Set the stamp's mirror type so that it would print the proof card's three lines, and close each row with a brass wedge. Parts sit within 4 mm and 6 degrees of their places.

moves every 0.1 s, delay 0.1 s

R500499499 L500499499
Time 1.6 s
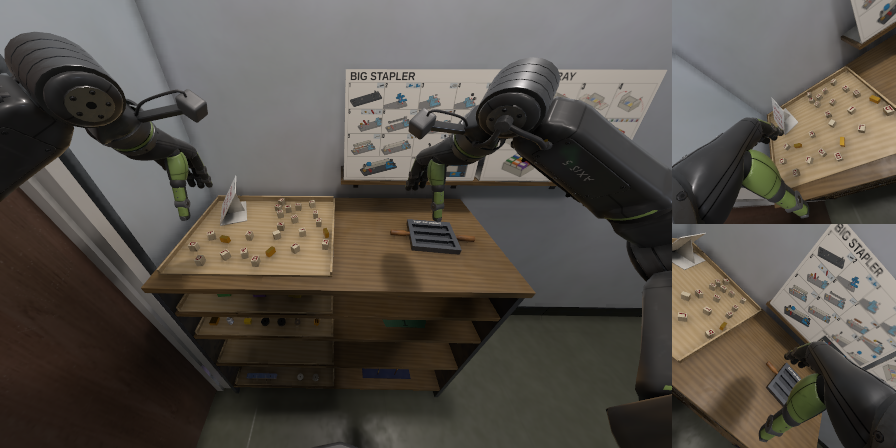C538 R543561348500600500485500599096t515488623i521606624m504606625r487607622l472604602e607550296 L431556342501600500515500401096t515512623i521394624m504394625r487393622l472396602e383543273 E492538

Lm500502500
Li498500500m500519499r500511501l500502501
Li496500500m500544485r500542494l502524507
Li495500500m501554462r502563467l506554496
Lm502540457r503550448l507560468
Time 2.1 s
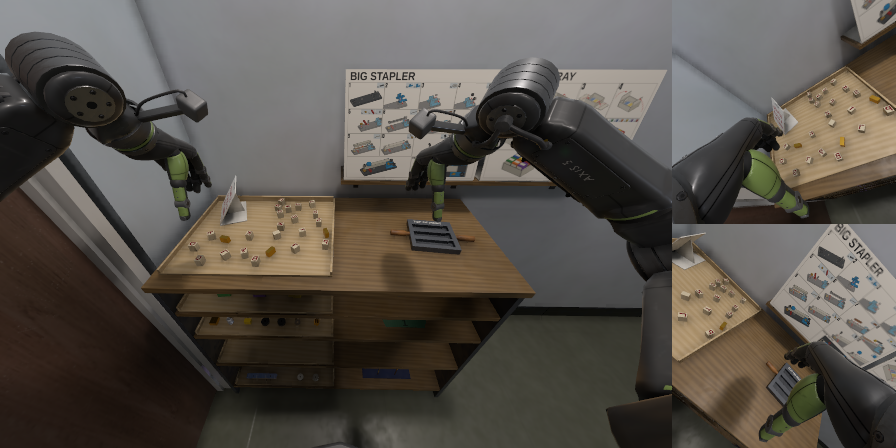C538 R543561348500600500485500599096t515488623i521606624m504606625r487607622l472604602e607550296 L431556342501600500515500401080t515512623i517394624m504440608r488439613l474425609e383543273 E492538

Li498500500m502517470l505537455
Lm501504488l501510465
Lm500501494l500500486
Lt500499500i500501500m500500495r500499495l500499494
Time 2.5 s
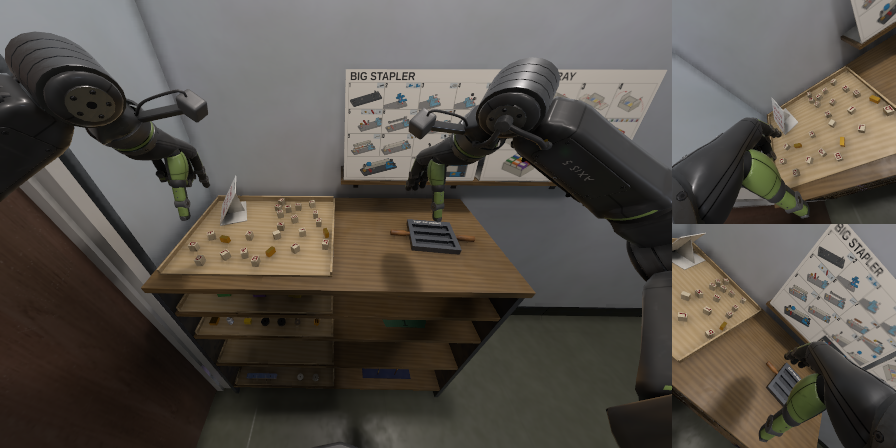C538 R543561348500600500485500599096t515488623i521606624m504606625r487607622l472604602e607550296 L431556342501600500515500401072t515512623i515395624m506457578r490461570l478462563e383543273 E492538

L495499503500498499500t500488501i500511501
L489500509501494497500t500485501i500513501
L480502516501488495500t500485501i500515501
L472504524502483494500t500487500i500514500
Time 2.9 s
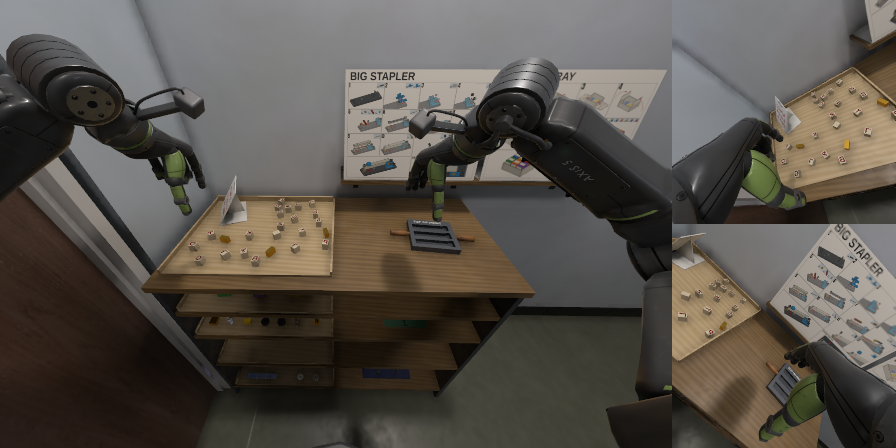C538 R543561348500600500485500599096t515488623i521606624m504606625r487607622l472604602e607550296 L427556346505600501524500403050t515498624i515409625m506456574r490460566l479461560e382544273 E492538

L465506531503479492500t500486500i500513500
L459509536505476491500t500487500i500512500
L456512538506474491500t500489500i500511500
L456514538507473491500t500492500i500505500
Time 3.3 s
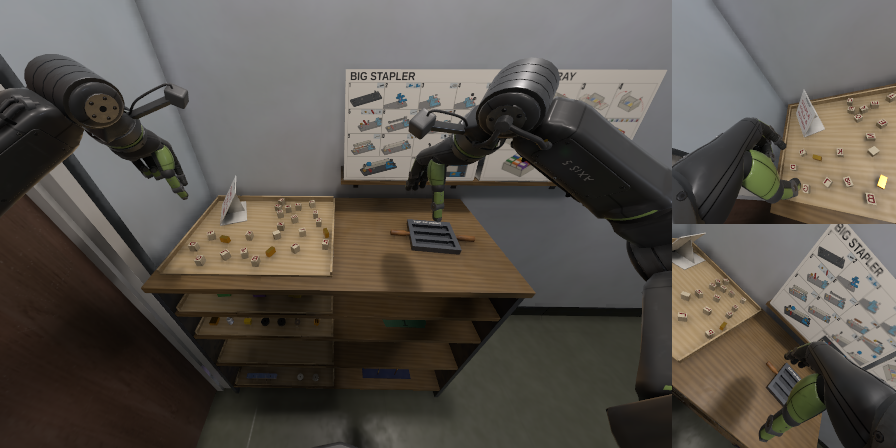C538 R543561348500600500485500599096t515488623i521606624m504606625r487607622l472604602e607550296 L410560362516598510556499417026t515482625i515425625m506456574r490460566l479461560e384547275 E492538

L457516538508473492500t500499500i500504500e508507509
L458518538509473493500i499500500e511505512
L461519535509475494500t501492498i501510498m500500499r500500499l500500499
L467519529509478496500t500499500i500501500m500500501r499500500l501500500
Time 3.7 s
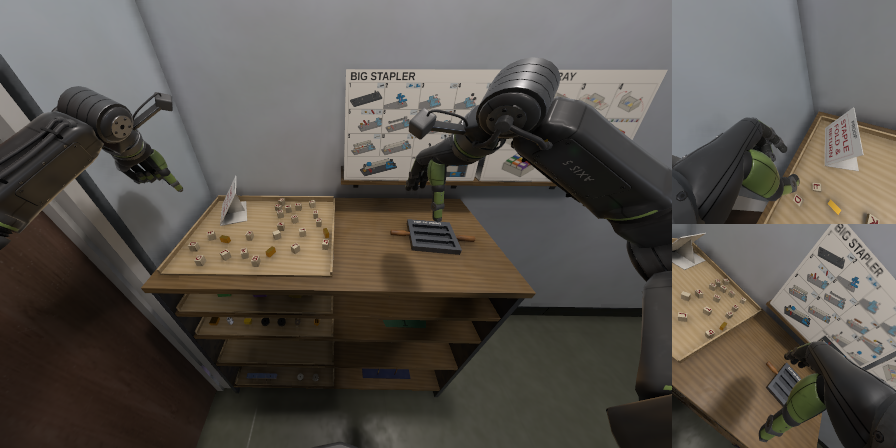C538 R543561348500600500485500599096t515488623i521606624m504606625r487607622l472604602e608550295 L392569379520594528583499444020t515478624i515430625m506457574r490460566l479461559e389550280 E492538

L476518521507482498500t500489498i501510498m500500499r500500499l500500499
L486515513506487498500t499502501i499496501m500500501r500500501l500500501
L493509507504492499500
L497503502
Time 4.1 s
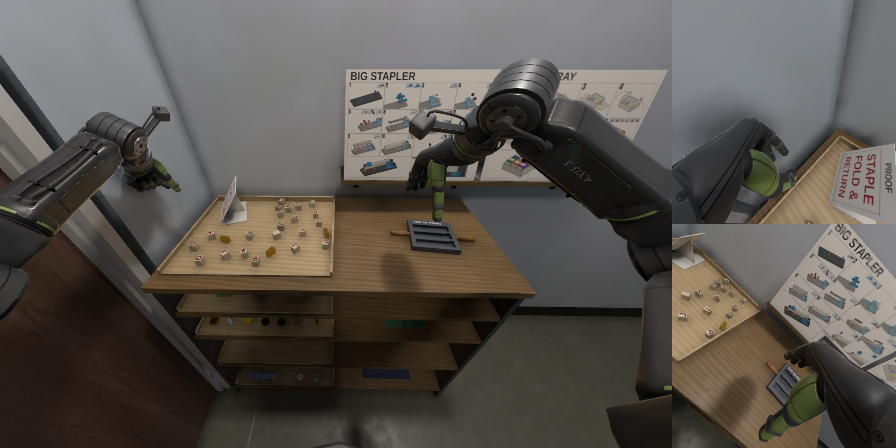C538 R543561348500600500485500599096t515488623i521606624m504606625r487607622l472604602e608550295 L384575387517590539593499463017t515475624i515431625m506457574r490460566l478461560e392553284 E492538

hold
Lr500500499
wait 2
L500499498
L500498498
hold
L500498498
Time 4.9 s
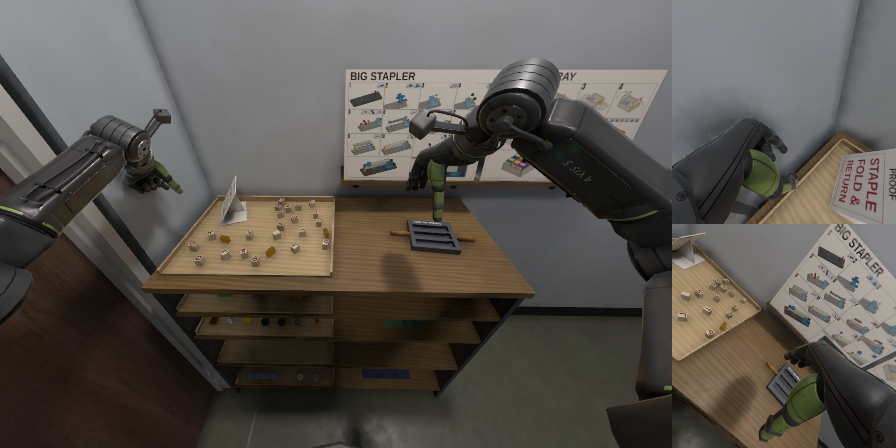C538 R543561348500600500485500599096t515488623i521606624m504606625r487607622l472604602e608550295 L384575387516590540593500463019t515477625i515429625m506457575r490460566l478461560e392553284 E492538

L500498498
hold
L501498497
L506496492498503501500
L512495485496506502500
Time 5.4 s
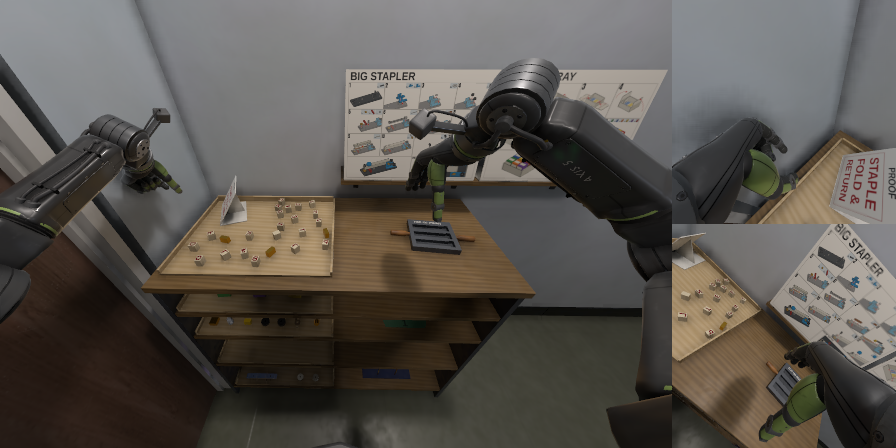C538 R543561348500600500485500599096t515488623i521606624m504606625r487607622l472604602e608550295 L385575385516591538592500461019t515477625i515429625m506457575r490460566l478461560e391553283 E492538

L519493475494509503500
L526493468492511504500
L532494461489514506500e487496486
L537497456488516507500e488494487
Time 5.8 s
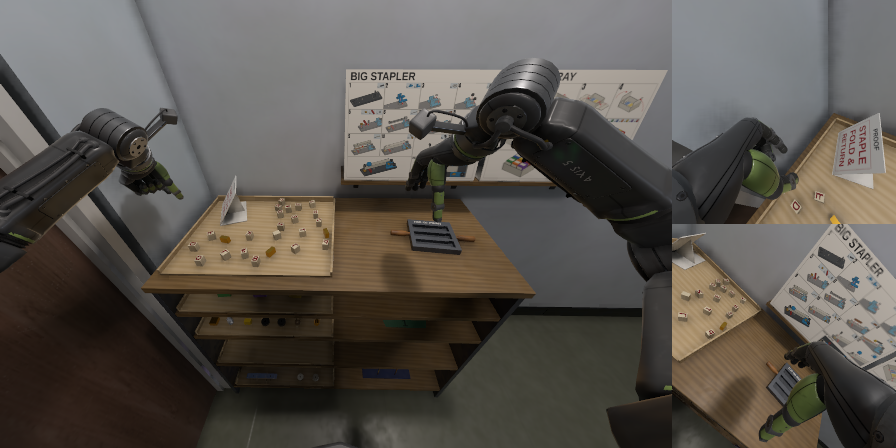C538 R543561348500600500485500599096t515488623i521606624m504606625r487607622l472604602e608550295 L396573372515596525585501447019t515477625i515429625m506457575r490460566l478461560e386552277 E492538

L539500453488517508500e489495487
L538502455489516508500
L534506460490515508500
L528508467492513507500
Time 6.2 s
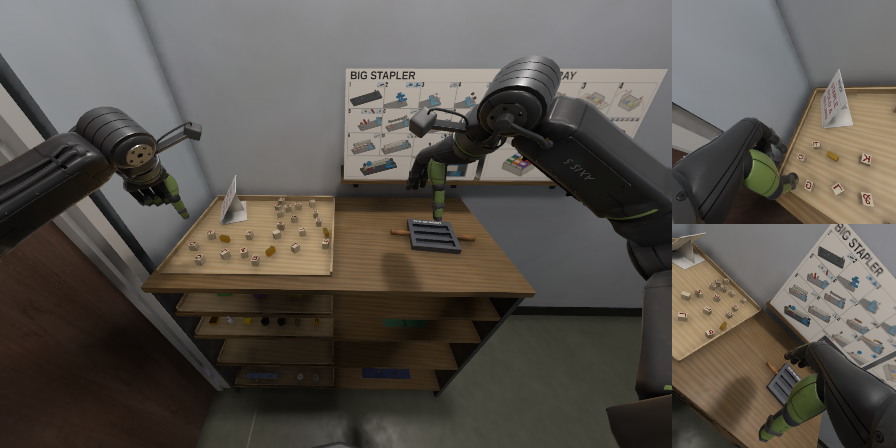C538 R543560348500600500485500599096t515488623i521606624m504606625r487607622l472604602e607549296 L411574353506600508570501428019t515477625i515429625m506457575r490460566l478461560e381551273 E492538

L519511476494509505500
L512511485495506503500
L506507493
L502501497499501500500
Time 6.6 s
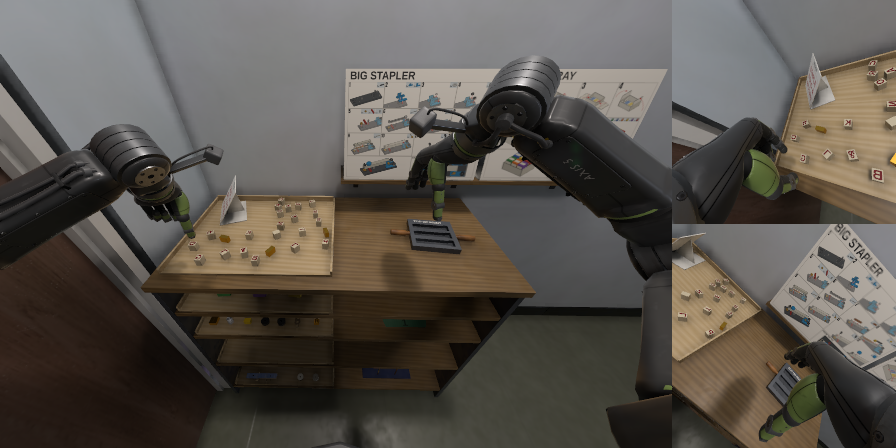C538 R543560348500600500485500599096t515488623i521606624m504606625r487607622l472604602e607549296 L417578345501600501562500422019t515477625i515429625m506457575r490460566l478461560e381552272 E492538

L500499499500501500500
hold
hold
R500498499 L500498499
R500493499e500494500 L500493499e500493500
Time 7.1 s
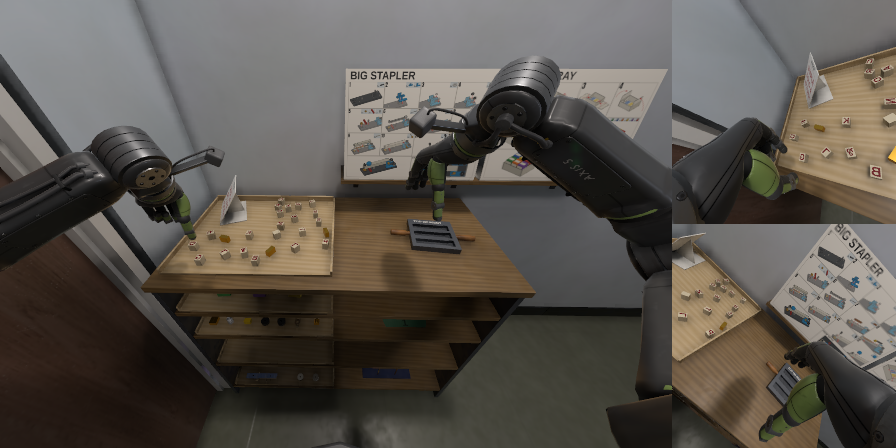C538 R543560348500600500485500599096t515488623i521606624m504606625r487607622l472604602e607549296 L417578345501600501562500421019t515477625i515429625m506457575r490460566l478461560e381552272 E492538

R500486499e500486500 L500485499e500485500
R500478498e500480500 L500478499e501479501
R500475498e499479501 L500476499e501479501
R500477499e498480501 L500477499e501479502
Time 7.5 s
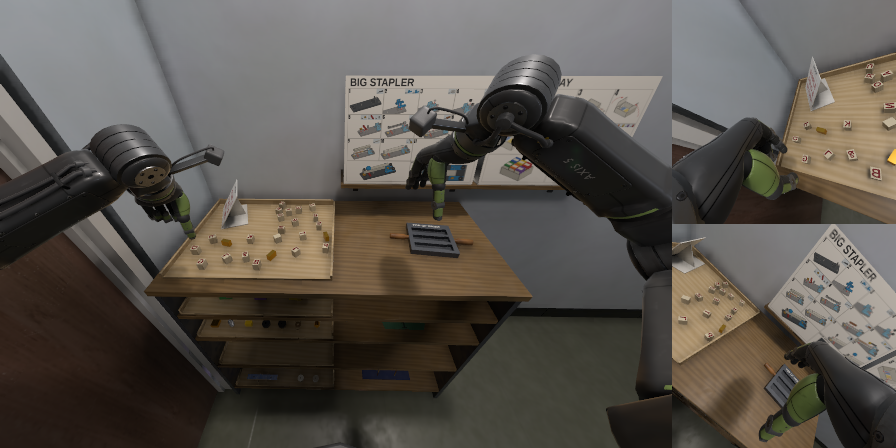C538 R543559348500600500485500599096t515488623i521606624m504606625r487607622l472604602e607548296 L417577345501600501562500421019t515477625i515429625m506457575r490460566l478461560e381550272 E492538

R500480499e499481501 L500480499e501481501
R500479499e499480501 L500480499e501481501
R500479499e500480500 L500479499e500480501
R499483499e501481499 L500482498e499481500
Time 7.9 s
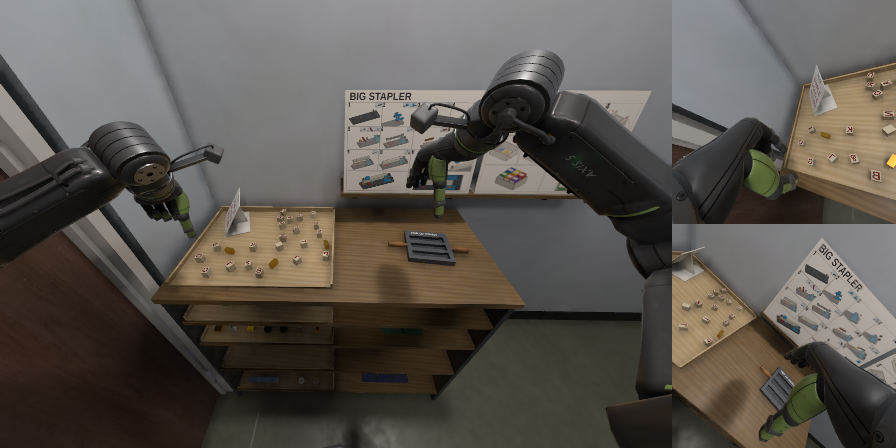C538 R543559348500600500485500599096t515488623i521606624m504606625r487607622l472604602e607548296 L417577345501600501562500421019t515477625i515429625m506457575r490460566l478461560e381550272 E492538

R500490499e501487499 L500490498e499487500
hold
hold
hold
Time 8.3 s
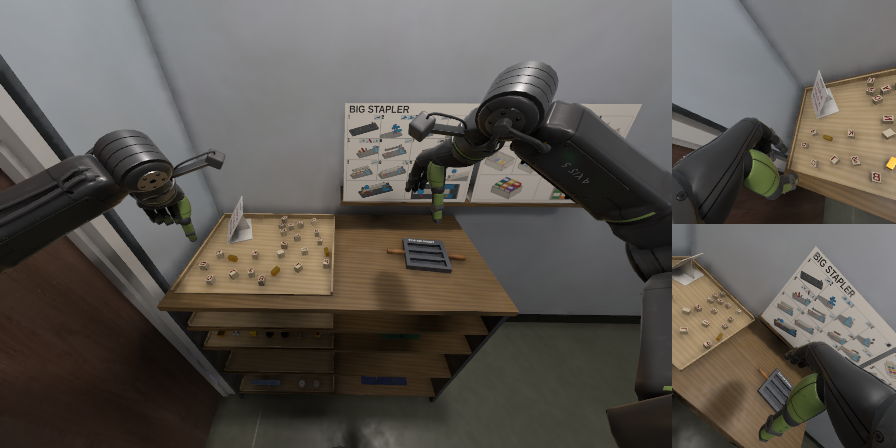C538 R543562348500600500485500599096t515488623i521606624m504606625r487607622l472604602e608550295 L417579345501600501562500421019t515477625i515429625m506457575r490460566l478461560e381553272 E492538

hold
hold
B501499497
B503496488
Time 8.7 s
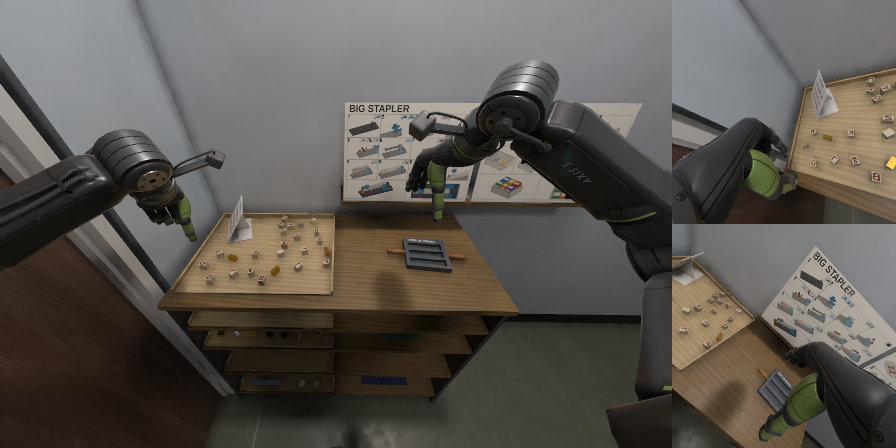C538 R543561348500600500485500599096t515488623i521606624m504606625r487607622l472604602e608550295 L417579345501600501562500421019t515477625i515429625m506457575r490460566l478461560e381552272 E492538

R500499499 B507493476
B510489464
B513486454
B516482445
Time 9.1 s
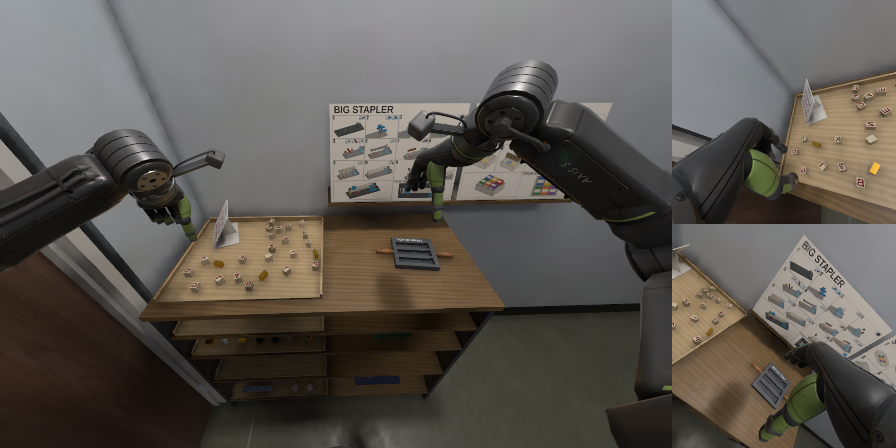C538 R543561349500600500485500599096t515488623i521606624m504606625r487607622l472604602e610550295 L417579345501600501562500421019t515477625i515429625m506457575r490460566l478461560e383552276 E492538

B518480437
B519478431
B520477426
B520476424
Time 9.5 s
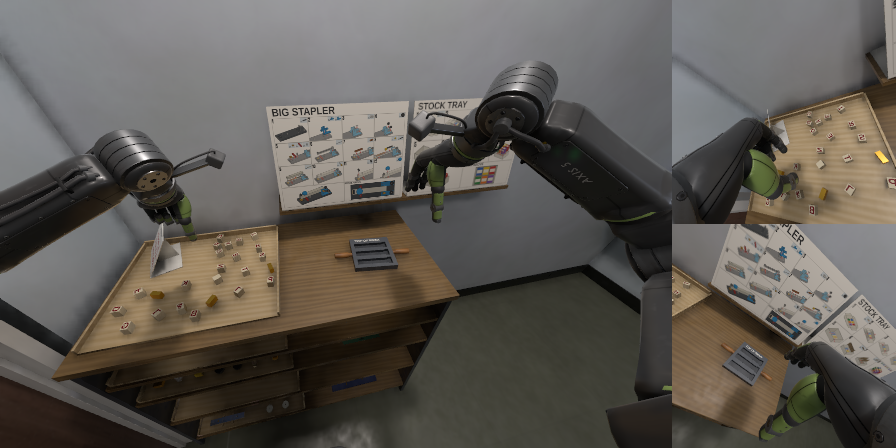C538 R543561348500600500485500599096t515488623i521606624m504606625r487607622l472604602e611550294 L417579345501600501562500421019t515477625i515429625m506457575r490460566l478461560e383552276 E492538

B521475424
B521476425
B519477428
B518479433
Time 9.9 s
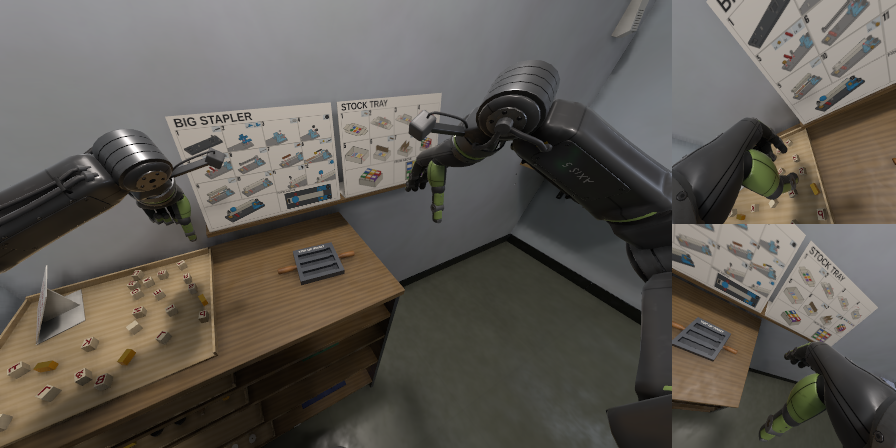C538 R543561348500600500485500599096t515488623i521606624m504606625r487607622l472604602e611550293 L417579345501600500562500421019t515477625i515429625m506457575r490460566l478461560e383552276 E492538

B516481441
B514484448
B512487458
B509491470
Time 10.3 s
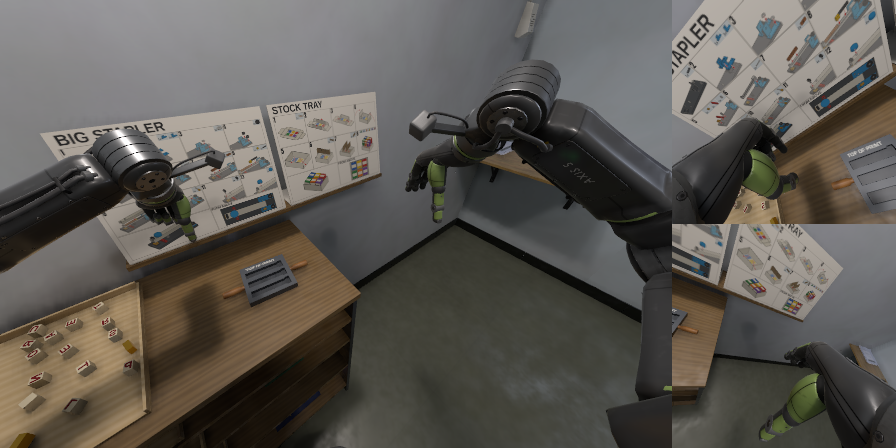C538 R542561348499600500485500599096t515488623i521606624m504606625r487607622l472604602e609550294 L417579345500600500562500421019t515477625i515429625m506457575r490460566l478461560e381552273 E492538

B506494481
hold
hold
hold
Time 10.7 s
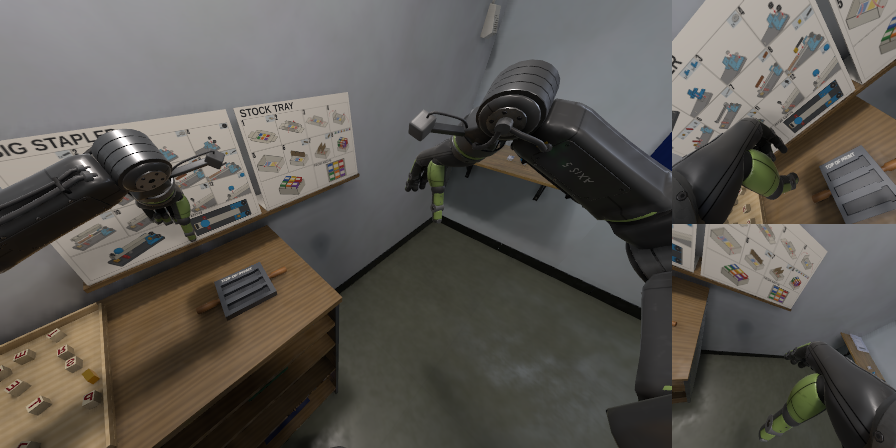C538 R542561348499600500485500599096t515488623i521606624m504606625r487607622l472604602e607550295 L417579345500600500562500421019t515477625i515429625m506457575r490460566l478461560e380552271 E492538

hold
hold
hold
hold
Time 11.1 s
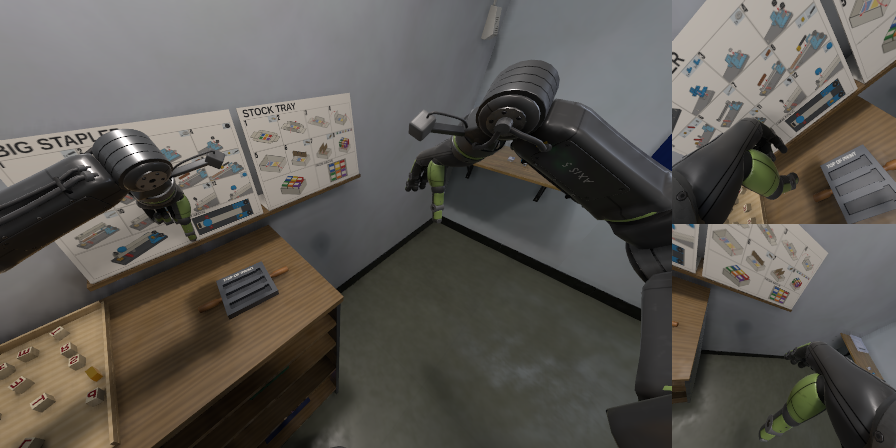C538 R543561348500600500485500599096t515488623i521606624m504606625r487607622l472604602e608550296 L417579345501600501562500421019t515477625i515429625m506457575r490460566l478461560e381552272 E492538

hold
hold
E502500
R500499499 E517504
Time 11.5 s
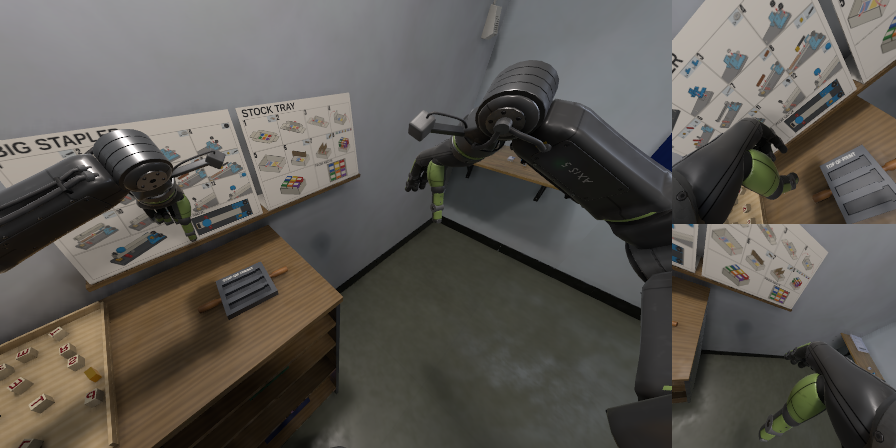C538 R543561348500600500485500599096t515488623i521606624m504606625r487607622l472604602e608550295 L417579345501600501562500421019t515477625i515429625m506457575r490460566l478461560e381552272 E492538

E545510
E579518
E609525
E629529
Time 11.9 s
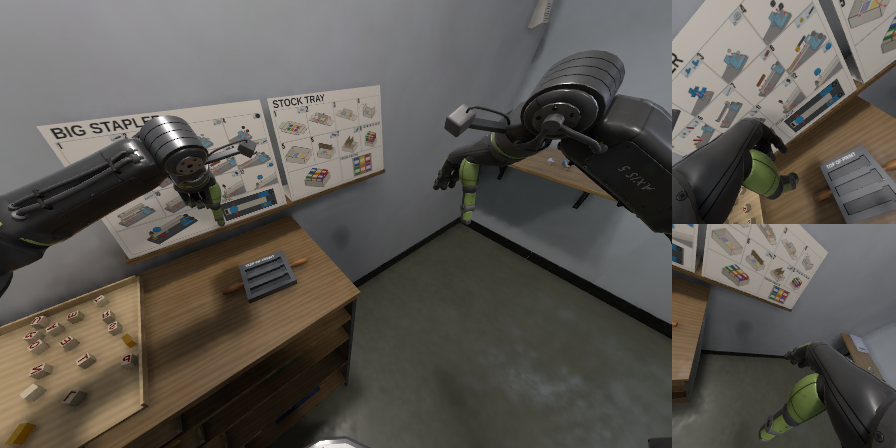C541 R567560337500600500507500600096t515488623i521606624m504606625r487607622l472604602e620549271 L444578360501600500544500410019t515477625i515429625m506457575r490460566l478461560e393551296 E504540

E634531
E625528
E601523
E566515
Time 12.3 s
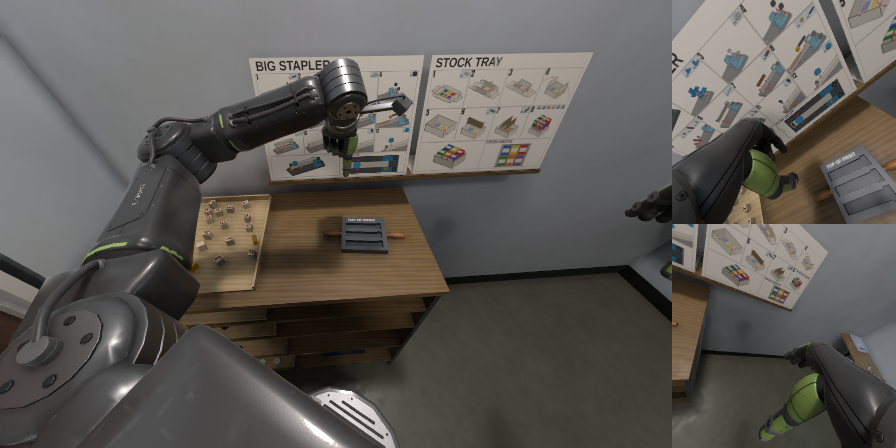C548 R615558285500600500559500581096t515488623i521606624m504606625r487607622l472604602e624546201 L523575370501600500489500401019t515477625i515429625m506457575r490460566l478461560e445548343 E536548

hold
hold
hold
hold
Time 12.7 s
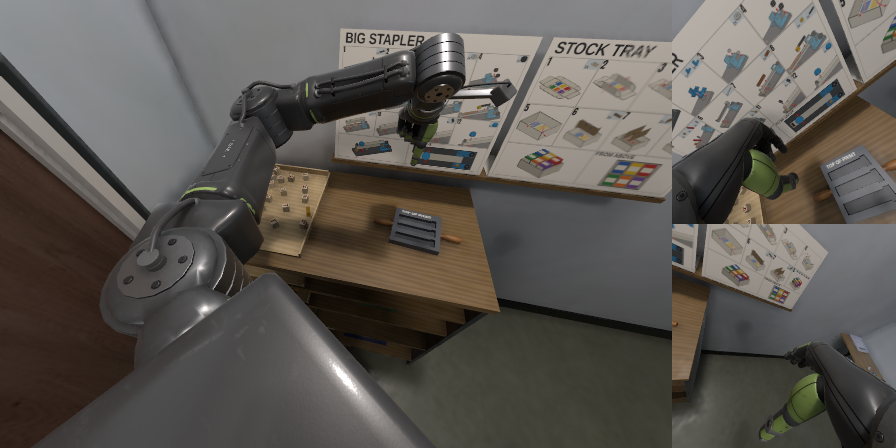C550 R622557265500600500571500570096t515488623i521606624m504606625r487607622l472604602e618545181 L546574364501600500473500404019t515477625i515429625m506457575r490460566l478461560e465548351 E545550

hold
hold
L491500502500502501500t500498500i500502500
L481501505500505501500t500495499i500504499m500500499l500500499
L470503508501509502500t500498500i500501500m500500499
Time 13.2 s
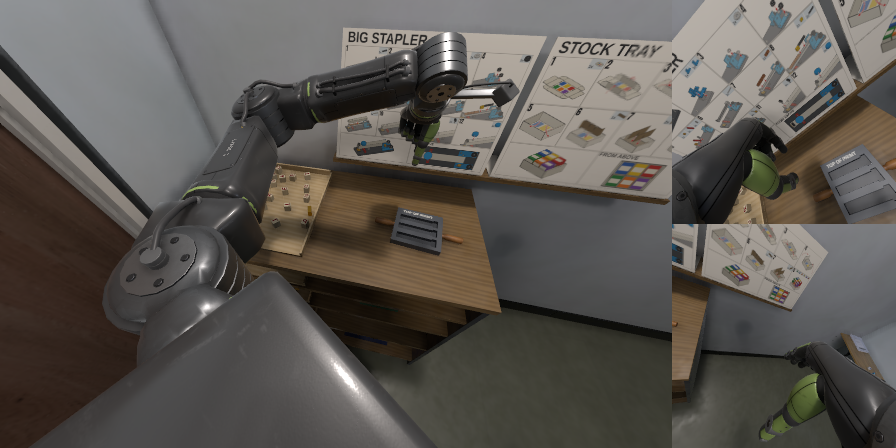C550 R622557265500600500571500570096t515488623i521606624m504606625r487607622l472604602e618545181 L544575365500600500470500404018t515476625i515430625m506457575r490460566l478461560e461548351 E546550

L461506511501512502500m500499500
L453511513501514503500m500500501
L447515514502515504500t500501500l501500500
L446518515502516504500i500501500
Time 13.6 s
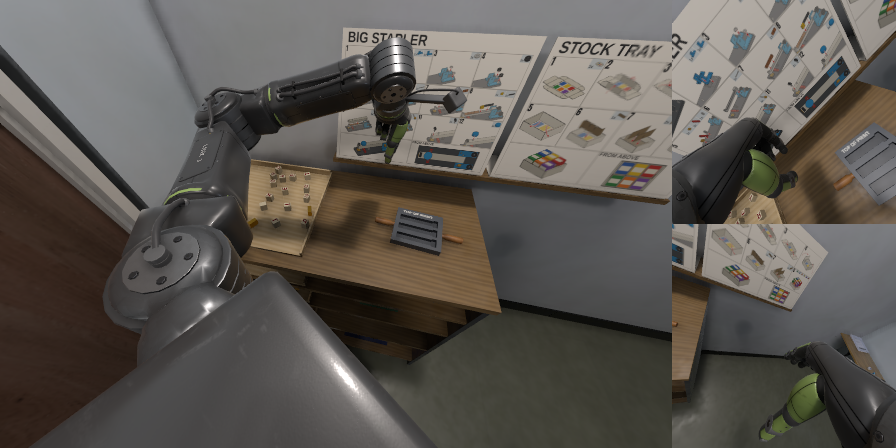C550 R622557265500600500571500570096t515488623i521606624m504606625r487607622l472604602e618545181 L526579370496600502453500412017t515475625i515430626m506456574r490460566l478461559e438551347 E546550

L447520515502517503500
L447522514502517503500
L448523514503517503500
L449524513503516503500
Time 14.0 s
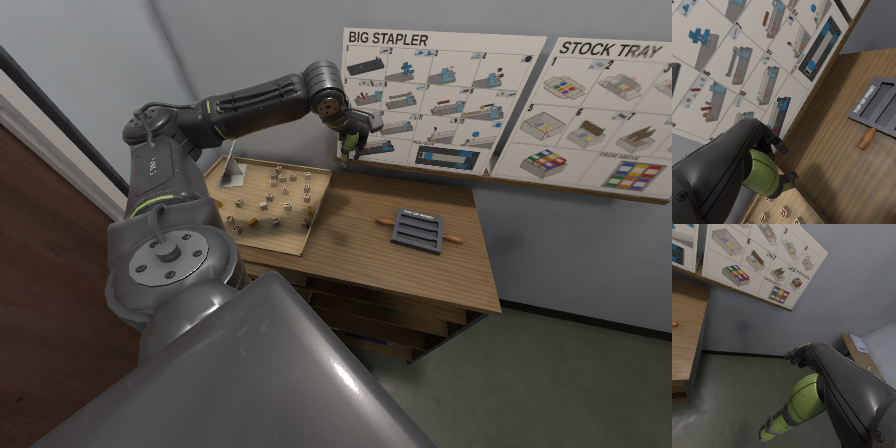C550 R623557265500600500571500570096t515488623i521606624m504606625r487607622l472604602e618545181 L503588377492599508433500426017t515476624i515431626m506457575r490460566l479461559e414552334 E546550

L449525513503516503500
L450526513504517503500
L450527514504517502500e475494472
L451528513504517502500e482497477
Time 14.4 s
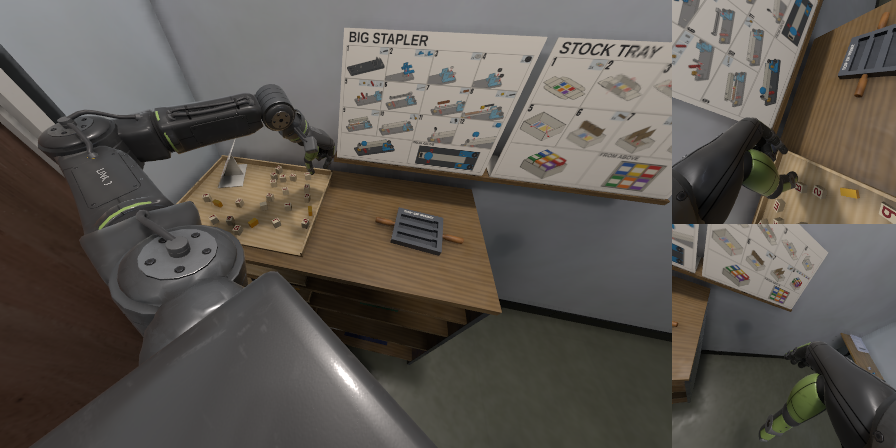C550 R623557265500600500571500570096t515488623i521606624m504606625r487607622l472604602e618546181 L481600384490598515416500445017t515476624i515431626m506457575r490460566l479461559e401548321 E546550

L452528512504517502500e487500483
L458528510504515502500
L466525509504513501500
L476521506503510501500
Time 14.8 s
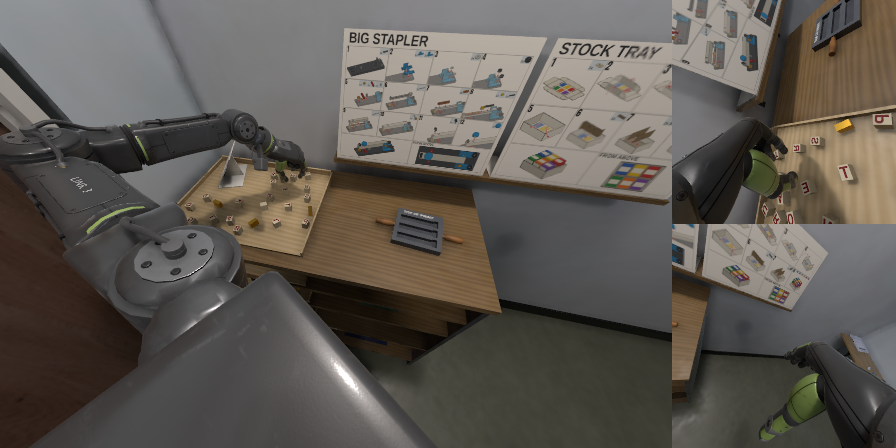C550 R623557265500600500571500570096t515488623i521606624m504606625r487607622l472604602e619546181 L462613390492597522406501466017t515476624i515431626m506457575r490460566l479461559e397549315 E546550

L485514503502507501500
L494507500
L499501499
hold
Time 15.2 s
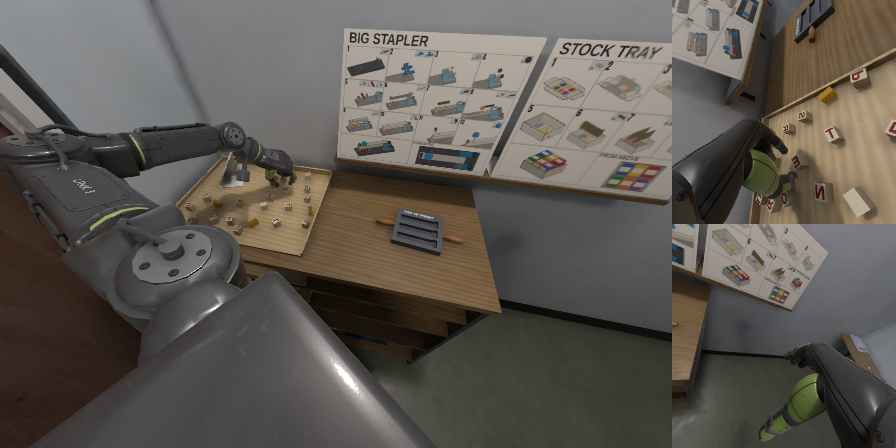C550 R623557265500600500571500570096t515488623i521606624m504606625r487607622l472604602e619546181 L456619392494597525404501473017t515476624i515431626m506457575r490460566l479461559e397549315 E546550

hold
L500499499
L500500499
L500504498501500500500
L501509497
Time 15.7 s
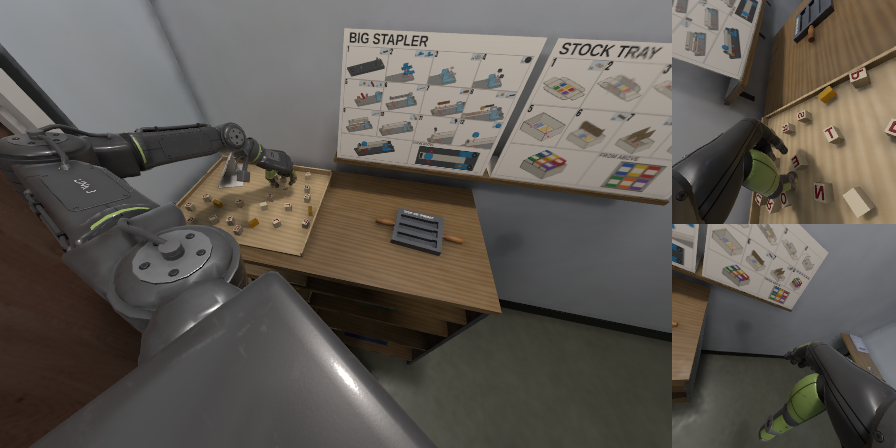C550 R623557265500600500571500570096t515488623i521606624m504606625r487607622l472604602e618546181 L456620392493596525404500473017t515476624i515431626m506457575r490460566l479461559e397549315 E546550

L501509498
L500507499
L500503499
hold
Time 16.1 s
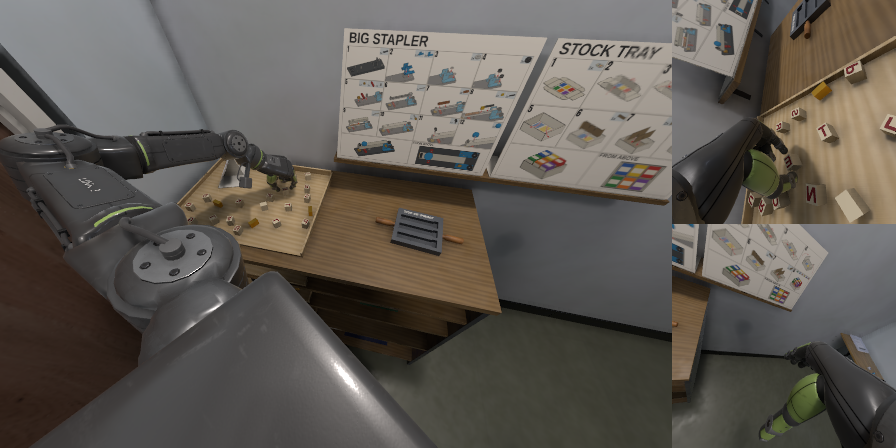C550 R623557265500600500571500570096t515488623i521606624m504606625r487607622l472604602e618546181 L456623391494596526404501473017t515476624i515431626m506457575r490460566l479461559e398550316 E546550

hold
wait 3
L501499498
hold
hold
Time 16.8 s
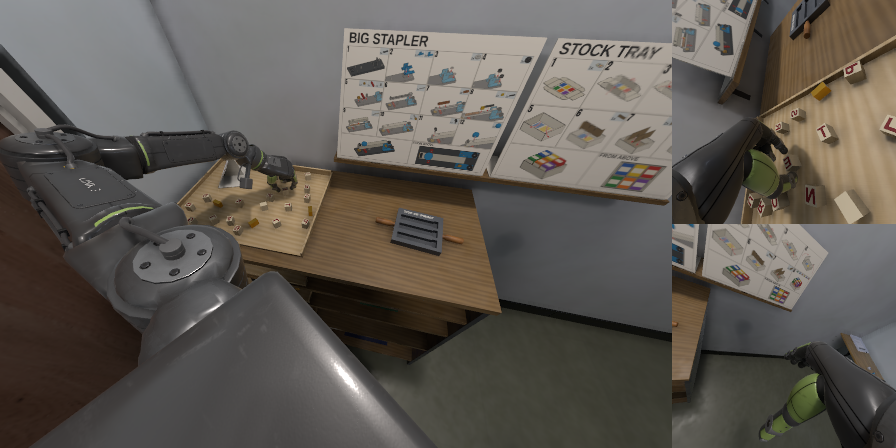C550 R623557265500600500571500570096t515488623i521606624m504606625r487607622l472604602e618546181 L456623391493596526404501473017t515476624i515431626m506457575r490460566l479461559e398550316 E546550

L500498499
hold
Lt501495500i500505500
L500499499
L500500499t500495500i500505500
Lt500495500i500506500
Li500506500
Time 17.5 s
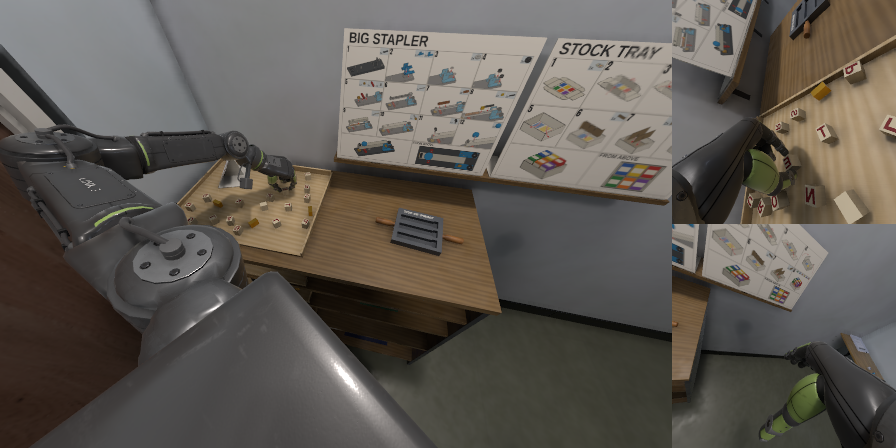C550 R623557265500600500571500570096t515488623i521606624m504606625r487607622l472604602e618546181 L456624391493596526404501473009t515470624i515436626m506457575r490460566l479461559e398550316 E546550

Lt500499500i500502500
Lt500495498i501505498m500500499
Lt501490497i502509497m500500497r500500497l500500498
L500498499t501488496i502511496
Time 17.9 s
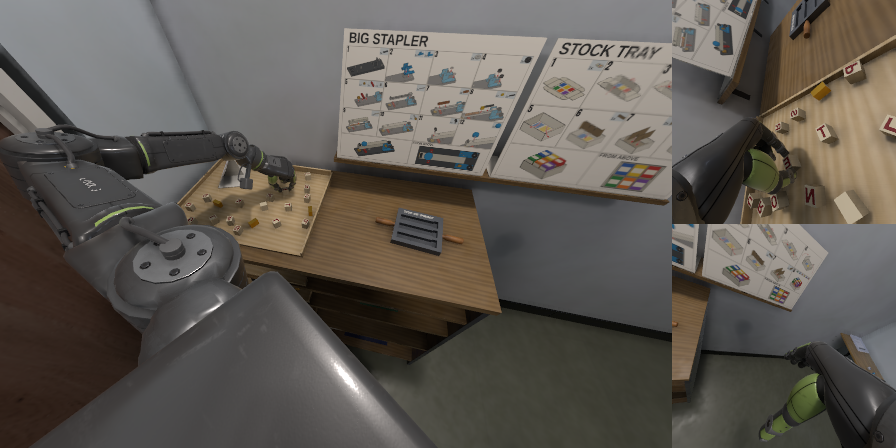C550 R623557265500600500571500570096t515488623i521606624m504606625r487607622l472604602e618546181 L456624391493596526404501473007t515470624i516438626m506457574r490460566l479461559e398550316 E546550

L500492499m500500497r500500497l501500497
L500485499t501488497i501512497m500500497r500500497
L500479498m500500497r500500497l501499498
L503477497500499500500m500500497r500500497l500500498
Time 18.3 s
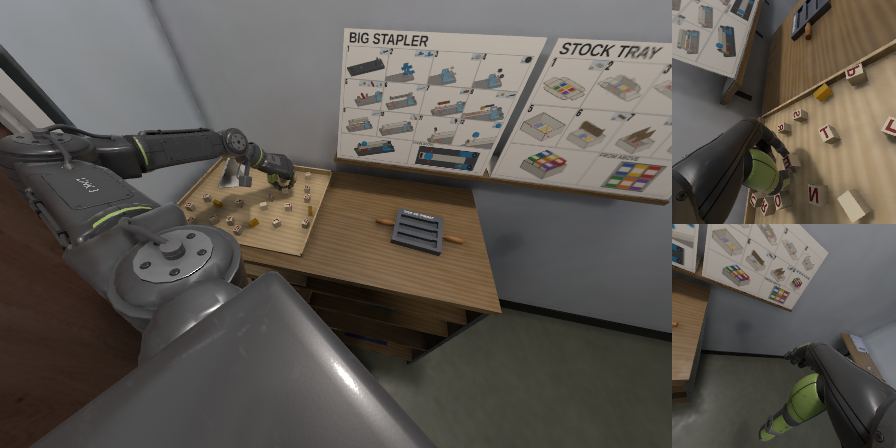C550 R623557265500600500571500570096t515488623i521606624m504606625r487607622l472604602e618546181 L456620391493596526404501473006t515469624i515439626m506456570r490460562l479461556e397549315 E546550

L516480494500497500500
L530486491500495500500i502512496m500500497r500499497l500500498
L545490487500491500500
L554493484500488500500m500500497l500499498
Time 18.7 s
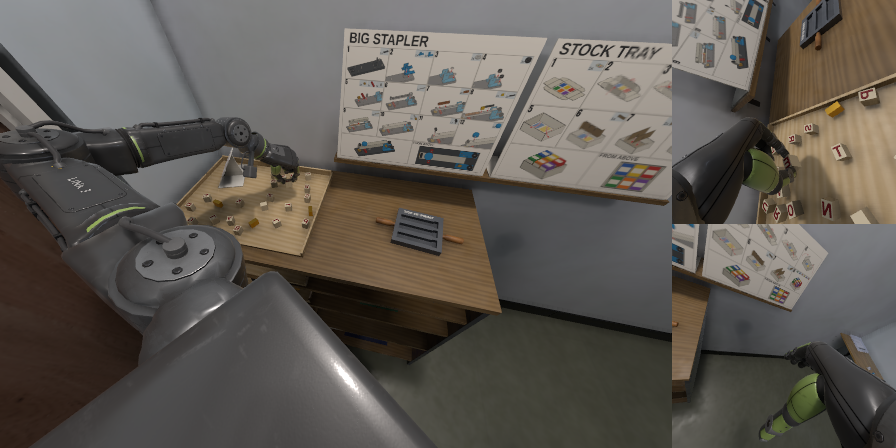C550 R623557265500600500571500570096t515488623i521606624m504606625r487607622l472604602e619546181 L465613389492596525405500468006t515469624i515439626m507456567r490460558l479460553e398547317 E546550

L557496482500485500500
L556497483500483500500i502511496m500499497r499499499
L556497483500482500500
L557497483500482499500r500499499l500499499
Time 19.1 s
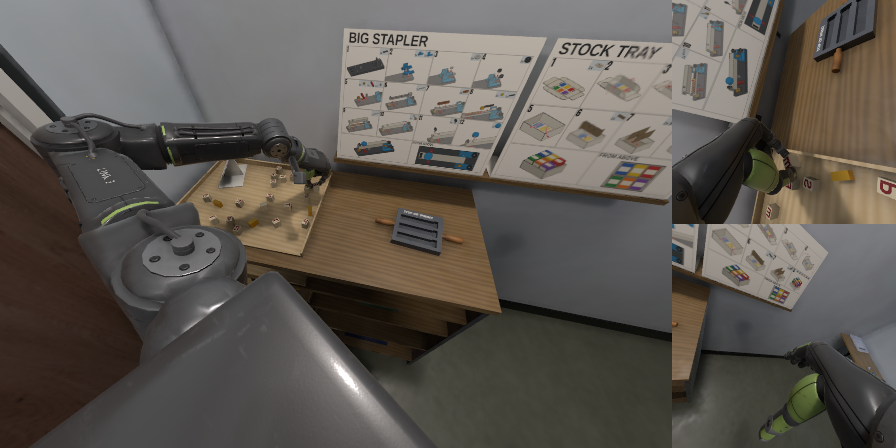C550 R623557265500600500571500570096t515488623i521606624m504606625r487607622l472604602e618546181 L489612381486597522415500448007t515469624i516439626m507456564r490459557l478459552e409552330 E546550

L557498484501482499500
L557499483501482500500e557516536
L557499482500482500500r499499499e565514532
L557500483500482500500e571514526
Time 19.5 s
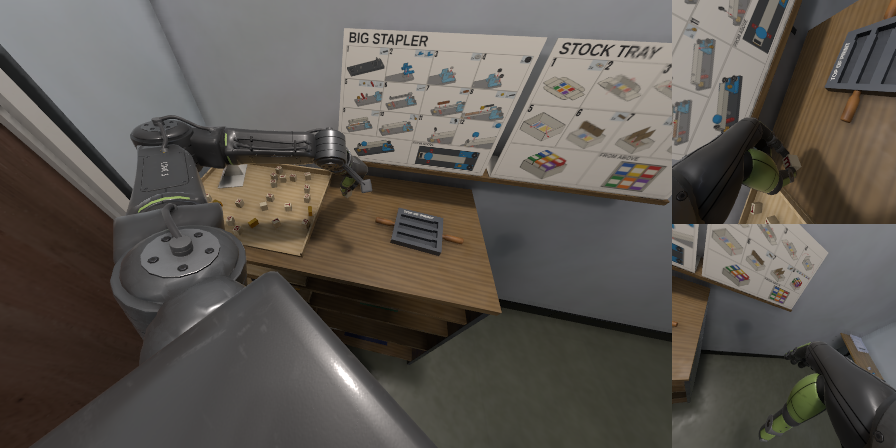C550 R623557265500600500571500570096t515488623i521606624m504606625r487607622l472604602e618545181 L514611374481597518432500427007t515469624i516439625m507455563r490458556l478459551e433558345 E546550

L557502482500482500500e575513519
L556503482501483500500e575510511
L551503483501484500500
L543505486500486500500
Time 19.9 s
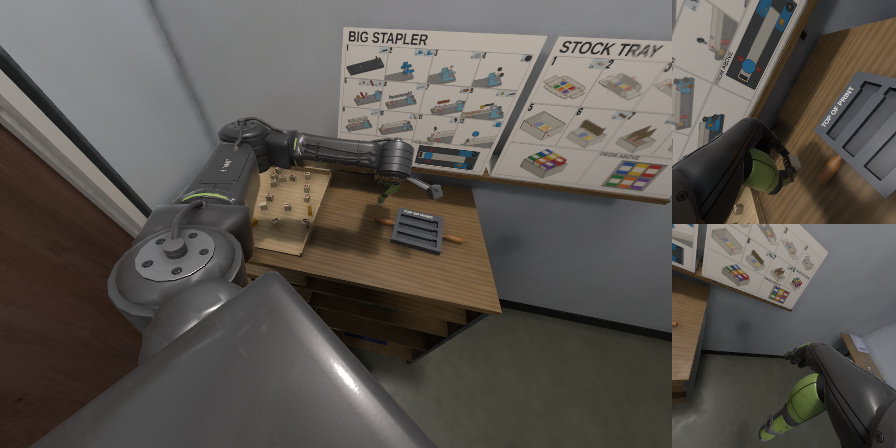C550 R622557265500600500571500570096t515488623i521606624m504606625r487607622l472604602e618545181 L539613366477597512453500412007t515469624i516439625m507455563r489458556l478458551e464563350 E546550

L531507490500490500500
L520507493500493499500
L509505496
hold
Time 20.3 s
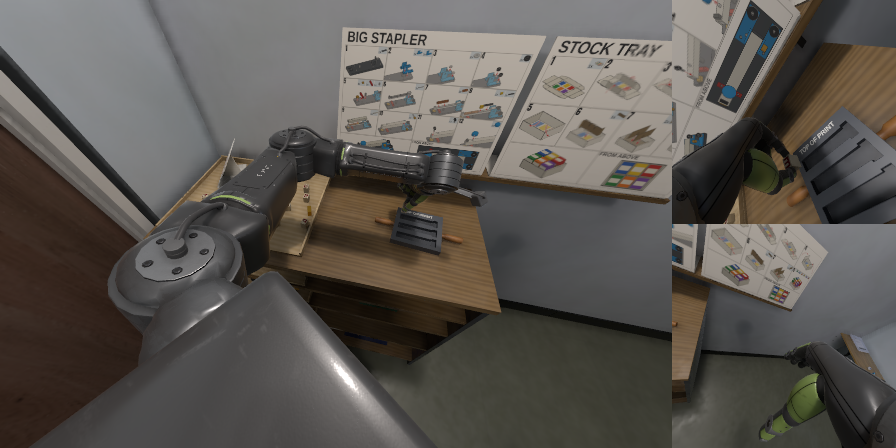C550 R622557265500600500571500570096t515488623i521606624m504606625r487607622l472604602e617545181 L551616362476597508467500406007t515469624i516439625m507455563r489458556l478458551e477566348 E546550

L499499500
hold
hold
hold
hold
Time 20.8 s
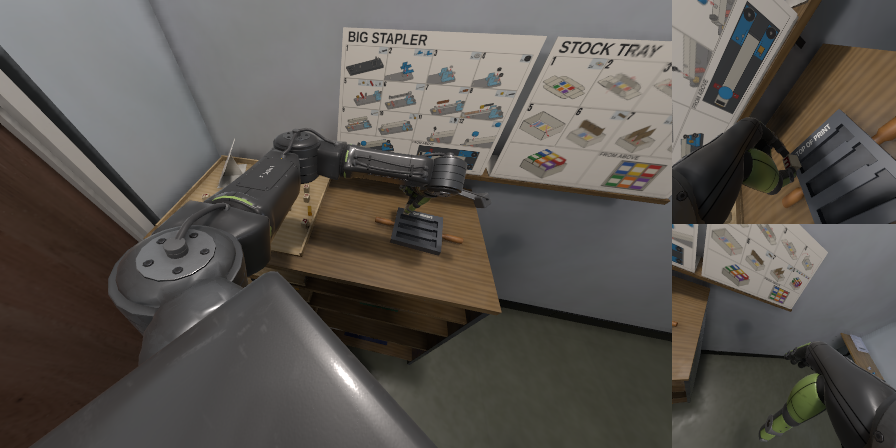C550 R622557265500600500571500570096t515488623i521606624m504606625r487607622l472604602e618545181 L551616362476597508466500406007t515469624i516439625m507455563r489458556l478458551e478566348 E546550

L498499501
L498499501500499500500
hold
hold
L498506497507500497500
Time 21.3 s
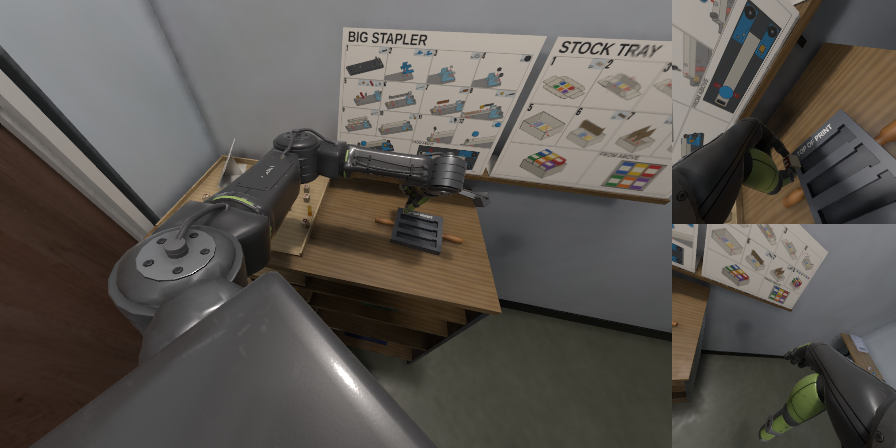C550 R622557265500600500571500570096t515488623i521606624m504606625r487607622l472604602e618545181 L551616363476597508467500406007t515469624i516439625m507455563r489458556l478458551e478566348 E546550

L497511495513500495500
L497511495512500496500
L498507497508500497500
L498504497504500498500
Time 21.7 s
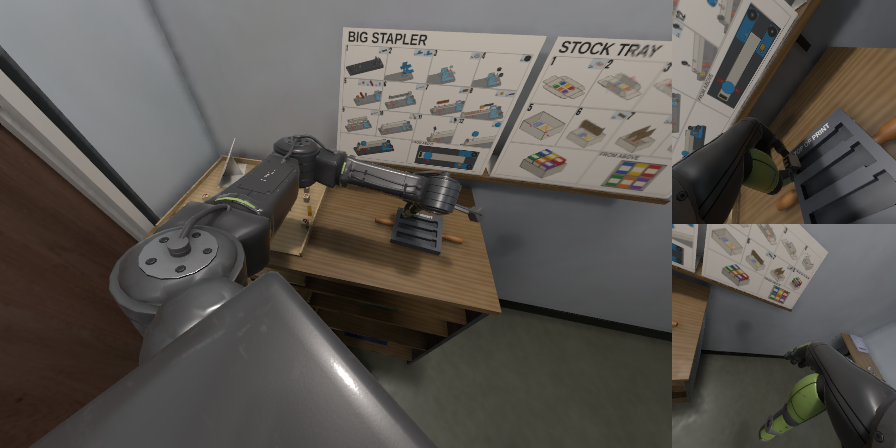C550 R622557265500600500571500570096t515488623i521606624m504606625r487607622l472604602e618545181 L551620362482596523468516407007t515469624i516439625m507455563r489458556l478458551e477570348 E546550

L498502497
L498501497
hold
L500500500497500503500
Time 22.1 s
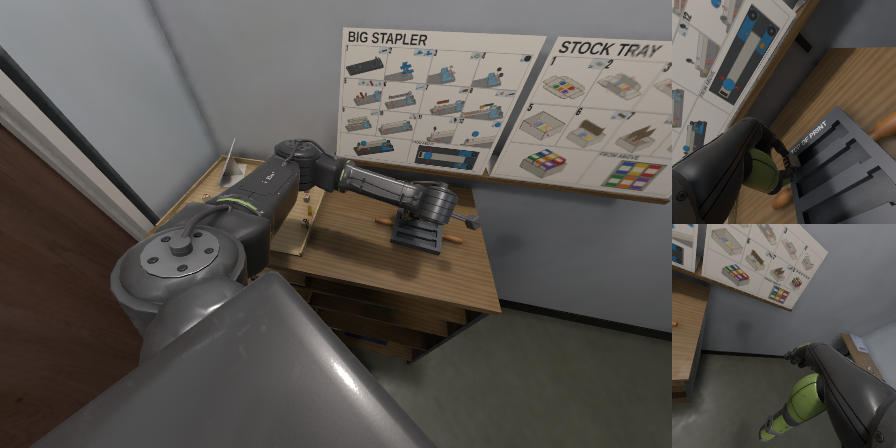C550 R622557265500600500571500570096t515488623i521606624m504606625r487607622l472604602e618545181 L550621361483595525468518407007t515469624i516439625m507455563r489458556l478458551e477570347 E546550

L501501502494500506500
L501502504491500508500e508493500
L500502505490499508500
L499500503493499505500
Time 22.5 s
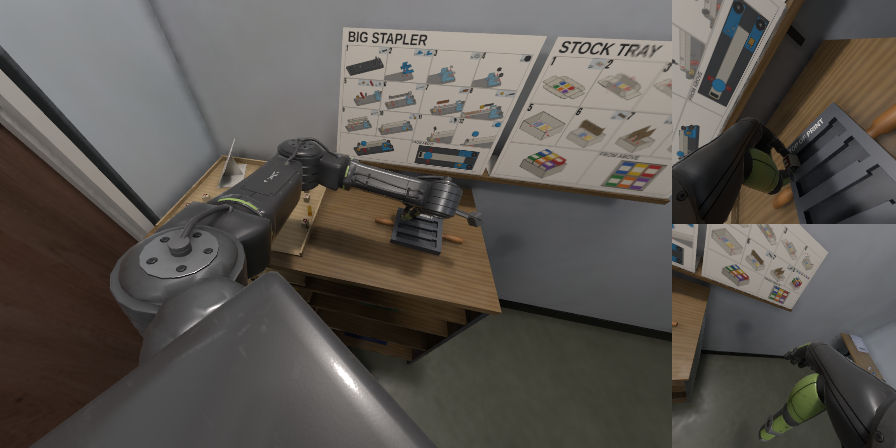C550 R622557265500600500571500570096t515488623i521606624m504606625r487607622l472604602e618545181 L550622362474595515467506406007t515468624i516439625m507455563r489458556l478458551e480568347 E546550

L499499501
hold
hold
Le500508498
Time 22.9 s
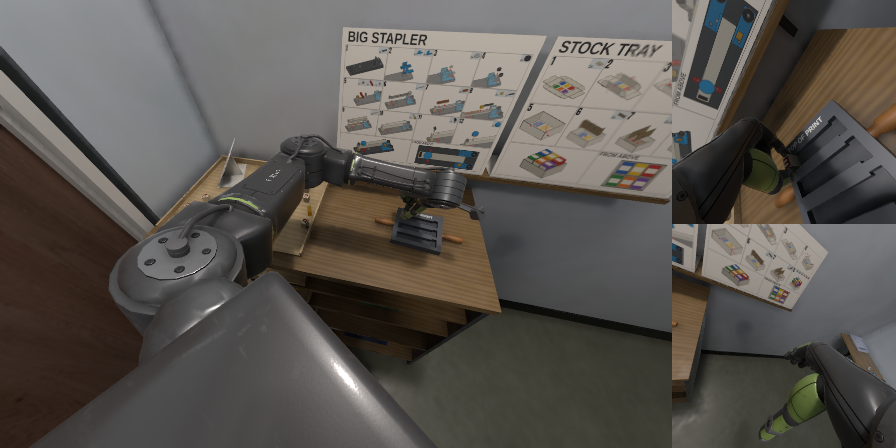C550 R622557265500600500571500570096t515488623i521606624m504606625r487607622l472604602e618545181 L550623362471595511468501405007t515468624i516439625m507455563r489458556l478458551e480568347 E546550

Le499520495
Le498526493
L499500499e499529491
L499500499501501500500e501529489
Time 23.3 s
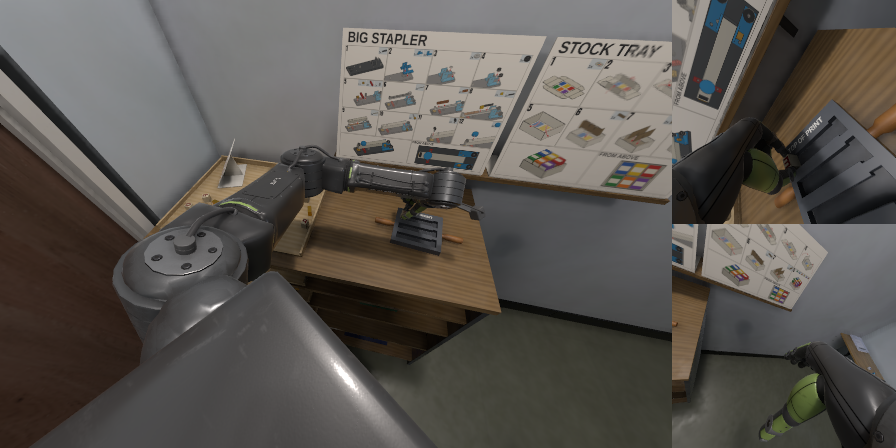C550 R622557265500600500571500570096t515488623i521606624m504606625r487607622l472604602e618545181 L550623362471595511468501405007t515469624i516439625m507455563r489458556l478458551e480578344 E546550

Le502529487
Le503528486
L499499499e505527484
L500499499500500500500e506526482
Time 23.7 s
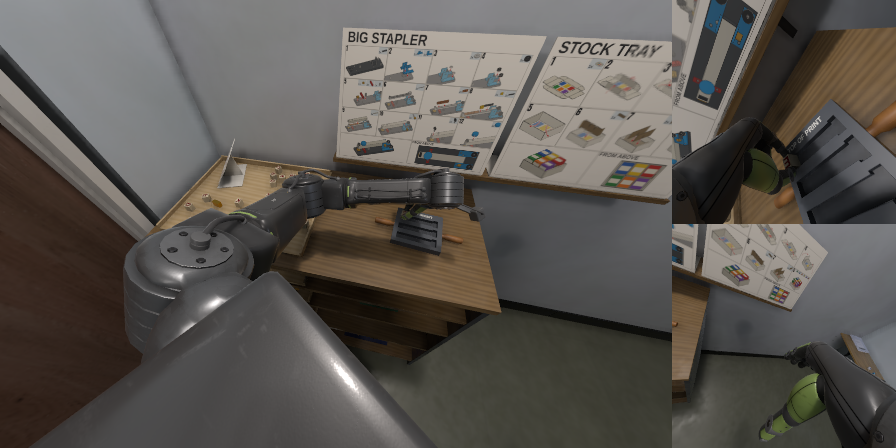C550 R622557265500600500571500570096t515488623i521606624m504606625r487607622l472604602e618545181 L550623362471595511467501406007t515468624i516439625m507455563r489458556l478458551e480591338 E546550

Le507525481
Le508525480
Le509523479
Le511522477
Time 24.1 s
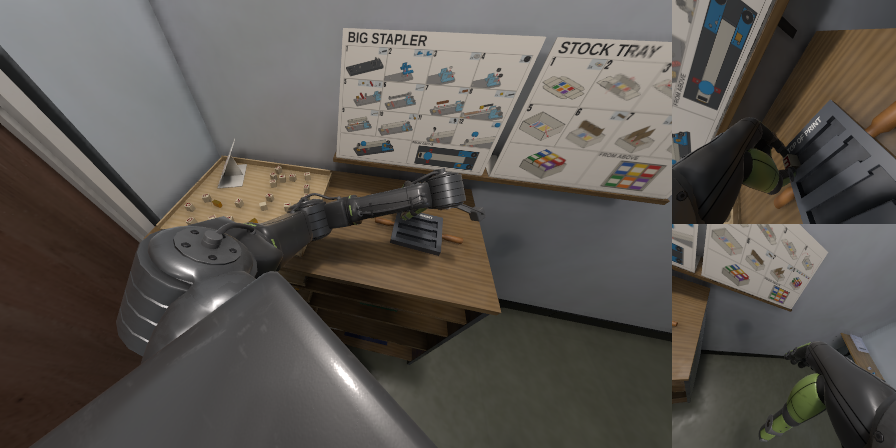C550 R622557265500600500571500570096t515488623i521606624m504606625r487607622l472604602e618545181 L550623362471595511467501405007t515468624i516439625m507455563r489458556l478458551e484602330 E546550

Lt502488497r500499500e512520476
L500499499e513518475
L500499499t502492498i501508498e513515476
L499500499t500498499i500502499r500501500e508509485
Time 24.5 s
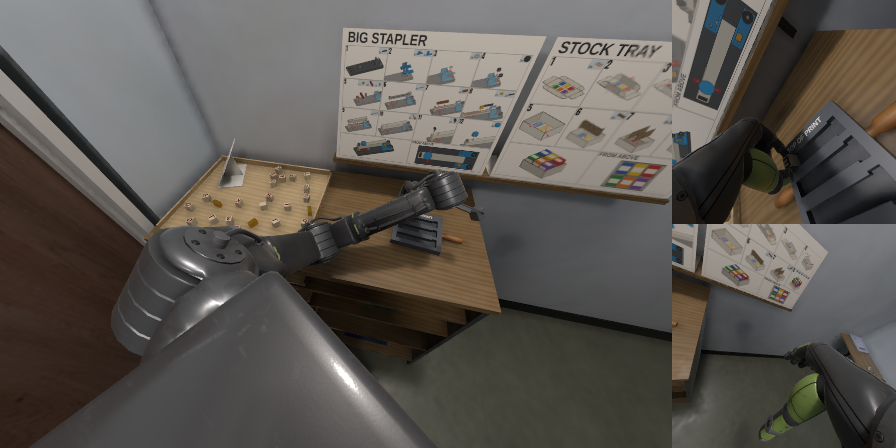C550 R622557265500600500571500570096t515488623i521606624m504606625r487607622l472604602e618545181 L550623362471595511467501405007t516469624i516439625m507455563r490457556l478458551e489610319 E546550

L498501500t499501500i500499500
Lt499503500i500497500
Lt500504500i500496500
hold
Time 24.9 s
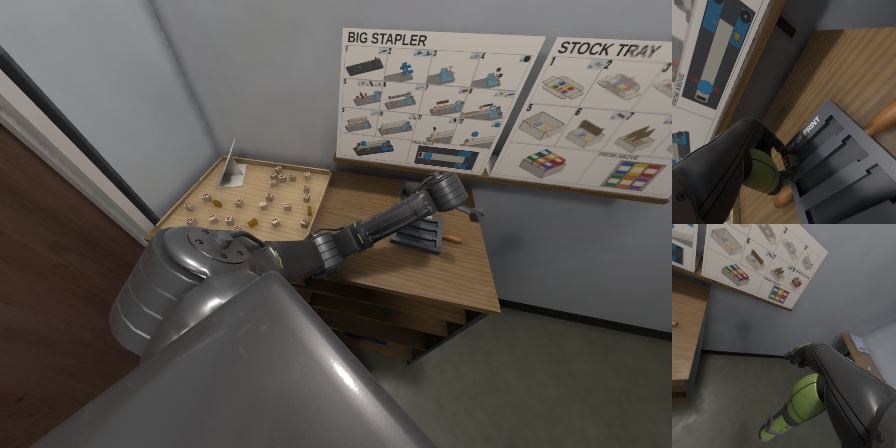C550 R622557265500600500571500570096t515488623i521606624m504606625r487607622l472604602e618545181 L550624362471595511467501405010t515471625i516436626m507455563r490458556l478458551e489611318 E546550

L499498500t500502500m500501504r500500503l500500502
L499494500m500502507r500501504l500501503
L499489500m500501508r500502507l501503504
L499485500m500502504l501502505
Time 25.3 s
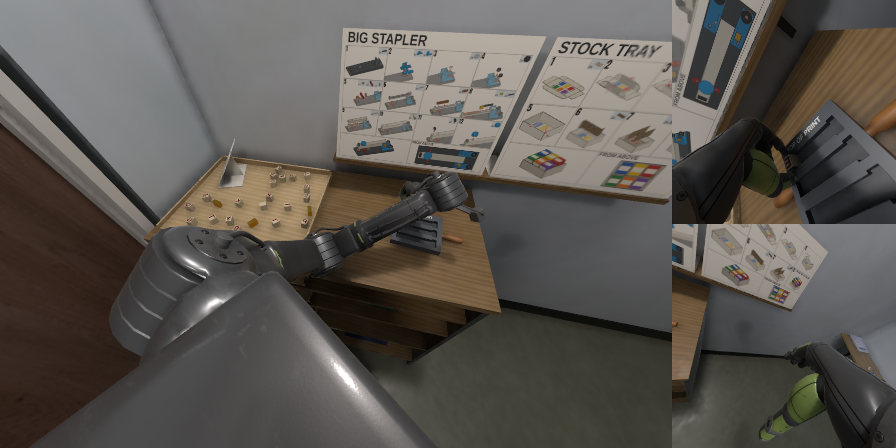C550 R622557265500600500571500570096t515488623i521606624m504606625r487607622l472604602e618545181 L550622363471595512467501405013t515473624i515433626m507457568r490459559l478459554e490610318 E546550

L497484502500499500500m500500502r500500504l500500503
L490483511500496499500m500500502r500500502l500499503
L479484519499491499500m499499503r500500502l501500502
L465487520499485498500l501500501e494500504
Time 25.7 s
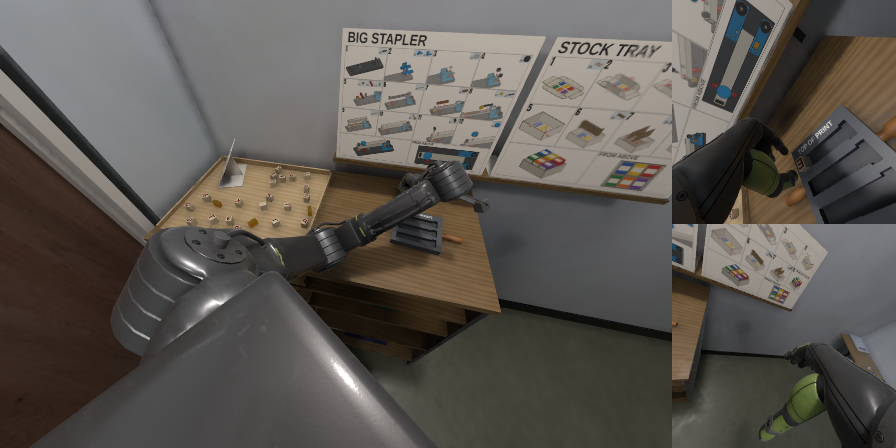C550 R622557265500600500571500570096t515488623i521606624m504606625r487607622l472604602e618545181 L547615366471595510472502404013t515474625i516433626m507458572r490460565l478460558e490607322 E546550

L453489517500480497500r500500501l501500501e503513483
L447492513500476497500m500499501l500500501e516518467
L445495508500473497500e520514467
L444497506500472498500e516508476
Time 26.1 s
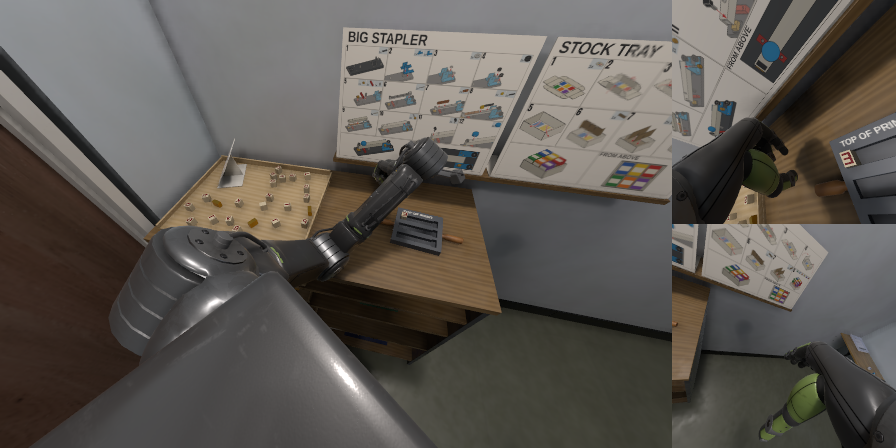C550 R622557265500600500571500570096t515488623i521606624m504606625r487607622l472604602e618545181 L528611372474597500503501400014t515474624i516433626m506457574r490460566l479461559e494613311 E546550

L443498505500471498500e511504484
L443498504501471498500e507501490
L443498503502471498500e504500495
L444499502502471498500e502499500
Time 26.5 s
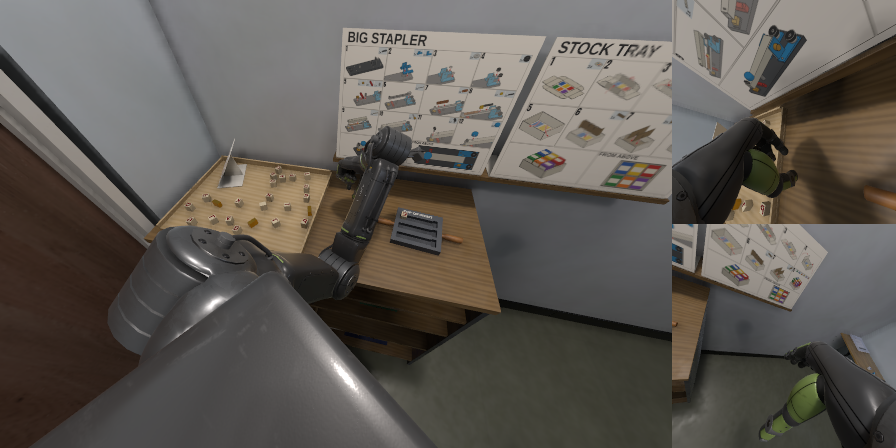C550 R622557265500600500571500570096t515488623i521606624m504606625r487607622l472604602e618545181 L503611374481598491545500411014t515474625i516433626m506456574r490460566l478461560e497614307 E546550

L443499501502471497500e500498504
L443499500503471498500e497498507
L443499500503471499500e495497510
L443499499503471499500e499494511
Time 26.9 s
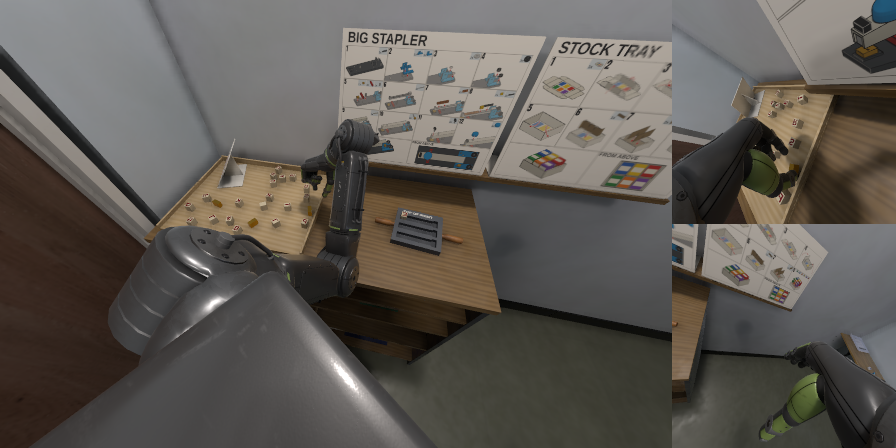C550 R622557265500600500571500570096t515488623i521606624m504606625r487607622l472604602e618545181 L479611374490599487579500438014t515474625i516433626m506456574r490460566l478461560e496613310 E546550

L444499498503471498500e507489511
L444501497503471499500e503488514
L444502496503472500500e490493517
L443501495504472500500e489492519
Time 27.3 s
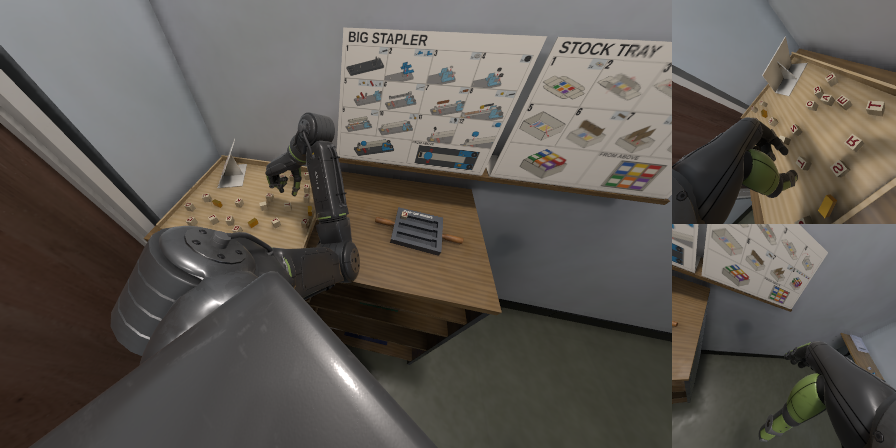C550 R622557265500600500571500570096t515488623i521606624m504606625r487607622l472604602e618545181 L456612373498599489597499477014t515474625i516433626m506456574r490460566l478461560e496609316 E546550

L444502494504471500500e497484521
L445503492504471501500e499480523
L446504490503472501500e487485523
L446505488503472501500e481486523
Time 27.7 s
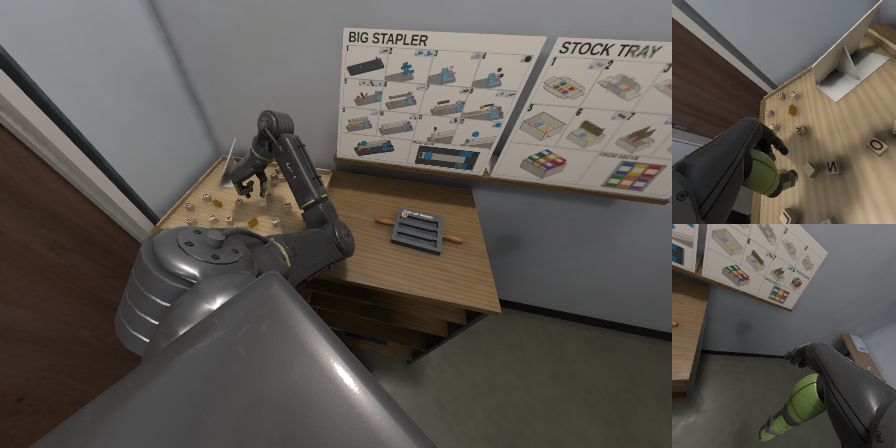C550 R622557265500600500571500570096t515488623i521606624m504606625r487607622l472604602e618545181 L432613370502600494598499520014t515474625i516433626m506456574r490460566l478461560e492602326 E546550

L447506487504472502500e485479524
L456507485503475502500e488481520
L466508484502479502500e488486515
L477507484502484502500e494490509
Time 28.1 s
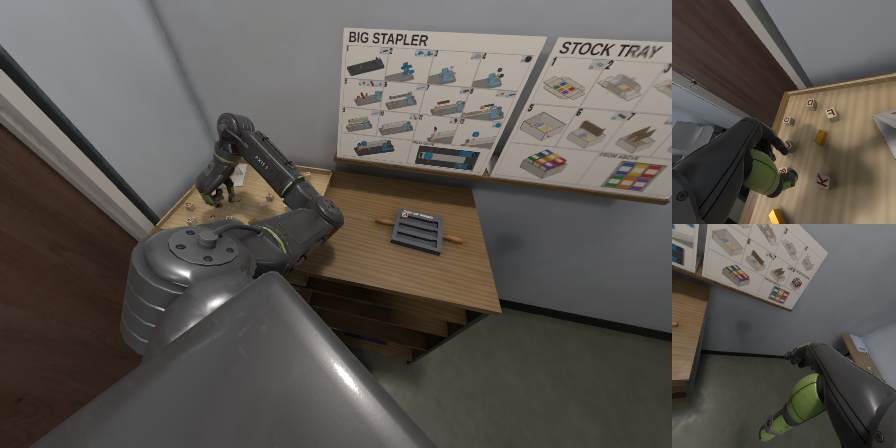C550 R623557265500600500571500570096t515488623i521606624m504606625r487607622l472604602e618545181 L411616364502600499582499557014t515474625i516433626m506456574r490460566l478461560e486594334 E546550

L487506486501490501500e497495504
L495503492500495501500
L498500497
hold
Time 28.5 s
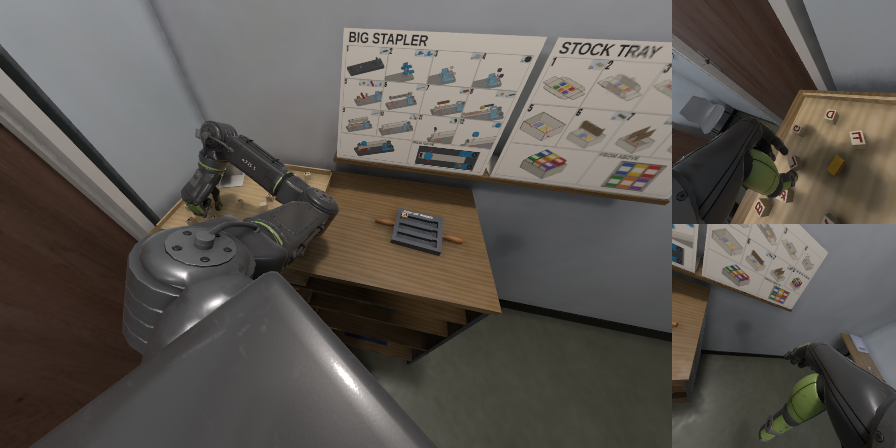C550 R623557265500600500571500570096t515488623i521606624m504606625r487607622l472604602e618546181 L406619360500600501574499568014t515474625i516433626m506456574r490460566l478461560e485593335 E546550

hold
L499505498t500502500i500498500
L498511497
L498511497
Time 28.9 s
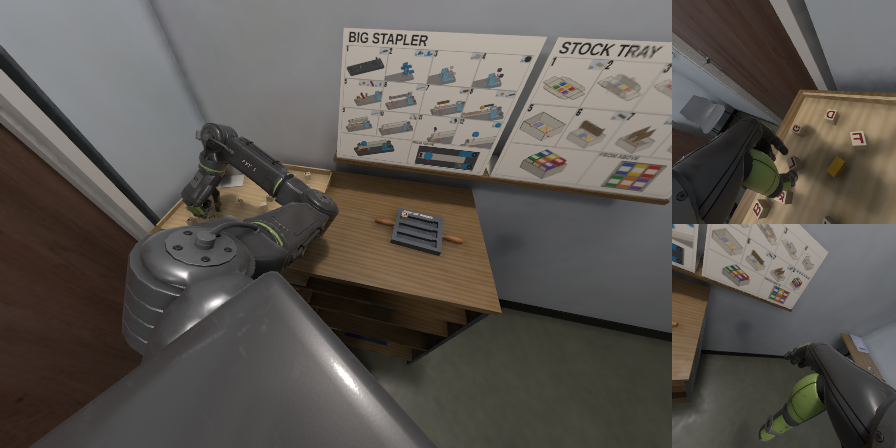C550 R623557265500600500571500570096t515488623i521606624m504606625r487607622l472604602e618546181 L406621360500600501574500567016t515475625i516432626m506456574r490460566l478461560e485594335 E546550

L499508498
L500504499i499500500
hold
hold
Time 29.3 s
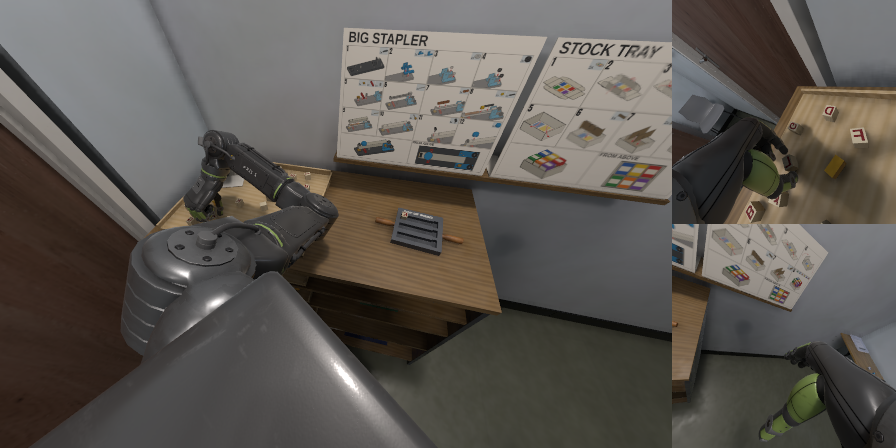C550 R623557265500600500571500570096t515488623i521606624m504606625r487607622l472604602e618546181 L406624359500600501574500567017t515475624i515431626m506456574r490460566l478461560e485596334 E546550

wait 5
L500500498t500495500i500506500
L499501498
Lt500495500i500507500
Lt500495500i501507500
Li501507500
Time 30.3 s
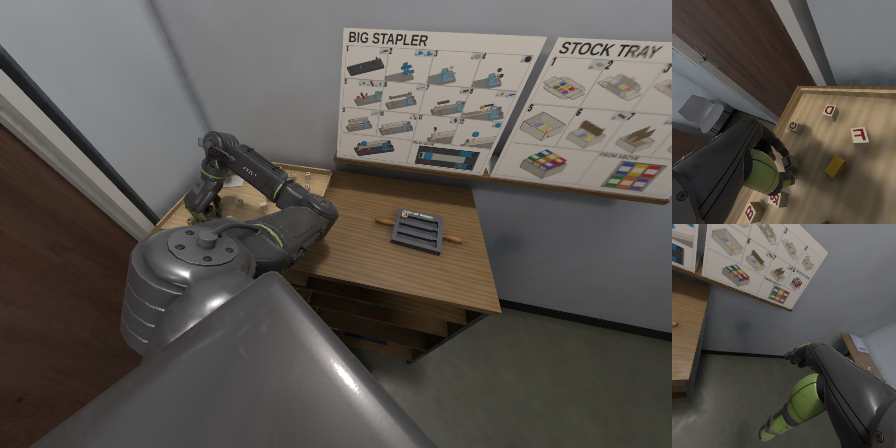C550 R623557265500600500571500570096t515488623i521606624m504606625r487607622l472604602e618546181 L405624359500600501574500567009t515471625i515437626m506456574r490460566l478461560e485596334 E546550

Lt500497499i501504499
Lt501492498i501508497m500500498r500500498l500500498
L500498500t501487496i502511495m500500497r500500497l501500497
L500492500t501488496m500500497r500500497
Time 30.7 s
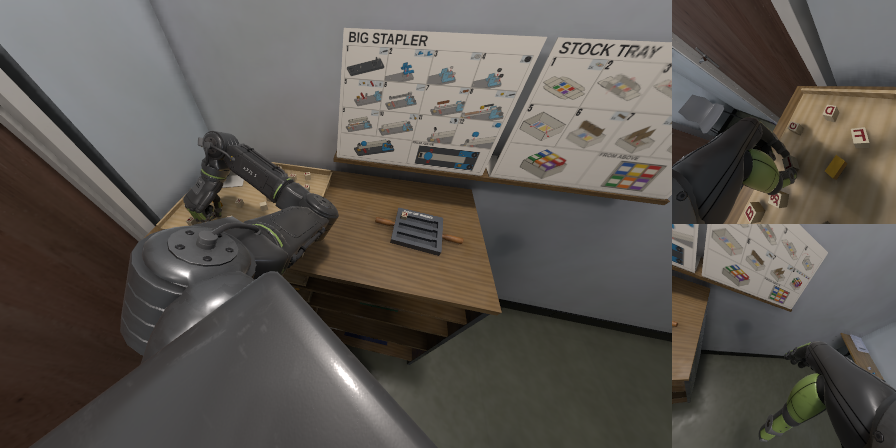C550 R623557265500600500571500570096t515488623i521606624m504606625r487607622l472604602e618546181 L405624359500600501574500567007t515470625i516440626m506456573r490460565l478461559e485596334 E546550

L500485499t501486496i502512496m500500497r500500497l501499497
L500480498m500500497r500500497
L502478499500501500500t501488497m500500497r500500497l500500498
L514482503500505500500m500500497r500500497l500500498
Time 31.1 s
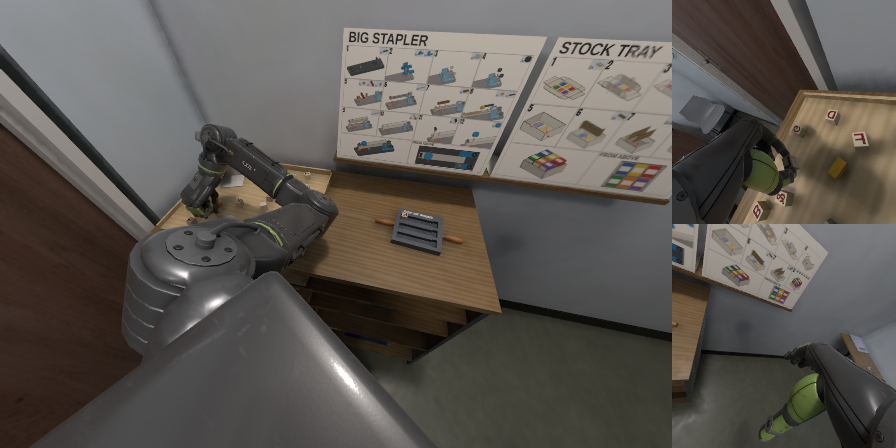C550 R623557265500600500571500570096t515488623i521606624m504606625r487607622l472604602e618546181 L406618359500600501574500567007t515469624i516439626m506456569r490460561l479460555e485593336 E546550

L529487508500509500500
L545491508500515500500m500500497r500499497l500499498
L554494506500521500500
L558496504500526500500m500500497l500499498
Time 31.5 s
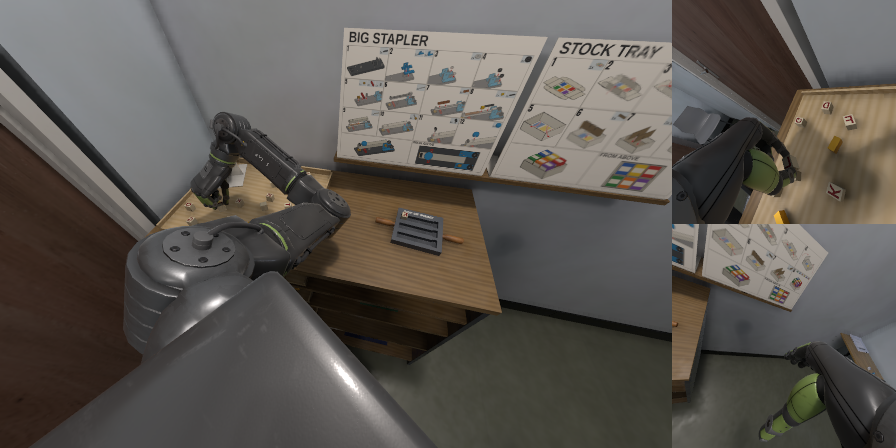C550 R623557265500600500571500570096t515488623i521606624m504606625r487607622l472604602e618545181 L421613362500600501585500553007t515469624i516440625m506456566r490460558l478459553e500593328 E546550

L558496503500529500500e537512461
L558497502500531500500m500499498r500499499e520526457
L557498502500531500500e503535458
L557499502500531500500e492534463
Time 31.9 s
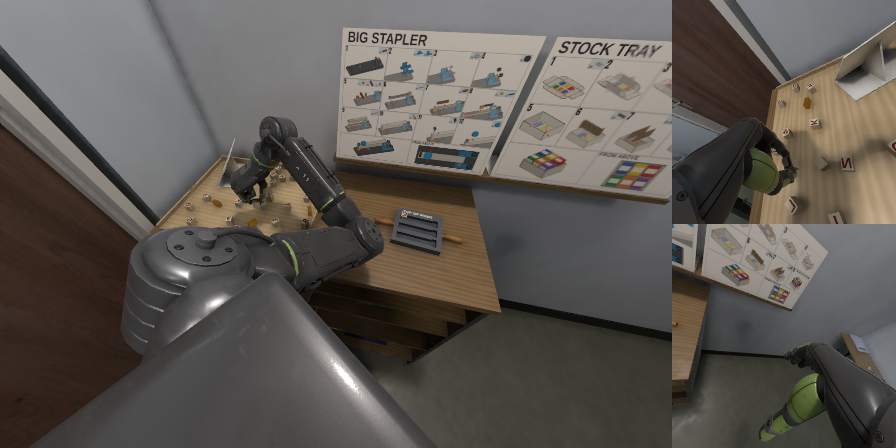C550 R622557265500600500571500570096t515488623i521606624m504606625r487607622l472604602e618545181 L446611364499600501599501511007t515469624i516440625m506455563r490459556l478459551e509603311 E546550

L557499502500531499500t502487496r499498499e485531470
L558500501499531499500e479528478
L557500501499531499500e476523486
L557500501500531499500e481516490
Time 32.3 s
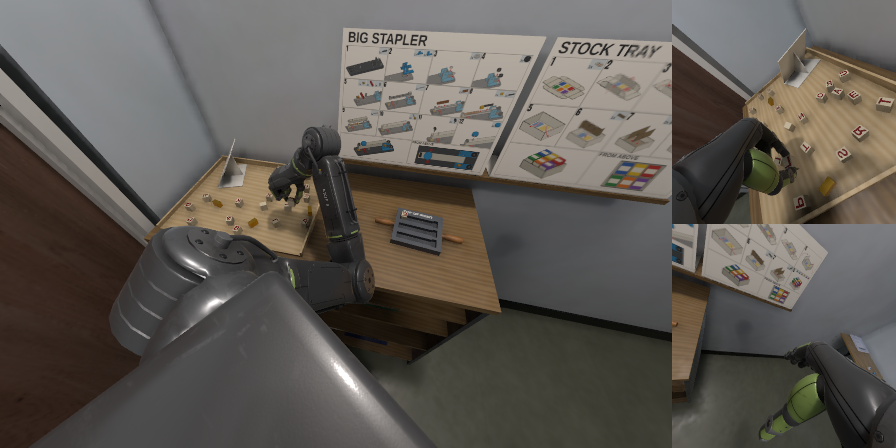C550 R622557265500600500571500570096t515488623i521606624m504606625r487607622l472604602e618545181 L472611365499600501594501465007t516469624i516439626m506455563r490457556l478458551e501615300 E546550

L557500500500531499500e490509491
L557501500500531499500e495505494
L557501501500531500500e495504498
L556501501500531500500e493502504
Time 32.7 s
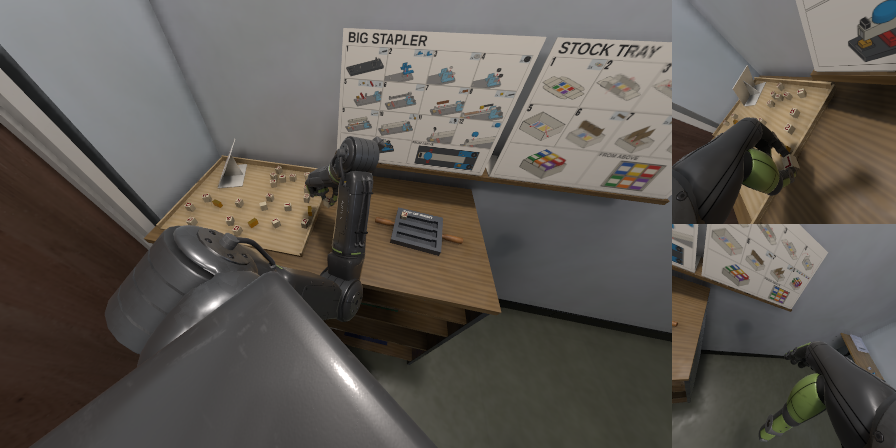C550 R622557265500600500571500570096t515488623i521606624m504606625r487607622l472604602e618546181 L497612365500600501567500426007t516469624i516439626m506455563r490457556l478458551e498618297 E546550

L557501500500531499500e489501511
L556502500500531499500e490499515
L556502500500531499500e495497514
L556503499500531499500e503494509
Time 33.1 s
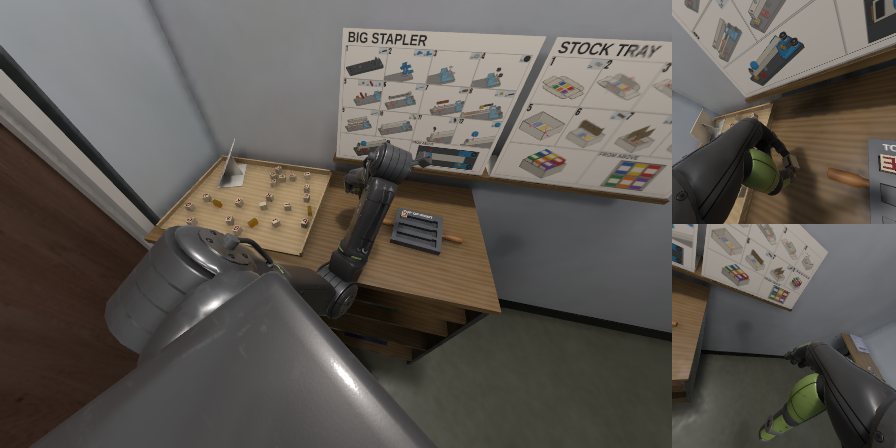C550 R622557265500600500571500570096t515488623i521606624m504606625r487607622l472604602e618545181 L523612365500600501526501403007t516469624i516439626m506455563r490457556l478458551e495618301 E546550

L555504498500530499500e508493505
L549504498500527499500e504493509
L541504497500523499500e499494514
L528505497500517499500e494496514
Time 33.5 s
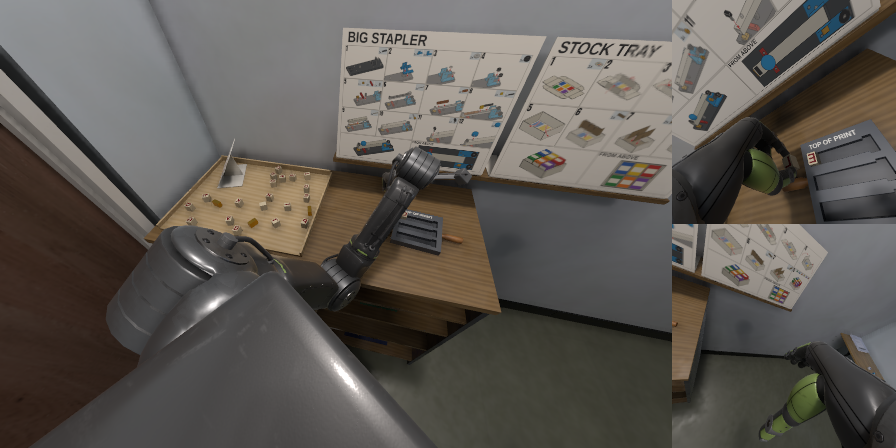C550 R622557265500600500571500570096t515488623i521606624m504606625r487607622l472604602e618546181 L547614363500600500483500401007t516469624i516439626m506455563r490457556l478458551e496615305 E546550

L516507496500512499500e491498511
L506504498500506499500e493499507
L500501500
hold
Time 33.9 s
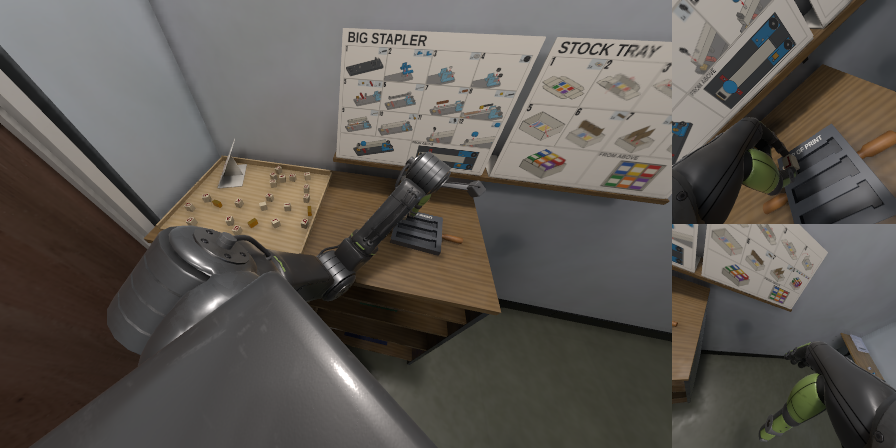C550 R622557265500600500571500570096t515488623i521606624m504606625r487607622l472604602e618545181 L554617361500600500468500405007t516469624i516439626m506455563r490457556l478458551e494615307 E546550

hold
hold
L498499501
L497499502
hold
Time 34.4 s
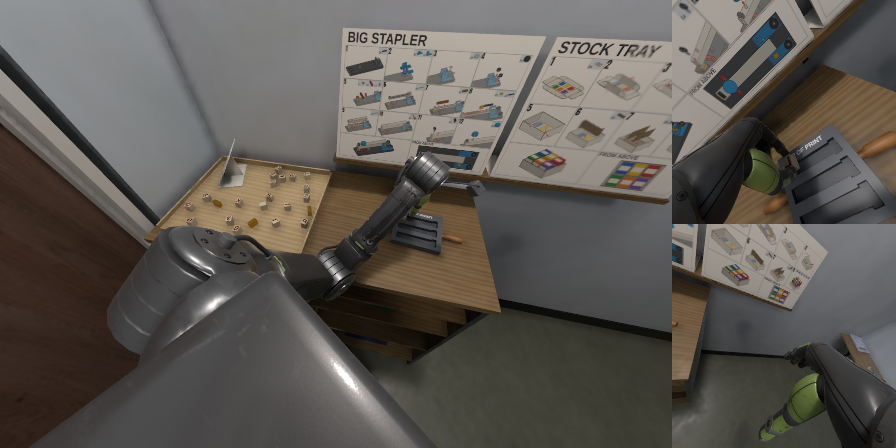C550 R622557265500600500571500570096t515488623i521606624m504606625r487607622l472604602e618545181 L554617362501600500468500405007t516469624i516439626m506455563r490457556l478458551e494615308 E546550

hold
hold
L498505498507499497500e486508498
L498511496513498495500e472514496
L497511496512499495500e473512497
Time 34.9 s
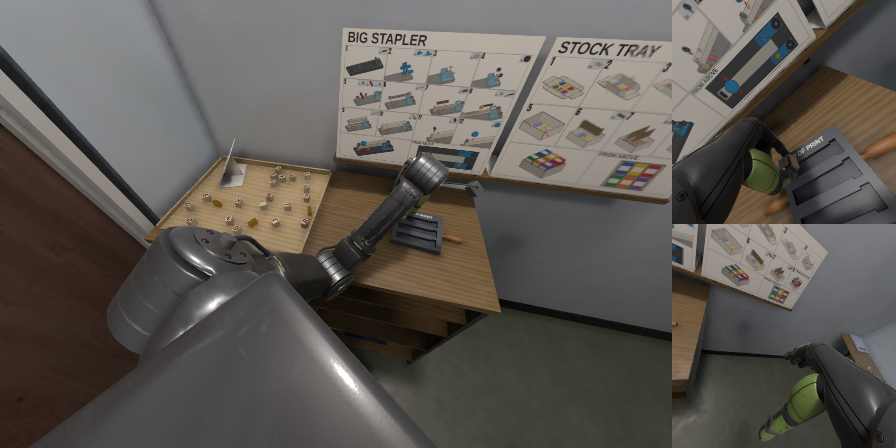C550 R622557265500600500571500570096t515488623i521606624m504606625r487607622l472604602e617545181 L553618362503600507470508405007t516469624i516439626m506455563r490457556l478458551e488618307 E546550

L498507497508500497500e481507499
L498504498e488502503
L498501498501500499500e492499505
L498500498e494499506
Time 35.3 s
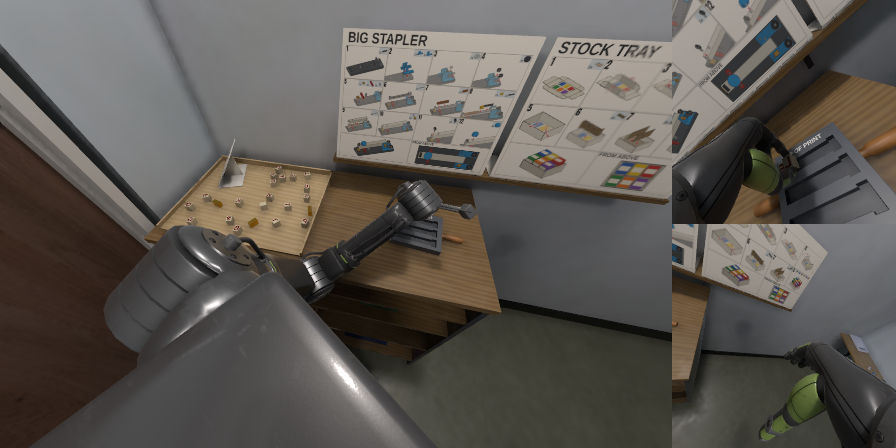C550 R622557265500600500571500570096t515488623i521606624m504606625r487607622l472604602e618545181 L553621361507598517471519406007t516469624i516439626m506455563r490457556l478458551e482620308 E546550

L498500498499500500500e496498507
L499500500497500503500e501493512
L500501502494500506500
L499503505491500508500
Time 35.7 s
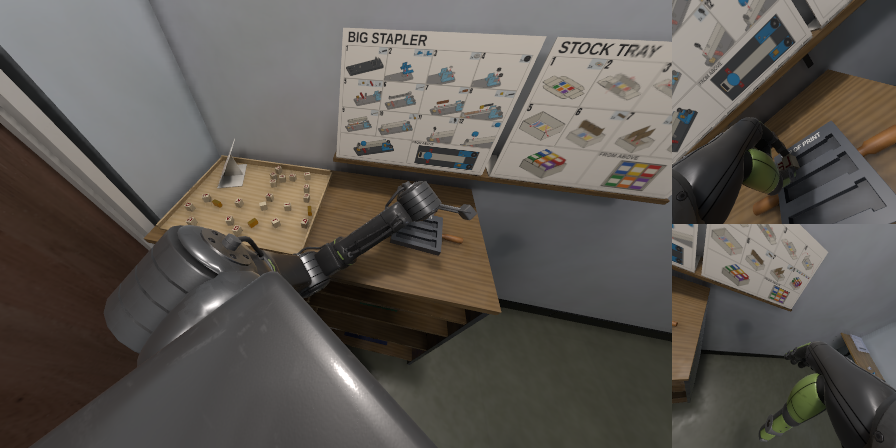C550 R622557265500600500571500570096t515488623i521606624m504606625r487607622l472604602e618545181 L553622361504599515470515406007t516469624i516439626m506455563r490457556l478458551e482617312 E546550

L498503506490500508500
L498500503493500505500
hold
L498499500
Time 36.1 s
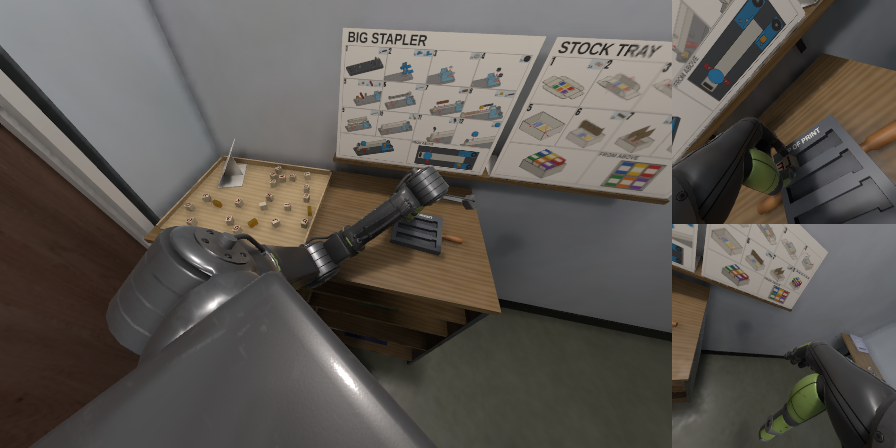C550 R622557265500600500571500570096t515488623i521606624m504606625r487607622l472604602e618545181 L553623362495600503469501405007t516469624i516439626m506455563r490457556l478458551e486614314 E546550

hold
Lt501491498i501510497
L499500500t500497499i500503499
L499501500t500501500i500499500
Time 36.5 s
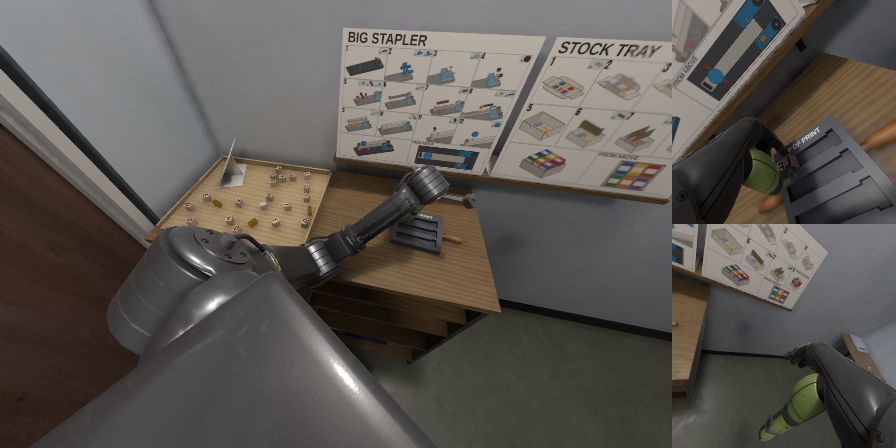C550 R622557265500600500571500570096t515488623i521606624m504606625r487607622l472604602e618545181 L553623362495600503469501405007t516469624i516439626m506455563r490457556l478458551e486615314 E546550

Lt500503500i500497500
Lt500504500i500496500
hold
Lt500501500i500497500m500501503r500502502l500501502
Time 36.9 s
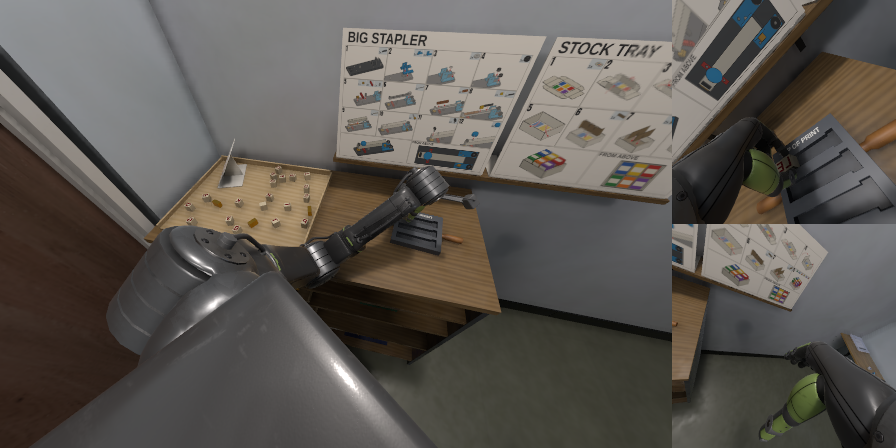C550 R622557265500600500571500570096t515488623i521606624m504606625r487607622l472604602e618545181 L553623362495600503469501405013t516473624i516435626m506455563r490457556l478458551e486615314 E546550

L499495500r500501504l501503503
L499490500t499500500m500501507r501503504l501502505
L499485500i499500500m500500505r500501506
L499479500m500500504r500501503e506490511
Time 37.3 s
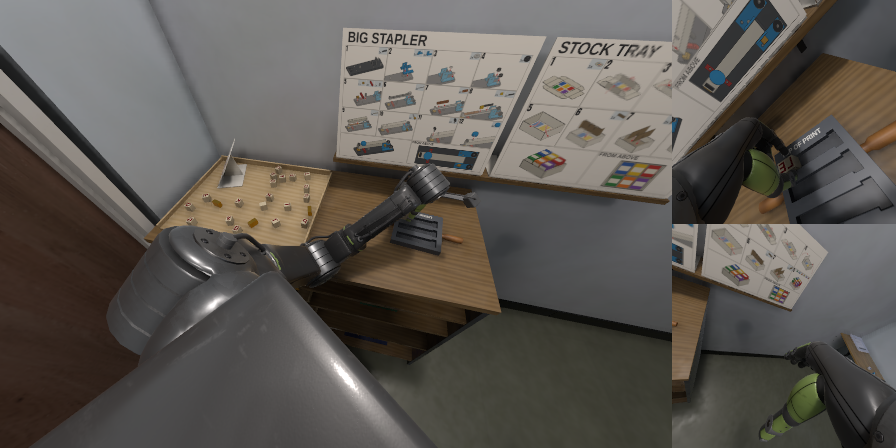C550 R622557265500600500571500570096t515488623i521606624m504606625r487607622l472604602e618545181 L553621362495600503469501405014t515474624i516433626m506456568r490460560l479461555e487614315 E546550

L499456500m500500502r500500502l500500502e511478523
L499438500m500500502r500500502e518467528
L499455500m500500502l500500502e514475518
L498484499m500500502r500500502
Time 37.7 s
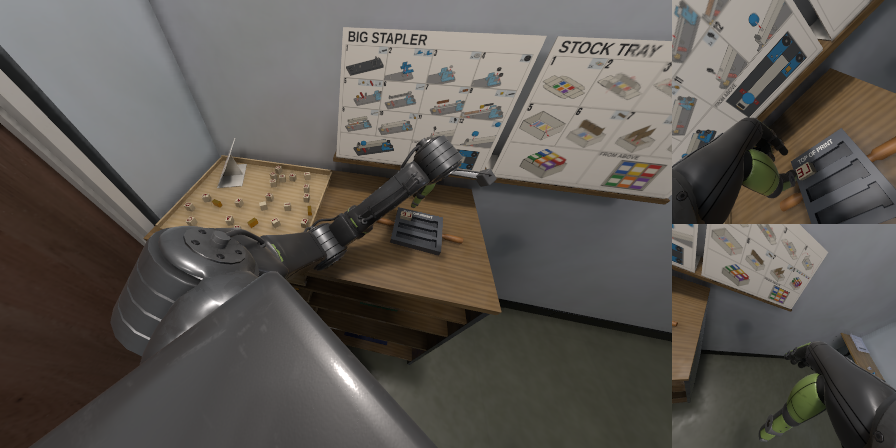C550 R622557265500600500571500570096t515488623i521606624m504606625r487607622l472604602e618545181 L553601362496600504469502405014t515474624i515433626m506456571r490460564l478461558e492603324 E546550

Lm500500502r500500502l501500502
Lm500500502
hold
hold
hold
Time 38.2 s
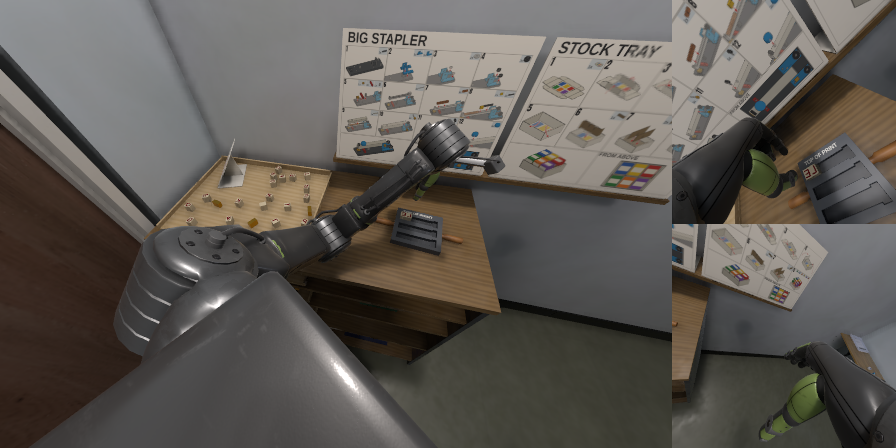C550 R622557265500600500571500570096t515488623i521606624m504606625r487607622l472604602e618546181 L553601362495600503469502405014t515474624i515433626m507456574r490460566l479461560e492603324 E546550

L500500500
hold
L499499499
hold
hold
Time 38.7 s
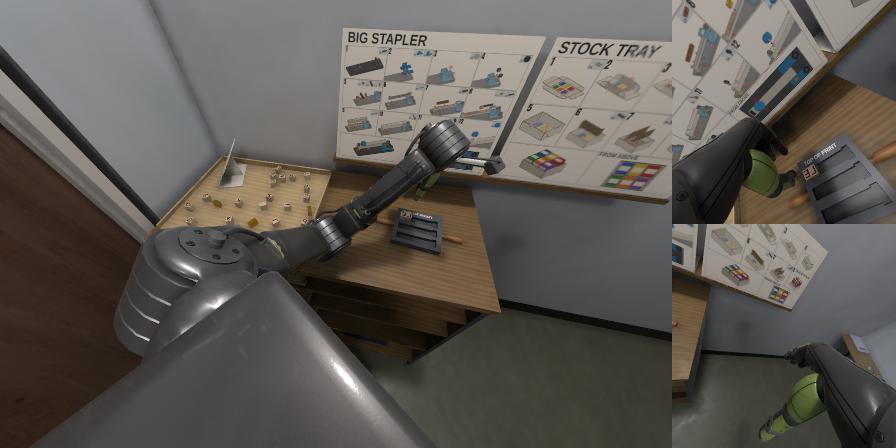C550 R622557265500600500571500570096t515488623i521606624m504606625r487607622l472604602e618545181 L553601362495600503469502405014t515474624i515433626m507456574r490460566l479461560e492603324 E546550

L494492499t500502500i500498500e518509479
L486486499e535515458
L475484497e538511453
L464483496501500501500e534505458
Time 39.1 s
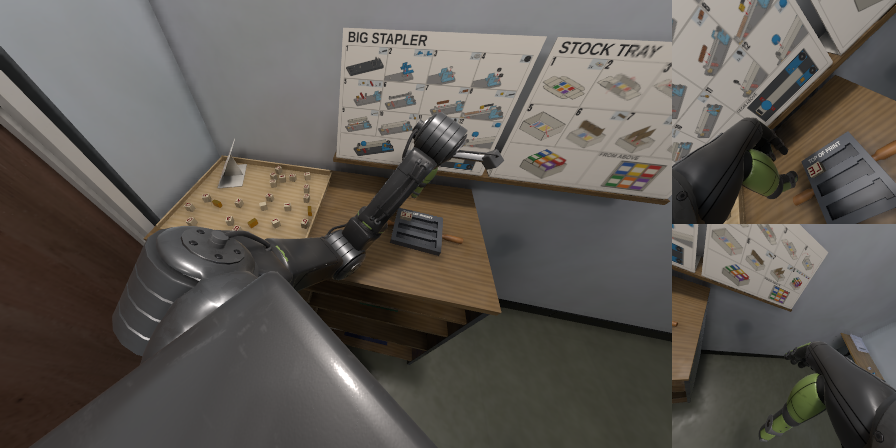C550 R622557265500600500571500570096t515488623i521606624m504606625r487607622l472604602e618545181 L547596361496600503469501405016t515475624i515431626m507456574r490460566l479461560e504607310 E546550

L453486496501500502500e527501464
L445492496501500504500e520499471
L442499496502500507500e509502479
L443505496503500509500e498508487
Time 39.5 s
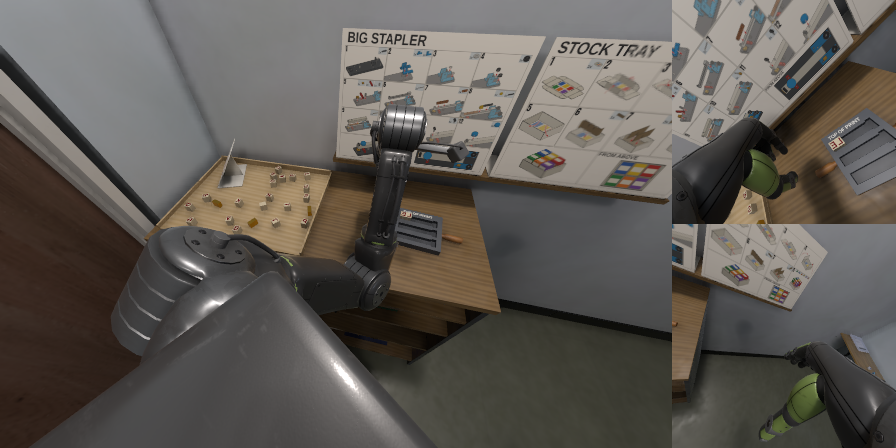C550 R622557265500600500571500570096t515488623i521606624m504606625r487607622l472604602e618545181 L525593360491599505469502405017t515476624i515431626m507456574r490460566l479461560e512608298 E546550

L444511496503500510500e487514493
L445515495503501512500
L446519495503501512500e463526498
L448522496503500512500e450529497
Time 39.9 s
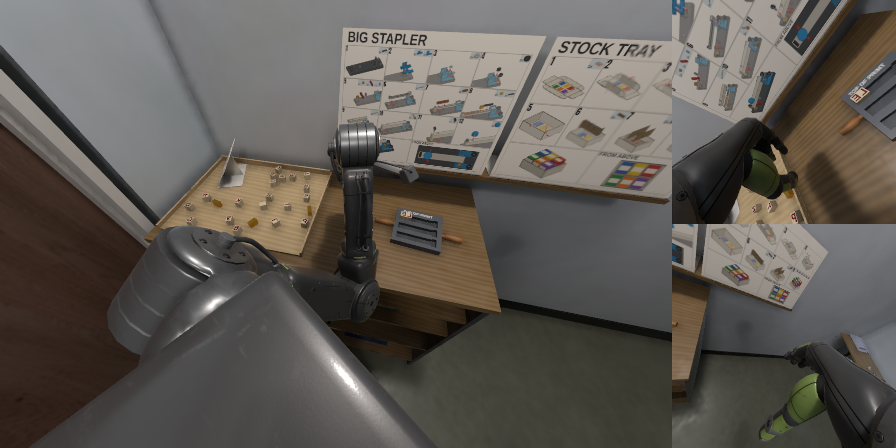C550 R622557265500600500571500570096t515488623i521606624m504606625r487607622l472604602e618545181 L501599358475596510468501405017t515476624i515431626m507456574r490460566l479461560e502616296 E546550

L450526496504500511500e437531494
L453529496504501511500e435528485
L460530496503501510500e447521475
L469528497502500508500e461513469
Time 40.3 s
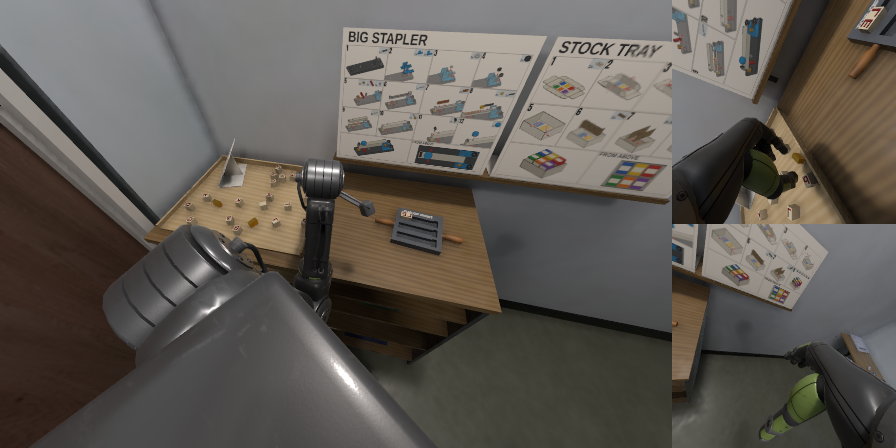C550 R623556265500600500571500570096t515488623i521606624m504606625r487607622l472604602e618545181 L481611356459590515467501406017t515476624i515431626m507456574r490460566l479461560e477628289 E546550

L480524498502500506500
L488518498502500505500
L495510499
hold
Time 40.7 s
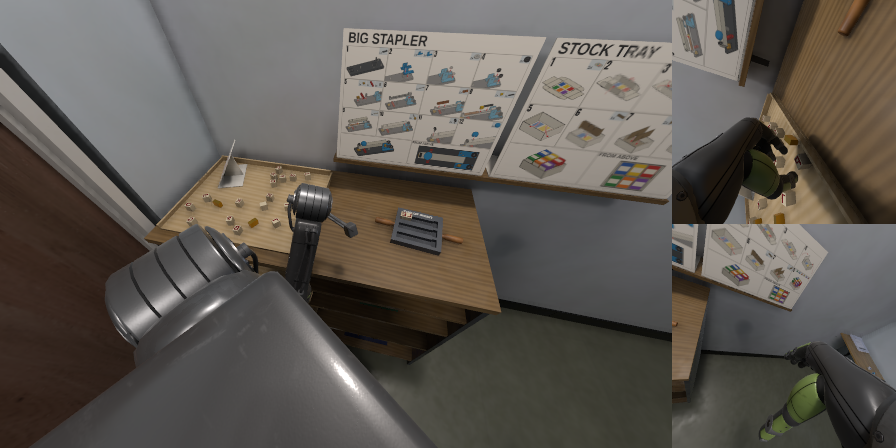C550 R623557265500600500571500570096t515488623i521606624m504606625r487607622l472604602e618546182 L475619356453587517467501406017t515476624i515431626m507456574r490460566l479461560e468631279 E546550

hold
hold
L499504500e495501498
L499509500e489501495
L499510499e486501495
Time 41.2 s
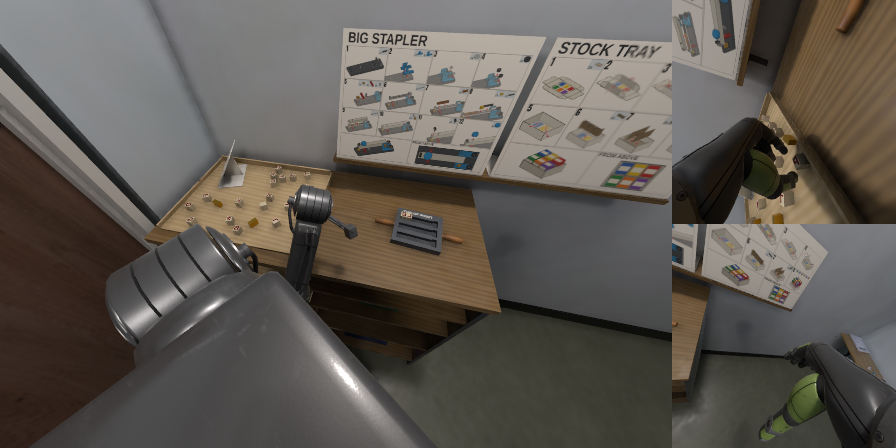C550 R623557265500600500571500570096t515488623i521606624m504606625r487607622l472604602e618546182 L475621356453587517467501406017t515476624i515431626m507456574r490460566l479461560e466631278 E546550

L499508499e487500497
L498504500
hold
hold
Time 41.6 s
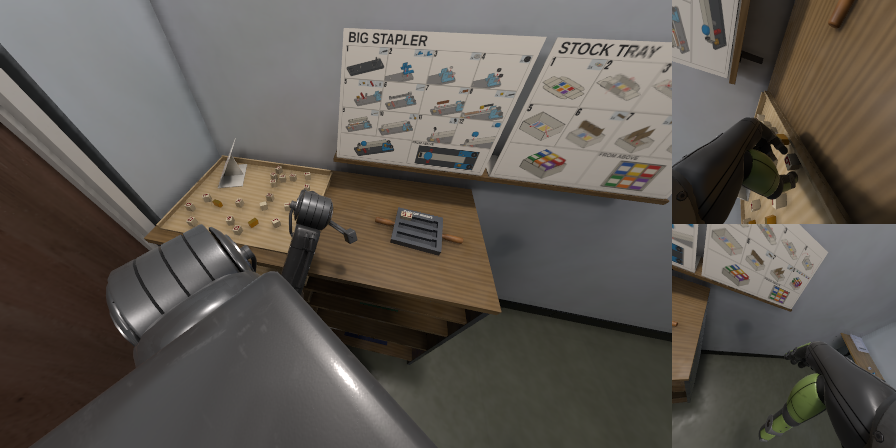C550 R623557265500600500571500570096t515488623i521606624m504606625r487607622l472604602e618546182 L475624356453587517467501406017t515476624i515431626m507456574r490460566l479461560e462631277 E546550

hold
L499501500t500495500i500507500e495500502
Le492500503
L499501499t500495500i500507499
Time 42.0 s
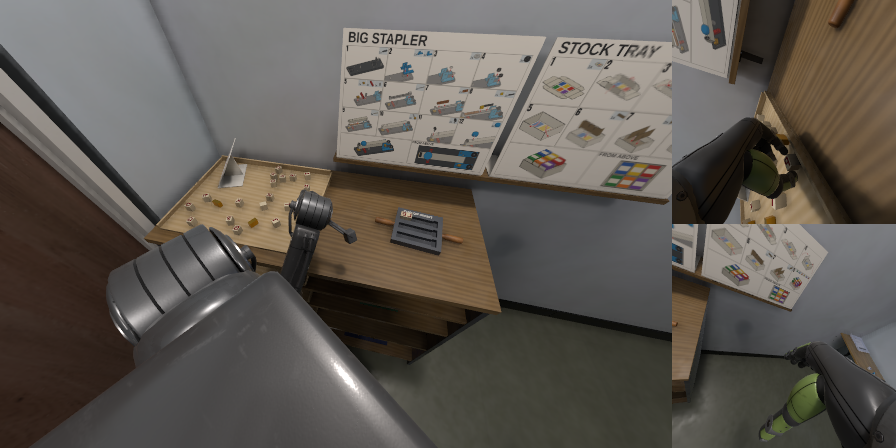C550 R623557265500600500571500570096t515488623i521606624m504606625r487607622l472604602e618545182 L475624356453587517467501406011t515472624i515436626m507456574r490460566l479461560e460631278 E546550

Lt500496500i501507500
Lt500499500i500503500
Lt501497499i501505499m500500499l500500499
Lt501492498i501508497m500500497r500500498l500500498
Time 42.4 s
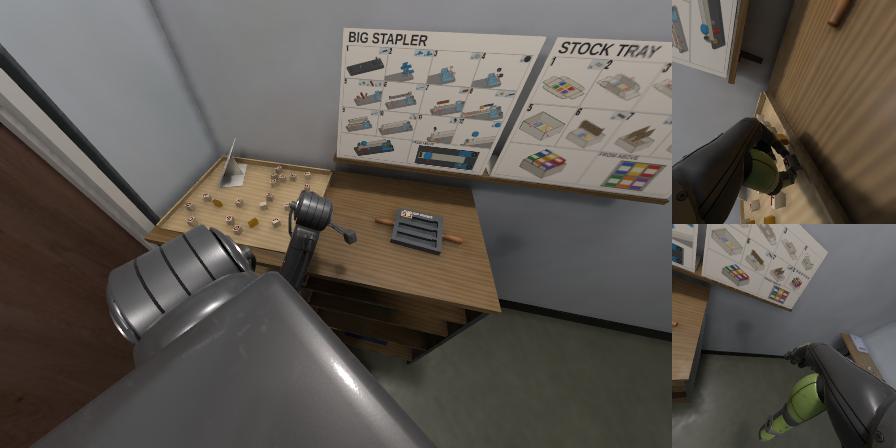C550 R623557265500600500571500570096t515488623i521606624m504606625r487607622l472604602e618545182 L475624356453587517467501406009t515471625i515439626m507456574r490460566l479461560e460631278 E546550

L499498500t502488497i502511496r500500497l501500497
L499493500m500500497r500500497e494498510
L499486500t501487496i502511496m500500497r500500497l501499497e495498517
L499480500m500500497r500500497e503497520
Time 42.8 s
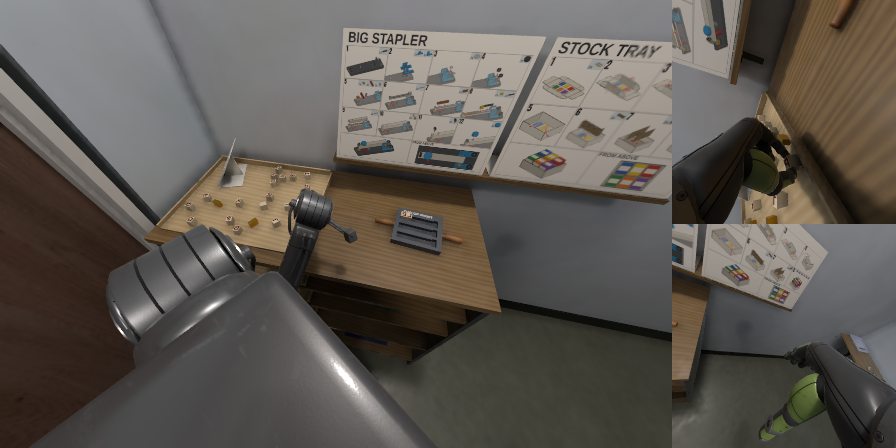C550 R623557265500600500571500570096t515488623i521606624m504606625r487607622l472604602e618546182 L475621356453586517467501406007t515470624i516440625m507456570r490460562l479461556e459630281 E546550

L501477500m500500497r500500497l500500498
L513480501t501488497m500500497r500500497l500500498
L529486501
L543491502m500500497r500499497l500499498
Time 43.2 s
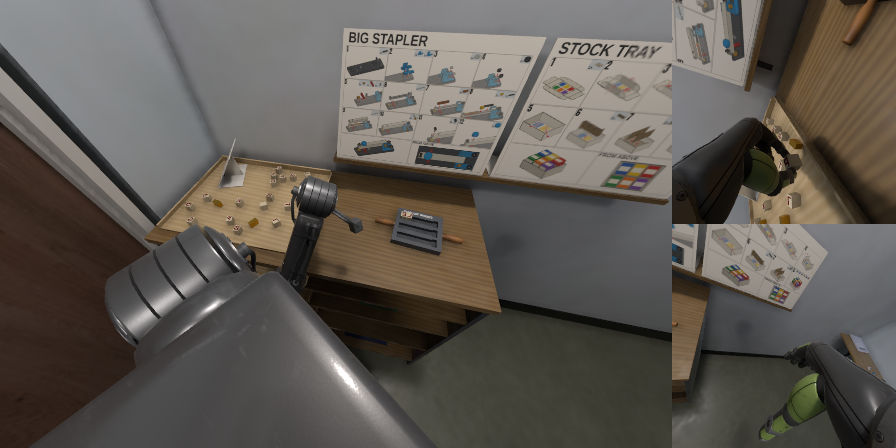C550 R623557265500600500571500570096t515488623i521606624m504606625r487607622l472604602e618546182 L482614356453587517467501406007t515470624i516440625m507456567r490460559l479460554e466629290 E546550

L553494502
L556496502m500500497l500499498
L556497502
L556498503m500499498r499499499l500499499
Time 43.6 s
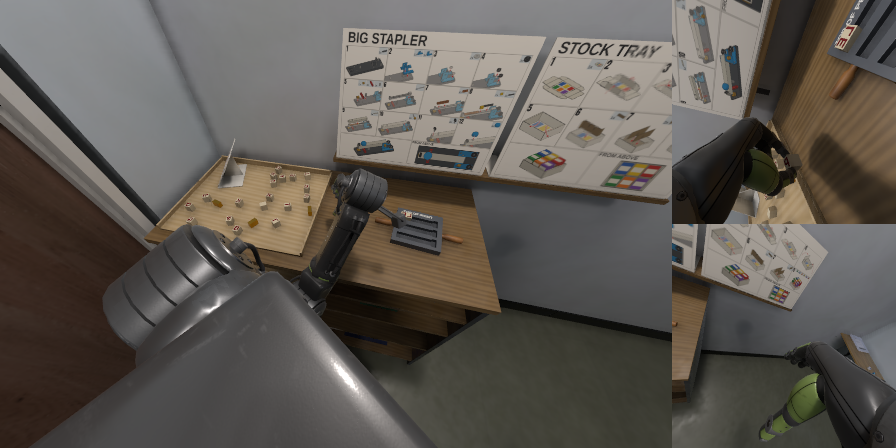C550 R623557265500600500571500570096t515488623i521606624m504606625r487607622l472604602e618546181 L506612357453587517467500406007t515470624i516440625m507456564r490459557l478459551e482625295 E546550

L557499503e535486507
L556501503e529484513
L555502503500500499500r500498499e525482517
L555503503e523479520
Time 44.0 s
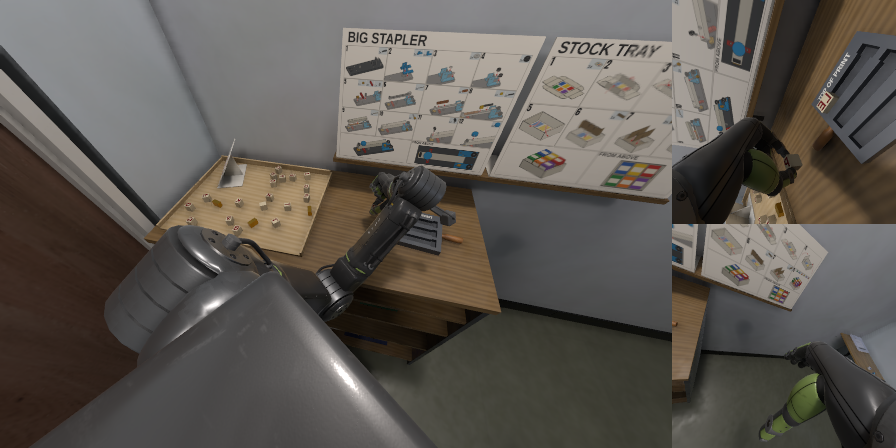C550 R622557265500600500571500570096t515488623i521606624m504606625r487607622l472604602e618545181 L531612359453586517467500405007t515470624i516440625m507455562r490458556l478458551e495618300 E546550

L554504503500500499500e523477520
L548505503e520477519
L540506502e517479516
L528507502e512484512
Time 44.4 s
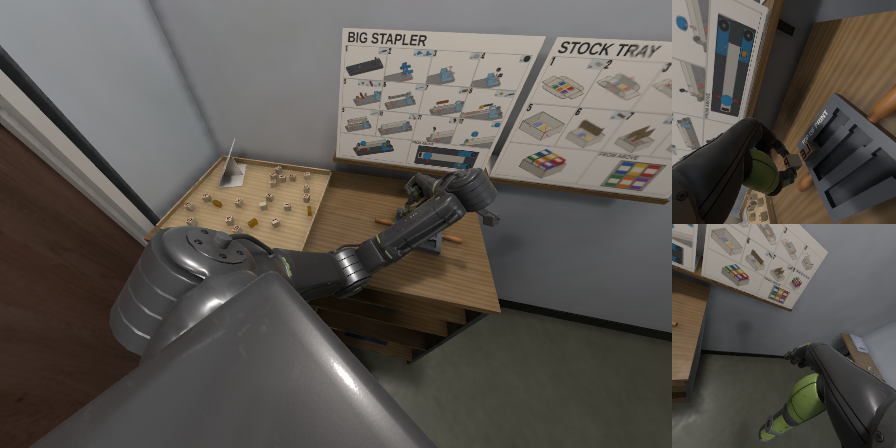C550 R622557265500600500571500570096t515488623i521606624m504606625r487607622l472604602e617545181 L553614360452586517468500405007t515470624i516440625m507455562r490457555l478458551e504608308 E546550

L517508501499500499500e508491505
L507506501
L501502500
L499500500500500499500
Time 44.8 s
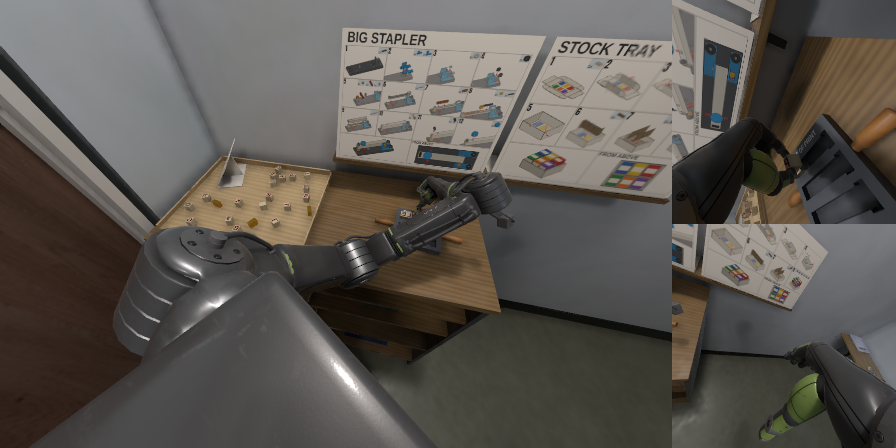C550 R622557265500600500571500570096t515488623i521606624m504606625r487607622l472604602e617545181 L558617360453587516468500405007t515470624i516440625m507455562r490457555l478458551e507606309 E546550

hold
L498500499501500499500
L498504498508499497500
L498509497514499495500
L497510497513500496500
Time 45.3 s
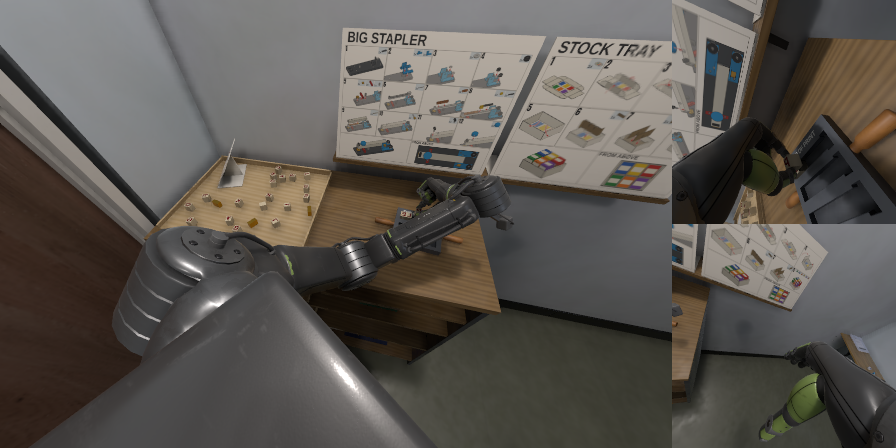C550 R622557265500600500571500570096t515488623i521606624m504606625r487607622l472604602e617545181 L558618360455587523469509405007t515470624i516440625m507455562r490457555l478458551e503610307 E546550

L497507497509500497500
L498504498
L498501498
L498500498
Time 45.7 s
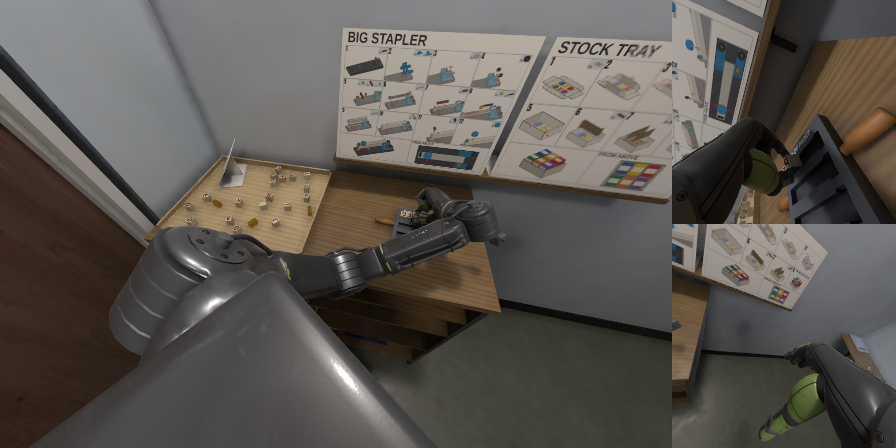C550 R622557265500600500571500570096t515488623i521606624m504606625r487607622l472604602e618545181 L558621359458585532470520407007t515470624i516440625m507455562r490457555l478458551e501613306 E546550

L498500498
L499501500497500503500
L500502502494499506500
L499503504491499508500
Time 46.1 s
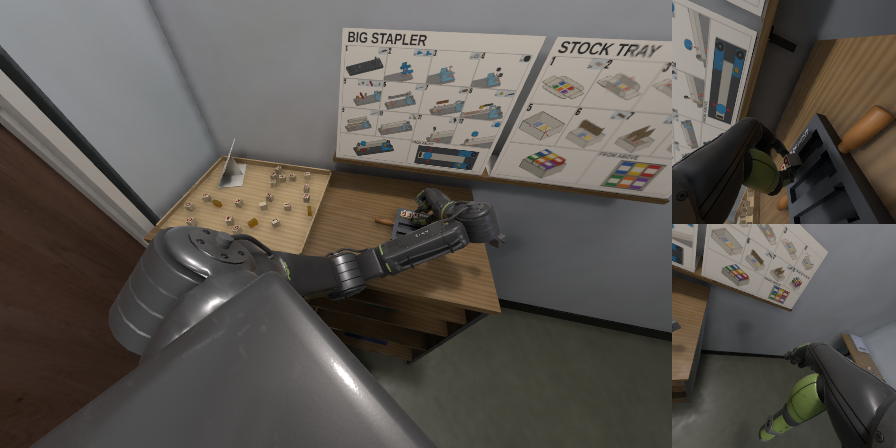C550 R622557265500600500571500570096t515488623i521606624m504606625r487607622l472604602e618545181 L558622359456585530469516406007t515469624i516439626m507455562r490457555l478458551e502611306 E546550

L498503505490500508500
L498501503493500505500
hold
hold
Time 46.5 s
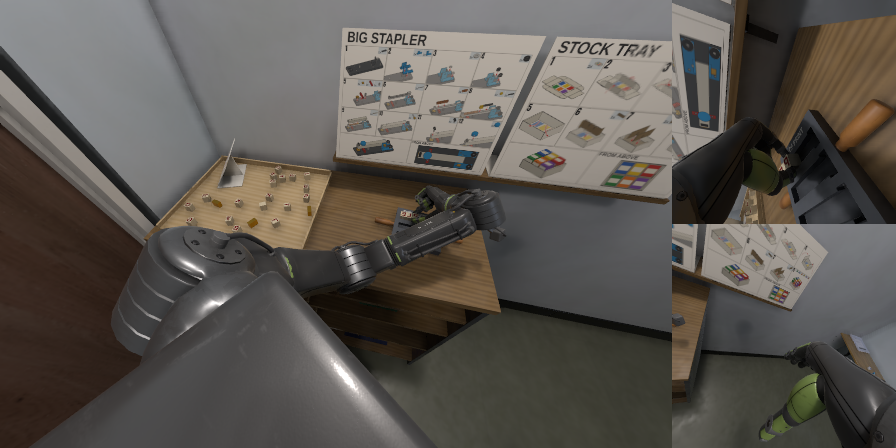C550 R622557265500600500571500570096t515488623i521606624m504606625r487607622l472604602e617545181 L557623360448583520469503405007t515469624i516439625m507455562r490457555l478458551e505608307 E546550

hold
L499499500e498496508
Le493491520
L498499501e491487527
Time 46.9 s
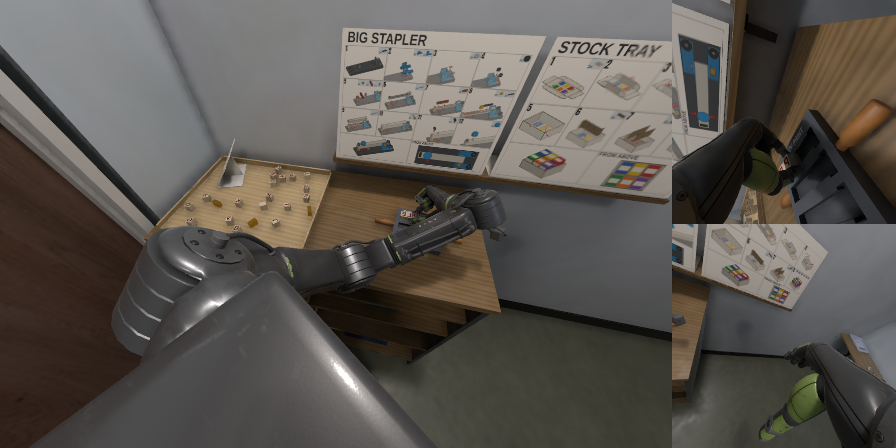C550 R622557265500600500571500570096t515488623i521606624m504606625r487607622l472604602e617545181 L557623360448583520469503405007t515469624i516439625m507455562r490457555l478458551e504607312 E546550

Le491484528
Le493482526
Le494481524
Le495479523
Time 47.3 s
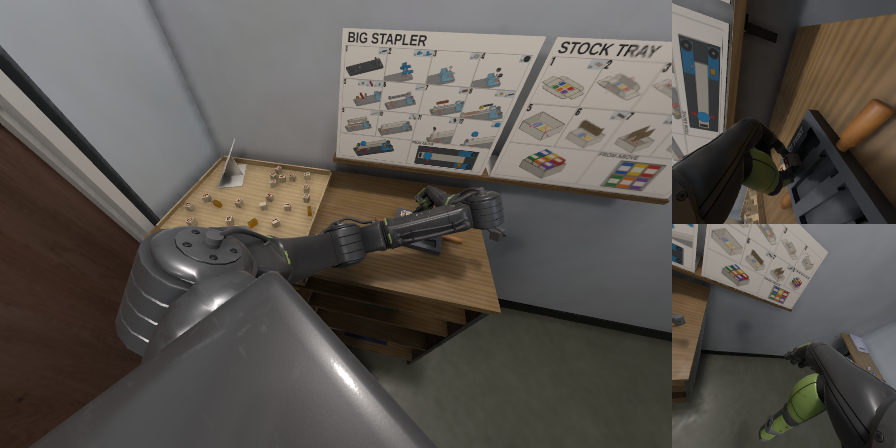C550 R622557265500600500571500570096t515488623i521606624m504606625r487607622l472604602e618546181 L557623360448583520468503405007t515469624i516439625m507455562r490457555l478458551e500599323 E546550

Le496478521
L498498501e497477520
Le498476518
Le500474516
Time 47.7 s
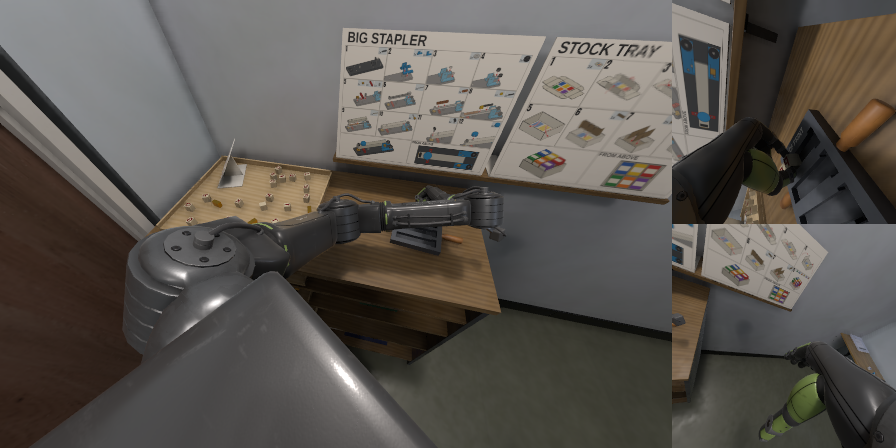C550 R622557265500600500571500570096t515488623i521606624m504606625r487607622l472604602e617545181 L557623360448583520468503405007t515469624i516439625m507455562r490457555l478458551e498589332 E546550

Le501473514
Le502472513
Le503472511
Le504472509
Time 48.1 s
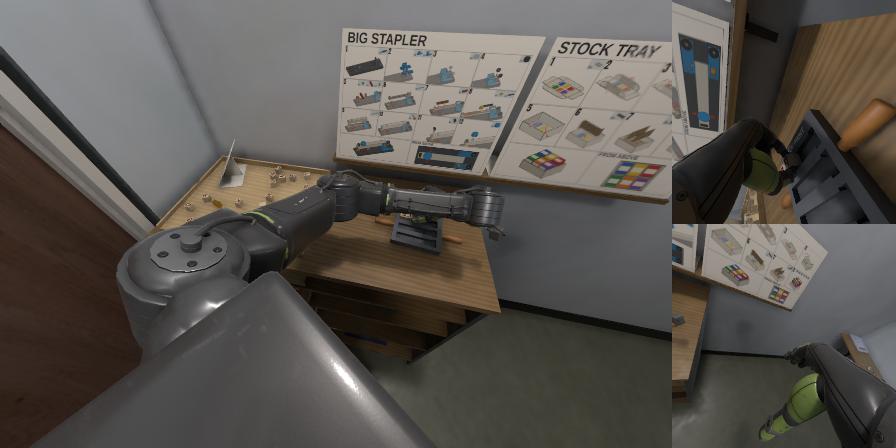C550 R622557265500600500571500570096t515488623i521606624m504606625r487607622l472604602e618545181 L557623360448583520468503405007t515469624i516439625m507455562r490457555l478458551e499577338 E546550

Le505471507
L498499501e506470505
Le507470503
Le510470500
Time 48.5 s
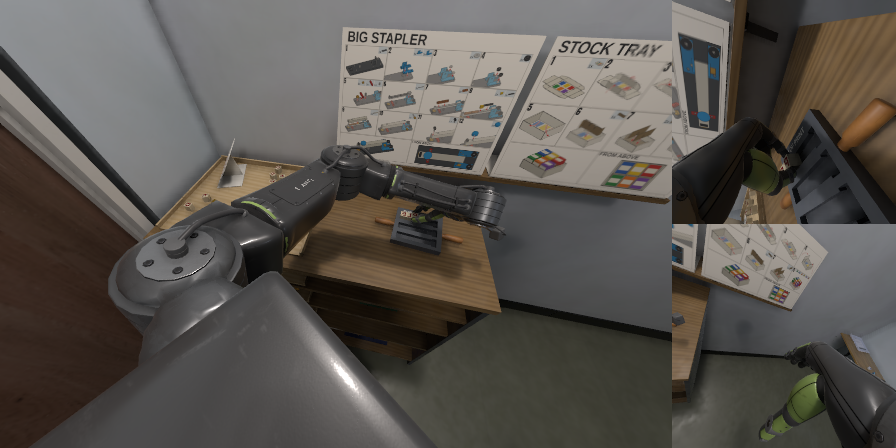C550 R622557265500600500571500570096t515488623i521606624m504606625r487607622l472604602e617545181 L557623360448583520468503405007t515469624i516440625m507455562r490457555l478458551e501564340 E546550

Le510470498
L499498501e511470496
Re500500501 Le513471493
Lt502488497e515470490
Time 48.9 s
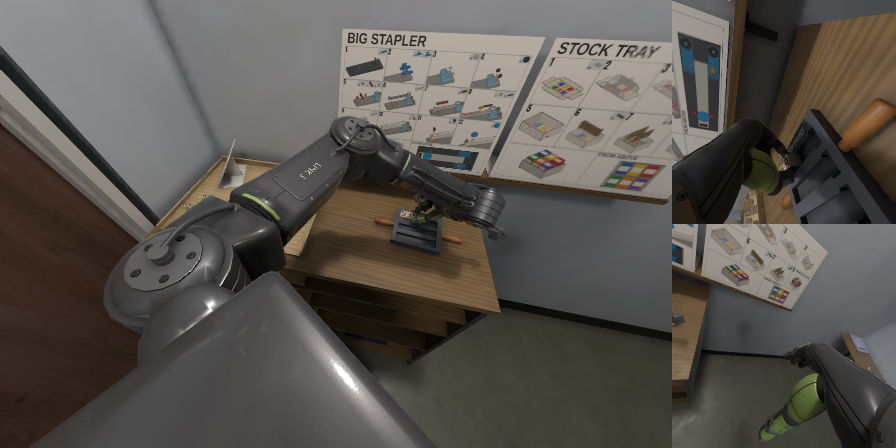C550 R622557265500600500571500570096t515488623i521606624m504606625r487607622l472604602e617545181 L557624360448583520468503405007t515470624i516440625m507455562r490457555l478458551e505551339 E546550

Lt502490497i501510497e515471488
Lt501496499i501504499
L499500501t500501500i500499500
L498502500500499500500t500502500i500497500
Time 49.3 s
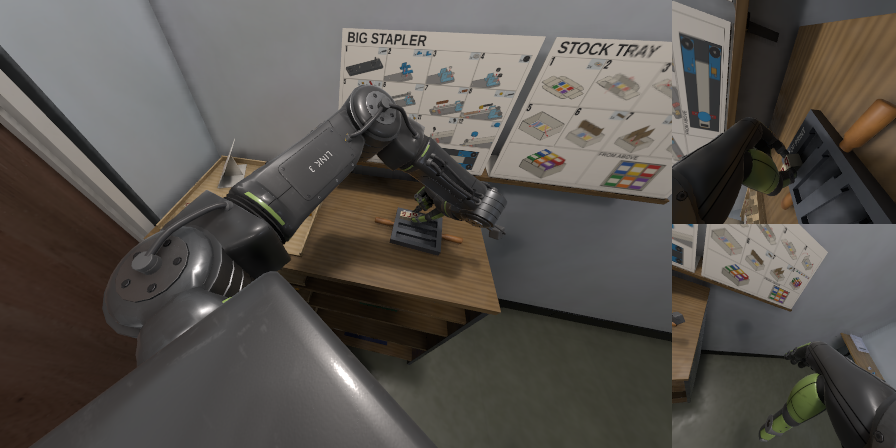C550 R622557265500600500571500570096t515488623i521606624m504606625r487607622l472604602e617545181 L557624360448583520468503405008t515471624i516440625m507455562r490457555l478458551e508544336 E546550

L498500500t500503500i500496500
hold
Lt500501500i500496500m500501502r500501501l500501501
L499495499i499497500m500501506r500501502
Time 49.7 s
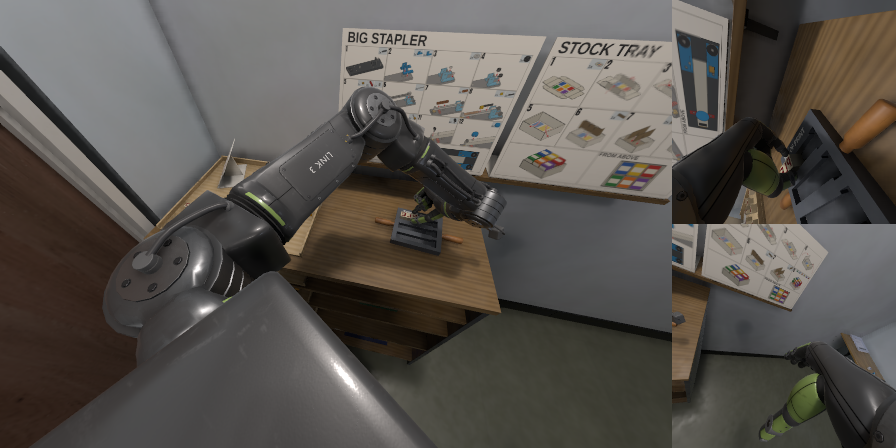C550 R622557265500600500571500570096t515488623i521606624m504606625r487607622l472604602e617545181 L557624360447583519469503405013t515474624i516436625m507455562r490457556l478458551e509544336 E546550

L499491499r500502506l501502505
L499487500m499500506r500501504l501501504
L499484500r500503504
L494482494500497498500m500499503r500501505l501501503e492493504
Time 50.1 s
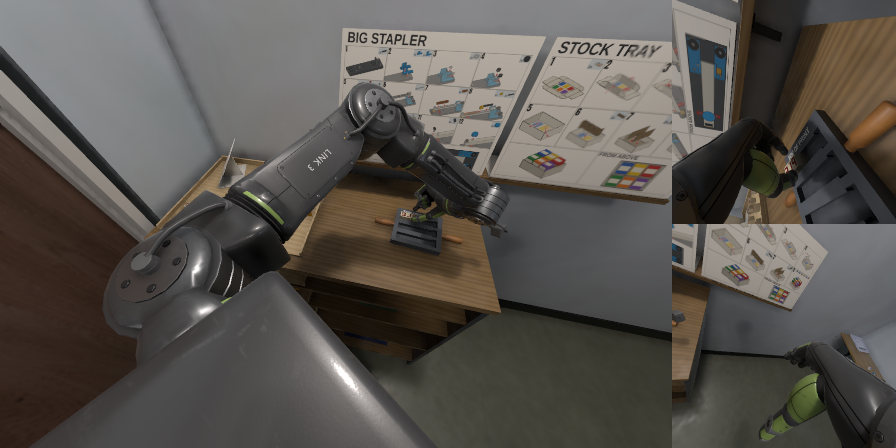C550 R622557265500600500571500570096t515488623i521606624m504606625r487607622l472604602e617545181 L557620360447583520469503405014t515474624i515433625m506456570r490459561l479460555e508541336 E546550

L487481487499493497500m500500502e489493506
L477480487499488495500m500500502r500499503l500501502
L467479491499483493500m500500502l500500502e477483510
L460481498498479492500m500500502e470483512
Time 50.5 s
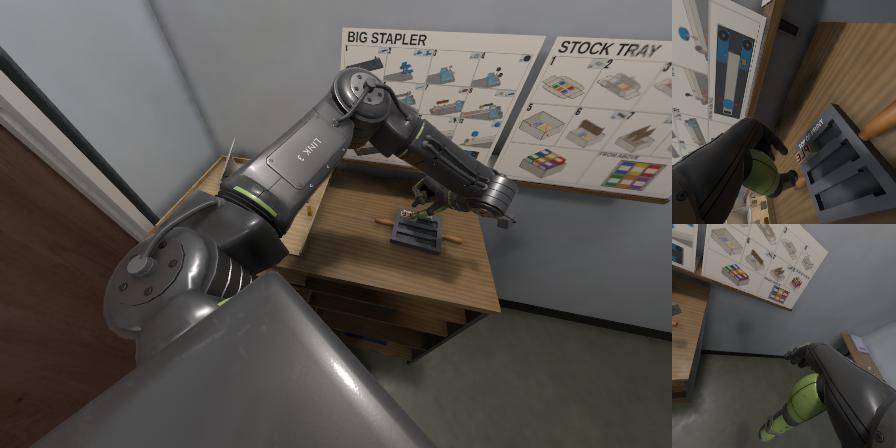C550 R622557265500600500571500570096t515488623i521606624m504606625r487607622l472604602e617545181 L550612355451586512482503402014t515474624i515433625m506456572r490460565l479461558e500535340 E546550

L458483503498476491500e465489514
L457486507500474490500e462494514
L456487509501473490500m500500501e460495512
L456488510502473490500
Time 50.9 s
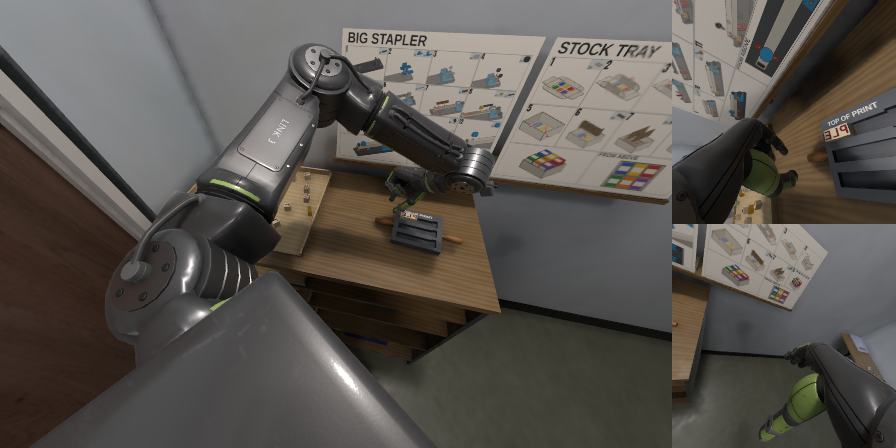C550 R622557265500600500571500570096t515488623i521606624m504606625r487607622l472604602e618545181 L533605356463593495519503402014t515474624i515433625m506456574r490460566l479461559e483532346 E546550

L457489511503473490500
L457491513504474491500
L457492513505474491500
L458493514506474492500
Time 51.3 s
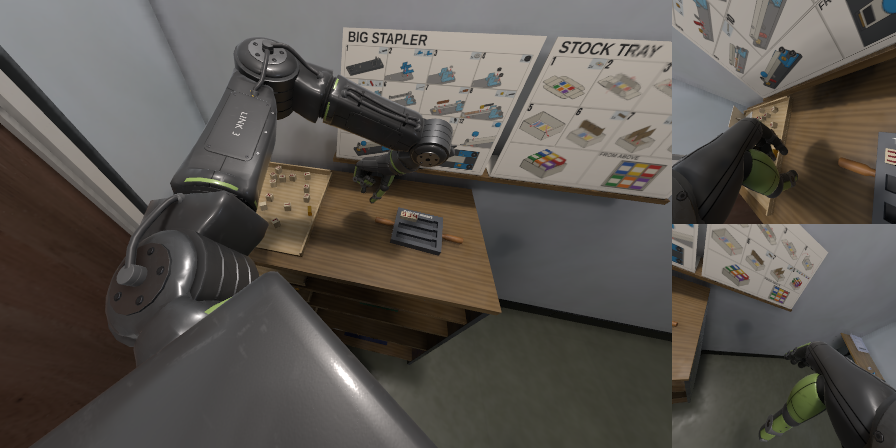C550 R622557265500600500571500570096t515488623i521606624m504606625r487607622l472604602e618545181 L515601361481598489556501417014t515474624i515433625m506456574r490460566l479461559e463532348 E546550

L458494514507474493500e462501498
L459495514508474493500
L459495515508474494500
L459497516509474495500
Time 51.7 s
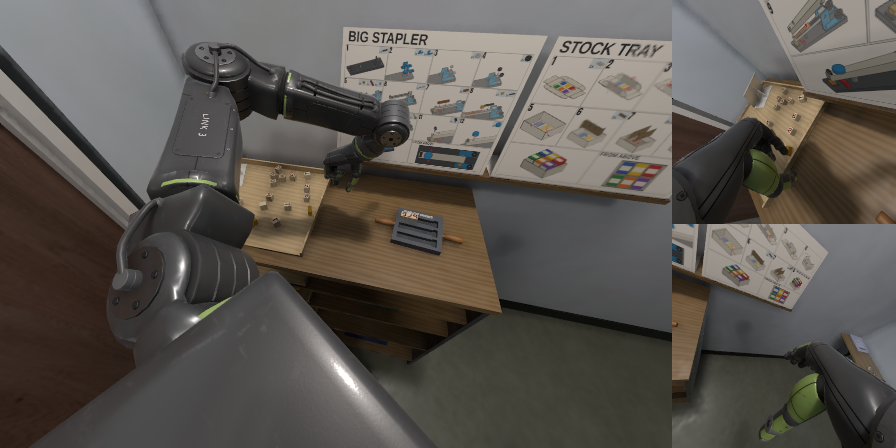C550 R622556265500600500571500570096t515488623i521606624m504606625r487607622l472604602e618545181 L498599368497600495584500446014t515474624i515433625m506456574r490460566l479461559e446534347 E546550

L460498517509474496500
L461500517509476497500
L463501518508480498500
L463502519506485499500
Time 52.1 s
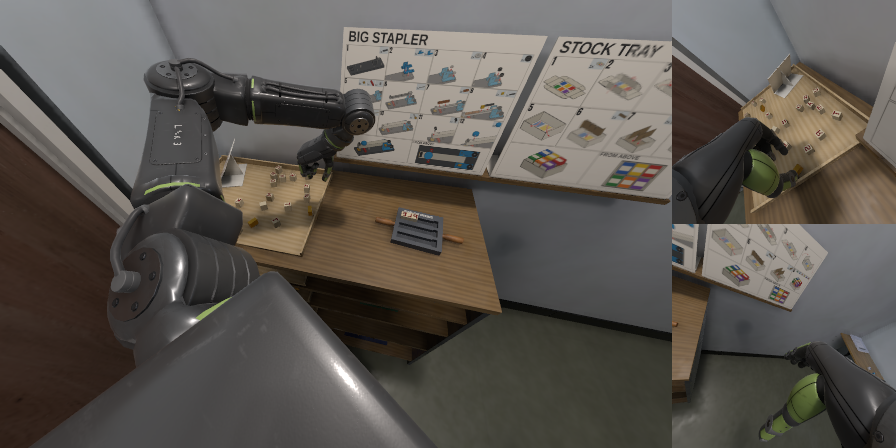C550 R623556265500600500571500570096t515488623i521606624m504606625r487607622l472604602e618545181 L481599377502600508598499481014t515474624i515433625m506456574r490460566l479461559e433539344 E546550

L464503520505489500500
L465505521503494500500
L466508523501498500500
L468511524
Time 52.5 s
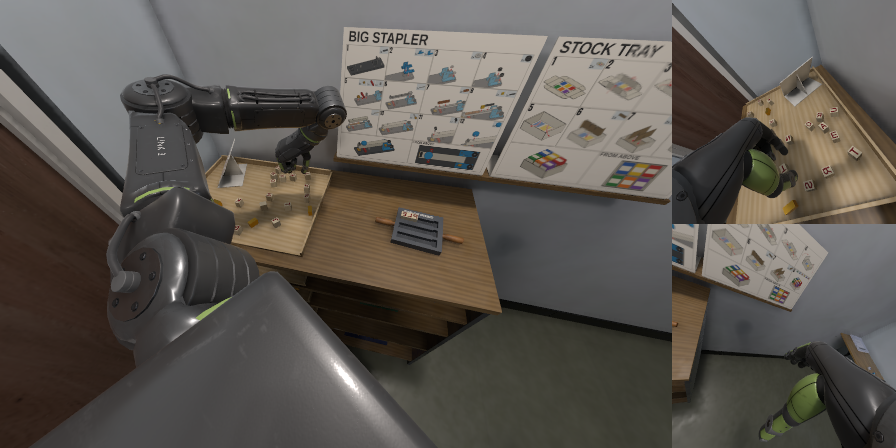C550 R623556265500600500571500570096t515488623i521606624m504606625r487607622l472604602e618545181 L466601387502599514600499495014t515474624i515433625m506456574r490460566l479461559e425544340 E546550

L471514525
L474518526
L478522526
L485523523
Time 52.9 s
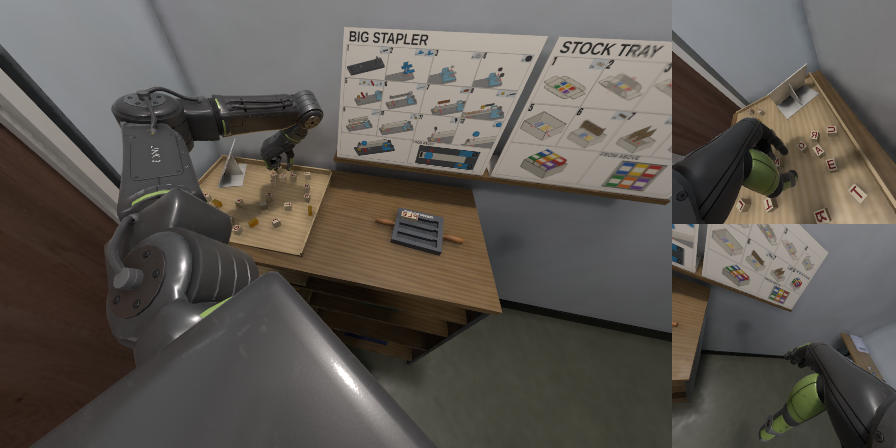C550 R623556265500600500571500570096t515488623i521606624m504606625r487607622l472604602e618545181 L453608398502599514600499495014t515474624i515433625m506456574r490460566l479461559e423547340 E546550

L492522519
L498518514
L500513509
L501506504e506505504
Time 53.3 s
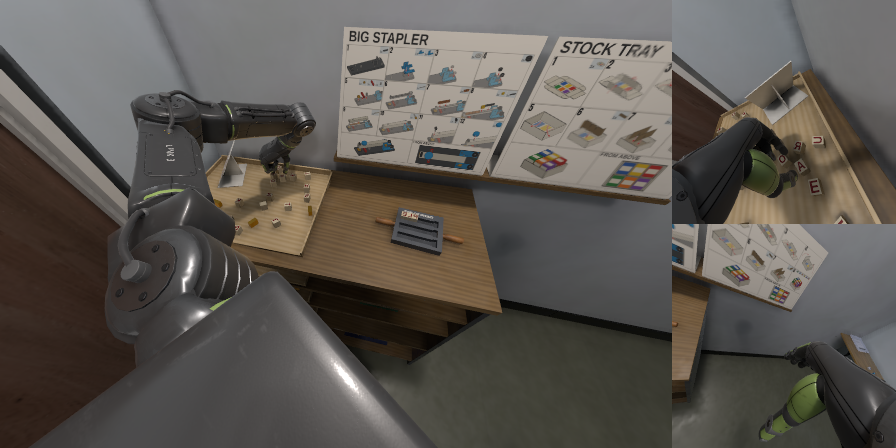C550 R623556265500600500571500570096t515488623i521606624m504606625r487607622l472604602e618545181 L450618406502599514600499495014t515474624i515433625m506456574r490460566l479461559e428548342 E546550

hold
hold
hold
hold
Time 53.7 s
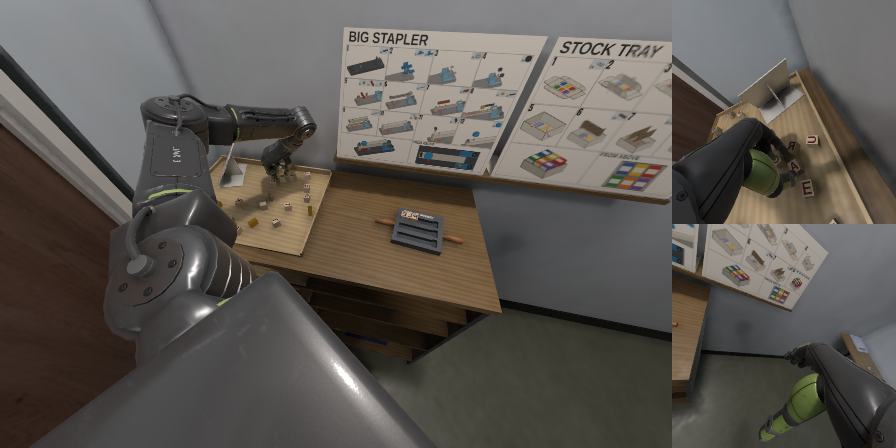C550 R623557265500600500571500570096t515488623i521606624m504606625r487607622l472604602e618545181 L450619407502599514600499495014t515474624i515433625m506456574r490460566l479461559e428549343 E546550

L500499499
L500499498502500500500t500499500i500501500
L500498498505500500500
L501498497508500500500
L502498496512500500500
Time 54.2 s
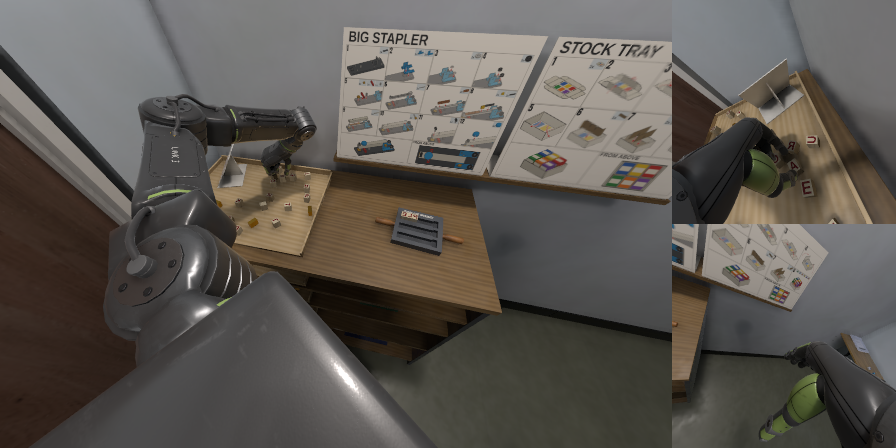C550 R623557265500600500571500570096t515488623i521606624m504606625r487607622l472604602e618545181 L450619407502598519600499495013t515473624i515433625m506456574r490460566l479461559e426549342 E546550

L502498496514500499500
L501498497512501499500
L501499498508501499500
hold
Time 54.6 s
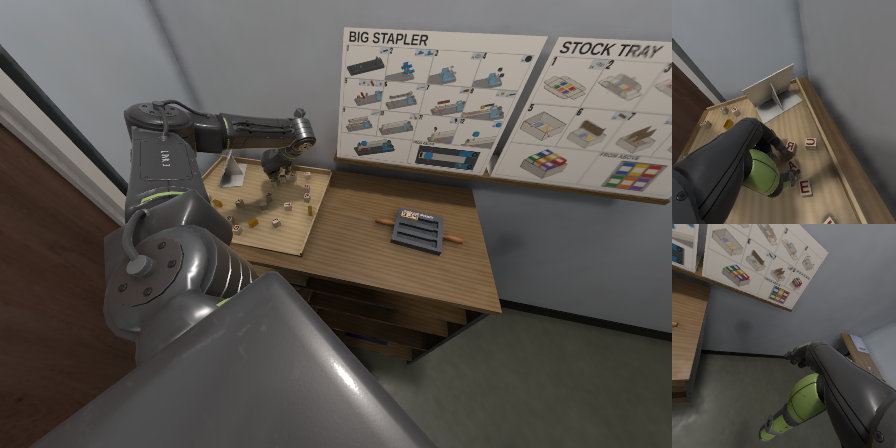C550 R623557265500600500571500570096t515488623i521606624m504606625r487607622l472604602e618545181 L451619407503593536600499494013t515473624i515433625m506456574r490460566l479461559e422550339 E546550

hold
hold
hold
L500498498
L501497497
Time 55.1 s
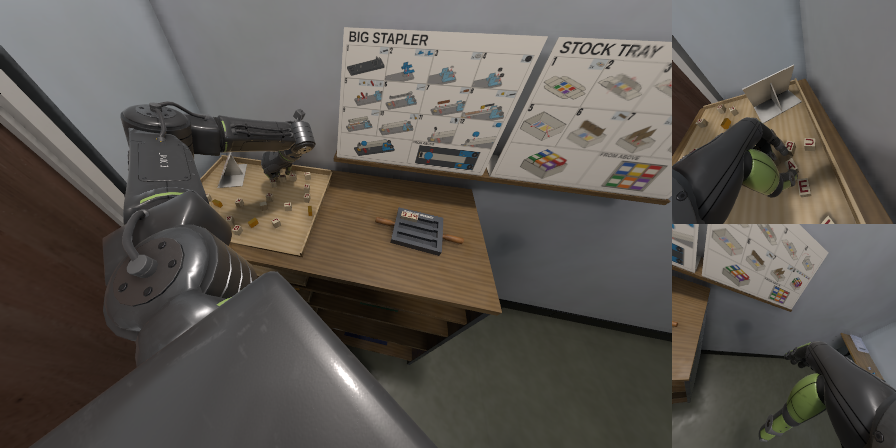C550 R623557265500600500571500570096t515488623i521606624m504606625r487607622l472604602e618545181 L451619407503593537600499494013t515473624i515433625m506456574r490460566l479461559e422550339 E546550

hold
hold
hold
L500504499
L500509499501499500500
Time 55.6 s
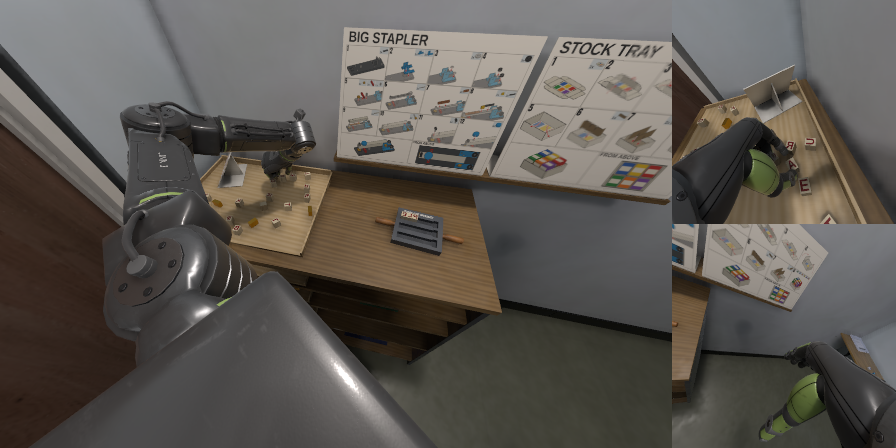C550 R623557265500600500571500570096t515488623i521606624m504606625r487607622l472604602e618545181 L451619407503593537600499494013t515473624i515433625m506456574r490460566l479461559e422550339 E546550

L500509499
L500507499
hold
L500503499t498504501
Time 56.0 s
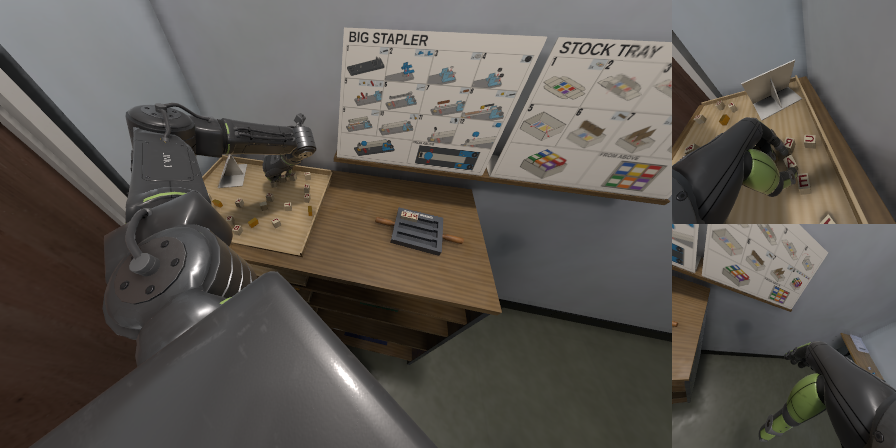C550 R623557265500600500571500570096t515488623i521606624m504606625r487607622l472604602e618545181 L451623407503592538600499495010t517470624i515433625m506456574r490460566l479461559e423551340 E546550

hold
hold
hold
L499499498t500494500i500505500
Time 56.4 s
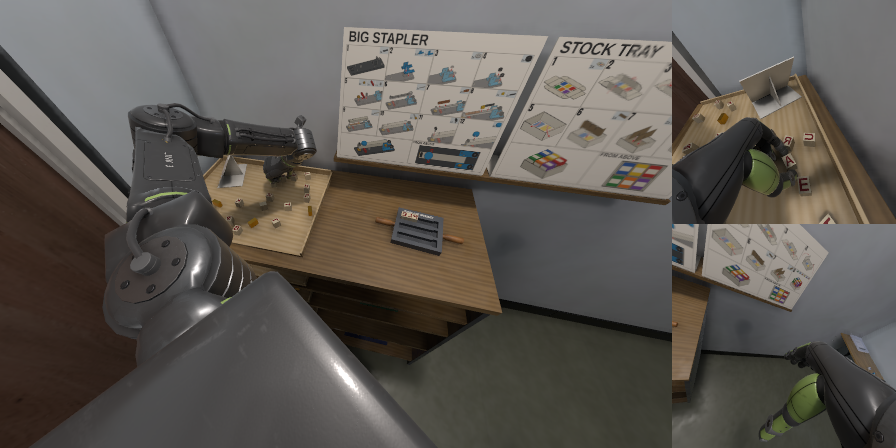C550 R623557265500600500571500570096t515488623i521606624m504606625r487607622l472604602e618545181 L451623407503592538600499495013t515473625i515433625m506456574r490460566l479461559e423551340 E546550

L500500498
Lt500494500i500505500
Lt500499499i500502499
L500499499t500495498i501507498m500500499r500500499l500500499
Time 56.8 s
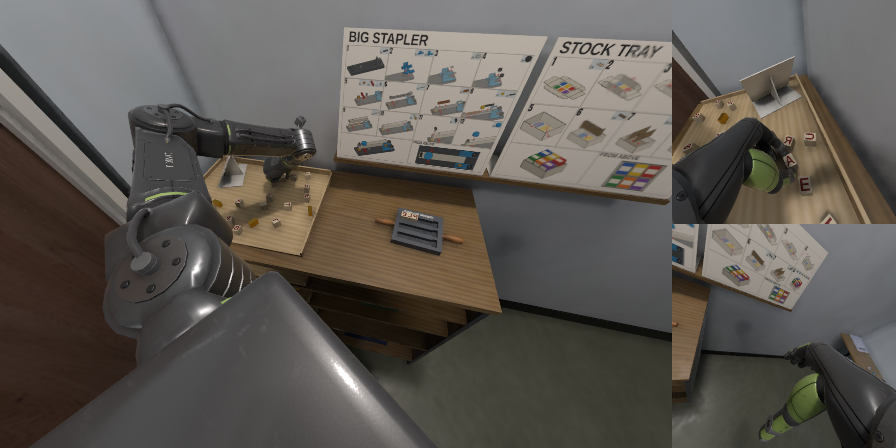C550 R623557265500600500571500570096t515488623i521606624m504606625r487607622l472604602e618545181 L451624407503592538600499495007t515469625i515436626m506456574r490460566l479461559e423551340 E546550

Lt500490497i501511497m500500497r500500497l500500498
Lt501488497i502511497l501500497
L500497499m500500497r500500497l501499497
L500492499t501488497i502511497m500500497r500500497
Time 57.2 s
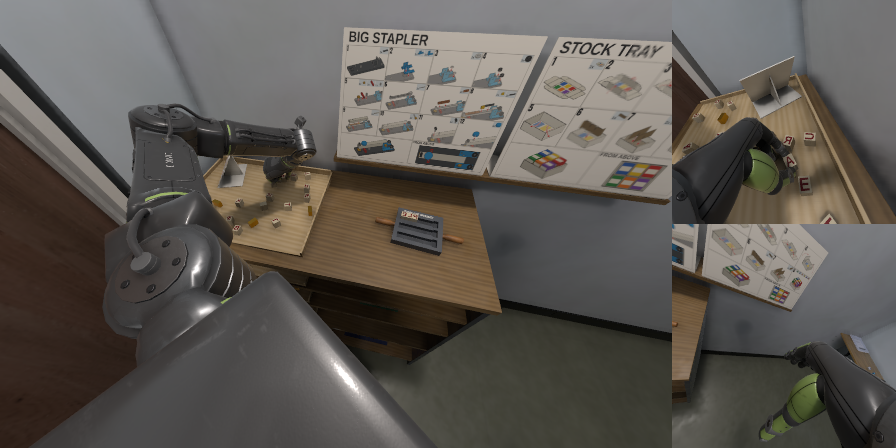C550 R623557265500600500571500570096t515488623i521606624m504606625r487607622l472604602e618545181 L451624407503592538600499495006t515468624i516438625m507456572r490460563l479461557e423551340 E546550

L500485499m500500497r500500497l501499498
L500479498m500500497r500500497l500500498
L502477498500501500500
L513481493500504500500m500500497r500499497l500500498
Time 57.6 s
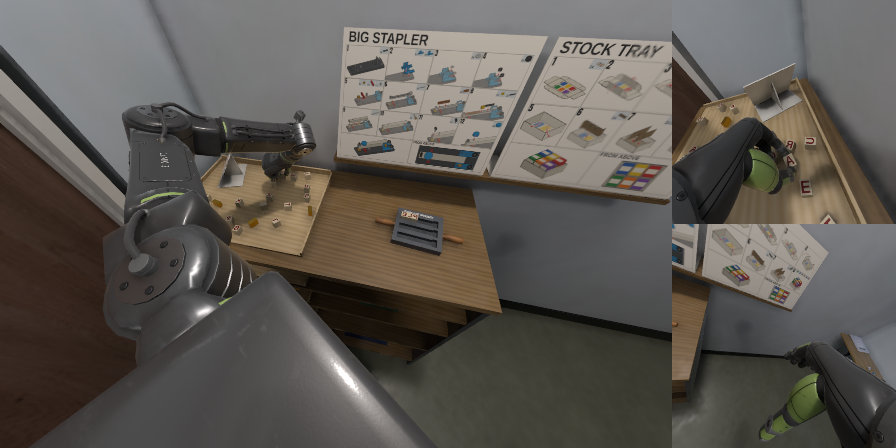C550 R623557265500600500571500570096t515488623i521606624m504606625r487607622l472604602e618545181 L452617407503592538600499495006t515468624i516438626m507456568r490460560l479460554e421550339 E546550

L527486487500508500500
L539491481500514500500m500500497l500499498
L547494478500519500500m500500497r499499499
L550495477500524500500
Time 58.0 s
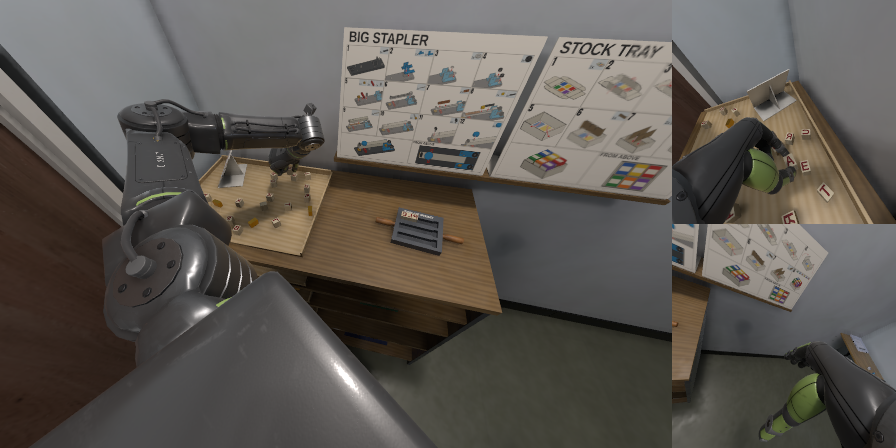C550 R623557265500600500571500570096t515488623i521606624m504606625r487607622l472604602e618545181 L465612401509592537598499478006t515468624i516438626m507456565r490459557l479460552e423550340 E546550

L550496477500527500500
L550497477500528500500m500499499r500499499l500499499e511495505
L550498477500528500500
L551498477500529500500
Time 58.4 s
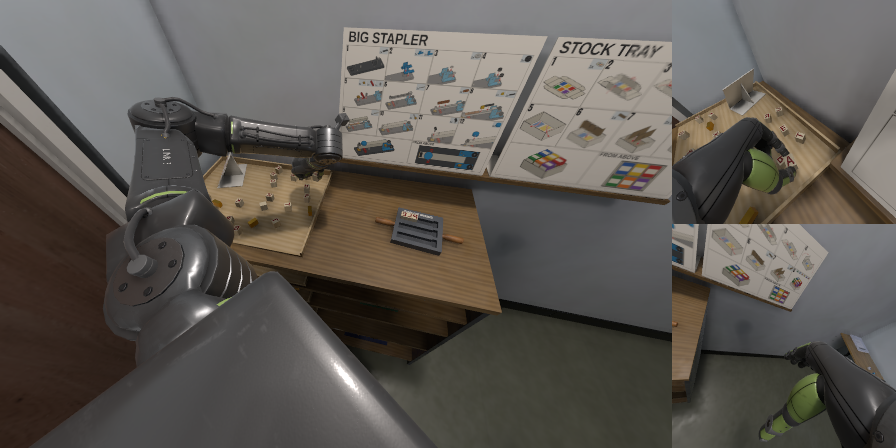C550 R623557265500600500571500570096t515488623i521606624m504606625r487607622l472604602e618545181 L488611391522593531581500442006t515468624i516438626m507455563r490458556l478459551e427548342 E546550

L551499477500529500500
L550499478500528499500
L550499478500528499500e518495507
L550499478500528500500e522493508
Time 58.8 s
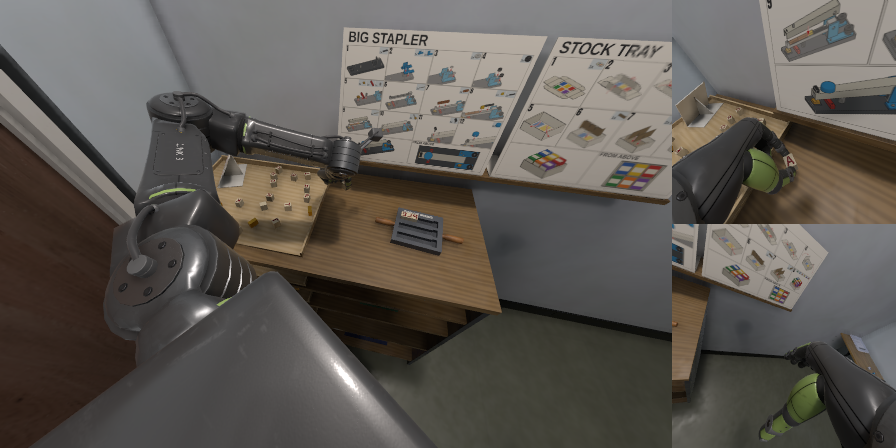C550 R623557265500600500571500570096t515488623i521606624m504606625r487607622l472604602e618545181 L510611381533593518549500413007t515468624i516438626m507455562r490457556l478458551e434547345 E546550

L550500478500528500500e523494507
L551501479500528499500
L550501479500528499500
L551500478500528499500t502489497r500499500
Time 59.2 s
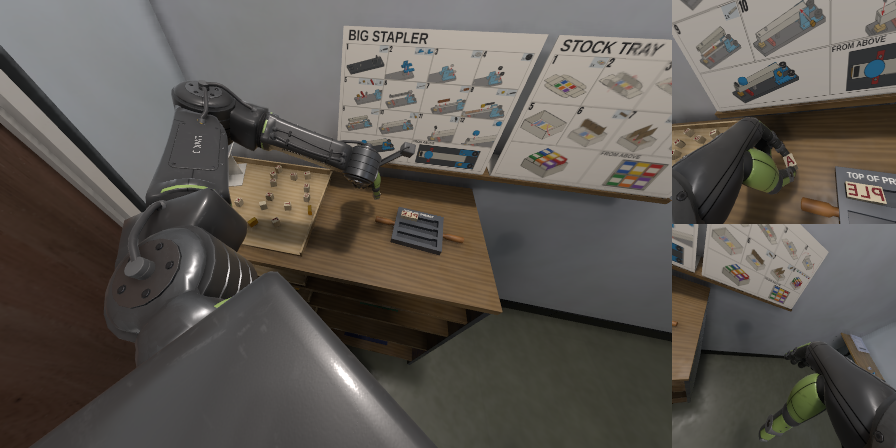C550 R623556265500600500571500570096t515488623i521606624m504606625r487607622l472604602e618545181 L533611371538593503508500400007t515468624i516438626m507455562r490457556l478458551e445544348 E546550

L550503479500528500500e529497506
L545504481500525500500e530497504
L539505484500521499500e526499503
L527507489499516500500e521501501
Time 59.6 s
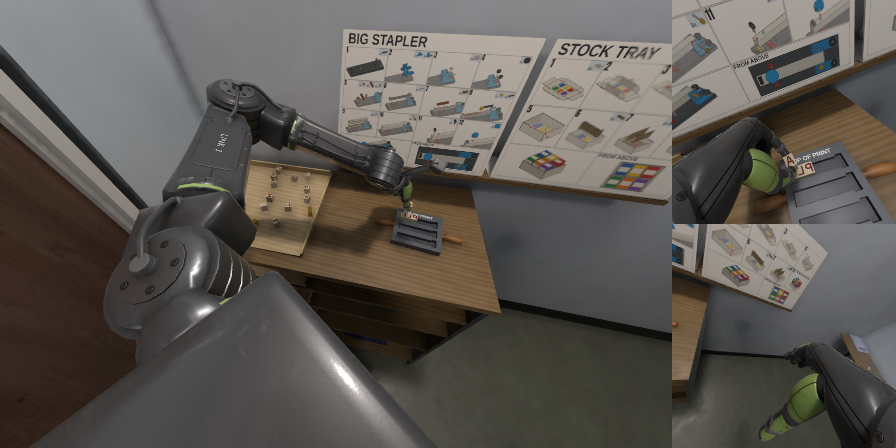C550 R622557265500600500571500570096t515488623i521606624m504606625r487607622l472604602e618545181 L554614361535593488469500405007t516468624i516438626m507455562r490457556l478458551e457545350 E546550

L518504493500511499500
L507504496500505499500
hold
L498499500500500500500
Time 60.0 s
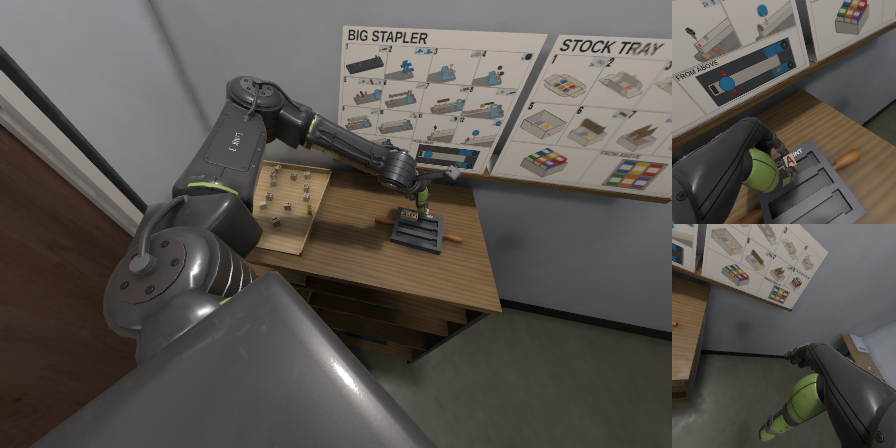C550 R622556265500600500571500570096t515488623i521606624m504606625r487607622l472604602e618545181 L561615358534592483456500410007t516468624i516438626m507455562r490457556l478458551e461544351 E546550

hold
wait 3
L499499500
L499500500
hold
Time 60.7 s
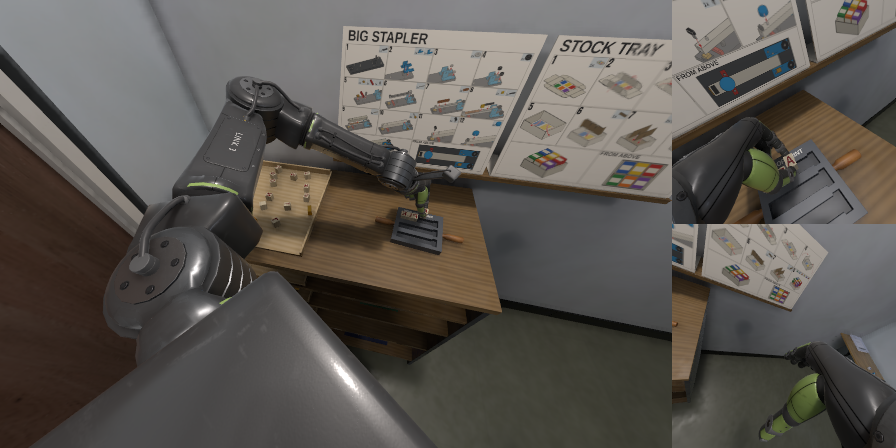C550 R622556265500600500571500570096t515488623i521606624m504606625r487607622l472604602e618545181 L561616358534593483456500410007t516468624i516438626m507455562r490457556l478458551e461544351 E546550

hold
hold
L497505498507498497500
L496511496513496495500
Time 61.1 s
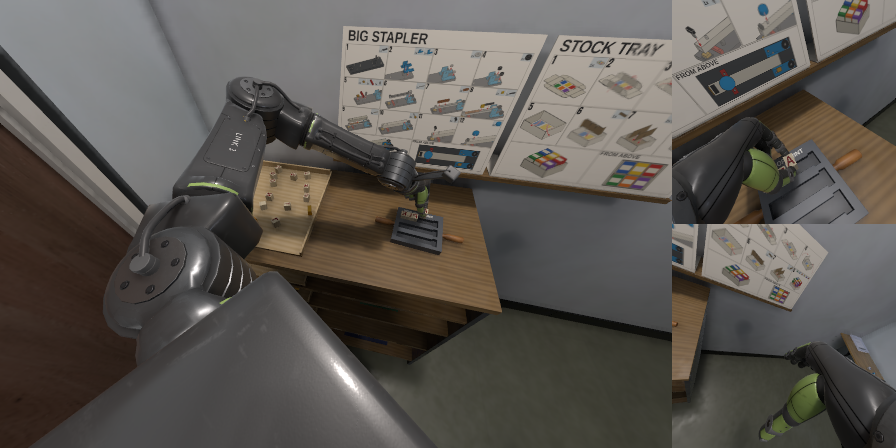C550 R622556265500600500571500570096t515488623i521606624m504606625r487607622l472604602e618545181 L560617358536593487457504410007t516468624i516438626m507455562r490457556l478458551e461546351 E546550

L497511496512497495500
L499506496509499496500
L499503497
L499502497
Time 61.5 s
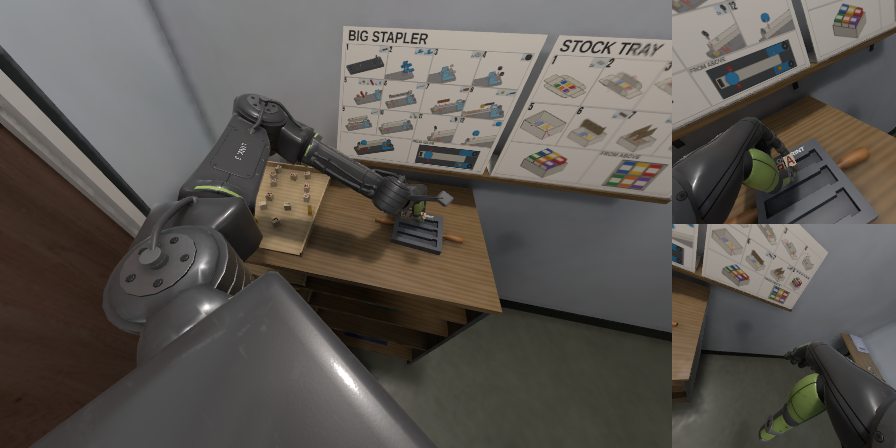C550 R622556265500600500571500570096t515488623i521606624m504606625r487607622l472604602e618545181 L560620358541591500460518410007t516468624i516438626m507455562r490457556l478458551e461552351 E546550

L499501497
L498500497
L499500499497500503500
L500501502494500507500
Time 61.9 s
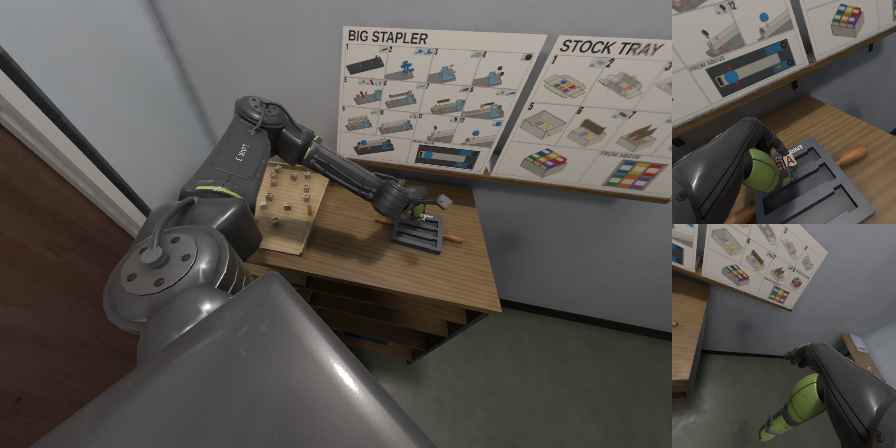C550 R622556265500600500571500570096t515488623i521606624m504606625r487607622l472604602e618545181 L560621357539592499460516410006t516468624i516437626m507455562r490457556l478458551e461551351 E546550

L500502504491500508500
L499502505490499508500e511487499
L499500503493500505500
hold
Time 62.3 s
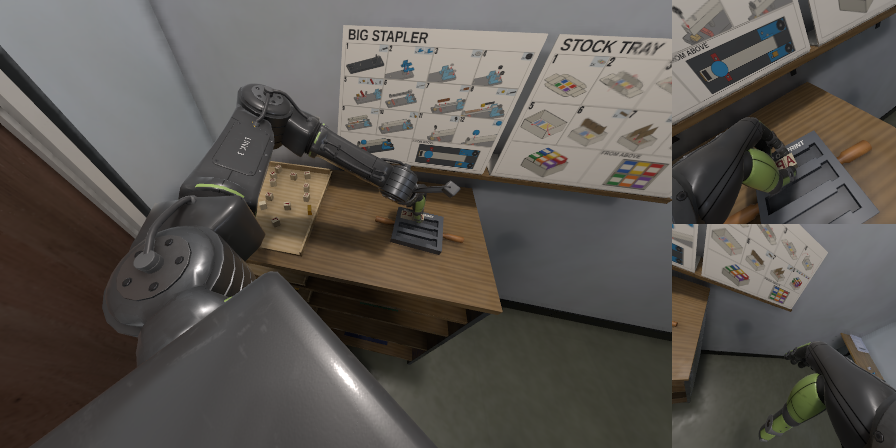C550 R622555265500600500571500570096t515488623i521606624m504606625r487607622l472604602e618545181 L560622358529595487459501409007t516468624i516438626m507455562r490457556l478458551e464546351 E546550

L499498500500500500500
hold
Lt502492498i501509497
L499500499t500497499i500503499
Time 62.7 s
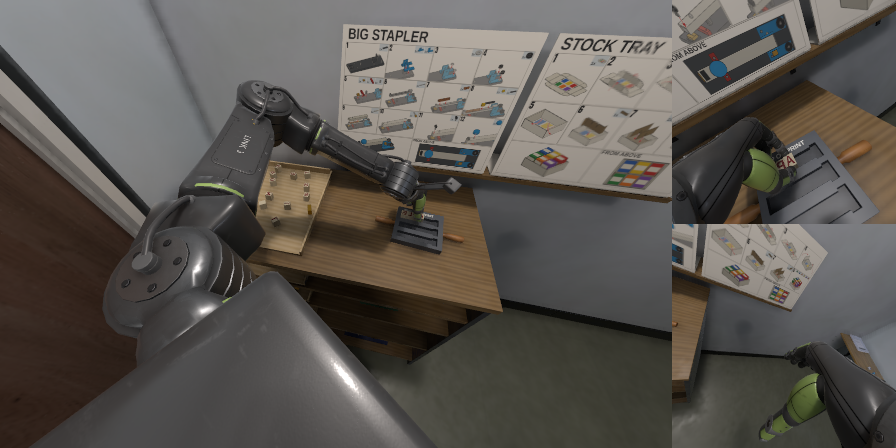C550 R622555265500600500571500570096t515488623i521606624m504606625r487607622l472604602e618545181 L560622359529595487459500409007t516468624i516438626m507455562r490457556l478458551e465546351 E546550

Lt500501500i500499500
L499500499t500503500i500497500
Lt500504500i500495500
hold
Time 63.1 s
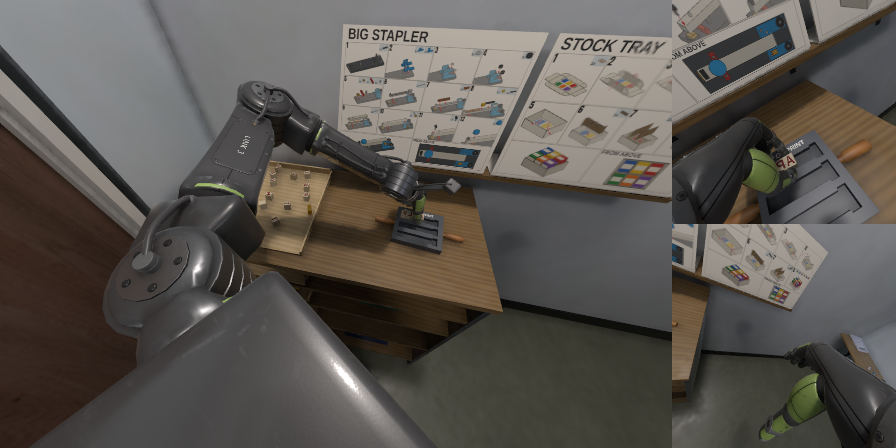C550 R622555265500600500571500570096t515488623i521606624m504606625r487607622l472604602e618545181 L559622358529595487459500409011t516471624i516434626m507455562r490457556l478458551e465546351 E546550

L500498500i500498500m500501504r500501502l500501501
L500495499m500501506r500502506l501502505
L499490499t499501500m500500506r500501504l500501504
L499485499m499500506r500503504l500500504
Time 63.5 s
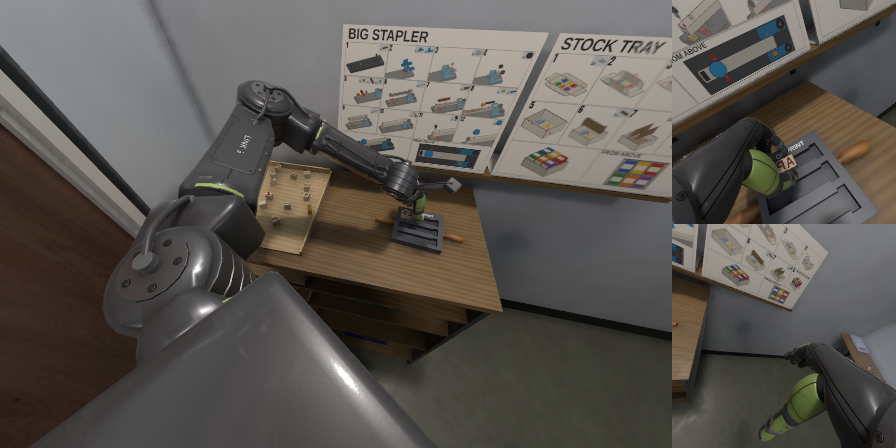C550 R622555265500600500571500570096t515488623i521606624m504606625r487607622l472604602e618545181 L560620358529595487459500409014t516473624i516432626m507456568r490458560l478460554e464545351 E546550

L497483500i499501500m499501505r500502504l500501504
L484484502500503501500m500501504l501501504
L468486504501506502500m500500502
L453490506501510503500m500500502r500500502e451494494
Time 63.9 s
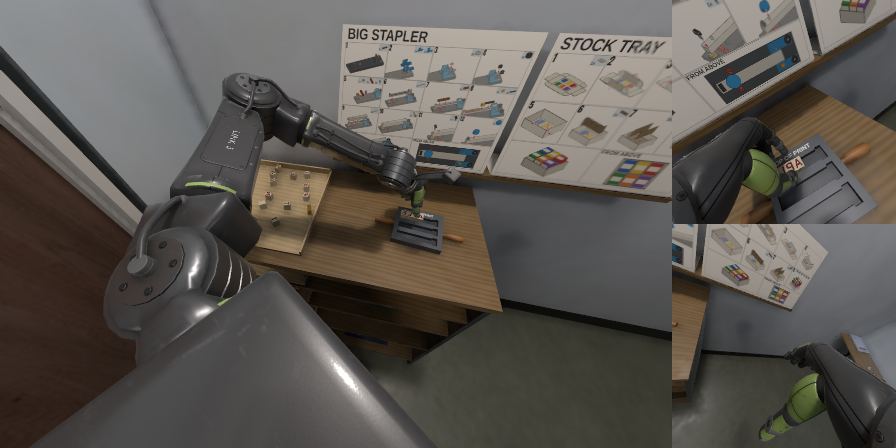C550 R622555265500600500571500570096t515488623i521606624m504606625r487607622l472604602e617545181 L553614359527595487455501411014t515473624i515432626m506457573r490460564l479461559e455542350 E546550

L444494507501513503500l500500501e441502489
L440496508502516504500r500499501e435510483
L440498508503519505500e438515478
L442498508504520505500e445518475
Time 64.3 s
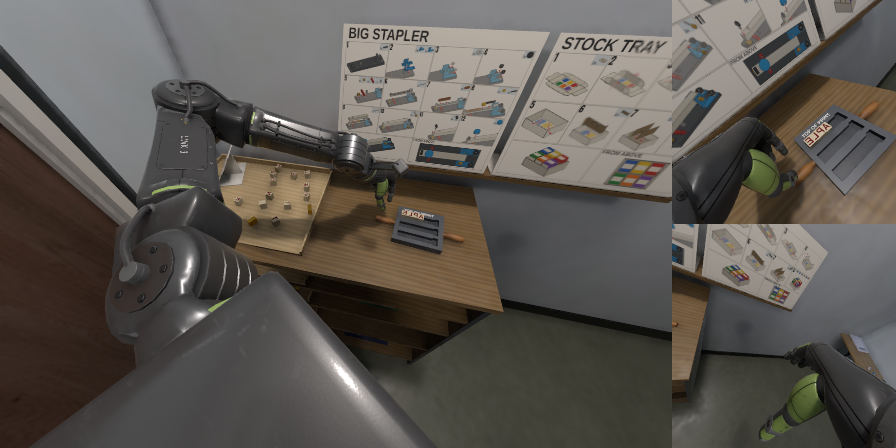C550 R622555265500600500571500570096t515488623i521606624m504606625r487607622l472604602e618544182 L528611363519597485436500423014t515473624i515433626m506457574r490460566l478461560e429545343 E546550

L442498508504520505500
L441500507504520505500
L441500507505521504500
L441501507506521503500
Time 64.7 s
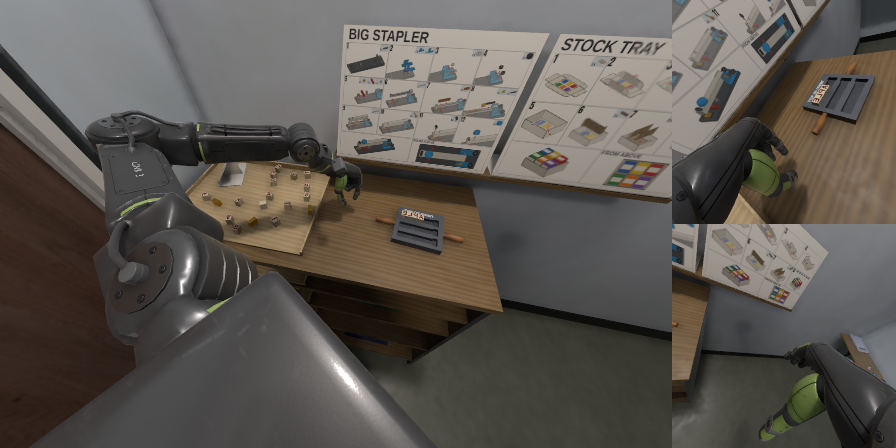C550 R623555265500600500571500570096t515488623i521606624m504606625r487607622l472604602e618545181 L502612367508599488416500445014t515474624i515433626m506457574r490460566l478461560e408554329 E546550

L441501506506521503500
L442502506505520503500e479516473
L442504507505520503500e483517475
L448505506505518502500
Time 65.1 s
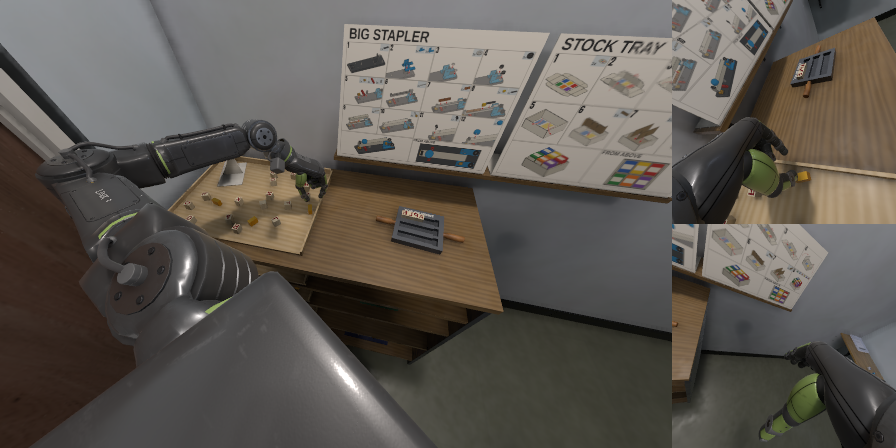C550 R623555265500600500571500570096t515488623i521606624m504606625r487607622l472604602e618545182 L476613371502600495404501472014t515474624i515433626m506457574r490460566l478461560e398561316 E546550

L456505504505516502500
L469507503504512502500
L480507502503509501500
L490504501
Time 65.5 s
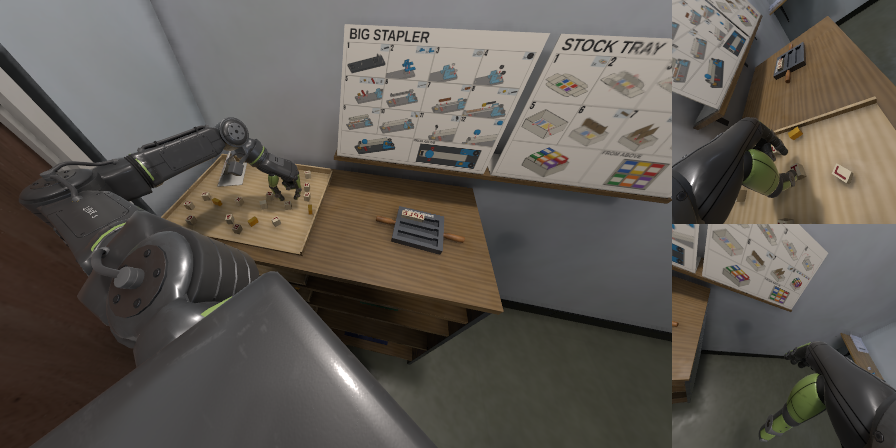C550 R623555265500600500571500570096t515488623i521606624m504606625r487607622l472604602e619545182 L461617373500600500400500490014t515474624i515433626m506457574r490460566l478461560e396563312 E546550

hold
hold
hold
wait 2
L501498498
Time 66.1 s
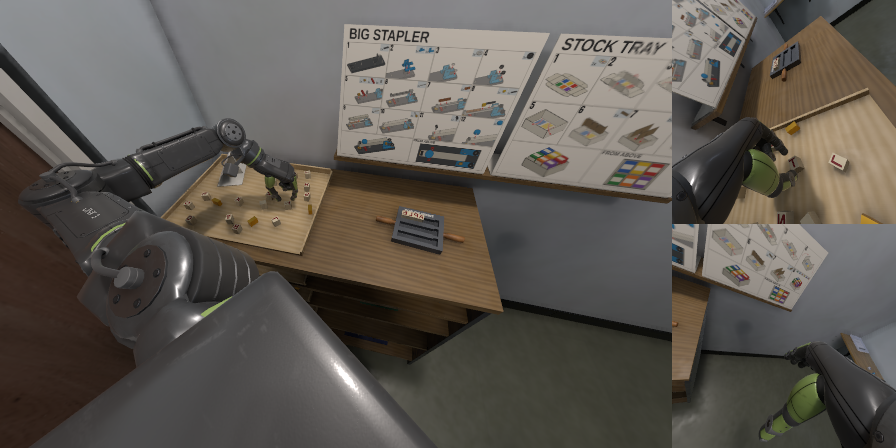C550 R623555265500600500571500570096t515488623i521606624m504606625r487607622l472604602e618545182 L460617373500600501400500491014t515474624i515433626m506457574r490460566l478461560e396563311 E546550

L502498498
hold
hold
L500499499
L500500499t500502500i500498500
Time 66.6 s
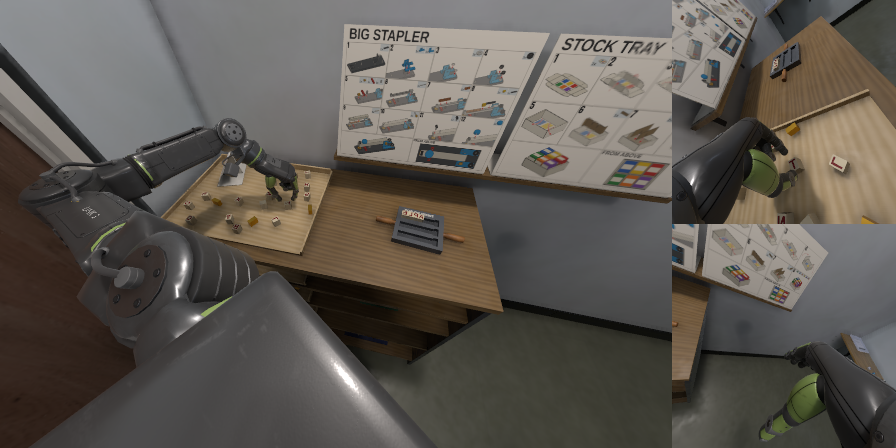C550 R623555265500600500571500570096t515488623i521606624m504606625r487607622l472604602e618545182 L460617373500600501400500491014t515474624i515433626m506457574r490460566l478461560e396563312 E546550

L500505499
L500509499
L500509499
L500507499
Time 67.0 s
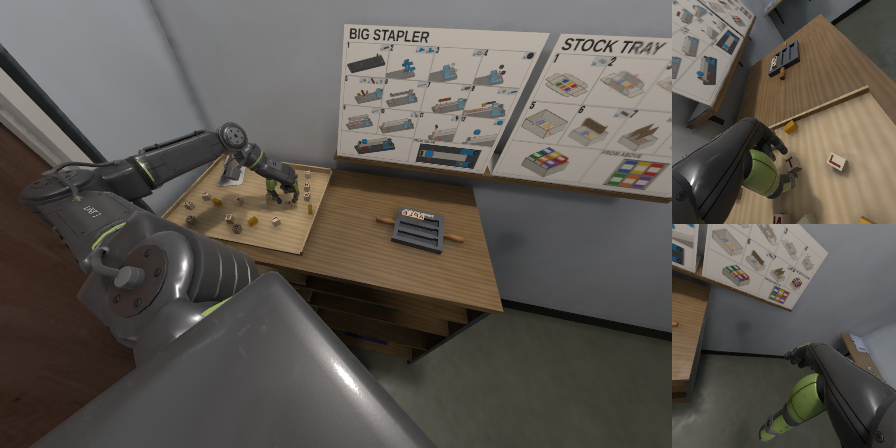C550 R623555265500600500571500570096t515488623i521606624m504606625r487607622l472604602e618545182 L460620373500600500400500491016t515475624i515431626m506457574r490460566l478461560e396563312 E546550

L500503499
L500500499500500500500
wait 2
L500500499t500494500i500507500
hold
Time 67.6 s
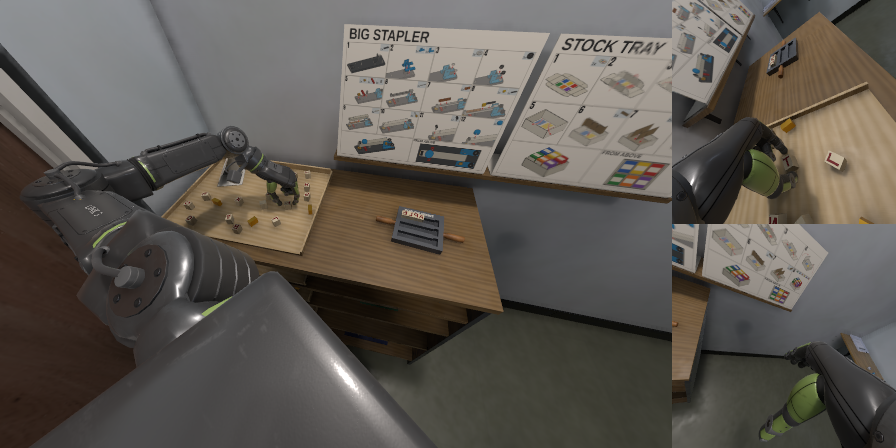C550 R623555265500600500571500570096t515488623i521606624m504606625r487607622l472604602e618545182 L460622373500600500400500491016t515475624i515431626m506457574r490460566l478461560e396563312 E546550

L500500499t500495500i500507500
Lt500495500i501507500
Lt500499499i500503499
Lt500495498i501507497m500500499r500500499l501500499
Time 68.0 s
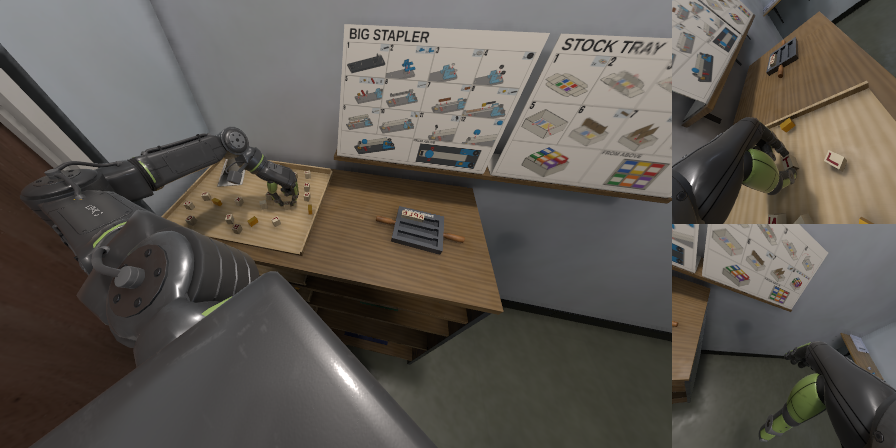C550 R623555265500600500571500570096t515488623i521606624m504606625r487607622l472604602e618545182 L460622373500600500400500491007t515470625i515438627m506457574r490460566l478461560e396563312 E546550

Lt501490497i502510496m500500497r500500497l501500497
L500498499t501487497i502511497
L501492499m500500497r500500497l501500497
L501485499m500500497r500500497l501500498
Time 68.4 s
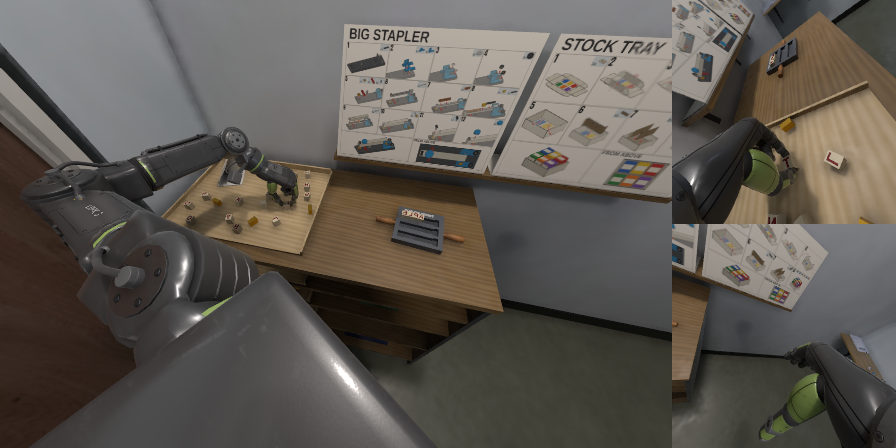C550 R623555265500600500571500570096t515488623i521606624m504606625r487607622l472604602e619545182 L460622373500600500400500491006t515469624i516439626m506457572r490460563l479461557e396563312 E546550

L500479499t501489497i501511496m500500497l500500498e500503499
L502477498m500500497r500500497l500500498
L515480497500497500500
L530487495500494500500m500500497r500499497l500499498
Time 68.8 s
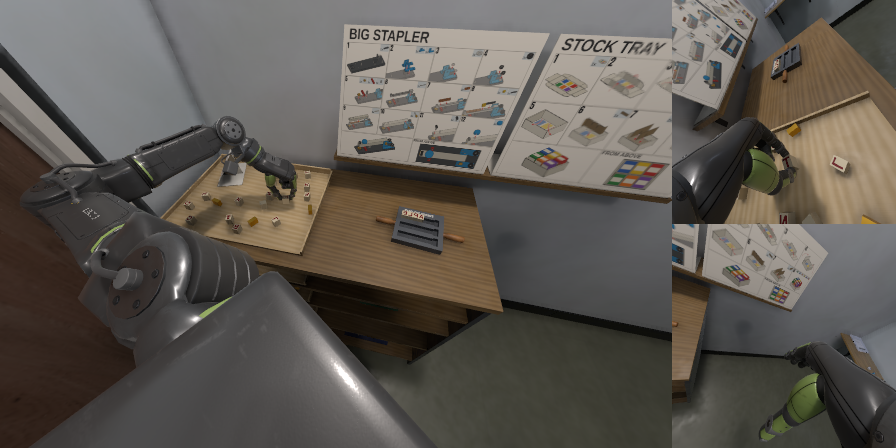C550 R623555265500600500571500570096t515488623i521606624m504606625r487607622l472604602e619545182 L461613373500600500400500491006t515469624i515439625m506456568r490460560l479461554e396563312 E546550

L544491493500491500500
L552494491500488500500m500500497l500499498
L555495490500485500500m500500497r499499498
L556496490500482500500
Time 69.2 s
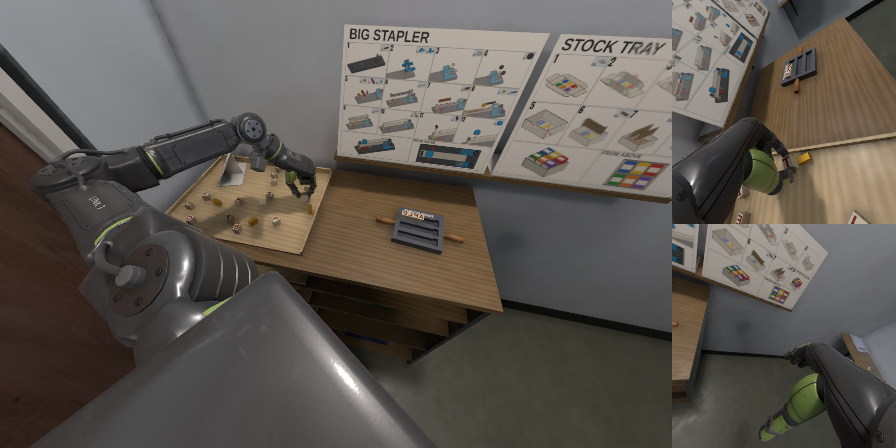C550 R623555265500600500571500570096t515488623i521606624m504606625r487607622l472604602e618545182 L481610370500600500403500476006t515469624i515439625m506456565r491459557l479460552e401558320 E546550

L556497490500481500500
L556498491500481499500m500499499r500498499l500499499
L556498491500480499500
L555499491501480500500e549481535
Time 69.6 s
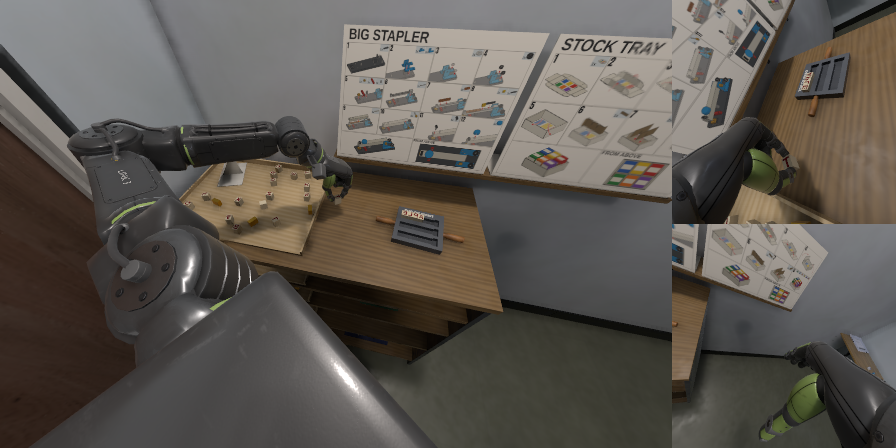C550 R623555265500600500571500570096t515488623i521606624m504606625r487607622l472604602e618545182 L506610366500600500413499450007t515469624i515439625m507456563r490457556l478459551e415551335 E546550

L555499491501481500500e555479533
L555499491501481499500
L555500491500480499500
L556500491500480499500
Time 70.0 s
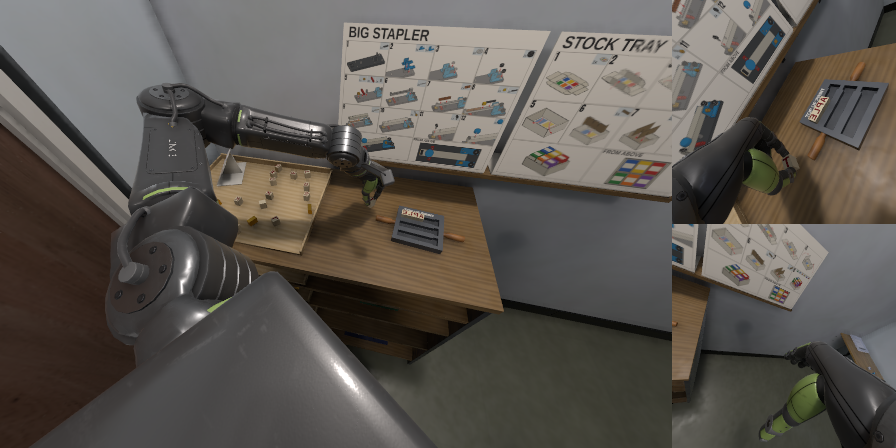C550 R623554265500600500571500570096t515488623i521606624m504606625r487607622l472604602e618544182 L530610362499600500431500428007t515469624i515439625m507455563r490457556l478458551e441542347 E546550

L556502491500481499500
L555502491501482499500
L549503491501483500500e566499498
L540504492500486500500e555501494
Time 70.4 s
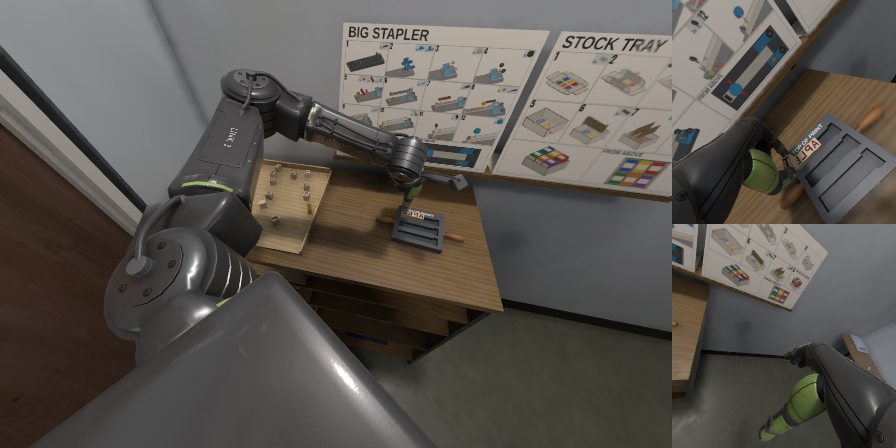C550 R622555265500600500571500570096t515488623i521606624m504606625r487607622l472604602e618544182 L554611359500600500453500411007t515469624i515439625m507455563r490457556l478458551e472541350 E546550

L529506494500489499500e540503493
L518507496500493499500
L508504498500497500500
L501500500501499499500
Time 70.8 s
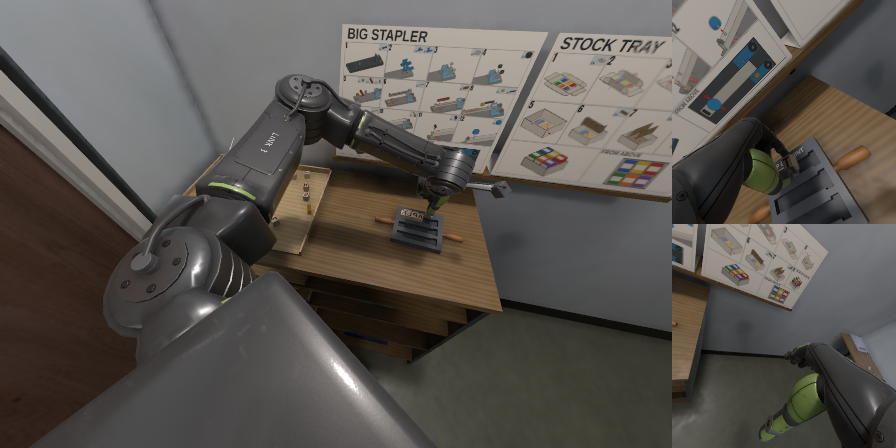C550 R622555265500600500571500570096t515488623i521606624m504606625r487607622l472604602e617545181 L565615356500600499467499406007t515469624i515439625m507455563r490457556l478458551e484543347 E546550

hold
L498499500500500500500
hold
hold
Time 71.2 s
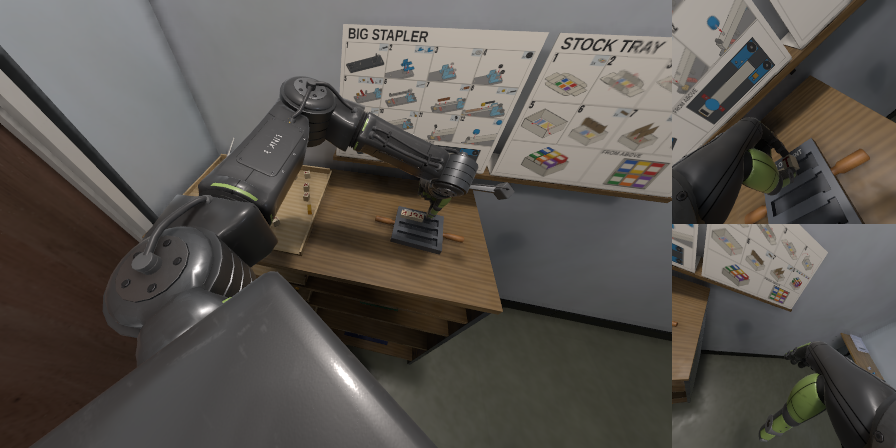C550 R622555265500600500571500570096t515488623i521606624m504606625r487607622l472604602e618545181 L566615357500600500467500405007t515469624i515439625m507455563r490457556l478458551e484543347 E546550

hold
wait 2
L498499501
hold
L498499500t502489497
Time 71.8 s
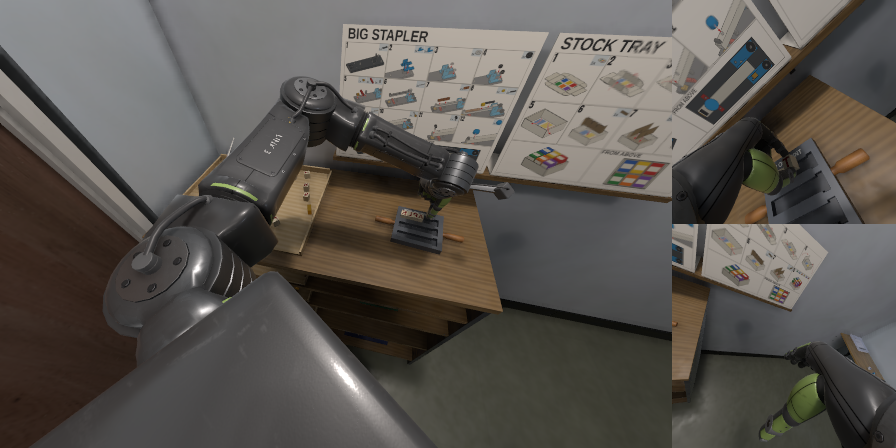C550 R622555265500600500571500570096t515488623i521606624m504606625r487607622l472604602e618545181 L566615357500600500467500406007t515469624i515439625m507455563r490457556l478458551e484544348 E546550

hold
hold
L498505498506499497500
L497510497511499495500
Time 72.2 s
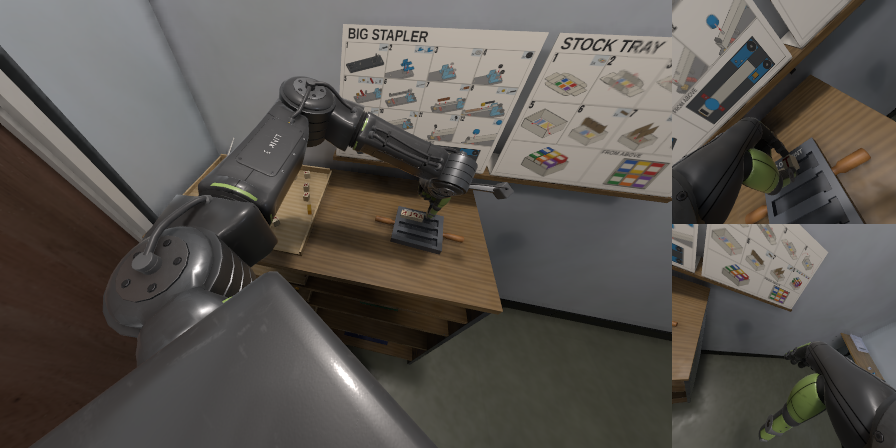C550 R622555265500600500571500570096t515488623i521606624m504606625r487607622l472604602e618545181 L565615357501600501468501405007t516469624i515439625m507455563r490457556l478458551e484544348 E546550

L498511495510500495500
L498508496508500497500
L498504497
L498501498
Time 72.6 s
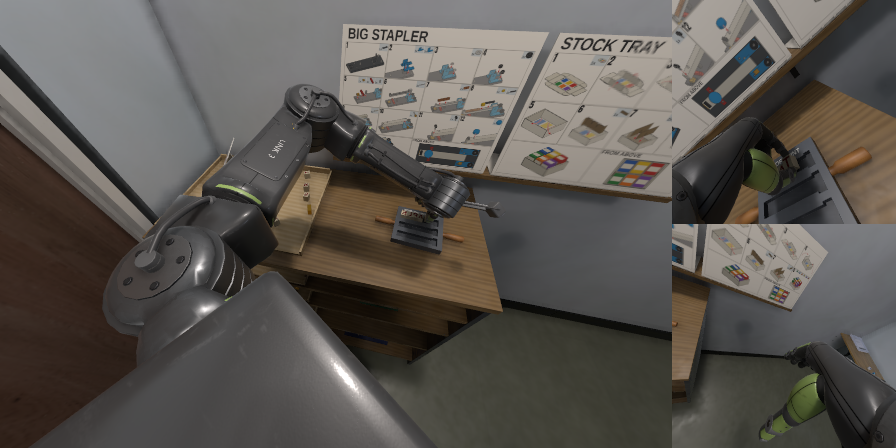C550 R622555265500600500571500570096t515488623i521606624m504606625r487607622l472604602e618545181 L565620356507599515468516406007t516469624i515439625m507455563r490457556l478458551e485547347 E546550

L498500498
L498500498
L499501499497500502500
L500502502494500506500
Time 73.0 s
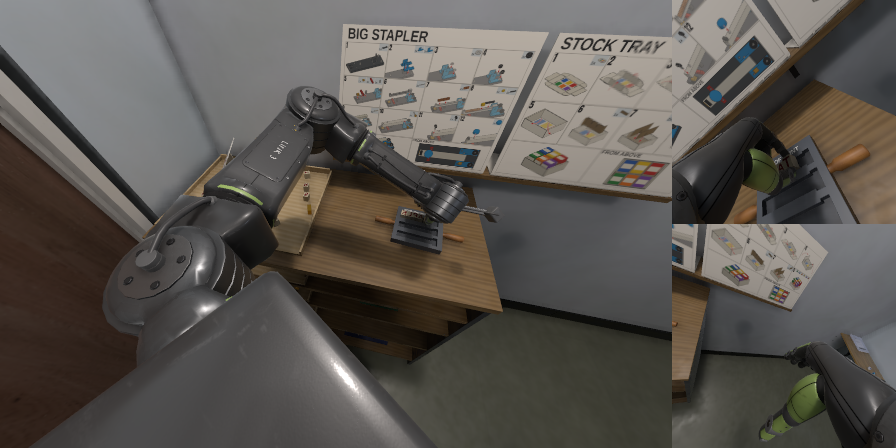C550 R622555265500600500571500570096t515488623i521606624m504606625r487607622l472604602e618545181 L565620355506599514469516406007t516469624i515439625m507455563r490457556l478458551e486547347 E546550

L500502504491500508500
L499502505490499508500
L499500503493500505500e506497498
hold
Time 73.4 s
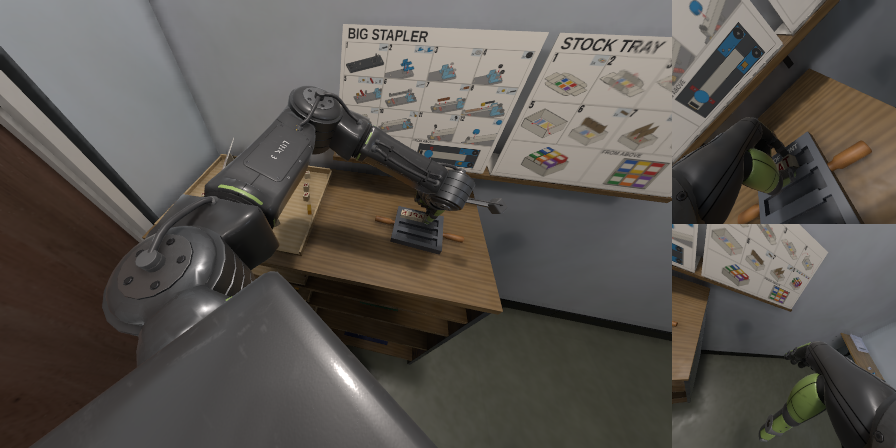C550 R622555265500600500571500570096t515488623i521606624m504606625r487607622l472604602e618545181 L565622357495600502468500405007t516469624i515439625m507455563r490457556l478458551e487546347 E546550

hold
hold
L499500500t500495499i501506499
L499501500t500501500i500501500
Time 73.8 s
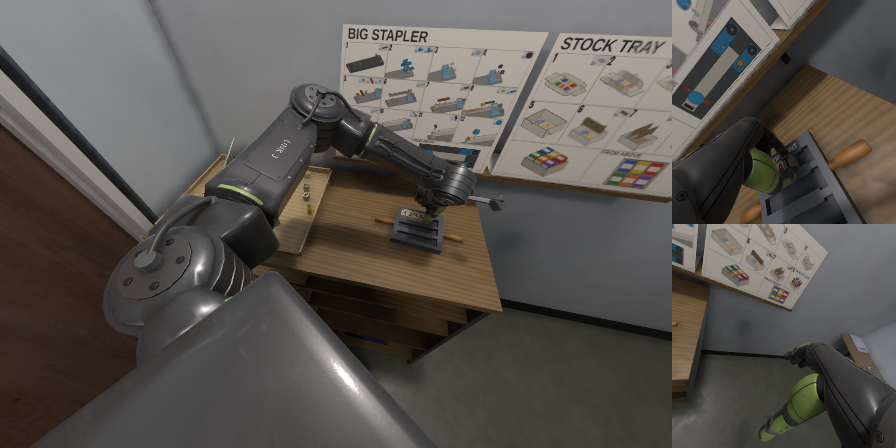C550 R622555265500600500571500570096t515488623i521606624m504606625r487607622l472604602e618545181 L565621357495600501468499405007t516469624i515439625m507455563r490457556l478458551e487546347 E546550

Lt500502500i500498500
Lt500504500i500496500
hold
L499498499i500497500m500500502r500501501l500501501
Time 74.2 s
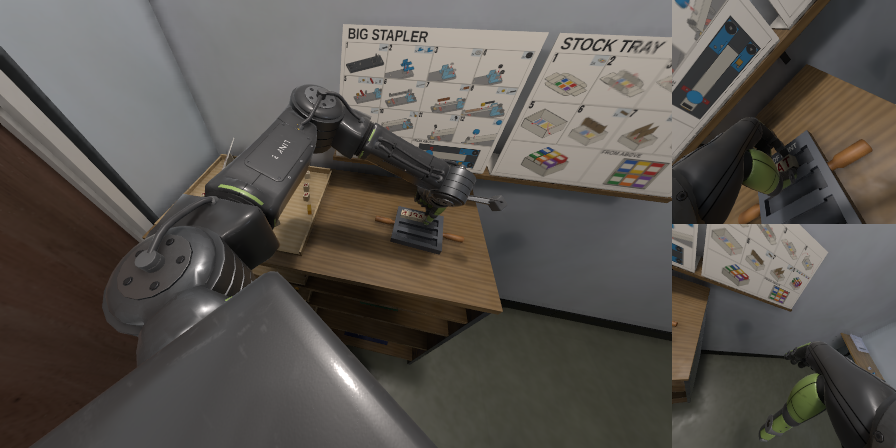C550 R622555265500600500571500570096t515488623i521606624m504606625r487607622l472604602e618545181 L565622357495600501468499405012t516472624i515435626m507455563r490457556l478458551e487546347 E546550

L499495499r500501502
L499490500m500503505r500502506l500501504
L499486500m500501507r500501504
L497483500m500500504r500501506l501501506
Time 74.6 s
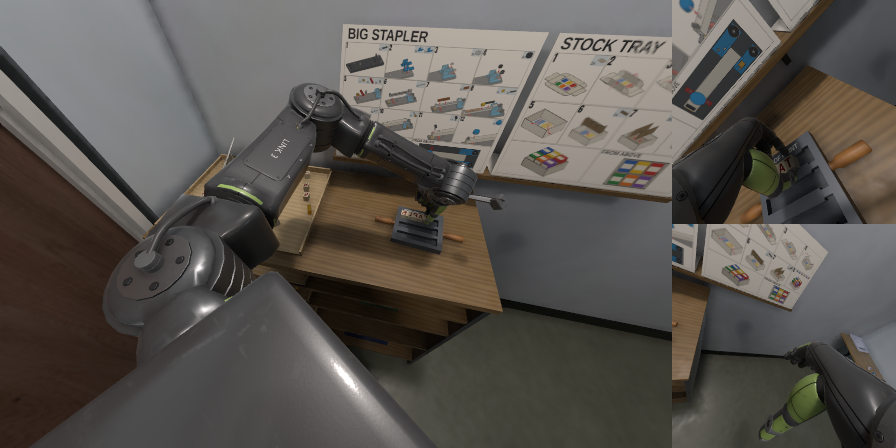C550 R622555265500600500571500570096t515488623i521606624m504606625r487607622l472604602e618545181 L565619357495600501468499405013t516473624i515433626m507457567r490459560l478460553e487545347 E546550

L491485502500504500500m500500503r500501505l501500503
L484488504500509500500m500500502l500500503
L476492506500515500500m500501503r500500502l500500502
L470495508499521500500m500500502
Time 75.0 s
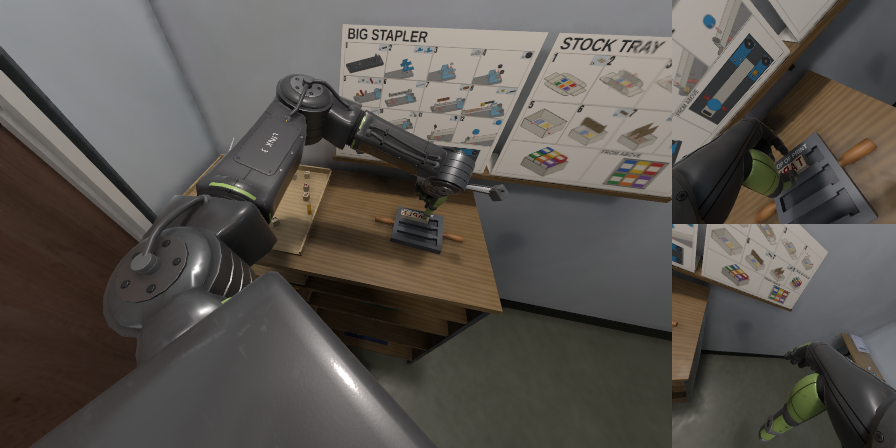C550 R622555265500600500571500570096t515488623i521606624m504606625r487607622l472604602e617545181 L560614358495600502459499409013t516474624i515433626m507457571r490460565l478460558e477542349 E546550

L468496509499526499500m500500502e447498505
L468497509499529499500l501501501e447497501
L468498508499530500500m500499501
L469498507499530500500
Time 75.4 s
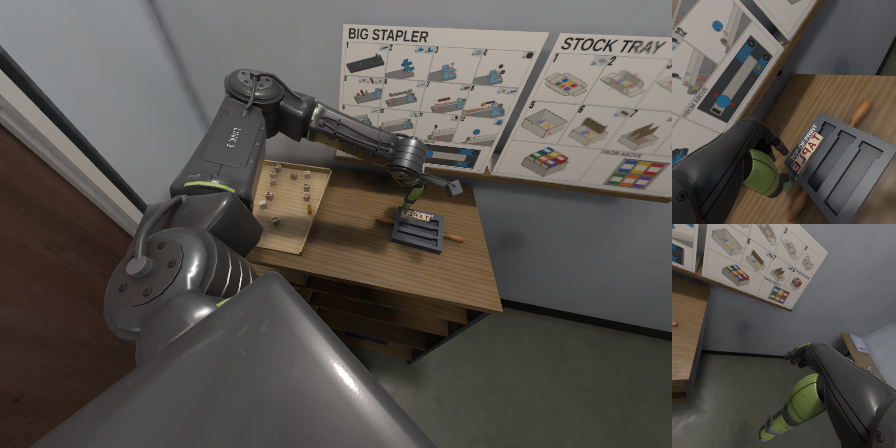C550 R622555265500600500571500570096t515488623i521606624m504606625r487607622l472604602e618545181 L547613362496600502427499432013t516474624i515433626m507458573r490460566l479461560e454542350 E546550

L469498508499530500500
L471499508500529500500m499499501
L472499507500528500500
L473499507499527500500
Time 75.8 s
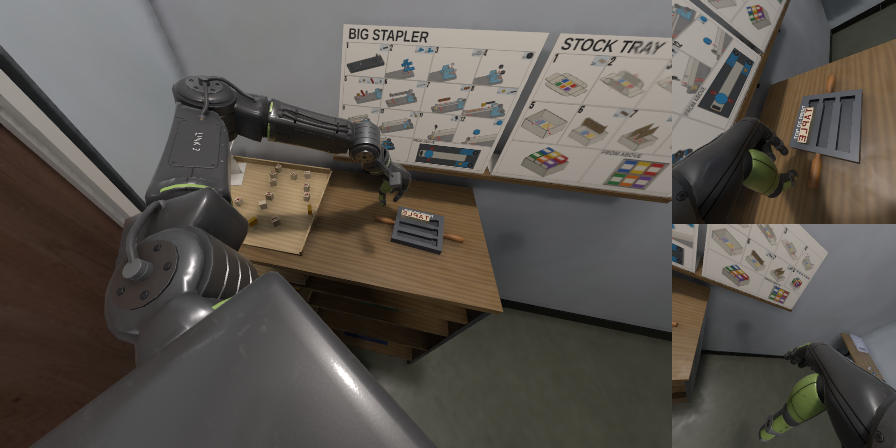C550 R622555265500600500571500570096t515488623i521606624m504606625r487607622l472604602e618545181 L534612366498600503405499470014t516474624i515433626m506456574r490460566l479461560e438544346 E546550

L472499507499528500500
L470499507500530500500t499500500
L469499507500531500500
L470499507499531500500
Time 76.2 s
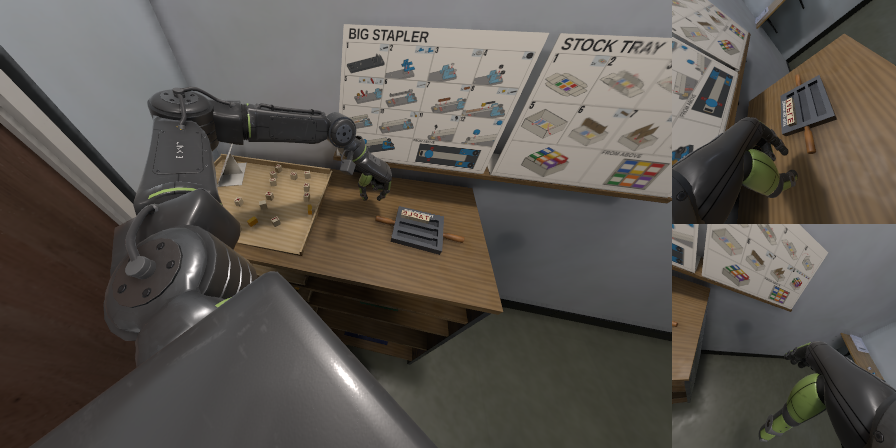C550 R623555265500600500571500570096t515488623i521606624m504606625r487607622l472604602e618545181 L522612369499600503401499511014t515474624i516433626m506456574r490460566l479461560e431548344 E546550

L470499507499532500500
L470500508499532500500
L470500508499531500500
L470500507500531500500
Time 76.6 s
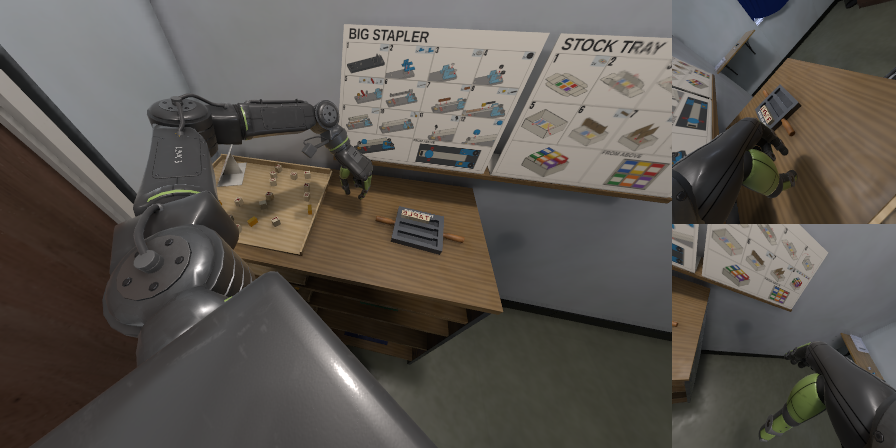C550 R623555265500600500571500570096t515488623i521606624m504606625r487607622l472604602e618545181 L509613373501600502417500555014t515474624i516433626m506456574r490460566l479461560e432550345 E546550

L469500507500531501500
L469501507500531501500
L470501508500531501500
Re500500499 L470501508500531501500e517497506
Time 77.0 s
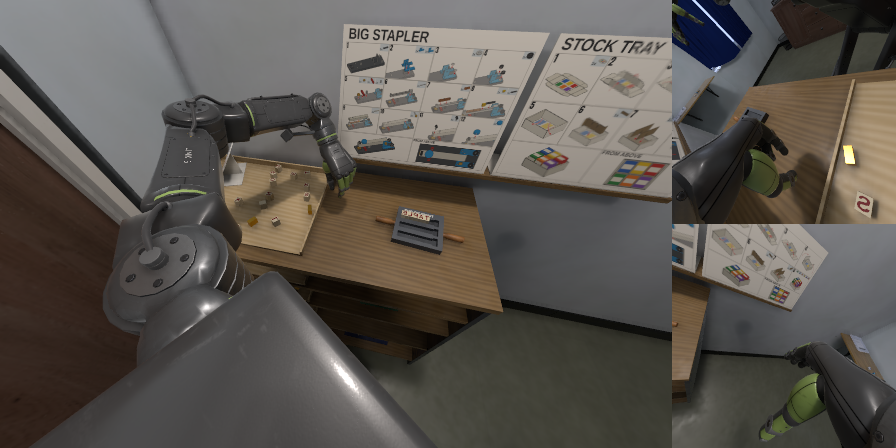C550 R622555265500600500571500570096t515488623i521606624m504606625r487607622l472604602e618545181 L495613377502600501450500586014t515474624i516433626m506456574r490460566l479461560e437552346 E546550

L470502508500532502500e516496504
L470503508501531502500e513497503
L471504507501529501500
L475504506500526501500
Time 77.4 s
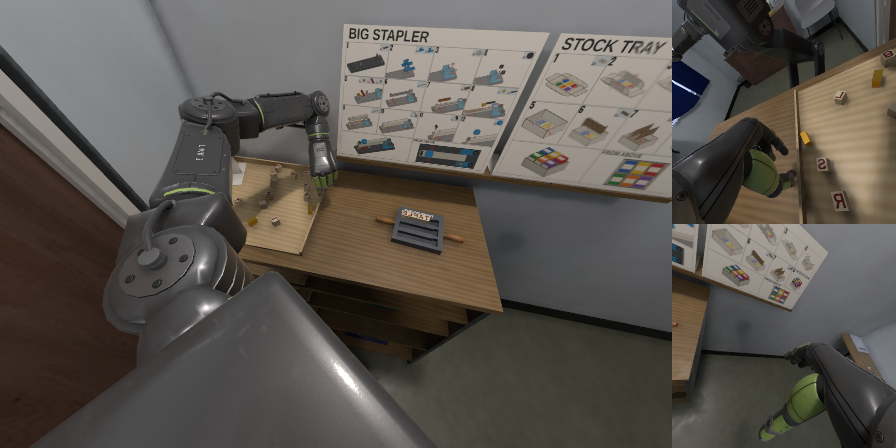C550 R622555265500600500571500570096t515488623i521606624m504606625r487607622l472604602e618544181 L482615381501600500494500600014t515474624i516433626m506456574r490460566l479461560e441551348 E546550

L481505504500521502500
L487505503501515501500
L493503501501509500500
hold
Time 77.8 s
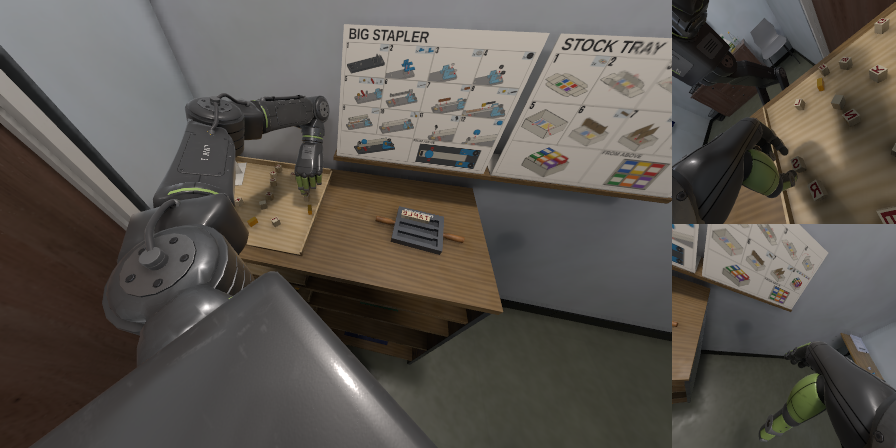C550 R622555265500600500571500570096t515488623i521606624m504606625r487607622l472604602e618544181 L475617383501600500522499598014t515474624i516433626m506456574r490460566l479461560e443551348 E546550

L499499499500501501500
hold
hold
L501504499t500502500i499498500
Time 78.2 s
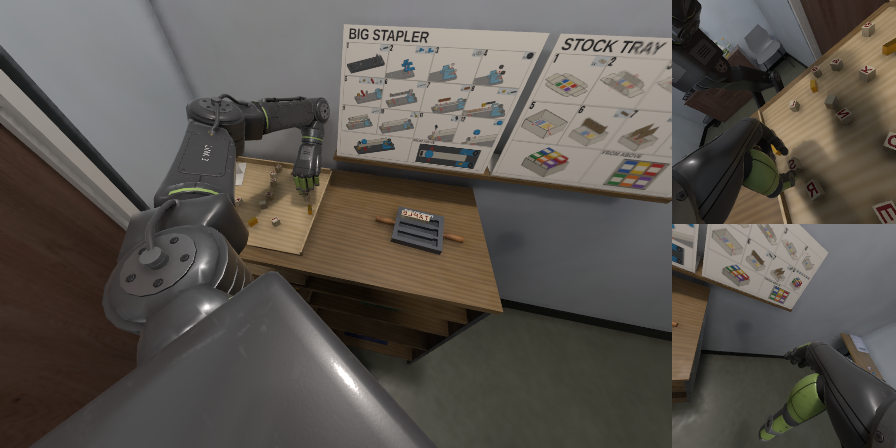C550 R622555265500600500571500570096t515488623i521606624m504606625r487607622l472604602e618544181 L474618383500600500524500597014t515474624i516433626m506456574r490460566l479461560e443551348 E546550

L501509498
L500510498
L500507499
L500503499
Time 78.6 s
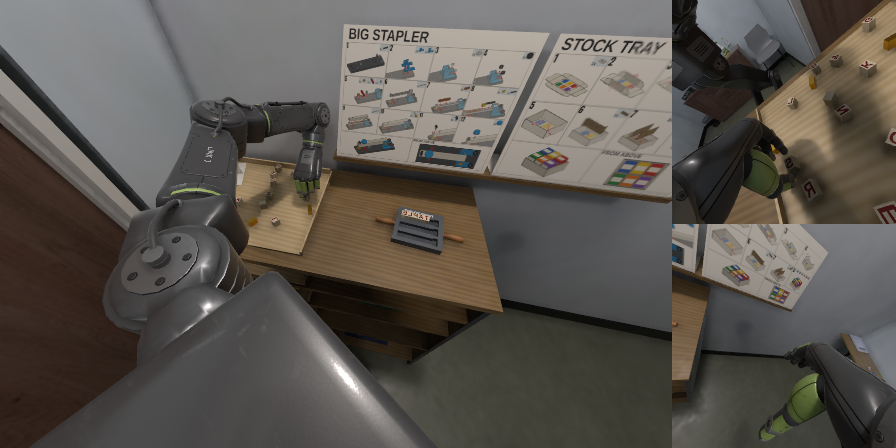C550 R622555265500600500571500570096t515488623i521606624m504606625r487607622l472604602e618544181 L474622383500600500524500597017t515475624i515431626m506456575r490460566l479461560e444553348 E546550

hold
hold
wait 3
L501498498
hold
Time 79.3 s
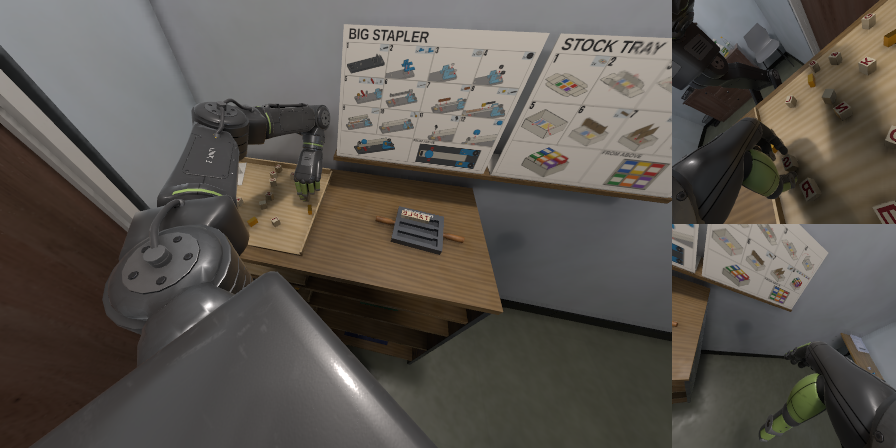C550 R622555265500600500571500570096t515488623i521606624m504606625r487607622l472604602e618544181 L475622383500600500524500597017t515476624i515431626m506456575r490460566l479461560e444553348 E546550

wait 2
L499500499t500494500i500507500
hold
L500500499i501507500
Lt500495500i501507500
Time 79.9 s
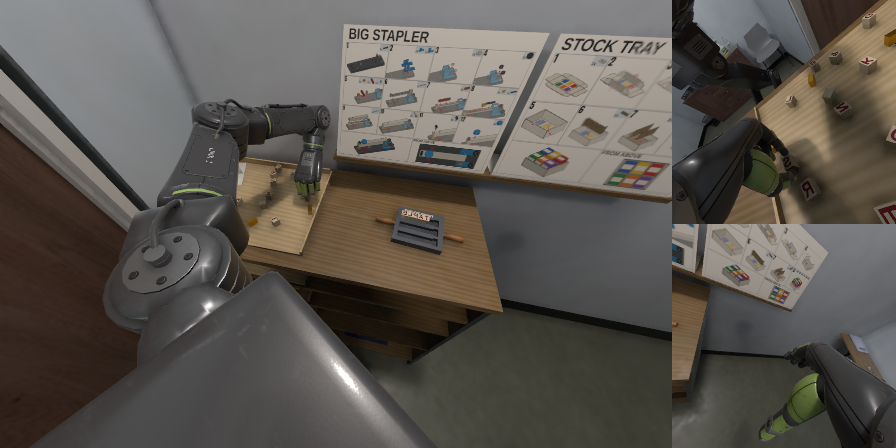C550 R622555265500600500571500570096t515488623i521606624m504606625r487607622l472604602e618544181 L475622383500600500524500597009t515471624i515437626m506456574r490460566l479461560e444553348 E546550

Lt501498500i501504499
Lt501494498i501507497m500500498r500500499l500500499
Lt501489497i501511496m500500497r500500497l500500497
L499498498t501488496i501511496l501500497
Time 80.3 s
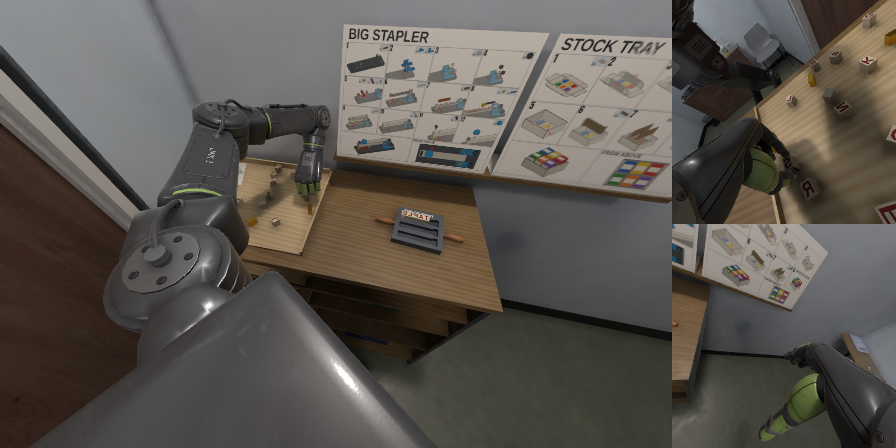C550 R622555265500600500571500570096t515488623i521606624m504606625r487607622l472604602e618544181 L475623383500600500524500597008t515471625i516440625m506456574r490460565l479461559e444553348 E546550

L499492498t501487496m500500497r500500497
L500485499i502511497m500500497r500500497l501499497
L500479499t501488497m500500497
L501476498m500500497r500500497l500500498e499489499
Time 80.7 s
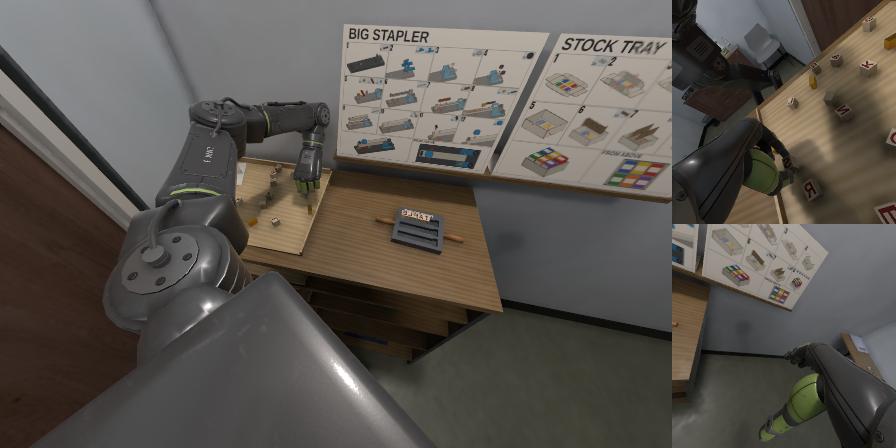C550 R622555265500600500571500570096t515488623i521606624m504606625r487607622l472604602e618544181 L475619383500600500524500597007t515469624i516439626m506456570r490460561l479461555e443552348 E546550

L503475497500496500500m500500497r500500497l500500498
L507475497500490500500
L515476494500484500500m500500497r500499498l500499498
L524476492500480500500
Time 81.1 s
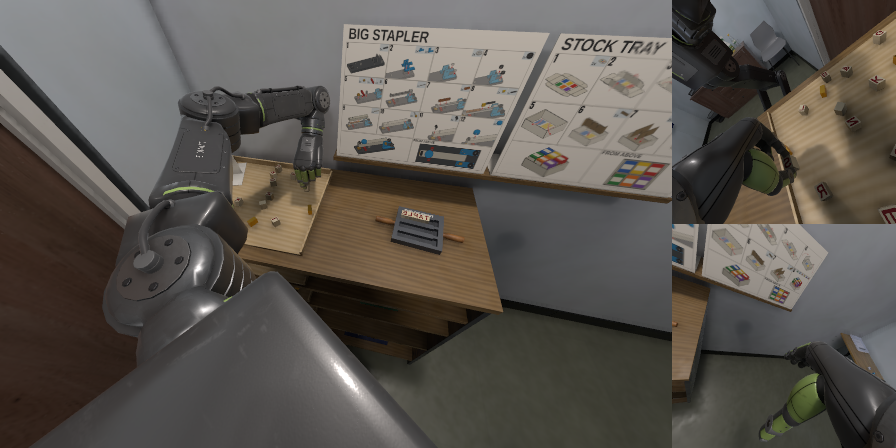C550 R622555265500600500571500570096t515488623i521606624m504606625r487607622l472604602e618544181 L477608382500600500514500599007t515469624i516439626m506455567r491460558l479460553e441548348 E546550

L529479490500475500500m500500497r499499499
L532483490500471500500
L534487489500470500500m500500498r499499499l500499499
L534489489500470500500e493496497
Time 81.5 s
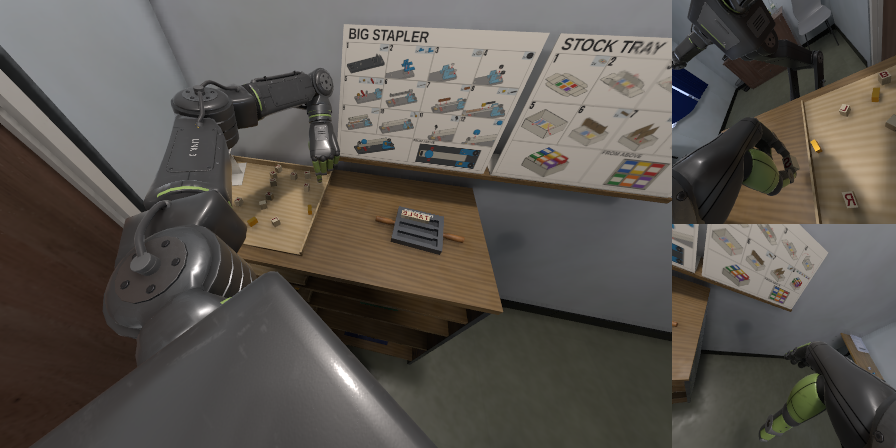C550 R622555265500600500571500570096t515488623i521606624m504606625r487607622l472604602e618544181 L490600378499600500475500597007t515469624i516439626m506455564r490459557l479459552e440547347 E546550

L535491489500469500500e493494497
L535493489500469499500t502488497r500498499
L535494488500469499500
L535495488501469500500
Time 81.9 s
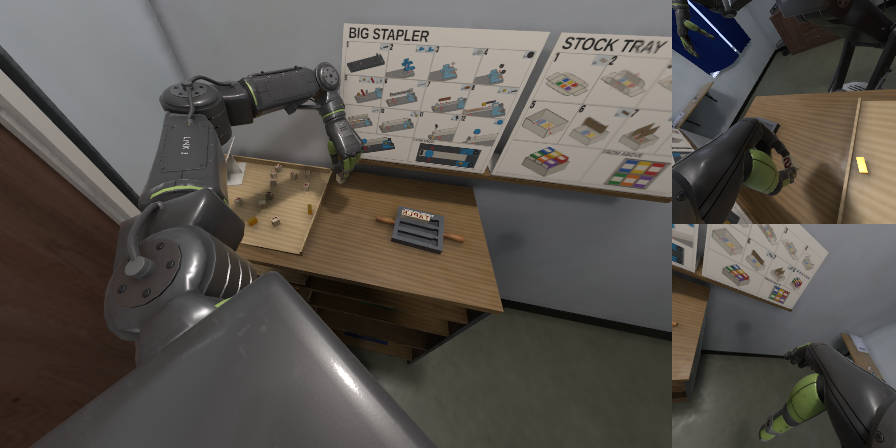C550 R622555265500600500571500570096t515488623i521606624m504606625r487607622l472604602e618544181 L506596374499600500434500575007t515469624i516439626m506455563r490457556l478459551e436545346 E546550

L536497489501469500500
L536498489501470499500
L536499489500469499500e501494500
L535500489500469499500e505491501
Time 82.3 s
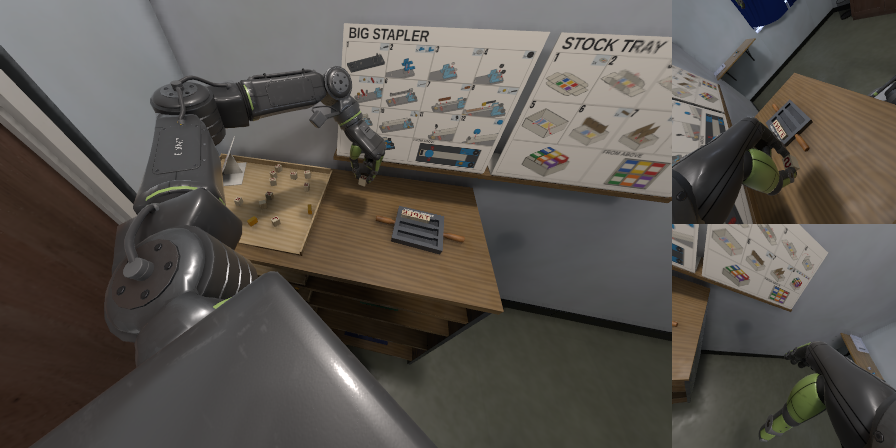C550 R622555265500600500571500570096t515488623i521606624m504606625r487607622l472604602e618544181 L521596369499600500408499538007t515469624i516439626m506455563r490457556l478459551e435543345 E546550

L536501488501469500500
L536502488501470500500
L535503489501470499500
L534504489501470499500
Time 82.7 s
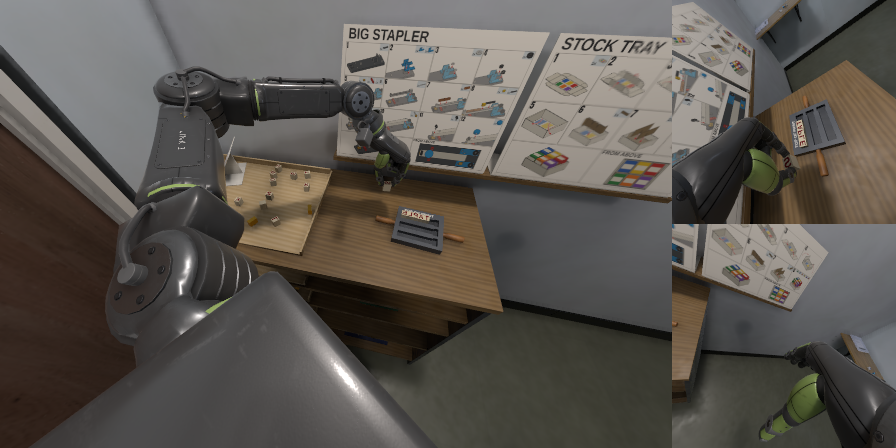C550 R622555265500600500571500570096t515488623i521606624m504606625r487607622l472604602e618544181 L537597365499600499400499493007t515469624i516439626m506455563r490457556l478459551e442539347 E546550

L533505489501470500500e532488505
L534507490500469500500e540492505
L535509490500468499500e546495504
L533511490501469499500e549498502
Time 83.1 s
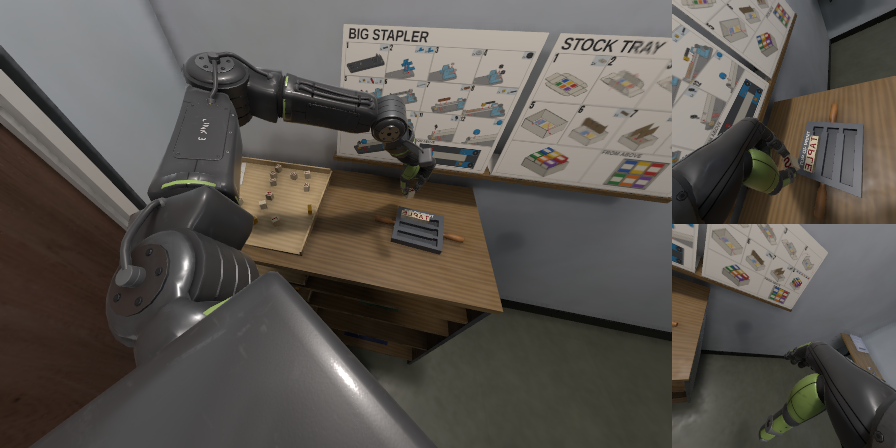C550 R622555265500600500571500570096t515488623i521606624m504606625r487607622l472604602e618544181 L552600360499600499413499450007t515469624i516439626m506455563r490457556l478459551e458535349 E546550

L532514490501469499500e555499498
L530518490500469500500
L523520492500472500500
L516519495501476499500
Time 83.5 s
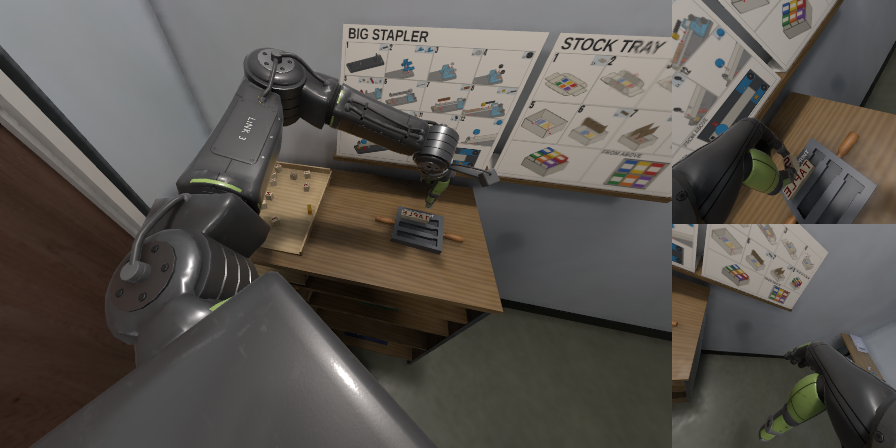C550 R622555265500600500571500570096t515488623i521606624m504606625r487607622l472604602e618544181 L566607356500600499444499417007t515469624i516439626m506455563r490457556l478459551e481536347 E546550

L508517497501482499500
L503513498500487499500
L500507500500493500500
L499501500500498500500
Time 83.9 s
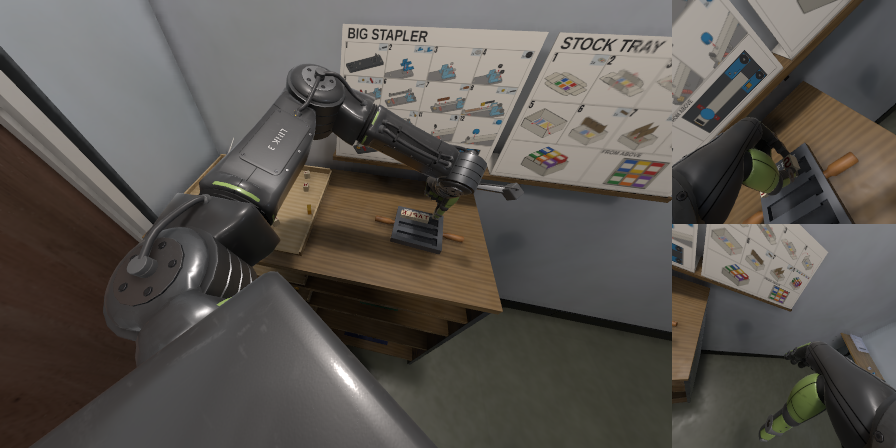C550 R622555265500600500571500570096t515488623i521606624m504606625r487607622l472604602e617544181 L569615355501600500466500406007t515469624i516439626m506455563r490457556l478459551e489540345 E546550

hold
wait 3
L498499501
L498500501
hold
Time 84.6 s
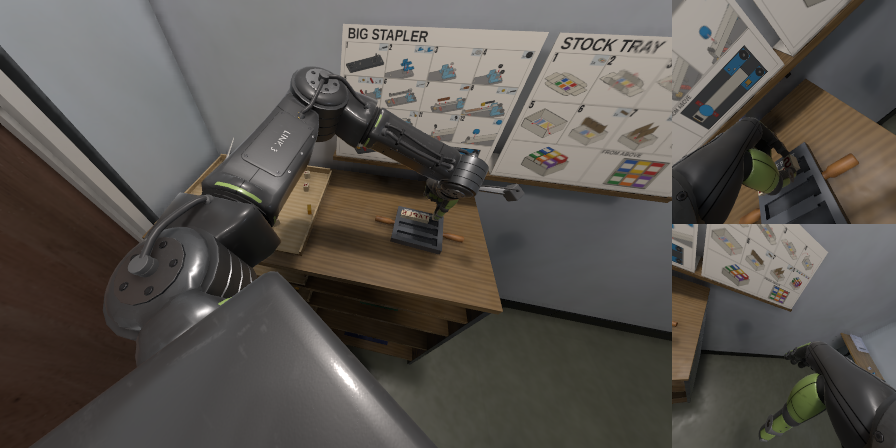C550 R622555265500600500571500570096t515488623i521606624m504606625r487607622l472604602e618544181 L569615355500600500467500406007t515469624i516439626m506455563r490457556l478459551e489540346 E546550

hold
hold
L497505498507499497500
L497510497513499495500e507503498
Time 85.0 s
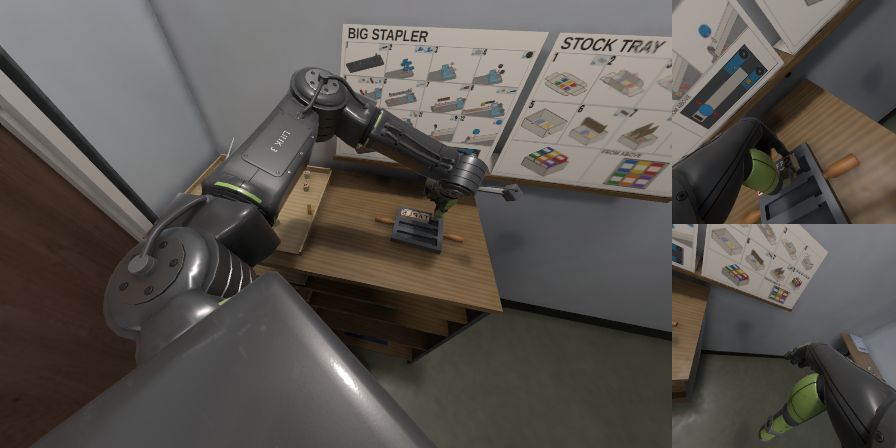C550 R622555265500600500571500570096t515488623i521606624m504606625r487607622l472604602e618544181 L569616355502600504468504405007t515469624i516439626m506455563r490457556l478459551e489540345 E546550

L497510497512500495500
L498507497508500496500
L498504497
L498501497501500500500
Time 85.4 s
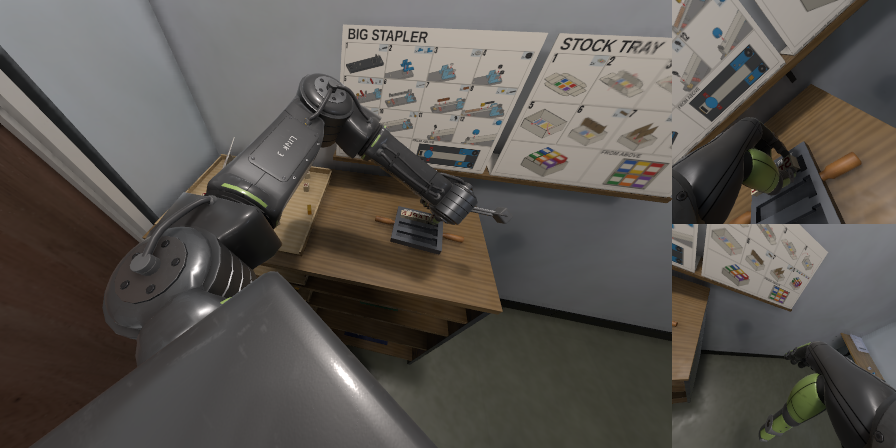C550 R622555265500600500571500570096t515488623i521606624m504606625r487607622l472604602e618544181 L569620355507598516468518407007t515469624i516439626m506455563r490457556l478459551e491542345 E546550

L498500497
hold
L499501500497500503500
L500502502494500506500
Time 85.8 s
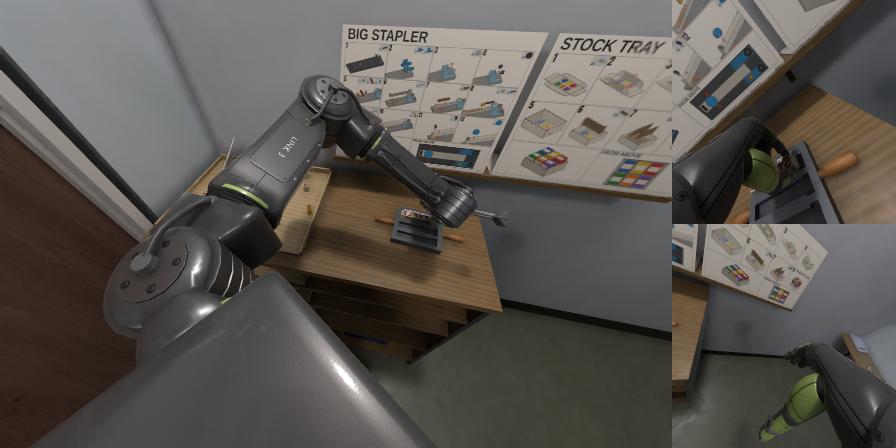C550 R622555265500600500571500570096t515488623i521606624m504606625r487607622l472604602e618544181 L568620354505599515468516407007t515469624i516439626m506455563r490457556l478459551e492542345 E546550

L500502504491499508500
L499502505490499508500t501490497i501513496
L498501503493500505500
hold
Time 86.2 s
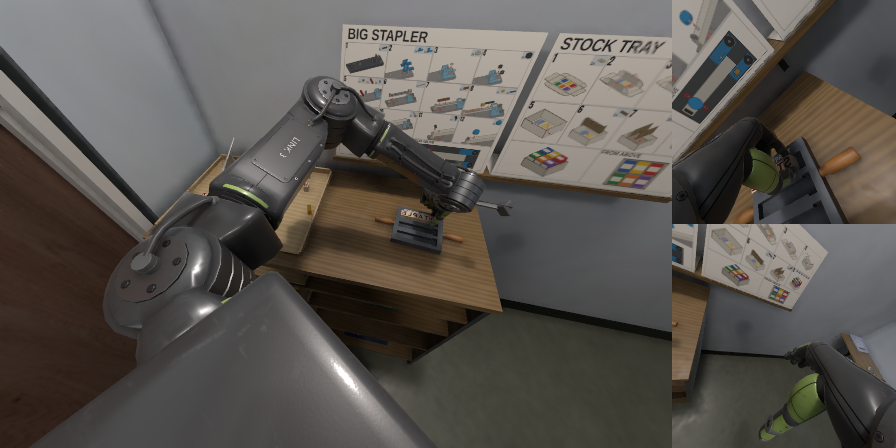C550 R622555265500600500571500570096t515488623i521606624m504606625r487607622l472604602e617544181 L568622355495600503468501405007t515469624i515439626m506455563r490457556l478459551e492543344 E546550

hold
hold
L499500500t501495499i501507498
Lt500501500i500501500
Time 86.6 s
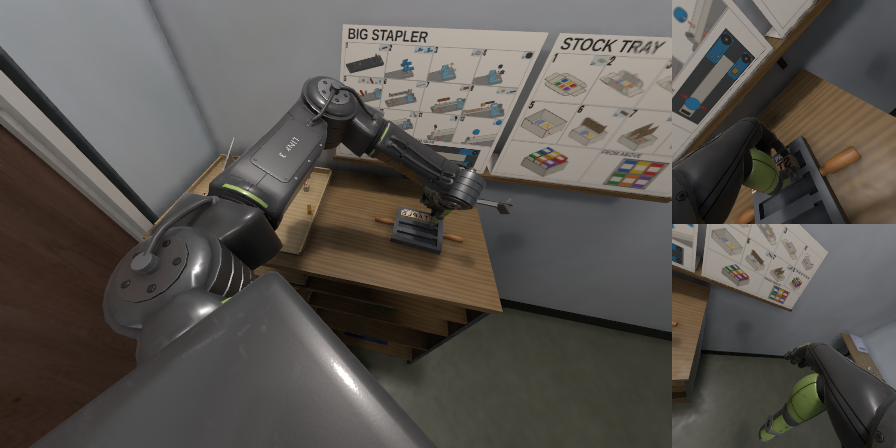C550 R622555265500600500571500570096t515488623i521606624m504606625r487607622l472604602e618544181 L568622355495600503468501405007t515469624i515439626m506455563r490457556l478459551e492543344 E546550

L499500500t500502500i500498500
Lt500504500i499496500
Lt500505500i499493500m500500502r500501502l500501501
Lt500503500i500495499m500503504r500502505l501503503
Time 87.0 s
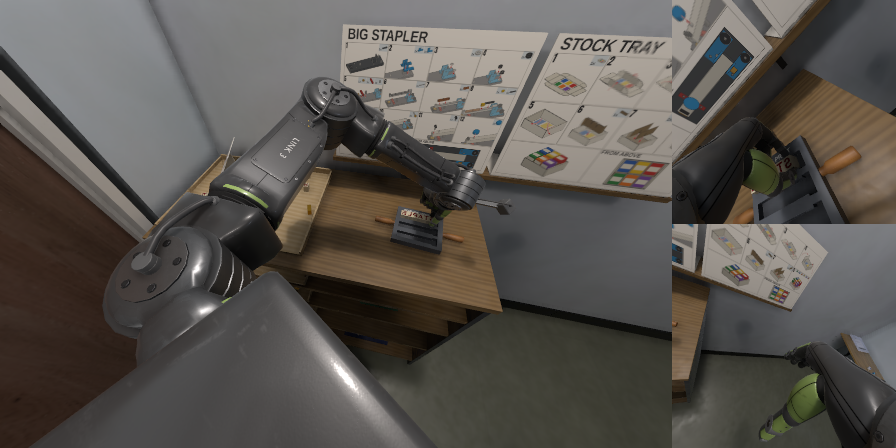C550 R622555265500600500571500570096t515488623i521606624m504606625r487607622l472604602e618544181 L568622356495600503468501405014t515474624i515435626m506455563r490457556l478459551e493543345 E546550

L499495500t500499500i500498499m500501507r500501504l500502505
L499490500t500498500m500500504r500502506l500501503
L498485500t500499500m500500503r500501505l500500502e499490499
L496483499i500501500m500500502r500501504l501500502
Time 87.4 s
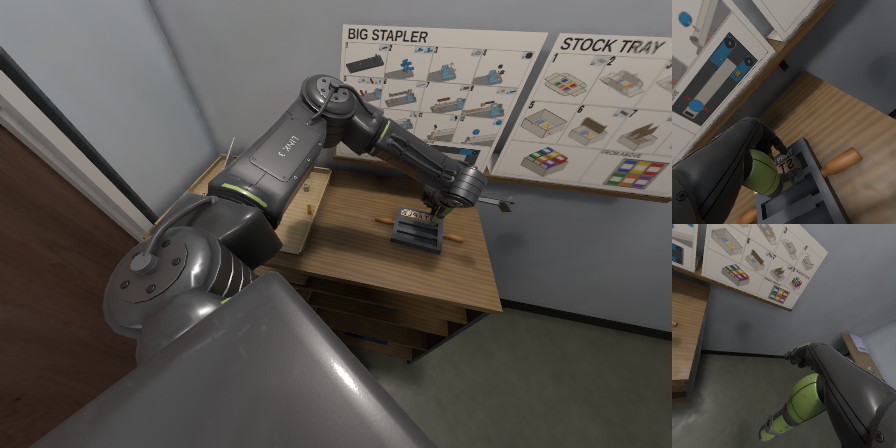C550 R622555265500600500571500570096t515488623i521606624m504606625r487607622l472604602e617544181 L568619356495600503468501405014t515473624i515432625m506457569r490460563l478461556e492541344 E546550

L485485500500504500500m500500502r500500502
L470488501500509500500m500500502r500500502l501500502
L456491502499515500500m500500502r500500501l500500502
L447494501499520500500m500500502e433496511
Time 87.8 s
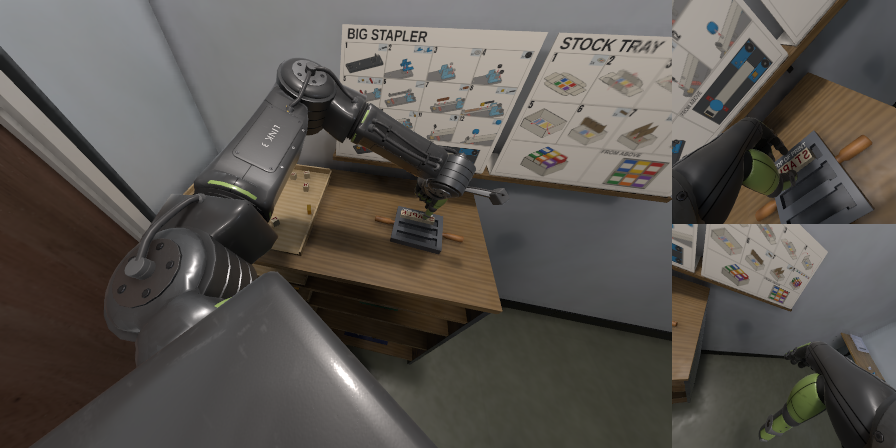C550 R622555265500600500571500570096t515488623i521606624m504606625r487607622l472604602e617544181 L557613356495600503456501410013t515473624i515432625m506458571r490460566l479461558e477537348 E546550

L444497500499524500500m500500502l500500501e424500506
L445498500499528500500l500500501e418513499
L445498500498529500500m500499502e416519490
L445499501498529500500e421523481
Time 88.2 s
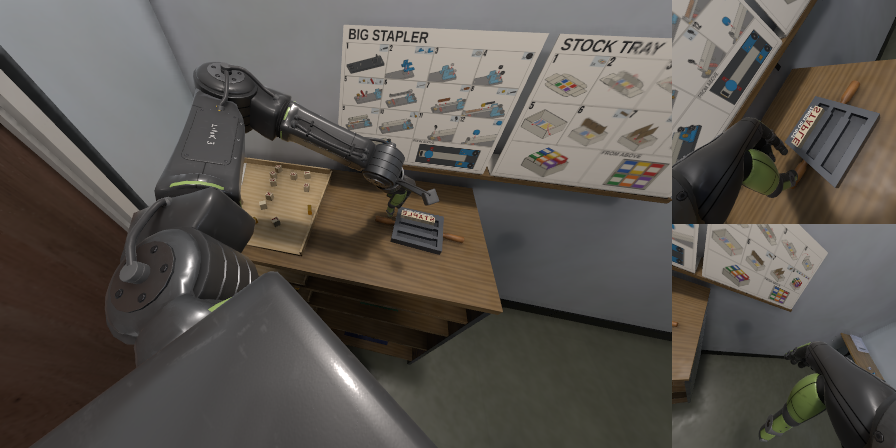C550 R622555265500600500571500570096t515488623i521606624m504606625r487607622l472604602e618545181 L533612356497600504424500435013t515473624i515433625m506458573r490460566l478461559e443541347 E546550

L448499501499528500500e429522474
L451499501500526500500e442519471
L453499500499526500500
L455498500499526500500
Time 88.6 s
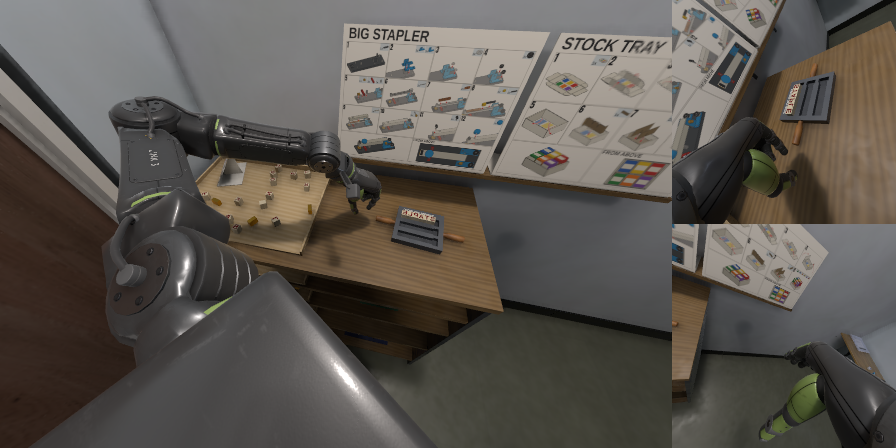C550 R623555265500600500571500570096t515488623i521606624m504606625r487607622l472604602e618544181 L512612357499600503405500470014t515473624i515433625m506457574r490460566l478461560e415550335 E546550

L454500501499526501500
L451500501500527501500
L449499500500528500500
L447499499499530500500
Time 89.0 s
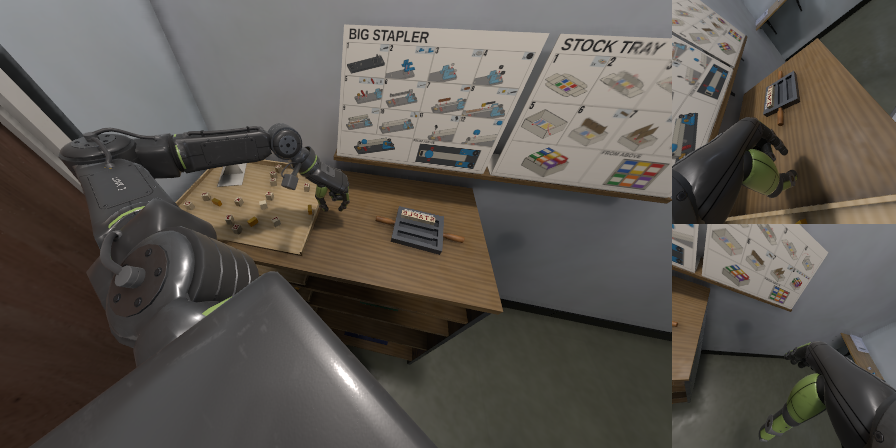C550 R623555265500600500571500570096t515488623i521606624m504606625r487607622l472604602e618545181 L491612358501600503400500509014t515473624i515433625m506457574r490460566l478461560e403557323 E546550

L446500499499531501500e489511485
L446500500499530501500e494511490
L445500500499530501500
L446501500499531502500
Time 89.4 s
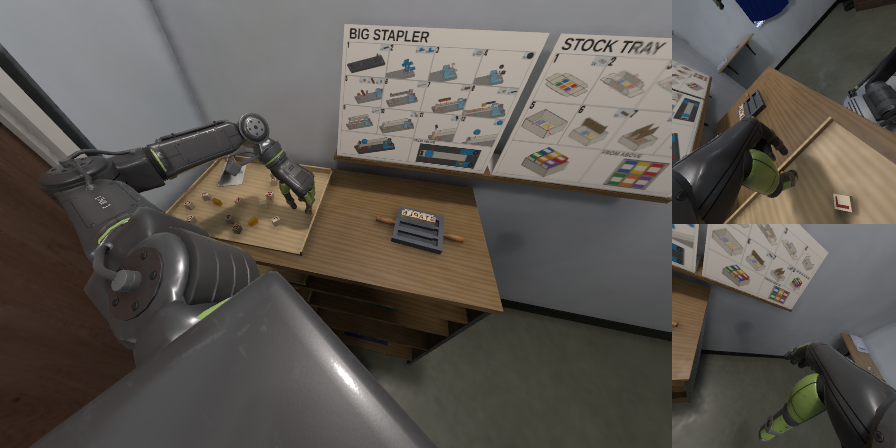C550 R623555265500600500571500570096t515488623i521606624m504606625r487607622l472604602e618545182 L468613358503600502414501551014t515473624i515433625m506457574r490460566l478461560e399562317 E546550

L445502500499531503500
L445501501500530502500
L446501501500530502500
L445502500500531503500e500491502
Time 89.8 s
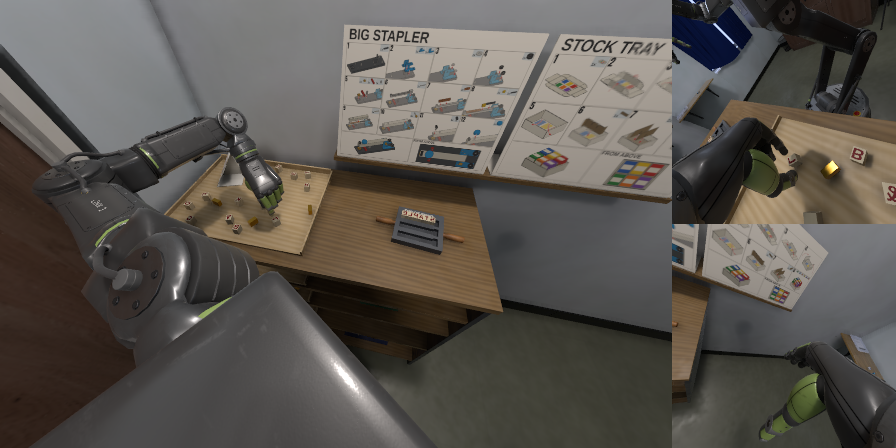C550 R623555265500600500571500570096t515488623i521606624m504606625r487607622l472604602e618545181 L444614358503600501444500583014t515473624i515433625m506457574r490460566l478461560e398561316 E546550

L447503500500529503500e499486501
L453503500500526503500e499485501
L461504501500522503500e501487504
L472505501500517503500e501490503
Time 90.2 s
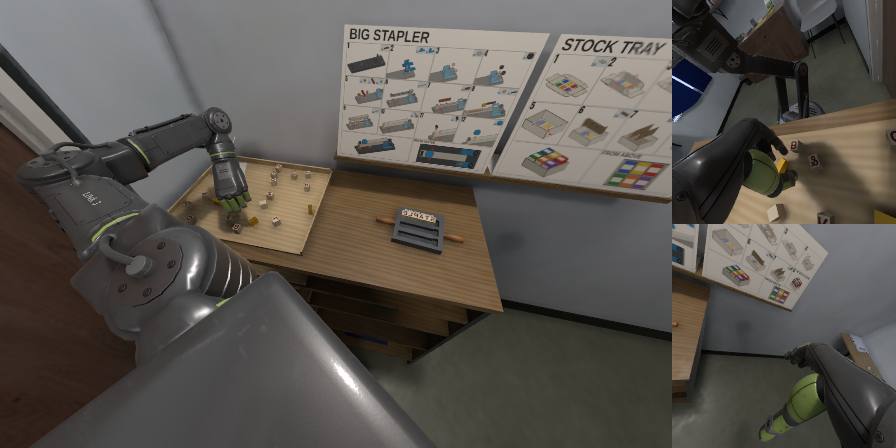C550 R623555265500600500571500570096t515488623i521606624m504606625r487607622l472604602e619545182 L424616359502600501479499598014t515473624i515433625m506457574r490460566l478461560e398556316 E546550

L482504500500512502500
L492502499
hold
hold
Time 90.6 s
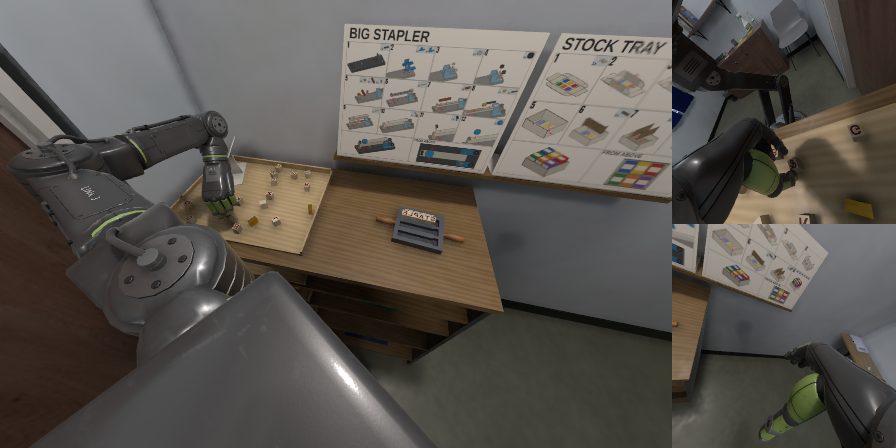C550 R623555265500600500571500570096t515488623i521606624m504606625r487607622l472604602e619544182 L419617359501600501490499599014t515473624i515433625m506457574r490460566l478461560e398554316 E546550

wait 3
L501499499
hold
hold
L501504498t500502500i500498500
L501509498500501501500
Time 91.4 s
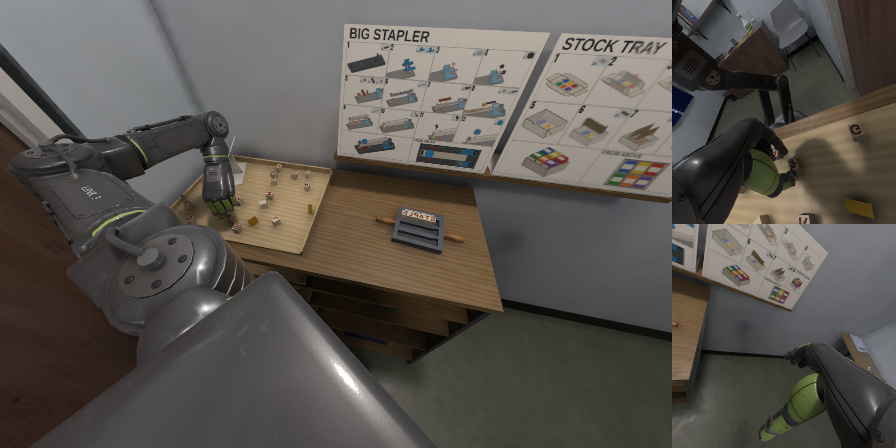C550 R623555265500600500571500570096t515488623i521606624m504606625r487607622l472604602e619544182 L419617359500600501490499599014t515474624i515433625m506457574r490460566l478461560e398554316 E546550

L501509499
L501506499500500500500
L501503499
hold
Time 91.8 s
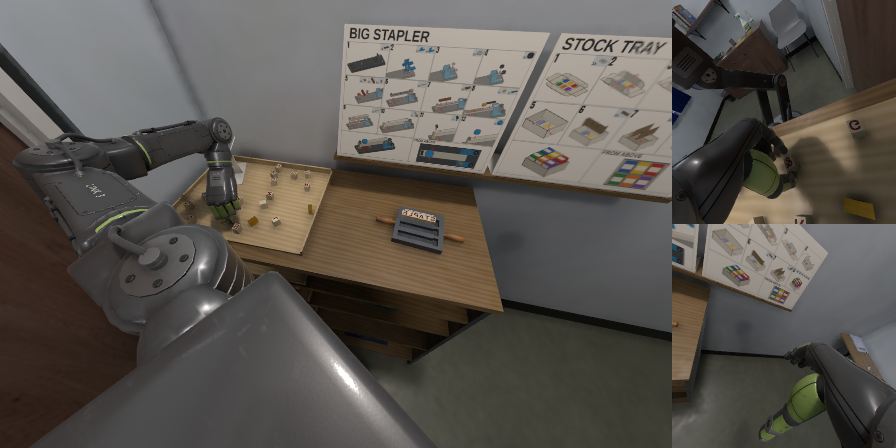C550 R623555265500600500571500570096t515488623i521606624m504606625r487607622l472604602e618544182 L419621359500600500490500600017t515475624i515431625m506457574r490460566l478461560e398554317 E546550

hold
hold
L500500499t500494500i500504500
hold
L500500499t500495500i500505500
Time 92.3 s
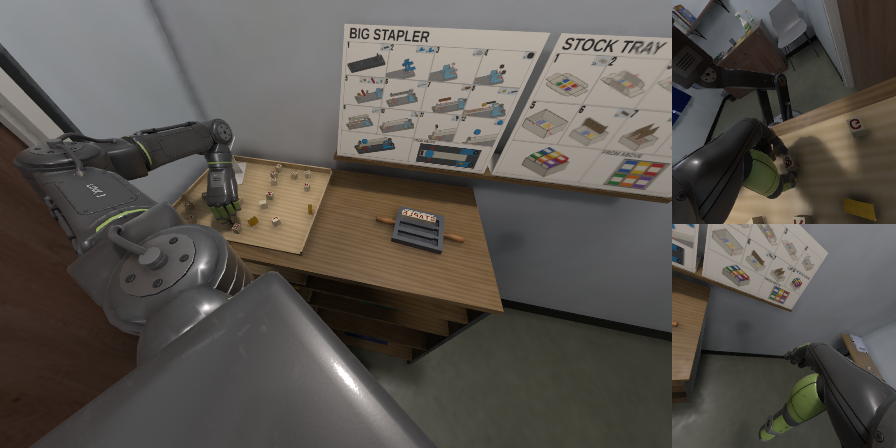C550 R623555265500600500571500570096t515488623i521606624m504606625r487607622l472604602e618544182 L419622359500600500490499600013t515473625i515433625m506457574r490460566l478461560e398554317 E546550

Lt500495500i500505500
Lt500496500i500505500
Lt500499500i500501500
Lt500496498i500505498m500500499r500500499l501500499
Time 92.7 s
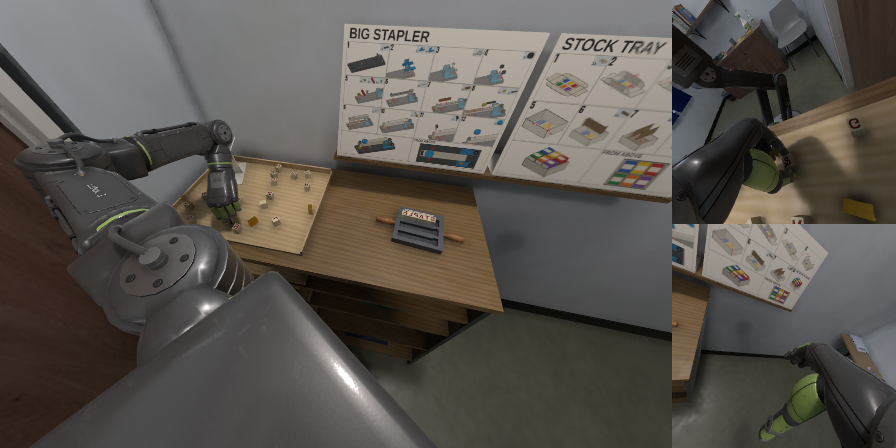C550 R623555265500600500571500570096t515488623i521606624m504606625r487607622l472604602e618544182 L419622359500600500490499600008t515469625i515436626m506457574r490460566l478461560e398554317 E546550

L500498499t501491497i502509497m500500497r500500497l501500498
L500492499t501488496i502511496l501500497
L500485499m500500497r500500497
L501479498i501510497m500500497r500500497l501500497
L503477499m500500497r500500497
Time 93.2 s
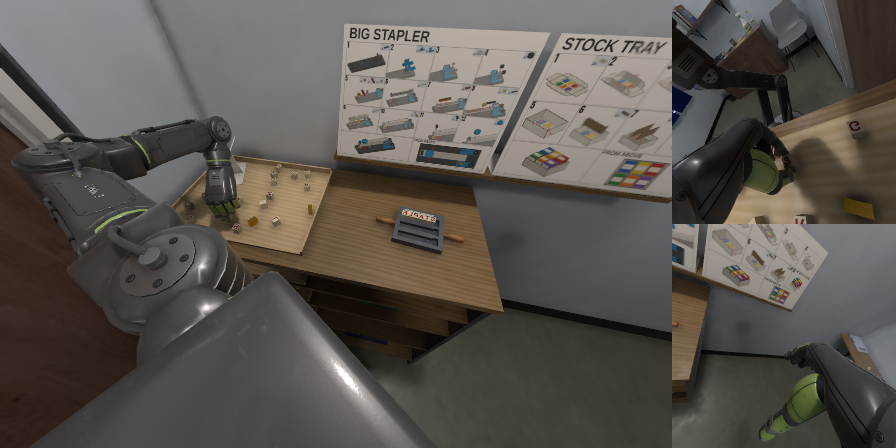C550 R623555265500600500571500570096t515488623i521606624m504606625r487607622l472604602e619544181 L419618359500600501490499600006t515468624i516438625m506456571r490460563l479461556e398554316 E546550

L511482505500496500500m500500497r500500497l500500498
L522489511500491500500m500500497r500500497l500500498
L535493512500485500500
L543494508500480500500m500500497r500499498l500499498
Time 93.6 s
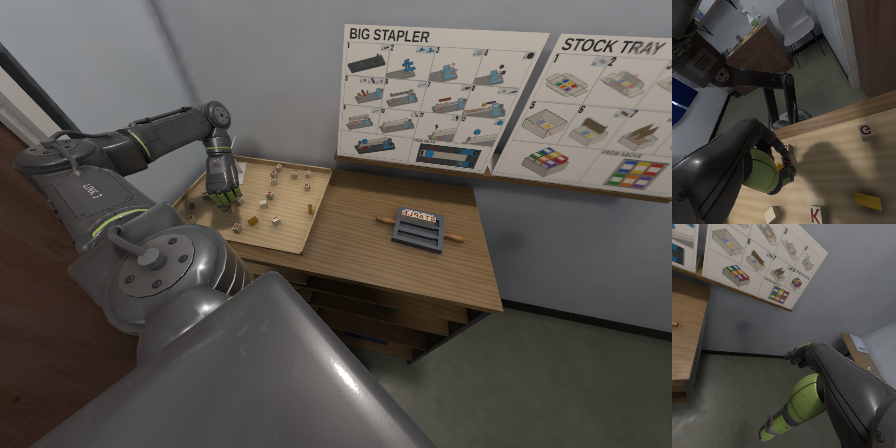C550 R623555265500600500571500570096t515488623i521606624m504606625r487607622l472604602e619544182 L426612362500600501481499598006t515467624i515437625m507456567r490460559l479461553e401553320 E546550

L547495505500476500500
L548496503500472500500
L547496501500471500500m500499498r500499499l500499499
L547497500500471500500
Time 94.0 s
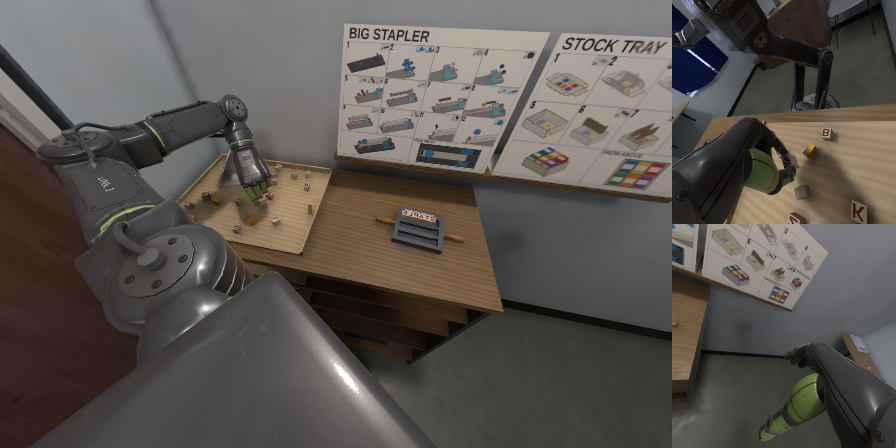C550 R623555265500600500571500570096t515488623i521606624m504606625r487607622l472604602e618544181 L446610365499600500446499584006t515467624i515437625m507456564r490459558l479460552e403553323 E546550

L548498500501470499500
L548498499501470499500r499499499l500499499
L547498498501470499500
L547498498501470499500
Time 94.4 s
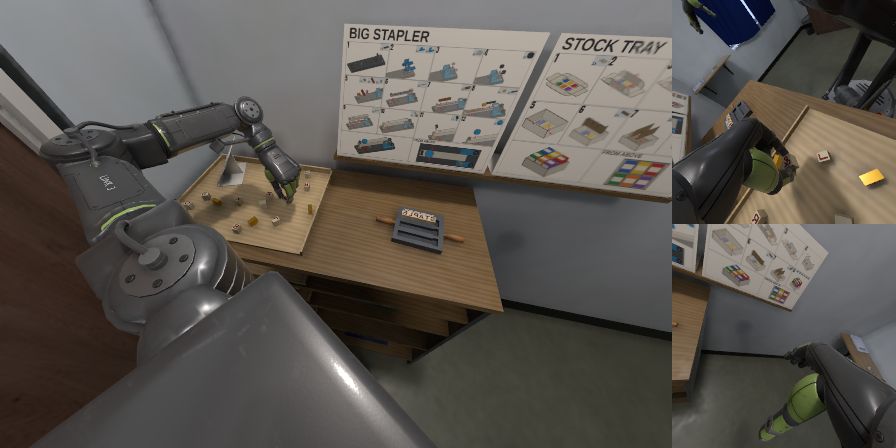C550 R623555265500600500571500570096t515488623i521606624m504606625r487607622l472604602e618544182 L467610365499600499415499552006t515467624i515437625m507455563r490458556l478459551e403553323 E546550

L547499498501471500500
L548499497500471500500
L548500497501470500500
L548500497501470500500
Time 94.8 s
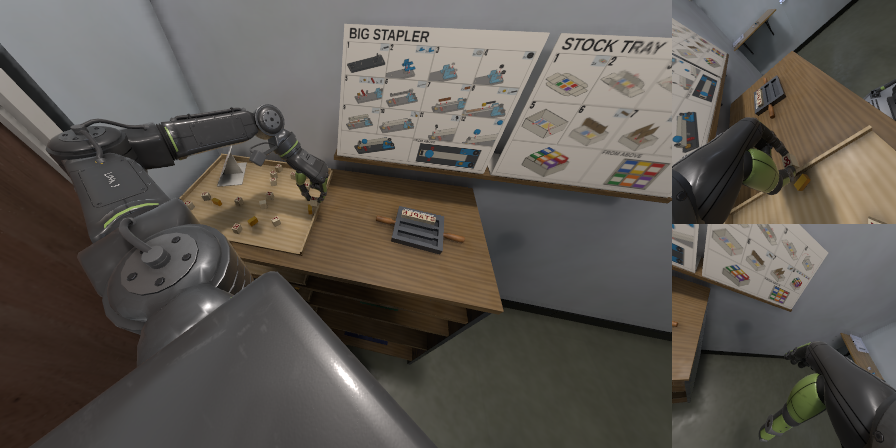C550 R623555265500600500571500570096t515488623i521606624m504606625r487607622l472604602e618544182 L488610364499600499401499511006t515467624i515437625m507455563r490458556l478458551e406552327 E546550

L547500496501471499500
L546499495502472499500
L544500495502472500500
L544500495501472500500e533499525
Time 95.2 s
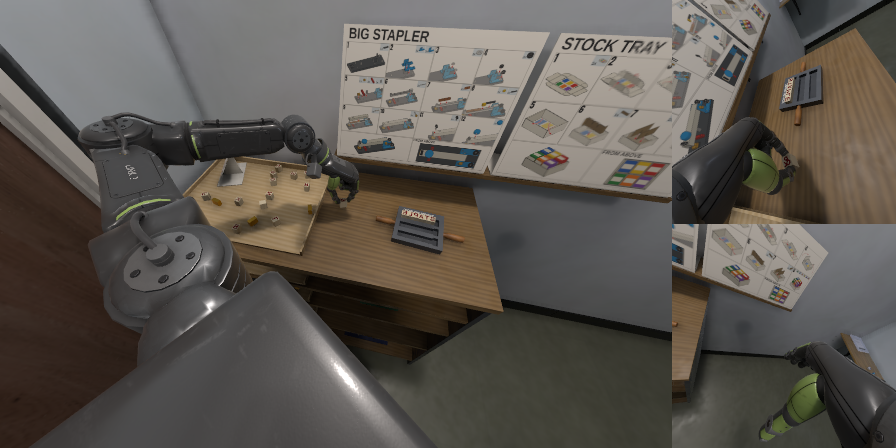C550 R623555265500600500571500570096t515488623i521606624m504606625r487607622l472604602e618544182 L508610363499600499405499468006t515467624i515437625m507455563r490458556l478458551e416553335 E546550

L545500494501472499500e541498527
L546500493501471499500e550498526
L546501492501470499500
L546502491501470499500
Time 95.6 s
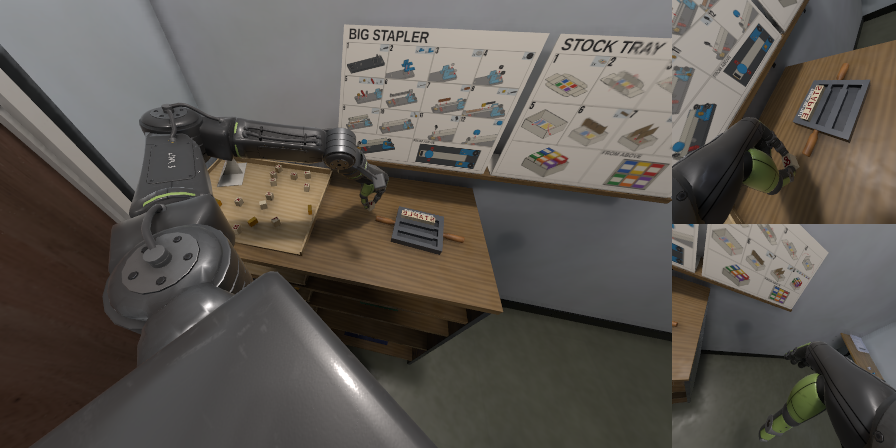C550 R623555265500600500571500570096t515488623i521606624m504606625r487607622l472604602e618545181 L528611361500600499426499432006t515467624i515437625m507455563r490458556l478458551e437552346 E546550

L543504489501472499500
L536504488501476499500
L524504488500481500500
L514504488500486500500e532500501
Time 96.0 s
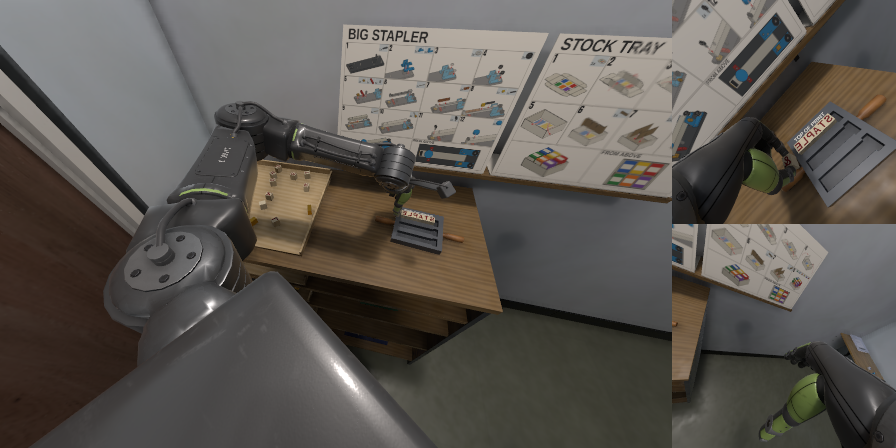C550 R622556265500600500571500570096t515488623i521606624m504606625r487607622l472604602e618544181 L545613356501600500458500409006t515467624i515437625m507455563r490458556l478458551e461555351 E546550

L505503491500492500500e517501500
L501501496e506501500
hold
hold
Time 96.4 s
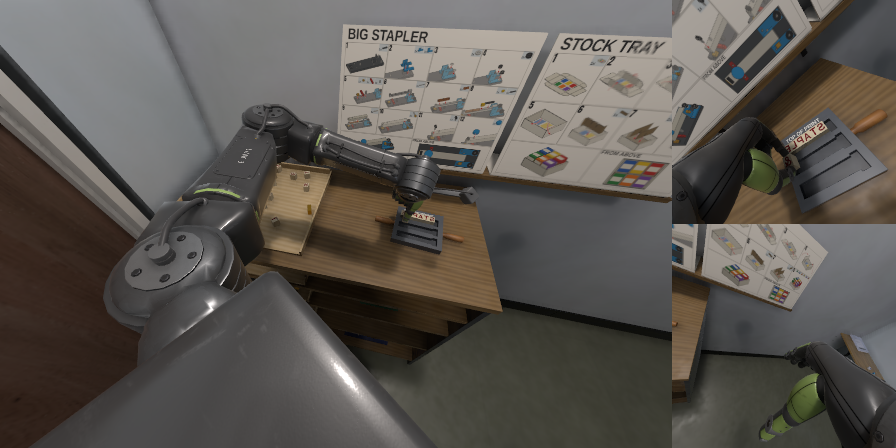C550 R622555265500600500571500570096t515488623i521606624m504606625r487607622l472604602e618544181 L548615353500600500467500406006t515467624i515437625m507455563r490458556l478458551e465555351 E546550

hold
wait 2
L498499500
hold
hold
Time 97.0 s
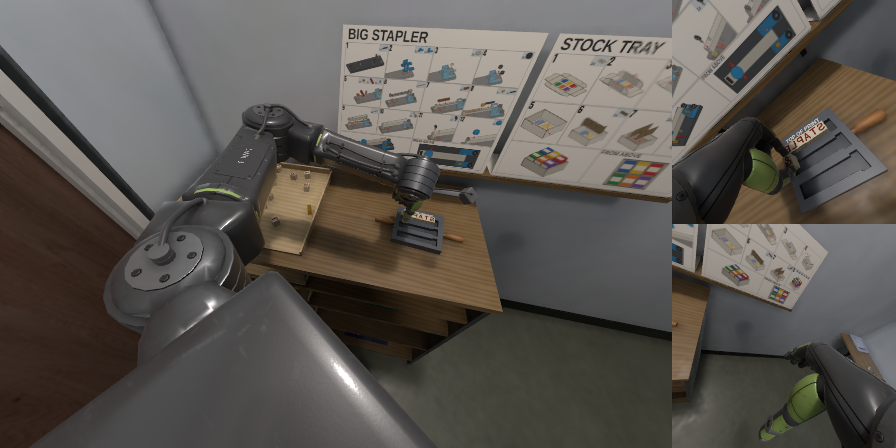C550 R622555265500600500571500570096t515488623i521606624m504606625r487607622l472604602e618544181 L548615354500600500467500406006t515467624i515437625m507455563r490458556l478458551e465555351 E546550

L497505498507499497500
L496511496513499495500
L496511495512499495500
L498507497508500496500t500490498i502511497r500499499
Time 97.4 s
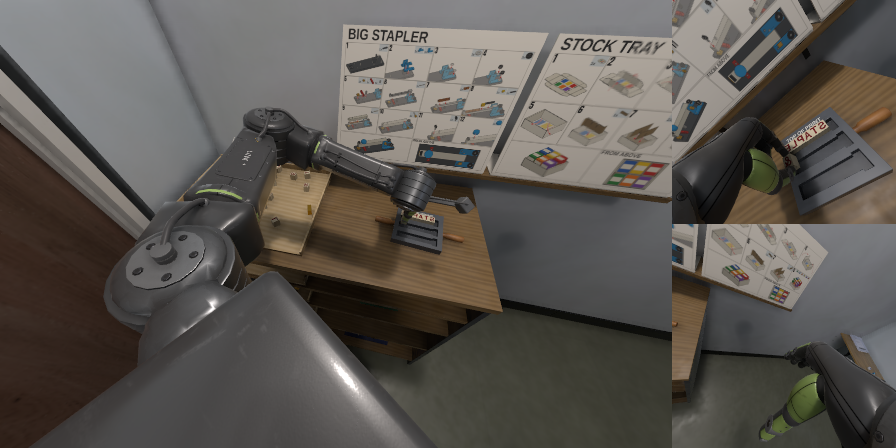C550 R622555265500600500571500570096t515488623i521606624m504606625r487607622l472604602e618544181 L547618353505599511468512406006t515467624i515437625m507455563r490458556l478458551e465558351 E546550

L499504497
L498501497501500500500
L498500497
hold
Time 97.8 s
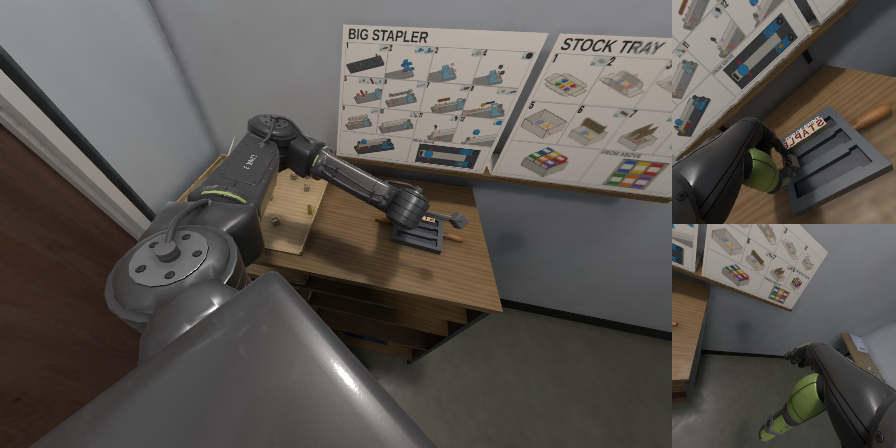C550 R622555265500600500571500570096t515488623i521606624m504606625r487607622l472604602e618544181 L546620352507598517469518407006t515468624i516438625m507455563r490457556l478458550e466560350 E546550

L500501499497500503500
L501502502493500506500
L501502504491500508500
L500502505490499508500
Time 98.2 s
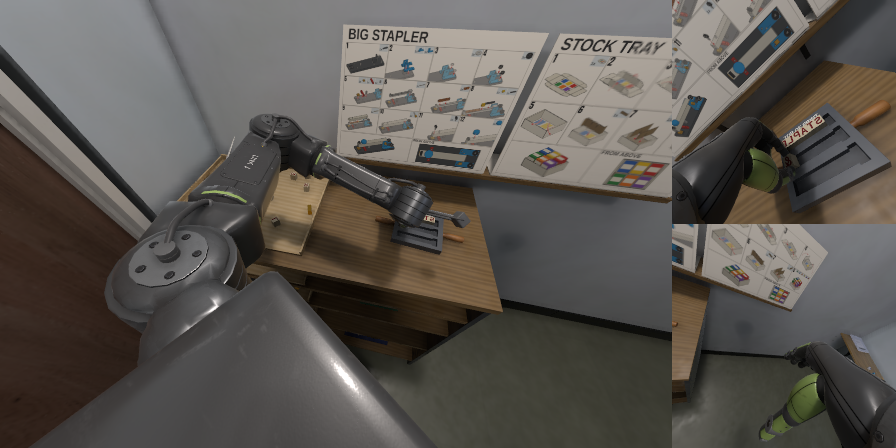C550 R622555265500600500571500570096t515488623i521606624m504606625r487607622l472604602e618544181 L547621353501599510468510406006t515467625i516437625m507455563r490457556l478458550e467559350 E546550

L499500503493499505500
hold
hold
hold
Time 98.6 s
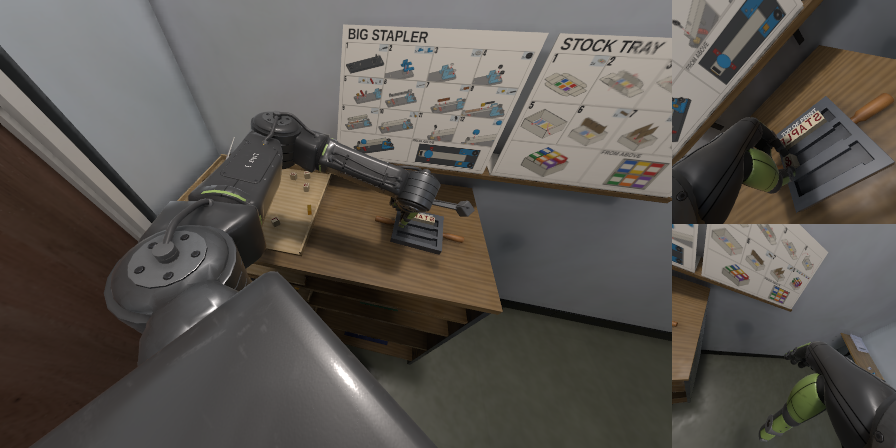C550 R622555265500600500571500570096t515488623i521606624m504606625r487607622l472604602e618544181 L546621353495600502468500405006t515468625i516437625m507455563r490457556l478458550e468558350 E546550

L499500499t501495499i501506499
L499501499t499500500i500501500
Lt500502500i500498500
Lt500504500i500496500
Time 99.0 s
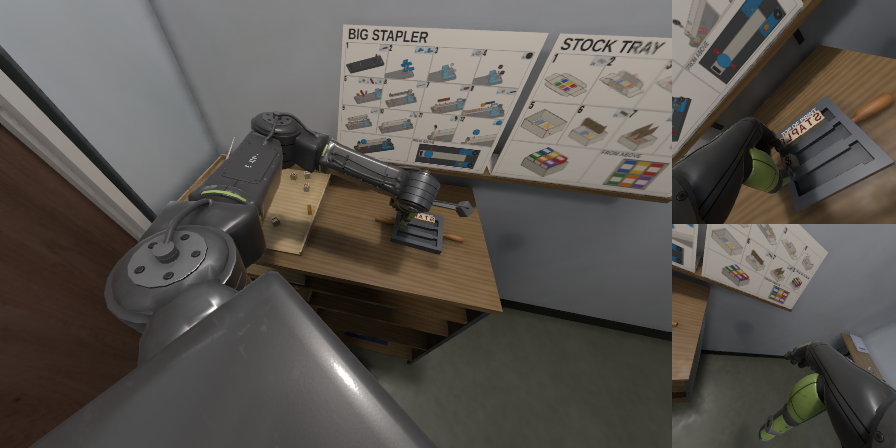C550 R622555265500600500571500570096t515488623i521606624m504606625r487607622l472604602e618544181 L546622353495600502468500405008t515469625i516436626m507455563r490457556l478458550e468558350 E546550

hold
Lt500504500m500500501r500500501
L499495499i499500500m500501505r500501502l500500503e502496500
L499490500i500501500e502492500
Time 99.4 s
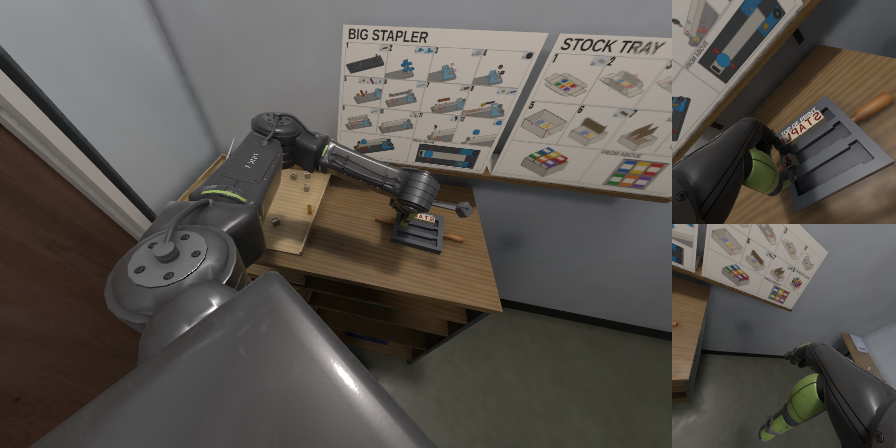C550 R622555265500600500571500570096t515488623i521606624m504606625r487607622l472604602e618545181 L546622353495600502468500405014t515473625i516433626m507455563r490457556l478458550e468558351 E546550

L500485500m500501506r500503504l500501502
L497483500500501500500m500500502r500502506l501503504
L484484502500503500500i499500500m500500502l501501503
L470486506500504500500m500500502r500500504
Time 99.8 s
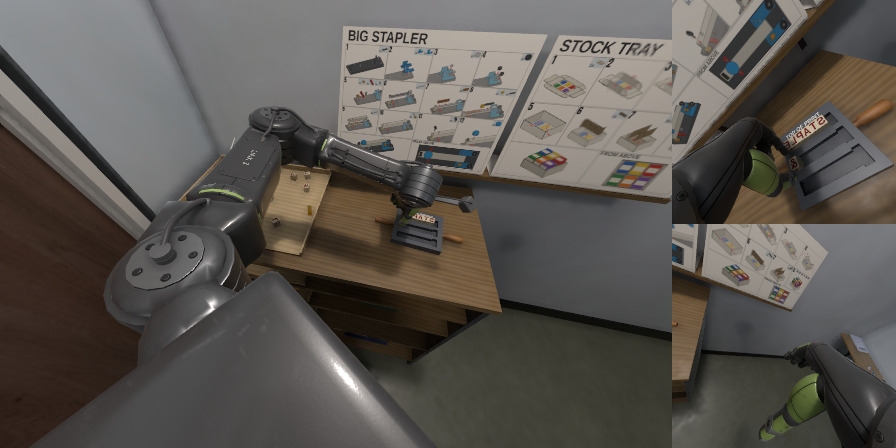C550 R622556265500600500571500570096t515488623i521606624m504606625r487607622l472604602e618545181 L545616353495600502467501406014t515474625i516434626m507457569r490460562l478461555e464555351 E546550

L456491508500507499500l500500502
L447494510499510499500m499500502r500500502
L443496510499512499500m499500502r500500502l500500502
L443497510499513499500m500500502
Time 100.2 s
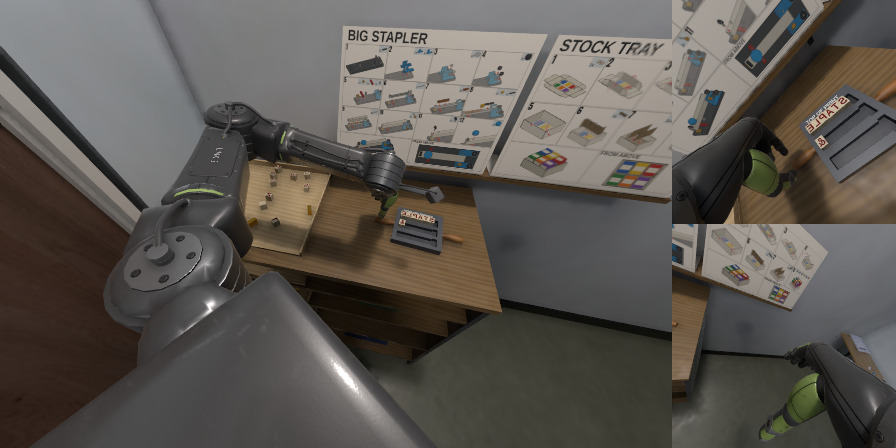C550 R622556265500600500571500570096t515488623i521606624m504606625r487607622l472604602e618545181 L526613357496600502456500410014t515474625i515433626m506457571r490460565l478461558e437554346 E546550

L444499510499514500500m500500502l501500502
L444499510499514500500
L443499510499514499500e441500454
L443500510499514499500m500499501e450501451
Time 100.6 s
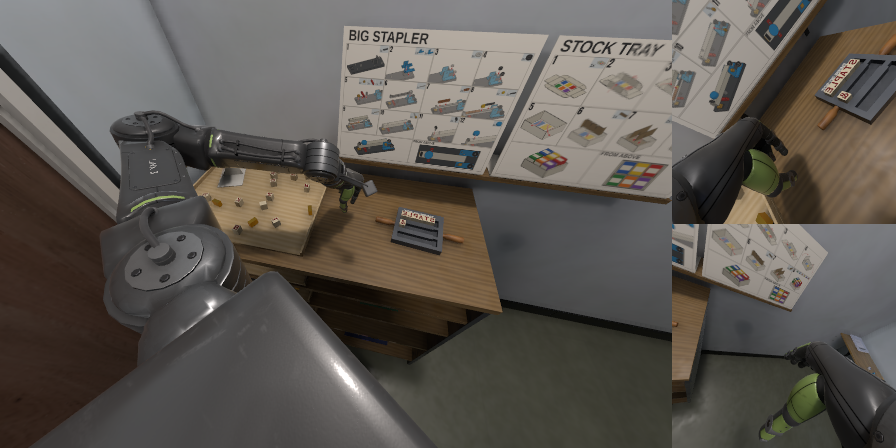C550 R623556265500600500571500570096t515488623i521606624m504606625r487607622l472604602e618545181 L502612362498600502438500421014t515474625i515433626m506457573r490460566l479461559e409553329 E546550

L443500510499515500500e458501451
L444500510500515500500e466500455
L444501510500515499500e475499461
L444502509499515500500e481501466
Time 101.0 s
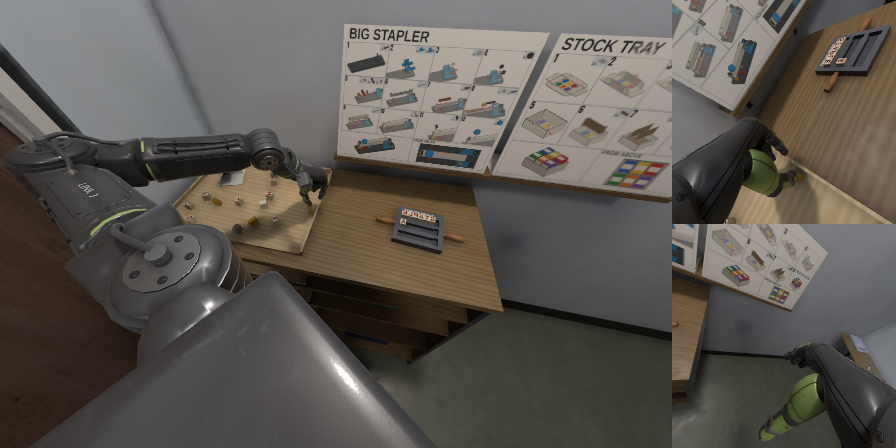C550 R623555265500600500571500570096t515488623i521606624m504606625r487607622l472604602e618544182 L477612367499600502423500436014t515474625i515433626m506456574r490460566l479461560e394552310 E546550

L444503510499515500500
L446504509499515500500
L451504508499513500500
L459505507500511499500
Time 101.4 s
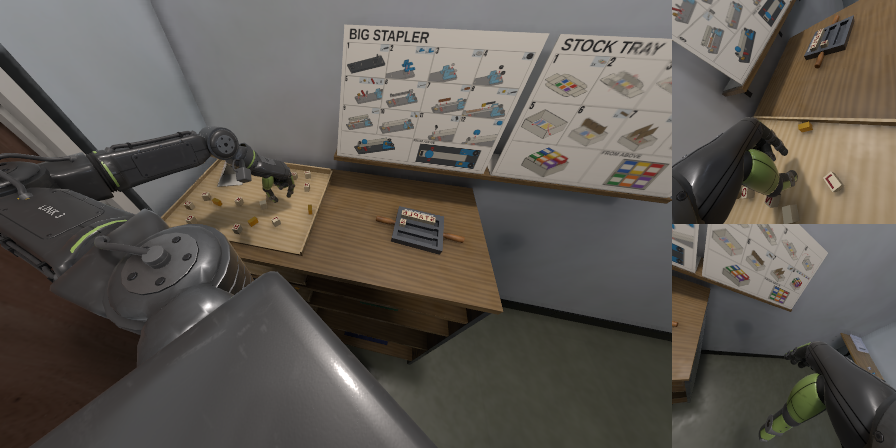C550 R623555265500600500571500570096t515488623i521606624m504606625r487607622l472604602e619545182 L453614372500600501411500454014t515474625i515433626m506456574r490460566l479461560e389554301 E546550

L471506505500509500500
L481506502500507501500
L492503501
L498501500
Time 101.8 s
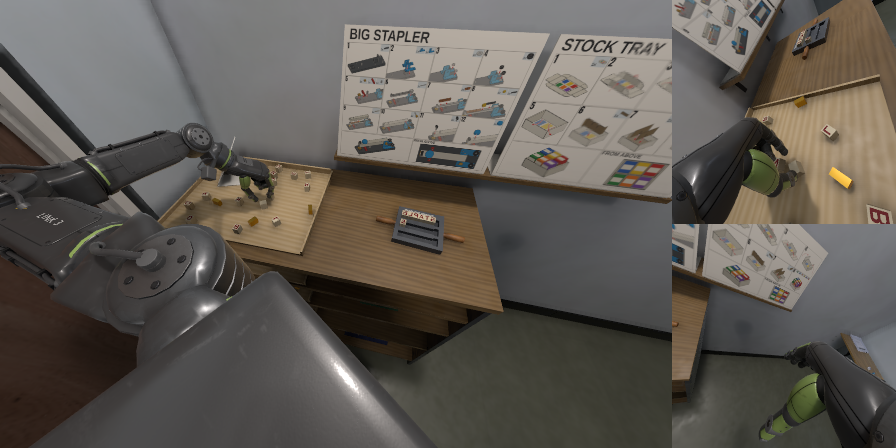C550 R623555265500600500571500570096t515488623i521606624m504606625r487607622l472604602e619545182 L441617374500600500406500465014t515474625i515433626m506456574r490460566l479461560e390556300 E546550

hold
L501499499500500500500
hold
Lt500502500i500498500
L501504499
L501508499
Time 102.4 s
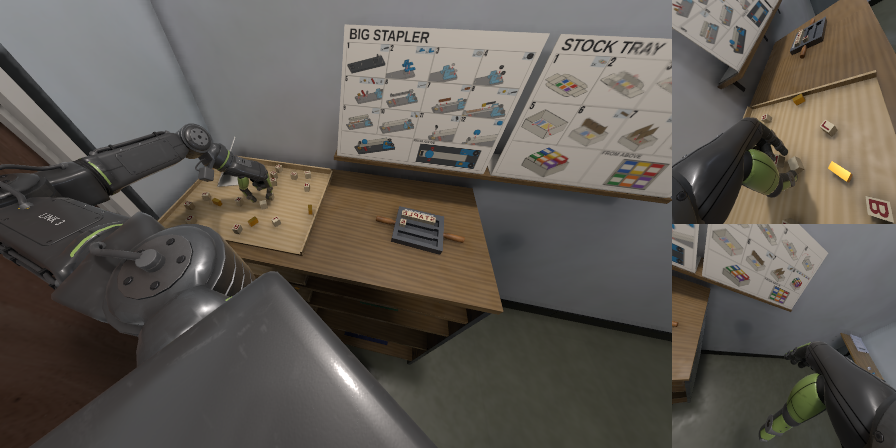C550 R623555265500600500571500570096t515488623i521606624m504606625r487607622l472604602e619545182 L441618374500600500406500465015t515475625i515432626m506456574r490460566l479461560e390556300 E546550

L500509499
L500507499
L501503499
hold
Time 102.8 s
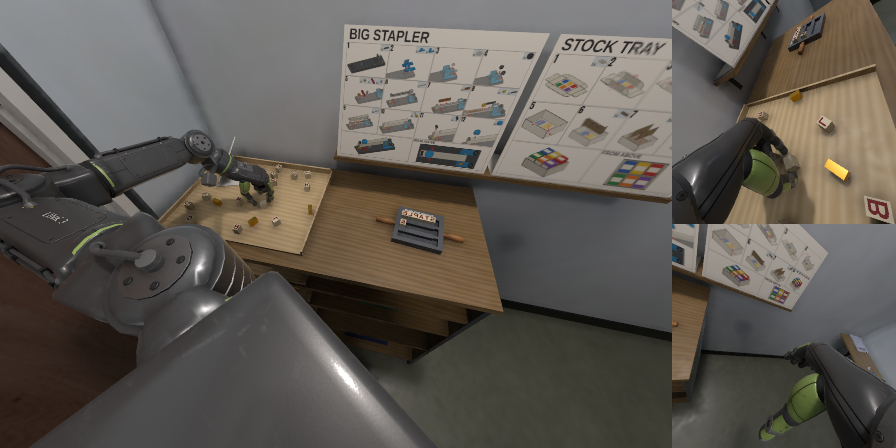C550 R623555265500600500571500570096t515488623i521606624m504606625r487607622l472604602e619544182 L441621374500600500406500465017t514476625i515431626m506456574r490460566l479461560e390557301 E546550

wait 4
L501499499
hold
hold
hold
L501499499t500493500i500506500
L501500499
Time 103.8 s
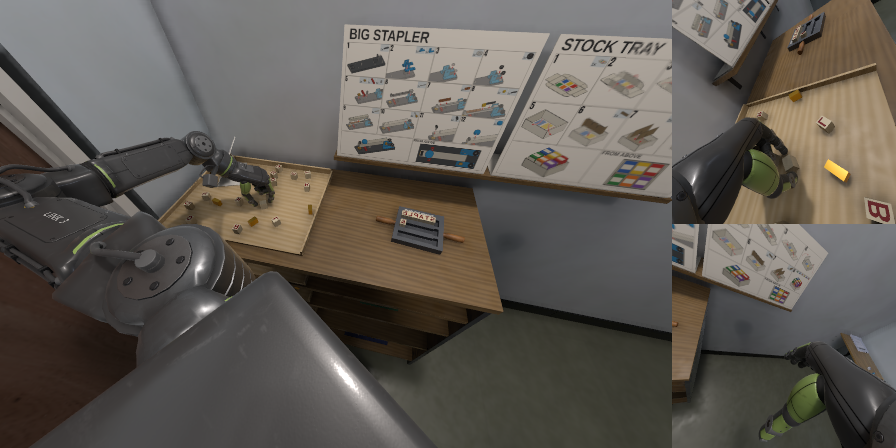C550 R623555265500600500571500570096t515488623i521606624m504606625r487607622l472604602e619545182 L441622374500600500406500465015t515474625i515433626m506456574r490460566l479461560e390557301 E546550

Lt500493500i500507500
Lt501494500i501507500
Lt501497499i501504499
Lt501493497i501507497m500500499r500500499l500500499
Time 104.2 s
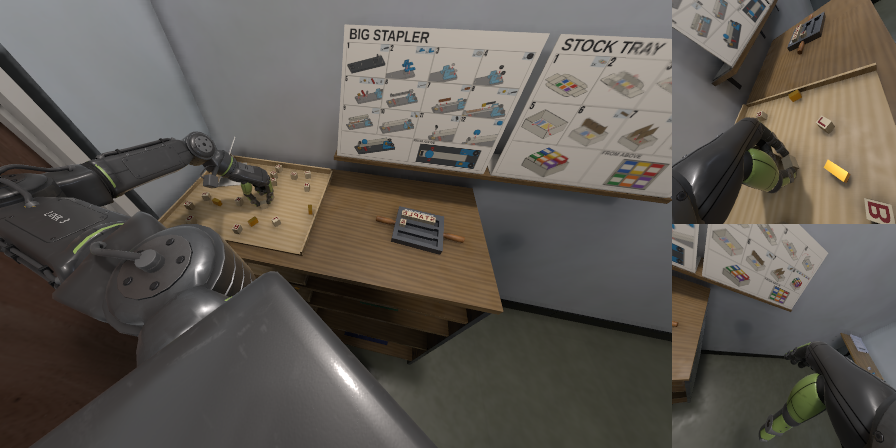C550 R623555265500600500571500570096t515488623i521606624m504606625r487607622l472604602e619545182 L442622374500600500406500465007t515469625i515438626m506456574r490460566l479461560e390557301 E546550

Lt501489496i502511496m500500497r500500497l500500497
L500498499t501487496i502512496
L500492499t501488497m500500497r500500497l501500497e499502497
L500485499m500500497r500500497e499502497
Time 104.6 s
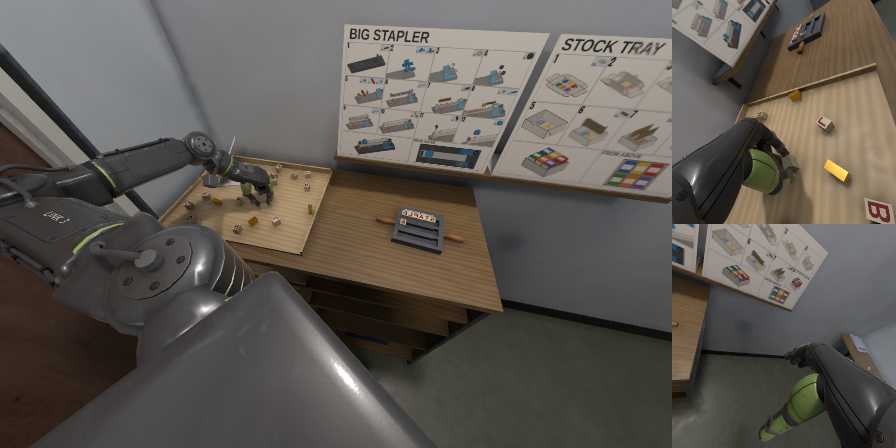C550 R623555265500600500571500570096t515488623i521606624m504606625r487607622l472604602e619545182 L441621374500600500406500465006t515469624i516439625m506456571r490460563l479460557e390557301 E546550

L501479499m500500497r500500497l501499498
L503477499m500500497r500500497l500500498
L515482496500498500500
L531487493500496500500m500500497r500499497l500500498
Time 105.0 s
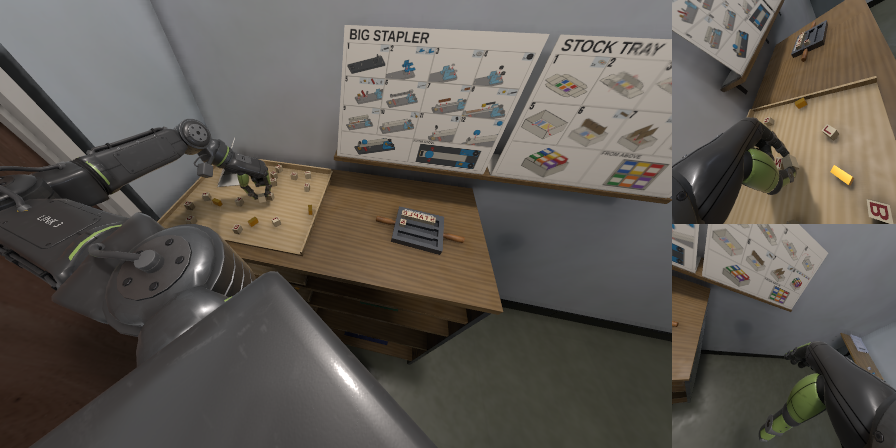C550 R623555265500600500571500570096t515488623i521606624m504606625r487607622l472604602e619545182 L444613373500600500407501464006t515469624i516439625m506456568r490460560l479460554e389556300 E546550

L546491491500493500500
L555493489500490500500m500500497l500499498
L559495488500488500500e510493520
L560497488500486500500m500499497r500499499l500499499e512496527
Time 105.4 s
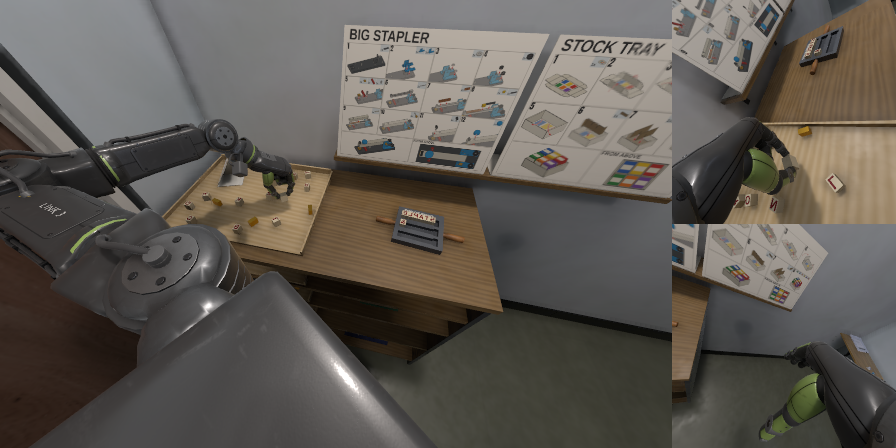C550 R623555265500600500571500570096t515488623i521606624m504606625r487607622l472604602e618545182 L466610369500600500412500452006t515468624i516438625m507456564r490459557l478459552e392552306 E546550

L559497488500485500500e517498533
L558497488500485500500e524499538
L559498488500485499500r499499499l500499499e531501542
L558499488500485499500
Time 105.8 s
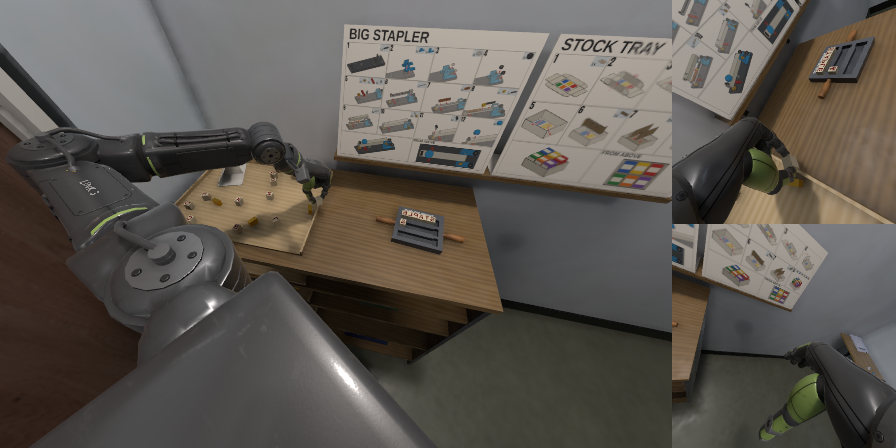C550 R623555265500600500571500570096t515488623i521606624m504606625r487607622l472604602e618544182 L492610364500600500425500434007t515468624i516438625m507455562r490458557l478458551e402552322 E546550

L558500489500485500500
L558500489500485500500
L558500488501485499500e563502541
L558501488501486499500
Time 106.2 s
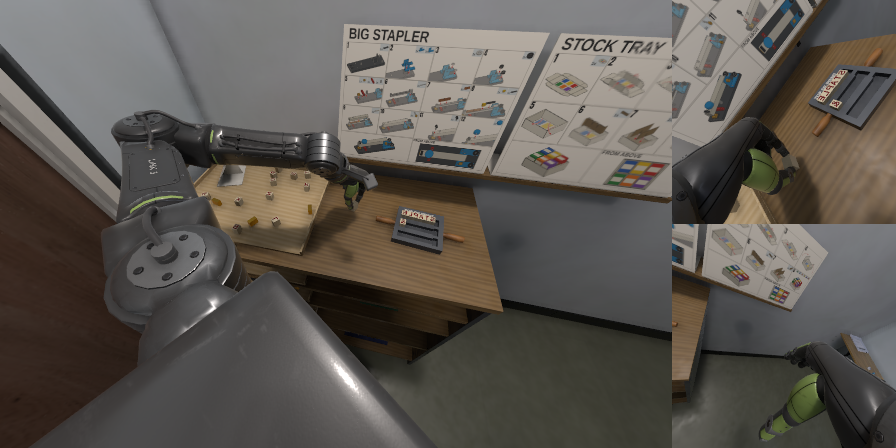C550 R623555265500600500571500570096t515488623i521606624m504606625r487607622l472604602e618544181 L517610359500600499441500419007t515468624i516438625m507455562r490458556l478458551e426553341 E546550

L559501488500486500500
L557503487500486500500
L551504488501487499500
L543505490501489499500e558504504
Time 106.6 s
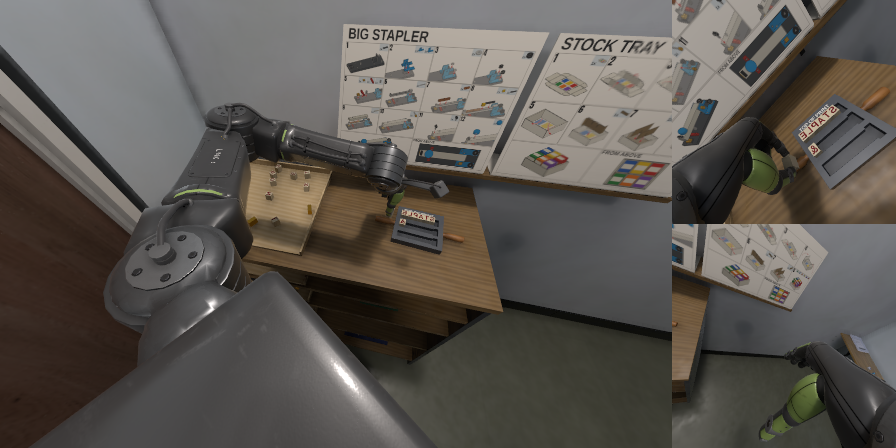C550 R622555265500600500571500570096t515488623i521606624m504606625r487607622l472604602e618544181 L542612354500600500459500409007t515468624i516438625m507455562r490458556l478458551e456556350 E546550

L530505493500492500500e543503500
L519505495500495500500e527502499
L509504497500497499500
hold
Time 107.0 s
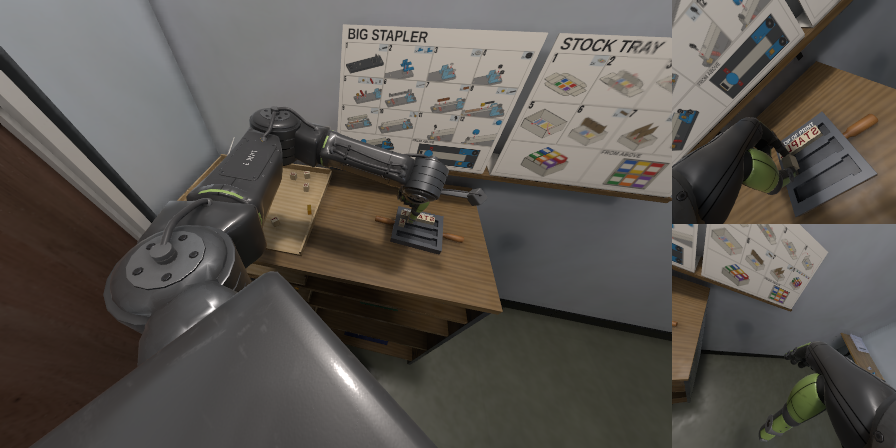C550 R622555265500600500571500570096t515488623i521606624m504606625r487607622l472604602e618544181 L552614352501600500467500406007t515468624i516438625m507455562r490458556l478458551e469556351 E546550

hold
hold
hold
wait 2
L498500500
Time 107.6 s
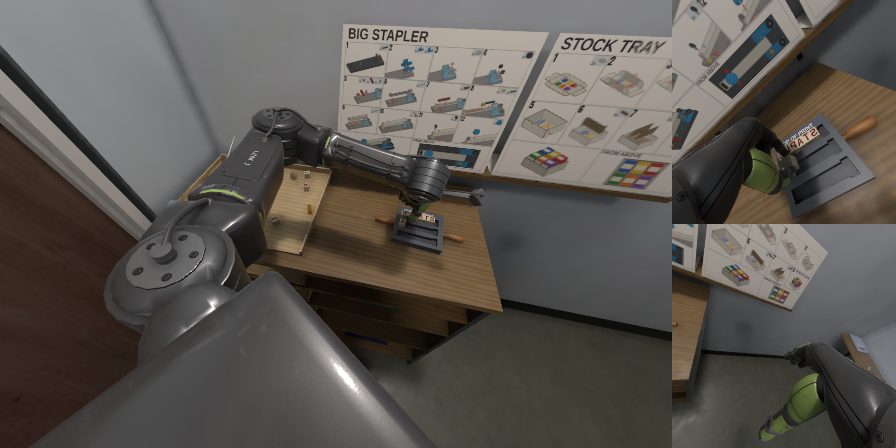C550 R622555265500600500571500570096t515488623i521606624m504606625r487607622l472604602e618544181 L552615352501600500467500405007t515468624i516438625m507455562r490458556l478458551e469556350 E546550

hold
hold
hold
L498505499505499499500
L498510497509498497500
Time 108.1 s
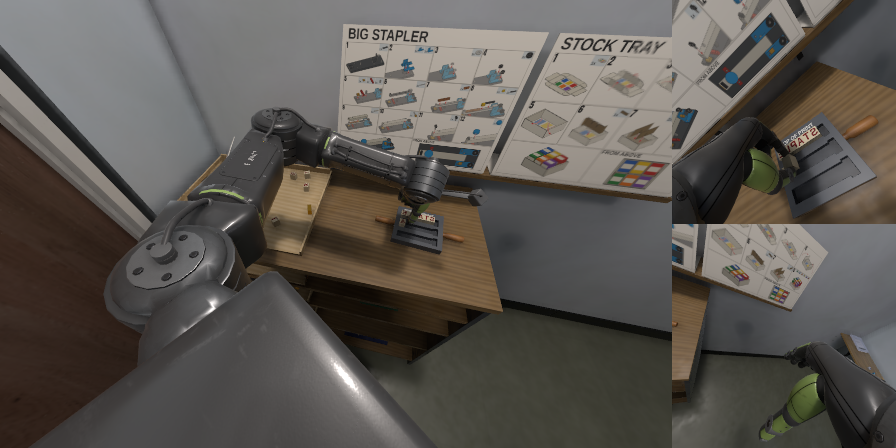C550 R622555265500600500571500570096t515488623i521606624m504606625r487607622l472604602e618544181 L552615352501600501468501405007t515468624i516438625m507455562r490458556l478458551e469557350 E546550

L498510496509498497500
L498507497507499497500
L499504497504500498500
L498502497
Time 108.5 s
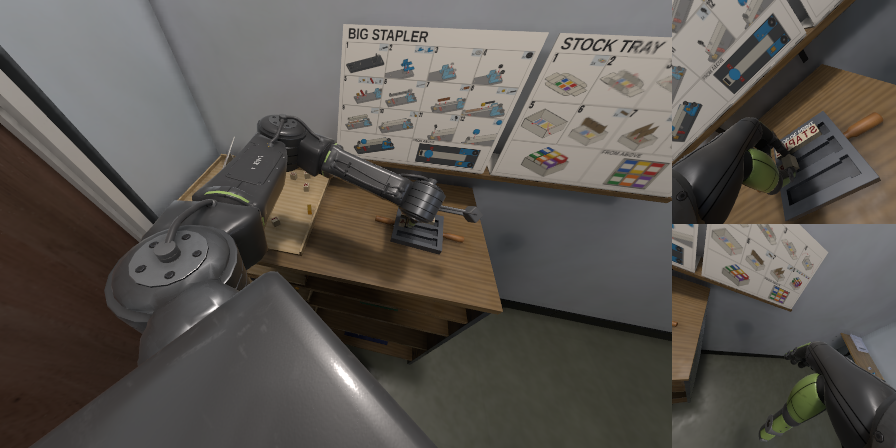C550 R622555265500600500571500570096t515488623i521606624m504606625r487607622l472604602e618544181 L551619352505599512470514406007t515468624i516438625m507455562r490458556l478458551e470560350 E546550

L498500497
hold
L499500499497500503500
L500502501493500506500
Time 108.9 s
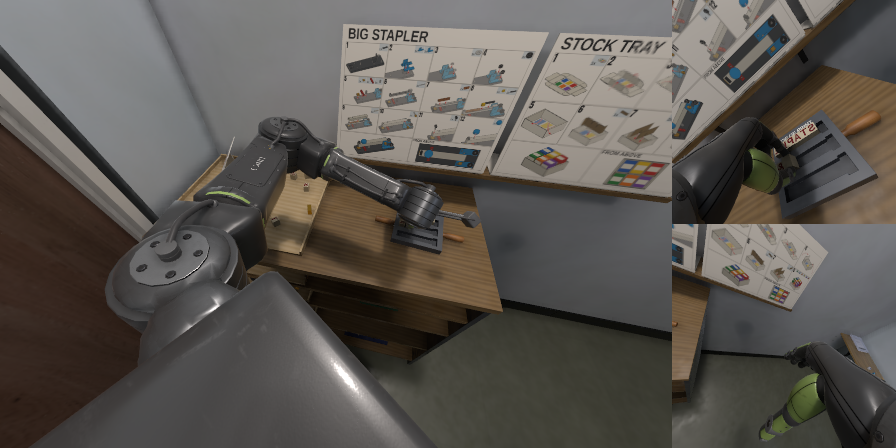C550 R622555265500600500571500570096t515488623i521606624m504606625r487607622l472604602e618544181 L551620351505599513470513406007t515468624i516438625m507455562r490458556l478458551e471560350 E546550

L500503504491500508500
L499502505490500508500t502490497r500499500
L499500503493500505500
L499499501
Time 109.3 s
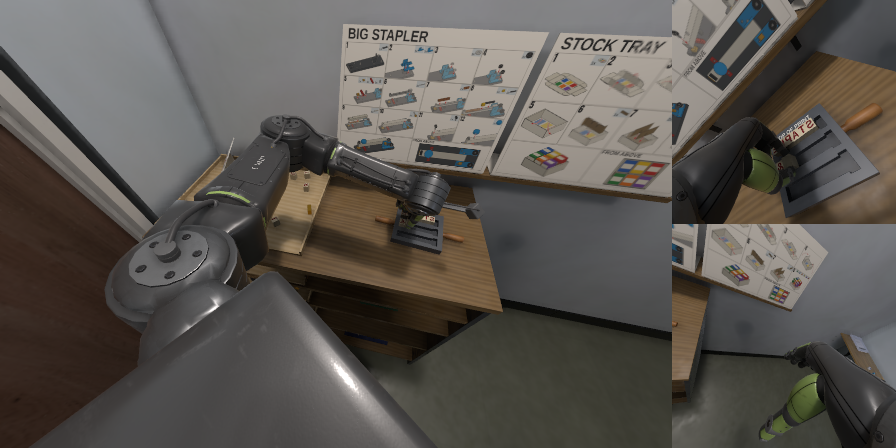C550 R622555265500600500571500570096t515488623i521606624m504606625r487607622l472604602e618544181 L551621352494600500469498405007t515468624i516438625m507455562r490457556l478458551e472559350 E546550

hold
hold
L499500499t501494499i501506499
L499501499t500499500i500500501
Lt500502500i500498500
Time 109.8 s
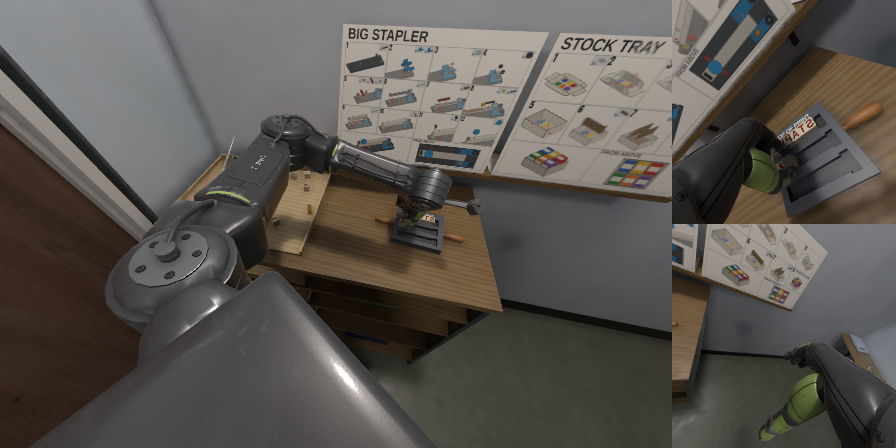C550 R622555265500600500571500570096t515488623i521606624m504606625r487607622l472604602e618544181 L551621352493600499469497405007t516469624i516437626m507455562r490457556l478458551e472560350 E546550

Lt500504500i500497499
Lt500504500i500497499
L499498499m500500501
L499495499r500500501l500500501
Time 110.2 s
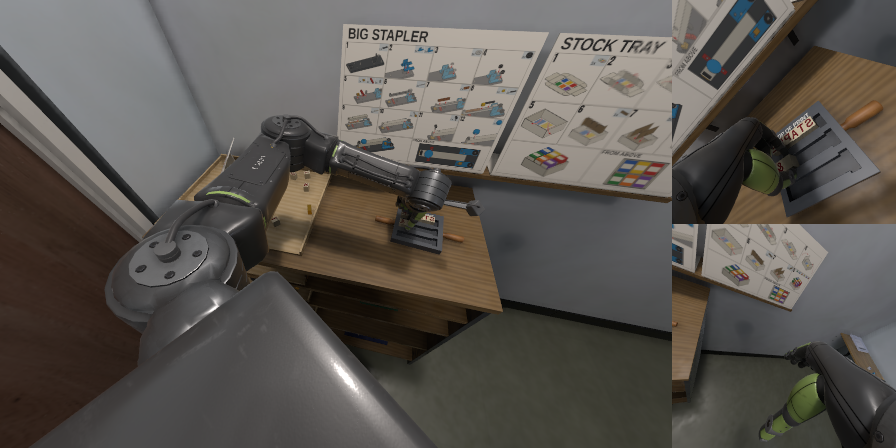C550 R622555265500600500571500570096t515488623i521606624m504606625r487607622l472604602e618544181 L551622352493600499469497405013t515472625i516435625m507455562r490457556l478458551e472560350 E546550

L499490500
L499486500m500501505r500500503l500501501
L497483500500499500500i499500500m500500506r500500504l501502503e499490501
L483484502500497500500m500500506r500502506l501502506e487489502
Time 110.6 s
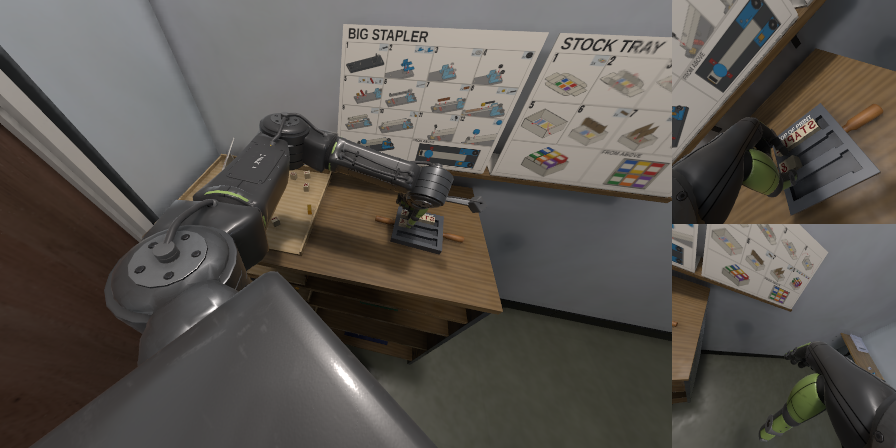C550 R622555265500600500571500570096t515488623i521606624m504606625r487607622l472604602e618544181 L550617352493600499469497405014t515473625i516433625m507456566r490457558l478458552e472557350 E546550

L466488504500494500500m500500503r500501504l501501503
L452491506500491500500m500500502l500500502
L442495507500488500500m500500502r500500502l500500502
L439496507500486499500
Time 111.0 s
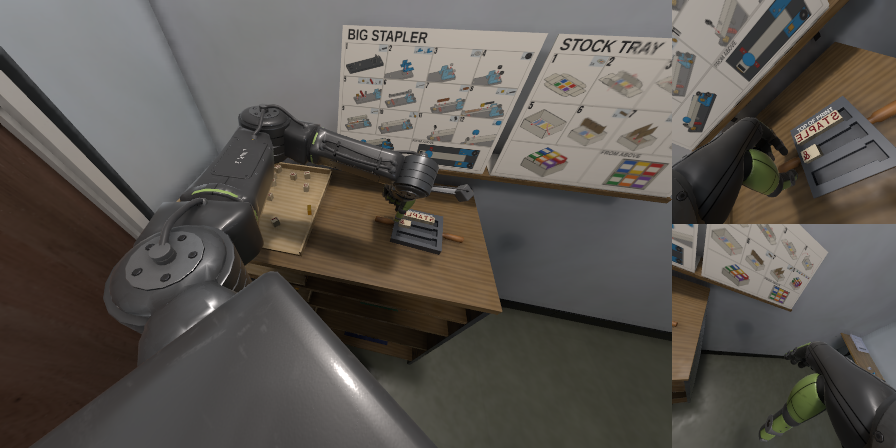C550 R622556265500600500571500570096t515488623i521606624m504606625r487607622l472604602e618545181 L535613354494600499480497402014t515473625i515433625m507456570r490459563l478460556e455555350 E546550

L439497507500484499500m499500502
L439497508500482500500r500501501l500500501
L440498507500482500500m500500502
L439499506500482500500r500501501l501500501
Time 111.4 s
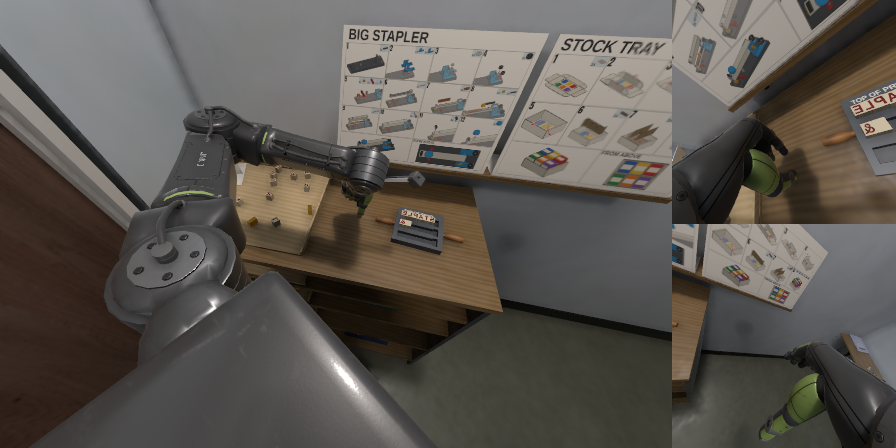C550 R622555265500600500571500570096t515488623i521606624m504606625r487607622l472604602e618545181 L508612358496600497505498400014t515473625i515433625m506456572r490459565l478460558e433555345 E546550

L439499506500482500500m500501501
L439498507501483500500m500501501l501501501
L439499507501483500500
L440499506501482500500
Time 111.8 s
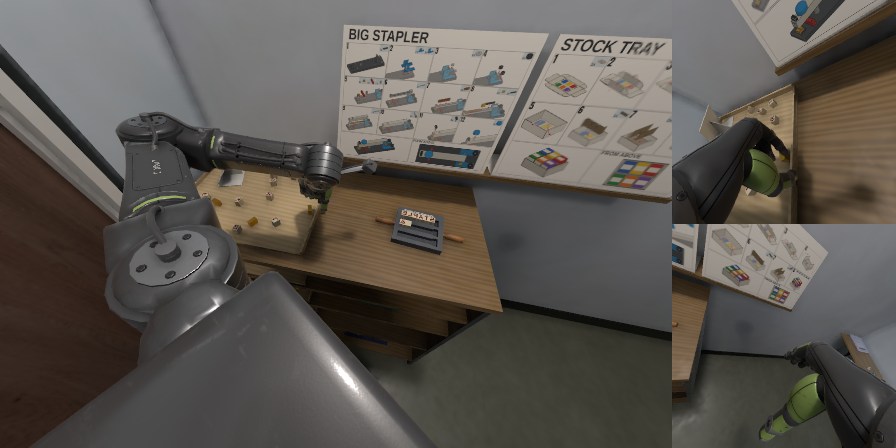C550 R623555265500600500571500570096t515488623i521606624m504606625r487607622l472604602e618545181 L482612361497600497531498405013t515473625i515433625m506457574r490460566l479461559e412553332 E546550

L440499506500482499500e462497464
L440500506500483500500e466498462
L440500506501483500500e471499463
L440500507501482500500
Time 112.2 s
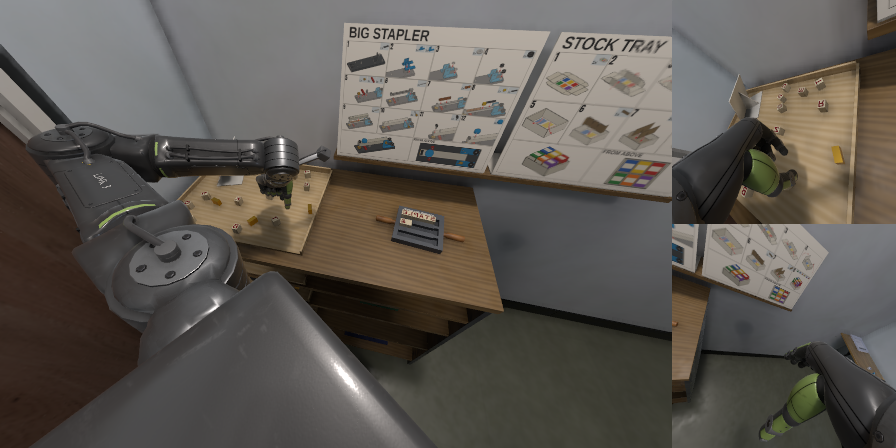C550 R623555265500600500571500570096t515488623i521606624m504606625r487607622l472604602e618544182 L455611365499600497555498417013t515473625i515433625m506457574r490460566l479461560e397551315 E546550

L440501507501482500500
L439501506501482500500
L440500506501482500500e487500472
L440501506501483500500
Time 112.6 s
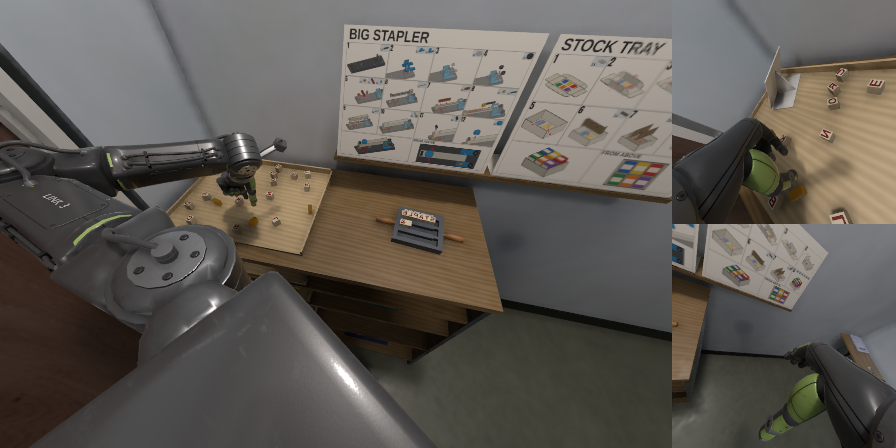C550 R623555265500600500571500570096t515488623i521606624m504606625r487607622l472604602e618544182 L429613368500600498576499435013t515473625i515433625m506457574r490460566l479461560e390550301 E546550

L440502507501483500500
L440502506501482501500
L442502506501482501500
L448503506501484501500e498503494
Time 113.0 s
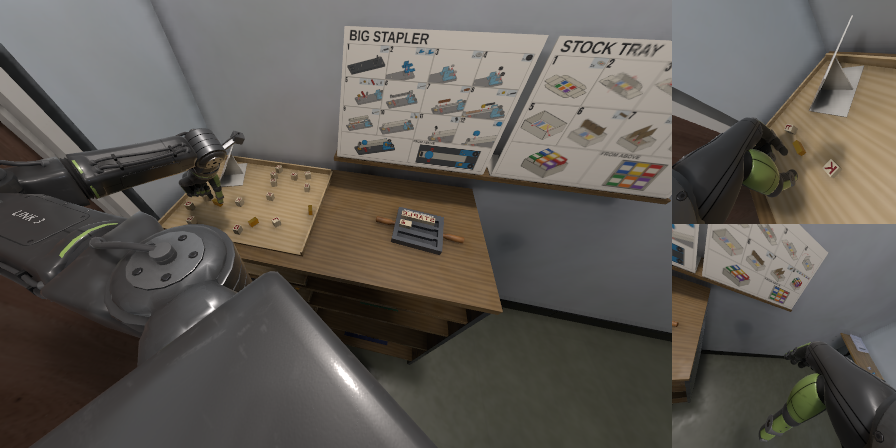C550 R623556265500600500571500570096t515488623i521606624m504606625r487607622l472604602e619545181 L402615371501600499590499457013t515473625i515433625m506457574r490460566l479461560e387550295 E546550

L456504505501487501500
L468505503501490501500
L479505502501493501500
L490502501
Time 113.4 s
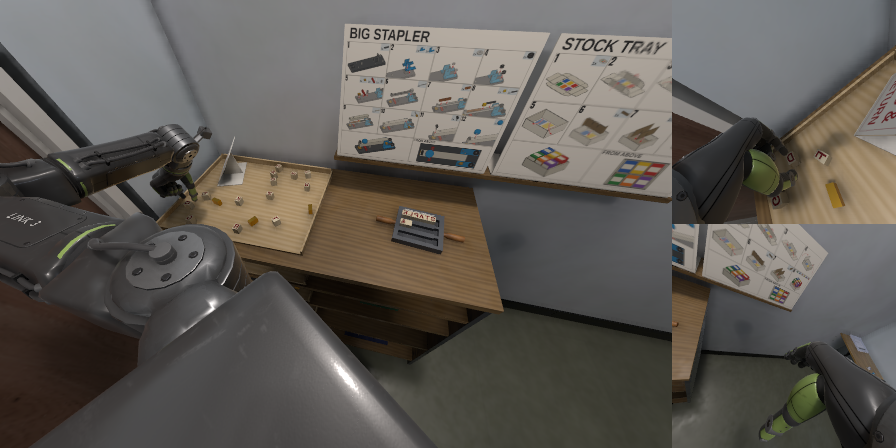C550 R623555265500600500571500570096t515488623i521606624m504606625r487607622l472604602e619544182 L385616373501600500597500475013t515473625i515433625m506457574r490460566l479461560e388550295 E546550

hold
hold
L501499499
hold
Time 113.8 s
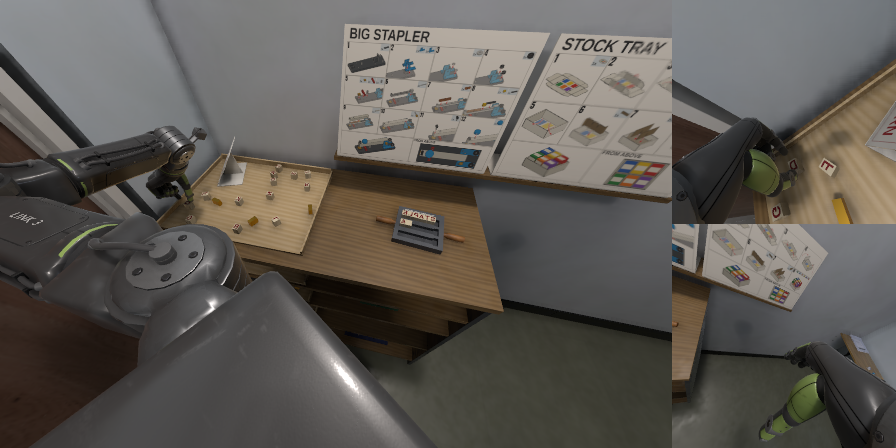C550 R623555265500600500571500570096t515488623i521606624m504606625r487607622l472604602e619544182 L383617374500600501597500476013t515473625i515433625m506457574r490460566l479461560e387550295 E546550

hold
L502499499
hold
L502498499
hold
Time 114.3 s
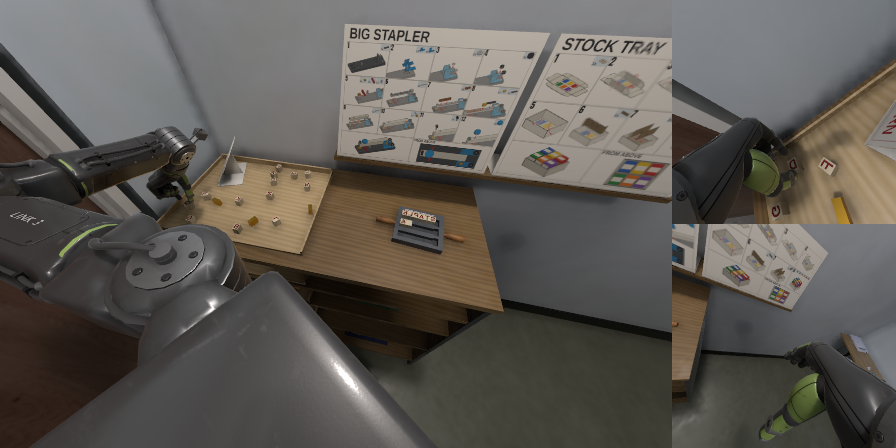C550 R623555265500600500571500570096t515488623i521606624m504606625r487607622l472604602e619544182 L383617374500600501597500476013t515473625i515433625m506457574r490460566l479461560e388550295 E546550

hold
hold
L501504499t500502500i500498500
L501510499
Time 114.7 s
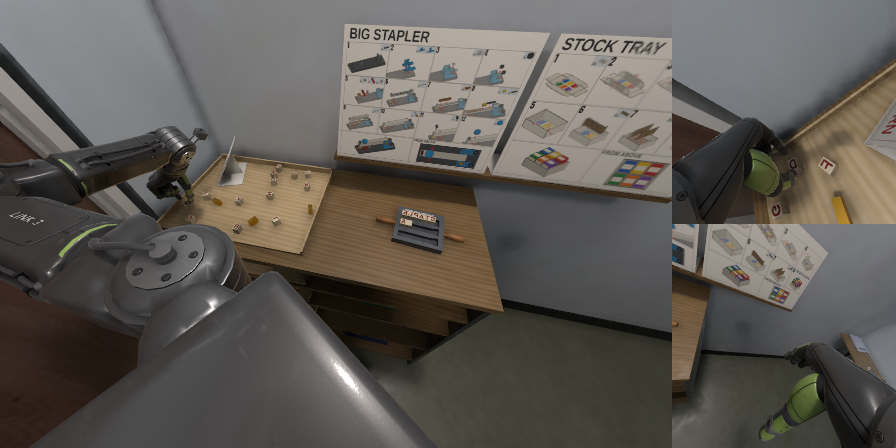C550 R623555265500600500571500570096t515488623i521606624m504606625r487607622l472604602e619544182 L383618374500600501597500476014t515473625i515433625m506457574r490460566l479461560e388550295 E546550

L500510499
L500507500t500501500
hold
L501500499
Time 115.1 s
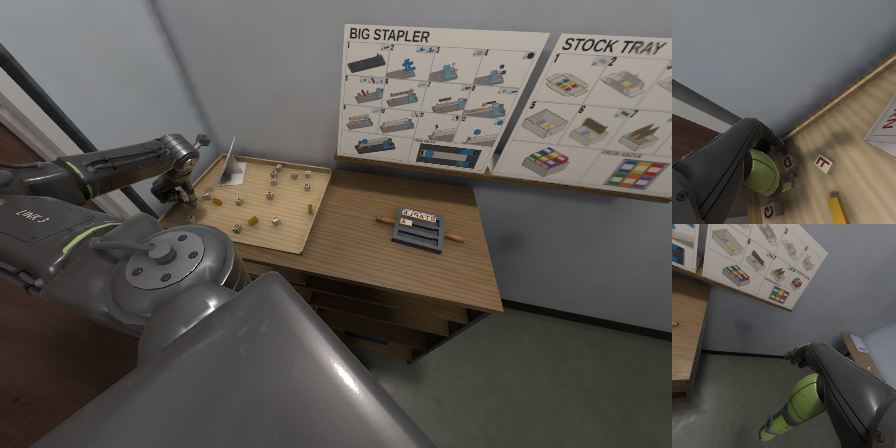C550 R623555265500600500571500570096t515488623i521606624m504606625r487607622l472604602e619544182 L383621374500600501597500476016t515475625i515431625m506457574r490460566l479461560e388551296 E546550

hold
hold
Lt500494500i500505500
L501500499
Lt500494500i500505500
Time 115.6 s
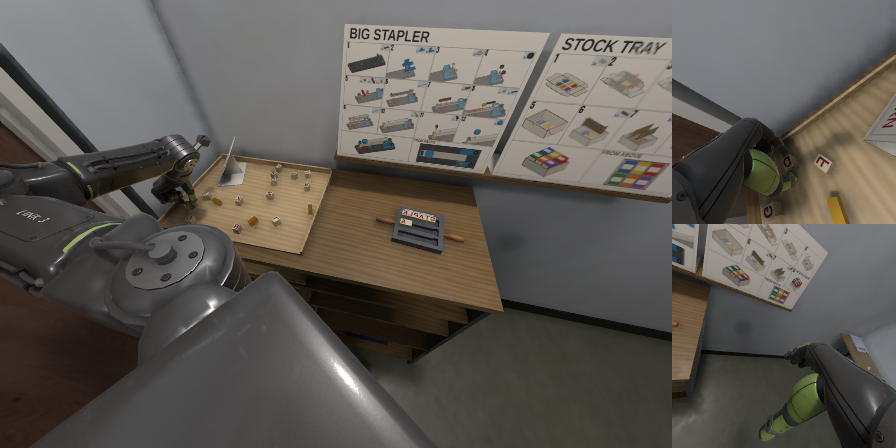C550 R623555265500600500571500570096t515488623i521606624m504606625r487607622l472604602e619544182 L383622373500600501597500476010t515471625i515435626m506457574r490460566l479461560e388551296 E546550

Lt500495500i501506500
Lt500495500i501506500
Lt500497499i500504499
Lt501492497i501507497m500500498r500499498l500499498
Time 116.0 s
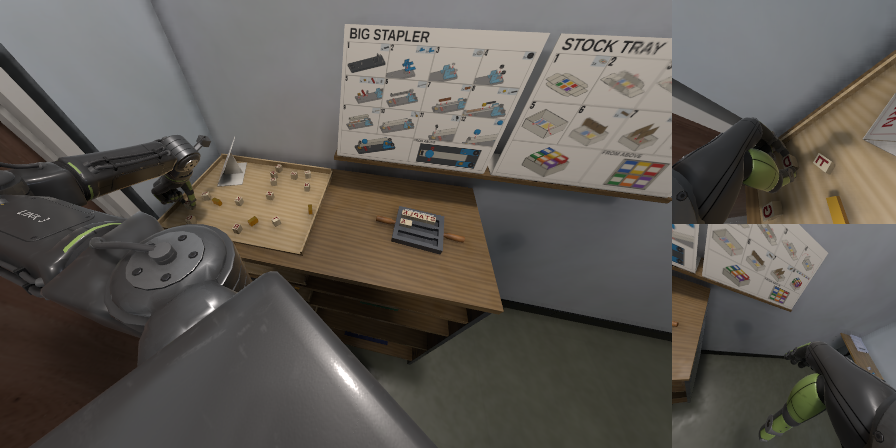C550 R623555265500600500571500570096t515488623i521606624m504606625r487607622l472604602e619544182 L383622374500600501597500476007t515469625i516437626m506457574r490460566l479461560e388551296 E546550

L500498500t501488496i501511496m500500497r500500497l500500497
L500492500m500500497r500500497l501500497
L501485499i502512497m500500497r500500497l501500497
L501480498500499500500m500500497r500500497
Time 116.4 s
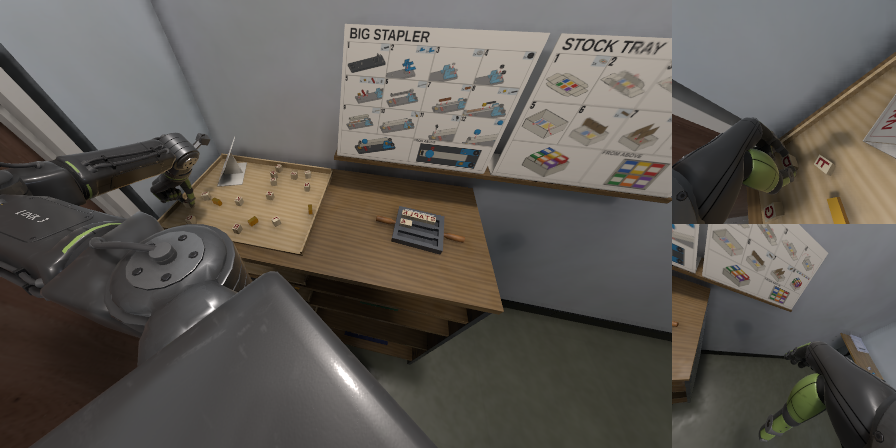C550 R623555265500600500571500570096t515488623i521606624m504606625r487607622l472604602e619544182 L383619374500600501597500476006t515468624i515438625m507456571r490460562l479461556e388550295 E546550

L503478499500500500500t501488497m500500497r500500497l500500498
L515482503500502500500m500500497r500500497l500500498
L531488505500505500500e502501507
L546492504500509500500m500500497r500499498l500499498e504503512
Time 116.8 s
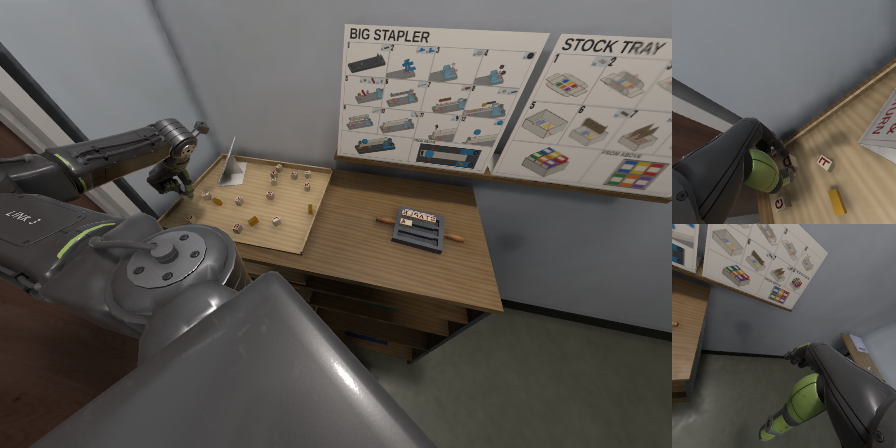C550 R623555265500600500571500570096t515488623i521606624m504606625r487607622l472604602e619544182 L390612375500600501596500473006t515468625i516438626m507456567r490460559l479460553e388550296 E546550

L555494501500511500500e504502512
L559495498500514500500m500500497r500499498e506501515
L559496496500516500500e505501514
L558497494500516500500m500499498r500499499l500499499
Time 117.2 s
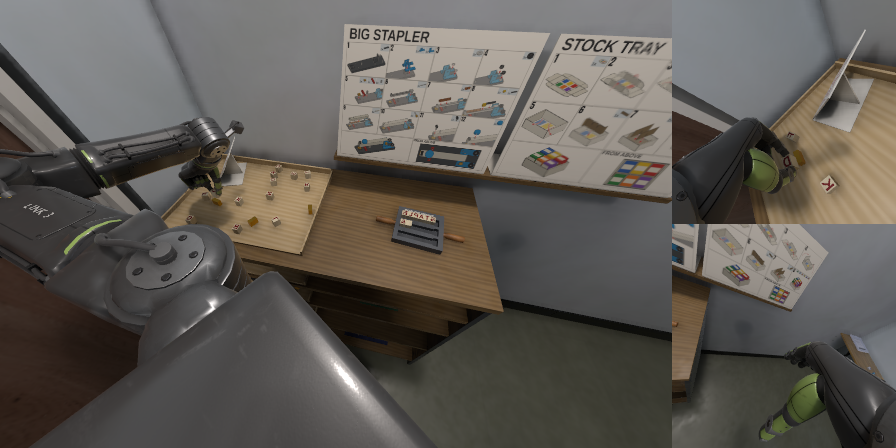C550 R623555265500600500571500570096t515488623i521606624m504606625r487607622l472604602e618544182 L414610374500600501589501454006t515468625i516438626m507456564r490459557l479460552e390550302 E546550

L559497494500516499500
L559498494499517499500
L559498494500517500500r499499499
L558498494500517500500
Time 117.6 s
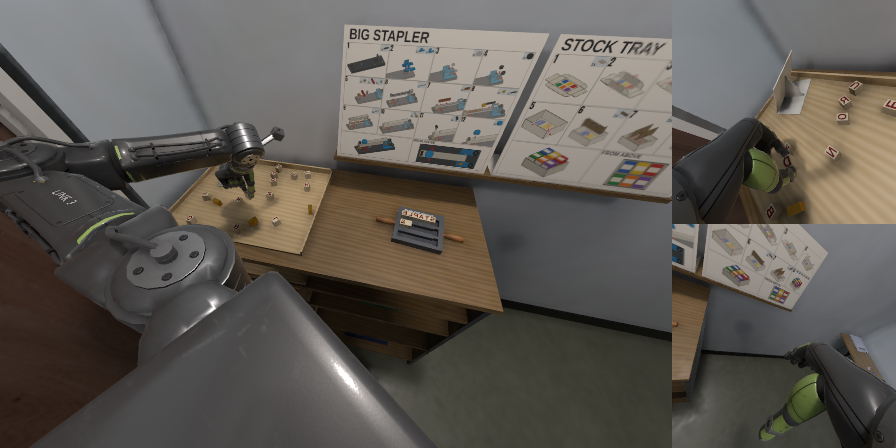C550 R623555265500600500571500570096t515488623i521606624m504606625r487607622l472604602e618545182 L440610372500600501574500433006t515468625i516438626m507455563r490458556l478459551e395550312 E546550

L558498494500516499500
L558499493500516499500
L558499492500517500500
L558499492500517500500
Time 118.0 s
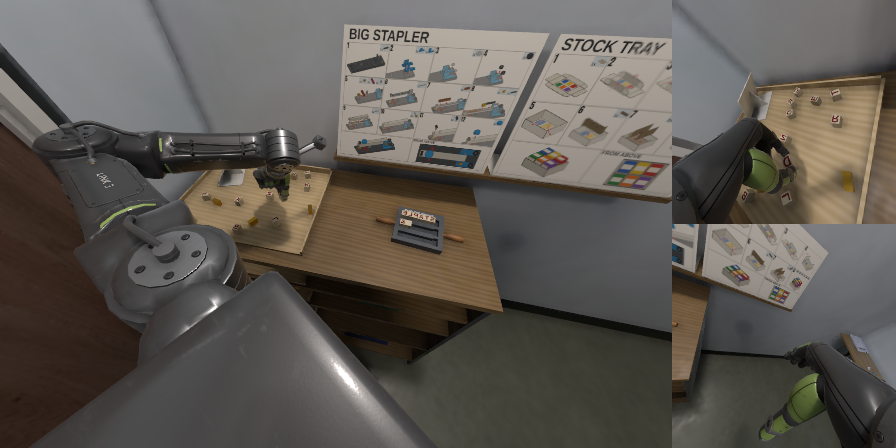C550 R623555265500600500571500570096t515488623i521606624m504606625r487607622l472604602e618545182 L466610369501600501555500417006t515468625i516438626m507455563r490458556l478459551e406552327 E546550

L558499492500516500500
L557499491500516500500
L557499491500517499500e540502527
L557499491500517499500e542500524
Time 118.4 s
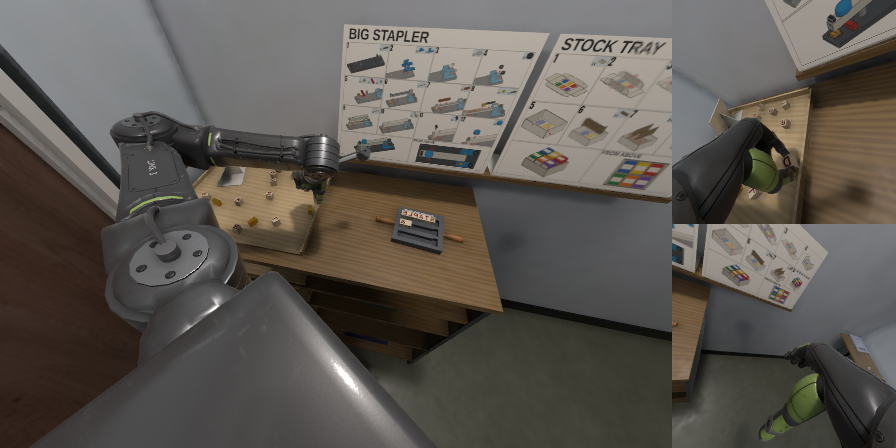C550 R623555265500600500571500570096t515488623i521606624m504606625r487607622l472604602e618545181 L491610365501600500532500405006t515468625i516438626m507455563r490458556l478459551e423554340 E546550

L557499491500516500500
L557501490500516500500
L557501490500517499500
L557501490500517499500
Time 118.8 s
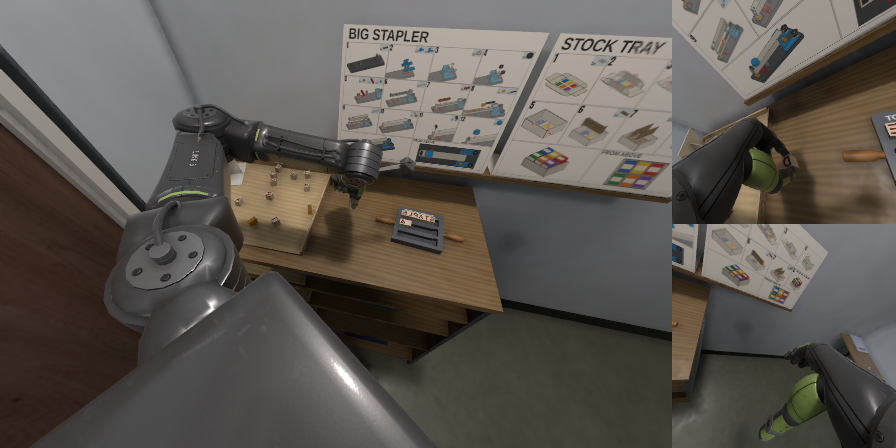C550 R623555265500600500571500570096t515488623i521606624m504606625r487607622l472604602e618544181 L516610361500600500508500400006t515468625i516438626m507455563r490458556l478459551e442555348 E546550

L557501489500517499500e545499509
L556502488500517500500
L555502488500516500500
L549503487500514499500
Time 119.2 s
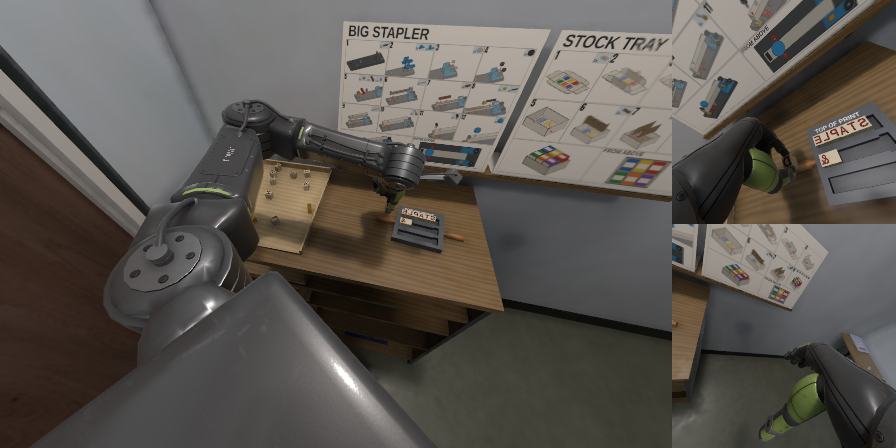C550 R622554265500600500571500570096t515488623i521606624m504606625r487607622l472604602e618544182 L541611357500600499483499401006t515468625i516438626m507455563r490458556l478459551e462554351 E546550

L541504488500512499500
L528504489501510499500
L517505490501507499500
L507503493
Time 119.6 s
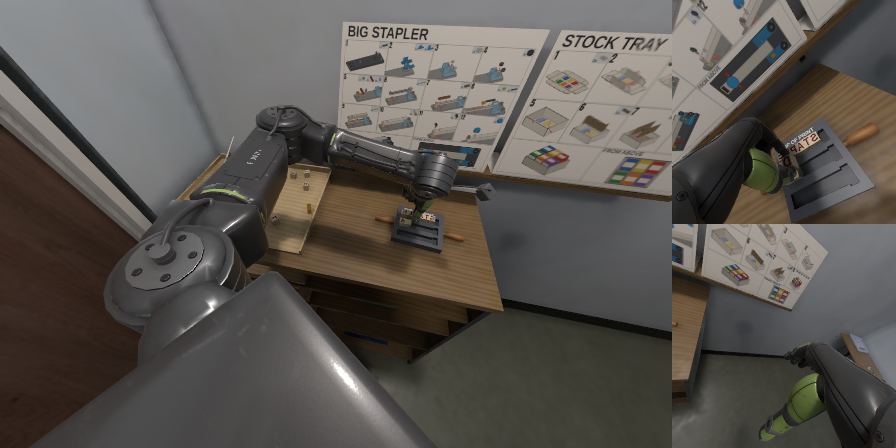C550 R622554265500600500571500570096t515488623i521606624m504606625r487607622l472604602e618544182 L555613352500600500468500405006t515468625i516438626m507455563r490458556l478459551e473556350 E546550

hold
Lt502488496r500499500
hold
L499499500
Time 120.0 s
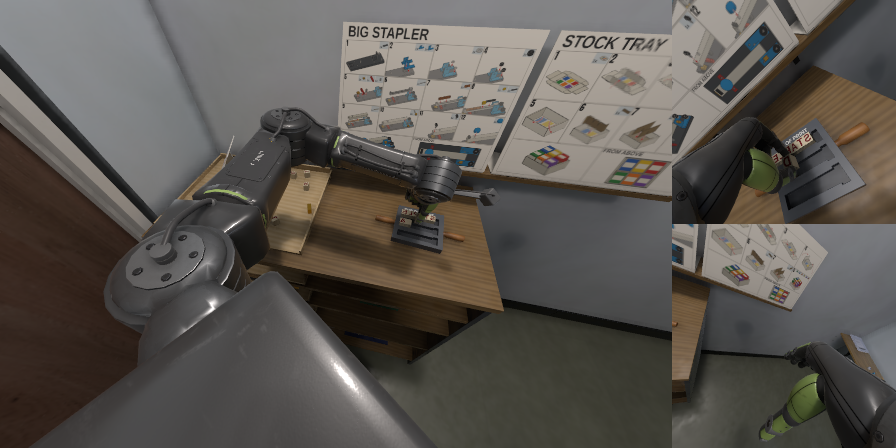C550 R622554265500600500571500570096t515488623i521606624m504606625r487607622l472604602e618544182 L556613351501600500468500405006t516468624i516438626m507455563r490457556l478459551e473556350 E546550

hold
L498499500
hold
L498499500
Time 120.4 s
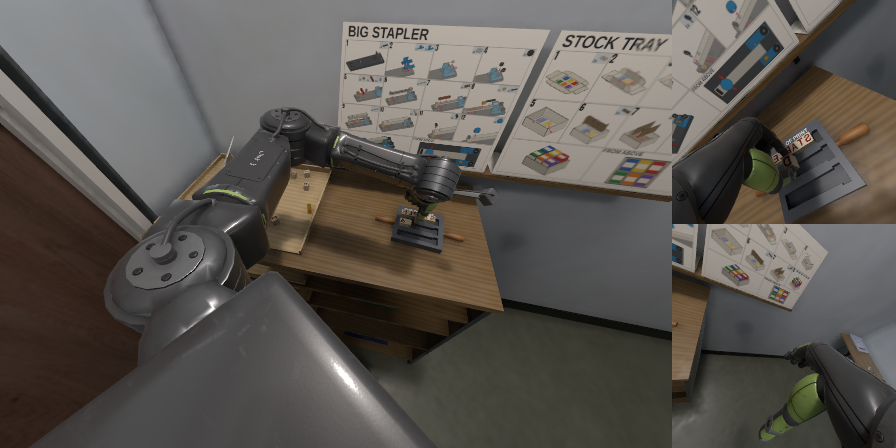C550 R622554265500600500571500570096t515488623i521606624m504606625r487607622l472604602e618544182 L555613351501600500468500405006t516468624i516438626m507455563r490457556l478459551e473556350 E546550

hold
hold
hold
Re500496498 L498506497507500498500e502501499
L497512494513500495500e504507498
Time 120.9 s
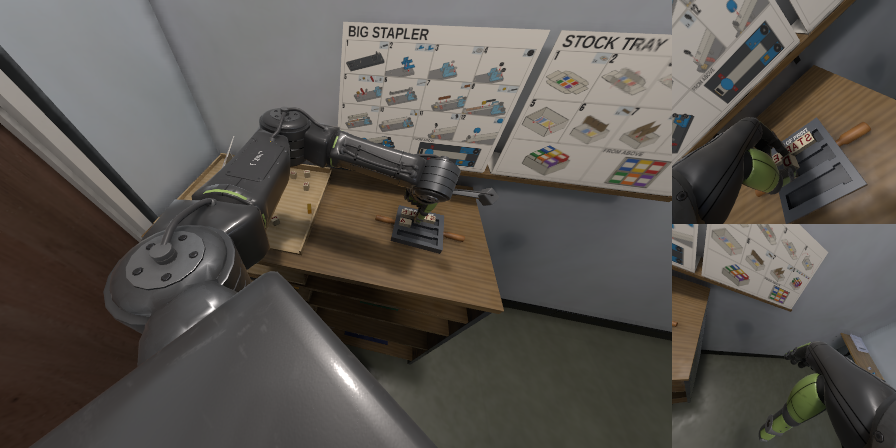C550 R622555265500600500571500570096t515488623i521606624m504606625r487607622l472604602e618544181 L555616351502600504468504405006t516468624i516438626m507455563r490457556l478459551e473558350 E546550

L498512494512501495500e504509498
L497509496508500497500e503507499
L498503498e503504499
L498501497501500500500
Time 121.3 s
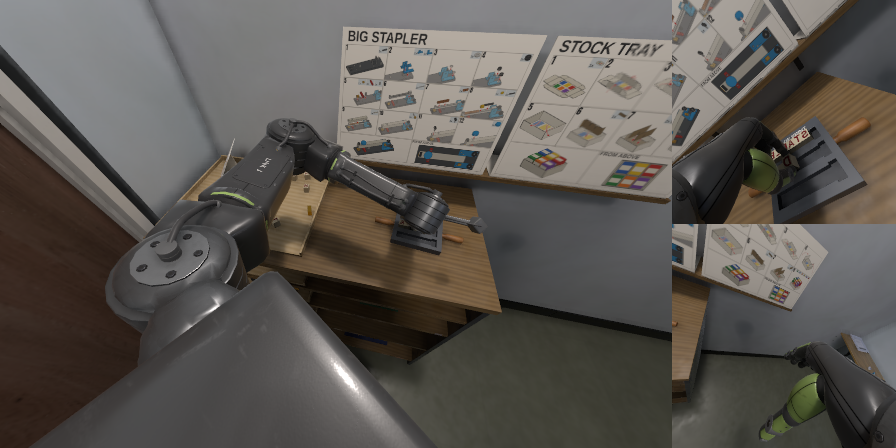C550 R622556265500600500571500570096t515488623i521606624m504606625r487607622l472604602e618545181 L555621350507598517468518407006t516468624i516438626m507455563r490457556l478459551e474561350 E546550

hold
L499500498
L499501499497500503500
L500501502494500506500
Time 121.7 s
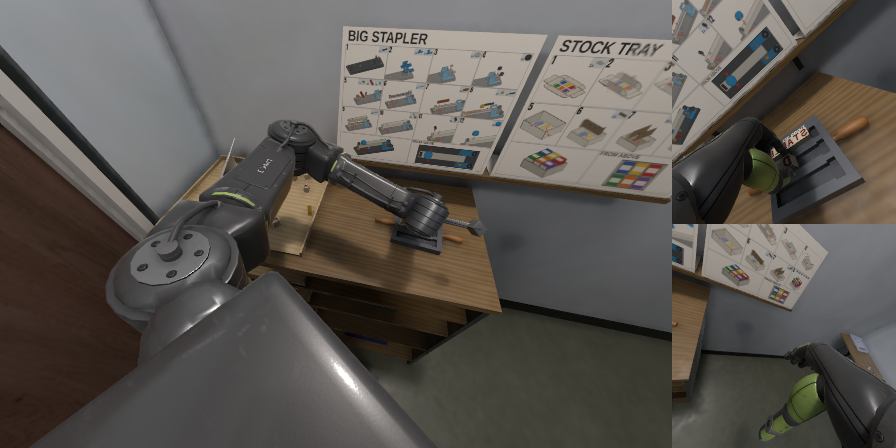C550 R622556265500600500571500570096t515488623i521606624m504606625r487607622l472604602e618545181 L555621350505599515468516407006t516467624i516438626m507455563r490457556l478459551e475562349 E546550

L499502504491500508500t501490497i501512496
L498502505490499508500
L499500503493500505500
L499499501
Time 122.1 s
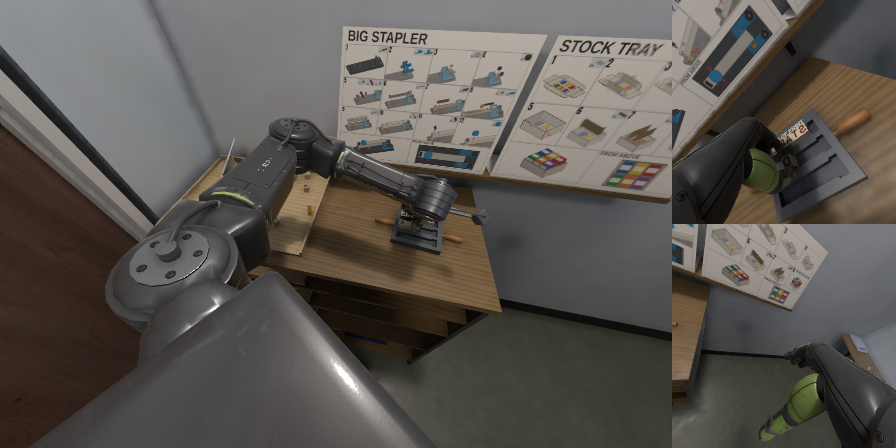C550 R622556265500600500571500570096t515488623i521606624m504606625r487607622l472604602e618545181 L554622351495600503467501406006t516468624i515438626m507455563r490457556l478459551e476560349 E546550

hold
hold
L499500499t500492498i501509497
L499501499t500497499i500503499
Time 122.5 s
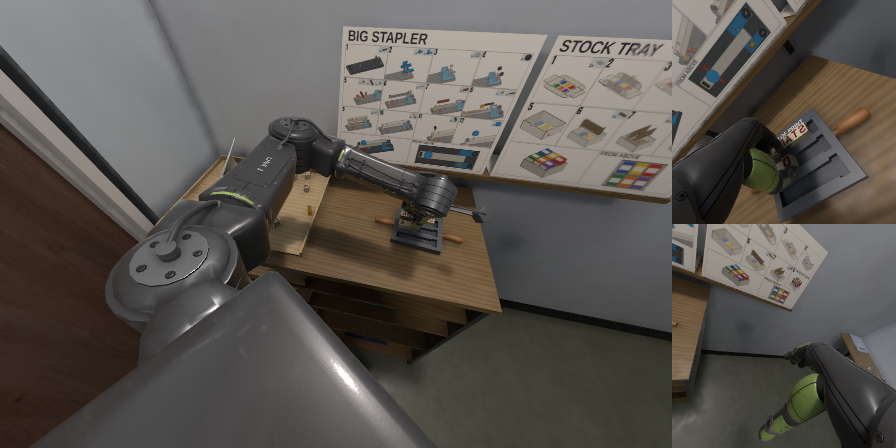C550 R622556265500600500571500570096t515488623i521606624m504606625r487607622l472604602e618545181 L554622351495600503467501406006t516468624i515438626m507455563r490457556l478459551e476560349 E546550

Lt500501500i500499500
Lt500503500i500497500
Lt500504500i500496500
hold
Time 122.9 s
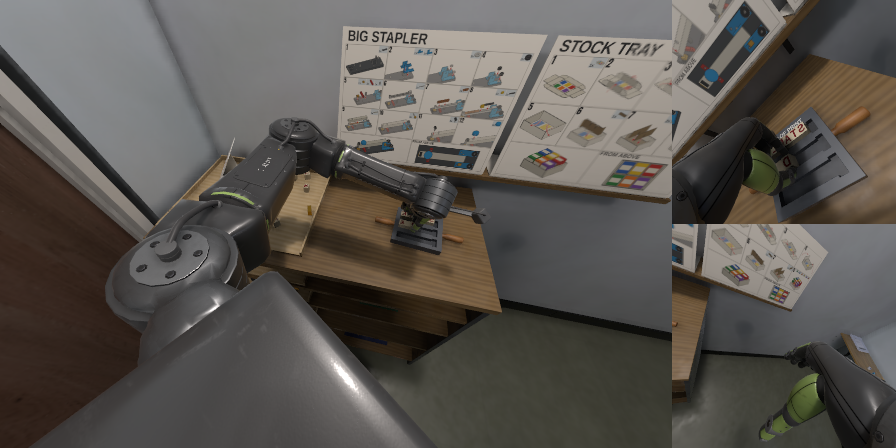C550 R622556265500600500571500570096t515488623i521606624m504606625r487607622l472604602e618545181 L554623351495600503467501406011t516471624i515435626m507455563r490457556l478459551e476561349 E546550

L499495500m500501503r500501502l500501501
L499490500m500501505r500503503
L499485500m500500506r500503504l501502505
L496483500m500500502r500501506e498491501
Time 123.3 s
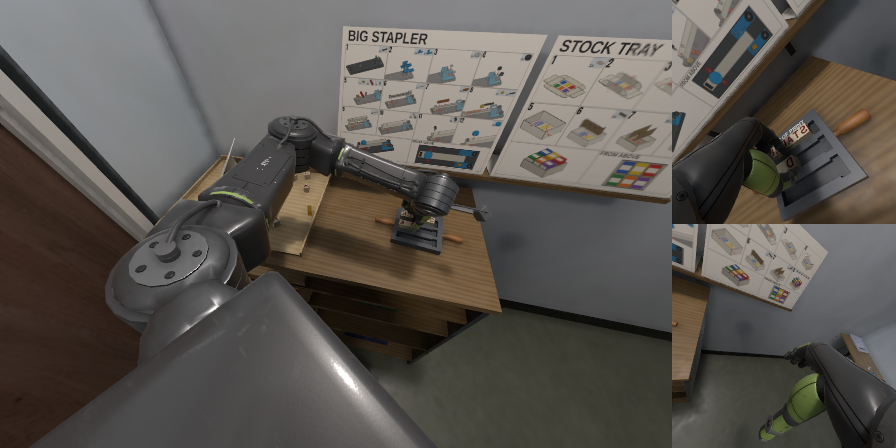C550 R622556265500600500571500570096t515488623i521606624m504606625r487607622l472604602e618545181 L554619351495600503467501406013t516473624i515433626m507456568r490460559l478460553e475559350 E546550

L484484500500501500500m500500502e485489503
L468486501500503500500m499500502r500499503l500500502
L452490503499505499500r500500502l500500502
L443493504499507499500m500500502r500500502
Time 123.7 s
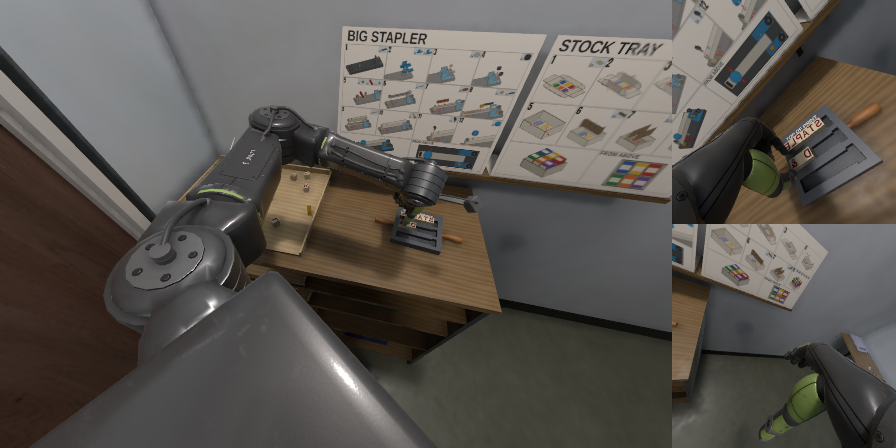C550 R622556265500600500571500570096t515488623i521606624m504606625r487607622l472604602e617545181 L541614352495600503463501407013t516473624i515433626m506456570r490460564l478461557e461555351 E546550

L439496503499509499500m500500502r500500502l500500502
L439498502499510499500m500500502
L439499502499510500500m500500502
L439499503499510500500m500500502
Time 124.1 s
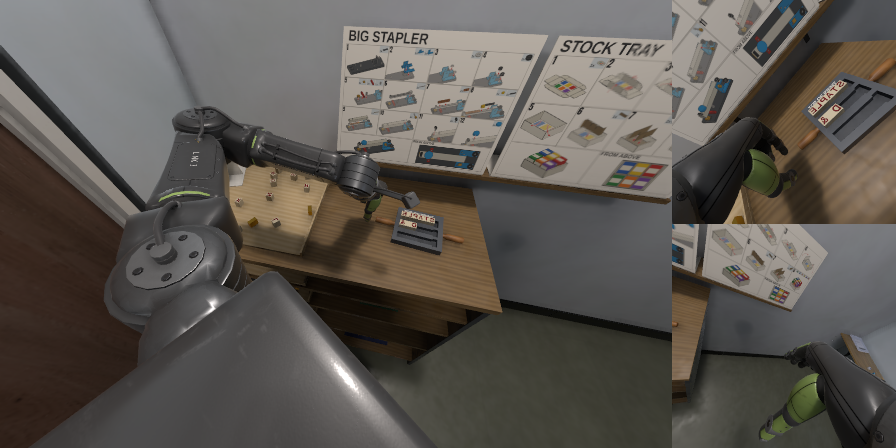C550 R622556265500600500571500570096t515488623i521606624m504606625r487607622l472604602e618545181 L516613353497600503450501413013t516473624i515433626m506457572r490460566l478461559e429554343 E546550

L439500503499510499500m500500502
L439500502499510499500
L439501502498510499500e443494440
L440501503499510499500e453495437
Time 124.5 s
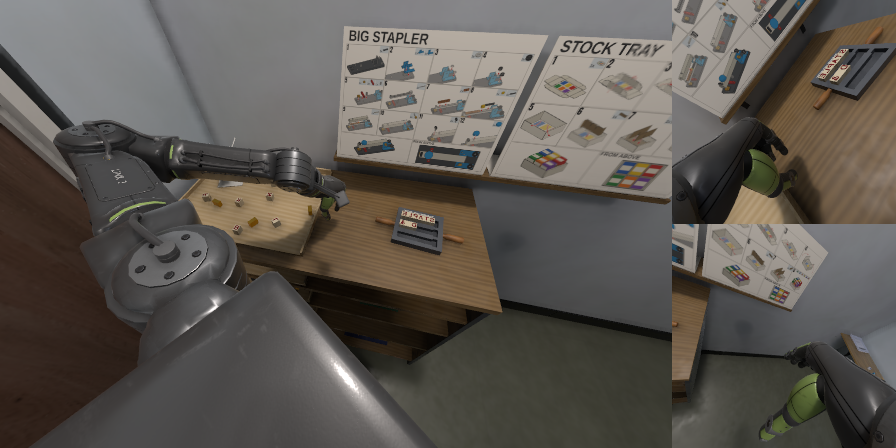C550 R623556265500600500571500570096t515488623i521606624m504606625r487607622l472604602e618545181 L490613354499600502437500422013t516473624i515433626m506457574r490459566l478461559e400551320 E546550

L439503503499510499500e463492437
L440504502499511500500e474487444
L447504502499510500500
L455504502500508500500
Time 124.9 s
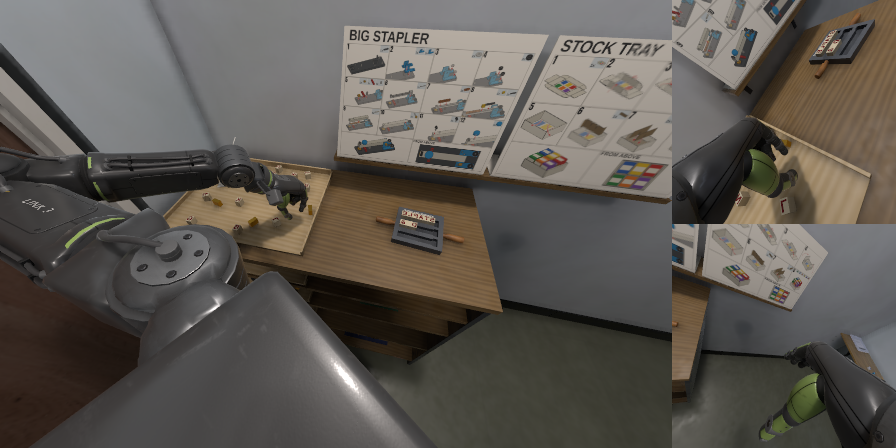C550 R623555265500600500571500570096t515488623i521606624m504606625r487607622l472604602e619545182 L464614356500600500426500432013t516473624i515433626m506457574r490460566l478461559e388546296 E546550

L468507502500506500500
L479508501499505500500
L490505500
hold
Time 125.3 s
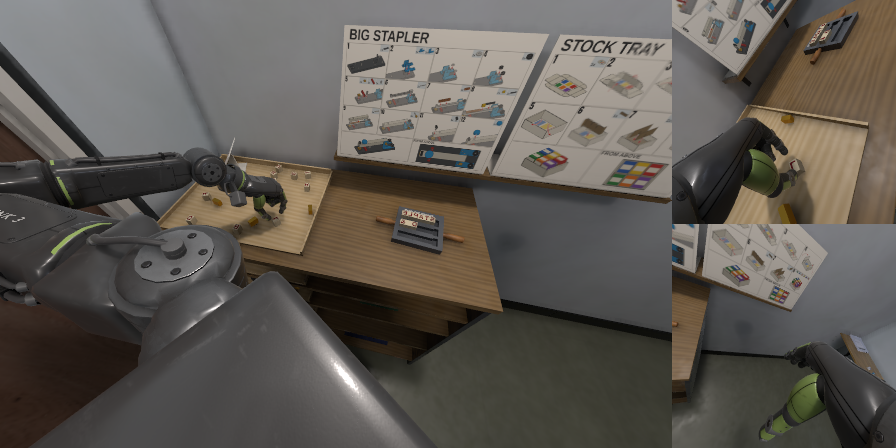C550 R623555265500600500571500570096t515488623i521606624m504606625r487607622l472604602e619545182 L454617357501600500422500438013t516473624i515433626m506457574r490459566l478461559e387544290 E546550

hold
hold
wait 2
L501499499
hold
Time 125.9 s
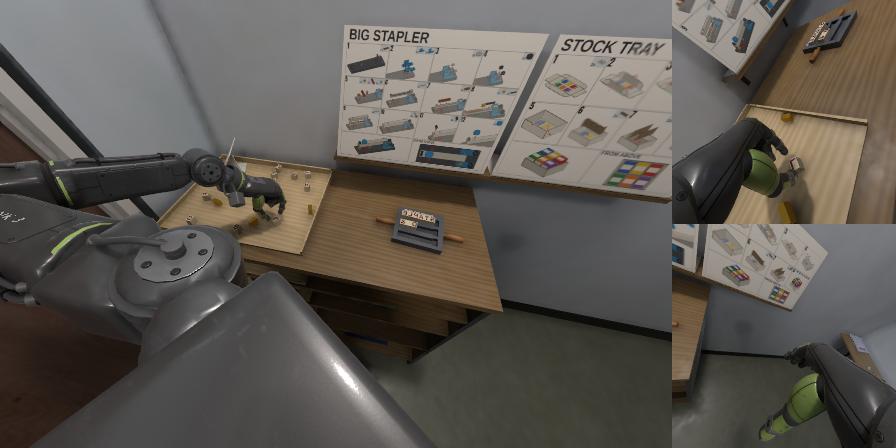C550 R623555265500600500571500570096t515488623i521606624m504606625r487607622l472604602e619545182 L454617357500600500422500438013t516473624i515433626m506457574r490459566l478461559e387544290 E546550

hold
hold
L501505499t500503500i500498500
L501510499
L501510500
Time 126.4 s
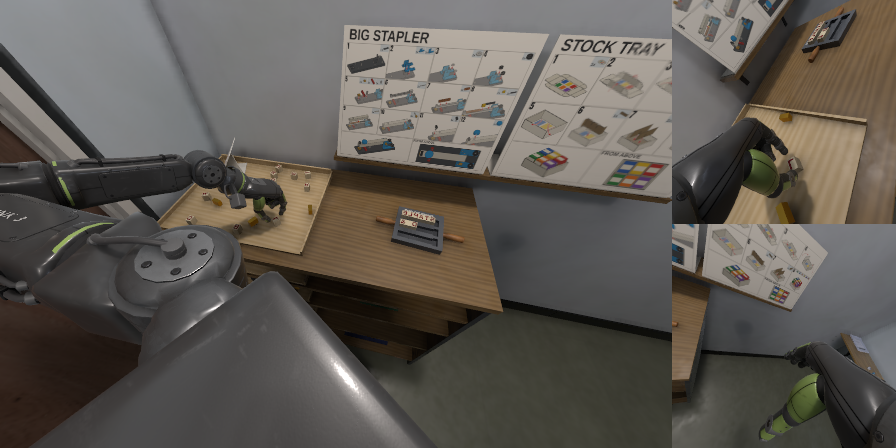C550 R623555265500600500571500570096t515488623i521606624m504606625r487607622l472604602e619545182 L454620356500600500422500438016t515475624i515431626m506457574r490460566l478461559e387544291 E546550

L500507500
L500503499
L500501499
hold
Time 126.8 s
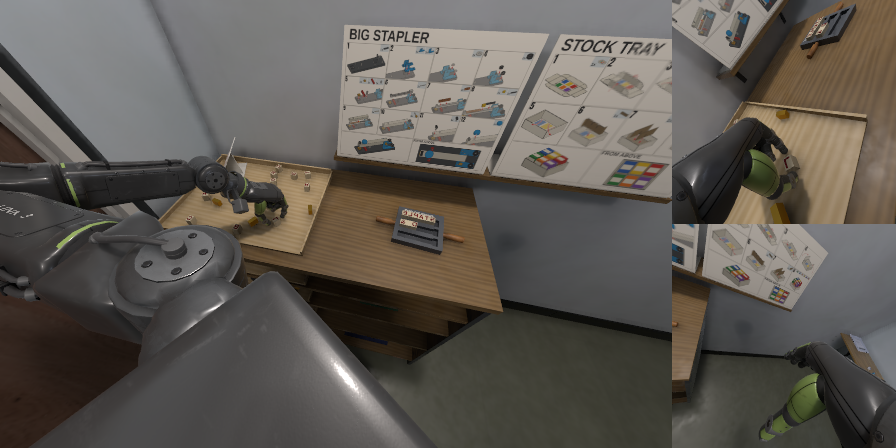C550 R623555265500600500571500570096t515488623i521606624m504606625r487607622l472604602e619545182 L454622356500600500422500438017t515476624i515431626m506457574r490460566l478461559e387544292 E546550

hold
Lt500495500i500506500
L501500499
Lt500495500i500506500
L500500500t499496500i500507500
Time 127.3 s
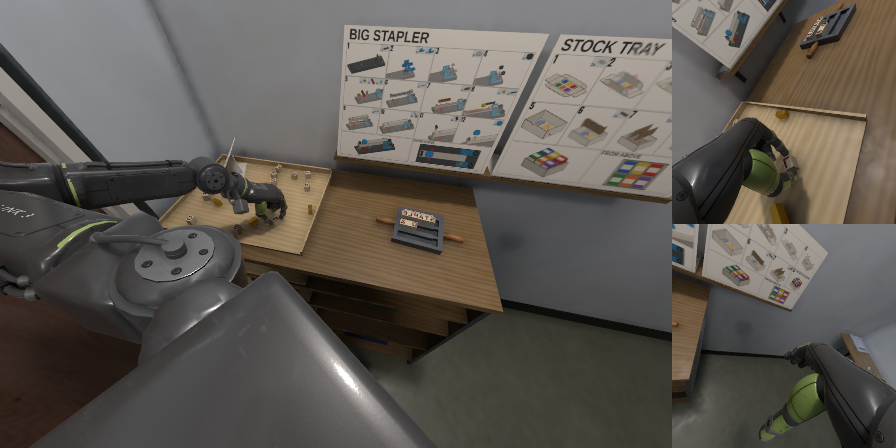C550 R623555265500600500571500570096t515488623i521606624m504606625r487607622l472604602e619545182 L455622356500600500422500438010t516471624i515436626m506457574r490459566l478461559e387544292 E546550

Lt499496500i500506500
Lt500499500i500503499
Lt501495498i501506497m500500499r500500499l501500499
L500498499t502490497i502510496m500500497r500500497l501500497
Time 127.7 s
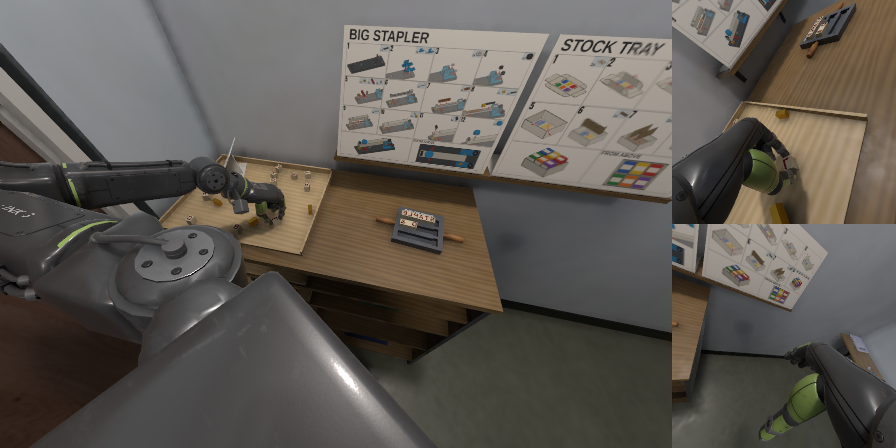C550 R623555265500600500571500570096t515488623i521606624m504606625r487607622l472604602e619545182 L454622357500600500422500438008t515471625i515439626m506457574r490459566l478461559e387544293 E546550

L501493499t502488496i502511496
L501486499t501488497m500500497r500500497l501500497
L500480499m500500497r500500497l501499498e497501491
L501477500501501500500m500500497l501499498
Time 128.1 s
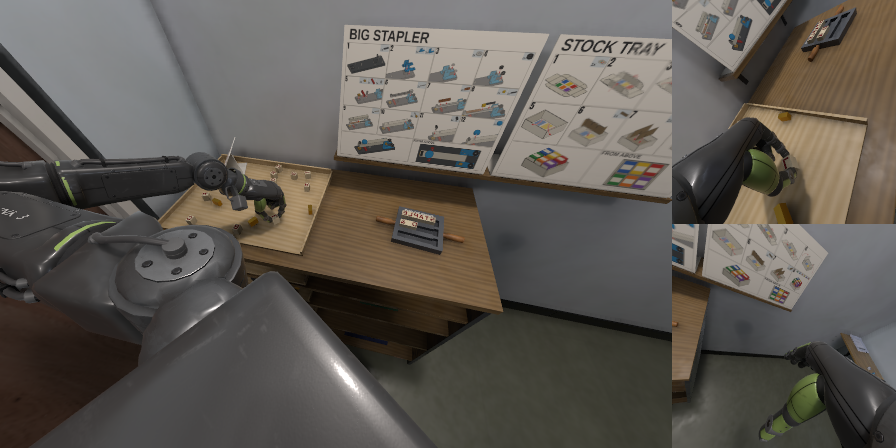C550 R623556265500600500571500570096t515488623i521606624m504606625r487607622l472604602e618545182 L454618356500600500422500438007t516470624i516440625m506456570r490460562l479461555e386545290 E546550

L510481505501505500500m500500497r500500497l500500498
L521489508500510500500
L532493509499515500500m500500497r500499497l500500498
L539494507500520500500
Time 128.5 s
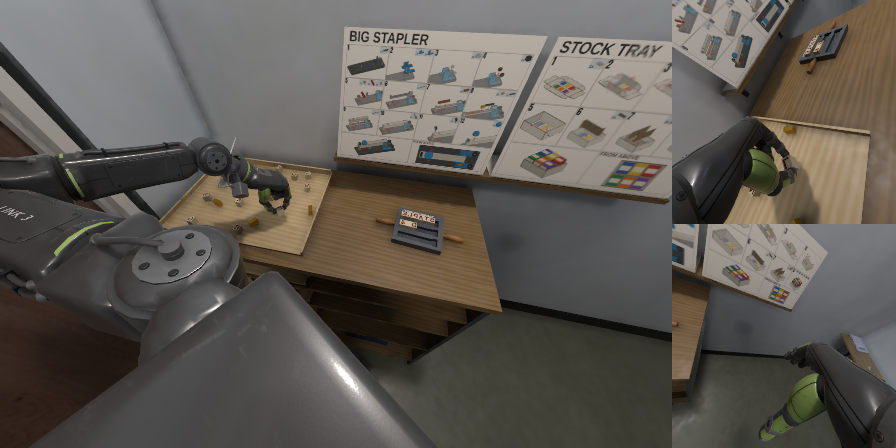C550 R623556265500600500571500570096t515488623i521606624m504606625r487607622l472604602e619545182 L462612359500600500414500449007t516470624i516440625m507456567r490459559l479460553e389546298 E546550

L542495504500525500500m500500497r500499498l500499498
L542496501500529500500
L543497500500530500500m500499498r500499498l500499499
L543497500500530499500
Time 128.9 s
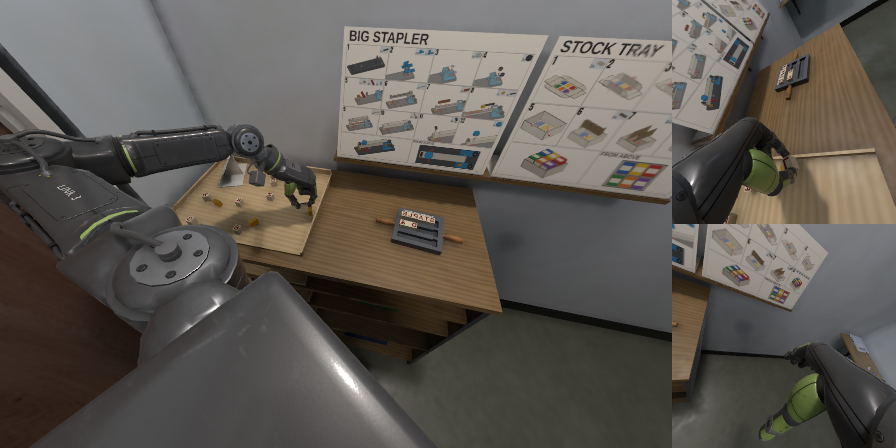C550 R623556265500600500571500570096t515488623i521606624m504606625r487607622l472604602e618545181 L481611360500600500401500488007t516470624i516440625m507456564r490458557l478459551e398550316 E546550

L543498499500530499500
L542498498501530500500
L542498498501530500500
L541499497500530500500
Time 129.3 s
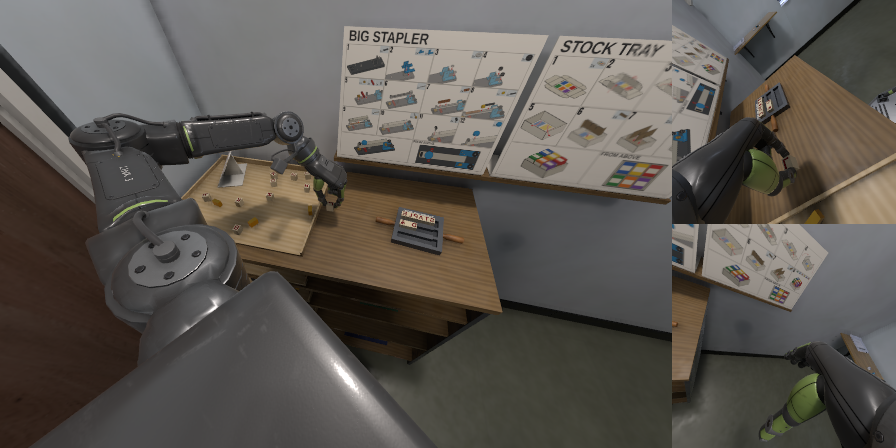C550 R623556265500600500571500570096t515488623i521606624m504606625r487607622l472604602e618545181 L500611360500600500406500534007t516470624i516440625m507455563r490458556l478459551e414553334 E546550

L541499496500530500500
L542499496501530500500e553500529
L542500496501530500500e559501525
L542499496501530500500e561502520
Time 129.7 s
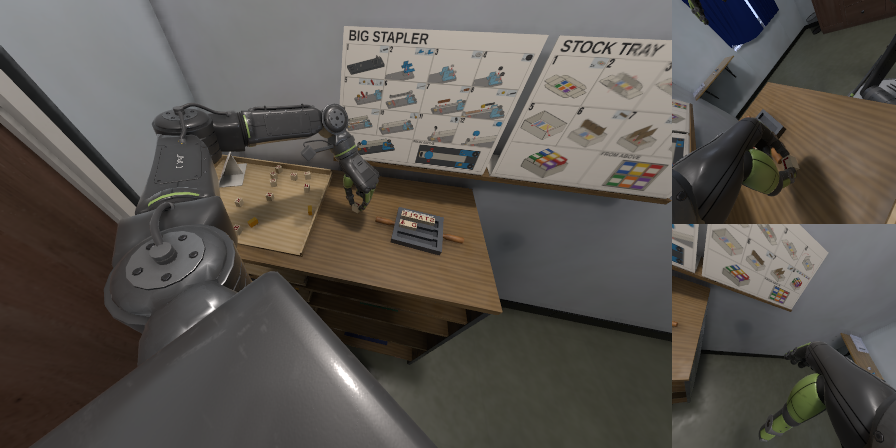C550 R623556265500600500571500570096t515488623i521606624m504606625r487607622l472604602e618545181 L518611359500600500431500572007t516470624i516440625m507455563r490458556l478459551e437554346 E546550

L541501494500530500500
L541500495500530500500
L541501494500530500500
L542501493501530500500
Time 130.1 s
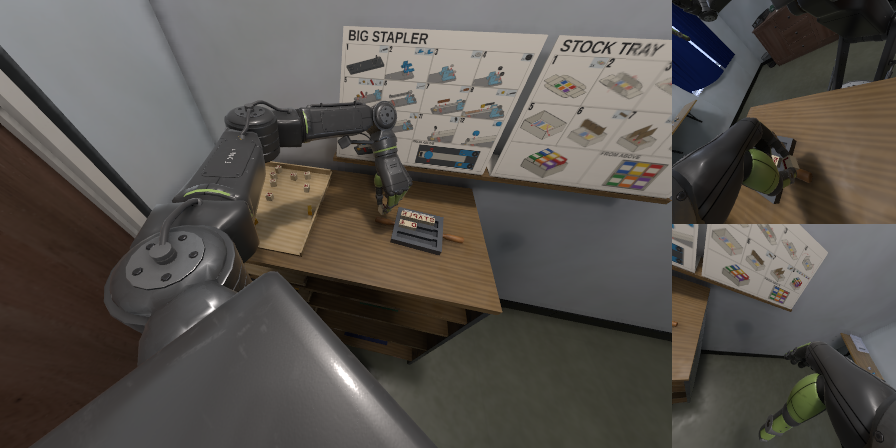C550 R622556265500600500571500570096t515488623i521606624m504606625r487607622l472604602e618545181 L536612357500600500470500595007t516470624i516440625m507455563r490458556l478459551e465556351 E546550

L542502492501530500500
L540503492501530500500
L535504491501527500500
L529504489500523500500
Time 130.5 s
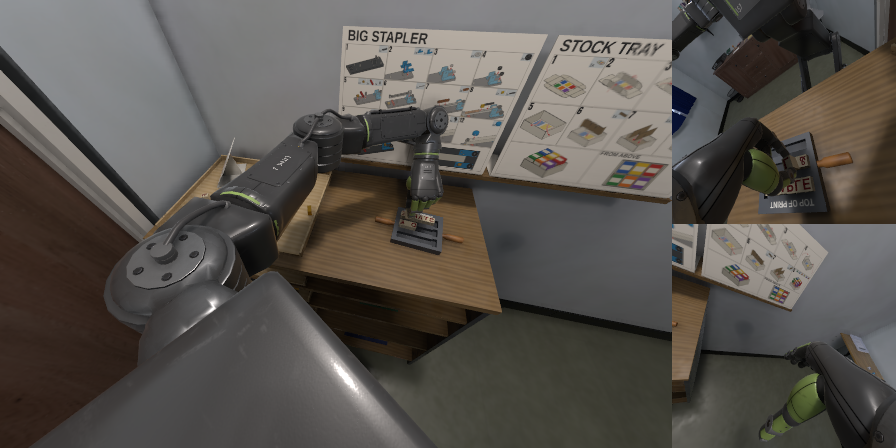C550 R622556265500600500571500570096t515488623i521606624m504606625r487607622l472604602e617545181 L553614354500600500514500599007t516470624i516440625m507455563r490458556l478459551e496558343 E546550

L518505489500517500500
L509505490501511500500
L502503495501506499500
hold
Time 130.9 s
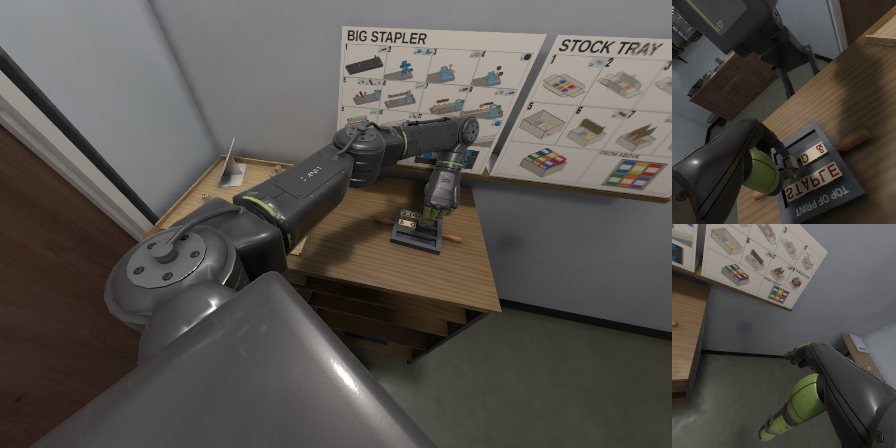C550 R622556264500600500571500570096t515488623i521606624m504606625r487607622l472604602e617545181 L559616350500600500532500595007t516470624i516440625m507455563r490458556l478459551e507559337 E546550

L498499500500500500500
hold
hold
hold
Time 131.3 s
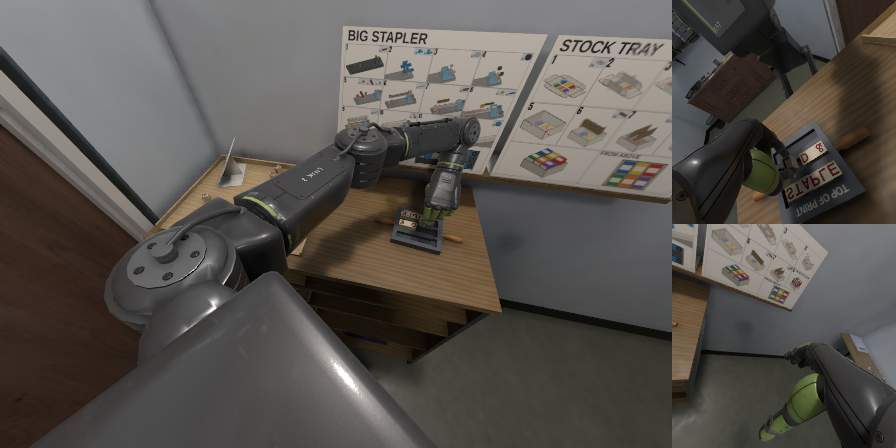C550 R622556264500600500571500570096t515488623i521606624m504606625r487607622l472604602e617545181 L559616350500600500532500595007t516470624i516440625m507455563r490458556l478459551e507559337 E546550

hold
L497499499
L496499499
hold
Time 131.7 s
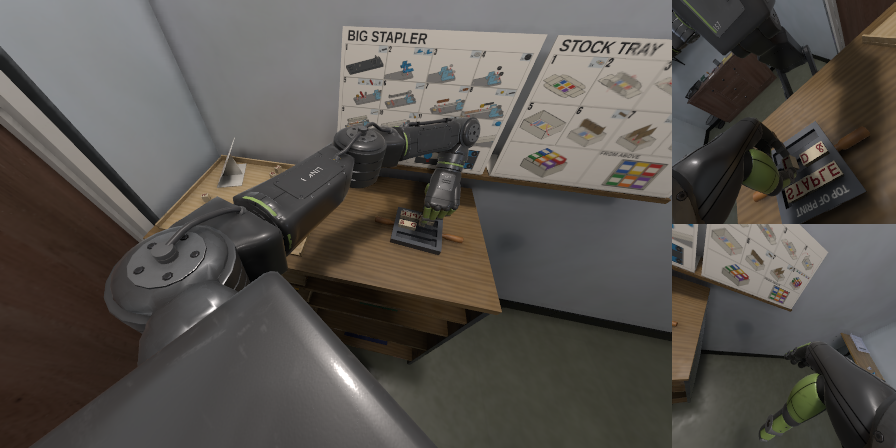C550 R622556264500600500571500570096t515488623i521606624m504606625r487607622l472604602e617545181 L559616350500600500532500595007t516470624i516440625m507455563r490458556l478459551e506559337 E546550

hold
Lt502488497r499499500l500499500
Li501510498
L498502498503500499500e495496503
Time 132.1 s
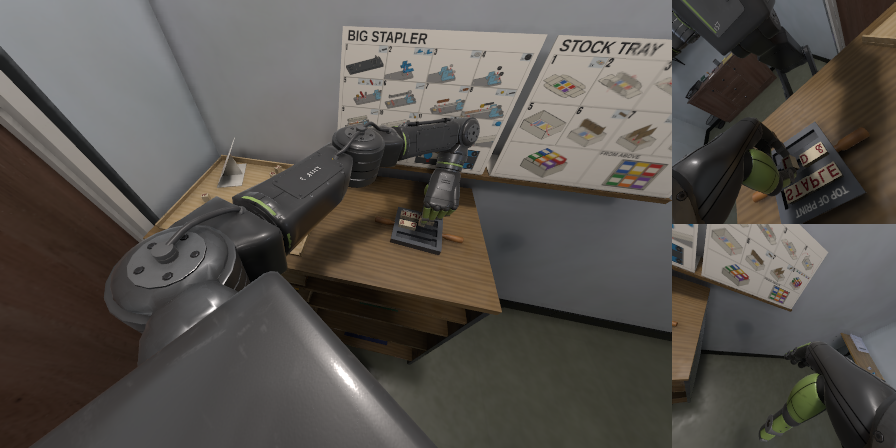C550 R622556264500600500571500570096t515488623i521606624m504606625r487607622l472604602e617545181 L558616350500600500532500595007t516469624i516439625m507455563r490457556l478458551e506559337 E546550

L497508496509498497500e483494513
L496511495512497496500t501490497i502512496
L496510495510499497500
L498505497506500498500
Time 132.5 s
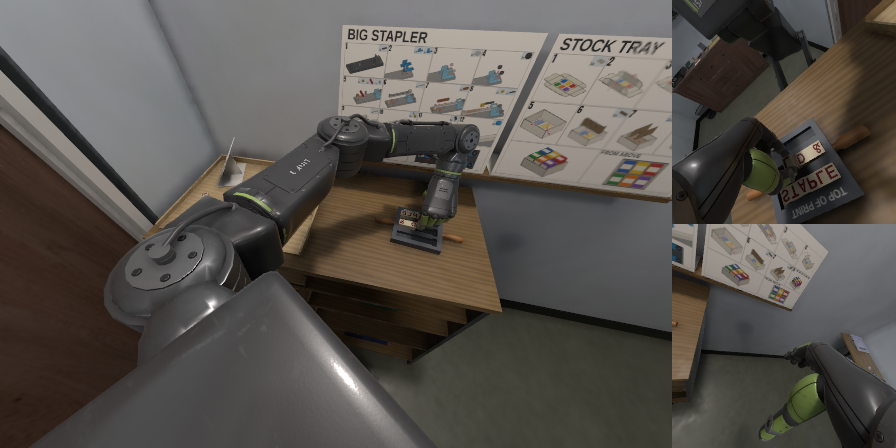C550 R622556264500600500571500570096t515488623i521606624m504606625r487607622l472604602e618545181 L558620349504599515530485594007t517469624i515439626m507455563r490457556l478458551e498556342 E546550

L498503497
L498501497
L498500497500500499500
L498500499499500501500
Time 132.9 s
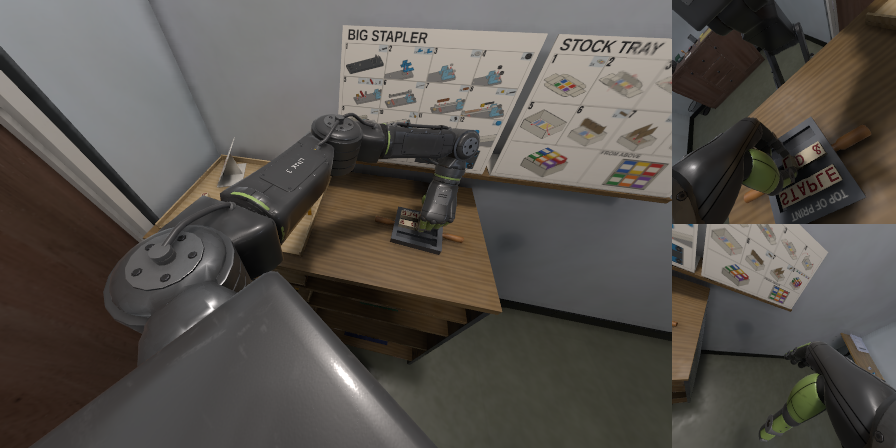C550 R622556265500600500571500570096t515488623i521606624m504606625r487607622l472604602e617545181 L558621348505598517530482594007t516470624i516440626m507455563r490457556l478458551e496556343 E546550

L499500501495500504500
L501501503492500507500
L500502505491500508500
L499502504492499507500
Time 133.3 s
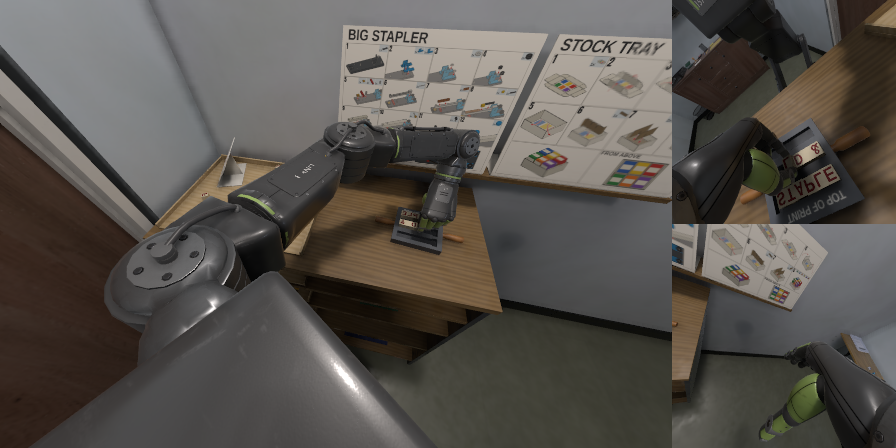C550 R622556265500600500571500570096t515488623i521606624m504606625r487607622l472604602e618545181 L558622349496600506531495595007t516470624i516440626m507455563r490457556l478458551e505560338 E546550

hold
L498499500499500501500
hold
hold
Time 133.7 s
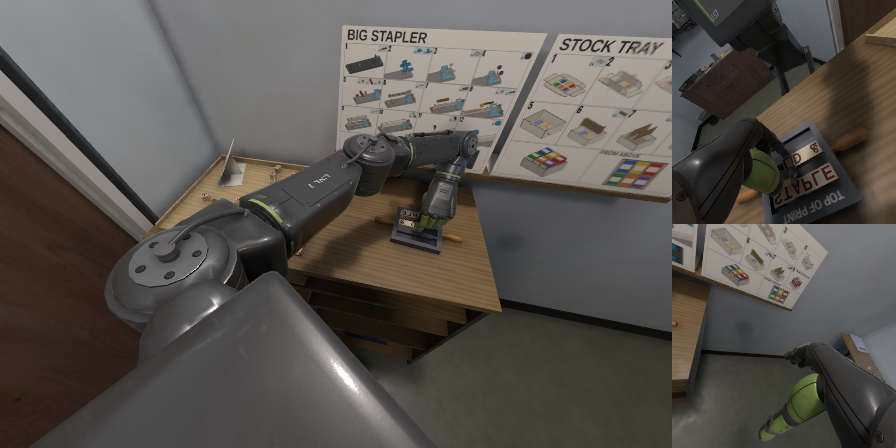C550 R622556265500600500571500570096t515488623i521606624m504606625r487607622l472604602e617545181 L558622349493600502530500595007t516470624i515440626m507455563r490457556l478458551e510561334 E546550

L498500499t500493498i501506498
L498501499t500499500i500501500
Lt500502500i500498500
Lt500504500i499497500
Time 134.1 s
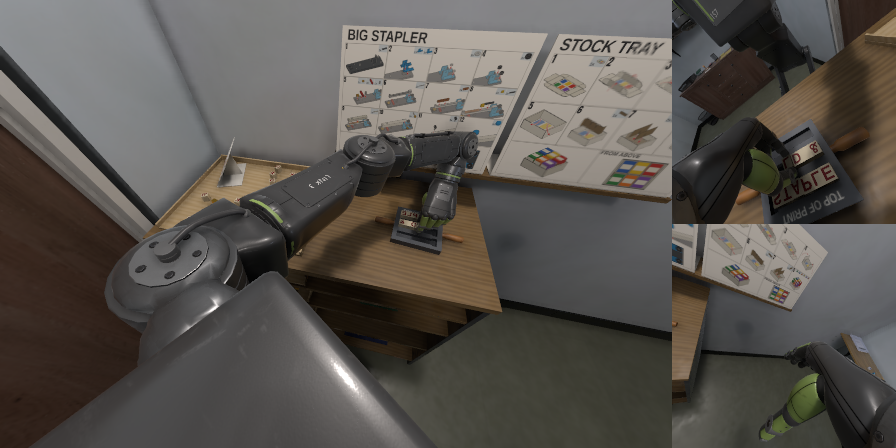C550 R622556265500600500571500570096t515488623i521606624m504606625r487607622l472604602e617545181 L558623349492600502530500595009t516471624i515438626m507455563r490457556l478458551e510562334 E546550

Lt500504500i499496500
L498498499i500497500
L498494499
L498490499t500503500
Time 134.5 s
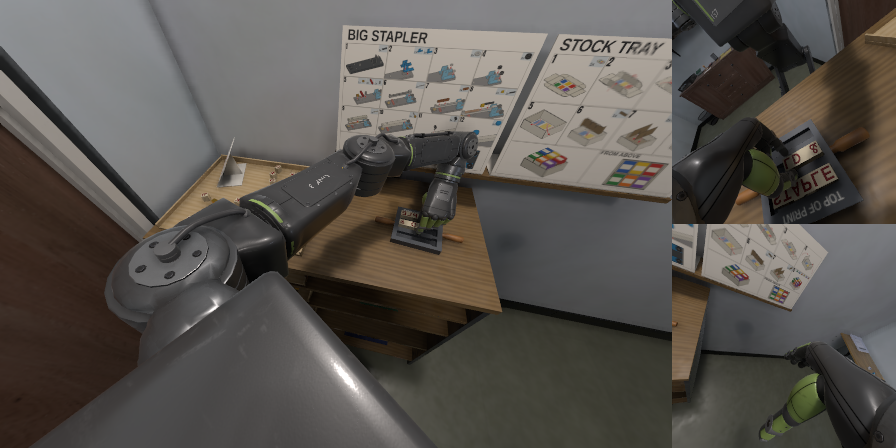C550 R622556265500600500571500570096t515488623i521606624m504606625r487607622l472604602e617545181 L558622349492600502530500595014t516474624i515434626m507455563r490457556l478458551e510561335 E546550

L498486499t500501500i500498500m500500502r500501501l500501501
L497482500t500499500m500502504r500502503l501502503
L491475503500496500500m500503505r500502507l501503504
L482469507500491499500i500500499m500502505l501501505e472482519
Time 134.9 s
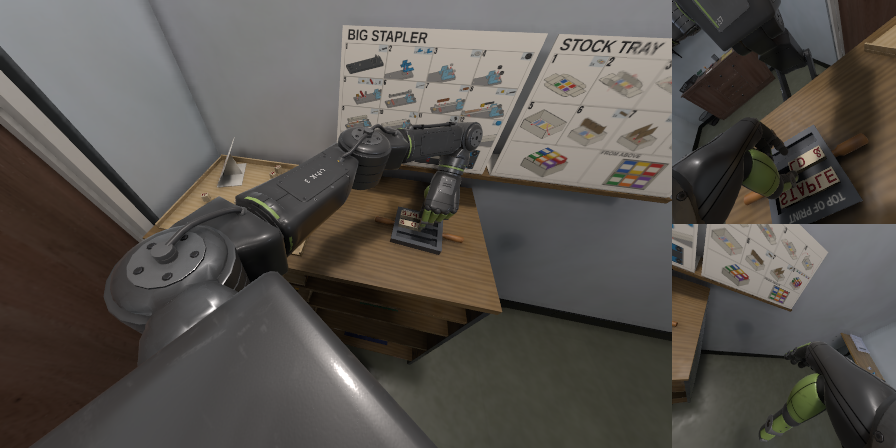C550 R622556265500600500571500570096t515488623i521606624m504606625r487607622l472604602e617545181 L556614350492600502528500596014t516474624i515432626m507457567r490459560l478460554e506557338 E546550

Re500499500 L468469514500486499500t499499500m500499506r500500503e455482525
L456474520499481499500i500501500r500500502l500500502e442487526
L448482522499477499500m499499504r500500502l500500502e435494521
L447482523500474498500r500500502e432493516
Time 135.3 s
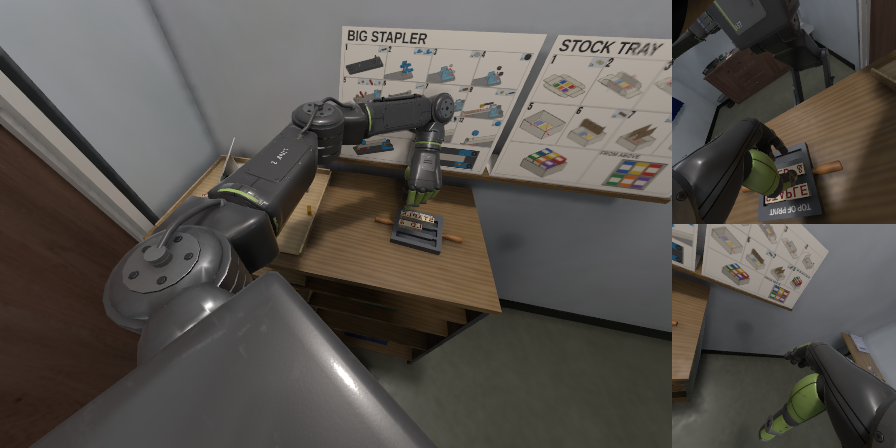C550 R622556264500600500571500570096t515488623i521606624m504606625r487607622l472604602e618545181 L540603358494600501501499600013t515473624i515433626m506457573r490459564l478461558e481551348 E546550

L446489523499472499500r500500502l500500502e434496509
L446492523499473499500l501500501
L446494524500473499500
L446496523500473499500
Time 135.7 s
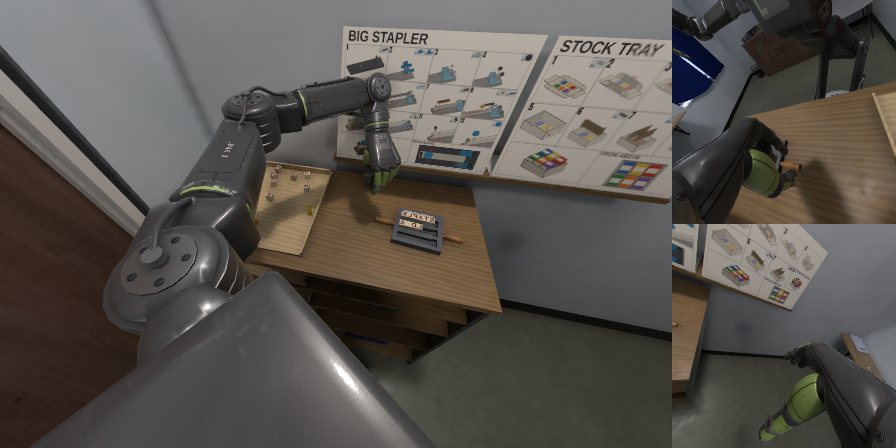C550 R622556265500600500571500570096t515488623i521606624m504606625r487607622l472604602e618545181 L516600368496600498460500592013t515473624i515433626m506457574r490459566l479461559e452550350 E546550

L446497523500472500500
L446498523501472500500
L447500523501473499500
L446502523501473499500
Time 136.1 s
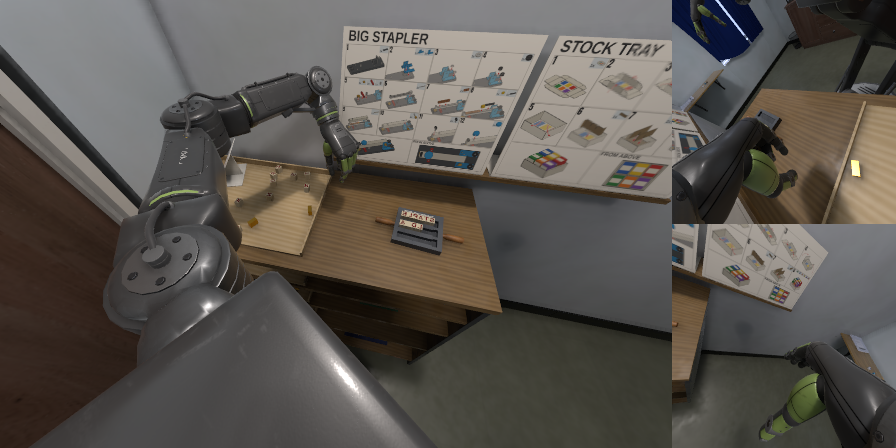C550 R622556265500600500571500570096t515488623i521606624m504606625r487607622l472604602e618545181 L493599379498600497426500567013t515473624i515433626m506457574r490459566l479461559e430552344 E546550

L447504523501473500500
L448505523501473500500
L448508522501473500500
L448510522501473500500
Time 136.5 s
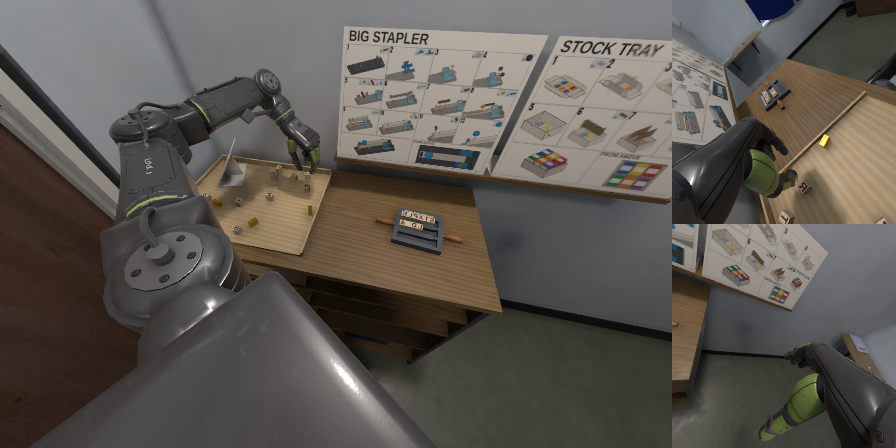C550 R623556265500600500571500570096t515488623i521606624m504606625r487607622l472604602e618545181 L470602390500600497405501531013t515473624i515433626m506457574r490459566l479461559e416552335 E546550

L449514522502472500500
L451517520502473500500
L459521516501476500500
L468523513501479501500
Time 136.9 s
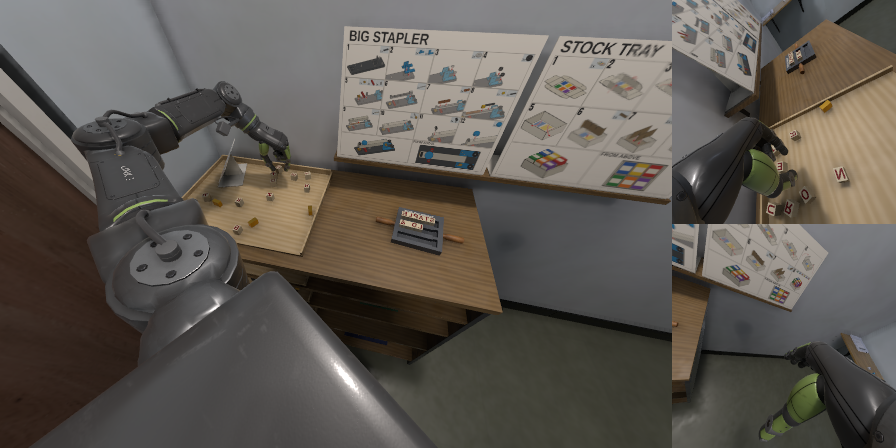C550 R623556265500600500571500570096t515488623i521606624m504606625r487607622l472604602e619545181 L449610399501600499400501491013t515473624i515433626m506457574r490459566l479461559e409552329 E546550

L481521508501485501500
L491517503501490500500
L497510500501494500500
hold
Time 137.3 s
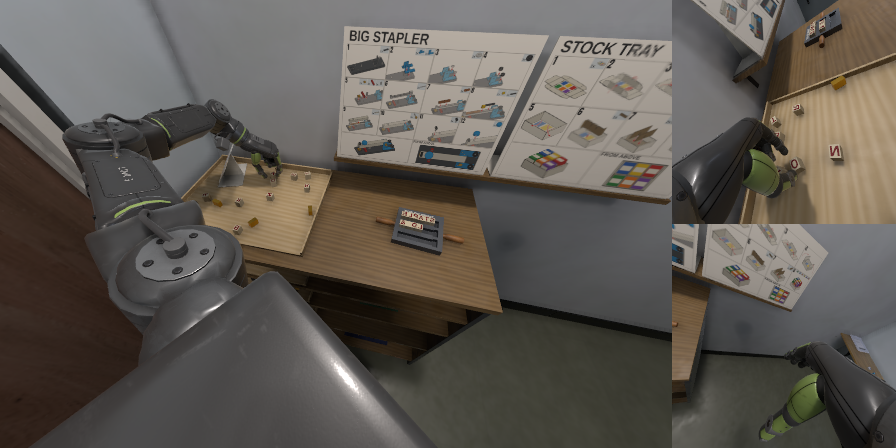C550 R623556265500600500571500570096t515488623i521606624m504606625r487607622l472604602e618545181 L444618402501600499403500474013t515473624i515433626m506457574r490459566l479461559e407552328 E546550

hold
hold
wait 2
L502498498
L503498498
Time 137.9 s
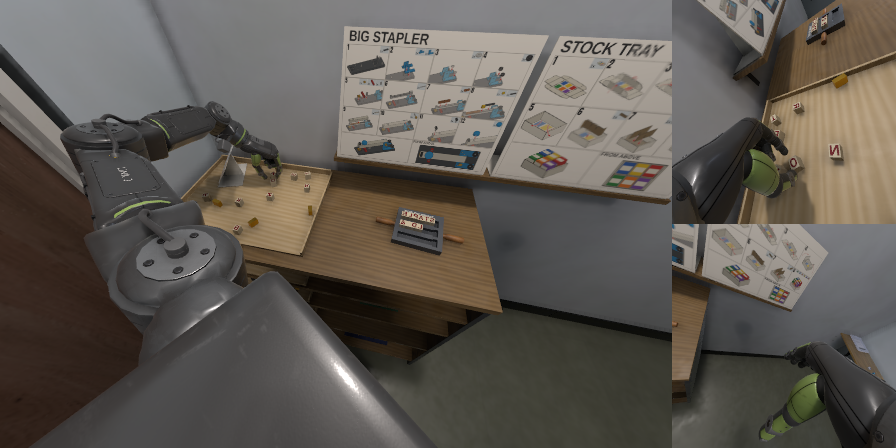C550 R623556265500600500571500570096t515488623i521606624m504606625r487607622l472604602e618545181 L444618402500600500403500474013t515473624i515433626m506457574r490459566l479461559e407552328 E546550

hold
L500498499
hold
Lt500502500i500498500
L500503498
L500508498
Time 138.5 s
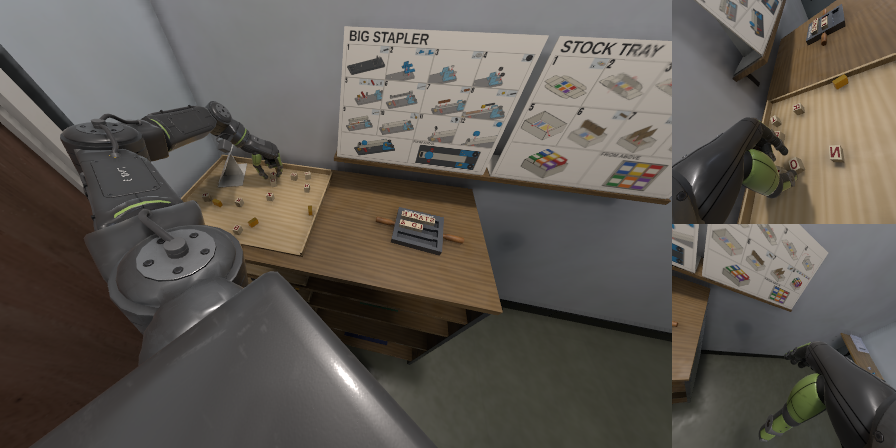C550 R623556265500600500571500570096t515488623i521606624m504606625r487607622l472604602e618545181 L444618402501600500403500474015t515474624i515432626m506457574r490459566l479461559e407552328 E546550

L499509499
L500507499
L500504499
hold
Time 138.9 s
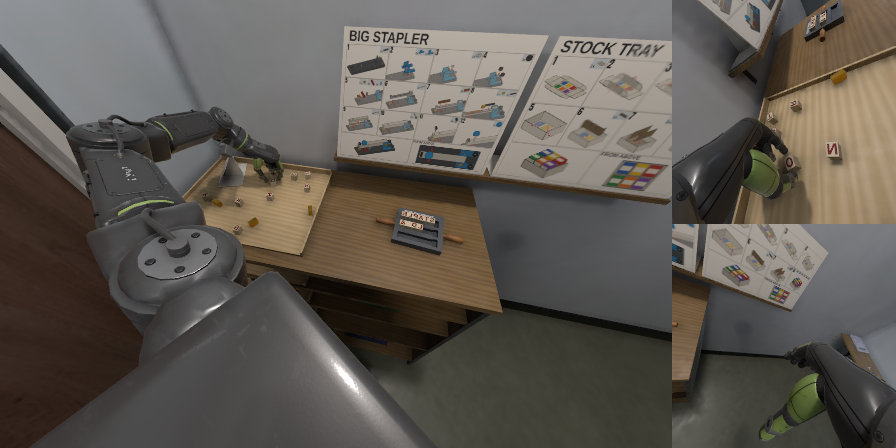C550 R623556265500600500571500570096t515488623i521606624m504606625r487607622l472604602e618545181 L444623402500600500403500474016t515475624i516431626m506457574r490459566l479461559e408552328 E546550

hold
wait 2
L500499498t500495500i500506500
L500500498
Li500506499
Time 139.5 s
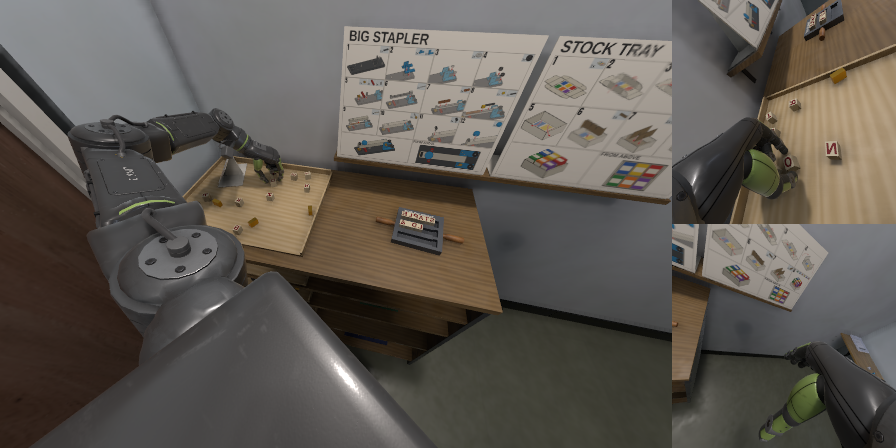C550 R623556265500600500571500570096t515488623i521606624m504606625r487607622l472604602e618545181 L444623402500600500403500474012t515473624i516434626m506457574r490459566l479461559e408552328 E546550

Lt500496500i500507499
Li500505500
Lt500498499i500502499
Lt501494498i501506498m500500498r500500498l500500499
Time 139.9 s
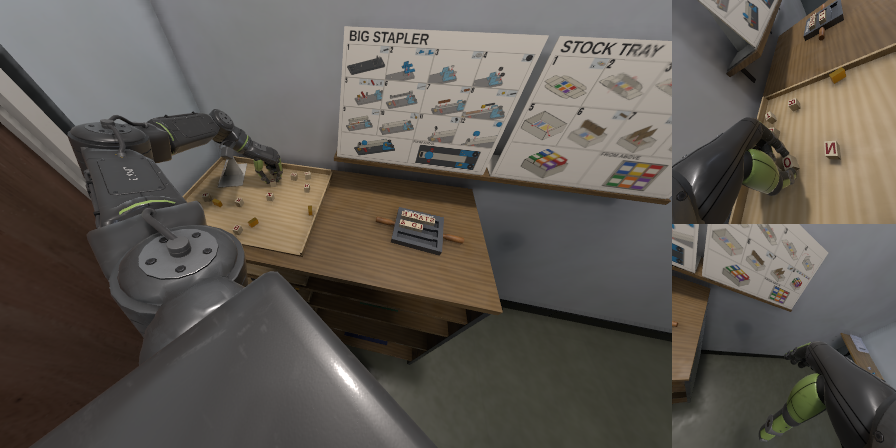C550 R623556265500600500571500570096t515488623i521606624m504606625r487607622l472604602e618545181 L444623402500600500403500474008t515470625i515438626m506457574r490459566l479461559e408552328 E546550

L500498499t501489497i502510497m501500497r500500497l500500497
L500492499i501509497
L500485499t501488497i501510497m500500497r500500497l501500497
L500479498m500500497r500500497
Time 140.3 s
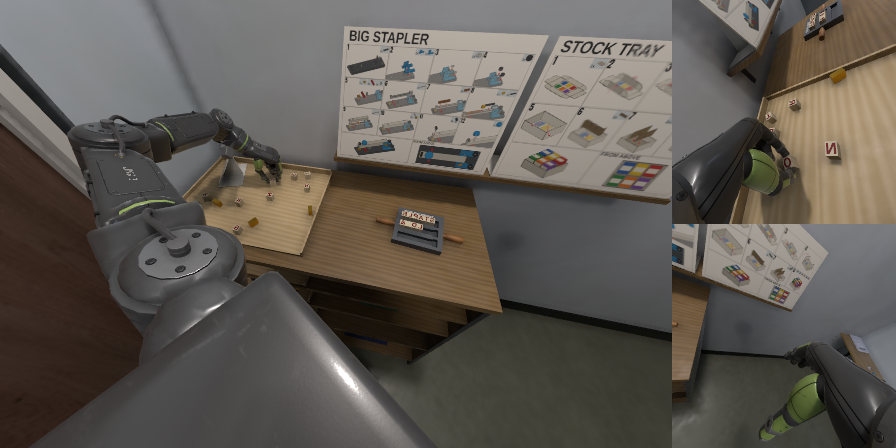C550 R623556265500600500571500570096t515488623i521606624m504606625r487607622l472604602e618545181 L444621402500600500403500474007t515469624i516439625m507457571r490460563l479460557e408552328 E546550

L503476497i502511497m500500497l501499498
L514481493500499500500m500500497r500500497l500500498
L526487487500497500500
L539491482500494500500m500500497r500499497l500500498
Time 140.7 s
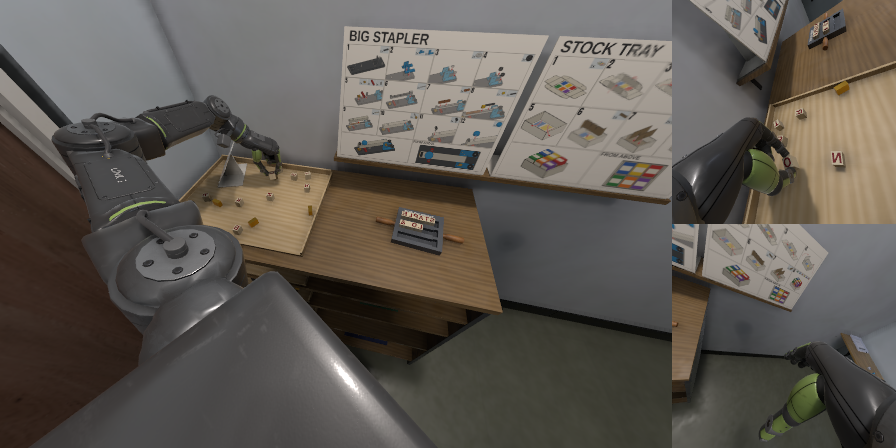C550 R623556265500600500571500570096t515488623i521606624m504606625r487607622l472604602e619545181 L448613400500600500404500473006t515469624i516439626m507456568r490460560l479460554e405551325 E546550

L547493478500491500500
L551495476500489500500m500500497r500499498l500499498
L551496476500488500500
L551497476500487499500
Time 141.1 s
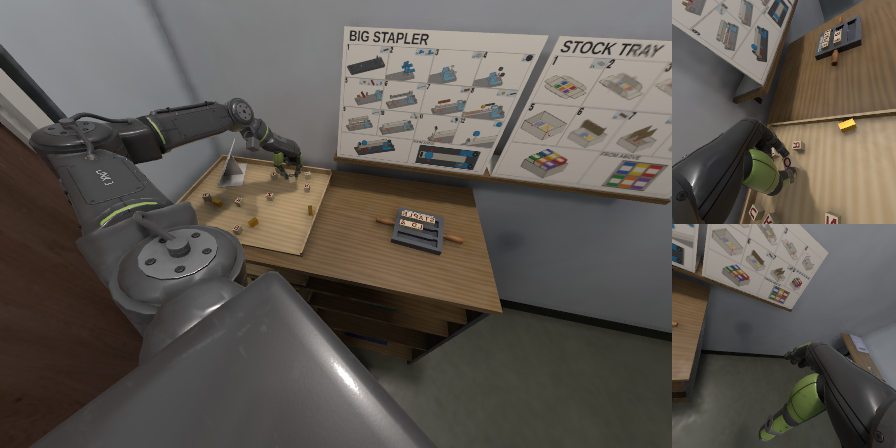C550 R623556265500600500571500570096t515488623i521606624m504606625r487607622l472604602e618545181 L469611391500600500408500460006t515469624i516439626m507456564r490459557l478459552e403549323 E546550

L551498476500487499500t501489497m500499499r500499499l500499499
L551498476500487500500
L551498476500487500500
L551499476500486500500
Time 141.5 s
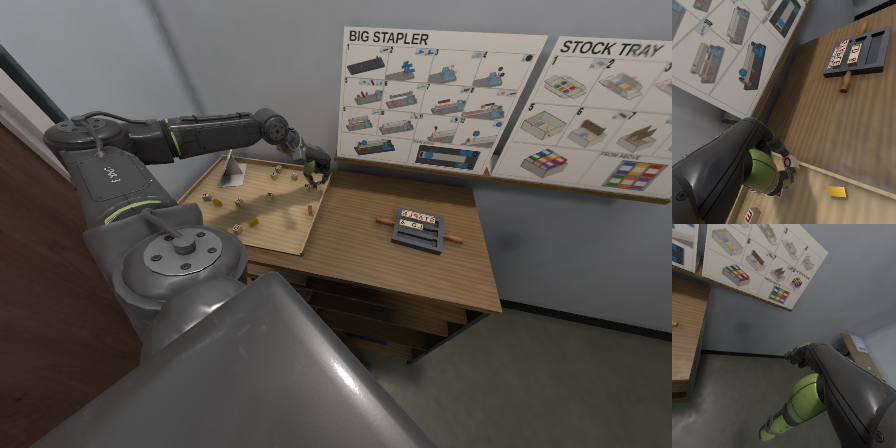C550 R623556265500600500571500570096t515488623i521606624m504606625r487607622l472604602e618545181 L491611381500600500418500443007t515469624i516439626m507455563r490458556l478458551e408551329 E546550

L551499477500486499500
L551499477500487499500
L551499477500487500500e541512527
L551499477501487500500e550509527
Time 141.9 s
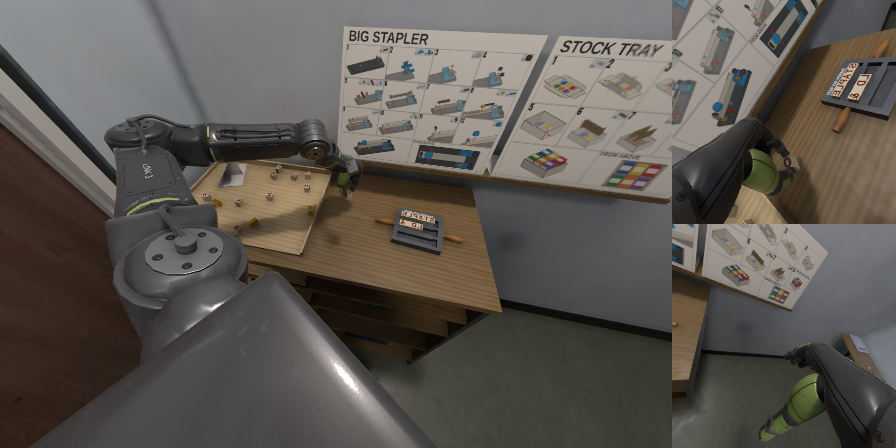C550 R623556265500600500571500570096t515488623i521606624m504606625r487607622l472604602e618545181 L513611370501600499430500429007t515469624i516439626m507455563r490458556l478458551e423557340 E546550

L551499477501487500500
L550501476500487500500
L550501476500487500500
L550502476500487500500
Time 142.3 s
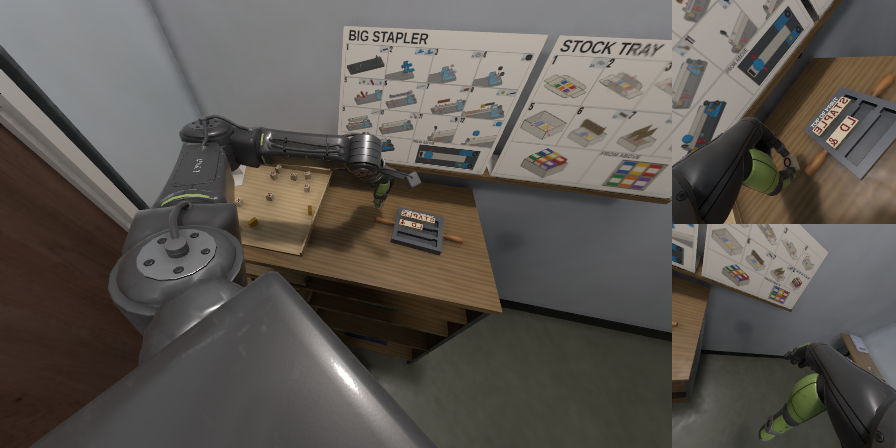C550 R623556265500600500571500570096t515488623i521606624m504606625r487607622l472604602e618545181 L536611361500600500445500416007t515469624i516439626m507455563r490458556l478458551e448562349 E546550

L549503477500487499500
L544504479500488499500e558507499
L537505482500490500500
L527505487500493500500
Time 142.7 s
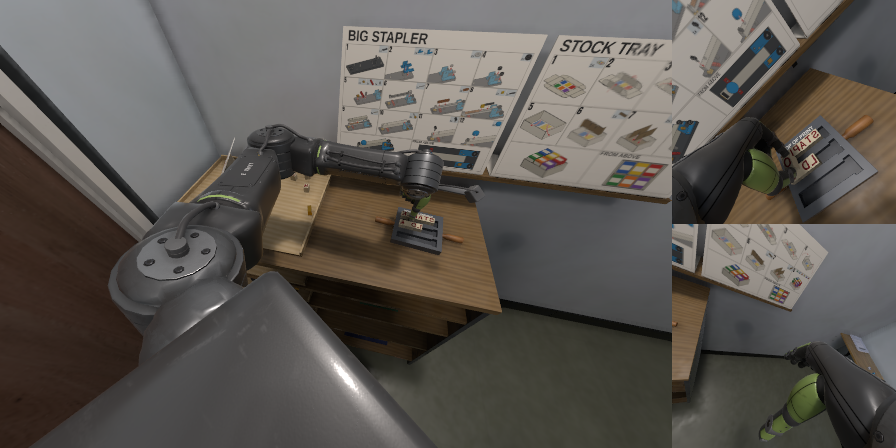C550 R622556265500600500571500570096t515488623i521606624m504606625r487607622l472604602e618545181 L556613351501600500462500408007t515469624i516439626m507455563r490458556l478458551e473565349 E546550

L517506491500496500500
L507503496501498500500
L501501499
L499499500500500499500
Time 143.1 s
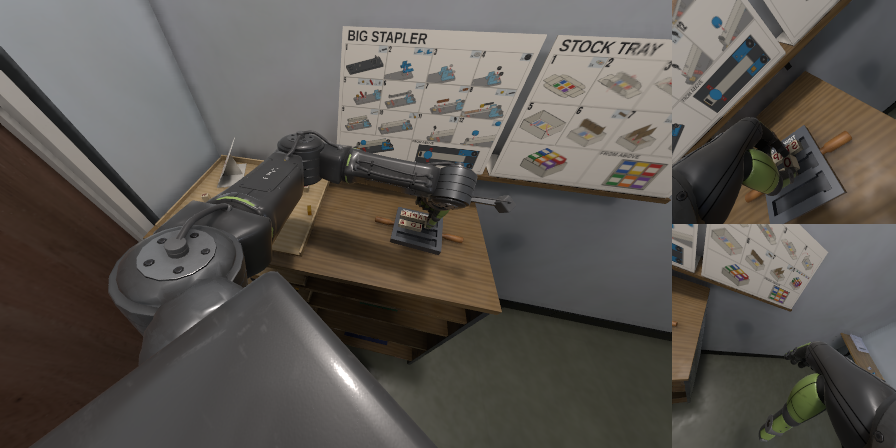C550 R622556265500600500571500570096t515488623i521606624m504606625r487607622l472604602e617545181 L563615348500600500467500405007t515469624i516439626m507455563r490458556l478458551e480567347 E546550

hold
L498500500501500499500
L497506499506498497500
L496511498510498495500
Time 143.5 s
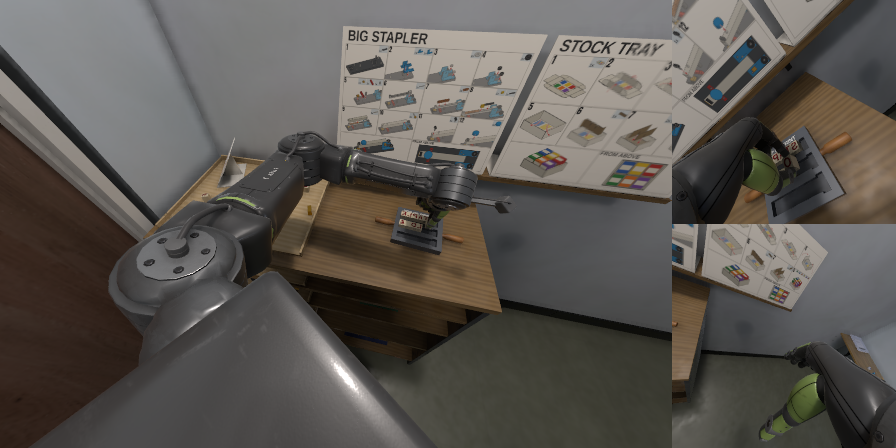C550 R622556265500600500571500570096t515488623i521606624m504606625r487607622l472604602e618545181 L563616349502600502468503405007t515469624i516439626m507455563r490458556l478458551e480568347 E546550

L496511497510499495500
L497507497508499496500
L498504497
L499501497
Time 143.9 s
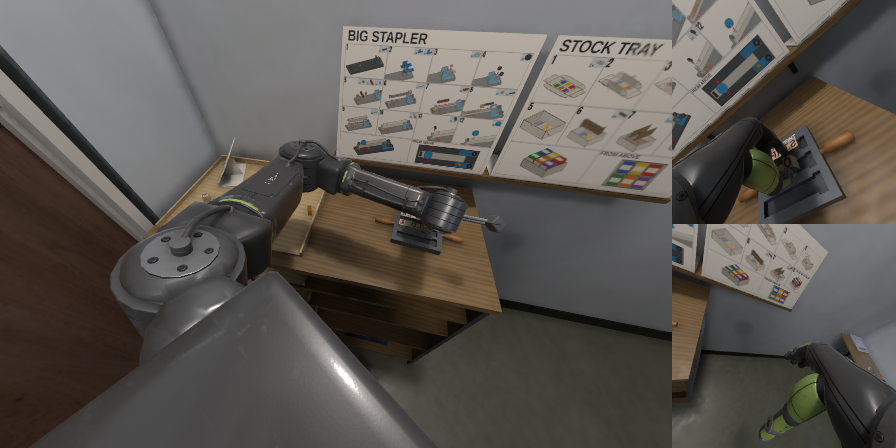C550 R622556265500600500571500570096t515488623i521606624m504606625r487607622l472604602e618545181 L562620348508599515471517406007t515469624i516439626m507455563r490458556l478458551e479571347 E546550

L498500498
L498500498500500501500
L499501500497500503500
L500501502494500506500
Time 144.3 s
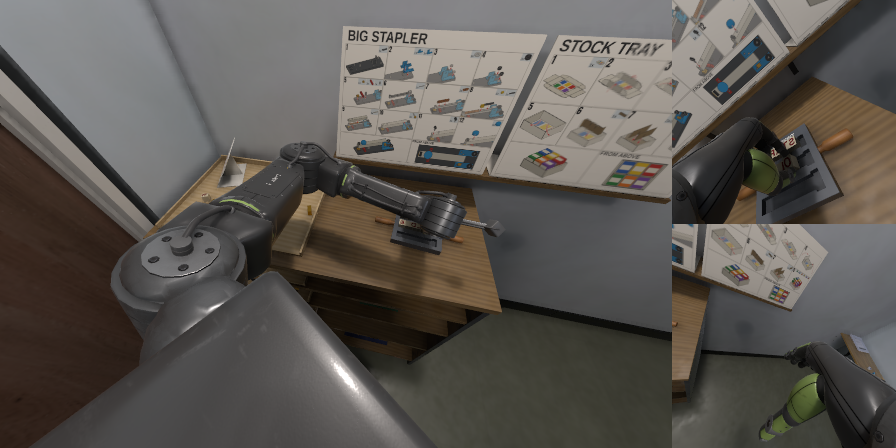C550 R622556265500600500571500570096t515488623i521606624m504606625r487607622l472604602e618545181 L562621347507599515471516406007t515469624i516439626m507455563r490458556l478458551e480571346 E546550

L500502504491500508500
L499502505490500508500e506493500
L499501503493500505500
hold
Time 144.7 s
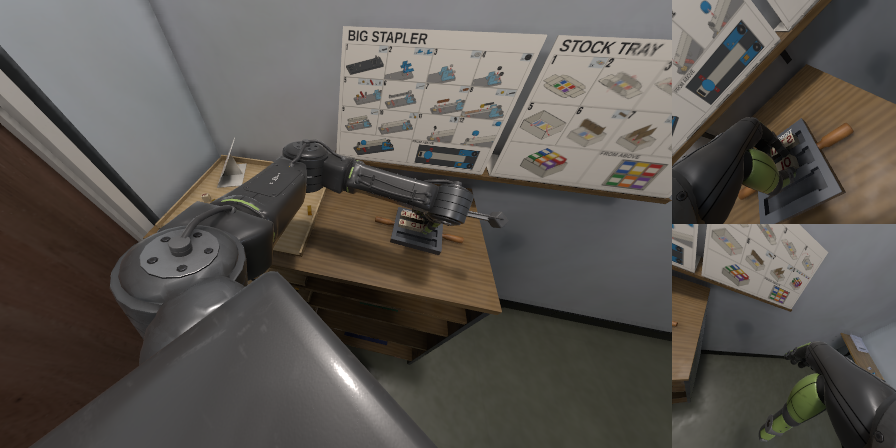C550 R622556265500600500571500570096t515488623i521606624m504606625r487607622l472604602e618545181 L561622349496600502470501405007t515469624i516439626m507455563r490458556l478458551e482570347 E546550

hold
hold
hold
hold
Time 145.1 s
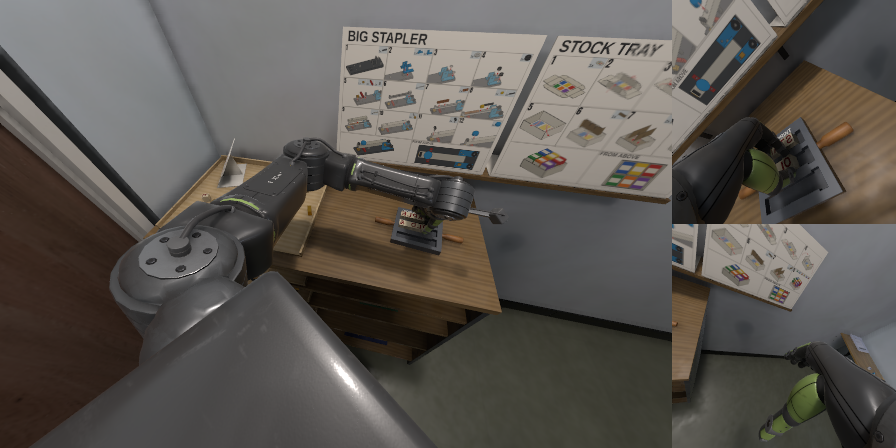C550 R622556265500600500571500570096t515488623i521606624m504606625r487607622l472604602e618545181 L562622349496600501470500405007t515469624i516439626m507455563r490458556l478458551e482570347 E546550

L497499501
hold
hold
L498501500t500491498i501510497r499499500
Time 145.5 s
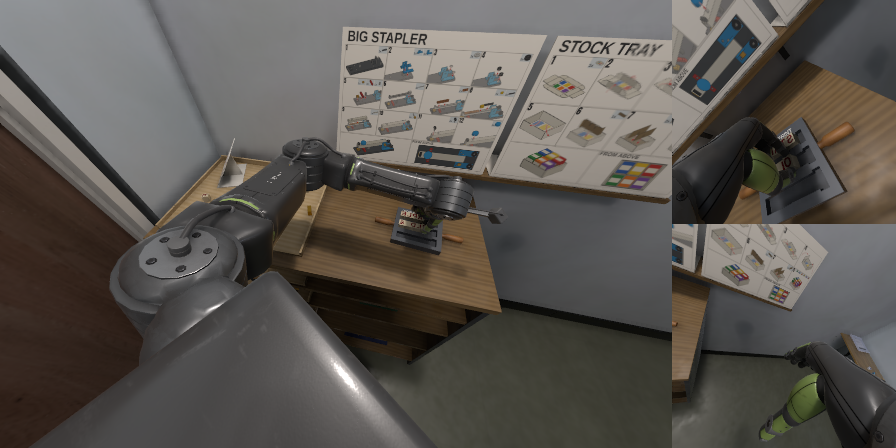C550 R622556265500600500571500570096t515488623i521606624m504606625r487607622l472604602e617545181 L561622349496600501470500405007t516469624i516439626m507455563r490458556l478458551e481570347 E546550

Lt500496499i500504499r500499500
L498501499t500501500i500499500r500501500
Lt500503500i500497500r500501500
L498500500t500504500i500496500
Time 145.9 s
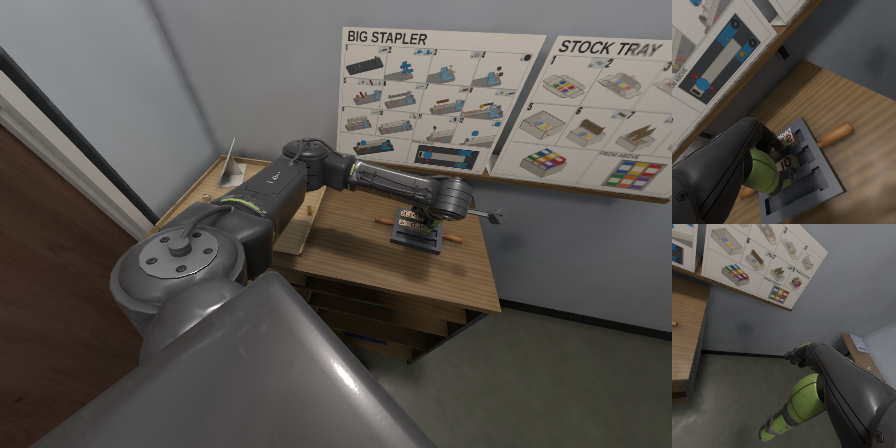C550 R622556265500600500571500570096t515488623i521606624m504606625r487607622l472604602e617545181 L561623349496600501470500405009t516470624i516438626m507455563r490458556l478458551e481570347 E546550

L498498500
L499494500t500501500i500497500m500500501r500500501l500500501
L499490500i500497500
L499486500m500501504r500500502l500501501
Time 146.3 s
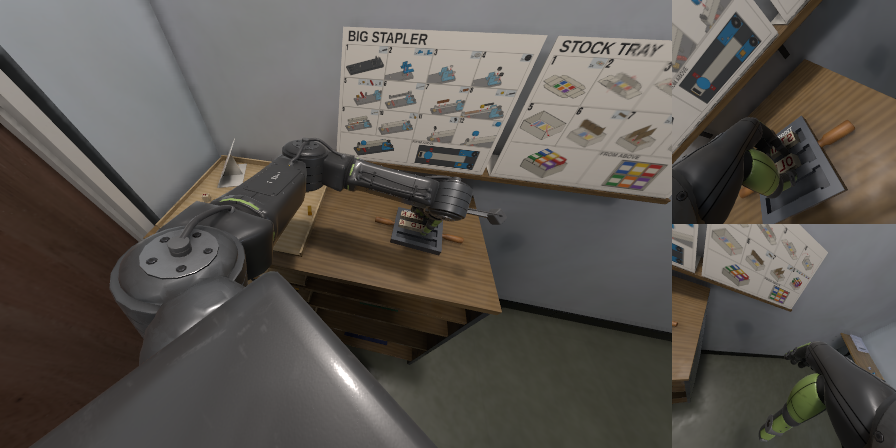C550 R622556265500600500571500570096t515488623i521606624m504606625r487607622l472604602e618545181 L561622349496600501470500405014t515473624i516434626m507455564r490458557l478458551e481569347 E546550

L497483500m500501505l500501501
L485485503500497500500i499500500m500501507r500501506l501502504
L469488506500493500500m500500506r500500504l501501506
L455492509500489500500m500500505r500501503l501500504
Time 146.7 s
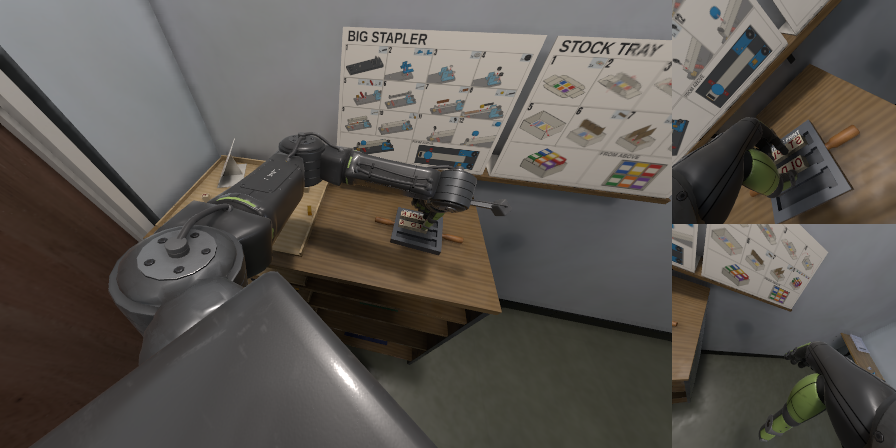C550 R622556265500600500571500570096t515488623i521606624m504606625r487607622l472604602e617545181 L556616350496600501473500404014t515473624i515432626m507457570r490459561l478460554e476567348 E546550

L446495511500486499500r500500502l500500503e460495505
L442497512500483499500r500500502e457494503
L442497512499480500500r500500502l500500502
L443498511499479500500r500500502
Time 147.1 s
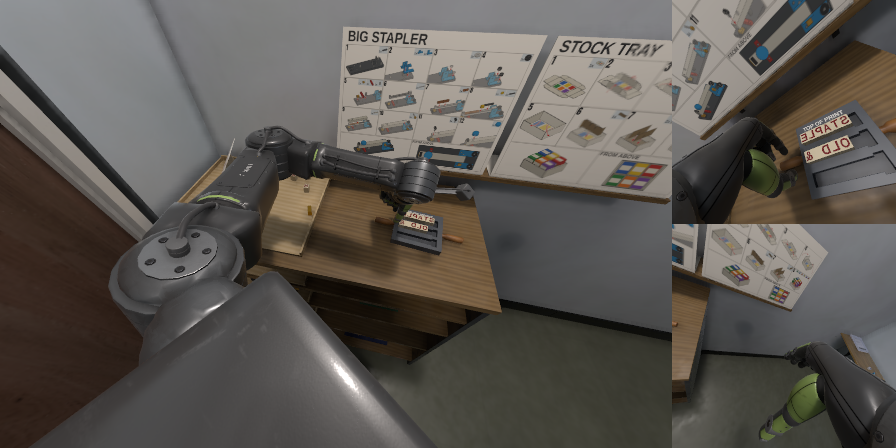C550 R622556265500600500571500570096t515488623i521606624m504606625r487607622l472604602e618545181 L534614355497600500495500400014t515473624i515432626m507457574r490459564l478461558e457565350 E546550

L443498511500479500500l501500501
L443498511500479500500r500501501
L443499511500479500500r500501501
L443499511500479500500
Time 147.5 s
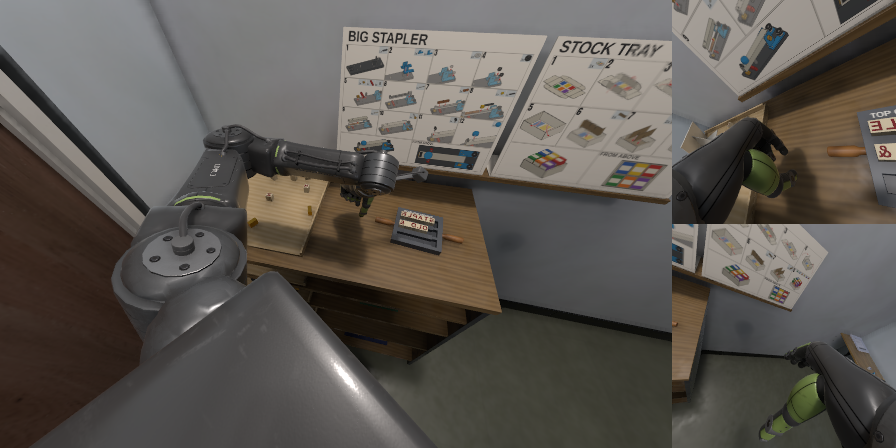C550 R622556265500600500571500570096t515488623i521606624m504606625r487607622l472604602e618545181 L509614360498600499527500404014t515473624i515432626m507457574r490460566l479460559e438563346 E546550

L443499511500479500500
L443499510500479500500
L443499510500480500500
L443500511500480500500
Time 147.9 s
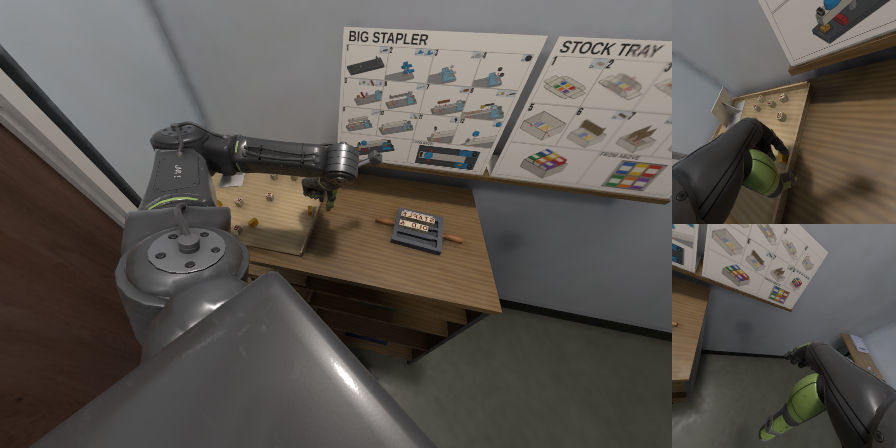C550 R623556265500600500571500570096t515488623i521606624m504606625r487607622l472604602e618545181 L484614365499600498556499417014t515473624i515432626m507457574r490460566l479460559e420558338 E546550

L444500511500479500500
L444500511500479500500
L443499510500479500500
L443500510501479501500e477489479
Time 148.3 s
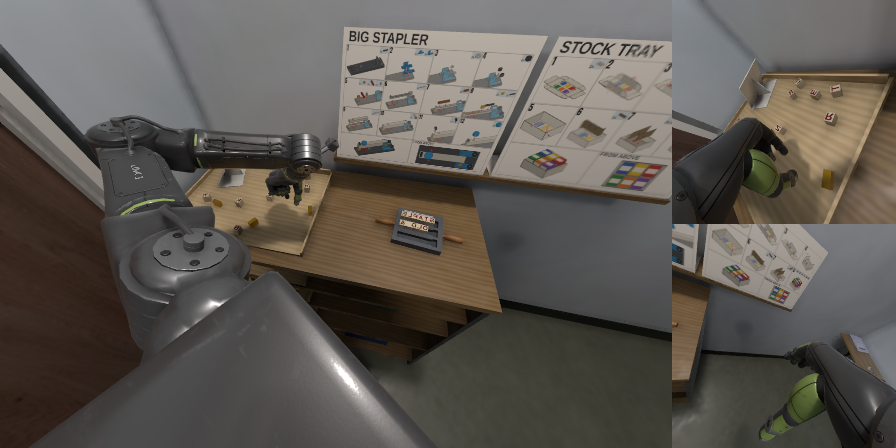C550 R623556265500600500571500570096t515488623i521606624m504606625r487607622l472604602e618545181 L459614370500600498579499439014t515473624i515432626m507457574r490460566l479460559e408550328 E546550

L444500510501479501500
L444501510500479500500
L444501510501480500500
L443501510501479500500
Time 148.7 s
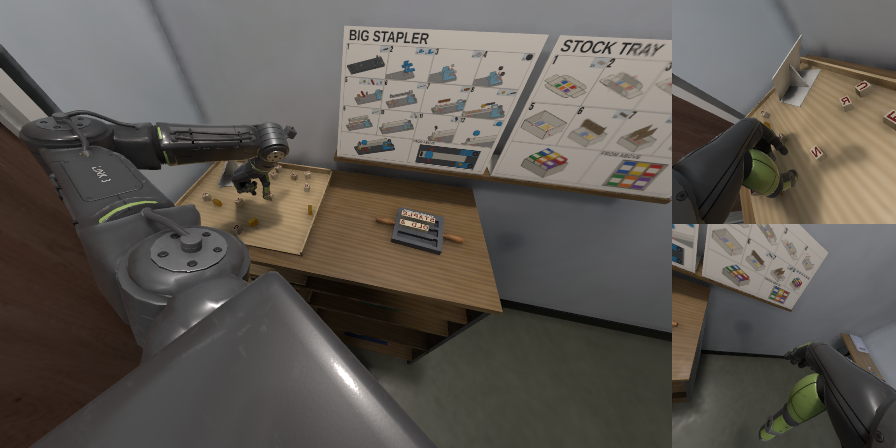C550 R623556265500600500571500570096t515488623i521606624m504606625r487607622l472604602e618545181 L435615375501600498594499467014t515473624i515432626m507457574r490460566l479460559e401546320 E546550

L443501510501479500500
L444502510501479501500
L445503510501480501500
L451503509500482500500e499503499
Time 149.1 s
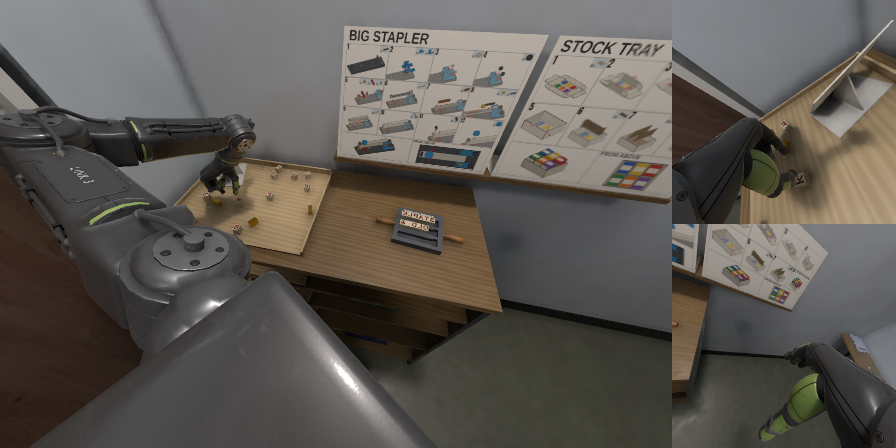C550 R623556265500600500571500570096t515488623i521606624m504606625r487607622l472604602e619545181 L410616380501600500600499498014t515473624i515432626m507457574r490460566l479460559e399544317 E546550

L459503507500485500500e501507503
L470504505501488501500e503504505
L480505503501492501500
L491502501501496501500
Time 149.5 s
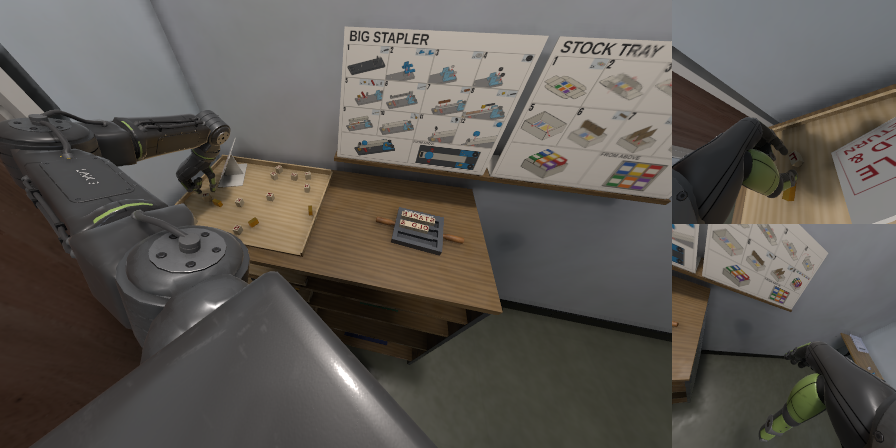C550 R623556265500600500571500570096t515488623i521606624m504606625r487607622l472604602e619545181 L393619384501600500598499520014t515473624i515432626m507457574r490460566l479460559e400546318 E546550

hold
hold
hold
L500499499
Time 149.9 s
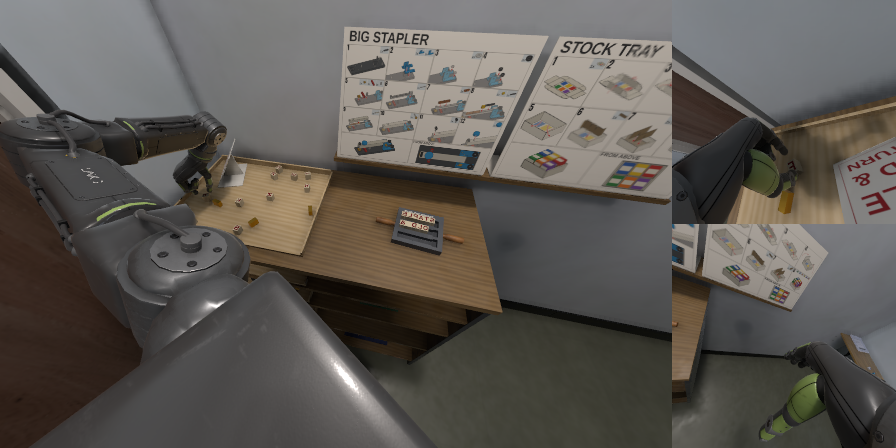C550 R623556265500600500571500570096t515488623i521606624m504606625r487607622l472604602e619545181 L392619384500600501598499522014t515473624i515432626m507457574r490460566l479460559e400546318 E546550

hold
L501499499
L502499498
hold
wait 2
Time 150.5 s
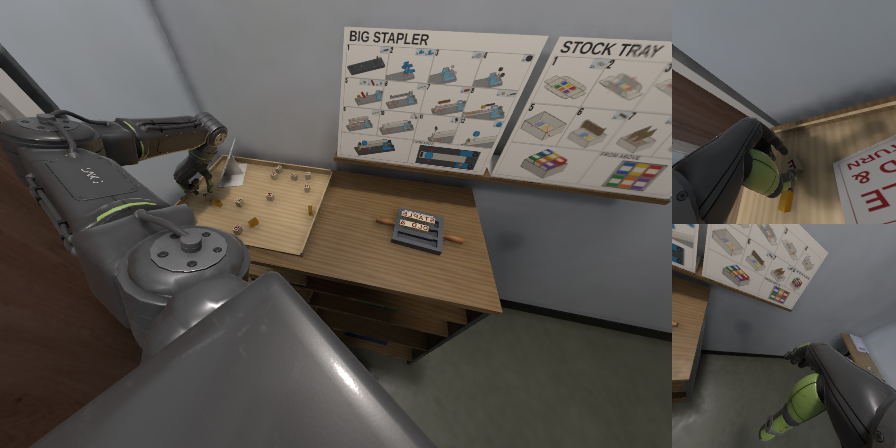C550 R623556265500600500571500570096t515488623i521606624m504606625r487607622l472604602e619545181 L392620384500600501598500522014t515473624i515432626m507457574r490460566l479460559e400546318 E546550

L501502499t500502500i500499500
L502505498
L502506498
L501506499
hold
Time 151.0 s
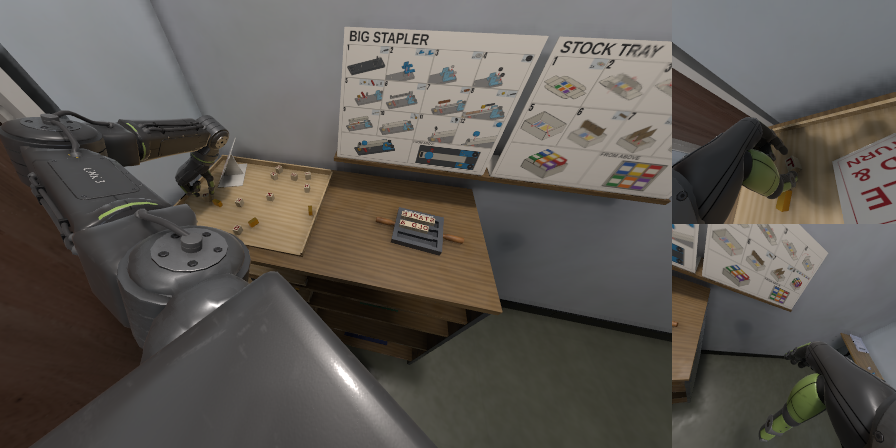C550 R623556265500600500571500570096t515488623i521606624m504606625r487607622l472604602e619545181 L393622383500600501598500522016t515475624i515432626m507457574r490460566l479460559e400546319 E546550

L501500499
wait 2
L500499499
hold
Lt500495500i500506500
L500500499
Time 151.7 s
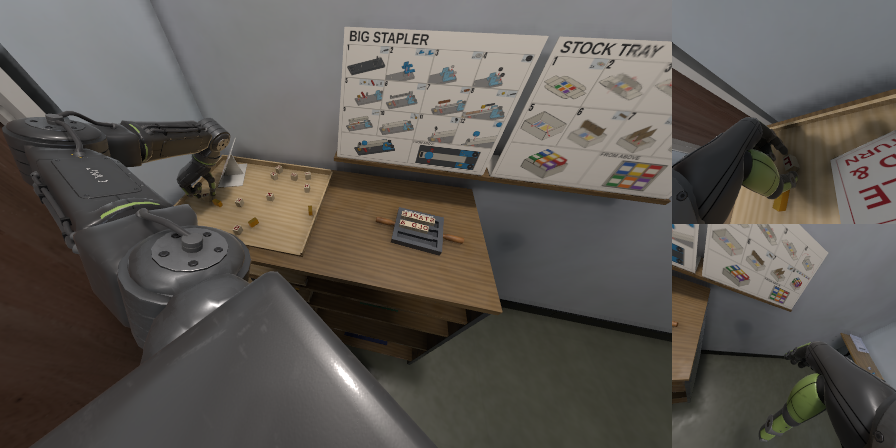C550 R623556265500600500571500570096t515488623i521606624m504606625r487607622l472604602e619545181 L393623384500600501598499522015t515474624i515433626m507457574r490460566l479460559e400546319 E546550

Lt500495500i501507500
Lt500496500i501507500
Lt499501500i500503500
Lt500496499i500505498r500500499
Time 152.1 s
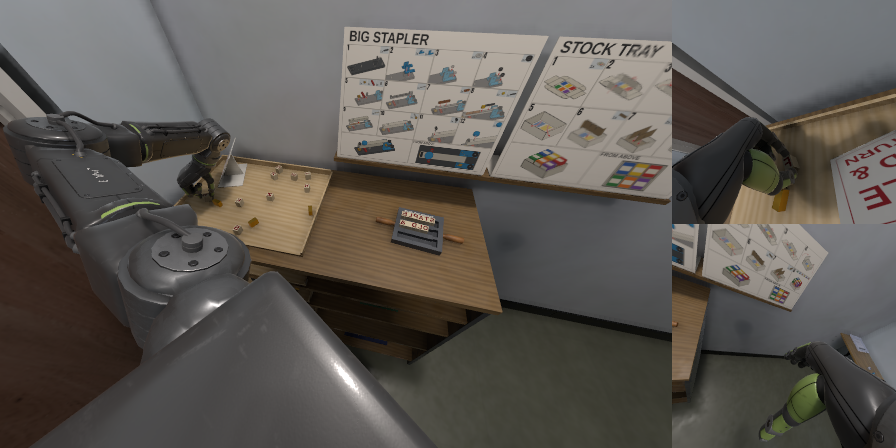C550 R623556265500600500571500570096t515488623i521606624m504606625r487607622l472604602e619545181 L393623384500600501598500522008t515471625i516439626m507457574r490460566l479460559e400546319 E546550

Lt501491497i501509496m500500497r500500497l500500498
Lt502487496i502510496
L501495499t501488497m500500497r500500497l501500497
L501489499i502511497m500500497r500500497
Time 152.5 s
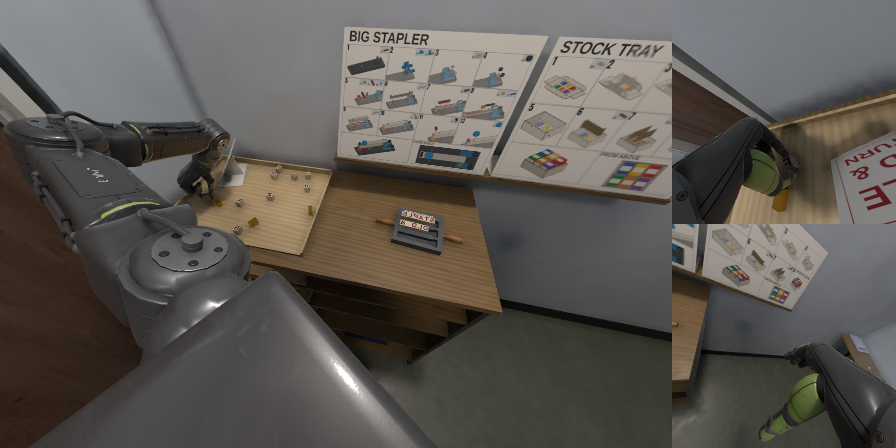C550 R623556265500600500571500570096t515488623i521606624m504606625r487607622l472604602e619545181 L393623384500600501598499522007t516470624i516440625m507456571r490460563l479460557e400546319 E546550

L500482499m500500497r500500497l501500498
L500477499m500500497r500500497l500500498
L508479497499502500500
L523485494499505500500m500500497r500499497l500500498
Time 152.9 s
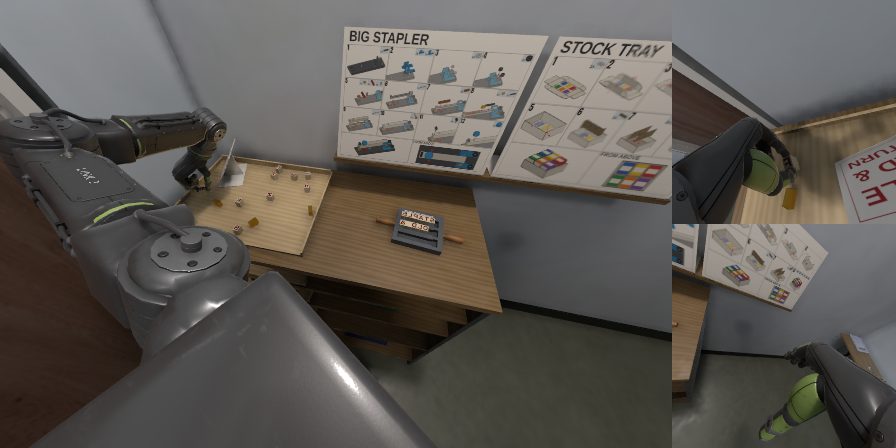C550 R623556265500600500571500570096t515488623i521606624m504606625r487607622l472604602e619545181 L394615383500600500598500520007t515470624i516440626m507456568r490460560l479460554e399545317 E546550

L539490491500509500500
L551493489500512500500m500500497l500499498
L556495487500516500500
L559496487500519499500t501489497m500499498r499499499
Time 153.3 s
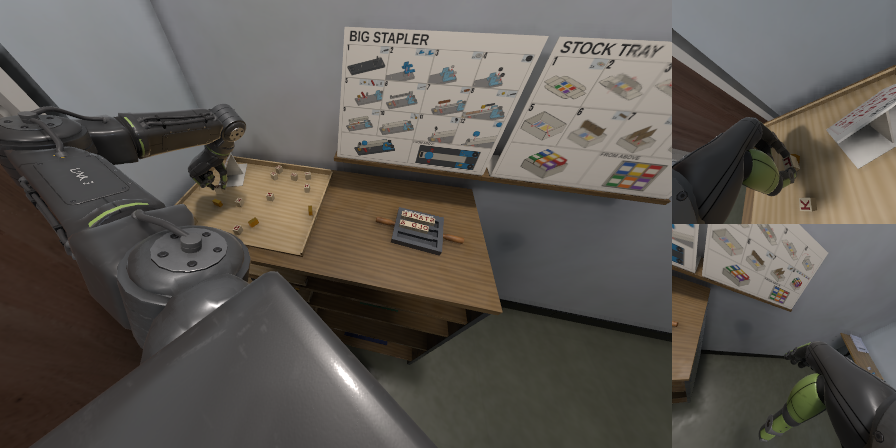C550 R623556265500600500571500570096t515488623i521606624m504606625r487607622l472604602e618545181 L414612379500600500600500502007t515470624i516440626m507456564r491459557l479459552e399545317 E546550

L558497487500520499500
L558497487500521499500r499499499l500499499
L557497487500521500500
L557498487500521500500
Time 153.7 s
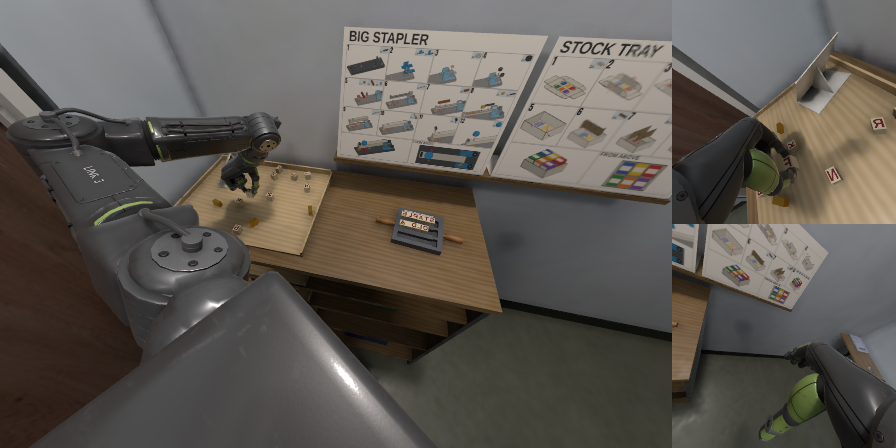C550 R623556265500600500571500570096t515488623i521606624m504606625r487607622l472604602e618545181 L440611374500600500596500471007t515470624i516440626m507455563r490458556l478459552e403547323 E546550

L559498487500521499500r500498499
L559498487500521499500
L558498487500521500500
L558499487500521500500
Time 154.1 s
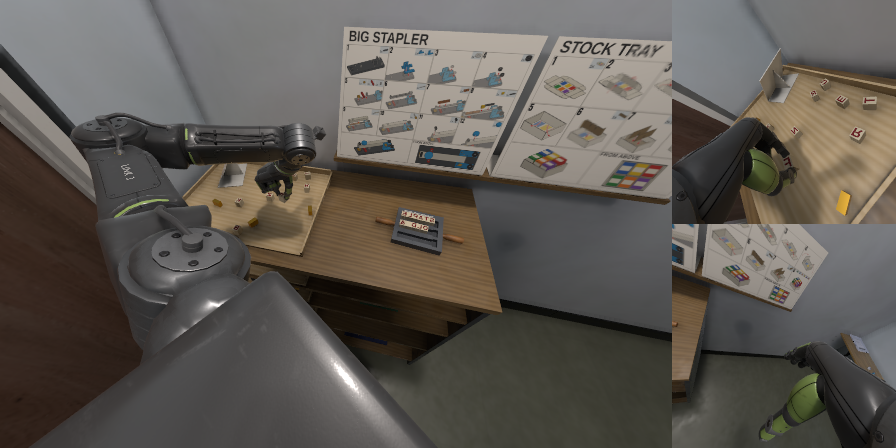C550 R623556265500600500571500570096t515488623i521606624m504606625r487607622l472604602e618545181 L465610368501600500582500442007t515470624i516440626m507455563r490457556l478458551e413553333 E546550

L558499487500521500500e533515524
L557499487500521499500e537511522
L557499487500521499500
L557499487500521500500
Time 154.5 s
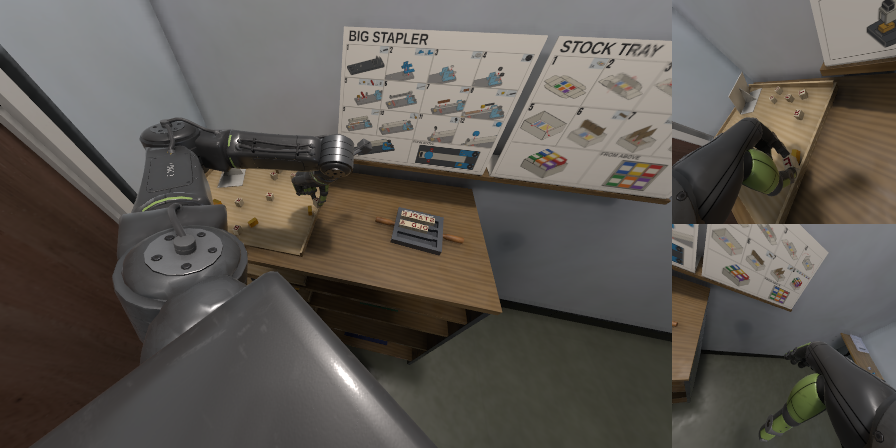C550 R623556265500600500571500570096t515488623i521606624m504606625r487607622l472604602e618545181 L491610363501600500559499419007t515470624i516440626m507455563r490457556l478458551e429559343 E546550

L558499487500521500500
L558500487500521499500
L557501487500521499500t502489497
L556501487500521499500e542503507
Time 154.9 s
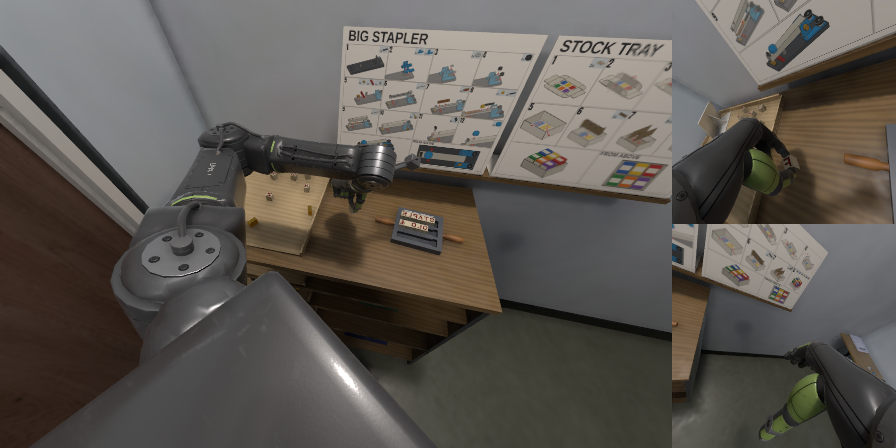C550 R622556265500600500571500570096t515488623i521606624m504606625r487607622l472604602e618545181 L516611357501600499531499405007t516470624i516440626m507455563r490457556l478458551e448564349 E546550

L557500487500521499500
L557500487500521499500
L557502487500521499500
L556502488500521499500
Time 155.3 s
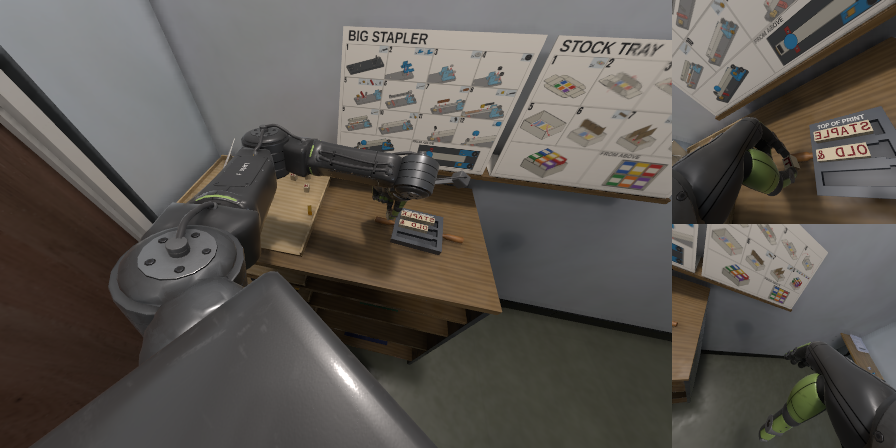C550 R622556265500600500571500570096t515488623i521606624m504606625r487607622l472604602e618545181 L542611352501600499499499400007t516470624i516440626m507455563r490457556l478458551e467565350 E546550

L553503488501520499500
L546504490501518499500e531499495
L536504492500514499500
L525505495500510499500
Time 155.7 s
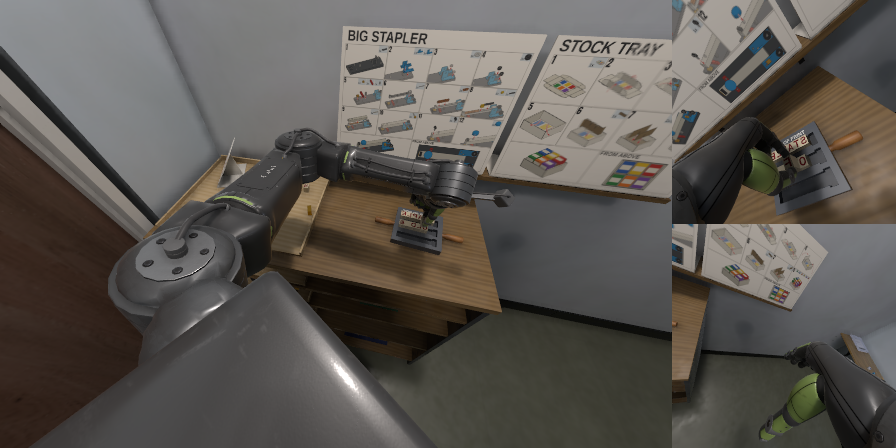C550 R622556265500600500571500570096t515488623i521606624m504606625r487607622l472604602e617545181 L562613347501600499473500404007t516470624i516440626m507455563r490457556l478458551e481566348 E546550

L514505497500506499500
L505502499
hold
L498499500500500500500
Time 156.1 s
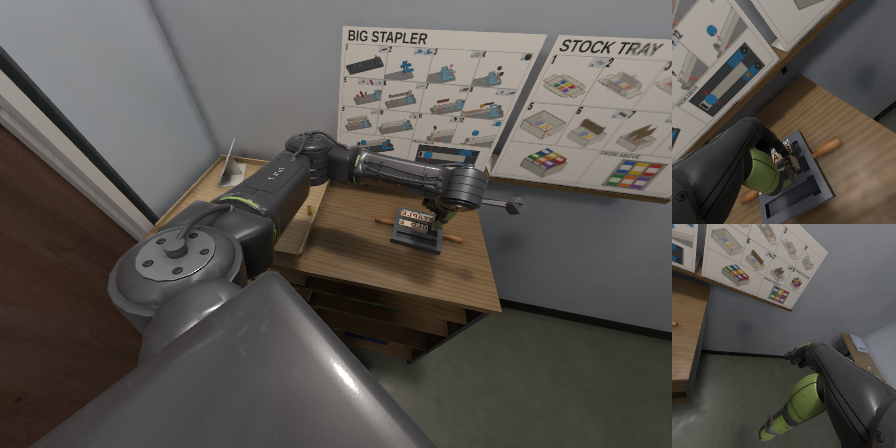C550 R622556265500600500571500570096t515488623i521606624m504606625r487607622l472604602e618545181 L566615346501600499467500406007t516470624i516440626m507455563r490457556l478458551e484566347 E546550

hold
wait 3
L498498500
hold
hold
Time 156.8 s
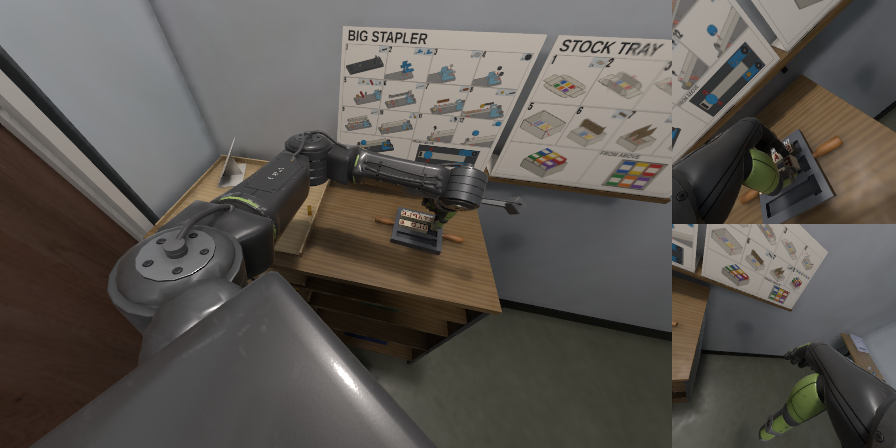C550 R622556265500600500571500570096t515488623i521606624m504606625r487607622l472604602e618545181 L566615347501600499467500406007t516470624i516440626m507455563r490457556l478458551e483566347 E546550

L498499500
hold
L499500500501500499500
L498507501506500498500
L497513500510499497500
L498513499510499497500
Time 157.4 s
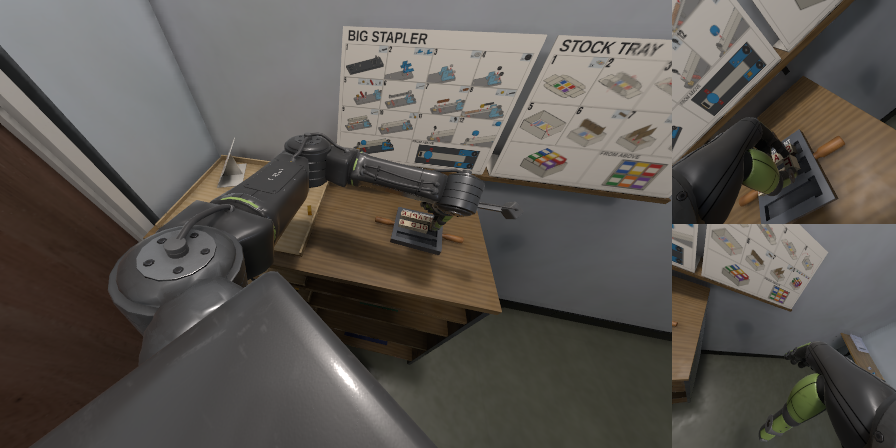C550 R622556265500600500571500570096t515488623i521606624m504606625r487607622l472604602e618545181 L566618347503600507468508406007t516470624i516440626m507455563r490457556l478458551e483568346 E546550

L499508498508500497500
L499503497
L498501496
L498501497
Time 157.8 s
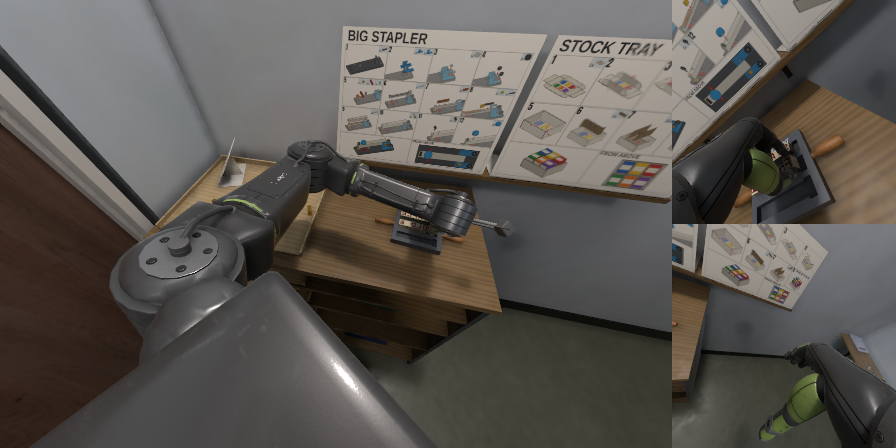C550 R622556265500600500571500570096t515488623i521606624m504606625r487607622l472604602e618545181 L566620347506599514468515406007t516470624i516440626m507455563r490457556l478458551e483570346 E546550

L498500498
L499501500497500503500
L500501502494500506500
L500502504491499508500
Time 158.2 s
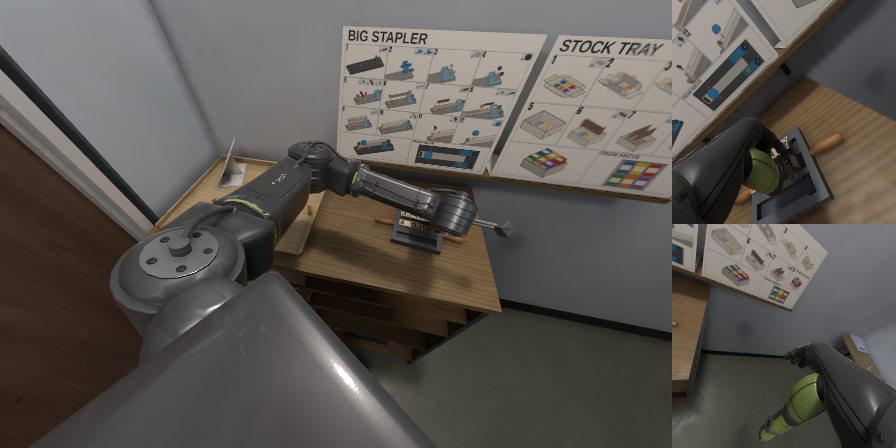C550 R622556265500600500571500570096t515488623i521606624m504606625r487607622l472604602e618545181 L566621347502599510468510406007t516470624i516440626m507455563r490457556l478458551e484570346 E546550

L500502505490499508500e507494499
L499501504493500505500
hold
L498499500
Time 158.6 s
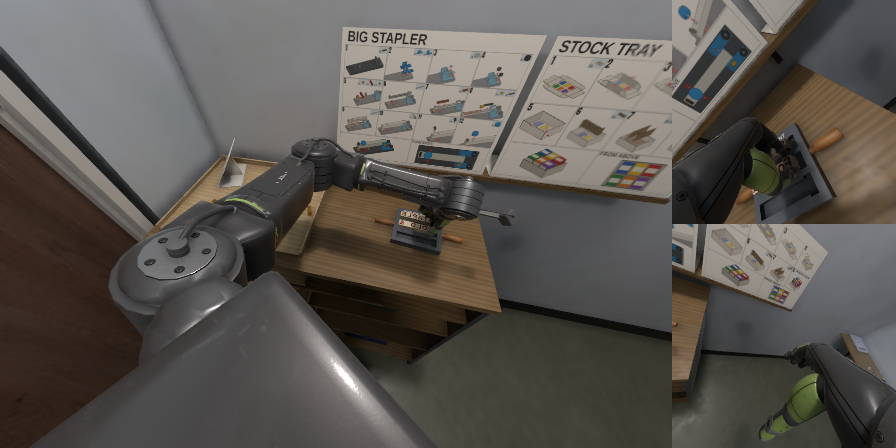C550 R622556265500600500571500570096t515488623i521606624m504606625r487607622l472604602e617545181 L565622348494600500468498405007t516470624i516440626m507455563r490457556l478458551e486569345 E546550

hold
Lt501491498i501508498
L499500500t500497499i500503499
L499501499t500501500i500499500
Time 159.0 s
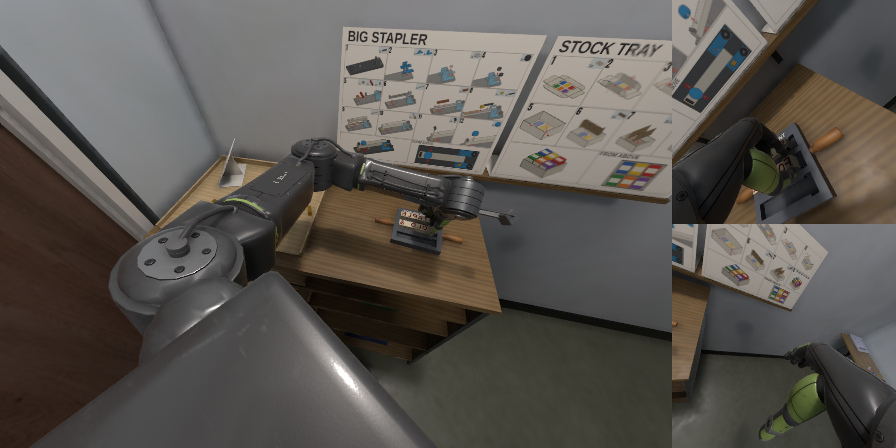C550 R622556265500600500571500570096t515488623i521606624m504606625r487607622l472604602e618545181 L565622348494600500468498405008t516470624i516439626m507455563r490457556l478458551e486569346 E546550

Lt500503500i500497500
Lt500504500i500496500
hold
L499498500t500501500i500496500m500500502r500501501l500501501
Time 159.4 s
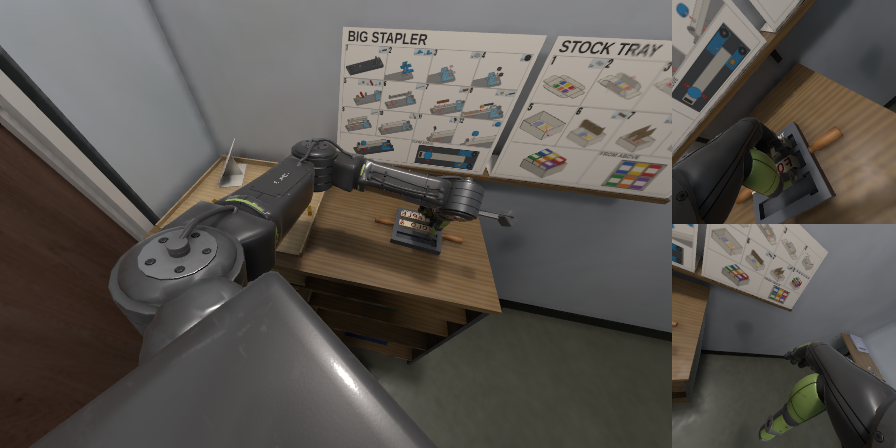C550 R622556265500600500571500570096t515488623i521606624m504606625r487607622l472604602e618545181 L565623347494600500468498405013t516474624i516436626m507455563r490457556l478458551e486569345 E546550

L499494500t500499500
L499490500i499496500
L498486500i500498500r500500501l500500501
L496484501500499500500i499500500m500501503r500501502l501500502
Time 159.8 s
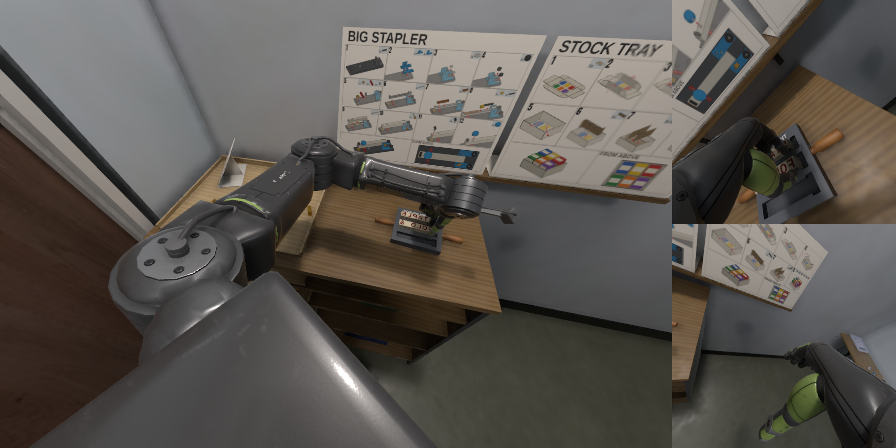C550 R622556265500600500571500570096t515488623i521606624m504606625r487607622l472604602e618545181 L565619348494600500468498405015t516473624i515432626m507455565r490458557l478459552e486568346 E546550

L484484505500497500500t499500500i500501500m499501505r500503503l501501504
L469487509500493500500m499500506r500501506l500500503
L454491514500488499500m500500505l500500503e465494509
L445495516500484499500m500501503r500500503
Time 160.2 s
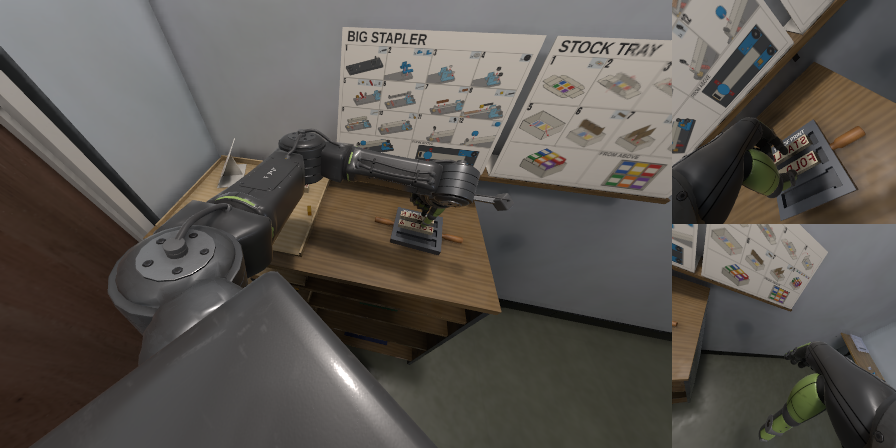C550 R622556265500600500571500570096t515488623i521606624m504606625r487607622l472604602e617545181 L553614351494600500478499402014t515473624i515432626m506456571r490460563l478460556e476565349 E546550

L442496517500481499500m500500502r500500502l500500502
L441498517500478500500m500500502r500500502
L441499517500476500500r500500502
L442499517500476499500e459496497
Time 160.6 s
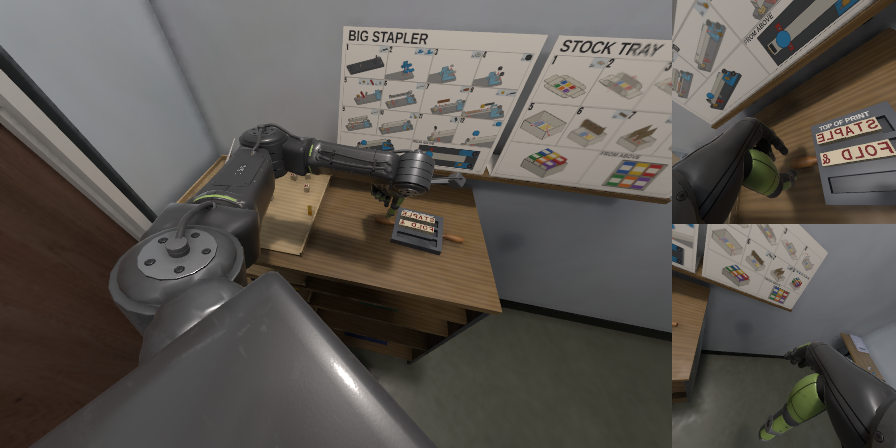C550 R622556265500600500571500570096t515488623i521606624m504606625r487607622l472604602e618545181 L528613359496600498510499401014t515473624i515432626m506457574r490460565l478460558e457565350 E546550

L442499517500477499500r500500501l501501501e459493495
L442499516500477500500e460493493
L442500516500477500500e462492491
L442500517501476500500
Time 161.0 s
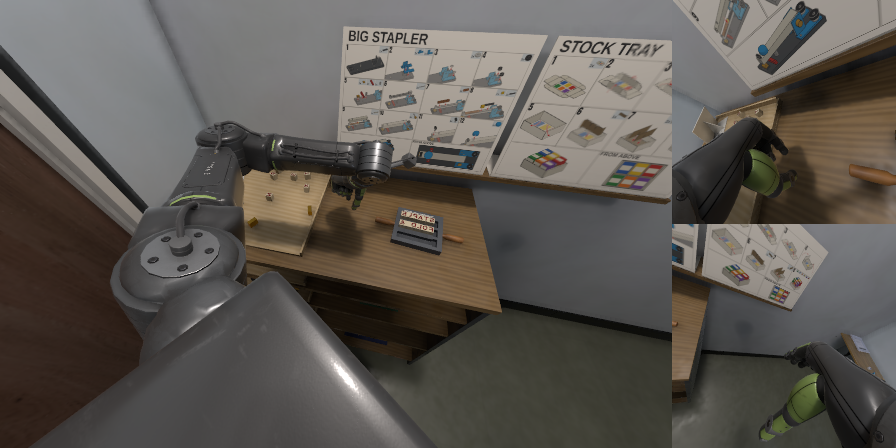C550 R622556265500600500571500570096t515488623i521606624m504606625r487607622l472604602e618545181 L503613367498600498544499410013t515473624i515432626m507457574r490460566l479461559e438561346 E546550

L442500517501477500500
L442500517501477500500
L443501516501477500500
L443502516501477500500
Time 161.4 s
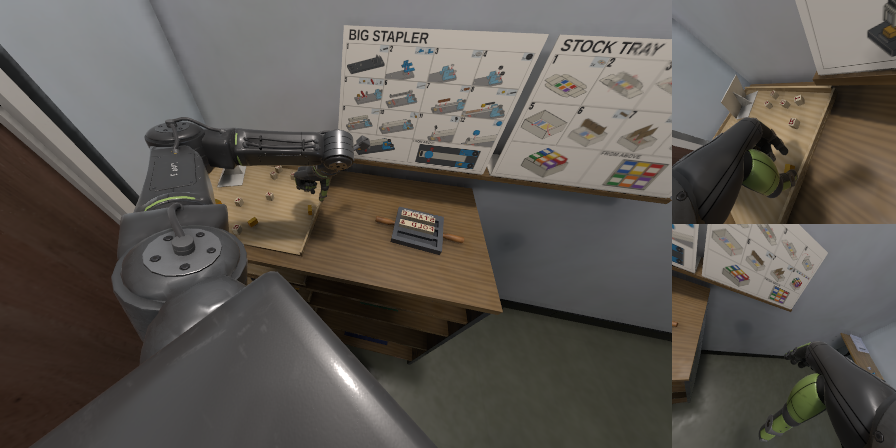C550 R623556265500600500571500570096t515488623i521606624m504606625r487607622l472604602e618545181 L478613374500600499573499431013t515473624i515432626m507457574r490460566l479461559e423557340 E546550

L443503516501476500500
L444503515501477500500
L449504513501480500500
L457504512501482500500
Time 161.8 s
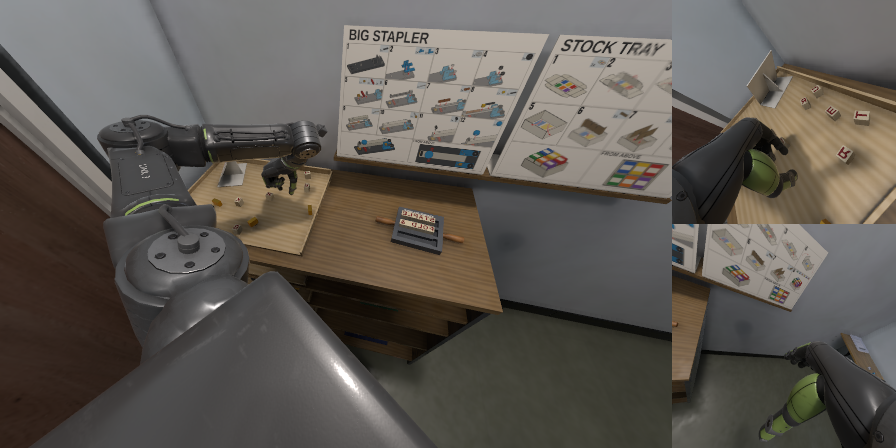C550 R623556265500600500571500570096t515488623i521606624m504606625r487607622l472604602e618545181 L454616382501600500591499460013t515473624i515432626m507457574r490460566l479461559e413553333 E546550

L469505508501487500500
L480506505501491500500
L490504502
hold
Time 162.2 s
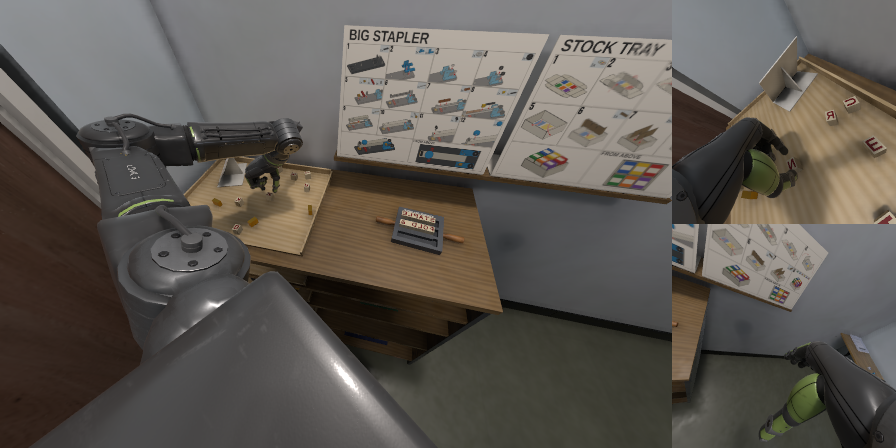C550 R623556265500600500571500570096t515488623i521606624m504606625r487607622l472604602e618545181 L444618385501600500596499473013t515473624i515432626m507457574r490460566l479461559e411552331 E546550

hold
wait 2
L500498498500499500500
L501498497
hold
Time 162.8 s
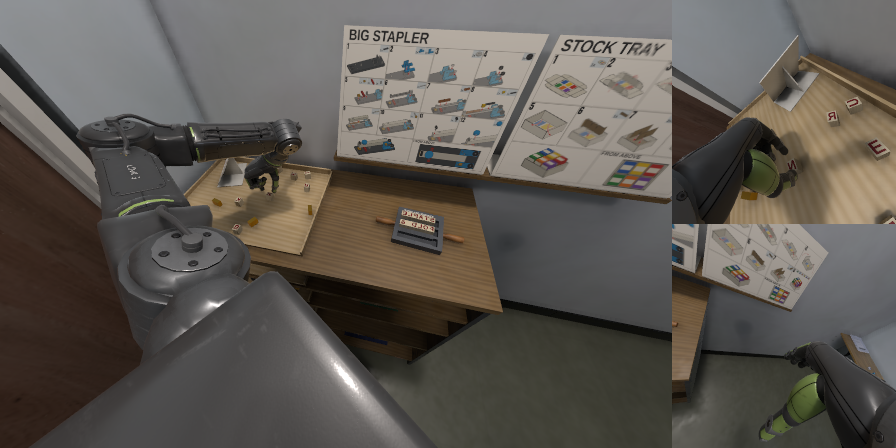C550 R623556265500600500571500570096t515488623i521606624m504606625r487607622l472604602e618545181 L444618384501600500597499474013t515473624i515432626m507457574r490460566l479461559e411552331 E546550

hold
hold
L500503498t500502500i500499500
L500508498
L500509498
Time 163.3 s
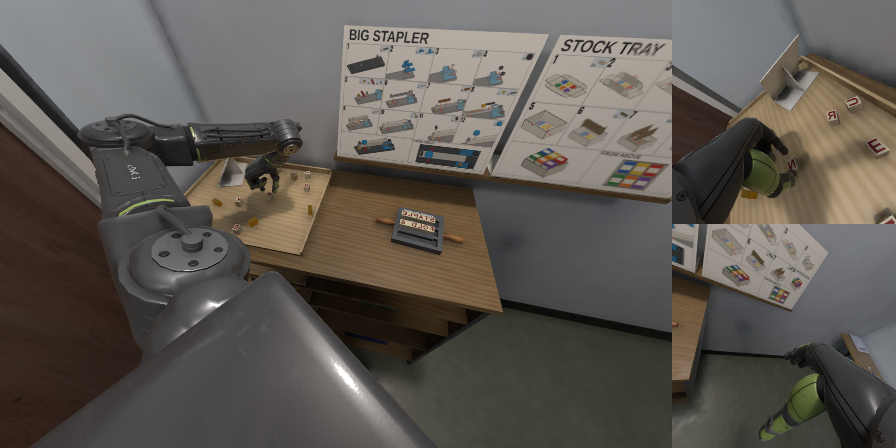C550 R623556265500600500571500570096t515488623i521606624m504606625r487607622l472604602e618545181 L445620384501600500597499474015t515474624i515432626m507457574r490460566l479461559e411553331 E546550

L500507498t500501500
hold
hold
hold
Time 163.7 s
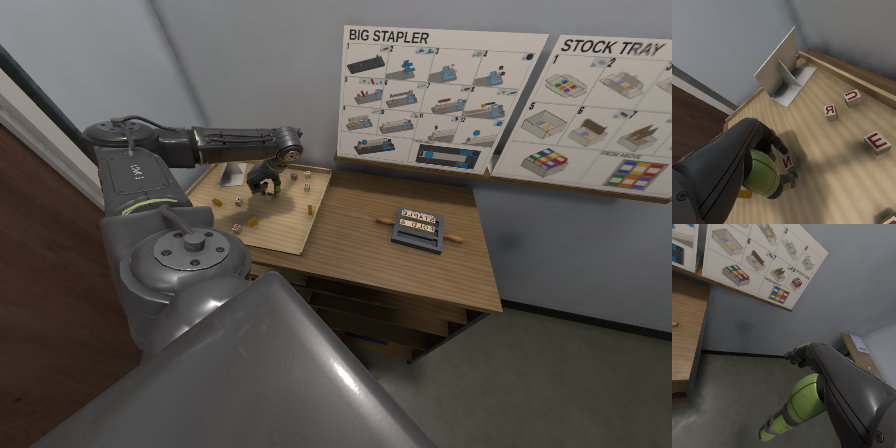C550 R623556265500600500571500570096t515488623i521606624m504606625r487607622l472604602e618545181 L445622384501600500597499474016t515475624i516432626m507457574r490460566l479461559e411553331 E546550

L500500499t500495500i500506500
L500501499
Li500506500
Lt500496500i500507500
hold
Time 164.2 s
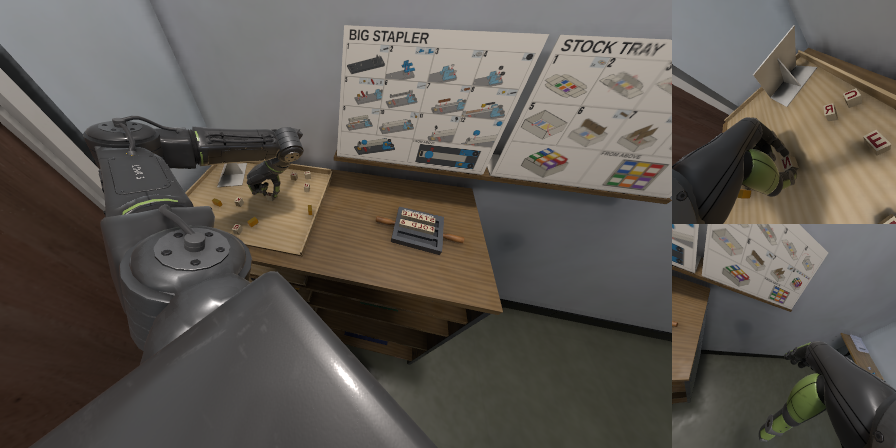C550 R623556265500600500571500570096t515488623i521606624m504606625r487607622l472604602e618545181 L445623384501600500597499474009t515471624i516437626m507457574r490460566l479461559e411553332 E546550

Lt500498499i500504498
Lt500493498i501507497m500500498r500500498l500500499
L500498499t501488497i502511496m500500497r500500497l501500497
L500492499t501488497m500500497r500500497
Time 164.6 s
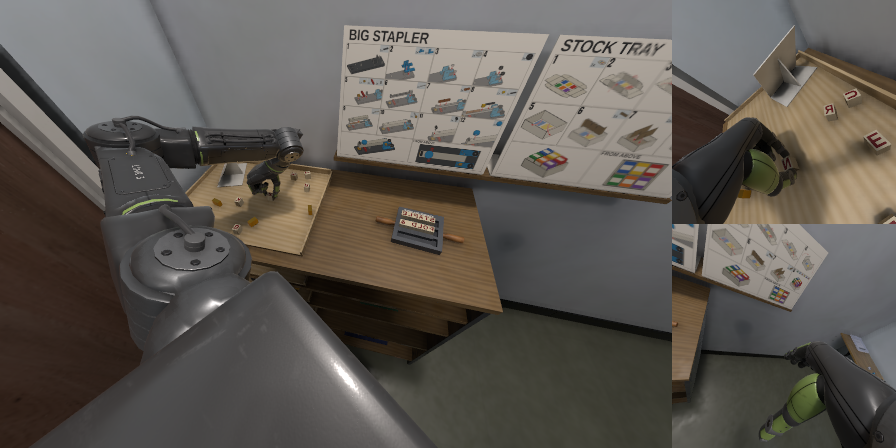C550 R623556265500600500571500570096t515488623i521606624m504606625r487607622l472604602e618545181 L445623384501600500597499474008t515471624i516440625m507456573r490460565l479460558e411553332 E546550

L500485498t501488497i502511497m500500497r500500497l501499498
L500479498m500500497r500500497l500500498
L502477498500501500500m500500497r500500497l500500498
L513480494500504500500m500500497r500500497l500500498
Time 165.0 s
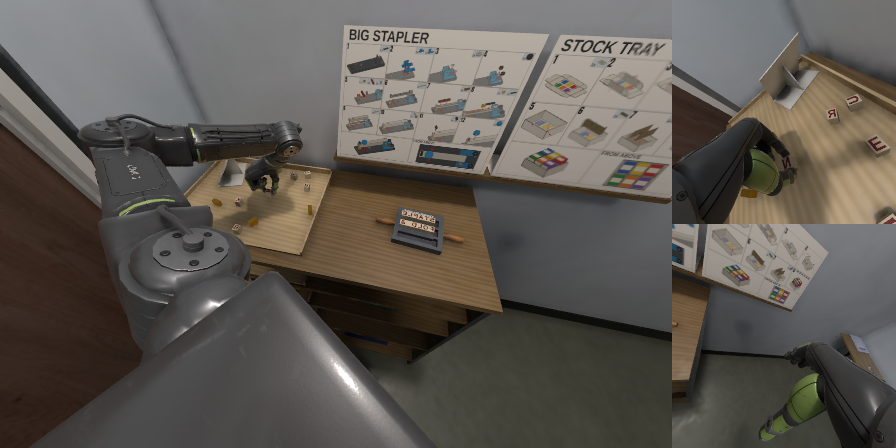C550 R623556265500600500571500570096t515488623i521606624m504606625r487607622l472604602e618545181 L445616384501600500597499474007t515470624i516440626m507456569r490460561l479460555e410552331 E546550

L527486488500508500500
L541491483500513500500m500500497r500499497l500499498
L550493480500518500500
L553495479500522500500m500500497l500499498e520507515
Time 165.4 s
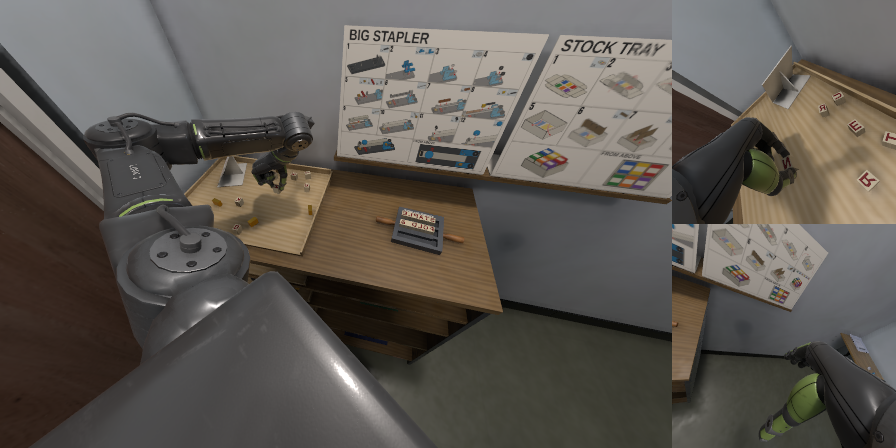C550 R623556265500600500571500570096t515488623i521606624m504606625r487607622l472604602e618545181 L458611379501600500591499459007t515470624i516440626m507456566r490460558l478459553e415554334 E546550

L553497479500525500500e522506515
L553498478500527500500m500499498r500499499l500499499e524507515
L552498478500526500500e527508515
L552498479500526500500
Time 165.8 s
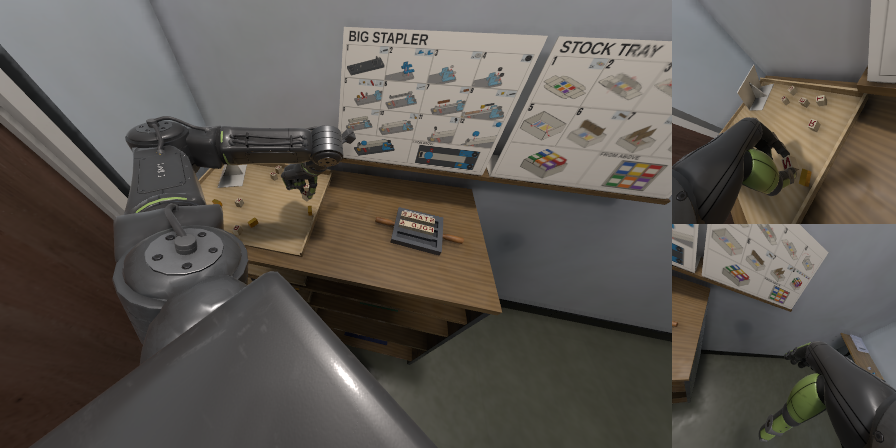C550 R623556265500600500571500570096t515488623i521606624m504606625r487607622l472604602e618545181 L482611369500600500569500428007t515470624i516440626m507455563r490459557l478458551e425558341 E546550

L552499479500526500500t502488497r499498499
L552500479500526499500
L553501479500526499500
L553501479500527500500
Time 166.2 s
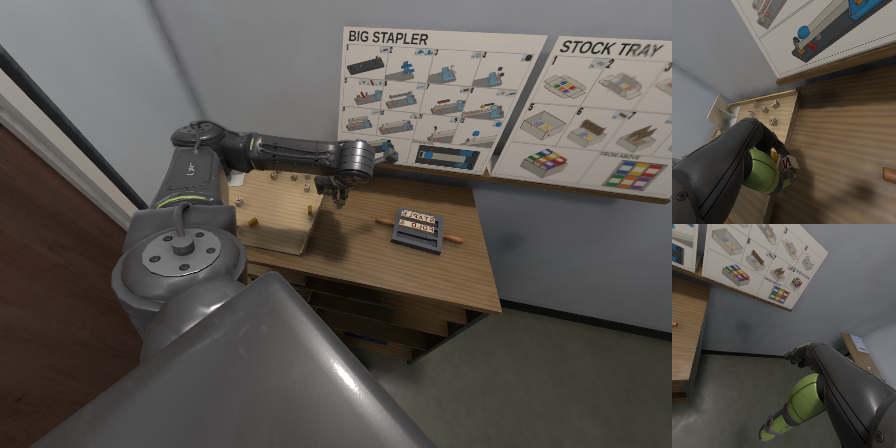C550 R623556265500600500571500570096t515488623i521606624m504606625r487607622l472604602e618545181 L505611361500600500536500407007t515470624i516440626m507455563r490457556l478458551e440562347 E546550

L552501479500527500500e535505508
L552502479500526499500e535503506
L551504479500526499500e534504504
L545505481500523499500
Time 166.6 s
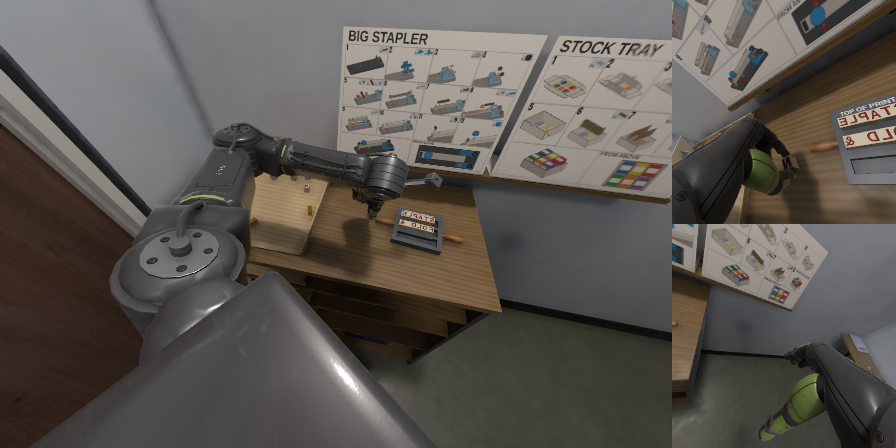C550 R622556265500600500571500570096t515488623i521606624m504606625r487607622l472604602e618545181 L528612352500600500497500400007t515470624i516440626m507455563r490457556l478458551e455565350 E546550

L538505484500520499500
L527506489500515500500
L517507493500510500500
L508504496500505499500
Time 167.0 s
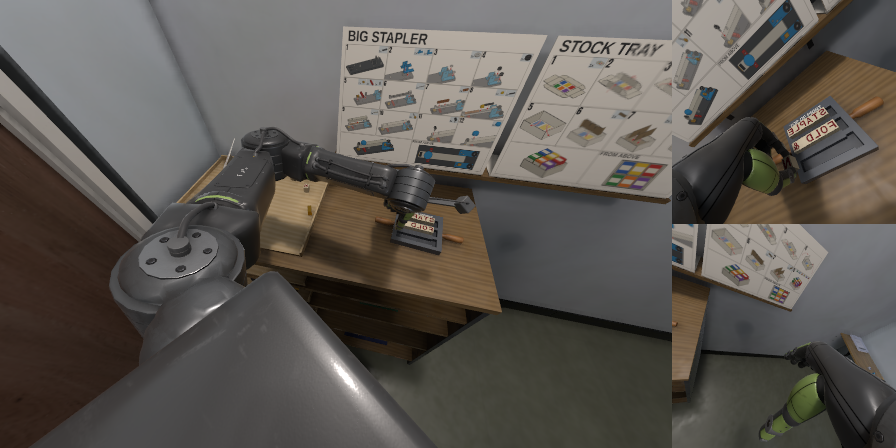C550 R622556265500600500571500570096t515488623i521606624m504606625r487607622l472604602e618545181 L543615346500600500470500405007t516470624i516440626m507455563r490457556l478458551e464567350 E546550

hold
hold
hold
hold
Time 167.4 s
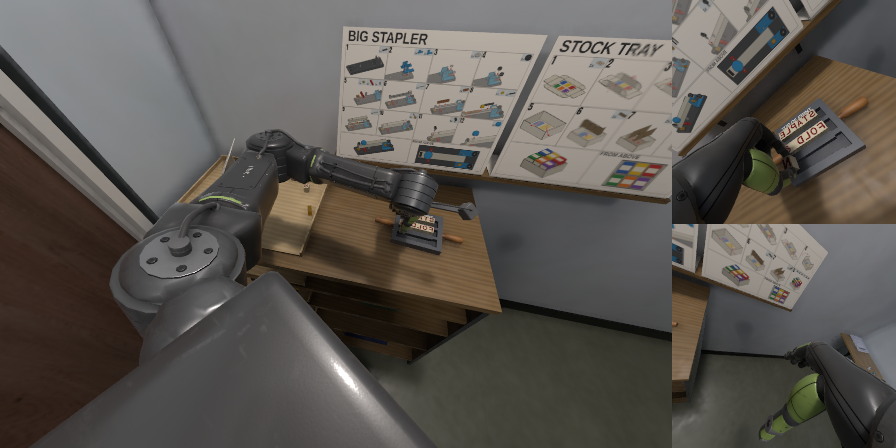C550 R622556265500600500571500570096t515488623i521606624m504606625r487607622l472604602e618545181 L545616345501600500467500406007t516470624i516440626m507455563r490457556l478458551e464567349 E546550

hold
L498500501
hold
hold
hold
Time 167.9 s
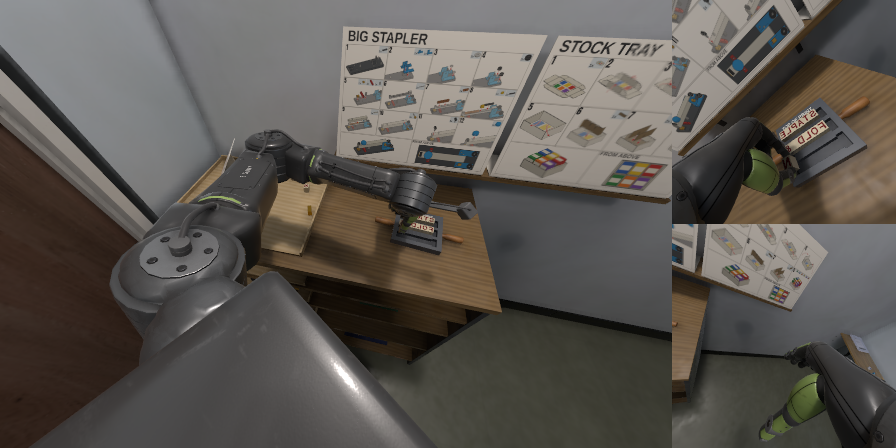C550 R622556265500600500571500570096t515488623i521606624m504606625r487607622l472604602e618545181 L544616345501600500467500406007t516470624i516440626m507455563r490457556l478458551e463567349 E546550

L499504498505499498500
L499509497510498497500
L499510496510499497500
L499507497507500498500
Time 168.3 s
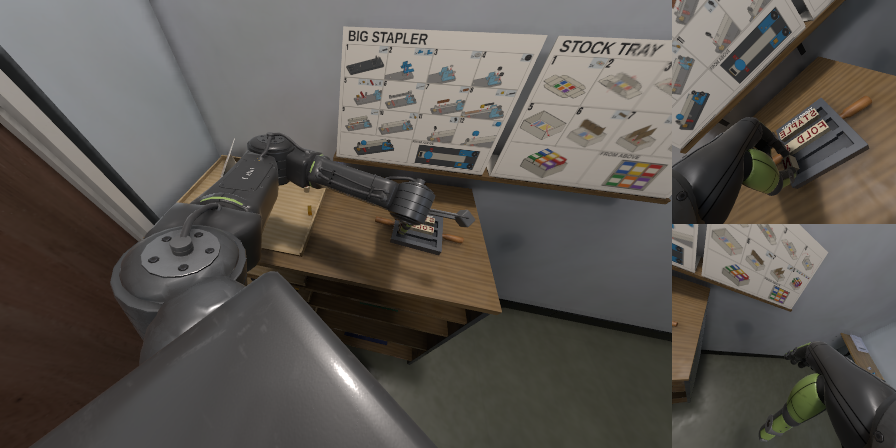C550 R622556265500600500571500570096t515488623i521606624m504606625r487607622l472604602e618545181 L544619345503600509469510405007t516470624i516440626m507455563r490457556l478458551e465570349 E546550

L498503497504500499500
L498501497501500499500
L498501497
hold
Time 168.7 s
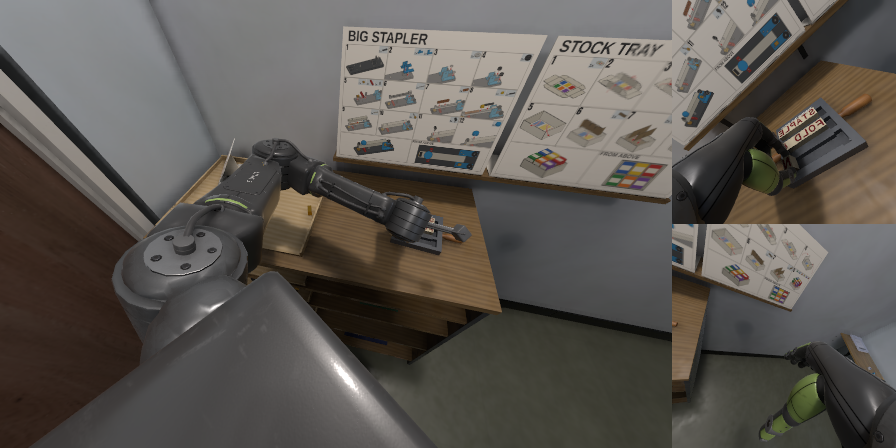C550 R622556265500600500571500570096t515488623i521606624m504606625r487607622l472604602e618545181 L544620344505599514469515406007t516470624i516440626m507455563r490457556l478458551e465571349 E546550

L499501499497500503500
L500502502494499507500e506493502
L500504504491499509500
L500504504490500508500
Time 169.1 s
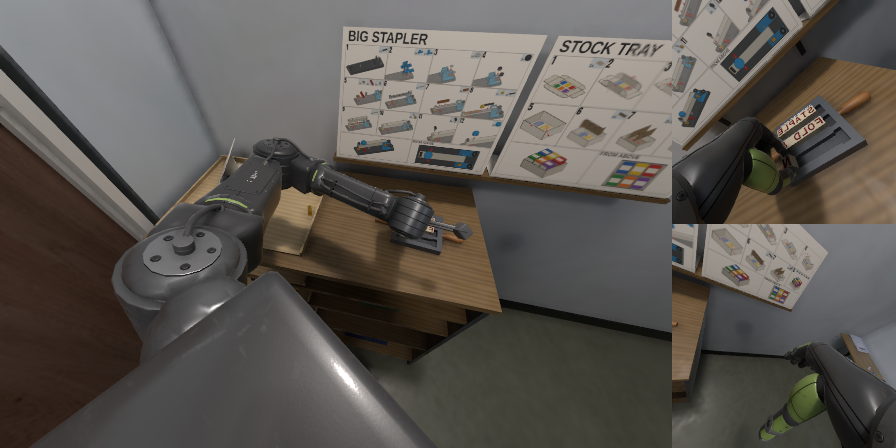C550 R622556265500600500571500570096t515488623i521606624m504606625r487607622l472604602e618545181 L544621345499600508469508405007t516469624i516439626m507455563r490457556l478458551e467569349 E546550

L500501503493500505500
hold
hold
L499499499t501492498i501510497
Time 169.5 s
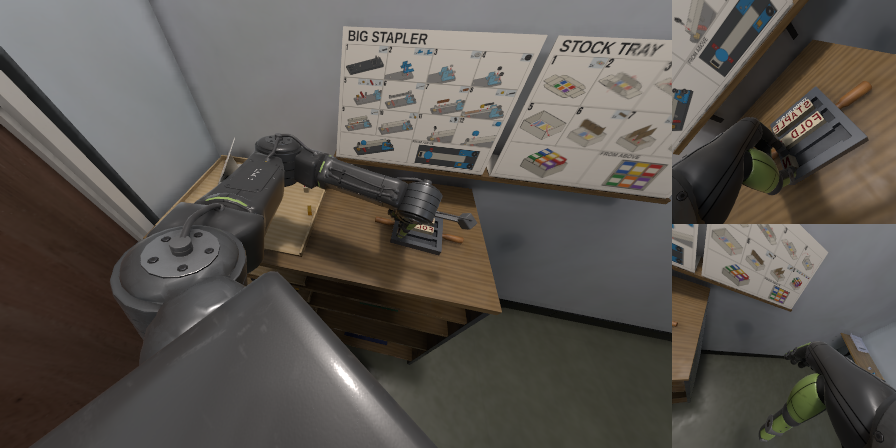C550 R622556265500600500571500570096t515488623i521606624m504606625r487607622l472604602e618545181 L544622345492600500469498405007t516469624i516439626m507455563r490457556l478458551e467569349 E546550

L499500499t500497499i500503499
Lt500501500i500499500
Lt500503500i500497500
Lt500505500i500495500
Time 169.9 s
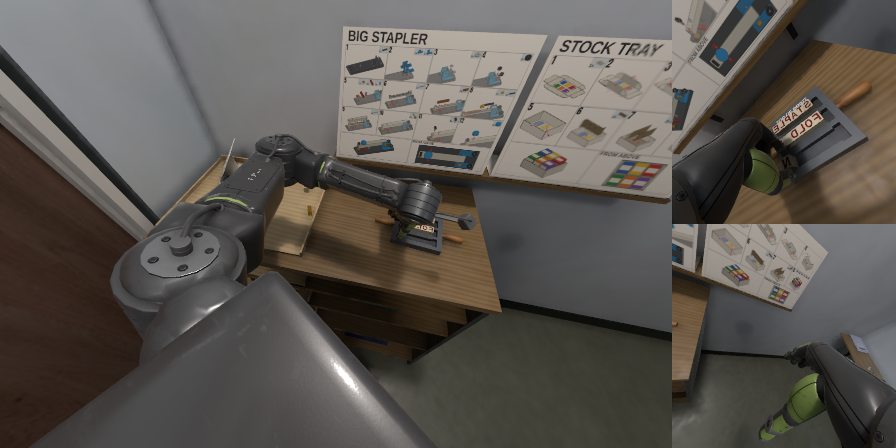C550 R622556265500600500571500570096t515488623i521606624m504606625r487607622l472604602e618545181 L544623345493600500469498405009t515470624i516437626m507455563r490457556l478458551e467569349 E546550

Lt500505500i500494499m500502503r500502504l501502503
L499495499t500501500i500497499m500501507r500501503l500501503
L499490500i499498500m500502508r500502507l500501504
L499486500m499500506r500500504l500501502
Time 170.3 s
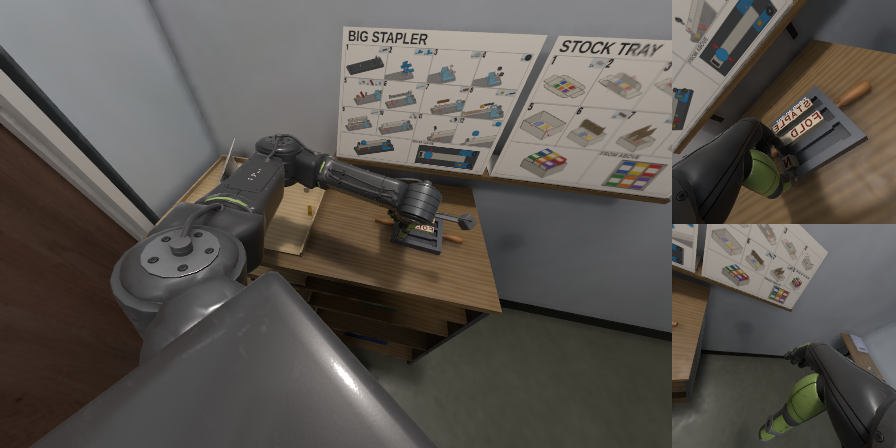C550 R622556265500600500571500570096t515488623i521606624m504606625r487607622l472604602e618545181 L544621345493600500469498405015t515474624i516432625m507457568r490458559l478459554e468568349 E546550

L497483501m500500502r500500504l500500502
L487484508500498500500i500501500m500500502r500500502l501502503
L474487517500495499500m500500502r500500502
L462491524499492499500r500500502l501501503
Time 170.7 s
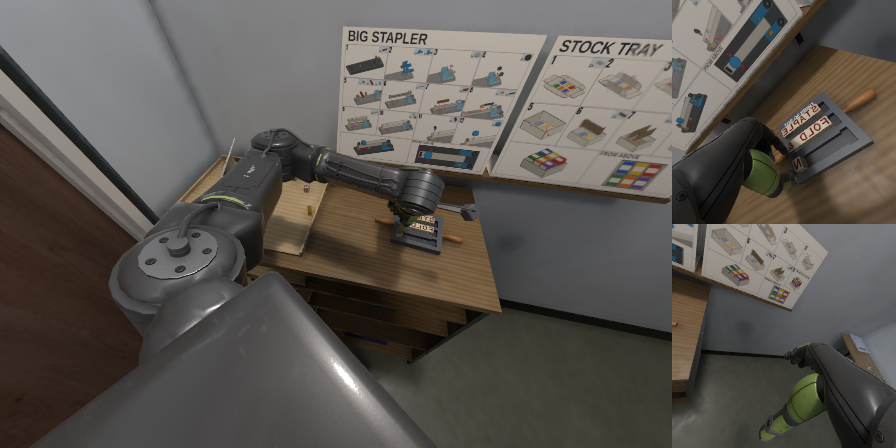C550 R622556265500600500571500570096t515488623i521606624m504606625r487607622l472604602e617545181 L540615348493600500471498404014t515473624i515432626m507457572r490459564l478461557e461565350 E546550

L454495528499489499500e455489498
L450496531500486499500m500499501r500501501
L451497531501484499500
L451498531501484499500
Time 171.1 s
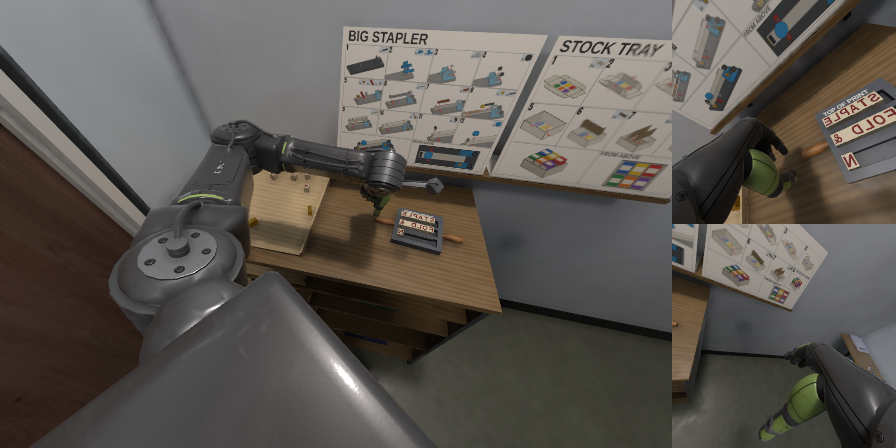C550 R622556265500600500571500570096t515488623i521606624m504606625r487607622l472604602e618545181 L521613360495600499489498401014t515473624i515432626m506457574r490459566l479461559e442561347 E546550

L451498531500484499500
L451499530500484499500
L451499530501483499500
L452500529501483500500
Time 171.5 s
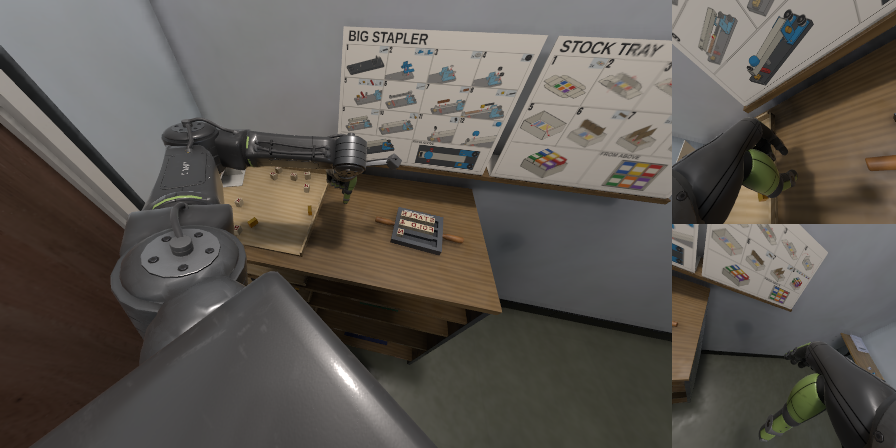C550 R623556265500600500571500570096t515488623i521606624m504606625r487607622l472604602e618545181 L500613374497600498514498401014t515473624i515432626m507457574r490460566l479461559e426558341 E546550

L452500530501484500500
L452500531501484499500
L452500530501484499500
L452501529501484499500
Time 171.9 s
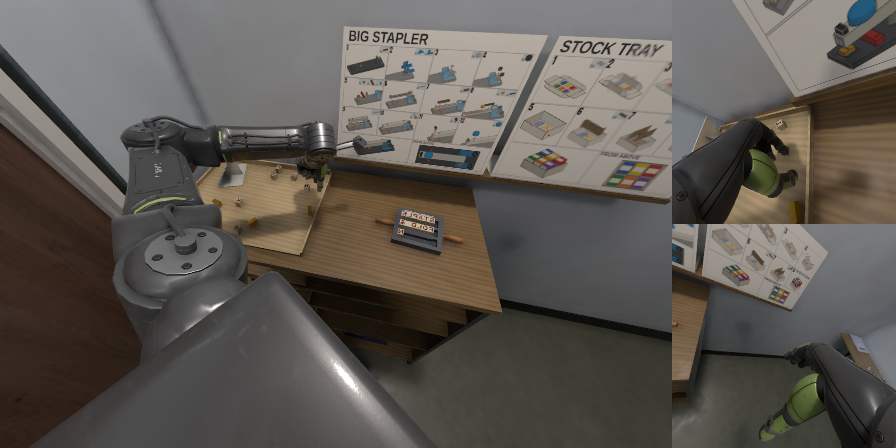C550 R623556265500600500571500570096t515488623i521606624m504606625r487607622l472604602e618545181 L479614388499600498538499407014t515473624i515432626m507457574r490460566l479461559e417555336 E546550

L452501529501484500500
L452502530501483500500
L453503529502484499500
L458504525502486500500
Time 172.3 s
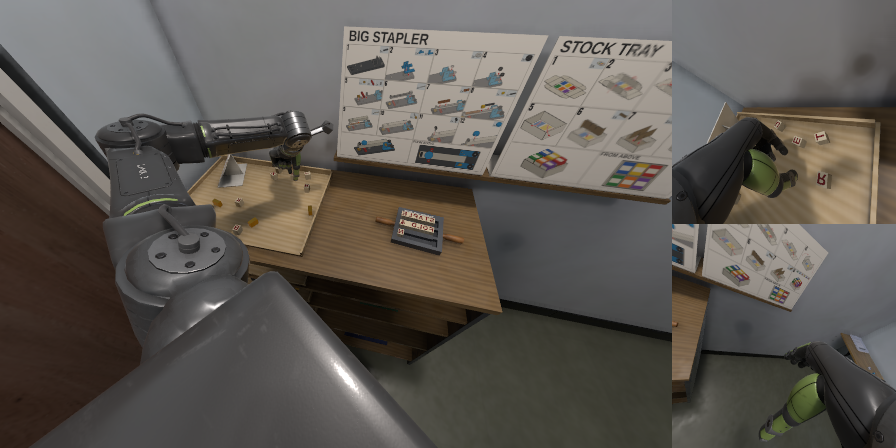C550 R623556265500600500571500570096t515488623i521606624m504606625r487607622l472604602e618545181 L458615402500600499560499420014t515473624i515432626m507457574r490460566l479461559e413554333 E546550

L464504521501488500500
L474505515501491500500
L483505509501493500500
L492503504
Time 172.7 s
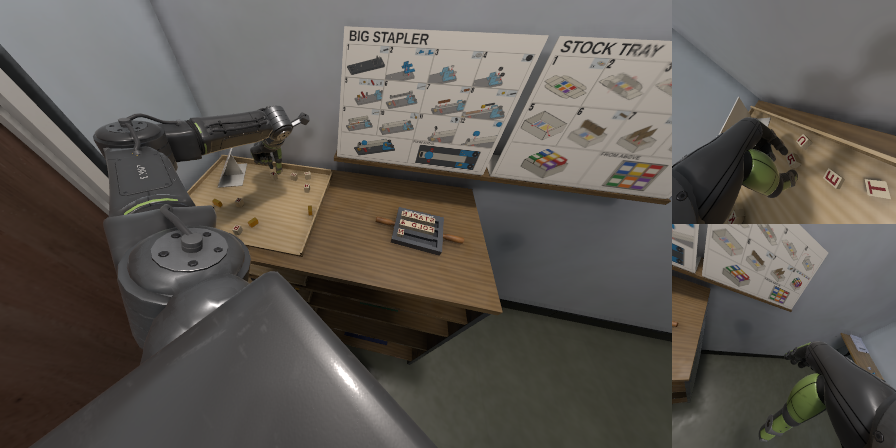C550 R623556265500600500571500570096t515488623i521606624m504606625r487607622l472604602e618545181 L444618411501600500572499431014t515473624i515432626m507457574r490460566l479461559e414554334 E546550

hold
hold
hold
hold
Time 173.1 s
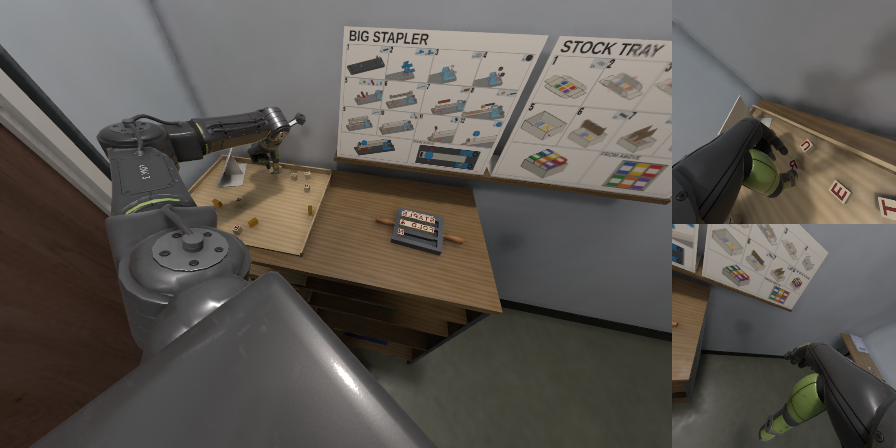C550 R623556265500600500571500570096t515488623i521606624m504606625r487607622l472604602e618545181 L443619411501600500573500432014t515473624i515432626m507457574r490460566l479461559e414555334 E546550

hold
L501498498
hold
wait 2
L500503498t500502500i500499500
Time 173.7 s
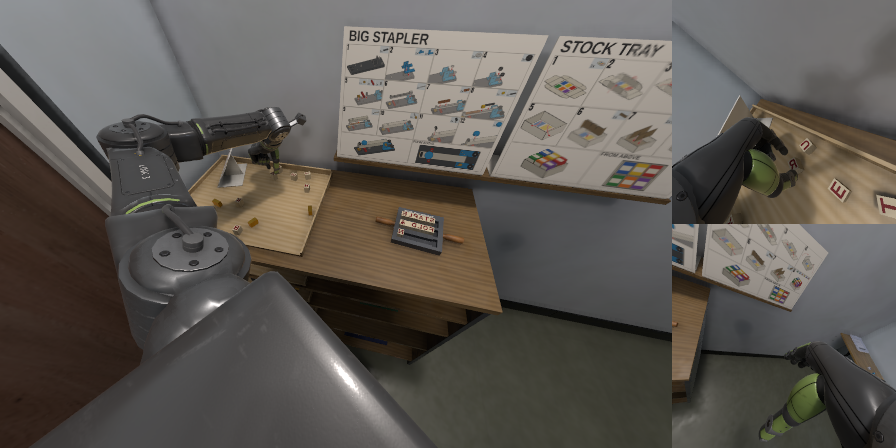C550 R623556265500600500571500570096t515488623i521606624m504606625r487607622l472604602e618545181 L443618411501600500573500432014t515473624i515432626m507457574r490460566l479461559e414555334 E546550

L500508498
L500509499i500499500
L501507499
hold
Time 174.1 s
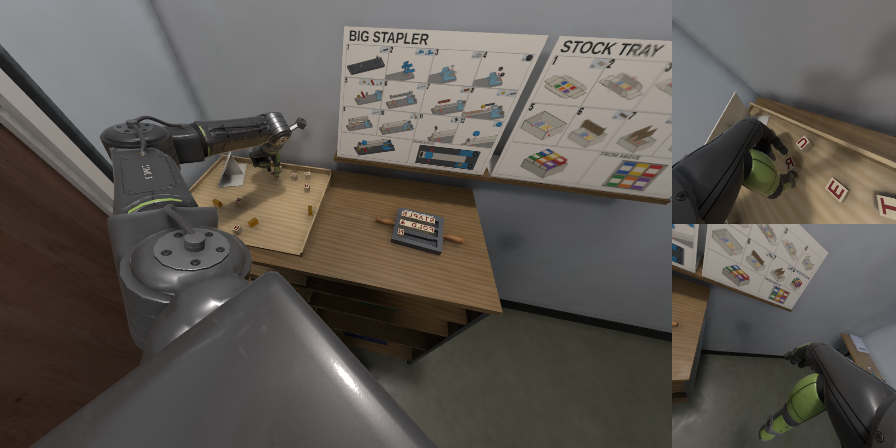C550 R623556265500600500571500570096t515488623i521606624m504606625r487607622l472604602e618545181 L443622411501600500573499432016t515475624i515431626m507457574r490460566l479461559e415555334 E546550

L500500499
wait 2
L500499498t500495500i500506500
L500500499
Lt499495500i500506500
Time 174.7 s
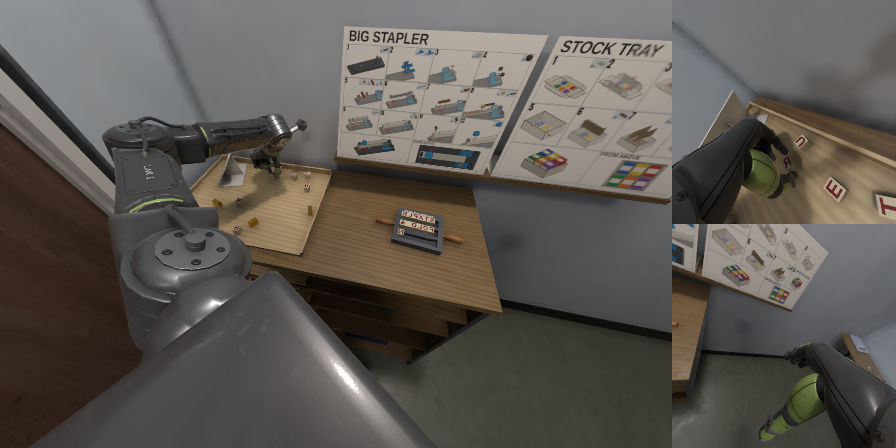C550 R623556265500600500571500570096t515488623i521606624m504606625r487607622l472604602e618545181 L443623411501600500573500432013t515473624i515434626m507457574r490460566l479461559e415555334 E546550

Lt500496500i501506500
Lt500496500i501506500
Lt500497499i500504498
Lt501493498i501508497m500500498r500500498l500499498
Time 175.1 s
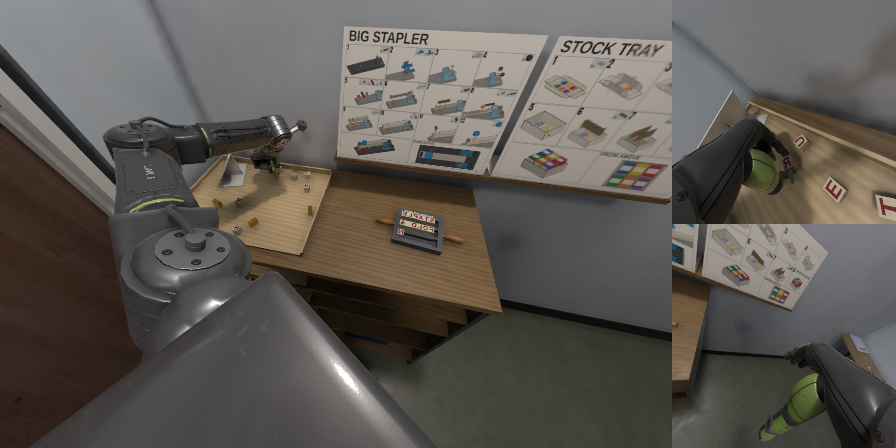C550 R623556265500600500571500570096t515488623i521606624m504606625r487607622l472604602e618545181 L443623411501600500573500432008t515470625i516439626m506457574r490460566l479461559e415556334 E546550

L500498498t501488496i501511496m500500497r500500497l501500497
L500492498m500500497r500500497l501500497
L500484499t501488497i502512497m500500497r500500497l501499497
L500479499i502512496m500500497r500500497l501500498
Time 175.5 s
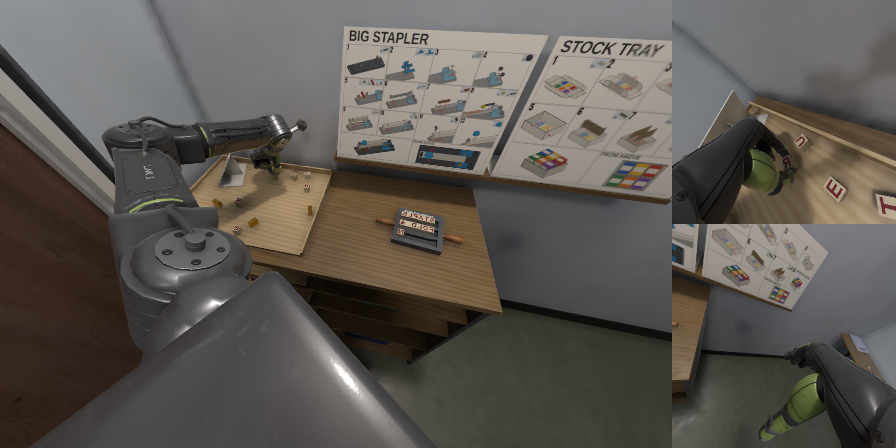C550 R623556265500600500571500570096t515488623i521606624m504606625r487607622l472604602e618545181 L443621411501600500573500432006t515469624i515439625m507456571r490460563l479461556e414555334 E546550

L502477497m500500497r500500497l500500498
L513481490500502500500m500500497r500500497l500500498
L526486482500505500500
L539491475500509500500m500500497r500499497l500499498
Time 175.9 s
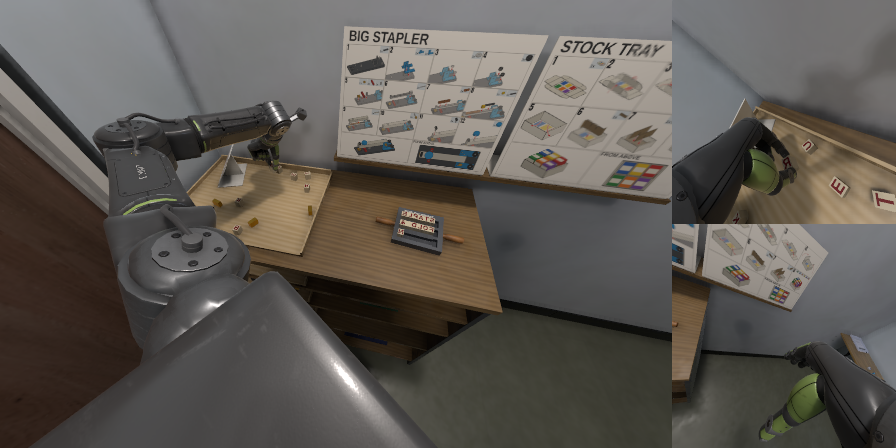C550 R623556265500600500571500570096t515488623i521606624m504606625r487607622l472604602e618545181 L447613409501600500572500430007t515470624i516440625m507456567r490460559l479460554e414554333 E546550

L547493470500511500500
L550496467500514500500m500500497
L550497467500516500500r500499499l500499499e509501507
L550497467500516500500e512502510
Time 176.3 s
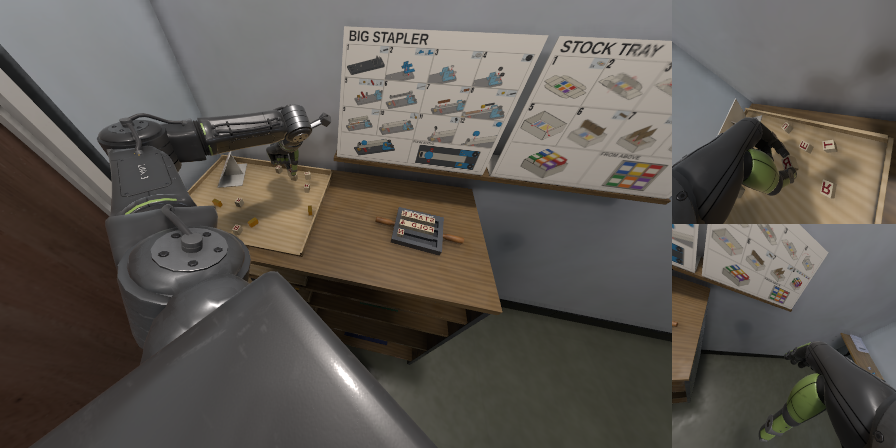C550 R623556265500600500571500570096t515488623i521606624m504606625r487607622l472604602e618545181 L467611396501600501558500418007t515470624i516440625m507456564r490459557l479459552e416555335 E546550

L550497468500516500500m500499499r500499499l500499499e515504511
L550499467499517500500e519506512
L550499467499517500500
L550499468500517500500i502511497r499499499
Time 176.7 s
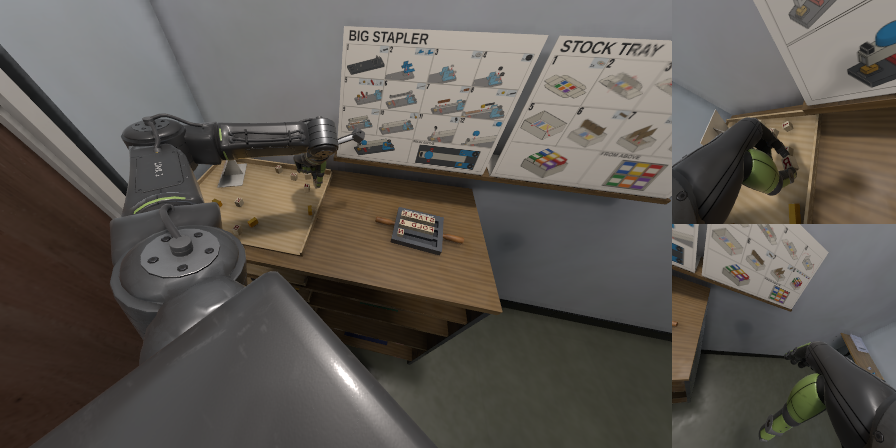C550 R623556265500600500571500570096t515488623i521606624m504606625r487607622l472604602e618545181 L489611382500600500535500406007t515470624i516440625m507455563r490458556l478458551e424557340 E546550

L550500468500517500500
L550500467499517499500
L550500467499516500500e536507513
L549501468500516500500e539505512
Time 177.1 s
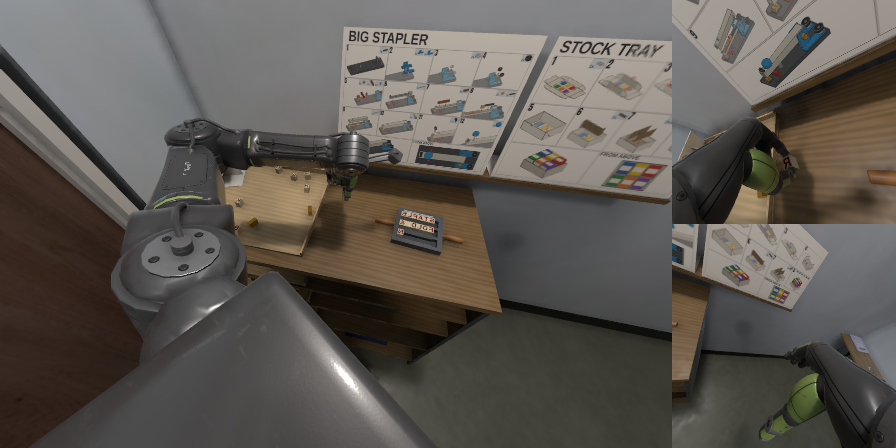C550 R623556265500600500571500570096t515488623i521606624m504606625r487607622l472604602e618545181 L511611368501600500511500401007t515469624i516439626m507455563r490458556l478458551e438561346 E546550

L549501468500516499500
L549503467500517499500
L549503468500517500500
L543504472500515500500
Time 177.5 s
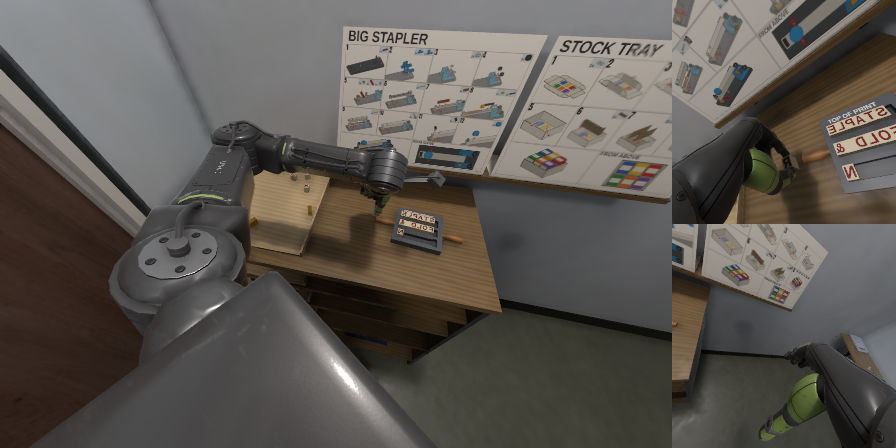C550 R622556265500600500571500570096t515488623i521606624m504606625r487607622l472604602e618545181 L533612354501600500485500401007t515469624i516439626m507455563r490458556l478458551e457565350 E546550

L536504476500512499500e533504500
L526506482500509499500e525502499
L517506489500506499500
L507504494500504500500
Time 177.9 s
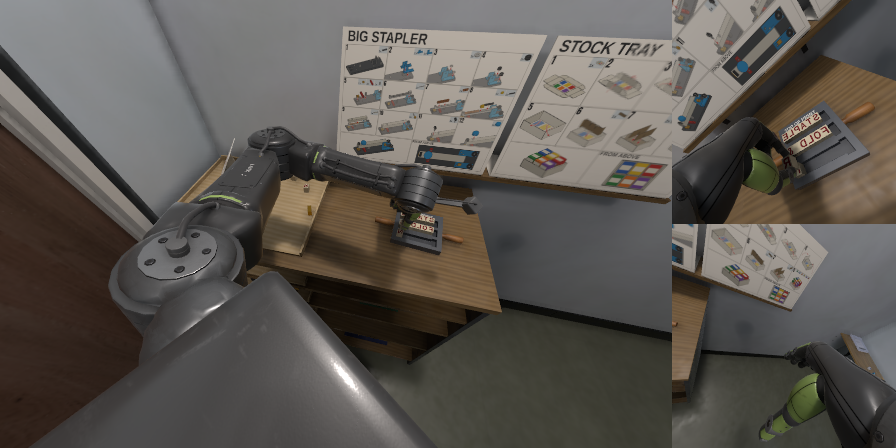C550 R622556265500600500571500570096t515488623i521606624m504606625r487607622l472604602e618545181 L547615345501600500469500405007t515469624i516439626m507455563r490458556l478458551e467566349 E546550

L501501498
hold
hold
hold
hold
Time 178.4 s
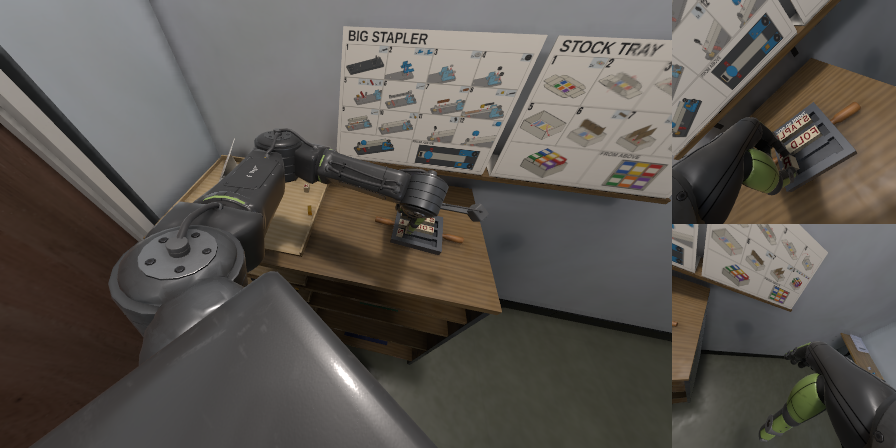C550 R622556265500600500571500570096t515488623i521606624m504606625r487607622l472604602e618545181 L548616344500600500467500406007t515469624i516439626m507455563r490458556l478458551e468566349 E546550

L498499500t502489497r500499500
hold
L498499500
hold
L499499500
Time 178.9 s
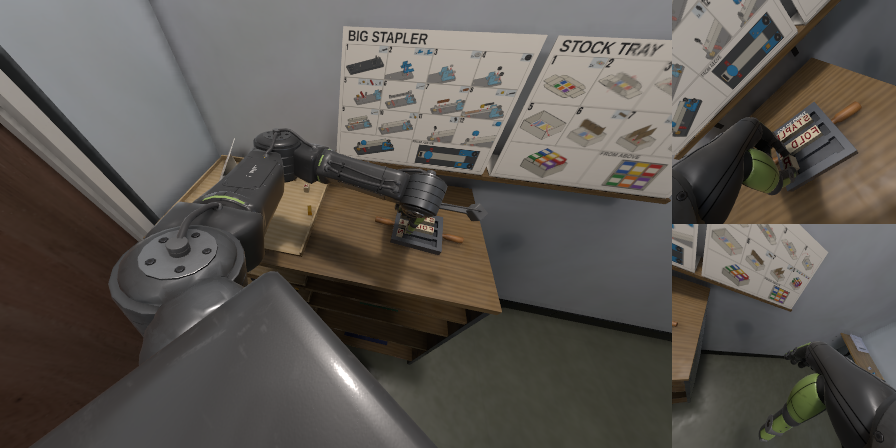C550 R622556265500600500571500570096t515488623i521606624m504606625r487607622l472604602e618545181 L548616344500600500467500406007t516469624i516439626m507455563r490457556l478458551e468566349 E546550

hold
L499502499503499498500
L499508497509498496500
L498511496511498496500
L498509496509499497500
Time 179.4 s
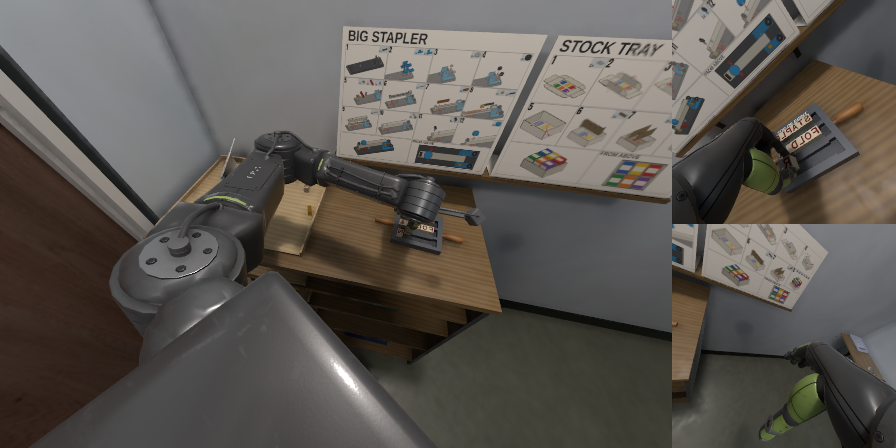C550 R622556265500600500571500570096t515488623i521606624m504606625r487607622l472604602e618545181 L548618344504600508469509405007t516469624i516439626m507455563r490457556l478458551e469569349 E546550

L499505497506499498500
L499502497
L498500498
L498500498
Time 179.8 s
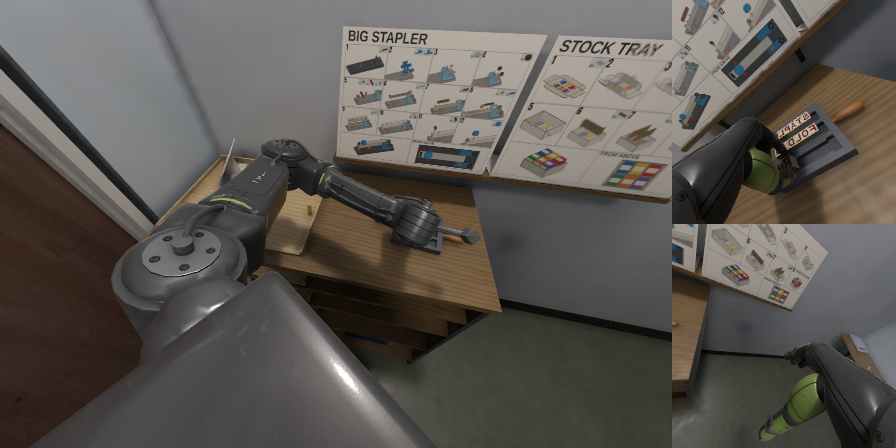C550 R622556265500600500571500570096t515488623i521606624m504606625r487607622l472604602e618545181 L548621343506599515470516406007t516469624i516439626m507455563r490457556l478458551e469571348 E546550

L498500499498500501500
L500501500495500504500
L500502503492500507500
L500503505490500509500
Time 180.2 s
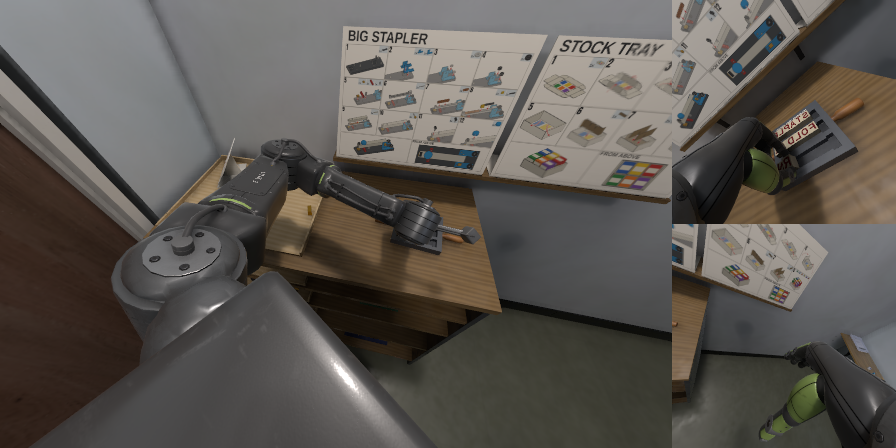C550 R622556265500600500571500570096t515488623i521606624m504606625r487607622l472604602e618545181 L548621343502599511470511405007t516469624i516439626m507455563r490457556l478458551e470570348 E546550

L499502504491500507500
hold
hold
hold
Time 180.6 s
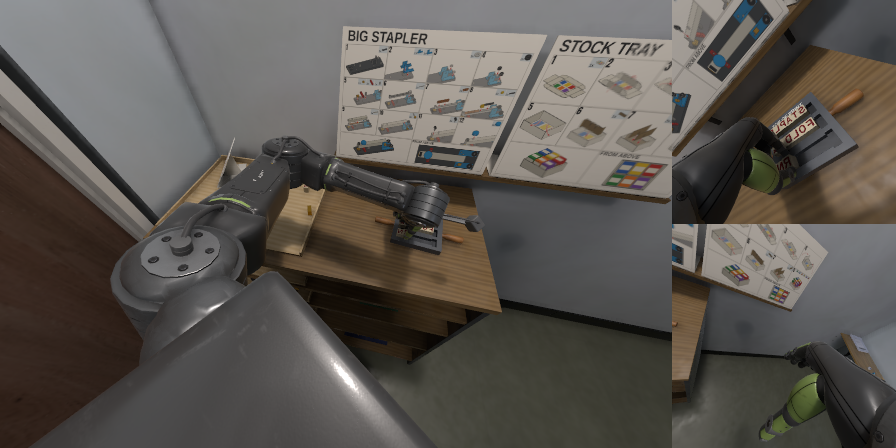C550 R622556265500600500571500570096t515488623i521606624m504606625r487607622l472604602e618545181 L547622344494600501469499405007t516469624i516439626m507455563r490457556l478458551e471570348 E546550

L499500500t501494498i501506498
L499501499t499500500i500501500
Lt500502500i500498500
Lt500504500i499496500
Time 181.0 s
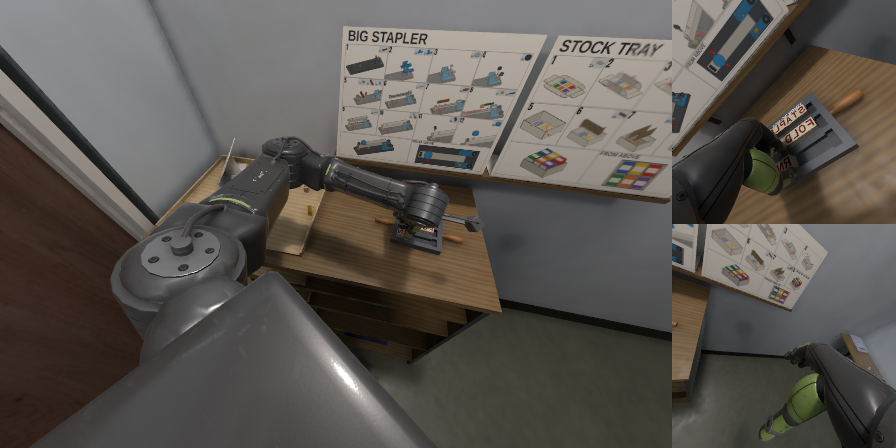C550 R622556265500600500571500570096t515488623i521606624m504606625r487607622l472604602e618545181 L547623344494600501469499405009t516470624i516438626m507455563r490457556l478458551e471570348 E546550

Lt500504500i499496500
L499498500i500495500m500500501r500501501l500500501
L499495500t500501500m500500502l500501501
L499490500
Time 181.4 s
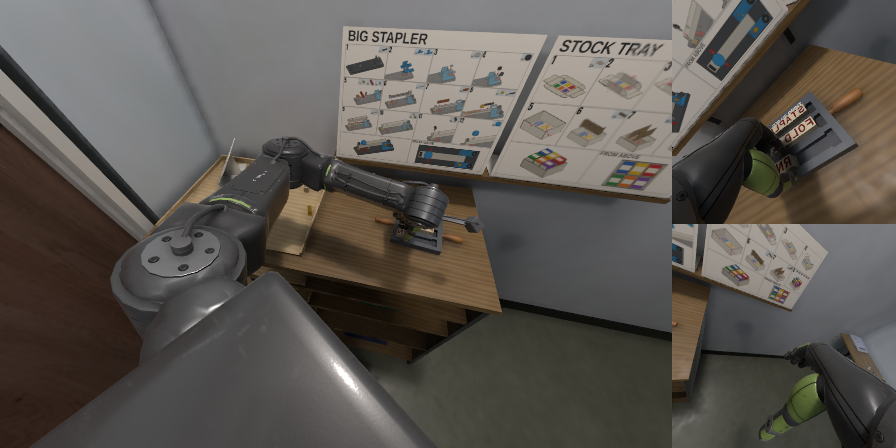C550 R622556265500600500571500570096t515488623i521606624m504606625r487607622l472604602e618545181 L547622344494600501469499405015t516474624i516434626m507455563r490457556l478458551e471570348 E546550

L499486500t500499500i500497500e501490502
L497483498i499500500m500501501r500500501l501500501
L488482492m500501505r500502503l500500503
L475484488m499500506r500501506l501501503
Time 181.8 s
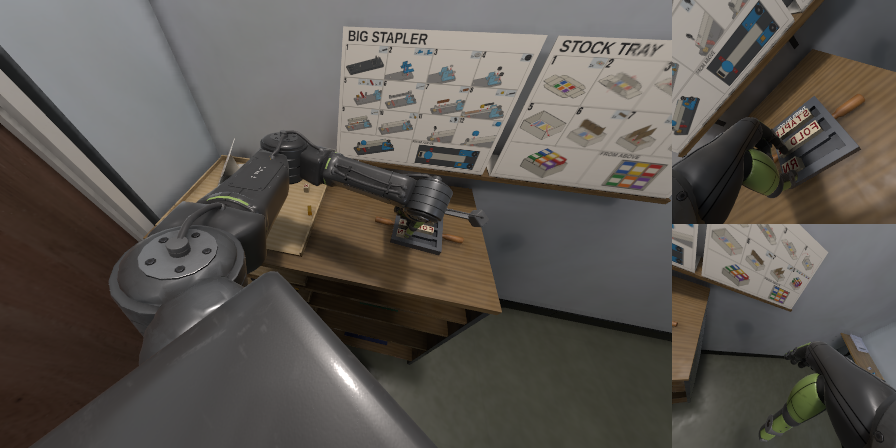C550 R622556265500600500571500570096t515488623i521606624m504606625r487607622l472604602e618545181 L546617343494600501469499405015t516473624i515431626m507456565r490458557l478459552e469566349 E546550

L460487497i500501500r500500504l501503504
L448490509m500500502r500500503l501502503
L444492519m500500502r500500502l501501503
L445495525t499500500i500501499m500500502r500500502
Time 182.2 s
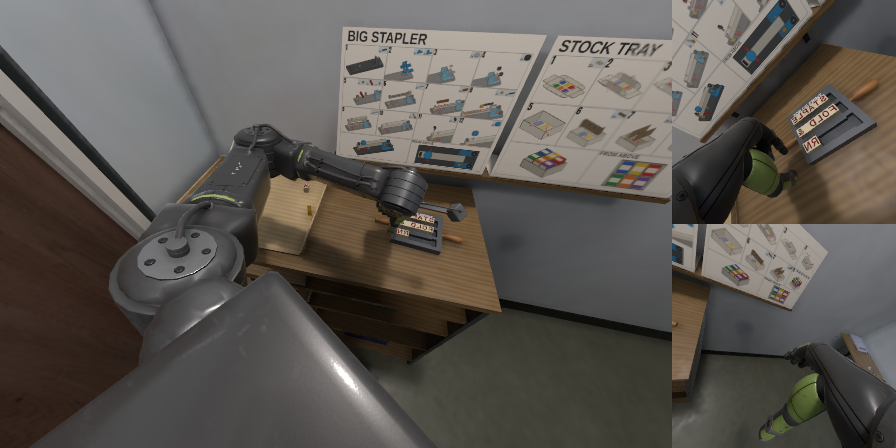C550 R622556265500600500571500570096t515488623i521606624m504606625r487607622l472604602e618545181 L528612344494600501469500405014t516473624i515432626m506456571r490459563l479462557e448563349 E546550

L448497528500501500500m500500502r500500502
L449497529500502501500m500500502r500500502l500500501
L450498530501504501500
L451498532502506500500r500501501l500499501
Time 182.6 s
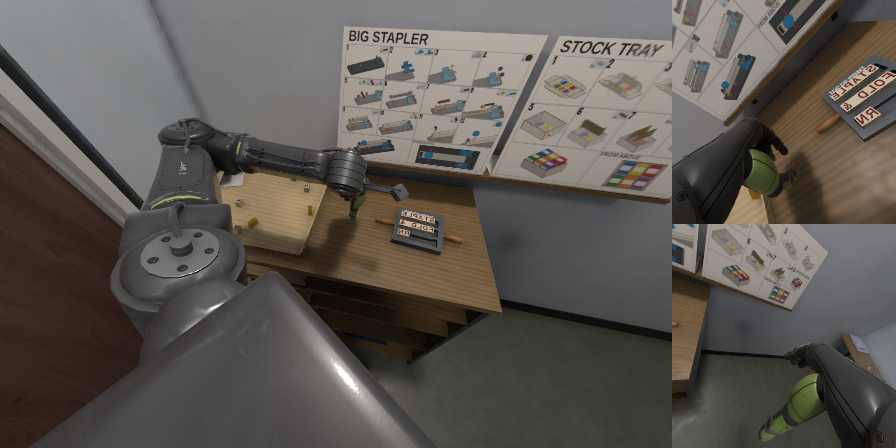C550 R623556265500600500571500570096t515488623i521606624m504606625r487607622l472604602e618545181 L506610357494600502467500406014t515473624i515433625m506456573r490459565l479462559e421556338 E546550

L452499533502508500500
L453500534502508500500
L453501535503508500500e468488468
L454501536503509500500
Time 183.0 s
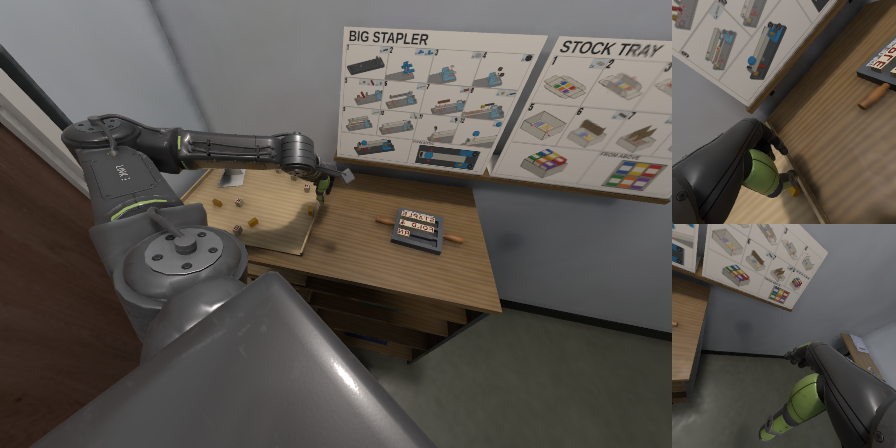C550 R623556265500600500571500570096t515488623i521606624m504606625r487607622l472604602e618545181 L485611372494600505456502410014t515473624i515433625m506456574r490460566l479461559e403549323 E546550

L456501537503509500500
L456502538503509500500
L458503539503509500500
L459504540503509500500
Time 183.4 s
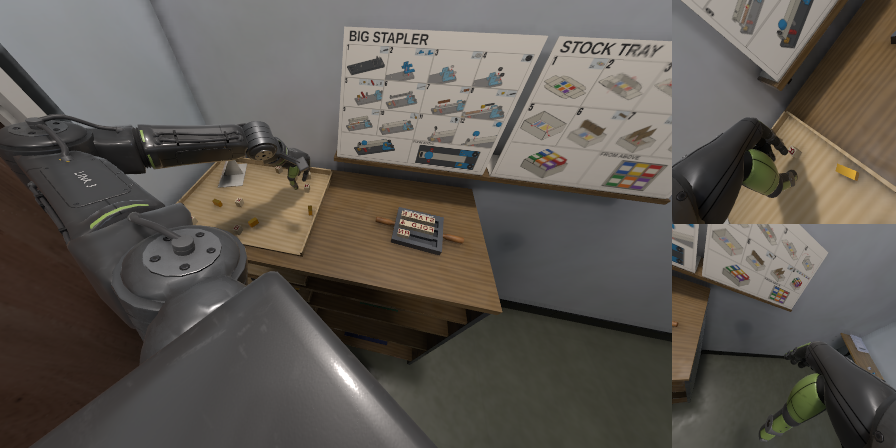C550 R623556265500600500571500570096t515488623i521606624m504606625r487607622l472604602e618545181 L466612389495599510445506417014t515473624i515433625m506456574r490460566l479461559e398546317 E546550

L461505542503509500500
L465506543503509500500
L473507541503509500500
L481507537503507500500
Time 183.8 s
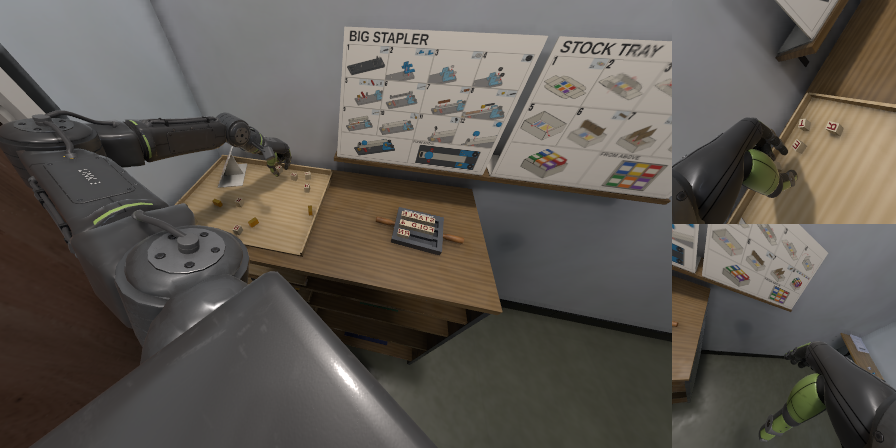C550 R623556265500600500571500570096t515488623i521606624m504606625r487607622l472604602e618545181 L450615408497599514435509425014t515473624i515433625m506456574r490460566l479461559e402548322 E546550

L490507529503505500500
L497505519502504501500
L499502509
L500499502501501500500
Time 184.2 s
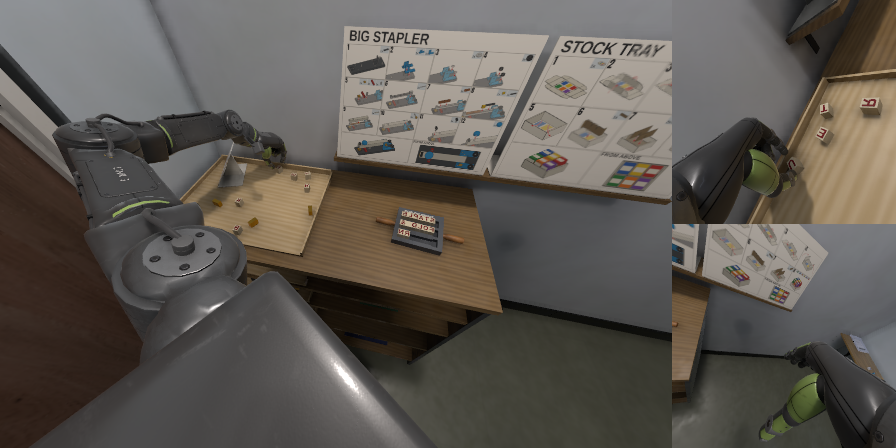C550 R623556265500600500571500570096t515488623i521606624m504606625r487607622l472604602e618545181 L446618420498599517429510430014t515473624i515433625m506456574r490460566l479461559e407552328 E546550

L500498498
hold
L500500498
L500504499
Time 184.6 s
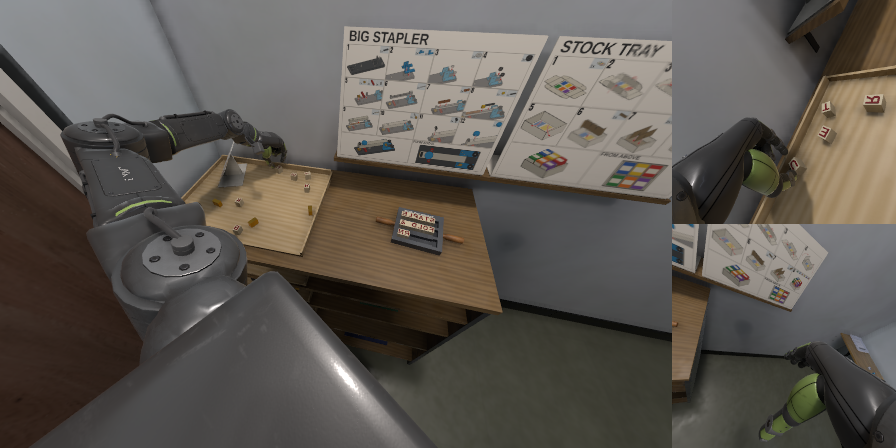C550 R623556265500600500571500570096t515488623i521606624m504606625r487607622l472604602e618545181 L446619420498598517429511431014t515473624i515433625m506456574r490460566l479461559e407552328 E546550

L501508498
L501509498
L500507498
L499503499
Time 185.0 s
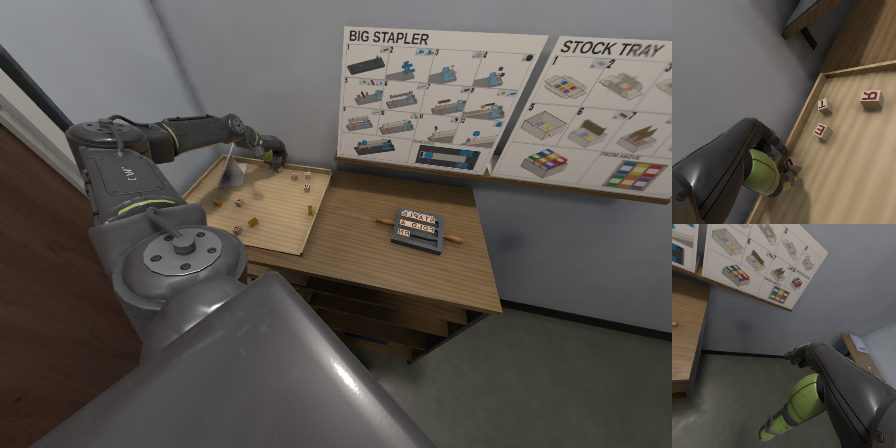C550 R623556265500600500571500570096t515488623i521606624m504606625r487607622l472604602e618545181 L446622420498598517429511431014t515473624i515433625m506456574r490460566l479461559e408552328 E546550

hold
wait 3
L500498498
L501497497
hold
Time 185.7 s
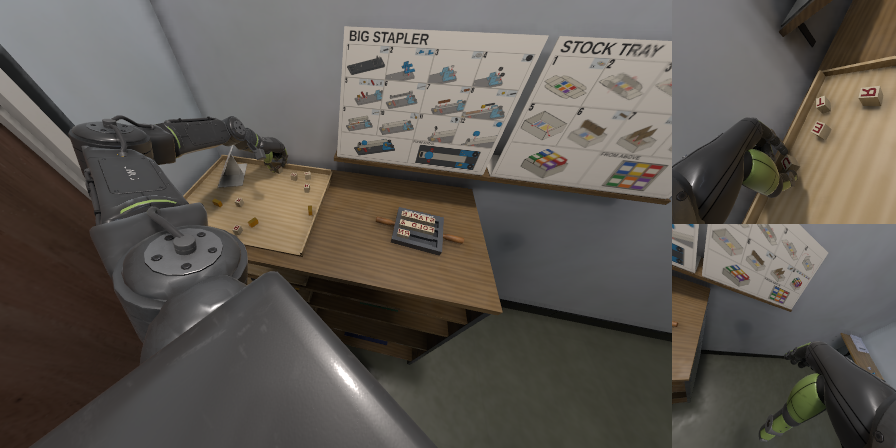C550 R623556265500600500571500570096t515488623i521606624m504606625r487607622l472604602e618545181 L446623420498598517429511431014t515473624i515433625m506456574r490460566l479461559e408552328 E546550

hold
hold
L501500499t500495500i500504500
hold
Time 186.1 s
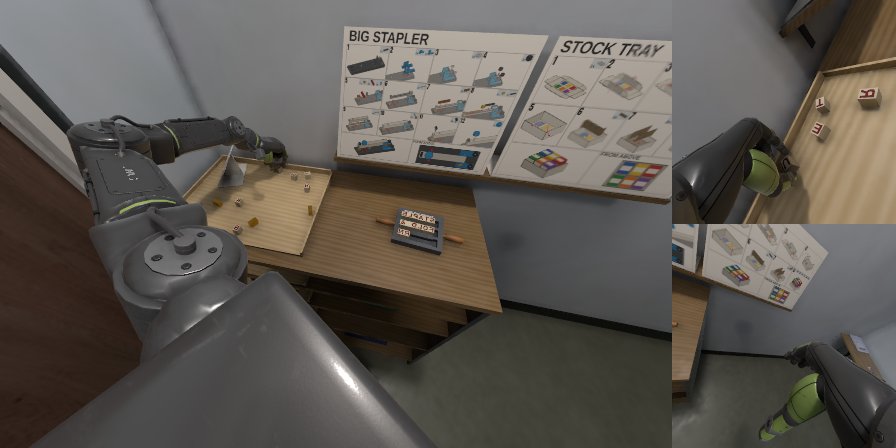C550 R623556265500600500571500570096t515488623i521606624m504606625r487607622l472604602e618545181 L446623420498598517429511431013t515472624i515433625m506456574r490460566l479461559e408552328 E546550

L500500499t500495500
Lt500495500i500504500
Lt500497499i500503499
Lt501493498i501507498m500500498r500499498l500500498
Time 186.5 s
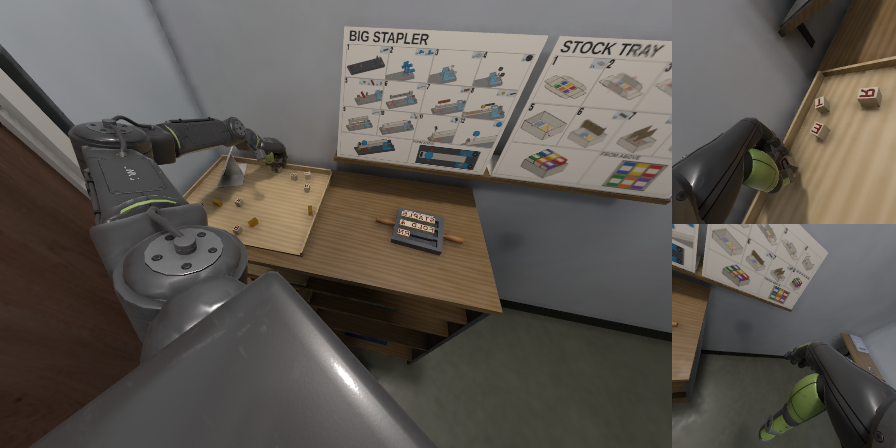C550 R623556265500600500571500570096t515488623i521606624m504606625r487607622l472604602e618545181 L446623420498598517429511431008t515468625i515436626m506456574r490460566l479461559e408552329 E546550

Lt502490496i502511496m500500497r500500497
L500497499m500500497r500500497l501500497
L500491498t501489497i501510497m500500497r500500497
L500484498m500500497r500500497l501499498
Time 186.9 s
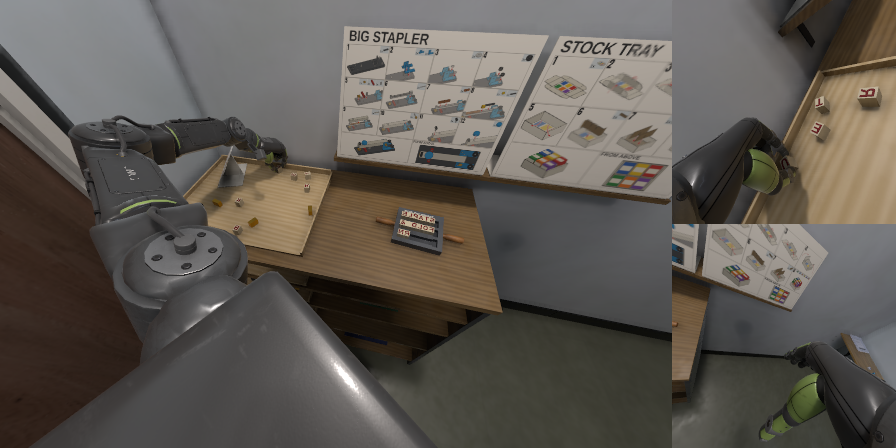C550 R623556265500600500571500570096t515488623i521606624m504606625r487607622l472604602e618545181 L446622420498598517429511431007t515468624i516438624m506456570r490460563l479461556e408552328 E546550

L500479498i501509498m500500497r500500497l500500498
L501476498m500500497r500500497l500500498
L505473496500504500500
L511472492500509500500i502510497m500500497r500499497l500499498
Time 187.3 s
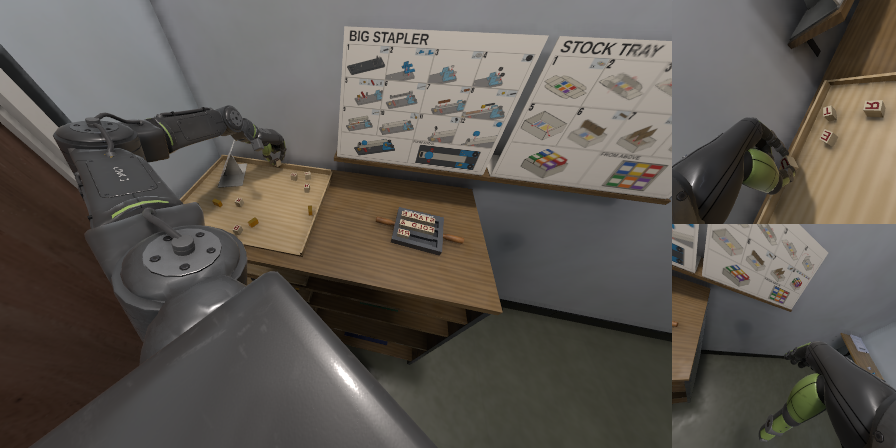C550 R623556265500600500571500570096t515488623i521606624m504606625r487607622l472604602e618545181 L447613419498598517427511432006t515468624i515437625m507456567r490460559l479460554e406551326 E546550

L521474484500515500500
L529476477500520500500m500500497l500499498
L534479474500524500500
L535484473499527500500i501510497m500499498r500499499l500499499
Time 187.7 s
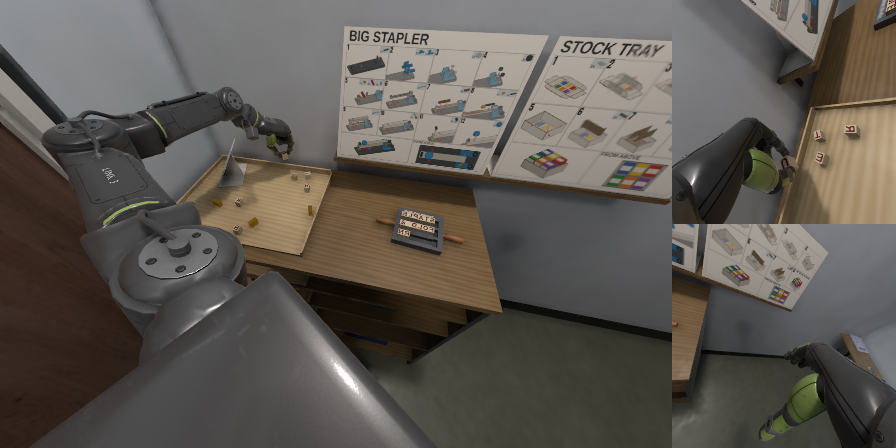C550 R623556265500600500571500570096t515488623i521606624m504606625r487607622l472604602e618545181 L459603411503598518411511455006t514468624i516437625m507456563r490459557l478459552e405550325 E546550

L537487472499529499500
L537490472500529499500
L538492472500529500500t502489497r499498499
L538493472499529500500
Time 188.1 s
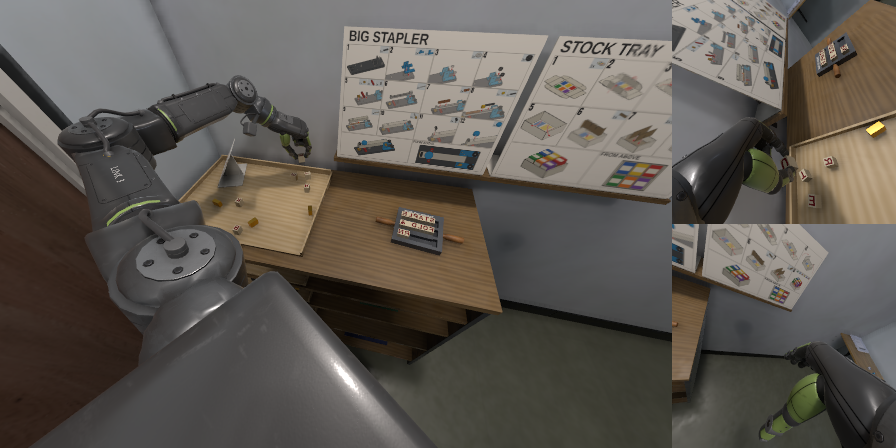C550 R623556265500600500571500570096t515488623i521606624m504606625r487607622l472604602e618545181 L475599399510598515401511497007t515468624i516437625m507455562r490458556l478458551e409551330 E546550

L538494472499529500500
L537495472500529500500
Re499500500 L538496471500529500500e524501518
L538497471500528500500
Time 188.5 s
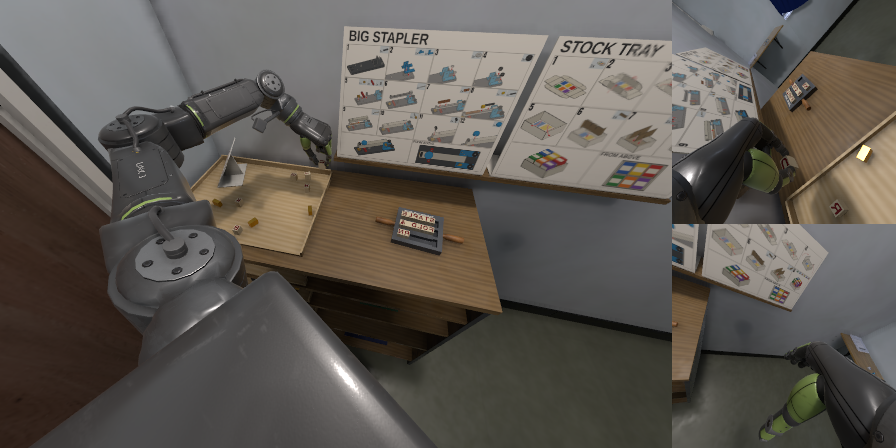C550 R623556265500600500571500570096t515488623i521606624m504606625r487607622l472604602e618545181 L492597386515599509409510541007t515468624i516437625m507455562r490457556l478458551e418553337 E546550

L538498472500528500500
L538501472499529500500
L538501473499529500500
L538501473500529500500
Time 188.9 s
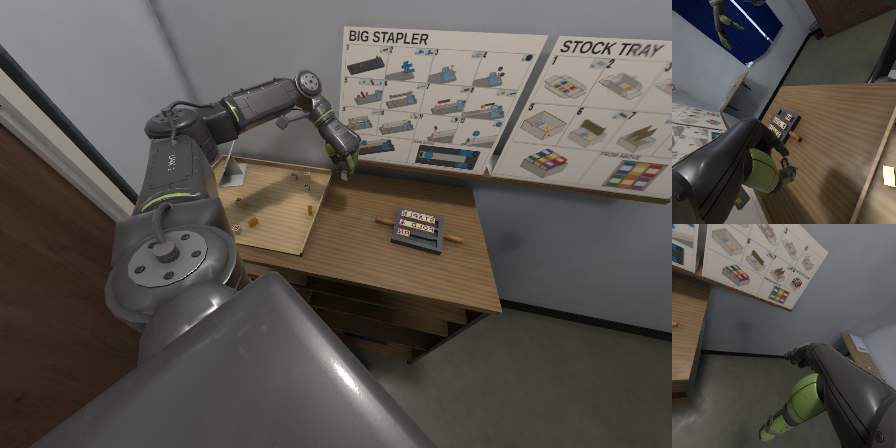C550 R623556265500600500571500570096t515488623i521606624m504606625r487607622l472604602e618545181 L509597375517599501435510575007t515468624i516437625m507455562r490457556l478458551e433554345 E546550

L538503472500529500500e542501513
L538504472500528500500e545500511
L538504472500528500500e550503509
L537506472500528500500e552503506
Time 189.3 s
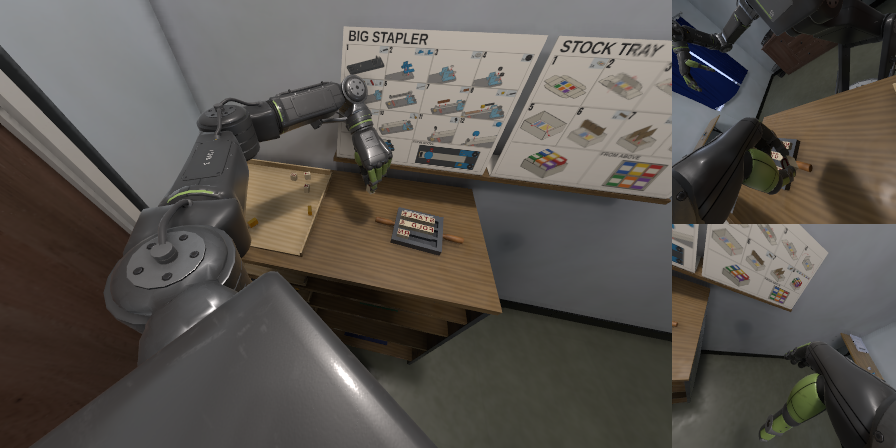C550 R622556265500600500571500570096t515488623i521606624m504606625r487607622l472604602e618545181 L525600362516599494473510596007t515468624i516437625m507455562r490457556l478458551e453555350 E546550

L537508473500529500500
L537510473500529500500
L536514473500528500500
L534517475500528500500
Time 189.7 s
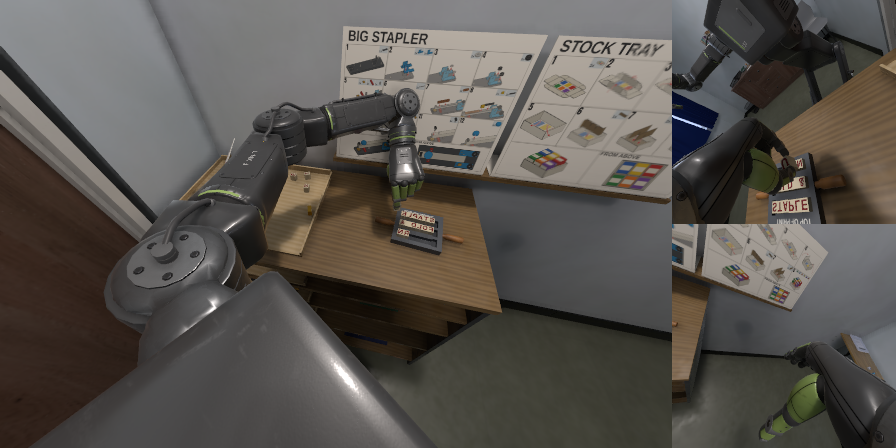C550 R622556265500600500571500570096t515488623i521606624m504606625r487607622l472604602e618545181 L541605351512598487517511598007t515468624i516437625m507455562r490457556l478458551e477557349 E546550

L528520479501525500500
L521521484501522500500e544505484
L512519491500517500500
L505514496500511499500
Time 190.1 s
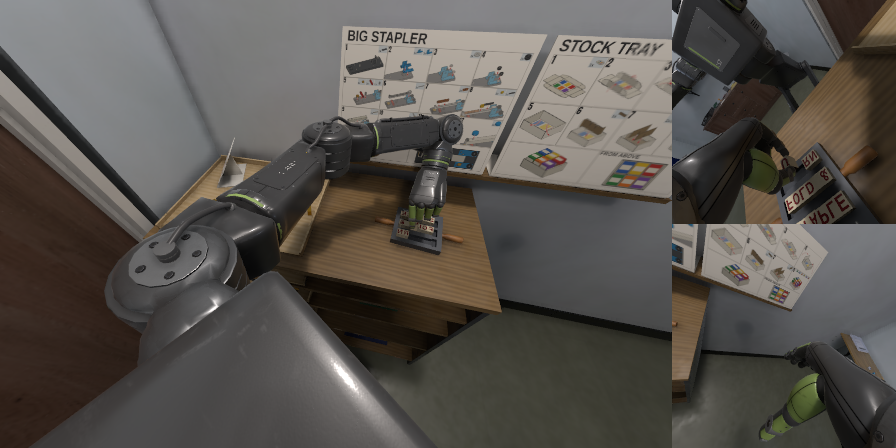C550 R622556264500600500571500570096t515488623i521606624m504606625r487607622l472604602e617545181 L551614344507598484548511587007t515468624i516437625m507455562r490457556l478458551e496560343 E546550

L500508498500505499500
L498502499500502500500
Lt503489497i501510497
hold
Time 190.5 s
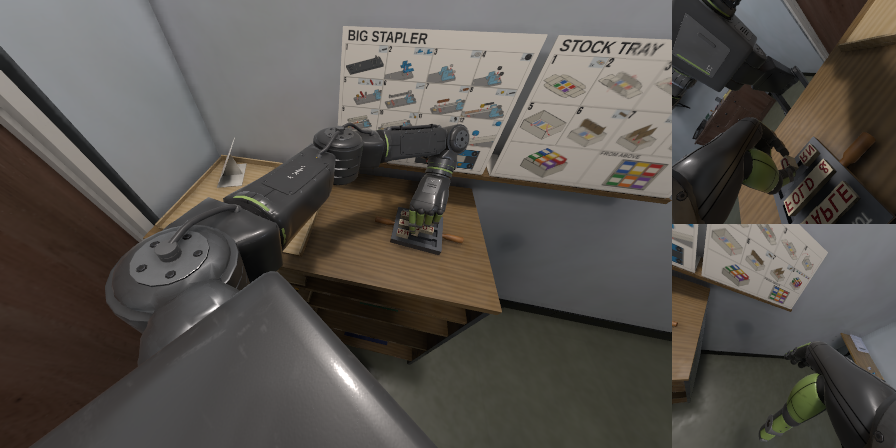C550 R622556264500600500571500570096t515488623i521606624m504606625r487607622l472604602e618545181 L551616343506598484553511584007t515468624i516437625m507455562r490457556l478458551e498561342 E546550

hold
hold
L498499501
L497500501
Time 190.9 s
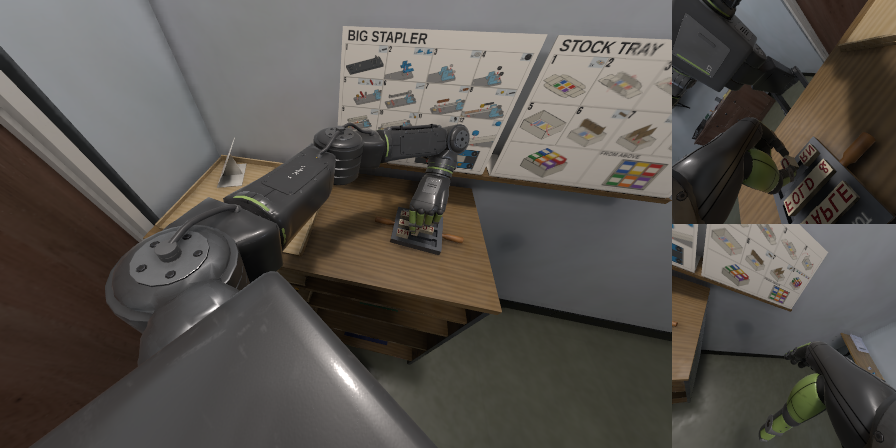C550 R622556265500600500571500570096t515488623i521606624m504606625r487607622l472604602e617545181 L551616343506598484553511584007t516468624i515437625m507455562r490457556l478458551e498561342 E546550

hold
hold
hold
L498504497508497497500
L497509495515494494500
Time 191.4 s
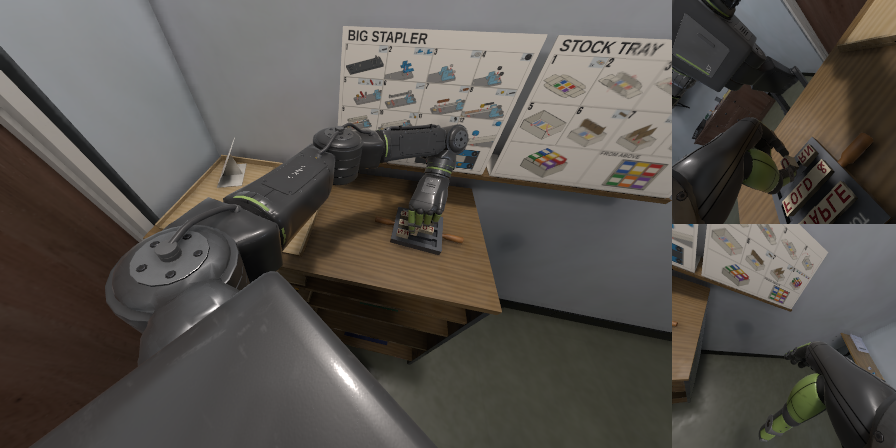C550 R622556265500600500571500570096t515488623i521606624m504606625r487607622l472604602e617545181 L551617344507599485552509585007t516468624i515437625m507455562r490457556l478458551e495561343 E546550

L496508495513496495500
L497506496508499496500
L498504496504500498500t500489497
L498502497
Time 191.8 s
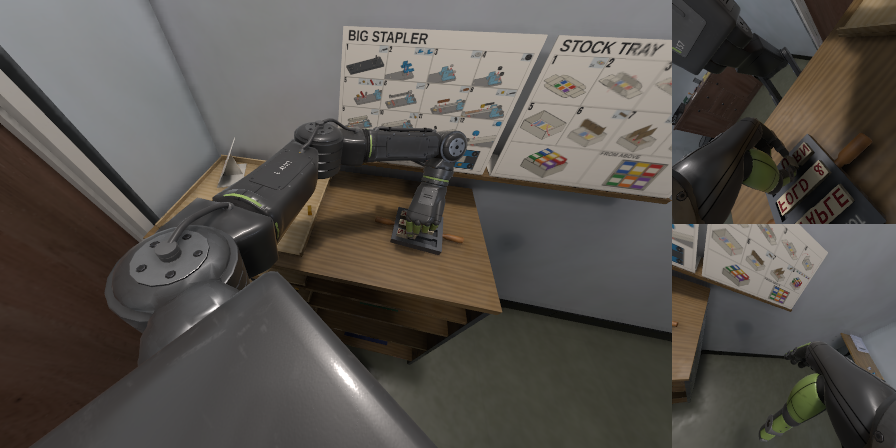C550 R622556265500600500571500570096t515488623i521606624m504606625r487607622l472604602e618545181 L551620342514599503548491587007t516468624i515437625m507455562r490457556l478458551e488561346 E546550

L499500498
L499500498499500500500
L499500499496500503500
L500501502493499506500
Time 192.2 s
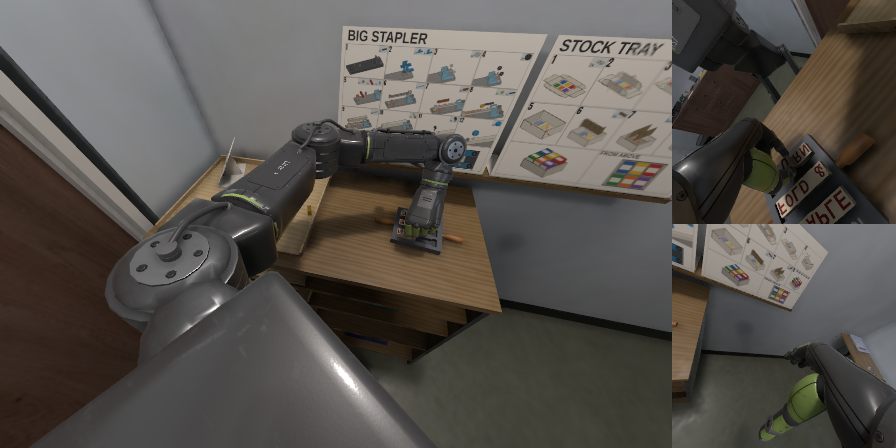C550 R622556265500600500571500570096t515488623i521606624m504606625r487607622l472604602e618545181 L550621342513599502548492587007t515468624i515437625m507455562r490457556l478458551e489562346 E546550

L500502504491499508500
L499503504491500508500
L499502503494500505500
hold
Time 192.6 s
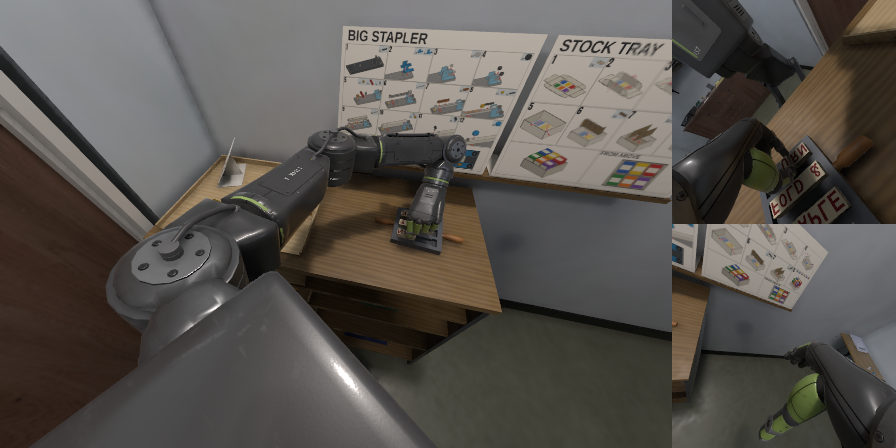C550 R622556265500600500571500570096t515488623i521606624m504606625r487607622l472604602e617545181 L550622343502599490547508588007t515468624i515437625m507455562r490457556l478458551e497564342 E546550

hold
hold
L498499499t501494499i501505499
L498500499t501500500i500501500
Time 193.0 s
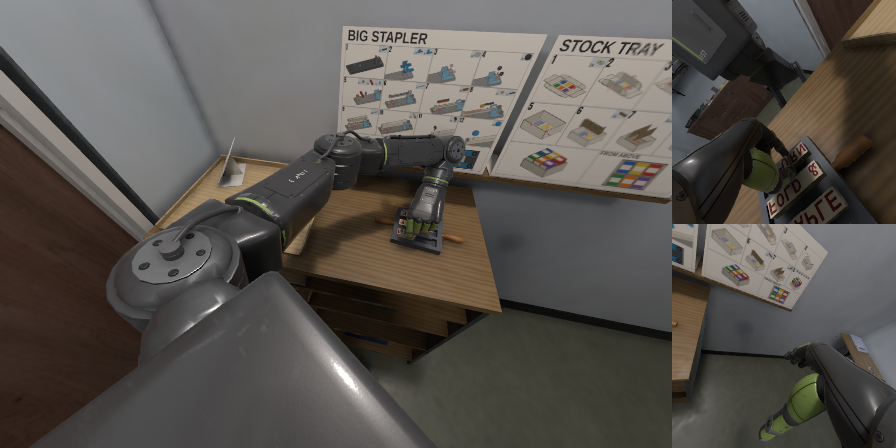C550 R622556264500600500571500570096t515488623i521606624m504606625r487607622l472604602e618545181 L550622343502599489547509588007t515468624i515437625m507455562r490457556l478458551e497564342 E546550

Lt500502500i500498500
L499500499t500503500i500497500
hold
hold
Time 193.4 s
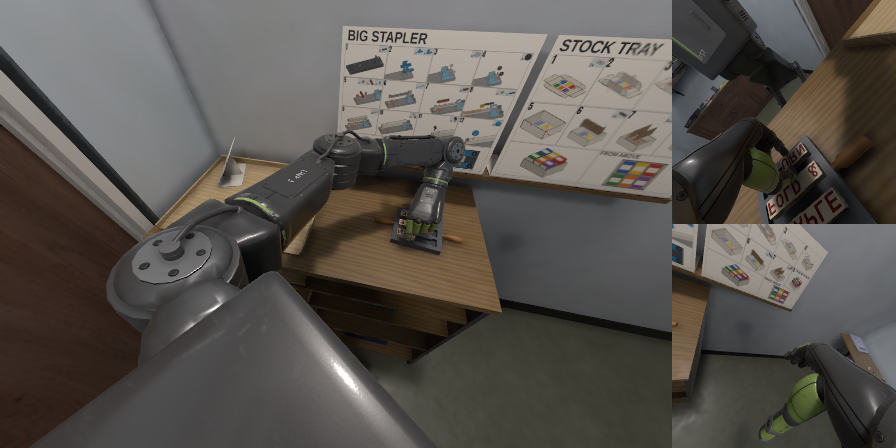C550 R622556265500600500571500570096t515488623i521606624m504606625r487607622l472604602e617545181 L550623343502599489547509588010t515470624i515435625m507455562r490457556l478458551e497564342 E546550

L499495500i500501500
L499490500t500502500
L499485500e500490501
L498484497t500502500i500499500m500501504r500502504l501502502
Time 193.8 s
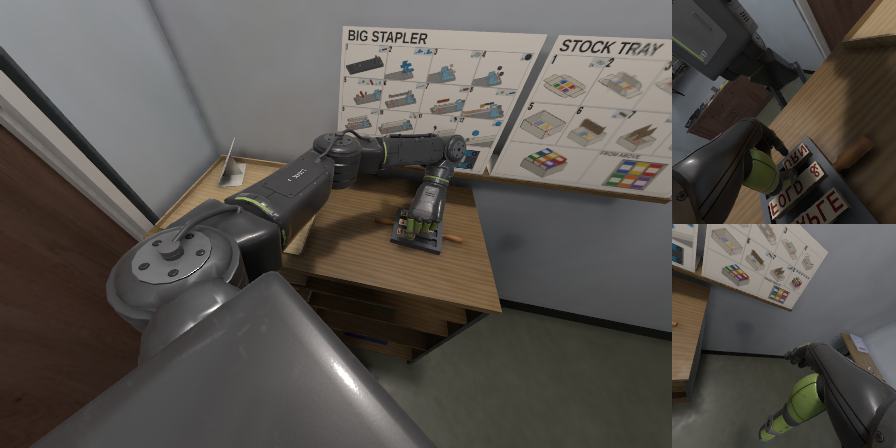C550 R622556265500600500571500570096t515488623i521606624m504606625r487607622l472604602e617545181 L550620343502599489547509588012t515472624i515435625m507455562r490457556l478458551e497562342 E546550

L493485486500496500500m500502507r500501503l501503503
L485488474500491499500m500501508r500502507l500502505
L471489472500485498500m500500504
L458488475500480498500m500499504r500500504e433498516
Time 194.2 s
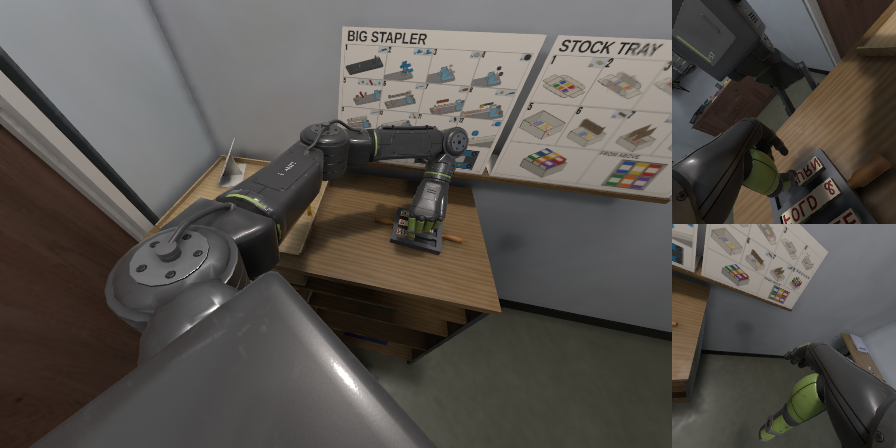C550 R622556264500600500571500570096t515488623i521606624m504606625r487607622l472604602e617545181 L546615336504599490539508592013t515473624i515434625m507456570r490459561l478461555e482561348 E546550

L448489488499476498500r500500502l501500502e423493511
L444492503499472497500r500500502
L444495515500469497500m499500502l501500502
L448496523500470497500r500500502
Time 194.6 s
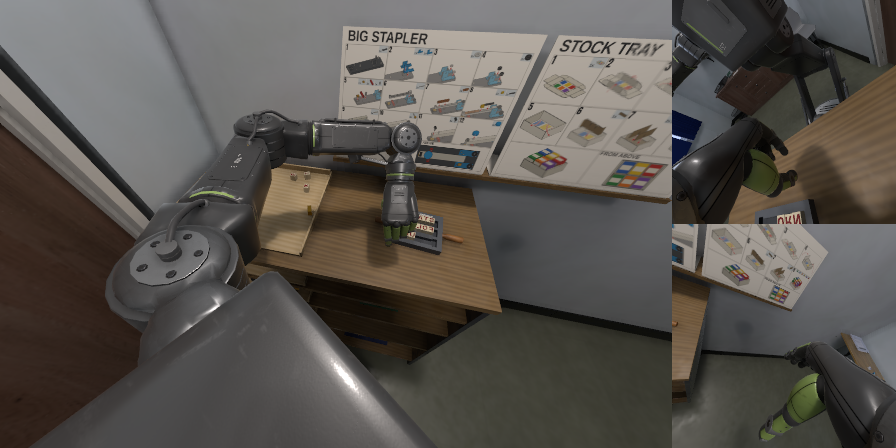C550 R622556265500600500571500570096t515488623i521606624m504606625r487607622l472604602e618545181 L525611333511599493502506600014t515473624i515433625m507456573r490459565l479461558e447558349 E546550

L451498528501470498500i499500500l500500501
L453499532501470498500l500500501
L456500534502470498500
L458501537502470499500
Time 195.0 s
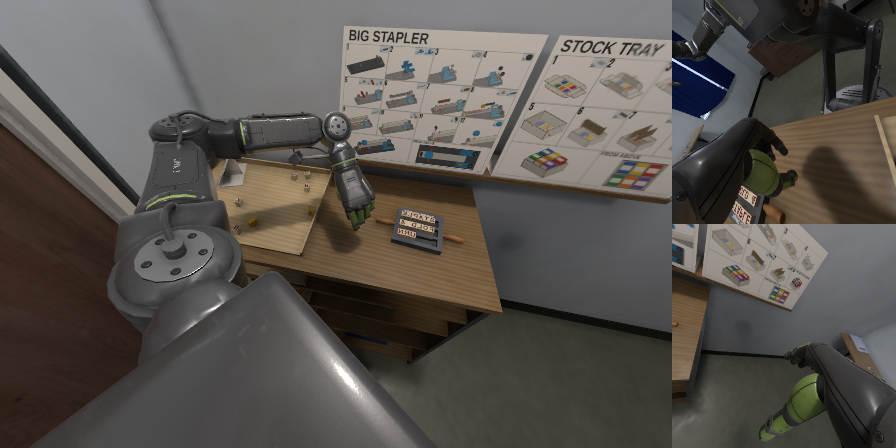C550 R623556265500600500571500570096t515488623i521606624m504606625r487607622l472604602e618545181 L504610347516599501458506591014t515473624i515433625m506456574r490459566l478461559e420555338 E546550

L461501539502471499500
L463502541503470499500
L467502542504470500500
L469503544503470500500
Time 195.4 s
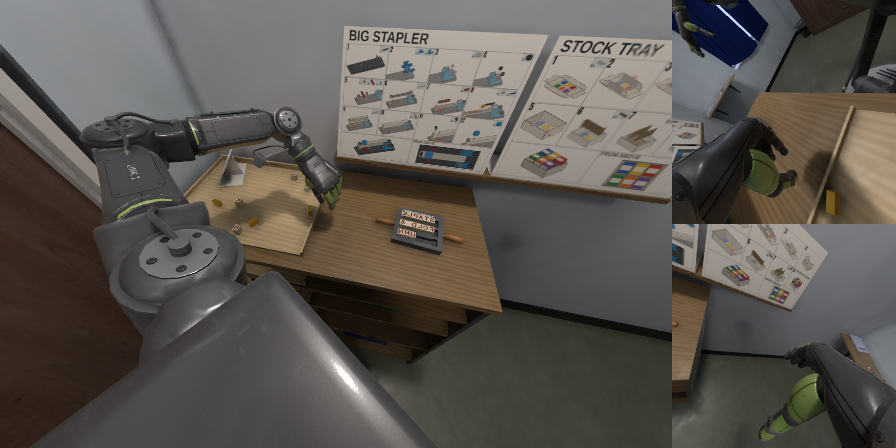C550 R623556265500600500571500570096t515488623i521606624m504606625r487607622l472604602e618545181 L487611365514598512422504562014t515473624i515433625m506456574r490459566l478461560e408551329 E546550

L473504546503471500500
L476506548503471500500
L480506550504470501500
L485507551504470501500
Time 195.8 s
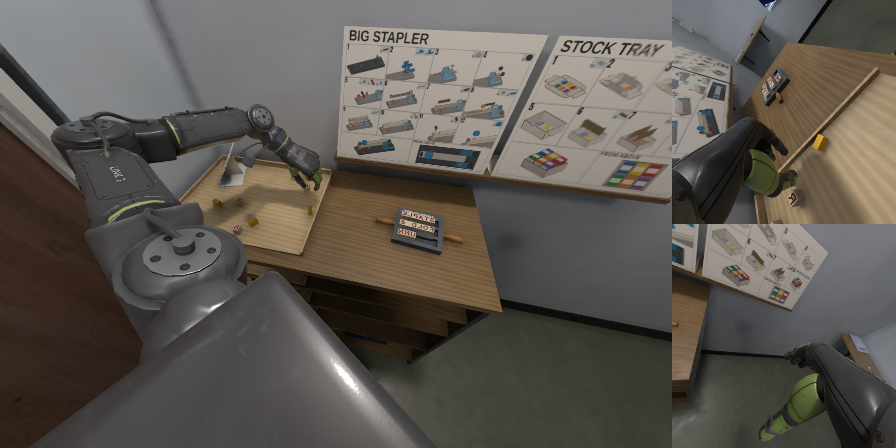C550 R623556265500600500571500570096t515488623i521606624m504606625r487607622l472604602e618545181 L476614387507598520403503522014t515473624i515433625m506456574r490459566l478461560e407551327 E546550

L493507546503473501500
L499506541503477501500
L502505531503483501500
L504503521502488501500
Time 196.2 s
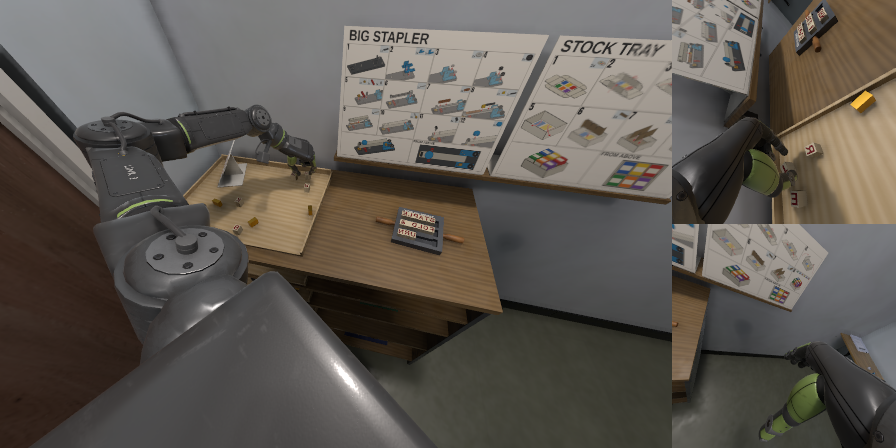C550 R623556265500600500571500570096t515488623i521606624m504606625r487607622l472604602e618545181 L472617407497597524401501484014t515473624i515433625m506456574r490459566l478461560e412553332 E546550

L504501510501493501500
hold
hold
hold
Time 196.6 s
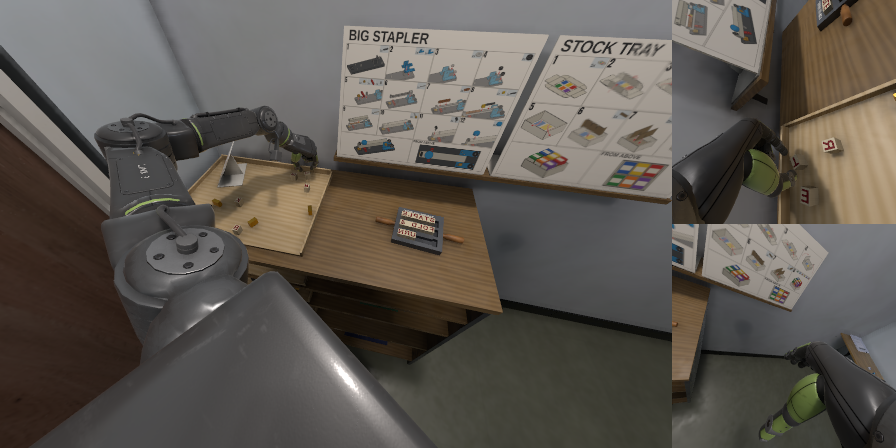C550 R623556265500600500571500570096t515488623i521606624m504606625r487607622l472604602e618545181 L473618411494597525403501476014t515473624i515433625m506456574r490459566l478461560e414554333 E546550

hold
hold
hold
L502498498
hold
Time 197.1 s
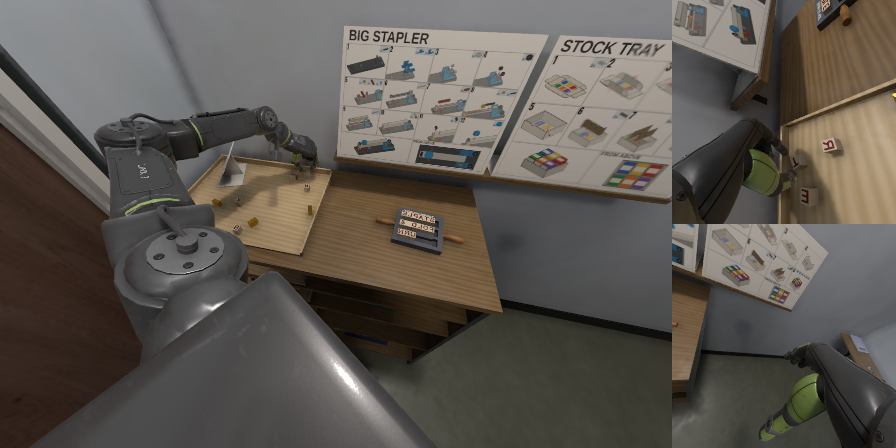C550 R623556265500600500571500570096t515488623i521606624m504606625r487607622l472604602e618545181 L473618411494597525403500476014t515473624i515433625m506456574r490459566l478461560e414554333 E546550

hold
L500499498
hold
L499501498t500502500i500498500
L500505499
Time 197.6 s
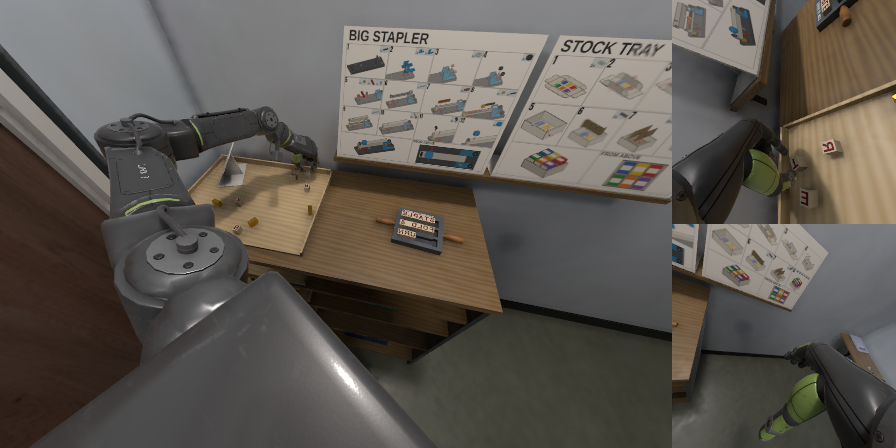C550 R623556265500600500571500570096t515488623i521606624m504606625r487607622l472604602e618545181 L473619411494597525403500476014t515474624i515433625m506456574r490459566l478461560e414554333 E546550

L500509499
L500508499
L500505499m500501500
L500502499
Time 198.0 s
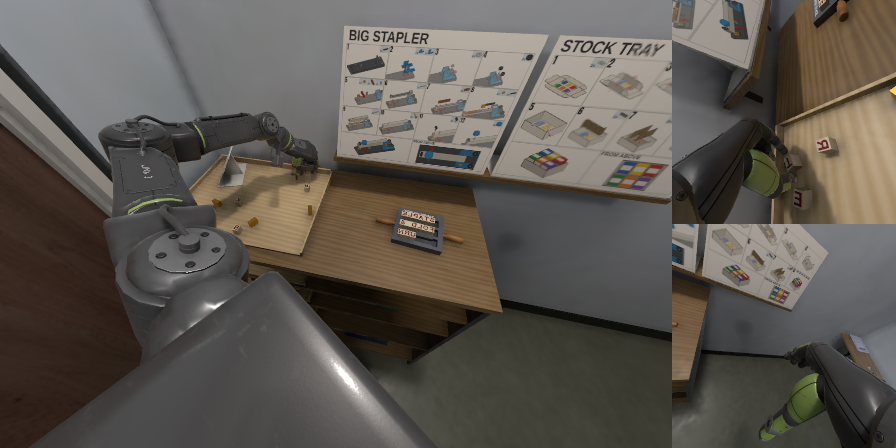C550 R623556265500600500571500570096t515488623i521606624m504606625r487607622l472604602e618545181 L473622411494597525403500476016t515475624i515432625m506456574r490459566l478461560e414555334 E546550

hold
hold
L500499498500501500500t500495500i500504500
L500500498i500505500
Lt500495500i500505500
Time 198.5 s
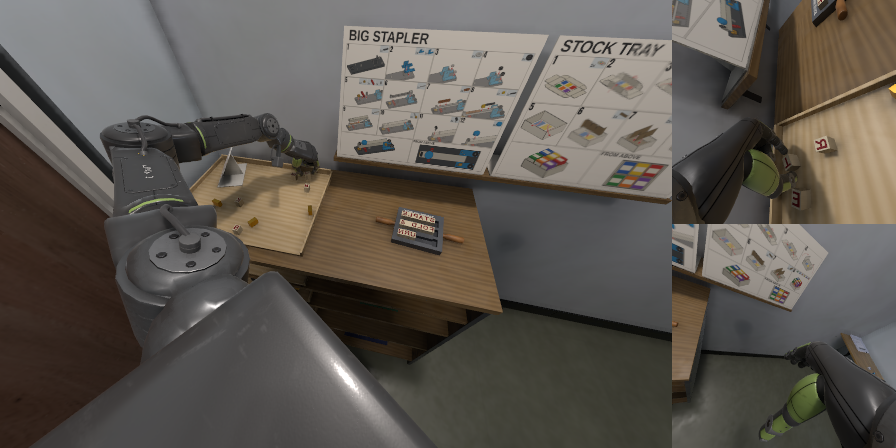C550 R623556265500600500571500570096t515488623i521606624m504606625r487607622l472604602e618545181 L473623411494597525403500477013t515473624i515433625m506457574r490459566l478461560e414555334 E546550

Lt500495500i500505500
Lt500496500i500505500
Lt500499499i500502499
Lt501495498i501506498m500500499r500500499l500500499
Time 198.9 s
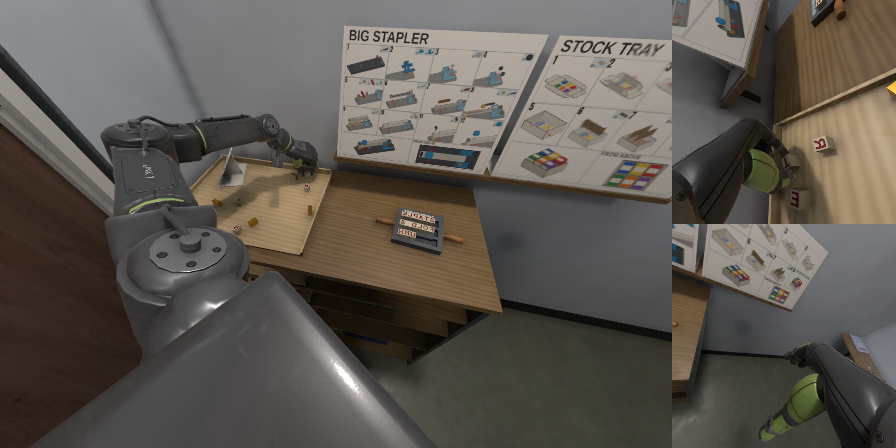C550 R623556265500600500571500570096t515488623i521606624m504606625r487607622l472604602e618545181 L473623411494597525403500477007t515469625i515437626m506457574r490459566l478461560e415555334 E546550

L500497499t501490497i501510497m500500497r500500497l501500497
L500492499t501488497
L500485499i502510497m500500497r500500497l501499497
L500479499m500500497r500500497l501499497
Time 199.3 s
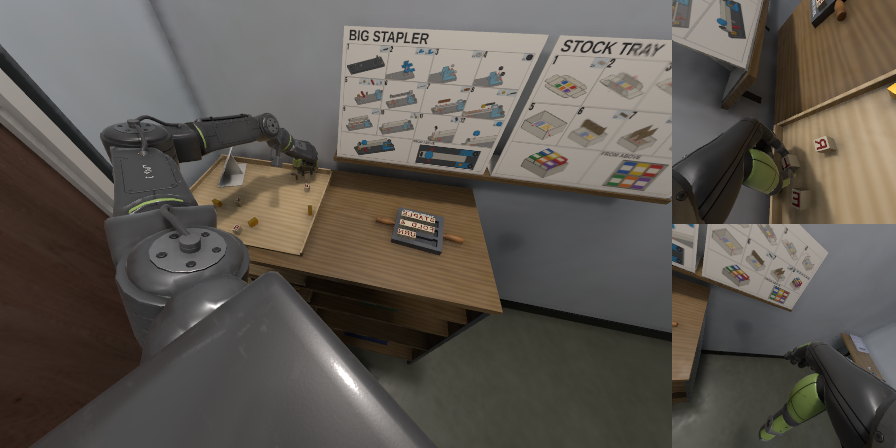C550 R623556265500600500571500570096t515488623i521606624m504606625r487607622l472604602e618545181 L473621411495597525403500477006t515468624i515438625m506457571r490459564l479461557e414554334 E546550

L500477497i502511497m500500497
L501481487m500500497r500500497l500500498
L503487476
L508490467m500500497r500499497l500500498
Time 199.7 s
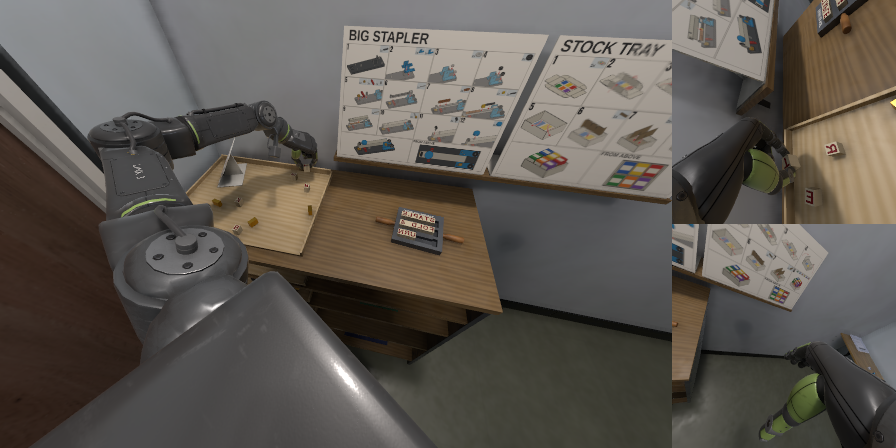C550 R623556265500600500571500570096t515488623i521606624m504606625r487607622l472604602e618545181 L474613407494597525403500477006t515469624i516438626m506456568r490459560l479460554e410552330 E546550

L514490462
L520491462m500500497r500499497l500499498
L523493463
L526495465500504500500
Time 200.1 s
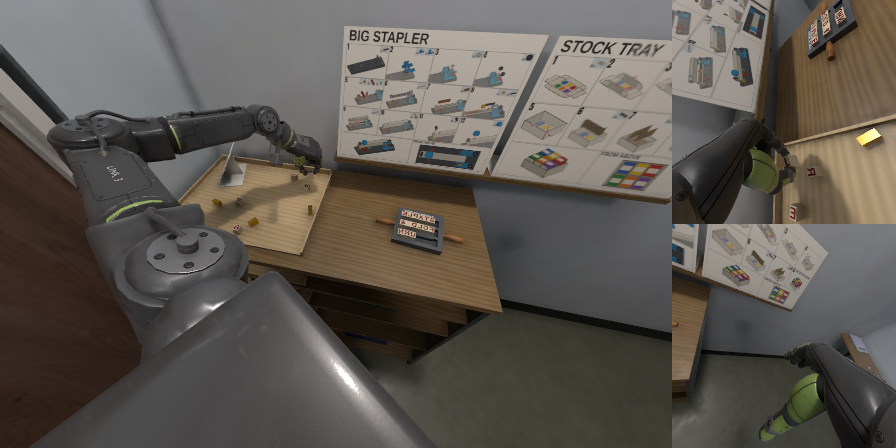C550 R623556265500600500571500570096t515488623i521606624m504606625r487607622l472604602e618545181 L480610392494597525403500477006t515469624i516438626m506456564r490458557l478460552e405549326 E546550

L527495466500509500500m500499499r500499499l500499500
L527496466500516500500
L528497466499521500500
L529497468499526500500
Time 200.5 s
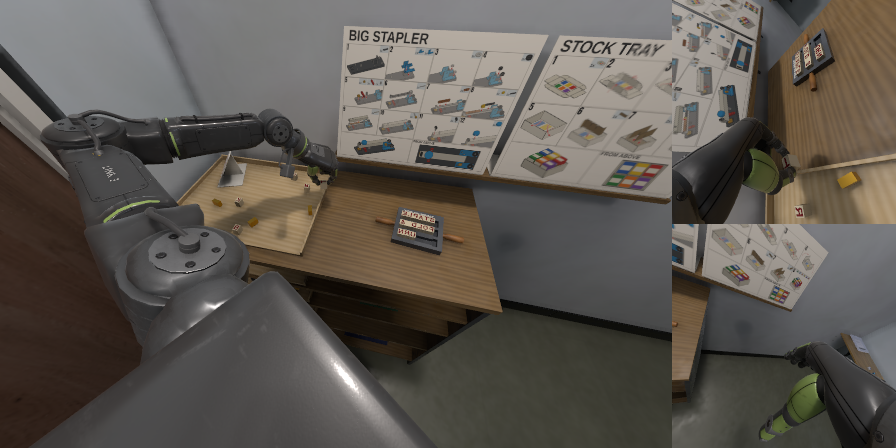C550 R623556265500600500571500570096t515488623i521606624m504606625r487607622l472604602e618545181 L492608377499596526400500494007t515469624i516438626m506455563r490458556l478459551e406550327 E546550

L530497469500529500500
L530498470500530499500
L531499471499531500500
L532499472499531500500
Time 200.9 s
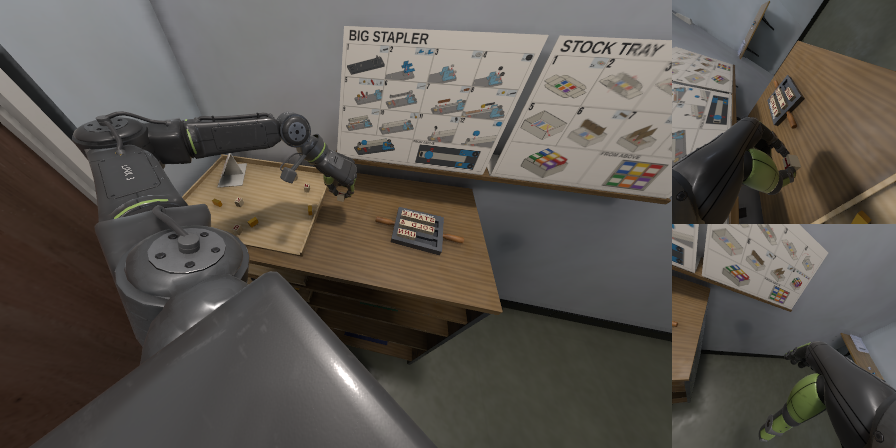C550 R623556265500600500571500570096t515488623i521606624m504606625r487607622l472604602e618545181 L506608364510597524407500537007t515469624i516438626m506455563r490457556l478458551e414554334 E546550

L532499472500530500500e532510522
L532500473500530500500e535509521
L533500474500531500500e541511521
L534501475500531500500t502489497e544513519
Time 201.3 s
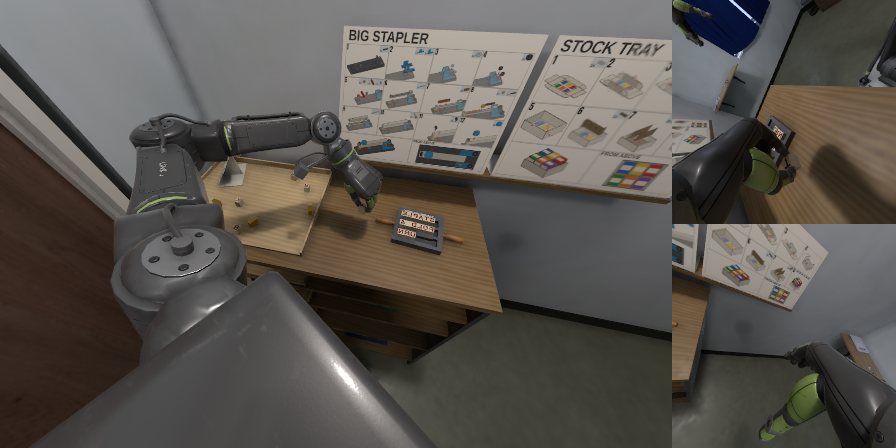C550 R623556265500600500571500570096t515488623i521606624m504606625r487607622l472604602e618545181 L520608352519597517434500575007t515469624i516438626m506455563r490457556l478458551e429558343 E546550

L535501477500530499500e549512517
L536502478500530500500e553510514
L537503480500530500500e559508511
L538505483500530500500
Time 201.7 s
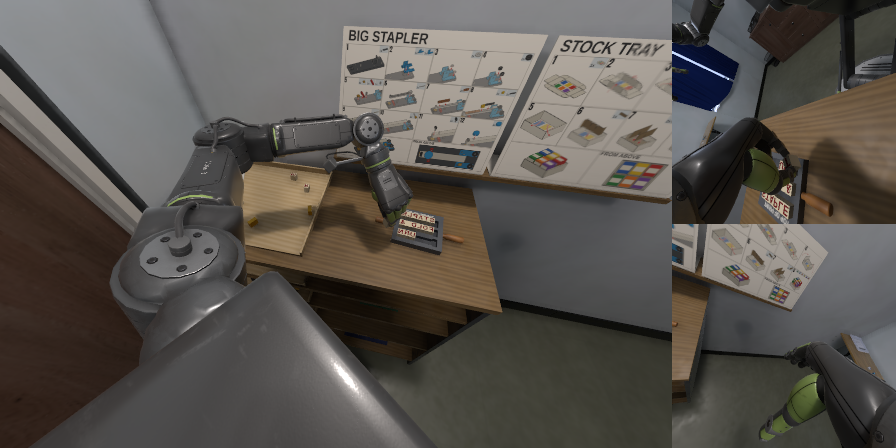C550 R622556265500600500571500570096t515488623i521606624m504606625r487607622l472604602e618545181 L536610342525597506475500597007t515469624i516439626m506455563r490457556l478458551e452563349 E546550

L538507488500530500500
L534508496501527500500
L528510503501523500500
L517508508500517500500
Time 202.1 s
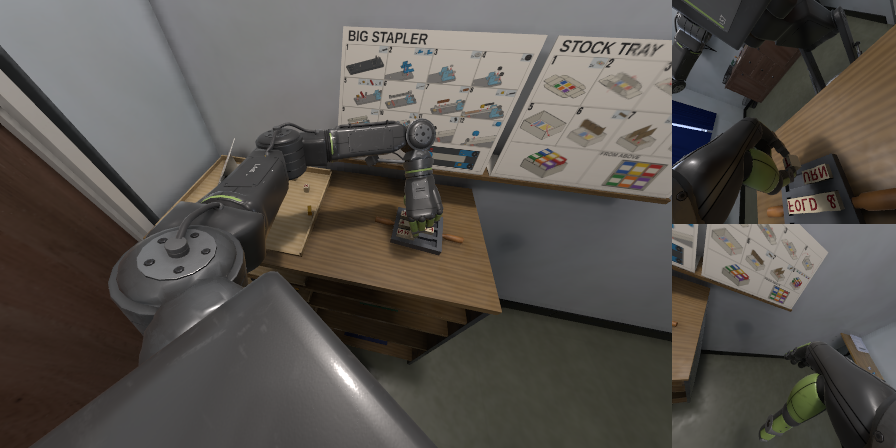C550 R622556265500600500571500570096t515488623i521606624m504606625r487607622l472604602e618545181 L552613338525597495518500598007t515469624i516439626m506455563r490457556l478458551e478566348 E546550

L508506510500512500500
L502502507501506499500
hold
hold
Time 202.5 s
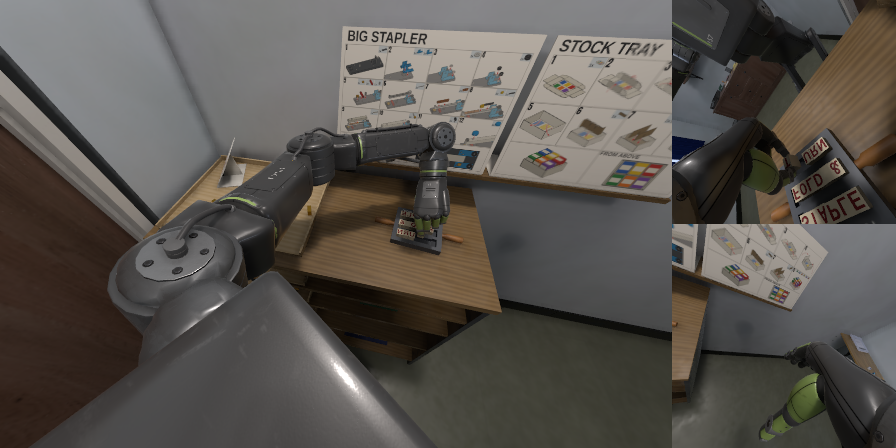C550 R622556264500600500571500570096t515488623i521606624m504606625r487607622l472604602e617545181 L556616341525597491533500595007t515469624i516439626m506455563r490457556l478458551e485566346 E546550

hold
hold
hold
L498500501
hold
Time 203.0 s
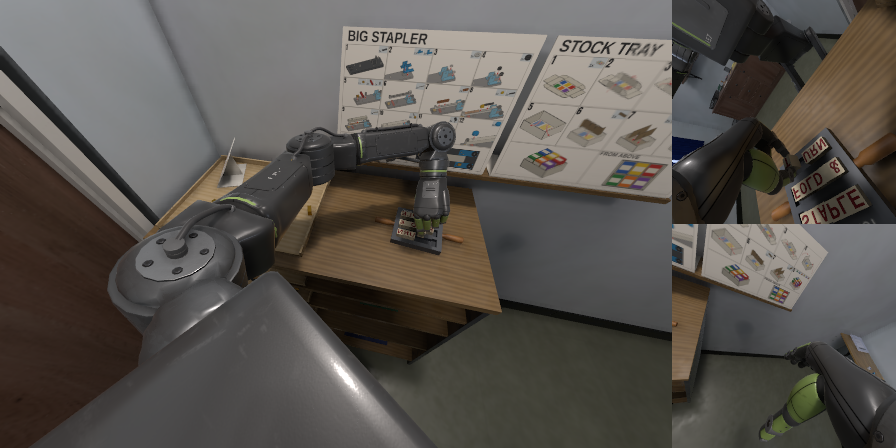C550 R622556265500600500571500570096t515488623i521606624m504606625r487607622l472604602e618545181 L556616341525597492532500595007t515469624i516439626m506455563r490457556l478458551e485566346 E546550

hold
hold
L499505497504500499500
L498510495508500498500
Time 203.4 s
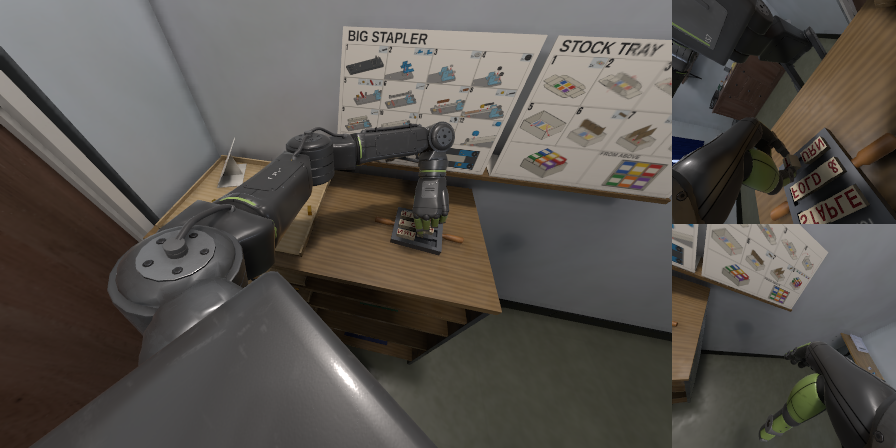C550 R622556265500600500571500570096t515488623i521606624m504606625r487607622l472604602e618545181 L555617341525597494532497595007t515469624i516439626m506455563r490457556l478458551e484566346 E546550

L498510495508499498500e493498503
L498507497506499498500e493498502
L498503497504500499500
L498501497
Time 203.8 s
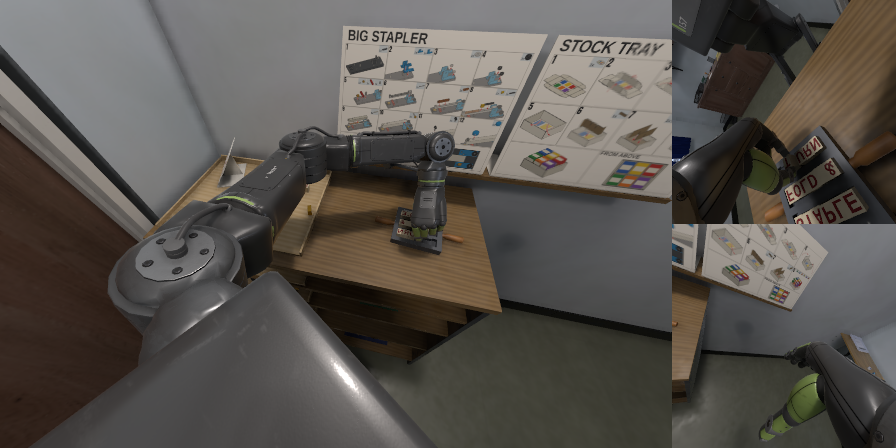C550 R622556265500600500571500570096t515488623i521606624m504606625r487607622l472604602e618545181 L555621340528596504531487594007t515469624i516439626m506455563r490457556l478458551e481566347 E546550

L498500498
L498500498499500500500
L499501499496500503500
L500501502494500506500
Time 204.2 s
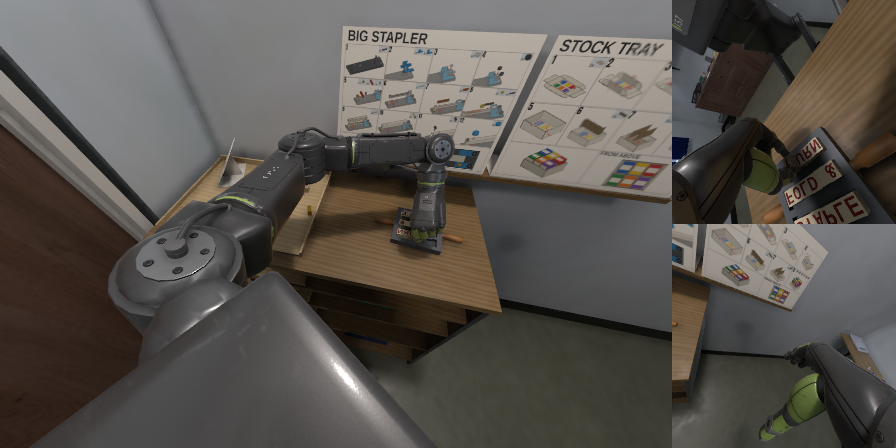C550 R622556265500600500571500570096t515488623i521606624m504606625r487607622l472604602e618545181 L555621340526597502531490594007t515469624i516439625m506455563r490457556l478458551e481566347 E546550

L500502504491500508500
L499502504490499508500
L499501503494499505500
L499500501498500502500
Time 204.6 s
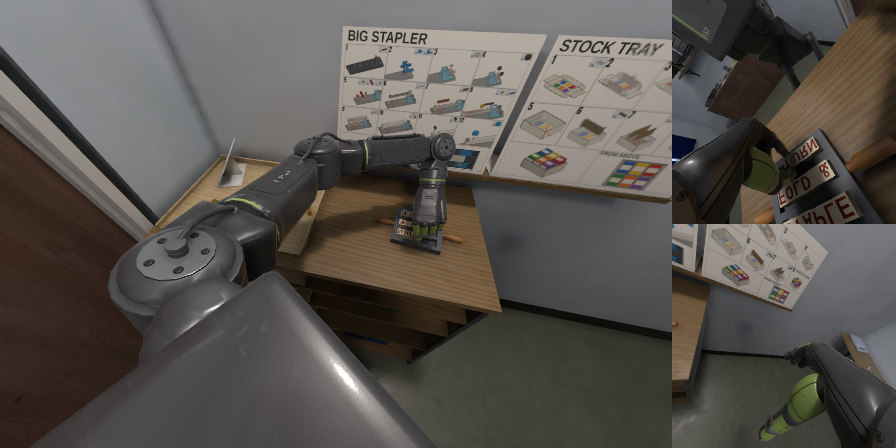C550 R622556265500600500571500570096t515488623i521606624m504606625r487607622l472604602e617545181 L555622341516598490531504595007t515469624i516439626m506455563r490457556l478458551e489568345 E546550

hold
L498499499
hold
Lt502491498i501508498
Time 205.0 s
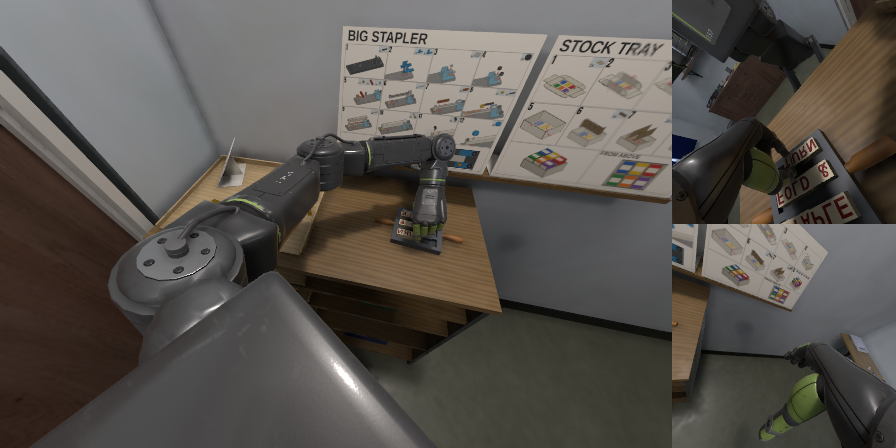C550 R622556265500600500571500570096t515488623i521606624m504606625r487607622l472604602e618545181 L555622341516598490531505595007t515469624i516439626m506455563r490457556l478458551e489568344 E546550

L499500499t500497499i500503499
L499501499t500501500i500499500
Lt500503500i500497500
Lt500504500i500496500
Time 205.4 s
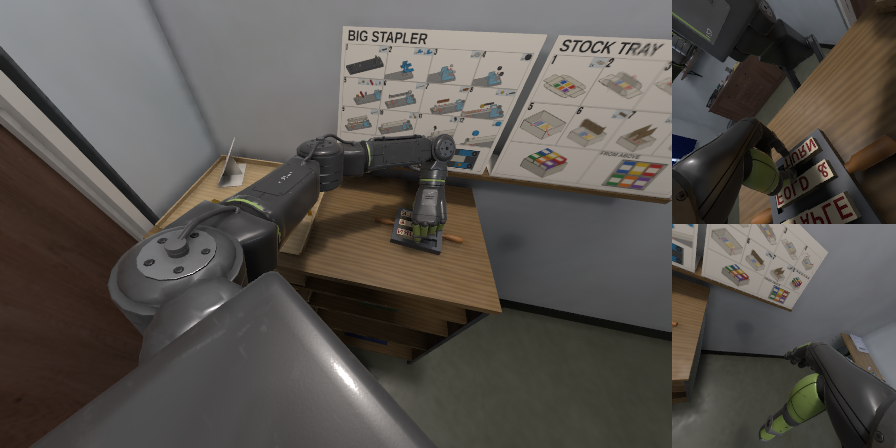C550 R622556265500600500571500570096t515488623i521606624m504606625r487607622l472604602e618545181 L555623341516598490531505595010t515471624i516437626m506455563r490457556l478458551e489568344 E546550

hold
L498498500
L498495500t500503500
L499490500
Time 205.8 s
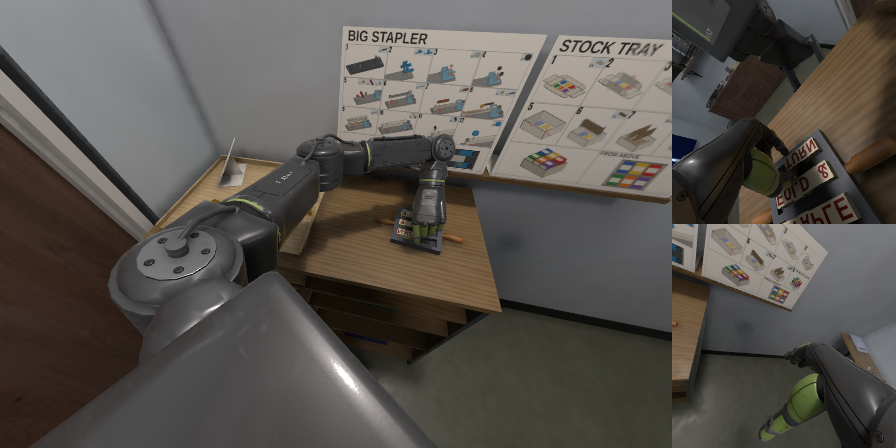C550 R622556265500600500571500570096t515488623i521606624m504606625r487607622l472604602e618545181 L554622341515598490531505595014t515473624i516434626m506455563r490457556l478458551e489568345 E546550

L499486500i500499500m500500501r500500501
L497483501500499499500t500499500m500501504r500502503l500501503
L488479507500496499500m500501507r500502506
L477477515500491499500i499500500m500502505r500501504l501503504e474488511
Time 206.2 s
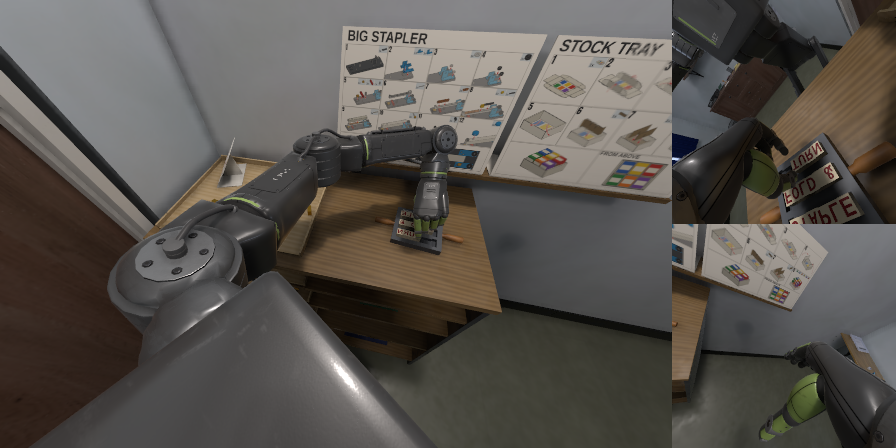C550 R622556265500600500571500570096t515488623i521606624m504606625r487607622l472604602e617545181 L552615343517598491529504596014t515474624i516433626m506456567r490459559l478459553e485565346 E546550

L465479524500485499500m500502504r500500503l501501504
L456481530500481499500m500501503r500500502l501501504
L451484532500476499500r500500502
L451486533500473499500r500500502l500500502
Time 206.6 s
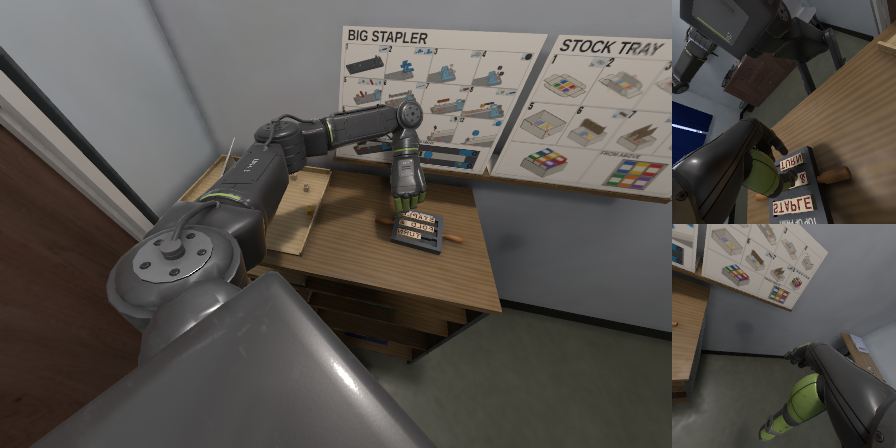C550 R622556264500600500571500570096t515488623i521606624m504606625r487607622l472604602e618545181 L535607355520598496501503600013t515474624i515433626m506458572r490459563l479461558e463561350 E546550

L451488533501471499500m500499502r500500502e443491497
L452490532501471499500r500500502l500500501e445490492
L452491532501471498500e448491488
L453493532502472499500m500499501
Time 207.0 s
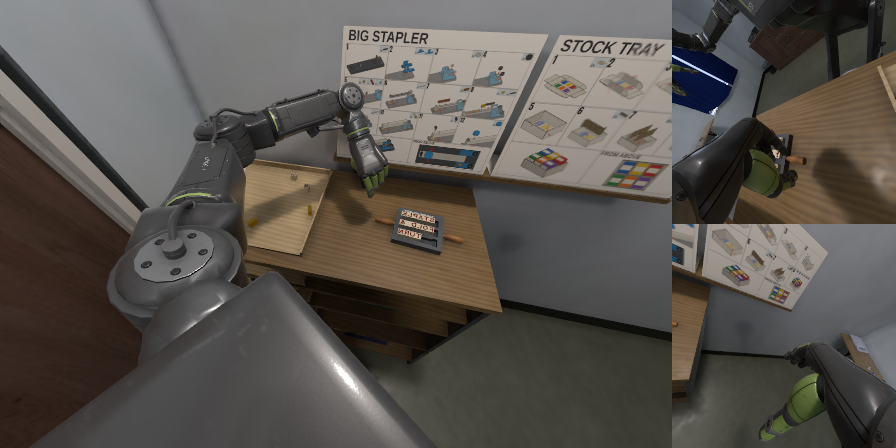C550 R622556265500600500571500570096t515488623i521606624m504606625r487607622l472604602e618545181 L515603370521598507458503591013t515473624i515433626m506457573r490459565l479461559e438558347 E546550

L453494532502472499500
L452495532502471499500
L452497533502471500500
L453500533502472500500
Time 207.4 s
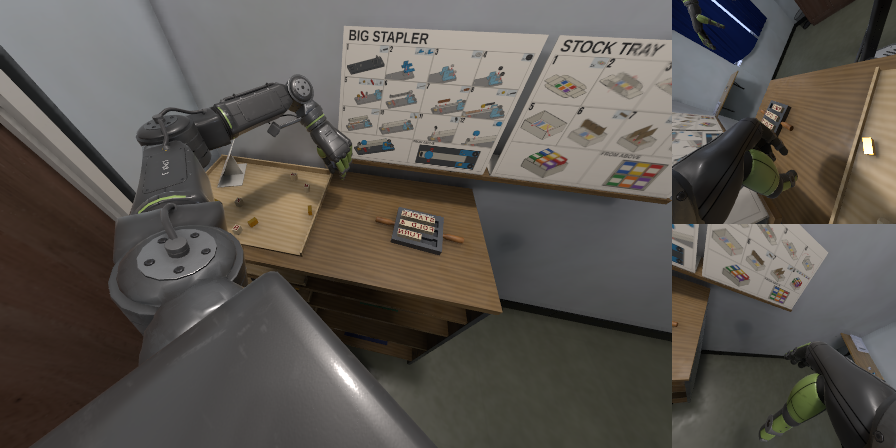C550 R623556265500600500571500570096t515488623i521606624m504606625r487607622l472604602e618545181 L494601386517597518424501564014t515473624i515433626m506457574r490459566l479461559e422555339 E546550

L453502533502475500500
L453505532501478500500
L455511531501484500500
L456517530501489501500
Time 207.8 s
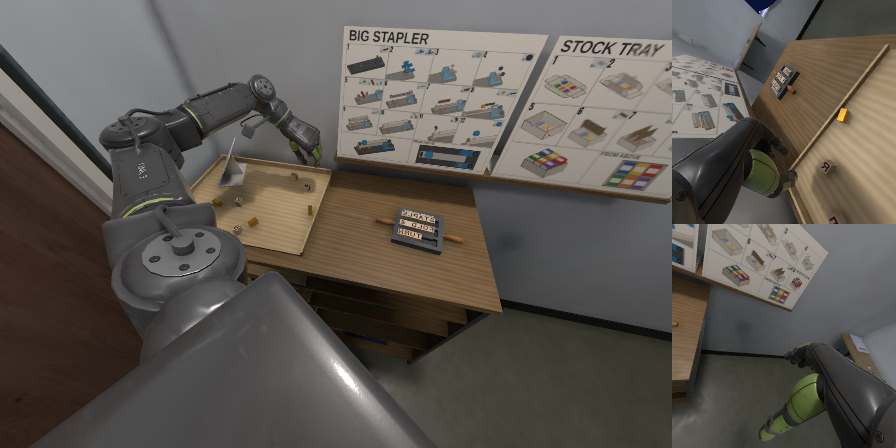C550 R623556265500600500571500570096t515488623i521606624m504606625r487607622l472604602e618545181 L473604401510597523407501536014t515473624i515433626m506457574r490459566l479461559e415554335 E546550

L465523525501494501500
L475526517
L485525509
L493519503
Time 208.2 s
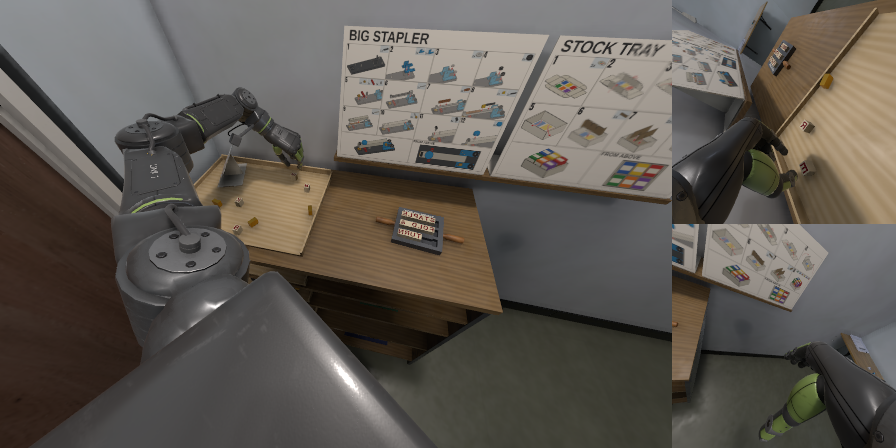C550 R623556265500600500571500570096t515488623i521606624m504606625r487607622l472604602e618545181 L461616409508597524405501531014t515473624i515433626m506457574r490459566l479461559e419557337 E546550

L499509500
hold
L500499498
hold
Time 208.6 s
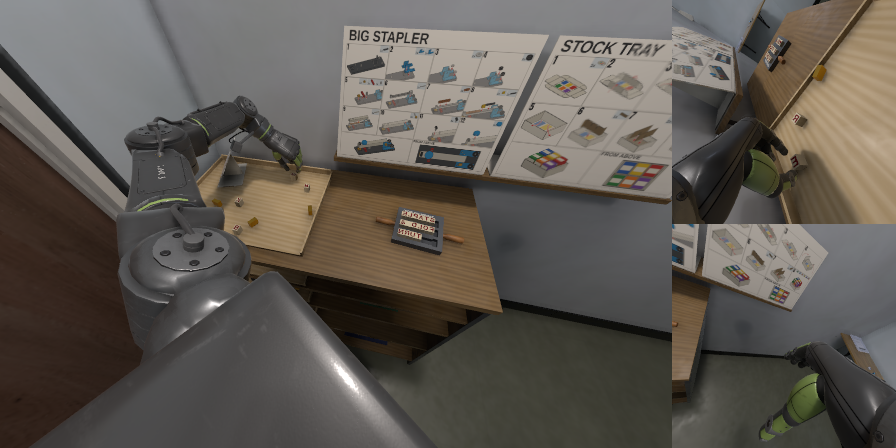C550 R623556265500600500571500570096t515488623i521606624m504606625r487607622l472604602e618545181 L460619410508597524405500531014t515473624i515433626m506457574r490459566l479461559e420558338 E546550

Lt500502500i500498500
L501503499
L501508498500501500500
L500509498
L500506499
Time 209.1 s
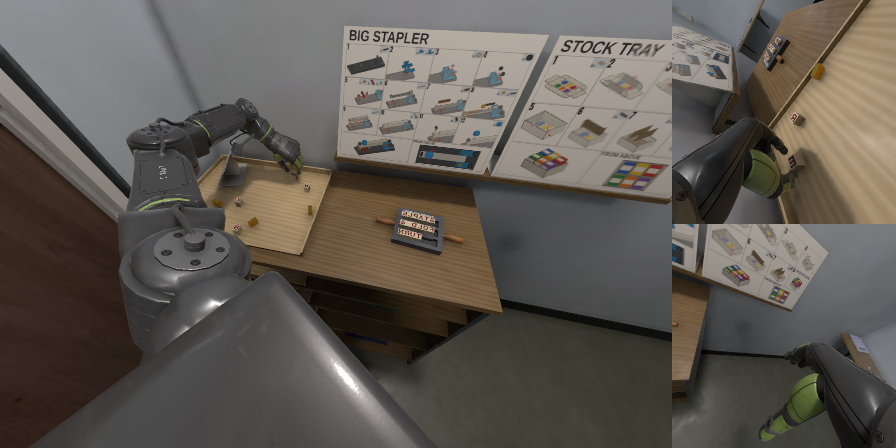C550 R623556265500600500571500570096t515488623i521606624m504606625r487607622l472604602e618545181 L461621410508597524405500532016t515475624i515431626m506457574r490459566l479461559e421559338 E546550

L500503499
L500500498
hold
hold
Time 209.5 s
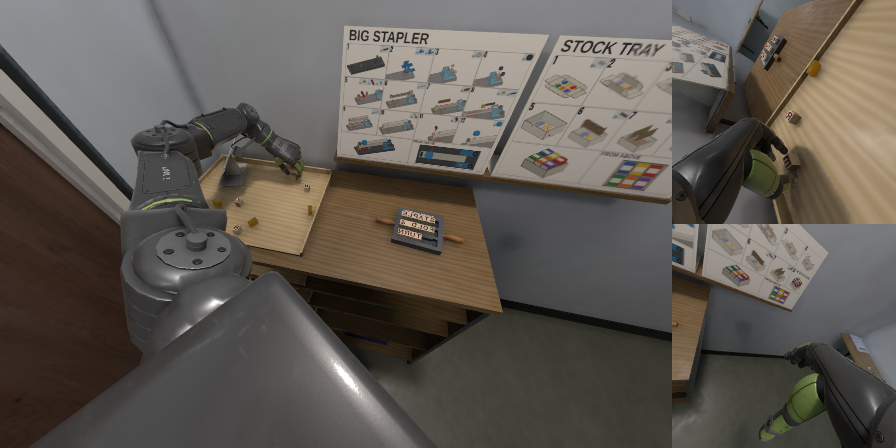C550 R623556265500600500571500570096t515488623i521606624m504606625r487607622l472604602e618545181 L461623409508597524405500532016t515475624i515431626m506457574r490459566l479461559e421559338 E546550

hold
hold
hold
L501497498
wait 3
L500499499t500495500i500506500
L500500499
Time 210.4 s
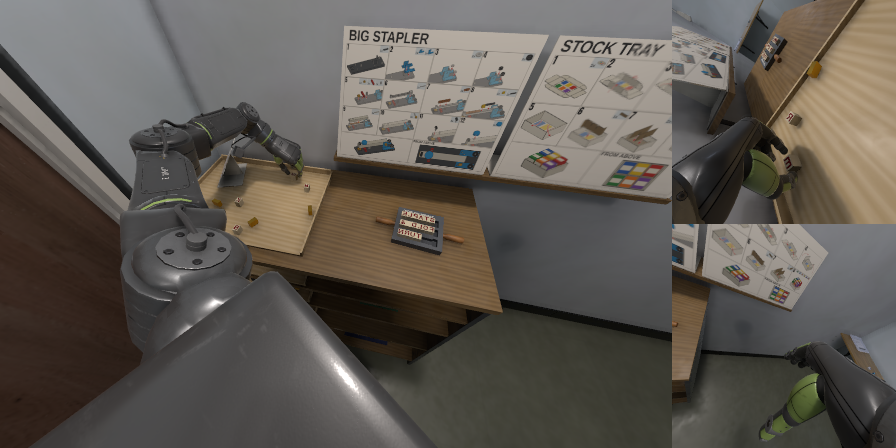C550 R623556265500600500571500570096t515488623i521606624m504606625r487607622l472604602e618545181 L461623409508597524405500532016t515475624i515431626m506457574r490459566l479461559e421559338 E546550

Lt500495500i500507499
Lt500496500i501507499
L500499498t500496500i501506500
Lt500497499i500503499
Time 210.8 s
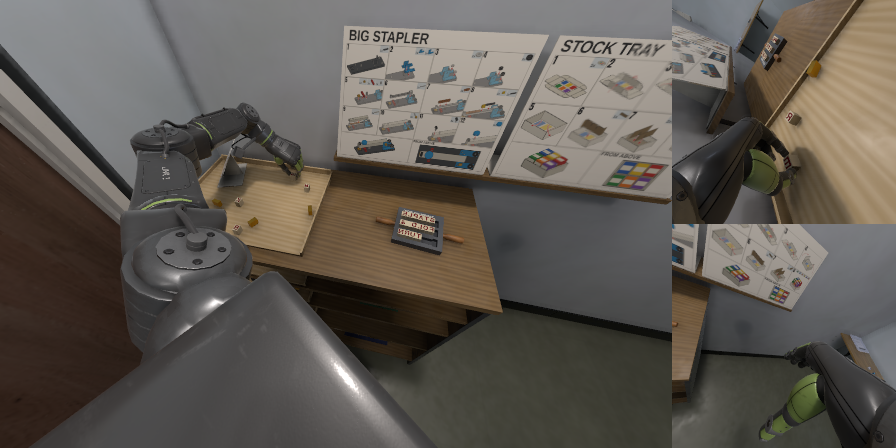C550 R623556265500600500571500570096t515488623i521606624m504606625r487607622l472604602e618545181 L461623409508597524405500532008t515471625i515438626m506457574r490459566l479461559e421559338 E546550

Lt501493498i501507498m500500498r500500498l500499498
L500498499t502489497i502510496m500500497r500500497l501500497
L500492499m500500497l501499497
L500485499t501488497i502511497m500500497r500500497l501499497
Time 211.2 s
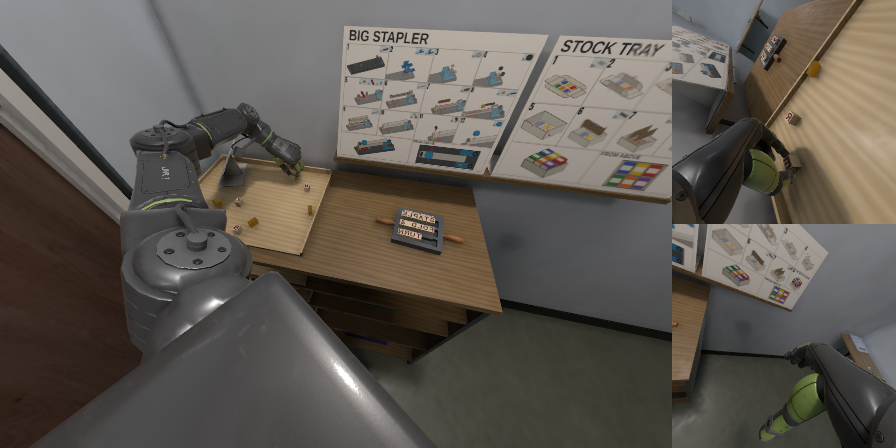C550 R623556265500600500571500570096t515488623i521606624m504606625r487607622l472604602e618545181 L461623409508597524405500532007t515470624i516440625m507457572r490459563l479461557e421559338 E546550

L500479498i501511497m500500497r500500497
L501475498m500500497l500500498
L505470495m500500497r499500497l500500498
L510467491
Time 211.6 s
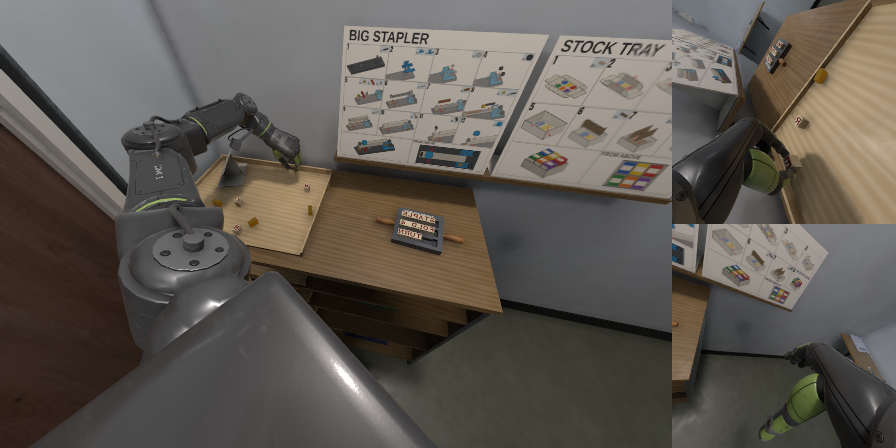C550 R623556265500600500571500570096t515488623i521606624m504606625r487607622l472604602e618545181 L461614409508597524405500532007t515470624i515439626m507456568r491459560l479460554e418556337 E546550

L522468483m500500497r500499497l500499498
L534472475500499500500
L542479470500496500500m500500497r500499498l500499498
L545486468500492499500
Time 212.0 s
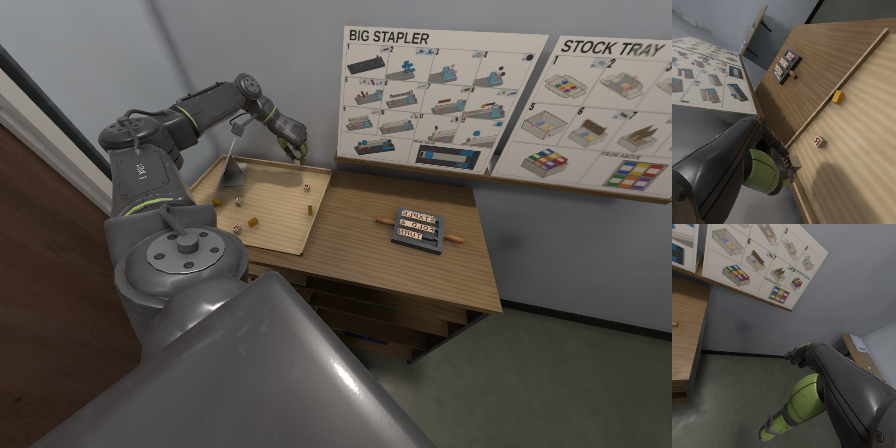C550 R623556265500600500571500570096t515488623i521606624m504606625r487607622l472604602e618545181 L473601401508597525405500531007t515470624i515439626m507456565r490459557l479459552e413553333 E546550

L546491466500488499500
L546495467500484500500m500499499r499498499
L545498467500479500500
L546500467500477500500
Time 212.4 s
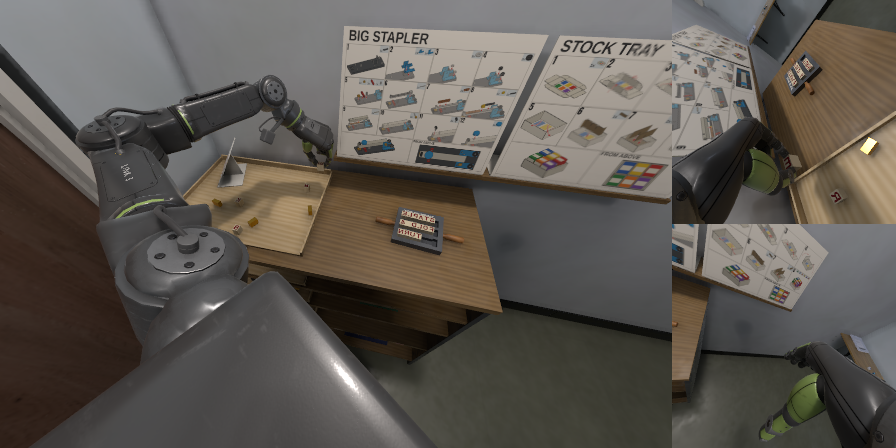C550 R623556265500600500571500570096t515488623i521606624m504606625r487607622l472604602e618545181 L492598388502597526401499510007t515470624i515439626m507456563r490457556l478458551e411552332 E546550

L545501468499476499500
Re499500500 L544503469499476499500e521505516
L545504468500475500500e531506522
L546504468501474500500
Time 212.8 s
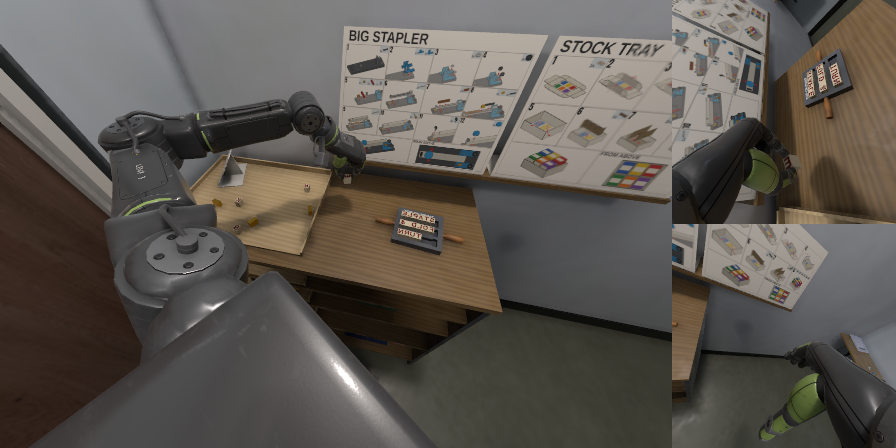C550 R623556265500600500571500570096t515488623i521606624m504606625r487607622l472604602e618545181 L512600374493597524403499475007t515470624i515439626m507455563r489457556l478458551e421555339 E546550

L546507468501474499500
L546507469501474499500
L545508469500474499500
L545509469500474499500e578514512
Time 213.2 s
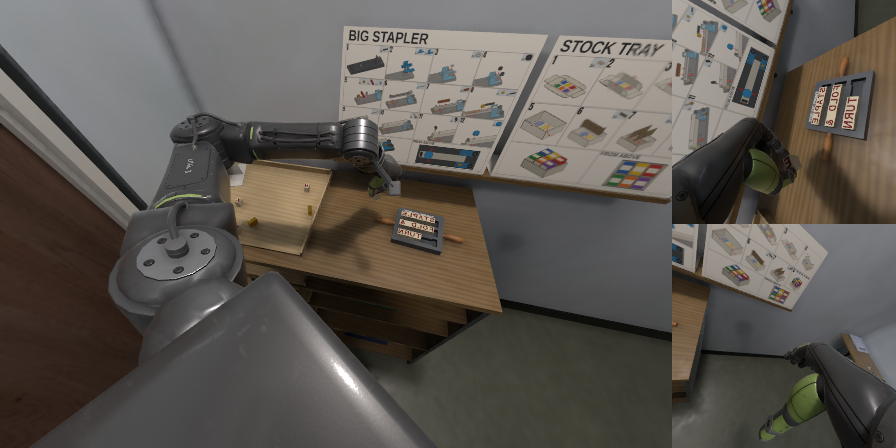C550 R623556265500600500571500570096t515488623i521606624m504606625r487607622l472604602e618545181 L532603360485597521419500441007t515470624i515439626m507455563r489457556l478458551e447561349 E546550

L545512469500474500500e581513504
L544513469501475500500e580514495
L539514471501477500500e571515488
L533515475500480500500e558514484
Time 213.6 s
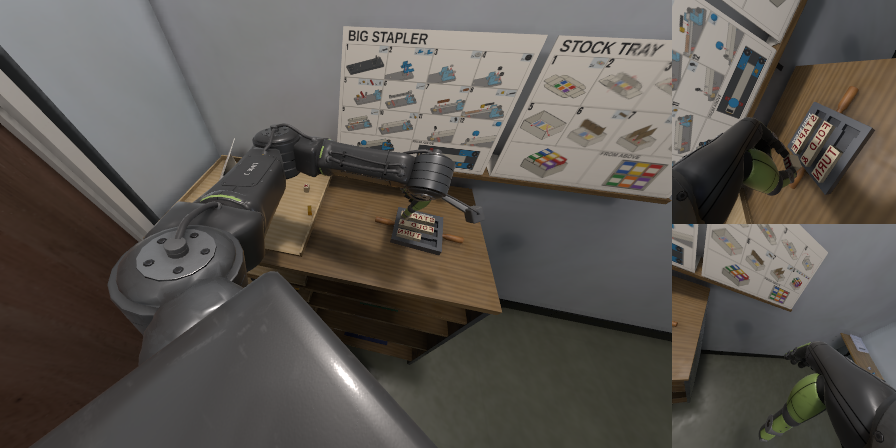C550 R622556265500600500571500570096t515488623i521606624m504606625r487607622l472604602e618545181 L551609347479597514447500415007t515470624i515439626m507455563r489457556l478458551e480567348 E546550

L523514482500485500500e541507486
L513513489500489500500e526498491
L505508496500494499500
L501502499500498499500
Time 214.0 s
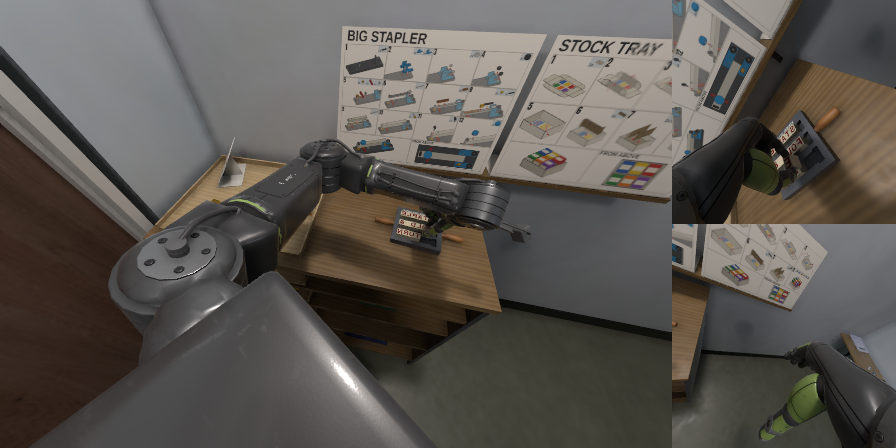C550 R622556265500600500571500570096t515488623i521606624m504606625r487607622l472604602e617545181 L560615340476597509467500406007t515470624i515439626m507455563r489457556l478458551e492568343 E546550

hold
hold
hold
hold
hold
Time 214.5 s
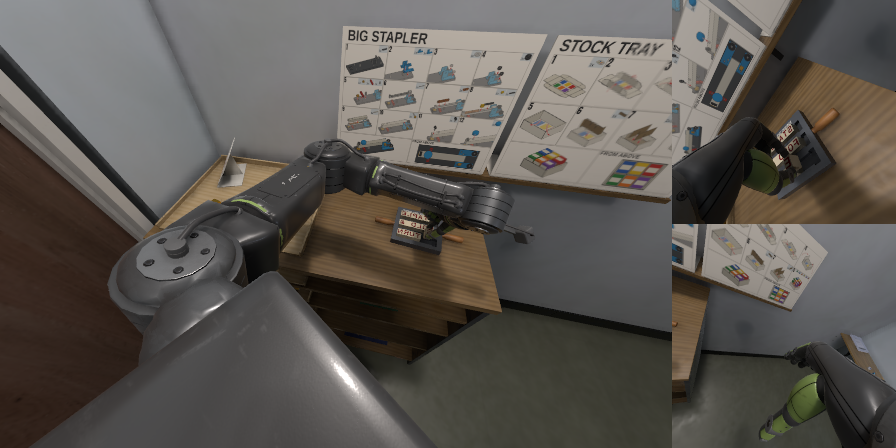C550 R622556265500600500571500570096t515488623i521606624m504606625r487607622l472604602e618545181 L560616340477597508467500405007t515470624i515439626m507455563r489457556l478458551e492568343 E546550

L497500501
hold
hold
hold
L492497505e494492504
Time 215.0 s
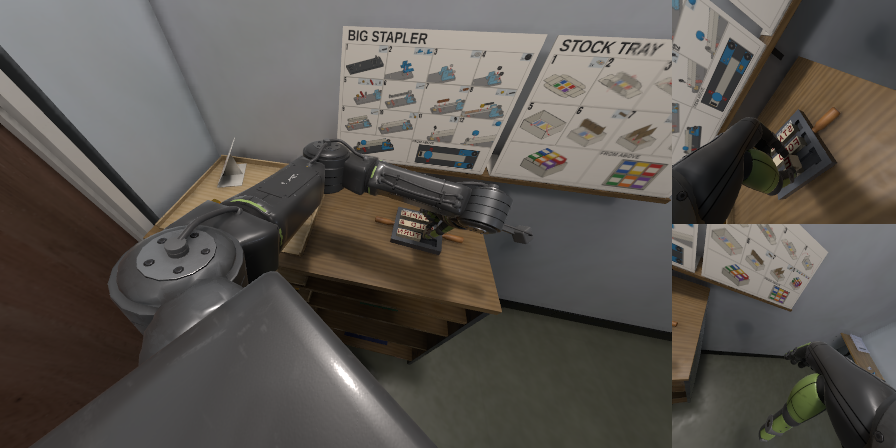C550 R622556265500600500571500570096t515488623i521606624m504606625r487607622l472604602e618545181 L560616340477597508467500405007t515470624i515439626m507455563r489457556l478458551e492568343 E546550

L484495511499500501500e485484509
L476493517498501501500e476485511
L467493523497501501500
L459494529497501501500
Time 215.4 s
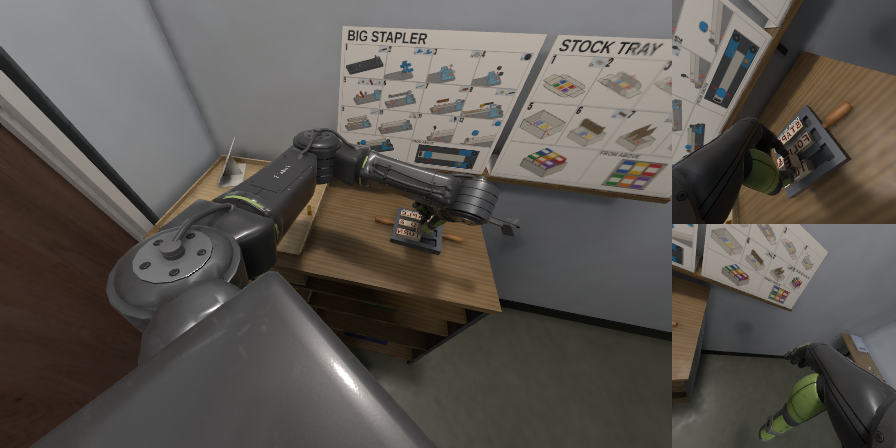C550 R622556265500600500571500570096t515488623i521606624m504606625r487607622l472604602e617545181 L552614346475597507467498406007t515470624i515439626m507455563r489457556l478458551e481563348 E546550

L454496533497501501500
L453499534496501502500
L453502533496501502500
L458505529497500501500e457495498
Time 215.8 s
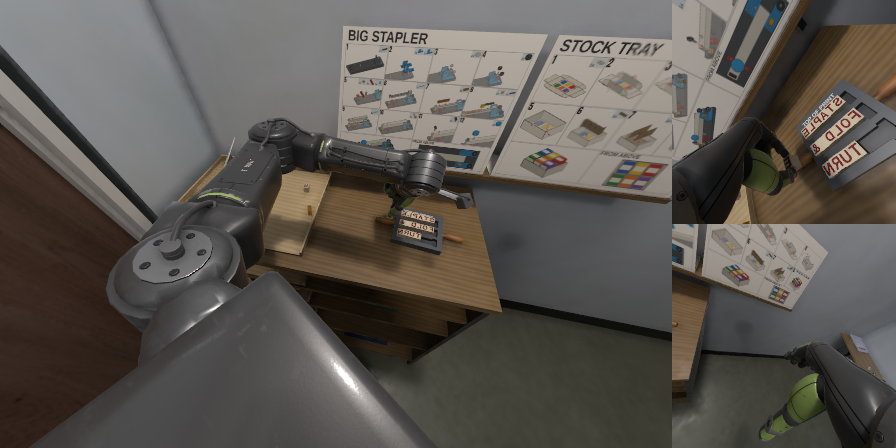C550 R622556265500600500571500570096t515488623i521606624m504606625r487607622l472604602e618545181 L533613360473596502465493406007t515470624i515439626m507455563r489457556l478458551e458561350 E546550

L465507524498500501500e465499496
L476509517499501501500
L485510510499501501500
L493506504
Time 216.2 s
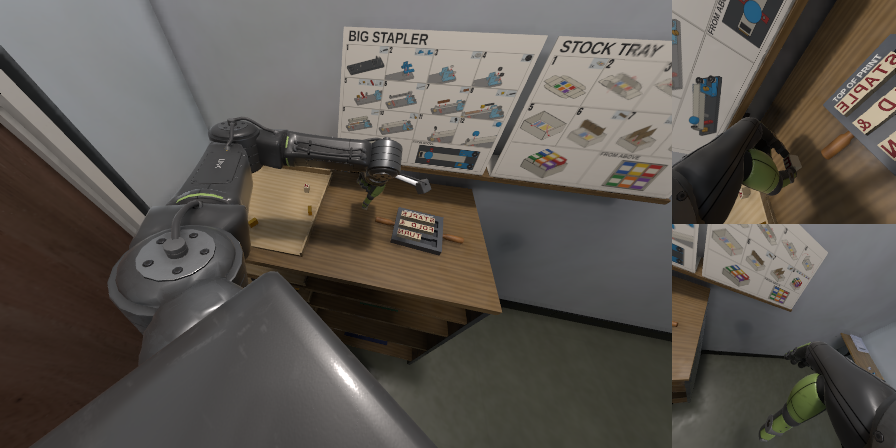C550 R622556265500600500571500570096t515488623i521606624m504606625r487607622l472604602e618545181 L520617369472596500465489407007t515470624i515439626m507455563r489457556l478458551e447562349 E546550

hold
hold
hold
hold
hold
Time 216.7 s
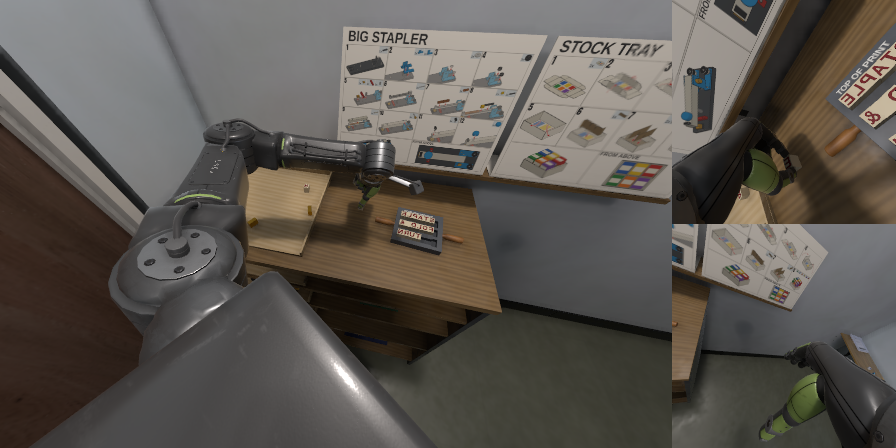C550 R622556265500600500571500570096t515488623i521606624m504606625r487607622l472604602e618545181 L519619370471596499465489407007t515470624i515439626m507455563r489457556l478458551e446562348 E546550

L500499499
hold
L500499499
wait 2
L500493499
L500487499
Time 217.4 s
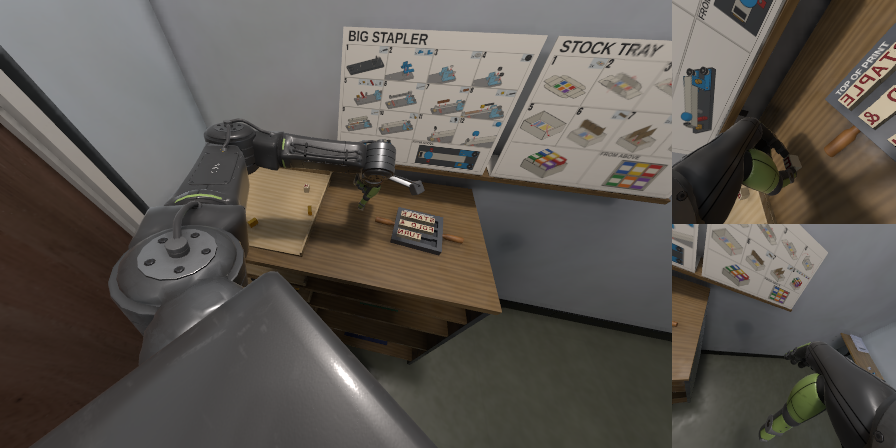C550 R622556265500600500571500570096t515488623i521606624m504606625r487607622l472604602e618545181 L519618370471596499465489407007t515470624i515439626m507455563r489457556l478458551e447562348 E546550

L499482499
L501480498
L510483491
L521489483501499499500
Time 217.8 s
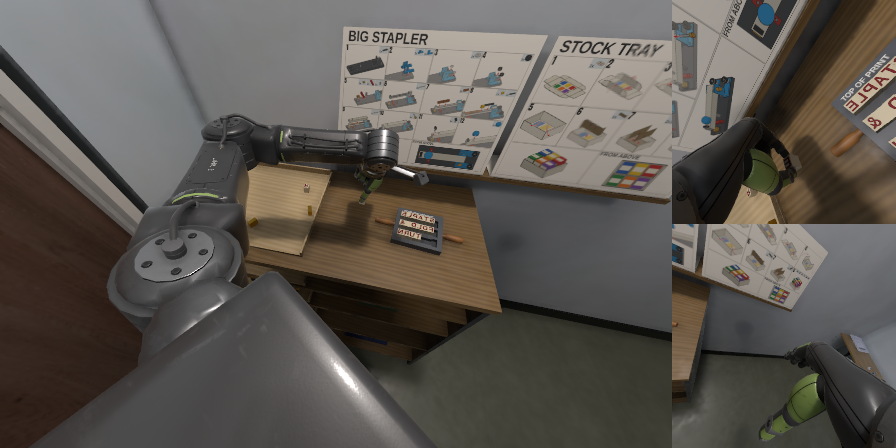C550 R622556265500600500571500570096t515488623i521606624m504606625r487607622l472604602e618545181 L521611368472596499465489407007t515470624i515439626m507455563r489457556l478458551e448560349 E546550

L532494477
L539497472502499499500e544503503
L541500470503499499500e547502501
L541502469503499498500
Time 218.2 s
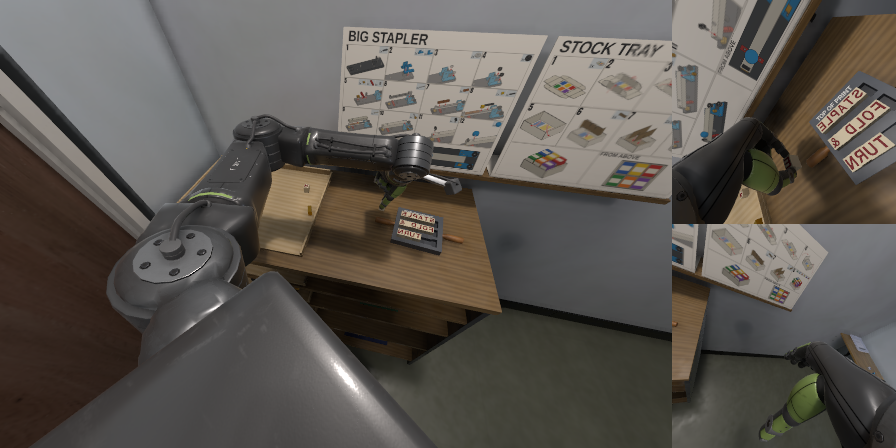C550 R622556265500600500571500570096t515488623i521606624m504606625r487607622l472604602e618545181 L536609357473596502466492406007t515470624i515439626m507455563r489457556l478458551e465561350 E546550

L540503469503498498500
L538504470503498498500
L534507474502499498500
L529509478502499498500e534505489
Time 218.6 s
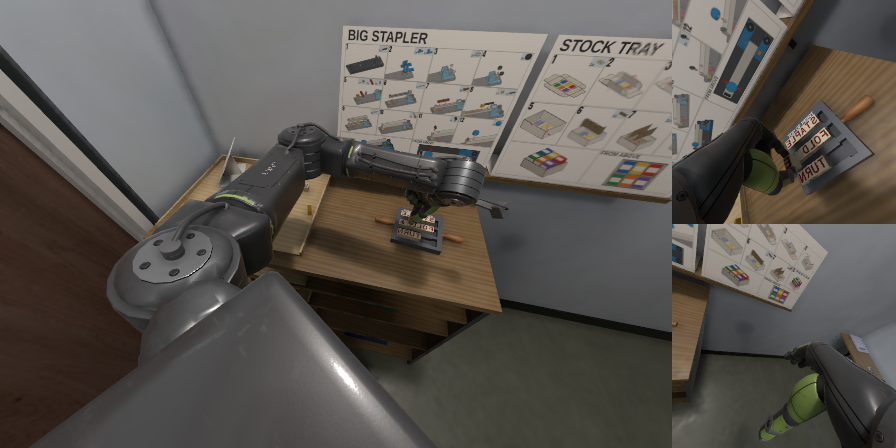C550 R622556265500600500571500570096t515488623i521606624m504606625r487607622l472604602e618545181 L553612345476597505468496405007t515470624i515439626m507455563r489457556l478458551e485564347 E546550

L519509485
L511508491501500498500
L504506496
hold
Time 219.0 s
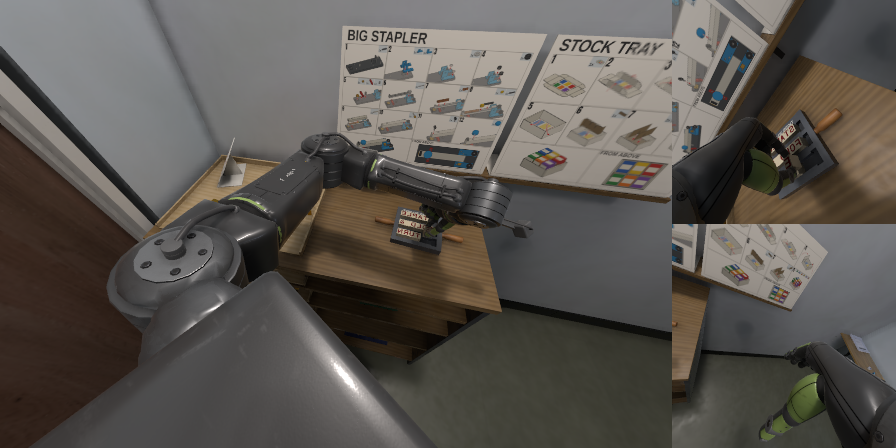C550 R622556265500600500571500570096t515488623i521606624m504606625r487607622l472604602e617545181 L560615340477597506469499405007t515470624i515439626m507455563r489457556l478458551e492566344 E546550

L499499500
hold
Lt502488497
hold
L498499501
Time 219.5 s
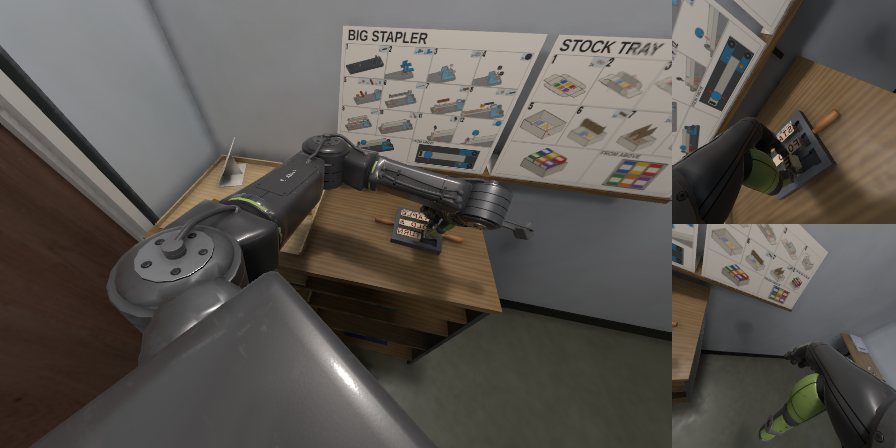C550 R622556265500600500571500570096t515488623i521606624m504606625r487607622l472604602e618545181 L560615340478597506468499405007t516469624i515439626m507455563r489457556l478458551e492566344 E546550

hold
hold
hold
L497505498508500499500
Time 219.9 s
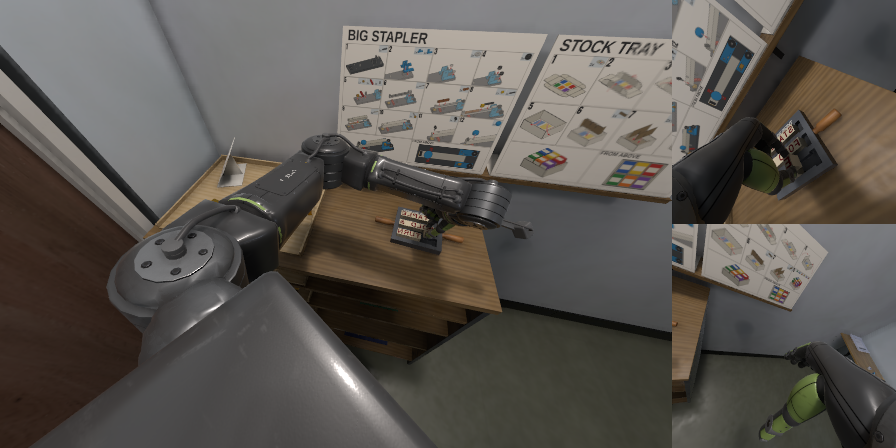C550 R622556265500600500571500570096t515488623i521606624m504606625r487607622l472604602e618545181 L560615340478597506468499405007t516469624i515439626m507455563r489457556l478458551e492566344 E546550

L496511495514501497500
L497511495513501496500
L498507496508501497500
L498503497504500499500
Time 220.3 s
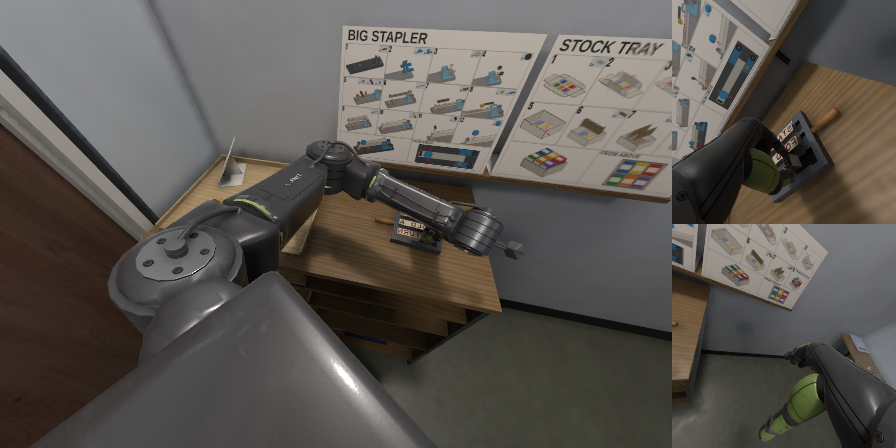C550 R622556265500600500571500570096t515488623i521606624m504606625r487607622l472604602e618545181 L559620339482596523468516407007t516469624i515439626m507455563r489457556l478458551e493569343 E546550

L498501498
L498501498
hold
L499501500497500503500
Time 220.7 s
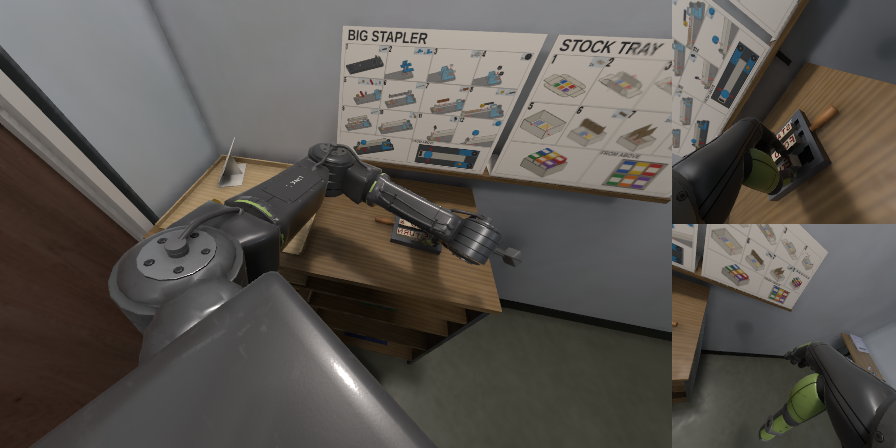C550 R622556265500600500571500570096t515488623i521606624m504606625r487607622l472604602e618545181 L559620339482595524468518407007t516469624i515439626m507455563r489457556l478458551e493570343 E546550

L500502502493500506500
L500502504491500508500
L499502505490500508500
L499501503493500504500
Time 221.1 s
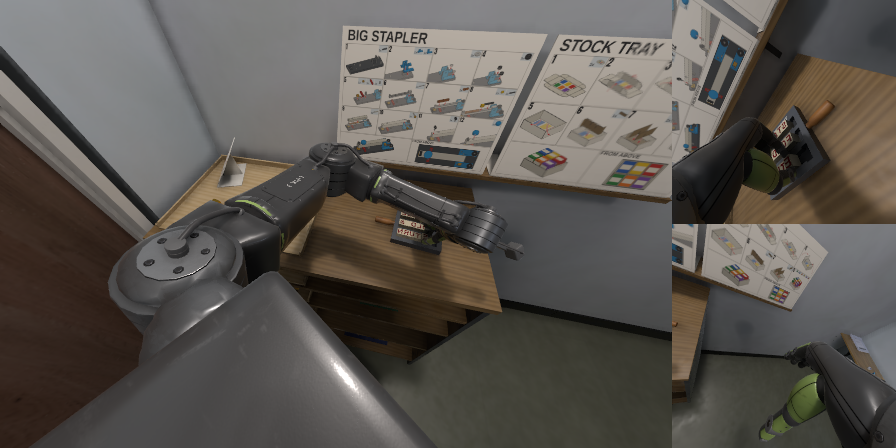C550 R622556265500600500571500570096t515488623i521606624m504606625r487607622l472604602e617545181 L559622340471595512467502406007t516469624i515439626m507455563r489457556l478458551e494569342 E546550

hold
L498499501500500500500
hold
L499499500t500492497i501509497
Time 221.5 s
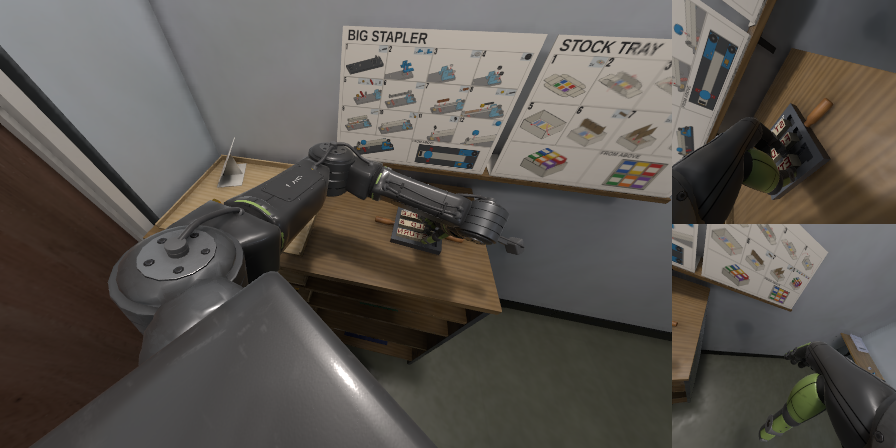C550 R622556265500600500571500570096t515488623i521606624m504606625r487607622l472604602e618545181 L559622340471595510467500406007t516469624i515439626m507455563r489457556l478458551e494569342 E546550

Lt500497499i500503499
L498501500t500501500i500499500
Lt500503500i499497500
Lt500505500i499495500
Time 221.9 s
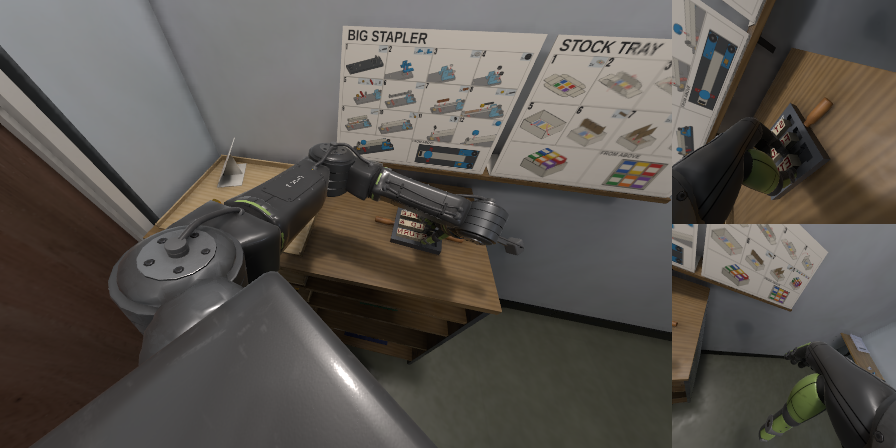C550 R622556265500600500571500570096t515488623i521606624m504606625r487607622l472604602e618545181 L559623340471595510467500406010t516471624i515437626m507455563r489457556l478458551e494569342 E546550

L499499499i500496500
L499498499t500501500i500496500m500500502r500501501l500501501
L499494500
L499490500i500497500e502491501
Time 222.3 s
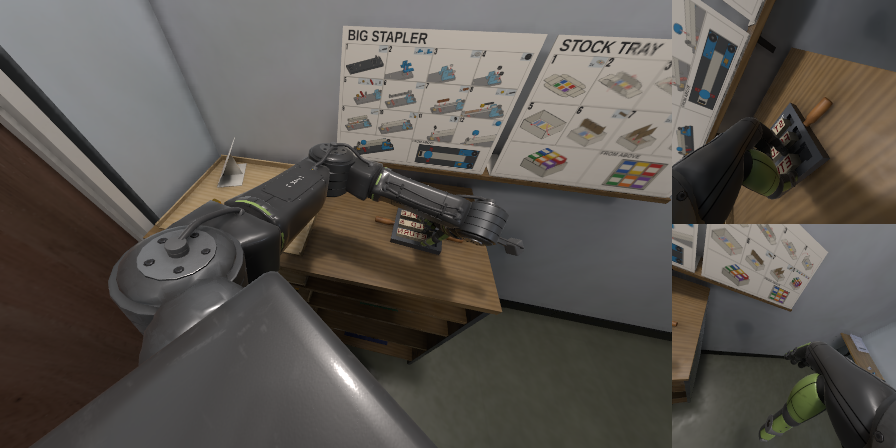C550 R622556265500600500571500570096t515488623i521606624m504606625r487607622l472604602e618545181 L559622340471595510467500406015t516474624i515433626m507455564r490458557l478459552e494569342 E546550

L499486500i500499500e503484502
L497483499m500501502r500500502l501500502e502480503
L488482491i500501500m500501505r500500504l501502503e499477504
L476483485t499500500m500501507r500501503l501501505e493472506
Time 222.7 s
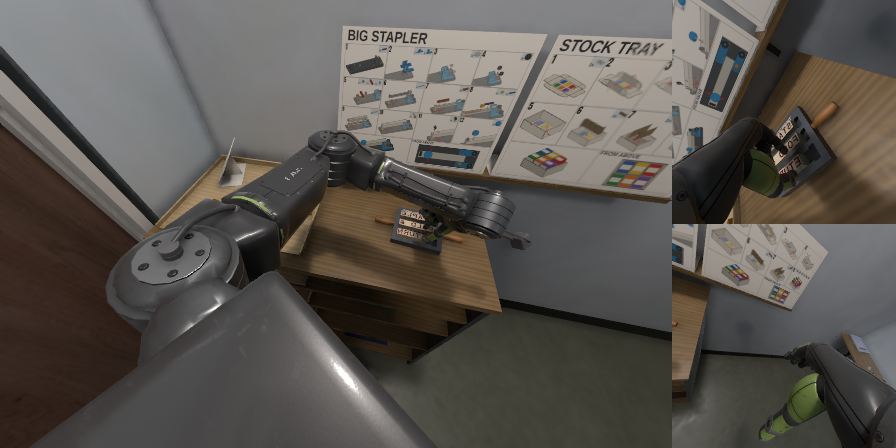C550 R622556265500600500571500570096t515488623i521606624m504606625r487607622l472604602e617545181 L557615338471595511467500406015t516474624i515432626m507456567r490458559l478460553e494561344 E546550

L460485491r501503504l500501503e478465511
L447488503i500501500m499500504r500502504e460467514
L442492514l500500502e449480513
L441495521499499500500m500500502r500500502l501500502e439490511
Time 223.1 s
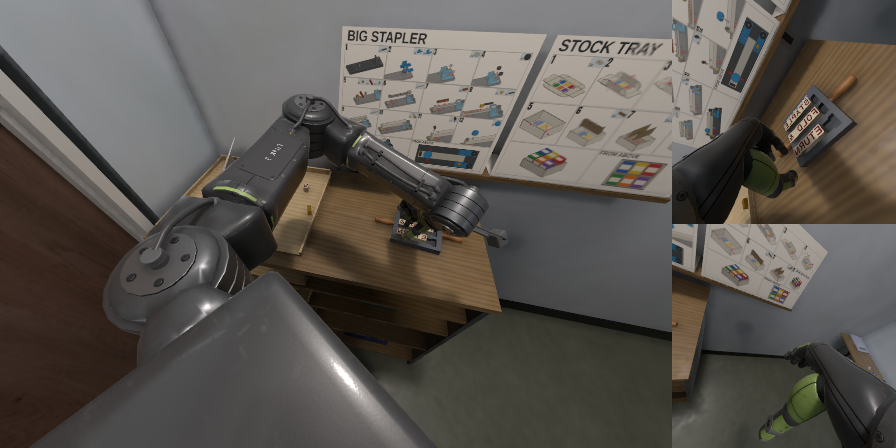C550 R622556265500600500571500570096t515488623i521606624m504606625r487607622l472604602e618545182 L537610339471595511467501406014t515474624i515432626m506457573r490460564l478461557e478548350 E546550

L443496525r500500502
L445498528499498498500l501500502
L447499530499497496500r500499501
L448500531498497495500l500500501
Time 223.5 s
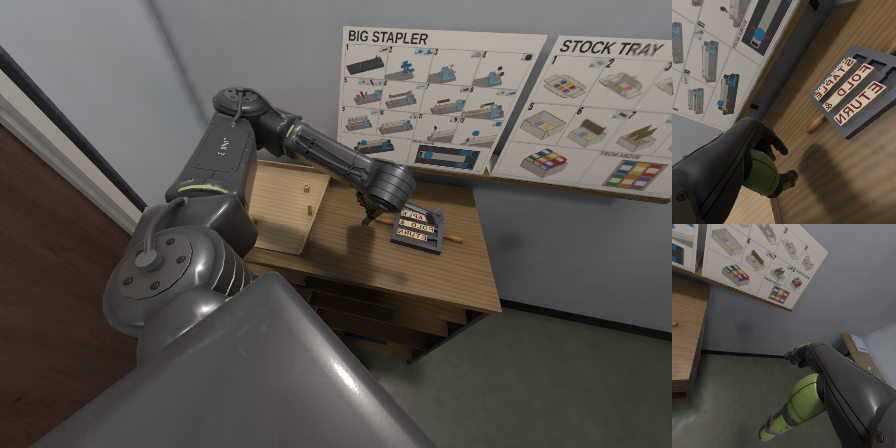C550 R622556265500600500571500570096t515488623i521606624m504606625r487607622l472604602e618545181 L513610351474596509469500405014t515474624i515433626m507457574r490460566l479461559e447549349 E546550

L448501533498496494500
L450502535498495493500
L452503537498494492500
L454504540498494492500
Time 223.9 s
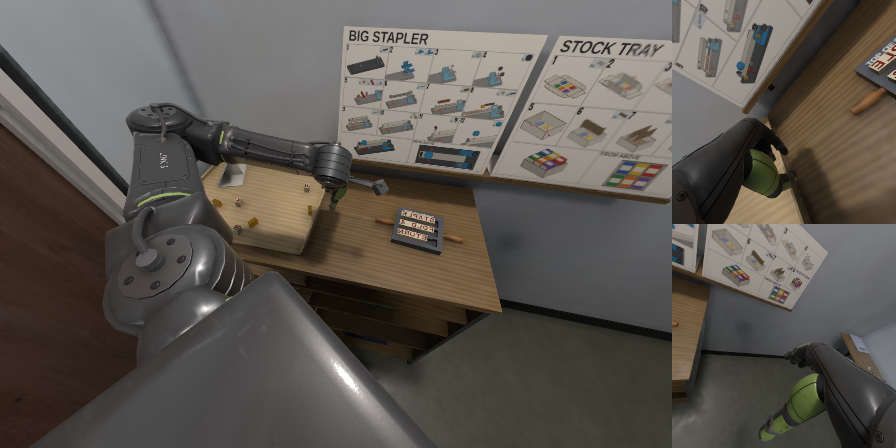C550 R623556265500600500571500570096t515488623i521606624m504606625r487607622l472604602e618545181 L493611366484599504476500403014t515474624i515433626m507457574r490460566l479461560e418552337 E546550

L457505542499495492500
L460507543499495492500
L469508541499496493500
L479509537500496494500
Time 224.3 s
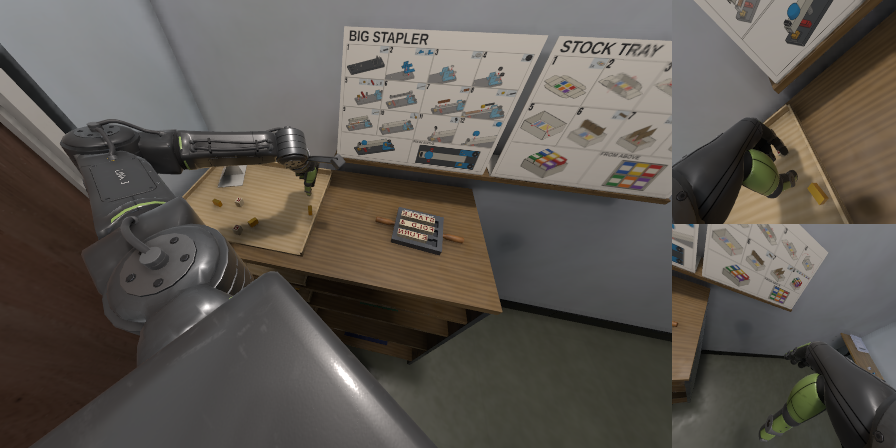C550 R623556265500600500571500570096t515488623i521606624m504606625r487607622l472604602e619545181 L476615385495600500483500401014t515474624i515433626m507457574r490460566l479461560e406553327 E546550

L489508529500497495500
L496506520500498497500
L500502510
hold
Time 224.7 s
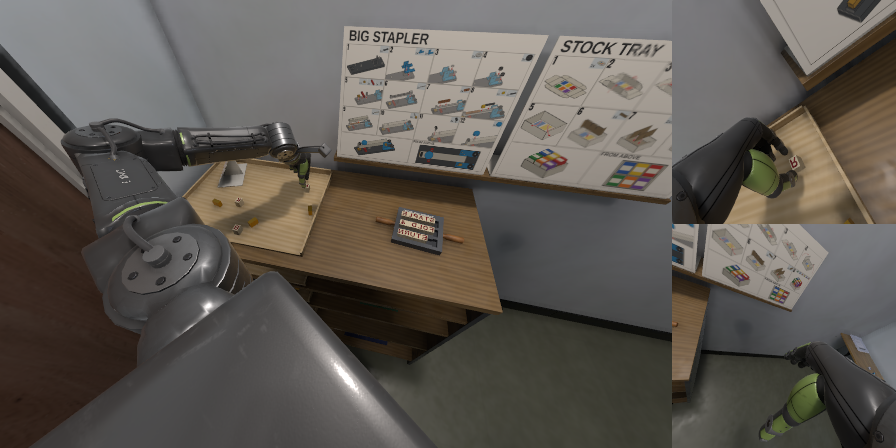C550 R623556265500600500571500570096t515488623i521606624m504606625r487607622l472604602e618545181 L473618395500600500486500401014t515474624i515433626m507457574r490460566l479461560e407553328 E546550

hold
hold
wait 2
L501499498
hold
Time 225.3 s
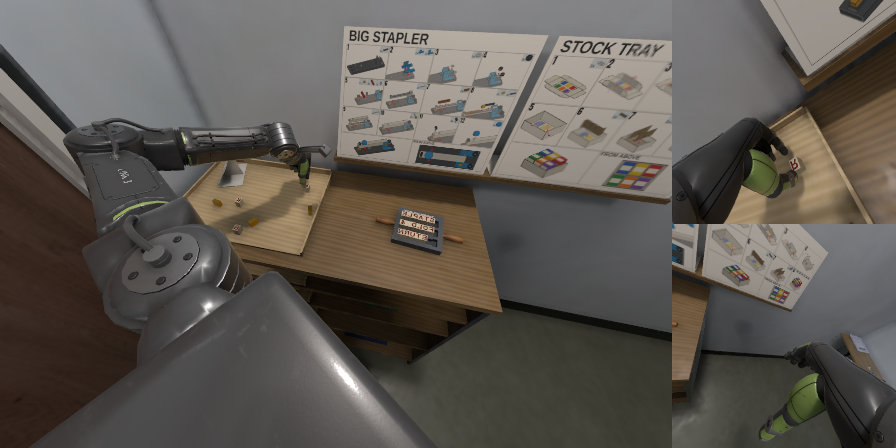C550 R623556265500600500571500570096t515488623i521606624m504606625r487607622l472604602e618545181 L474618395500600500486500401014t515474624i515433626m507457574r490460566l479461560e407553328 E546550

L501499498
hold
L500498498
hold
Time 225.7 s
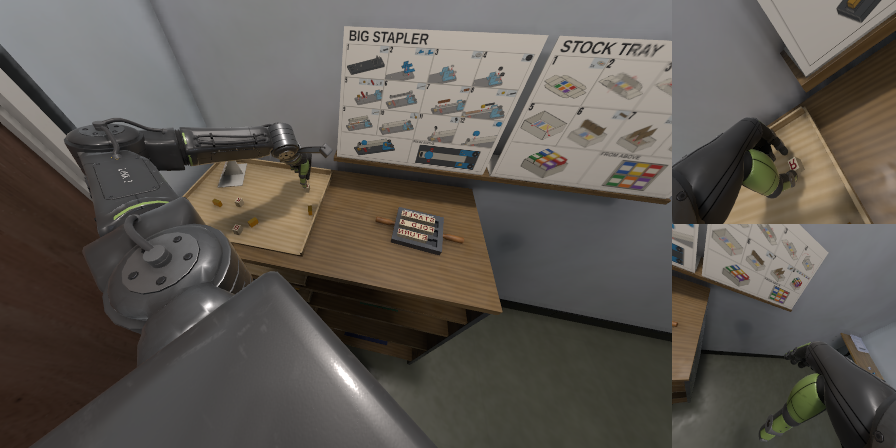C550 R623556265500600500571500570096t515488623i521606624m504606625r487607622l472604602e618545181 L474618394500600500486500401014t515474624i515433626m507457574r490460566l479461560e408553328 E546550

L500501499t500502500i500498500
L500506499
L499509498
L499508499
L500505499
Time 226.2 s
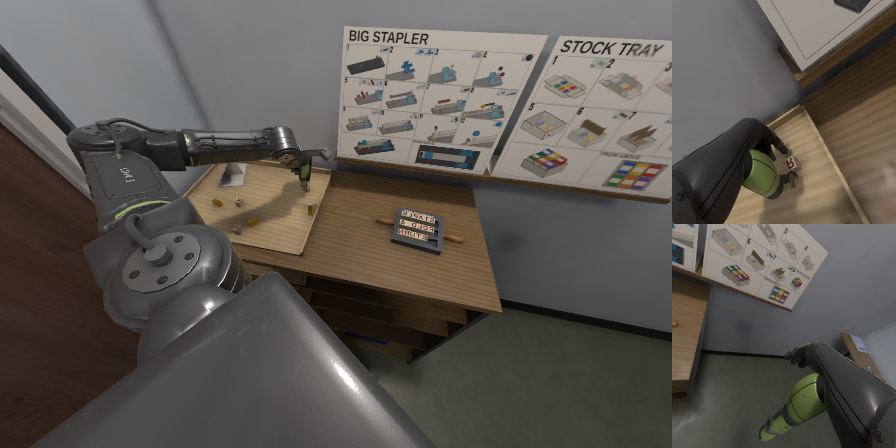C550 R623556265500600500571500570096t515488623i521606624m504606625r487607622l472604602e618545181 L474621394500600500486500401017t515476624i515431626m507457574r490460566l479461560e408553329 E546550

L500502498
hold
hold
L499498499
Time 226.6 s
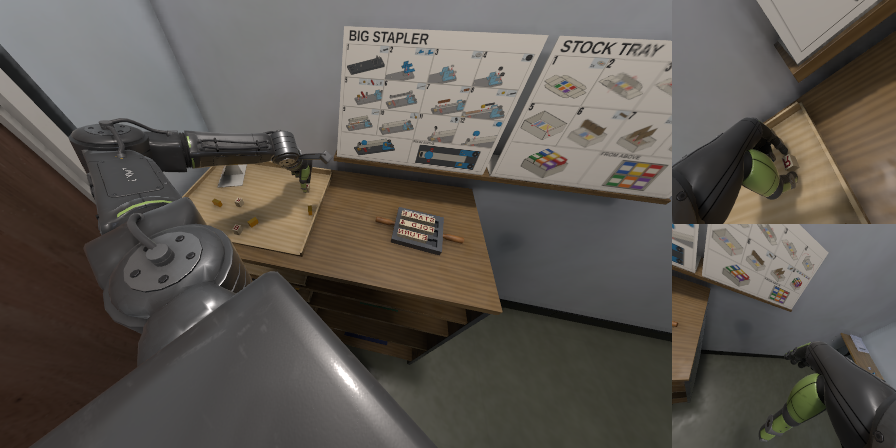C550 R623556265500600500571500570096t515488623i521606624m504606625r487607622l472604602e618545181 L474622394500600500486500401017t515476624i515431626m507457574r490460566l479461560e408553329 E546550

Lt500495500i500506500
L500500499
L500500499501500499500t500495500i500506500
Lt500496500i500507500
Lt500496500i500507500
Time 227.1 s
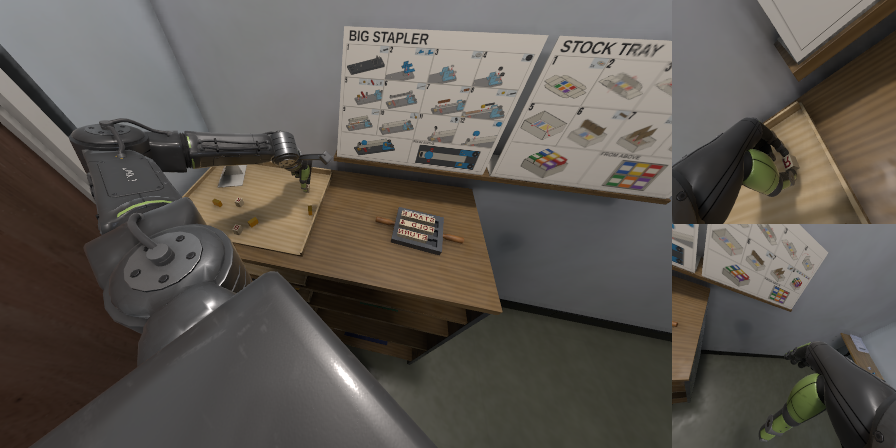C550 R623556265500600500571500570096t515488623i521606624m504606625r487607622l472604602e618545181 L474623394501600501486501401009t515471624i515437626m507457574r490460566l479461560e408553328 E546550

Lt500499500i500504499
L500499499t501494498i501507497m500500499r500500499l500500499
Lt501489497i502510496m500500497r500500497l501500497
L500495499t502487496i502510496
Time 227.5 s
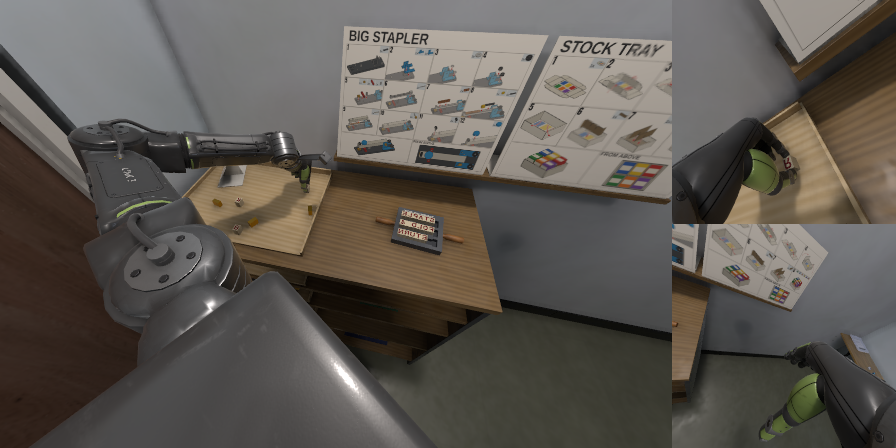C550 R623556265500600500571500570096t515488623i521606624m504606625r487607622l472604602e618545181 L474623395501600501486501401008t515471624i516440626m507457574r490460565l479461559e408553329 E546550

L500488499t501487496i502511496m500500497r500500497l501499497
L500482498m500500497r500500497l501500497
L500478498m500500497l500500498
L502475498500502500500t501489497m500500497r500500497l500500498
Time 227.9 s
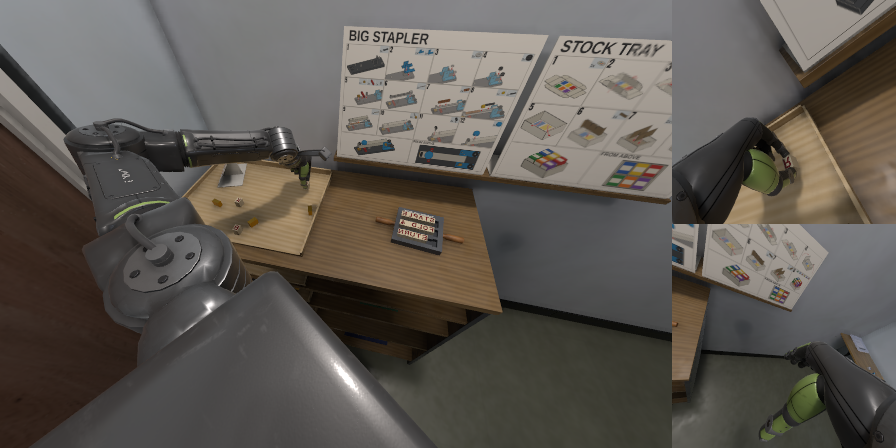C550 R623556265500600500571500570096t515488623i521606624m504606625r487607622l472604602e618545181 L474618394501600501486501401006t515469624i516440625m507456570r490460561l479461555e407553327 E546550

L504475496500507500500
L510476493500513500500m500500497r500499497l500499498
L518476488500518500500
L524478484500523500500m500500497l500499498
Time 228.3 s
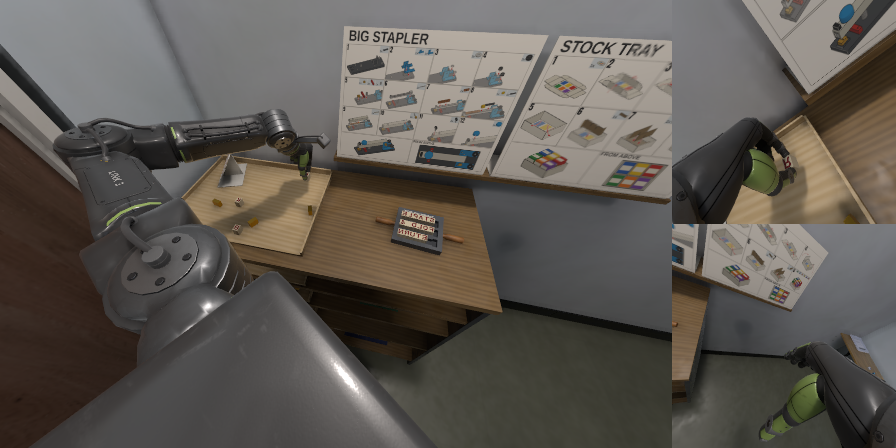C550 R623556265500600500571500570096t515488623i521606624m504606625r487607622l472604602e618545181 L477607393501600501473501404007t515469624i516440625m507456566r490459558l479460553e406552326 E546550

L527482482500528500500r499499499
L530485481500531500500
L531487481500531500500m500499499r500499499l500499499
L530490480500531500500
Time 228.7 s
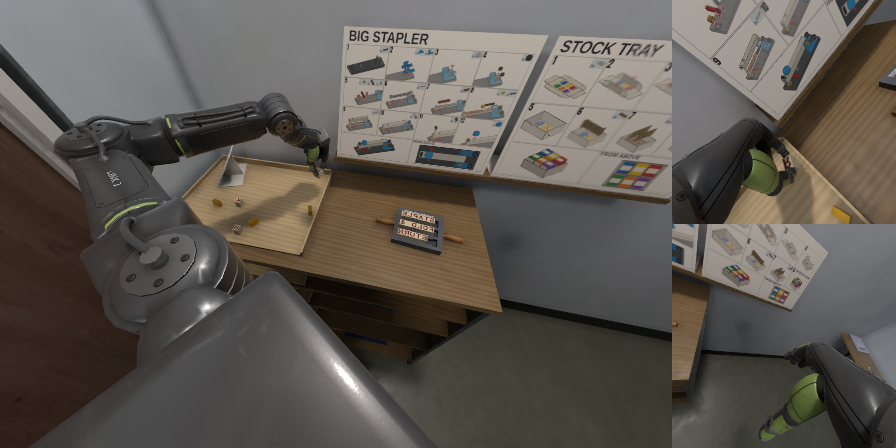C550 R623556265500600500571500570096t515488623i521606624m504606625r487607622l472604602e618545181 L489600385501600500435501424007t515469624i516440625m507456564r490458557l478459551e408552328 E546550

L530492480500531500500
L530493480500531500500m500499499r499499499
L531494480500531500500
L531496480500531500500
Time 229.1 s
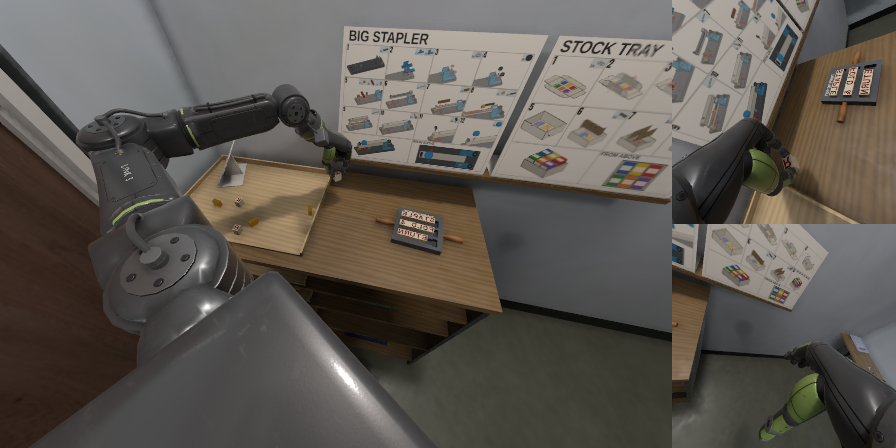C550 R623556265500600500571500570096t515488623i521606624m504606625r487607622l472604602e618545181 L503597377500600500408501461007t515469624i516440625m507455563r490458556l478458551e414551334 E546550

L531497479500531500500
Re500501500 L531497479500531500500e528495518
L531498480500531500500e533494518
L531499480500531500500
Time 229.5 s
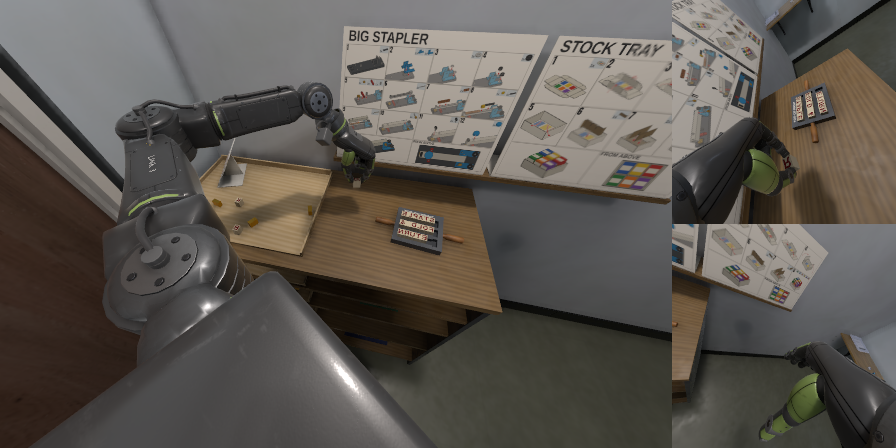C550 R623556265500600500571500570096t515488623i521606624m504606625r487607622l472604602e618546181 L517597368500600500400500507007t515469624i516440625m507455563r489457556l478458551e427550342 E546550

L530500480500531500500
L531500480500531500500
L531502479500531499500
L531503479500531499500
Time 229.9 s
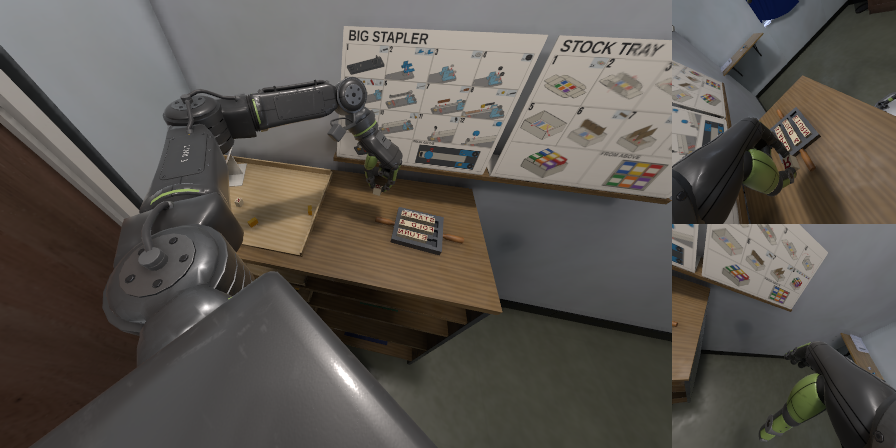C550 R622556265500600500571500570096t515488623i521606624m504606625r487607622l472604602e618545181 L530597360500600500414500552007t515469624i516440625m507455562r489457556l478458551e444550348 E546550

L530504480500531500500e549501507
L530505480501531500500e552500505
L530506481501531500500e555502501
L530508481500531500500e556505496
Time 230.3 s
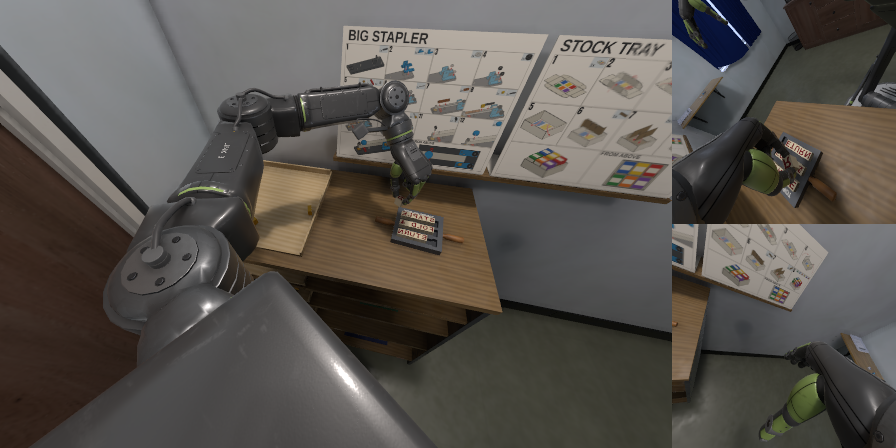C550 R622556265500600500571500570096t515488623i521606624m504606625r487607622l472604602e618545181 L544600351500600500447500585007t515469624i516440625m507455562r489457556l478458551e466551351 E546550

L529511481500531500500e556505492
L528513481501531500500
L527516482501531500500t502488497
L522518485500528500500
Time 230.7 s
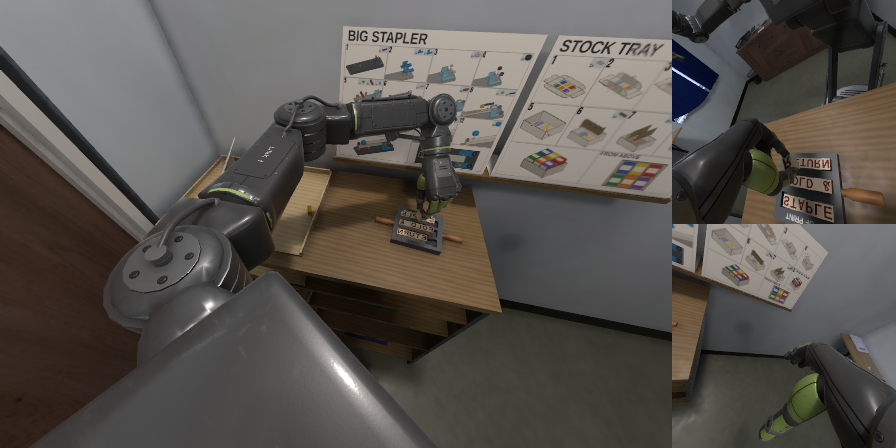C550 R622556265500600500571500570096t515488623i521606624m504606625r487607622l472604602e618545181 L556605343500600500492500600007t515469624i516440625m507455562r489457556l478458551e490554346 E546550

L516520489500525500500
L510518493500521500500
L504515496500515500500
L500509499501509499500
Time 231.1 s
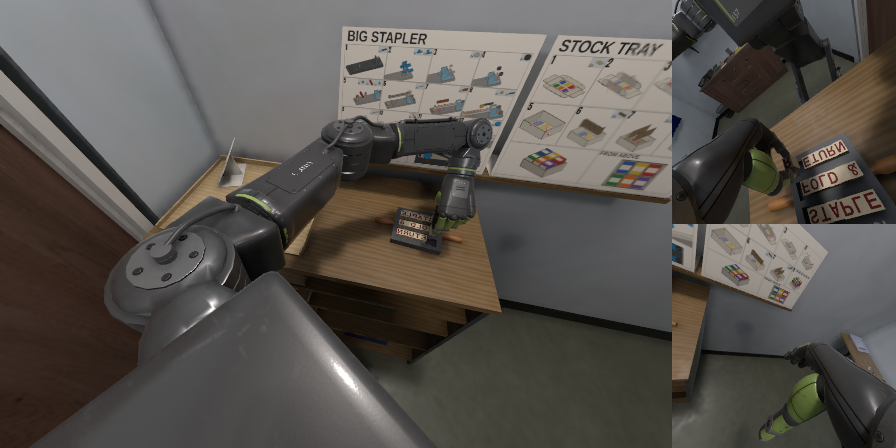C550 R622556265500600500571500570096t515488623i521606624m504606625r487607622l472604602e617545181 L563614339500600500527500596007t515469624i516440625m507455562r489457556l478458551e505558338 E546550

hold
hold
L499499500500500500500
hold
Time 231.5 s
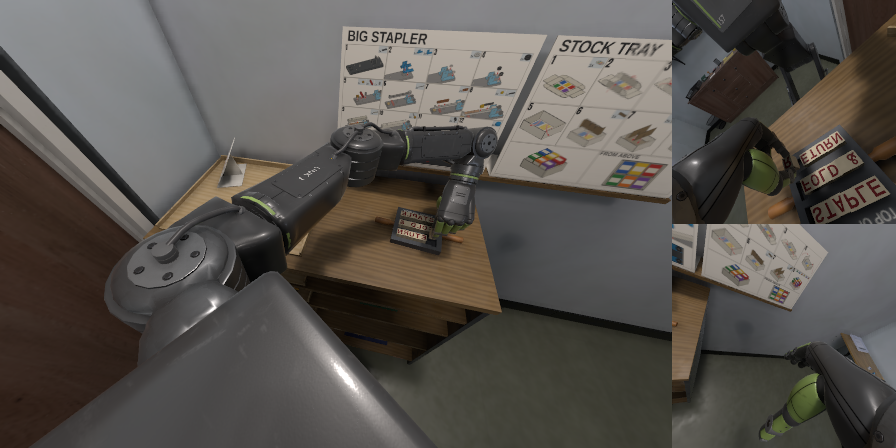C550 R622556264500600500571500570096t515488623i521606624m504606625r487607622l472604602e618545181 L563616339500600500532500595007t515469624i516440625m507455562r489457556l478458551e506559338 E546550

hold
L497506497506499498500
L496511494512499495500e481496512
L496510494511499495500e484495510
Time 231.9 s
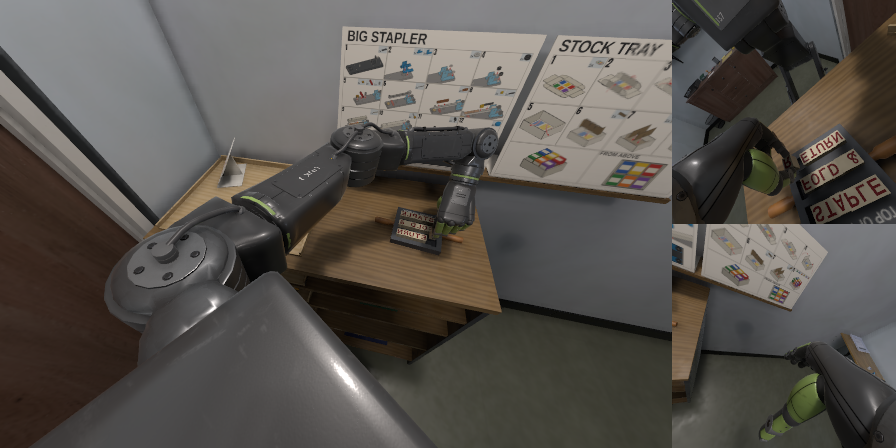C550 R622556265500600500571500570096t515488623i521606624m504606625r487607622l472604602e617545181 L563618338502600507532493595007t515469624i516440625m507455562r489457556l478458551e501558340 E546550

L497506496507500497500
L498504497504500498500
L499501498501500499500
L498500498
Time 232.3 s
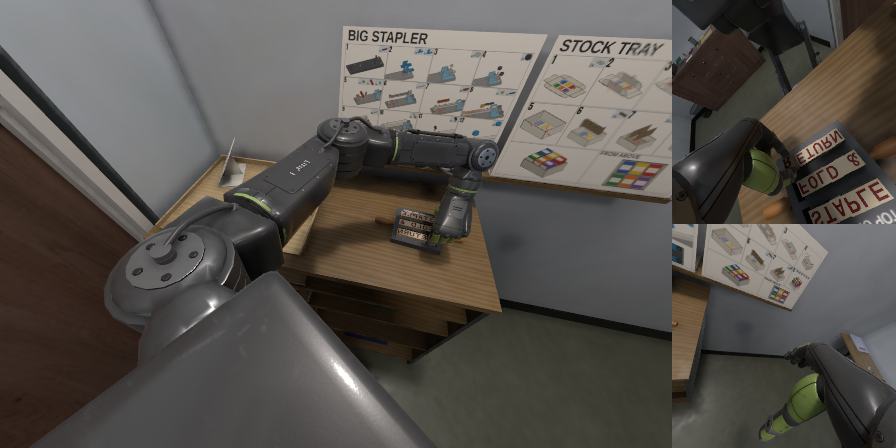C550 R622556265500600500571500570096t515488623i521606624m504606625r487607622l472604602e618545181 L563621337506598517531482593007t516469624i516440625m507455562r489457556l478458551e499557342 E546550

L498500497
L499500500497500503500
L500501502493500506500
L500502504491500508500
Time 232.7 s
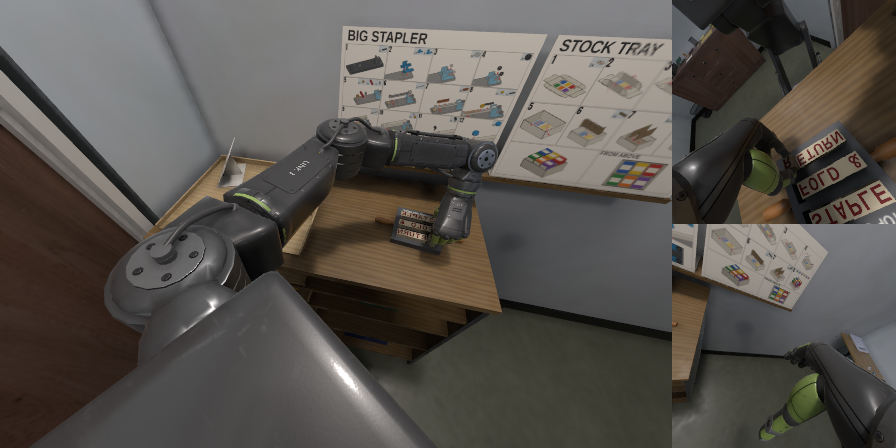C550 R622556265500600500571500570096t515488623i521606624m504606625r487607622l472604602e618545181 L563621337503599513532487594008t515470624i516440625m507455562r489457556l478458551e502559340 E546550

L499503505490499508500
L499501503494499505500
L498499501498500502500
hold
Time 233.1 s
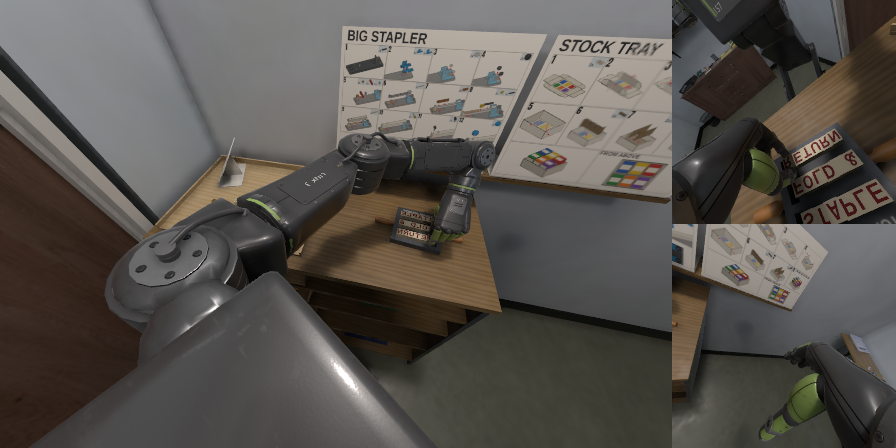C550 R622556265500600500571500570096t515488623i521606624m504606625r487607622l472604602e617545181 L563622338494600502531500595007t516470624i516440625m507455562r489457556l478458551e509561335 E546550

L498499499
hold
hold
L498499500
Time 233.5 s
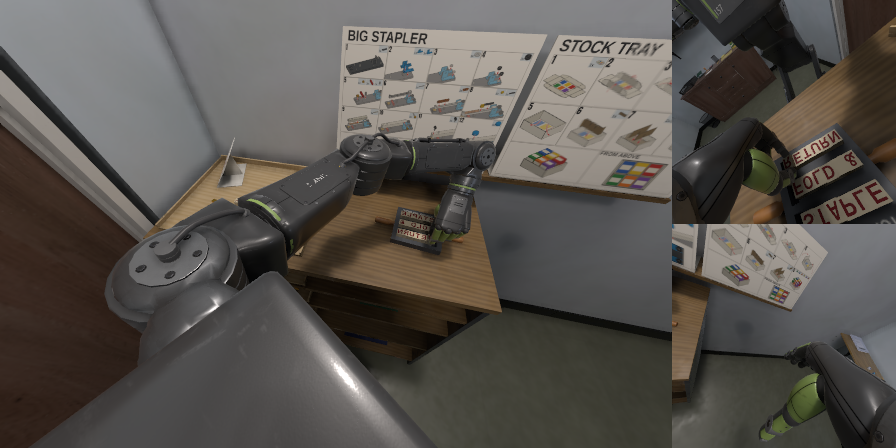C550 R622556265500600500571500570096t515488623i521606624m504606625r487607622l472604602e618545181 L563622338494600502532500595007t516470624i516440625m507455562r489457556l478458551e509562335 E546550

L497500500
hold
hold
hold
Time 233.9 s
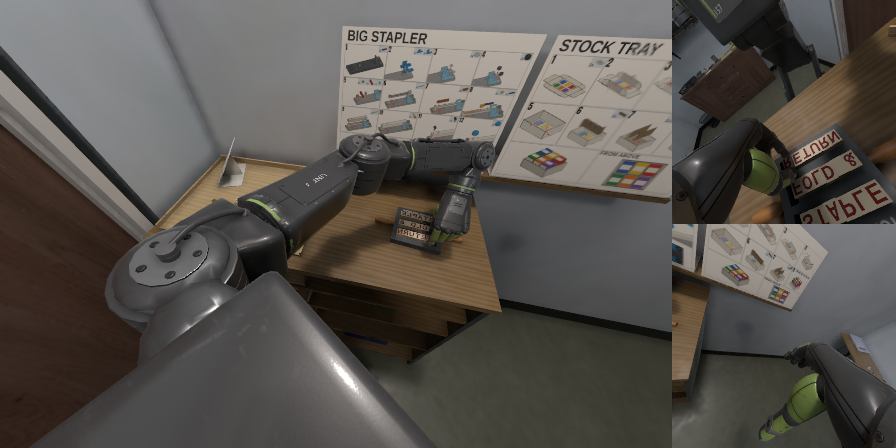C550 R622556265500600500571500570096t515488623i521606624m504606625r487607622l472604602e618545181 L562623338494600502532500595007t515470624i516440625m507455562r489457556l478458551e509562335 E546550

Lt501494499i501505499
L498500500t500501500i500501500
Lt500502500i500498500
L498500499t500504500i500496500
hold
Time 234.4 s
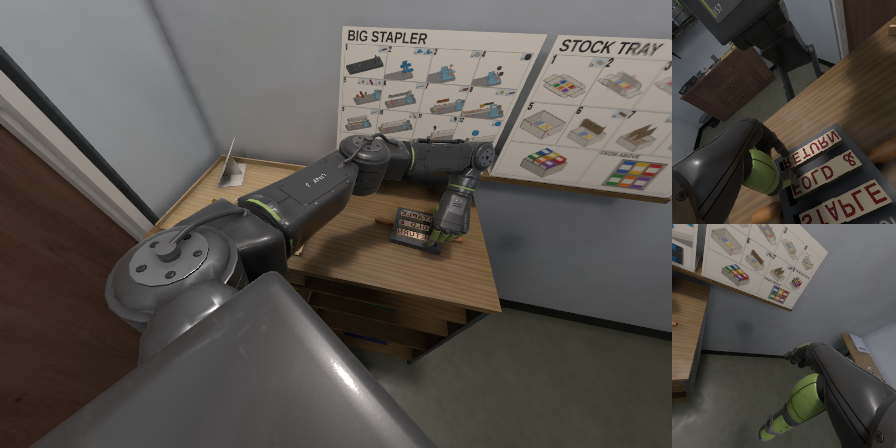C550 R622556265500600500571500570096t515488623i521606624m504606625r487607622l472604602e617545181 L562623338494600502532500595011t515472624i516438626m507455562r489457556l478458551e508562335 E546550

Li499497500m500500501r500500501
L498495500
L498490500i500499500
L499485500m500501501r500501501l500501501
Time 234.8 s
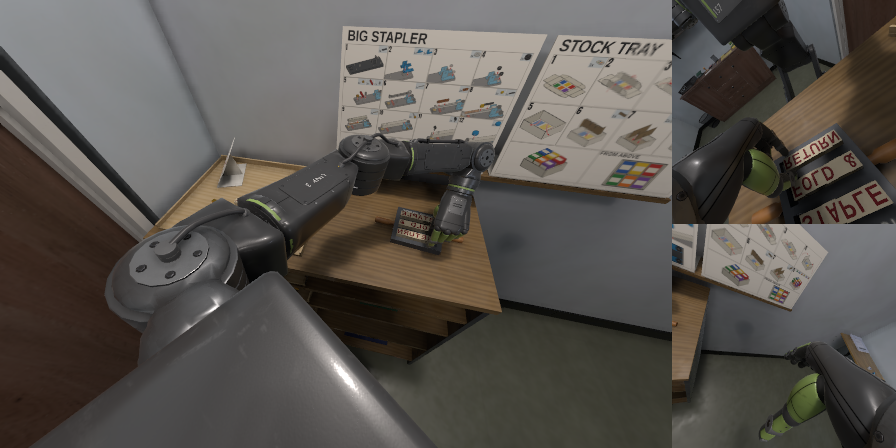C550 R622556265500600500571500570096t515488623i521606624m504606625r487607622l472604602e617545181 L562622338494600502532500595014t515474624i515434626m507455563r490458556l478458551e508561336 E546550

L497483500t500499500i500499500m500501505r500500503
L486485501500496500500m499500506r500500504l501502505
L474488504500491499500m499501504r500501503l501501504e463493522
L463492506500485499500m500500502r501503504l501501506e448494526
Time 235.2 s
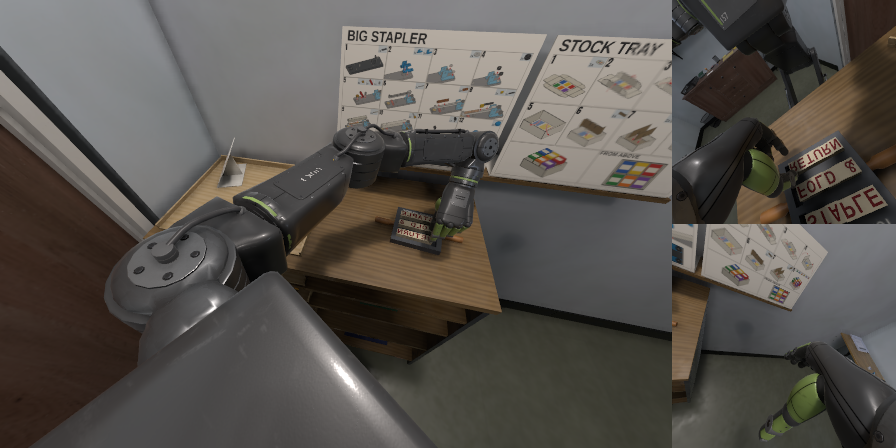C550 R622556265500600500571500570096t515488623i521606624m504606625r487607622l472604602e617545181 L558616339494600502528500596014t515473624i515433626m506455568r490458560l478460554e499558342 E546550

L456494506499480499500m500500502r500502504e439495525
L453497506499475500500m500500502r500501503l500501503
L453497506500472499500m500500502r500500502
L453498506500471499500m500500502r500500502l500500501
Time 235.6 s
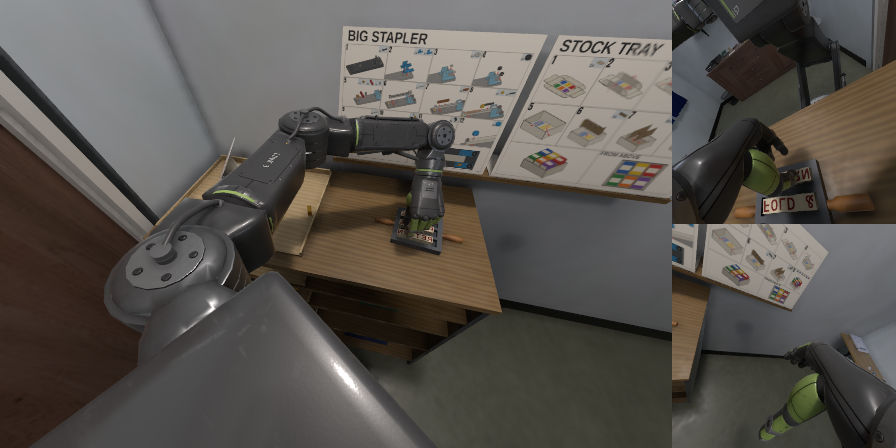C550 R622556264500600500571500570096t515488623i521606624m504606625r487607622l472604602e618545181 L540614341495600500495500600014t515473624i515433626m506456571r490460564l478461559e470556350 E546550

L453498506499470499500m500500502
L454498506499470499500m500500502r500499501
L453499506500471500500m500500502
L454499506500471500500
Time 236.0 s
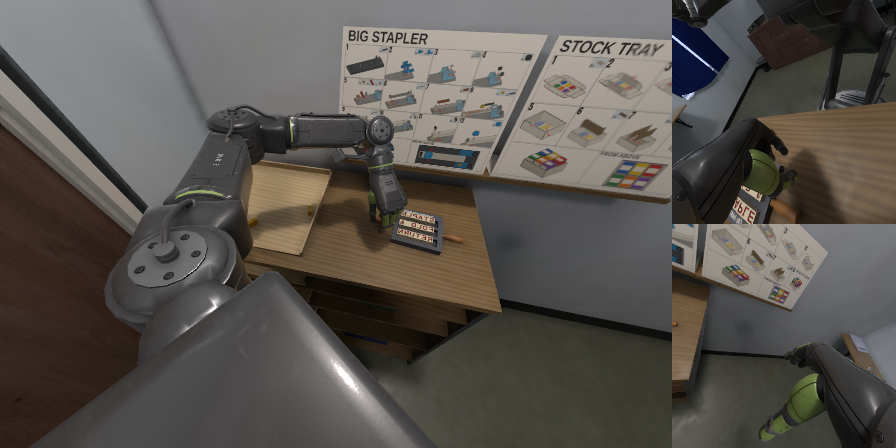C550 R622556265500600500571500570096t515488623i521606624m504606625r487607622l472604602e618545181 L521613344497600498452500588013t515473624i515433626m506456573r490460566l478461560e439556347 E546550

L454499506500470499500
L454499506500471499500
L454500506501471500500
L454500505501471500500
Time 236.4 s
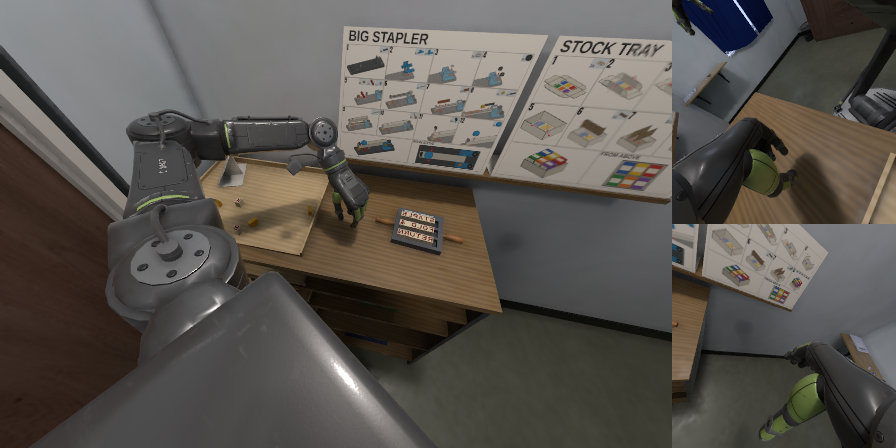C550 R623556265500600500571500570096t515488623i521606624m504606625r487607622l472604602e618545181 L501613347499600497419501558013t515473624i515433626m506456574r490460566l478461560e414553333 E546550

L454500505500471500500e456492458
L454501505500471500500e460494455
L455501505501471500500e466495454
L455500506501471500500
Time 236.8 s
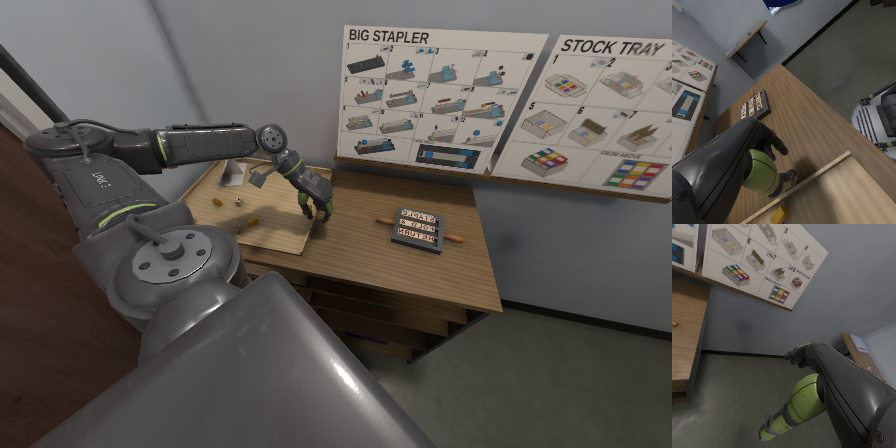C550 R623556265500600500571500570096t515488623i521606624m504606625r487607622l472604602e618545182 L481613350500600497401501517013t515473624i515433626m506456574r490460566l478461560e396549314 E546550

L454501506501471500500
L454502505501471500500
L455502505501471501500
L456502505500471501500
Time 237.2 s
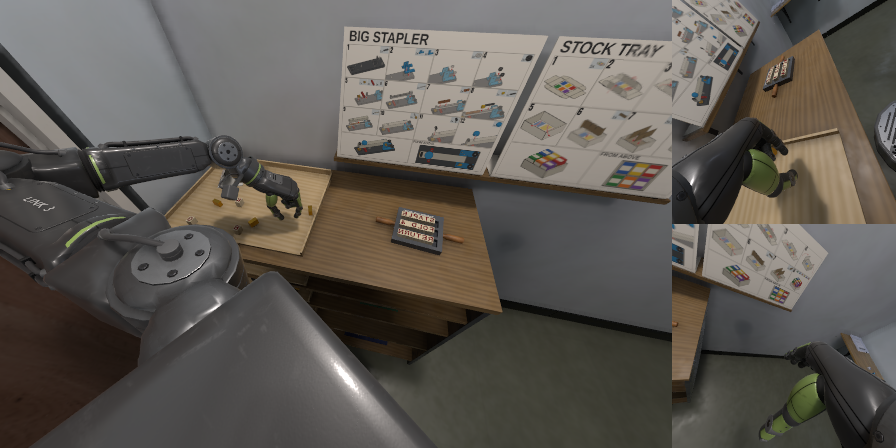C550 R623556265500600500571500570096t515488623i521606624m504606625r487607622l472604602e619546182 L461615353501600499404501472013t515473624i515433626m506456574r490460566l478461560e387545294 E546550

L456503505500472501500
L460504505501474501500e496490472
L466505504501478501500e498490479
L476505503501484500500e500491489
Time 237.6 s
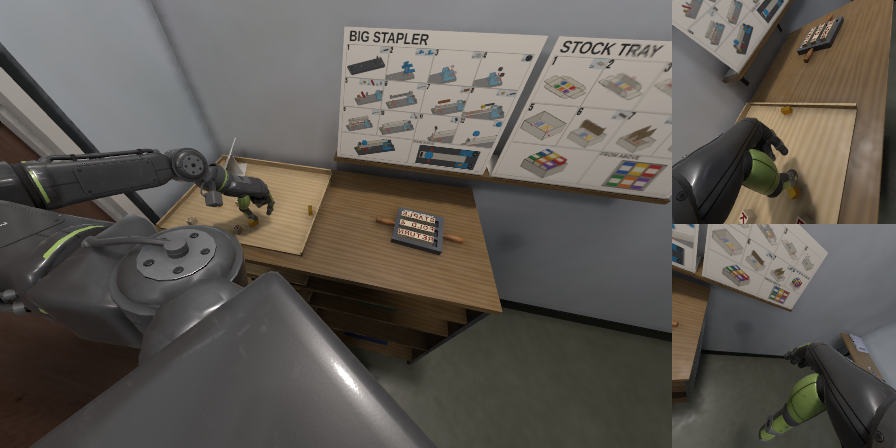C550 R623556265500600500571500570096t515488623i521606624m504606625r487607622l472604602e619545182 L442616356501600500423501436013t515473624i515433626m506456574r490460566l478461560e386540282 E546550

L485505502501489500500e501492496
L493503501500494501500e501496500
hold
hold
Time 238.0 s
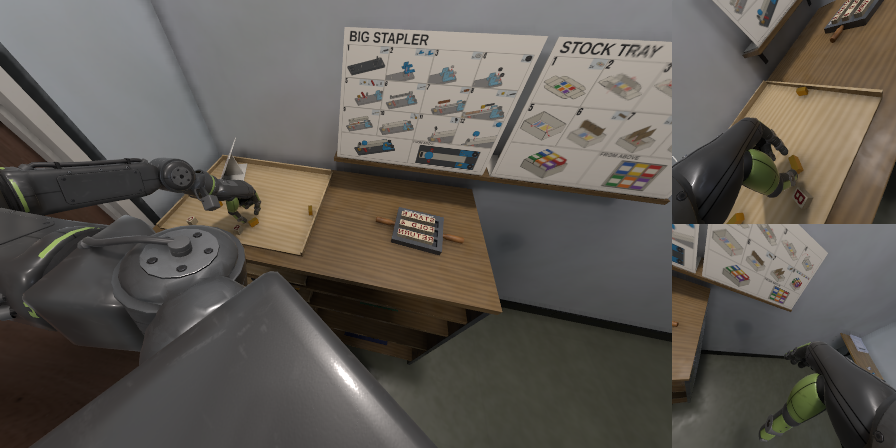C550 R623556265500600500571500570096t515488623i521606624m504606625r487607622l472604602e619546182 L436619357500600500433500426013t515473624i515433626m506456574r490460566l478461560e386538281 E546550

hold
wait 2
L502499500
hold
hold
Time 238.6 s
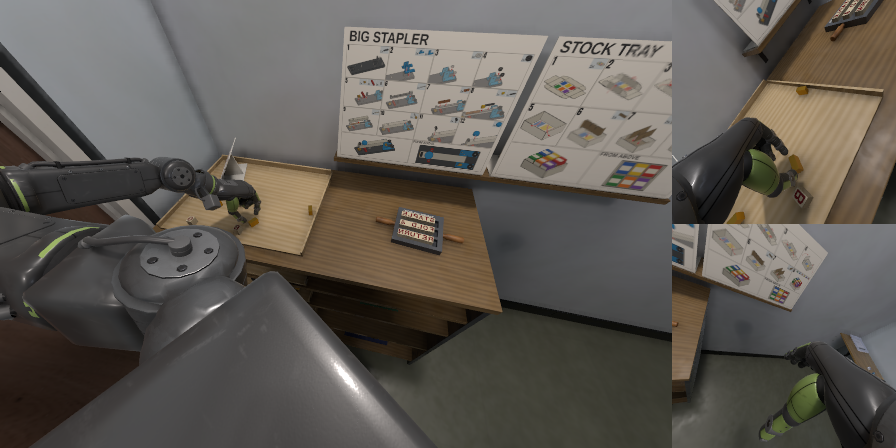C550 R623556265500600500571500570096t515488623i521606624m504606625r487607622l472604602e619546182 L437619357500600500433500426013t515473624i515433626m506456574r490460566l478461560e386538281 E546550

hold
L501505500t500505500i500495500
L501510500
L501510500
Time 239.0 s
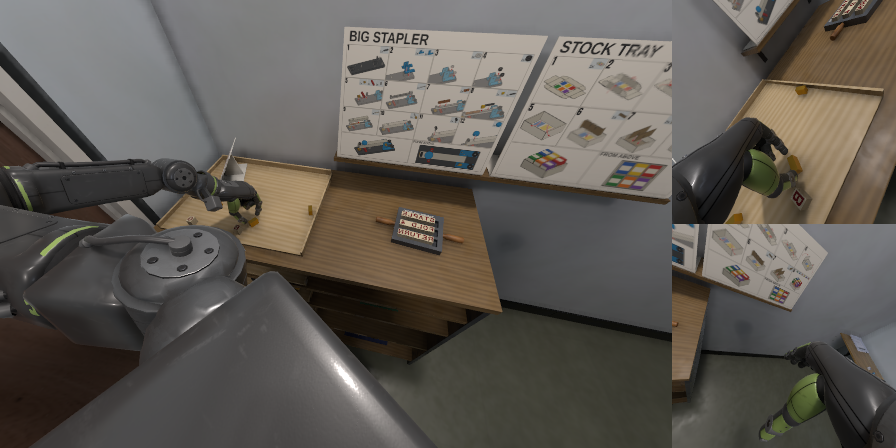C550 R623556265500600500571500570096t515488623i521606624m504606625r487607622l472604602e619546182 L437621357500600500433500426019t515477624i515429626m506456574r490460566l478461560e386539282 E546550

L500507499
L501503499
hold
hold
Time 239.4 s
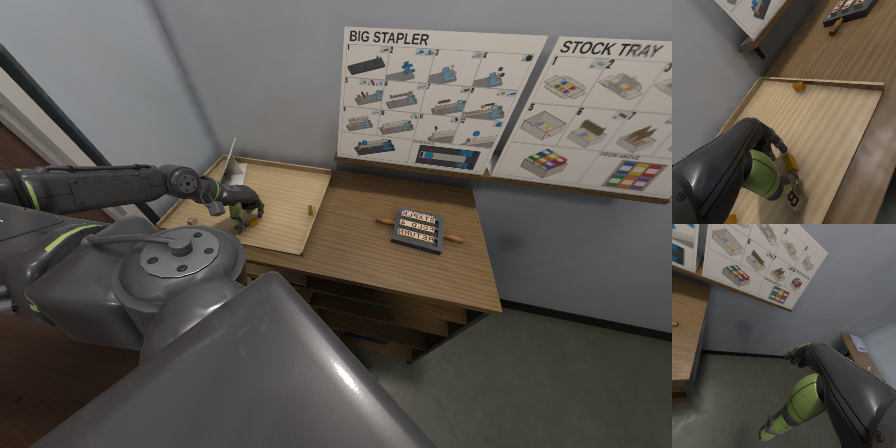C550 R623556265500600500571500570096t515488623i521606624m504606625r487607622l472604602e619546182 L437623357500600500433500426021t515478624i515428626m506456574r490460566l478461560e386539283 E546550

hold
L500500500t500494500i500506500
L500501500
Li500506500
Lt500496500i500506500
Lt499500500i500502500
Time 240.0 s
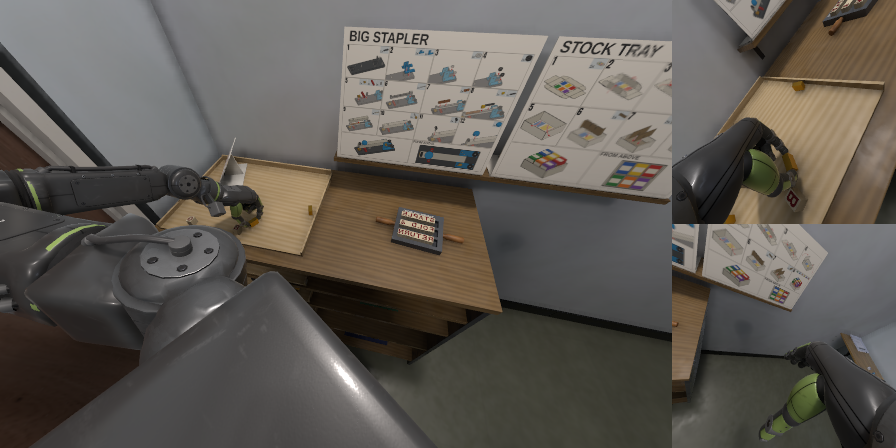C550 R623556265500600500571500570096t515488623i521606624m504606625r487607622l472604602e619546182 L437624357500600500433500426013t515473625i515434626m506456574r490460566l478461560e386539283 E546550

Lt500496499i500505498
Lt501491498i501509497m500500497r500500497l501500498
L500498499t501488497i501511497
L500492499m500500497r500500497l501499497
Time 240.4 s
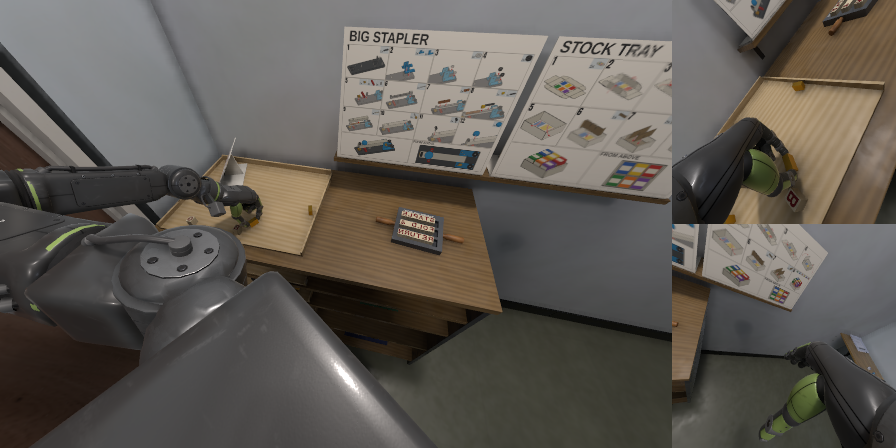C550 R623556265500600500571500570096t515488623i521606624m504606625r487607622l472604602e619546182 L437624357500600500433500426011t515472624i515436625m507456572r490460564l479461558e386539283 E546550

L501486499t501488497i502511497m500500497r500500497
L501480499m500500497r500500497l501500498
L503477500500499500500m500500497r500500497l500500498
L516481500
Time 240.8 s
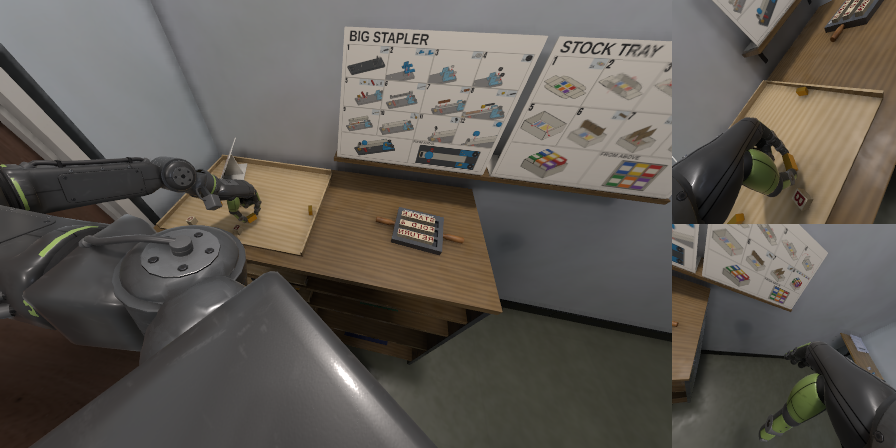C550 R623556265500600500571500570096t515488623i521606624m504606625r487607622l472604602e619546182 L437616357500600500433500426011t515472624i516436625m507456568r490460561l479460555e386537280 E546550

L531487499500498500500m500500497r500499497l500500498
L545492500500497500500e507491527
L555494500500497500500m500500497r500499498l500499498e506505533
L560496499500496500500e506519539
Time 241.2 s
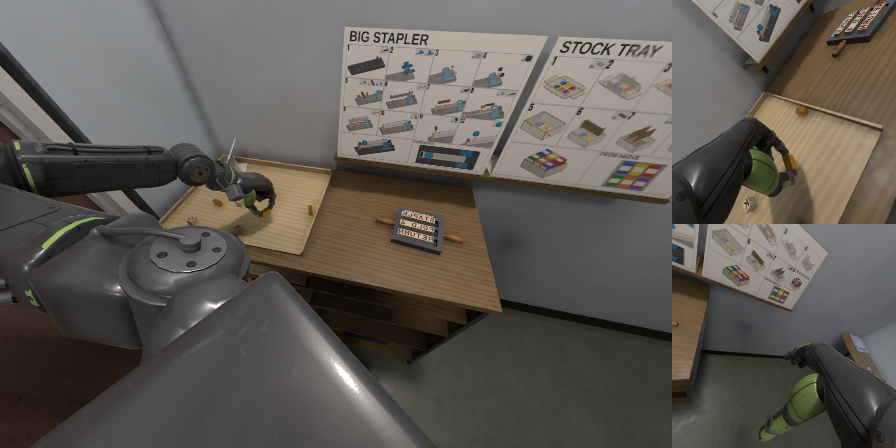C550 R623556265500600500571500570096t515488623i521606624m504606625r487607622l472604602e619545182 L455612357500600500435500424011t515472624i516436625m507456565r490459558l479460553e388534291 E546550

L559496499500494500500m500499498r499499498l500499498
L558496500501494499500
L558497500500494499500
L559498499500494500500
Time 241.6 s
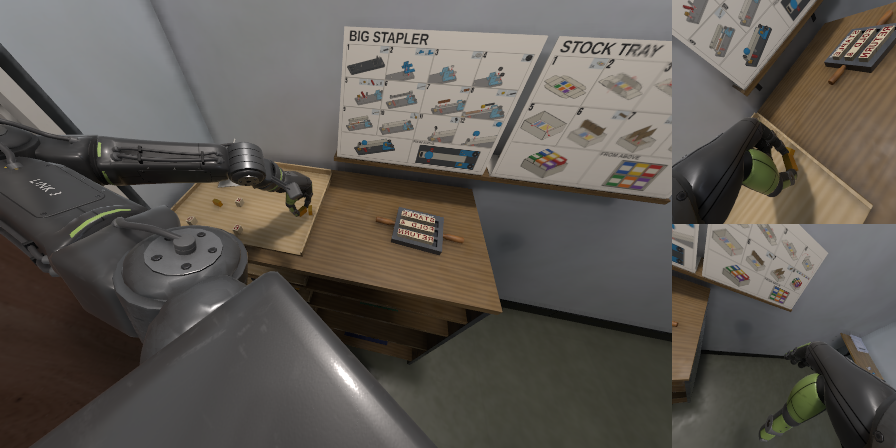C550 R623556265500600500571500570096t515488623i521606624m504606625r487607622l472604602e619545182 L481611356501600500442500419012t515472624i516436625m507455563r490458556l478459551e396545313 E546550

L559499499500495500500
L559499499500495500500
L558499498501494500500
L558499498501494500500
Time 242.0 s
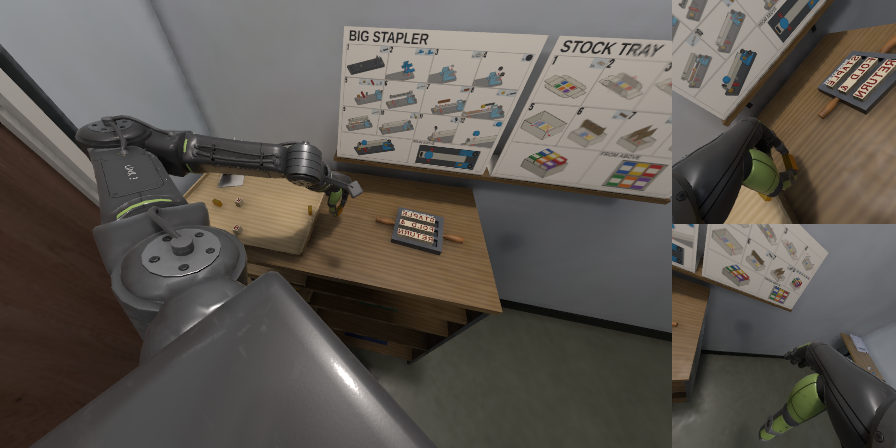C550 R623556265500600500571500570096t515488623i521606624m504606625r487607622l472604602e618545182 L507611356500600500449500414012t515472624i516436625m507455563r490458556l478459551e417555336 E546550

L558499498500495499500e563514534
L558500497500496499500e563510527
L558500498501495500500e567513520
L557501498500495500500e566512513
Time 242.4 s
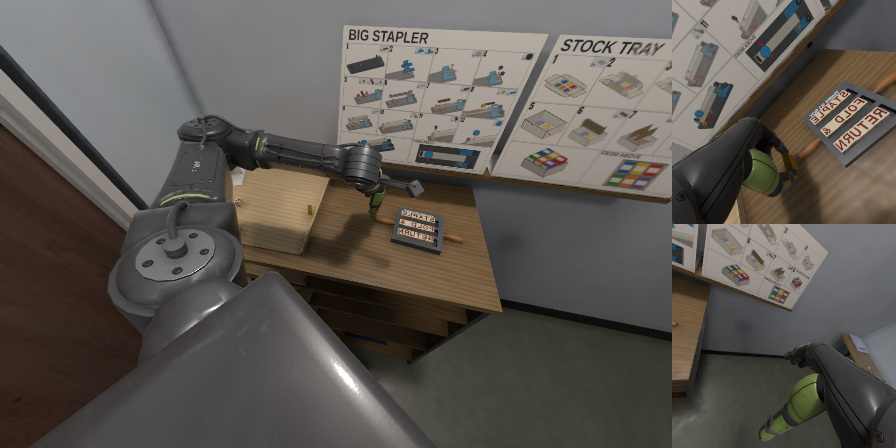C550 R622556265500600500571500570096t515488623i521606624m504606625r487607622l472604602e618545182 L532612356501600500456500410012t515472624i516436625m507455563r490458556l478459551e445561348 E546550

L558501498500495500500e566509507
L557502498501495500500e563506502
L556502498501495499500
L550503498501496499500
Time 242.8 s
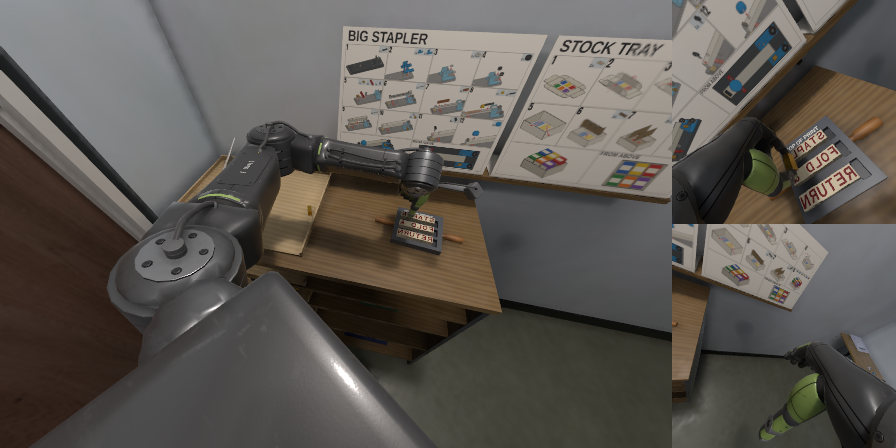C550 R622556265500600500571500570096t515488623i521606624m504606625r487607622l472604602e618545181 L557613355500600500463500407011t515472624i516436625m507455563r490458556l478459551e472564349 E546550

L543504498500496499500
L531505499500497499500
L519505499
L508503500
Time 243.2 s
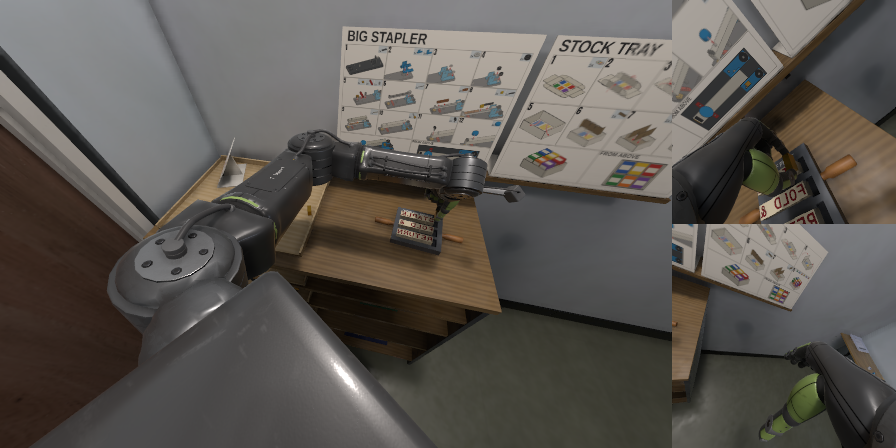C550 R622556265500600500571500570096t515488623i521606624m504606625r487607622l472604602e617545181 L572616355501600500467500405011t515472624i516436625m507455563r490458556l478459551e486566346 E546550

hold
hold
L499499500500499500500
hold
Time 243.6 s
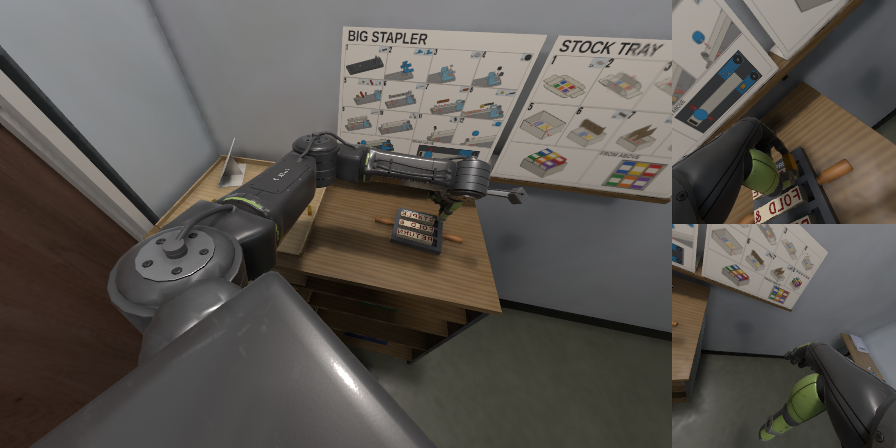C550 R622556265500600500571500570096t515488623i521606624m504606625r487607622l472604602e618545181 L573616355501600500468500405011t515472624i516436625m507455563r490458556l478459551e488566345 E546550

hold
hold
hold
L497498500t502488497i501511497r500499500l500499500
L496498500
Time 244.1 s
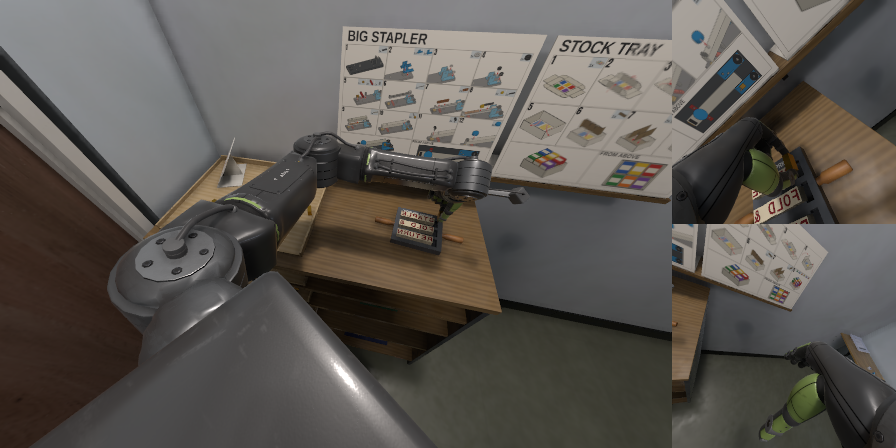C550 R622556265500600500571500570096t515488623i521606624m504606625r487607622l472604602e618545181 L572616355501600500468500405011t515472624i516436625m507455563r490458556l478459551e487566345 E546550

hold
hold
hold
L501505498506501505500
L503510496513502509500
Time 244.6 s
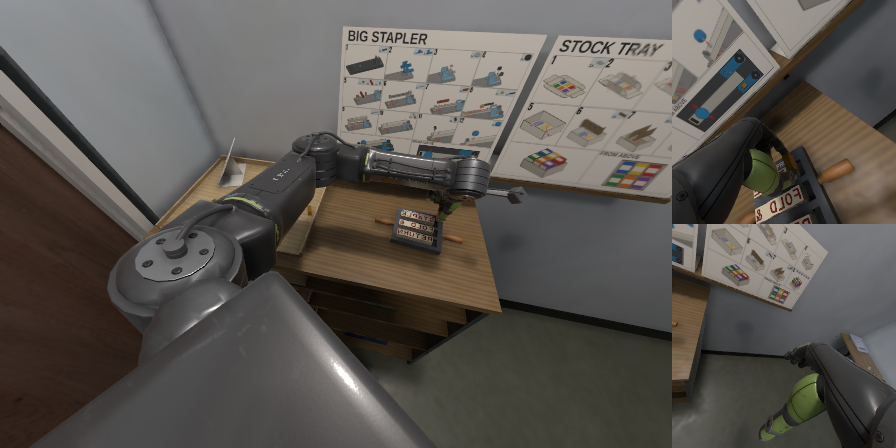C550 R622556265500600500571500570096t515488623i521606624m504606625r487607622l472604602e618545181 L572616355500600501468501405011t516472624i515436625m507455563r490457556l478458551e489567345 E546550

L503510495514502511500
L500507496511501510500e522498491
L499503498506500506500
L499501499
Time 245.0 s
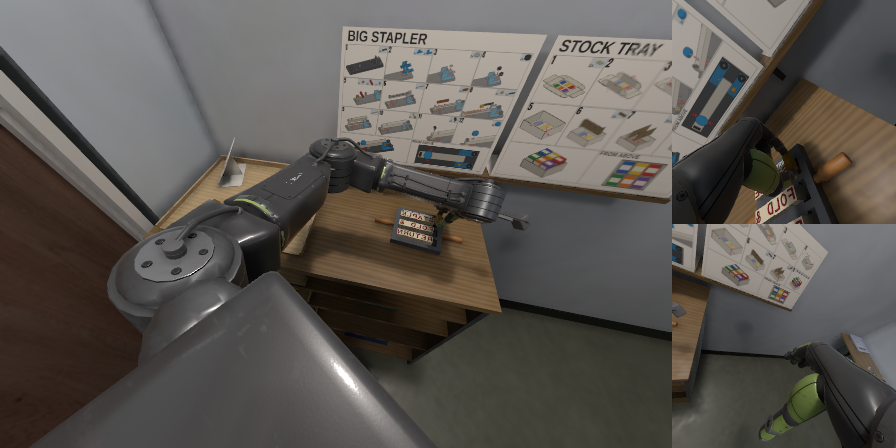C550 R622556265500600500571500570096t515488623i521606624m504606625r487607622l472604602e617545181 L572621354485597519465512407011t516472624i515436625m507455563r490457556l478458551e496566342 E546550

L499500499501500500500
L499500498
L500499497500500500500
L500499497499500499500
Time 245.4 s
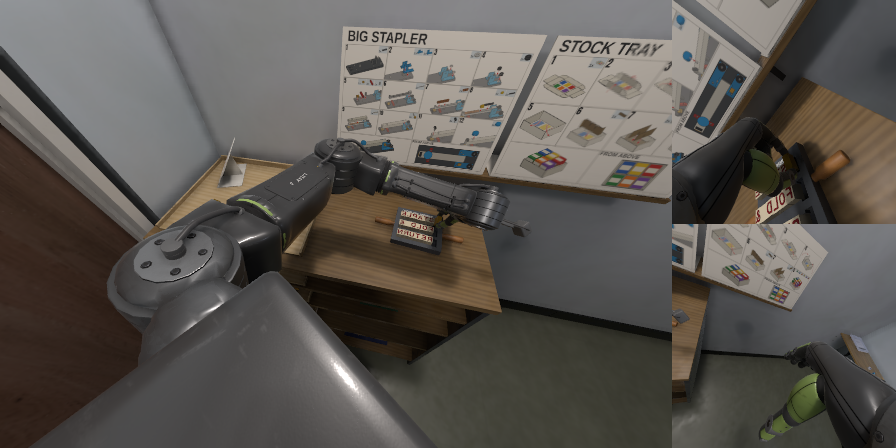C550 R622556265500600500571500570096t515488623i521606624m504606625r487607622l472604602e618545181 L573621353485597520465513407011t516472624i515436625m507455563r490457556l478458551e497567341 E546550

L498500499496500495500
L495501503492500491500
L493503506487500488500
L493504507484500488500
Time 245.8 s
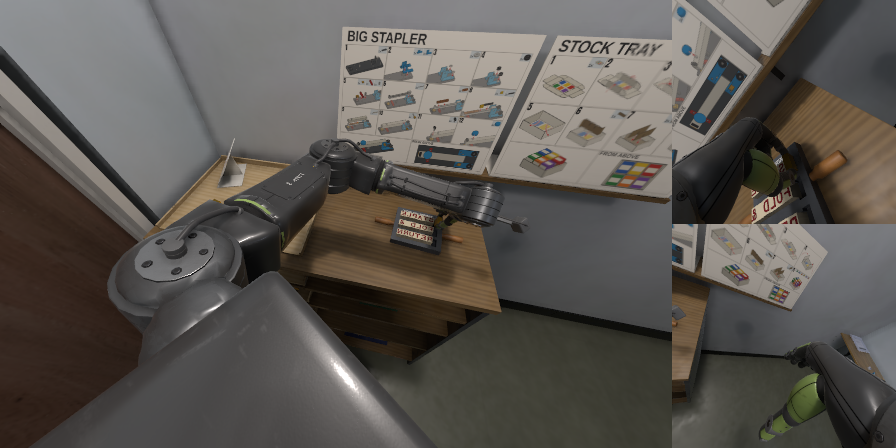C550 R622556265500600500571500570096t515488623i521606624m504606625r487607622l472604602e618545182 L572622354493599512466509406011t515471624i515435625m507455563r490457556l478458551e490568344 E546550

L496503505489500492500
hold
Lt500488497
L499498500500500500500
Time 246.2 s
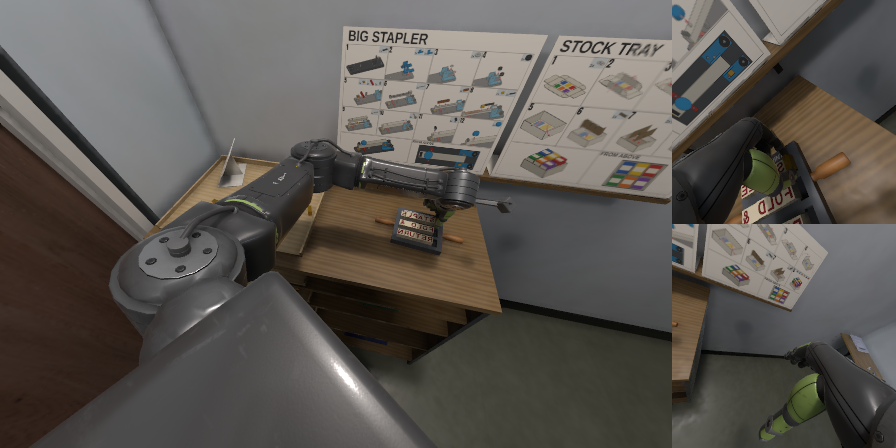C550 R622556265500600500571500570096t515488623i521606624m504606625r487607622l472604602e618545181 L572623355503600499466500406011t516472624i515436625m507455563r490457556l478458551e486570345 E546550

hold
Lt500491498i501508498
L499500500t500497499i500503499
Lt500501500i500499500
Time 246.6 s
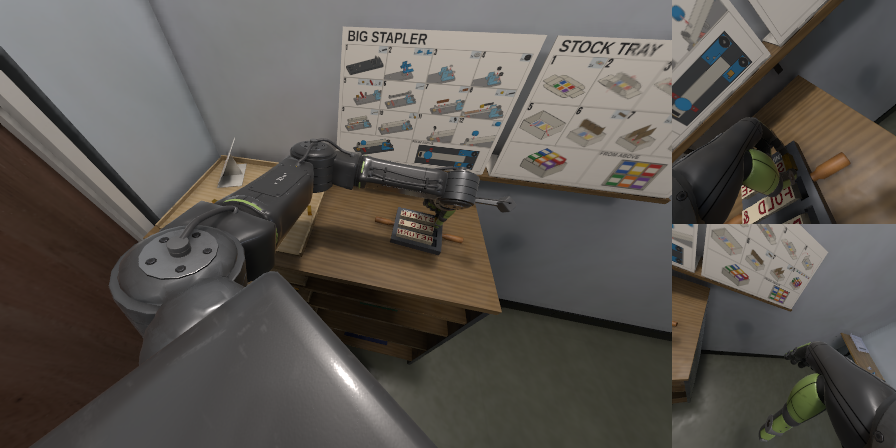C550 R622556265500600500571500570096t515488623i521606624m504606625r487607622l472604602e618545181 L572623355503600498466499406012t515472624i515435625m507455563r490457556l478458551e485570345 E546550

L499501499t500503500i500497500
Lt500503500i500496500
hold
L498498500
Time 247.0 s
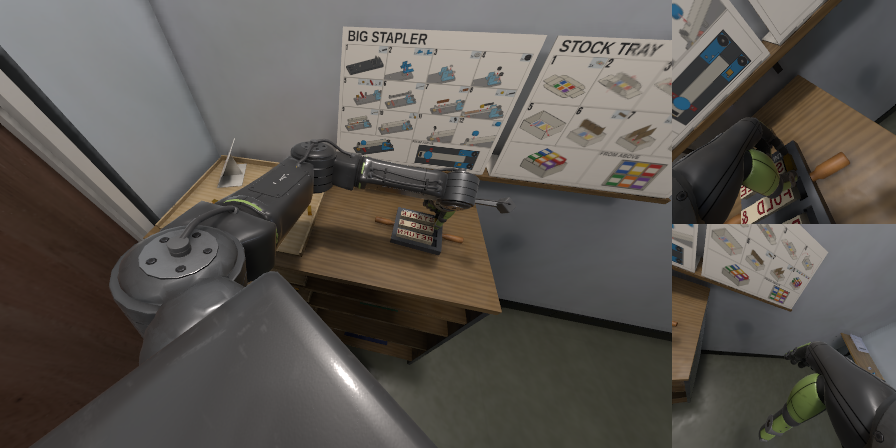C550 R622556265500600500571500570096t515488623i521606624m504606625r487607622l472604602e618545181 L572623355503600499466500406017t515475624i515432625m507455563r490457556l478458551e485570345 E546550

L498494500
L499490500
L499486499m500500501r500500501l500500501
L497483500m500501505r500500503l501502503e498489503
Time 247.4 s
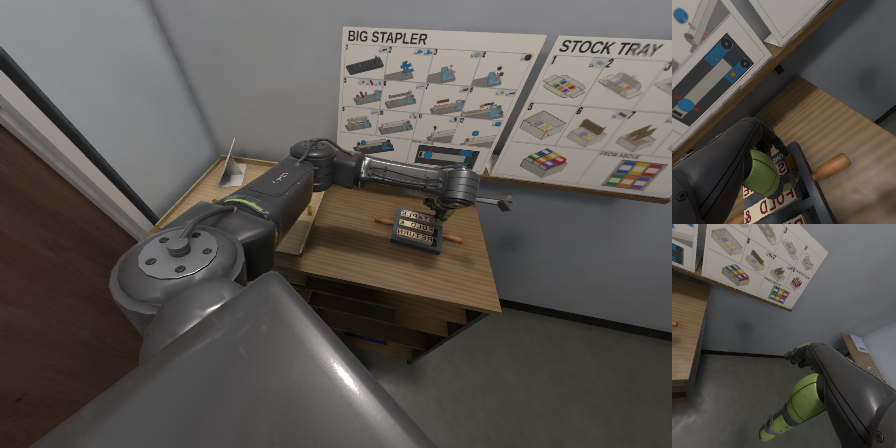C550 R622556265500600500571500570096t515488623i521606624m504606625r487607622l472604602e618545181 L572621355503600499466499406018t515476624i515431625m507455563r490457556l478458551e485569346 E546550

L485483502500499500500m500500506r500501503l501503504
L469486504500497500500m500500506r500502507l500501504
L455491506500496500500m500500503l500500503
L446494508500495500500m499500502r500500504l500500503
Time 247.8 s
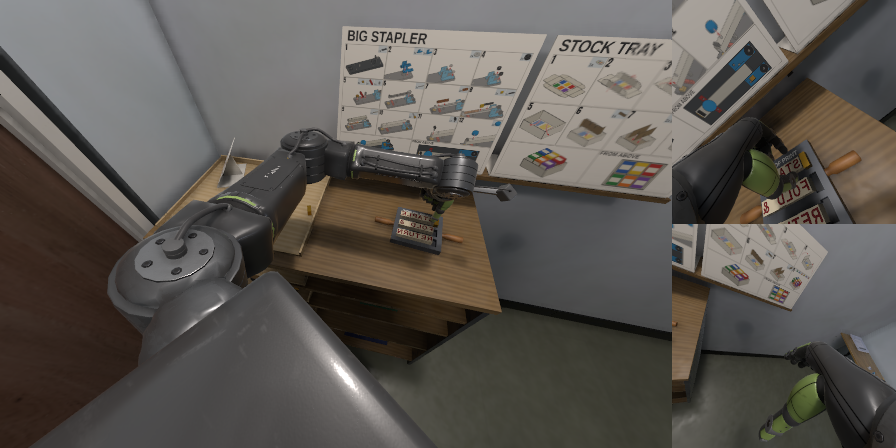C550 R622556265500600500571500570096t515488623i521606624m504606625r487607622l472604602e617545181 L563614356503600499469500405018t515476624i515431626m507455570r490459562l478460556e474565349 E546550

L443496508500493500500m499500502r500500502
L443498508500492501500r500500502e454495501
L444499508500491501500m500500502l501500501e454493498
L444499508500491501500m500500502l501500501e452492495
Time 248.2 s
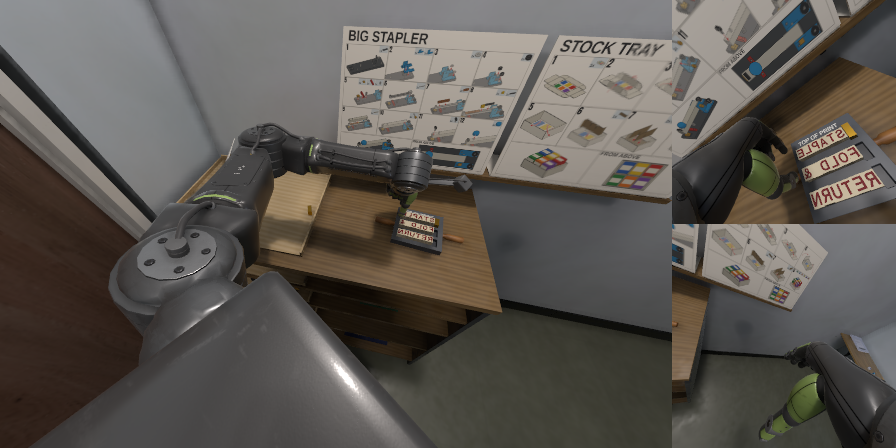C550 R622556265500600500571500570096t515488623i521606624m504606625r487607622l472604602e618545181 L539613360503600500479501402018t515476624i515430626m506456572r490459565l478460558e453563349 E546550

L443500508499492501500
L443501507499492501500
L444501507500492501500m500501501
L443501508500491501500
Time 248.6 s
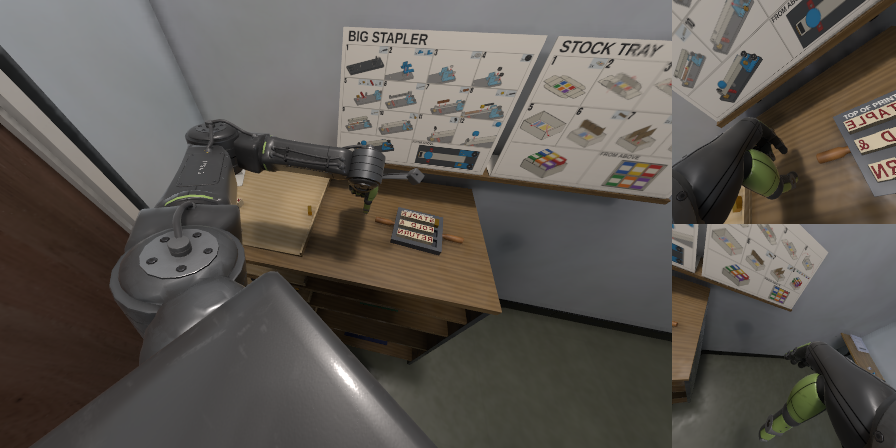C550 R622556265500600500571500570096t515488623i521606624m504606625r487607622l472604602e618546181 L514614363502600500492500400018t515476624i515430626m506456573r490459566l479460559e431560344 E546550

L444502508500491501500m500500501
L446503507500492500500
L450504506500493500500
L458505505500494501500
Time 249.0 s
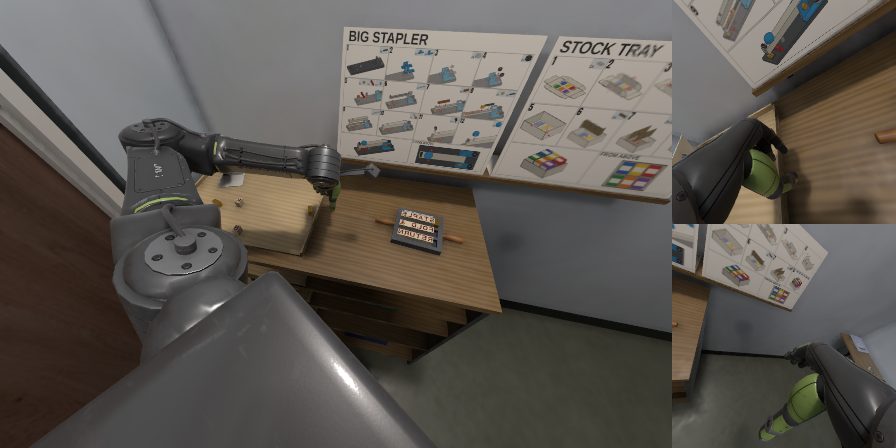C550 R623556265500600500571500570096t515488623i521606624m504606625r487607622l472604602e618546181 L490615367502600500505500400018t515476624i515430626m506456574r490459566l479460559e413554333 E546550

L469507504500495501500
L480507503500496500500
L491504501
hold
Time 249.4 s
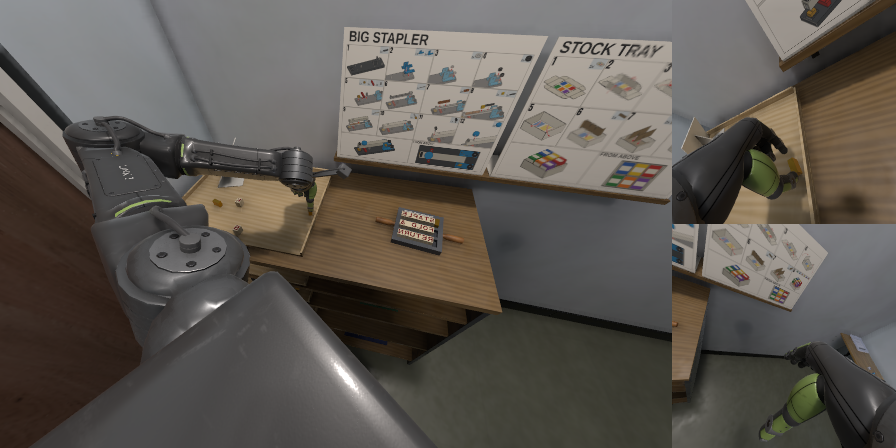C550 R623556265500600500571500570096t515488623i521606624m504606625r487607622l472604602e618546182 L478619369501600500511500401018t515476624i515430626m506456574r490459566l479460559e407551328 E546550

L500499499
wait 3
L500499498
L501499498
hold
hold
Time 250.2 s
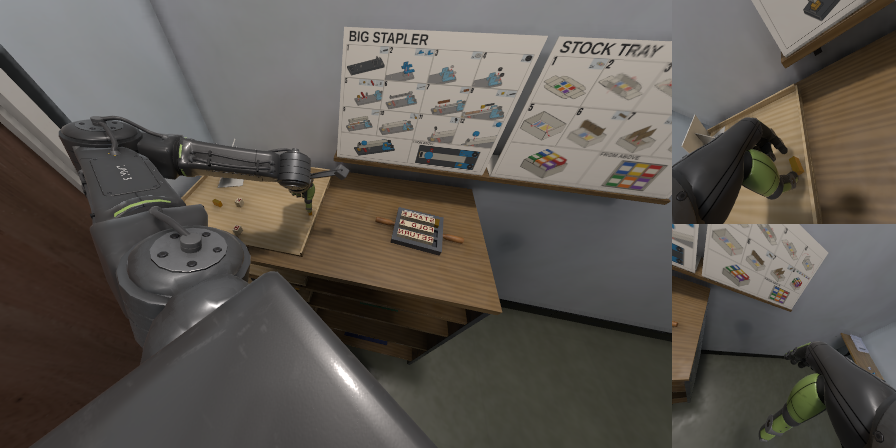C550 R623556265500600500571500570096t515488623i521606624m504606625r487607622l472604602e618546182 L478619369501600500511500401018t515476624i515430626m506456574r490459566l479460559e407551328 E546550

hold
L500504498t500502500i500498500
L500509498
L500509499t500502500
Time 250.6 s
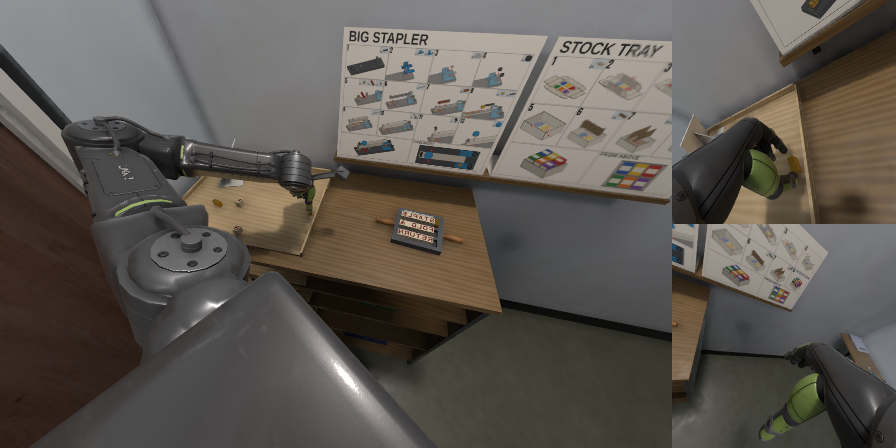C550 R623556265500600500571500570096t515488623i521606624m504606625r487607622l472604602e618546182 L479621369501600500511500401020t515477624i515429626m506456574r490459566l479460559e408551329 E546550

L499507499
L499504499
hold
hold
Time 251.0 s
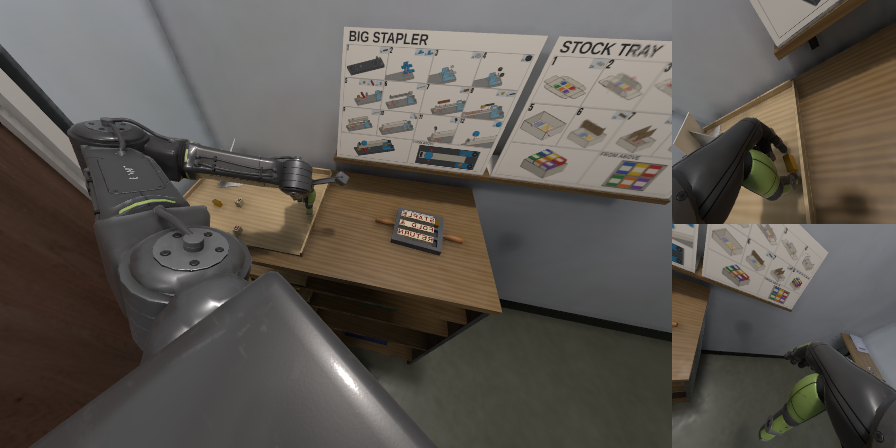C550 R623556265500600500571500570096t515488623i521606624m504606625r487607622l472604602e618546182 L478624369501600500511500401021t515478624i515428626m506456575r490459566l479460559e408552329 E546550

hold
L500499499t500495500i500506500
L500500499
Lt500495500i500506500
Lt500496500i500506500
Lt500496500i500506500
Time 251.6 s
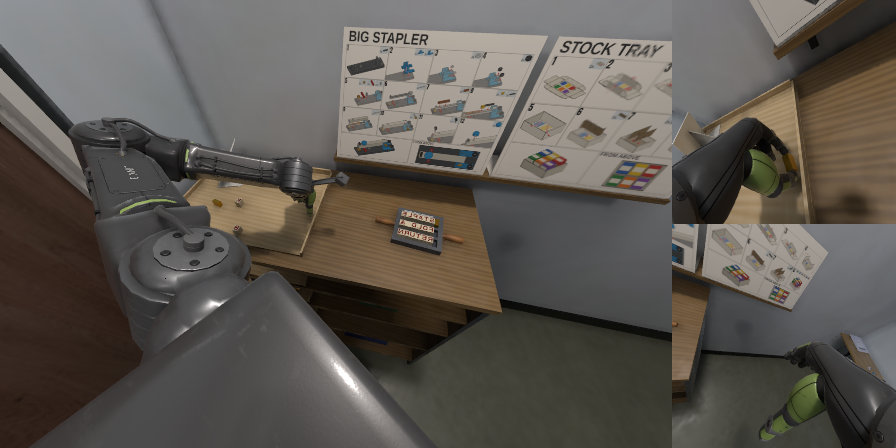C550 R623556265500600500571500570096t515488623i521606624m504606625r487607622l472604602e618546182 L478624369501600500511500401013t515473624i515434626m506456574r490459566l479460559e408552329 E546550

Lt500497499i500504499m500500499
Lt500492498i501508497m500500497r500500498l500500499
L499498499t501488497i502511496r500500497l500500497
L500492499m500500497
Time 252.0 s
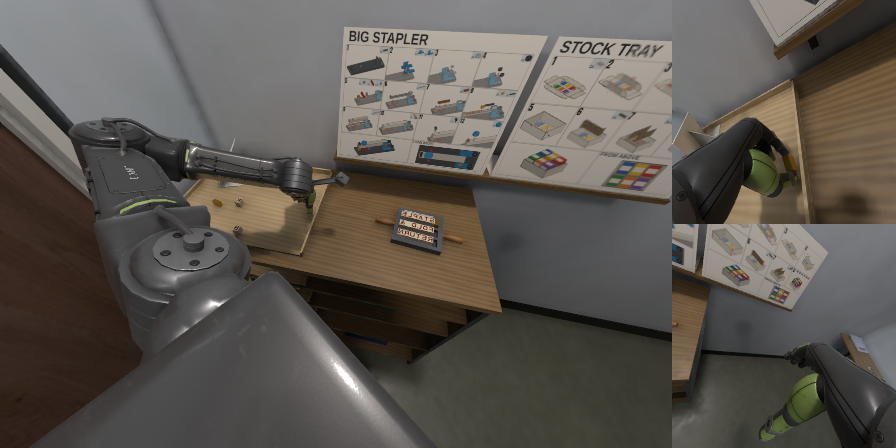C550 R623556265500600500571500570096t515488623i521606624m504606625r487607622l472604602e618546182 L478624369501600500511500401012t515473624i515436625m506456572r490459564l479460558e408552329 E546550

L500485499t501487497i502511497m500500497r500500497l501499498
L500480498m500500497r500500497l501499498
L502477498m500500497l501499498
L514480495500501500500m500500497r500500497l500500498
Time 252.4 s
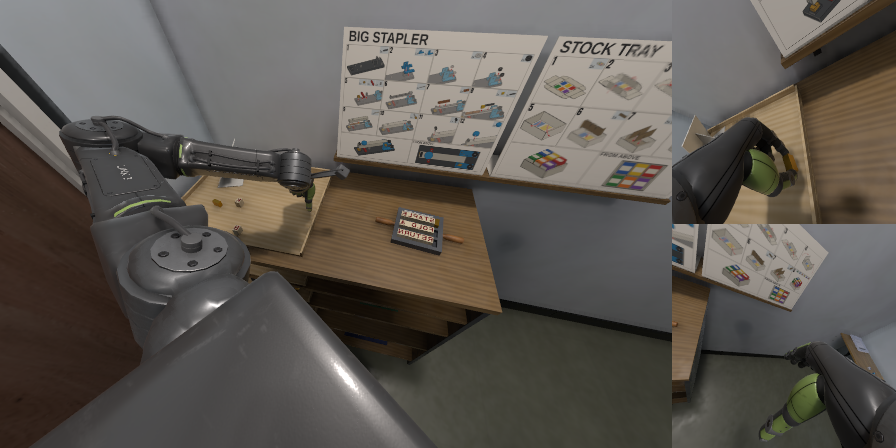C550 R623556265500600500571500570096t515488623i521606624m504606625r487607622l472604602e618546182 L479616368501600500511500401011t515472624i516436625m506456569r490459561l479459555e407551328 E546550

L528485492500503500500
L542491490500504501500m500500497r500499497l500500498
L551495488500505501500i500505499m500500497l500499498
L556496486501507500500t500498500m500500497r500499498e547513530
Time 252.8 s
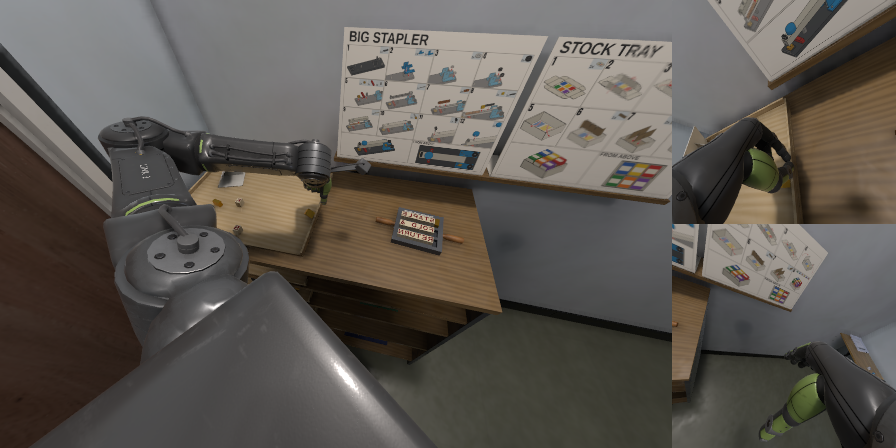C550 R623556265500600500571500570096t515488623i521606624m504606625r487607622l472604602e618546182 L495612365500600500506500400000t516461622i517447623m506456565r490459558l478459552e420557338 E546550

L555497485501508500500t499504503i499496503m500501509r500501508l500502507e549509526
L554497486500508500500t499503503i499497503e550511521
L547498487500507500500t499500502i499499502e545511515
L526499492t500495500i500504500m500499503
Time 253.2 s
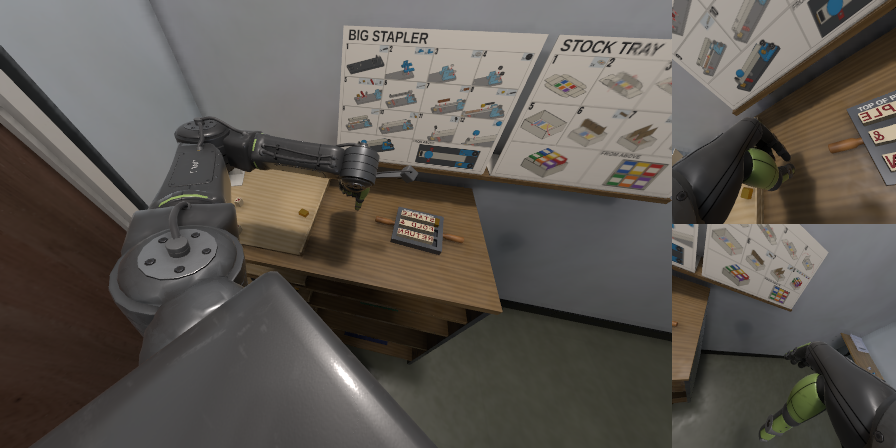C550 R622556265500600500571500570096t515488623i521606624m504606625r487607622l472604602e618545182 L518611359500600500494500400000t515464625i516444626m506457573r490460565l478461559e441561347 E546550

L506499497500501499500t500494500i501505500
Lt500496499i500504499
Lt501492497i502508497m500500498r500500499l501500499
L495499500500499500500t501495498i501506498
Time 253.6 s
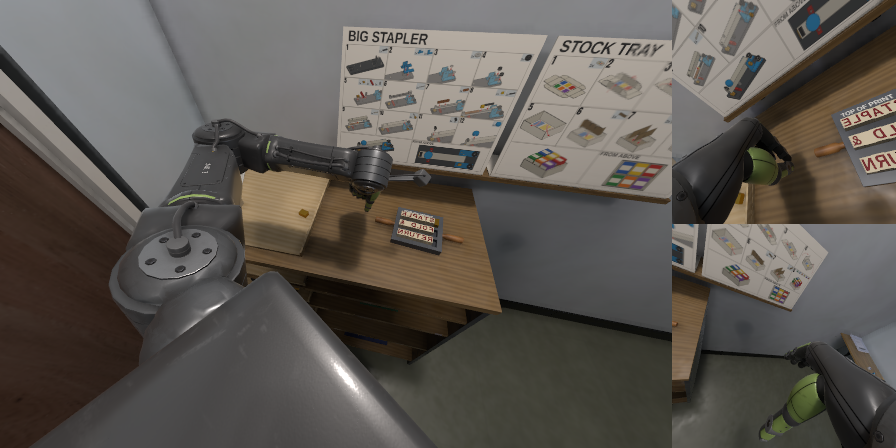C550 R622556265500600500571500570096t515488623i521606624m504606625r487607622l472604602e618545181 L520611358501600500493500400000t515459624i517448625m506456574r490460565l479461559e442561348 E546550

L487499502500496500500t500505500i499495500m500500499
L476498503500493500500t500516500i498484500m500500501r500500501l500500501
L464497505500490500500t500518500i499481500m500500502
L453498506500487500500i499485500
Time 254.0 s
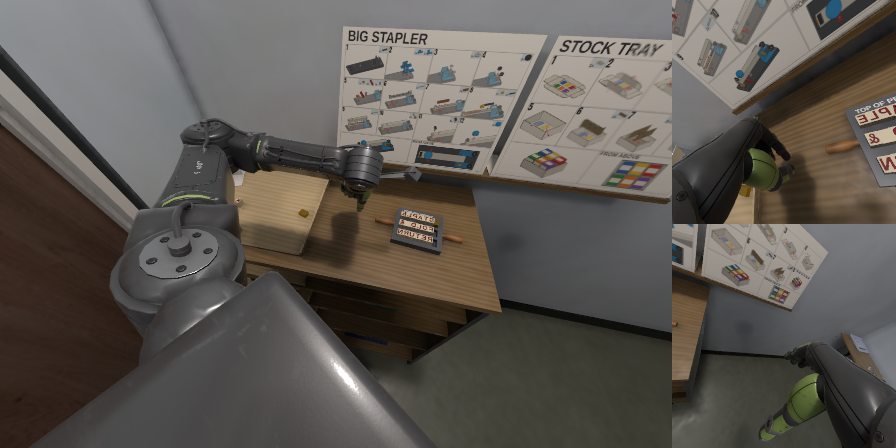C550 R622556265500600500571500570096t515488623i521606624m504606625r487607622l472604602e618545181 L510611360501600500503500400011t515472624i516435625m506456574r490460566l479461559e434560345 E546550

L446498508500485500500
L442498509500484500500
L440499508500483500500
L440500508500483500500
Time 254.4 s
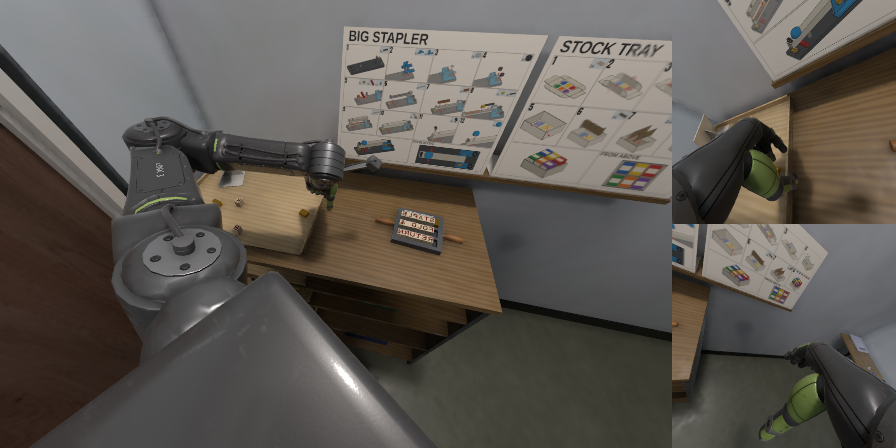C550 R623556265500600500571500570096t515488623i521606624m504606625r487607622l472604602e618546181 L486611364501600500527500404021t515478624i515428625m506456574r490460566l479461559e415554335 E546550

L441500509500483501500
L442500509500483501500
L442501508500484500500e472488468
L441502508500484500500e473488466
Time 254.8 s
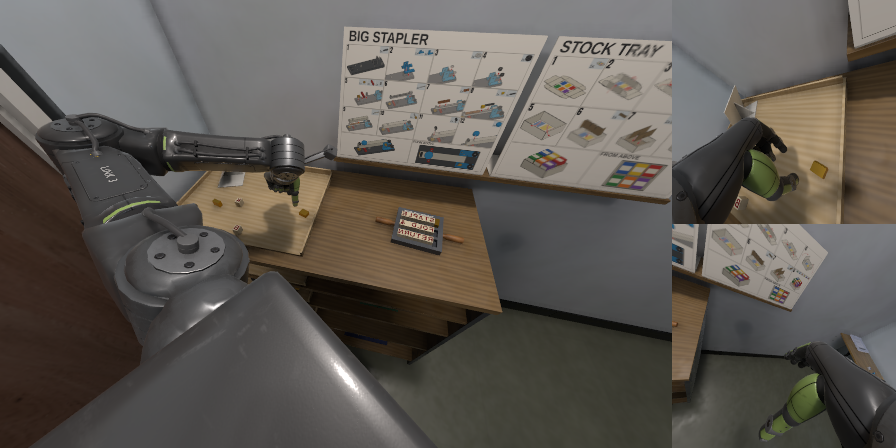C550 R623556265500600500571500570096t515488623i521606624m504606625r487607622l472604602e618546182 L460611368501600500550500413021t515478624i515428625m506456574r490460566l479461559e401548321 E546550

L441502508500483500500
L440503508500483500500
L442503509500483500500
L442503508500483501500
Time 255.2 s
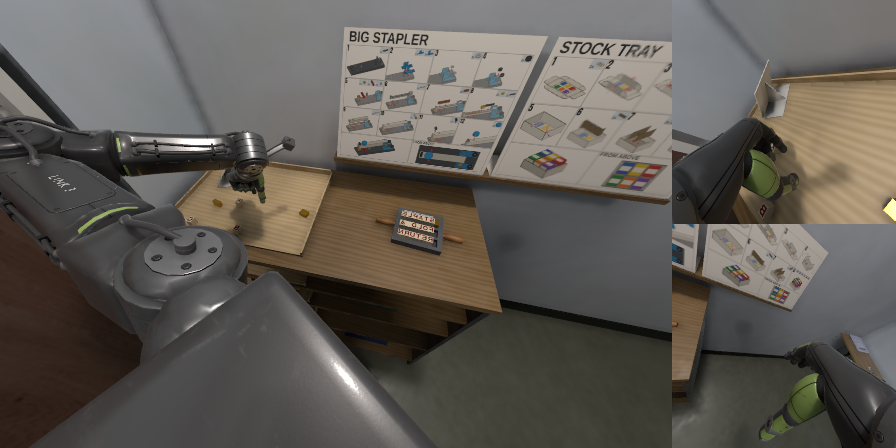C550 R623556265500600500571500570096t515488623i521606624m504606625r487607622l472604602e619546182 L434613373501600500571499429021t515478624i515428625m506456574r490460566l479461559e394543309 E546550

L442505508500484501500
L446506508500485500500
L452506507501486500500e496501491
L463507505501489501500
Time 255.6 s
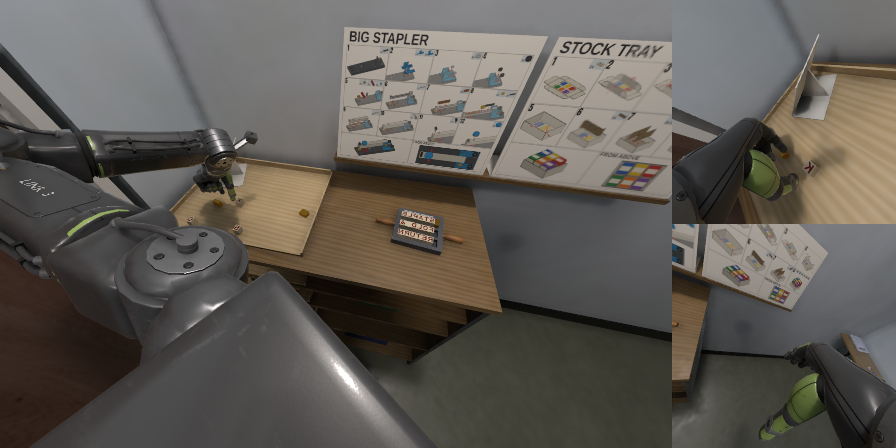C550 R623556265500600500571500570096t515488623i521606624m504606625r487607622l472604602e619546182 L411616376501600500585499447021t515478624i515428625m506456574r490460566l479461559e391541303 E546550

L475508503500492501500
L486506501500495501500
hold
R501500499
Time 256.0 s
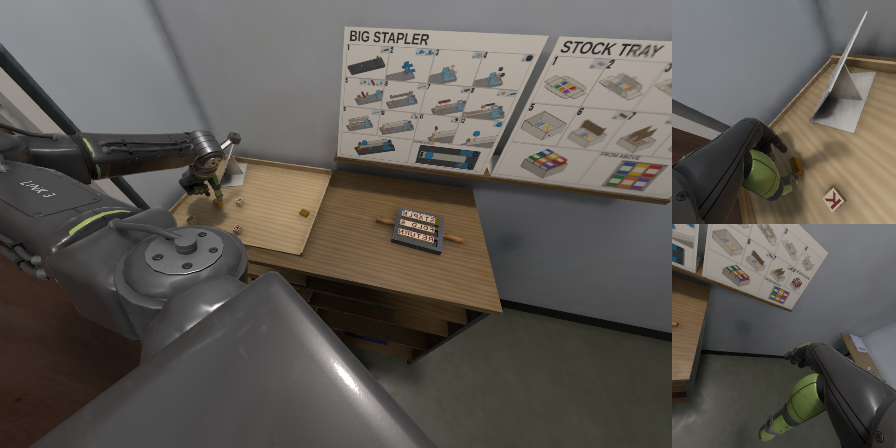C550 R623556265500600500571500570096t515488623i521606624m504606625r487607622l472604602e619546182 L403619377500600501589500454021t515478624i515428625m506456574r490460566l479461559e391541303 E546550

L501499499500500500500
hold
hold
L501503499
L501508499500499500500
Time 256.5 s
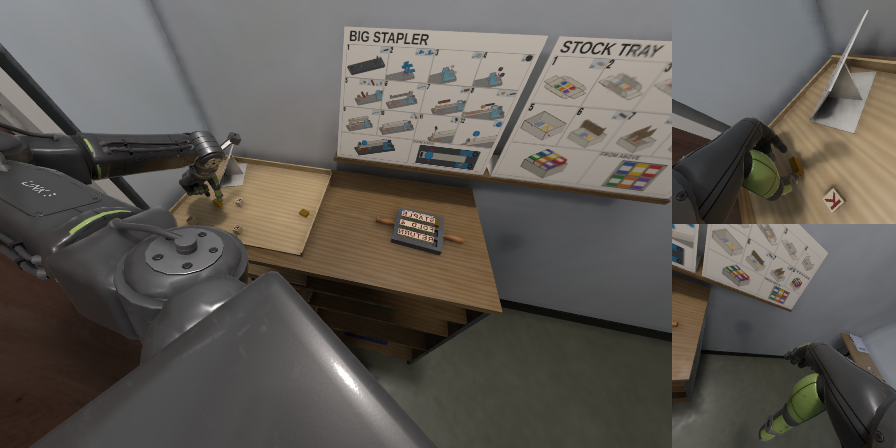C550 R623556265500600500571500570096t515488623i521606624m504606625r487607622l472604602e619546182 L403619377501600500589500455021t515478624i515428625m506456574r490460566l479461559e391541303 E546550

L501509499
L501507499
L501504499
hold
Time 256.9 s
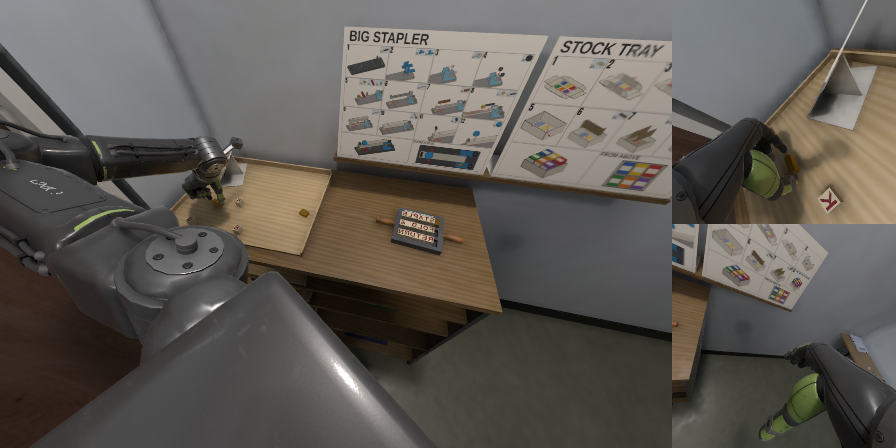C550 R623556265500600500571500570096t515488623i521606624m504606625r487607622l472604602e619546182 L403623377501600500589500455021t515478624i515428625m506456574r490460566l479461559e392542305 E546550

hold
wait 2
Lt500495500i500505500
L500500499
Lt500495500i500505500
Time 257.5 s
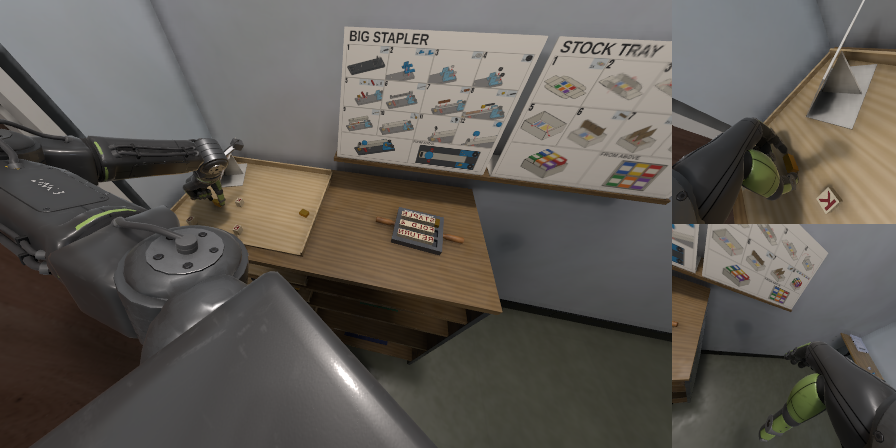C550 R623556265500600500571500570096t515488623i521606624m504606625r487607622l472604602e619546182 L403624377501600500589500455016t515475624i515431625m506456574r490460566l479461559e392542305 E546550

Lt500496500i500505500
Lt500496500i500505500
Lt499500500i500501500
Lt500496499i501505499m500500499
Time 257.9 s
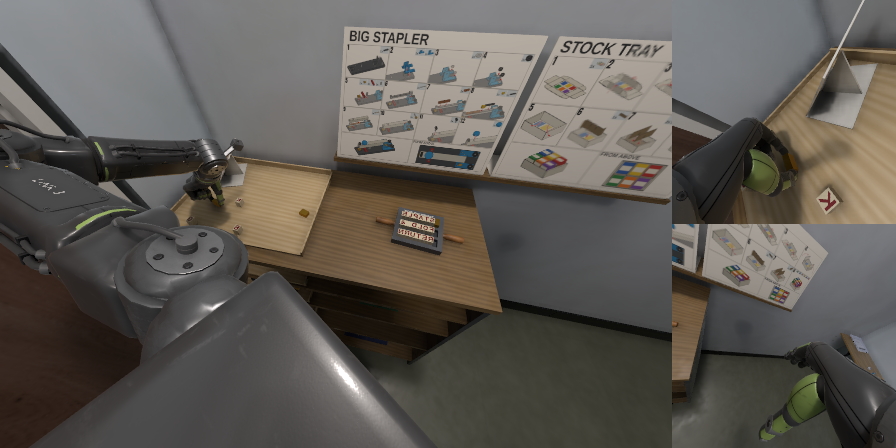C550 R623556265500600500571500570096t515488623i521606624m504606625r487607622l472604602e619546182 L403624377501600500589500455012t515473625i515434626m506456574r490460566l479461559e392542305 E546550

L501498499t501491497i502509497m500500497r500500497l500500498
L501492499t501489497i501511497l501500497
L501485499m500500497r500500497
L500479499t501489497i501511497m500500497r500500497l501499497
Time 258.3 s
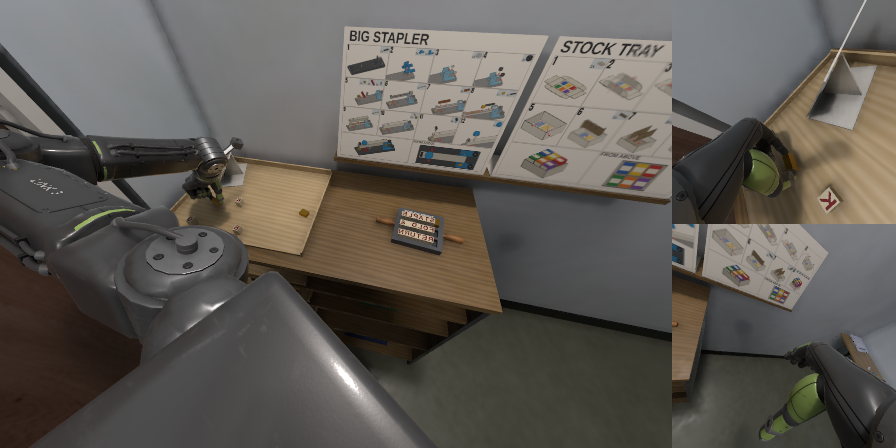C550 R623556265500600500571500570096t515488623i521606624m504606625r487607622l472604602e619546182 L404621377501600500589500455011t515472624i515436625m507456571r490460563l479461557e392541304 E546550

L503477499m500500497r500500497
L516481496500502500500m500500497r500500497l500500498
L532488493500505500500m500500497r500500497l500500498
L547492491500508500500
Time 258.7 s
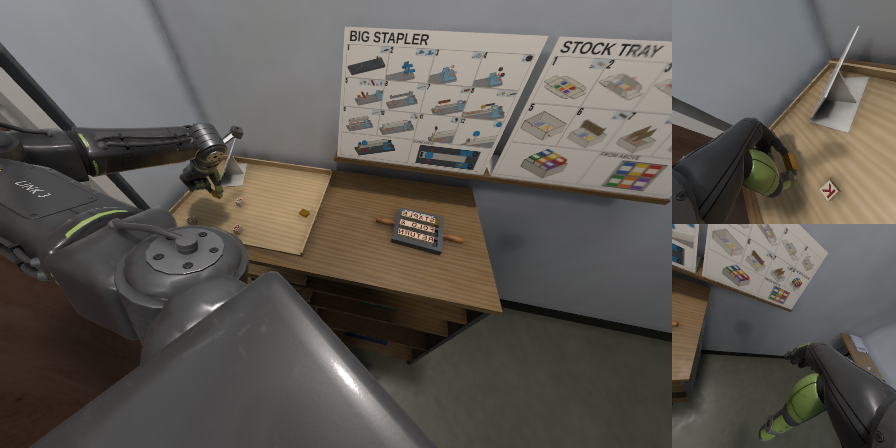C550 R623556265500600500571500570096t515488623i521606624m504606625r487607622l472604602e619546182 L410614376501600500588500452011t515472624i515436625m507456568r491460559l479461554e392540303 E546550

L557494490500511500500m500500497r500499498l500499498e506508515
L560495489500513500500
L561496488500515500500m500500497r499499498
L560497488500515500500
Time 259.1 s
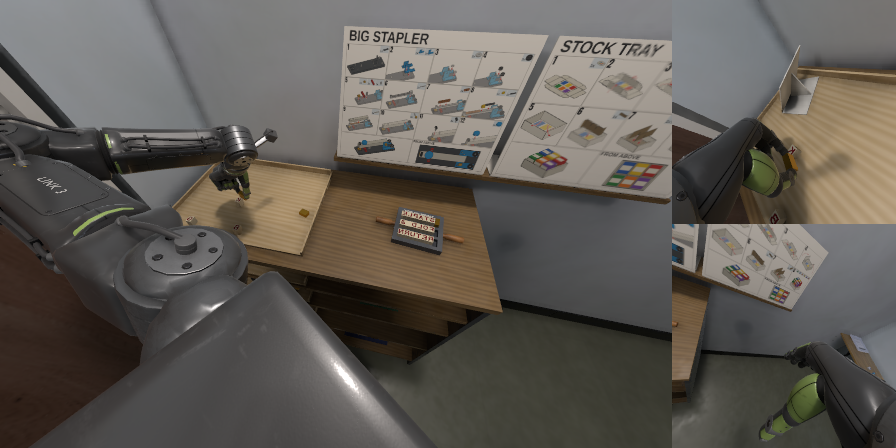C550 R623556265500600500571500570096t515488623i521606624m504606625r487607622l472604602e619545182 L436611371500600501577500436011t515472624i515435625m507456564r490459557l479460552e395543311 E546550

L560498488500515500500m500499498r499499499l500499499
L560498489500516500500
L560498489500516499500
L559498488500515499500r500498499
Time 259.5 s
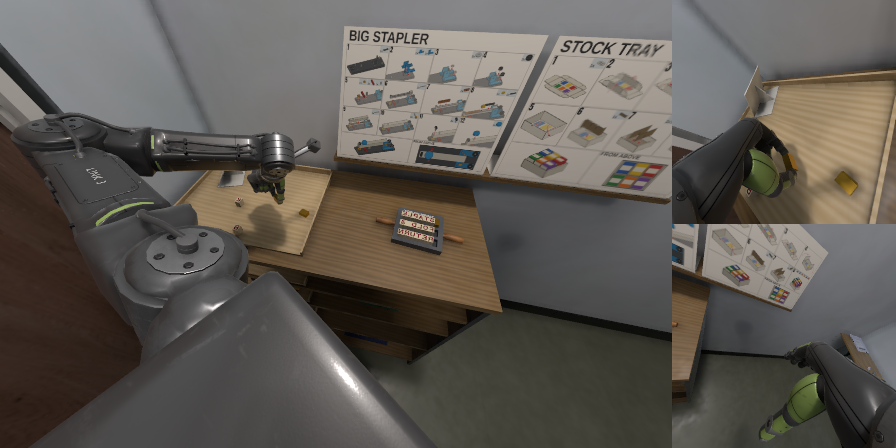C550 R623556265500600500571500570096t515488623i521606624m504606625r487607622l472604602e618545182 L462611367501600501560500420011t515472624i515435625m507455562r490458556l478459551e404549325 E546550

L560498488500515500500
L560499488500516500500
L560499488500516500500e543516530
L559499488500515500500e546513527
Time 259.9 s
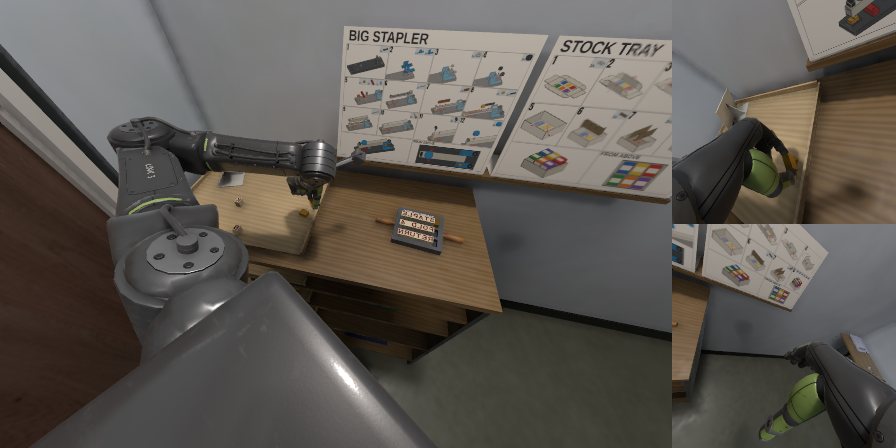C550 R623556265500600500571500570096t515488623i521606624m504606625r487607622l472604602e618545182 L488611361500600500539500408011t515472624i515435625m507455562r490457556l478459551e421557339 E546550

L560499488500515499500e550512523
L559500487500516500500e550512519
L558500488500516500500e550510515
L559500488500515499500e551509511
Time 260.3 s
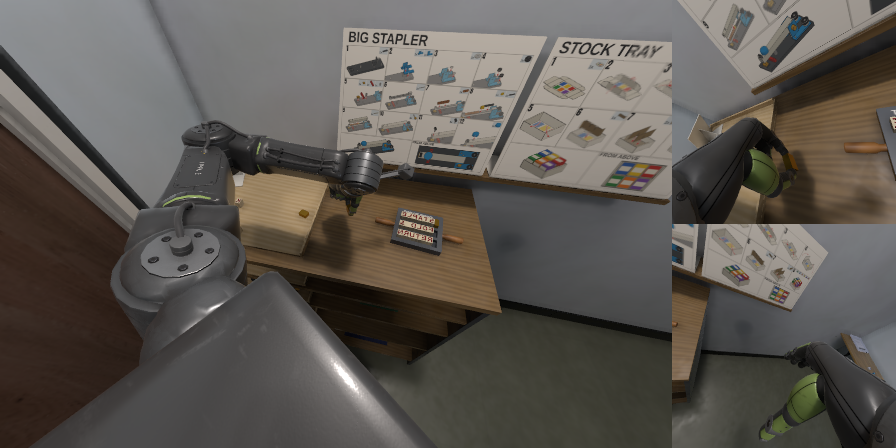C550 R623557265500600500571500570096t515488623i521606624m504606625r487607622l472604602e618546181 L514612356500600500517500401011t515472624i515435625m507455562r490457556l478459551e443562348 E546550

L559500488500515499500e549506508
L559501488500516499500
L558501489500516499500
L559502488500515499500
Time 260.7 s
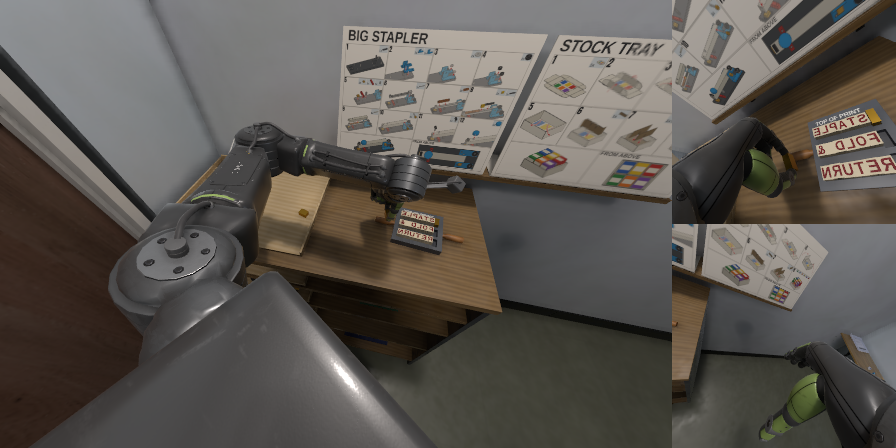C550 R622556265500600500571500570096t515488623i521606624m504606625r487607622l472604602e618545181 L541612351501600500493500400011t515472624i515435625m507455562r490457556l478459551e465565350 E546550

L557503488501515500500
L551503490501514500500e541500493
L543504492500512499500e532499493
L532505494500509499500
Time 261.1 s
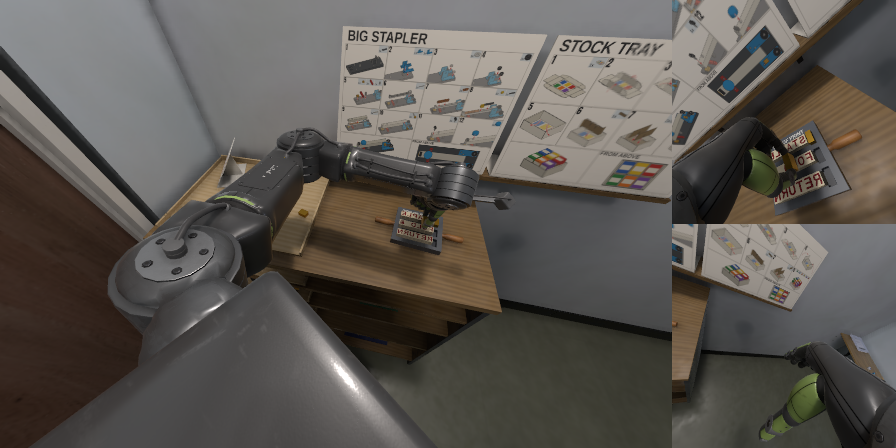C550 R622556265500600500571500570096t515488623i521606624m504606625r487607622l472604602e618545181 L563614347500600500473500404011t515472624i515435625m507455562r490457556l478459551e483565347 E546550

L520506496500506499500
L509503498
hold
hold
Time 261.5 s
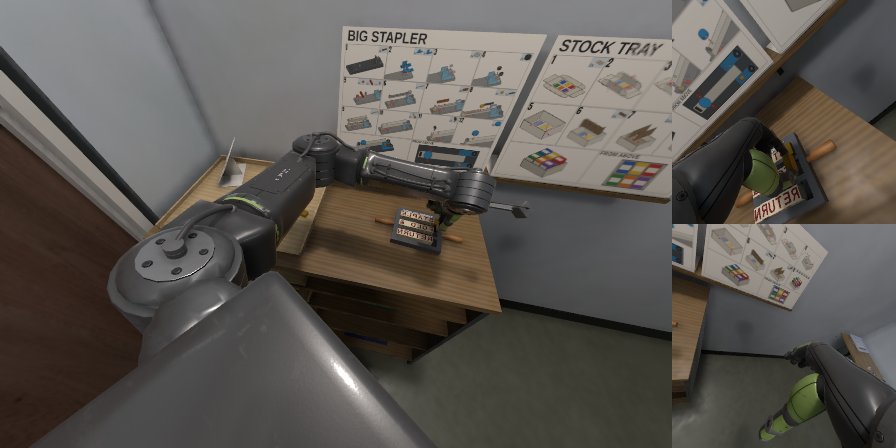C550 R622556265500600500571500570096t515488623i521606624m504606625r487607622l472604602e618545181 L570616346500600500468500405011t515472624i515435625m507455562r490457556l478459551e487566346 E546550

hold
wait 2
L498499501
hold
L498499500
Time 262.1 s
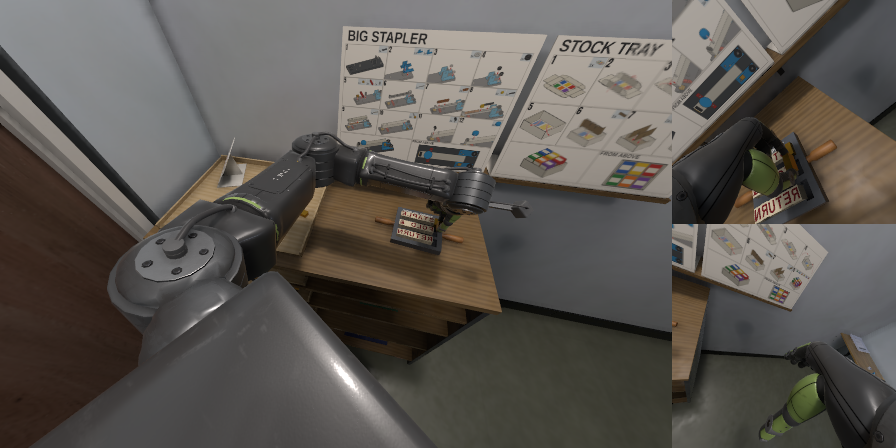C550 R622556265500600500571500570096t515488623i521606624m504606625r487607622l472604602e618545181 L569616346501600500468500405011t515472624i515435625m507455562r490457556l478459551e487566346 E546550

hold
hold
L501505498506500504500
L502510497513500508500
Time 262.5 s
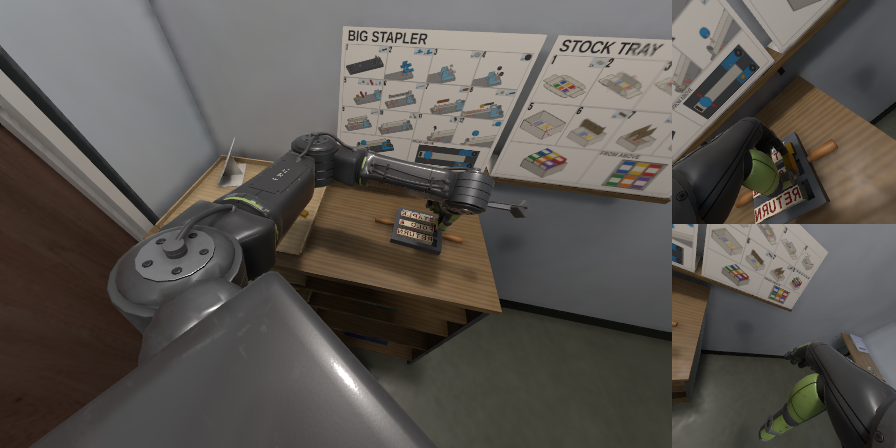C550 R622556265500600500571500570096t515488623i521606624m504606625r487607622l472604602e618545181 L569617346498600503468502405011t515472624i515435625m507455562r490457556l478459551e488567345 E546550

L502509496514499510500
L500506497511499510500
L499503499507500506500
L499501500
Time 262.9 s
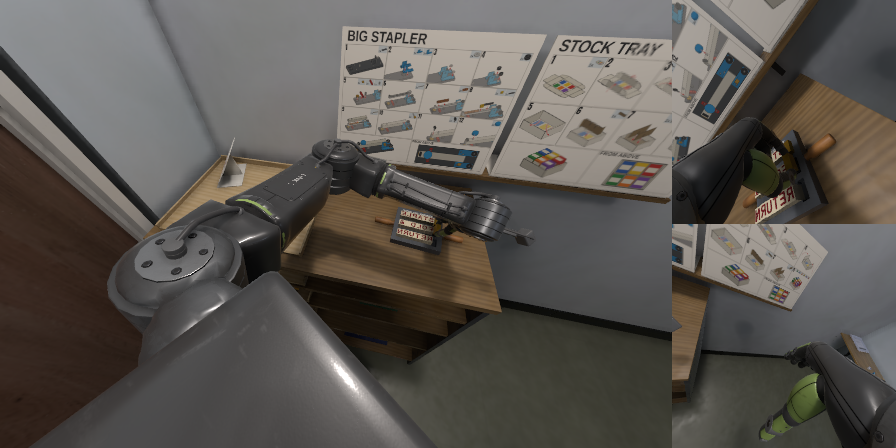C550 R622556265500600500571500570096t515488623i521606624m504606625r487607622l472604602e617545182 L569621346486597519467514407011t515472624i515436625m507455562r490457556l478459551e496567342 E546550

L499500499
L499500497
L500500496
L500500497499500499500
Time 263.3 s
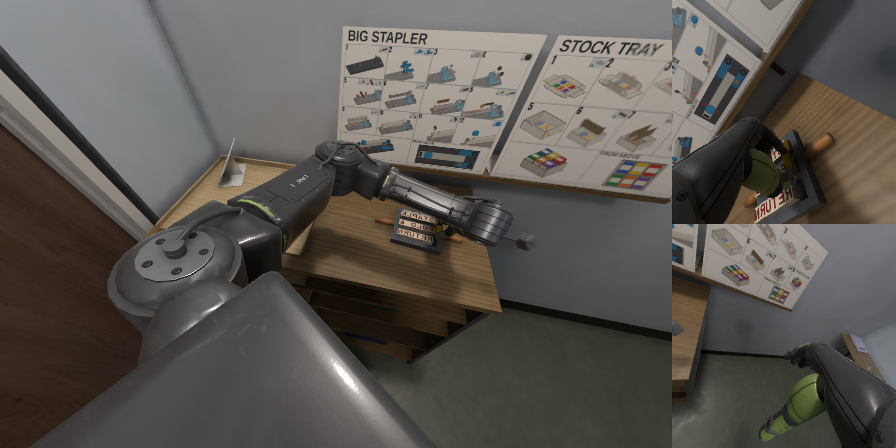C550 R622556265500600500571500570096t515488623i521606624m504606625r487607622l472604602e618545181 L570621345486597520467514407011t515472624i515435625m507455562r490457556l478459551e497568341 E546550

L498500500496500495500e492499504
L495500503493500491500
L493501504491501487500
L493501504490501486500
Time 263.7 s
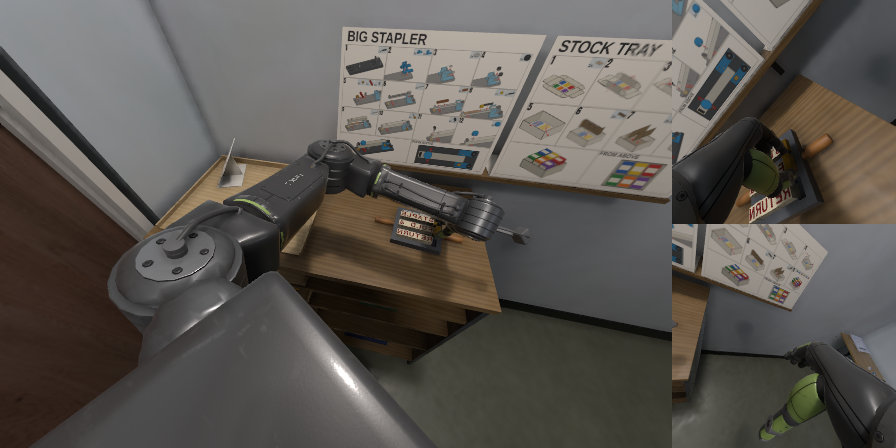C550 R622556265500600500571500570096t515488623i521606624m504606625r487607622l472604602e618546181 L569622345498599511468510406011t515471624i515435625m507455562r490457556l478459551e490569344 E546550

L495500503494500491500
L498499501498500497500
hold
hold
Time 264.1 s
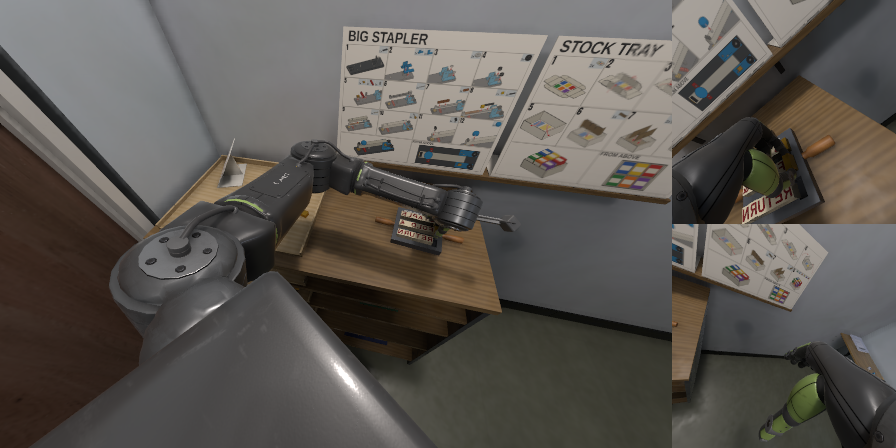C550 R622556265500600500571500570096t515488623i521606624m504606625r487607622l472604602e618546181 L569622346506600505468507405011t515471624i515435625m507455562r490457556l478459551e485570345 E546550

Lt501492499i501509498
L498499500t500497499i500503499
Lt500501500i500499500
Lt500503500i500497500
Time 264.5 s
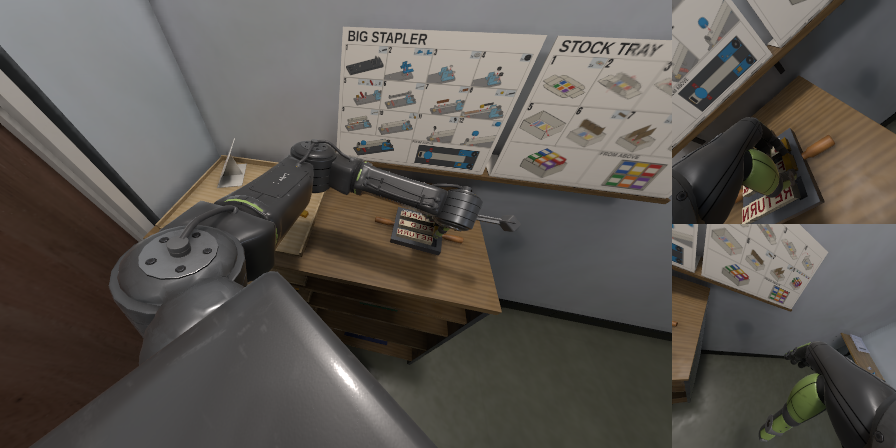C550 R622556265500600500571500570096t515488623i521606624m504606625r487607622l472604602e618546181 L569622346506600505468507405013t515473624i515434625m507455562r490457556l478459551e485570345 E546550

L499499499t500503500i500497500
hold
Lt500501500
hold
Li500499500
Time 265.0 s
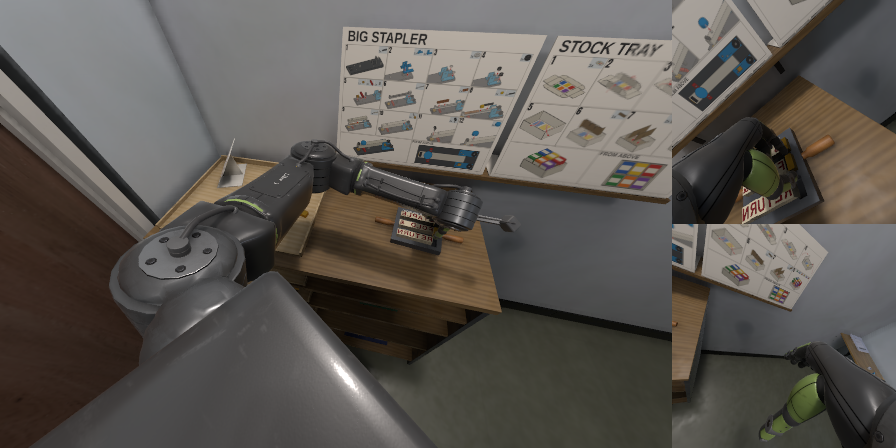C550 R622556265500600500571500570096t515488623i521606624m504606625r487607622l472604602e618546181 L569622345505600505468507405017t515475624i515432625m507455562r490457556l478459551e485570345 E546550

hold
Li500498500
hold
L499498500500500501500
L501493498499498509500
L502488495498497516500
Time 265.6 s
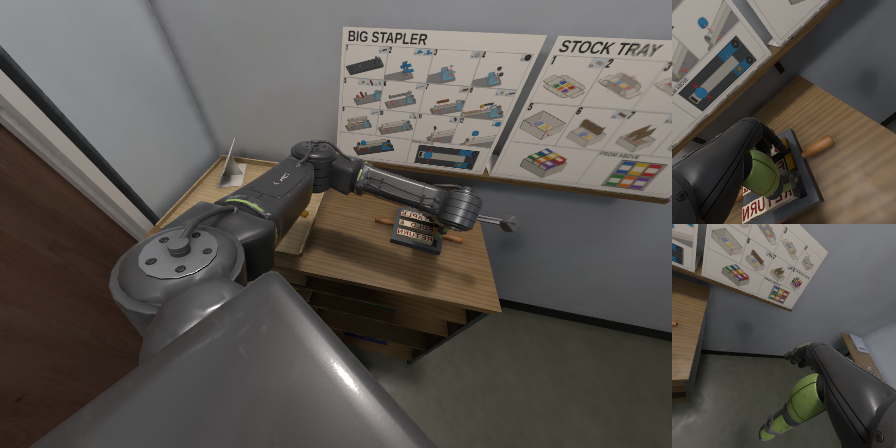C550 R622556265500600500571500570096t515488623i521606624m504606625r487607622l472604602e618546181 L569622346503600505469506405017t515475624i515431625m507455562r490457556l478459551e488569345 E546550

L501490492494498513500m500501503r500501502l500501501
L498496492491499507500m500502507r500504504l501503503
L497502496492500503500t500501500m500501508r500501505l501502505
L497504499495500502500m499500506r500501503l500501503
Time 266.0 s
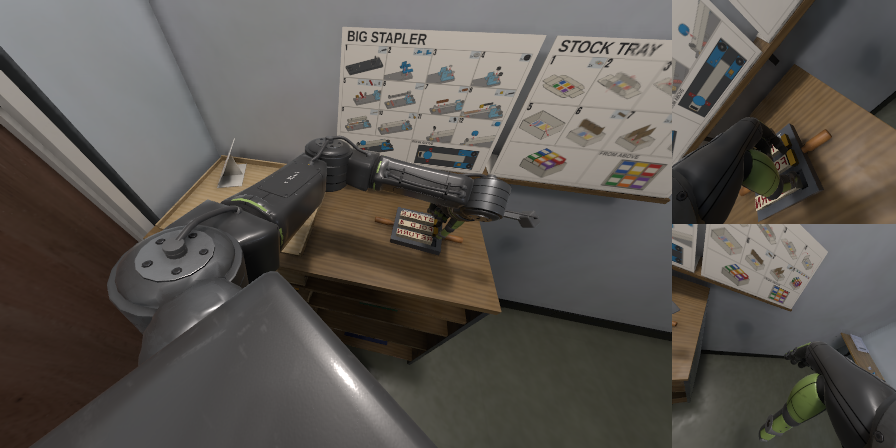C550 R622557265500600500571500570096t515488623i521606624m504606625r487607622l472604602e617546182 L568619342486599495471492405017t515475624i515430625m507457567r490459559l479461553e493567343 E546550

L498504500m500500502r500499504l500500502
L499503500m500500502l500500502
Lm500500502r500499503
Lr500500502l501500502
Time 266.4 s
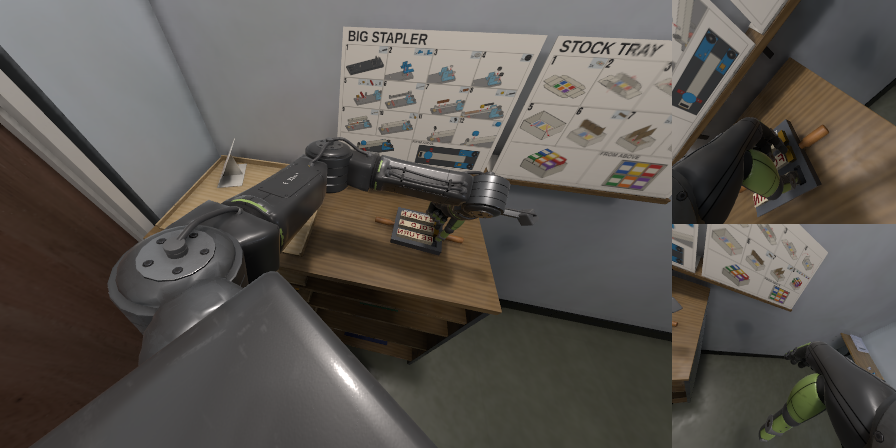C550 R622556265500600500571500570096t515488623i521606624m504606625r487607622l472604602e618546181 L568620342485599493471489405017t515476624i515430625m507457572r490459563l478461557e493568343 E546550

Lm500500502l501500502
Lr500501501
L499501499499501500500t500503500i500497500r500501501l500500501
L499497499
L499492499i500496501e501493501
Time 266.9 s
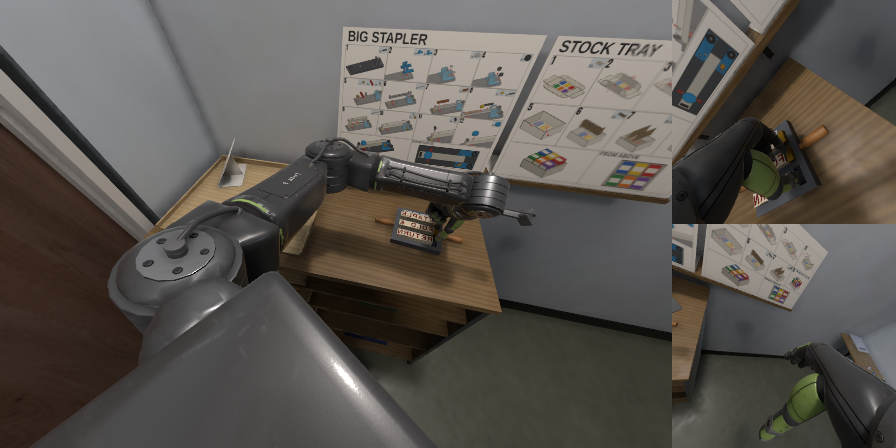C550 R622556265500600500571500570096t515488623i521606624m504606625r487607622l472604602e618546182 L568620342485599492471488405019t515477624i515429625m507457574r490459565l479461559e493568343 E546550

L499486500i500498500r500500501
L498484502i500501500
L494485512501504501500i500501500
L487488523502509502500
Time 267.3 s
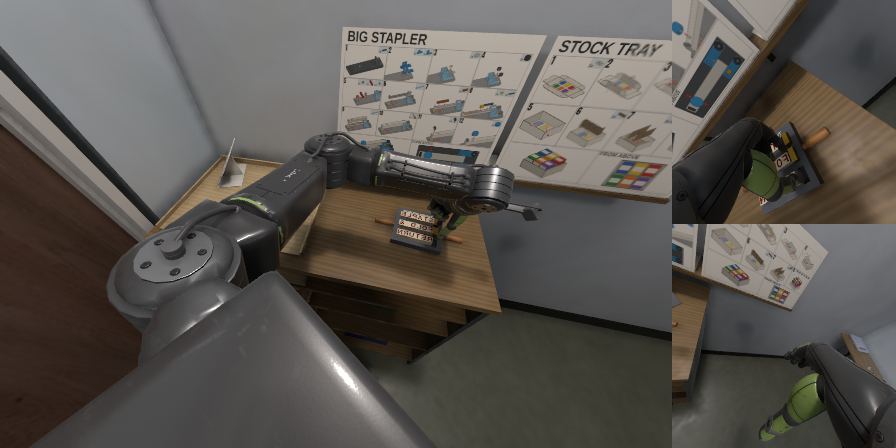C550 R622557265500600500571500570096t515488623i521606624m504606625r487607622l472604602e618546181 L568615343485599493470488405022t515479624i515427625m507457574r490460566l479461559e492564344 E546550

L475491528502514503500
L463493528503519504500
L456495524504524505500
L453497520506527506500e443489509
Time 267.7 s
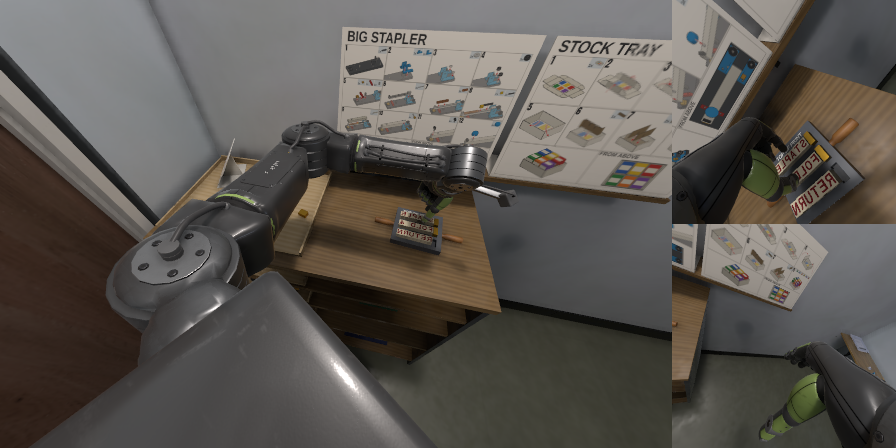C550 R622557265500600500571500570096t515488623i521606624m504606625r487607622l472604602e618546181 L556612355479598501448490415022t515479624i515427626m507457574r490460566l479461559e474561349 E546550

L452498517507528505500
L452499515507528504500
L451501513507529504500
L450502512507529503500
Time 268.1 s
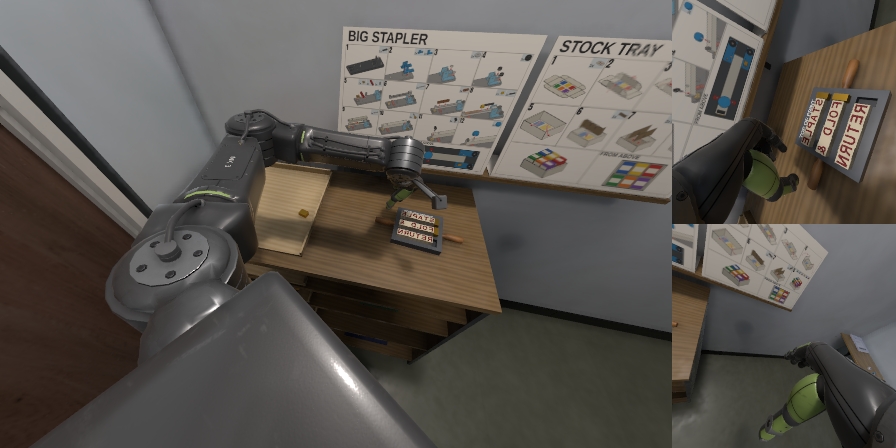C550 R622556265500600500571500570096t515488623i521606624m504606625r487607622l472604602e618546181 L535611363477595522418493443022t515479624i515427626m507457574r490460566l479461559e446558349 E546550

L449502510508528502500
L447502509508528501500
L447503508508529500500
L448504507508528500500
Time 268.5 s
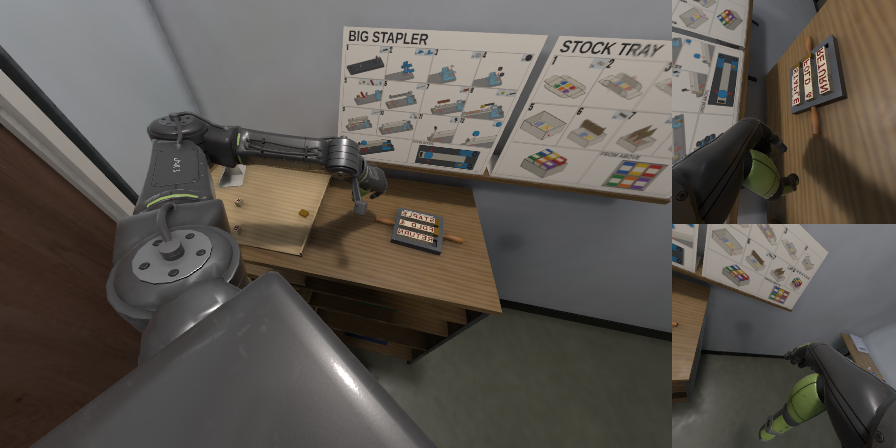C550 R622556265500600500571500570096t515488623i521606624m504606625r487607622l472604602e618546181 L514612369488590542402496482022t515479624i515427626m507457574r490460566l479461559e417554336 E546550

L457504504507524499500
L465503503505520498500
L469503502505517499500
L470504501505517499500e481496478
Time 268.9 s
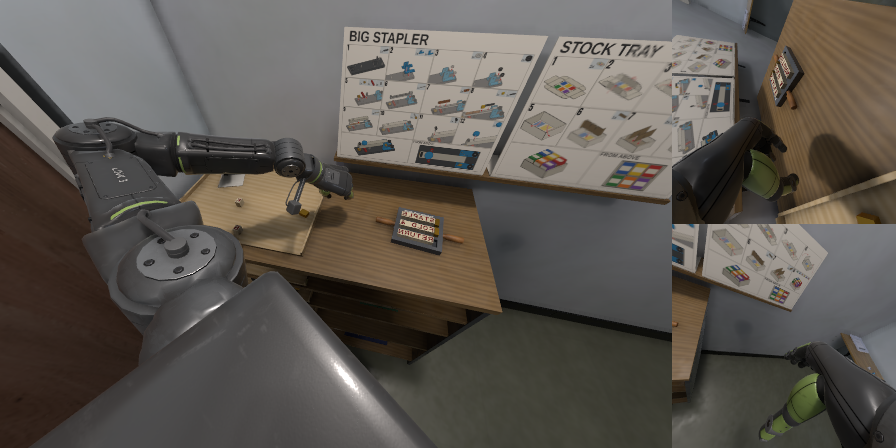C550 R623556265500600500571500570096t515488623i521606624m504606625r487607622l472604602e619546182 L496614371506586551401498516022t515479624i515427626m507457574r490460566l479461559e403550323 E546550

L471504500504516498500e482501478
L471504499504516497500e484505479
Re500499500 L471505497504516498500e486510479
L470507494504518497500e487514478
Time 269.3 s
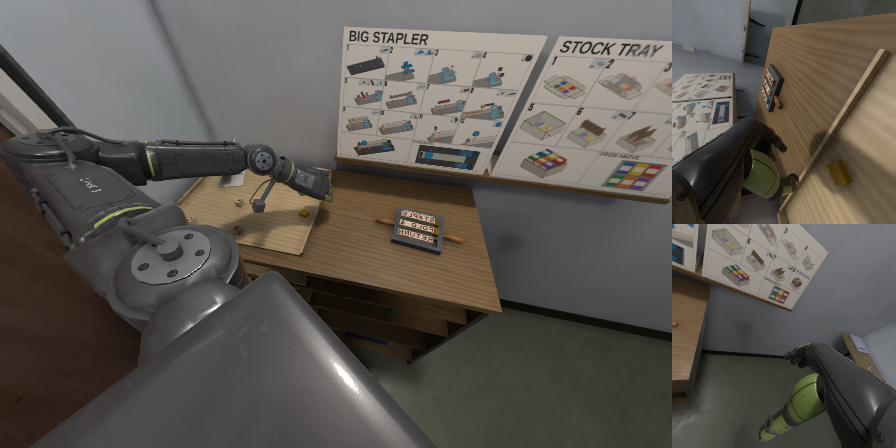C550 R623556265500600500571500570096t515488623i521606624m504606625r487607622l472604602e618546182 L484617372521582554408498538022t515479624i515427626m507457574r490460566l479461559e395552313 E546550

L469509490504520496500e489516479
L476509487504518496500e491517481
L487508487503513497500
L495505491502507499500
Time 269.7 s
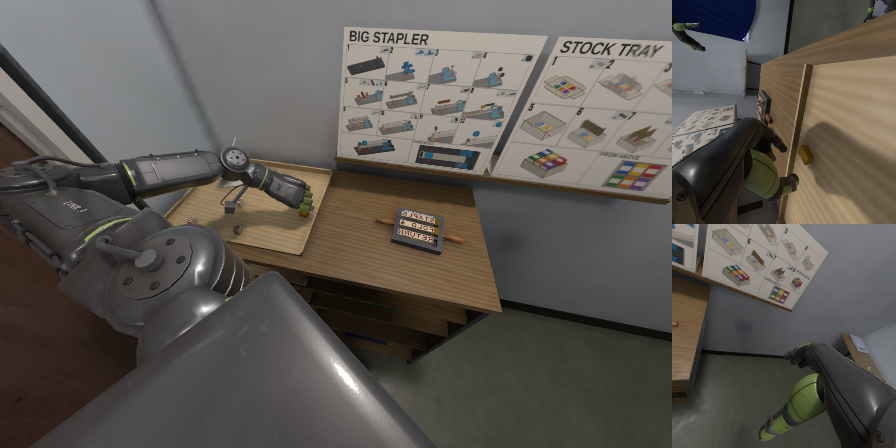C550 R623556265500600500571500570096t515488623i521606624m504606625r487607622l472604602e619546182 L473620367539577551420500560022t515479624i515427626m507457574r490460566l479461559e392559305 E546550

hold
hold
hold
hold
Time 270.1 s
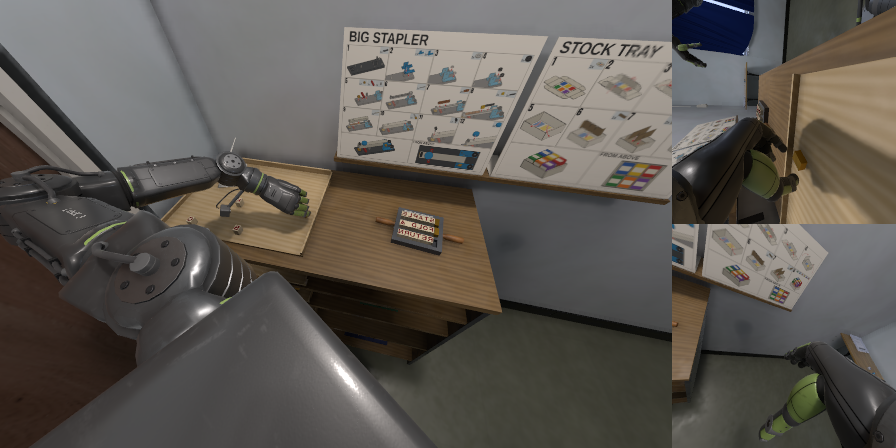C550 R623556265500600500571500570096t515488623i521606624m504606625r487607622l472604602e619546182 L472622366541576550423500564022t515479624i515427626m507457574r490460566l479461559e392559305 E546550

hold
hold
L501499499
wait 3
L500499498500497500500t500499500i500503499
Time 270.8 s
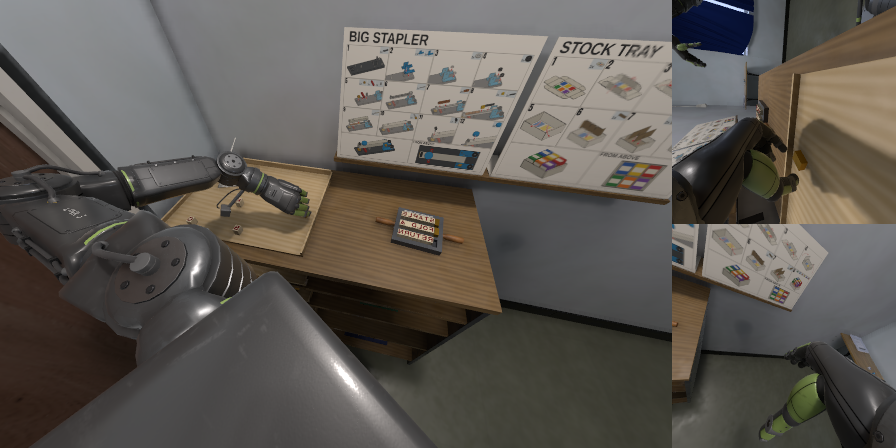C550 R623556265500600500571500570096t515488623i521606624m504606625r487607622l472604602e619546182 L472622366541576550423500564022t515479624i515427626m507457574r490460566l479461559e392559305 E546550

L501499498500493500500t501495500i501507499m500500499r500500499l500500499
L501499498500492500500t500499500i500502500m500499500r500501500l500500501
L501498498500493500500t500496500i500504500m500499499r500500499l501500500
L500498499500495500500t500499500i499500500m500500501r500500501
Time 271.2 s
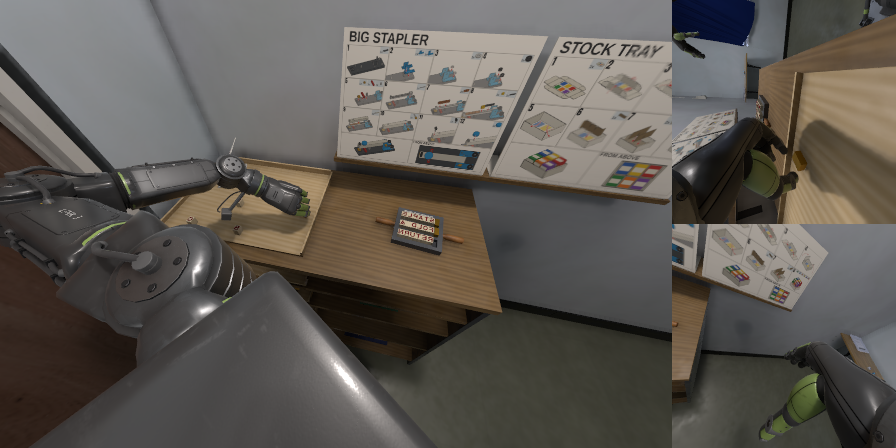C550 R623556265500600500571500570096t515488623i521606624m504606625r487607622l472604602e619546182 L472622366536577553417500556017t515476624i515431625m507457573r490460566l478461559e391558303 E546550

Lt500495499i500505499m500500499r500500499
L500499499t500501500i500498500m499500501r500500501
hold
Lm500500501
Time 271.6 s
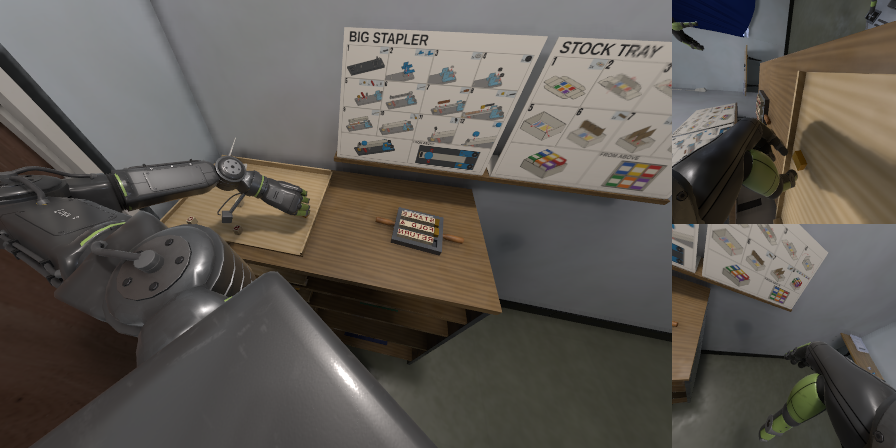C550 R623556265500600500571500570096t515488623i521606624m504606625r487607622l472604602e619546182 L472622366535577554416500554014t515474624i515433625m506456573r490460566l479461559e390558302 E546550

hold
L501502499500501500500
L500507499
L500510499500501500500
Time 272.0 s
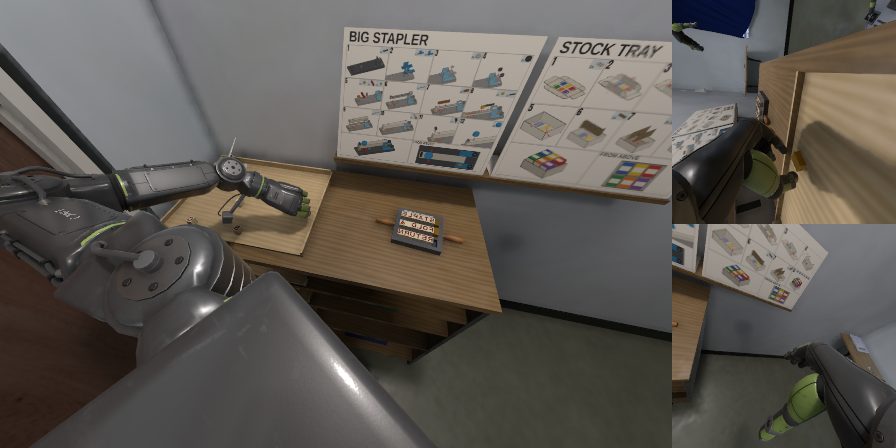C550 R623556265500600500571500570096t515488623i521606624m504606625r487607622l472604602e619546182 L472623366535577554416500554017t515476624i515431625m506456574r490460567l479461559e391558303 E546550

L500509499500501500500
L501505500
hold
L500500499
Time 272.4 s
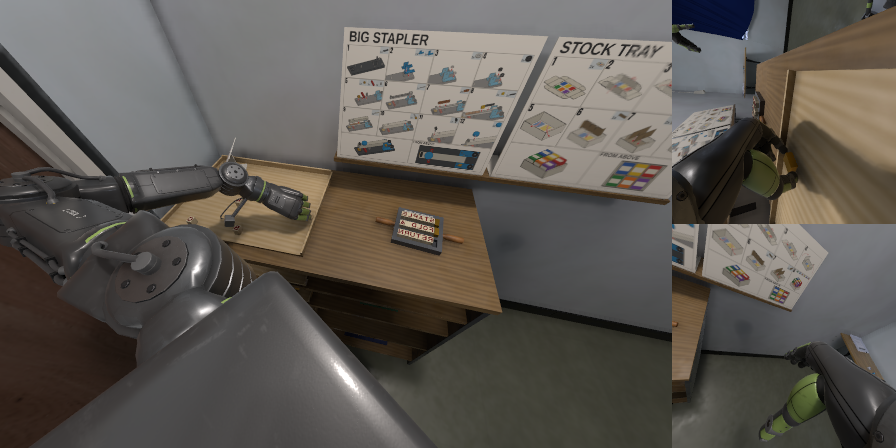C550 R623556265500600500571500570096t515488623i521606624m504606625r487607622l472604602e619546182 L473626366536577554417500555017t515476624i515431625m506456574r490460567l479461559e391559304 E546550

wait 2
Lt500496500i500503500
L500500499
Lt500496500i500504500
Lt500497500i500504500
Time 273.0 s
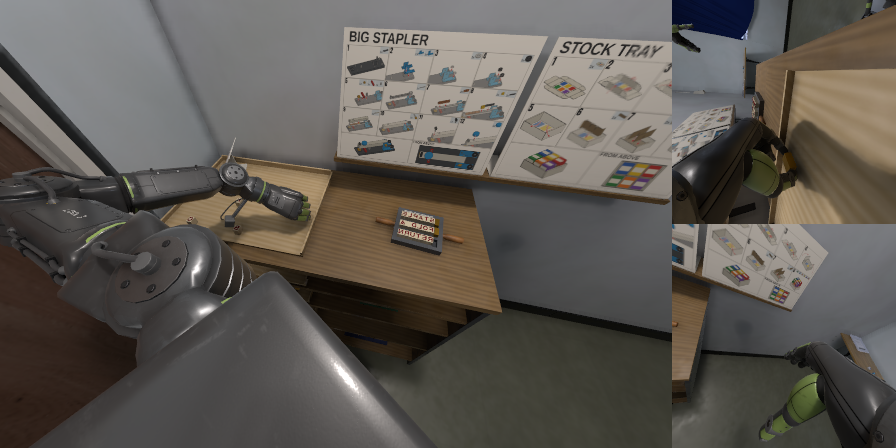C550 R623556265500600500571500570096t515488623i521606624m504606625r487607622l472604602e619546182 L472626366536577554417500555012t515472624i515433625m507457574r490460567l479461559e391559304 E546550

Lt500501500i499500500r500500499
Lt500496499i500504499m500500499
Lt500491498i501508498m500500497r500500497l500500498
Lt501489497i502510497r500500497l500500497
L500493499m500500497r500500497
L500485499t501489497i502510497m500500497r500500497l501499497
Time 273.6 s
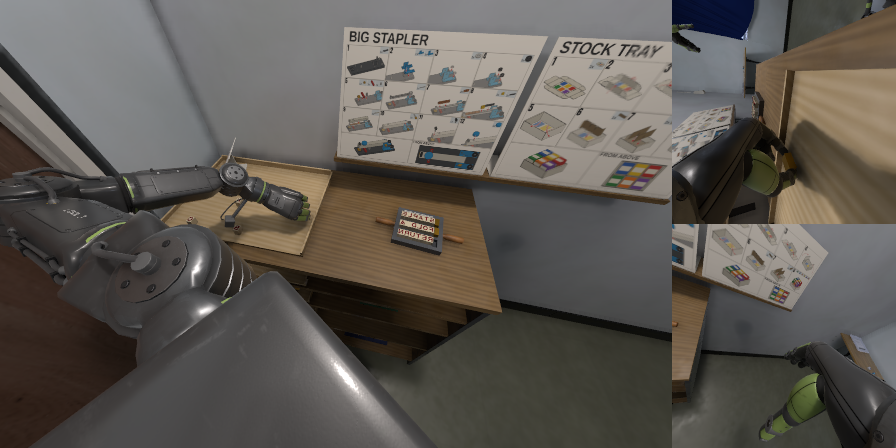C550 R623556265500600500571500570096t515488623i521606624m504606625r487607622l472604602e619546182 L472626366536577553417500555010t515471624i515435625m507456571r490460563l479461557e391559304 E546550

L501479499i501510498m500500497r500500497
L501477500m500500497r500500497l501499498
L505481503497498502500t501490498m500500497r500500497l500500498
L511487505494496504500
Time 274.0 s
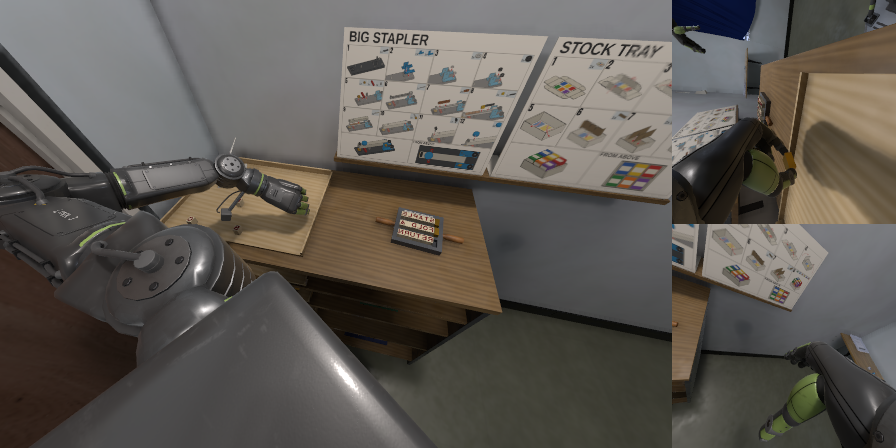C550 R623556265500600500571500570096t515488623i521606624m504606625r487607622l472604602e619546182 L473618366535577553416500555010t515471624i515434625m507456567r490460560l479460554e391556303 E546550

L519491503489494506500m500500497r500499498l500500498
L524492501485491508500
L526494498481489510500
L526495496479487511500m500499498r499499499l500499499
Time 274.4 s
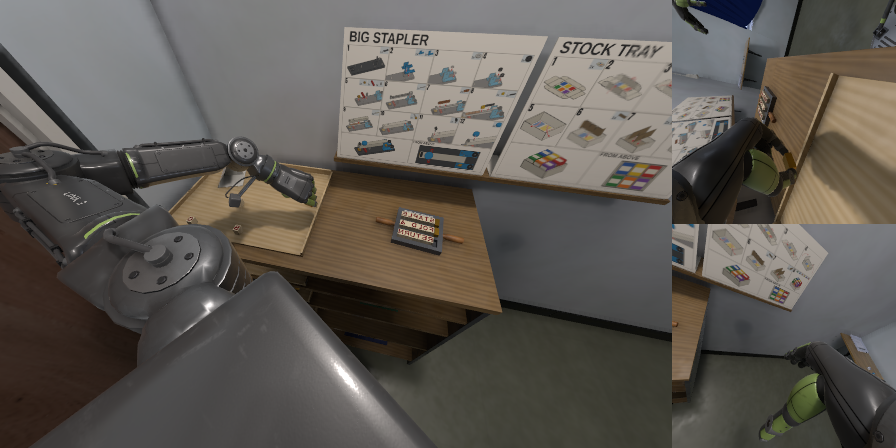C550 R623556265500600500571500570096t515488623i521606624m504606625r487607622l472604602e619546182 L481615367521589540411501545010t515471624i515435625m507456564r491459558l479460552e397551315 E546550

L526496496477487510500
L525497495476487508500
L524498494476487507500r500499499l500499500
L523499494476487506500
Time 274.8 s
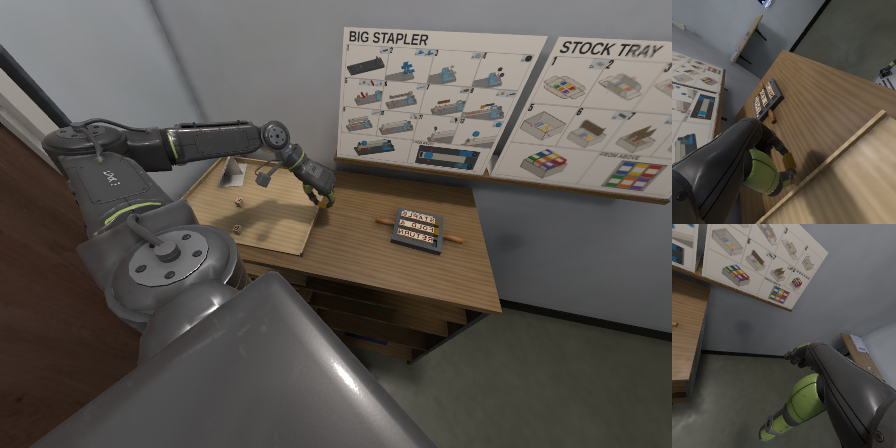C550 R623556265500600500571500570096t515488623i521606624m504606625r487607622l472604602e618546181 L491615364503600509404500527011t515471624i515435625m507455562r490458557l479459551e408552329 E546550

L522500493476487505500
L522501492476487504500
L521502492475487502500
L520503491475487501500
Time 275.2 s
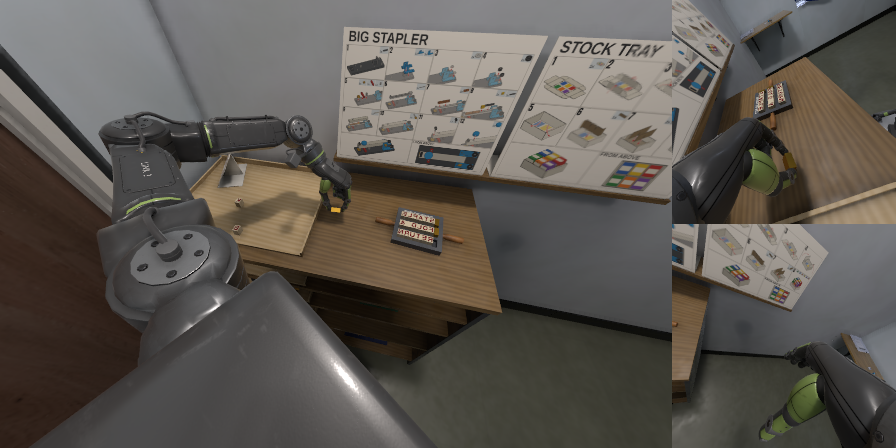C550 R623556265500600500571500570096t515488623i521606624m504606625r487607622l472604602e618546181 L501615359498596471400500508011t515471624i515435625m507455562r490458556l478458551e419554337 E546550

L519505490475487500500
L518507489476487499500
L514508488478488498500
L509507489482490497500
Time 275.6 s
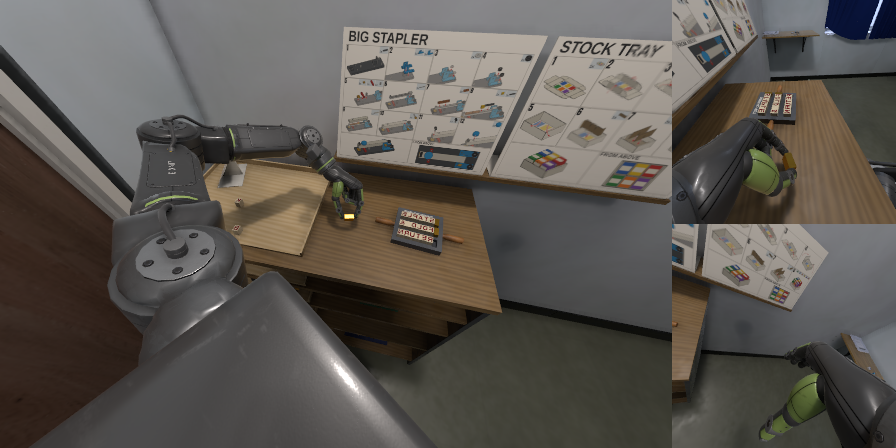C550 R623556265500600500571500570096t515488623i521606624m504606625r487607622l472604602e618546181 L509618354507578438401500489011t515471624i515435625m507455562r490458556l478458551e425558341 E546550

L505506491486493497500
L501505493491495498500
L500502495496497499500
hold
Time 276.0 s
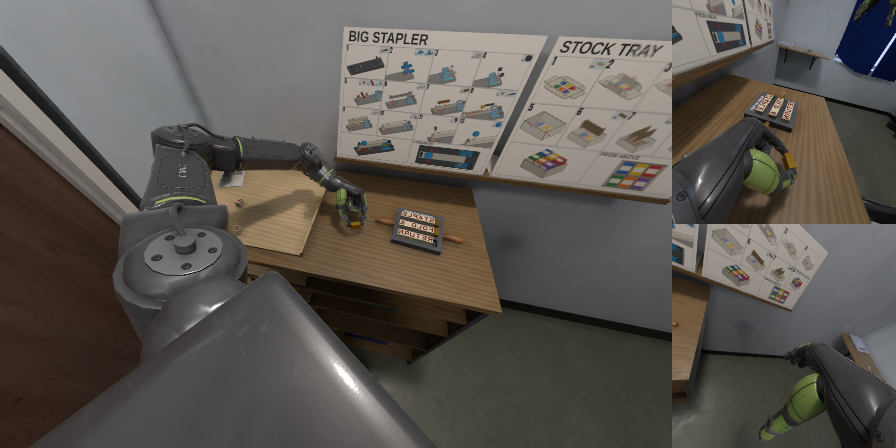C550 R623556265500600500571500570096t515488623i521606624m504606625r487607622l472604602e618546181 L511620350516565426402500479011t515471624i515435625m507455562r490458556l478458551e425560341 E546550

L500499499500500500500
hold
L500500499
L500507498502500499500
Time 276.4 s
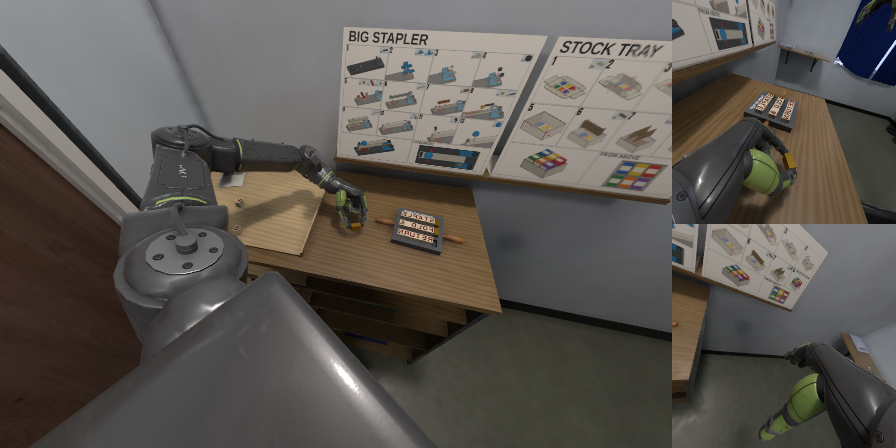C550 R623556265500600500571500570096t515488623i521606624m504606625r487607622l472604602e618546181 L512620350516564425402500478011t515471624i515435625m507455562r490458556l478458551e426560341 E546550

L500515498504500499500e502501501
L500515498e504500502
L500510499
L500505499
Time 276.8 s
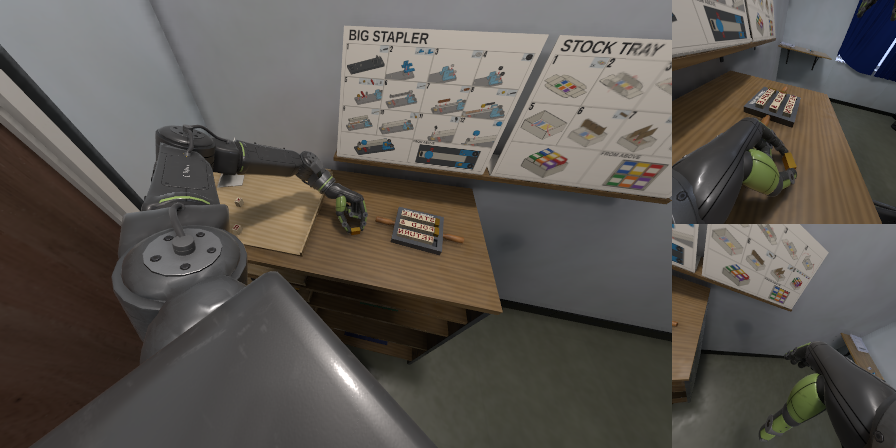C550 R623556265500600500571500570096t515488623i521606624m504606625r487607622l472604602e618545181 L512626350517567427402501479011t515471624i515435625m507455562r490458556l478458551e427561342 E546550

hold
hold
L500500499t500492498i501508498r500499499
L500501499t500497499i500503499r500499500
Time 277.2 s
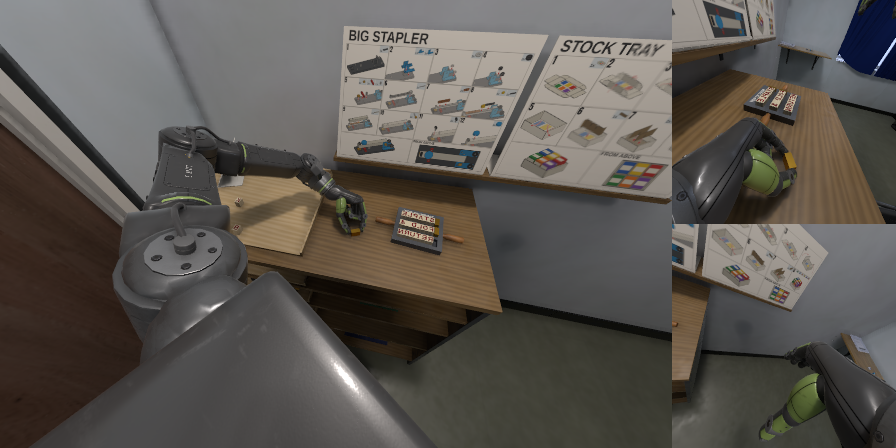C550 R623556265500600500571500570096t515488623i521606624m504606625r487607622l472604602e618545181 L512627350517567427402501478011t515471624i515435625m507455562r490458556l478458551e427561342 E546550

Lt500501500i500499500r500501500
Lt500503500i500496500r500501500
Lt500504500i500495500
hold
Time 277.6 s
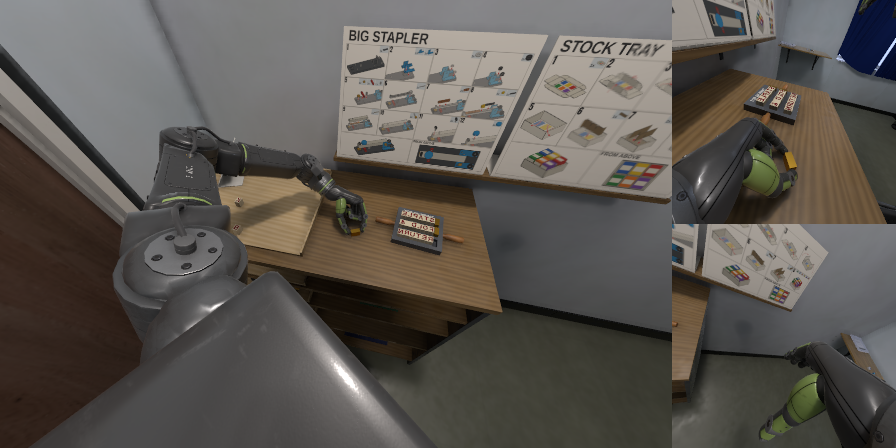C550 R623556265500600500571500570096t515488623i521606624m504606625r487607622l472604602e618545181 L512627350517567427402501478016t515474624i515431625m507455562r490458556l478458551e428561342 E546550

L499494499t500503500m500501504r500500503l500502502
L499489499m500501506r500501504l501503503e495501497
L500485499m500500507r500503504l500502505
L500485498501500500500m500500506r500501506
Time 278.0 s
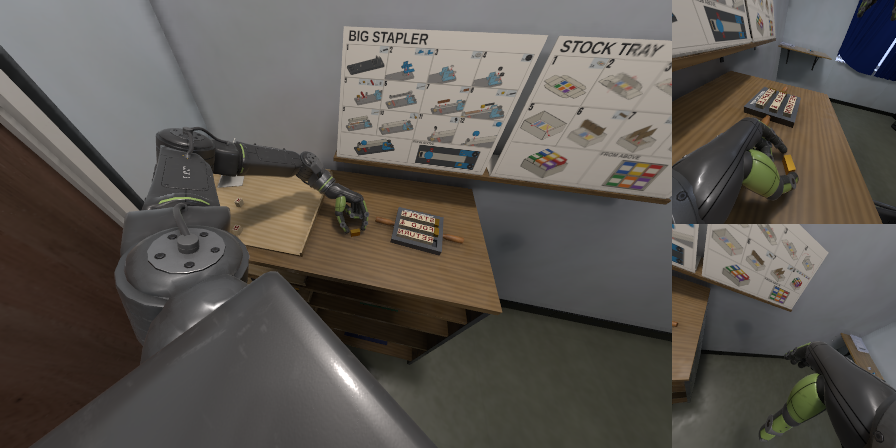C550 R623556265500600500571500570096t515488623i521606624m504606625r487607622l472604602e618546181 L512624350517567427402501478019t515477624i515429625m507456568r490460560l479461554e426562341 E546550

L500488498504500501500m499500505l500500502
L500492498507500502500l501500502
L500495497511500503500m500500502r500500502
L500497495516500504500l500500502
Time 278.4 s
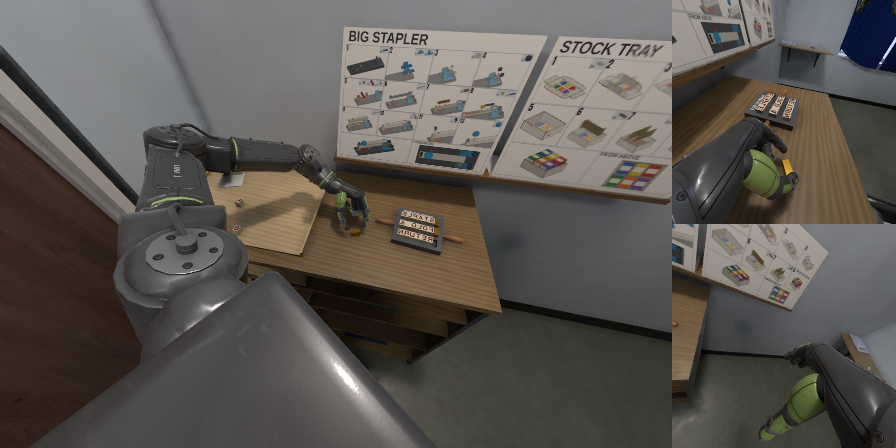C550 R623556265500600500571500570096t515488623i521606624m504606625r487607622l472604602e618546181 L512621350515574435402501479019t515477624i515429625m506457573r490460565l479461558e423559339 E546550

L500497494520500504500m500500501l500500502
L501497494521500505500
L501497495520500505500
L500498496518500504500
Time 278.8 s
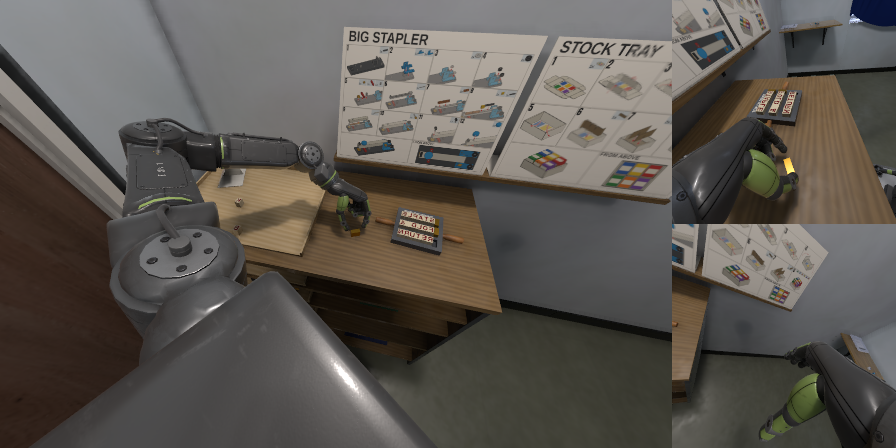C550 R623556265500600500571500570096t515488623i521606624m504606625r487607622l472604602e618546181 L512621349509591460402500479019t515477624i515429625m506457574r490460566l479461559e417555336 E546550

L500499497514500503500
L500499498510500502500
L500499498505500501500
hold
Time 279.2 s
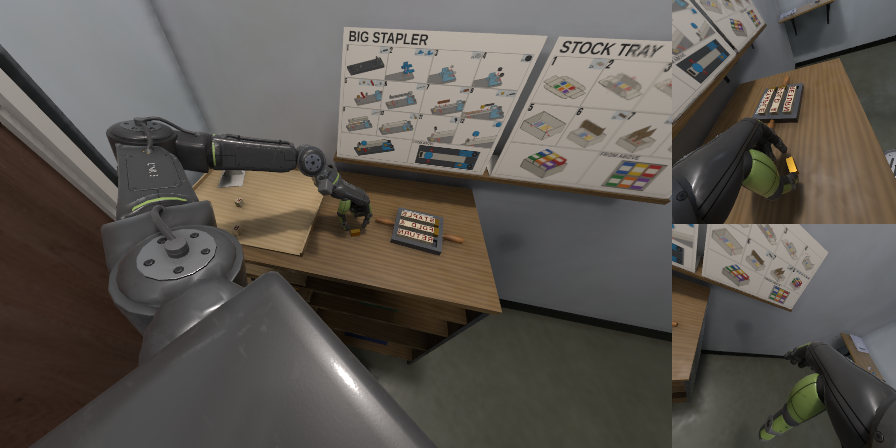C550 R623556265500600500571500570096t515488623i521606624m504606625r487607622l472604602e618546181 L512621349506597475402501478019t515477624i515429625m506457574r490460566l479461559e416555335 E546550

hold
L500504500500501500500t500501500i500499500
L500509500500502500500
L500510499t500501500
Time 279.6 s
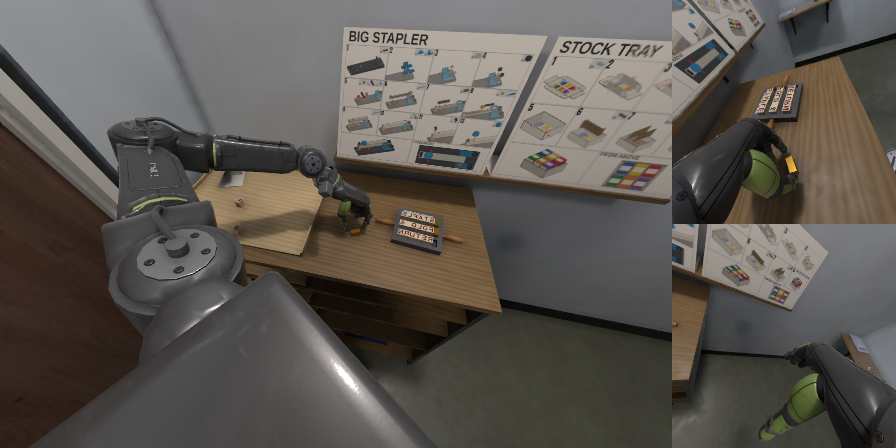C550 R623556265500600500571500570096t515488623i521606624m504606625r487607622l472604602e618546181 L512623349506597475402500480020t515477624i515428625m506457574r490460566l479461559e417555336 E546550

L500508499
hold
L500500499
hold
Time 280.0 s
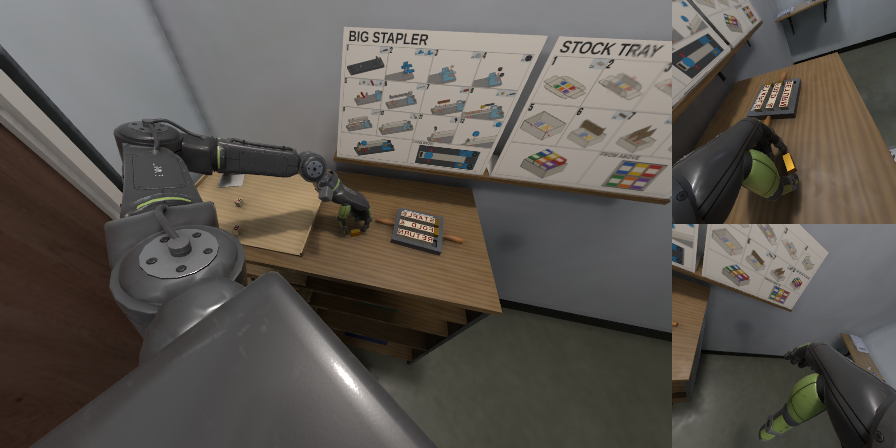C550 R623556265500600500571500570096t515488623i521606624m504606625r487607622l472604602e618546181 L512625349506597475402501480021t515478624i515428625m506457574r490460566l479461559e417556336 E546550

hold
L500500499t500496500i500504500
hold
L499500499t500496500i500504500
Lt500496500i500505500
hold
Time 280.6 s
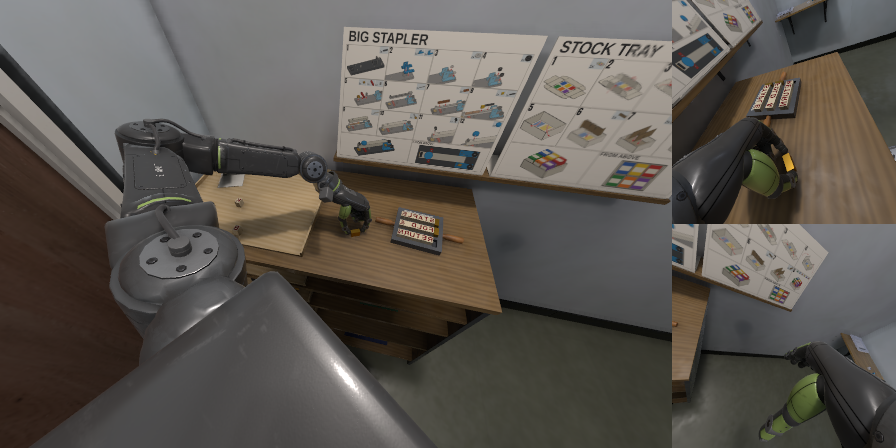C550 R623556265500600500571500570096t515488623i521606624m504606625r487607622l472604602e618546181 L512626349506597475402501480015t515474624i515432625m506457574r490460566l479461559e417556336 E546550

L500499499t500497500i500505500
Lt500499499i500502499
L500498499t500494498i500506498m500500499r500500499l500500499
L500492499t501490497i501510497m500500497r500500497l501500497
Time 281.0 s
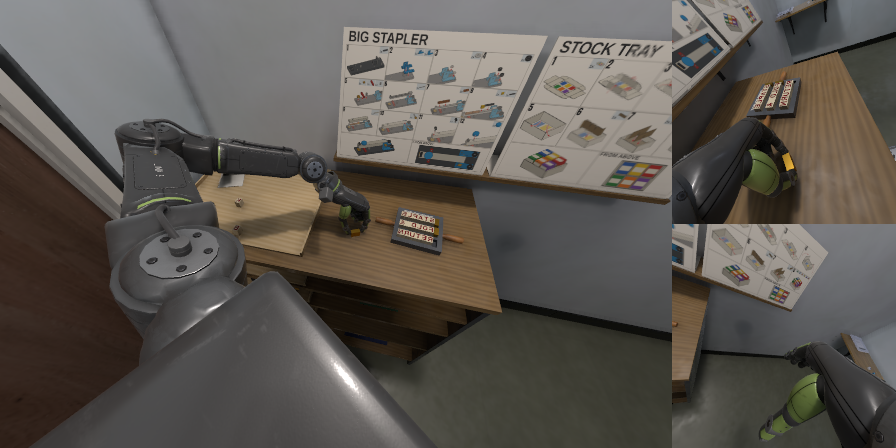C550 R623556265500600500571500570096t515488623i521606624m504606625r487607622l472604602e618546181 L512626349506597474402500480012t515472624i515435625m506457574r490460566l479461559e417556336 E546550

L500485499t501489497
L499479499t501490498m500500497r500500497l501499497
L501477500i502510498m500500497r500500497l501499497
L510479506500496500500m500500497r500500497
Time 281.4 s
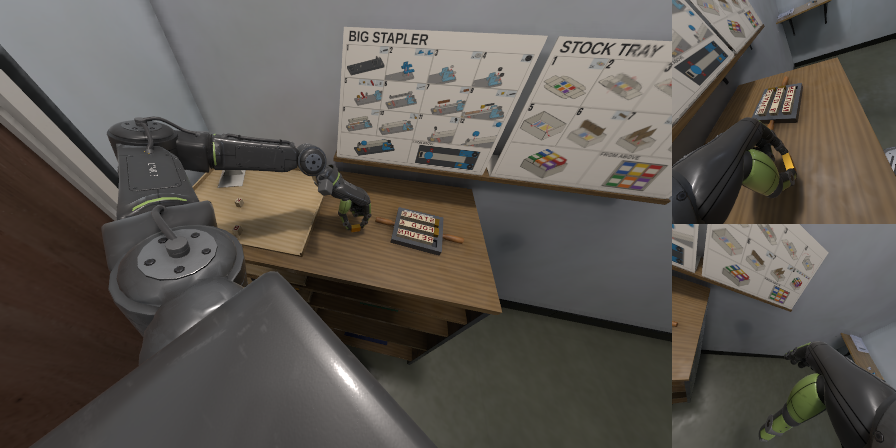C550 R623556265500600500571500570096t515488623i521606624m504606625r487607622l472604602e618546181 L512618349506597475402501480011t515471624i515435625m506456570r490460562l479460555e416554335 E546550

L520484511500492500500i501510497m500500497r500500497l500500498
L534488510500487500500
L543492505500482501500m500500497r500499497l500500498e531500519
L546494498500478501500e536498519
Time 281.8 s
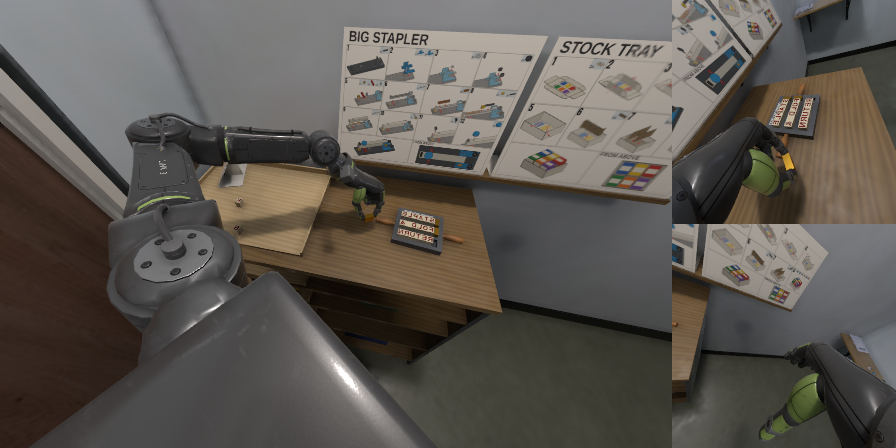C550 R623556265500600500571500570096t515488623i521606624m504606625r487607622l472604602e618546181 L526613353510596475407500462011t515472624i515435625m506456566r491460559l479460553e425555341 E546550

L547494494501476500500m500500497l500499499
L547496490501474499500m500499498r499499499l500499499
L547498488500473499500
L546500485500473499500
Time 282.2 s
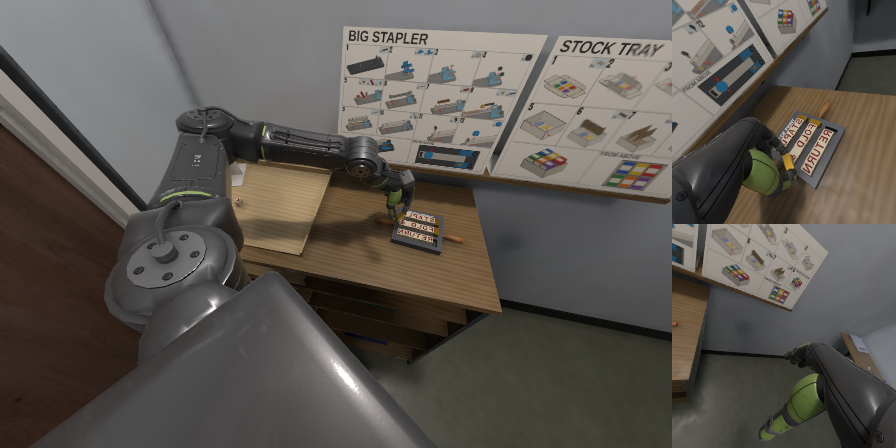C550 R622556265500600500571500570096t515488623i521606624m504606625r487607622l472604602e618545181 L547612350518596481428499431011t515472624i515435625m506455563r490459557l479459551e444556348 E546550

L546501482501473499500m500499499r500499499l500499499
L539504480501475499500
L530506478500479500500
L517506480500484500500e540507496
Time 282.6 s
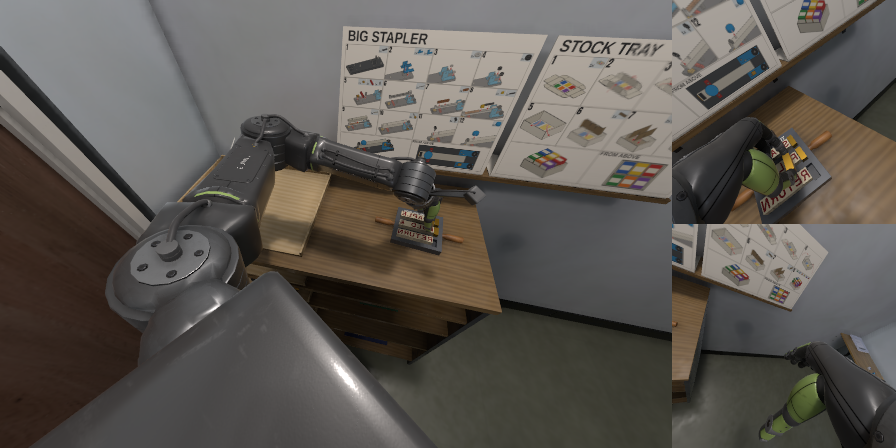C550 R622556265500600500571500570096t515488623i521606624m504606625r487607622l472604602e618545181 L564614342524596488457500410012t515472624i515435625m506455563r490458556l478458551e468561350 E546550

L507506483500488500500e527505496
L501503491e512503498
L499501497e504502499
L499499500500500499500e500500500
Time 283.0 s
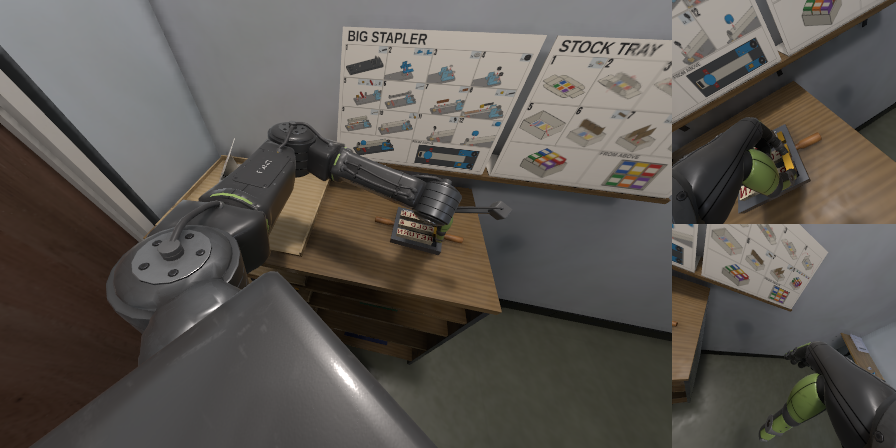C550 R622556265500600500571500570096t515488623i521606624m504606625r487607622l472604602e618545181 L566616338525596491467500406012t515472624i515435625m506454563r490458556l478458551e475563349 E546550

hold
hold
L501504498508500507500
L502508496515501513500
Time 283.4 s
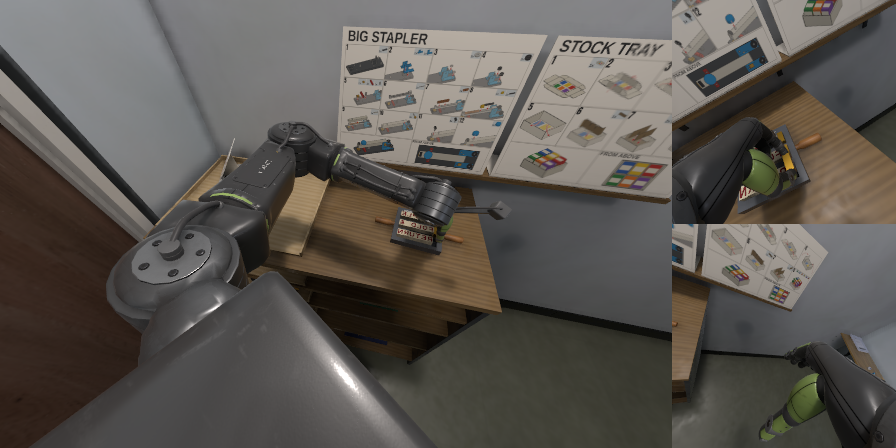C550 R622556265500600500571500570096t515488623i521606624m504606625r487607622l472604602e618545181 L566617338522597495467503406012t515472624i515435625m506454563r490458556l478458551e478562349 E546550

L502508495515501513500
L500506496512500511500
L499504498507500506500
hold
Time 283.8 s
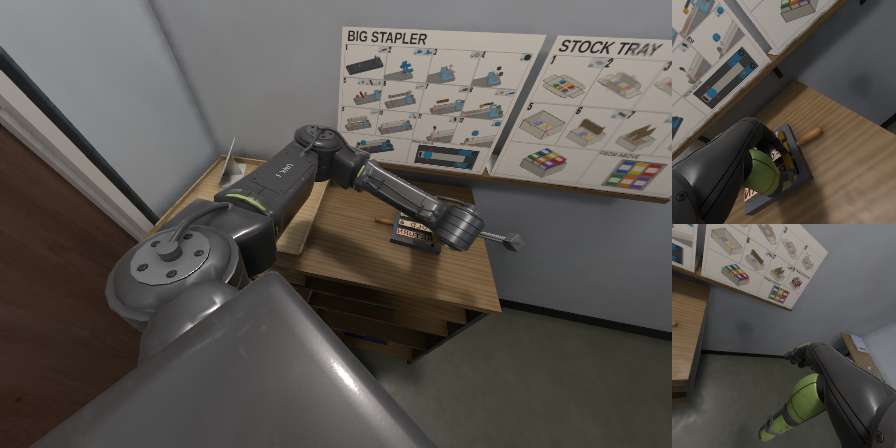C550 R622556265500600500571500570096t515488623i521606624m504606625r487607622l472604602e617545182 L566620337506599512465514407012t515472624i515435625m506454563r490458556l478458551e488563346 E546550

L498500499
L500500498500500500500
L501500497
L500500497500500499500e503498499
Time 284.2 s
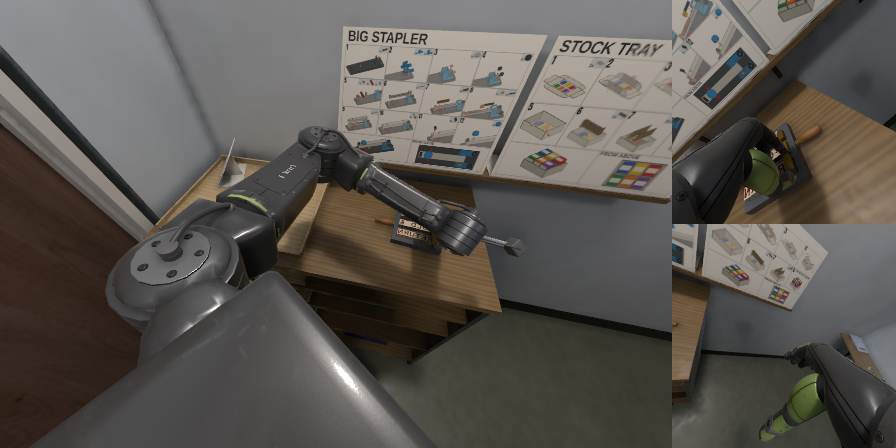C550 R622556265500600500571500570096t515488623i521606624m504606625r487607622l472604602e618545181 L567621336506599513465514407012t515472624i515435625m506454563r490458556l478458551e489563345 E546550

L498500499496500495500
L495501502492500491500
L493501504490500487500
L492501504491501486500
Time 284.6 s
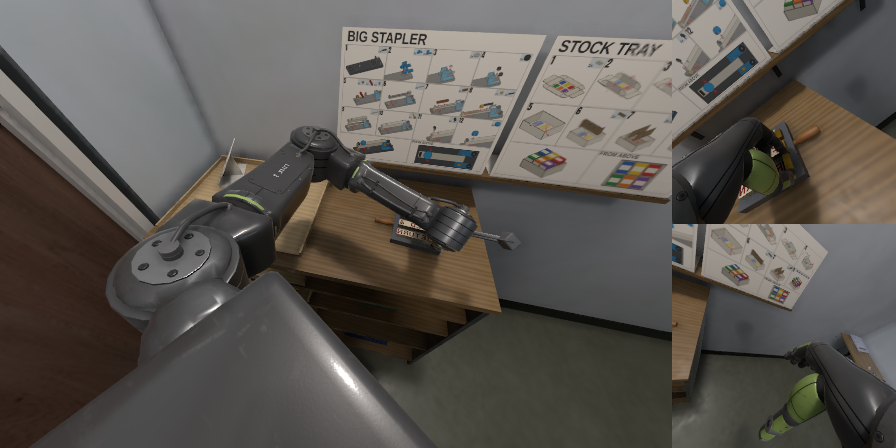C550 R622556265500600500571500570096t515488623i521606624m504606625r487607622l472604602e618545181 L566621336518598503466510406011t515471624i515435625m506454563r490458556l478458551e482564348 E546550

L495501503494501490500
L498500501
hold
hold
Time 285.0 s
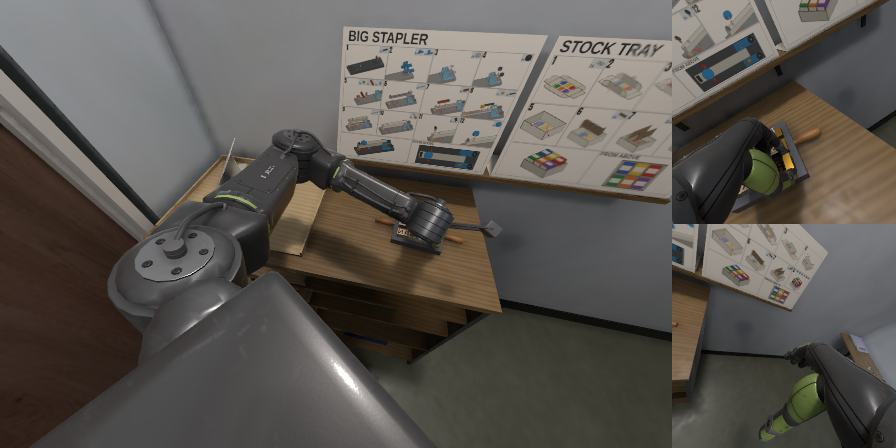C550 R622556265500600500571500570096t515488623i521606624m504606625r487607622l472604602e618545181 L566622337527596498466507406011t515471624i515435625m506454563r490458556l478458551e476566349 E546550

Lt500493498i502507498r500499500
Lt500498499i501503499
Lt500501500i500499500r500501500
L499499499t500503500i499497500r500501500
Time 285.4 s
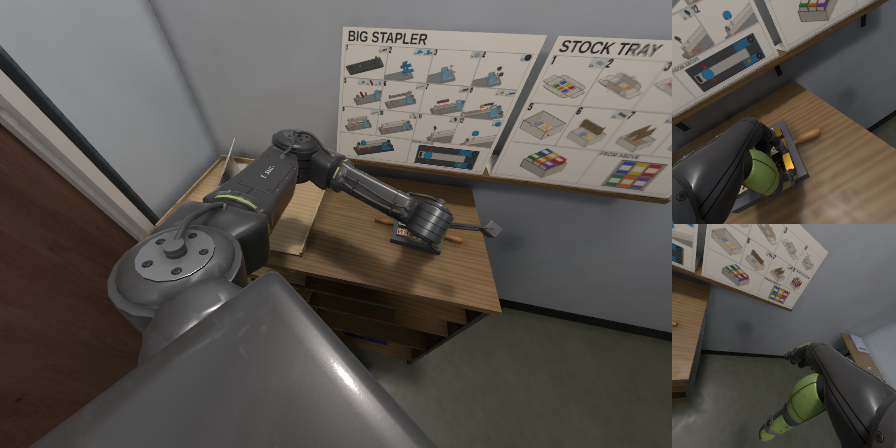C550 R622556265500600500571500570096t515488623i521606624m504606625r487607622l472604602e618545181 L565622337527596498466507406013t515472624i516434625m506454563r490458556l478458551e476566349 E546550

L499499499
Li500498500
Lt500502500m500501505r500502502l500500503
Li500499500m500501506r500501506l500501503
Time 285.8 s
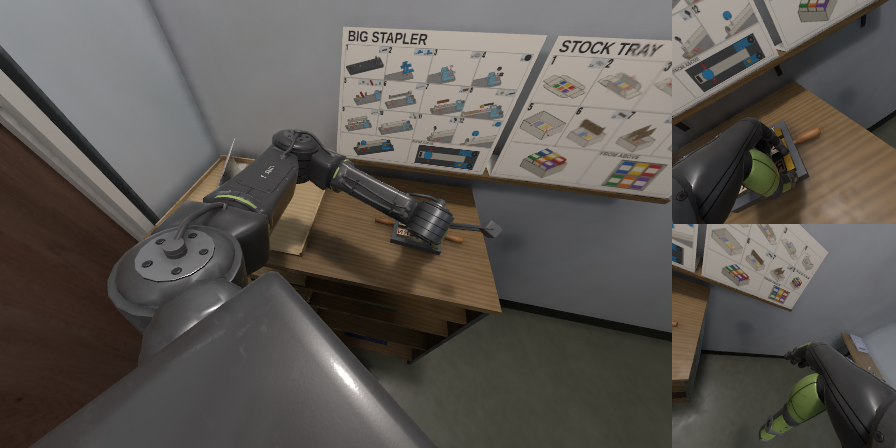C550 R622556265500600500571500570096t515488623i521606624m504606625r487607622l472604602e618545181 L565622337527596498466508406017t515475624i515431625m506455564r490459557l478458551e476566349 E546550

Lm500500506r500501505l501502506
Li500499500m500499504l500501503
L499498499m500500502r500500502
L499493497497500502500m500500502r500500502l500500502
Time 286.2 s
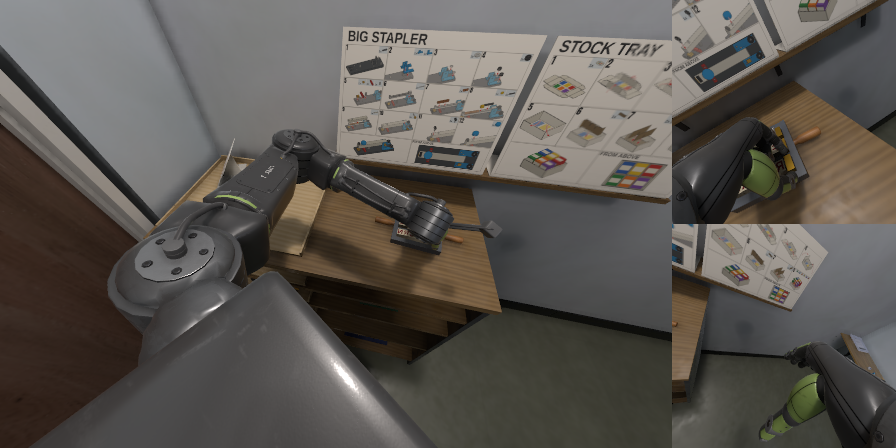C550 R622556265500600500571500570096t515488623i521606624m504606625r487607622l472604602e618545181 L565622337526596498466507406018t515476624i515430625m506455570r490460562l478460556e476566349 E546550

L499488495494501503500m500500502r500500502
L498491494492501504500m500500502r500500502
L497497494490500504500r500500502l500500501e500493501
L498502496492500503500m500500502r500500502l500500501
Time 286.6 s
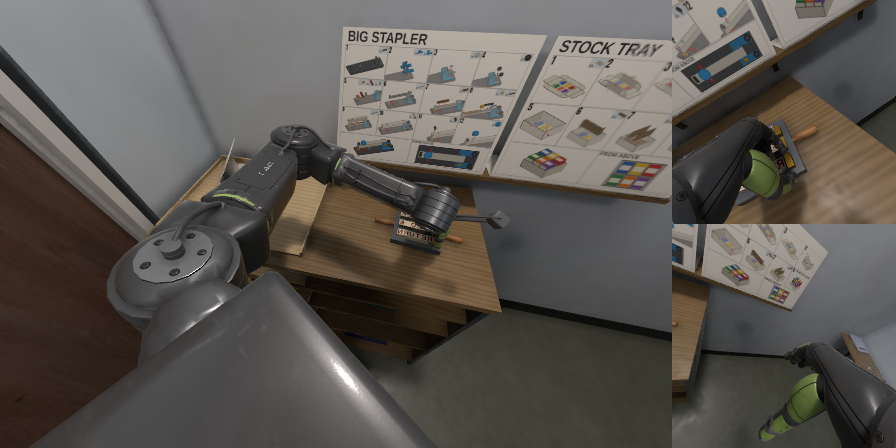C550 R622556265500600500571500570096t515488623i521606624m504606625r487607622l472604602e618545181 L565619334521597487465495406018t515476624i515430625m507455572r490460564l478460558e476563349 E546550

L499504499495500501500
L499504500497500500500m500501501l501501501
L498503500m500501501
hold
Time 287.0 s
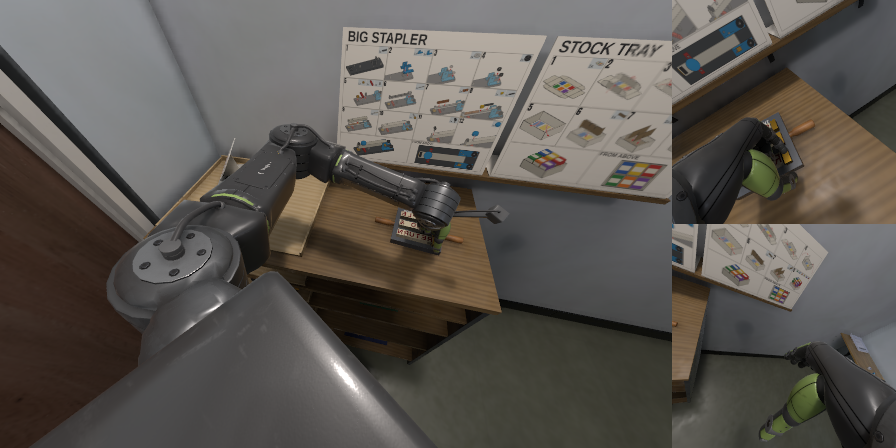C550 R622557265500600500571500570096t515488623i521606624m504606625r487607622l472604602e618546181 L565621334520596482466490407018t515476624i515430625m507456574r490460566l479461559e475564349 E546550

hold
L499497499500500501500t500514501i499485501
L499492499t500517501i500478500
L499486500i500478499
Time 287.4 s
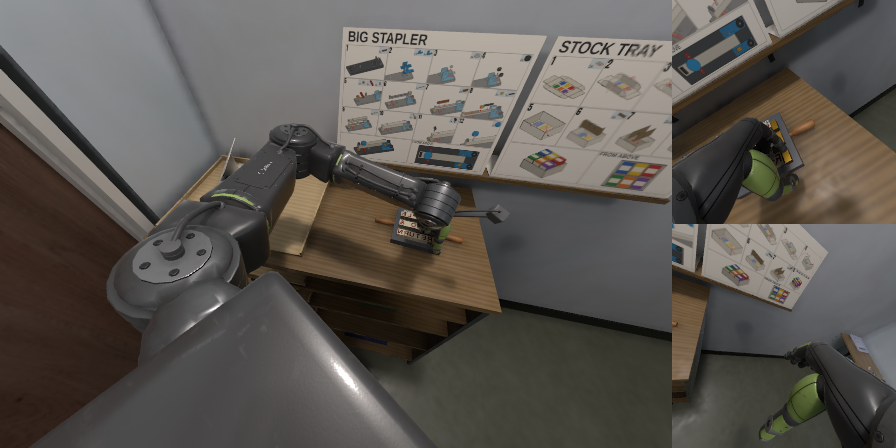C550 R622557265500600500571500570096t515488623i521606624m504606625r487607622l472604602e618546181 L565619334519596482466489407035t515487625i515417626m507457574r490460566l479461559e476563349 E546550

L497482500i500494499
L489478500501500501500i500503500
L479475501502500502500
L468473503504500504500
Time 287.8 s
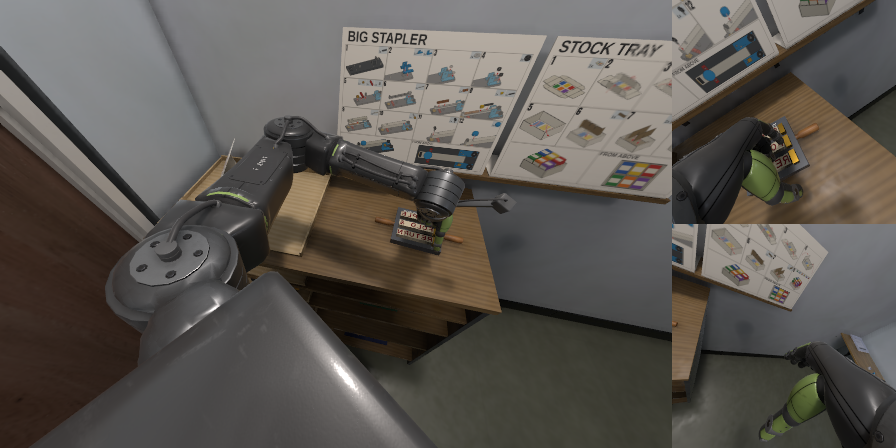C550 R622557265500600500571500570096t515488623i521606624m504606625r487607622l472604602e618546181 L560611334518597484466490406044t515493625i515412625m507457574r490460566l479461559e472559350 E546550

L458473503505500506500e472480504
L453475503506500507500
L452479504507500508500
L456484504507501507500
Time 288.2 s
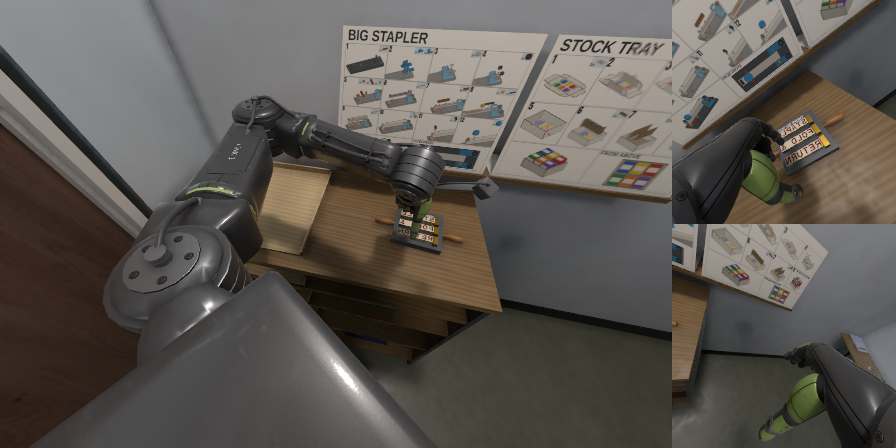C550 R622556265500600500571500570096t515488623i521606624m504606625r487607622l472604602e618545182 L541600336509599493467496406043t515493625i515413625m507457574r490460566l479461559e459551351 E546550

L462490503506500506500
L471496502504500505500
L481502501502500504500
L491503500501500503500
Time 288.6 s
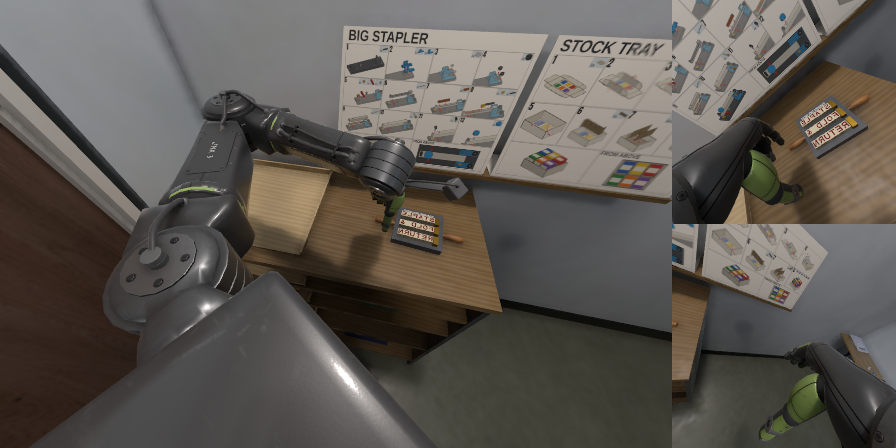C550 R623556265500600500571500570096t515488623i521606624m504606625r487607622l472604602e618545182 L528598338502600499466500406043t515493625i515413625m507457574r490460566l479461559e450550350 E546550

L497501499
hold
hold
hold
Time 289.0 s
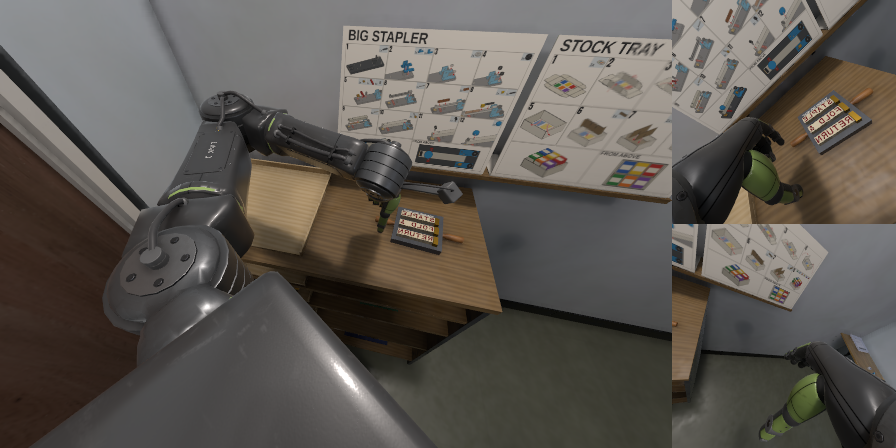C550 R622556265500600500571500570096t515488623i521606624m504606625r487607622l472604602e618545182 L527598338500600500466500406043t515493625i515413625m507457574r490460566l479461559e450550350 E546550

hold
hold
hold
hold
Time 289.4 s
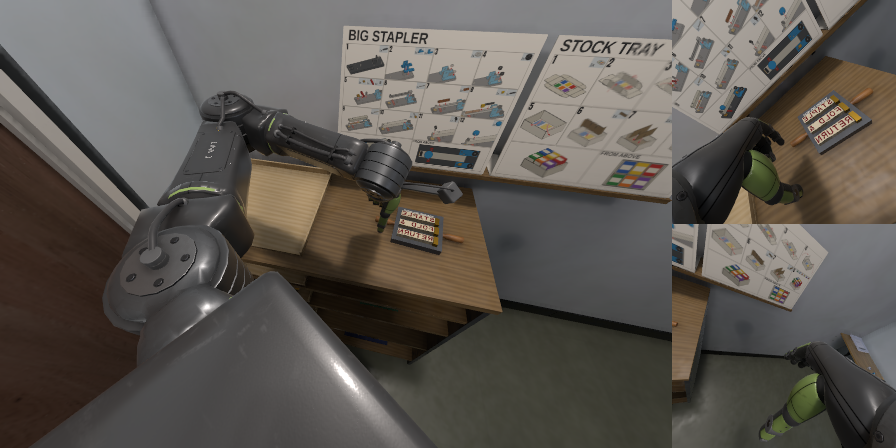C550 R622556265500600500571500570096t515488623i521606624m504606625r487607622l472604602e618545182 L527598338500600500466500406043t515493625i515413625m507457574r490460566l479461559e450550350 E546550

hold
hold
hold
hold
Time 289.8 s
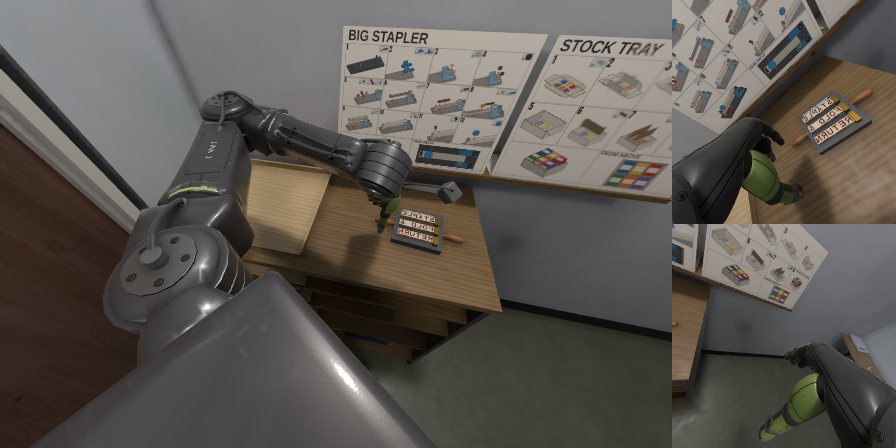C550 R622556265500600500571500570096t515488623i521606624m504606625r487607622l472604602e618545182 L527598338500600500466500406043t515493625i515413625m507457574r490460566l479461559e450550350 E546550

done
